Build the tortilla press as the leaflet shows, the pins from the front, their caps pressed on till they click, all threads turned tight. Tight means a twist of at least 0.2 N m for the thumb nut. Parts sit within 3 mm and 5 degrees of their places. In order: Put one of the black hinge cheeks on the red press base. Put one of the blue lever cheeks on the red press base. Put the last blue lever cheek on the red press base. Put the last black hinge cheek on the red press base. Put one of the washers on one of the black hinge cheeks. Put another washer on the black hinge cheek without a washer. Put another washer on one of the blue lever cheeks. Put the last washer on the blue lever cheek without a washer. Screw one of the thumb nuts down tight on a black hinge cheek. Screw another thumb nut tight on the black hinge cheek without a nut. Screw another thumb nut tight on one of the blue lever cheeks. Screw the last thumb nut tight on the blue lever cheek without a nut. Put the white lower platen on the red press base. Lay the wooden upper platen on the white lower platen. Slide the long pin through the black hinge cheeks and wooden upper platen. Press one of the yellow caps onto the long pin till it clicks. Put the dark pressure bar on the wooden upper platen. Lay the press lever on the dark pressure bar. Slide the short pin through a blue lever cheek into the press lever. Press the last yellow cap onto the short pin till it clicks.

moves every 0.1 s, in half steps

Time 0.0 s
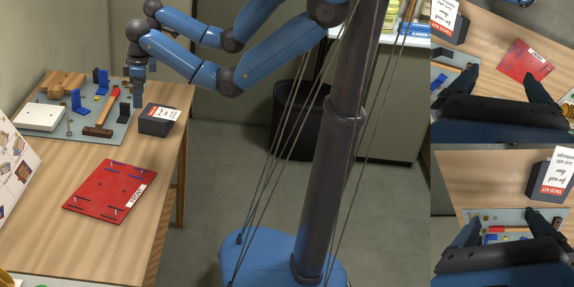C535 R459733715500600500508500400094e534692694 L457715616500600500508500400094e529682593

hold
B501500501
B505500505
L500500500 B510500510
B515501516
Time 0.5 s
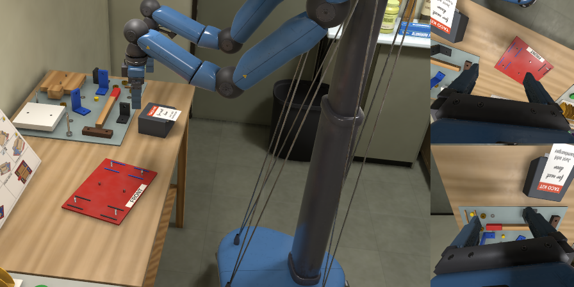C535 R455733712500600500510500401094e531692693 L455715613500600500510500401094e528682591

B519501520
B522501524
B525501527
B528501530
B530501532
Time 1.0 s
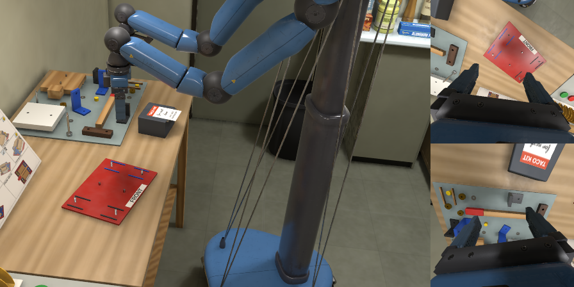C535 R433733694500600500520500402094e512692684 L443715596500600500520500402094e519682583

B531501533
B532502534
B531502534
B530502533
B529501531
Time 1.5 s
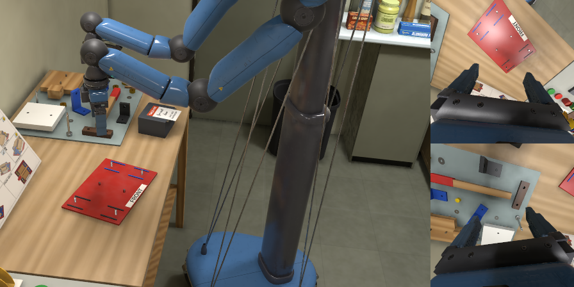C535 R408733669500600500533500405094e489692669 L432715573500600500533500406094e509682570

B526501528
B523501525
B519501521
B516500517
B511500512
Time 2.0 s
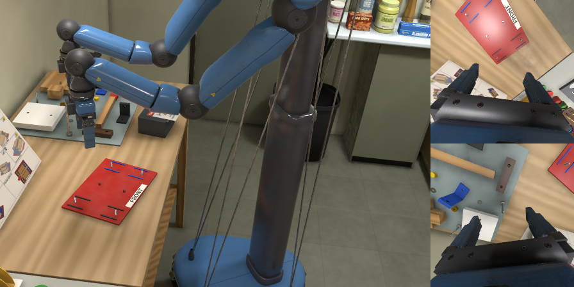C535 R395733651500600500540500409094e474692657 L426715557500600500541500409094e503682560

B507500507
hold
hold
hold
hold
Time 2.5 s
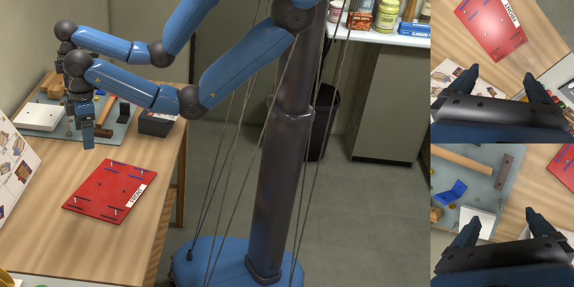C535 R394733650500600500541500409094e472692655 L426715556500600500541500409094e502682558

hold
R499500498
hold
hold
hold
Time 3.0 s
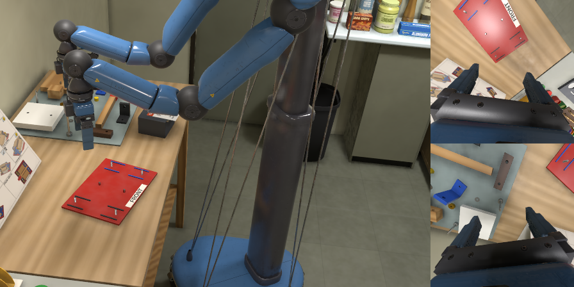C535 R394733650500600500541500409094e472692655 L426715556500600500541500409094e502682558

R517506514500506497460 L507494484497498508500
R535516531499512496460 L512488458494494518500
R556526552498520491460 L524482427492490525500
R573534569500528487500 L536474403488488529500
R582540577501532489460 L544472394487486525500
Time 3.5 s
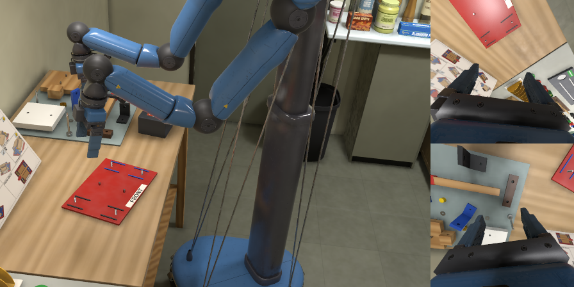C535 R407740663508600499524497403067e480696659 L432711538480598491548502412094e512689554

R583542579502532490465 L549472395486484517500
R583544579504532489500 L553472399486484512500
R583546579504532486500 L557470401486484512500
R579548574504530483500 L561470403488484510500
R572548565503528482500 L567472406489484509500
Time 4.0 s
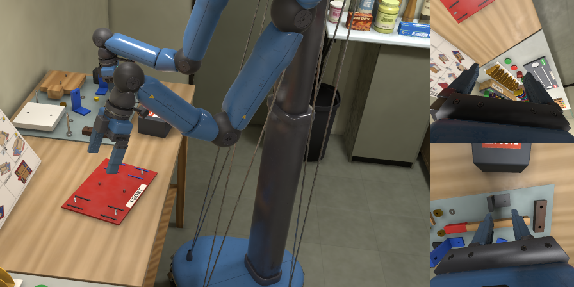C535 R430753684519598497493498400040e494701664 L448702511471593477561499421094e524695547

R551542544503520485500 L572472409489486509500
R526532525502512490500 L576472411488486508500
R509518511 L579472414490484506500
R503504503502502499500 L581474420491484508500
L585476424492486509500
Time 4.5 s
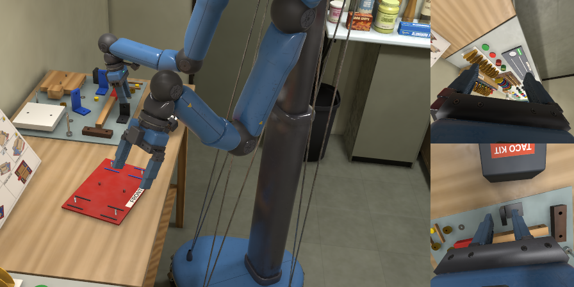C535 R435759689525597496485500401040e496701666 L470695487467587464571498430094e535698543

L591478428494486508500
L592482432495486507500
L587488441498486504500
L563498459503490500500
L539508477505494496500
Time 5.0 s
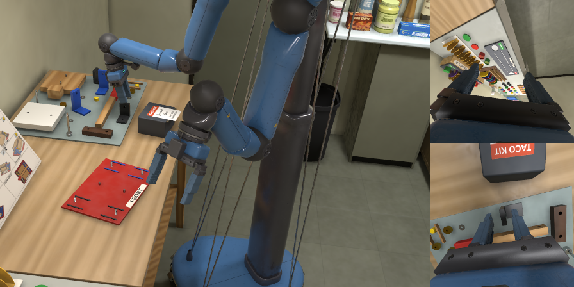C535 R435759689525597496485500401040e496701666 L492692472468586460579500438094e544700539

L518508490
hold
hold
R500500500
R500502500
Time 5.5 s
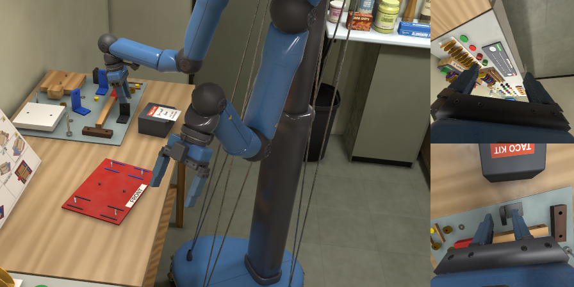C535 R435759689525597496485500401040e496701666 L493693472469586460579500439094e545700539

R500508500500498500500
R497518500499496498500
R496530501499496498500
R496536501500496500500
R500532500
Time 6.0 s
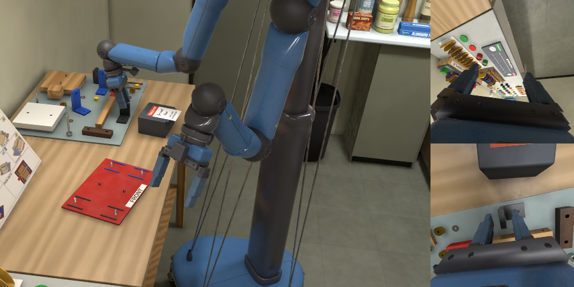C535 R434766689526596497488500401040e494701666 L493693472469586460579500439094e545700539

R500520500
R500510500
hold
hold
R500498500500500500460
hold
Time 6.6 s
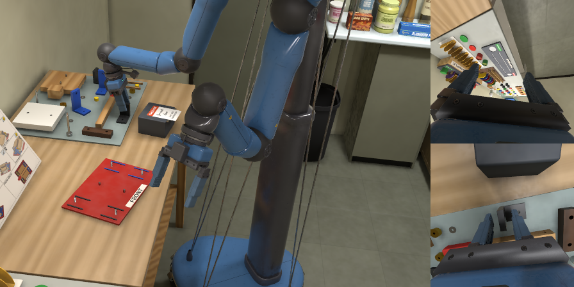C535 R434768689526597497488500401040e494701666 L493693472469586460579500439094e545700539

hold
hold
hold
hold
hold
hold
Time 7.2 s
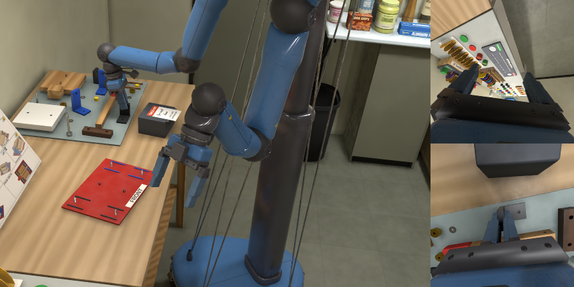C535 R434768689526597497488500401012e494701666 L493693472469586460579500439094e545700539

R502484499
R500468494500502500500
R497464463503516503500
R493464424504532505500
R492472396504540505500
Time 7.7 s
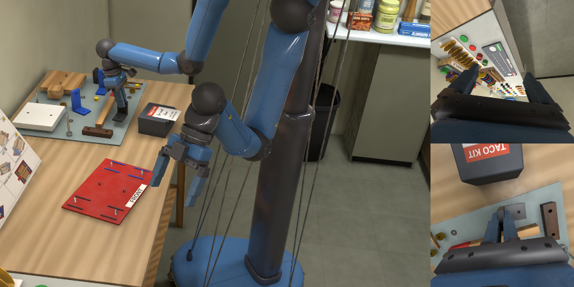C535 R433760678523597495472502404012e497702663 L493693472470586460579500439094e545700539

R491482382502544506500
R488488376502546506500
R488490376501546504500
R490492377501546504500
R490494377500548506500
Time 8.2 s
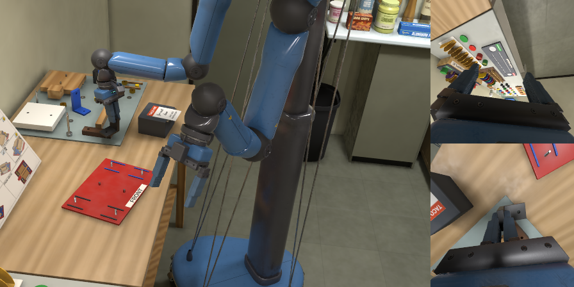C535 R431757644515598490434503425012e502702658 L493693472470586460579500439094e545700539

R488496376498548504500
R488496376498546504500
R488496376498546504500
R487496374497548503500
R487498374496548501500
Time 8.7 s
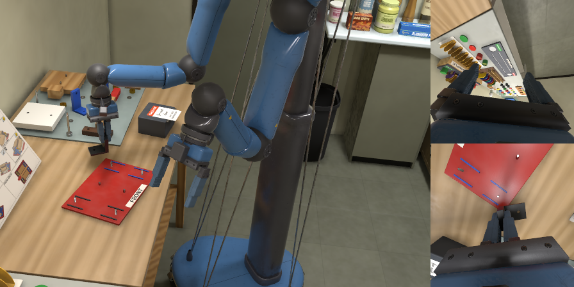C535 R428756610506599485408500460012e499702651 L493693472470586460579500439094e545700539

R488498376494546502500
R488498376494546502500
R488498376493546501500
R487500374493546501500
R487502374493546501500
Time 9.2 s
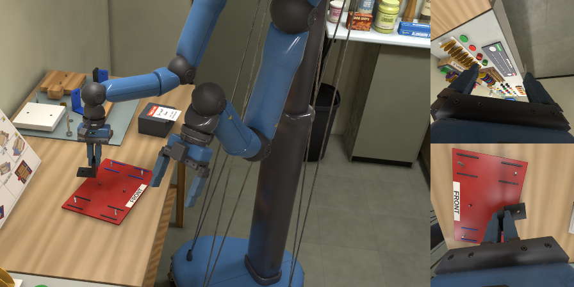C535 R425757576498598480400498503012e491698639 L493693472470586460579500439094e545700539

R488506379492546499500
R490508390492542499500
R492512420493532501500
R495512451494520500500
R497508479
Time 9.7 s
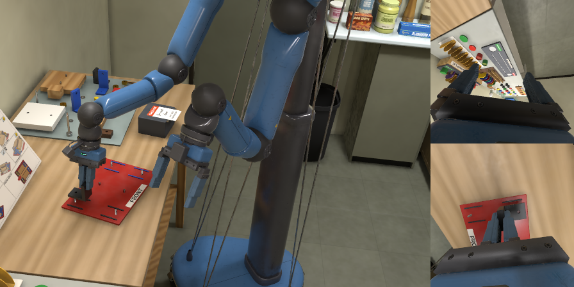C535 R424760554492597476405500532012e484691625 L493693471470586460579500439094e545700539

R499500493498502501500
hold
hold
R498500501
R494502502500502500500
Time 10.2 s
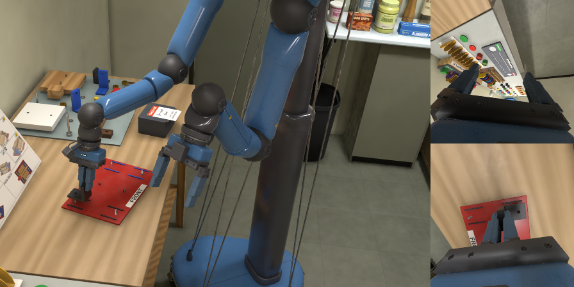C535 R423760554492597475405500532012e484691625 L493693472469586460579500439094e545700539

R491502502
R494506502
R498508501
R500508500
R500508500
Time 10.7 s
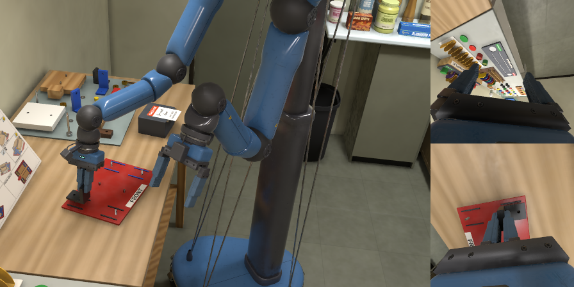C535 R422762554492597475406500533012e483690624 L493693472469586460579500439094e545700539

R500510500
R501512502
R500498500
hold
hold
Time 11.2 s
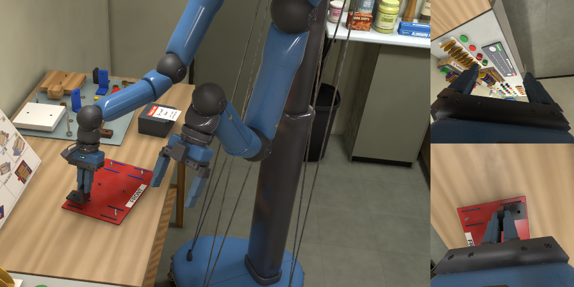C535 R422762554492597475406500533012e483690624 L493693472469586460579500439094e545700539

hold
hold
hold
hold
R503500500
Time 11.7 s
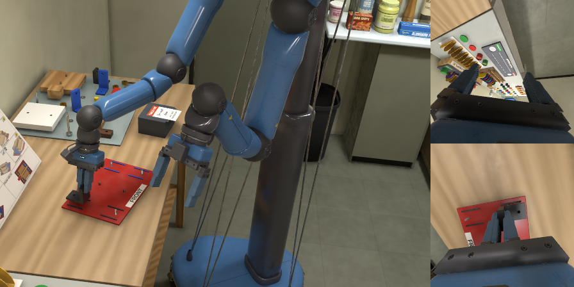C535 R422762554492597475406500533012e483690624 L493693472469586460579500439094e545700539

hold
hold
R499500498
R497500500
R497498503
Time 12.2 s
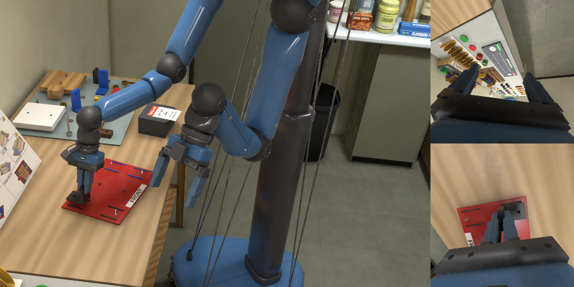C535 R422763554492597475406501533012e482690624 L493693472469586460579500439094e545700539

R498498504
hold
R501500502
hold
R500504500
R500508500
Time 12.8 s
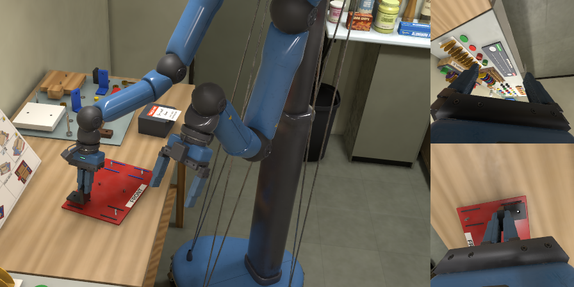C535 R423763554492597475406500533012e483690624 L493693472469586460579500439094e545700539

R498508501
R498508501
R497508500
R500508500
R498508501
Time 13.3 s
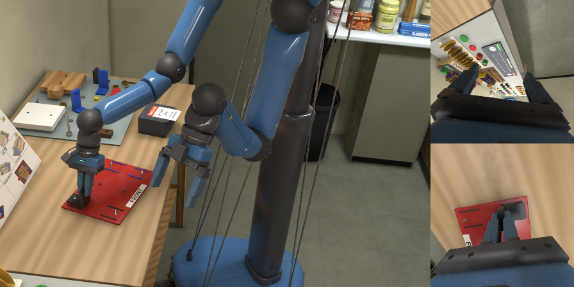C535 R423766554492597475406500533012e482689624 L493693472469586460579500439094e545700539

R498508501
R498508501
R498508501
hold
hold
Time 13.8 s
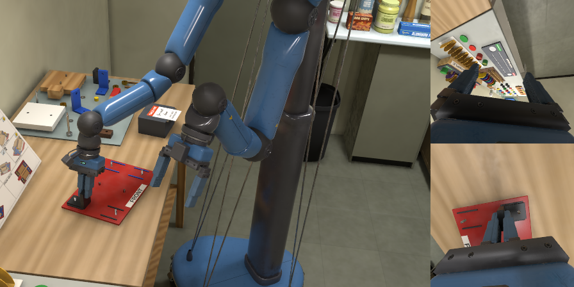C535 R423767554491597475406500533012e482689623 L493693472469586460579500439094e545700539

hold
R498500501
hold
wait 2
R498500501500500500515
hold
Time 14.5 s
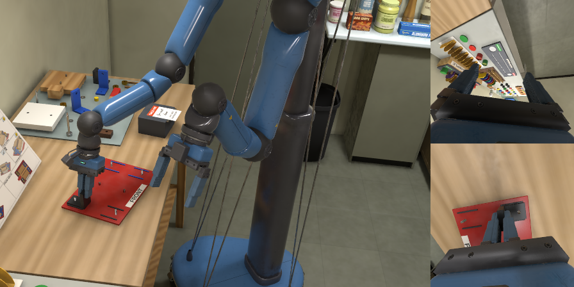C535 R423767554492596475406500533012e482689623 L493693472469586460579500439094e545700539

hold
hold
hold
hold
R502496499
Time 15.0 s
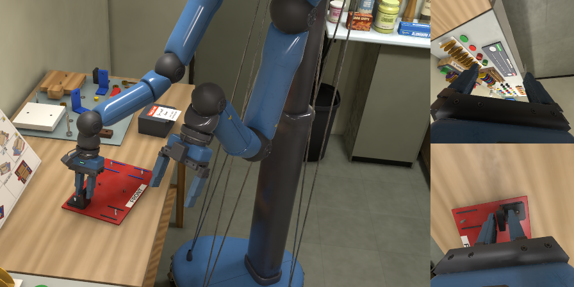C535 R422767554492597475406500533027e482689623 L493693472469586460579500439094e545700539

R502472499
R501446504
R495432528502502499500
R486430554504504499513
R479444584506504498500
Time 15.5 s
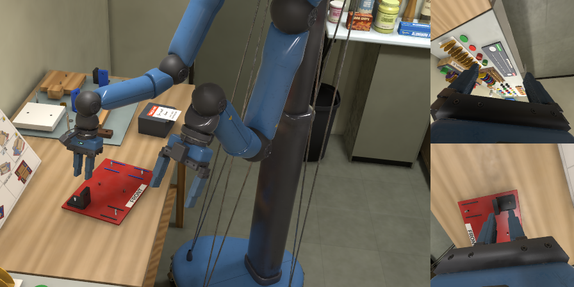C535 R420752562491597477406500535027e484692628 L493693471469586460579500439094e545700539

R473460607506504495500
R470474618506504495500
R469484621506504498500
R471490623506504498500
R469492621507504496500
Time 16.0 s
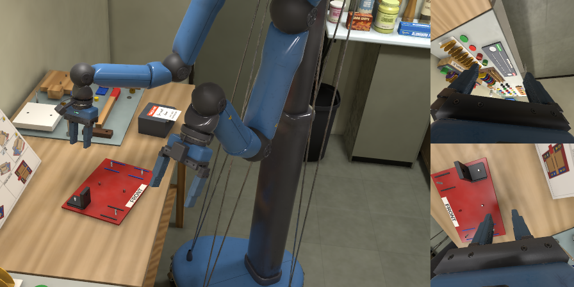C535 R412746595494598482408501538040e486697641 L493693472469586460579500439094e545700539

R469496621507504496500
R469500624507504496500
R471502623507504496500
R469502621506504498500
R469502621506504498500
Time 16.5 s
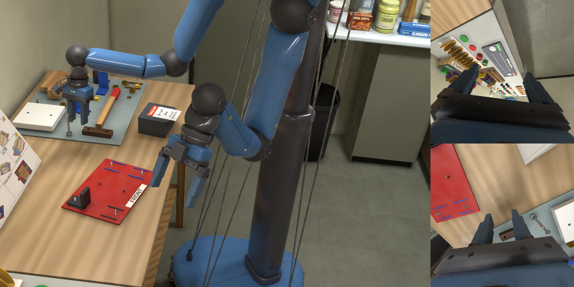C535 R403746628496599488409502542040e484697651 L493693472469586460579500439094e545700539

R469502621507504499500
R469504621509506498500
R469504621507506496500
R469504621506504498500
R469506621507504499500
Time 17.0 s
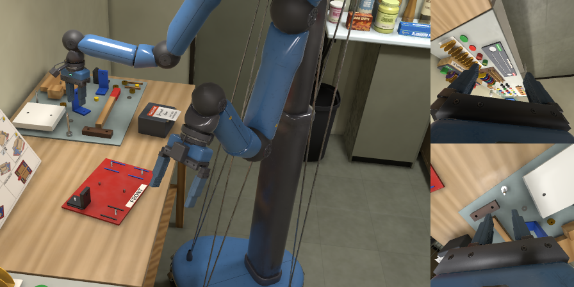C535 R394747662498600493411502546040e476694660 L493693472469586460579500439094e545700539

R469508621507504499500
R470508618507504499500
R471510614506504498500
R474514604506504498500
R480516578506504500500
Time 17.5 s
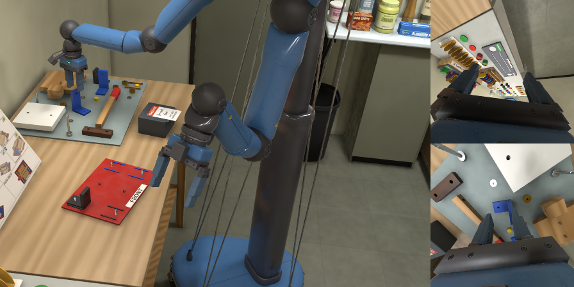C535 R386751692500600498413501550040e464686672 L493693472469586460579500439094e545700539

R489516546506502500500
R496508520
hold
hold
hold
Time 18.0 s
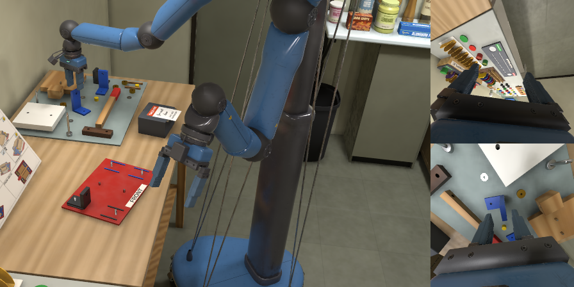C535 R385752696500600500413500550040e462684674 L493693472469586460579500439094e545700539

R497510500
R497520500500502500500
R497528500
R497532500498502501500
R499528498
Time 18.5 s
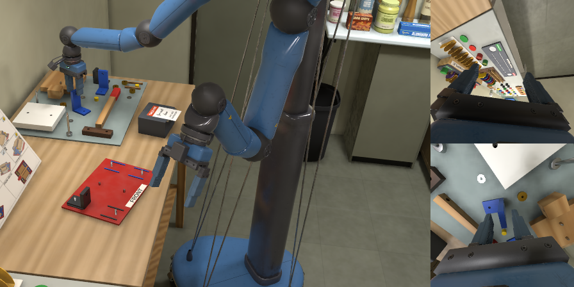C535 R385759696500600500414500551040e460682675 L493693472469586460579500439094e545700539

R500518500
R500508500500500500500
hold
hold
R500500500500500500460
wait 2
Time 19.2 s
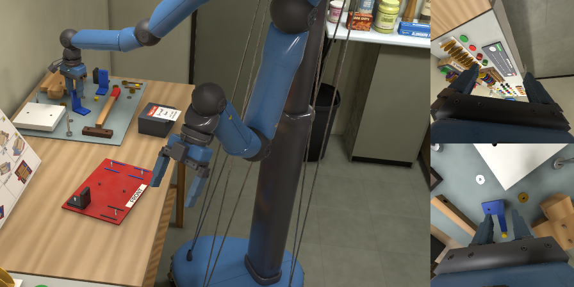C535 R385761696500600500414500551035e459681675 L493693472469586460579500439094e545700539

hold
hold
hold
hold
hold
R500484500
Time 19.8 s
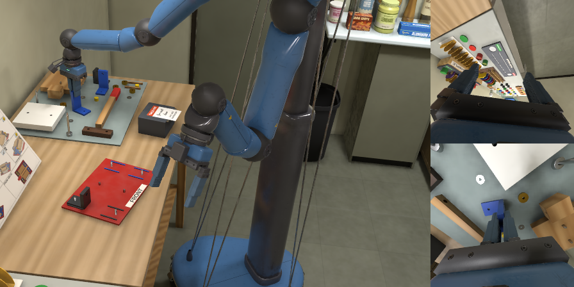C535 R385761696500600500414500551012e459681675 L493693472469586460579500439094e545700539

R502468496500494500500
R516458473500466500500
R533458443500434500500
R546466418500414500500
R554474406500404500500
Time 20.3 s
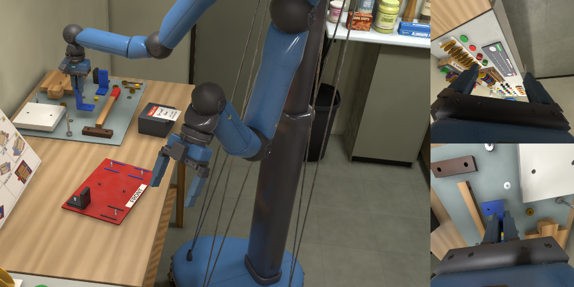C535 R392751683499600500400499501012e469690669 L493693472470586460579500439094e545700539

R557482401500400500500
R557488401499400498500
R557490401500400497500
R557492401499400498500
R557492398499398498500
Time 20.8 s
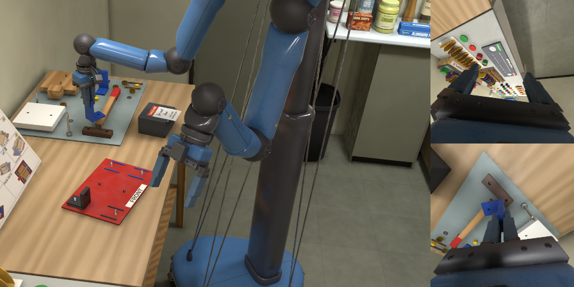C535 R408748656500600500441500419012e486698658 L493693472470586460579500439094e545700539

R556492399500398500500
R557494401500400500500
R559496400499400498500
R556498399499400498500
R554498401500400500500
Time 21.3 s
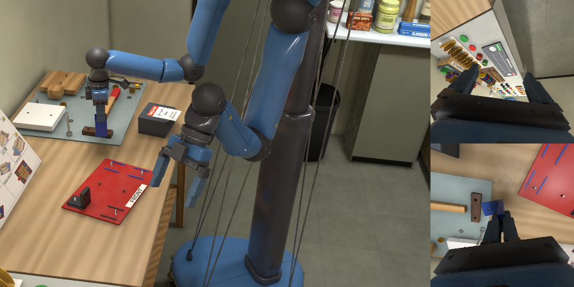C535 R424746628500600500533500406012e498702653 L493693472470586460579500439094e545700539

R554502403500404500500
R551508412499412498500
R537514436499434498500
R521516463499458498500
R508510485500480500500
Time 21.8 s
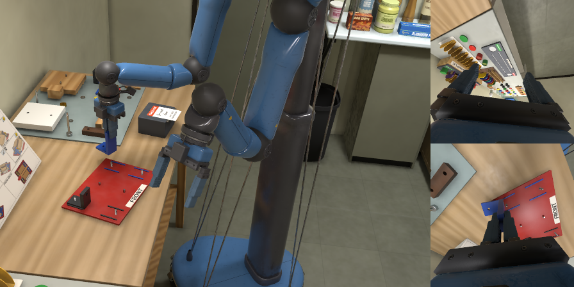C535 R434749611500600500582500443012e502702650 L493693471469586460579500439094e545700539

R502502496500494500500
hold
hold
B499499501
B496495510
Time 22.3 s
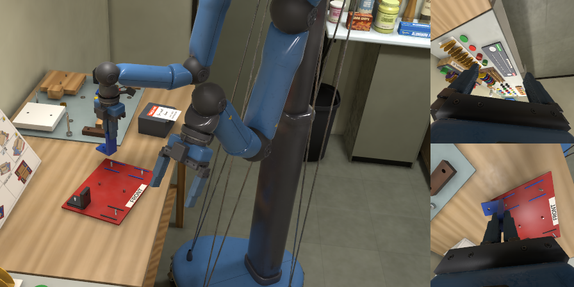C535 R434749610500600500583500444012e502702650 L494693472470586460579500439094e545700539

B489486527
B482476545
B478469556
B477467559
B478469555
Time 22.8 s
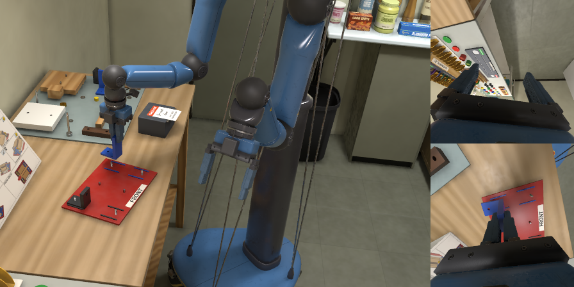C535 R441749606500600500592500460012e500702656 L525693481477586455589500455094e561700554

B482475546
B489485530
B496495512
hold
hold
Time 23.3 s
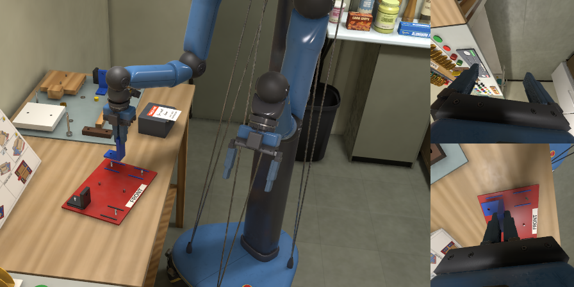C535 R443749604500600500594500467012e499702660 L536693485481586453592500462094e569700564

hold
hold
hold
hold
hold
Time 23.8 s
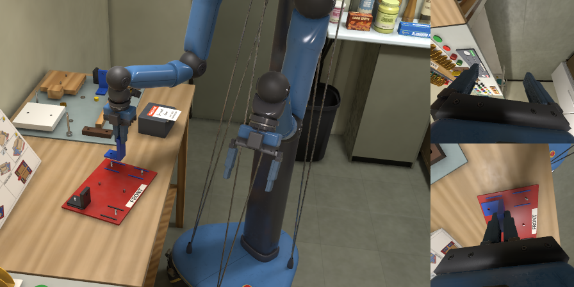C535 R443749604500600500594500467012e499702660 L537692486481586453592500462094e569700564

hold
hold
R500506497
R500514497
R500516497
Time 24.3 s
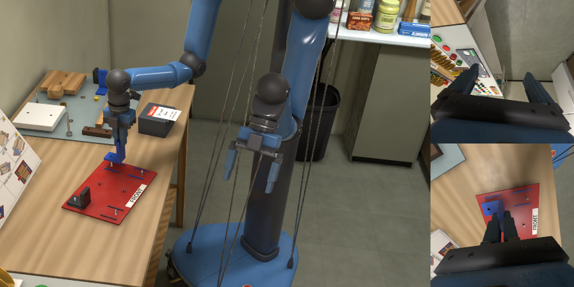C535 R443752603500600500594500467012e499702660 L537693485481586453592500462094e569700564

R500512497
R499508498
R499502498
hold
hold
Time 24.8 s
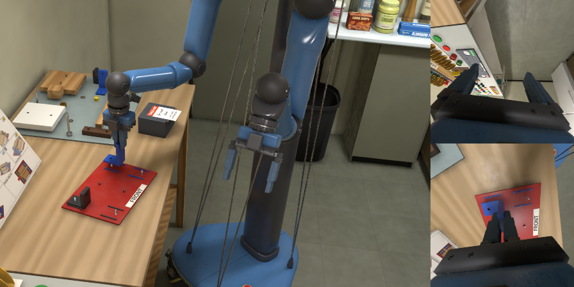C535 R443753603500600500594500467012e499702660 L537693485481586453592500462094e569700564

hold
hold
R501498502
R501498502
hold
hold
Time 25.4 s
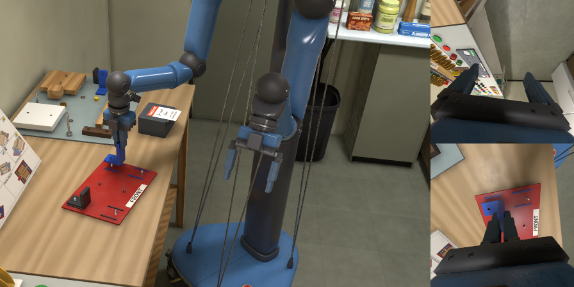C535 R443753603500600500594500467012e499702660 L537693485481586453592500462094e569700564

hold
R501500504
R501504504
R500508503
R500510500
R500510500
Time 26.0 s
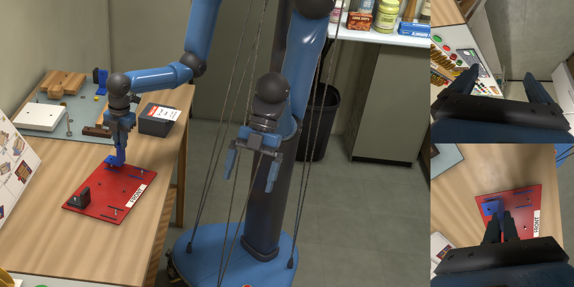C535 R443755603500600500594500467012e499702660 L537693485481586453592500462094e569700564

R500508500
R500508500
R501510502
R501510502
R500508500
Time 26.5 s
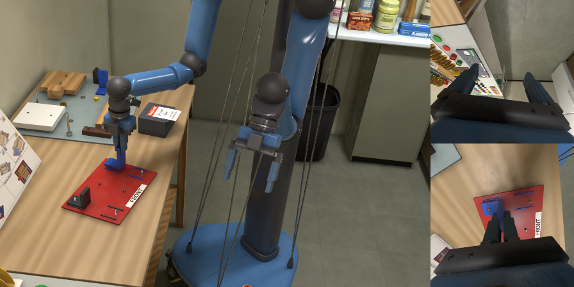C535 R443758604500600500594500467012e499702660 L537693485481586453592500462094e569700564

R500508500
R500510500
R500510500
R500506500
hold
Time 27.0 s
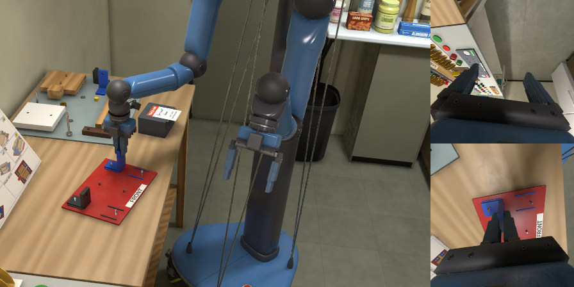C535 R443760603500600500594500467012e499702660 L537693485481586453592500462094e569700564

hold
hold
R500502500500500500515
hold
hold
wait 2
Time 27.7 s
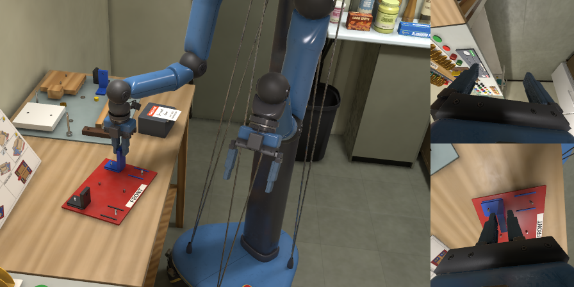C535 R443761603500600500594500467027e499702660 L537693485481586453592500462094e569700564

hold
R501484502
R501456502
R496436514500506500500
R490428538500516500500
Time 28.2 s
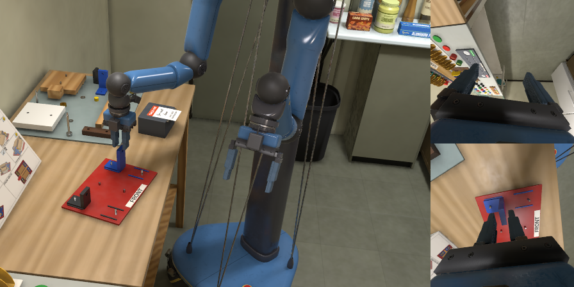C535 R443752605500600500594500465027e499702661 L537693485481586453592500462094e569700564

R482438568500524500513
R474458596500528500500
R470474613500530500500
R470484618502532499500
R467492618503532500500
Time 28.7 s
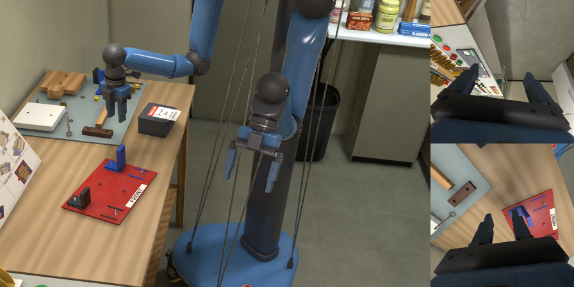C535 R436741630500600499582499442040e503703668 L537693485481586453592500462094e569700564

R467496618501532502500
R467500618501530502500
R467504621502530499500
R467506621502532499500
R467508621503532500500
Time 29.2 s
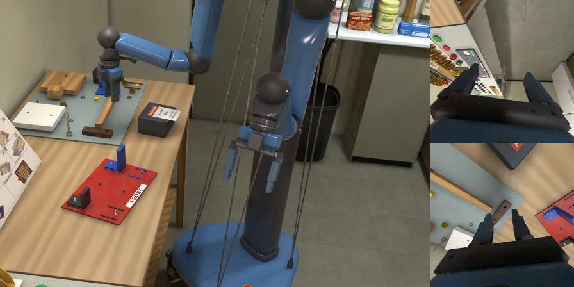C535 R426741662500600499561499421040e503703671 L537693485481586453592500462094e569700564

R465510619503530500500
R465510619501530502500
R468510620501532502500
R468510620503532500500
R465510619503530500500
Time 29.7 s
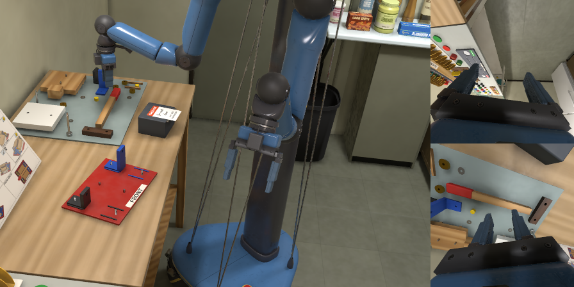C535 R417744695500600499535499406040e493702676 L537693485481586453592500462094e569700564

R465512619501530502500
R467514621500532500500
R467516621502532499500
R467516618503530500500
R469520611501530502500
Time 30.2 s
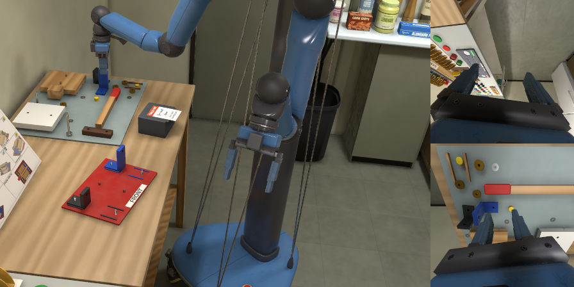C535 R408748727500600499507499400040e478696689 L537693485481586453592500462094e569700564

R475520590501526502500
R484520561503518500500
R492516533503510500500
R496506511
R498500501500500500500
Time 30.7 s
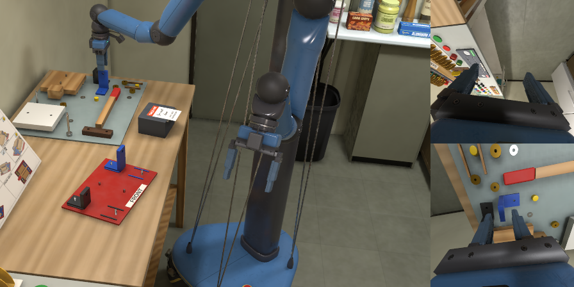C535 R404752742500600500492500400040e470690698 L537693485481586453592500462094e569700564

hold
R500500500
hold
hold
R500502500
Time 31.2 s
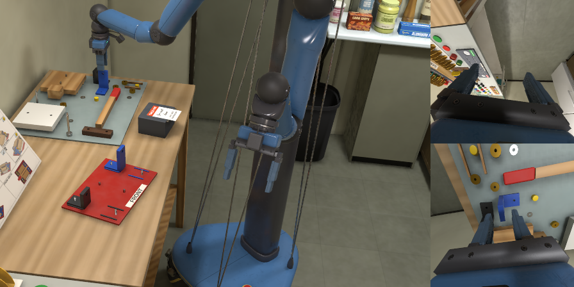C535 R403752742500600500492500400040e470690698 L537693485481586453592500462094e569700564

hold
hold
hold
R500506500500502500500
R500516500500506500500
R501526502500506500500
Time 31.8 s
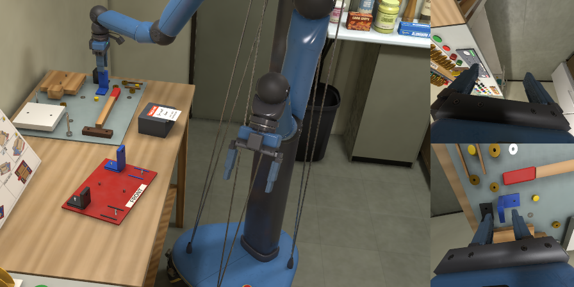C535 R403754742500600500490500400040e470690698 L537693485481586453592500462094e569700564

R501532502500506500500
R501528502
R500518500
R500508500
R500502500
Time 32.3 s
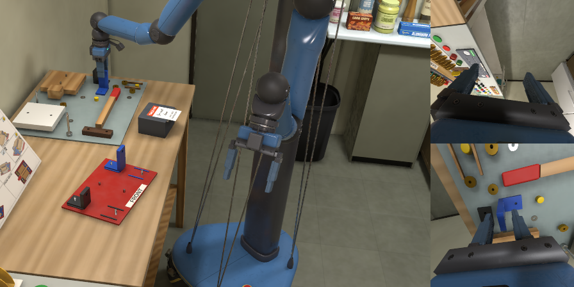C535 R403760742500600500488500401040e469689698 L537693485481586453592500462094e569700564

hold
R502500499500500500460
hold
hold
hold
hold
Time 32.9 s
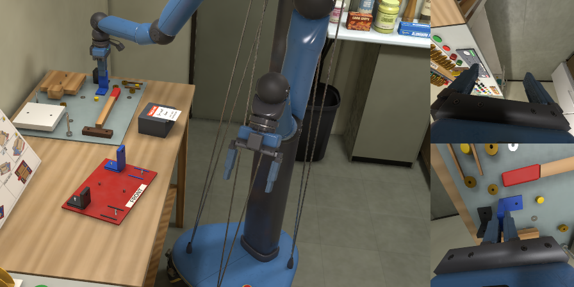C535 R404761742500600500488500401012e470690698 L537693485481586453592500462094e569700564

hold
hold
hold
R500484500
R500466494
R501456465
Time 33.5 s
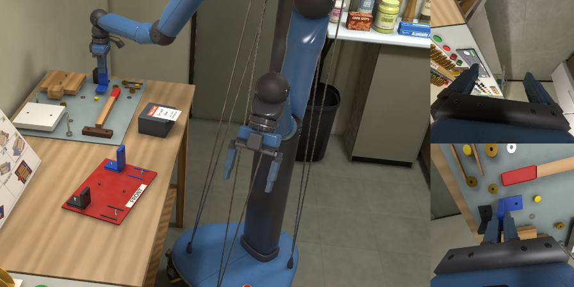C535 R404756740500600500488500401012e470690698 L536693485481586453592500462094e569700564

R505452429
R510454402
R514460385500496500500
R518466379500484500500
R519468381500472500500
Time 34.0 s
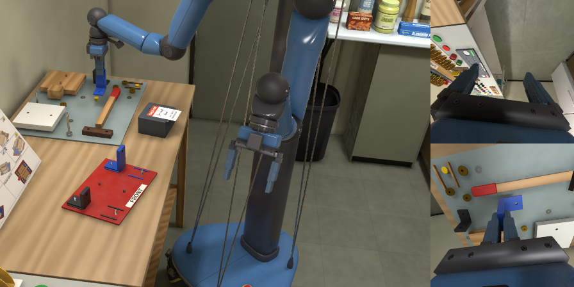C535 R407745712499600501496501400012e480698684 L537693485481586453592500462094e569700564

R522470381499466498500
R525472381497462500500
R526474383500460503500
R527474382500460506500
R531474379499460508500
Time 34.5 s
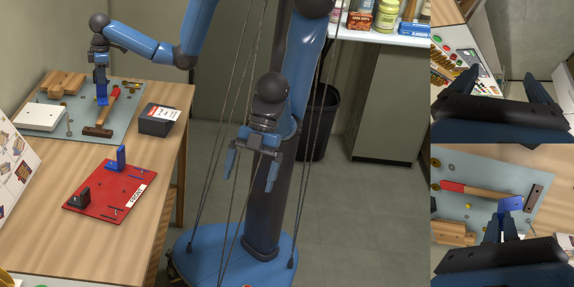C535 R415737679496600501531502405012e492702674 L536693485481586453592500462094e569700564

R533474382499462511500
R534474383499462511500
R537474384498460510500
R540476384498460510500
R543476384497460508500
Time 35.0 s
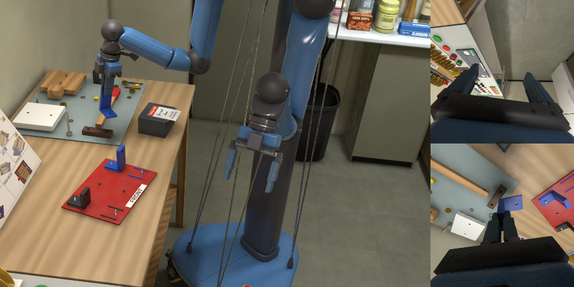C535 R425730647486599497563507423012e503703670 L537693485481586453592500462094e569700564

R547474386495460510500
R550474386494460508500
R553474386494460508500
R555476387495462507500
R558488390497462503500
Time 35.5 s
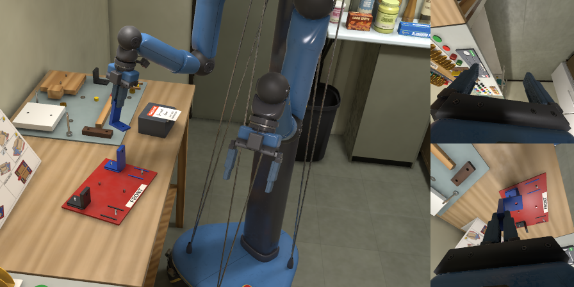C535 R440724617482598488586510450012e506704669 L537693485481586453592500462094e569700564

R559508397500462497500
R553550418511472485500
R541588444520484477500
R525606468519492479500
R514606485514498485500
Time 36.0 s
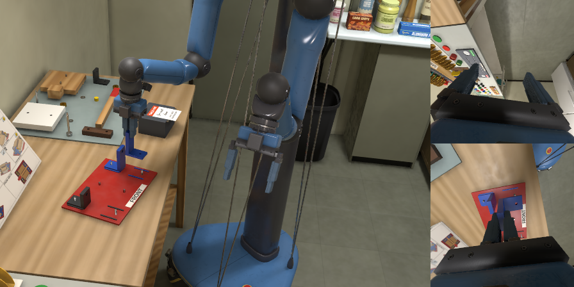C535 R452743600498600499595501467012e502703662 L537693485481586453592500462094e569700564

R507582496
R502550499502500499500
R501522502
hold
R500500500
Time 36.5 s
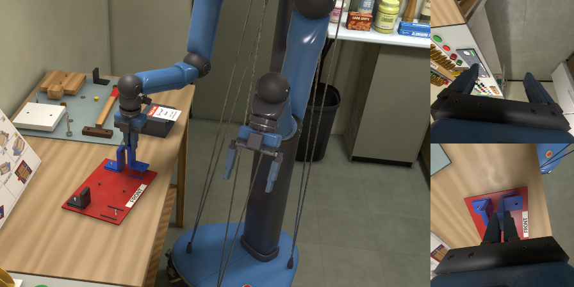C535 R452753600500600500594500467012e502703662 L537693485481586453592500462094e569700564

hold
hold
hold
hold
R500496500
hold
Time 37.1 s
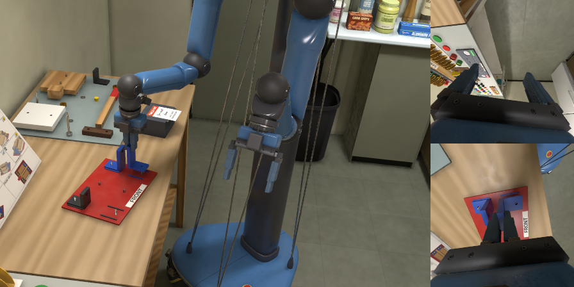C535 R452753600500600500594500467012e502703662 L537693485481586453592500462094e569700564

hold
hold
R502500499
R502502499
R502504499
R503506500
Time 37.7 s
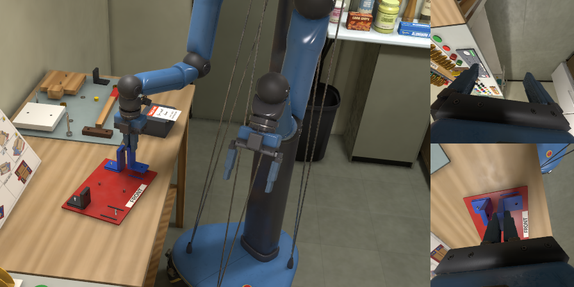C535 R452754600500600500594500467012e502703661 L537693485481586453592500462094e569700564

R501508502
R500510500
R500510500
R500508500
R501508502
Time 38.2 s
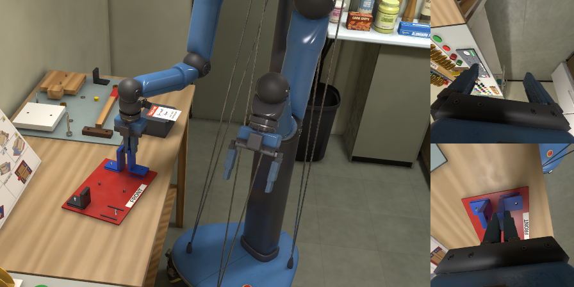C535 R452757600500600500594500467012e502703662 L537693485481586453592500462094e569700564

R501510502
R500510500
R500508500
R500508500
R500510500
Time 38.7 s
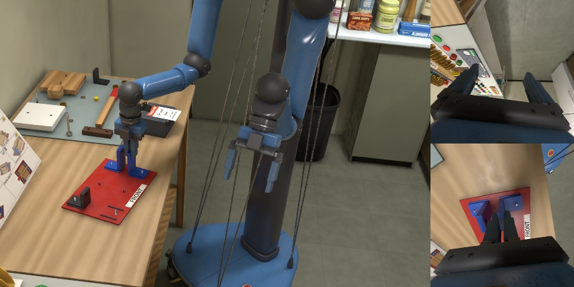C535 R452760600500600500594500467012e503703662 L537693485481586453592500462094e569700564

R500508500
hold
hold
hold
R500500500
hold
hold
hold
R500498500
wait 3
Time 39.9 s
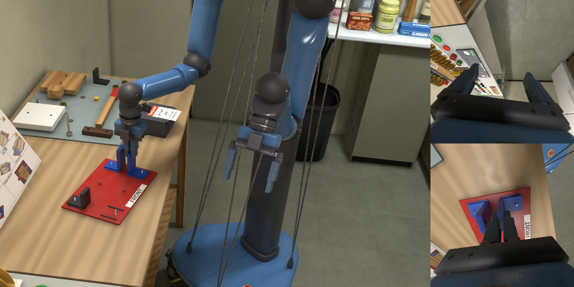C535 R452760600500600501594500467012e502703662 L537693485481586453592500462094e569700564

R500498500500500500515
R500500500
hold
hold
hold
R501482502
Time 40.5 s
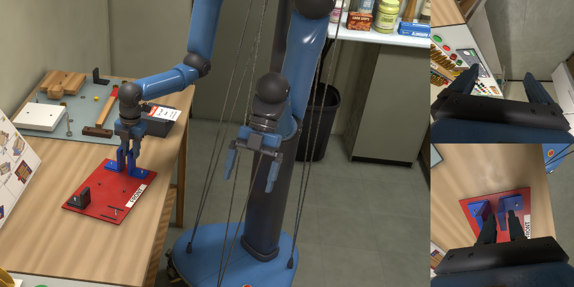C535 R452760600500600501594500467027e502703662 L537693485481586453592500462094e569700564

R501456502
R494446524
R480448557500500500513
R471458586
R465468604500498500500
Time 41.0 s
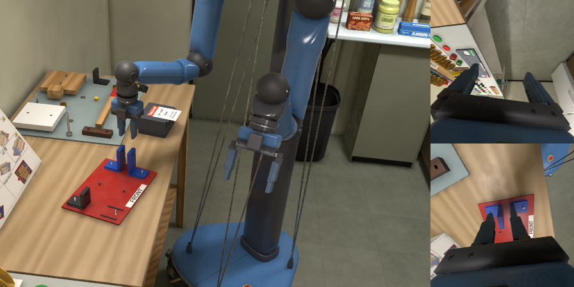C535 R447747613500600500595500467040e505703666 L537693485481586454592500462094e569700564

R463474613
R461476615500498500500
R460478613
R460480613501498504500
R459480615502498506500
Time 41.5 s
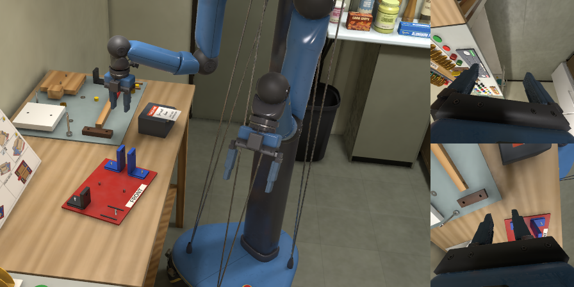C535 R436740645498600499595501469040e509704671 L537693485481586453592500462094e569700564

R457482616502498506500
R457482616501498507500
R458482617504498507500
R457484619505498506500
R456484617504498505500
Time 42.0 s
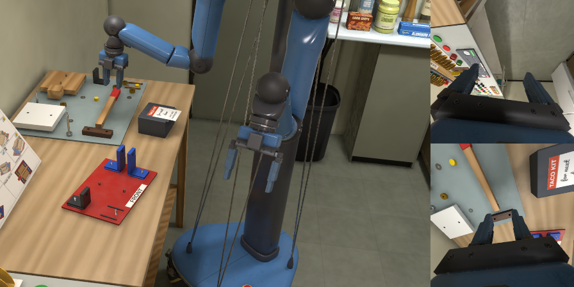C535 R425735676493600500596507471040e505704672 L537693485481586453592500462094e569700564

R457484616504498505500
R458484617505498503500
R458484617
R460484616506498500500
R461486618503498497500
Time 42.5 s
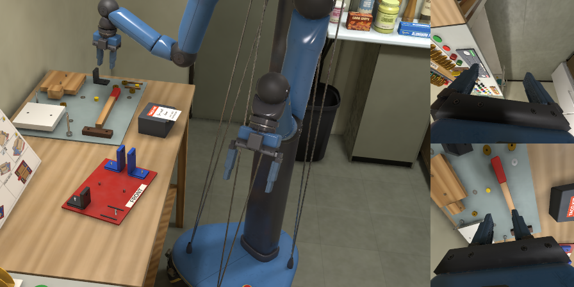C535 R414731708492600502596509473040e490701679 L537693485481586453592500462094e569700564

R460486619502498496500
R460486616499498493500
R461488615498498489500
R461492615497500490500
R462494609499500496500
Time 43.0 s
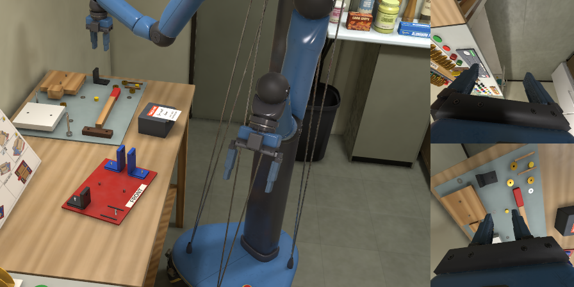C535 R403728739500600499597500474040e470691696 L536693485481586453592500462094e569700564

R471500589502498499500
R480506559
R489508530
hold
R498500501
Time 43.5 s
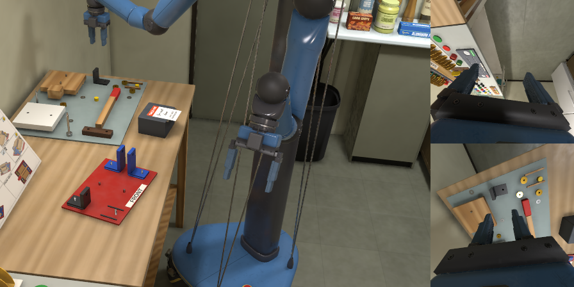C535 R399730750500600500597500475040e463683705 L537693485481586453592500462094e569700564

hold
hold
R500504500 L501502502
R500514500e500516500 L500514500e500516500
R500528500e500532500 L500530500e499532498
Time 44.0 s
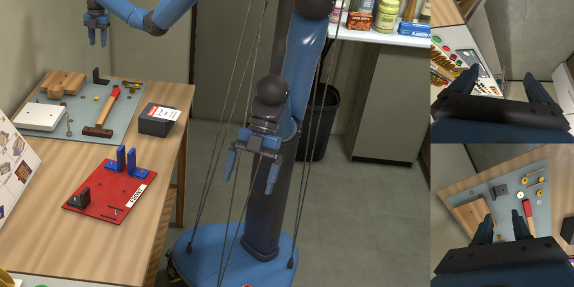C535 R399732751500600500597500475040e463684705 L537695485481586453592500462094e569701564

R500540500e500542500 L500542500e500542500
R500548500e500542500 L500550500e502544506
R500550500e500542500 L500550500e502544506
R500546500e500542500 L500544500e501542502
R500540500e500540500 L500538500e499540498
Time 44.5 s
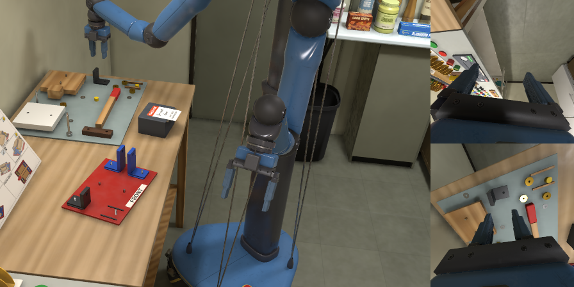C535 R399745750500600500597500475040e463696705 L537708485481586453592500462094e569713565

R500538500e500540500 L500538500e499540498
R500538500e500540500 L500538500e500540500
R500538500e500540500 L500538500e500540500
R500540500e500540500 L500540500e500540500
R500538500e500540500 L500538500e500540500
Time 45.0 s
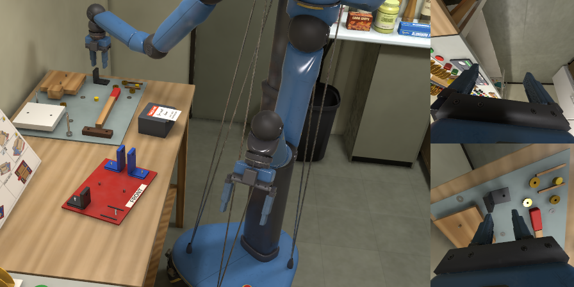C535 R399756750500600500597500475040e463707705 L536720485481586453592500462094e569724565

R500530500e500538500 L500530500e498538494
R500516500e498530501 L502516499e497528490
hold
hold
R503500500
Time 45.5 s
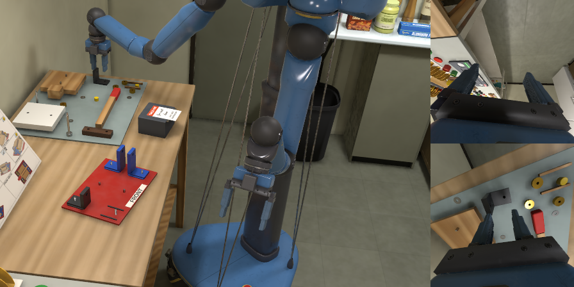C535 R399759750500600500597500475040e463713705 L537723485481586453592500462094e569730563

L501502502
hold
R492500509500498500500
R480496523500496500500
R474496531500494500500
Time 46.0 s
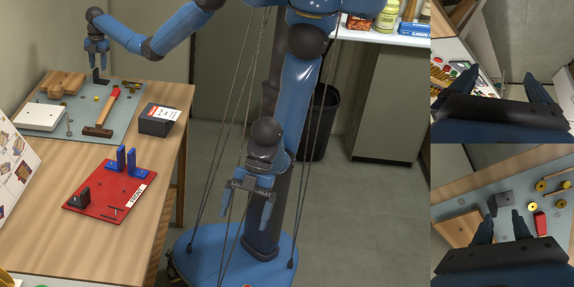C535 R396759754500600500597500477040e461711707 L537723485481586453592500462094e569730563

R474502531498494501500
R481504521498496501500
R492500509500498500500
hold
hold
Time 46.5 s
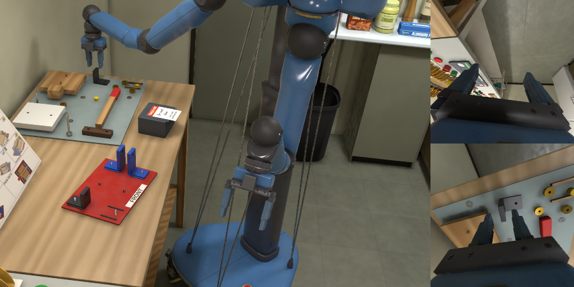C535 R393759757500600500598500480040e457706710 L537723485481586453592500462094e569730564

hold
hold
hold
R500502500
hold
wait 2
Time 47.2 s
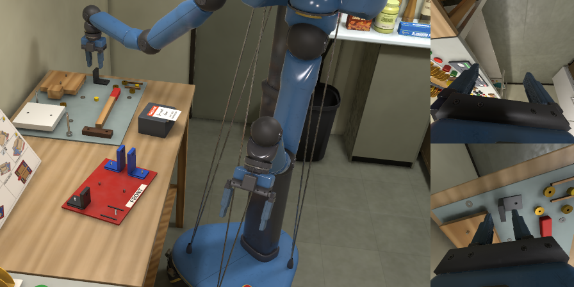C535 R393760757500600500598500480040e457706710 L537723485481586453592500462094e569730564

R500508500
R500518500
R500528500
R499532498
R499528498
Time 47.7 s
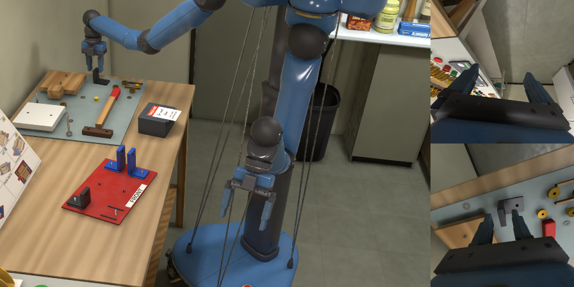C535 R393765757500600500598500480040e457706710 L537723485481586453592500462094e569730564

R500518500
R501508502
hold
R500500500
R500500500500498500460
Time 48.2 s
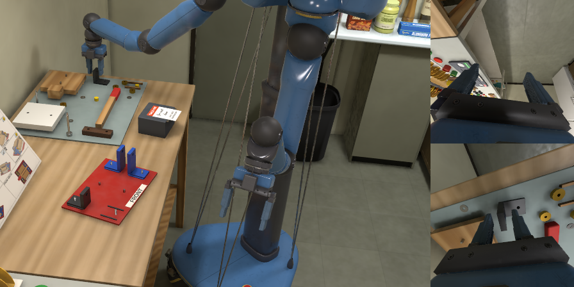C535 R393768757500600500598500480040e457706710 L537723485481586453592500462094e569730564

hold
hold
hold
hold
hold
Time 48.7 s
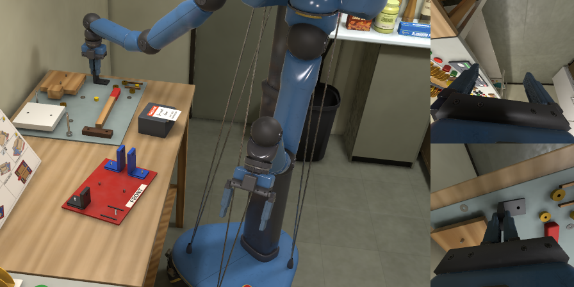C535 R393768757500600500598500481012e457706710 L537723485481586453592500462094e569730564

hold
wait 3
R500484500
R500468494
R502462462500502500500
R503466424
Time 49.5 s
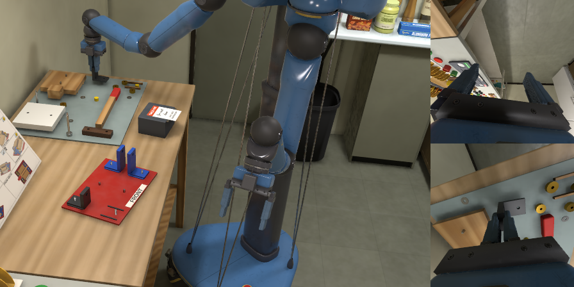C535 R393762752500600500598500480012e458708708 L537723485481586453592500462094e569730564

R505474395500502500500
R506482381
R508490377500502500500
R509492379
R508494380501502504500
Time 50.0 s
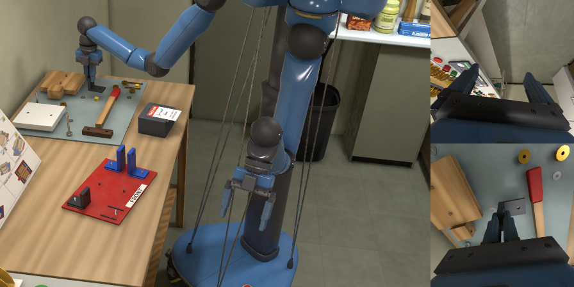C535 R395758719499600501598502479012e466720691 L537723485481586453592500462094e569730564

R508496380502504509500
R511496377501504510500
R512496379499502511500
R513498380498502510500
R515498379497502505500
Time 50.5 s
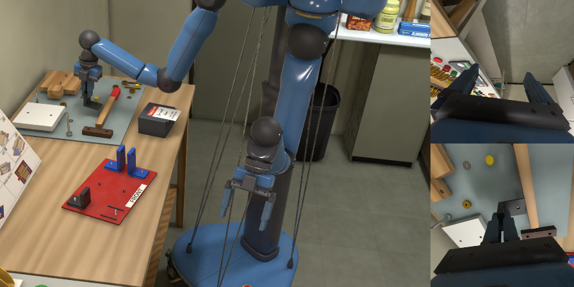C535 R398757686489599502596511476012e477727677 L537723485481586453592500462094e569730564

R516498378495502504500
R518498379495502504500
R521498380495502504500
R521498380494502502500
R522498378493502501500
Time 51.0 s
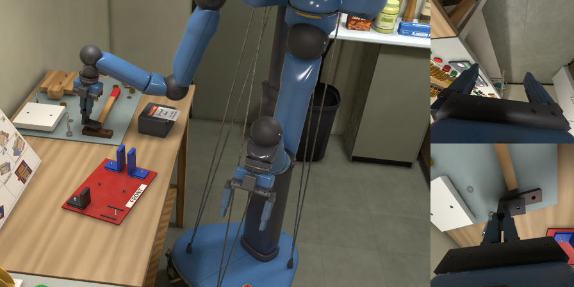C535 R404756653486599498596513473012e484730668 L537723485481586453592500462094e569730564

R525498381
R527500382495500497500
R528500379495502497500
R529498380495502497500
R530496382496502495500
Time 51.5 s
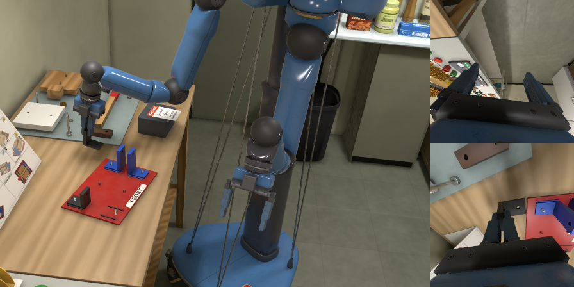C535 R412756620488599495595510472012e485729659 L537723485481586453592500462094e569730564

R533498382498502494500
R533498382498502494500
R536500385501502492500
R537500384502502490500
R539500385505502490500
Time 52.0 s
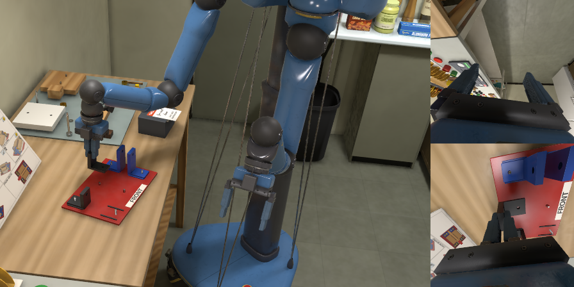C535 R423756588495600496595503469012e480724644 L537723485481586453592500462094e569730564

R541500385508502491500
R543502387505502493500
R541504388502502496500
R542506393
R539508401
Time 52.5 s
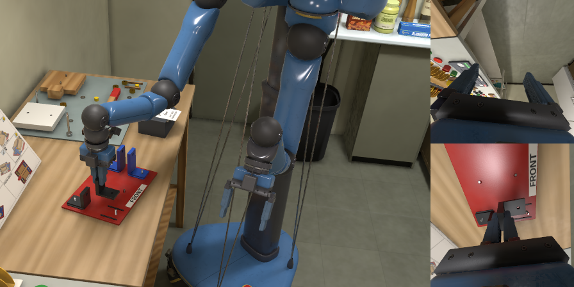C535 R435758557500600501595500468012e478714624 L537723485481586453592500462094e569730564

R528512428497502500500
R516514457
R506510482
R500500494
R498498501500500500500
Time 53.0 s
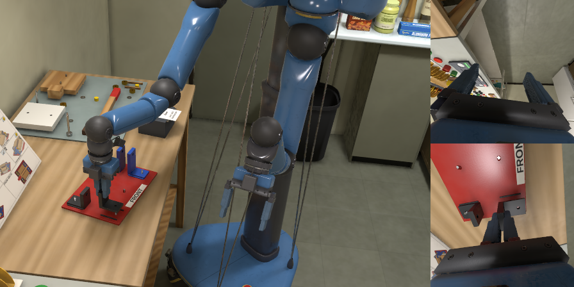C535 R438760549500600500594500467012e478709618 L537723485481586453592500462094e569730564

hold
R501500502
hold
R501502502
R501506502
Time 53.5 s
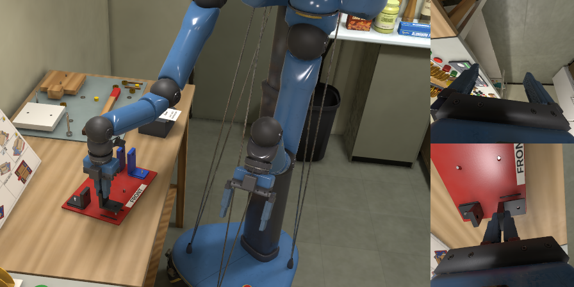C535 R438761549500600500594500467012e479709618 L537723485481586453592500462094e569730564

R501510502
R501510502
R500508500
R500508500
R500508500
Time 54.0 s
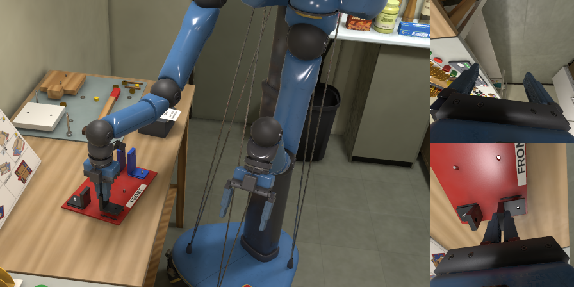C535 R438764549500600500594500467012e479709618 L537723485481586453592500462094e569730564

R501510502
R500508500
R500508500
R500508500
R501510502
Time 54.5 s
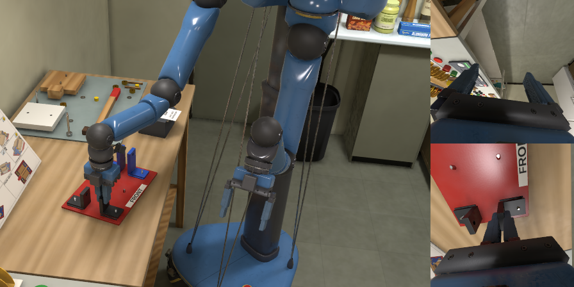C535 R438767549500600500594500467012e479709618 L537723485481586453592500462094e569730564

R500508500
R498504501
hold
hold
hold
R500502500501500502515
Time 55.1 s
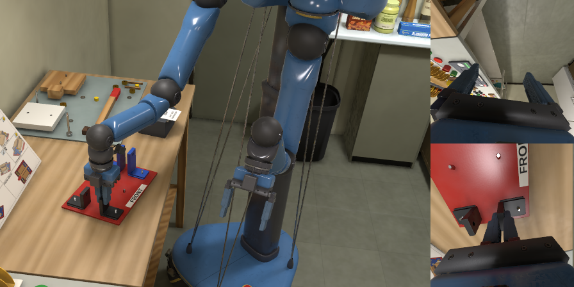C535 R438767549500600500594500467012e479709618 L537723485481586453592500462094e569730564

hold
hold
hold
hold
hold
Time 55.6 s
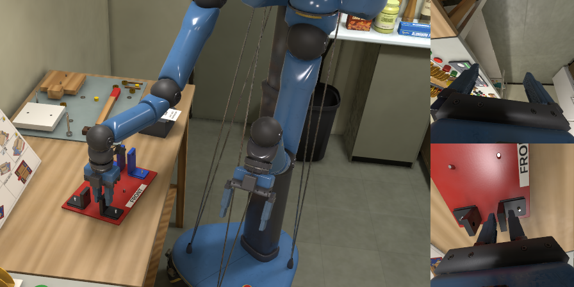C535 R438768549500600500594501467027e479709618 L537723485481586453592500462094e569730564

R501484502
R501456502
R496440517
R488440547
R481454579498500501505
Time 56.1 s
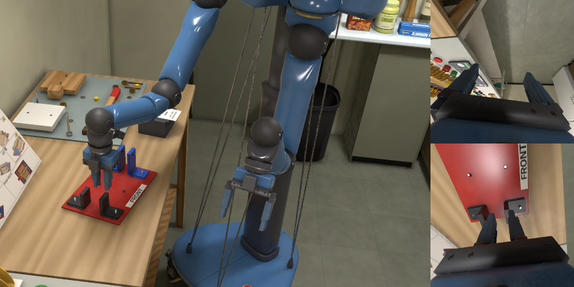C535 R436755556499600500594501467027e479711621 L537723485481586454592500462094e569730564

R475470600493500504500
R470482613489500509500
R470490618489500512500
R470494618489500512500
R470498615492500512500
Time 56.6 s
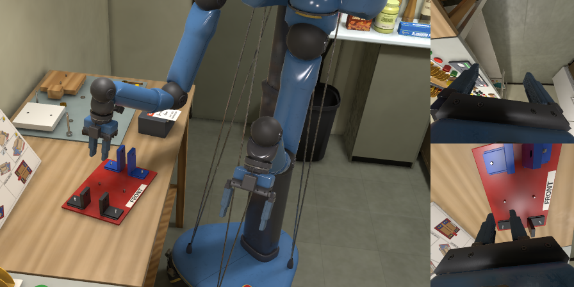C535 R428751587490599489594506467032e484725643 L537723485481586453592500462094e569730564

R470500615496502511500
R470502618499502508500
R469504621504500507500
R469504621505500506500
R471504620507502505500
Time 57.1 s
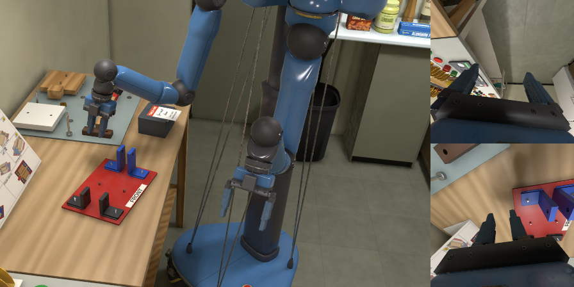C535 R419752619482598490593513466032e491731659 L537723485481586453592500462094e569730564

R473506618507502505500
R471506620507500502500
R472506621508500501500
R472506621508502501500
R472506621508502501500
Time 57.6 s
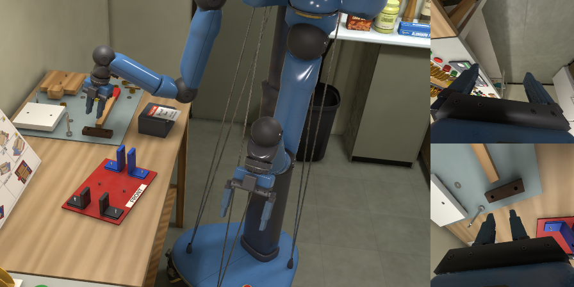C535 R412753652481598496593517466032e493732667 L537723485481586453592500462094e569730564

R472506621509502498500
R472506621509500498500
R472506621507500496500
R472506621506502495500
R472506621505502493500
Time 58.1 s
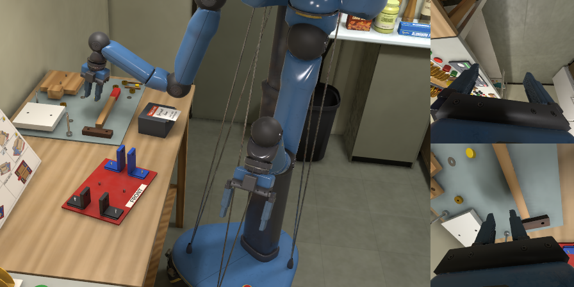C535 R404754684484599501593515466032e486730674 L537723485481586453592500462094e569730564

R474506620505500490500
R475506619504500489500
R475506619501500489500
R475508619498500486500
R475508619497502484500
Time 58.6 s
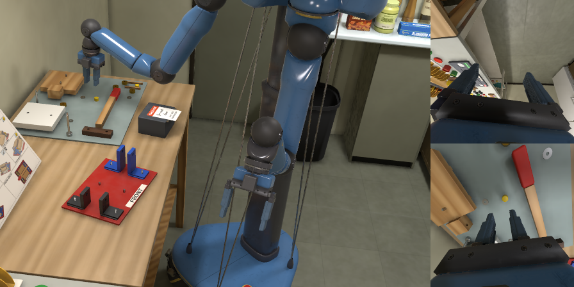C535 R397757717496600501594504466032e471724686 L537723485481586453592500462094e569730564

R475508619498502489500
R473510618
R473512616
R474514612
R479518592
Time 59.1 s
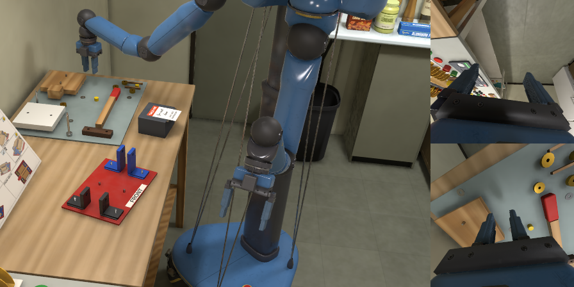C535 R390760748500600500594500465032e458710704 L537723485481586453592500462094e569730564

R485518560
R492514531
R496506511
hold
hold
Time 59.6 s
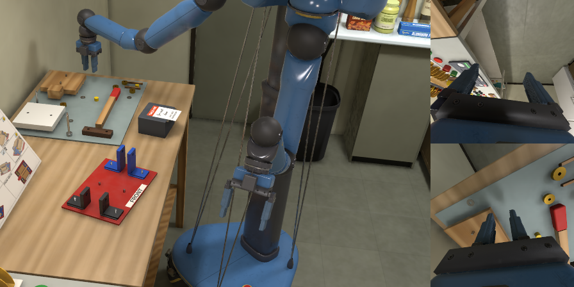C535 R388762753500600501594500465032e455704709 L537723485481586453592500462094e569730564

hold
B498499501
B494495505
B488490510
B481485514
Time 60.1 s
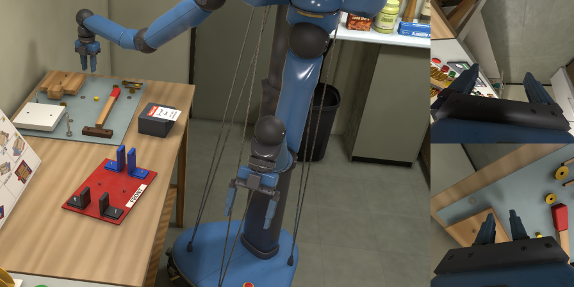C535 R386762754500600501595501467032e454704710 L541723488482587453593500464094e571730567

B475481518
B470477522
B467474525
B465471528
B463470529
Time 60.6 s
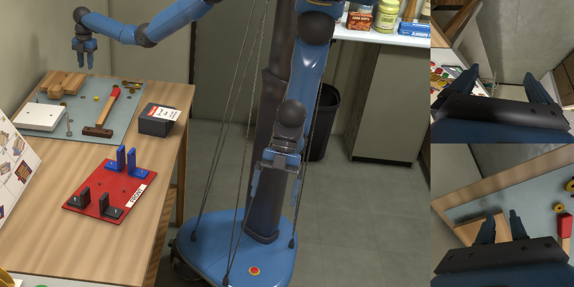C535 R381762760500600501597501476032e453704722 L560723510486586452596500472094e581730589

B462469530
B463470529
B465471528
B467474525
B471477523
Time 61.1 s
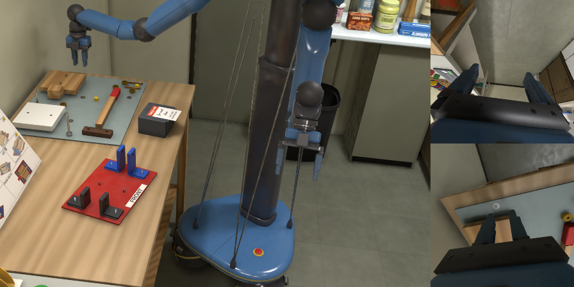C535 R374763766500600500599500487032e449704735 L578722536492586450598500483094e591730617

B476481519
B481485515
B486489510
B493494506
hold
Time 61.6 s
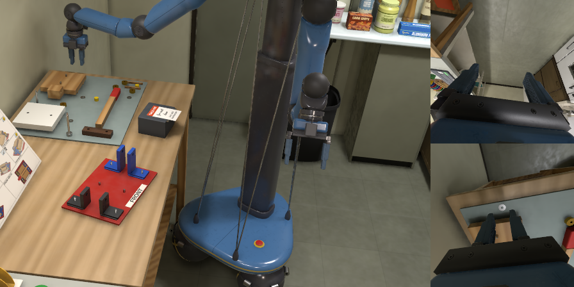C535 R371763767500600500600500491032e447704741 L585722547494586450599500487094e595730631

hold
hold
hold
hold
hold
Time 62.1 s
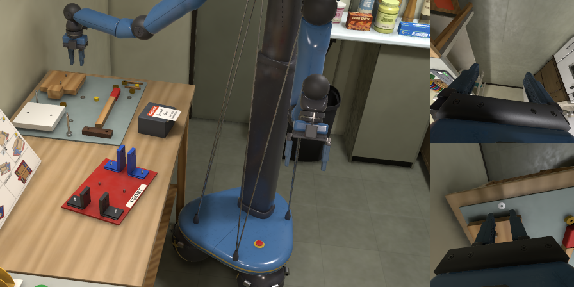C535 R371762766500600501600501491032e447704741 L585723546494586450599500487094e595730630

hold
hold
hold
R500516497
R499534498
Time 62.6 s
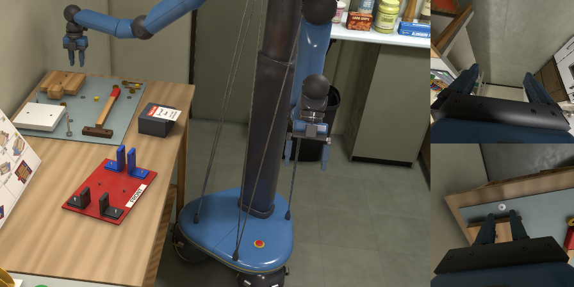C535 R371765766500600501600500491032e447704741 L585723546494586450599500487094e595730630

R498538501
R498532501499500498500
R499518498
R499504498
hold
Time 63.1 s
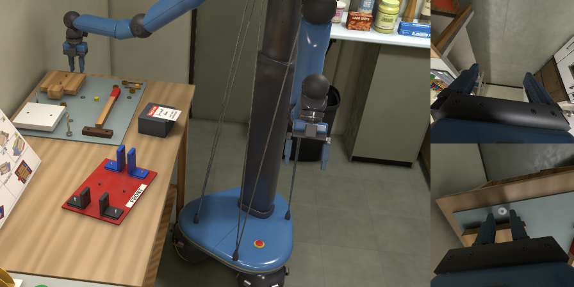C535 R371771766501600500600499491032e446703741 L584723546494586450599500487094e595730630

hold
hold
hold
R501508502
R501516502
R500524503
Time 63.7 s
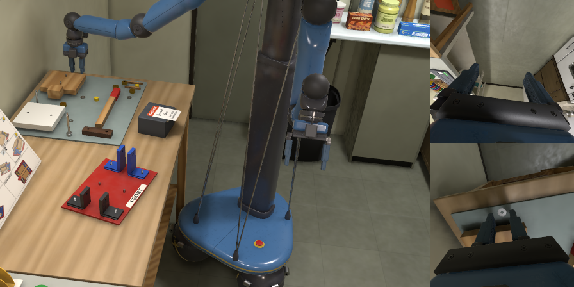C535 R371773767500600500600500491032e446703741 L584723546494586450599500487094e595730630

R500528503
R500524500500500503500
R500516500
R500508500500500500500
hold
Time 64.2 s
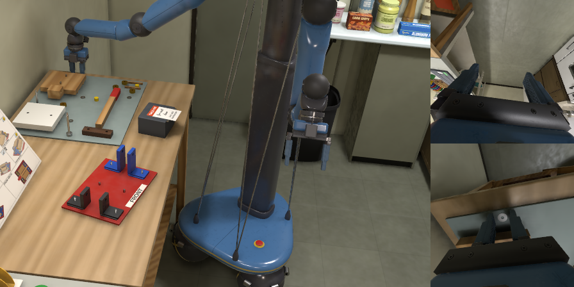C535 R371778767500600500600500491032e445701742 L585723546494586450599500487094e595730630

hold
R500502500500500500468
hold
hold
hold
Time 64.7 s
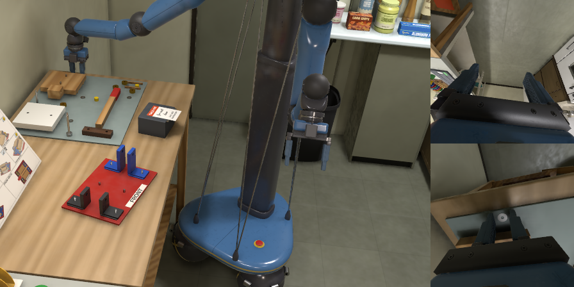C535 R371778767500600500600500491029e445701742 L585723546494586450599500487094e595730630

hold
hold
hold
hold
R500486500
R500468500
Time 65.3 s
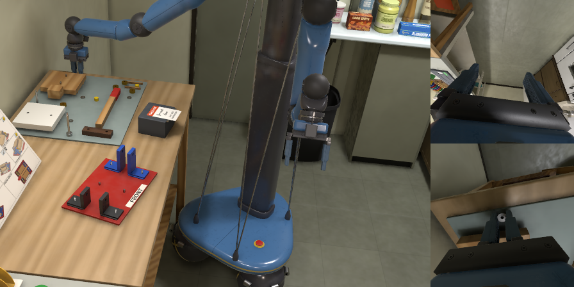C535 R371776767500600500600500491018e445702742 L584723546494586450599500487094e595730630

R500450500
R500438500
R500444500
R501462502
R501482502
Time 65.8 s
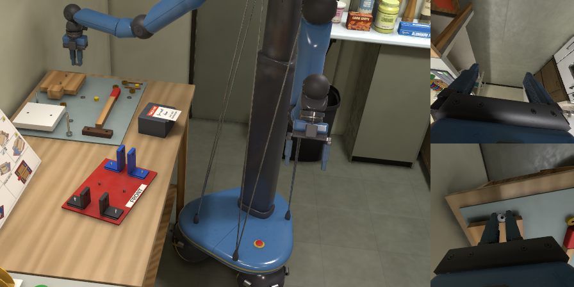C535 R371763767500600500600500491018e447704741 L585723546494586450599500487094e595730630

hold
hold
hold
hold
B503502497
B509507493
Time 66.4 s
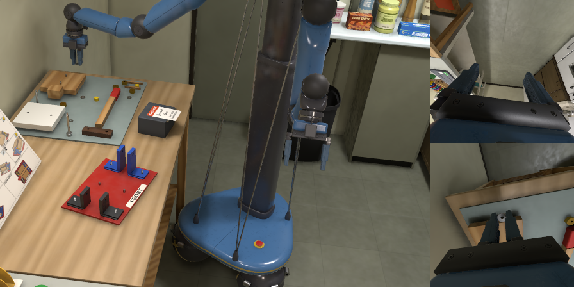C535 R371763767500600500600500490018e447704741 L584722546493586450599500486094e595730630

B516512489
B521516485
B526520480
R500498494 B531523477
B535525475
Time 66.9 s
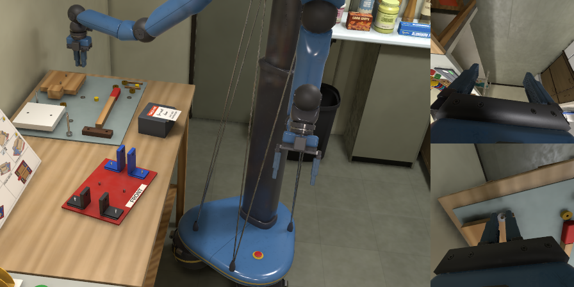C535 R376763763500600500599500483018e450704733 L573723527490586451598500479094e590730613

B537527473
B538528472
B538527471
B537526472
B535526474
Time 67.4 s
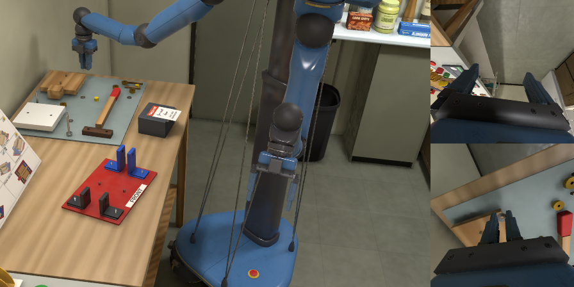C535 R383763757500600500596500473018e453704720 L553723501485587452595500469094e580730585

B532524477
B528521479
B523517482
B517513486
B512509491
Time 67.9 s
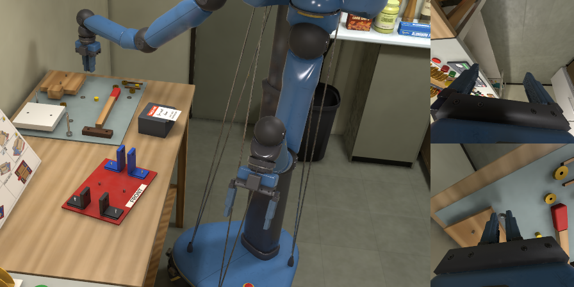C535 R387763753500600500594500466018e454704710 L539723486482587454593500462094e571730566

hold
hold
hold
hold
hold
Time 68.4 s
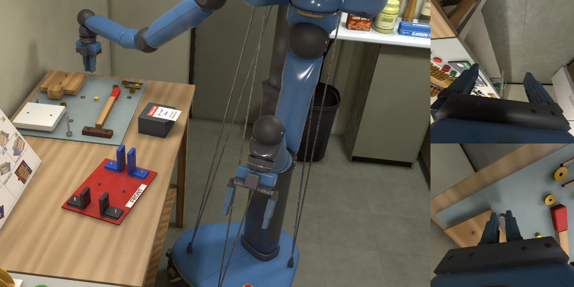C535 R388763754500600500594500466018e454704709 L538722486481586453593500462094e570730565

hold
hold
hold
hold
hold
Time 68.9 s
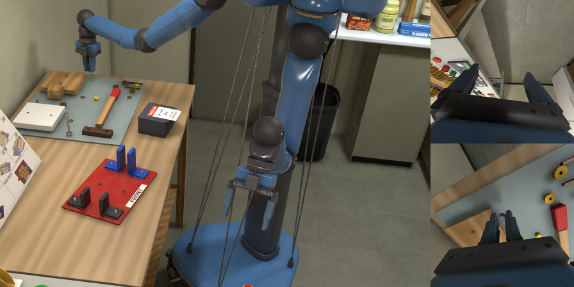C535 R388763753500600500594500466018e454704709 L538723486481586453593500462094e570730564

R503500479500496500500
R506500452500490500500
R510500420500484500500
R513500392500480500500
R515502379500478500500
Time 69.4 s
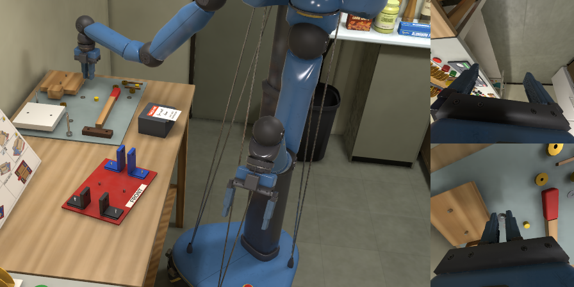C535 R390763733499600501598501479018e460713699 L538723486481586453593500462094e570730564

R516502378499476498500
R515500379499476498500
R515502379499476498500
R515502379499478498500
R515500376499478498500
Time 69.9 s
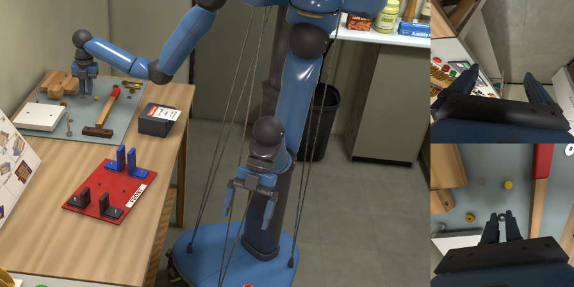C535 R395763700500600501600500501018e469723683 L538723486481586453593500462094e570730564

R515500376498476501500
R514502378498476501500
R515502379498476501500
R515500379498476501500
R515502379498476501500
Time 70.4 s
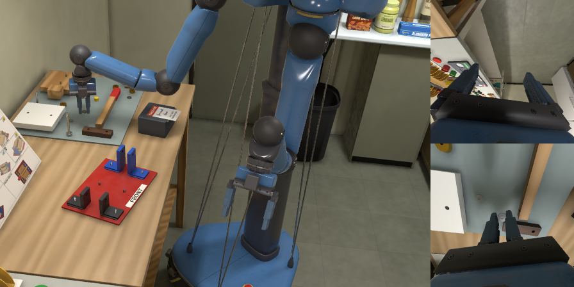C535 R399763666498600500597501524018e476727671 L538723486481586453593500462094e570730564

R514502378499478498500
R514502378499478498500
R515500379499476498500
R515500379499476498500
R515500379499476498500
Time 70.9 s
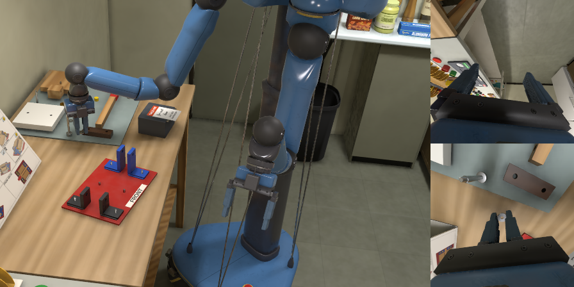C535 R404764632500600500589500545018e476726660 L538723486481586453593500462094e570730564

R515500379499476498500
R515500379500478500500
R514502378498478501500
R514502378497476500500
R515502379499476498500
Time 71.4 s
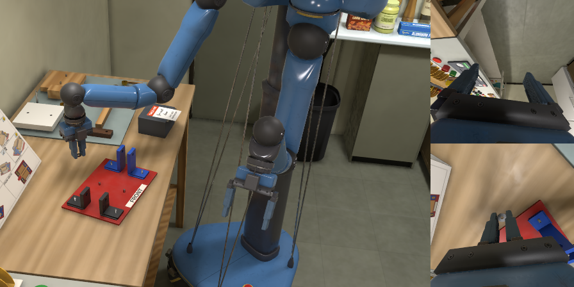C535 R408765598500600500577500564018e472721646 L538723486481586453593500462094e570730564

R513502380498476501500
R513504380498476501500
R513508380498478501500
R513512383498478501500
R512514395499480498500
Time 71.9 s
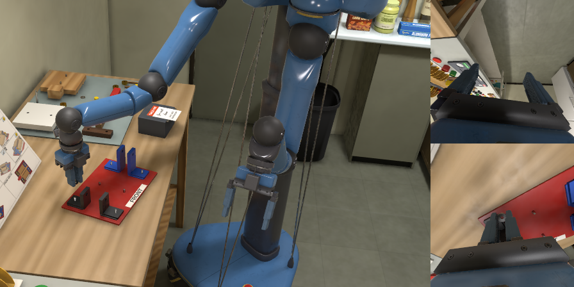C535 R413767566500600501561500579018e467708626 L538723486481586453593500462094e570730564

R508514427499486498500
R503512461498490501500
R501508486
hold
hold
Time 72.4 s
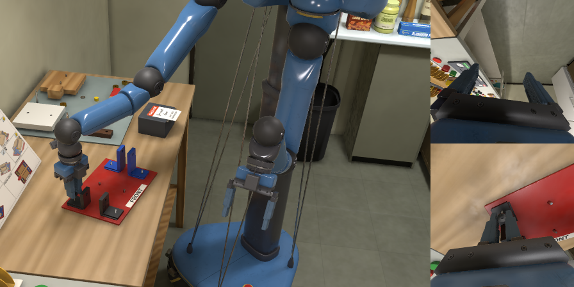C535 R414769558500600500556500583018e465700618 L538723486481586453593500462094e570730564

hold
hold
R500502500
R500504500
R500506500
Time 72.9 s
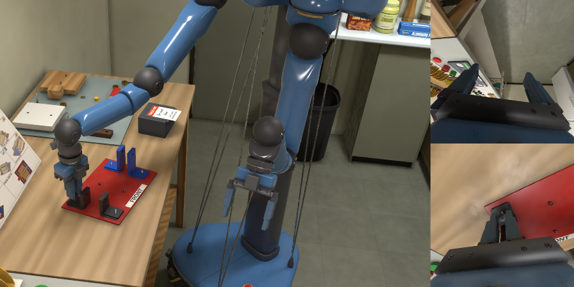C535 R414770558500600500556500583018e465700618 L538723486481586453593500462094e570730564

R500506500
R501508502
R501510502
R500510500
R499508498
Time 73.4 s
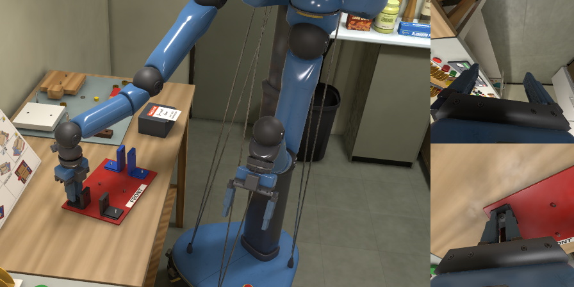C535 R414773558500600500556500583018e465699618 L538723486481586453593500462094e570730564

R500508500
R500508500
R500508500
R500508500
hold
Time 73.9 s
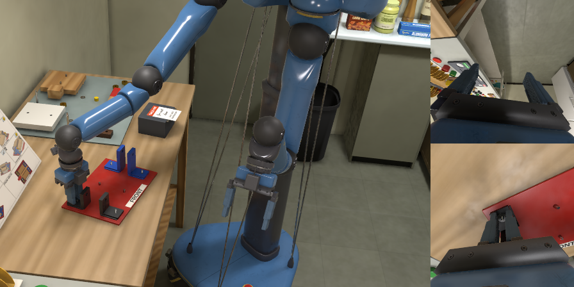C535 R414775558500600500556500583018e464698617 L538723486481586453593500462094e570730564

hold
hold
R501500502500500500510
R501500502500500500509
hold
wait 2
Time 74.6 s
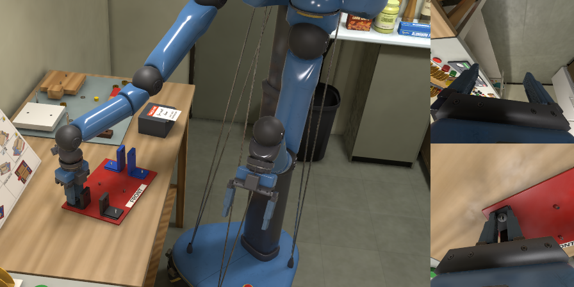C535 R414775558500600500556500583027e464699617 L538723486481586453593500462094e570730564

hold
R498488501
R498468501
R500458516500508500500
R502464543500524500500
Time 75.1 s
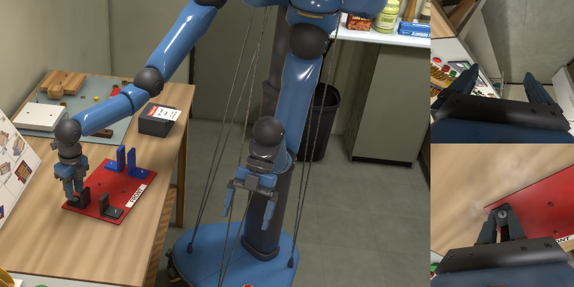C535 R414770559500600500558500581027e466702619 L538723486481586453593500462094e570730564

R506476574500540500505
R505482601500550500500
R504488618500556497500
R504494621500560497500
R501498621502560499500
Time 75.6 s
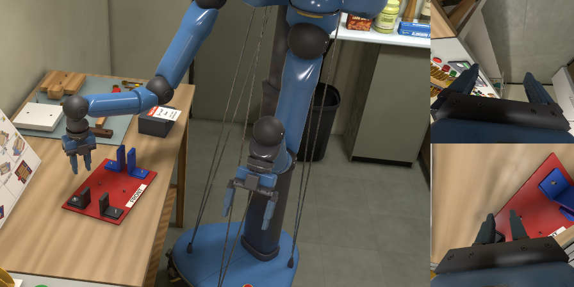C535 R414765586500600499589500546032e473719639 L538723486481586453593500462094e570730564

R498498620503560500500
R495498620502560499500
R492500620502558499500
R491502621501558502500
R489502620500560503500
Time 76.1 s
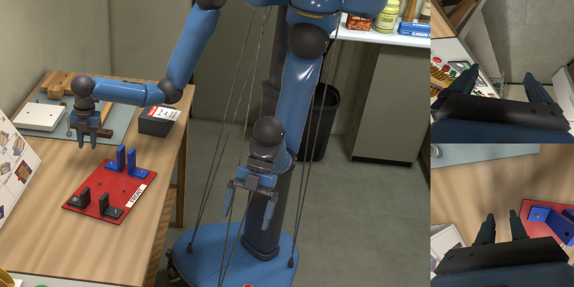C535 R412765619500600499600500492032e480727656 L538723486481586453593500462094e570730564

R485502618500560503500
R482502618500558503500
R481502616500558500500
R480502618500558500500
R477502617502558499500
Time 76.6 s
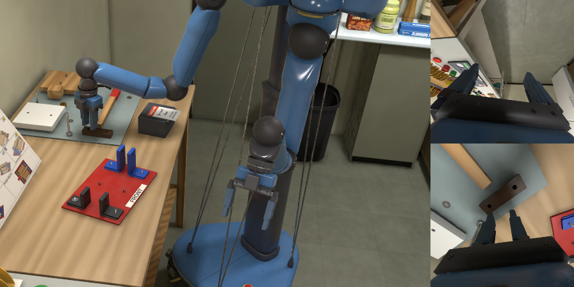C535 R407765651498600499580501440032e484729667 L538723486481586453593500462094e570730564

R476502616503558497500
R473502616500558497500
R471504614500558497500
R469504614502558499500
R466504614502558499500
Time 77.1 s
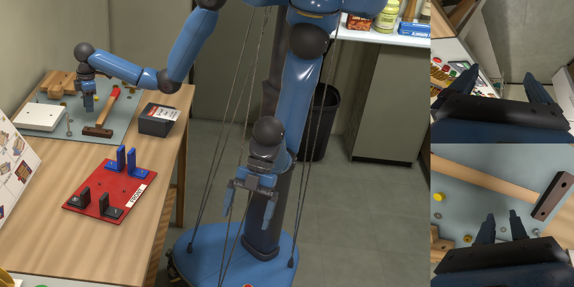C535 R400766683500600499535499406032e477727676 L538723486481586453593500462094e570730564

R464506612502558499500
R462506612503558500500
R461508608503556500500
R459512603501554502500
R467514584501546502500
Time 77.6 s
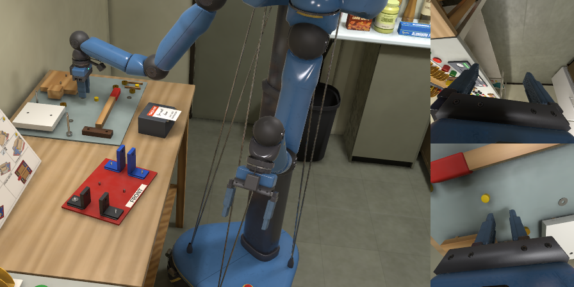C535 R389769713501600499481500402032e464719688 L538723486481586453593500462094e570730564

R479516555501532502500
R488512529501516502500
R495504510500506500500
hold
hold
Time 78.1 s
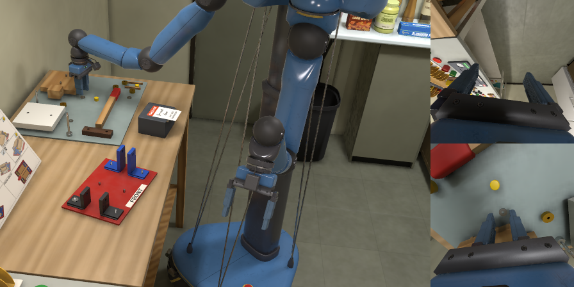C535 R386771721501600499465500406032e460715692 L538723486481586453593500462094e570730564

hold
hold
R499506498501500502500
R497514500
R499524498
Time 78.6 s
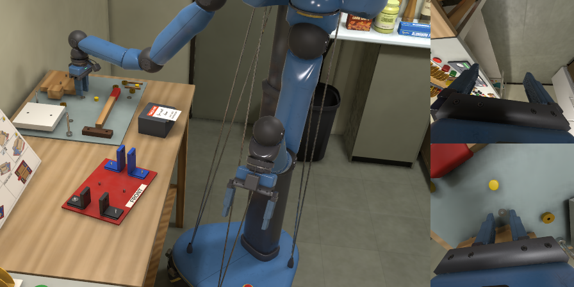C535 R385773721500600500465500406032e460716692 L538723486481586453593500462094e570730564

R499526498501498502500
R500524500
R498516501500500500500
R500508500
R500502500500500500468
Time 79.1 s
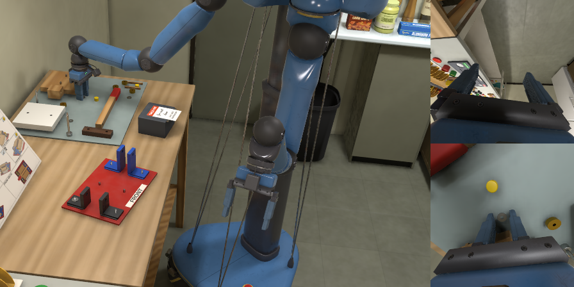C535 R385778721500600500466500406032e460715692 L538723486481586453593500462094e570730564

hold
hold
hold
hold
hold
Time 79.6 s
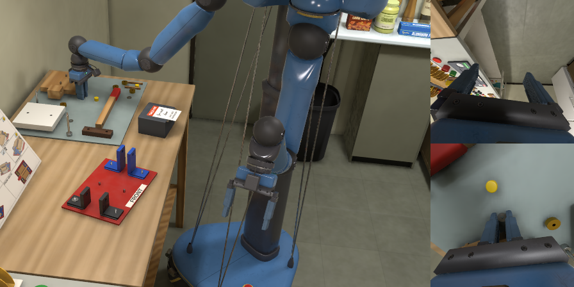C535 R385778721500600500466500406018e460715692 L538723486481586453593500462094e570730564

hold
hold
R501488502
R502472496
R511460467500498500500
R525460431500496500500
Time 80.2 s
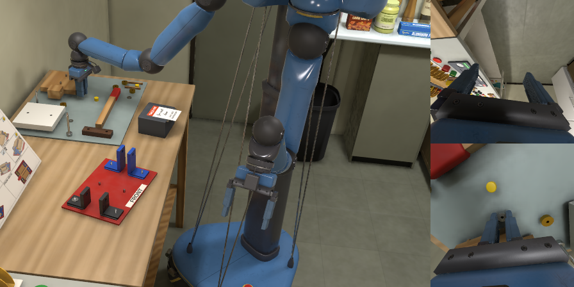C535 R386773718500600500467500406018e461717690 L538723486481586453593500462094e570730564

R534466405500496500500
R537472392500496500500
R540478387499496498500
R540484387499496498500
R537486387500494503500
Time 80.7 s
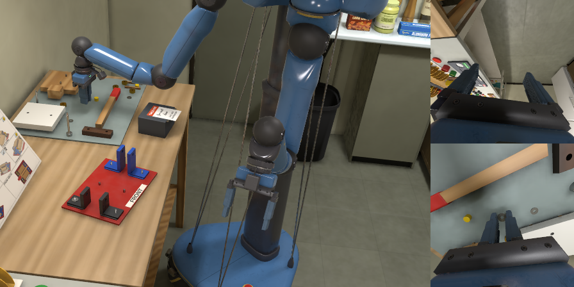C535 R396765690499600501470501405018e474726678 L538723486481586453593500462094e570730564

R537486387500494506500
R539486385498496510500
R539486385498496510500
R539488385497494508500
R536488385495494507500
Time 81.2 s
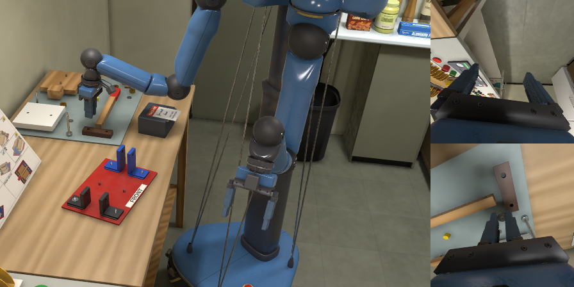C535 R407762658491600500475498403018e487730669 L538723486481586453593500462094e570730564

R536488385494496505500
R539490385493496504500
R539490385494494502500
R537488384494494502500
R537488384493494501500
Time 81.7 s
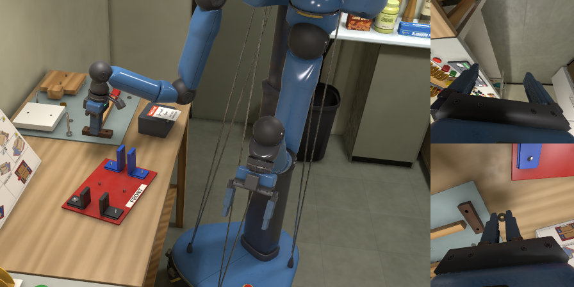C535 R418759627487599495480493402018e491731662 L538723486481586453593500462094e570730564

R539488385494494500500
R540488384496496498500
R540490384496496498500
R539488385496494495500
R540488384498494494500
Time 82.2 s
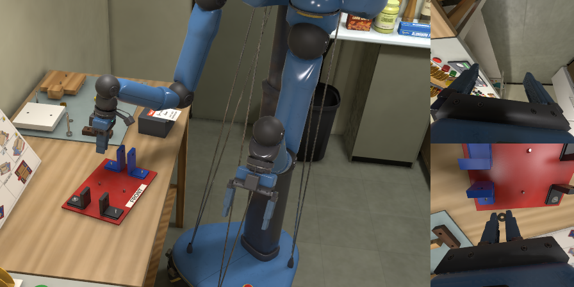C535 R429756596489599491485490402018e489729651 L538723486481586453593500462094e570730564

R540488384500496494500
R540488387503496495500
R540488387505494493500
R541492388506494492500
R539504392508496491500
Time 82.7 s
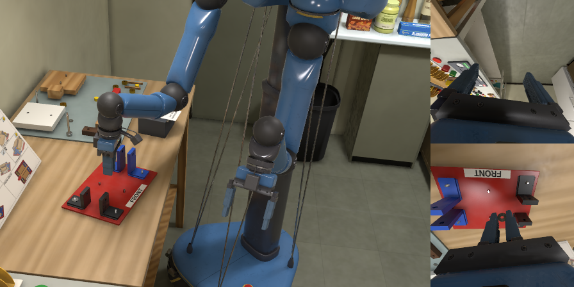C535 R441753564496600496489495401018e484720631 L538723486481586453593500462094e570730564

R537524399509496492500
R529556423506494495500
R518580450
R509572477500498500500
R502548493498498501500
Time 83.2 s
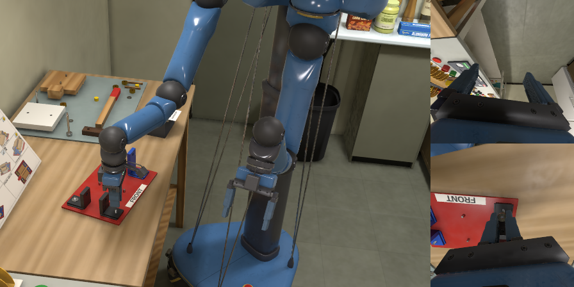C535 R448768546500600501493501400018e483710617 L538723485481586453593500462094e570730564

R498524501
hold
hold
hold
R499500498
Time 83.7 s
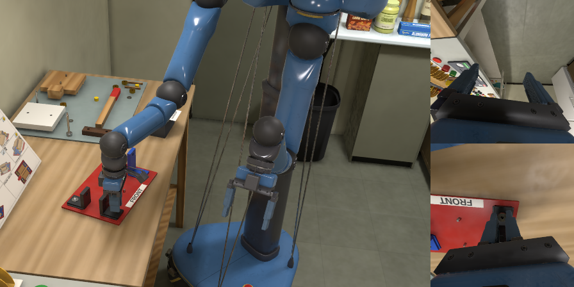C535 R448771546499600501493500400018e484710618 L538723486481586453593500462094e570730564

R500502497499498498500
R500504497
R500508500
R500508500
R500508500
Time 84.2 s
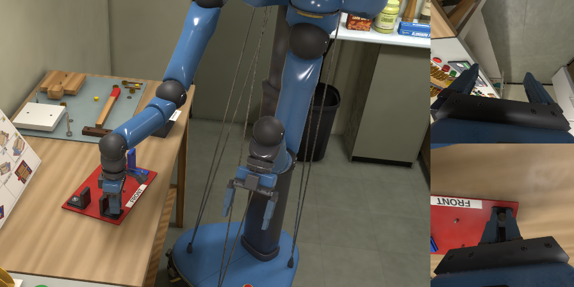C535 R448772546500600500494500400018e483710617 L538723486481586453593500462094e570730564

R500510500
R500514500
R500500500
hold
hold
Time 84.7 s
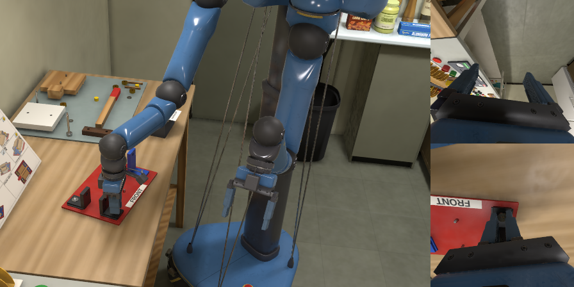C535 R447772546500600500494500400018e483710617 L538723486481586453593500462094e570730564

hold
hold
hold
R500500500
R501502502
hold
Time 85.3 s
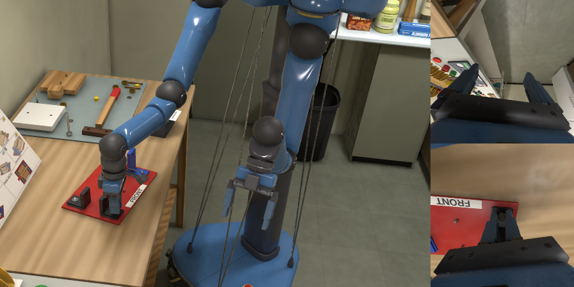C535 R448772546500600500494500400018e483710617 L538723486481586453593500462094e570730564

R502502499
hold
R499502498
hold
R497502500
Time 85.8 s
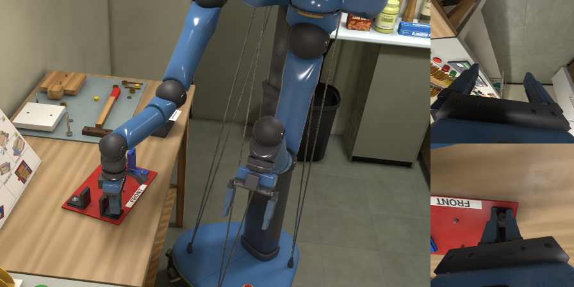C535 R448772546500600500494500400018e483710617 L538723486481586453593500462094e570730564

R500502503
hold
R501506502
R501508502
R500512500
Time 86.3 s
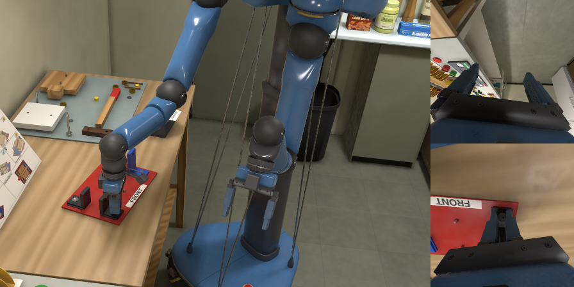C535 R448772546500600500494500400018e483710617 L538723486481586453593500462094e570730564

R500514500
R500500500
hold
hold
hold
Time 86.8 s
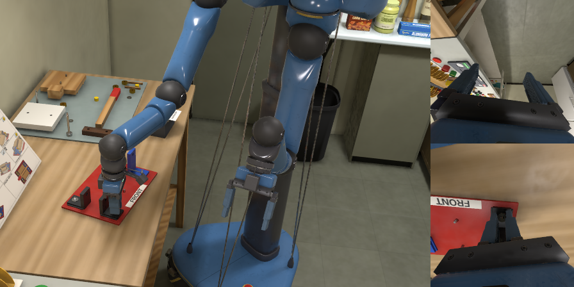C535 R448773546500600500494500400018e483710617 L538723486481586453593500462094e570730564

hold
hold
hold
R501500504
R502500506
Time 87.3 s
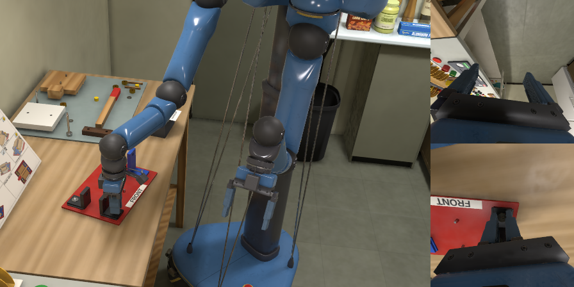C535 R448773546500600500494500400018e483710617 L538723486481586453593500462094e570730564

R503500503
R502500499
R502502496
R499502496
R497502497
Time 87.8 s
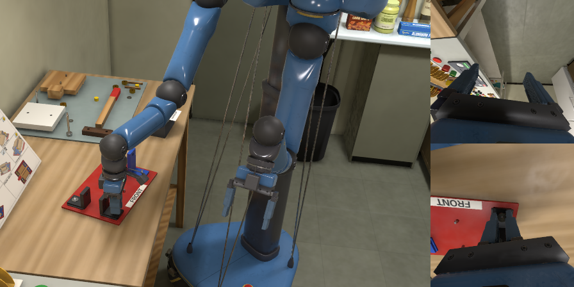C535 R448773546500600500494500400018e483710617 L538723486481586453593500462094e570730564

R494502500
R494502502
R495502504
R498502504
R501502504
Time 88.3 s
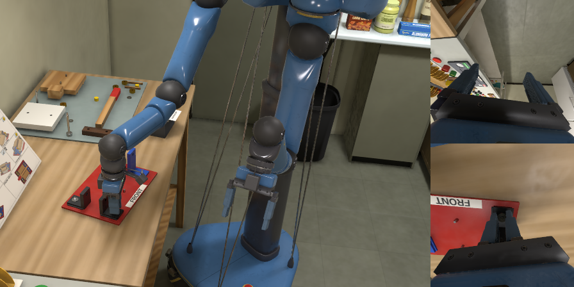C535 R447773546500600500494500400018e483710617 L538723486481586453593500462094e570730564

R503498503
R504500502
R504504499
R503508497
R502510499
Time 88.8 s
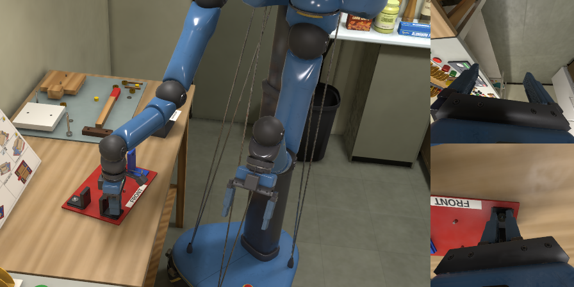C535 R447774546500600500494500400018e483710617 L538723486481586453593500462094e570730564

R503510500
R503506500
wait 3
R500498500
R500498500500500500510
R500498500500500500509
hold
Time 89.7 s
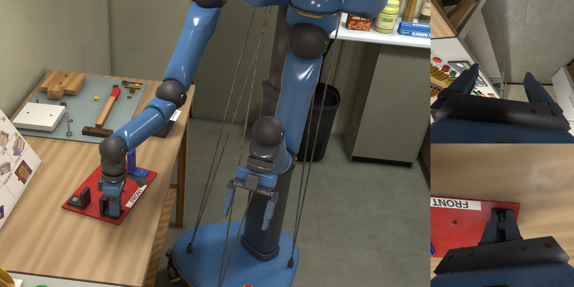C535 R447775546500600500494500400018e483710617 L538723486481586453593500462094e570730564

hold
hold
hold
R500494500
R498478501
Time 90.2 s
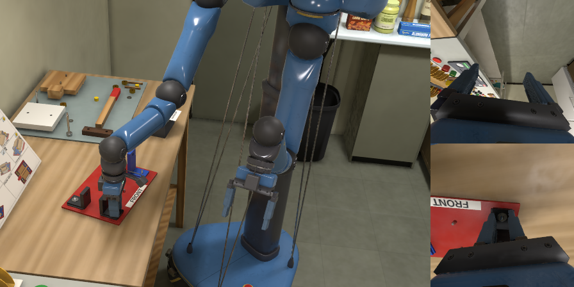C535 R447774546500600500494500400027e483710617 L538723486481586453593500462094e570730564

R498456504
R495432512500510500500
R488418529500520500505
R471430562500526500500
R455452592500530500500
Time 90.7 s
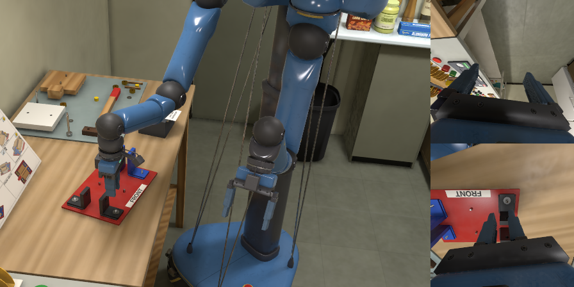C535 R444757553500600499482499402027e482713622 L538723485481586453593500462094e570730564

R449480610498530501500
R449500615494530502500
R451510621492530507500
R455510620494530508500
R461510620495530507500
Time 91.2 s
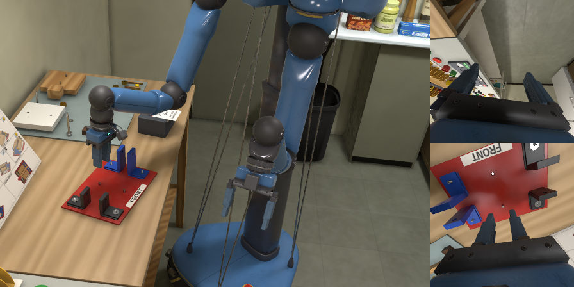C535 R430756584495600494455492411032e484725643 L538723486481586453593500462094e570730564

R462510622495530504500
R466510624497530503500
R471510625500530503500
R476510626501530504500
R479510626501530502500
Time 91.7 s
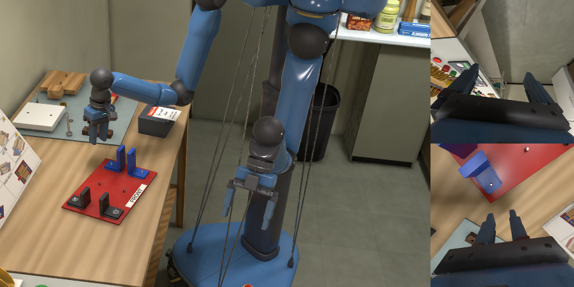C535 R421758618490599493432488428032e491731660 L538723486481586453593500462094e570730564

R485510626501530502500
R489510628503530500500
R494510629503528500500
R499510628503528500500
R503510629503530497500
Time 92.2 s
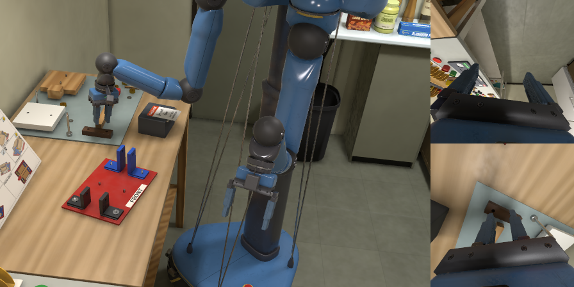C535 R419761653488599496415488449032e498733669 L538723486481586453593500462094e570730564

R506510630503530497500
R510510628503530497500
R516512629505530496500
R520512628503530495500
R523512625502530496500
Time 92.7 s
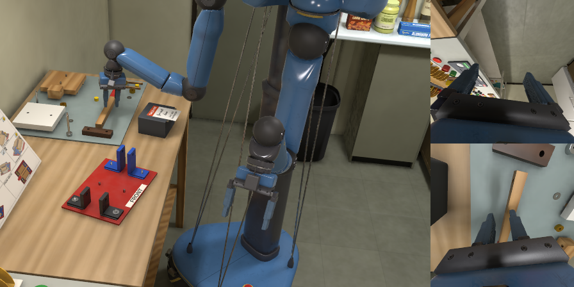C535 R422764688491600501403492475032e501733674 L538723486481586453593500462094e570730564

R526514625500530494500
R530516624501530492500
R533520619501528492500
R534522608498526491500
R527522580498520494500
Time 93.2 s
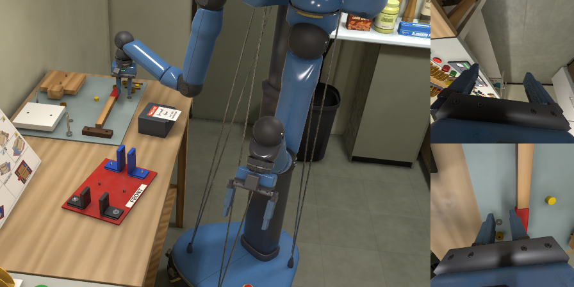C535 R430768720498600500400498502032e497732680 L538723486481586453593500462094e570730564

R516518549499514496500
R508512522
hold
R500500500
hold
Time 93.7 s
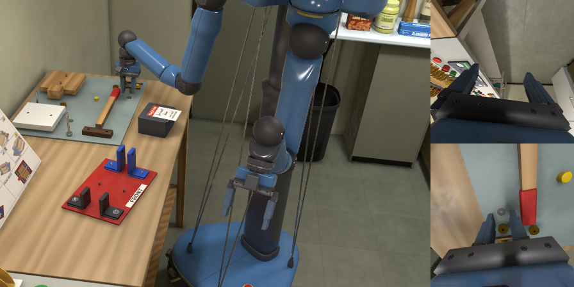C535 R432771727500600500400500508032e496732682 L538723486481586453593500462094e570730564

hold
hold
R500506500
R502514499
R503524497
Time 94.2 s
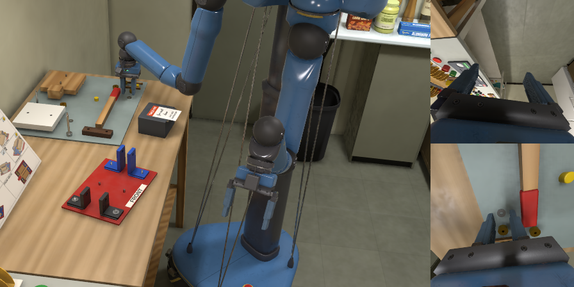C535 R432773727500600500400500508032e496732682 L538723486481586453593500462094e570730564

R503528500
R503524500
R500516500
R500508500
hold
hold
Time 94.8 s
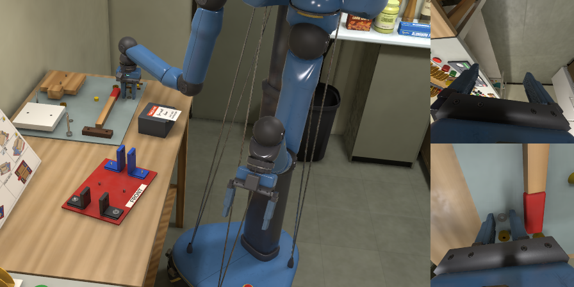C535 R433778727500600500400500508031e497732681 L538723486481586453593500462094e570730564

R500502500500502500468
hold
hold
hold
hold
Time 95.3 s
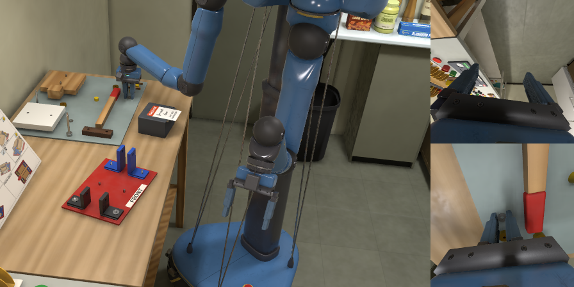C535 R433778727500600500400500509018e497732681 L538723486481586453593500462094e570730564

hold
R498502501
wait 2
R500486500
R500472494500496500500
R498464464500486500500
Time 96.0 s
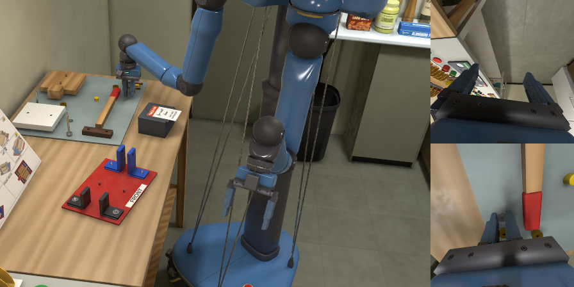C535 R433774725500600500400500507018e497732681 L538723486481586453593500462094e570730564

R498462428501474502500
R499470398503466503500
R499480382502464506500
R498488378501462504500
R499492379498462504500
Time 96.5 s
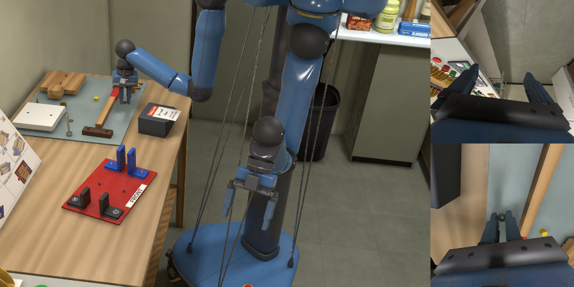C535 R433768696496600502404497474018e507734673 L538723485481586453593500462094e570730564

R499494379498462504500
R498494378498462504500
R500496377498462501500
R498496375497462500500
R498498375497462500500
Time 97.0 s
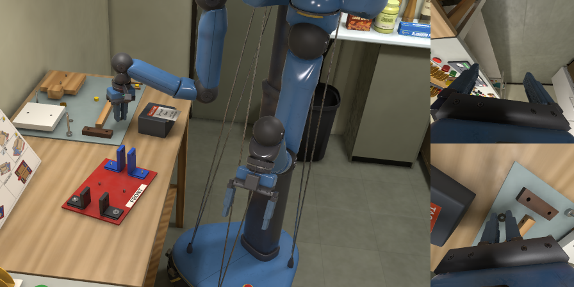C535 R433766662494600500419495441018e512734672 L538723486481586453593500462094e570730564

R498498375497462500500
R500500377497462500500
R500500377497462500500
R500502377499462498500
R500504377502462496500
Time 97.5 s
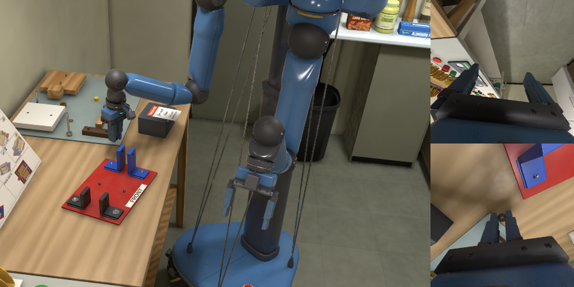C535 R434766628495600498446496416018e503733668 L538723486481586453593500462094e570730564

R499506379502462493500
R500510389502466493500
R500514421503474495500
R501516452502484496500
R500510479499492498500
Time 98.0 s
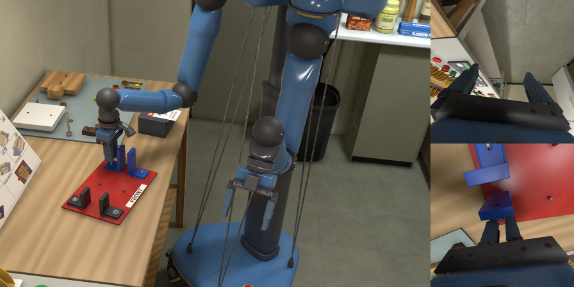C535 R434770606500600501467501405018e493731657 L538723485481586453593500462094e570730564

hold
hold
hold
hold
R500502500
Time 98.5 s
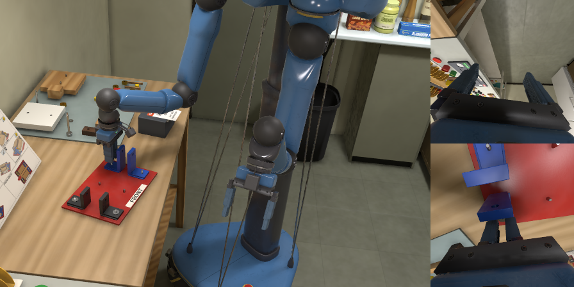C535 R434770606500600500468500405018e493731657 L538723486481586453593500462094e570730564

R498504501500502500500
R500506503
R500508503
R500508500
R500508500
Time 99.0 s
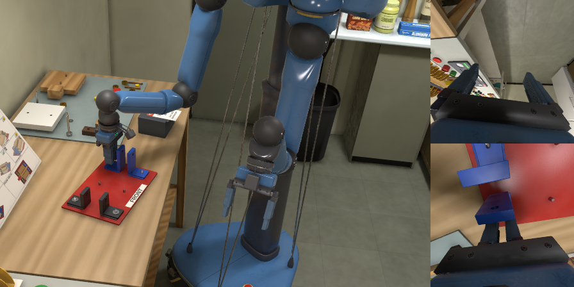C535 R434772606500600500467500406018e493731657 L538723486481586453593500462094e570730564

R500510500
R500510500
R500510500
R500508500
R500508500
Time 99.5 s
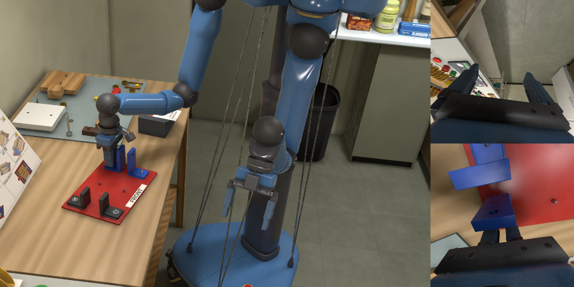C535 R434775606500600500467500406018e493731657 L538723486481586453593500462094e570730564

R500508500
hold
R500502500
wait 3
R500500500500500500510
hold
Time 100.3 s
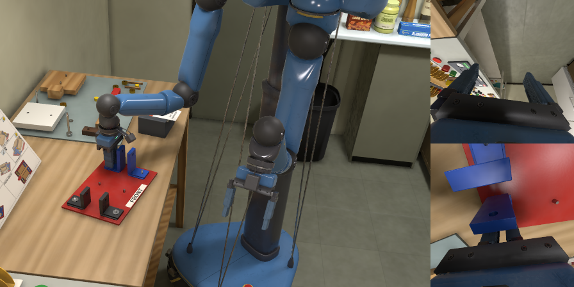C535 R434775606500600500467500406019e494731657 L538723486481586453593500462094e570730564

hold
hold
R500496500
R500478500
R497460505
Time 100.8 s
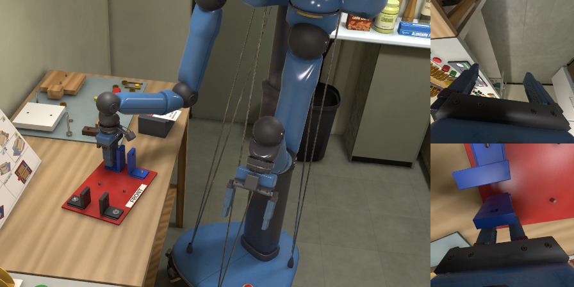C535 R434772606500600500467500406028e493731657 L538723486481586453593500462094e570730564

R489456533497504503500
R482462565494508508504
R475476590497510508500
R466486605498510507500
R456494609500510503500
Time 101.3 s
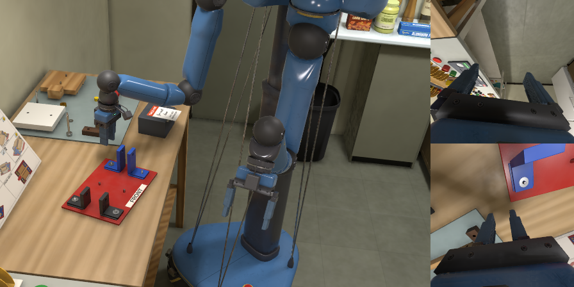C535 R427765628494600496460494408032e497732664 L538723486481586453593500462094e570730564

R448500605501510502500
R441502600504510499500
R437502596505510496500
R431504591503510495500
R425506588503510495500
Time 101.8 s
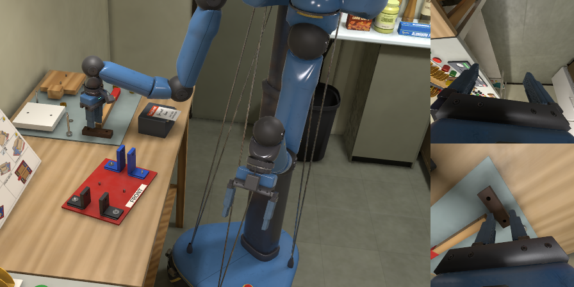C535 R409765654497600499451497413032e488731668 L538723486481586453593500462094e570730564

R418506583503510495500
R413508577503510495500
R411512568503510497500
R416516559500510500500
R439518539
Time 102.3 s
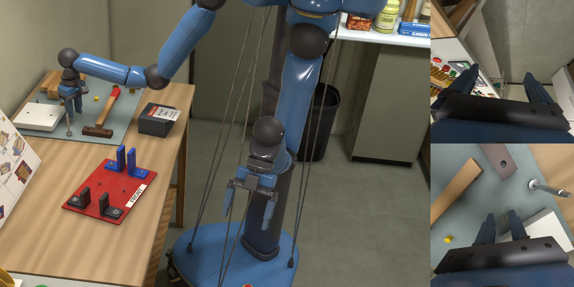C535 R387769673501600499443500418032e467723672 L538723486481586453593500462094e570730564

R463518521501504502500
R482512507
hold
hold
hold
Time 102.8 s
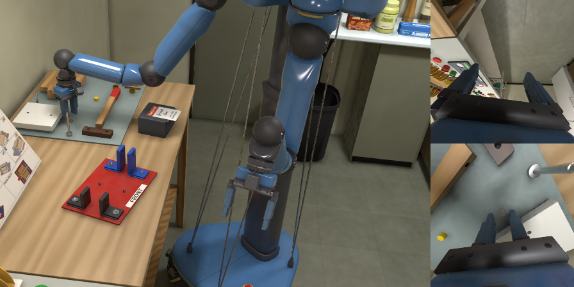C535 R384771675500600500442500418032e463720673 L538723486481586453593500462094e570730564

R500506500
R498514501
R498524501
R500528500
R500524500
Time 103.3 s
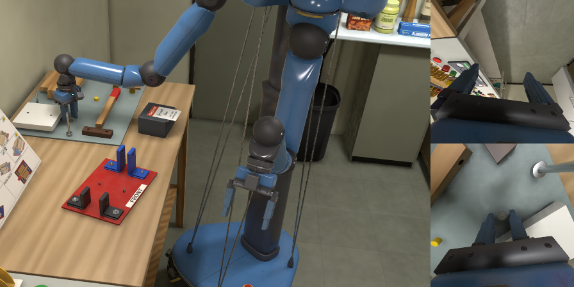C535 R383777675500600500442500418032e463720673 L538723486481586453593500462094e570730564

R500516500
hold
R500502500500500500469
R500502500500500500500
hold
hold
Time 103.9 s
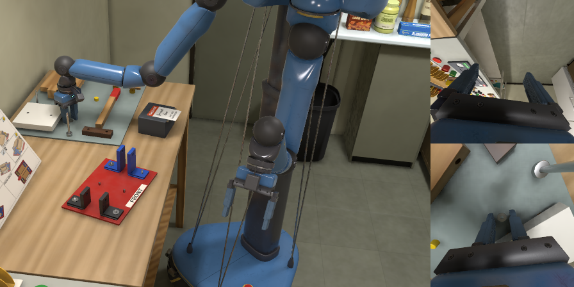C535 R383778675500600500443500418030e463720673 L538723486481586453593500462094e570730564

hold
hold
hold
hold
R501488502
R503468500
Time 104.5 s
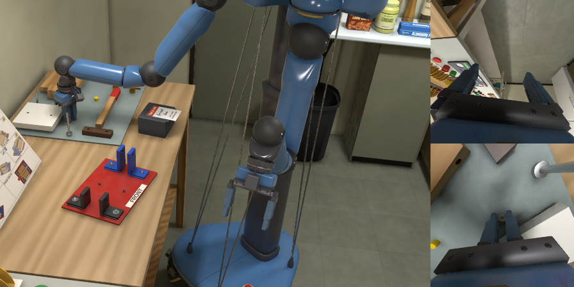C535 R383777675500600500443500418019e463720673 L538723486481586453593500462094e570730564

R503436495500496500500
R505412485500492503500
R514402467501490510500
R523406446500488518500
R536426422497488524500
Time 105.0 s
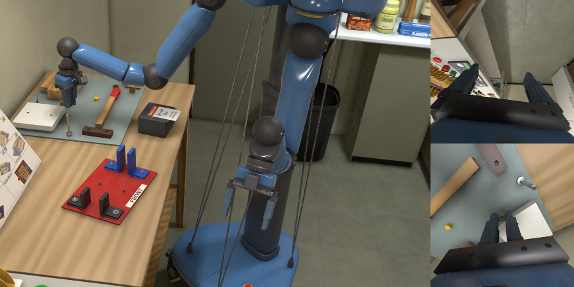C535 R386755668491600500449496414019e467722670 L538723486481586453593500462094e570730564

R547446404495488525500
R555460398495488522500
R560466398493488519500
R566470399490488516500
R571470402490486513500
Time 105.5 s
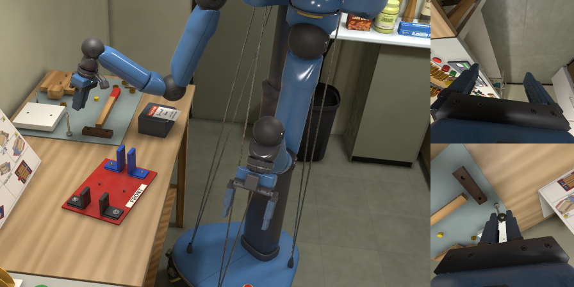C535 R402743641472596493461481410019e483729664 L538723486481586453593500462094e570730564

R575470406489486512500
R579470408486486512500
R583468410485486510500
R589468413485486507500
R593470418484486506500
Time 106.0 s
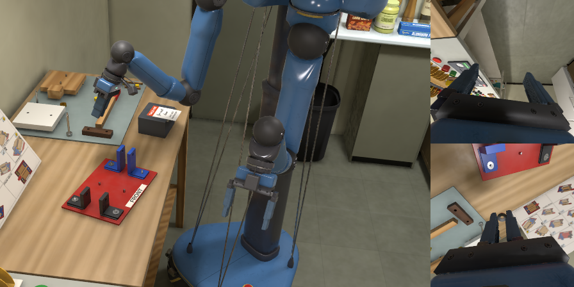C535 R424734617464590478475468409019e497732663 L538723486481586453593500462094e570730564

R595472421483486504500
R599476425482484500500
R600490432486484496500
R592532447501486486500
R578578462516486479500
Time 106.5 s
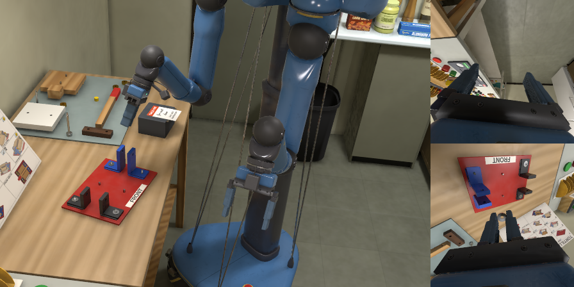C535 R451732598470588464486459410019e506733666 L538723486481586453593500462094e570730564

R556608479528488474500
R536620493535488473500
R523620502536488474500
R515610505533490477500
R510580505527492482500
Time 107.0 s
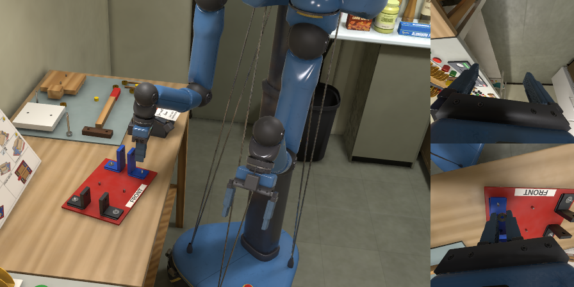C535 R460763596494600492491491401019e505733663 L538723486481586453593500462094e570730564

R505548503516494488500
R503522503509498495500
hold
hold
hold
hold
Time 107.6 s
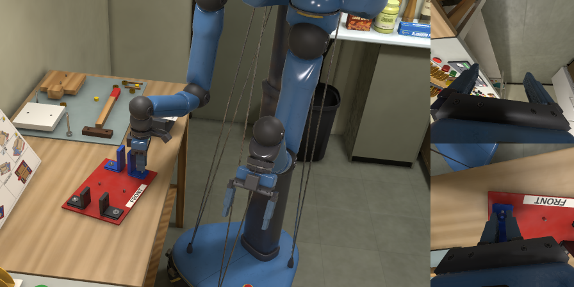C535 R461770597500600500493500400019e503733661 L538723486481586453593500462094e570730564

R500500500
R499502498
R500506500499500498500
R500508500
R500508500
R500508500
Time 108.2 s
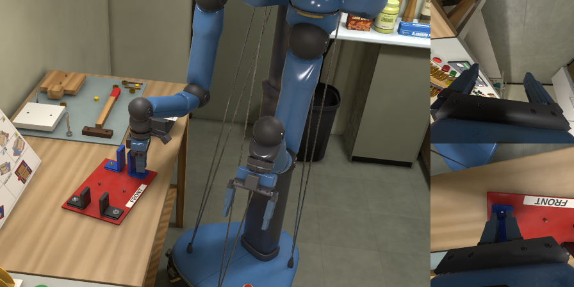C535 R461771597500600500493500400019e504733661 L538723486481586453593500462094e570730564

R500510500
R500510500
R500510500
R498512501
R498510501
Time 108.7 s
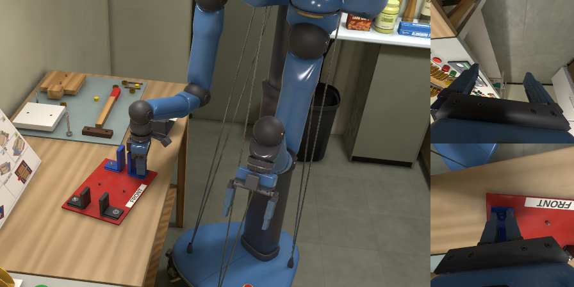C535 R461774597500600500493500400019e504733662 L538723486481586453593500462094e570730564

R498508501
R498506501
R500504500
hold
hold
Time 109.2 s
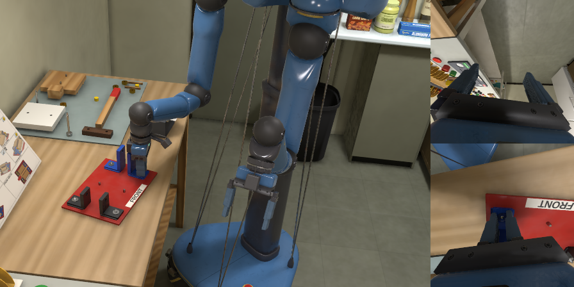C535 R461775597500600500493500400019e504733662 L538723486481586453593500462094e570730564

hold
R500500500500500500510
R500500500500500500508
hold
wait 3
R500496500
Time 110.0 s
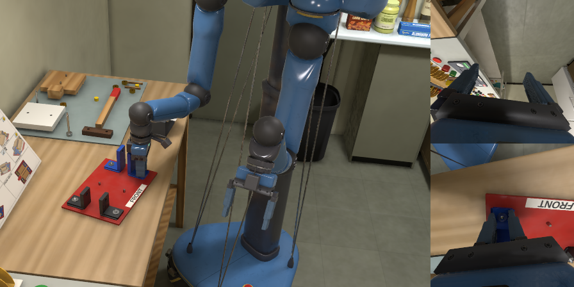C535 R461775597500600500493500400027e504733662 L538723486481586453593500462094e570730564

R500478500
R499456498497502503500
R496428498484510509500
R492406499472518516513
R483390504466522521500
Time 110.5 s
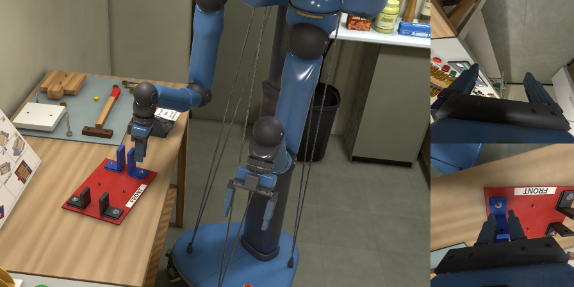C535 R459757596491599485484484403027e505733664 L538723486481586453593500462094e570730564

R473384515464526523500
R454398539470528520500
R437426562480528517500
R424470581493528511500
R416504593502528506500
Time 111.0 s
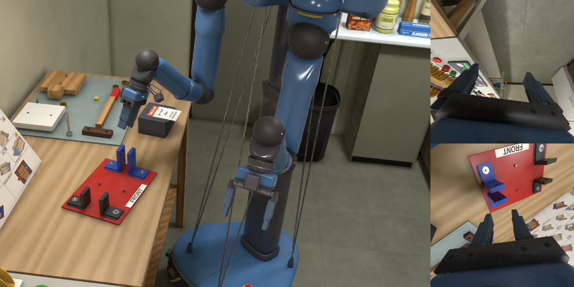C535 R444738612471592473464463414040e508734669 L538723486481586453593500462094e570730564

R414520600507528499500
R417524600510530497500
R418526602510530494500
R418526602511528491500
R420524600509528492500
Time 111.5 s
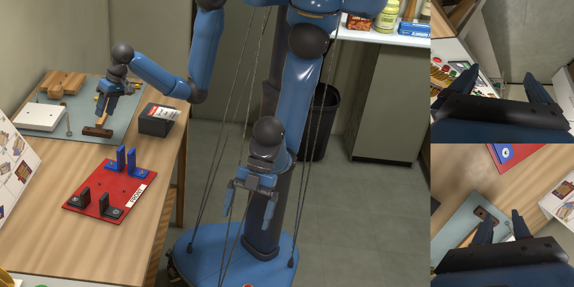C535 R421745638471595488441472424040e502733669 L538723486481586453593500462094e570730564

R419524599508528491500
R420524600507528489500
R420524600505528488500
R422526599505528485500
R423526598503528482500
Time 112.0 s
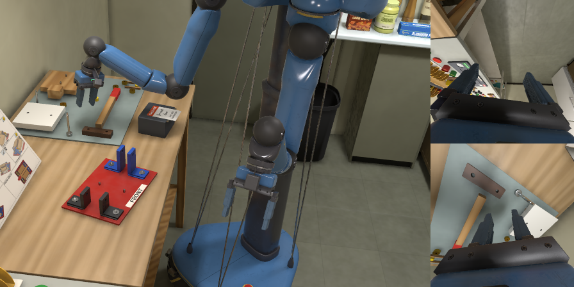C535 R400752665482598498420484441040e484730670 L538723486481586453593500462094e570730564

R425528596502528477500
R425530596500526476500
R425534596500520479500
R425536594500514484500
R428542588
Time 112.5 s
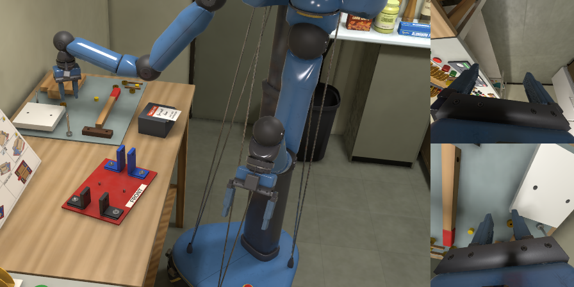C535 R379761690500600500409500457040e459717678 L538723486481586453593500462094e570730564

R435546577
R456542553
R478534530
R491520511
hold
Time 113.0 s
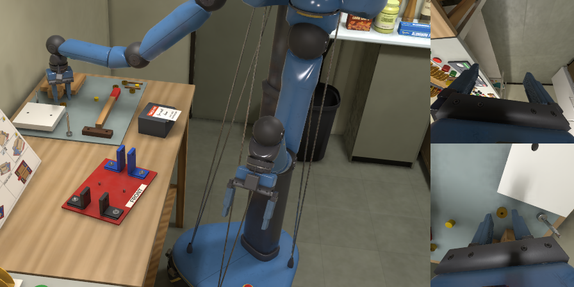C535 R370770700500600500409500457040e449708684 L538723486481586453593500462094e570730564

hold
R501500502
hold
hold
R500506500
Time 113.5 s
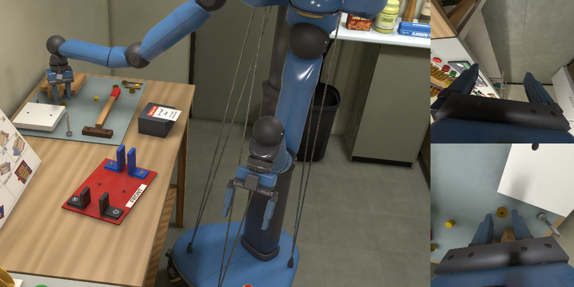C535 R370770700500600500409500457040e449708684 L538723486481586453593500462094e570730564

R500512500
R501520502500502500500
R500524503
R501522502
R500514500
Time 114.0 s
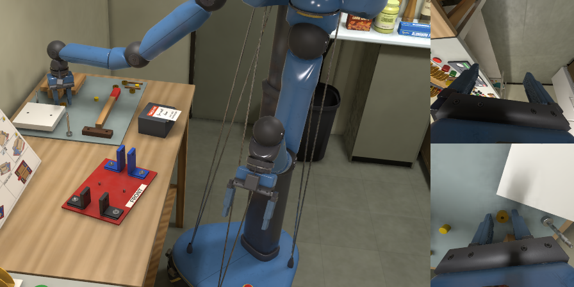C535 R370776701500600500409500458040e448708685 L538723486481586453593500462094e570730564

R500506500
hold
hold
R500500500500500500460
hold
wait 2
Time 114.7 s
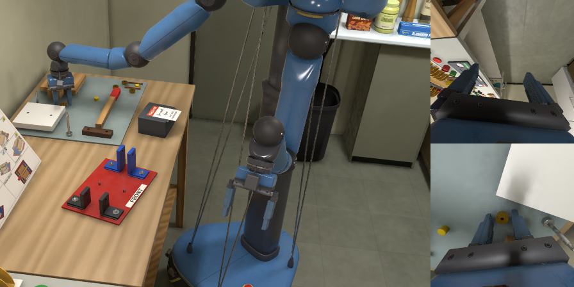C535 R370776701500600500409500458040e448708685 L538723486481586453593500462094e570730564

hold
hold
hold
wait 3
R500482500
R500464497500494500500
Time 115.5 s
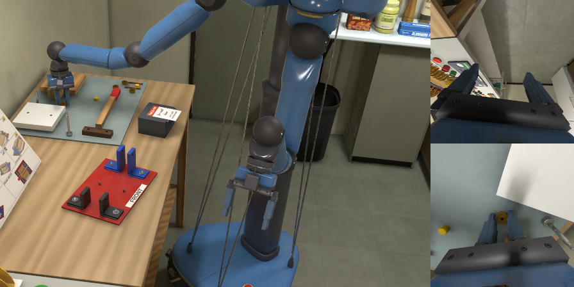C535 R370775701500600500409500458025e448708685 L538723486481586453593500462094e570730564

R501442489500466500500
R501426473500434500500
R503424445499414498500
R506436418500406497500
R508452401502404499500
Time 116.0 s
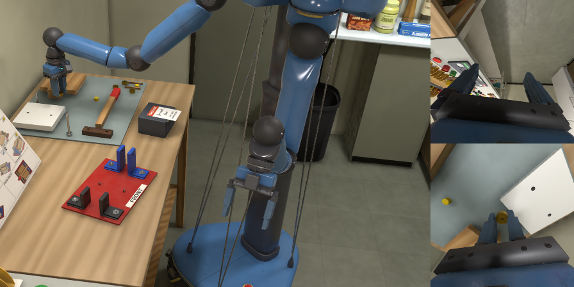C535 R371757689500600500450500413025e449710679 L538723486481586453593500462094e570730564

R508468393500402500500
R511480390499402498500
R514488390499402498500
R515496392499402498500
R518500392498402501500
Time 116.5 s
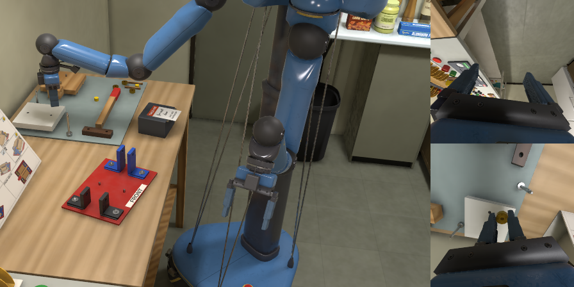C535 R374752659501600500541500409025e452712666 L538723486481586453593500462094e570730564

R523502391498402501500
R524506390500402500500
R527510393499404498500
R528510394499404498500
R529512393500402500500
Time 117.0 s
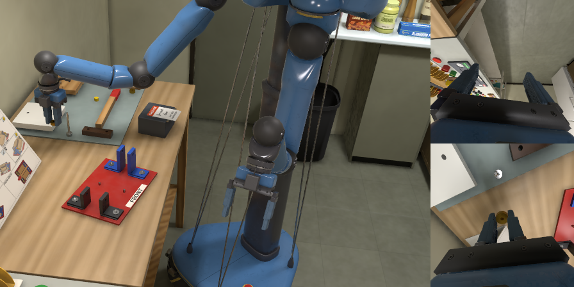C535 R382754629501600500598500479025e455713653 L538723486481586453593500462094e570730564

R532512393498402501500
R535514396497402500500
R538514397499402498500
R541514397500402500500
R542514398498402501500
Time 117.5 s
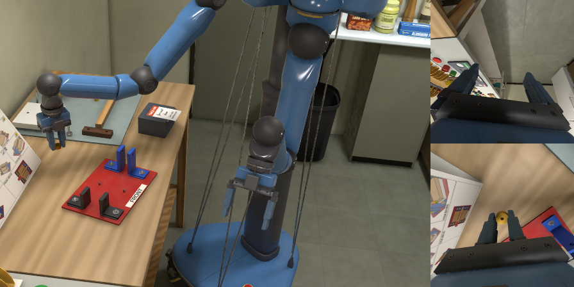C535 R392758599500600501574499567025e459711640 L538723486481586453593500462094e570730564

R544516401498402501500
R544516401497404500500
R547516401499404498500
R551518403500402500500
R550520407498406501500
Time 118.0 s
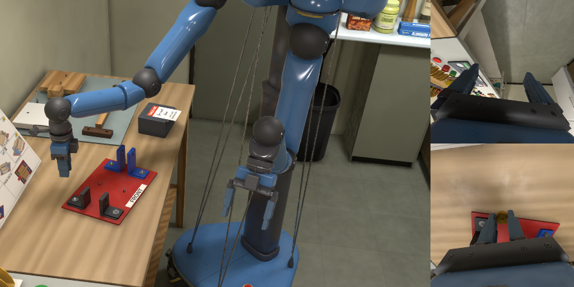C535 R405763572500600501490499599025e463706627 L538723486481586453593500462094e570730564

R547522417497414500500
R536522440499434498500
R521518466500458500500
R507510486498480501500
hold
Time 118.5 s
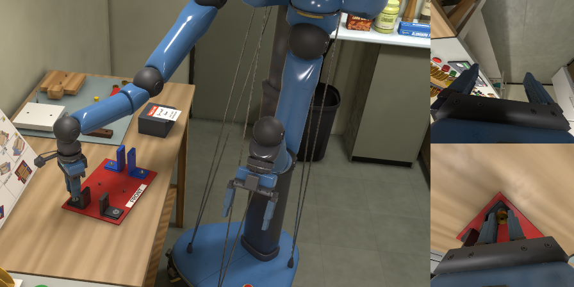C535 R413768558500600500441500580025e465700618 L538723486481586453593500462094e570730564

hold
hold
R503500500
R504502499
R504502499
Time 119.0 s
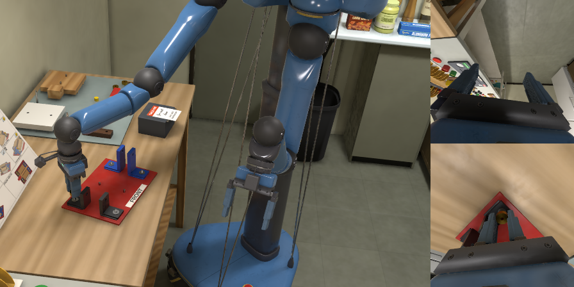C535 R414769558500600500441500581025e465701618 L538723486481586453593500462094e570730564

R503506500
R503508500
R501510502
R501510502
R500510500
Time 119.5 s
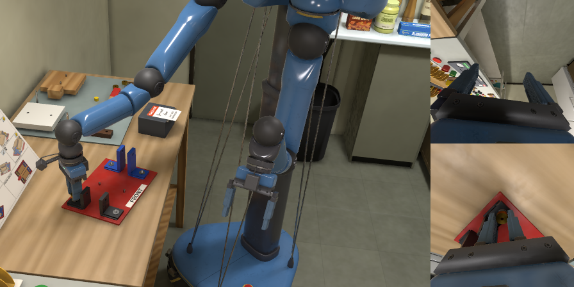C535 R414771558500600500441500581025e465701618 L538723486481586453593500462094e570730564

R500510500
R500506500502498499500
hold
R501502502500500500500
hold
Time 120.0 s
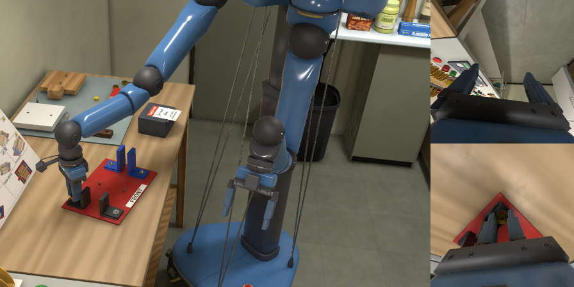C535 R414772558500600500440500580025e465700618 L538723486481586453593500462094e570730564

hold
R500502500500546500500
R502500499500594500500
R500500500500610500500
R500500500500610500500
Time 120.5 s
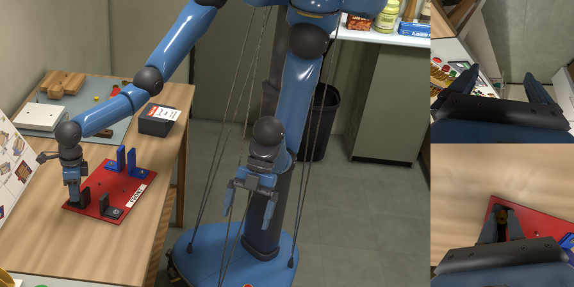C535 R414772558500600500492500600025e465700618 L538723486481586453593500462094e570730564

R500500500500608500500
R500500500500608500500
R500500500502610499500
R500500500502610499500
R501500502501610502500
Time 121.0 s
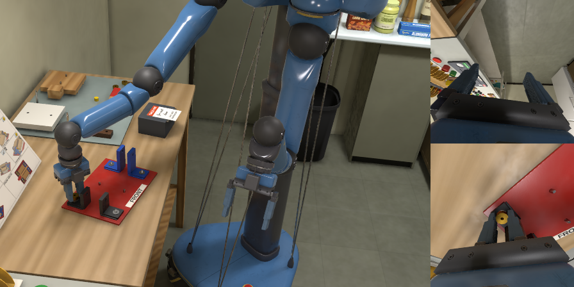C535 R414772557500600500582500557025e465699618 L538723486481586453593500462094e570730564

R501500502503610500500
R501500502502608499500
R501500502500608500500
R501500502500610500500
R501500502500610500500
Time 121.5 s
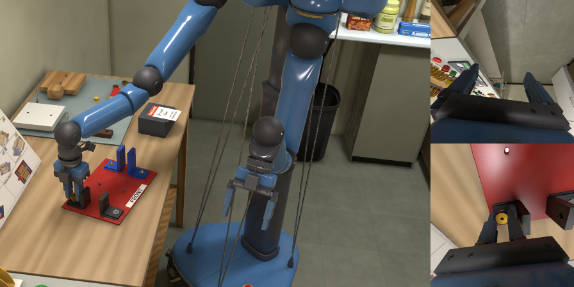C535 R414772557500600500591500458025e465699617 L538723486481586453593500462094e570730564

R501500502500610500500
R501500502500610500500
R501500502500608500500
R501500502502608499500
R501500502502610499500
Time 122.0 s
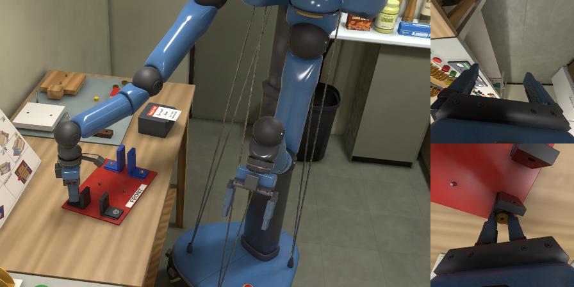C535 R413772558500600500510500400025e464699617 L538723486481586453593500462094e570730564

R501500502500610500500
R501500502501610502500
R503500500503610500500
R503500500500610500500
R503500500500608500500
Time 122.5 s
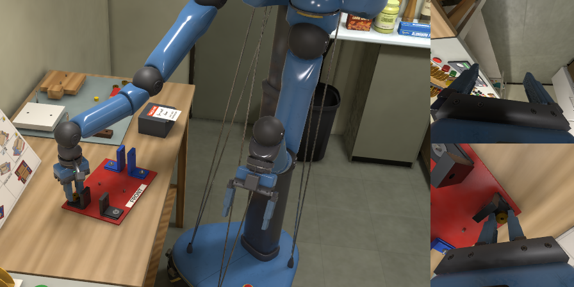C535 R414772558500600500419500442025e465699618 L538723486481586453593500462094e570730564

R503500500500608500500
R503500500500610500500
R501500502500610497500
R500500500500602494510
R498500501499566493505
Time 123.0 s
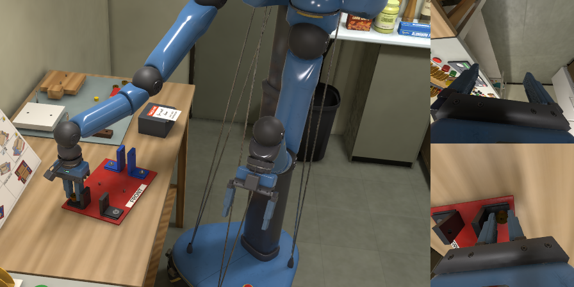C535 R414772558502600500408502539025e464699618 L538723486481586453593500462094e570730564

R498498501498518494500
R498492501496460495500
R500486500496418498500
R500488500496424501500
R500496500497448500500
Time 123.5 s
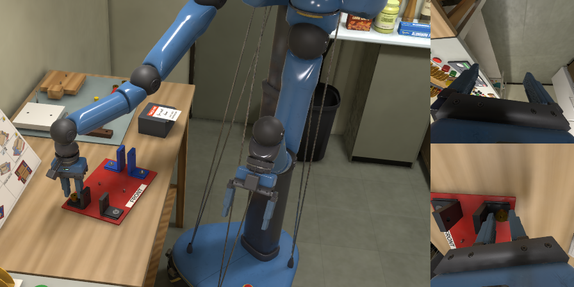C535 R413771558505600498400505506030e463698618 L538723486481586453593500462094e570730564

R498500501497462500500
R497500500498464501500
R498500501498464501500
R498498501497460500500
R498500501496434501500
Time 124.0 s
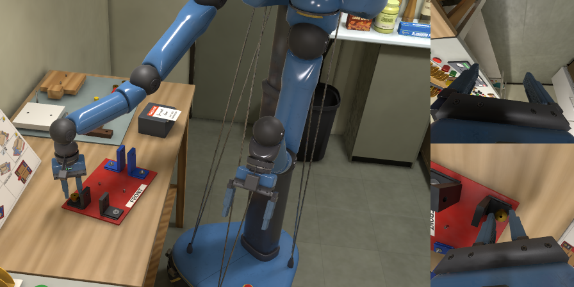C535 R413771558505600498405505469030e462698618 L538723486481586453593500462094e570730564

R500500500494406502500
R500500500496394501500
R500498500496390501500
R500498500494390502500
R500500500494390502500
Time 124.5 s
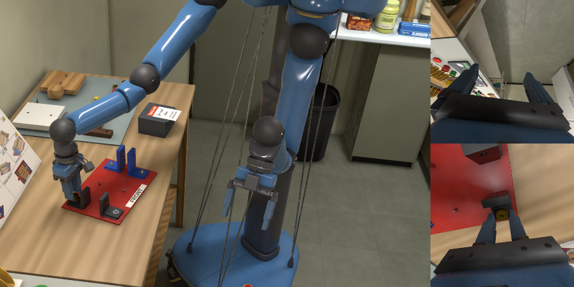C535 R413771558505600498473500404030e462697618 L538723486481586453593500462094e570730564

R500500500494390502500
R502498499494390502500
R502498499496390501500
R500500500496390501500
R500500500493392501500
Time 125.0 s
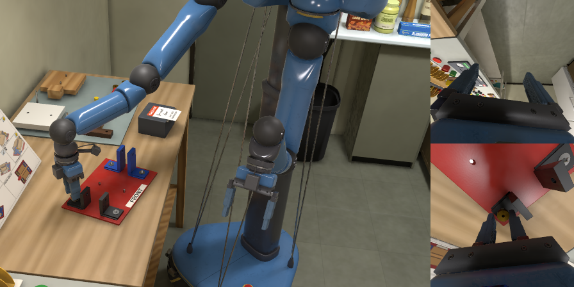C535 R413771558505600499570496429030e462697617 L538723486481586453593500462094e570730564

R500500500493392501500
R501498502494390502500
R503498500494390502500
R503500500496390501500
R500500500496390501500
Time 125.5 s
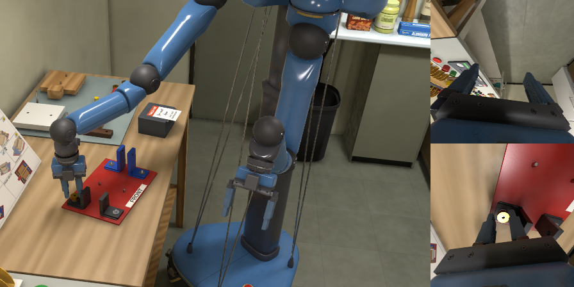C535 R413771558506600498597495525030e462697617 L538723486481586453593500462094e570730564

R500500500494390502500
R500498500494392502500
R501498502494392502500
R501498502494390502500
R503500500494390502500
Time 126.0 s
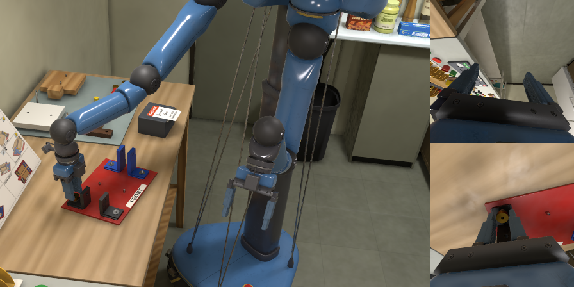C535 R413770558505600499527500596030e463698618 L538723486481586453593500462094e570730564

R504502499493390501500
R503508500494390500500
R501512502496398501470
R501508502497436503500
R502504499498476504500
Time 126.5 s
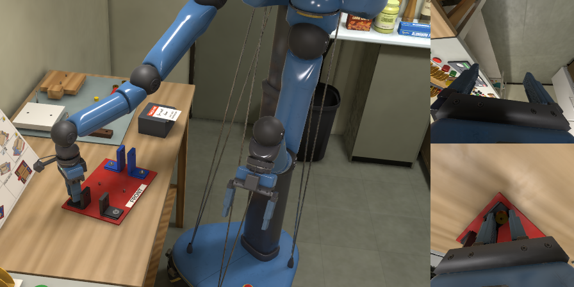C535 R414772558505600499441504581030e463698618 L538723486481586453593500462094e570730564

R502500499500494503500
hold
hold
hold
hold
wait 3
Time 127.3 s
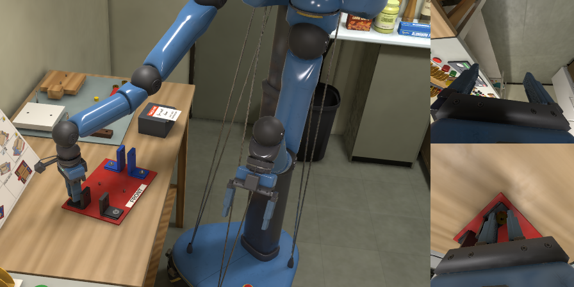C535 R414773558504600499439503579023e463698618 L538723486481586453593500462094e570730564

R500498500501520504500
R500498500504540507500
R500498500502546506500
R500498500503548503500
R500498500501550502500
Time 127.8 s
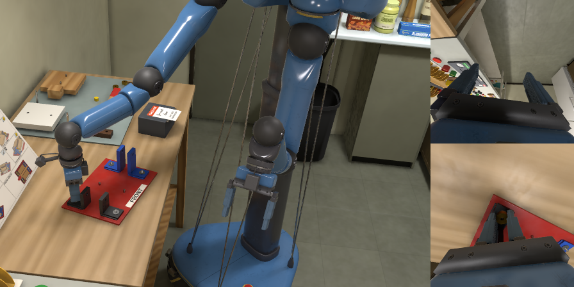C535 R414773558500600500473500596023e465700618 L538723486481586453593500462094e570730564

R500498500500550500500
R500498500500550500500
R500498500500550500500
R500498500500550500500
R500498500500550500500
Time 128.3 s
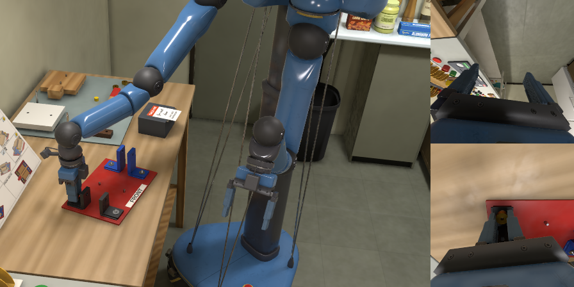C535 R414773558500600500520500598023e465700618 L538723486481586453593500462094e570730564

R500498500500550500500
R500498500500550500500
R500498500500550500500
R500498500500550500500
R500498500500550500500
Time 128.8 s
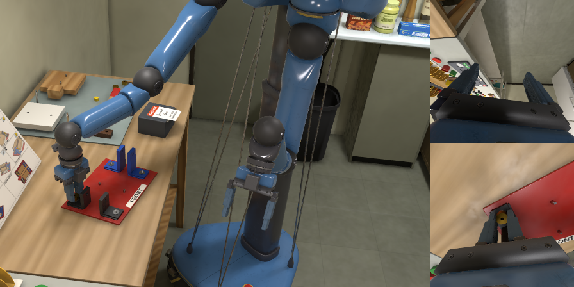C535 R414773558500600500563500577023e465700618 L538723486481586453593500462094e570730564

R500498500500550500500
R500498500500550500500
R500498500500550500500
R500498500500550500500
R500498500500548500500
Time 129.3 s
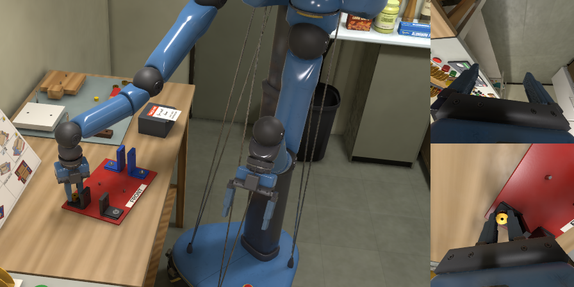C535 R414773557500600500592500539023e465700618 L538723486481586453593500462094e570730564

R500498500500548500500
R500498500500550500500
R500498500500550500500
R501498502500550500500
R501498502500550500500
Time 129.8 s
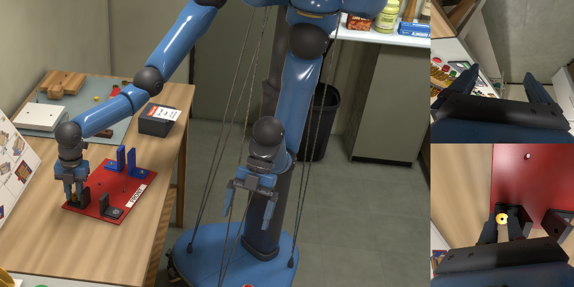C535 R414773557500600500600500493023e465700618 L538723486481586453593500462094e570730564

R501498502500550500500
R500498500500550500500
R500498500500550500500
R500498500500550500500
R501498502500550500500
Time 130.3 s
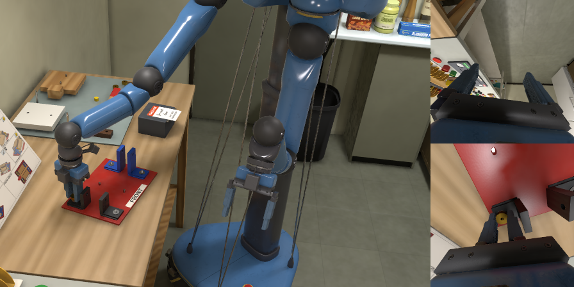C535 R414773557500600500585500447023e465699618 L538723486481586453593500462094e570730564

R501498502500550500500
R501498502500550500500
R501498502500548500500
R501498502500548500500
R501498502500550500500
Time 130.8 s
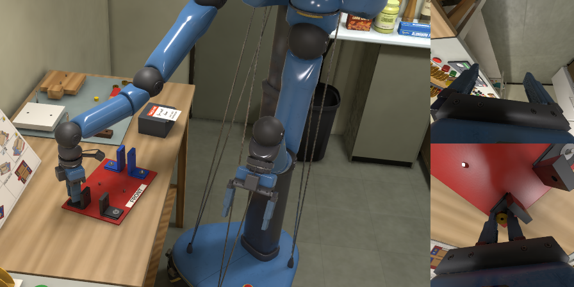C535 R414773558500600500551500414023e465700618 L538723486481586453593500462094e570730564

R501498502500550500500
R501498502500550500500
R500498500500550500500
R500498500500550500500
R501498502500550500500
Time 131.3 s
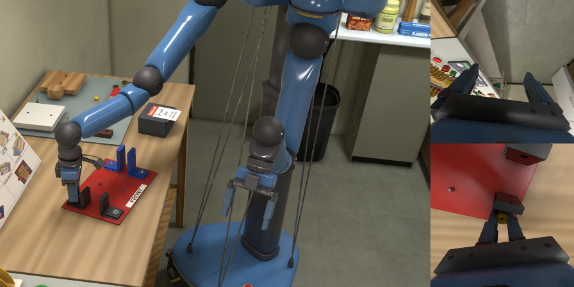C535 R413773558500600500506500400023e465699618 L538723486481586453593500462094e570730564

R501498502500550500500
R501498502500550500500
R501498502500550500500
R501498502500550500500
R500498500500550500500
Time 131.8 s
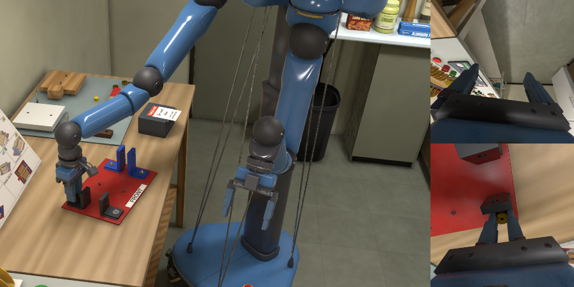C535 R414773558500600500459500409023e465700618 L538723486481586453593500462094e570730564

R500498500500550500500
R500498500500548500500
R501498502500548500500
R501498502500550500500
R500498500500550500500
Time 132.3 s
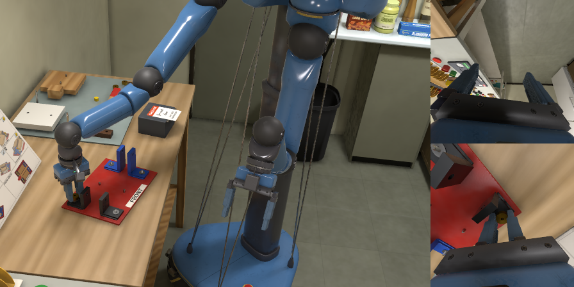C535 R414773558500600500422500438023e465700618 L538723486481586453593500462094e570730564

R500498500500550500500
R500498500500550500500
R500498500500550500500
R500498500500550500500
R500498500500550500500
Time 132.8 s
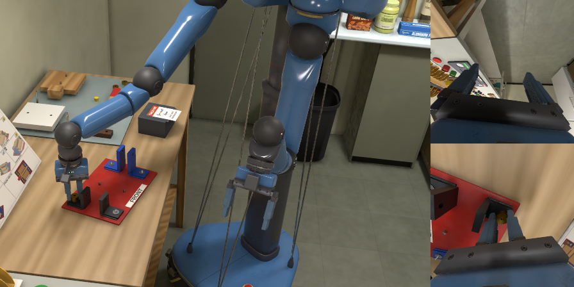C535 R414773558500600500402500481023e465699618 L538723486481586453593500462094e570730564

R500498500500550500500
R500498500500550500500
R500498500500550500500
R500498500500550500500
R500498500500546500500
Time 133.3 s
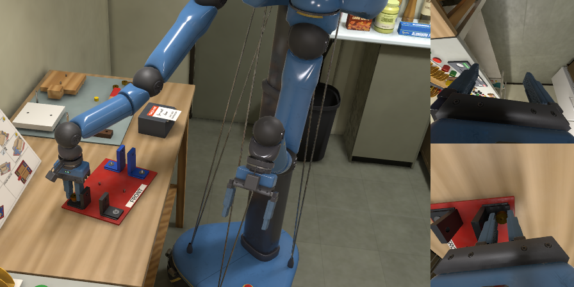C535 R414773558500600500404500529023e465700618 L538723486481586453593500462094e570730564

R500498500500528500500
hold
hold
R500498500499514498500
R498498501498526494510
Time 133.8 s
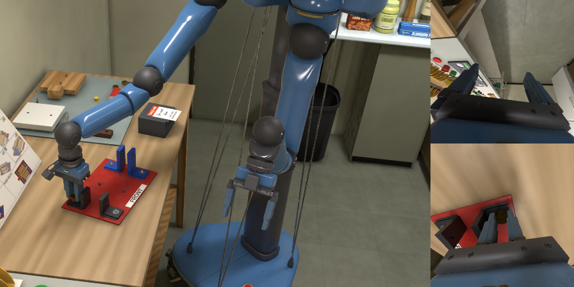C535 R414773558501600500410501543023e465700618 L538723486481586453593500462094e570730564

R498498501496520493507
R498496501498500494500
R498492501496456495500
R498488501496414498500
R498490501496394501500
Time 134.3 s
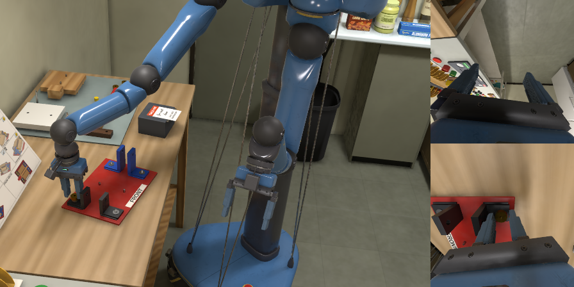C535 R413771558505600498400505506030e463698618 L538723486481586453593500462094e570730564

R498494501494390502500
R498500501494390502500
R498500501494390502500
R498500501494390502500
R500500500496390501500
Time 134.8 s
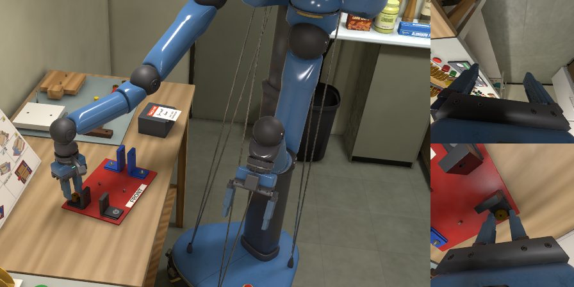C535 R413771558505600498445501416030e463698618 L538723486481586453593500462094e570730564

R500500500496392501500
R502498499494392502500
R502500499494390502500
R500500500494390502500
R500498500494390502500
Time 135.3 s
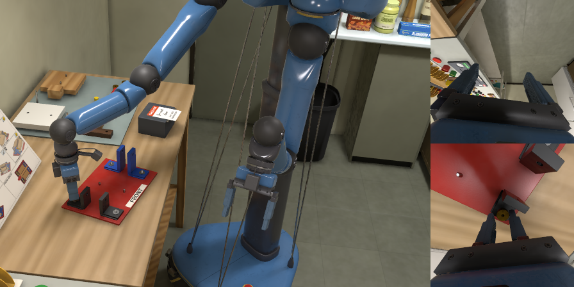C535 R413771558505600498545496411030e462698618 L538723486481586453593500462094e570730564

R500498500496390501500
R502500499496390501500
R502500499494390502500
R501498502494390502500
R501498502494392502500
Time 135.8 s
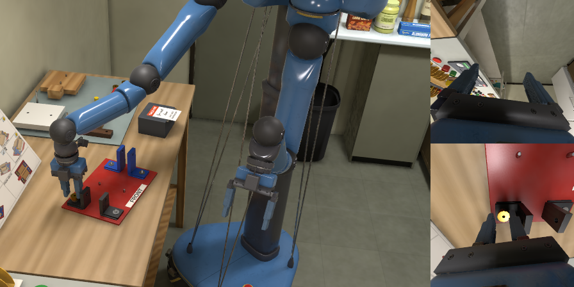C535 R413770558505600498600495494030e462697618 L538723486481586453593500462094e570730564

R501500502494392502500
R501500502494390502500
R500500500494390502500
R500500500494390502500
R501498502494390502500
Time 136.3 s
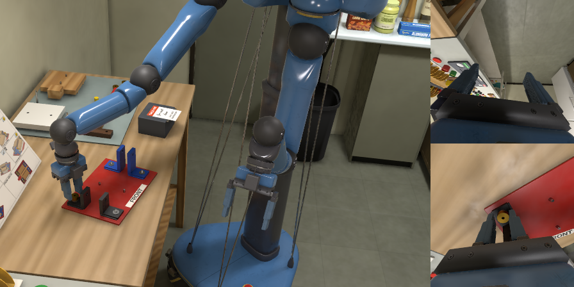C535 R413771558505600498555499584030e462698618 L538723486481586453593500462094e570730564

R501498502494392502500
R503500500494392502500
R504502499495392504500
R504508499495390504500
R503512500496398501470
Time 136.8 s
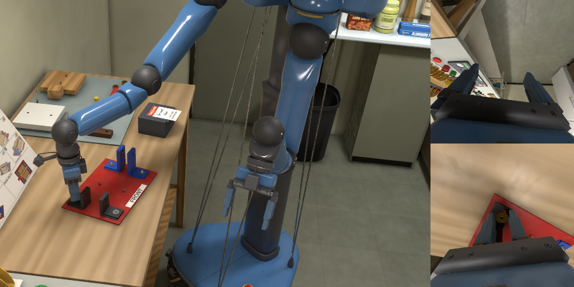C535 R414772558505600498456504590030e463699618 L538723486481586453593500462094e570730564

R500508500498434501500
R500502500500474503500
hold
hold
hold
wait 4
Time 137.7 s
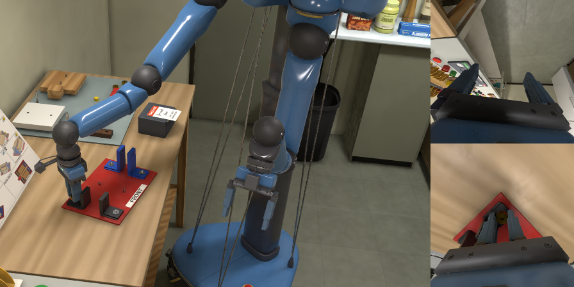C535 R414773558504600499439503579025e463698618 L538723486481586453593500462094e570730564

R501498502
hold
hold
R501498502501546504500
R503498500504594507500
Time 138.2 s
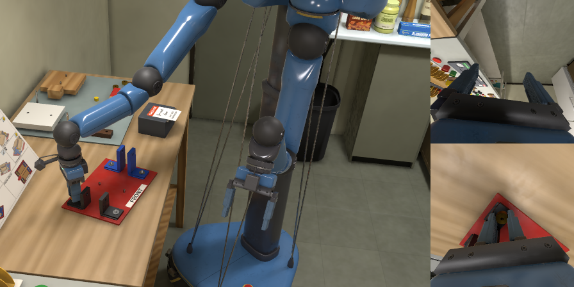C535 R414773558501600499460502591025e464700618 L538723486481586453593500462094e570730564

R503498500504608505500
R503498500503608500500
R501498502502610499500
R501498502502610499500
R501498502502610499500
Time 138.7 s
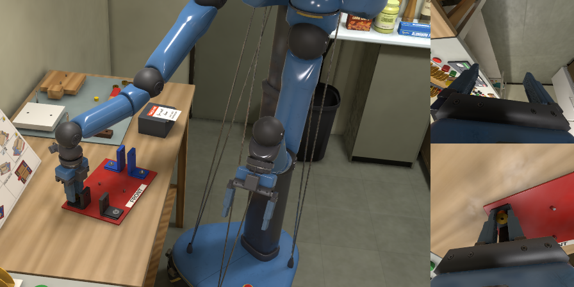C535 R414773558500600499559500581025e465700618 L538723486481586453593500462094e570730564

R501498502502610499500
R501498502500610500500
R501498502500610500500
R501498502502610499500
R501498502502610499500
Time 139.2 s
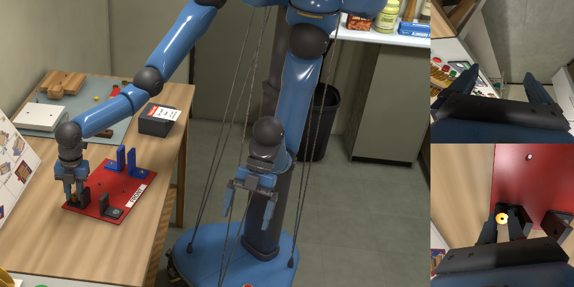C535 R414773557500600500599500490025e465700618 L538723486481586453593500462094e570730564

R501498502500610500500
R501498502500610500500
R501498502500610500500
R501498502500610500500
R501498502499610498500
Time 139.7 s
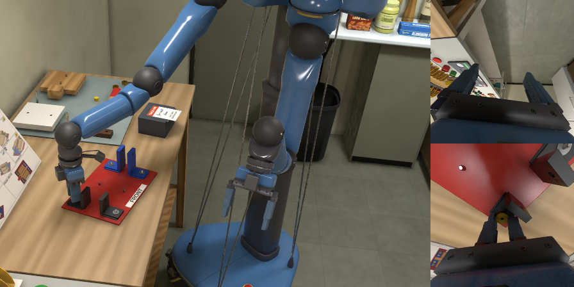C535 R413773558500600500541500409025e465699618 L538723486481586453593500462094e570730564

R501498502499610498500
R501498502500610500500
R501498502500610500500
R503498500500610500500
R503498500500610500500
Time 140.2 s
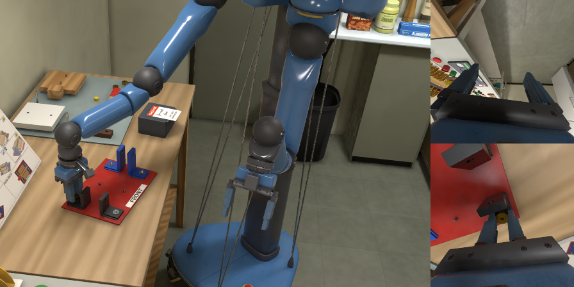C535 R414773558500600500441500419025e465700618 L538723486481586453593500462094e570730564

R503498500500610500500
R503498500500610500500
R503498500500610500500
R503498500500610500500
R501498502500608497500
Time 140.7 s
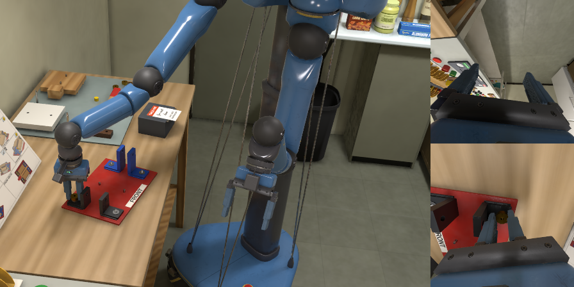C535 R414773558500600500401500511025e465700618 L538723486481586453593500462094e570730564

R501498502499602496510
R498498501499566493505
R498498501498518491500
R498490501496460495500
R498484501494412500500
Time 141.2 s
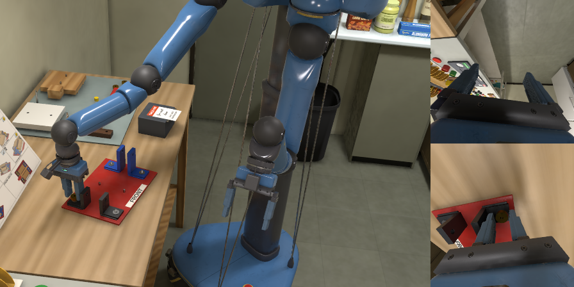C535 R414771558505600498404505527030e463698618 L538723486481586453593500462094e570730564

R497490503494392502500
R497496503494390502500
R497498500496390501500
R499498498496390501500
R500500500494390502500
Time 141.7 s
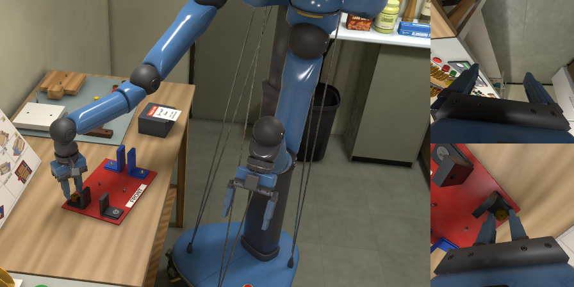C535 R413771558505600498429502430030e462698618 L538723486481586453593500462094e570730564

R500502500494390502500
R500500500494392502500
R500498500496392501500
R500498500496390501500
R502498499494390502500
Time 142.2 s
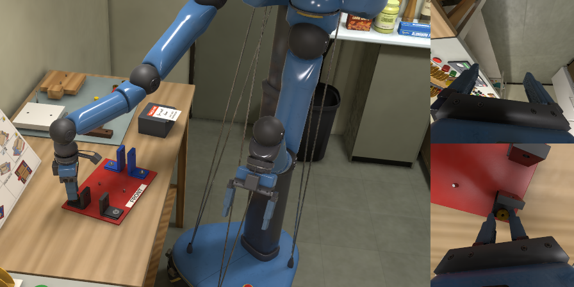C535 R413771558505600498525497403030e462697618 L538723486481586453593500462094e570730564

R502500499494392502500
R500500500494390502500
R500498500494390502500
R501500502496390501500
R501500502496392501500
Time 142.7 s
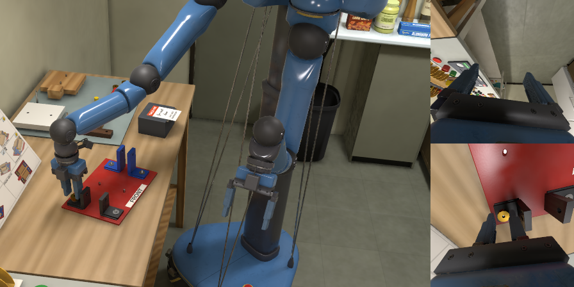C535 R413771558505600498596495474030e462697618 L538723486481586453593500462094e570730564

R502500499494392502500
R503500500494390502500
R501498502494390502500
R501498502494390502500
R501500502494390502500
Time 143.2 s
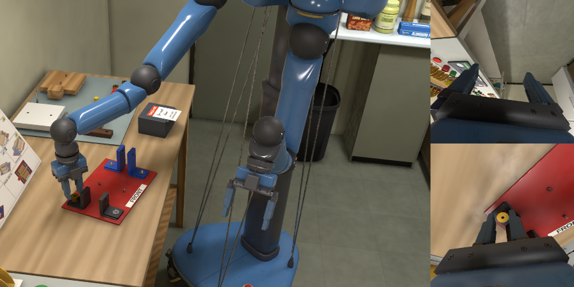C535 R413771558505600498571498570030e463698618 L538723486481586453593500462094e570730564

R500500500494390502500
R500500500494392502500
R501498502494392502500
R504500502494390502500
R504508499494390502500
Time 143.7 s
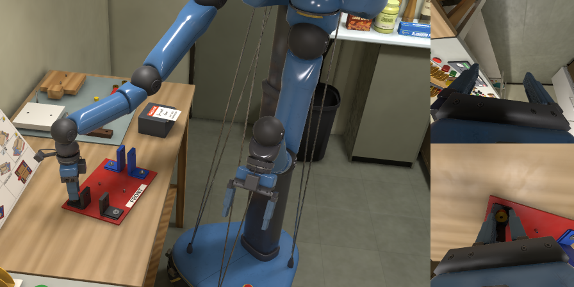C535 R414771558505600498475503597030e463699618 L538723486481586453593500462094e570730564

R502512499495398504470
R500508500498434504500
R502502499500474503500
hold
R501500502
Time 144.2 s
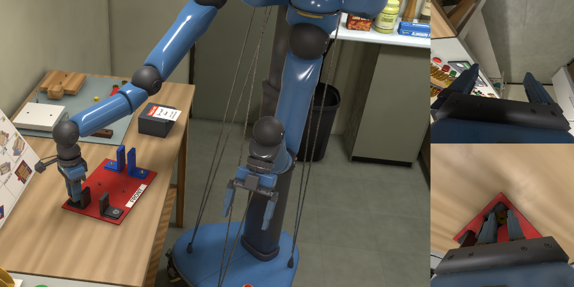C535 R414773558504600499439503579024e464699618 L538723486481586453593500462094e570730564

hold
hold
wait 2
R500500500503546503500
R502500499505594506500
R502500499504608505500
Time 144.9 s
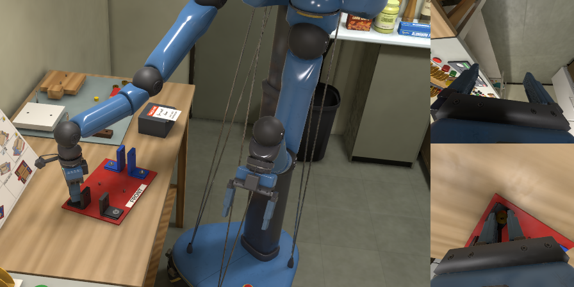C535 R414773558501600500469501595024e465700618 L538723486481586453593500462094e570730564

R500500500501610502500
R500500500500610500500
R500500500500610500500
R500500500500610500500
R501500502500610500500
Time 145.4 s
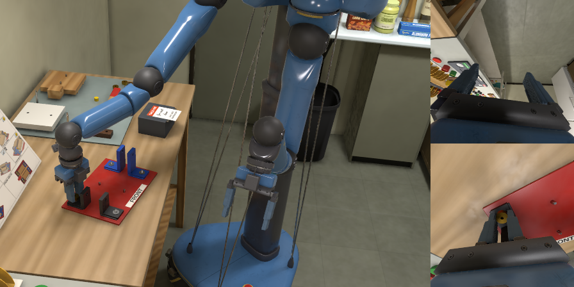C535 R414773557500600500567500574023e465700618 L538723486481586453593500462094e570730564

R501500502500608500500
R501500502500608500500
R501500502500610500500
R501500502500610500500
R501500502502610499500
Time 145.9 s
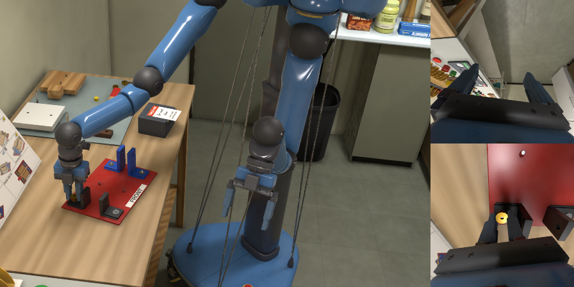C535 R414773557500600499598500480023e465700618 L538723486481586453593500462094e570730564

R503500503502610499500
R503500503500610500500
R503500503500610500500
R503500503500610500500
R504500502499610498500
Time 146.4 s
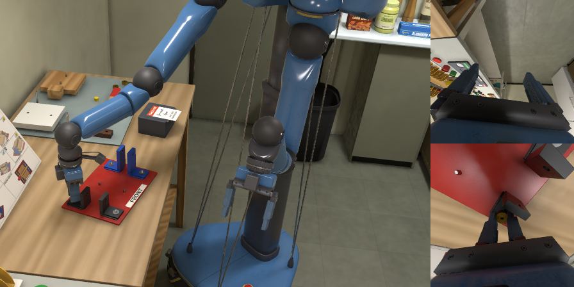C535 R413773558499600500531500405023e465700618 L538723486481586453593500462094e570730564

R504500502499610498500
R504500502499610498500
R504500502499610498500
R504500502499610498500
R503500500500608500500
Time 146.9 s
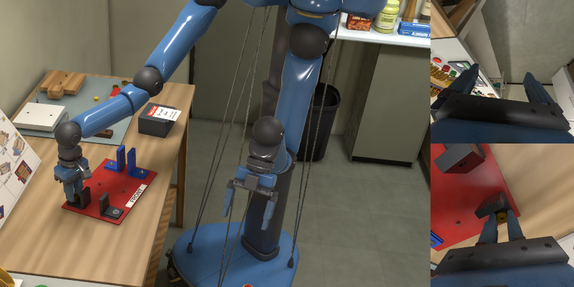C535 R413773558500600500433500426023e465700618 L538723486481586453593500462094e570730564

R503500500500610500500
R503500500500610500500
R503500500499610498500
R503500500499610496500
R500500500499602493510
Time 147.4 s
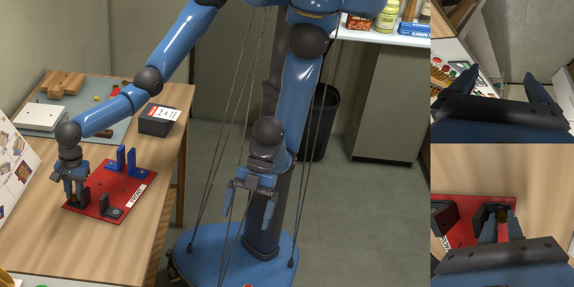C535 R414773558501600500402501521023e465700618 L538723486481586453593500462094e570730564

R500500500499564493507
R498498501498518494500
R497492500496460495500
R499486498496412498500
R498488501494394502500
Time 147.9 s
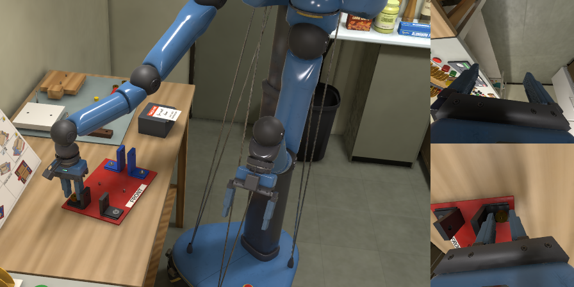C535 R413771558505600498401505516030e463698618 L538723486481586453593500462094e570730564

R497494503494390502500
R497500503494390502500
R497500500494390502500
R500500500496390501500
R500498500496392501500
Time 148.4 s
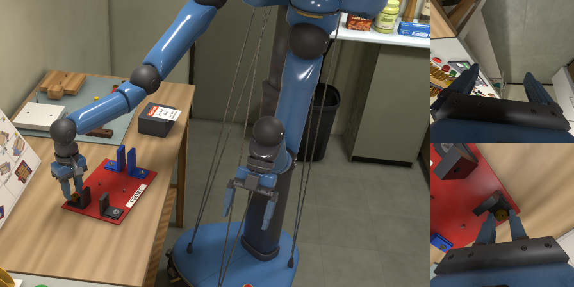C535 R413771558505600498437502423030e462698618 L538723486481586453593500462094e570730564

R500500500494392502500
R502500499494390502500
R502498499494390502500
R500498500494390502500
R500500500496390501500
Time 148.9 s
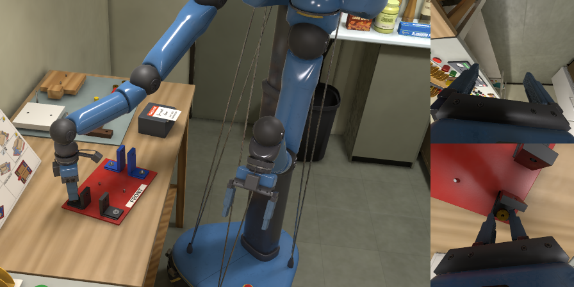C535 R413771558505600498535496406030e462698618 L538723486481586453593500462094e570730564

R500500500496392501500
R502498499494390502500
R502498499494390502500
R501500502494390502500
R501500502494390502500
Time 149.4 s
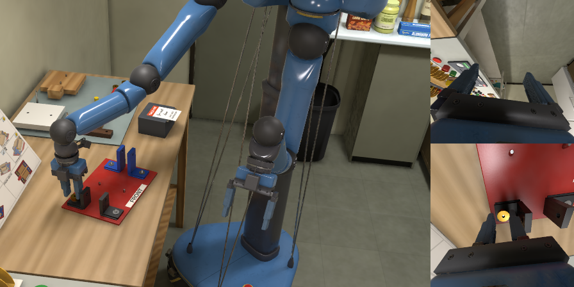C535 R413771558505600498599495484030e462698618 L538723486481586453593500462094e570730564

R501500502494390502500
R501500502494390502500
R501500502496392501500
R500498500496392501500
R500498500494390502500
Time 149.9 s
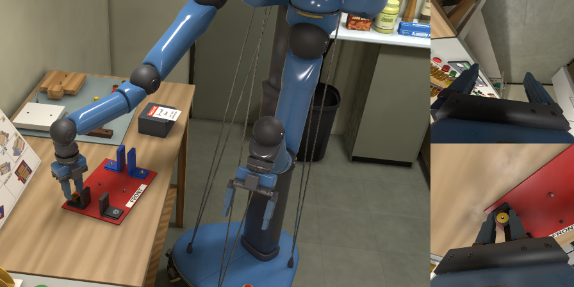C535 R413771558505600498564498577030e462697618 L538723486481586453593500462094e570730564

R501500502494390502500
R503500500494390502500
R504500499494390502500
R504508499494390502500
R503512500494398502470
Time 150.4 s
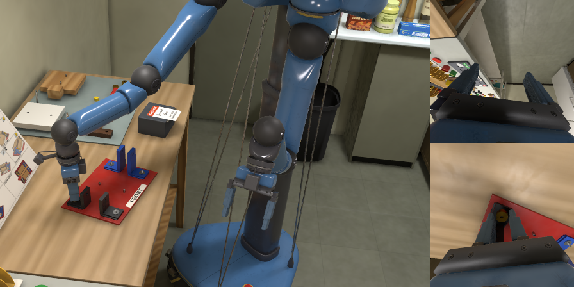C535 R414772558505600498465503594030e463698618 L538723486481586453593500462094e570730564

R501508502497436503500
R500504500500476503500
hold
R500498500
hold
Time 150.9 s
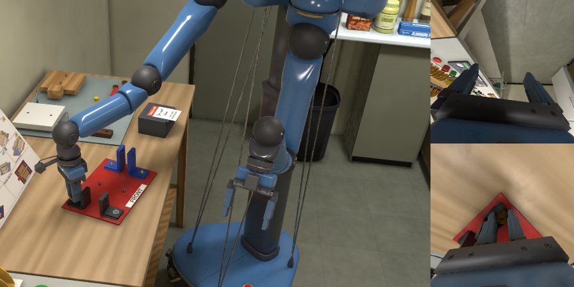C535 R414773558504600498439504579025e463699618 L538723486481586453593500462094e570730564

hold
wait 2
R501498502504546505500
R503498500505592506500
R502498499504608505500
R500500500501604502500
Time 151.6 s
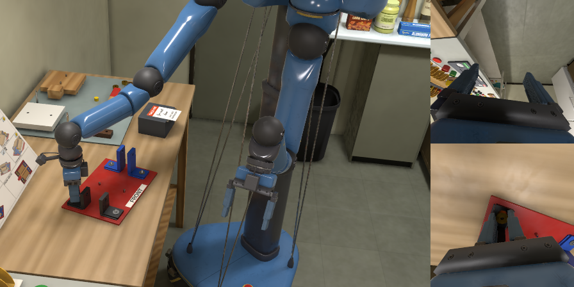C535 R414773558500600500490500599025e465700618 L538723486481586453593500462094e570730564

R501500502501578502500
R501500502500552500500
R501500502500540500500
R501500502500536500500
R501500502500536500500
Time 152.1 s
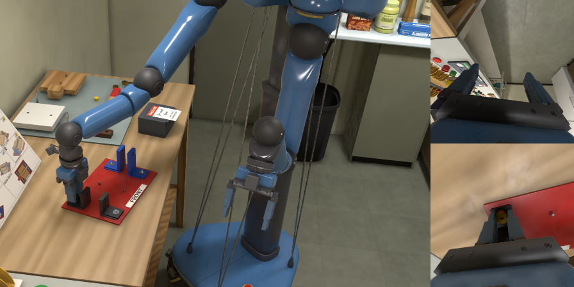C535 R414773558500600500542500591025e465700618 L538723486481586453593500462094e570730564

R501500502500540500500
R501500502500566500500
R501500502500594500500
R501500502500608500500
R501500502500610500500
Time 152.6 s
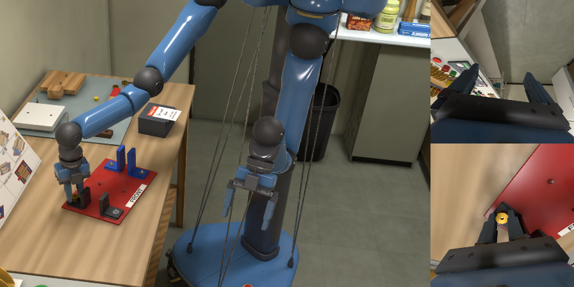C535 R414773557499600500591501541025e465700618 L538723486481586453593500462094e570730564

R501500502499610498500
R501500502499610498500
R500498500500496500500
hold
hold
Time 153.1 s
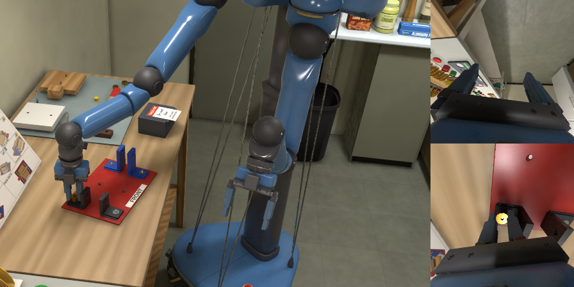C535 R414773558499600500600501501023e465700618 L538723486481586453593500462094e570730564

hold
hold
R502500499500518500500
R502500499500540500500
R500500500500500500500
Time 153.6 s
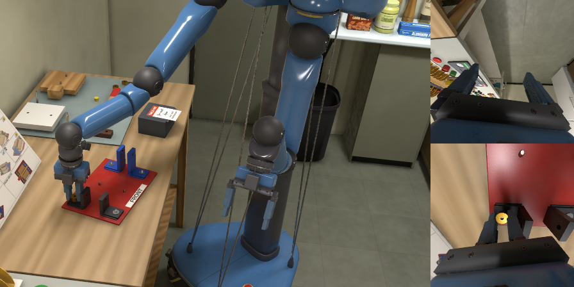C535 R414773557499600500599501489023e465699618 L538723486481586453593500462094e570730564

hold
hold
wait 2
R500500500500500500500
R500500500500510500500
R498500501500520500510
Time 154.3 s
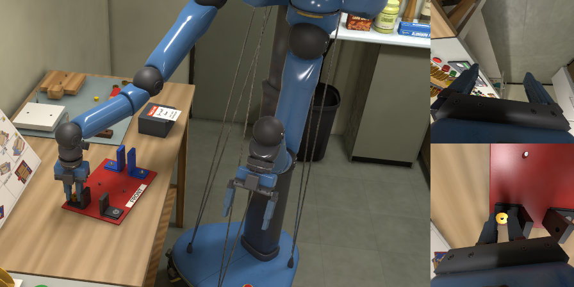C535 R414773557499600500600501492023e465699617 L538723486481586453593500462094e570730564

R498500501500516500507
R498500501500508500500
hold
R500494500
R498466501
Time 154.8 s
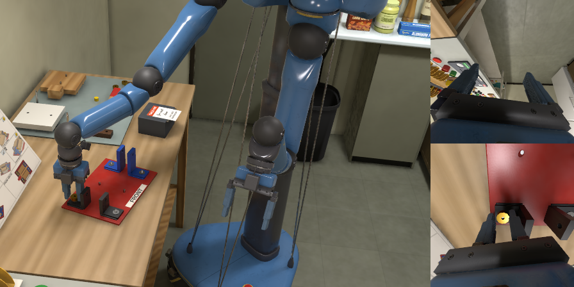C535 R413772558500600500599500487030e465699618 L538723486481586453593500462094e570730564

R497438508
R502444536500502500500
R507464570500502500510
R512480600500504500500
R514488620
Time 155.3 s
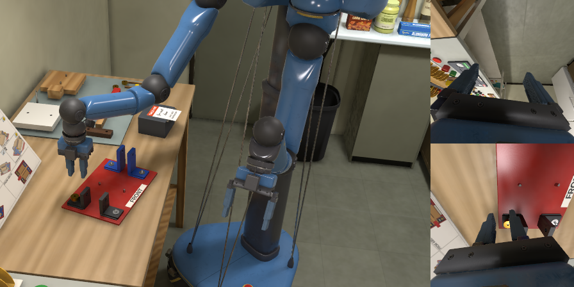C535 R415760574499600499599501484031e470712629 L538723486481586453593500462094e570730564

R516496629502504499500
R518498629502504499500
R517500628498504504500
R514502627495504510500
R514504627495504510500
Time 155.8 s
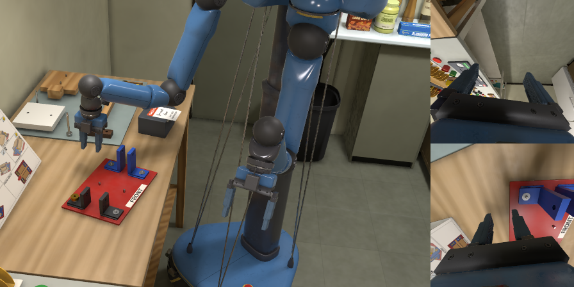C535 R418760609494600496598505480040e482727652 L538723486481586453593500462094e570730564

R513504629497504508500
R513506629499504508500
R516506629502504506500
R516506629503504503500
R516506629504504502500
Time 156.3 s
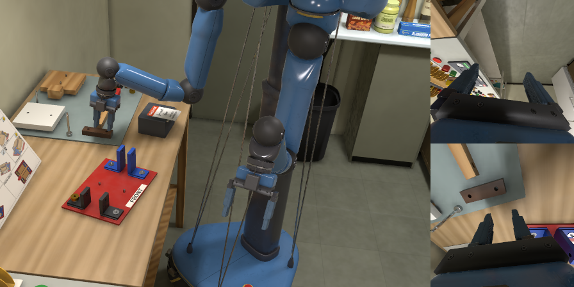C535 R422761644489599495597510477040e498733668 L538723486481586453593500462094e570730564

R514506630507504502500
R514506630506504500500
R515506632506504500500
R517506630507506499500
R516506629506506498500
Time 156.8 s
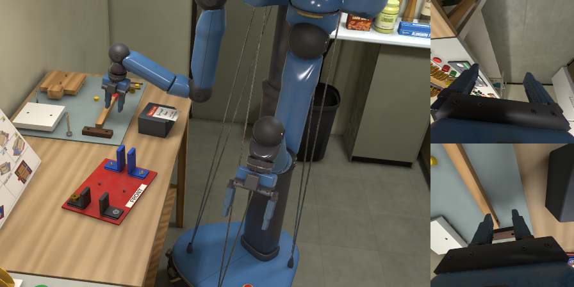C535 R426762680489599500596511473040e506734672 L538723486481586453593500462094e570730564

R517506630506504498500
R515508632506504495500
R515510632506504495500
R517510630503504495500
R517512628502504493500
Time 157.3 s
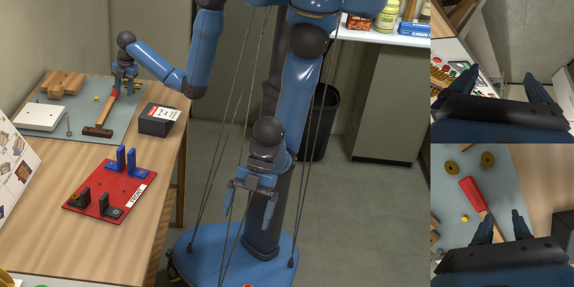C535 R430765715493600503595508469040e502733676 L538723486481586453593500462094e570730564

R517514625499504493500
R517518615498504491500
R513520583498504491500
R507518552498502494500
R502510524499500496500
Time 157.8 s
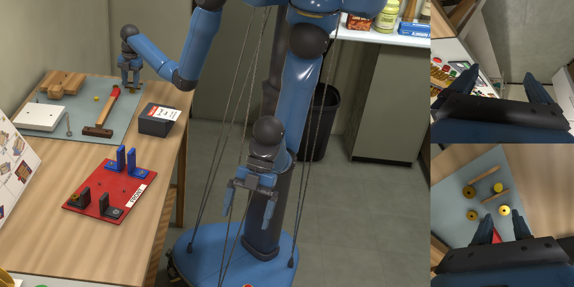C535 R433769737499600500594500467040e493731687 L538723486481586453593500462094e570730564

R501502507
hold
hold
R504508499
R506516498500502500500
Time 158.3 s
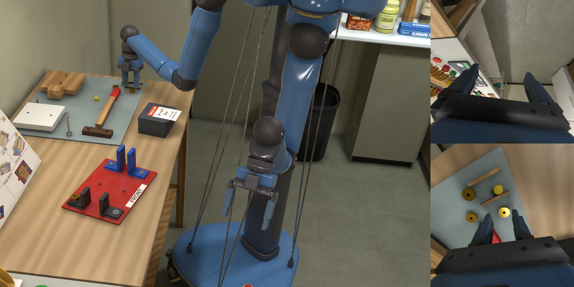C535 R434770737500600500594500467040e493731687 L538723486481586453593500462094e570730564

R506522498
R506526498501502502500
R504524499
R501516502
R500508500
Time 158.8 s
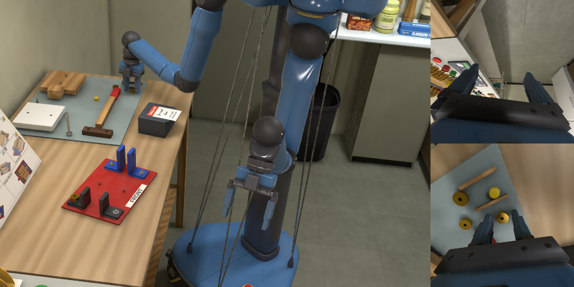C535 R435776737500600500594500465040e495731686 L538723486481586453593500462094e570730564

R500502500
hold
R500498500500500500460
hold
hold
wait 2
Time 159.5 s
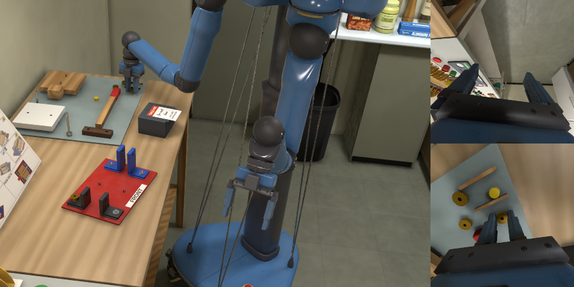C535 R435776737500600500594500465025e495731686 L538723486481586453593500462094e570730564

hold
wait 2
R500484500
R499468496500496500500
R494460466501482502500
R490458430504466505500
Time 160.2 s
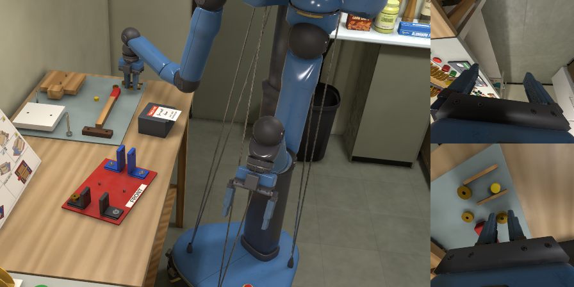C535 R434770734499600501596501471025e495731685 L538723486481586453593500462094e570730564

R486464401507456508500
R486470388506450510500
R485476384506448510500
R486480383504450507500
R488482381502450506500
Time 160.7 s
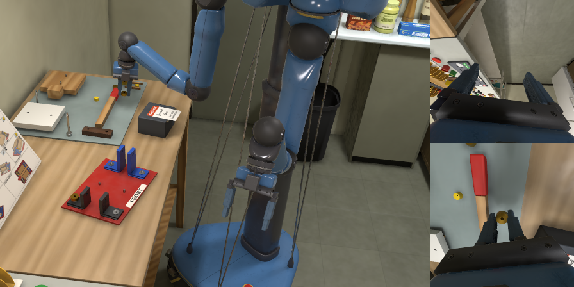C535 R430762704490599505598509517025e506734674 L538723485481586453593500462094e570730564

R489482380501448507500
R491482379501448507500
R494484379501450507500
R496484379500450506500
R496484379500448506500
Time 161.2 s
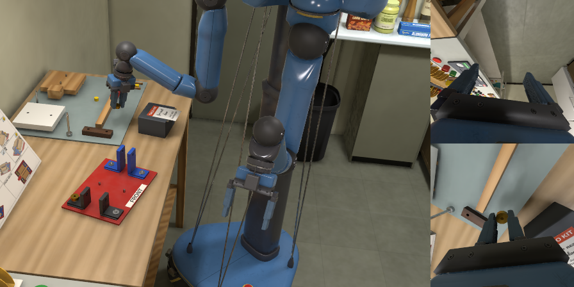C535 R429757671482598501578514561025e512734672 L538723486481586453593500462094e570730564

R498484378500448506500
R500486377500448506500
R501486375500450506500
R504486375500450506500
R507484376498448504500
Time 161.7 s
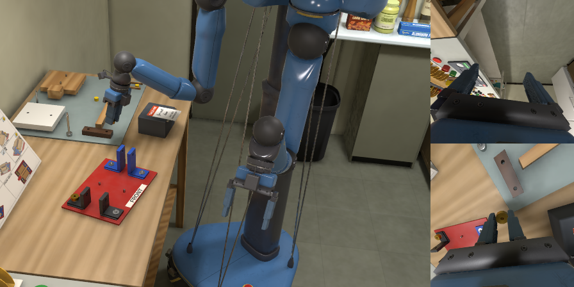C535 R430753637478597492540516590025e507734670 L538723486481586453593500462094e570730564

R509484379500448503500
R511484377501450504500
R512484376501450504500
R514486378503450503500
R516486378503450503500
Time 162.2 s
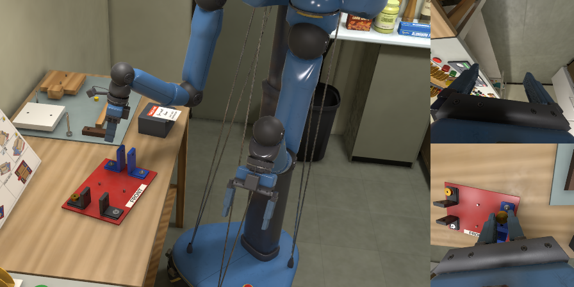C535 R434749604481597485492514599025e497732659 L538723486481586453593500462094e570730564

R518484379504448502500
R521484380506448500500
R523484380507450502500
R525486381508450501500
R526490383513450497500
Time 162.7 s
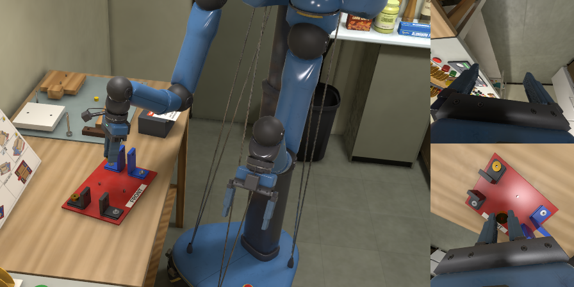C535 R440746571488598484447507584025e488724639 L538723486481586453593500462094e570730564

R526498388518452493500
R526524407522460489500
R523554428524472488500
R514582451515486493500
R506594471503496497500
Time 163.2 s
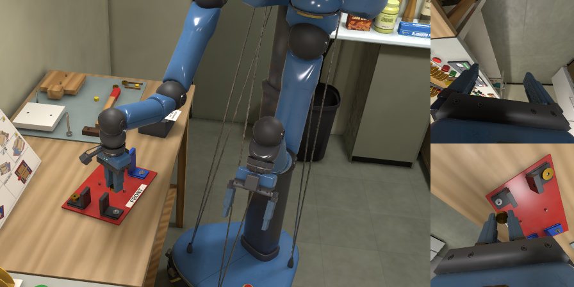C535 R447756548499600500423499564025e483711618 L538723485481586453593500462094e570730564

R502578487499500498500
R500550497
R498524501
hold
hold
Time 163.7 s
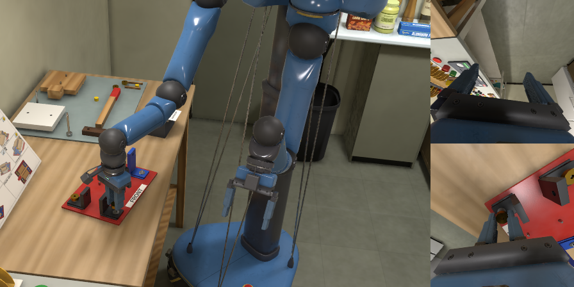C535 R447768546500600500423500564025e483711618 L538723486481586453593500462094e570730564

hold
R500500500
R500502500
R500504500
R501508502
R501510502
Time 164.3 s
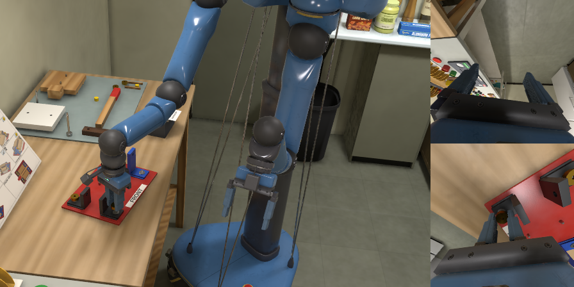C535 R447770546500600500423500564025e483711618 L538723486481586453593500462094e570730564

R500510500
R500508500
R500508500
R500508500
hold
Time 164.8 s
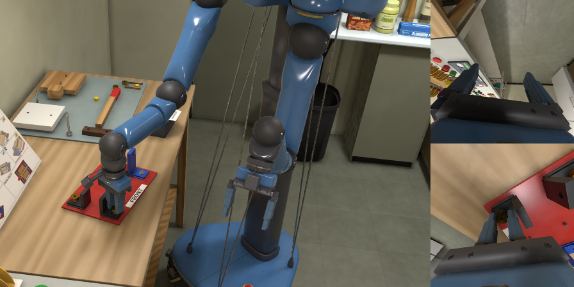C535 R447772546500600500423500564025e483710618 L538723486481586453593500462094e570730564

hold
R500502500500546500500
R500502500500592500500
R500502500500608500500
R500502500500612500500
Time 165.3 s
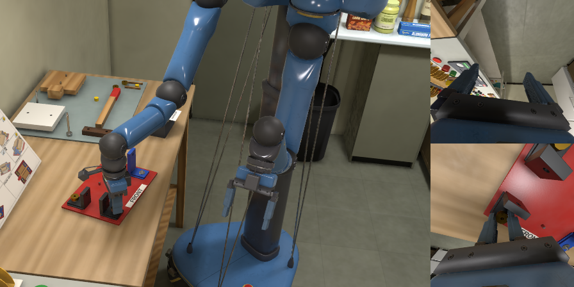C535 R447772546500600500467500595025e483710618 L538723486481586453593500462094e570730564

R500502500500612500500
R499502498500610500500
R499502498500610500500
R499502498500612500500
R499502498500612500500
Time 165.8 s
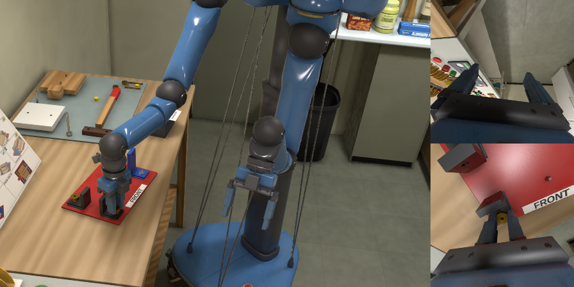C535 R447772546500600500566500575025e483710617 L538723486481586453593500462094e570730564

R499502498500610500500
R499502498500610500500
R499502498500610500500
R499502498500610500500
R499502498500612500500
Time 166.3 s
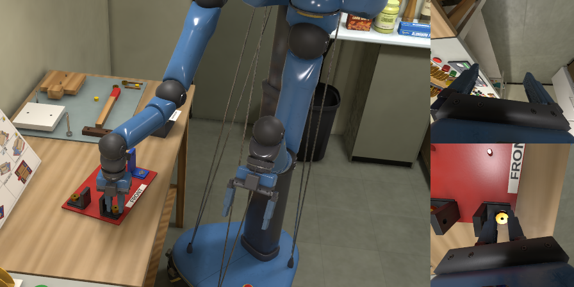C535 R447772546500600500598500481025e483710617 L538723486481586453593500462094e570730564

R499502498500612500500
R499502498498610501500
R497502500498610501500
R497502500500610500500
R498502501500612500500
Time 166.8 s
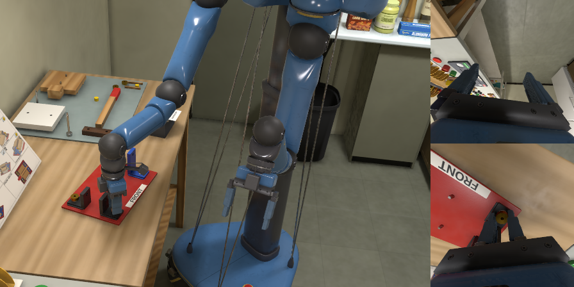C535 R447772546500600500534500406025e483710617 L538723486481586453593500462094e570730564

R500502500500612500500
R500502500500610500500
R500502500498610501500
R500502500498612501500
R500502500500610500500
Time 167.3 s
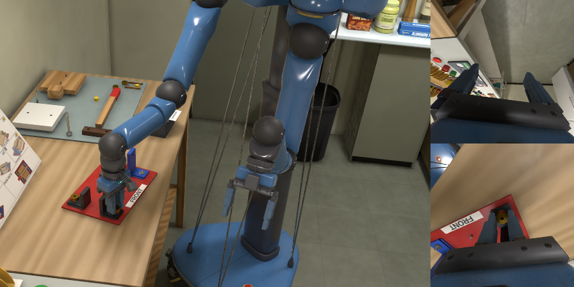C535 R447772546500600500435500424025e483710617 L538723486481586453593500462094e570730564

R500502500500610500500
R500502500498612501500
R502502499500612503500
R502502499501602507510
R502502499501566507505
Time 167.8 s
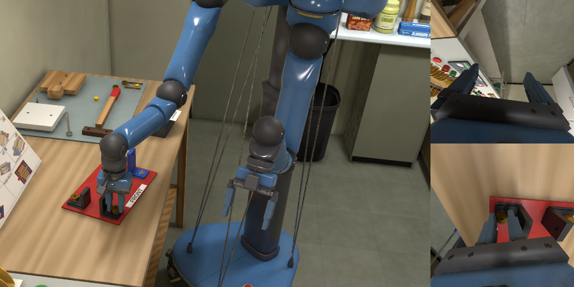C535 R447772546498600501401498515025e484710617 L538723486481586453593500462094e570730564

R502500499501520507500
R502492499504460505500
R500486500504412502500
R500488500504394499500
R503496500506392498500
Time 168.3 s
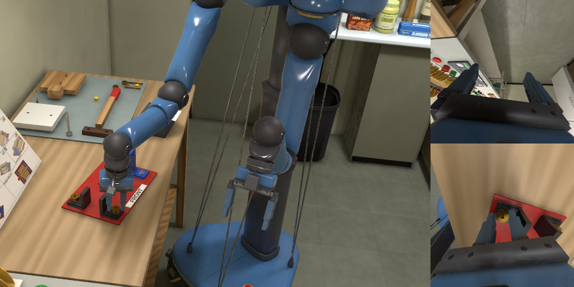C535 R447771546495600502404495472030e485711617 L538723486481586453593500462094e570730564

R503500497506390498500
R502500499506390498500
R500500500506390498500
R499500498506390498500
R499498498506390498500
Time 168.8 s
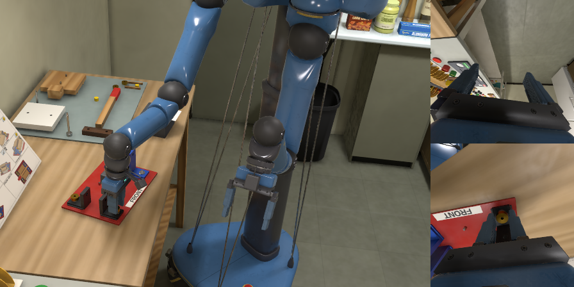C535 R448771546495600502476501403030e485710617 L538723486481586453593500462094e570730564

R500498500506392498500
R502500499506392498500
R502500499506390498500
R502498499506390498500
R501500502506390498500
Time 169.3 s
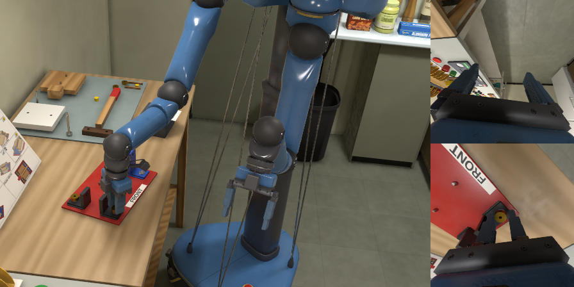C535 R448770545495600502572505431030e485710616 L538723486481586453593500462094e570730564

R501500502504390499500
R501500502504392499500
R503500500506392498500
R503500500506390498500
R500498500506390498500
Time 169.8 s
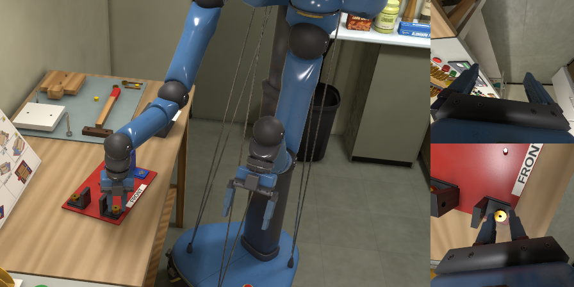C535 R448771545495600501596504527030e485711617 L538723486481586453593500462094e570730564

R500498500506390498500
R501500502506390498500
R500500503504390499500
R500500503504390499500
R500500503506392498500
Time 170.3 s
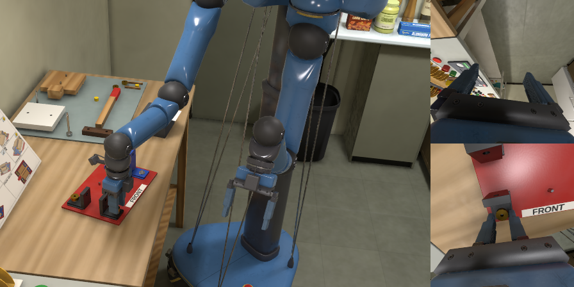C535 R448771546495600501524500597030e485711617 L538723486481586453593500462094e570730564

R498500501506392498500
R496500501504390499500
R496506501504390499500
R497512503506398498470
R498508501503436497500
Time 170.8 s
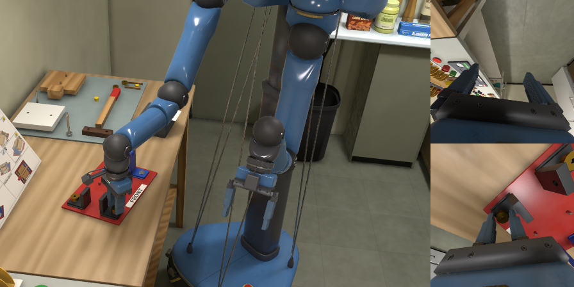C535 R447772546495600502430495571030e485711617 L538723486481586453593500462094e570730564

R498502501500476497500
R498500501499494498500
hold
hold
hold
hold
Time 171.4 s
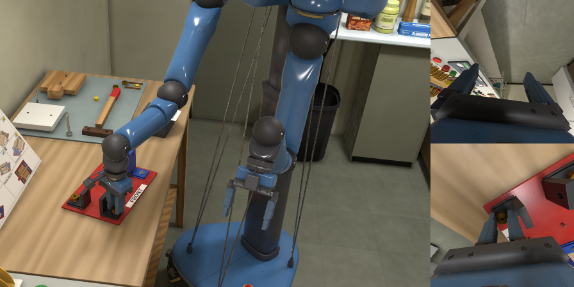C535 R447772546496600501422496563024e484711617 L538723486481586453593500462094e570730564

R501500502497546497500
R500500500495594494500
R500500500496608495500
R500500500499608498500
R502500499500610500500
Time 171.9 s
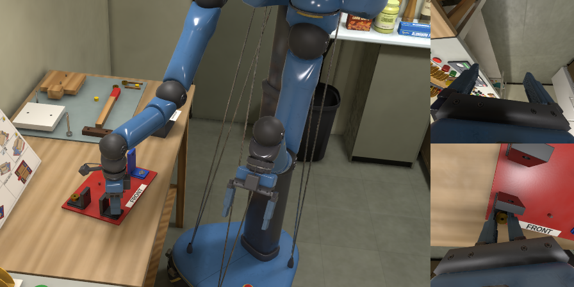C535 R447773546500600500497500600024e483710617 L538723486481586453593500462094e570730564

R502500499500610500500
R502500499500610500500
R502500499500610500500
R500500497498610501500
R499500498498610501500
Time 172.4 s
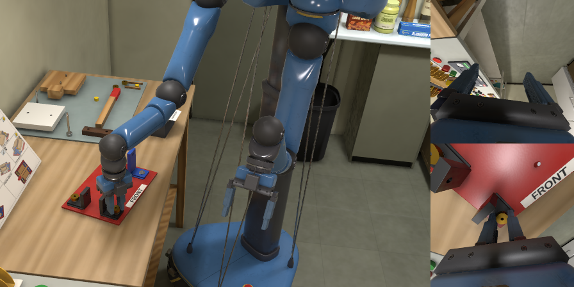C535 R447773546500600500585500552024e483710617 L538723486481586453593500462094e570730564

R499500498498610501500
R499500498500610500500
R499500498500610500500
R499500498498610501500
R499500498498610501500
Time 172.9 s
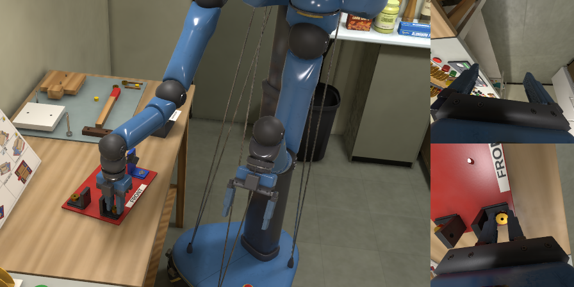C535 R447773546500600500588500452024e483710617 L538723486481586453593500462094e570730564

R499500498498610501500
R499500498498608501500
R497500500500608500500
R497500500500610500500
R497500500498612501500
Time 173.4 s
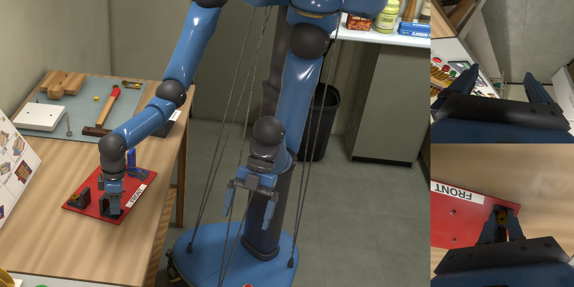C535 R447773546500600500503500400024e483710617 L538723486481586453593500462094e570730564

R497500500498610501500
R498500501500610500500
R498500501500610500500
R500500500500610500500
R500500500500610500500
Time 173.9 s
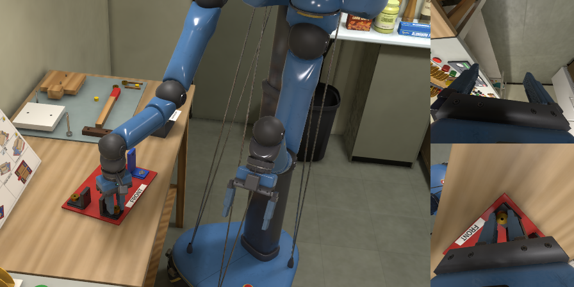C535 R447773546500600500415500448024e483710617 L538723486481586453593500462094e570730564

R500500500500610503500
R500500500501610504500
R503500500500602506510
R503500500501564507506
R503498500501518507500
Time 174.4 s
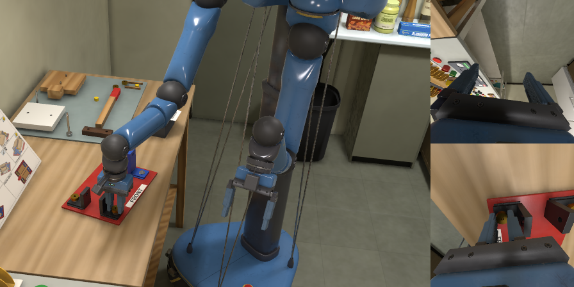C535 R447773546497600501403496525023e484711617 L538723486481586453593500462094e570730564

R501492502504460505500
R500486500506412500500
R502490499506392500500
R503496500504390499500
R502500499506390498500
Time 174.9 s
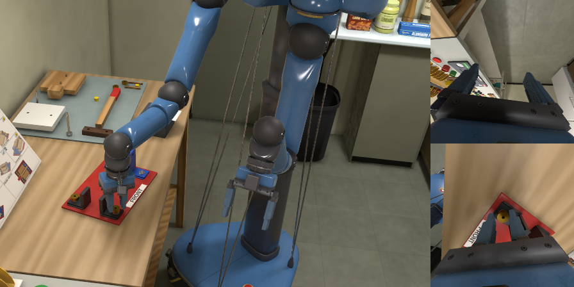C535 R448771546495600501417496444030e485711618 L538723486481586453593500462094e570730564

R499500498506392498500
R502500499506392498500
R502498499506390498500
R500498500506390498500
R500500500506390498500
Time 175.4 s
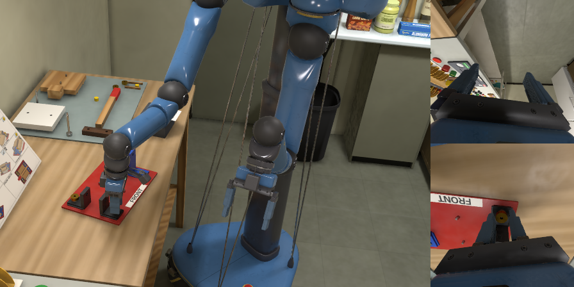C535 R448771546495600502507502400030e485710617 L538723486481586453593500462094e570730564

R500500500506390498500
R502500499504390499500
R502500499504390499500
R503500500506392498500
R500498500507392499500
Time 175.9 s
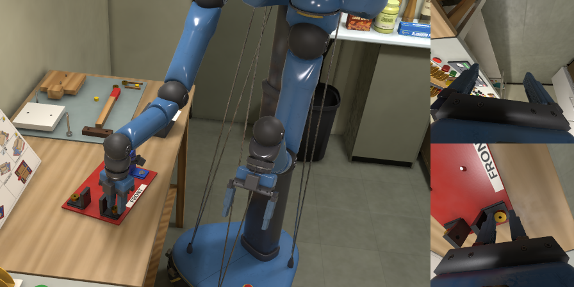C535 R448771545495600502590505456030e485710617 L538723486481586453593500462094e570730564

R500498500506390498500
R501500502506390498500
R501500502506390498500
R501500502506390498500
R501500502504392499500
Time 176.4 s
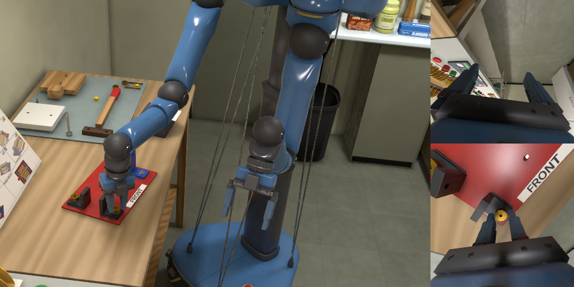C535 R448771545495600502583503556030e485710617 L538723486481586453593500462094e570730564

R501500502504392499500
R501498502506390498500
R500498500506390498500
R500500500506390498500
R497500503504390499500
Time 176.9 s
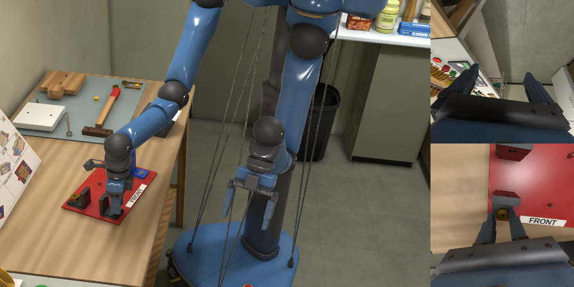C535 R448771546495600502493498600030e485711617 L538723486481586453593500462094e570730564

R495500504504392499500
R497508503506392498500
R498512501506398498470
R498508501503434497500
R498504501500474497500
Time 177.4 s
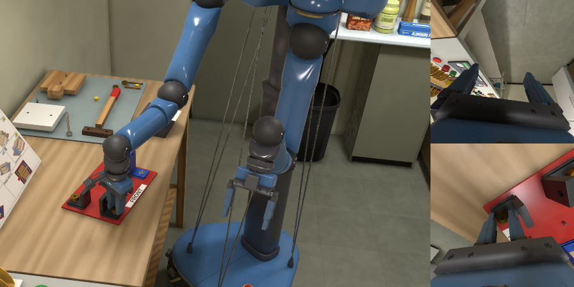C535 R447773546496600502423495563025e485711617 L538723486481586453593500462094e570730564

hold
hold
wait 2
R500500500496546495500
R500500500495594494500
R500500500496608495500
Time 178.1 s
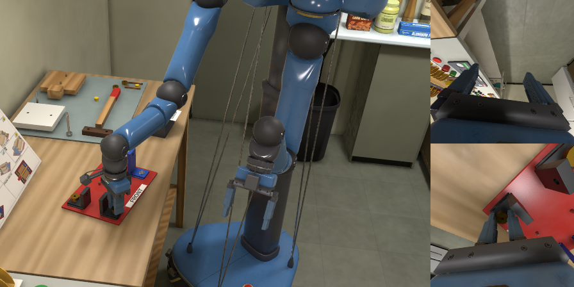C535 R448773546499600500448499585025e484710618 L538723486481586453593500462094e570730564

R499500498499610498500
R499500498500610500500
R499500498498610501500
R499500498498610501500
R499500498500610500500
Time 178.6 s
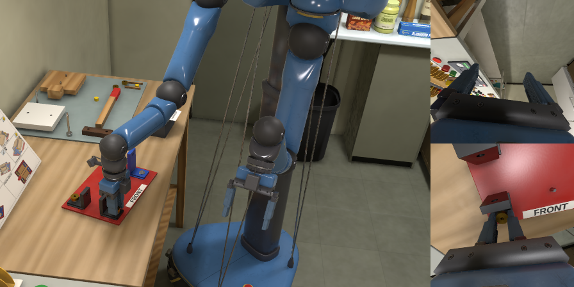C535 R448773546500600500548500588025e483710617 L538723486481586453593500462094e570730564

R499500498500610500500
R499500498500610500500
R499500498500610500500
R499500498500608500500
R497500500498610501500
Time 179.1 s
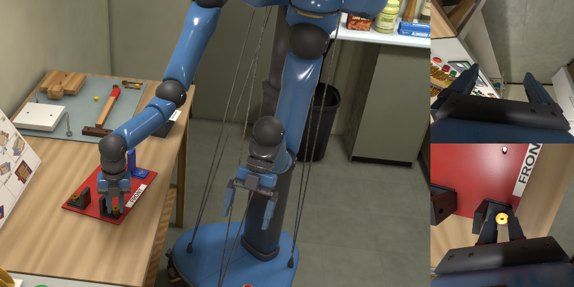C535 R447773546500600500600500503025e483710617 L538723486481586453593500462094e570730564

R498500501498610501500
R498500501500610500500
R498500501500610500500
R500500500500610500500
R500500500500608500500
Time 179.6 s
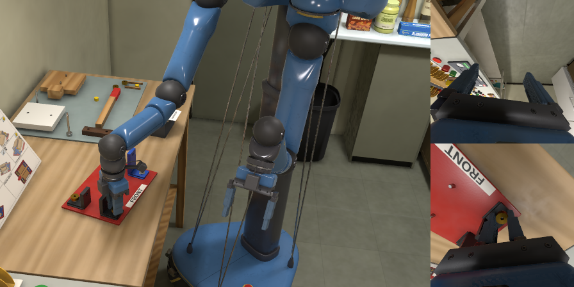C535 R447773546500600500552500415025e483710617 L538723486481586453593500462094e570730564

R500500500500610500500
R500500500500610500500
R500500500500610500500
R500500500500610500500
R500500500500610500500
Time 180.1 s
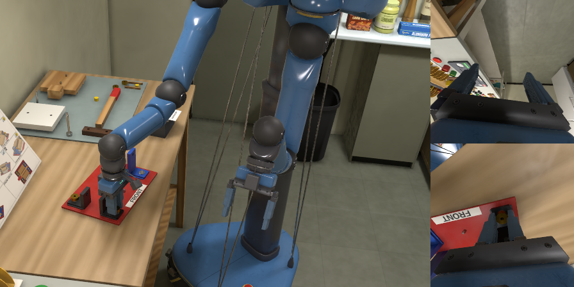C535 R447773546500600500452500412025e483710617 L538723486481586453593500462094e570730564

R500500500500610500500
R500500500500610500500
R500500500501610502500
R502500499501610504500
R502500499500602506510
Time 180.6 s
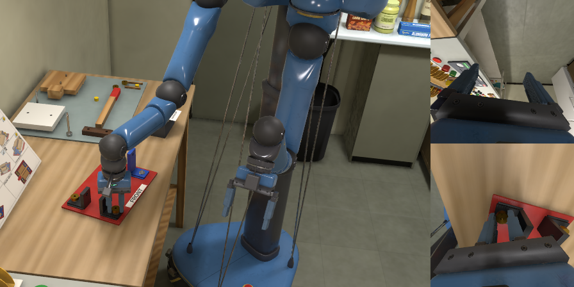C535 R447773546499600501400499498025e483710617 L538723486481586453593500462094e570730564

R502500499499564508505
R502498499501518507500
R502490499503462503500
R500486500506418500500
R501490502504400499500
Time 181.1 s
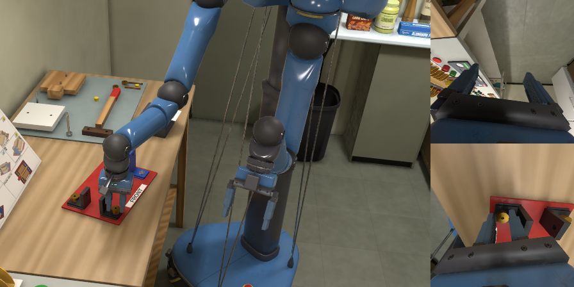C535 R447771546495600502400495495030e485710617 L538723486481586453593500462094e570730564

R503496500504396499500
R502500499506396498500
R502500499506396498500
R500500500506396498500
R500500500506396498500
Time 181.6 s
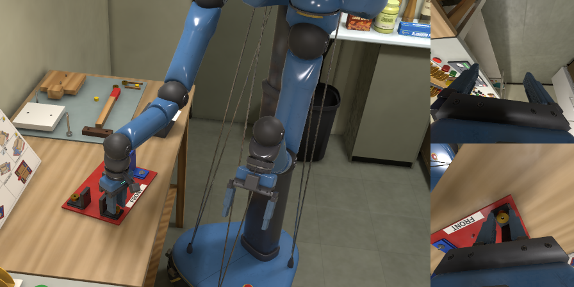C535 R448771546495600502450499413030e485711617 L538723486481586453593500462094e570730564

R499498498506396498500
R502500499504396499500
R502500499504396499500
R500500500506396498500
R500500500506396498500
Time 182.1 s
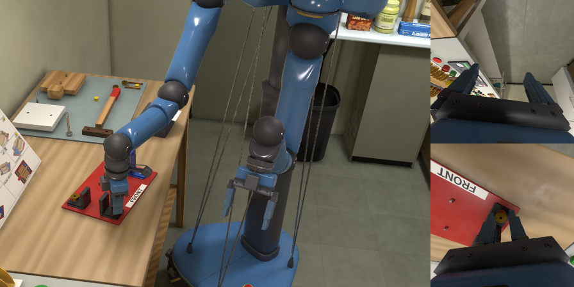C535 R448771545495600502545504411030e485710617 L538723486481586453593500462094e570730564

R500500500506396498500
R500498500506396498500
R498500501506396498500
R498508501504396499500
R498512501504404499470
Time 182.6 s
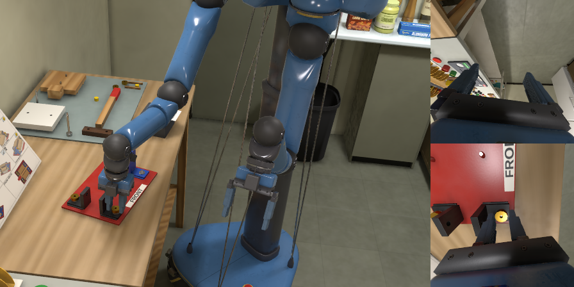C535 R448772545495600502599505490030e485710617 L538723486481586453593500462094e570730564

R498508501503440497500
R498502501500476497500
hold
hold
hold
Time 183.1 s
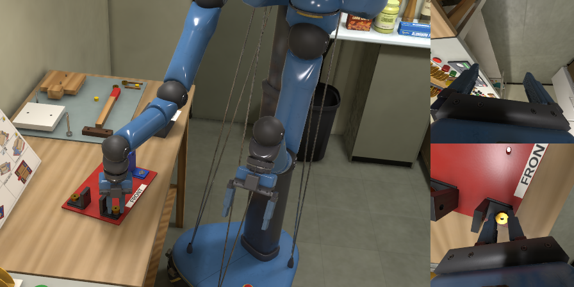C535 R447773546496600501598504518025e484710617 L538723486481586453593500462094e570730564

hold
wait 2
R500500500497546497500
R500500500495592494500
R500500500496608495500
R498500501497610497500
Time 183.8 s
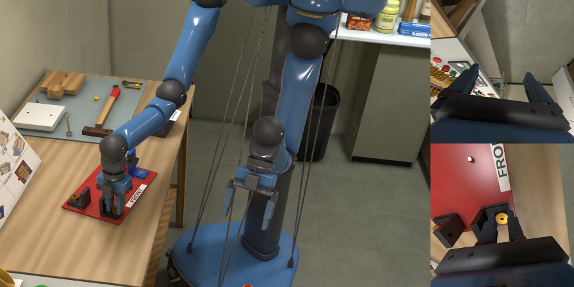C535 R447773546499600500589501454025e483710617 L538723486481586453593500462094e570730564

R498500501499610498500
R500500500499606498500
R500498500500584500500
R500498500500562500500
R500498500500552500500
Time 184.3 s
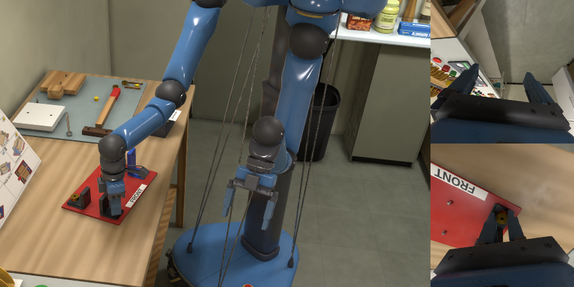C535 R447773546500600500528500404024e483710617 L538723486481586453593500462094e570730564

R500498500500550500500
R500498500500550500500
R500498500498550501500
R500498500498550501500
R500498500500550500500
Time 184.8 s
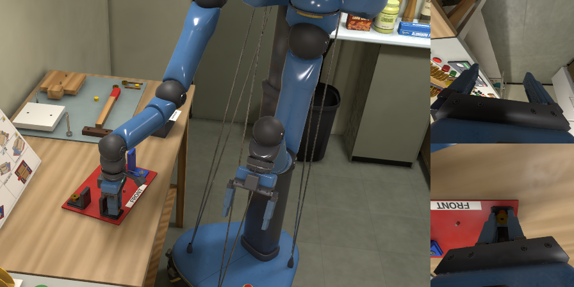C535 R447773546500600500480500402024e483710617 L538723486481586453593500462094e570730564

R500498500500550500500
R500498500500550500500
R500498500500550500500
R500500500500548500500
R500500500500548500500
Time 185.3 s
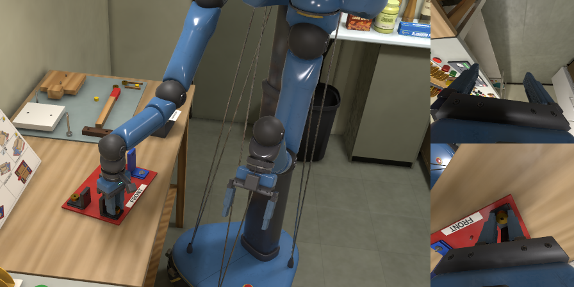C535 R447773546500600500438500422024e483710617 L538723486481586453593500462094e570730564

R500500500500550500500
R500498500498550501500
R500498500498550501500
R500498500500550500500
R500498500500550500500
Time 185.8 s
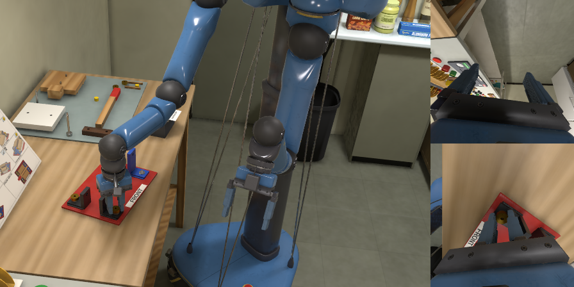C535 R447773546500600500409500460024e483710618 L538723486481586453593500462094e570730564

R500500500500550500500
R499500498500550500500
R499500498500550500500
R499500498498550501500
R499500498498550501500
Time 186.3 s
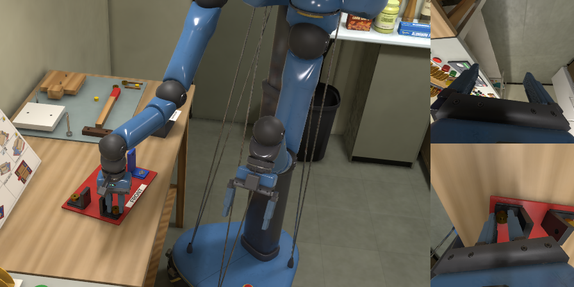C535 R447773546500600500400500507024e483710618 L538723486481586453593500462094e570730564

R499500498500546500500
R499498498500528500500
hold
hold
R499498498501502504500
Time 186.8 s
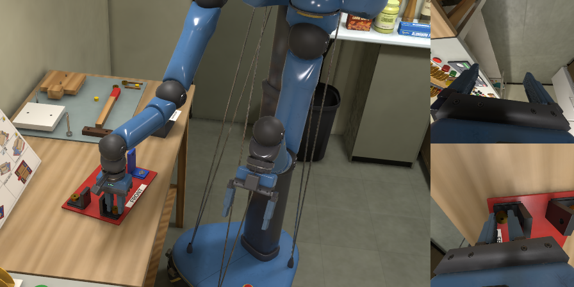C535 R447773546500600500403500524024e483710617 L538723486481586453593500462094e570730564

R502498499501504507510
R502500499501504507506
R502498499502496506500
R502492499504454505500
R500486500506412500500
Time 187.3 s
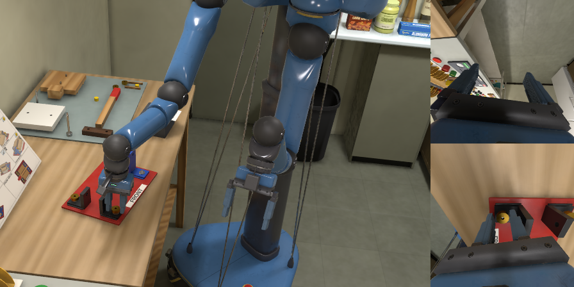C535 R447772546495600502400495503030e485711617 L538723486481586453593500462094e570730564

R501490502506394498500
R503496500506390498500
R503500500504390499500
R502500499504390499500
R500500500506390498500
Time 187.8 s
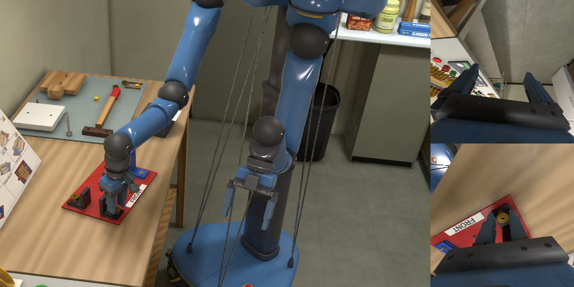C535 R448771546495600501447498415030e485711617 L538723486481586453593500462094e570730564

R499500498506390498500
R499500498506392498500
R502500499506392498500
R502498499506390498500
R500498500506390498500
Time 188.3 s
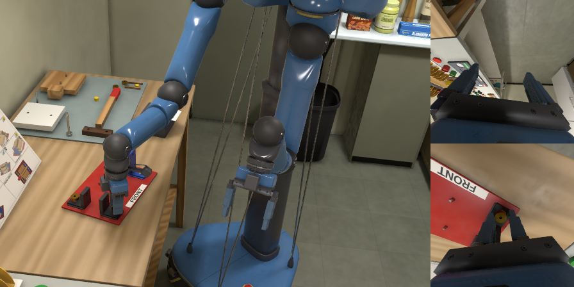C535 R448771545495600502547504412030e485710617 L538723486481586453593500462094e570730564

R501500502506390498500
R501500502504390499500
R502500499504390499500
R502500499507390499500
R501498502507390499500
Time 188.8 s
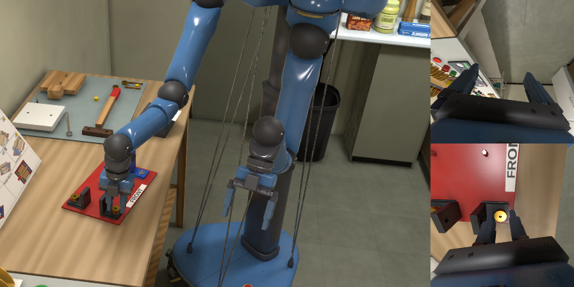C535 R448771545495600502600505497030e485710617 L538723486481586453593500462094e570730564

R501500502506392498500
R501500502506392498500
R501498502506390498500
R501500502506390498500
R501500502506390498500
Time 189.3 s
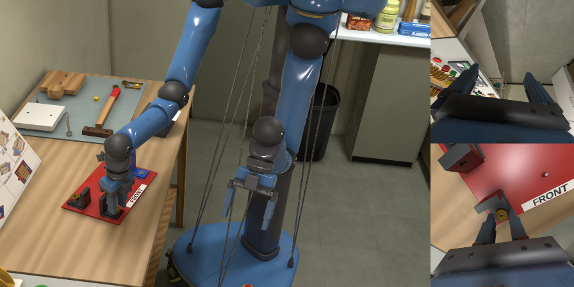C535 R448771546495600502553501585030e485710617 L538723486481586453593500462094e570730564

R501500502504390499500
R500500500504390499500
R497498503506392498500
R494498502506392498500
R496508501506390498500
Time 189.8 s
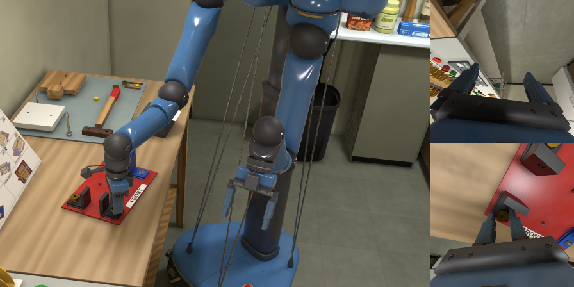C535 R448771546495600502453496588030e485711617 L538723486481586453593500462094e570730564

R498514501506398498470
R498510501503436497500
R498502501499474496500
hold
hold
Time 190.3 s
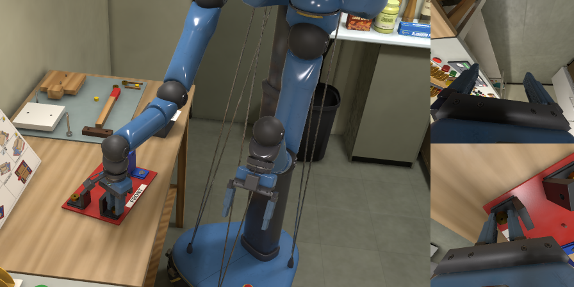C535 R447773546497600501422497562025e484710617 L538723486481586453593500462094e570730564

hold
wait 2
R500498500497522497500
R500498500498542494500
R500500500498550494500
R500500500499550498500
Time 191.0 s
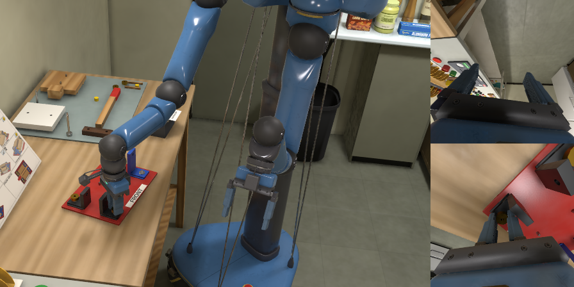C535 R447773546500600500444500583024e483710617 L538723486481586453593500462094e570730564

R501500502500550500500
R501500502500550500500
R501500502500550500500
R501500502500550500500
R503500500500550500500
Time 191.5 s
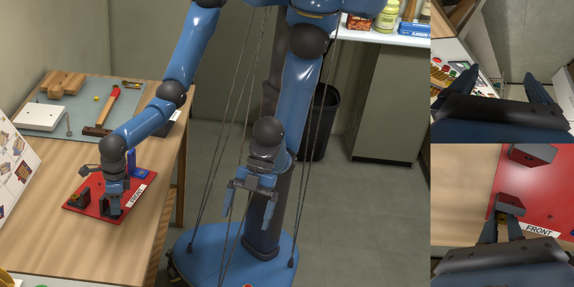C535 R447773546500600500489500599023e483710617 L538723486481586453593500462094e570730564

R502500499500550500500
R502500499500550500500
R502500499501548502500
R502500499501548502500
R502500499500550500500
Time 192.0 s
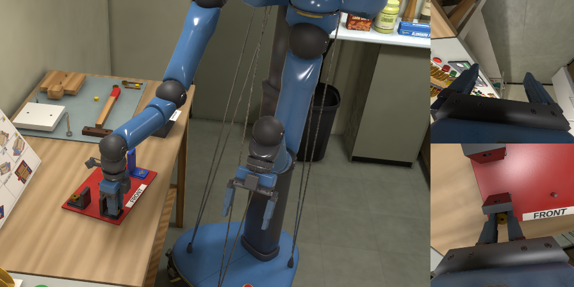C535 R447773546500600500536500593023e483710617 L538723486481586453593500462094e570730564

R502500499500550500500
R502500499500550500500
R502500499500550500500
R502500499500550500500
R502500499500550500500
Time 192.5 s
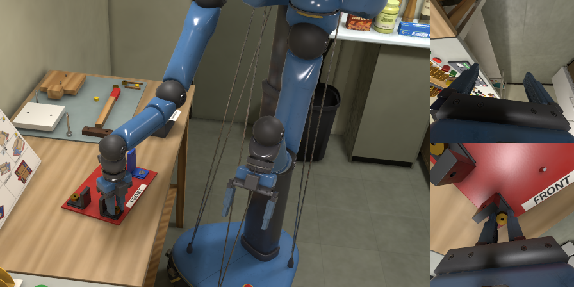C535 R447773546500600500575500566023e483710617 L538723486481586453593500462094e570730564

R502500499500550500500
R500500497500548500500
R500500497500548500500
R500500497500550500500
R500500497500550500500
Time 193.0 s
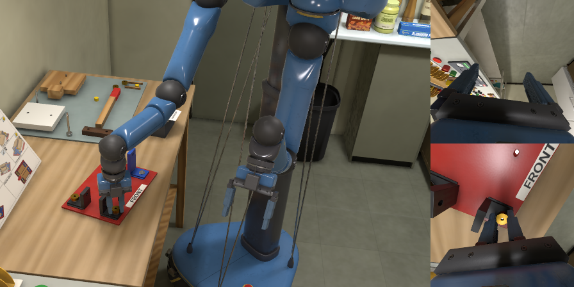C535 R447773546500600500597500524023e483710617 L538723486481586453593500462094e570730564

R500500497498550501500
R500500497498550501500
R500500497500550500500
R500500497500550500500
R499500498498550501500
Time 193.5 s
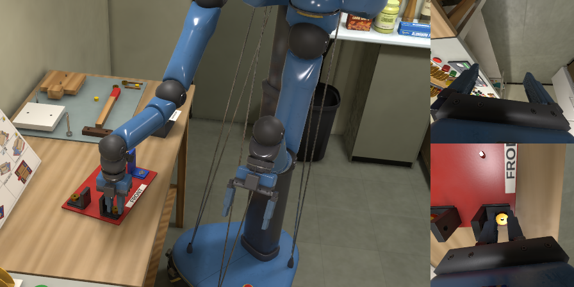C535 R447773546500600500597500476023e483710617 L538723486481586453593500462094e570730564

R499500498498550501500
R499500498500550500500
R499500498500550500500
R497500497498550501500
R497500497498550501500
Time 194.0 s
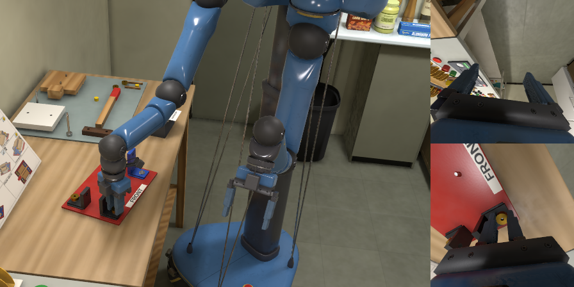C535 R447773546500600500575500434023e483710617 L538723486481586453593500462094e570730564

R497500497498550501500
R497500497498550501500
R499500498498548501500
R499500498498548501500
R499500498500550500500
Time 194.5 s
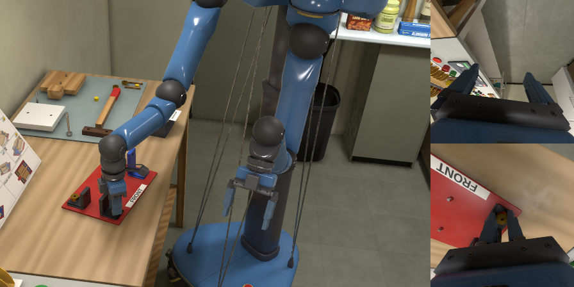C535 R447773546500600500537500407023e483710617 L538723486481586453593500462094e570730564

R497500500500550500500
R497500500498550501500
R497500500498550501500
R497500500500550500500
R497500500500550500500
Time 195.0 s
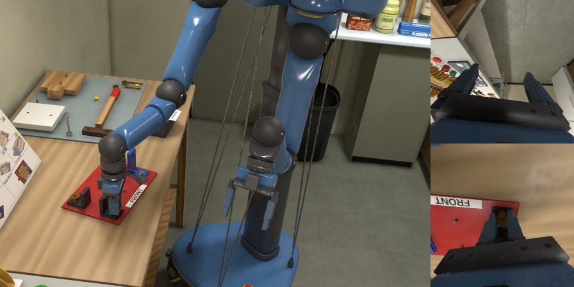C535 R447773546500600500490500401023e483710617 L538723486481586453593500462094e570730564

R497500500500550500500
R497500500501552502500
R497500500500552503500
R497500500498550501500
R497500500500538500500
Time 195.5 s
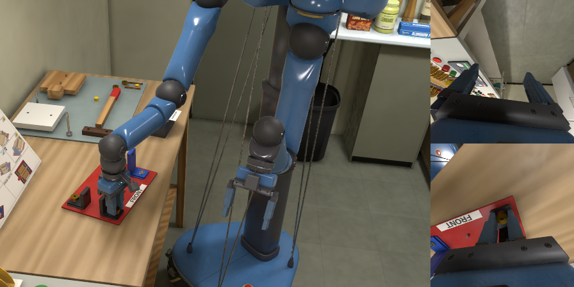C535 R447773546500600500447500415024e483710617 L538723486481586453593500462094e570730564

R498500501500526500500
R500500500498520501500
R500500500500518500500
R502500499500518500500
R499500498500518500500
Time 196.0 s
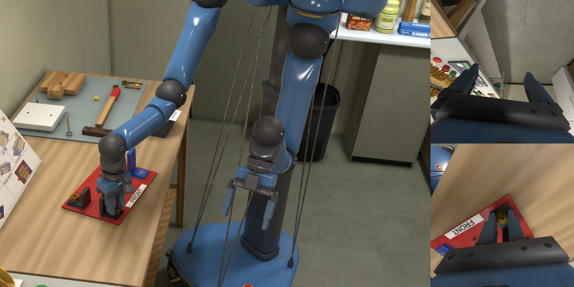C535 R447773546500600500433500425025e483710617 L538723486481586453593500462094e570730564

R499500498500518500500
R499500498500518500500
R499500498498518501500
R499500498498518501500
R499500498500518500500
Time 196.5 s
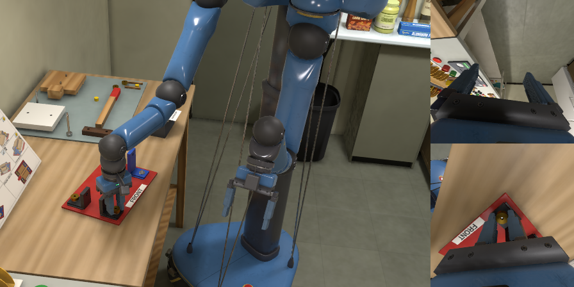C535 R447773546500600500422500437025e483710617 L538723486481586453593500462094e570730564

R499500498500520500500
R499500498498532501500
R499500498498544501500
R500500500500550500500
R500498500500550500500
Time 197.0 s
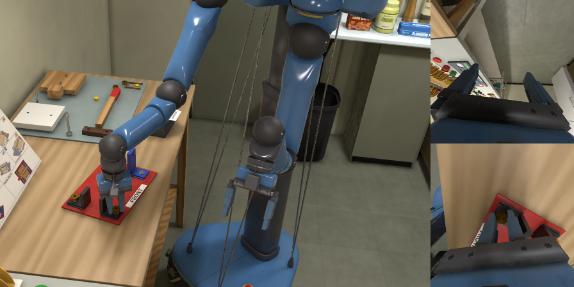C535 R447773546500600500405500469024e483710617 L538723486481586453593500462094e570730564

R500498500500550500500
R499500498500550500500
R500500500500494500500
hold
hold
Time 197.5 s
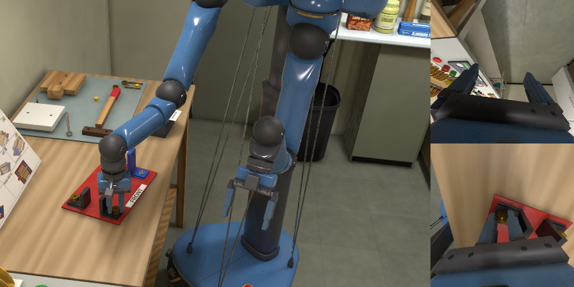C535 R447773546500600500402500480024e483710617 L538723486481586453593500462094e570730564

hold
hold
R501500502500510500500
R503500500500520500510
R503500500500518500506
hold
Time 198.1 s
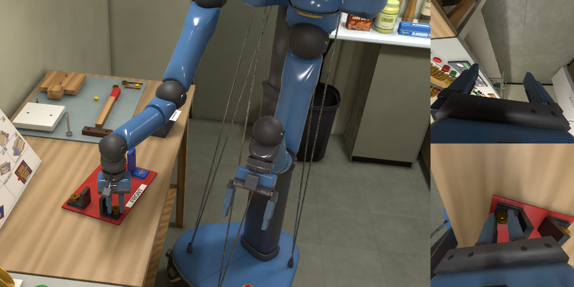C535 R447773546500600500401500488024e483710617 L538723486481586453593500462094e570730564

hold
hold
hold
R500494500
R502466499
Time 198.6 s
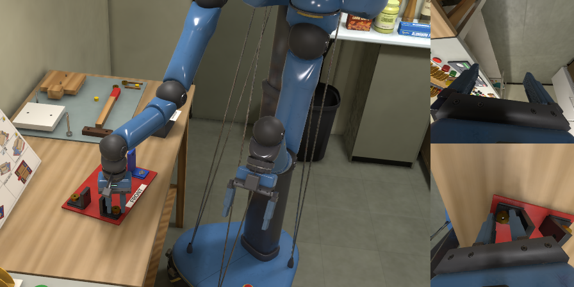C535 R448773546500600500401500489030e483710618 L538723486481586453593500462094e570730564

R503436503
R501424526500498500500
R493428553500496500510
R487442580493494504500
R481458601487494509500
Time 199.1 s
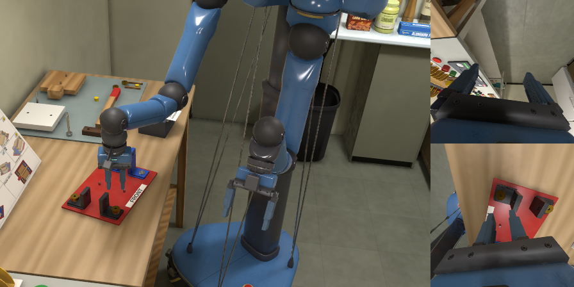C535 R446755556498600497401498487030e485717626 L538723485481586453593500462094e570730564

R477470612483494514500
R477478617482494516500
R477486620486494515500
R476492623493496514500
R478496625498496513500
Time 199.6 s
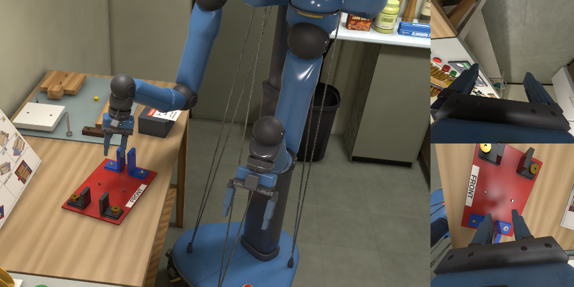C535 R440749588486597483403483483040e494730652 L538723486481586453593500462094e570730564

R478498625502494511500
R476502626505494512500
R477504627506496510500
R477506627509496508500
R477508627512496505500
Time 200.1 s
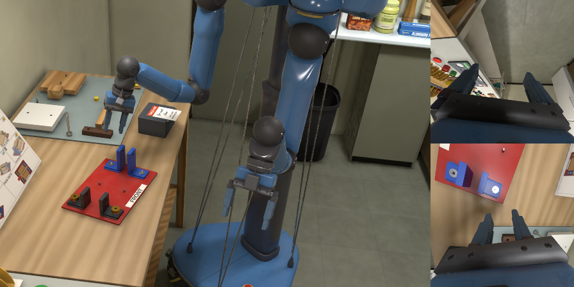C535 R434750623478596485406474478040e505733668 L538723486481586453593500462094e570730564

R477510627514496504500
R479510629514496504500
R480512630514496501500
R479512629514496498500
R479514629514496498500
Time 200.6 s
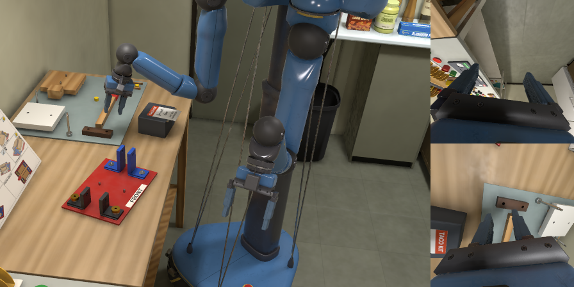C535 R428752657476597495407476471040e510734672 L538723486481586453593500462094e570730564

R480514630513496497500
R482516629513496494500
R482516629512496492500
R482516626511496491500
R482518626508494491500
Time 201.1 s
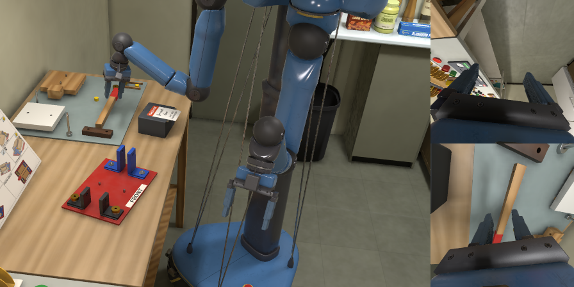C535 R422756692482598503408484465040e503733674 L538723486481586453593500462094e570730564

R483520628505494488500
R483522628502496487500
R483524625498494486500
R485526624497494484500
R485530618495494485500
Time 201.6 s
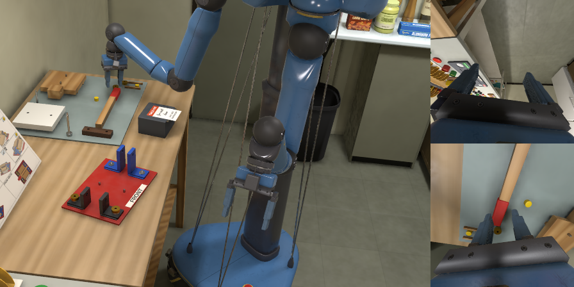C535 R417763725495600502408496460040e486729686 L538723486481586453593500462094e570730564

R486532607497494490500
R490528580498496494500
R492522549
R497512521
R501504507503500500500
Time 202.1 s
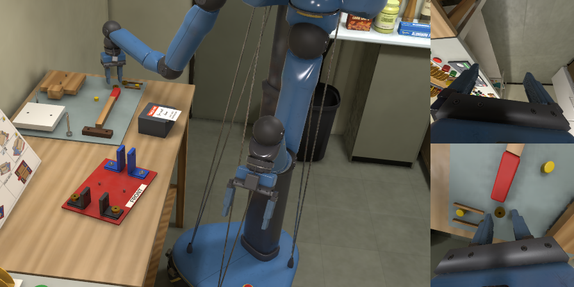C535 R415769743500600499409500457040e478724697 L538723486481586453593500462094e570730564

hold
R500500500
hold
hold
hold
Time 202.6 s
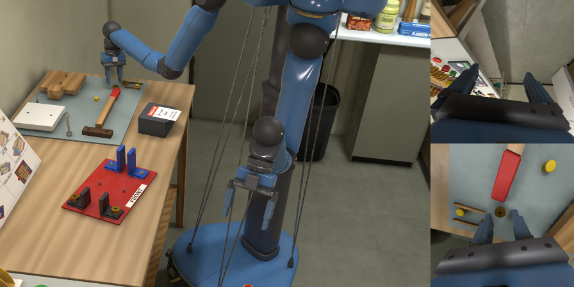C535 R415769744500600500409500457040e478724696 L538723486481586453593500462094e570730564

R497500500
hold
hold
hold
R504506502
R507512502
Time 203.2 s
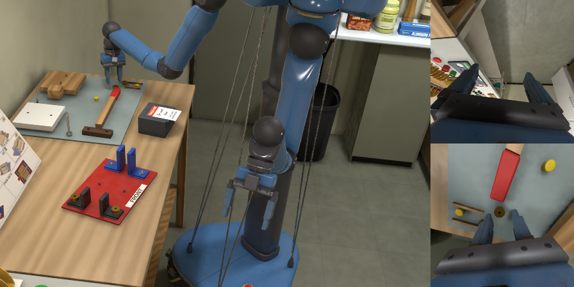C535 R415770744500600500409500457040e478724696 L538723486481586453593500462094e570730564

R508520501
R507526499
R503522500
R501516502
hold
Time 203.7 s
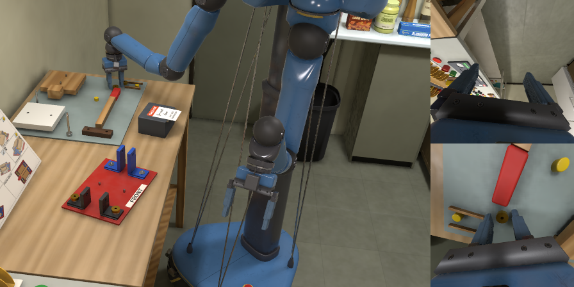C535 R416776744500600500409500458040e479725696 L538723486481586453593500462094e570730564

R502502499
R502500499500500500460
hold
hold
hold
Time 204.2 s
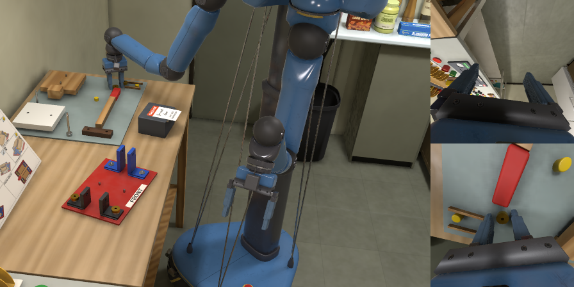C535 R416776744500600500409500458031e479725696 L538723486481586453593500462094e570730564

hold
hold
hold
hold
R500484500
R500468500
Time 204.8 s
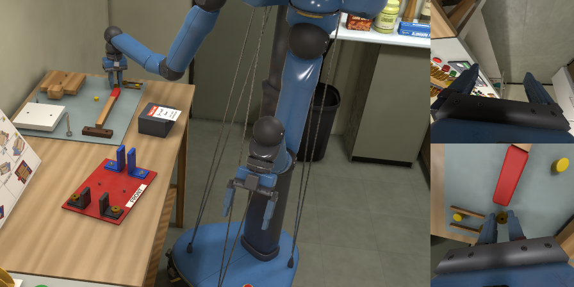C535 R416774744500600500409500458025e479725696 L538723486481586453593500462094e570730564

R500458500
R500456500
R500462500
R500474500
R500488500
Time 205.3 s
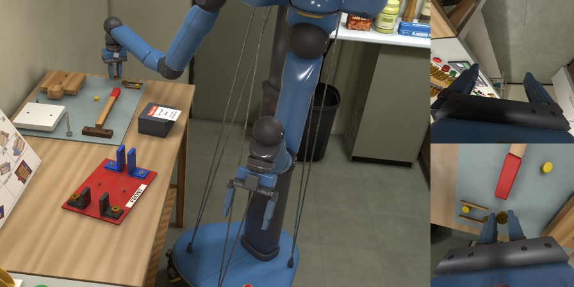C535 R416765744500600500409500458025e478724697 L538723486481586453593500462094e570730564

hold
hold
B499499495
B497496482
B494491465
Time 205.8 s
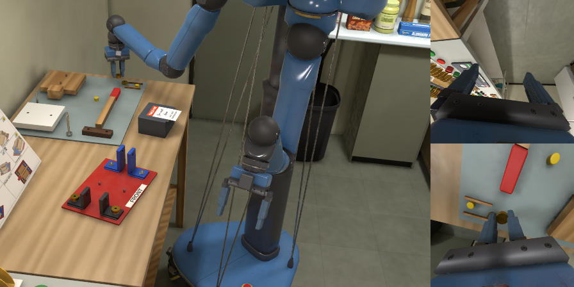C535 R420764750500600501408500461025e479724699 L532723487479587454591500459094e568730565

B491487450
B489485441
B489486441
B490487448
B493491460
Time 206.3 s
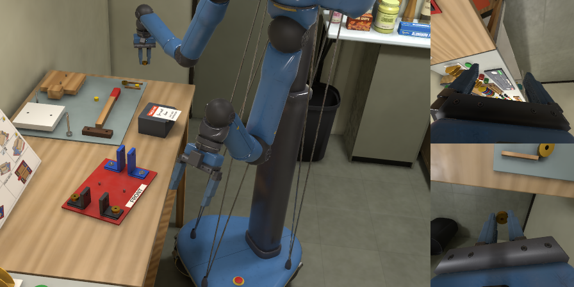C535 R445765788500600499402500481025e492724724 L500722508471586459581499441094e552730574

B496496478
hold
hold
hold
hold
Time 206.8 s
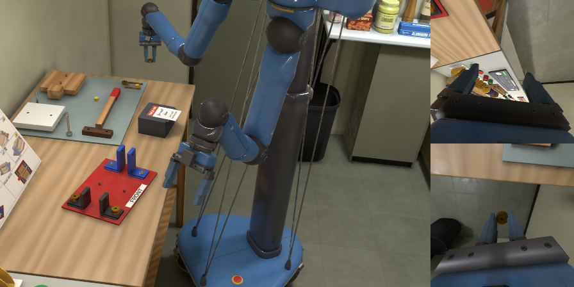C535 R448764789500600500401500483025e496724728 L498723508470587460579500439094e549730576

hold
hold
hold
hold
hold
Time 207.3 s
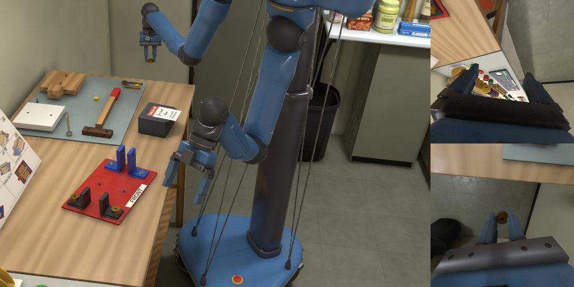C535 R448765790500600500401500483025e496724728 L498723509470586460579500439094e549730576

R495498478500484500500
R488500455500462500500
R477500425501438502500
R470498397504416502500
R468498383505404503500
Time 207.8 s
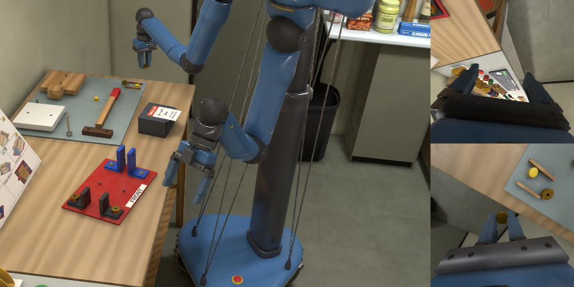C535 R443764771498600502425500434025e498728718 L498723509470586460579500439094e549730576

R468498380505402503500
R471500380505404503500
R474500380504404502500
R475500379504402502500
R475500379504402502500
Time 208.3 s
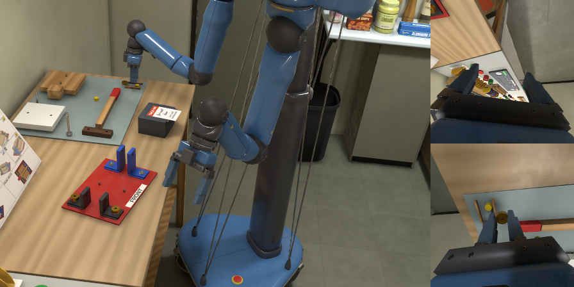C535 R436764737493600504509505400025e507732703 L498723509470586460579500439094e549730576

R477498378503402500500
R478498376504402499500
R483500375504404499500
R484500377503404500500
R487500377503402500500
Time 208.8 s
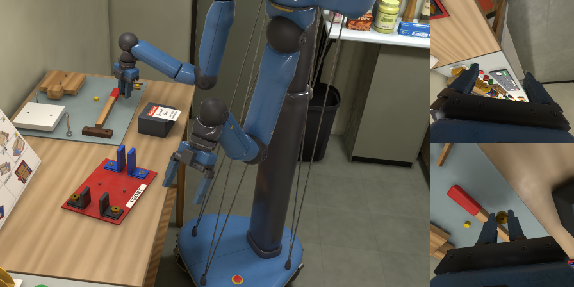C535 R431764703491600502585508448025e511733697 L498723509470586460579500439094e549730576

R488498376503402500500
R490498374504402499500
R491500373504402499500
R494500373504402499500
R495500375503402497500
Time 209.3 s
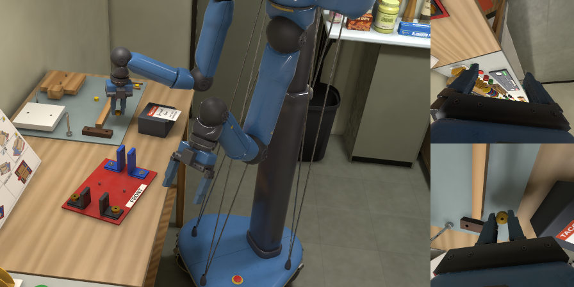C535 R430764669492600499592508539025e507733692 L498723509470586460579500439094e549730576

R498500375503402497500
R501500375503404497500
R504500375505404496500
R504502375505402493500
R507502376505402493500
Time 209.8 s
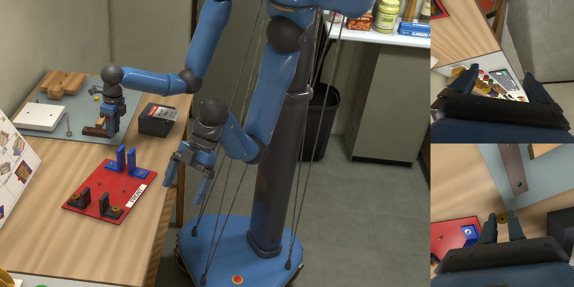C535 R431765635498600499524501597025e496729680 L498723509470586460579500439094e549730576

R508504377503402495500
R509508379500406497500
R510510389499414498500
R508512420498434501500
R504514452498458501500
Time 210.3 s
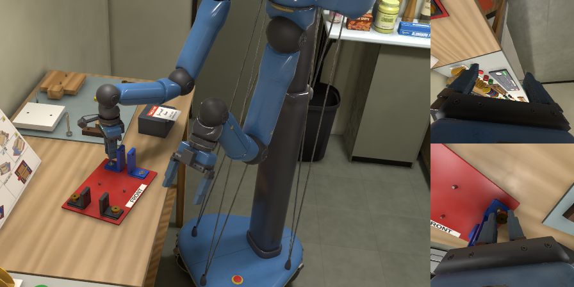C535 R434768607500600501450499586025e489722664 L498723508470586460579500439094e549730576

R500510479497482500500
hold
R498498501500500500500
hold
hold
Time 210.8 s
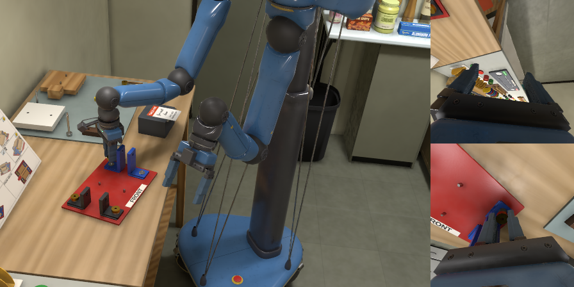C535 R434768606500600500446500584025e489721663 L498723509470586460579500439094e549730576

R500500503
R500504506
R500506503
R500508500
R500508500
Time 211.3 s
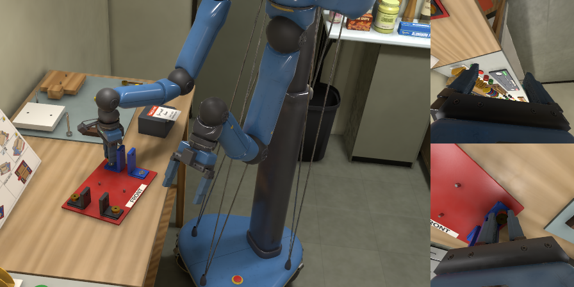C535 R434770606500600500446500584025e489722663 L498723509470586460579500439094e549730576

R501510502
R501510502
R500510500
hold
hold
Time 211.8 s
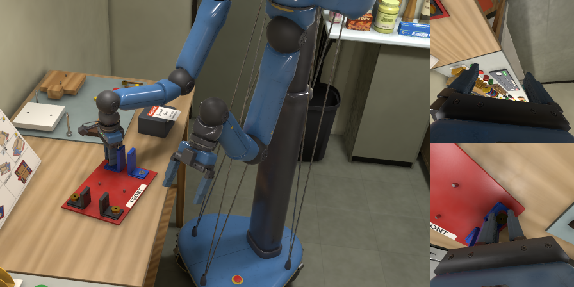C535 R434772606500600500446500584025e489722663 L498723509470586460579500439094e549730576

R500500500500546500500
R500500500501592502500
R500500500501608502500
R500500500500608500500
R500500500500608500500
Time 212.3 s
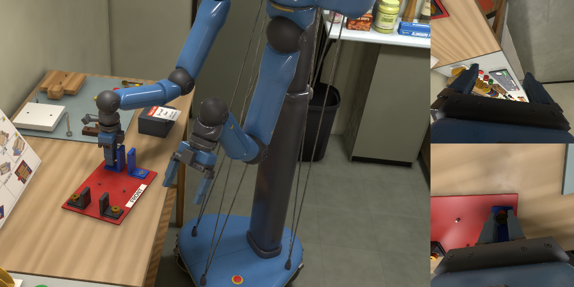C535 R434772606500600500528500596025e489722663 L498723509470586460579500439094e549730576

R500500500501610502500
R500500500501610502500
R500500500500610500500
R500500500500610500500
R500500500498610501500
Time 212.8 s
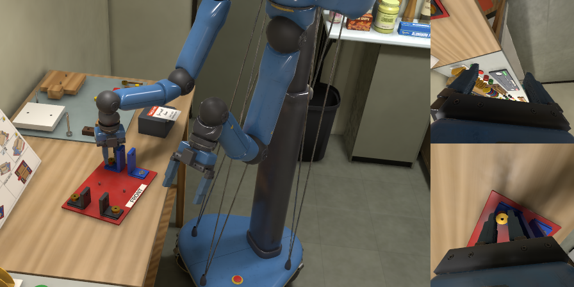C535 R434772606500600500597500523025e489722663 L498723509470586460579500439094e549730576

R500500500498608501500
R500500500500608500500
R500500500500610500500
R500500500500610500500
R500500500500608500500
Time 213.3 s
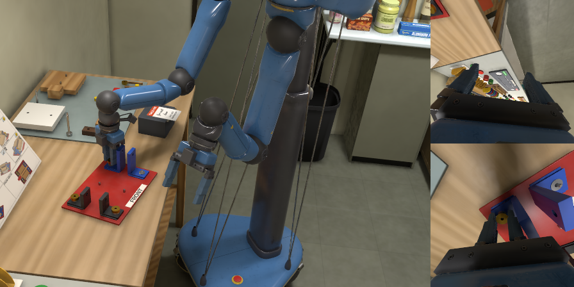C535 R434772606500600500569500428025e489722663 L498723509470586460579500439094e549730576

R500500500501608502500
R500500500501610502500
R500500500500610500500
R500500500500610500500
R500500500501610502500
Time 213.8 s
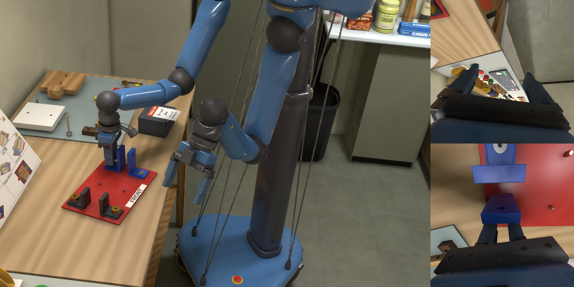C535 R434772606500600500472500404025e489722663 L498723509470586460579500439094e549730576

R500500500501608502500
R500500500498608501500
R500500500498610501500
R500500500500610500500
R500500500500610500500
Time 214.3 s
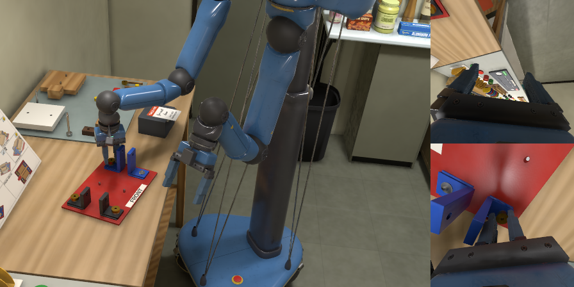C535 R434772606500600500403500475025e489722663 L498723509470586460579500439094e549730576

R500500500500610500500
R499500498500608497500
R497500500499602496510
R497500500498566494505
R497498500498518494500
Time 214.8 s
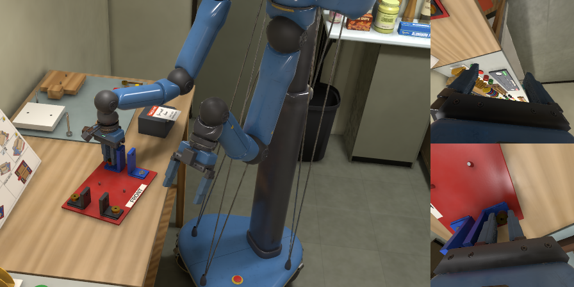C535 R434772606503600499415504553030e488721663 L498723509470586460579500439094e549730576

R497492500497460497500
R498486501497412500500
R498488501496394501500
R497496503494390500500
R498500501496390501500
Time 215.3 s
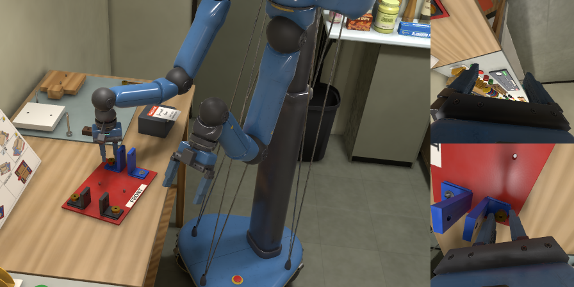C535 R433770606505600499404504471030e487721663 L498723509470586460579500439094e549730576

R500500500494392502500
R500500500494390502500
R498500501496390501500
R500500500496390501500
R500498500496390501500
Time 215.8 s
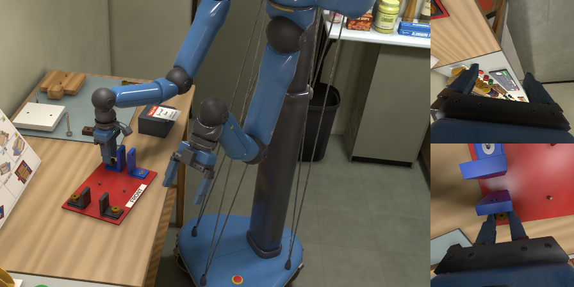C535 R433770606505600499477500403030e487721663 L498723509470586460579500439094e549730576

R501498502496392501500
R501500502496390501500
R500500500493390501500
R500500500493392501500
R500500500496390501500
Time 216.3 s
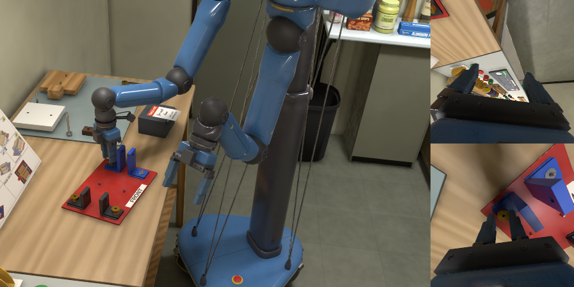C535 R433770607505600498573495431030e487721663 L498723509470586460579500439094e549730576

R500500500496390501500
R500498500494390502500
R500498500494390502500
R501500502496390501500
R501500502496390501500
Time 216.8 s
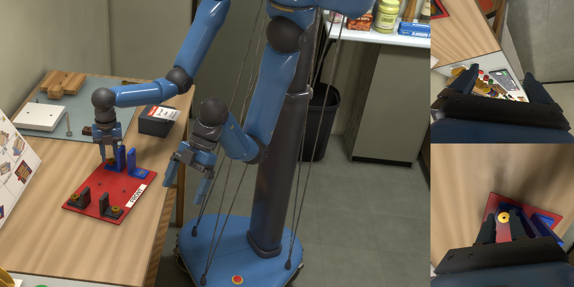C535 R433770607505600499595495529030e487721663 L498723509470586460579500439094e549730576

R500500500494392502500
R500498500494392502500
R500498500494390502500
R500500500496390501500
R503500500496390501500
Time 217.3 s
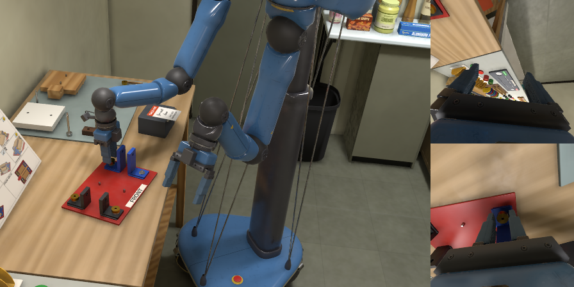C535 R433770607505600499523500597030e487721663 L498723509470586460579500439094e549730576

R504500499494390502500
R504508499493390501500
R502514499496398501470
R502510499497436503500
R502502499500474503500
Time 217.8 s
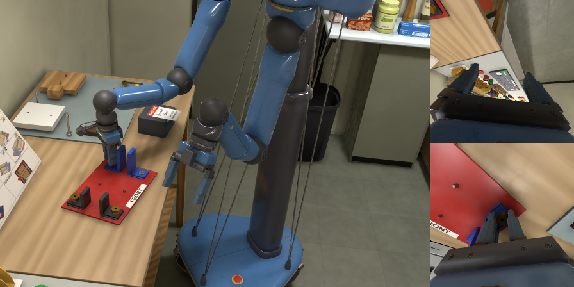C535 R434772606504600499445503583025e488721663 L498723509470586460579500439094e549730576

hold
hold
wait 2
R501500502501548504500
R501500502504594507500
R501500502504608505500
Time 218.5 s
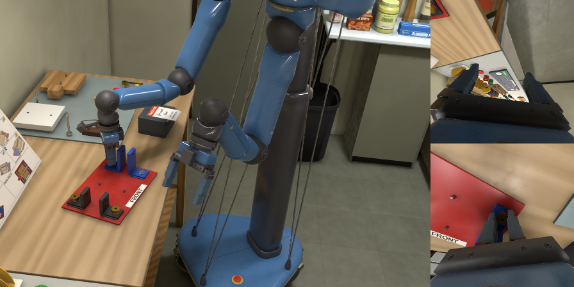C535 R434772606500600499476501597024e489722663 L498723509470586460579500439094e549730576

R503500500503608500500
R503500500500610500500
R502500499500610500500
R502500499500610500500
R502500499500610500500
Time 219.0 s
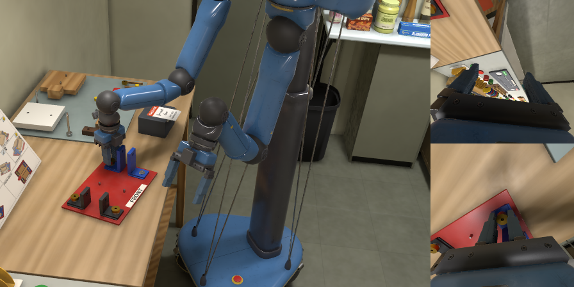C535 R434772606500600500572500570024e489722663 L498723509470586460579500439094e549730576

R502500499500610500500
R502500499500610500500
R500500497500608500500
R500500497500610500500
R500500497498610501500
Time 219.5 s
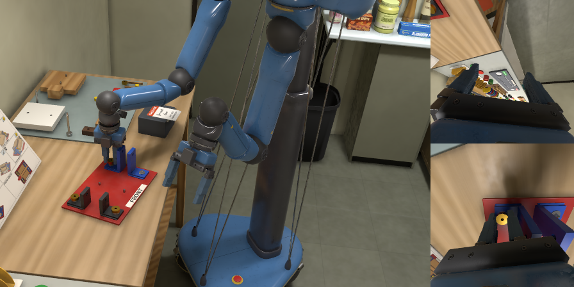C535 R434772606500600501596500473024e489722663 L498723509470586460579500439094e549730576

R500500497498610501500
R499500498498610501500
R499500498500610500500
R499500498500610500500
R499500498500610503500
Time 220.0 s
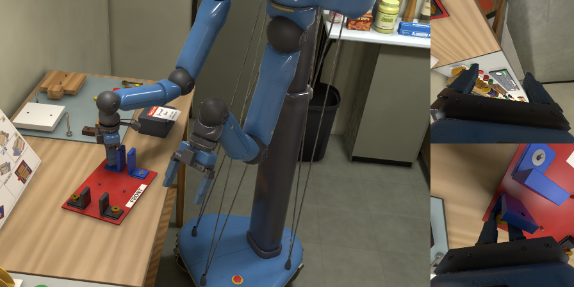C535 R434772606500600500525500403024e489722663 L498723509470586460579500439094e549730576

R499500498500610503500
R499500498500608500500
R497500500500608500500
R497500500498610501500
R498500501498610501500
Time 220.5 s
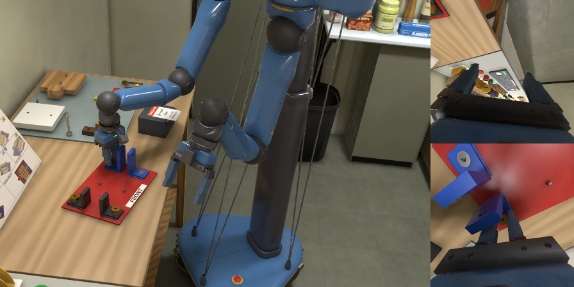C535 R434773606500600500429500430024e489722663 L498723509470586460579500439094e549730576

R498500501500610500500
R498500501501610502500
R498500501501610502500
R498500501500610497500
R498500501499602496510
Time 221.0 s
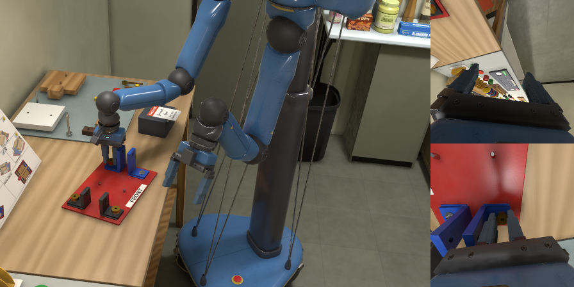C535 R434773606501600500404501527024e489722663 L498723509470586460579500439094e549730576

R497500503499566496506
R497498503498518494500
R498490501496460495500
R498484501496412498500
R498490501496394501500
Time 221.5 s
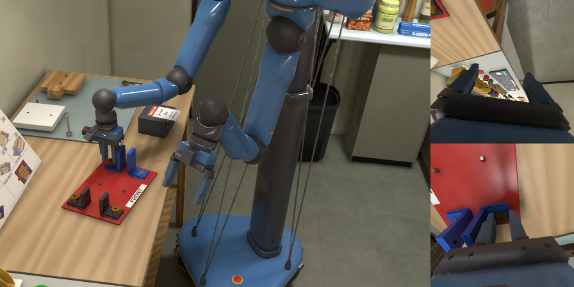C535 R434771606505600499403505522030e487721663 L498723509470586460579500439094e549730576

R497496503494392502500
R498500501494390502500
R500500500496390501500
R500500500496390501500
R500500500494390502500
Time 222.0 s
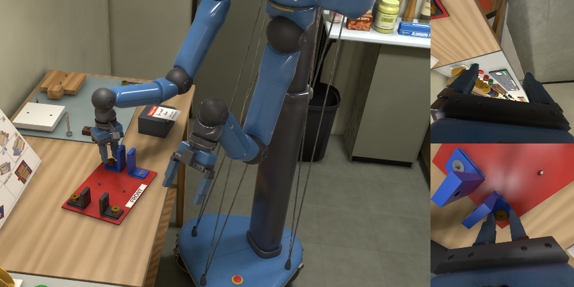C535 R433770606505600499432502427030e487721663 L498723509470586460579500439094e549730576

R500500500494390502500
R501498502496390501500
R501498502496390501500
R500500500496390501500
R500500500496392501500
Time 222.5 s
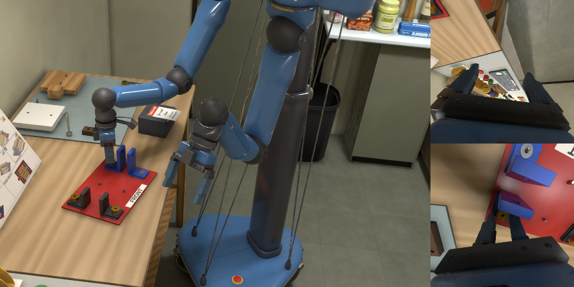C535 R433770607505600499529498404030e487721663 L498723509470586460579500439094e549730576

R500500500496392501500
R500500500493390501500
R500500500493390501500
R500498500494390502500
R500498500496390501500
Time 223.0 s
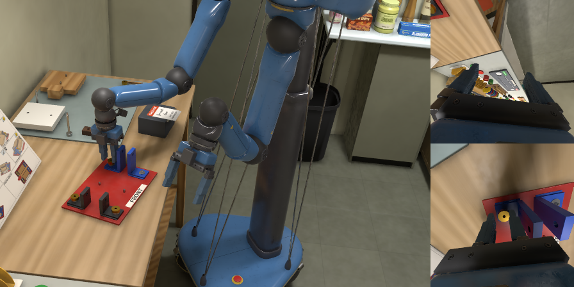C535 R433770606505600498597495477030e487721663 L498723509470586460579500439094e549730576

R501500502496390501500
R500500500494390502500
R500500500494392502500
R500500500494392502500
R500500500494390502500
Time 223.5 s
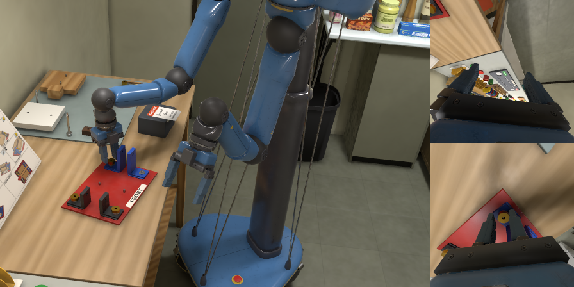C535 R433771606505600498569498573030e487721663 L498723509470586460579500439094e549730576

R500498500496390501500
R503498500496390501500
R504500499494390502500
R504508499494390502500
R503514500496398501470
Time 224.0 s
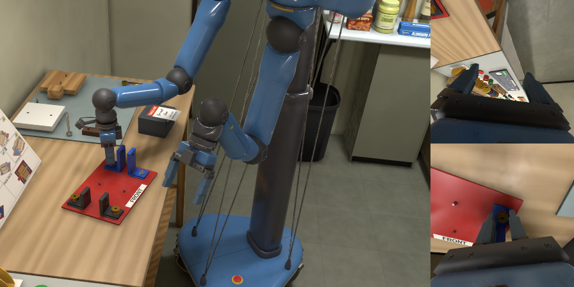C535 R434771606505600499471503596030e487721663 L498723509470586460579500439094e549730576

R503510500497436503500
R502502499500476503500
hold
R500498500
hold
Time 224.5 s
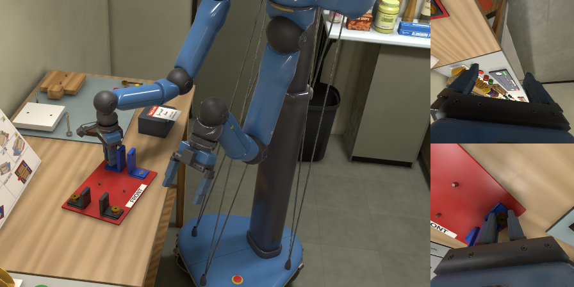C535 R434773606504600499444502583025e488721663 L498723509470586460579500439094e549730576

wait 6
R501498502
hold
hold
R501498502501546504500
R501498502504592507500
R501498502504608505500
R503498500503610503500
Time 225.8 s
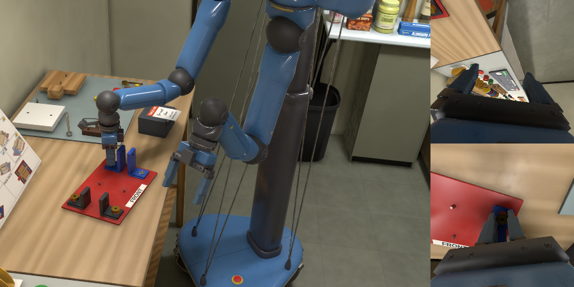C535 R434773606500600500496500600025e489722663 L498723509470586460579500439094e549730576

R503498500501610502500
R503498500500610500500
R503498500500608500500
R503498500500608500500
R502498499499610498500
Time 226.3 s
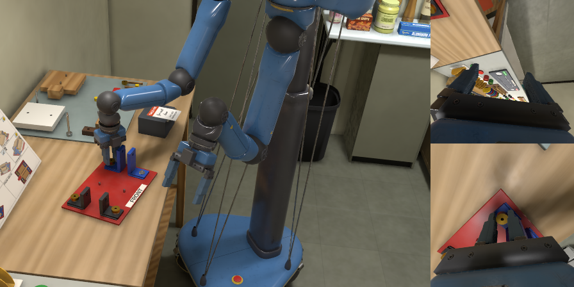C535 R434773606499600501584500554025e490722663 L497723509470586460579500439094e549730576

R502498499499610498500
R502498499500610500500
R502498499500610500500
R502498499500610500500
R502498499498610501500
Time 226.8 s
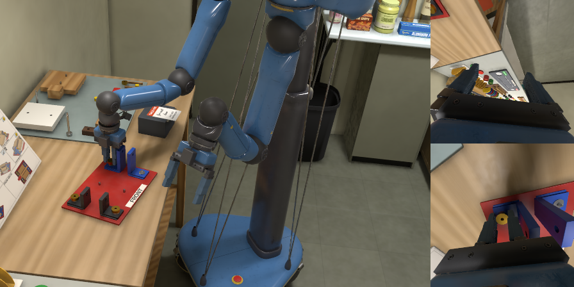C535 R434773606500600501589500454025e489722663 L498723509470586460579500439094e549730576

R500498500498610501500
R500498500500610500500
R500498500500610500500
R500498500501610502500
R500498500501610502500
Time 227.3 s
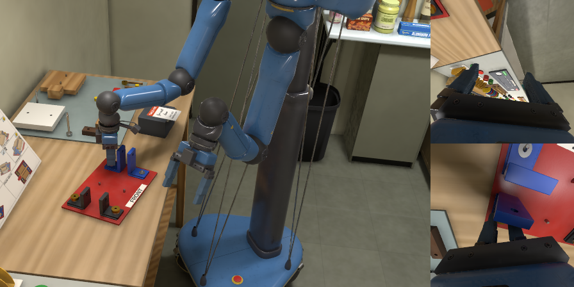C535 R434773606500600500504500400025e489722663 L498723509470586460579500439094e549730576

R500498500500610500500
R500498500500610500500
R500498500501610502500
R500498500501610502500
R500498500498610501500
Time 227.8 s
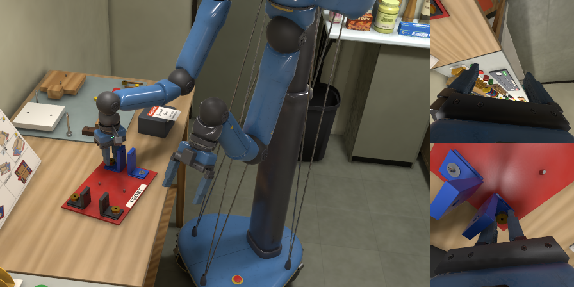C535 R434773606500600501415500447025e489722663 L498723509470586460579500439094e549730576

R500498500498610501500
R500498500500608500500
R498498501502610499500
R498498501500602494510
R498498501499564493505
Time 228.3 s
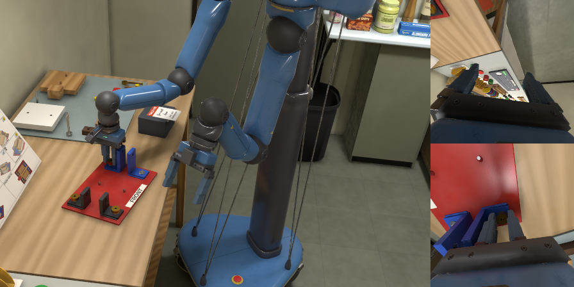C535 R434773606502600500410502544025e489721663 L498723509470586460579500439094e549730576

R498498501498518494500
R498492501497460497500
R498486501496414498500
R498488501494394500500
R497496503494390502500
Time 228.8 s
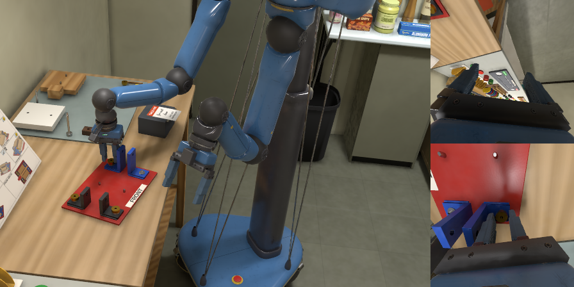C535 R434771606505600499400505502030e487721663 L498723509470586460579500439094e549730576

R498500501494390502500
R501500502496390501500
R501500502496390501500
R500500500496390501500
R500500500496390501500
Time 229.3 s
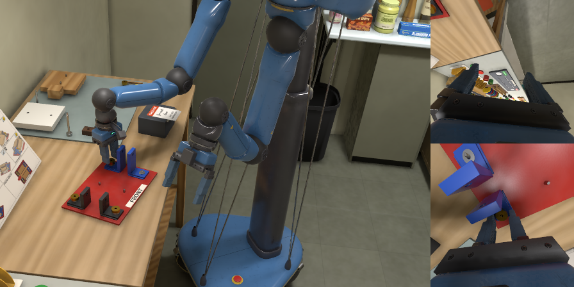C535 R433771606505600499448501414030e487721663 L498723509470586460579500439094e549730576

R500498500494390502500
R500498500493390501500
R501500502496392501500
R501500502496392501500
R500500500496390501500
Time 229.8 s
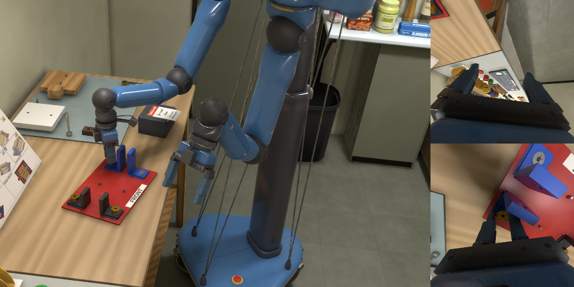C535 R433771607505600499548496412030e487721663 L498723509470586460579500439094e549730576

R500500500494390502500
R500500500494390502500
R500498500496390501500
R500498500496392501500
R500500500496390501500
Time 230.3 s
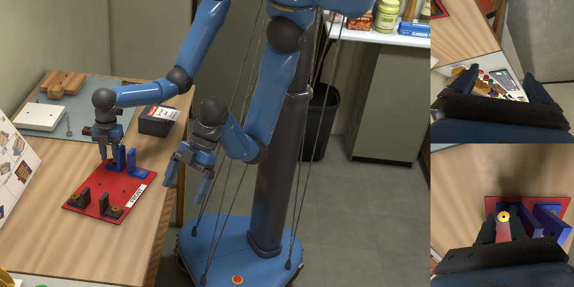C535 R433771606505600499600495498030e487721663 L498723509470586460579500439094e549730576

R500500500494390502500
R500498500494390502500
R501500502496390501500
R500500500496390501500
R500500500494392502500
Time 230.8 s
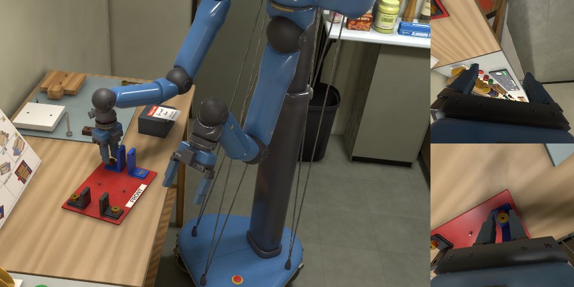C535 R433771606505600499551498586030e487721663 L498723509470586460579500439094e549730576

R502498499493392501500
R504500499496390501500
R503506500496390501500
R503514500496398501470
R503510500497434503500
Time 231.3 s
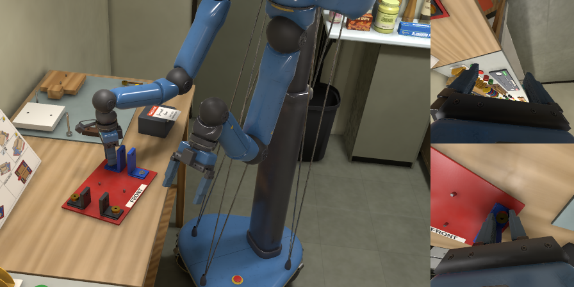C535 R434772606505600499454503589030e488721663 L498723509470586460579500439094e549730576

R503502500500474503500
hold
hold
hold
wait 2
R500498500501546504500
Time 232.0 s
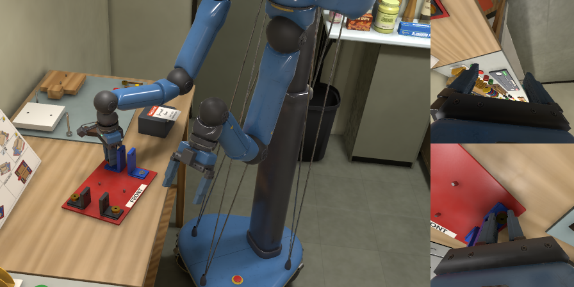C535 R434773606503600500448502585024e488721663 L498723509470586460579500439094e549730576

R500498500504594507500
R500500500502608506500
R500500500503604503500
R500500500500580500500
R500500500500550500500
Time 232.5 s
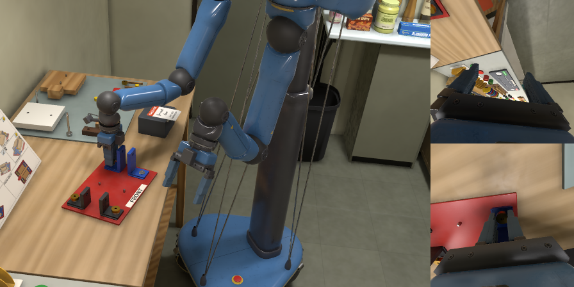C535 R434773606500600500532500595024e489722663 L498723509470586460579500439094e549730576

R500500500500538500500
R500500500500536500500
R500500500500536500500
R500500500500536500500
R500500500500536500500
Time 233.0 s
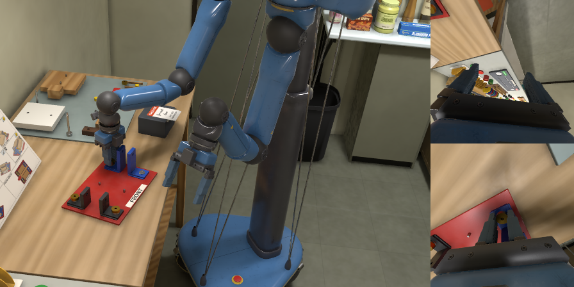C535 R434773606500600500562500578024e489722663 L498723509470586460579500439094e549730576

R500500500500536500500
R500500500500536500500
R500500500500536500500
R500500500500536500500
R500500500500540500500
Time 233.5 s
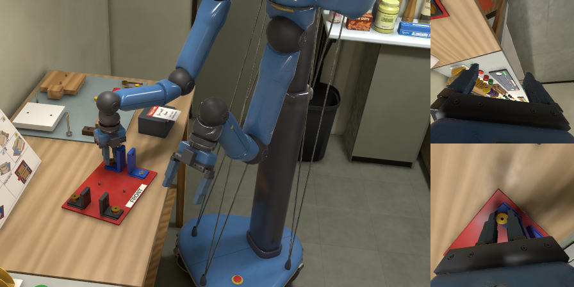C535 R434773606500600500586500552024e489722663 L498723509470586460579500439094e549730576

R500500500500566500500
R500500500500596500500
R501500502500608500500
R501500502500604500500
R501500502500578500500
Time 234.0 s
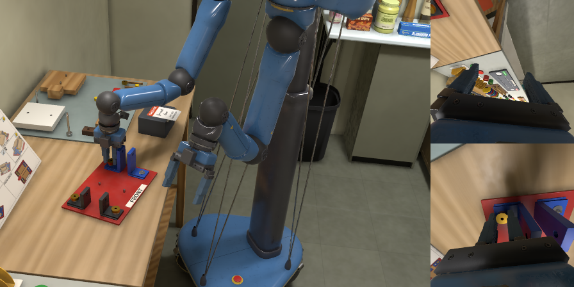C535 R434773606500600500595500467024e489722663 L498723509470586460579500439094e549730576

R500500500500550500500
R500500500500538500500
R500500500500536500500
R500500500500536500500
R501500502500536500500
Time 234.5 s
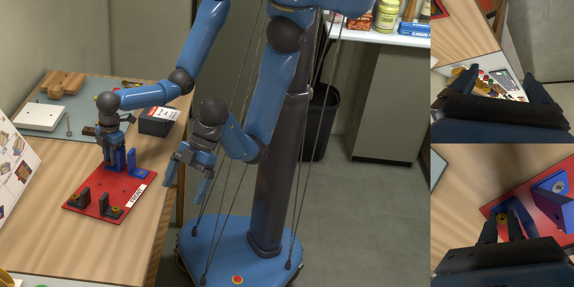C535 R434773606500600500576500435024e489722663 L498723509470586460579500439094e549730576

R501500502500536500500
R501500502500536500500
R500500500500536500500
R500500500500536500500
R500500500500536500500
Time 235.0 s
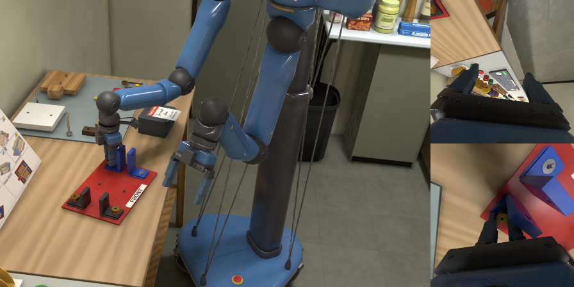C535 R434773606500600500549500413024e489722663 L498723509470586460579500439094e549730576

R500500500501542502500
R500500500501568502500
R503500500500594500500
R503500500500606500500
R503500500500604500500
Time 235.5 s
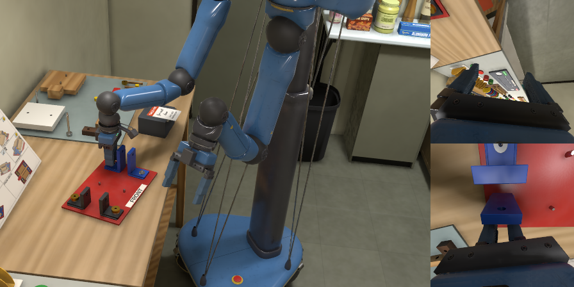C535 R434773606500600501473500404023e489722663 L497723509470586460579500439094e549730576

R500500500500578500500
R500500500500550500500
R500500500500540500500
R502500499500536500500
R502500499500536500500
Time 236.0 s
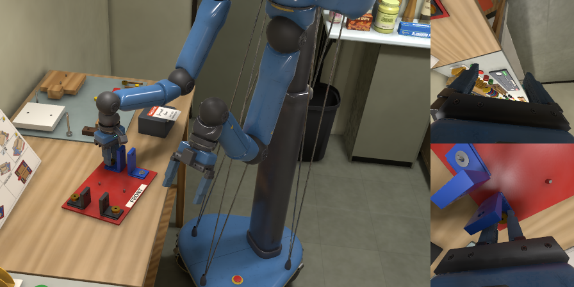C535 R434773606500600501432501426023e489722663 L498723509470586460579500439094e549730576

R502500499498542501500
R500500500498566501500
R500500500500588500500
R500500500500576500500
R502500499500552500500
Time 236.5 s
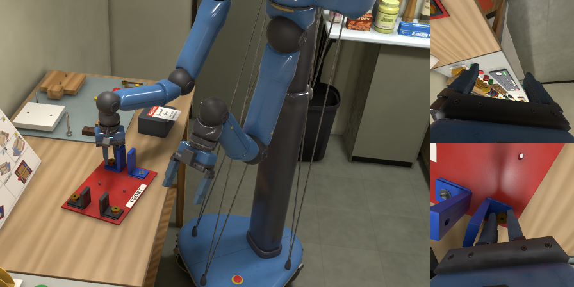C535 R434773606500600500402500480023e489722663 L498723509470586460579500439094e549730576

R502500499500540500500
R500500500500536500500
R500500500500536500500
R500500500500540500500
R500500500499566498500
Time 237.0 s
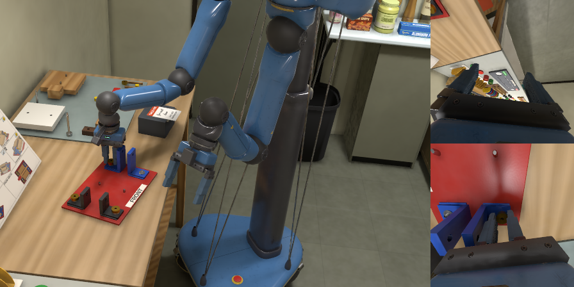C535 R434773606500600500402500520023e489722663 L498723509470586460579500439094e549730576

R498500501499588496510
R498500501499562493507
R498498501499522493500
R497496500497490497500
R500494500497470500500
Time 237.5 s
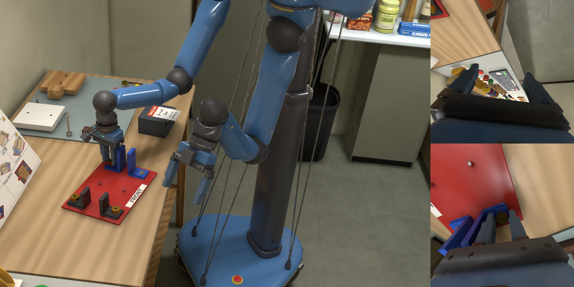C535 R434772606504600499412505547030e488721663 L498723509470586460579500439094e549730576

R501494502497462500500
R500494500499462498500
R500492500500462500500
R500492500498456501500
R498496501496430501500
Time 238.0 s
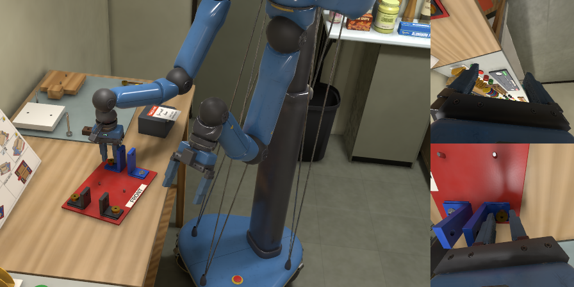C535 R434771606505600499400505507030e487721663 L498723509470586460579500439094e549730576

R497500503496400501500
R498500501494388502500
R500500500493386501500
R500500500496384501500
R500498500496384501500
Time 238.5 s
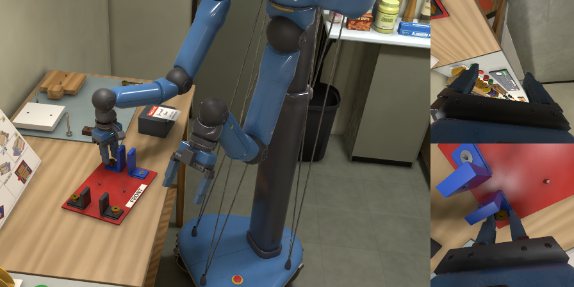C535 R433771606505600499446502416030e487721663 L498723509470586460579500439094e549730576

R500498500494386502500
R500500500493386501500
R501500502496384501500
R501500502496384501500
R502500499494384502500
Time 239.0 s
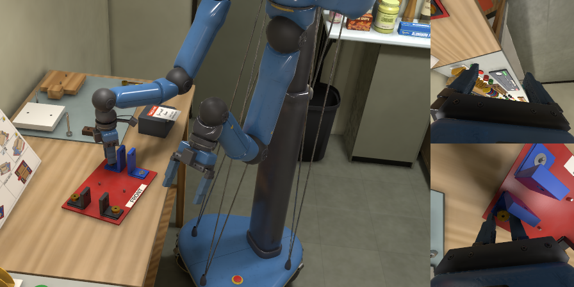C535 R433771607505600499551497414030e487721663 L498723509470586460579500439094e549730576

R503500497494386502500
R504506499496386501500
R503512500496392501470
R501510502497432503500
R501504502500474503500
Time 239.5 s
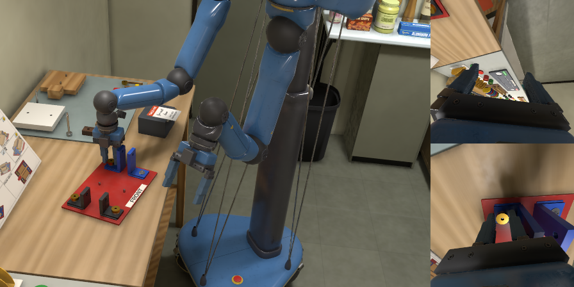C535 R434773606504600499598496482030e488721663 L498723509470586460579500439094e549730576

hold
hold
hold
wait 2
R502498499501546504500
R502498499504592507500
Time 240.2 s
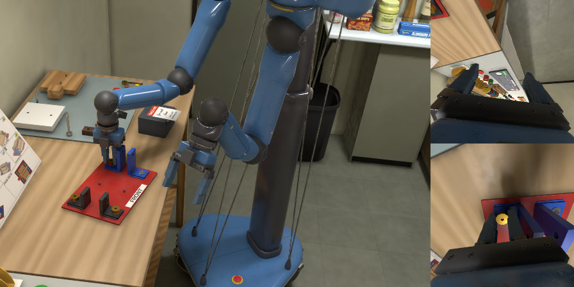C535 R434773606502600499595498469025e489722663 L498723509470586460579500439094e549730576

R502498499504608505500
R500500500501610502500
R500500500501610502500
R500500500501606502500
R500500500501584502500
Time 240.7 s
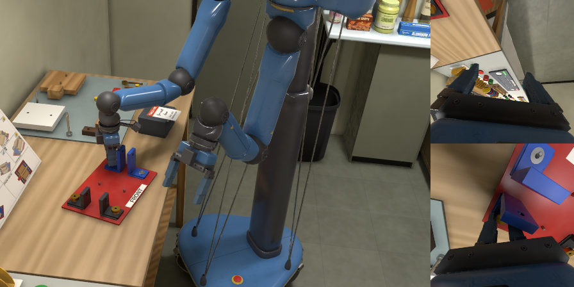C535 R434773606500600500522500403025e489722663 L498723509470586460579500439094e549730576

R500500500501562502500
R500500500500552500500
R500500500500550500500
R500498500500550500500
R500498500500548500500
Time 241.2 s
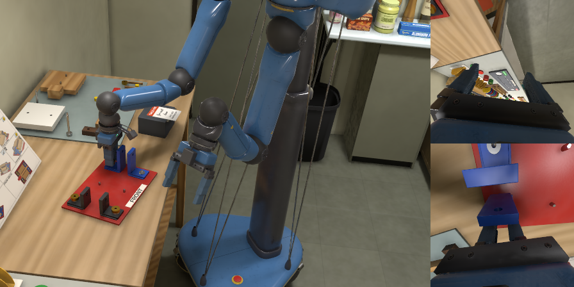C535 R434773606500600500470500405024e489722663 L498723509470586460579500439094e549730576

R500500500500536500500
R500500500500524500500
R500500500500518500500
R500500500500518500500
R500500500500518500500
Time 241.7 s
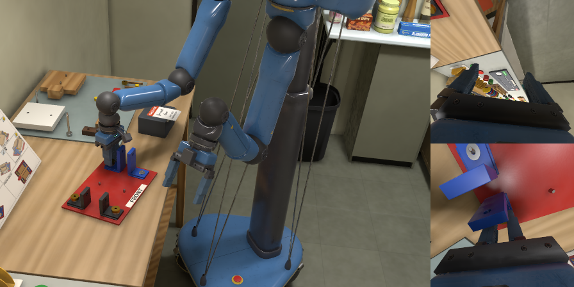C535 R434773606500600500448500415023e489722663 L498723509470586460579500439094e549730576

R500500500500518500500
R500500500500518500500
R500500500500500500500
hold
hold
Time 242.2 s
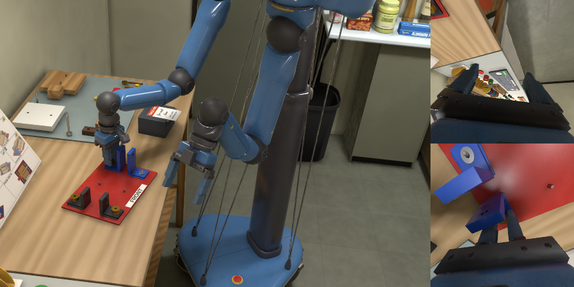C535 R434773606500600500442501418023e489722663 L498723509470586460579500439094e549730576

hold
hold
R500500500500508500500
R498500501500518500510
R498500501500518500507
hold
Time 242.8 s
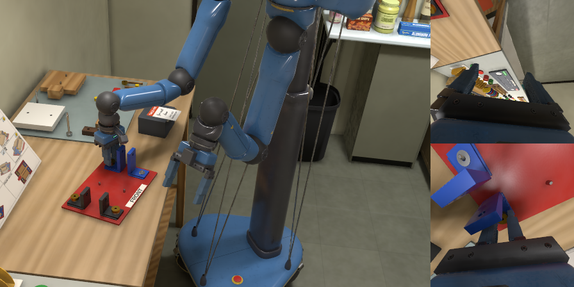C535 R434773606500600500436501423023e489722663 L498723509470586460579500439094e549730576

hold
hold
hold
R500494500
R497466500
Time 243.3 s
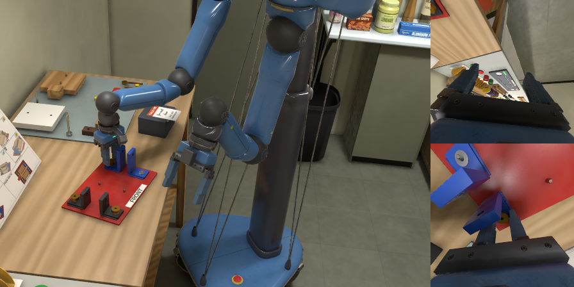C535 R434773606500600500435501424030e489722663 L498723509470586460579500439094e549730576

R495440507500498500500
R494442539498484501500
R493462577497468503510
R491480606497460505500
R489490620496456511500
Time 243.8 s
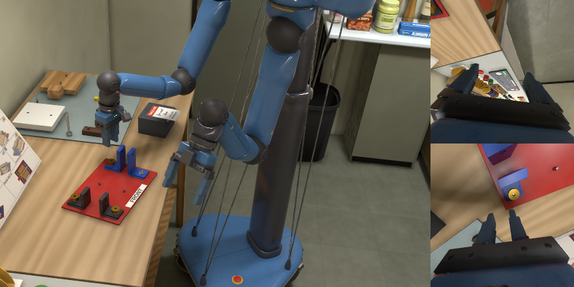C535 R432761621498600498451497413030e491725671 L498723509470586460579500439094e549730576

R491496624498454513500
R492500623499454511500
R491502621502454509500
R491504624507454508500
R490504627511454507500
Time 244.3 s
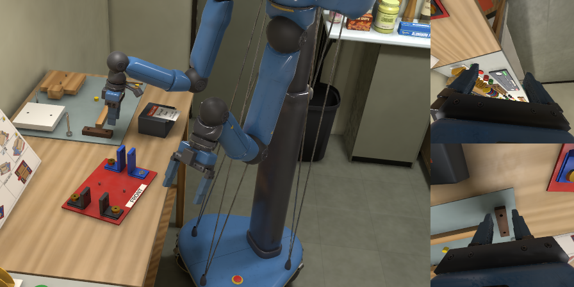C535 R429760655490599494494494400040e503732688 L498723509470586460579500439094e549730576

R492504626511456504500
R492506626510456502500
R492506626510454502500
R492506626511454501500
R492508626513454500500
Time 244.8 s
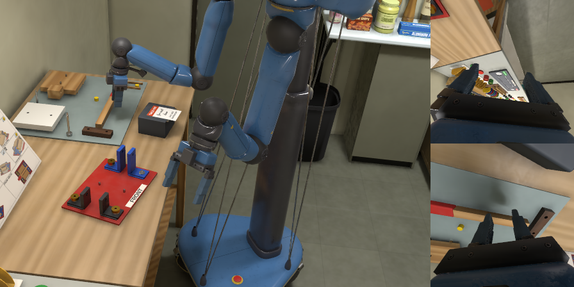C535 R426761689489599498536502407040e507733695 L498723509470586460579500439094e549730576

R491508624511456498500
R491508624509456495500
R492508626508454493500
R493510627508454493500
R495512626505454490500
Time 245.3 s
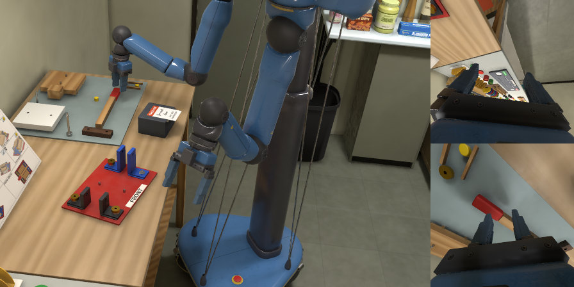C535 R424764723493600501572506431040e501731701 L498723509470586460579500439094e549730576

R495512623502454490500
R494514619501456492500
R494518610500460494500
R495520580500470497500
R496518548502480499500
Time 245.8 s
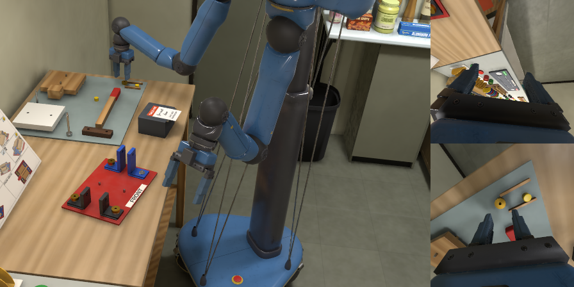C535 R422768752500600499593500463040e490727713 L498723509470586460579500439094e549730576

R498510523502490499500
hold
hold
hold
hold
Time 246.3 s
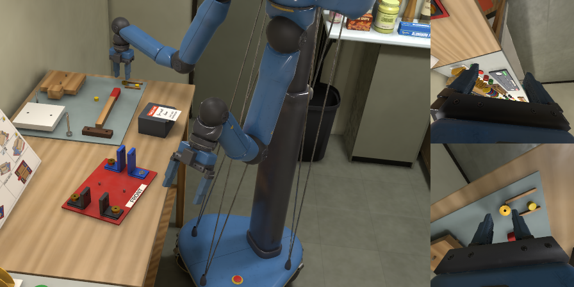C535 R422769755500600500594500467040e489726714 L498723509470586460579500439094e549730576

hold
hold
R500502500
hold
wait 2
R506504500
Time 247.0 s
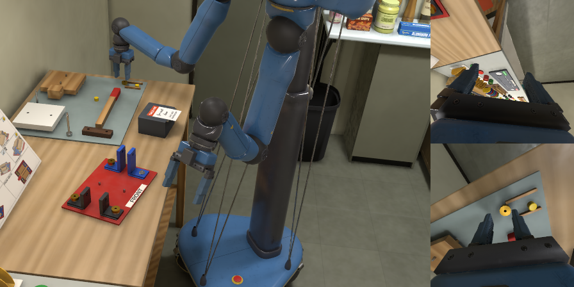C535 R422770755500600500594500467040e489726714 L498723509470586460579500439094e549730576

R508512501
R508520501
R508524501
R506522500
R502516499
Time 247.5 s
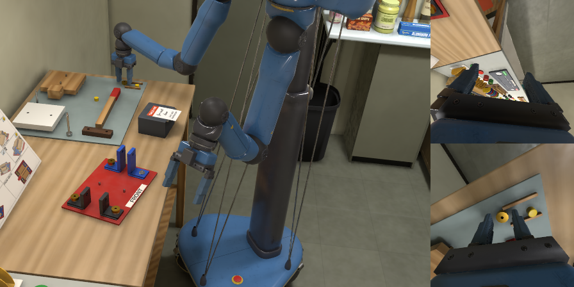C535 R424775755500600500594500467040e491727714 L498723509470586460579500439094e549730576

R500508500
hold
hold
R500500500500502500460
hold
hold
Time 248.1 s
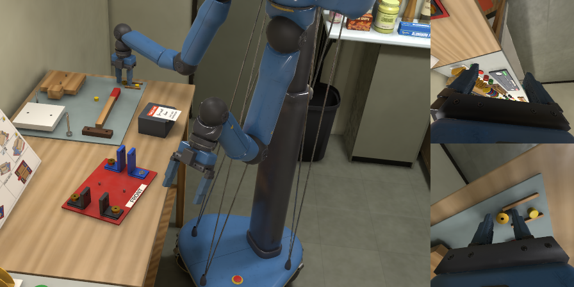C535 R424776755500600500594500466040e491727713 L498723509470586460579500439094e549730576

hold
hold
hold
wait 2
R500482500
R500466494501496502500
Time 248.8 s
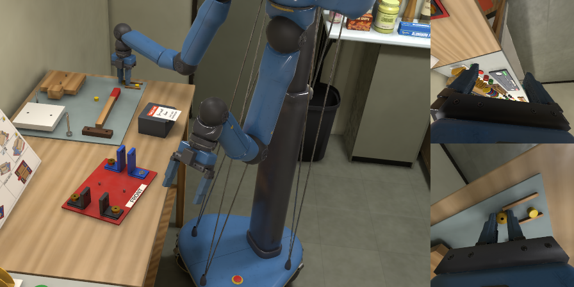C535 R424775755500600500594500466023e491727714 L498723509470586460579500439094e549730576

R500456466501480502500
R501452431501462502500
R500450405504450507500
R500456392507444515500
R500460387509442516500
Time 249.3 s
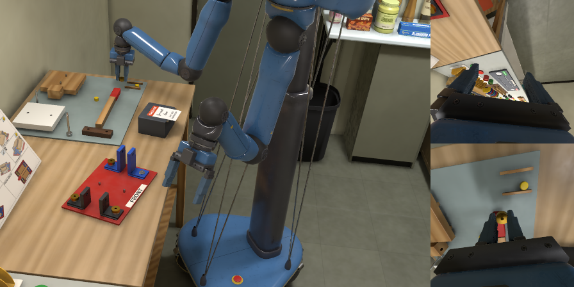C535 R424762735493600503600507502023e498730705 L498723509470586460579500439094e549730576

R503462384509444516500
R506464384506444516500
R508466383505442515500
R509468382506442513500
R512468382506444513500
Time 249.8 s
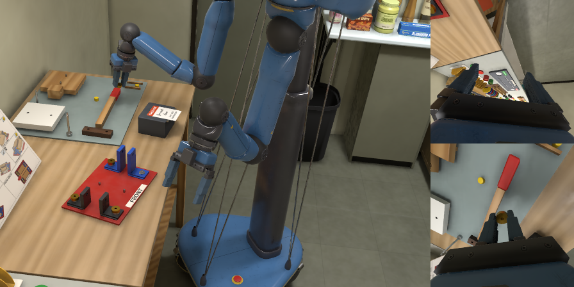C535 R426752703477597503582518554023e510733696 L498723509470586460579500439094e549730576

R513468380503444513500
R516468381502444511500
R519468381502444511500
R523468380503442513500
R526468380503442513500
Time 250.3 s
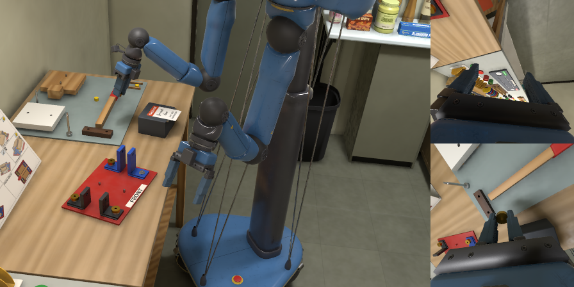C535 R432743670467594491541522589023e514733694 L498723509470586460579500439094e549730576

R528468379500444513500
R529468380502444511500
R533468382503444510500
R536468382502444511500
R539468382500444513500
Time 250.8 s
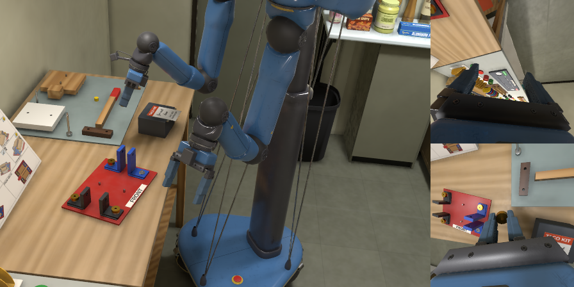C535 R441735638465591476487521597023e511733688 L498723509470586460579500439094e549730576

R542468383500444513500
R543470384502446511500
R546476384505446512500
R548488387508446509500
R545532408517454498500
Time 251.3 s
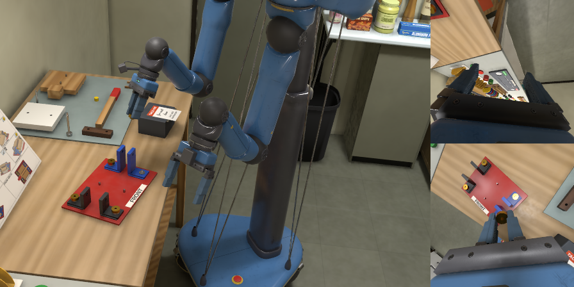C535 R454728607471589464439512578023e506730676 L498723509470586460579500439094e549730576

R538576433529464488500
R527606458534480479500
R519618479536494474500
R513618494537500476500
R510608502534500479500
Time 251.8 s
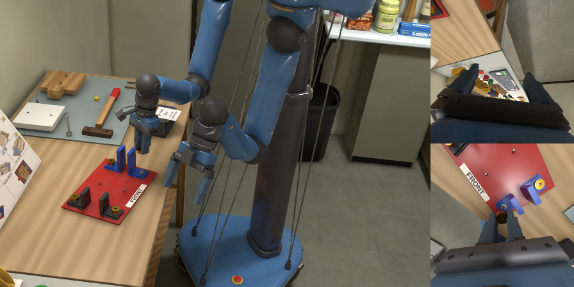C535 R461756597494599491428502569023e503727666 L498723509470586460579500439094e549730576

R505580503521500487500
R501548502
R500522503
R500506503
hold
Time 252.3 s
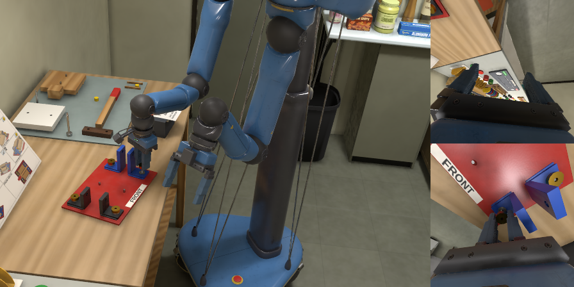C535 R462769597499600500428499569023e502726665 L498723509470586460579500439094e549730576

hold
hold
hold
R499500498
R499502498500500497500
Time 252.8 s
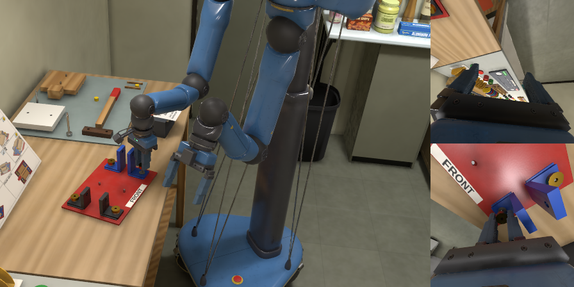C535 R462769597499600500428499569023e502726664 L498723509470586460579500439094e549730576

R499504498
R499506498
R499508498
R500508500
R501508502
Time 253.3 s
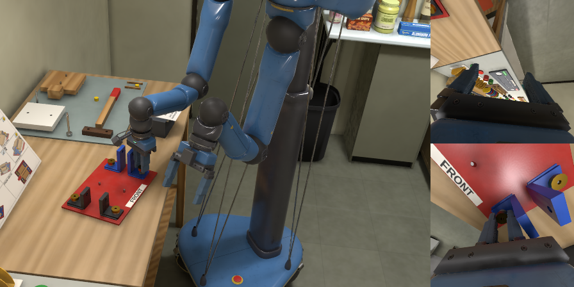C535 R461771597501600500428500569023e502726664 L498723509470586460579500439094e549730576

R501510502
R500510500
hold
hold
R502500499500546500500
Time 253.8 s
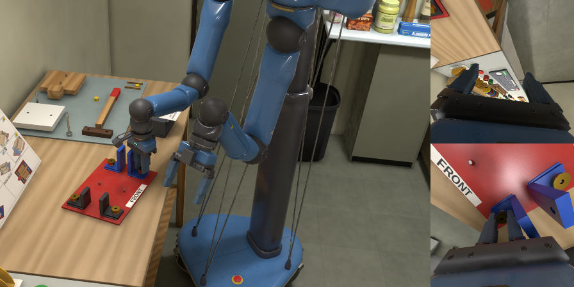C535 R462772597501600500428500569023e502726664 L498723509470586460579500439094e549730576

R502500499500594500500
R500500500500608500500
R500500500500608500500
R500500500501610502500
R500500500501610502500
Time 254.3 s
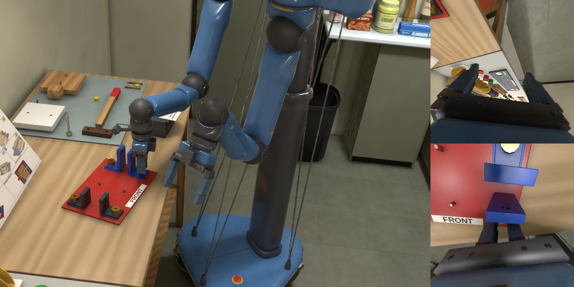C535 R462772597500600500516500599023e502726664 L498723509470586460579500439094e549730576

R500500500500608500500
R500500500500610500500
R500500500502610499500
R500500500502610499500
R500500500502608499500
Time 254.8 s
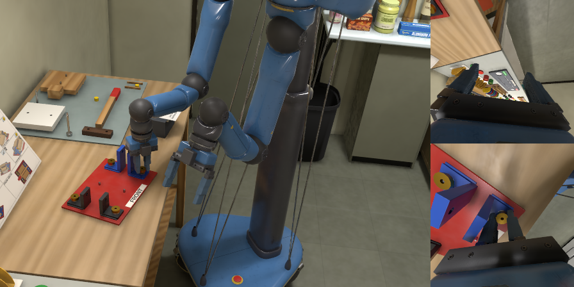C535 R462772597500600500594500535023e502726664 L498723509470586460579500439094e549730576

R502500499502608499500
R502500499502610499500
R502500499502610499500
R502500499502610499500
R502500499500610500500
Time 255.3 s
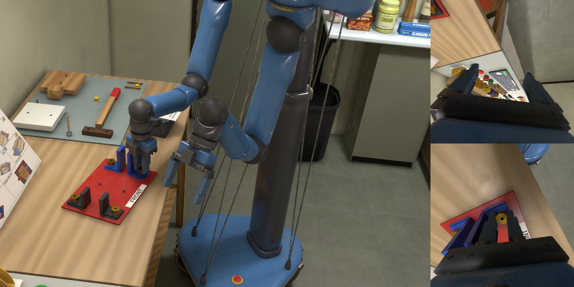C535 R461772597501600500578500437023e502726664 L498723509470586460579500439094e549730576

R502500499500608500500
R502500499500604500500
R502500499500578500500
R502500499502552499500
R502500499502538499500
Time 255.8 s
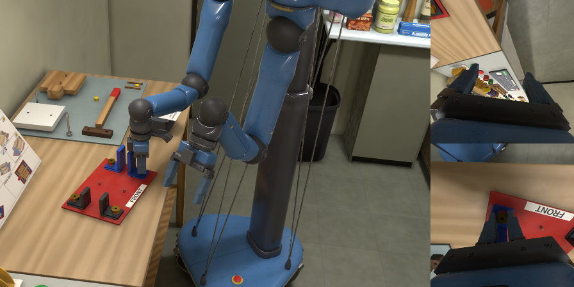C535 R461772597501600500507500400023e502726664 L498723509470586460579500439094e549730576

R502500499501536502500
R502500499501536502500
R502500499500540500500
R502500499500566500500
R502500499500594500500
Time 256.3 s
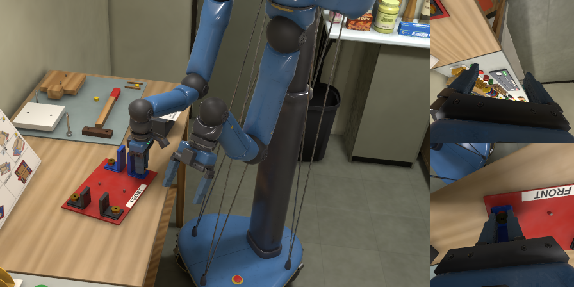C535 R461772597500600500464500407023e502726664 L498723509470586460579500439094e549730576

R502500499500606500500
R502500499500610500500
R502500499500610500500
R502500499501610502500
R503500497503610503500
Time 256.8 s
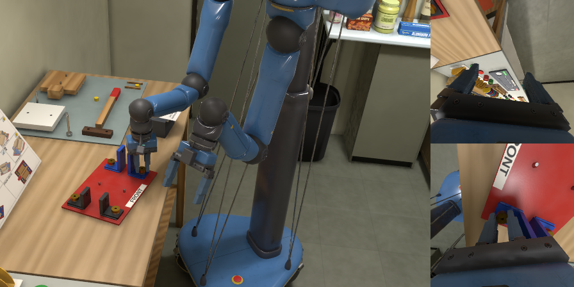C535 R461772597500600500401500484023e502726664 L498723509470586460579500439094e549730576

R503500497500602506510
R503500497499566508507
R503498497501518507500
R503492497503458503500
R503486497504412502500
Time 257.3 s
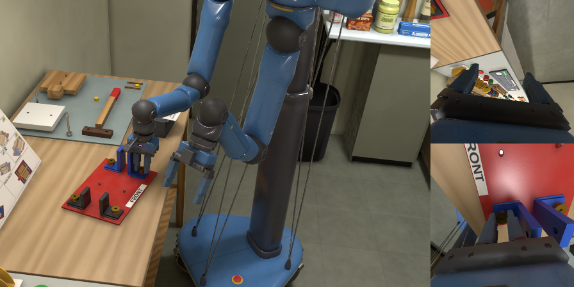C535 R461772597496600502402496520023e503726664 L497723509470586460579500439094e549730576

R505484496504392499500
R507484496504388499500
R506488498504388499500
R503498500506390498500
R499500498506390498500
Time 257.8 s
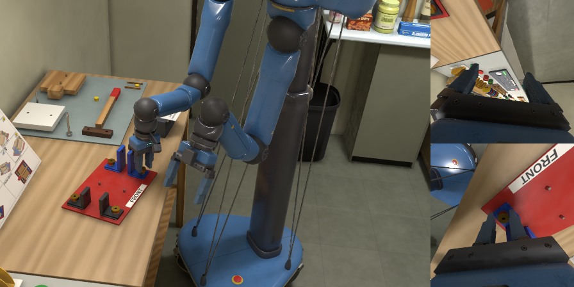C535 R463770596495600502433498426030e503726664 L498723509469586460579500439094e549730576

R497502500504390499500
R498502501503390497500
R501500502506390498500
R503498500506390498500
R502498499506390498500
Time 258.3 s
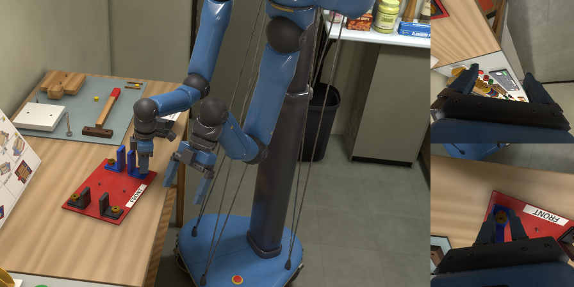C535 R463770596496600502531503405030e503726664 L498723509470586460579500439094e549730576

R500500500504392499500
R500500500504392499500
R500500500506390498500
R500498500506390498500
R501500502506390498500
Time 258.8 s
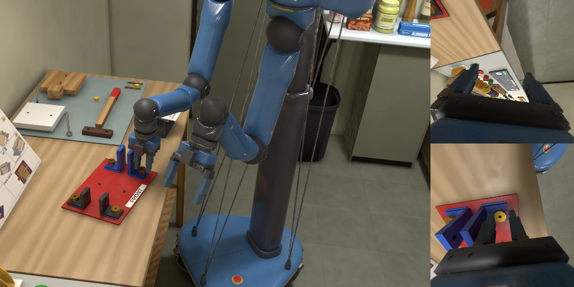C535 R462770596495600502598505479030e503726664 L498723509470586460579500439094e549730576

R501500502506390498500
R501500502506390498500
R500500500503390497500
R500500500503390497500
R498498501504392499500
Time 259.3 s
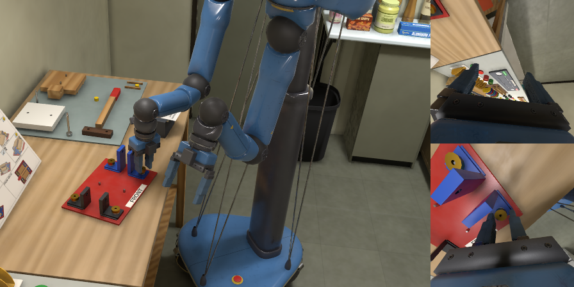C535 R463771596496600501567502574030e503726664 L498723509470586460579500439094e549730576

R498498501506392498500
R500500500506390498500
R498500501504390499500
R497500503504390499500
R497506503506390498500
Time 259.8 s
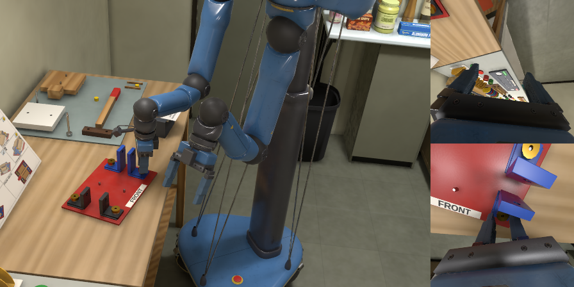C535 R462770596495600502469497595030e503726664 L498723509470586460579500439094e549730576

R497512500503398497470
R497510500500436497500
R498504501500476497500
hold
hold
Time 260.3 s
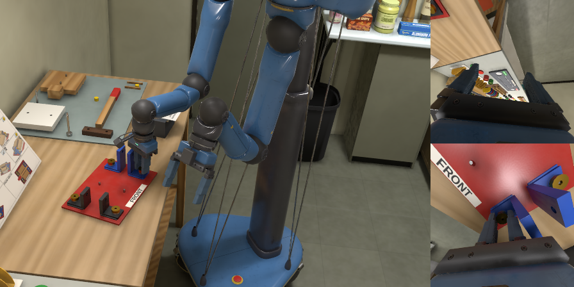C535 R461772597497600501427497568024e503726664 L498723509470586460579500439094e549730576

R502500499500500500500
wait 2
R503500500497546497500
R502500499496594493500
R502500499498610494500
R502500499499610498500
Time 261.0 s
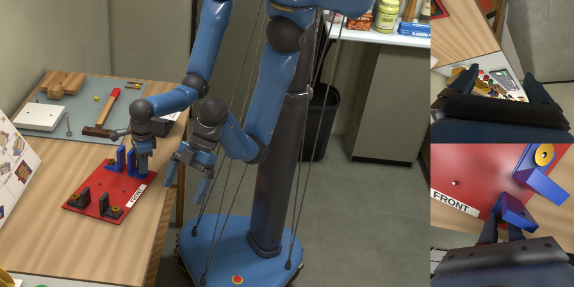C535 R462772597500600501474499596023e502726664 L498723509470586460579500439094e549730576

R502500499500610500500
R502500499500610500500
R502500499500610500500
R502500499500610500500
R502500499500610500500
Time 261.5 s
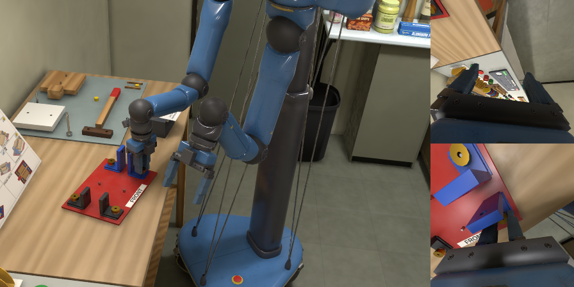C535 R462772597501600500570499571023e502726664 L498723509470586460579500439094e549730576

R502500499500610500500
R502500499501610502500
R502500499501610502500
R502500499500610500500
R502500499500610500500
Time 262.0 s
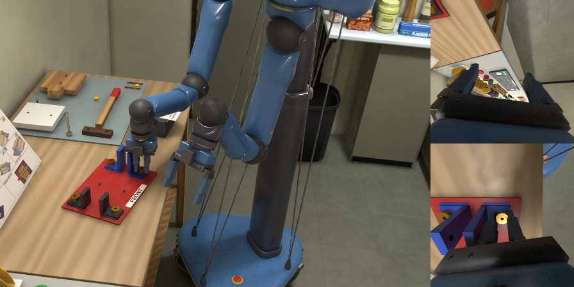C535 R461772597500600500597500475023e502726664 L498723509470586460579500439094e549730576

R502500499500612500500
R502500499500612500500
R502500499500610500500
R502500499500610500500
R502500499500610500500
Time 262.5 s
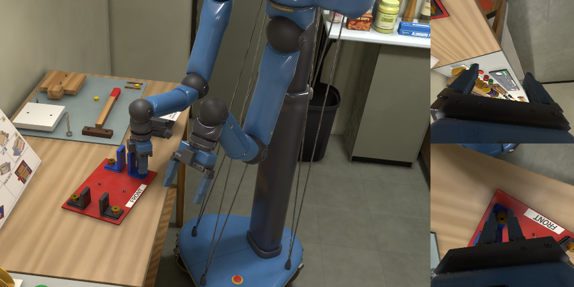C535 R461772597500600500527500404023e502726664 L498723509470586460579500439094e549730576

R502500499500610500500
R502500499500610500500
R502500499502610499500
R502500499502610499500
R502500499500610500500
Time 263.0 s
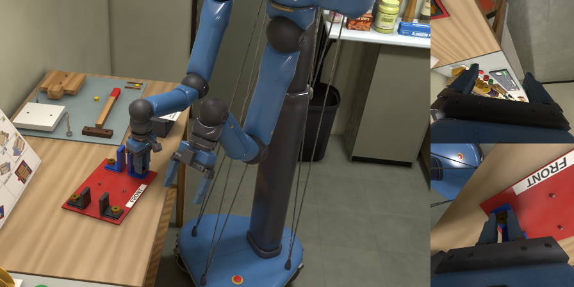C535 R461772597500600500430500429023e502726664 L498723509470586460579500439094e549730576

R502500499500610500500
R502500499501612502500
R502500499501612504500
R503500497500602506510
R503500497500564506507
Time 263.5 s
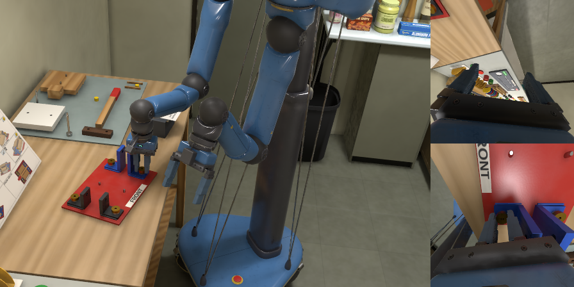C535 R461773597499600501403499523023e502726664 L498723509470586460579500439094e549730576

R503500497501524504500
hold
hold
R500500500500500503500
R500498503501494504500
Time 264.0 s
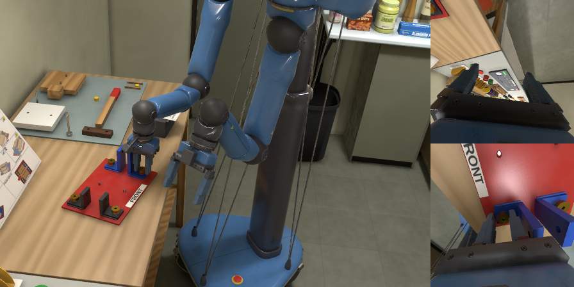C535 R462773596496600501406496533030e503726664 L498723509470586460579500439094e549730576

R500492503503454500500
R500486500504412499500
R500488497504396499500
R503496497506392498500
R503500500506390498500
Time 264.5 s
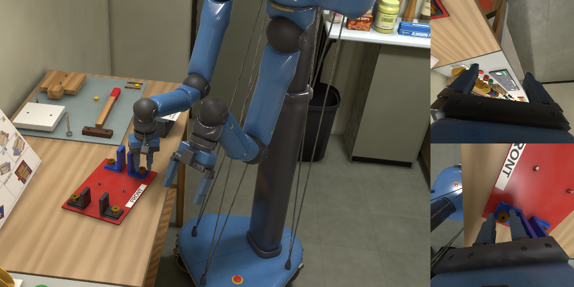C535 R462771596495600502409497459030e503726664 L498723509470586460579500439094e549730576

R501500502506390498500
R500500500505390496500
R500500500503390497500
R500500500504392499500
R500498500506392498500
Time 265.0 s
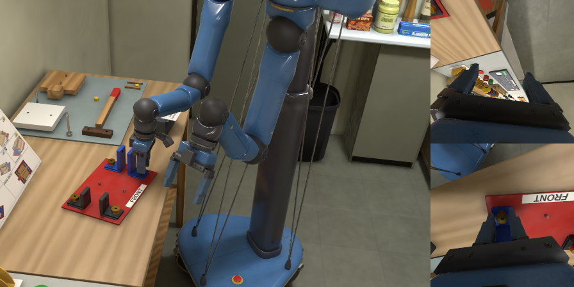C535 R462771596495600502489501401030e503726664 L498723509470586460579500439094e549730576

R502498499506390498500
R500500500504390499500
R500500500504390499500
R501500502506390498500
R501500502506392498500
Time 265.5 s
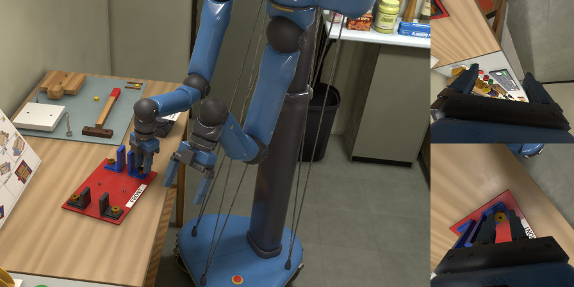C535 R462771596495600502581505441030e503726664 L498723509470586460579500439094e549730576

R500500500506390498500
R500498500506390498500
R500498500506392498500
R500500500503390497500
R501500502503390497500
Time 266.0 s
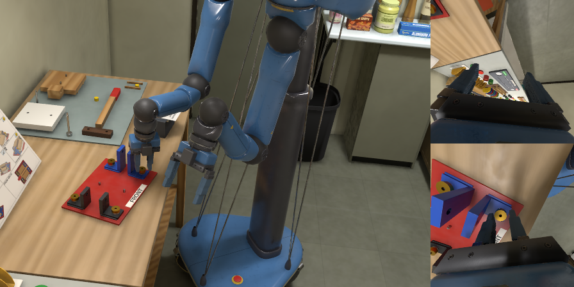C535 R462771596496600502591503541030e503726664 L498723509470586460579500439094e549730576

R501500502506392498500
R500500500506390498500
R500498500504390499500
R498498501504390499500
R498500501504390499500
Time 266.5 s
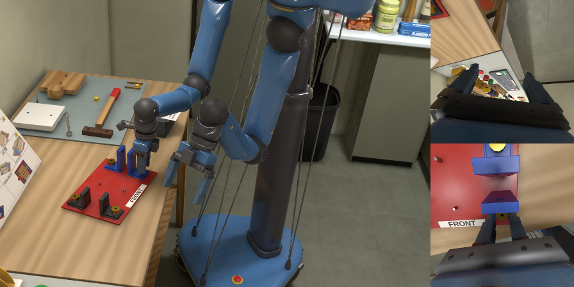C535 R462771596495600502510499599030e503726664 L498723509470586460579500439094e549730576

R496502501506392498500
R497508503506390498500
R498512501503398497470
R498510501500436497500
R498502501500474497500
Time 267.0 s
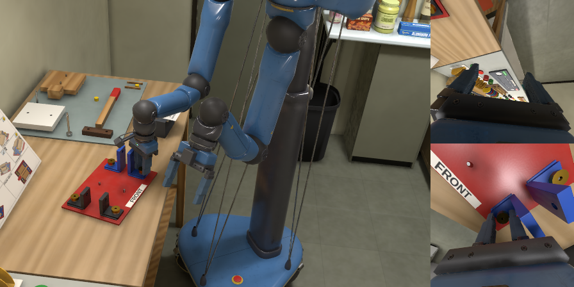C535 R462773597496600501429496570030e503726665 L498723509470586460579500439094e549730576

hold
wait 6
R502498499
hold
hold
R502496499497546497500
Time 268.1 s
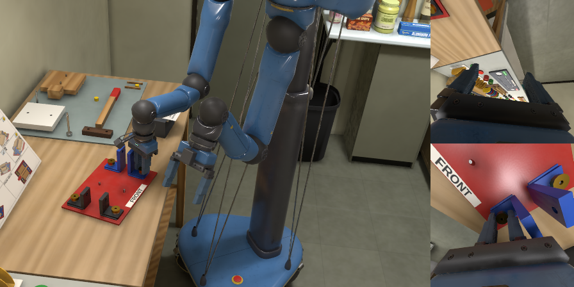C535 R462773597497600502430497571025e503726664 L498723509470586460579500439094e549730576

R502498499495594494500
R502498499496608495500
R502498499499610498500
R502498499499610498500
R502498499499610498500
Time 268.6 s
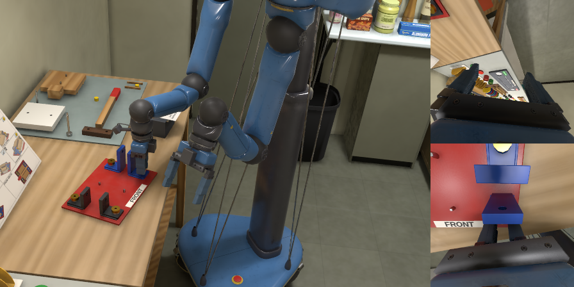C535 R462773597500600500525500597025e502726664 L498723509470586460579500439094e549730576

R502498499500610500500
R502498499500610500500
R502498499500610500500
R502498499500610500500
R502498499500610500500
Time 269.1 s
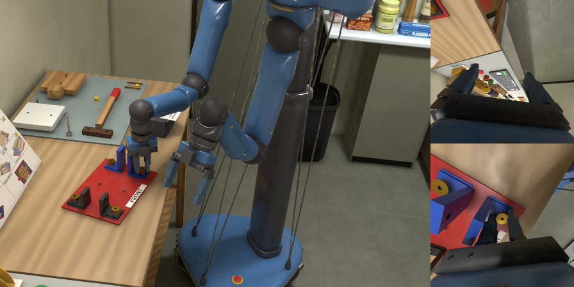C535 R461773597500600500597500526025e502726664 L498723509470586460579500439094e549730576

R502498499500610500500
R502498499500608500500
R502498499500610500500
R502498499500610500500
R502498499500610500500
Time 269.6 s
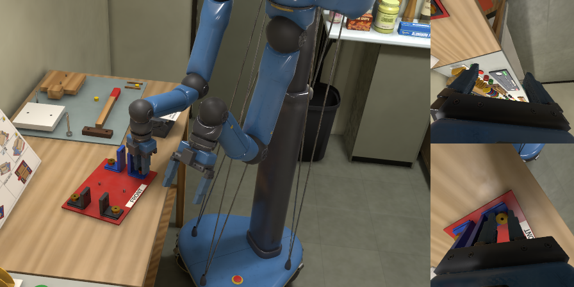C535 R461773597500600500571500430025e502726664 L497723509470586460579500439094e549730576

R502498499500610500500
R502498499500610500500
R502498499502610499500
R503498497502610499500
R503498497501610502500
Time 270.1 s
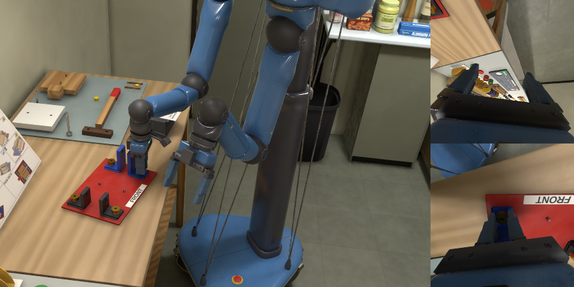C535 R461773597501600500474500403025e502726664 L497723509470586460579500439094e549730576

R502498499501608502500
R502498499500610500500
R502498499500610500500
R502498499500610500500
R503498497500610500500
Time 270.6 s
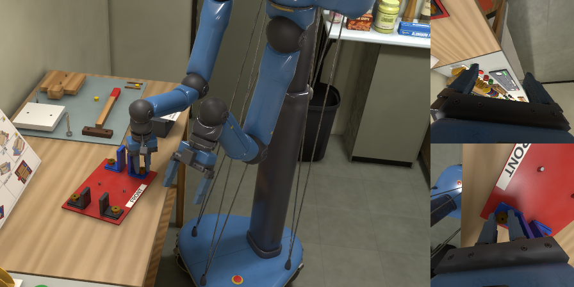C535 R461773597500600500404500474025e502726664 L498723509470586460579500439094e549730576

R503498497500610503500
R505498496500602506510
R505498496501564507505
R503496497501518507500
R503490497501460504500
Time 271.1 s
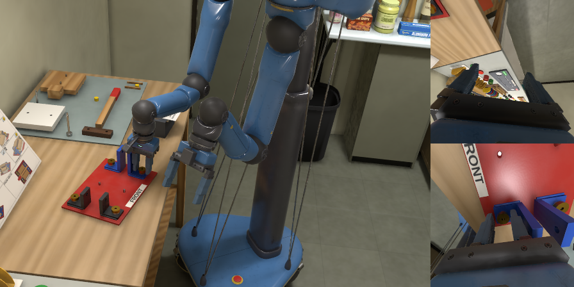C535 R462772596496600501404496528033e503726664 L498723509470586460579500439094e549730576

R503486500504412502500
R503488500506392498500
R504496499506390498500
R503500500504390499500
R500500500506392498500
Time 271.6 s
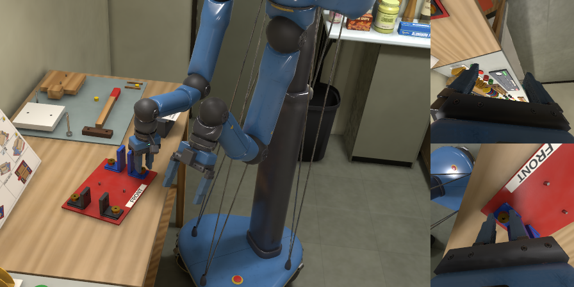C535 R463771596495600502426498433030e503726664 L498723509470586460579500439094e549730576

R500500500506392498500
R500500500505390496500
R500500500505390496500
R500498500504390499500
R500500500504390499500
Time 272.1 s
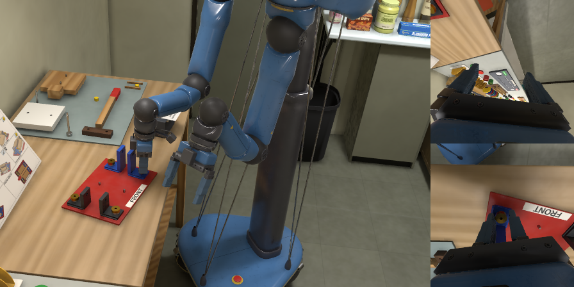C535 R463771596495600502521503402030e503726664 L498723509470586460579500439094e549730576

R501500502506390498500
R500498500506392498500
R500500500504392499500
R500500500504390499500
R501500502506390498500
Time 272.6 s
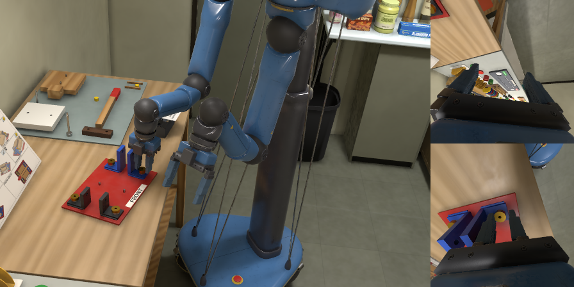C535 R463771596495600502595505469030e503726664 L498723509470586460579500439094e549730576

R500498500506390498500
R500500500506390498500
R500500500506390498500
R501500502504392499500
R501498502503392497500
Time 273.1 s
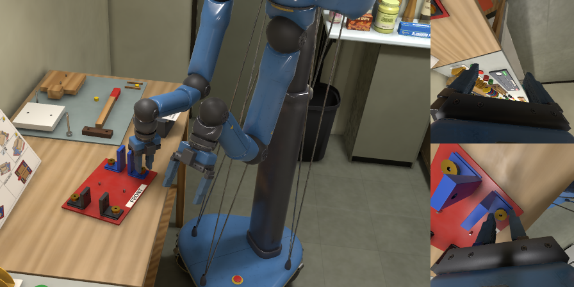C535 R463771596495600502575502567030e503726664 L498723509470586460579500439094e549730576

R501498502506390498500
R500498500506390498500
R500500500506390498500
R497500500504390499500
R496502501503390497500
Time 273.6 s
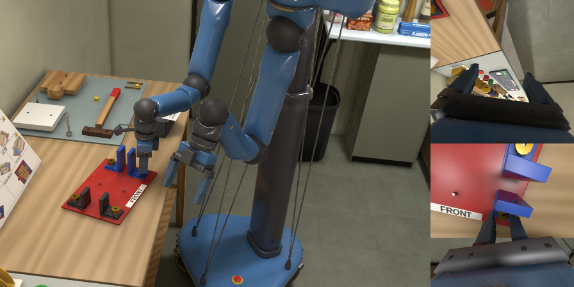C535 R462771596495600502479497598030e503726664 L498723509470586460579500439094e549730576

R495508504505392496500
R497512503504398499470
R498510501502434499500
R500504500500476497500
hold
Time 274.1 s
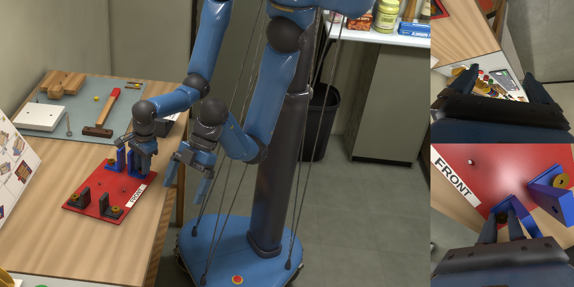C535 R462773597497600502427496568025e503726664 L498723509470586460579500439094e549730576

R502498499499498498500
hold
hold
hold
hold
R502498499497548497500
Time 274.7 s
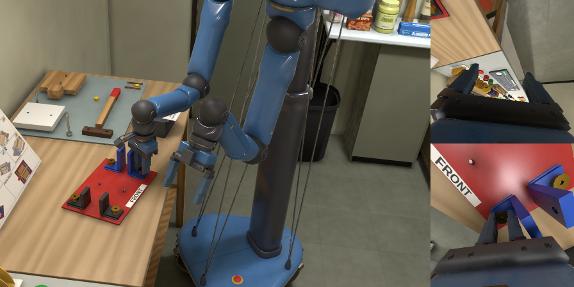C535 R462773597497600501430497571024e503726665 L498723509470586460579500439094e549730576

R502498499496594493500
R502498499496608495500
R500500497499610498500
R500500497500610500500
R502498499500604500500
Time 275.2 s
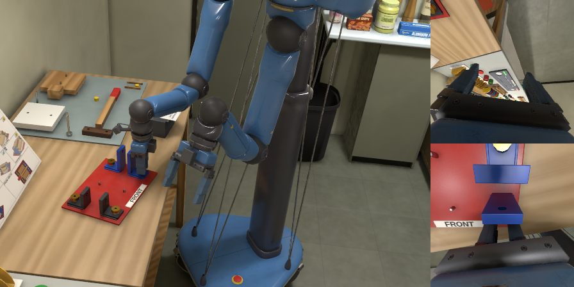C535 R462773597501600500525500597024e502726664 L498723509470586460579500439094e549730576

R502498499501578502500
R500498500500552500500
R500498500500540500500
R500498500500536500500
R502498499500536500500
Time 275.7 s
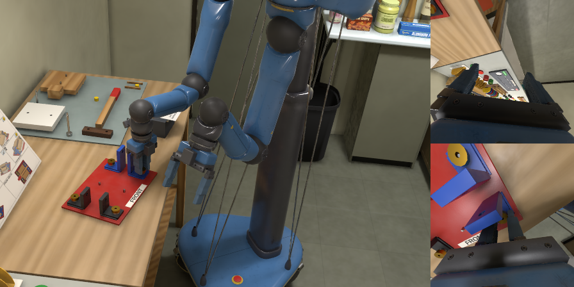C535 R462773596500600500566500575024e502726664 L498723509470586460579500439094e549730576

R502498499500542500500
R502498499500566500500
R502498499500594500500
R502498499500606500500
R502498499500608500500
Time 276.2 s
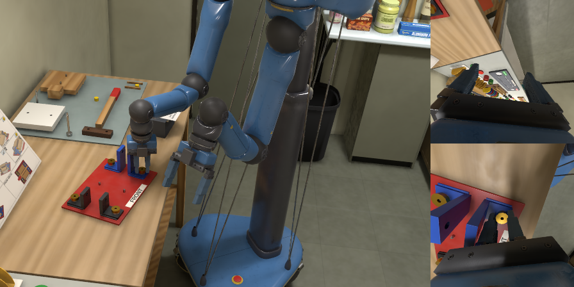C535 R461773596500600500600500506024e502726664 L497723509470586460579500439094e549730576

R503500500500610500500
R503500500500610500500
R503500500502610499500
R503500500502610499500
R503500500500610500500
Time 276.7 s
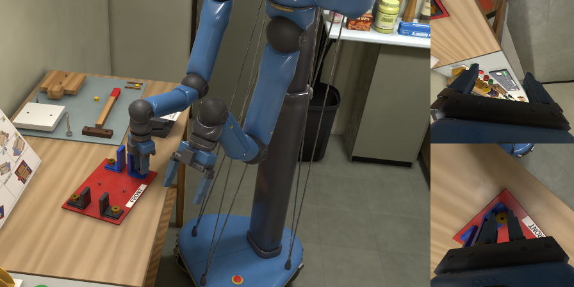C535 R461773597500600500555500416024e502726664 L497723509470586460579500439094e549730576

R503498500500610500500
R504498499500610500500
R503498497500610500500
R502500499500610500500
R502500499500608500500
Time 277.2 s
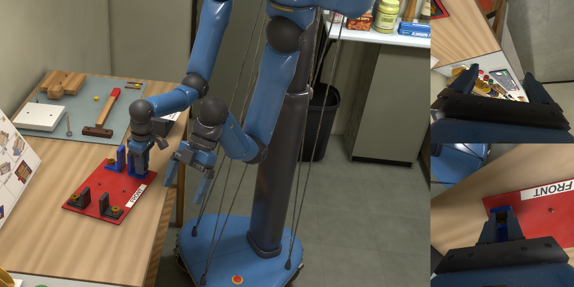C535 R461773597500600500455500411023e502726664 L498723509470586460579500439094e549730576

R502498499500608500500
R502498499500610500500
R502498499500610500500
R502498499500610500500
R503498497500610503500
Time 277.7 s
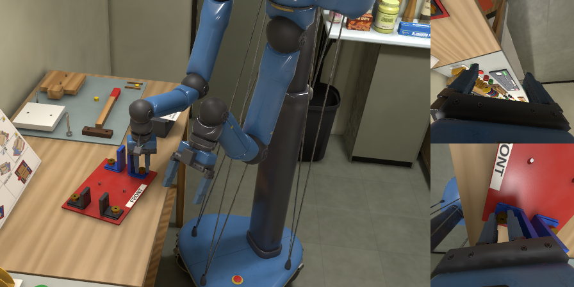C535 R461773597500600500400500494023e502726664 L498723509470586460579500439094e549730576

R503498497500602506510
R503500497500564506507
R503500497501524504500
hold
R503498500501500502500
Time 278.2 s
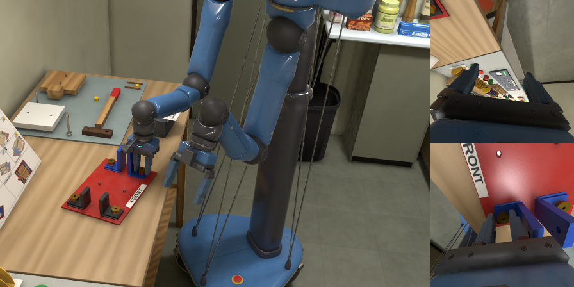C535 R462773596497600501406497533030e503726664 L498723509470586460579500439094e549730576

R501500502500500503500
R500498500500494503500
R500492500503456500500
R500486500504414499500
R502488499504394499500
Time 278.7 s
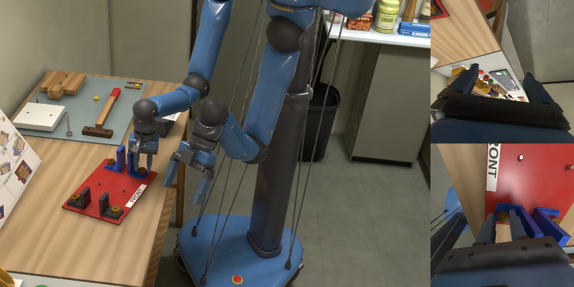C535 R462771596496600501401496490030e503726664 L498723509470586460579500439094e549730576

R504496499506392498500
R503500500506392498500
R500500500504392499500
R500500500504390499500
R500500500506390498500
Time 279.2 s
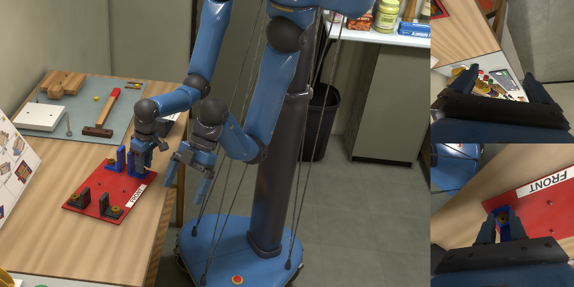C535 R463771596495600502458500409030e503726664 L498723509470586460579500439094e549730576

R500500500506392498500
R500498500506392498500
R500500500505392496500
R500500500505392496500
R498500501504392499500
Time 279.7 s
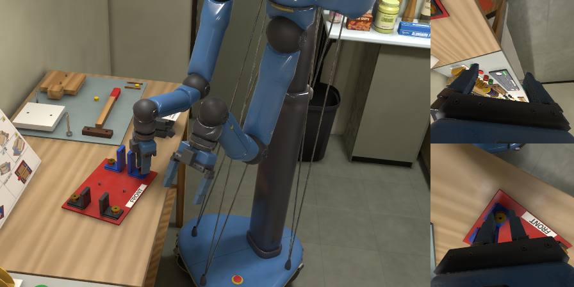C535 R462771596496600502556504418030e503726664 L498723509470586460579500439094e549730576

R497500503504390499500
R498506501506392498500
R498512501506400498470
R498510501500436497500
R498510501499474496500
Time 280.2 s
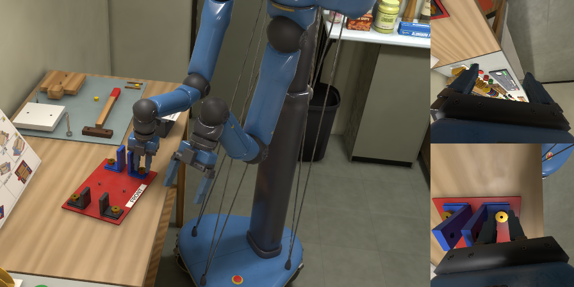C535 R462771596496600501599504484022e503726664 L498723509469586460579500439094e549730576

hold
hold
hold
hold
hold
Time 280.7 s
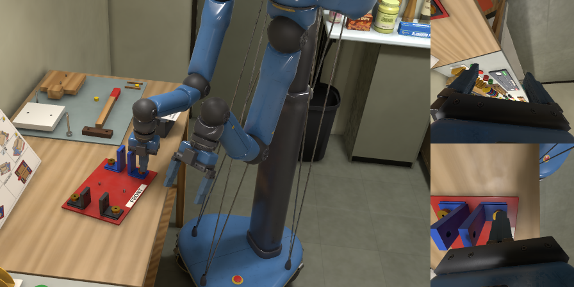C535 R463771596498600501599502486000e503726664 L498723509469586460579500439094e549730576

hold
hold
R491512502500548500500
R490512503499594496500
R491512505499610496500
R492512507500608500500
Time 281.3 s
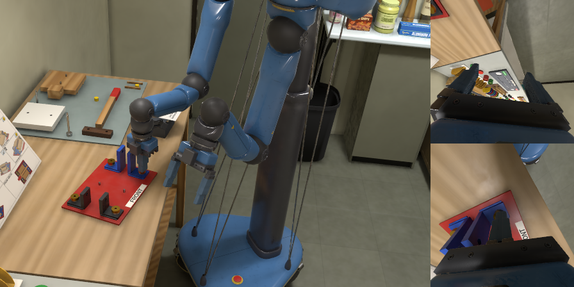C535 R462771595501600499577499436000e502726664 L498723509469586460579500439094e549730576

R495512507501588502500
R498512507503566500500
R499512508503556500500
R499512508503554500500
R502512509502552499500
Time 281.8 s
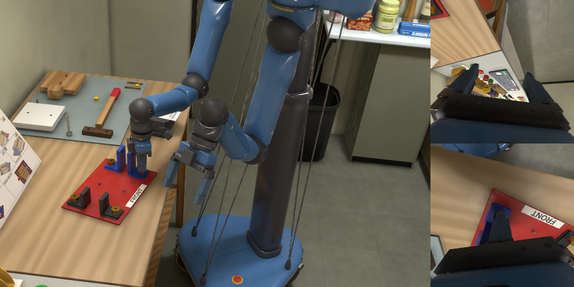C535 R461771595500600499524499403000e502726664 L498723509470586460579500439094e549730576

R502512509502552499500
R504512507502552499500
R504512507503552497500
R505512506503552497500
R507512508502552499500
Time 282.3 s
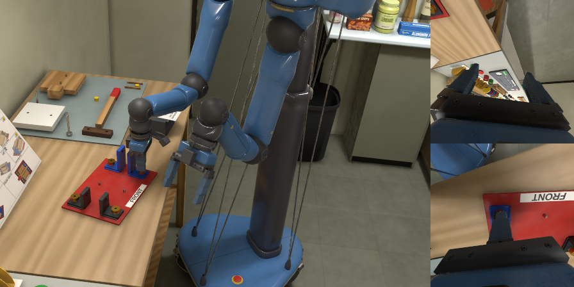C535 R461771596500600499476499403000e501726664 L498723509470586460579500439094e549730576

R507512508502552499500
R508512506503554497500
R508512506503552497500
R510512505502552499500
R510512505502552499500
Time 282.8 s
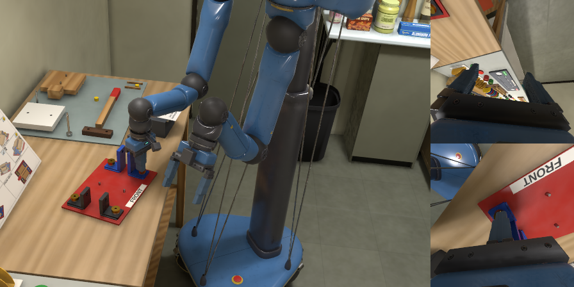C535 R460771596499600500434499425000e501726664 L497723509470586460579500439094e549730576

R510512502500552497500
R510512502500552497500
R510512502500552497500
R511512501500552497500
R510512499502552499500
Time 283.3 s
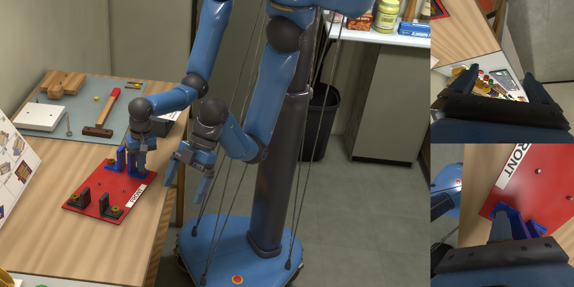C535 R460771597499600500407499464000e502726664 L498723509470586460579500439094e549730576

R510512499500552497500
R507512499500552497500
R506512498500552497500
R506512498500552497500
R503512497500552500500
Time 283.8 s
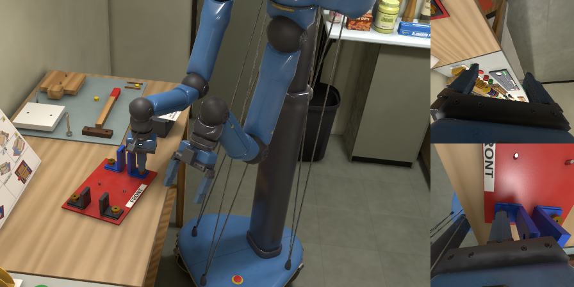C535 R461771597500600500401500511000e502726664 L498723509470586460579500439094e549730576

R503512500500548500500
R501512502502532499500
hold
hold
R502512499501500502500
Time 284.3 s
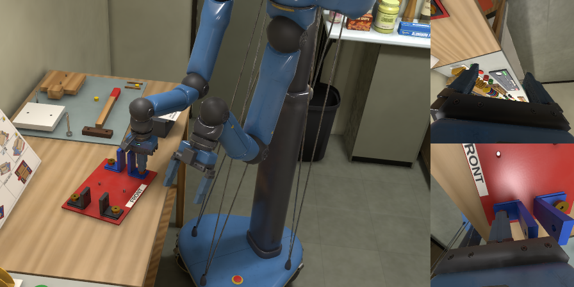C535 R462771597500600500406500533000e502726664 L498723509469586460579500439094e549730576

R504512499501500504530
R504512499502502506500
R504512499502496506500
R506506498504456502500
R513500497506414498500
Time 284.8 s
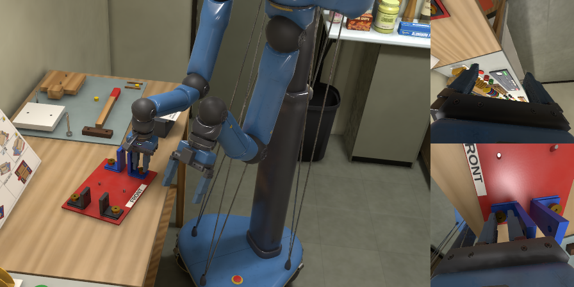C535 R461771597495600502402495519028e503726664 L497723509470586460579499439094e549730576

R511498498506394498500
R506498498505390496500
R503498500505390496500
R498500501503390497500
R498500501504390499500
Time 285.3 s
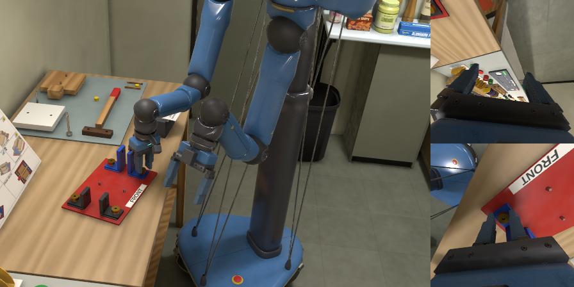C535 R463771596496600502433498426030e503726664 L498723509470586460579500439094e549730576

R500500500506392498500
R502500499506392498500
R502500499504390499500
R502500499504390499500
R500500500506390498500
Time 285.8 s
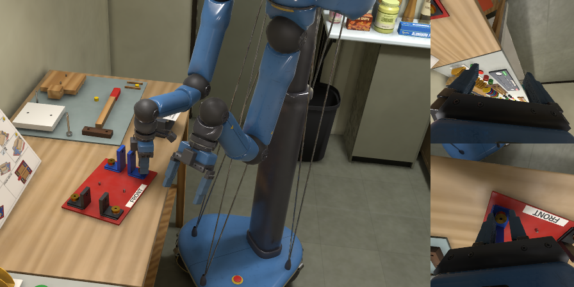C535 R463771596495600502531503405030e503726664 L498723509470586460579500439094e549730576

R500500500506390498500
R500500500506392498500
R501500502506392498500
R501498502506390498500
R501498502503390497500
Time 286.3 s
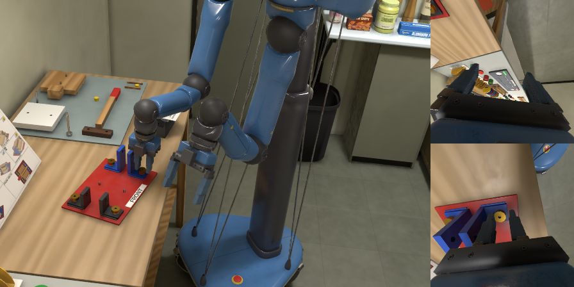C535 R463771596495600502598505479030e503726664 L498723509470586460579500439094e549730576

R500500500503390497500
R500500500506390498500
R500500500506396498500
R500500500504422499500
R500500500503448500500
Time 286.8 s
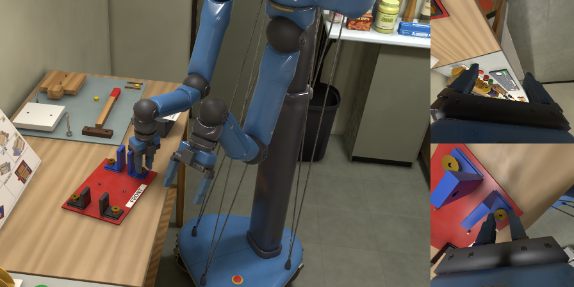C535 R463771596496600502574502567030e503726664 L498723509470586460579500439094e549730576

R500500500500460500500
R501500502500464500500
R500500503502466499500
R500498500502460499500
R500498500504434499500
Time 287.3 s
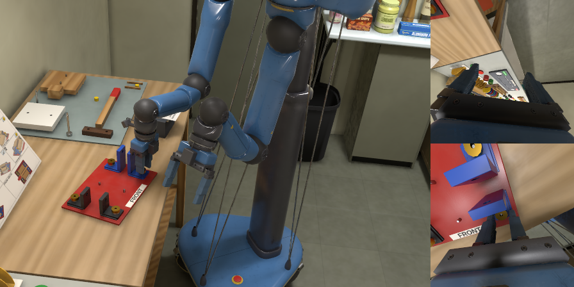C535 R463771596496600502544501590030e503726664 L498723509470586460579500439094e549730576

R500500500504406499500
R497500500504394499500
R497500503506390498500
R497506503506390498500
R496514501503398497470
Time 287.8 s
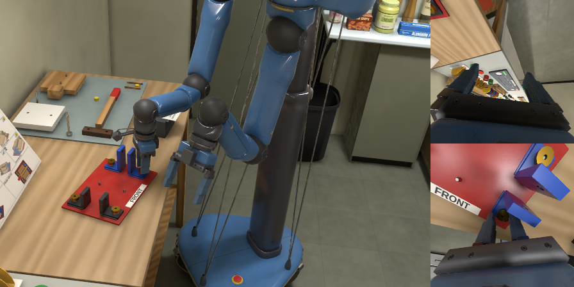C535 R462771596495600502450496587030e503726664 L498723509470586460579500439094e549730576

R498512501502434496500
R496512501500474497500
hold
hold
hold
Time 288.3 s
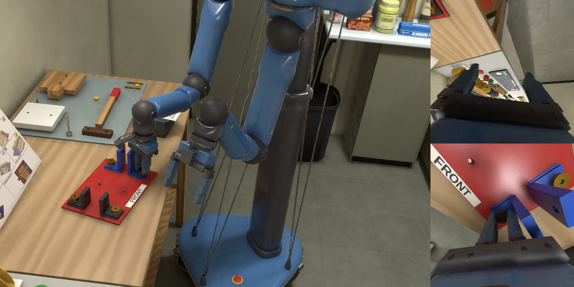C535 R462773597497600502427496568024e503726664 L498723509470586460579500439094e549730576

hold
hold
R500500497497522497500
R499500496496542493500
R500500497498550494500
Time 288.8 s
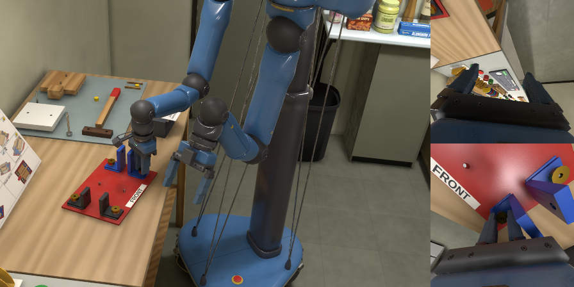C535 R462773597500600501437499578024e502726664 L498723509470586460579500439094e549730576

R500500497499552498500
R500500500500498500500
hold
hold
hold
hold
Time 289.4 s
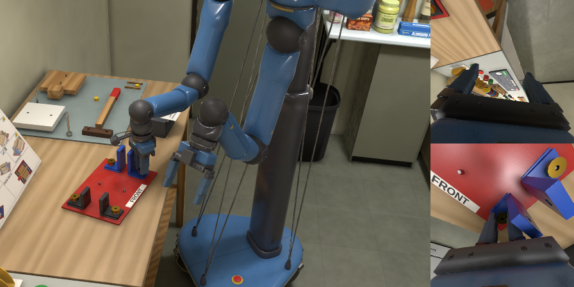C535 R461773597501600501444500583023e502726664 L498723509470586460579500439094e549730576

R502500499500514500500
R502500499500530500500
R502500499500538500500
R500500500500490500500
hold
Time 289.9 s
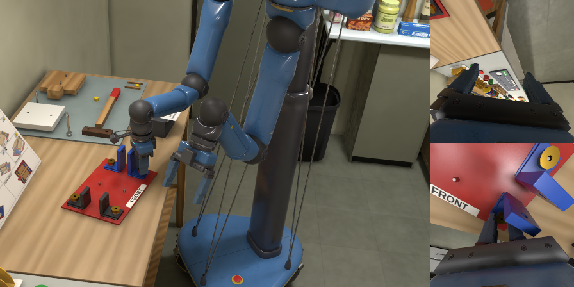C535 R462773597501600501452499588024e502726664 L498723509470586460579500439094e549730576

hold
hold
hold
R502500499
R503500500500500500510
R503500500500500500507
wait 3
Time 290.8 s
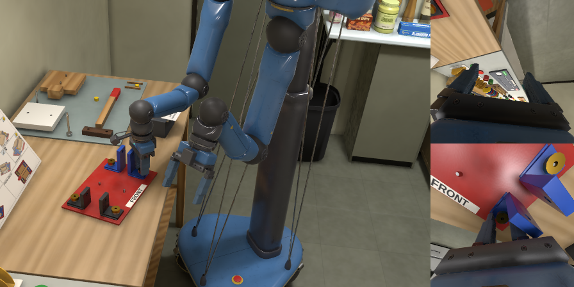C535 R462773597501600501448499586030e502726664 L498723509470586460579500439094e549730576

hold
R500494500
R502466499
R505434496497500503500
R503412497484500509500
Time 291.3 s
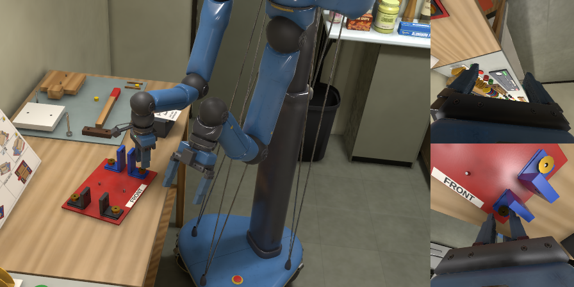C535 R462763596499600498448501586030e502726663 L498723509470586460579500439094e549730576

R502398499470500518514
R501388502464500523500
R501388502463500521500
R501414502472500516500
R500444500481500511500
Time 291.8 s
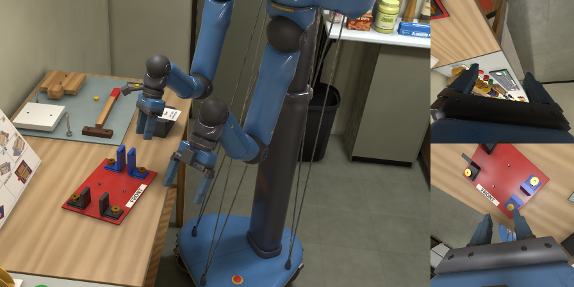C535 R463736597482593469447517583044e506729670 L498723509470586460579500439094e549730576

R499472498
hold
hold
hold
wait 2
B500500497
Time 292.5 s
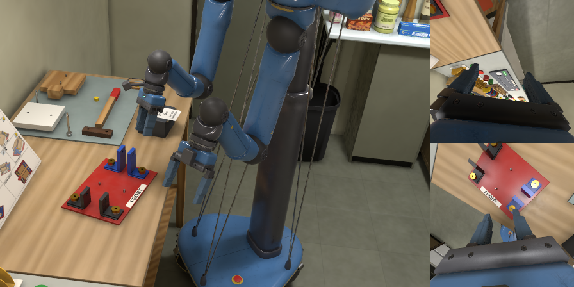C535 R463734596481592467447519583044e506729670 L498723509470586460579500439094e549730576

B500500487
B500500472
B500500458
B500500447
B500500438
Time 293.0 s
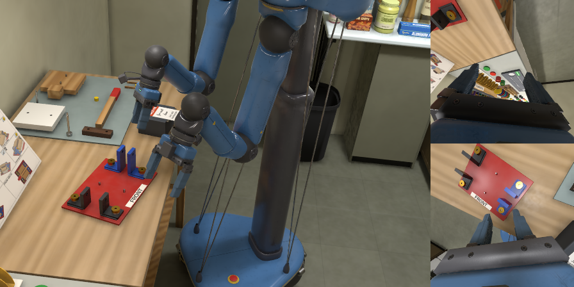C535 R456734609477592470457518589044e508729677 L480723517465586464571500430094e540730578

B500500432
B500500429
B500500429
B500500433
B500500439
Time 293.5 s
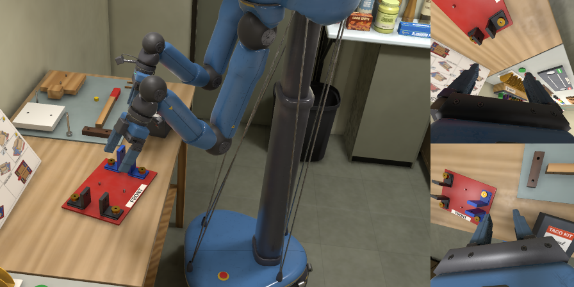C535 R448734638470592477482519597044e516729690 L447723544457586474550500414094e520730587

B500500448
B500500460
B500500474
B500500488
hold
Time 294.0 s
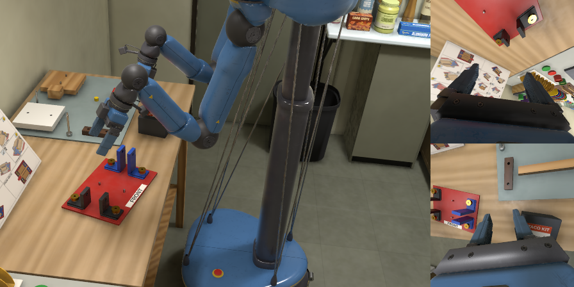C535 R446734654467592481495519598044e521729696 L433723560454586480538499408094e511730593

hold
hold
hold
hold
R500502500 L500502500
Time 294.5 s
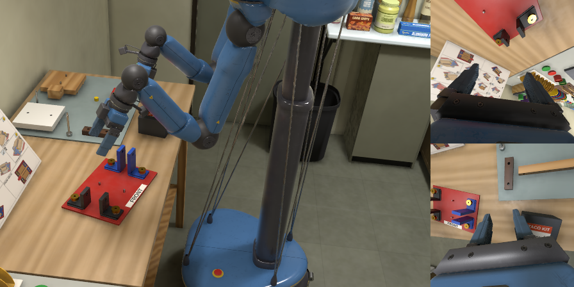C535 R447734653467592481495519598044e521729696 L433723560454586480538500408094e511730593

R500512500e500514500 L500512500e500514500
R500530500e500532500 L500530500e500530500
R500544500e501542502 L500544500e503542500
R500550500e505544503 L500550500e507544502
R501548502e504542502 L500548500e505542503
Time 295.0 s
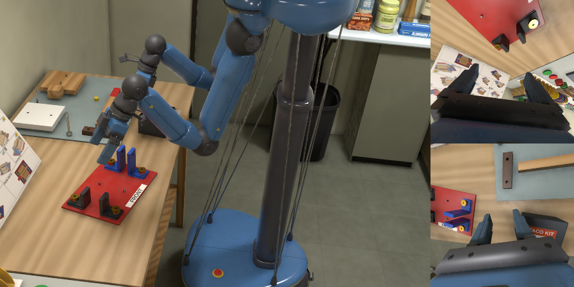C535 R446744653467592481495518598044e522737696 L433732560454586481538500408094e512738593

R501540502e501540502 L500540500e500540500
R500536500e499540498 L500536500e499540498
R500536500e499540498 L500536500e497540500
R500528500e495538497 L500528500e492538497
R500512500e493522495 L500512500e492522497
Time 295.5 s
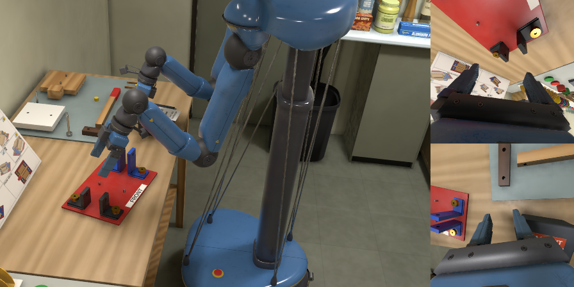C535 R447754653467592481495519598044e521748696 L433742560454586480538500408094e512749593

hold
hold
hold
hold
R485502507495516497500 L487504519500502500460
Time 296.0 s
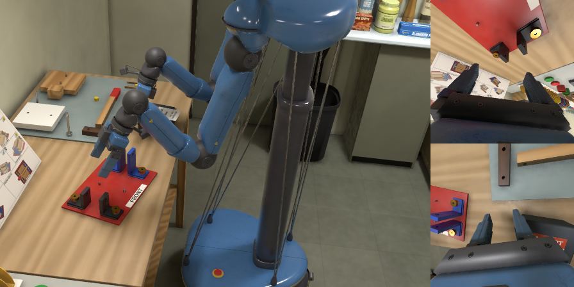C535 R447754653467592481495518598044e521749696 L433742560454586480538500408094e511750593

R467504517489536493500 L470508539499506498460
R446504533484558490500 L448514566499510496460
R429504543478578487500 L429518590502514493460
R418506549475590487500 L422520599502516493467
R417506550474592488500 L420520600500516494500
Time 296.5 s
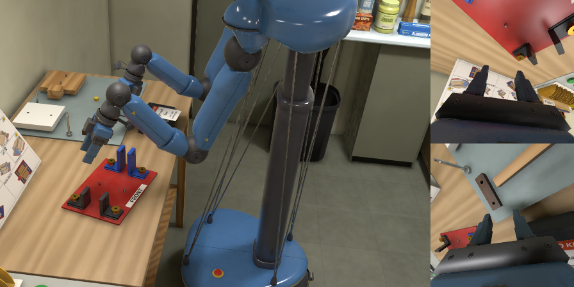C535 R431756662466593485553532579044e512746696 L418747579456589485529498404049e503747597

R418504549472592489500 L421520602500516494500
R420504548472594489500 L421518602502518496500
R420504548472594492500 L421518602502518496500
R418504549474592494500 L421520602502516496500
R418504549474592494500 L422520599502516496500
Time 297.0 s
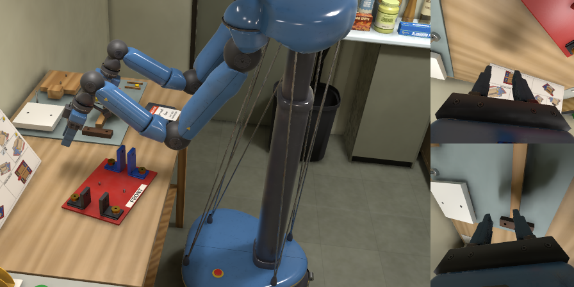C535 R408757676465593492594535499044e497738698 L396752607459591492513498401044e488740606

R417504548472594495500 L420522600503518497500
R418506546472594498500 L420522600503518497500
R420508548473592499500 L422524599503518497500
R420508548472592501500 L426528595503516497500
R420510548472592501500 L432530587502516499500
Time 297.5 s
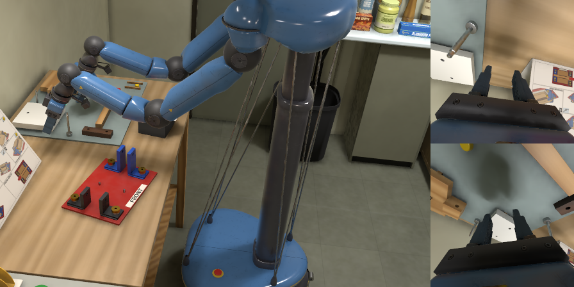C535 R385759689464593498555520419044e482726701 L374760634462593500497499400044e472725617

R423514545473590502500 L453526562502512499500
R430516541474582504500 L473522533503506500500
R453518528480562504500 L489514512501504502500
R473516515487540503500
R490508503494518502500
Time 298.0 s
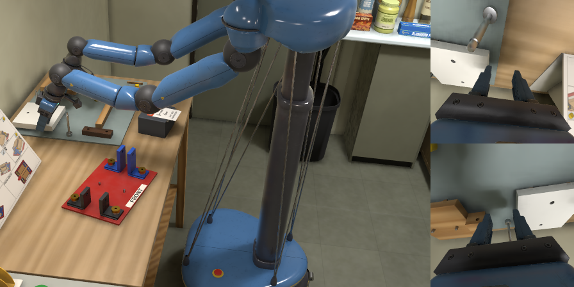C535 R369764698463593503493500400044e470712704 L366765643463593503491500400044e466717621

hold
hold
hold
hold
hold
R500508497 L500506500502498499500
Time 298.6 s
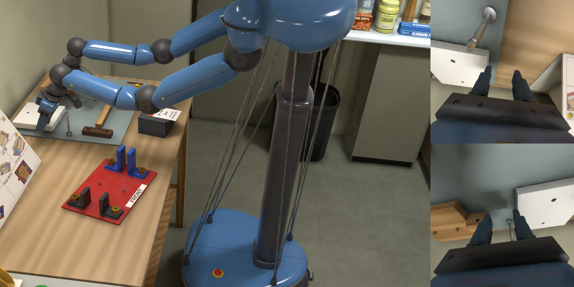C535 R368764698463593503491500400044e470712704 L367765643462593503491500400044e466718621

R500516497501500502500 L500514500
R499522498 L499520498
R500526500 L500526500
R500522500 L500524500
R500518500 L501518502
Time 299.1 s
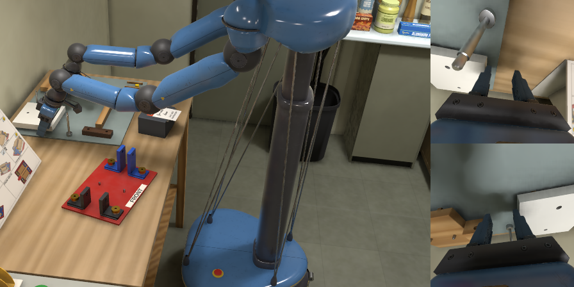C535 R368771698462593503491500400044e470712703 L366771643463593503492500400044e466717621

R500510494 L501508504
R501502492 L502502509
R501498489 L502498511
R500498484 L503498516
R499500480 L503498519
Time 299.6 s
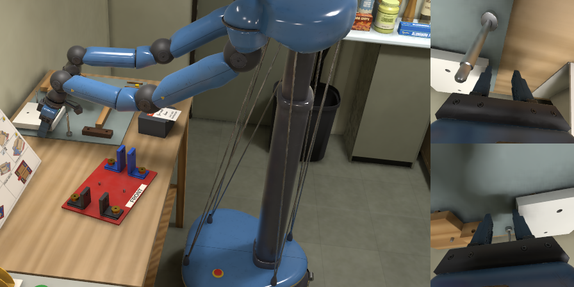C535 R368772697462593505491501400042e470711702 L367772644463593502492500400042e466717622

R499500477 L504498523
R499500477 L501500523
L501500523
hold
hold
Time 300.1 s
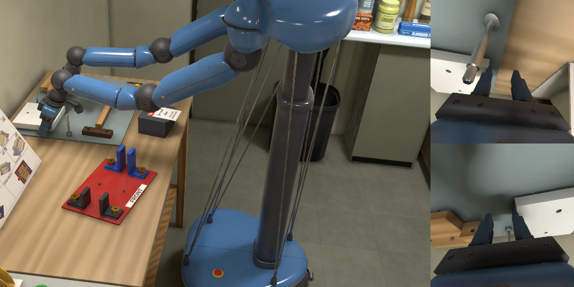C535 R368772697462593506490502401040e469710702 L367772644463593501493498400040e465717623

R499484477 L503484521
R500468476494498500500 L501468520506504500500
R508448467496506501500 L493446511506512500500
R523436454496516501500 L492432499506522500500
R534430439494522502500 L494428487507528502500
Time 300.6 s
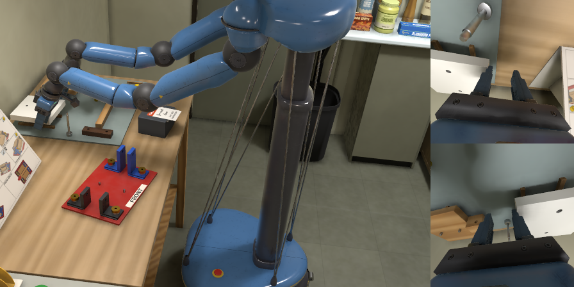C535 R371761693464593510480503402040e471712700 L365761641464593504483498401040e464716621

R541432428494524502500 L499432480507530502500
R546440421494524502500 L503440476506532500500
R546444418494524502500 L506446476506532500500
R547448417494526502500 L512450477506532500500
R550452417494526502500 L515454477507532499500
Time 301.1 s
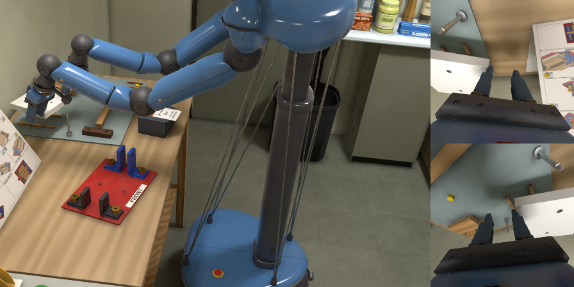C535 R385748677468593520455503411040e476717690 L365747629466593513458498409040e462715613

R552456416495524504500 L519460476507532499500
R552460413494524505500 L522464476507532499500
R554464412494526505500 L524470479506532498500
R552470413495526504500 L527476479506532498500
R549480416494524505500 L530490482506532498500
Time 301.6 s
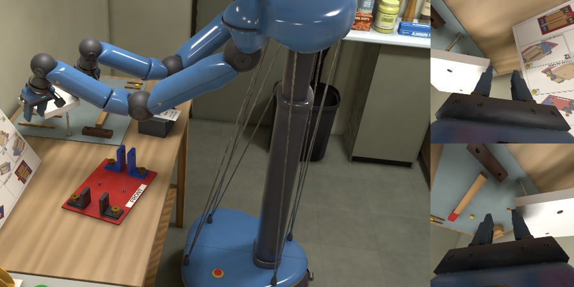C535 R400740659474593528433504426039e481717678 L369739617470593522436497424040e461714605

R544492423494522505500 L528502487506530498500
R526506444494516505500 L521514500505524496500
R507512465494508505500 L515522514506516495500
R497506481495502507500 L513518521506510495500
hold
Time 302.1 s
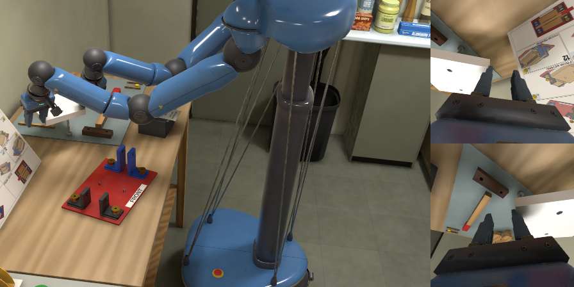C535 R407744651478593531424504435039e484717672 L371742614473593526426498433039e462715601

hold
L514500517
B500500501
B497498508
B491495520
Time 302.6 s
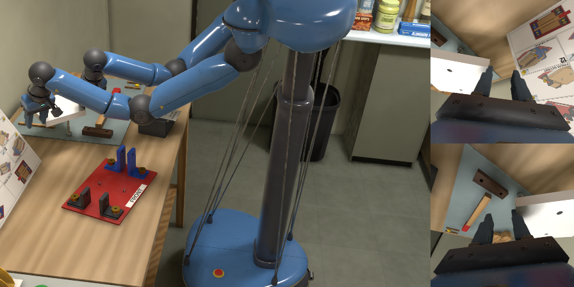C535 R408744649478593531425504434039e484717672 L372743612473593525427498432039e463715601

B485492535
B481488547
B477485558
B473483565
B471482570
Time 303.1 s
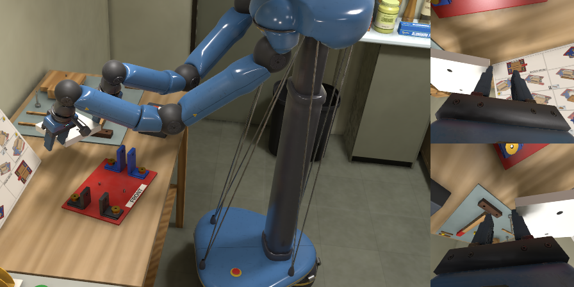C535 R425744624472593525440504420039e494717663 L398742580468593519443497418039e486715589

B471482572
B473482570
B475483565
B477485558
B481488548
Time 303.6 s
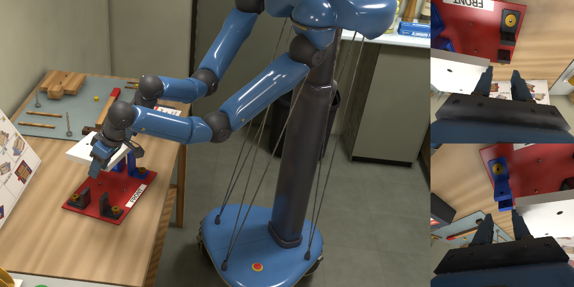C535 R452744601466593518462504408039e509717655 L437742551464593511465497406039e520715581

B486492536
B491495522
B497498509
hold
hold
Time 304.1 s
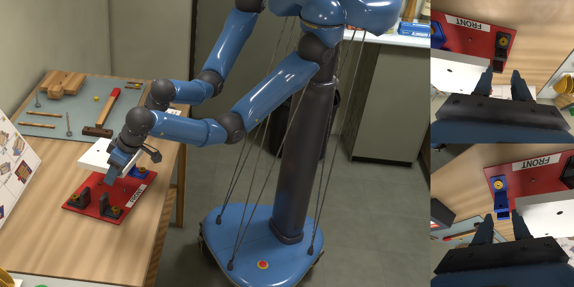C535 R458744596466593516467504406039e514717653 L446742546464593509470497405039e531715581

hold
hold
hold
hold
hold
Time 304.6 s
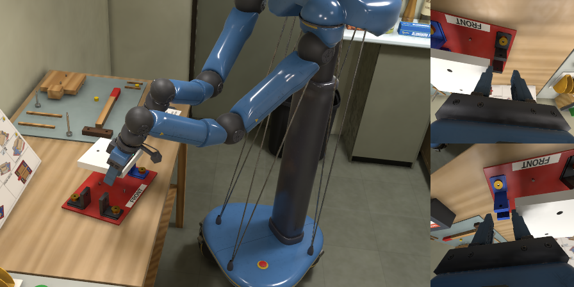C535 R458744596466593516467504406039e514717653 L446742546464593509470497405039e530715581

hold
R496504483 L500516521
R497520484493498504500 L500532524
R497540487 L501552526
R494556487 L499568527
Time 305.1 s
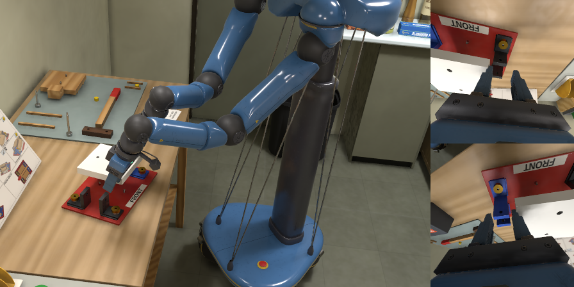C535 R458752596466593516467504406040e514719654 L445750546464593509470497405040e531717581

R492564488 L497576527
R492560488 L498572525507506499500
R494542487490500503500 L500556524
R495522485 L503534521
R497504484 L504516523
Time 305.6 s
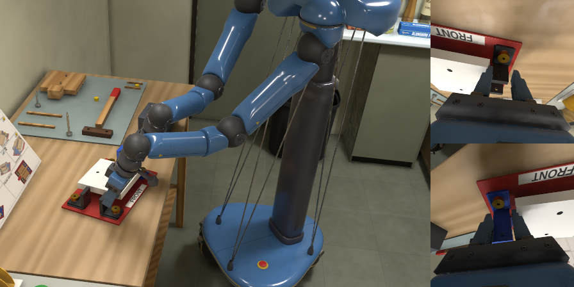C535 R457767597466593515467504406040e515723658 L444764547464593509469498405040e533719583

R497492484493498504500
hold
R496488483
L504504520
R497488484494500502500 L504508520509504498500
R497488484497502503500 L505512522510504497500
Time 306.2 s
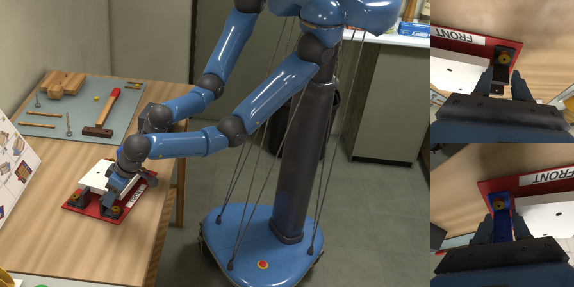C535 R457767597466593516467505406040e515723657 L443765547464593510469498405040e533719583

R498490483497502503500 L505514522513506497500
R500490484497502503500 L504514523513506497500
R498490483497502503500 L504512523511504498500
R497494484 L505512522
R497498484 L507512520
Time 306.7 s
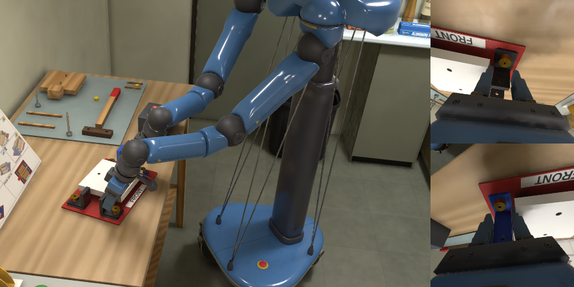C535 R458768597467592521466509407040e515720655 L443768548465593514468502405040e532718582

R496500483 L505512522
R496498483 L504512520
R496498483 L504512520
R496500483 L507514520
R496500483 L505514522
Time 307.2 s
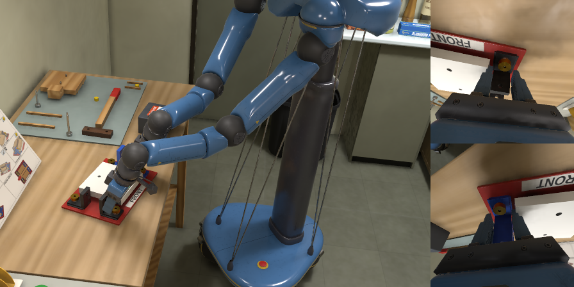C535 R458770597467592521466509407040e515720656 L443771548465593514468502405040e532718582

R497500484 L505514522
R497500484 L505512522
R496500483 L505514522
R496498483 L505512522
R496496483 L505510522
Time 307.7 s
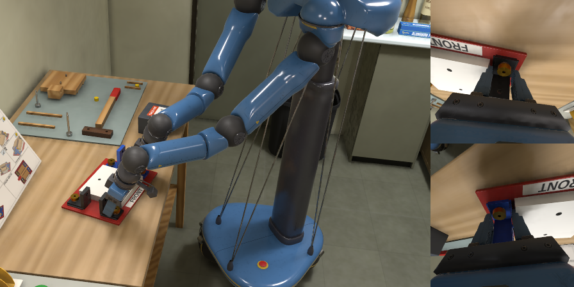C535 R458773597467592521466509407040e515721656 L443774548465593514468502405040e532718582

R497494484 L505508522
hold
L505506522507504496500
hold
hold
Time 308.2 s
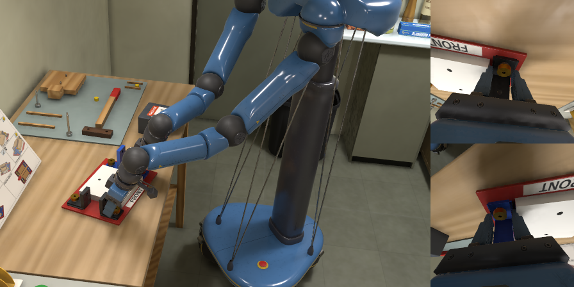C535 R458773598467592521465509407040e515721656 L443774548465592514467502406040e532718582

R495496491496498501500 L499502511504502499500
R496496498500500500500 L496494501502500499500
R496468498 L497466503502500499500
R496436498 L504438502503498500500
R497410500494500500500 L527432498502486499500
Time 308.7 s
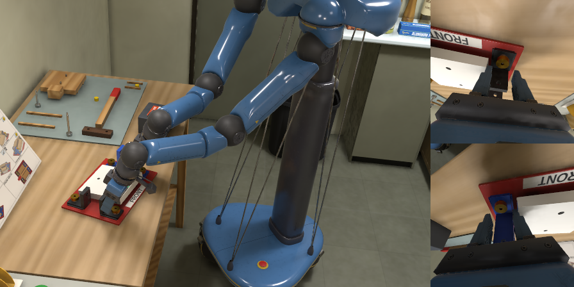C535 R457767598468592522465510407043e514720656 L442767547464592513468501405043e532717581

R498396501492500499523 L559440495500472494500
R494390508480496507500 L592446487499462493500
R485404526469494513500 L605452478498456494500
R470428557469494516500 L610462477497452497500
R452452586473494515500 L610466477496452498500
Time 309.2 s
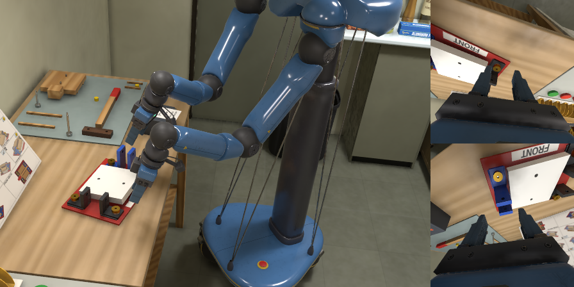C535 R454742604460592502469489406066e514726663 L466754542465594498504500400044e545732586

R445480605484496512500 L611470479496452498500
R446498615 L612470477496452501500
R451506618500500503500 L615470475494452508500
R456508617 L616472472492452512500
R457508616501502502500 L614474473490452513500
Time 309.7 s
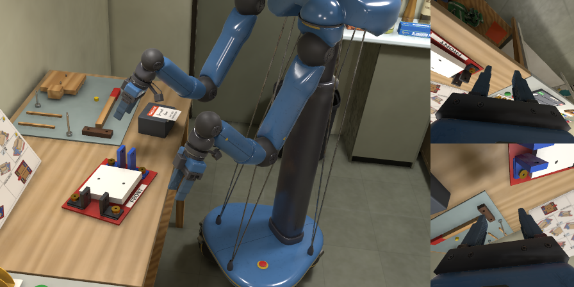C535 R439741635456589494472480406066e511738682 L496746536465591477548496412044e562743591

R457508619504502502500 L613474475490452513500
R458510620 L611478476493454514500
R460510619504502499500 L604486480496460511500
R463510619506502498500 L579498485500470506500
R464510621507502496500 L550508491506480500500
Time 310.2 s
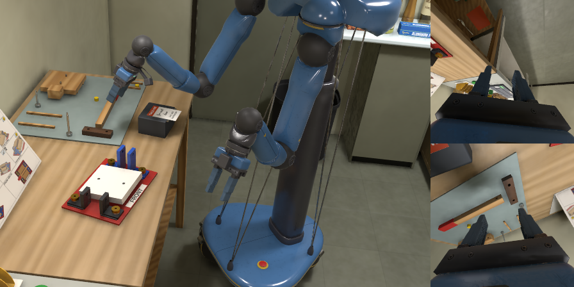C535 R427743668456590498471483406066e508742697 L523742531467586460577499436044e576749598

R465510622507502496500 L523510496506488498500
R468510622507502496500 L506504498
R471510623506502495500
R472510621506502492500
R474510623506502492500 L501498502
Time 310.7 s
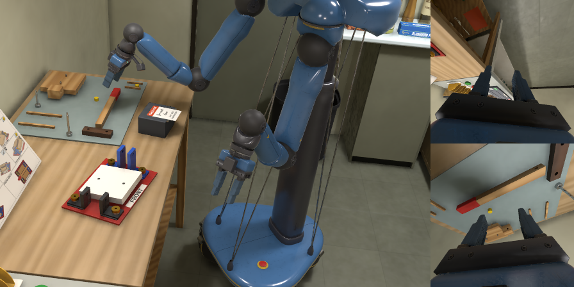C535 R418746702461592504469490406066e504742710 L526743530470587461580500440044e577749598

R476510623506502492500
R479510623505500490500
R481510625504500489500
R482510623502502487500
R485510624503502485500
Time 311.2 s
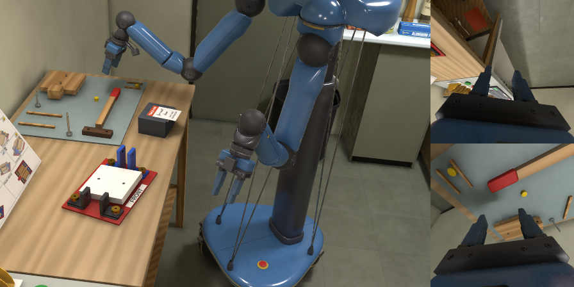C535 R412750736470595507467497406066e496737724 L526743531470587461580500440044e577749598

R488512621501502483500
R491514621499500480500
R494514621493500474500
R495514617491500471500
R496518612492500478500
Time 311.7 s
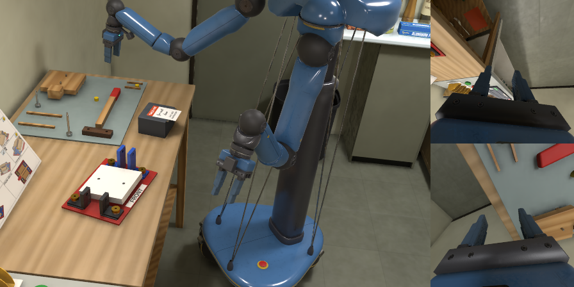C535 R409754770492600503467500406066e484723742 L526743531470587461580500440044e577749598

R496520603495500485500
R499520575498500491500
R498516544
R497510518
hold
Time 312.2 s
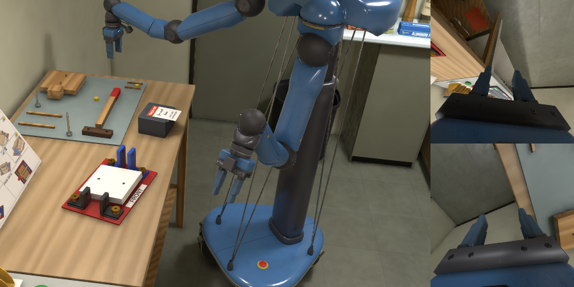C535 R408759788500600500467500406066e479711752 L526743531470587460580500440044e577749598

hold
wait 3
R500500500
hold
hold
hold
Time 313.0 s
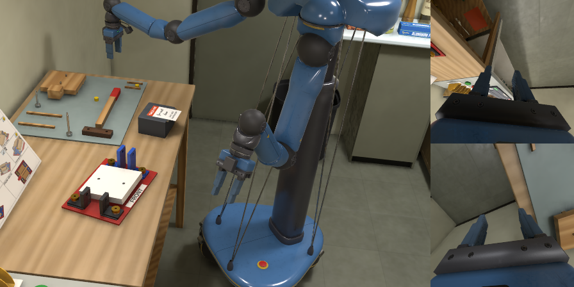C535 R408759788500600501467500406066e479712752 L526743531470587460580500440044e577749598

B504501504
B510501510
B517502517
R495502497 B523503523
B528504528
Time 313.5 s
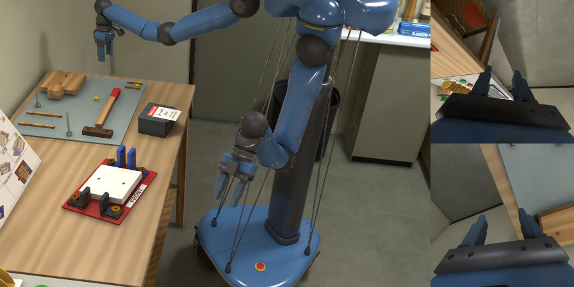C535 R398759776499600500472500404066e470711743 L528742525472587459583500444044e575749594

B531505532
B533505534
B533505534
B532505533
B529505531
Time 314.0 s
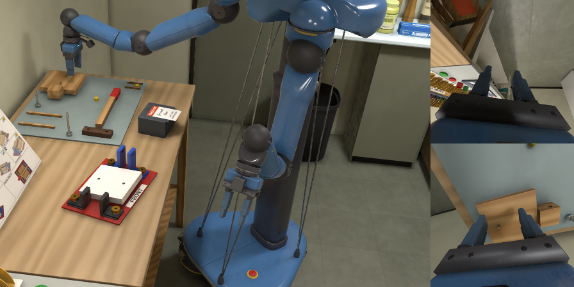C535 R371759739500600501484501401066e448711717 L533743507478587456589500455044e571749582

B526504527
B521503522
B515502516
R503498503 B508501509
hold
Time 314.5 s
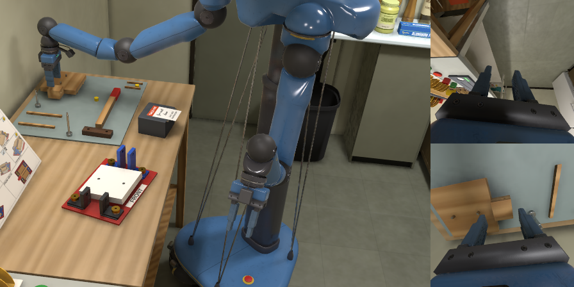C535 R359759716500600501491501400066e436711700 L537743497481587455593500462044e570749575

hold
hold
hold
hold
hold
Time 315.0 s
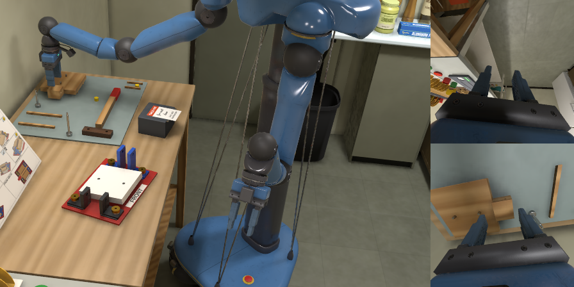C535 R359759717500600500491500400066e437711700 L538743498481587454593500462044e570749575

hold
hold
hold
R500508500
R500516500
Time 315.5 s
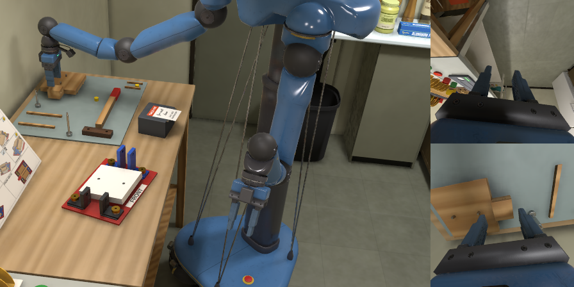C535 R359760717499600500491500400066e437711700 L537743498481587454593500462044e570749575

R502516499
R502514499
R500508500
hold
R500498500
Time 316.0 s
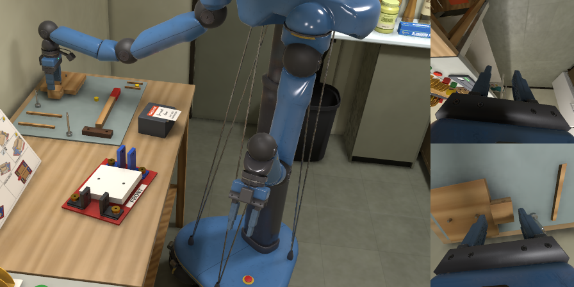C535 R359763717500600500491500400066e437712700 L537743497481587454593500462044e570749575

hold
R500500500499500498500
R500506500
R500512500
R502522499
R502526499
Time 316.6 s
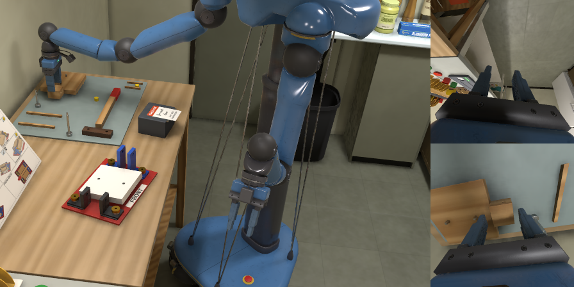C535 R359766717500600500491500400066e437712700 L537743497481587454593500462044e570749575

R502522499
R500516500
hold
R500500500
R500498500498500501460
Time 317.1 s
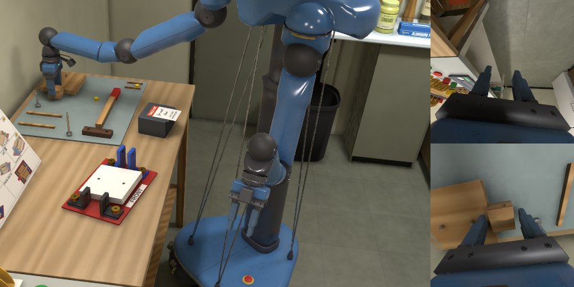C535 R359769717500600500491500400066e437712700 L537743497481587454593500462044e570749575

R502500499500500500460
R500500500500500500460
R500500500500500500460
R501498502500500500460
R500498500500500500490
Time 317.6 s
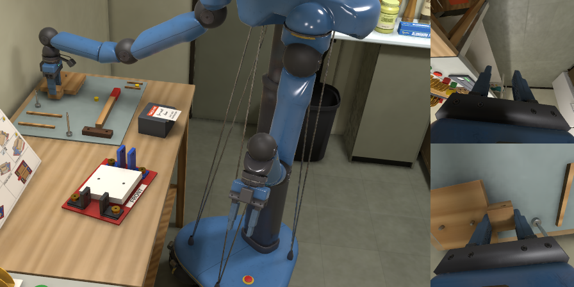C535 R359769717500600500491500400047e437712700 L537743497481587454593500462044e570749575

R500498500500500500490
R500498500500500500490
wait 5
R501482502
R499466496
R494446471502502499500
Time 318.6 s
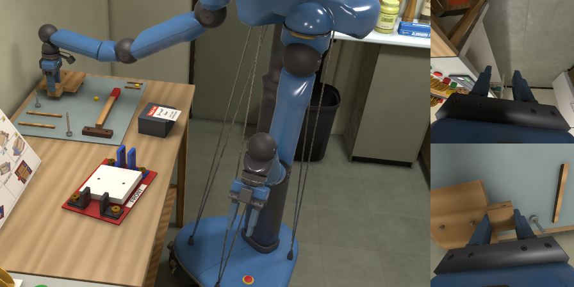C535 R359765716500600498491498400047e437712700 L537743498481587454593500462044e570749575

R490432440502504499500
R490428414503504500500
R491432400503504500500
R490436396503504503500
R491438394502504509500
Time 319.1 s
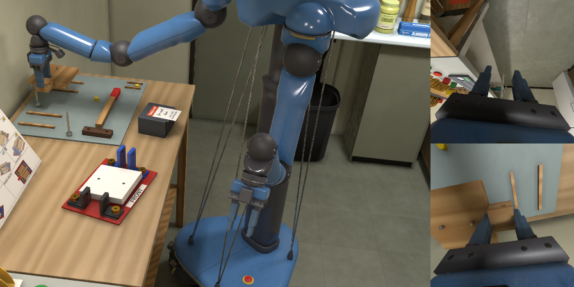C535 R356747690499600499486499401047e434709689 L537743497481587454593500462044e570749575

R491442392500504518500
R494444389498504525500
R500448389498504525500
R504450388495504522500
R510454386493504516500
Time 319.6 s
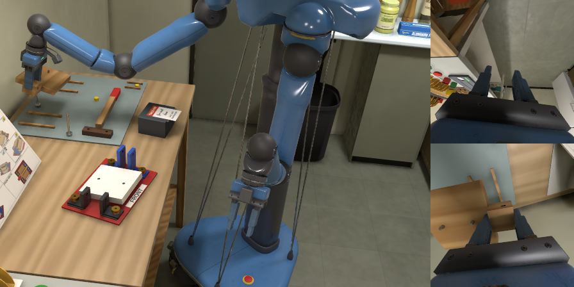C535 R356733659477597495483491402047e438715674 L537743497481587454593500462044e570749575

R516456386492504515500
R521458387492504512500
R527462387492504509500
R534466386491502508500
R540470387490502506500
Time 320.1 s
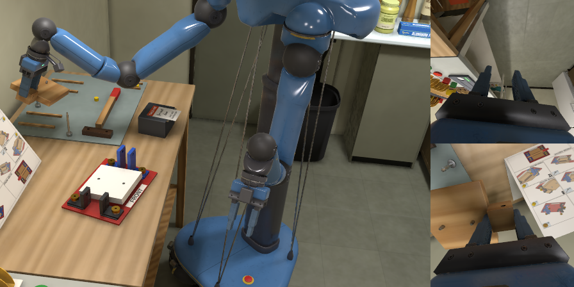C535 R363724627468594487480479404047e442716659 L537743497481587454593500462044e570749575

R545474390490502503500
R551478390490502503500
R558484392490502501500
R565488397490502498500
R572492399490502498500
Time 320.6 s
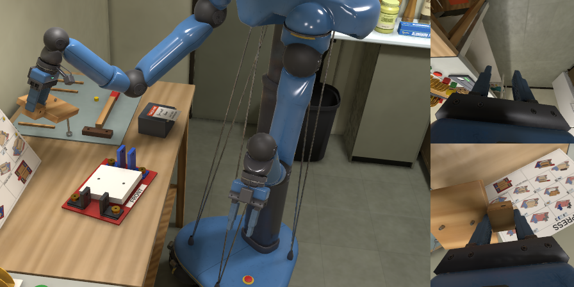C535 R379720597467591477477469408047e449717646 L537743497481587454593500462044e570749575

R574498402492502497500
R578506407493502492500
R582514411497502490500
R586524416498500489500
R590530420500500487500
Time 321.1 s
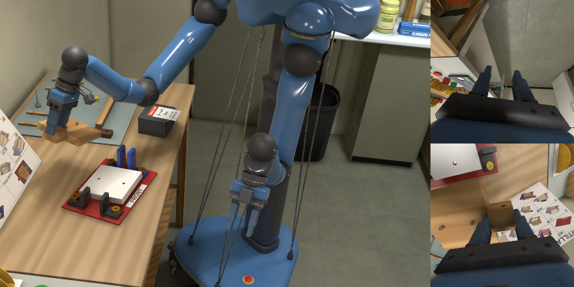C535 R402725572474592472473465410047e460719634 L537743497481587454593500462044e570749575

R591538428504500486500
R590544433510500484500
R587556441516500481500
R583566450521498479500
R569574464530498477500
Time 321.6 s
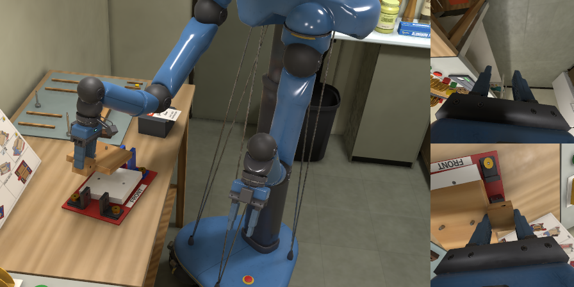C535 R425741555491598485468483407047e471718625 L537743497481587454593500462044e570749575

R551572480534498476500
R529558491524500482500
R513538497
R505518503
R504502505503498500500
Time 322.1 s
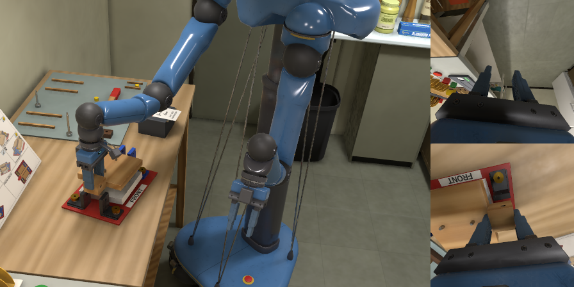C535 R431753553500600498467498406047e472714620 L537743497481587454593500462044e570749575

hold
R500496500
hold
hold
R500496503506502498500
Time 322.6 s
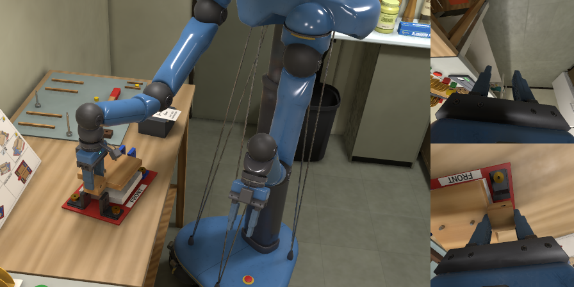C535 R431753553500600499467499405047e472714620 L537743497481587454593500462044e570749575

R500498503
R501502502
R501506502503500497500
R501508502
R500506503
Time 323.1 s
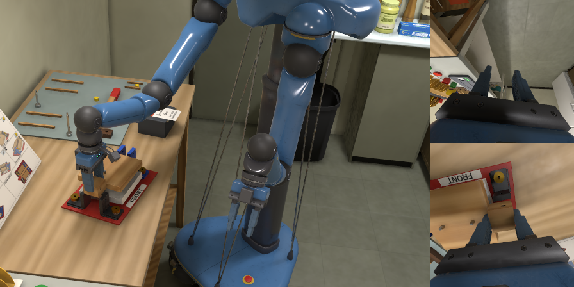C535 R431756553501600501467501406047e471712619 L537743497481587454593500462044e570749575

R501506502
R501506502
R501506502
R501506502
R501506502
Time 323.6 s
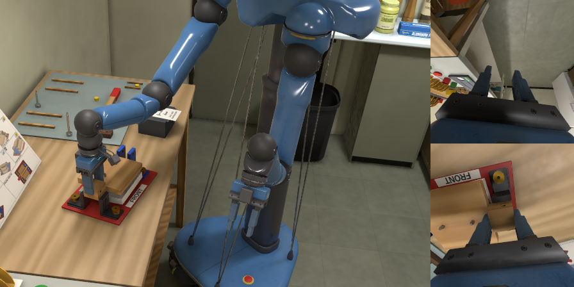C535 R431758553501600501467501406047e472713620 L537743497481587454593500462044e570749575

R503506503
R503508503
R501508502
R501506502
R501506502
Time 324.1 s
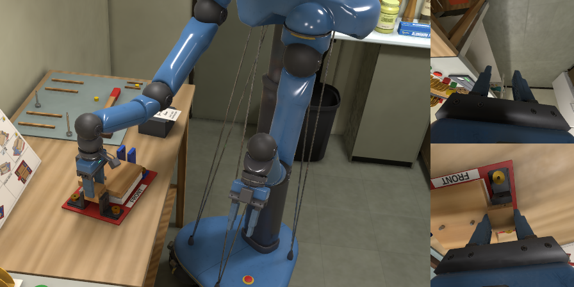C535 R431761553501600501467501406047e472714620 L537743497481587454593500462044e570749575

R501506502
R501506502
R501506502
R500506503
R500508503
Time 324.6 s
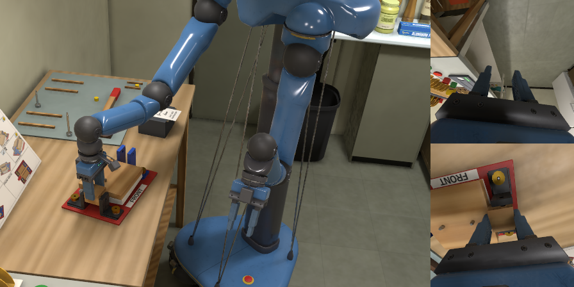C535 R431764553503600501466502406047e472713620 L537743497481587454593500462044e570749575

R500510503
R501512502
R501510502
R501496502501500502500
hold
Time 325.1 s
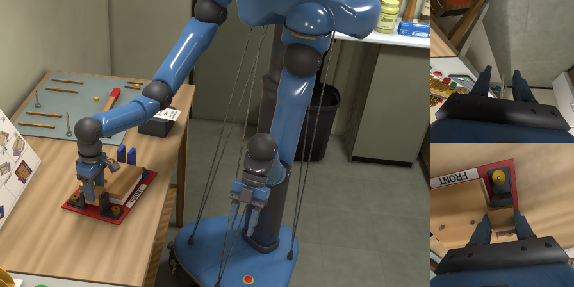C535 R431764553502600502467502406047e472713620 L537743497481587454593500462044e570749575

hold
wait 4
R503500500501500502500
hold
R502502499
hold
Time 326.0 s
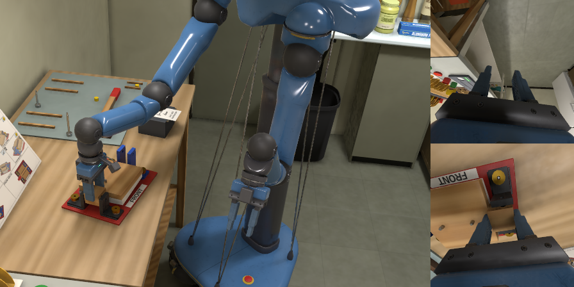C535 R431764553502600502467502406047e472713620 L537743497481587454593500462044e570749575

R500502500
R500502503
hold
R503502503
R504502502
R503504500
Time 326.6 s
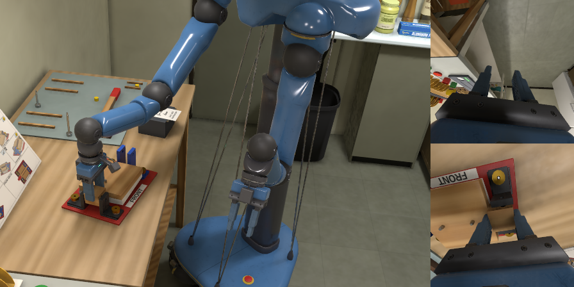C535 R431765553502600502467502406047e472714620 L537743497481587454593500462044e570749575

R503508500
R501510502
hold
hold
hold
R504506502
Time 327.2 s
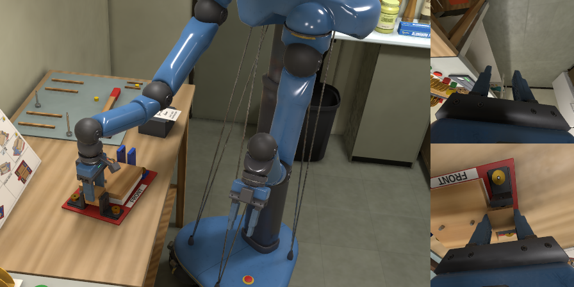C535 R431765553502600502467503406047e472713620 L538743498481587454593500462044e570749575

R506502500
R506500500
R504500499
R503500497
R500500497
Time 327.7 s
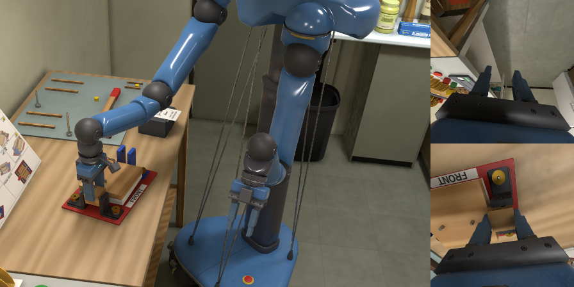C535 R431765553502600502467503406047e472713620 L537743498481587454593500462044e570749575

R499502498
R498502501
R498502504
R501502504
hold
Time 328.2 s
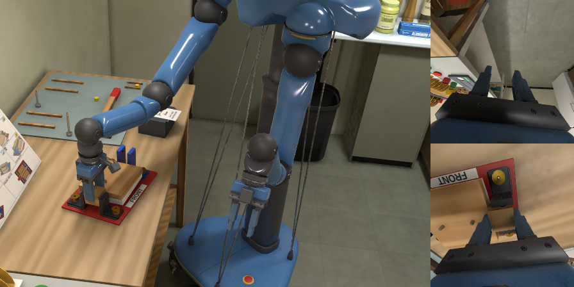C535 R431765553502600502467503406047e472713620 L538743497481587454593500462044e570749575

R504502505
R505502503
R506502500
R506506500
R503508500
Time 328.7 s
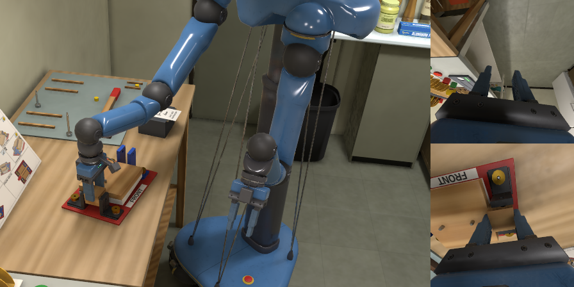C535 R431765553502600502467502406047e472713620 L537743497481587454593500462044e570749575

R501510502
hold
hold
hold
R504508502
R506504500
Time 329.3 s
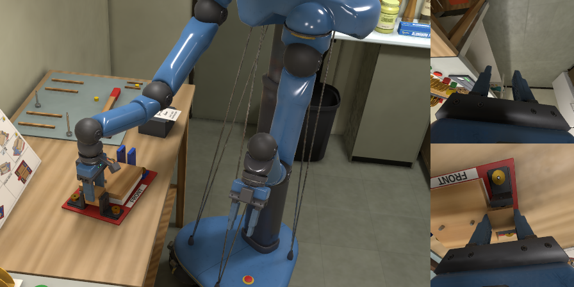C535 R431765553502600502467503406047e472713620 L537743498481587454593500462044e570749575

R507500499
R506500498
R503500497
R500500497
R497502497
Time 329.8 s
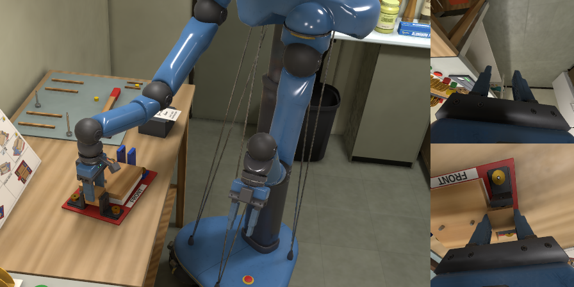C535 R431765553502600502467503406047e472713620 L537743498481587454593500462044e570749575

R497502500
R497502503
R498502504
R501502504
R504502505
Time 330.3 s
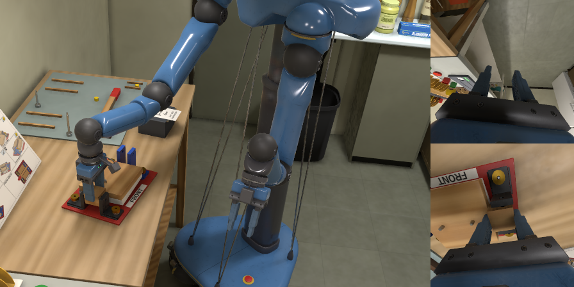C535 R431765553502600502467503406047e472713620 L538743497481587454593500462044e570749575

R507502505
R507502502
R506504500
R504508502
R501510502
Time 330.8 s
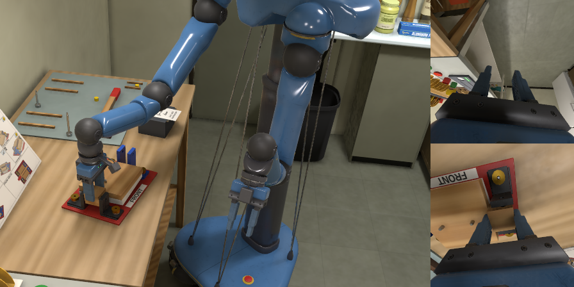C535 R431765553502600502467503406047e472713620 L537743498481587454593500462044e570749575

hold
hold
hold
hold
R504504502
R506502500
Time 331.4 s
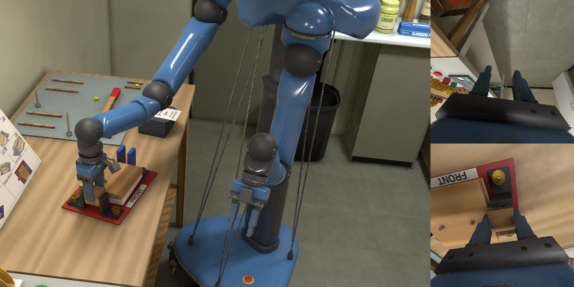C535 R431765553502600502467503406047e472713620 L537743497481587454593500462044e570749575

R504500499
R503500497
R502500499
R499502498
R498502501
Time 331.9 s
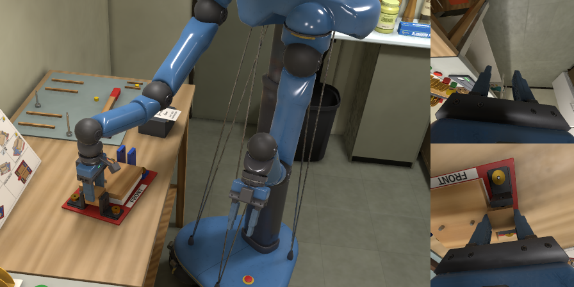C535 R431765553502600502467503406047e472713620 L538743498481587454593500462044e570749575

hold
R500502503
R501502504
R503502503
R505502503
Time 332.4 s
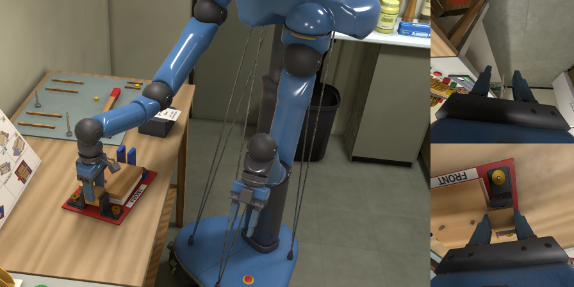C535 R431765553502600502467503406047e472713620 L537743497481587454593500462044e570749575

hold
R506504500
R503506500
R501510502
hold
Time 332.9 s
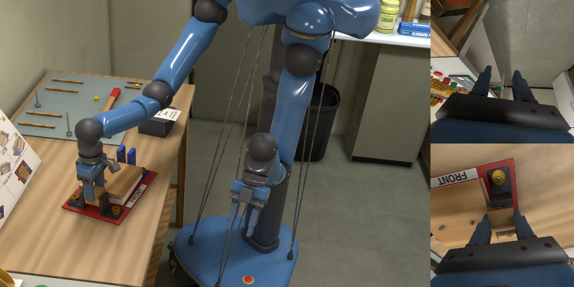C535 R431765553502600502467503406047e472713620 L538743498481587454593500462044e570749575

hold
R501508502 L497500503500502500460
R501494502 L485502516497508500460
R501478502 L469504535493516498460
R501456502 L447508564492526497500
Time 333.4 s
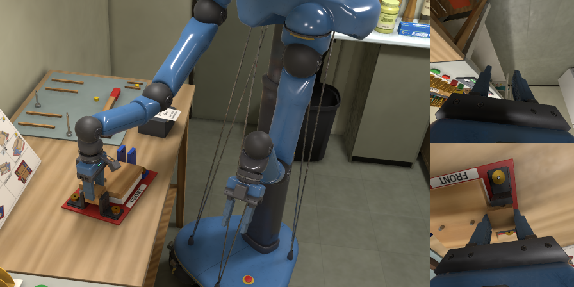C535 R431762553501600501467502406047e472714620 L532744503478586453589498454042e570750579

R501440502500500500500 L431510588493536495500
R494426502497500503500 L423512600496542493465
R481420506494500505500 L420514603501544492500
R452432518495500504500 L420514603502546493500
R425454530498500501500 L418516604503546495500
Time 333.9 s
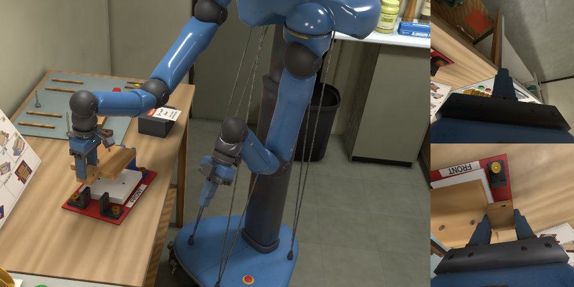C535 R423744556498600496467496406047e469711620 L511747530467587463563491423000e571753591

R418484536505500496500 L417516603505546496500
R425508538512500492500 L417514603503546497500
R447520527510500494500 L418514604505548496500
R471520515 L420516606506548495500
R490510506 L422516606506548495500
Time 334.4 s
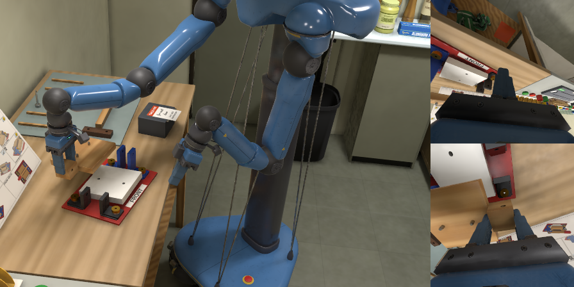C535 R408748562502600501467501406047e459702622 L487752558459590482524492403000e567752594

L422516606506548495500
R503496503 L424518605506546492500
L424522605508546491500
L427524599508546488500
L433526591508544488500
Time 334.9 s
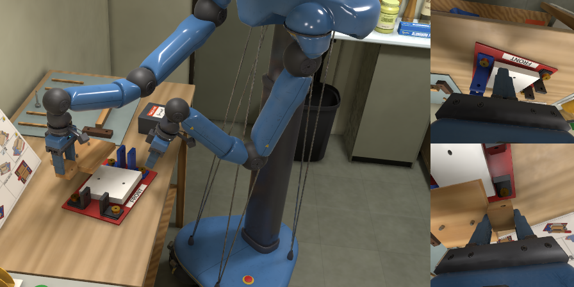C535 R408748563501600501467501406047e459702622 L467758586465594505480498402000e553749595

L452524567505534493500
L473520539503520500500
L489512518501510502500
hold
hold
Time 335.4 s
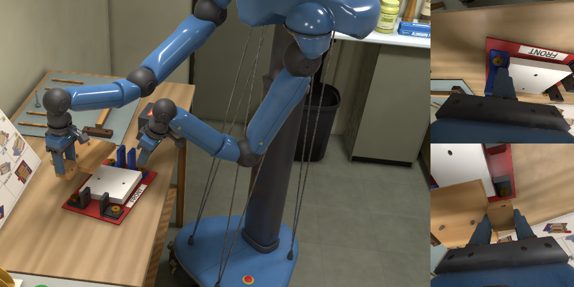C535 R408748563501600501467501406047e458702622 L461762594468594511467500406000e548748596

hold
hold
hold
R503494503
hold
hold
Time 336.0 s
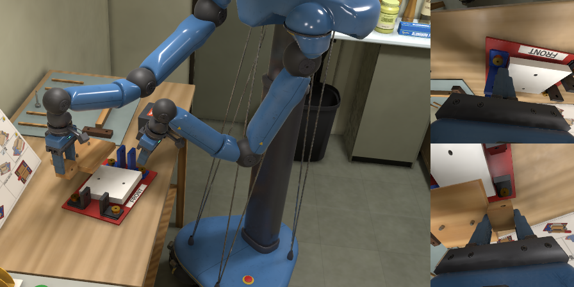C535 R408748563501600501467501406047e459703622 L461762593468594511467500406000e548748596

hold
L501514502
L504526502
L504530502502500499500
L503528500
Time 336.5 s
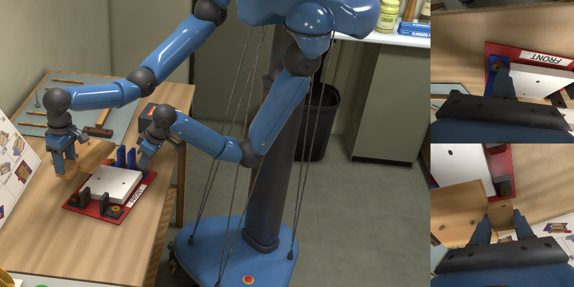C535 R408748563501600501467501406047e459703622 L462767594468594512467501406000e550748597

L502520499
L500510497
L499504496
L499502496
L499500496
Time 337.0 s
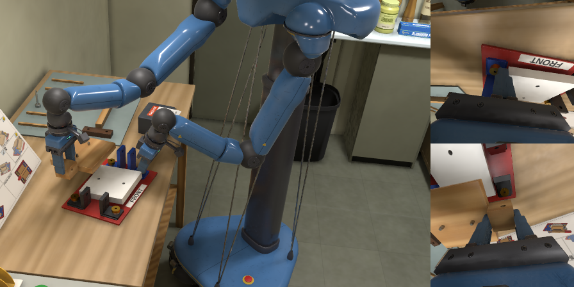C535 R408748563501600501467501406047e459703622 L461770593468594512467501406000e552749597

hold
L500498497
L500498497
hold
L499500498
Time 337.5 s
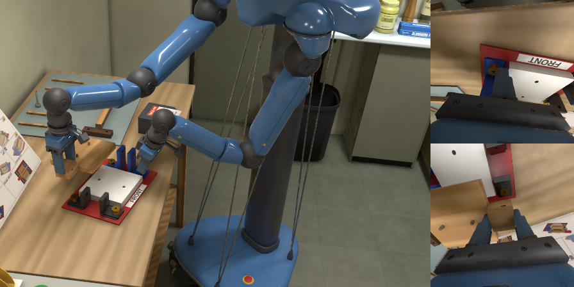C535 R408748563501600501467501406047e459703622 L461770592468594512467501406000e551749596

hold
L502498499
L502498499
hold
L500498500
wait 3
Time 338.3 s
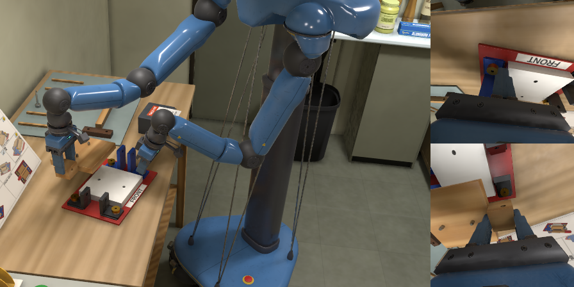C535 R408748563501600501467501406047e459703622 L461770591468594512467501406000e551749596

hold
hold
L503498500
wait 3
L506484500
R506494500 L511468498
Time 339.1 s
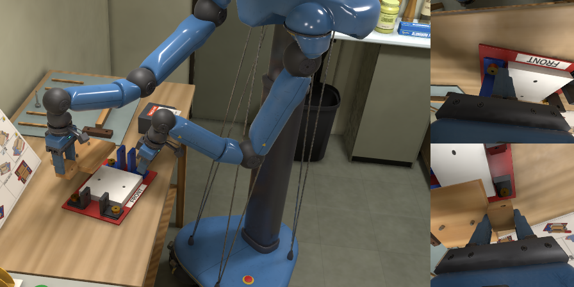C535 R408748563501600501467501406047e459703622 L461768591468594512467501406000e551749596

R522488495503500500500 L515458495
R542482485501500504500 L519452489500496503500
R565476471493500511500 L531450468497484508500
R581474462489500515500 L544452444495470512500
R585504467501500507500 L557460422495460515500
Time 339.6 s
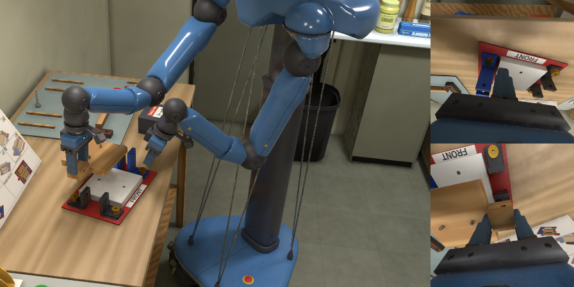C535 R421744557494600495467494406047e468712621 L468756584462592505479497402000e554749595

R573538474515500495500 L567468409493456514500
R544550486515500495500 L571474405493456511500
R513542497507500499500 L570478403495456510500
R501524502 L570480403495456510500
L572480406494456508500
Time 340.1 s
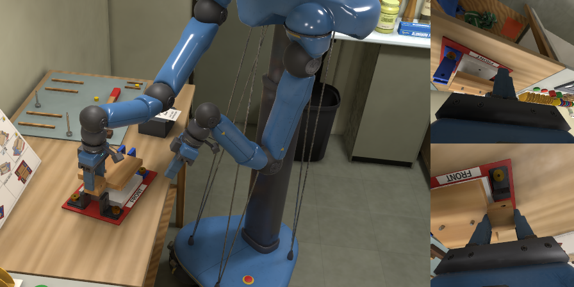C535 R431754553495600502467500406047e474714619 L488749558454587483521492403000e567752594

L575480406494456505500
L575482404495456504500
L577486402497456505500
L577486402498456504500
L577486405500456503500
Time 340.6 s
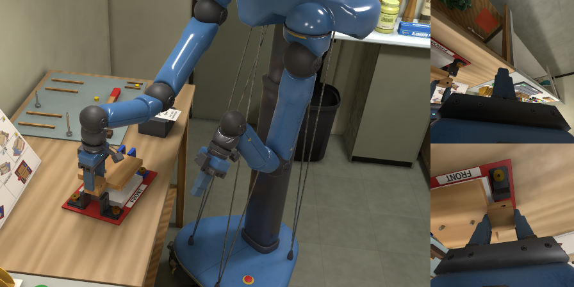C535 R431754553495600502467500406047e474714619 L509744532461584463559492420000e571753592

L577486405500456503500
L578488404500458503500
L578490404501458504500
L575496409505460506500
L569500417507462505500
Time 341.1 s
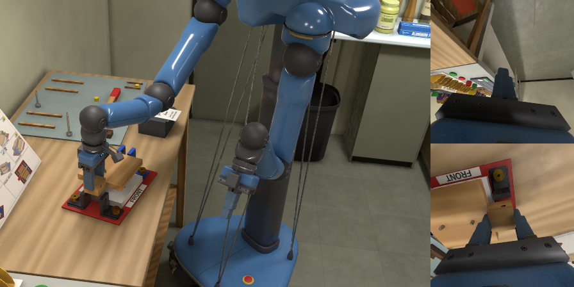C535 R431754553495600502467500406047e474714619 L530741507474584452586497448000e571751583

L551508440510472502500
L533512464510482499500
L515508484507492499500
hold
hold
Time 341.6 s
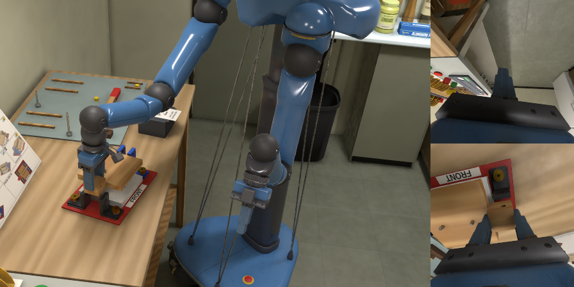C535 R431754553495600502467500406047e474714619 L538743498480587454592501462000e571750576

hold
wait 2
R501498502
R501500504503500500500
R501504504
R501506502
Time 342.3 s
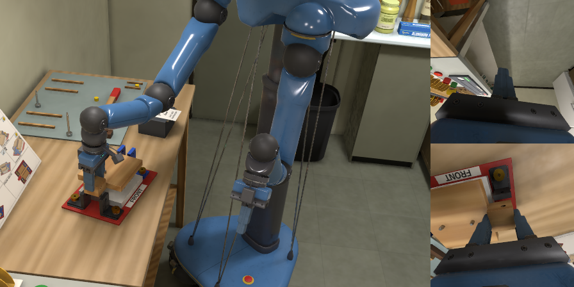C535 R431755554494600502467500406047e474714619 L538743498480587454592501462000e570750576

R501506502
R501506502
R501506502
R501508502
R501508502
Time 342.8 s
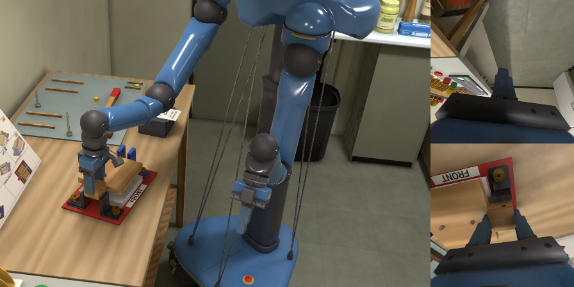C535 R431758553494600502467500406047e474715620 L538743498480587454592501462000e570750576

R501506502
R501506502
R501506502
R501506502
R501508502
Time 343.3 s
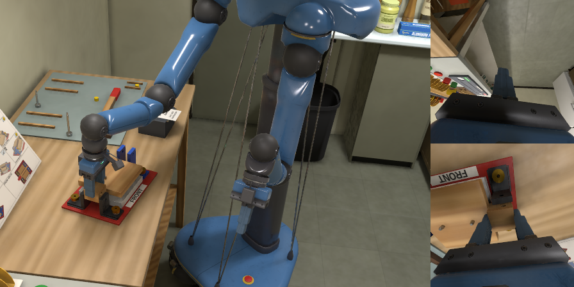C535 R431761553494600502467500406047e474715620 L538743498480587454592501462000e570750576

R503508503
R503506503
R501506502
R501506502
R501506502
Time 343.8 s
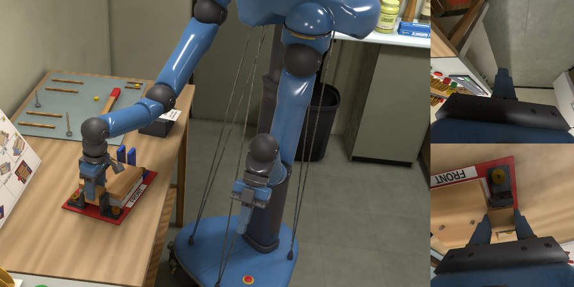C535 R431764554494600502467500406047e474716620 L538743498480587454592501462000e570750576

R501506502
R501508502
R501506502
R501502502
hold
hold
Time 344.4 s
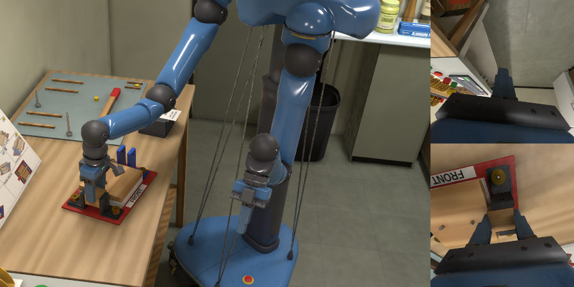C535 R431766554494600503467501406047e475716620 L538743498480587454592501462000e570750576

R500496500
hold
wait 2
R501500502500500500513
hold
hold
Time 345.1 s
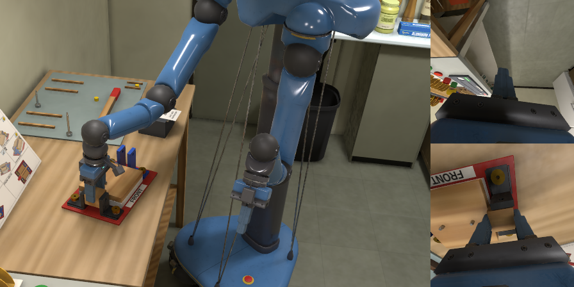C535 R431766553494600502467500406047e475716621 L538743498480587454592501462000e570750576

hold
hold
hold
R501498502
R501478502
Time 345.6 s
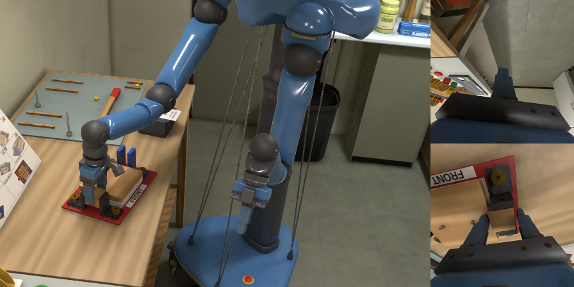C535 R431766554494600503467501406060e475716620 L538743498480587454592501462000e570750576

R500452503
R482444518490508498500
R461452544479518494478
R442466568472526492500
R433476581467530489500
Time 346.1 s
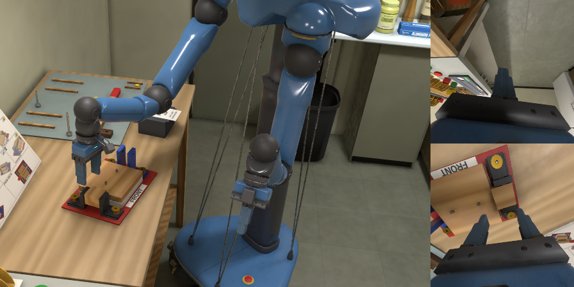C535 R423754562497599489456489411060e470722629 L539743497480587454592501462000e571750576

R432482590466532487500
R436482594466532485500
R440484596467530483500
R444486598467528480500
R448488600468528478500
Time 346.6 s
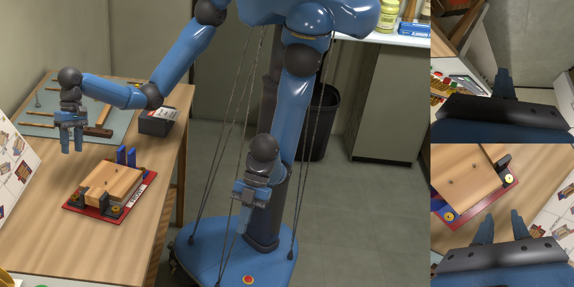C535 R406749588505590458429473435038e463732652 L538743498480587454592501462000e570750576

R451488603469528476500
R456488606469526476500
R462488606469524474500
R466486608470524471500
R470486610470522471500
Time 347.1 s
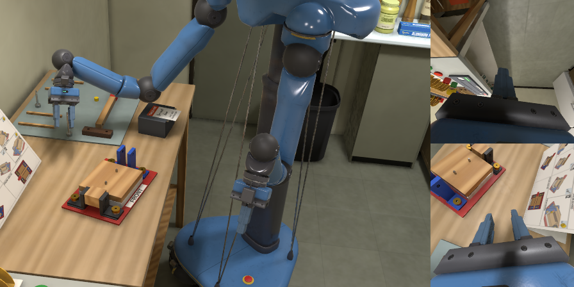C535 R394745617511572431410478463038e459736673 L538743498480587454592501462000e570750576

R477488612471520469500
R480492612471518467500
R485514605474516470500
R489548594479512476500
R495578568487506485500
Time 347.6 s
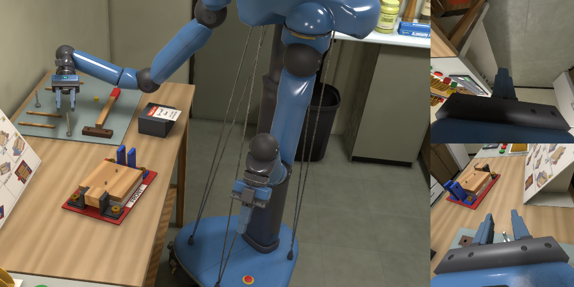C535 R388749647515548413402498482038e457735689 L538743498480587454592501462000e570750576

R497596539
R500586518
R500558506
R500530503
R500510500
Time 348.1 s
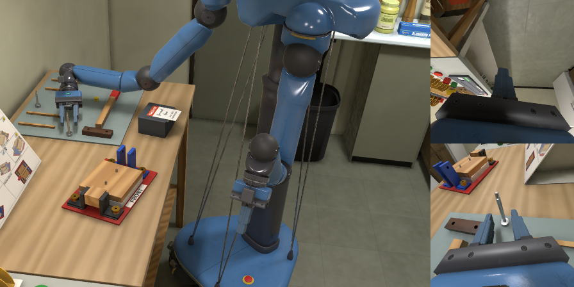C535 R388767652516545412402500482038e457735692 L538743498480587454592501462000e570750576

hold
hold
hold
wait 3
R499500498
hold
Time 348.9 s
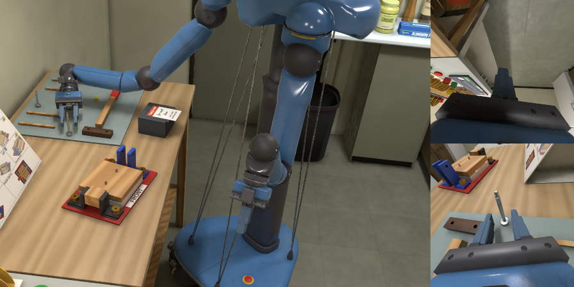C535 R388768652516546412402500482038e457735692 L538743498480587454592501462000e570750576

hold
R500506497
R502512493
R504520486
R503526482
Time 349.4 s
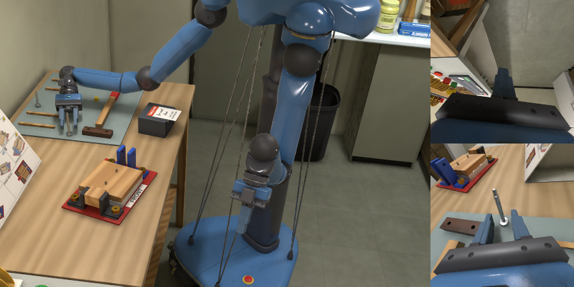C535 R388770650516546412402500482038e457735691 L538743498480587454592501462000e570750576

R503522485
R502514490
R500506494
hold
hold
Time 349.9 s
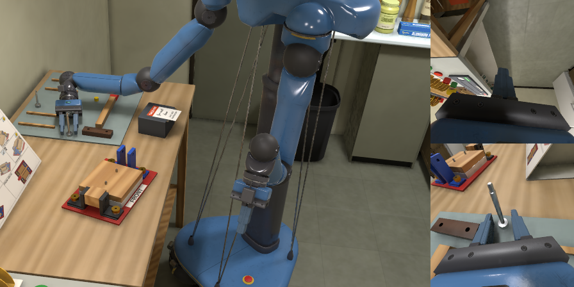C535 R388774648516546412402500482038e458735690 L538743498480587454592501462000e570750576

R501500502500502500462
hold
hold
hold
hold
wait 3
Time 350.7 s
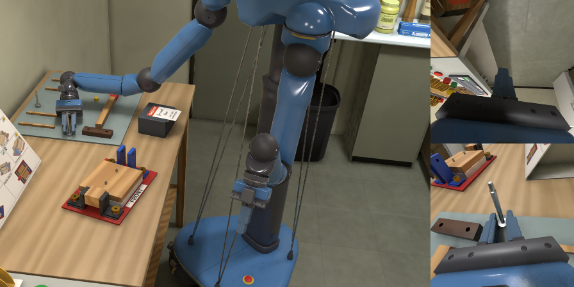C535 R388774648515546412401500483021e458736690 L538743498480587454592501462000e570750576

R500484500
R502466496500496506500
R518454474499482527500
R537448447500468550500
R550448426501458565500
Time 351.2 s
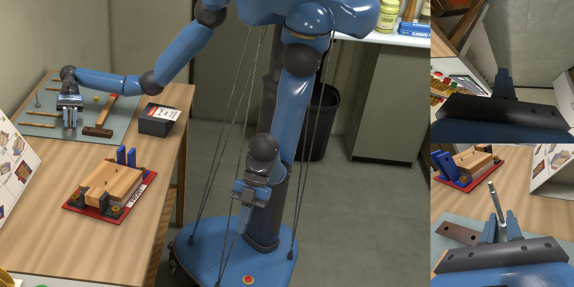C535 R392765642516549415406481471021e462739687 L538743498481587454592500462000e570750576

R558452414500450571500
R559456410500446571500
R559458410499444569500
R559460410496440566500
R561460408495438565500
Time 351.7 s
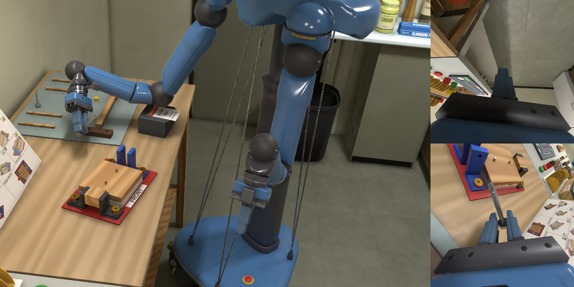C535 R409753618521562424463433435021e470743676 L538743498480587454592501462000e570750576

R562462410495438565500
R562464410495436562500
R561464408493434559500
R561464408491432557500
R561466408491432557500
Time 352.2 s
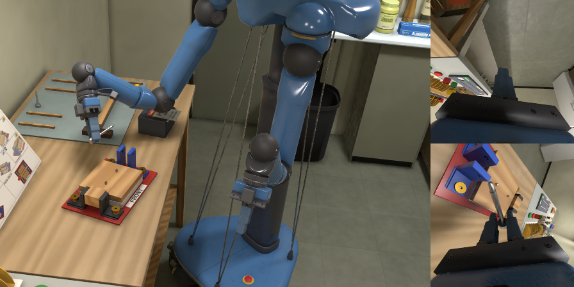C535 R426743592526571435547432444021e472742663 L538743498480587454592501462000e570750576

R560468407491430557500
R561474405489428554500
R564482406488428550500
R564490406489426546500
R564500406491424542500
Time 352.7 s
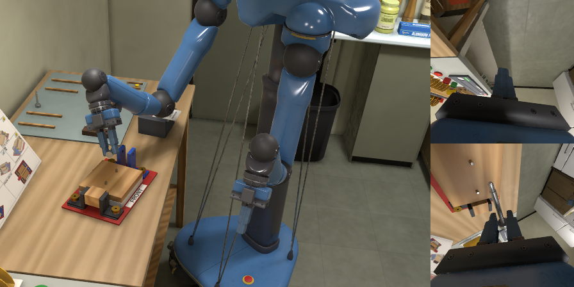C535 R444737566529579446594467502021e473735645 L538743498480587454592501462000e570750576

R564516408491422539500
R559534412490420538500
R550560426486418536500
R541582441483418533500
R527596461482422528500
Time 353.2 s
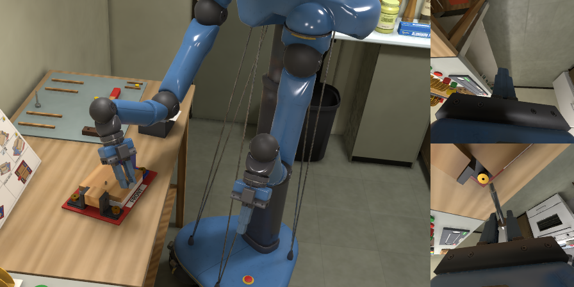C535 R459750544536586463570502572021e478727630 L538743498480587454592501462000e570750576

R514596480484430524500
R508576493489448518500
R500548500492468512500
R498522501494484505500
hold
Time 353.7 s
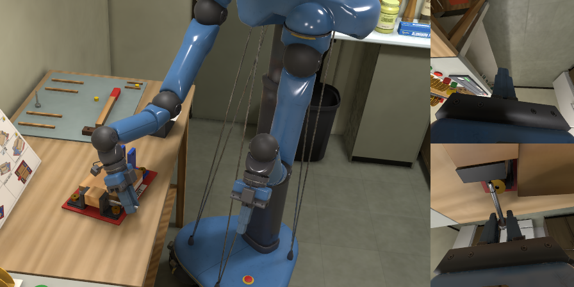C535 R462768541538588470532518593021e479726627 L538743498480587454592501462000e570750576

R498498501500500500500
hold
hold
R498500501
R496500501502502499500
R491500502
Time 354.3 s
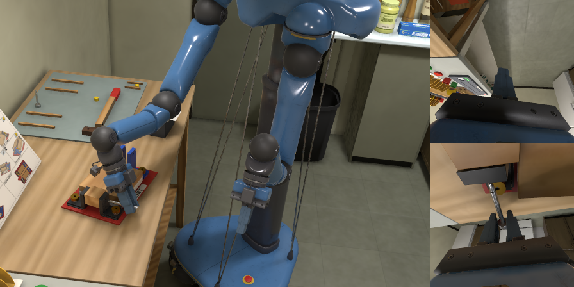C535 R461768541538588471532517593021e479725627 L538743498480587454592501462000e570750576

R490498503
R491500505
R491500505
R490498503
R490498503
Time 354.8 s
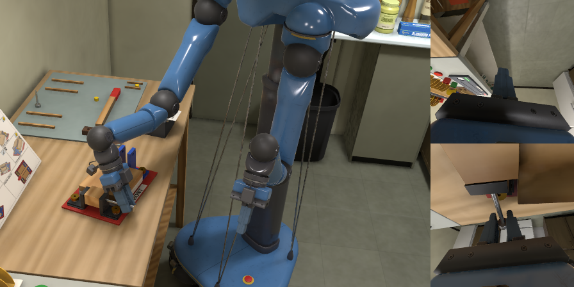C535 R458768542538588471533517593021e477725627 L538743498480587454592501462000e570750576

R491500505
R491500505
R488498505
R488498505
R490500503
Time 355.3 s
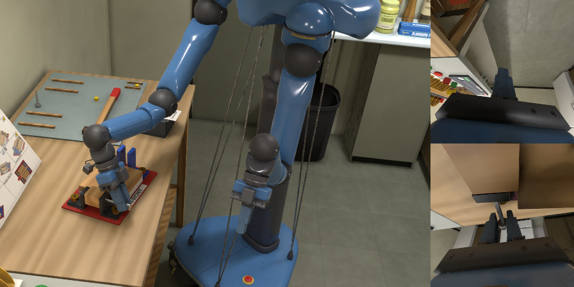C535 R455768543538588471533517593021e476724627 L538743498480587454592501462000e570750576

R490500503
R490498503
R491498505
R491498505
R490498503
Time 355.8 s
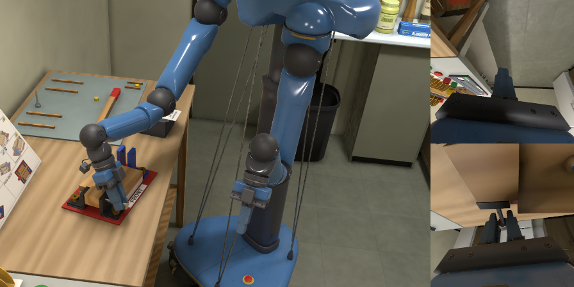C535 R453768544538588471532517593021e474723628 L538743498480587454592501462000e570750576

R490498503
R490498503
R490500503
R490500503
R491500505
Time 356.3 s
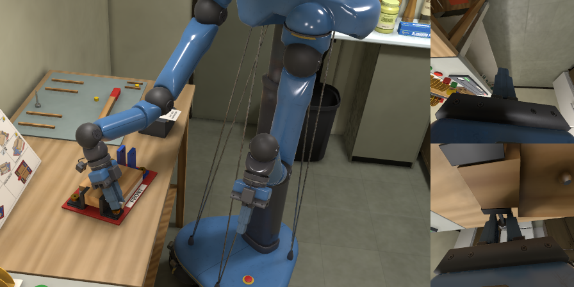C535 R450768545538588471533517593021e473722627 L538743498480587454592501462000e570750576

R491498505
R490498506
R490498503
R494500502
hold
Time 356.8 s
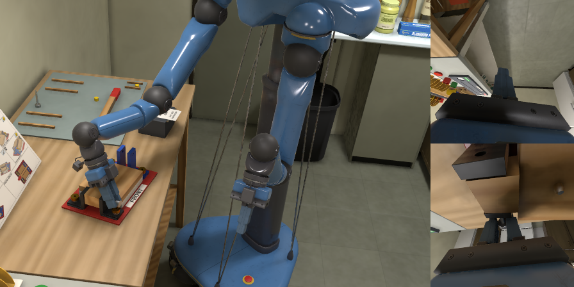C535 R447768546538588471533517593021e471722628 L538743498480587454592501462000e570750576

hold
hold
R500498500500500500513
hold
hold
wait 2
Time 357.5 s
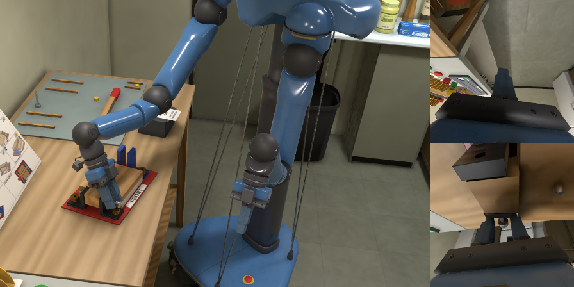C535 R447768546538588471533517593034e471722628 L538743498480587454592501462000e570750576

hold
R503484503
R504458507
R497442515503516495500
R488444529510542487500
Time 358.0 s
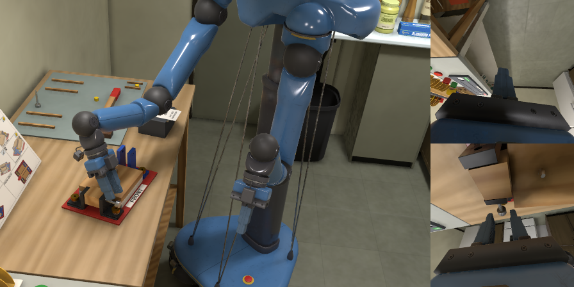C535 R447758548538587469542514590034e471723629 L538743498480587454592501462000e570750576

R478456545515564477500
R467468560517576467500
R461482571517580464500
R459490572517578462500
R460494574517576459500
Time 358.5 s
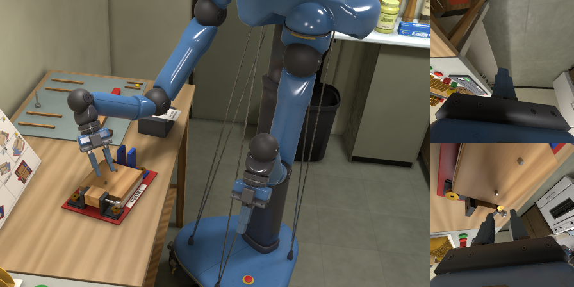C535 R437752566537581455590481539034e470732642 L538743498480587454592501462000e570750576

R460498574518576456500
R460500574518576453500
R460502574516574452500
R459504575517572449500
R459504572517570446500
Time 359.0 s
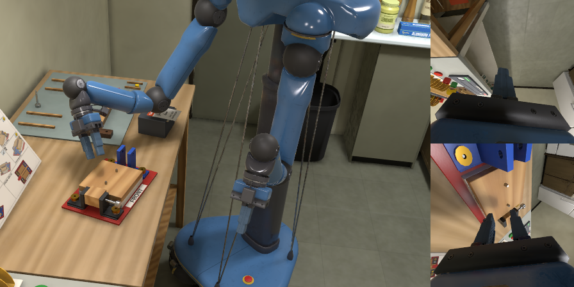C535 R425752586536573442574440470034e469738657 L538743498480587454592501462000e570750576

R459504572516568444500
R460504574516566442500
R460506574516564439500
R460506574515562437500
R460506574515560437500
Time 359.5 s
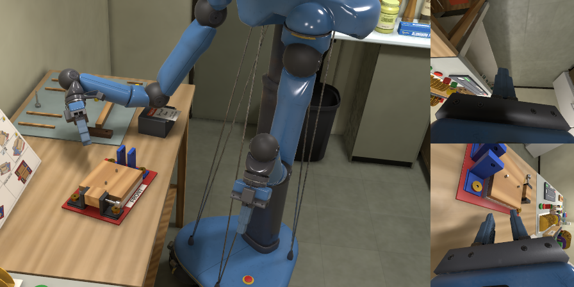C535 R414754607535562430500425434034e467740669 L538743498480587454592501462000e570750576

R460508574515560434500
R460510574515558432500
R460510574514554430500
R459512572512550431500
R461516568512548431500
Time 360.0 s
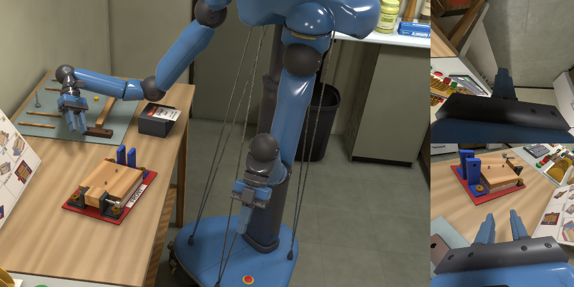C535 R402757627532550420426460445034e463739679 L538743498480587454592501462000e570750576

R470518554510538441500
R482516534507524459500
R492512518505514478500
R498506504502506490500
hold
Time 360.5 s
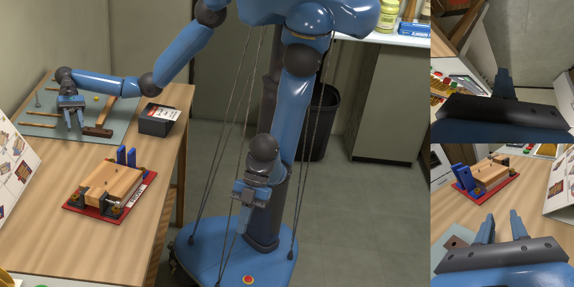C535 R399760633532545417410486458034e460737683 L538743498480587454592501462000e570750576

hold
hold
B498499497
B493497487
B485493472
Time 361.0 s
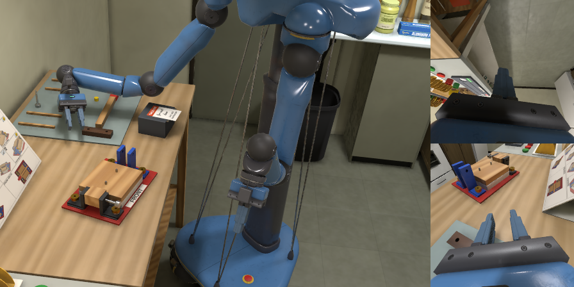C535 R399760639529546416409486460034e461737686 L535744499479587455591501459000e570750577

B476490458
B469487447
R503496510 B464485438
B462484432
B460484429
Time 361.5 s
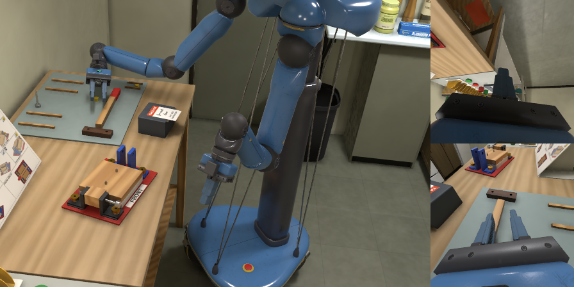C535 R410760695509545411403485482034e479737723 L511743528470587461580500440000e563750593

B460485428
B462486432
B466486438
B471488448
B478490459
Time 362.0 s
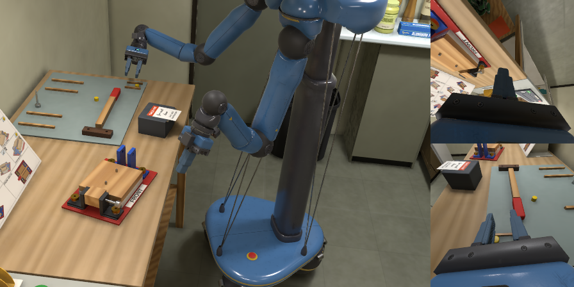C535 R435760747488545411401485506034e510737759 L494743561461587469563500423000e559750613

B485494472
B493497487
hold
hold
hold
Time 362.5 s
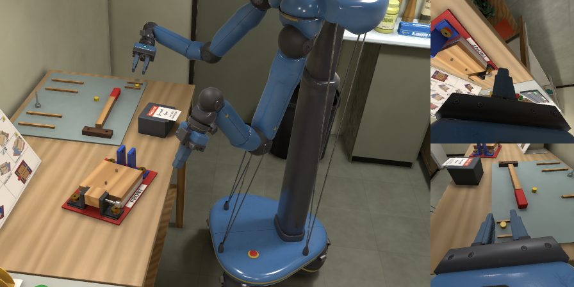C535 R439760753485545412401485509034e517737765 L491743565460587470561501420000e559750617

hold
hold
hold
hold
hold
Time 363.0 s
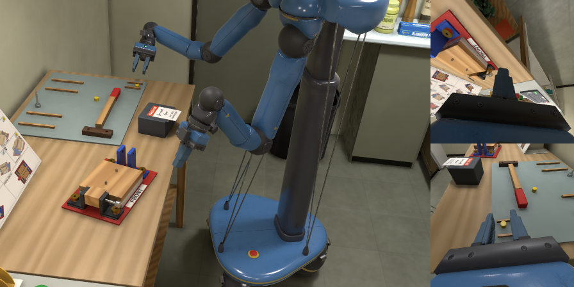C535 R439760753485545412401485509034e517737765 L492743566460587470560501420000e559750617

R497508497496500495500
R497518497495500491500
R497528497491500487500
R495534497488498484500
R496528495491498487500
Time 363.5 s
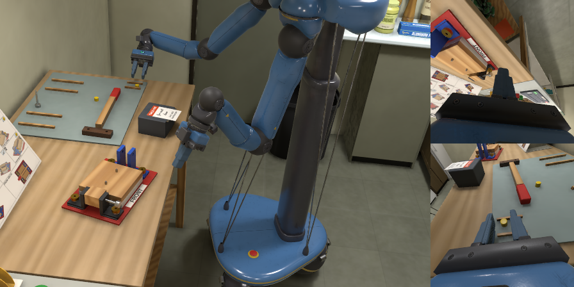C535 R438767752491540409400497509034e514735767 L492743565460587470560501420000e559750617

R497516497495500491500
R500508497499500496500
hold
hold
hold
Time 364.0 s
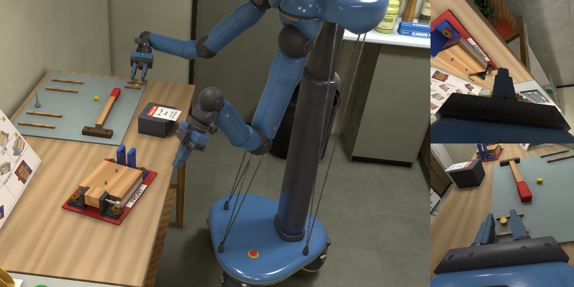C535 R438768752492539408400500509034e512733767 L492743565460587470560501420000e559750617

R499506498
R499512493
R500518487
R498522483
R498520486
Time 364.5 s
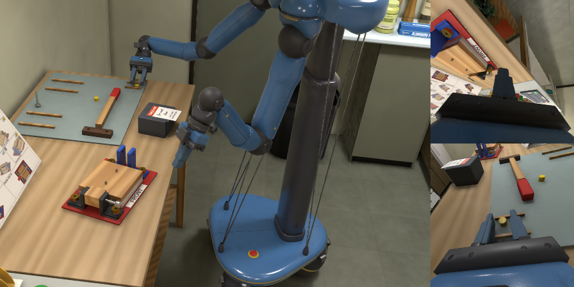C535 R438773749492539408400500509034e512733766 L492743565460587470560501420000e559750617

R499514490
hold
hold
R500500500500502500466
hold
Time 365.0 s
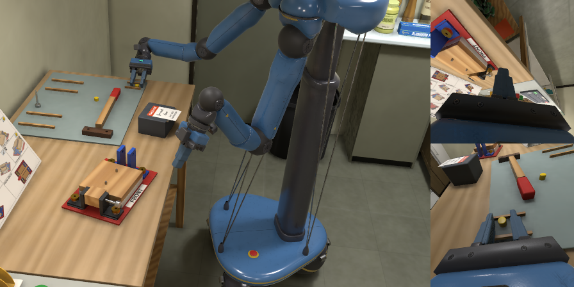C535 R438774748491539408400500509034e512734766 L492743565460587470560501420000e559750617

hold
hold
hold
hold
hold
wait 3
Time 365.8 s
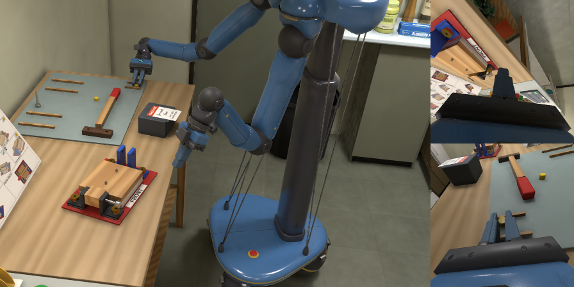C535 R438774748491539408400500509017e512734766 L492743565460587470560501420000e559750617

R500484500
R500466500
R500458500
R502456499500498500500
R502464499
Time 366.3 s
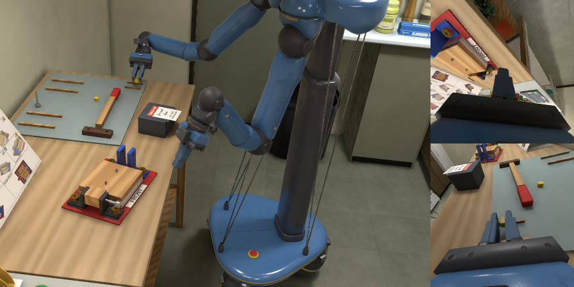C535 R438766748492539408400500509017e513735765 L492743565460587470560501420000e559750617

R500476500
R500486500
hold
hold
hold
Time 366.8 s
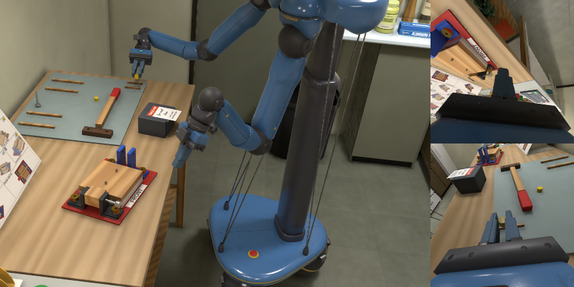C535 R438762748492539408400500509017e513735765 L492743565460587470560501420000e559750617

B501501502
B506503510
R500500500 B512506522
B518509533
B523512542
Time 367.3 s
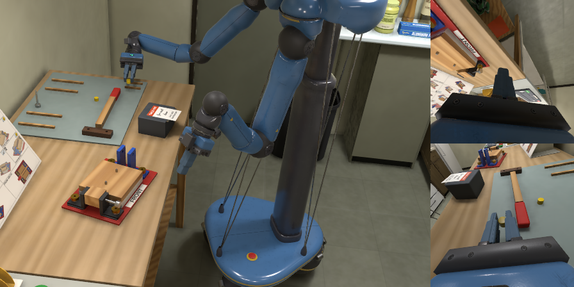C535 R429762732499539408400500501017e505735757 L496743555462587467566500425000e559750612

B527514550
B530516556
B532518560
B534519562
B533518562
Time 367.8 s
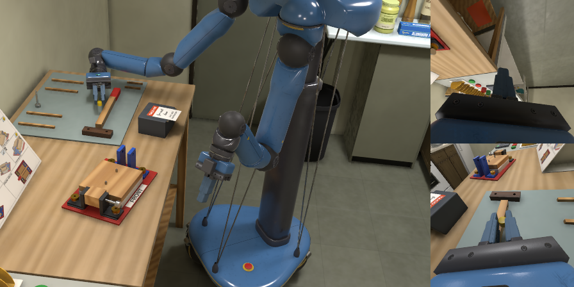C535 R408763681520539410402500478017e478735724 L514743523471587460581501442000e562750594

B532517560
B530516557
B527515551
B522512542
B517509532
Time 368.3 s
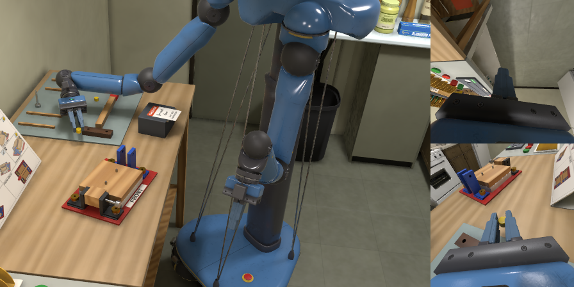C535 R400763635537540416408500460017e459735689 L534744500479587455591501459000e569750579

B512506522
B506503512
hold
hold
hold
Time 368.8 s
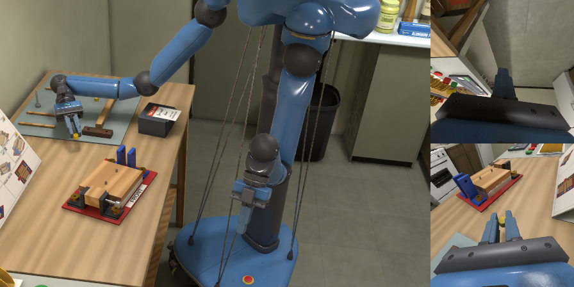C535 R400762628539539417410500457017e457735681 L538743498480587454592501462000e570750576

hold
hold
hold
hold
hold
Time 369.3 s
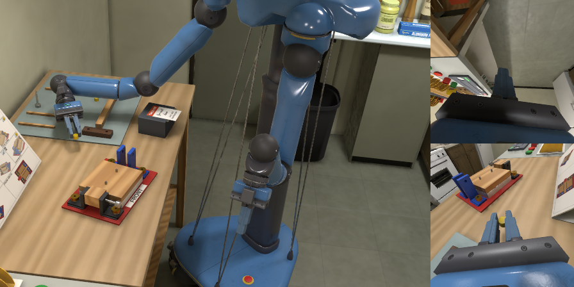C535 R400763628539539417410500457017e457735681 L538743497480587454592501462000e570750576

R500498500500498503500 L497500503
R497498490496494514500 L484504509
R492498475492486531500 L464508520
R489496457486472554500 L435516535503500500500
R485492442480462575500 L411522547506498500500
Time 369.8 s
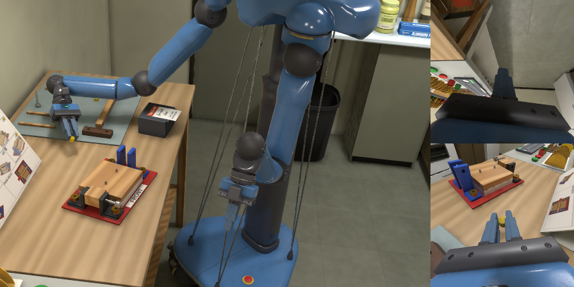C535 R398762621539545420423469445017e455734678 L527746503481587455593501462000e568750579

R485490434478456582500 L401526553507498499500
R488490434478452582500 L399526555510498499500
R492492433478448582500 L401524553510500499500
R495490433478446582500 L402526555510500499500
R500490432480444578500 L401526556513500500500
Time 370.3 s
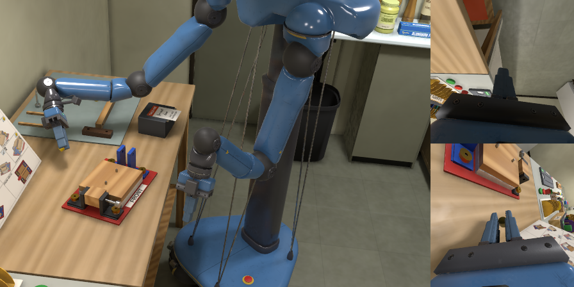C535 R396759602537558427499422438017e451729668 L500753518483591463593503464000e559749581

R502490432479442576500 L401526556514498498500
R506490434480438575500 L401526556513498497500
R509490434480436572500 L402528555513500494500
R515490434482434571500 L402528555516500491500
R518492435481432569500 L405530555518498490500
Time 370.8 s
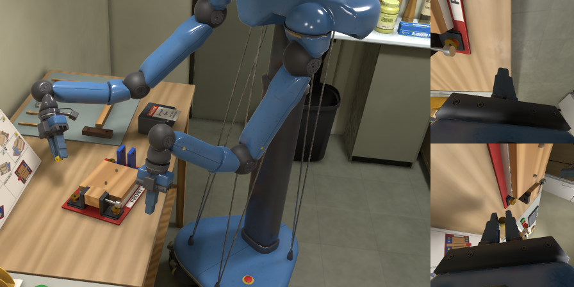C535 R399757583534569436578442478017e451724656 L472761533489596476594502466000e543743580

R522494436481430567500 L409534554513498491500
R524496439482428565500 L417536548510498494500
R527500440484426564500 L439530534509498498500
R531504441484424561500 L467524517506500500500
R536510443484422558500 L488514508
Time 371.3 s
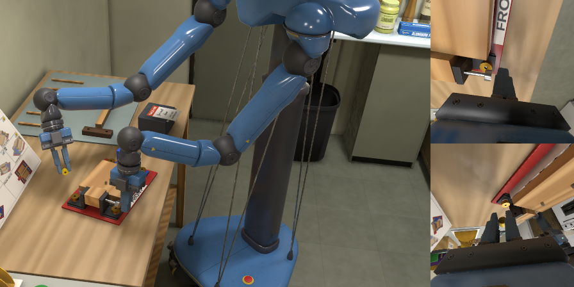C535 R406757567531579447588498548017e453720644 L455770543494598483594500467000e530736581

R538520446486422557500 L498504501
R533532456487422553500
R525540468489426546500
R514536483492444533500
R503528495494464521500
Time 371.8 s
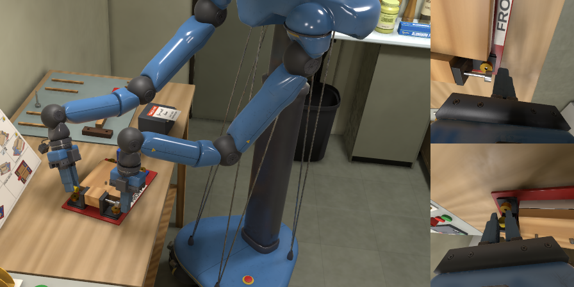C535 R413766557527586457536532588017e457717636 L455770543494598483594500467000e530736581

R500514500496482511500
hold
hold
hold
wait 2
L499500498
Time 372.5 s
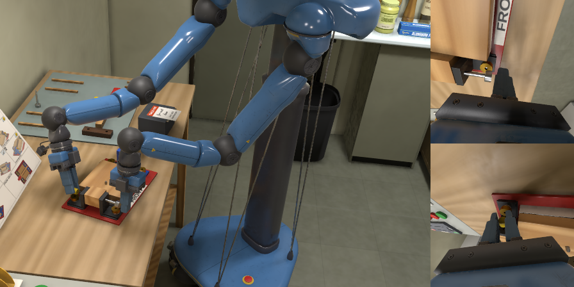C535 R413768557526587457531534589017e457717636 L455770543494598483594500467000e530736581

hold
hold
hold
L498498501502500499500
L498498504502498499500
L495498504
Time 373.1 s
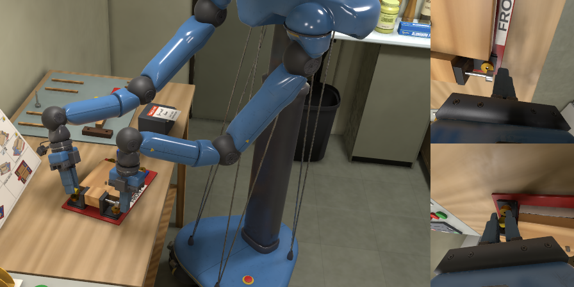C535 R413767558526587457531534589017e457717636 L455770543495599484595500468000e529735580

L493498504
L493496504
L491496505
L490498503
L490498503
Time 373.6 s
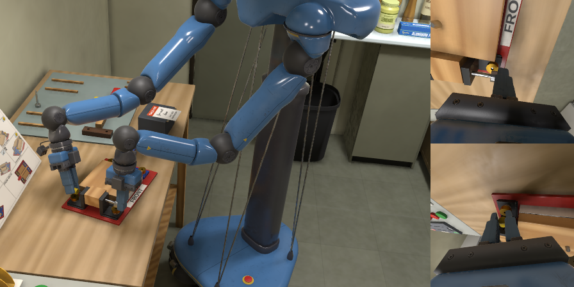C535 R413767558526587457531534589017e457717636 L452769544495599484595500468000e527734581

L490498503
L490496503
L491496502
L493496504
L491498505
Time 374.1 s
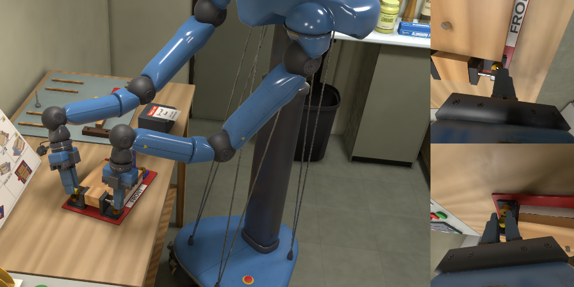C535 R413767558526587457531534589017e457717636 L450769545495599484595500468000e525732581

L490498503
L490498503
L491498505
L491496505
L491496502
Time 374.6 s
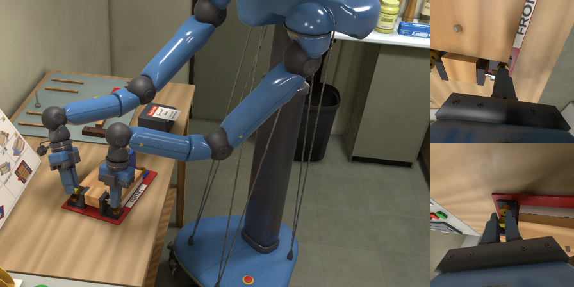C535 R413767558526587457531534589017e457717636 L447768546495599484595500468000e523731581

L491496502
L491498505
L491498505
L490498503
hold
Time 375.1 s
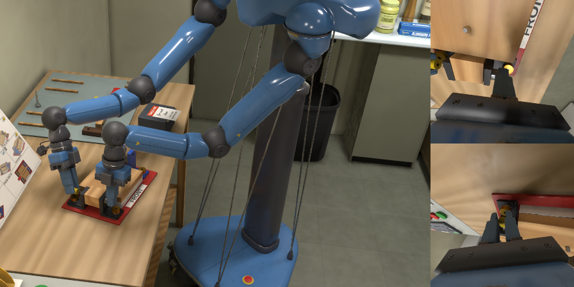C535 R413767558526587457531534589017e457717636 L445768546495599484595500468000e521729581

L496498501
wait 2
R500500500
hold
R503500497
R505500496
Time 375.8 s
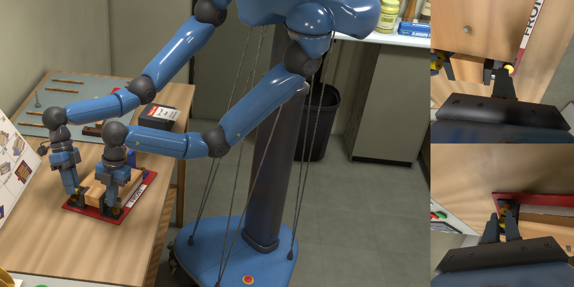C535 R414767557526587457531534589017e457717635 L445768546495599484595499468000e521729581

R507500496
R509498498
R509500498
R509500498
R510500497
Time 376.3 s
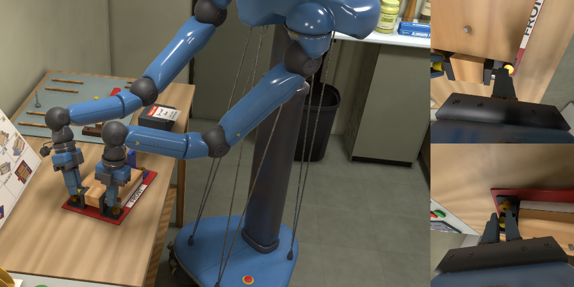C535 R416767556526587457531534589017e459719635 L445768546495599484595499468000e521729581

R510500497
R509500495
R506500498
R504500499
L497498503
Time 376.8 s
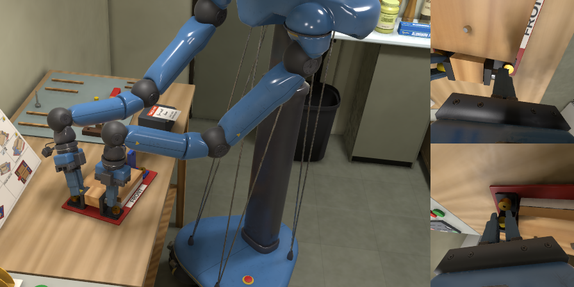C535 R417767556526587457531534589017e460720635 L444768546495599484595499468000e521729581

R504500499500498497500
hold
hold
R506500498 L494498502
R509500498 L493498504
R510500497 L490498503
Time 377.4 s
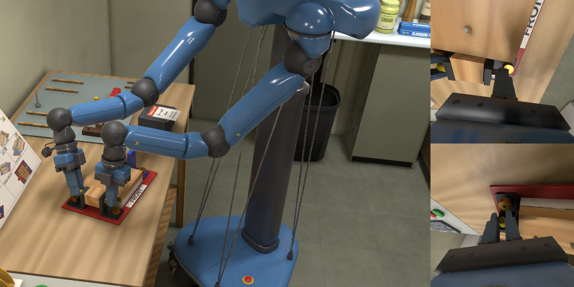C535 R417767556526587458531534589017e460720635 L444768546496599484595499468000e521729581

R515500495 L488498505
R516500494499498498500 L487498506
R518502493 L484498506
R519502492 L482498507
R522504492 L481498508
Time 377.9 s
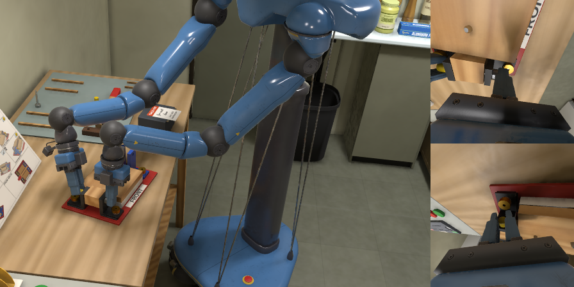C535 R418767556524587458531534589017e461721636 L444768546497599483595498469000e520728581

hold
hold
hold
R513504494 L487498506
R506504495 L491498505
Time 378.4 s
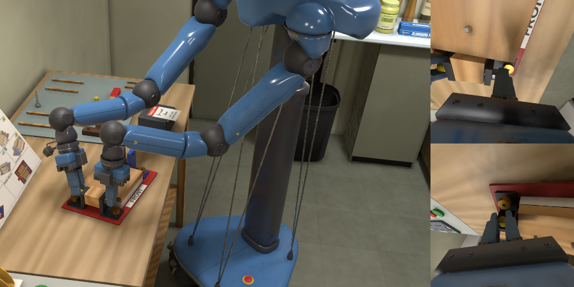C535 R418767556525587458531534589017e461721636 L444768546497599483595498469000e520728581

R502502499 L494498502
R498500501 L498498501
R494500502 L503498500
R491500502 L506498498
L506500498
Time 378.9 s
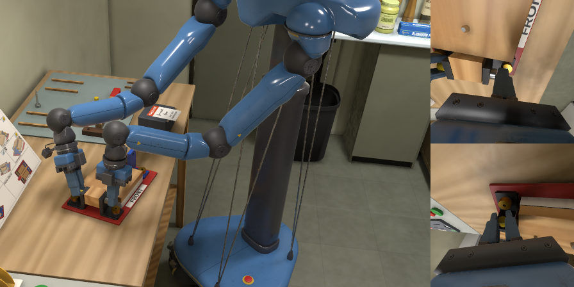C535 R418767555528586458530534589017e460719635 L445767546495599484595500468000e522729581

hold
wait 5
L497502503
hold
L497500500
hold
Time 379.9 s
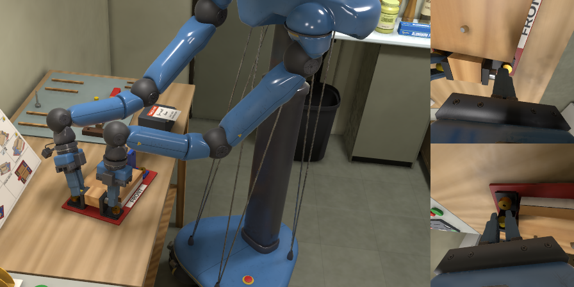C535 R418767555528586458530534589017e460719635 L445768546494599484595500468000e522729581

hold
R494500502
R497500503501502502511
hold
hold
hold
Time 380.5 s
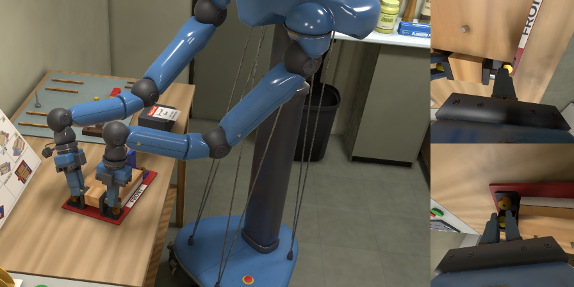C535 R418767556527587458531534589017e460720635 L445768546495599484595500468000e522729581

hold
hold
R500496500 L503498500
R494484502 L513496497
R485472505 L526488491
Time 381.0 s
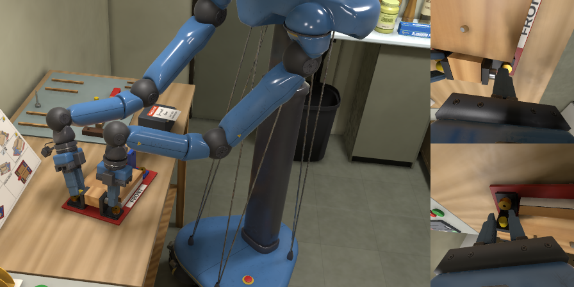C535 R417766556527587458531534589028e460719635 L446767546494599484595500468000e522730581

R480462507 L546472479496500501500
R478462508 L561456466493502504500
R487494506 L579454456488504510500
R496532501500500500513 L592460447483502514500
R503540500 L599466444483502514500
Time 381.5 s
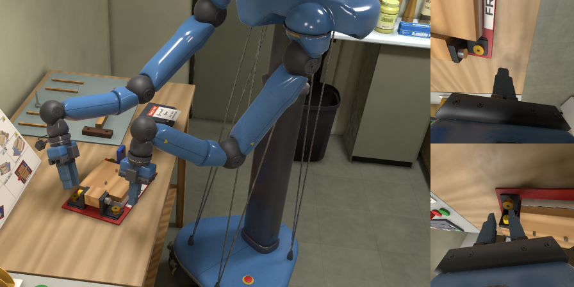C535 R413764557527587458531534589028e457716635 L464757536487596475594504466000e536739580

R500528500 L601466442484502512500
R500514500 L601470442484502509500
L602472441484502506500
L604474443484502503500
L604474443486500502500
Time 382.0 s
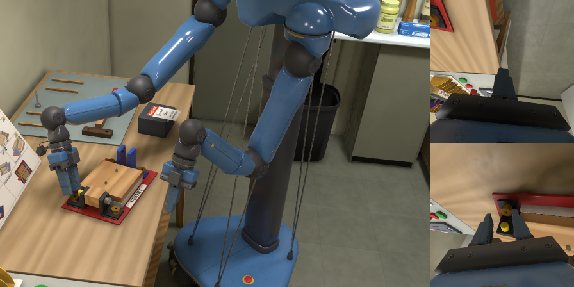C535 R413767557527587458531534589040e457716635 L493749521478590462593507463000e554747581

L604474443487500500500
L605476441489500499500
L605478441490500498500
L605480444490500498500
L602484447492500497500
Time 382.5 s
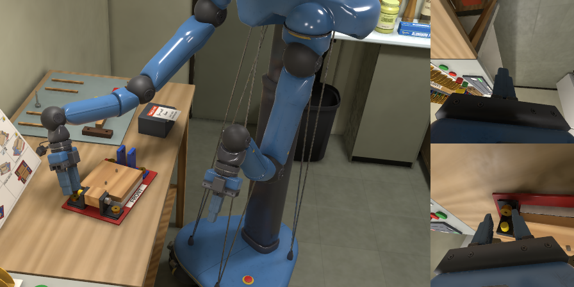C535 R413767557527587458531534589040e457716635 L522743505478585453592503462000e566750579

L593490452496500495500
L568502465502500496500
L543510479505500496500
L521508490505500496500
hold
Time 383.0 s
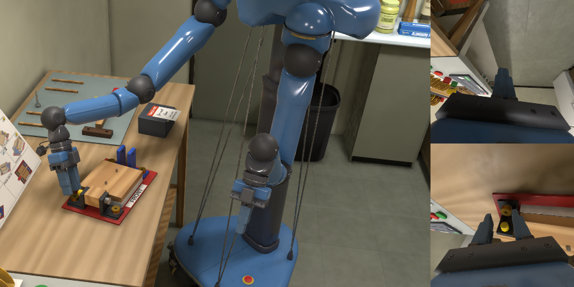C535 R413767557527587458531534589040e457716635 L538743497480587454592500461000e570750576

hold
hold
R501492502e501494502 L500492500e500492500
R501478502e501480502 L500478500e500480500
R500464500e500466500 L501464502e500466500
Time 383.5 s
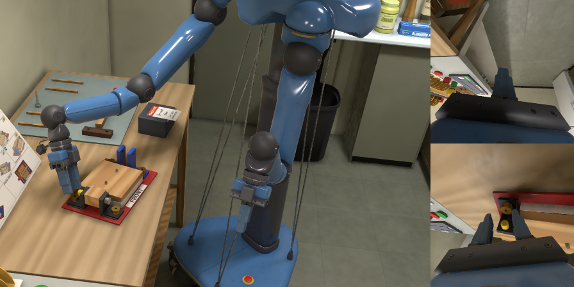C535 R413765557527587458531534589041e457715635 L538741497481587454592500462000e570747575

R500454500e500460500 L501454502e497460497
R500448500e500458500 L500448500e496456493
R500452500e500458500 L500452500e497458497
R500460500e500460500 L500460500e501460502
R500460500e500460500 L501460502e500460500
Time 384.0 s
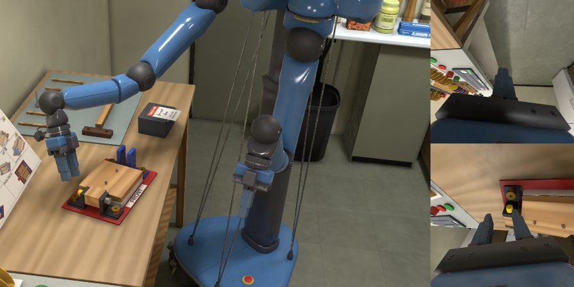C535 R413752557527587458531534589041e457703635 L538728497481587454592500462000e570736574

R500460500e500460500 L501460502e500460500
R500460500e500460500 L500460500e500460500
R501460502e500460500 L500462500e500460503
R501460502e500460500 L500460500e500460503
R500464500e500460500 L500462500e501460504
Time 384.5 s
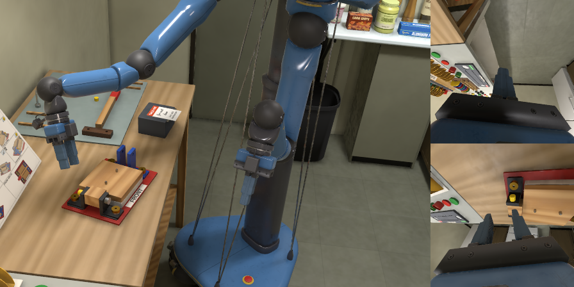C535 R413741557527587458531534589041e457692635 L538717497481587454592500462000e570725574

R500472500e500460500 L500470500e503462510
R500484500e500476500 L501486502e503478510
hold
L500500500
hold
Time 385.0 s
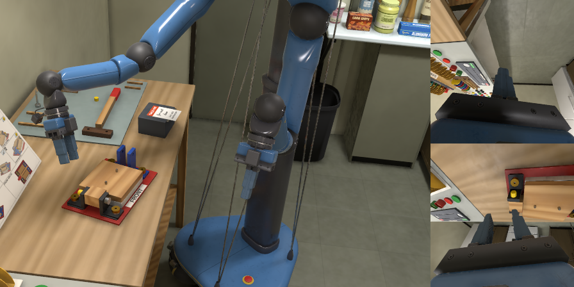C535 R413738557527587458531534589041e457687635 L538713497481587454592500462000e570720576

hold
R500504521501498502500
R501512547504498505500
R501522578509498508500
R504528602513496510500
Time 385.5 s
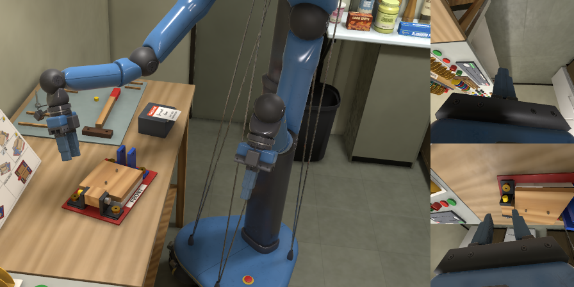C535 R413740567524589462528531591041e460694641 L538713497481587454592500462000e570720576

R503532614513496510500
R502534616513496510500
R501534618515496511500
R501534618515496511500
R502534619516496510500
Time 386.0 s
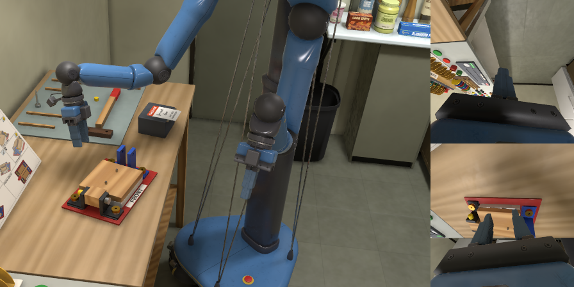C535 R413749599516595474522522595041e470709657 L538713497481587454592500462000e570720576

R504534618516494510500
R502534616516494510500
R501536618516496510500
R502536616516496510500
R501538615516496510500
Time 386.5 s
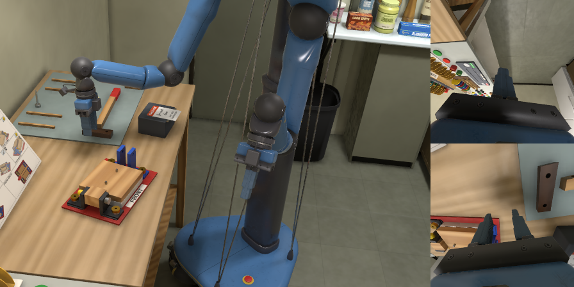C535 R413759631507599489517510598041e481717670 L538713497481587454592500462000e570720576

R502540609515496508500
R501542599513496510500
R499538569511496507500
R500528540508498503500
R499516517
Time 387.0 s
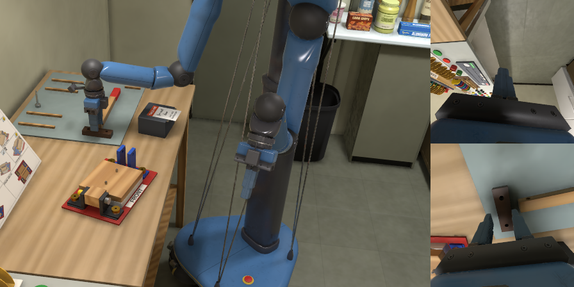C535 R413769654501600499513501599041e489720677 L538713497481587454592500462000e570720576

R498504504501500502500
R500500500
hold
hold
hold
R502506499
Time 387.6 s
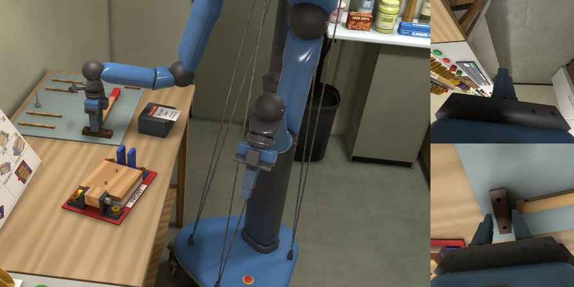C535 R413770654500600500513500599041e489721677 L538713497481587454592500462000e570720576

R503514497
R502522499
R502526499
R503522500
R501514502
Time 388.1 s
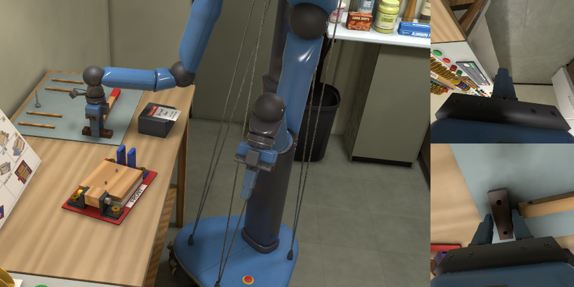C535 R413776654500600500513500599041e490721677 L538713497481587454592500462000e570720576

R500508500
hold
hold
R500498500500500500460
hold
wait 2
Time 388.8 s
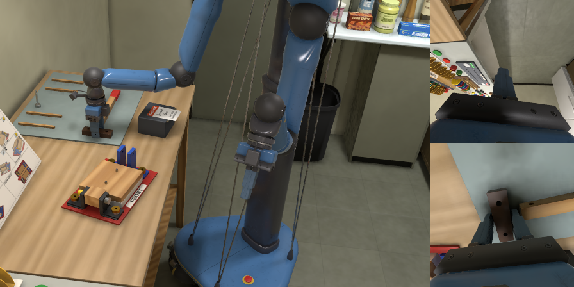C535 R413777654500600500513500599040e490721677 L538713497481587454592500462000e570720576

hold
hold
hold
hold
R500484500
R498468494500504500500
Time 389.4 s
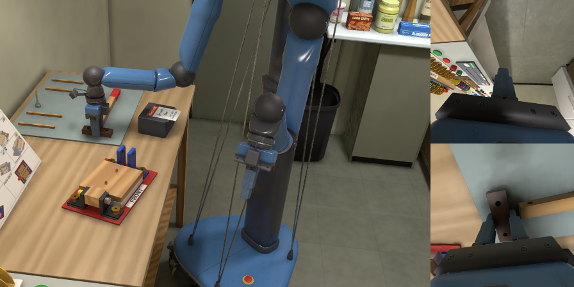C535 R413774654500600500514500599031e490721677 L538713497481587454592500462000e570720576

R485458468500522500500
R472456434500544500500
R466462408500556500500
R467470391500562500500
R478474382500564500500
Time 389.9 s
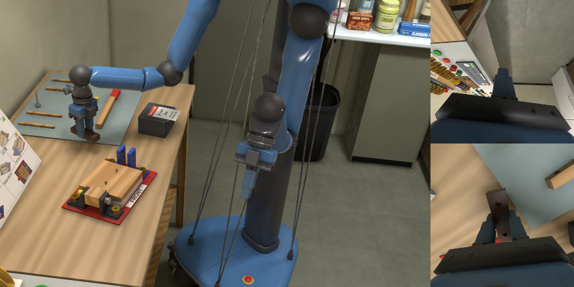C535 R406764631500600500557500582031e479716668 L538713497481587454592500462000e570720576

R489478380500564500500
R508480383500566500500
R524480384498566501500
R543482387498566501500
R558484395498566501500
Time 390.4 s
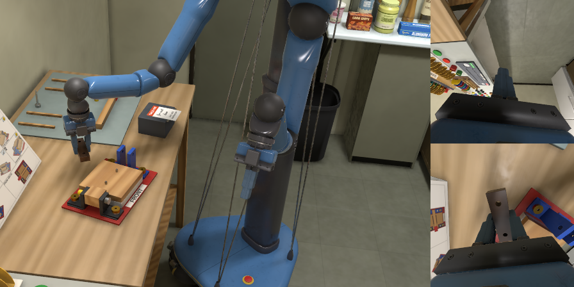C535 R413760599500600501594500533031e473709652 L538713497481587454592500462000e570720576

R572488406500566500500
R583492416499564498500
R589496426499562498500
R590502439500558500500
R567508458500544500500
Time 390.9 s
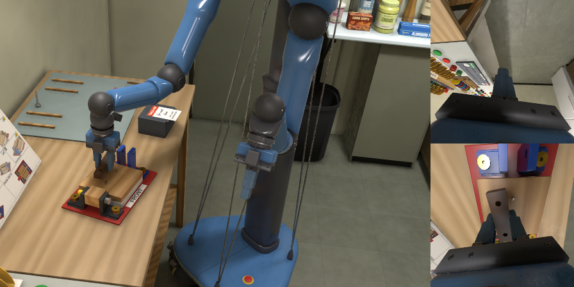C535 R436759578500600501597501477031e481708643 L538713497481587454592500462000e570720576

R540512476497528500500
R516510491497516500500
R504504499
hold
hold
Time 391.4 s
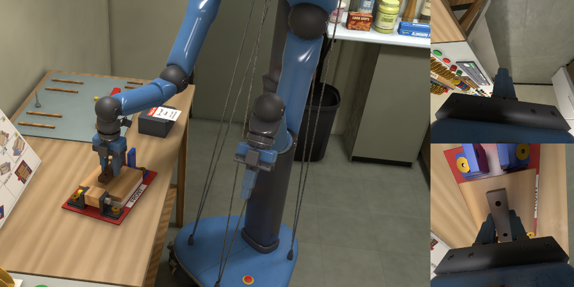C535 R439760576500600500595500467031e484709643 L538713497481587454592500462000e570720576

hold
R501500502
R501504502
R500506500
R500508500
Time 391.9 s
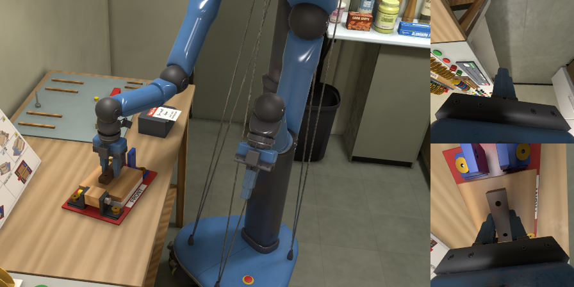C535 R439762577500600500595500467031e484709643 L538713497481587454592500462000e570720576

R500510500497500500500
R500510500
R500510500500500500500
R500510500
R500510500
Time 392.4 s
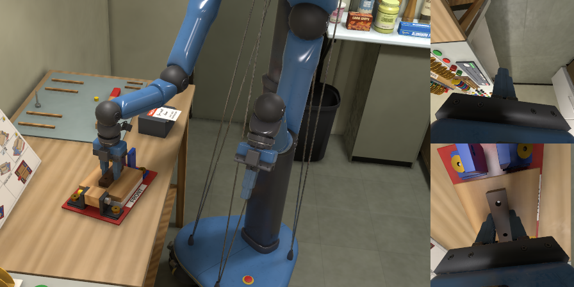C535 R439765576500600499595500467031e484709643 L538713497481587454592500462000e570720576

R500508500
R501504502
R501504502
hold
hold
R500500500
hold
hold
hold
R500500500500500500513
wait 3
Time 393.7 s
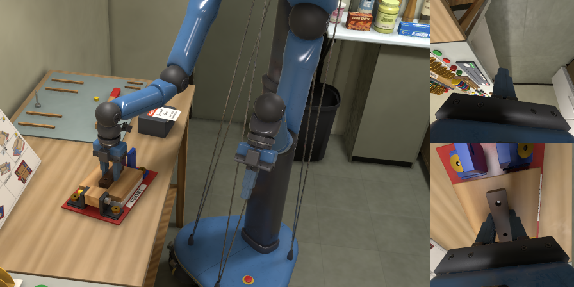C535 R439765576500600499595500467034e484709643 L538713497481587454592500462000e570720576

hold
hold
R500488500
R501464502
R498446513500510500500
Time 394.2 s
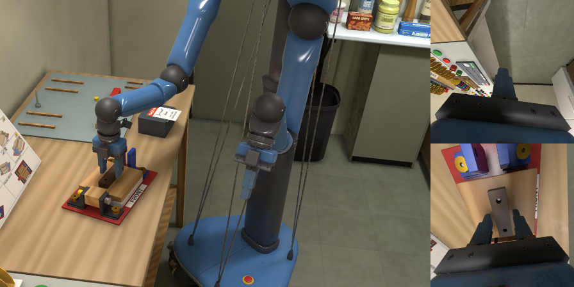C535 R439760577500600499594500467044e484709643 L538713497481587454592500462000e570720576

R493442538500538500500
R486452567500562500503
R479470592497574500500
R475486609496582501500
R471496614494584502500
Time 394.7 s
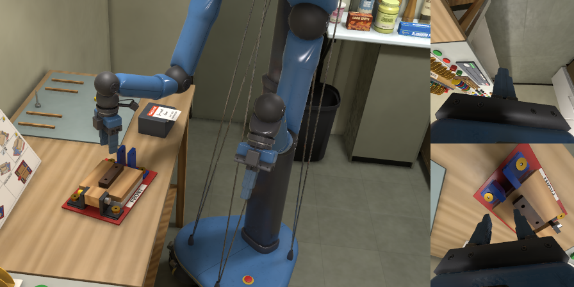C535 R434751599498600497556498417047e486715655 L538713497481587454592500462000e570720576

R471500614494584502500
R473504613494584502500
R474508612497582503500
R476512613499582498500
R473512613499582496500
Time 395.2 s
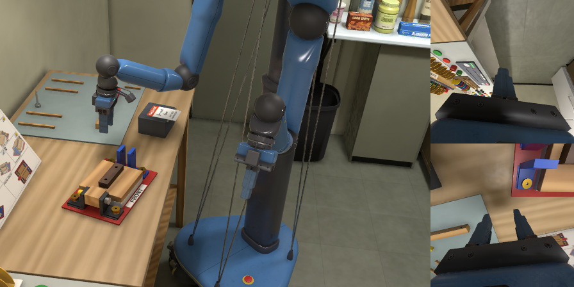C535 R426753630494600495479494402047e493721671 L538713497481587454592500462000e570720576

R473514613500584497500
R476516613500584497500
R476518613500582494500
R476520613502582493500
R477522612503582492500
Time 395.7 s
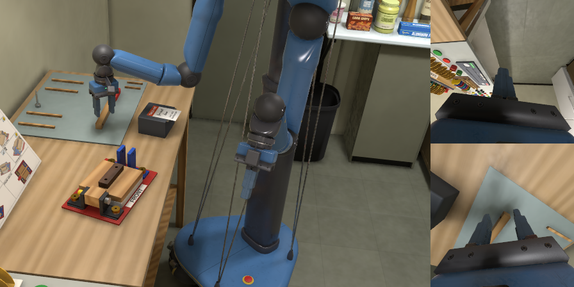C535 R419758661498600499415497447047e495722679 L538713497481587454592500462000e570720576

R476528607502582493500
R475538600502580496500
R481542582502568499500
R489538552501548502500
R494528524501530502500
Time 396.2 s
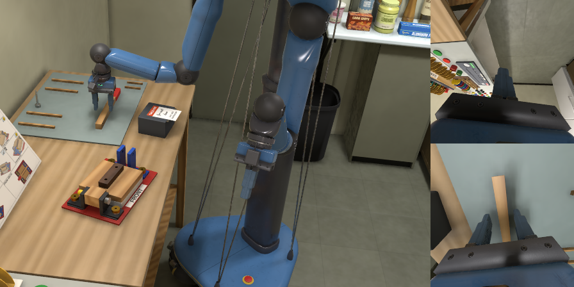C535 R414768682500600500400500506047e493722683 L538713498481587454592500462000e570720576

R498514507
R498502501
hold
hold
R500508500500500500500
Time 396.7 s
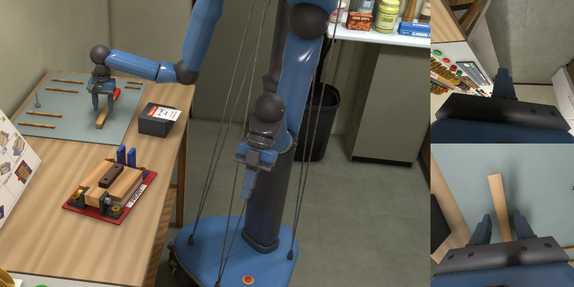C535 R414769683500600500400500508047e493722684 L538713497481587454592500462000e570720576

R501516502
R501526502
R498532501
R498526501
R500516500
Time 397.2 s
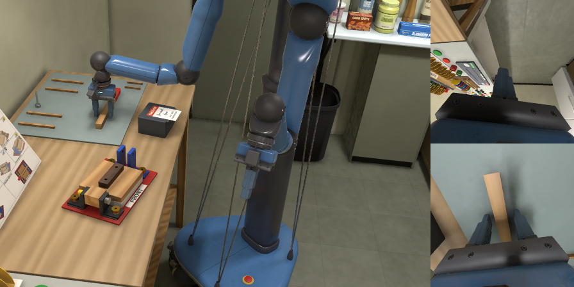C535 R414775683500600500400500508047e494722684 L538713497481587454592500462000e570720576

R500508500
hold
R501500502
R501500502500502500460
R502500499500502500460
R502500499500500500460
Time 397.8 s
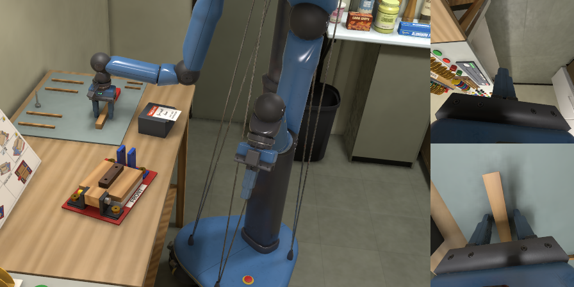C535 R414776683500600500400500509047e494722684 L538713497481587454592500462000e570720576

R500498500
R500498500500500500464
hold
hold
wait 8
R500484500
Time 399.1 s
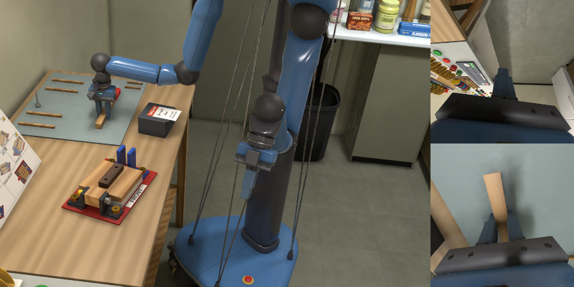C535 R414776683500600500400500509023e494722684 L538713497481587454592500462000e570720576

R500468497500496500500
R497458479500476500500
R497456453502454499500
R497460432502440499500 L500500500
R498464420500434500500
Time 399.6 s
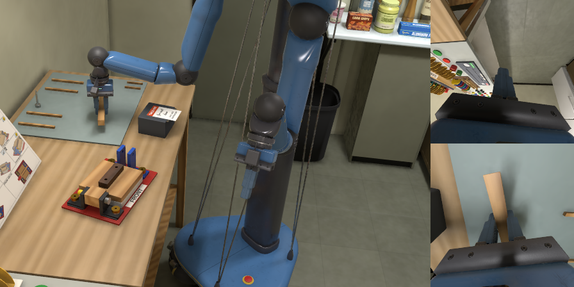C535 R414766674500600500402500478023e492722682 L538713497481587454592500462000e570720576

R499468416500432500500
R504472415500432500500
R506472415500432500500
R509474416500432500500
R512474416500432503500
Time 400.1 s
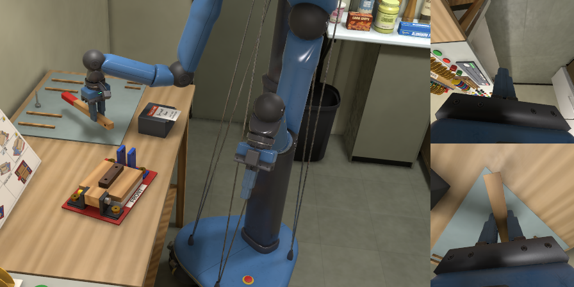C535 R415758650500600501436500423023e488720675 L538713497481587454592500462000e570720576

R514476415498434504500
R516478415498434507500
R521478416498432507500
R526476417498432507500
R528478418500432506500
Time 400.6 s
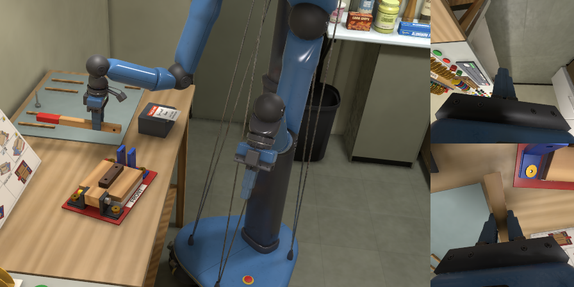C535 R420752627495600498497498400023e488719669 L538713497481587454592500462000e570720576

R530480419500432506500
R533482419500434506500
R539482419501434504500
R543484421503432503500
R544490423501432502500
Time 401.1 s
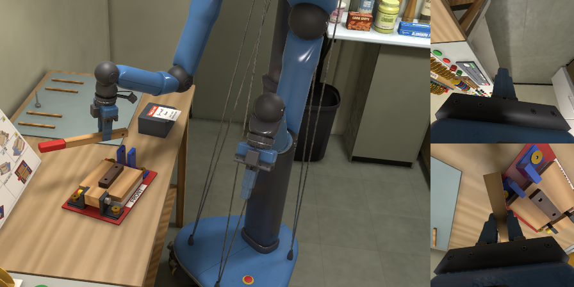C535 R431748604493600495559500419023e488717660 L538713497481587454592500462000e570720576

R547494426503432500500
R548504433506436498500
R544512441507442496500
R530518464509458495500
R515518487508476493500
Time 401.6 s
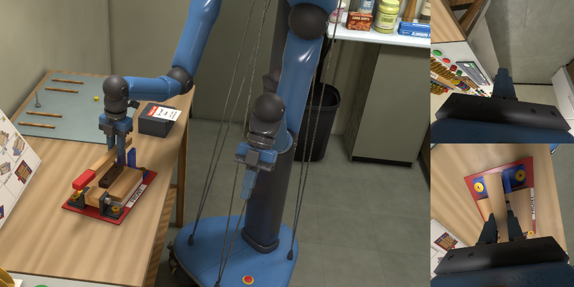C535 R442750588498600499593502463023e488714650 L538713497481587454592500462000e570720576

R504510499505490496500
hold
hold
R500498500
hold
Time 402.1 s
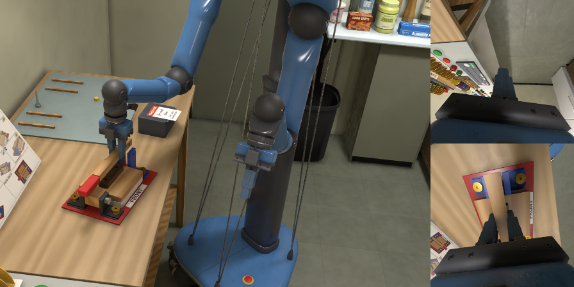C535 R443751587500600502595501467023e488713649 L538713497481587454592500462000e570720576

R500500500
R501504502500500500500
R501506502
R501508502
R501510502
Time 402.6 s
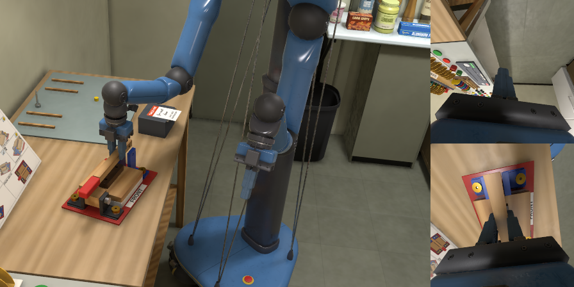C535 R443753587500600502595501467023e488714650 L538713497481587454592500462000e570720576

R500510500
R500508500
R500508500
R500510500
R500510500
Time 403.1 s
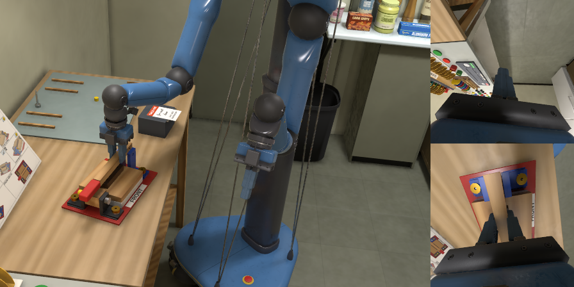C535 R443756587500600502595501467023e488714650 L538713497481587454592500462000e570720576

R500508500
R500508500
R500508500
R500508500
R500510500
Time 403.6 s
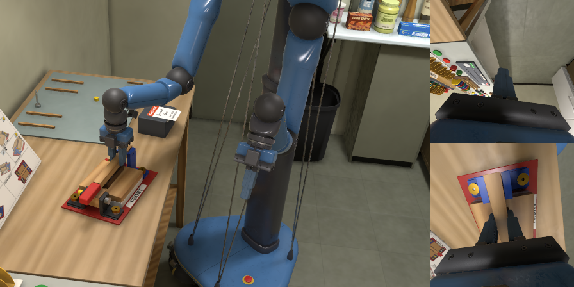C535 R443759587500600502595501467023e488714651 L538713497481587454592500462000e570720576

R501508502
R501504502
R501504502
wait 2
R500498500500500500500
hold
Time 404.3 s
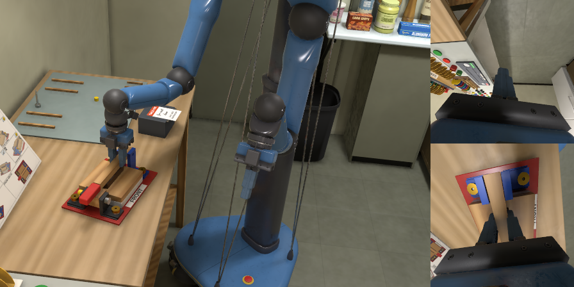C535 R443760587499600500594501467023e489715652 L538713497481587454592500462000e570720576

hold
hold
R500500500500500500515
hold
hold
hold
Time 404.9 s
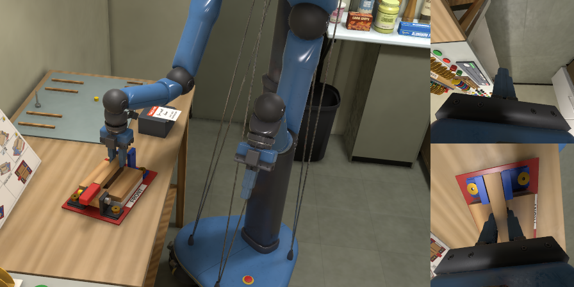C535 R443760587500600500594501467031e489715651 L538713497481587454592500462000e570720576

hold
hold
R501490502502500499500
R501464502503500500500
R495444512501496504500
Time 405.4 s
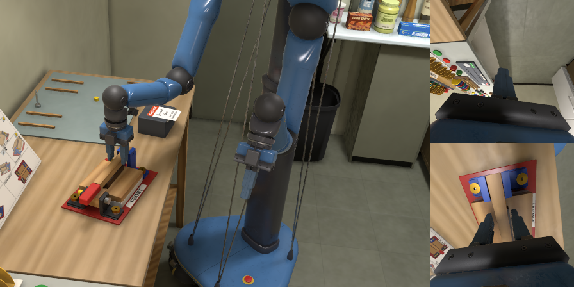C535 R443755588499600501595501468038e488714651 L538713497481587454592500462000e570720576

R479446539499484517500
R462460569500472524500
R450480595510466523500
R441496609518464521500
R438504612523464517500
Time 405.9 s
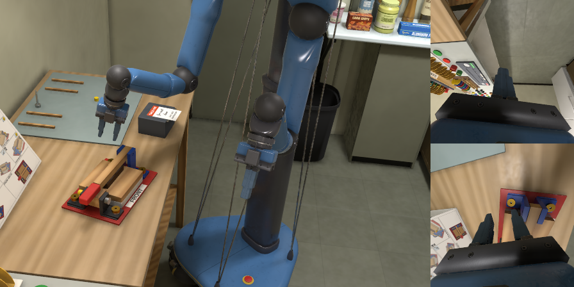C535 R430748610479598505598521496038e492719661 L538713498481587454592500462000e570720576

R435510608526466515500
R432514605526466518500
R428514604523466520500
R427514602523466520500
R426516601524466519500
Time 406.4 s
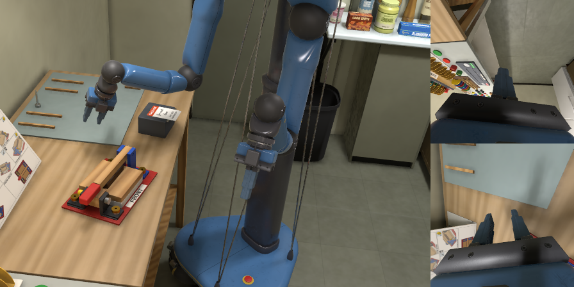C535 R411751639460590516588534533038e496722672 L538713497481587454592500462000e570720576

R423518598525466520500
R419520596527468519500
R416520593528470518500
R414520590531470518500
R412520588531470518500
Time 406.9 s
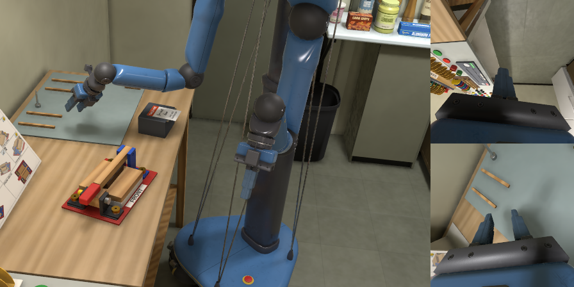C535 R388756664440576523567533566038e498722678 L538713497481587454592500462000e570720576

R413520586533472517500
R411520584533474517500
R406520581534474515500
R406522578537476516500
R408524574537478516500
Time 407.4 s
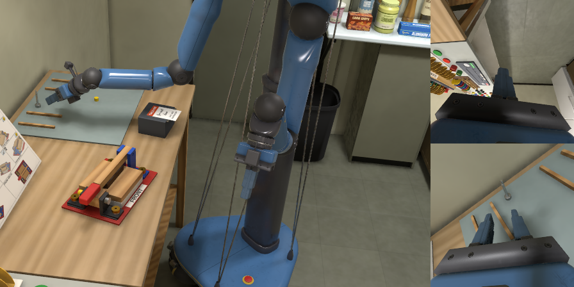C535 R362762686424558529545516588038e488720680 L538713497481587454592500462000e570720576

R411528568536480514500
R422526556530484511500
R449524533519488507500
R476518515511494504500
R493508504505498503500
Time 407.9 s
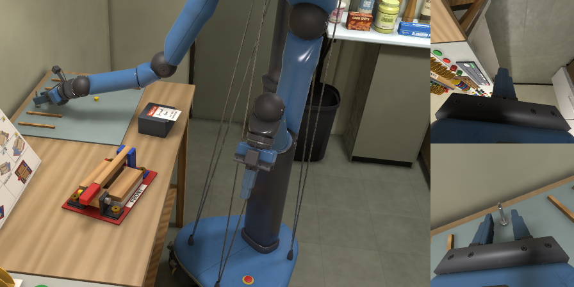C535 R347768697417546531535500594038e472715682 L538713497481587454592500462000e570720576

hold
hold
hold
R497508503
R493516504499498498500
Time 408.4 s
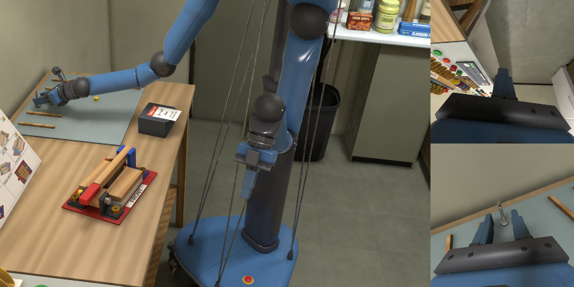C535 R347769697416545530534500594038e472714682 L538713497481587454592500462000e570720576

R485520505
R482524507500500500500
R487522506
R491514502
R496506501
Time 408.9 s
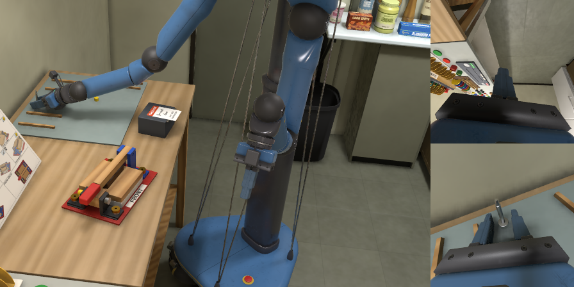C535 R344774698416546530534500594038e464710682 L538713497481587454592500462000e570720576

hold
hold
R502498499500500500462
hold
R500500500
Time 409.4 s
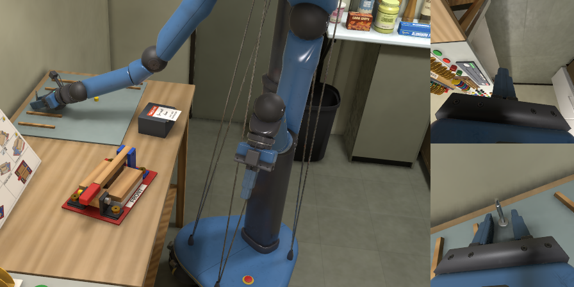C535 R344774698416546530534500594038e464710682 L538713497481587454592500462000e570720576

hold
hold
R500500500
hold
hold
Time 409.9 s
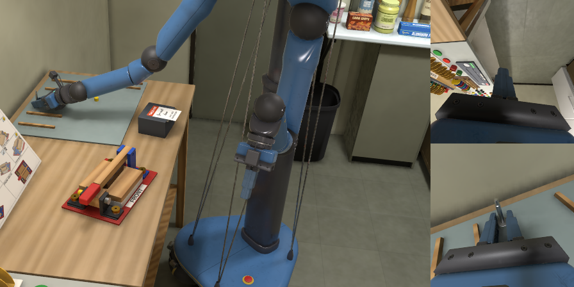C535 R344774698416545530534500594020e463710682 L538713497481587454592500462000e570720576

R500484500
R502468499
R515464490498500494500
R533464474494500487500
R558462451490498479500
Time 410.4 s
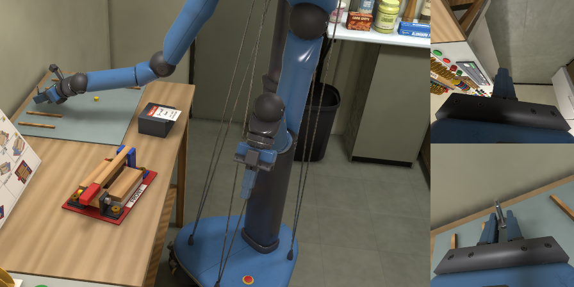C535 R349766694420552529534501594020e471714682 L538713497481587454592500462000e570720576

R579462432486494475500
R588464422485494473500
R591468419485496471500
R593470421485496471500
R593472421485494471500
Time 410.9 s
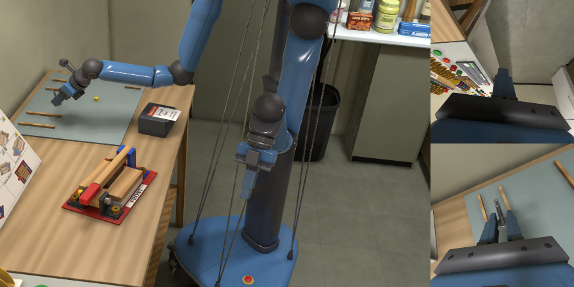C535 R374757673435575516530505595020e489721679 L538713497481587454592500462000e570720576

R594472419485494471500
R595472421484496469500
R595474421484496469500
R594472419484496472500
R594472419484496472500
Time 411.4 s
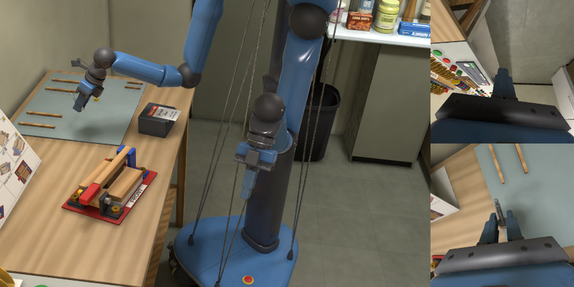C535 R400749650457590500526512596020e495722678 L538713497481587454592500462000e570720576

R594474419484496469500
R596474418484496469500
R596474418484496472500
R596478418481496474500
R596480418479496476500
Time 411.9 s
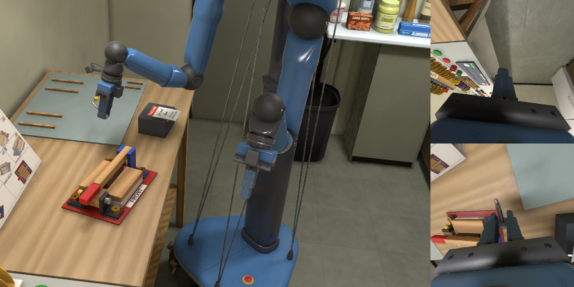C535 R427742628482597483525521595020e497722675 L538713497481587454592500462000e570720576

R597484417478496477500
R597488414476496478500
R597498414479496473500
R597508417484494469500
R595524421488494465500
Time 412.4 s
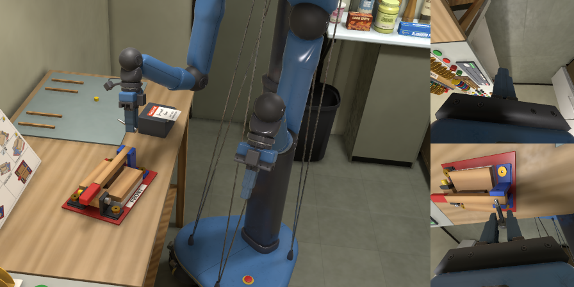C535 R455741605507594466526531592020e502723674 L538713497481587454592500462000e570720576

R589544426489494462500
R571568439487496466500
R550582457485498473500
R527570477487500482500
R511550491492500488500
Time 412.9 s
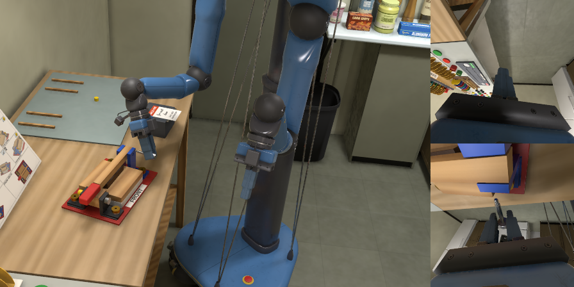C535 R470758593532585457530534589020e505723676 L538713497481587454592500462000e570720576

R502526499
hold
hold
hold
R497500500499500498500
R496502498
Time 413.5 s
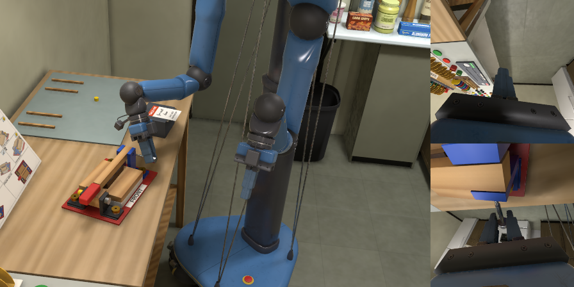C535 R470760593533584456530534589020e505723676 L538713497481587454592500462000e570720576

R494502500
R491500502
R490500503
R491500505
R491500505
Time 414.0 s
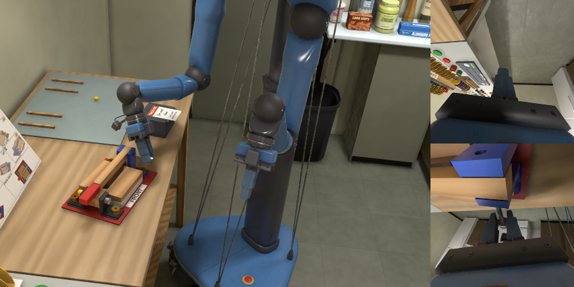C535 R468761594533584456530534589020e504723676 L538713497481587454592500462000e570720576

R490500503
R490500503
R491498505
R491498505
R490500503
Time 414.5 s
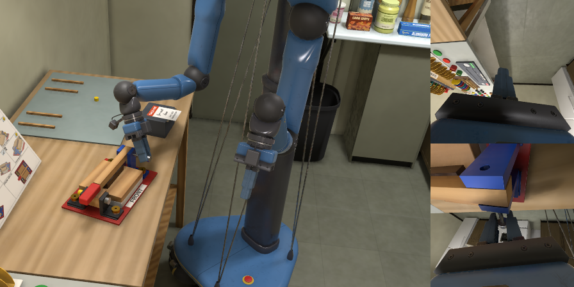C535 R465761595534583456530534589020e503723675 L538713497481587454592500462000e570720576

R487500503
R502498499
R509500498
hold
hold
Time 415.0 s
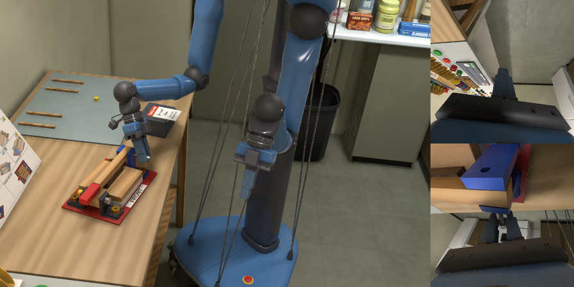C535 R465761595533584456531534589020e503723675 L538713497481587454592500462000e570720576

hold
hold
hold
R498498501
R497498503
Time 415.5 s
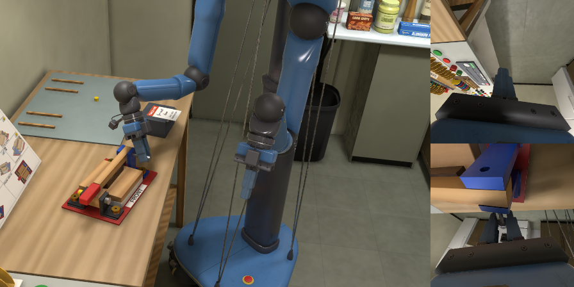C535 R465761595533584456531534589020e503723675 L538713497481587454592500462000e570720576

hold
R500502500
R499502498
hold
R499498498
hold
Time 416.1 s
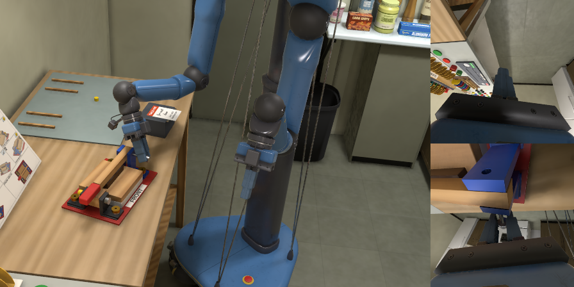C535 R464761595533584456531534589020e502723675 L538713497481587454592500462000e570720576

R500496503
R497496503
R494500502
R494502502
R493500504
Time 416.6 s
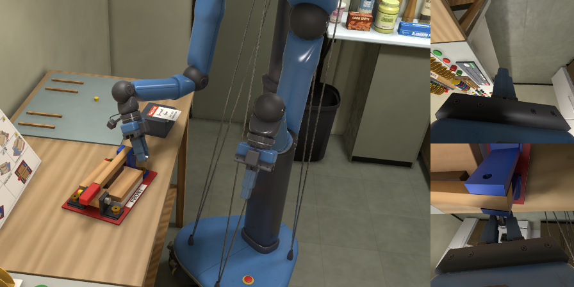C535 R463761595533584456531534589020e502723675 L538713497481587454592500462000e570720576

R491500502
R491500502
R493498504
R493498504
R494500502
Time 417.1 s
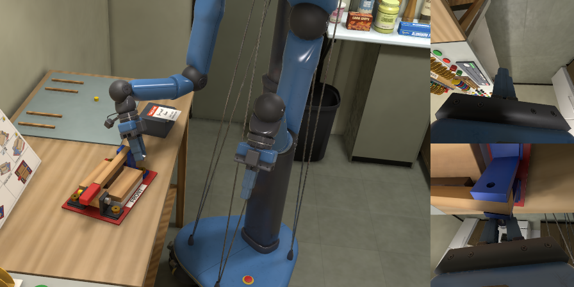C535 R461761596533584456531534589020e501723674 L538713497481587454592500462000e570720576

hold
hold
R498500501500500500514
hold
hold
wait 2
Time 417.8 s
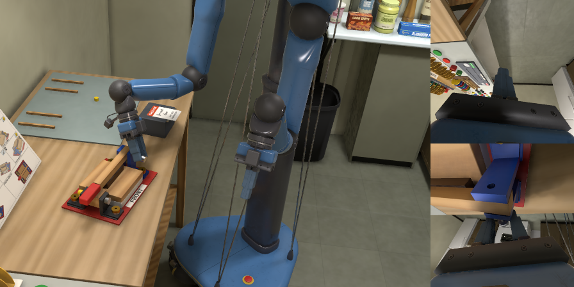C535 R461761596533584456531534589034e501723674 L538713497481587454592500462000e570720576

hold
R501494502
R505472509
R505450522503502500500
R488446542514510507500
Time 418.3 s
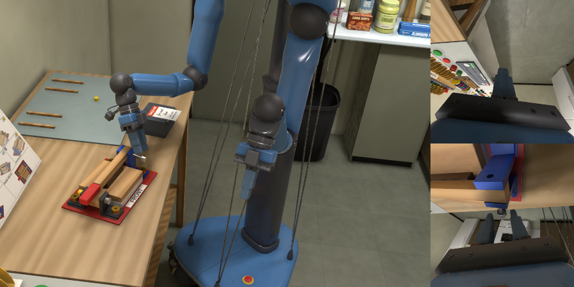C535 R461753600532585458532533589034e501723675 L538713497481587454592500462000e570720576

R468458564526518512500
R449478585528526521500
R438496600529532531500
R436508610532534531500
R436514613535534528500
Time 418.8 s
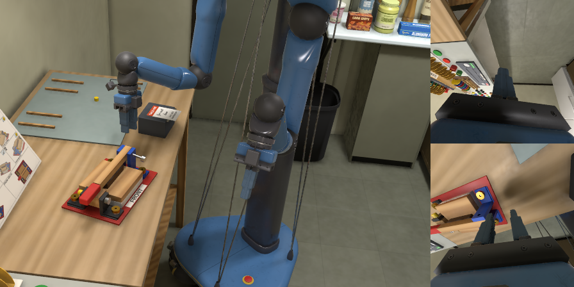C535 R446750625501598478550518584034e505723679 L538713497481587454592500462000e570720576

R439518613539534524500
R440520615543534519500
R440522615546534516500
R441520616549532514500
R446520615550532510500
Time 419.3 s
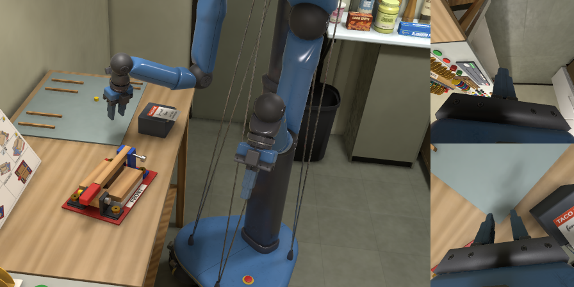C535 R430756656485597521573496568034e506723680 L538713497481587454592500462000e570720576

R450520611551532504500
R454516606551532501500
R455514602551530501500
R454516600549526508500
R451518603547524518500
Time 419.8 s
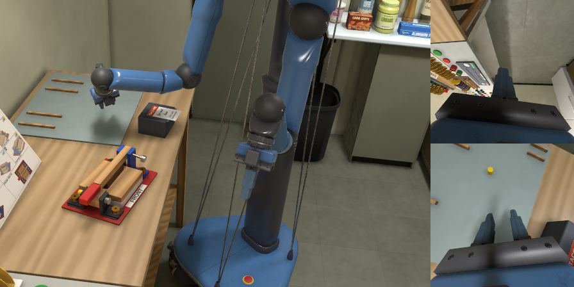C535 R417761684493576564590476537034e495722677 L538713497481587454592500462000e570720576

R448520608545520528500
R445520608543516534500
R448522602541514536500
R452526591537510534500
R465524564526504528500
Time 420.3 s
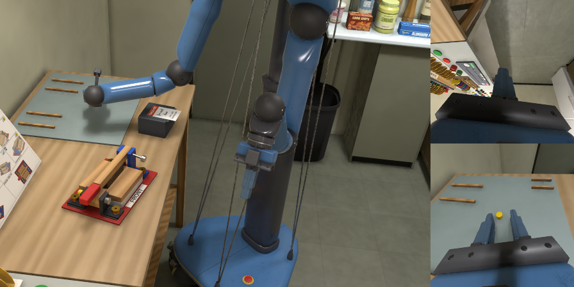C535 R403767711486545588598495518034e487720677 L538713497481587454592500462000e570720576

R479520534516502518500
R490512513
hold
hold
hold
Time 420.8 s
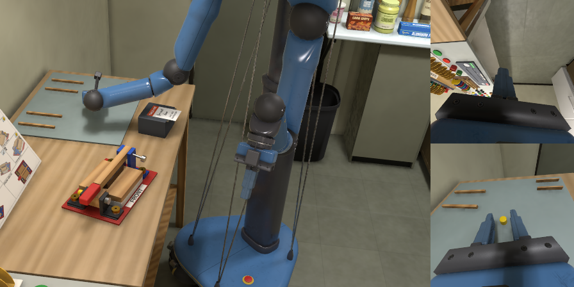C535 R401769714484540590599500517034e484719678 L538713497481587454592500462000e570720576

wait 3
R501500502
hold
R500500500
hold
R498502501503500500500
R498506507
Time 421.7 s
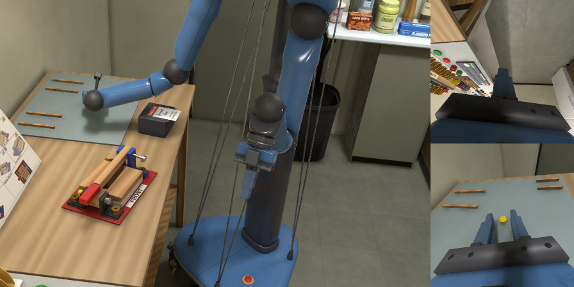C535 R401769714484539591599500517034e484719677 L538713497481587454592500462000e570720576

R498514513
R496520517
R496520517
R496514514
R498508507
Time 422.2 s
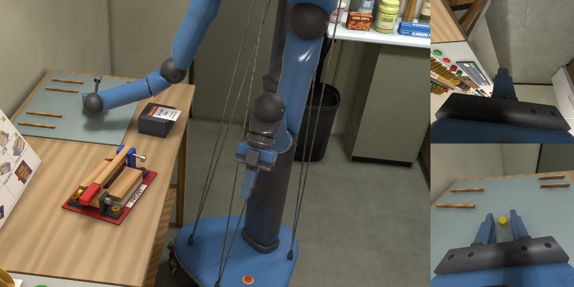C535 R400774718484539591599500517034e481718678 L538713497481587454592500462000e570720576

R500504503
hold
hold
R502498499501500502466
hold
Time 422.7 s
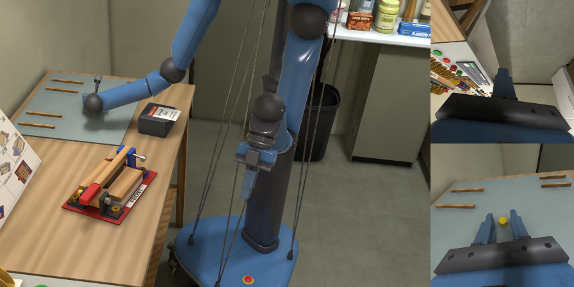C535 R400774718484538591599500517034e481718678 L538713497481587454592500462000e570720576

R500500500500500500500
hold
hold
hold
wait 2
R500484500 L489506515498512494500
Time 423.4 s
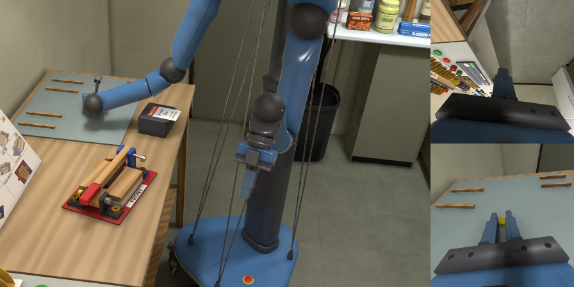C535 R400774718484538591599500517017e481718678 L538713498481587454592499461000e570720576

R502470496497500497500 L475516535494528487500
R509466471484496487500 L457526561492548475500
R517468443469490476500 L443536581491564468500
R526476417459484467500 L435540590493572467500
R531484397452480462500 L433542591495574467500
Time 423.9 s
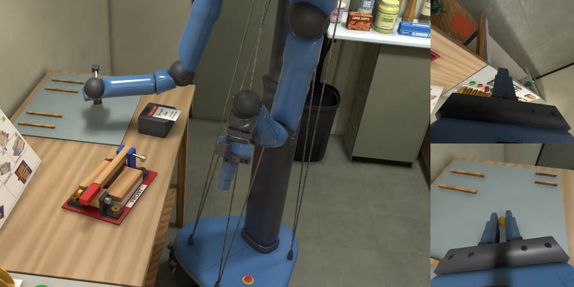C535 R405766704486563577595486528017e489721678 L523722517480589459555475420000e571722588

R530490387449478462500 L433544591497576469500
R530492385446476465500 L433544591499576472500
R532494383446472467500 L432544593502578472500
R533494382446470470500 L430542594503580473500
R533494382445468476500 L432542595503580476500
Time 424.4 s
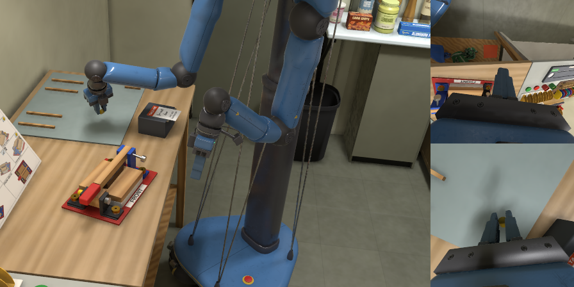C535 R414764672496594534577481561017e491721677 L504734543480594474479470407000e572723595

R533492379442468479500 L433544594503582479500
R535492381442468481500 L433544594506582482500
R532490380443466486500 L433542594507582484500
R533490379441466490500 L433544594508582482500
R533490379441468493500 L435544593511582482500
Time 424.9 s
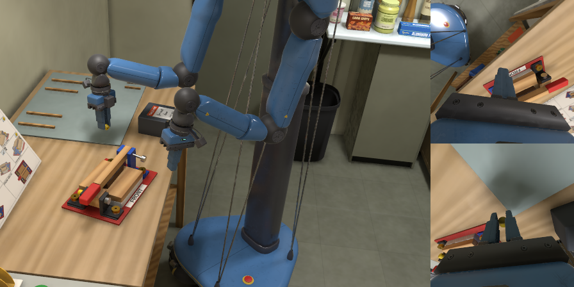C535 R423761639507598482552512585017e492721677 L486747569485599493415484450000e565722595

R532490380439468497500 L436546594514584483500
R533490382439468500500 L438546593517584483500
R533494385439472502500 L442548589520582483500
R528498394444476506500 L448546581520574483500
R520504425457482505500 L463538558516556491500
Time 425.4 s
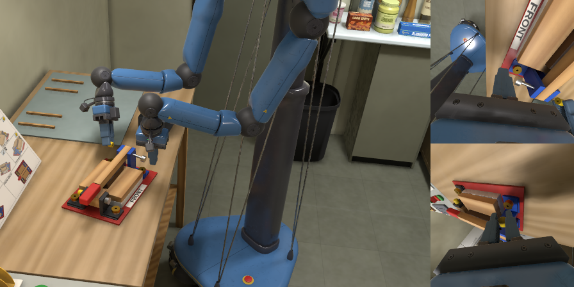C535 R432759609516577438528557578017e495722677 L471760592505599513402502521000e547717595

R512510456471490503500 L478528532510536499500
R506508479 L489514512507516502500
R503502495496500501500
hold
hold
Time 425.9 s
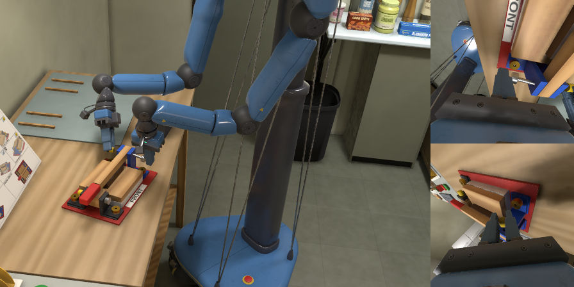C535 R433760605517571431525564572017e496722677 L469763595506598517405500532000e544716596

L500500500
hold
hold
L498500501
L494498502
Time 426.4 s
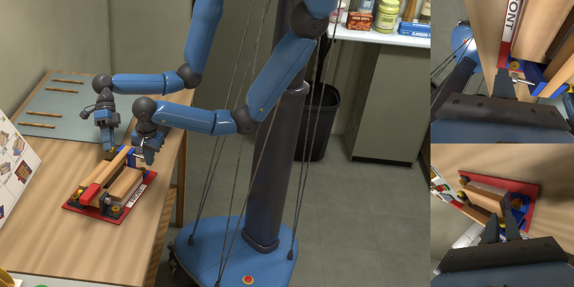C535 R433760605517571431525564573017e496722677 L468763595506598517405500532000e544716596

L491498502497502500500
L491498502
L491496505500500500500
L490496503
L490498503
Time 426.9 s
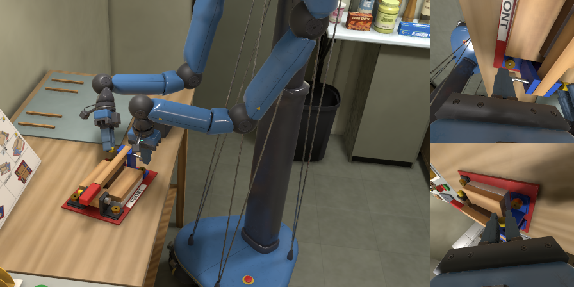C535 R433760605517571431525564573017e496722677 L466762596506599516405500533000e541715596

L490498503
L490496503
L490496503
L488496505
L500500500500500500500
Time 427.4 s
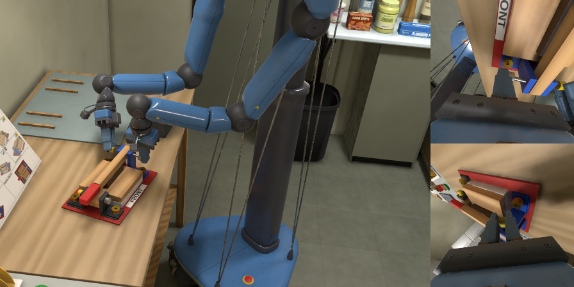C535 R433760605517571432525564573017e496722677 L465762596506599516405501533000e539714596

L500500500
hold
hold
hold
hold
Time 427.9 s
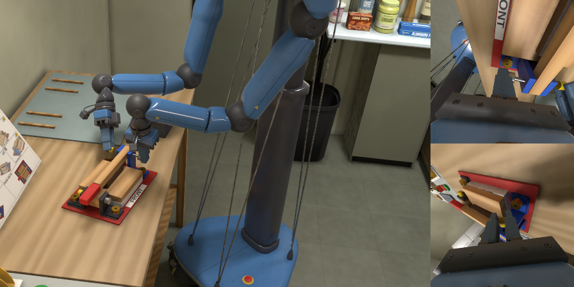C535 R433760605517571431525564573017e496722677 L464762596506599516405501533000e539714596

hold
L499498498501500502500
L497496500
hold
L498498504
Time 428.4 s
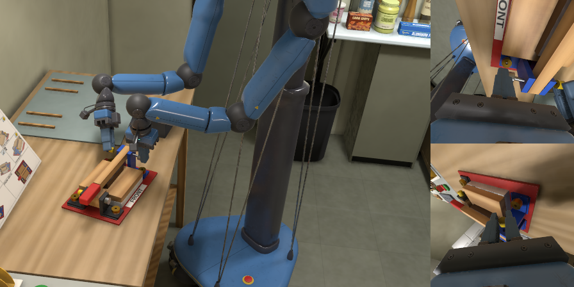C535 R433760605517571431525564573017e496722677 L464761596506598517405500533000e539714596

L500502503
hold
L500502500
L499500498
L497498497
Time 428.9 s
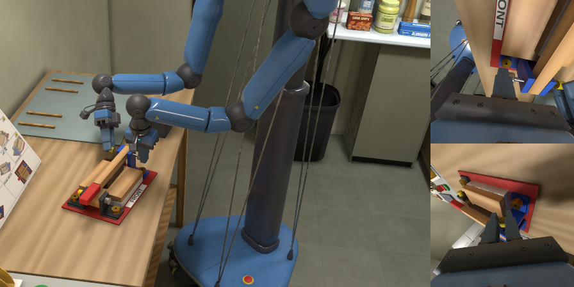C535 R433760605517571431525564573017e496722677 L464762596506598517405500533000e539714596

L499496498
L497496503
L494498505
L491500505
L490498503
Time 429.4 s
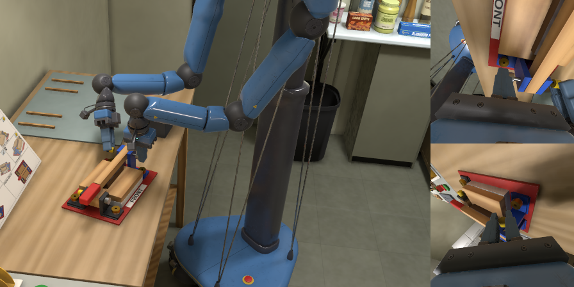C535 R433760605517571431525564573017e496722677 L462761597506598517405500533000e538713596

L488496505
L488498505
L490498503
L491498505
L493498504
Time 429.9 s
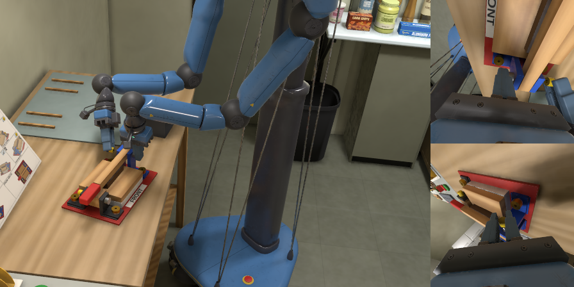C535 R433760605517571431525564573017e496722677 L459761598506598517406500533000e535712596

hold
hold
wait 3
R503498500
hold
R504498499
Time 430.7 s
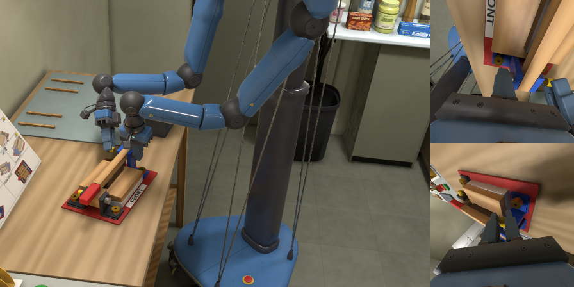C535 R433760605517571431525564573017e496722677 L459761598506598517405500533000e535711596

R509498498
R510498497
R510500497
R510500497
R510500497499500498500
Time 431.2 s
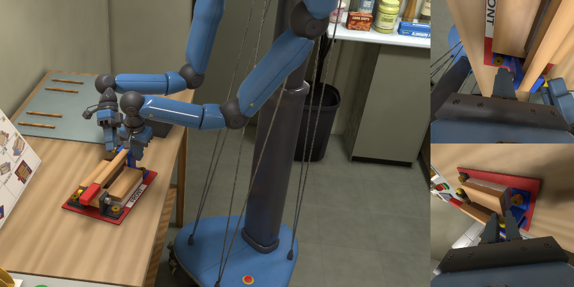C535 R435760604517571431525564572017e498723678 L459761598506598516405500533000e535711596

R513500497
R498500501 L500500500500500500500
hold
R500500500500500500500 L498500501
hold
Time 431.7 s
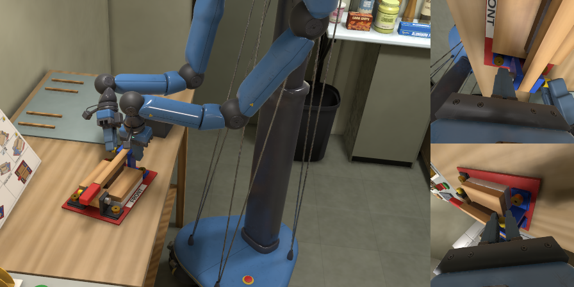C535 R435760604517570431525565572017e498723678 L459761598506598516405501533000e535711596

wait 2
R503502500
hold
R504502499
R506500500
R504498499
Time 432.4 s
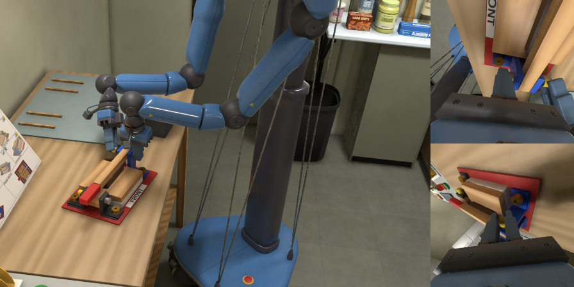C535 R436760604517570431525565572017e499723678 L459761598507598516405501533000e535711596

R503498497
hold
R503502497
hold
R504502499
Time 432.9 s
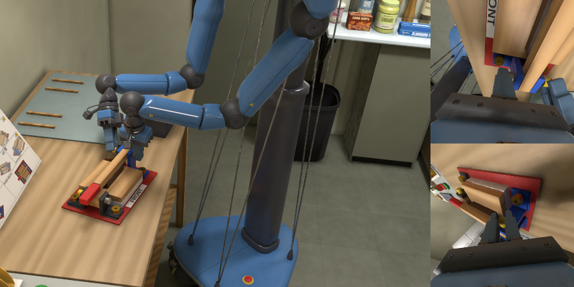C535 R436760604517570431525565572017e498723678 L459761598507598516405501533000e535711596

R507502499
R511500498
R513500497
R513500494500498497500
R500500500500500500500 L500500500500500500500
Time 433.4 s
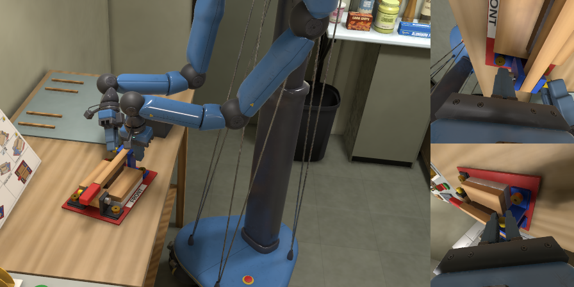C535 R436760604516571431525564572017e499723678 L460761598507598516406502533000e535711596

R498500501499498498500
R499500498
hold
hold
hold
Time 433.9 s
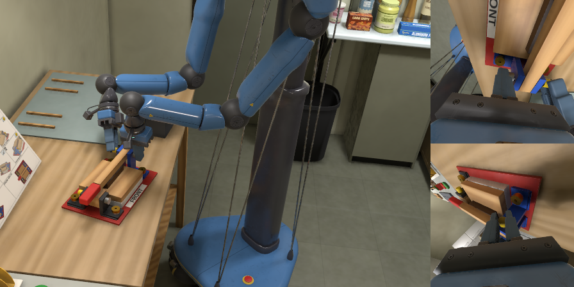C535 R436760604517570431525565572017e499723678 L460761598507598516406502533000e535711596

R501500502
R504502502
R506504500
R506502500
R504500499
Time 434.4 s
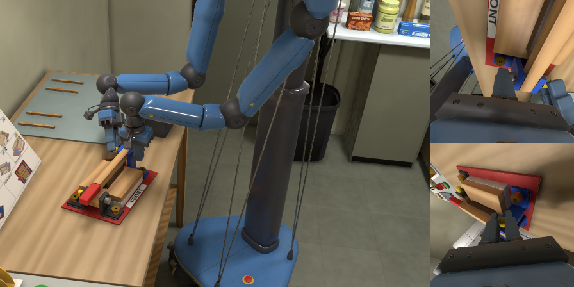C535 R437760604517570431525565572017e499723678 L460761598507598516405502533000e535711596

R503500497502498499500
R502500496
R502502496
R502504499
hold
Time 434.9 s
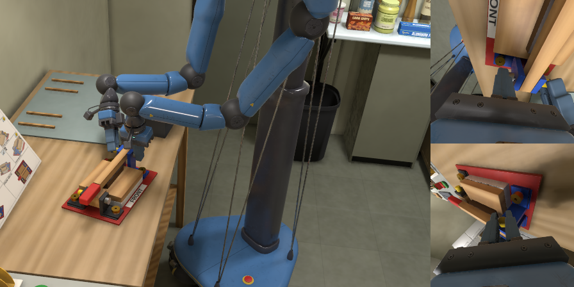C535 R437760604518570431525565572017e499723678 L460761598507598516405502533000e535711596

R504504502
R507502499
R509502498
hold
R504502499
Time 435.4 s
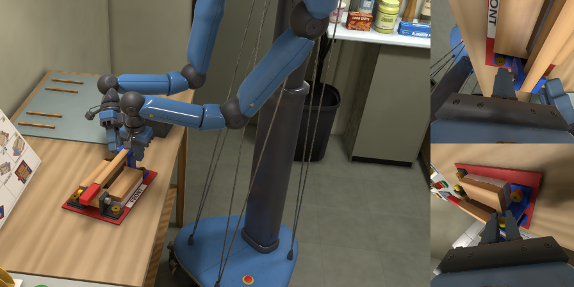C535 R438760604518570431525565572017e500723678 L460761598507598516405502533000e535711596

hold
hold
R504502499 L496498501
R509502498 L494498502
R510502497 L493500504
R513502497 L490500503
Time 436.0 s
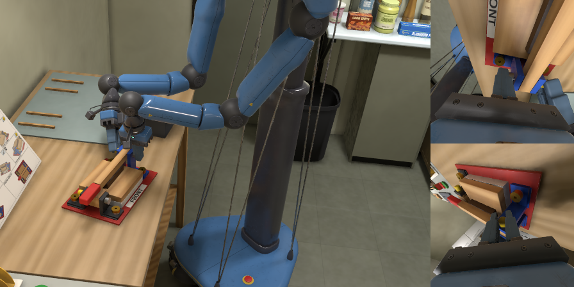C535 R438760604516571431525564572017e500723678 L460761598508598516406503533000e534711596

R516502494 L488500505
R519502494 L485500505
R522504492 L484500506
R523504490 L482500507
hold
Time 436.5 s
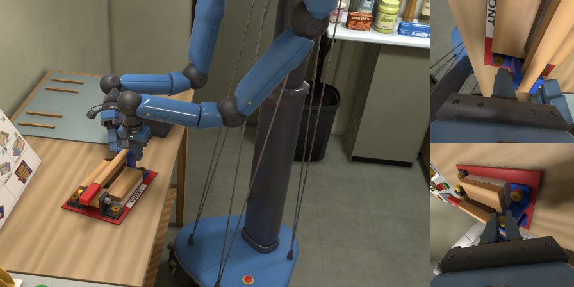C535 R438760603515571431525565572017e501723679 L459761598509598516406504533000e533710596

hold
hold
R516504494 L488500505
R510504497 L493500504
R506504498 L494500502
R503504500 L498500501
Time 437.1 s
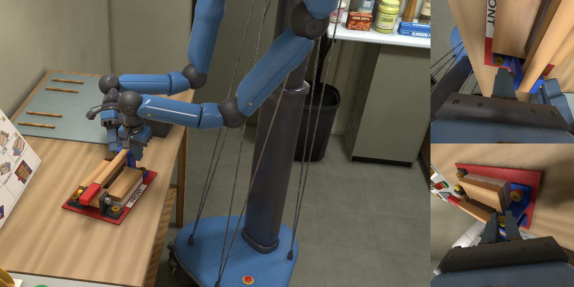C535 R438760603517570431525565572017e501723678 L459761598508598516406503533000e533711596

R498502501 L503500500
R496502501 L506500498
L506500498
R494502502
L500500500
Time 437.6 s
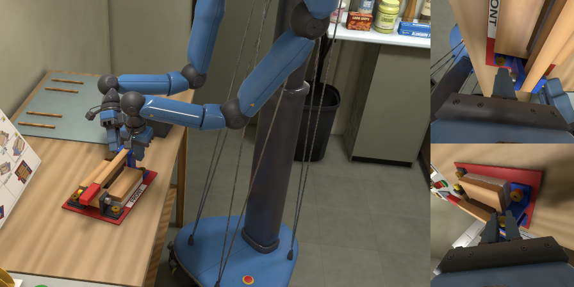C535 R438760603518570431525565572017e500723678 L460761598507598516405501533000e535711596

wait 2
R498502501
R500502500501500502511
hold
R501502502
hold
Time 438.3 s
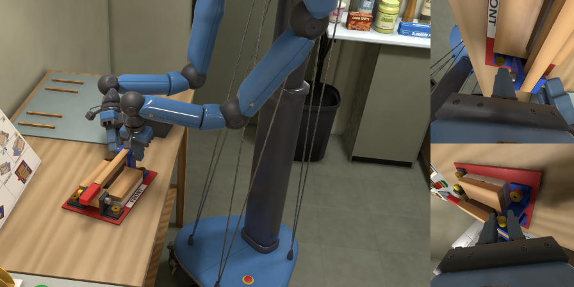C535 R438760604518570431525564572028e500723678 L460761598507598516406502533000e535712596

R500500500 L504498499
R491500502 L515498495
R482498507 L525500492500500500530
R478498508 L531500490
R480500507 L529500488
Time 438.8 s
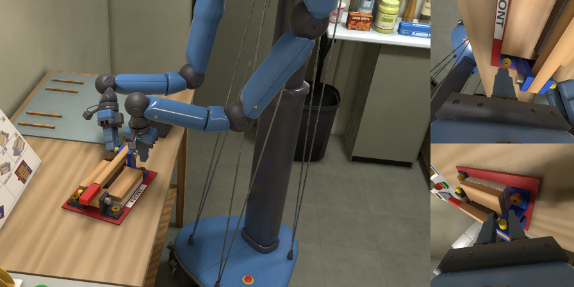C535 R435760605518570431525564572028e498722678 L465761596507598516405501533001e539714596

L518500493
L506500498
hold
hold
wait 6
R498494501 L501494502
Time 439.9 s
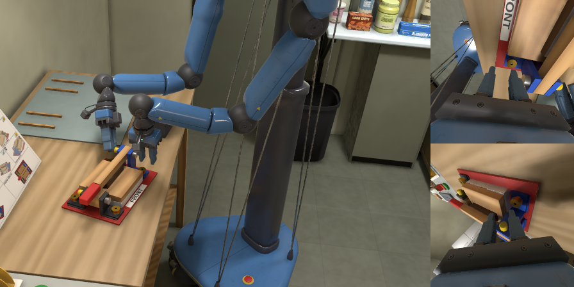C535 R434760605518571431525564573028e497722677 L467761595507598516406502533030e541715596

R498482501e500484500 L503482500e503484500
R500466500e500466500 L502468499e502466499
R502454499e500458500 L500454500e500458500
R502450499e500460500 L501450502e498458501
R500454500e500460500 L501454502e500460500
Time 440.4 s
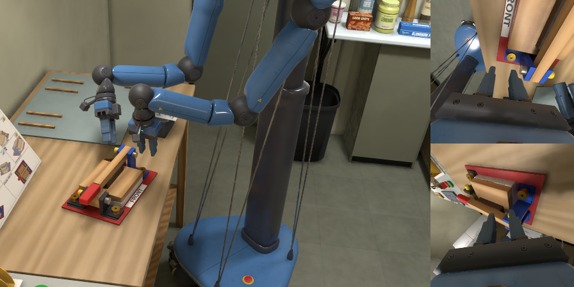C535 R434750605518571431525564572028e497714677 L467751595507598516405502533030e541707596

R500458500e501460502 L500458500e500460500
R501462502e501460502 L500462500e500460500
R501468502e501460502 L500468500e500460500
R500480500e501468502 L500480500e503468500
hold
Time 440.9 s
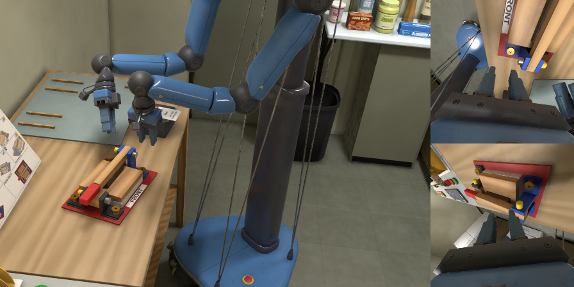C535 R434741605518571431525564573028e497703677 L467742595507598516406502533030e541696596

hold
hold
hold
hold
hold
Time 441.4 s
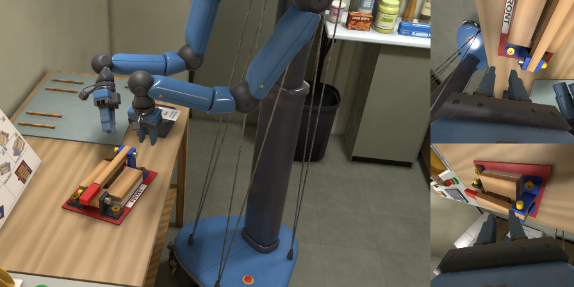C535 R434741605518571431525564573028e497703677 L467742595507598516406502533030e541696596

hold
hold
hold
hold
hold
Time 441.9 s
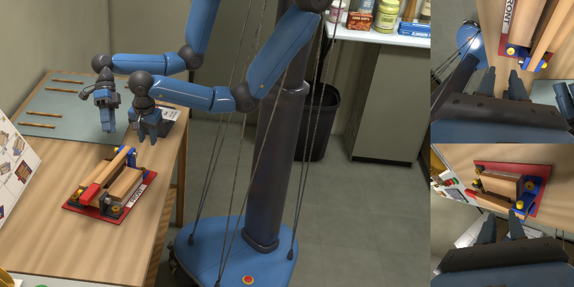C535 R434741605518571431525564572028e497703677 L467742595507598516406502533030e541696596

done
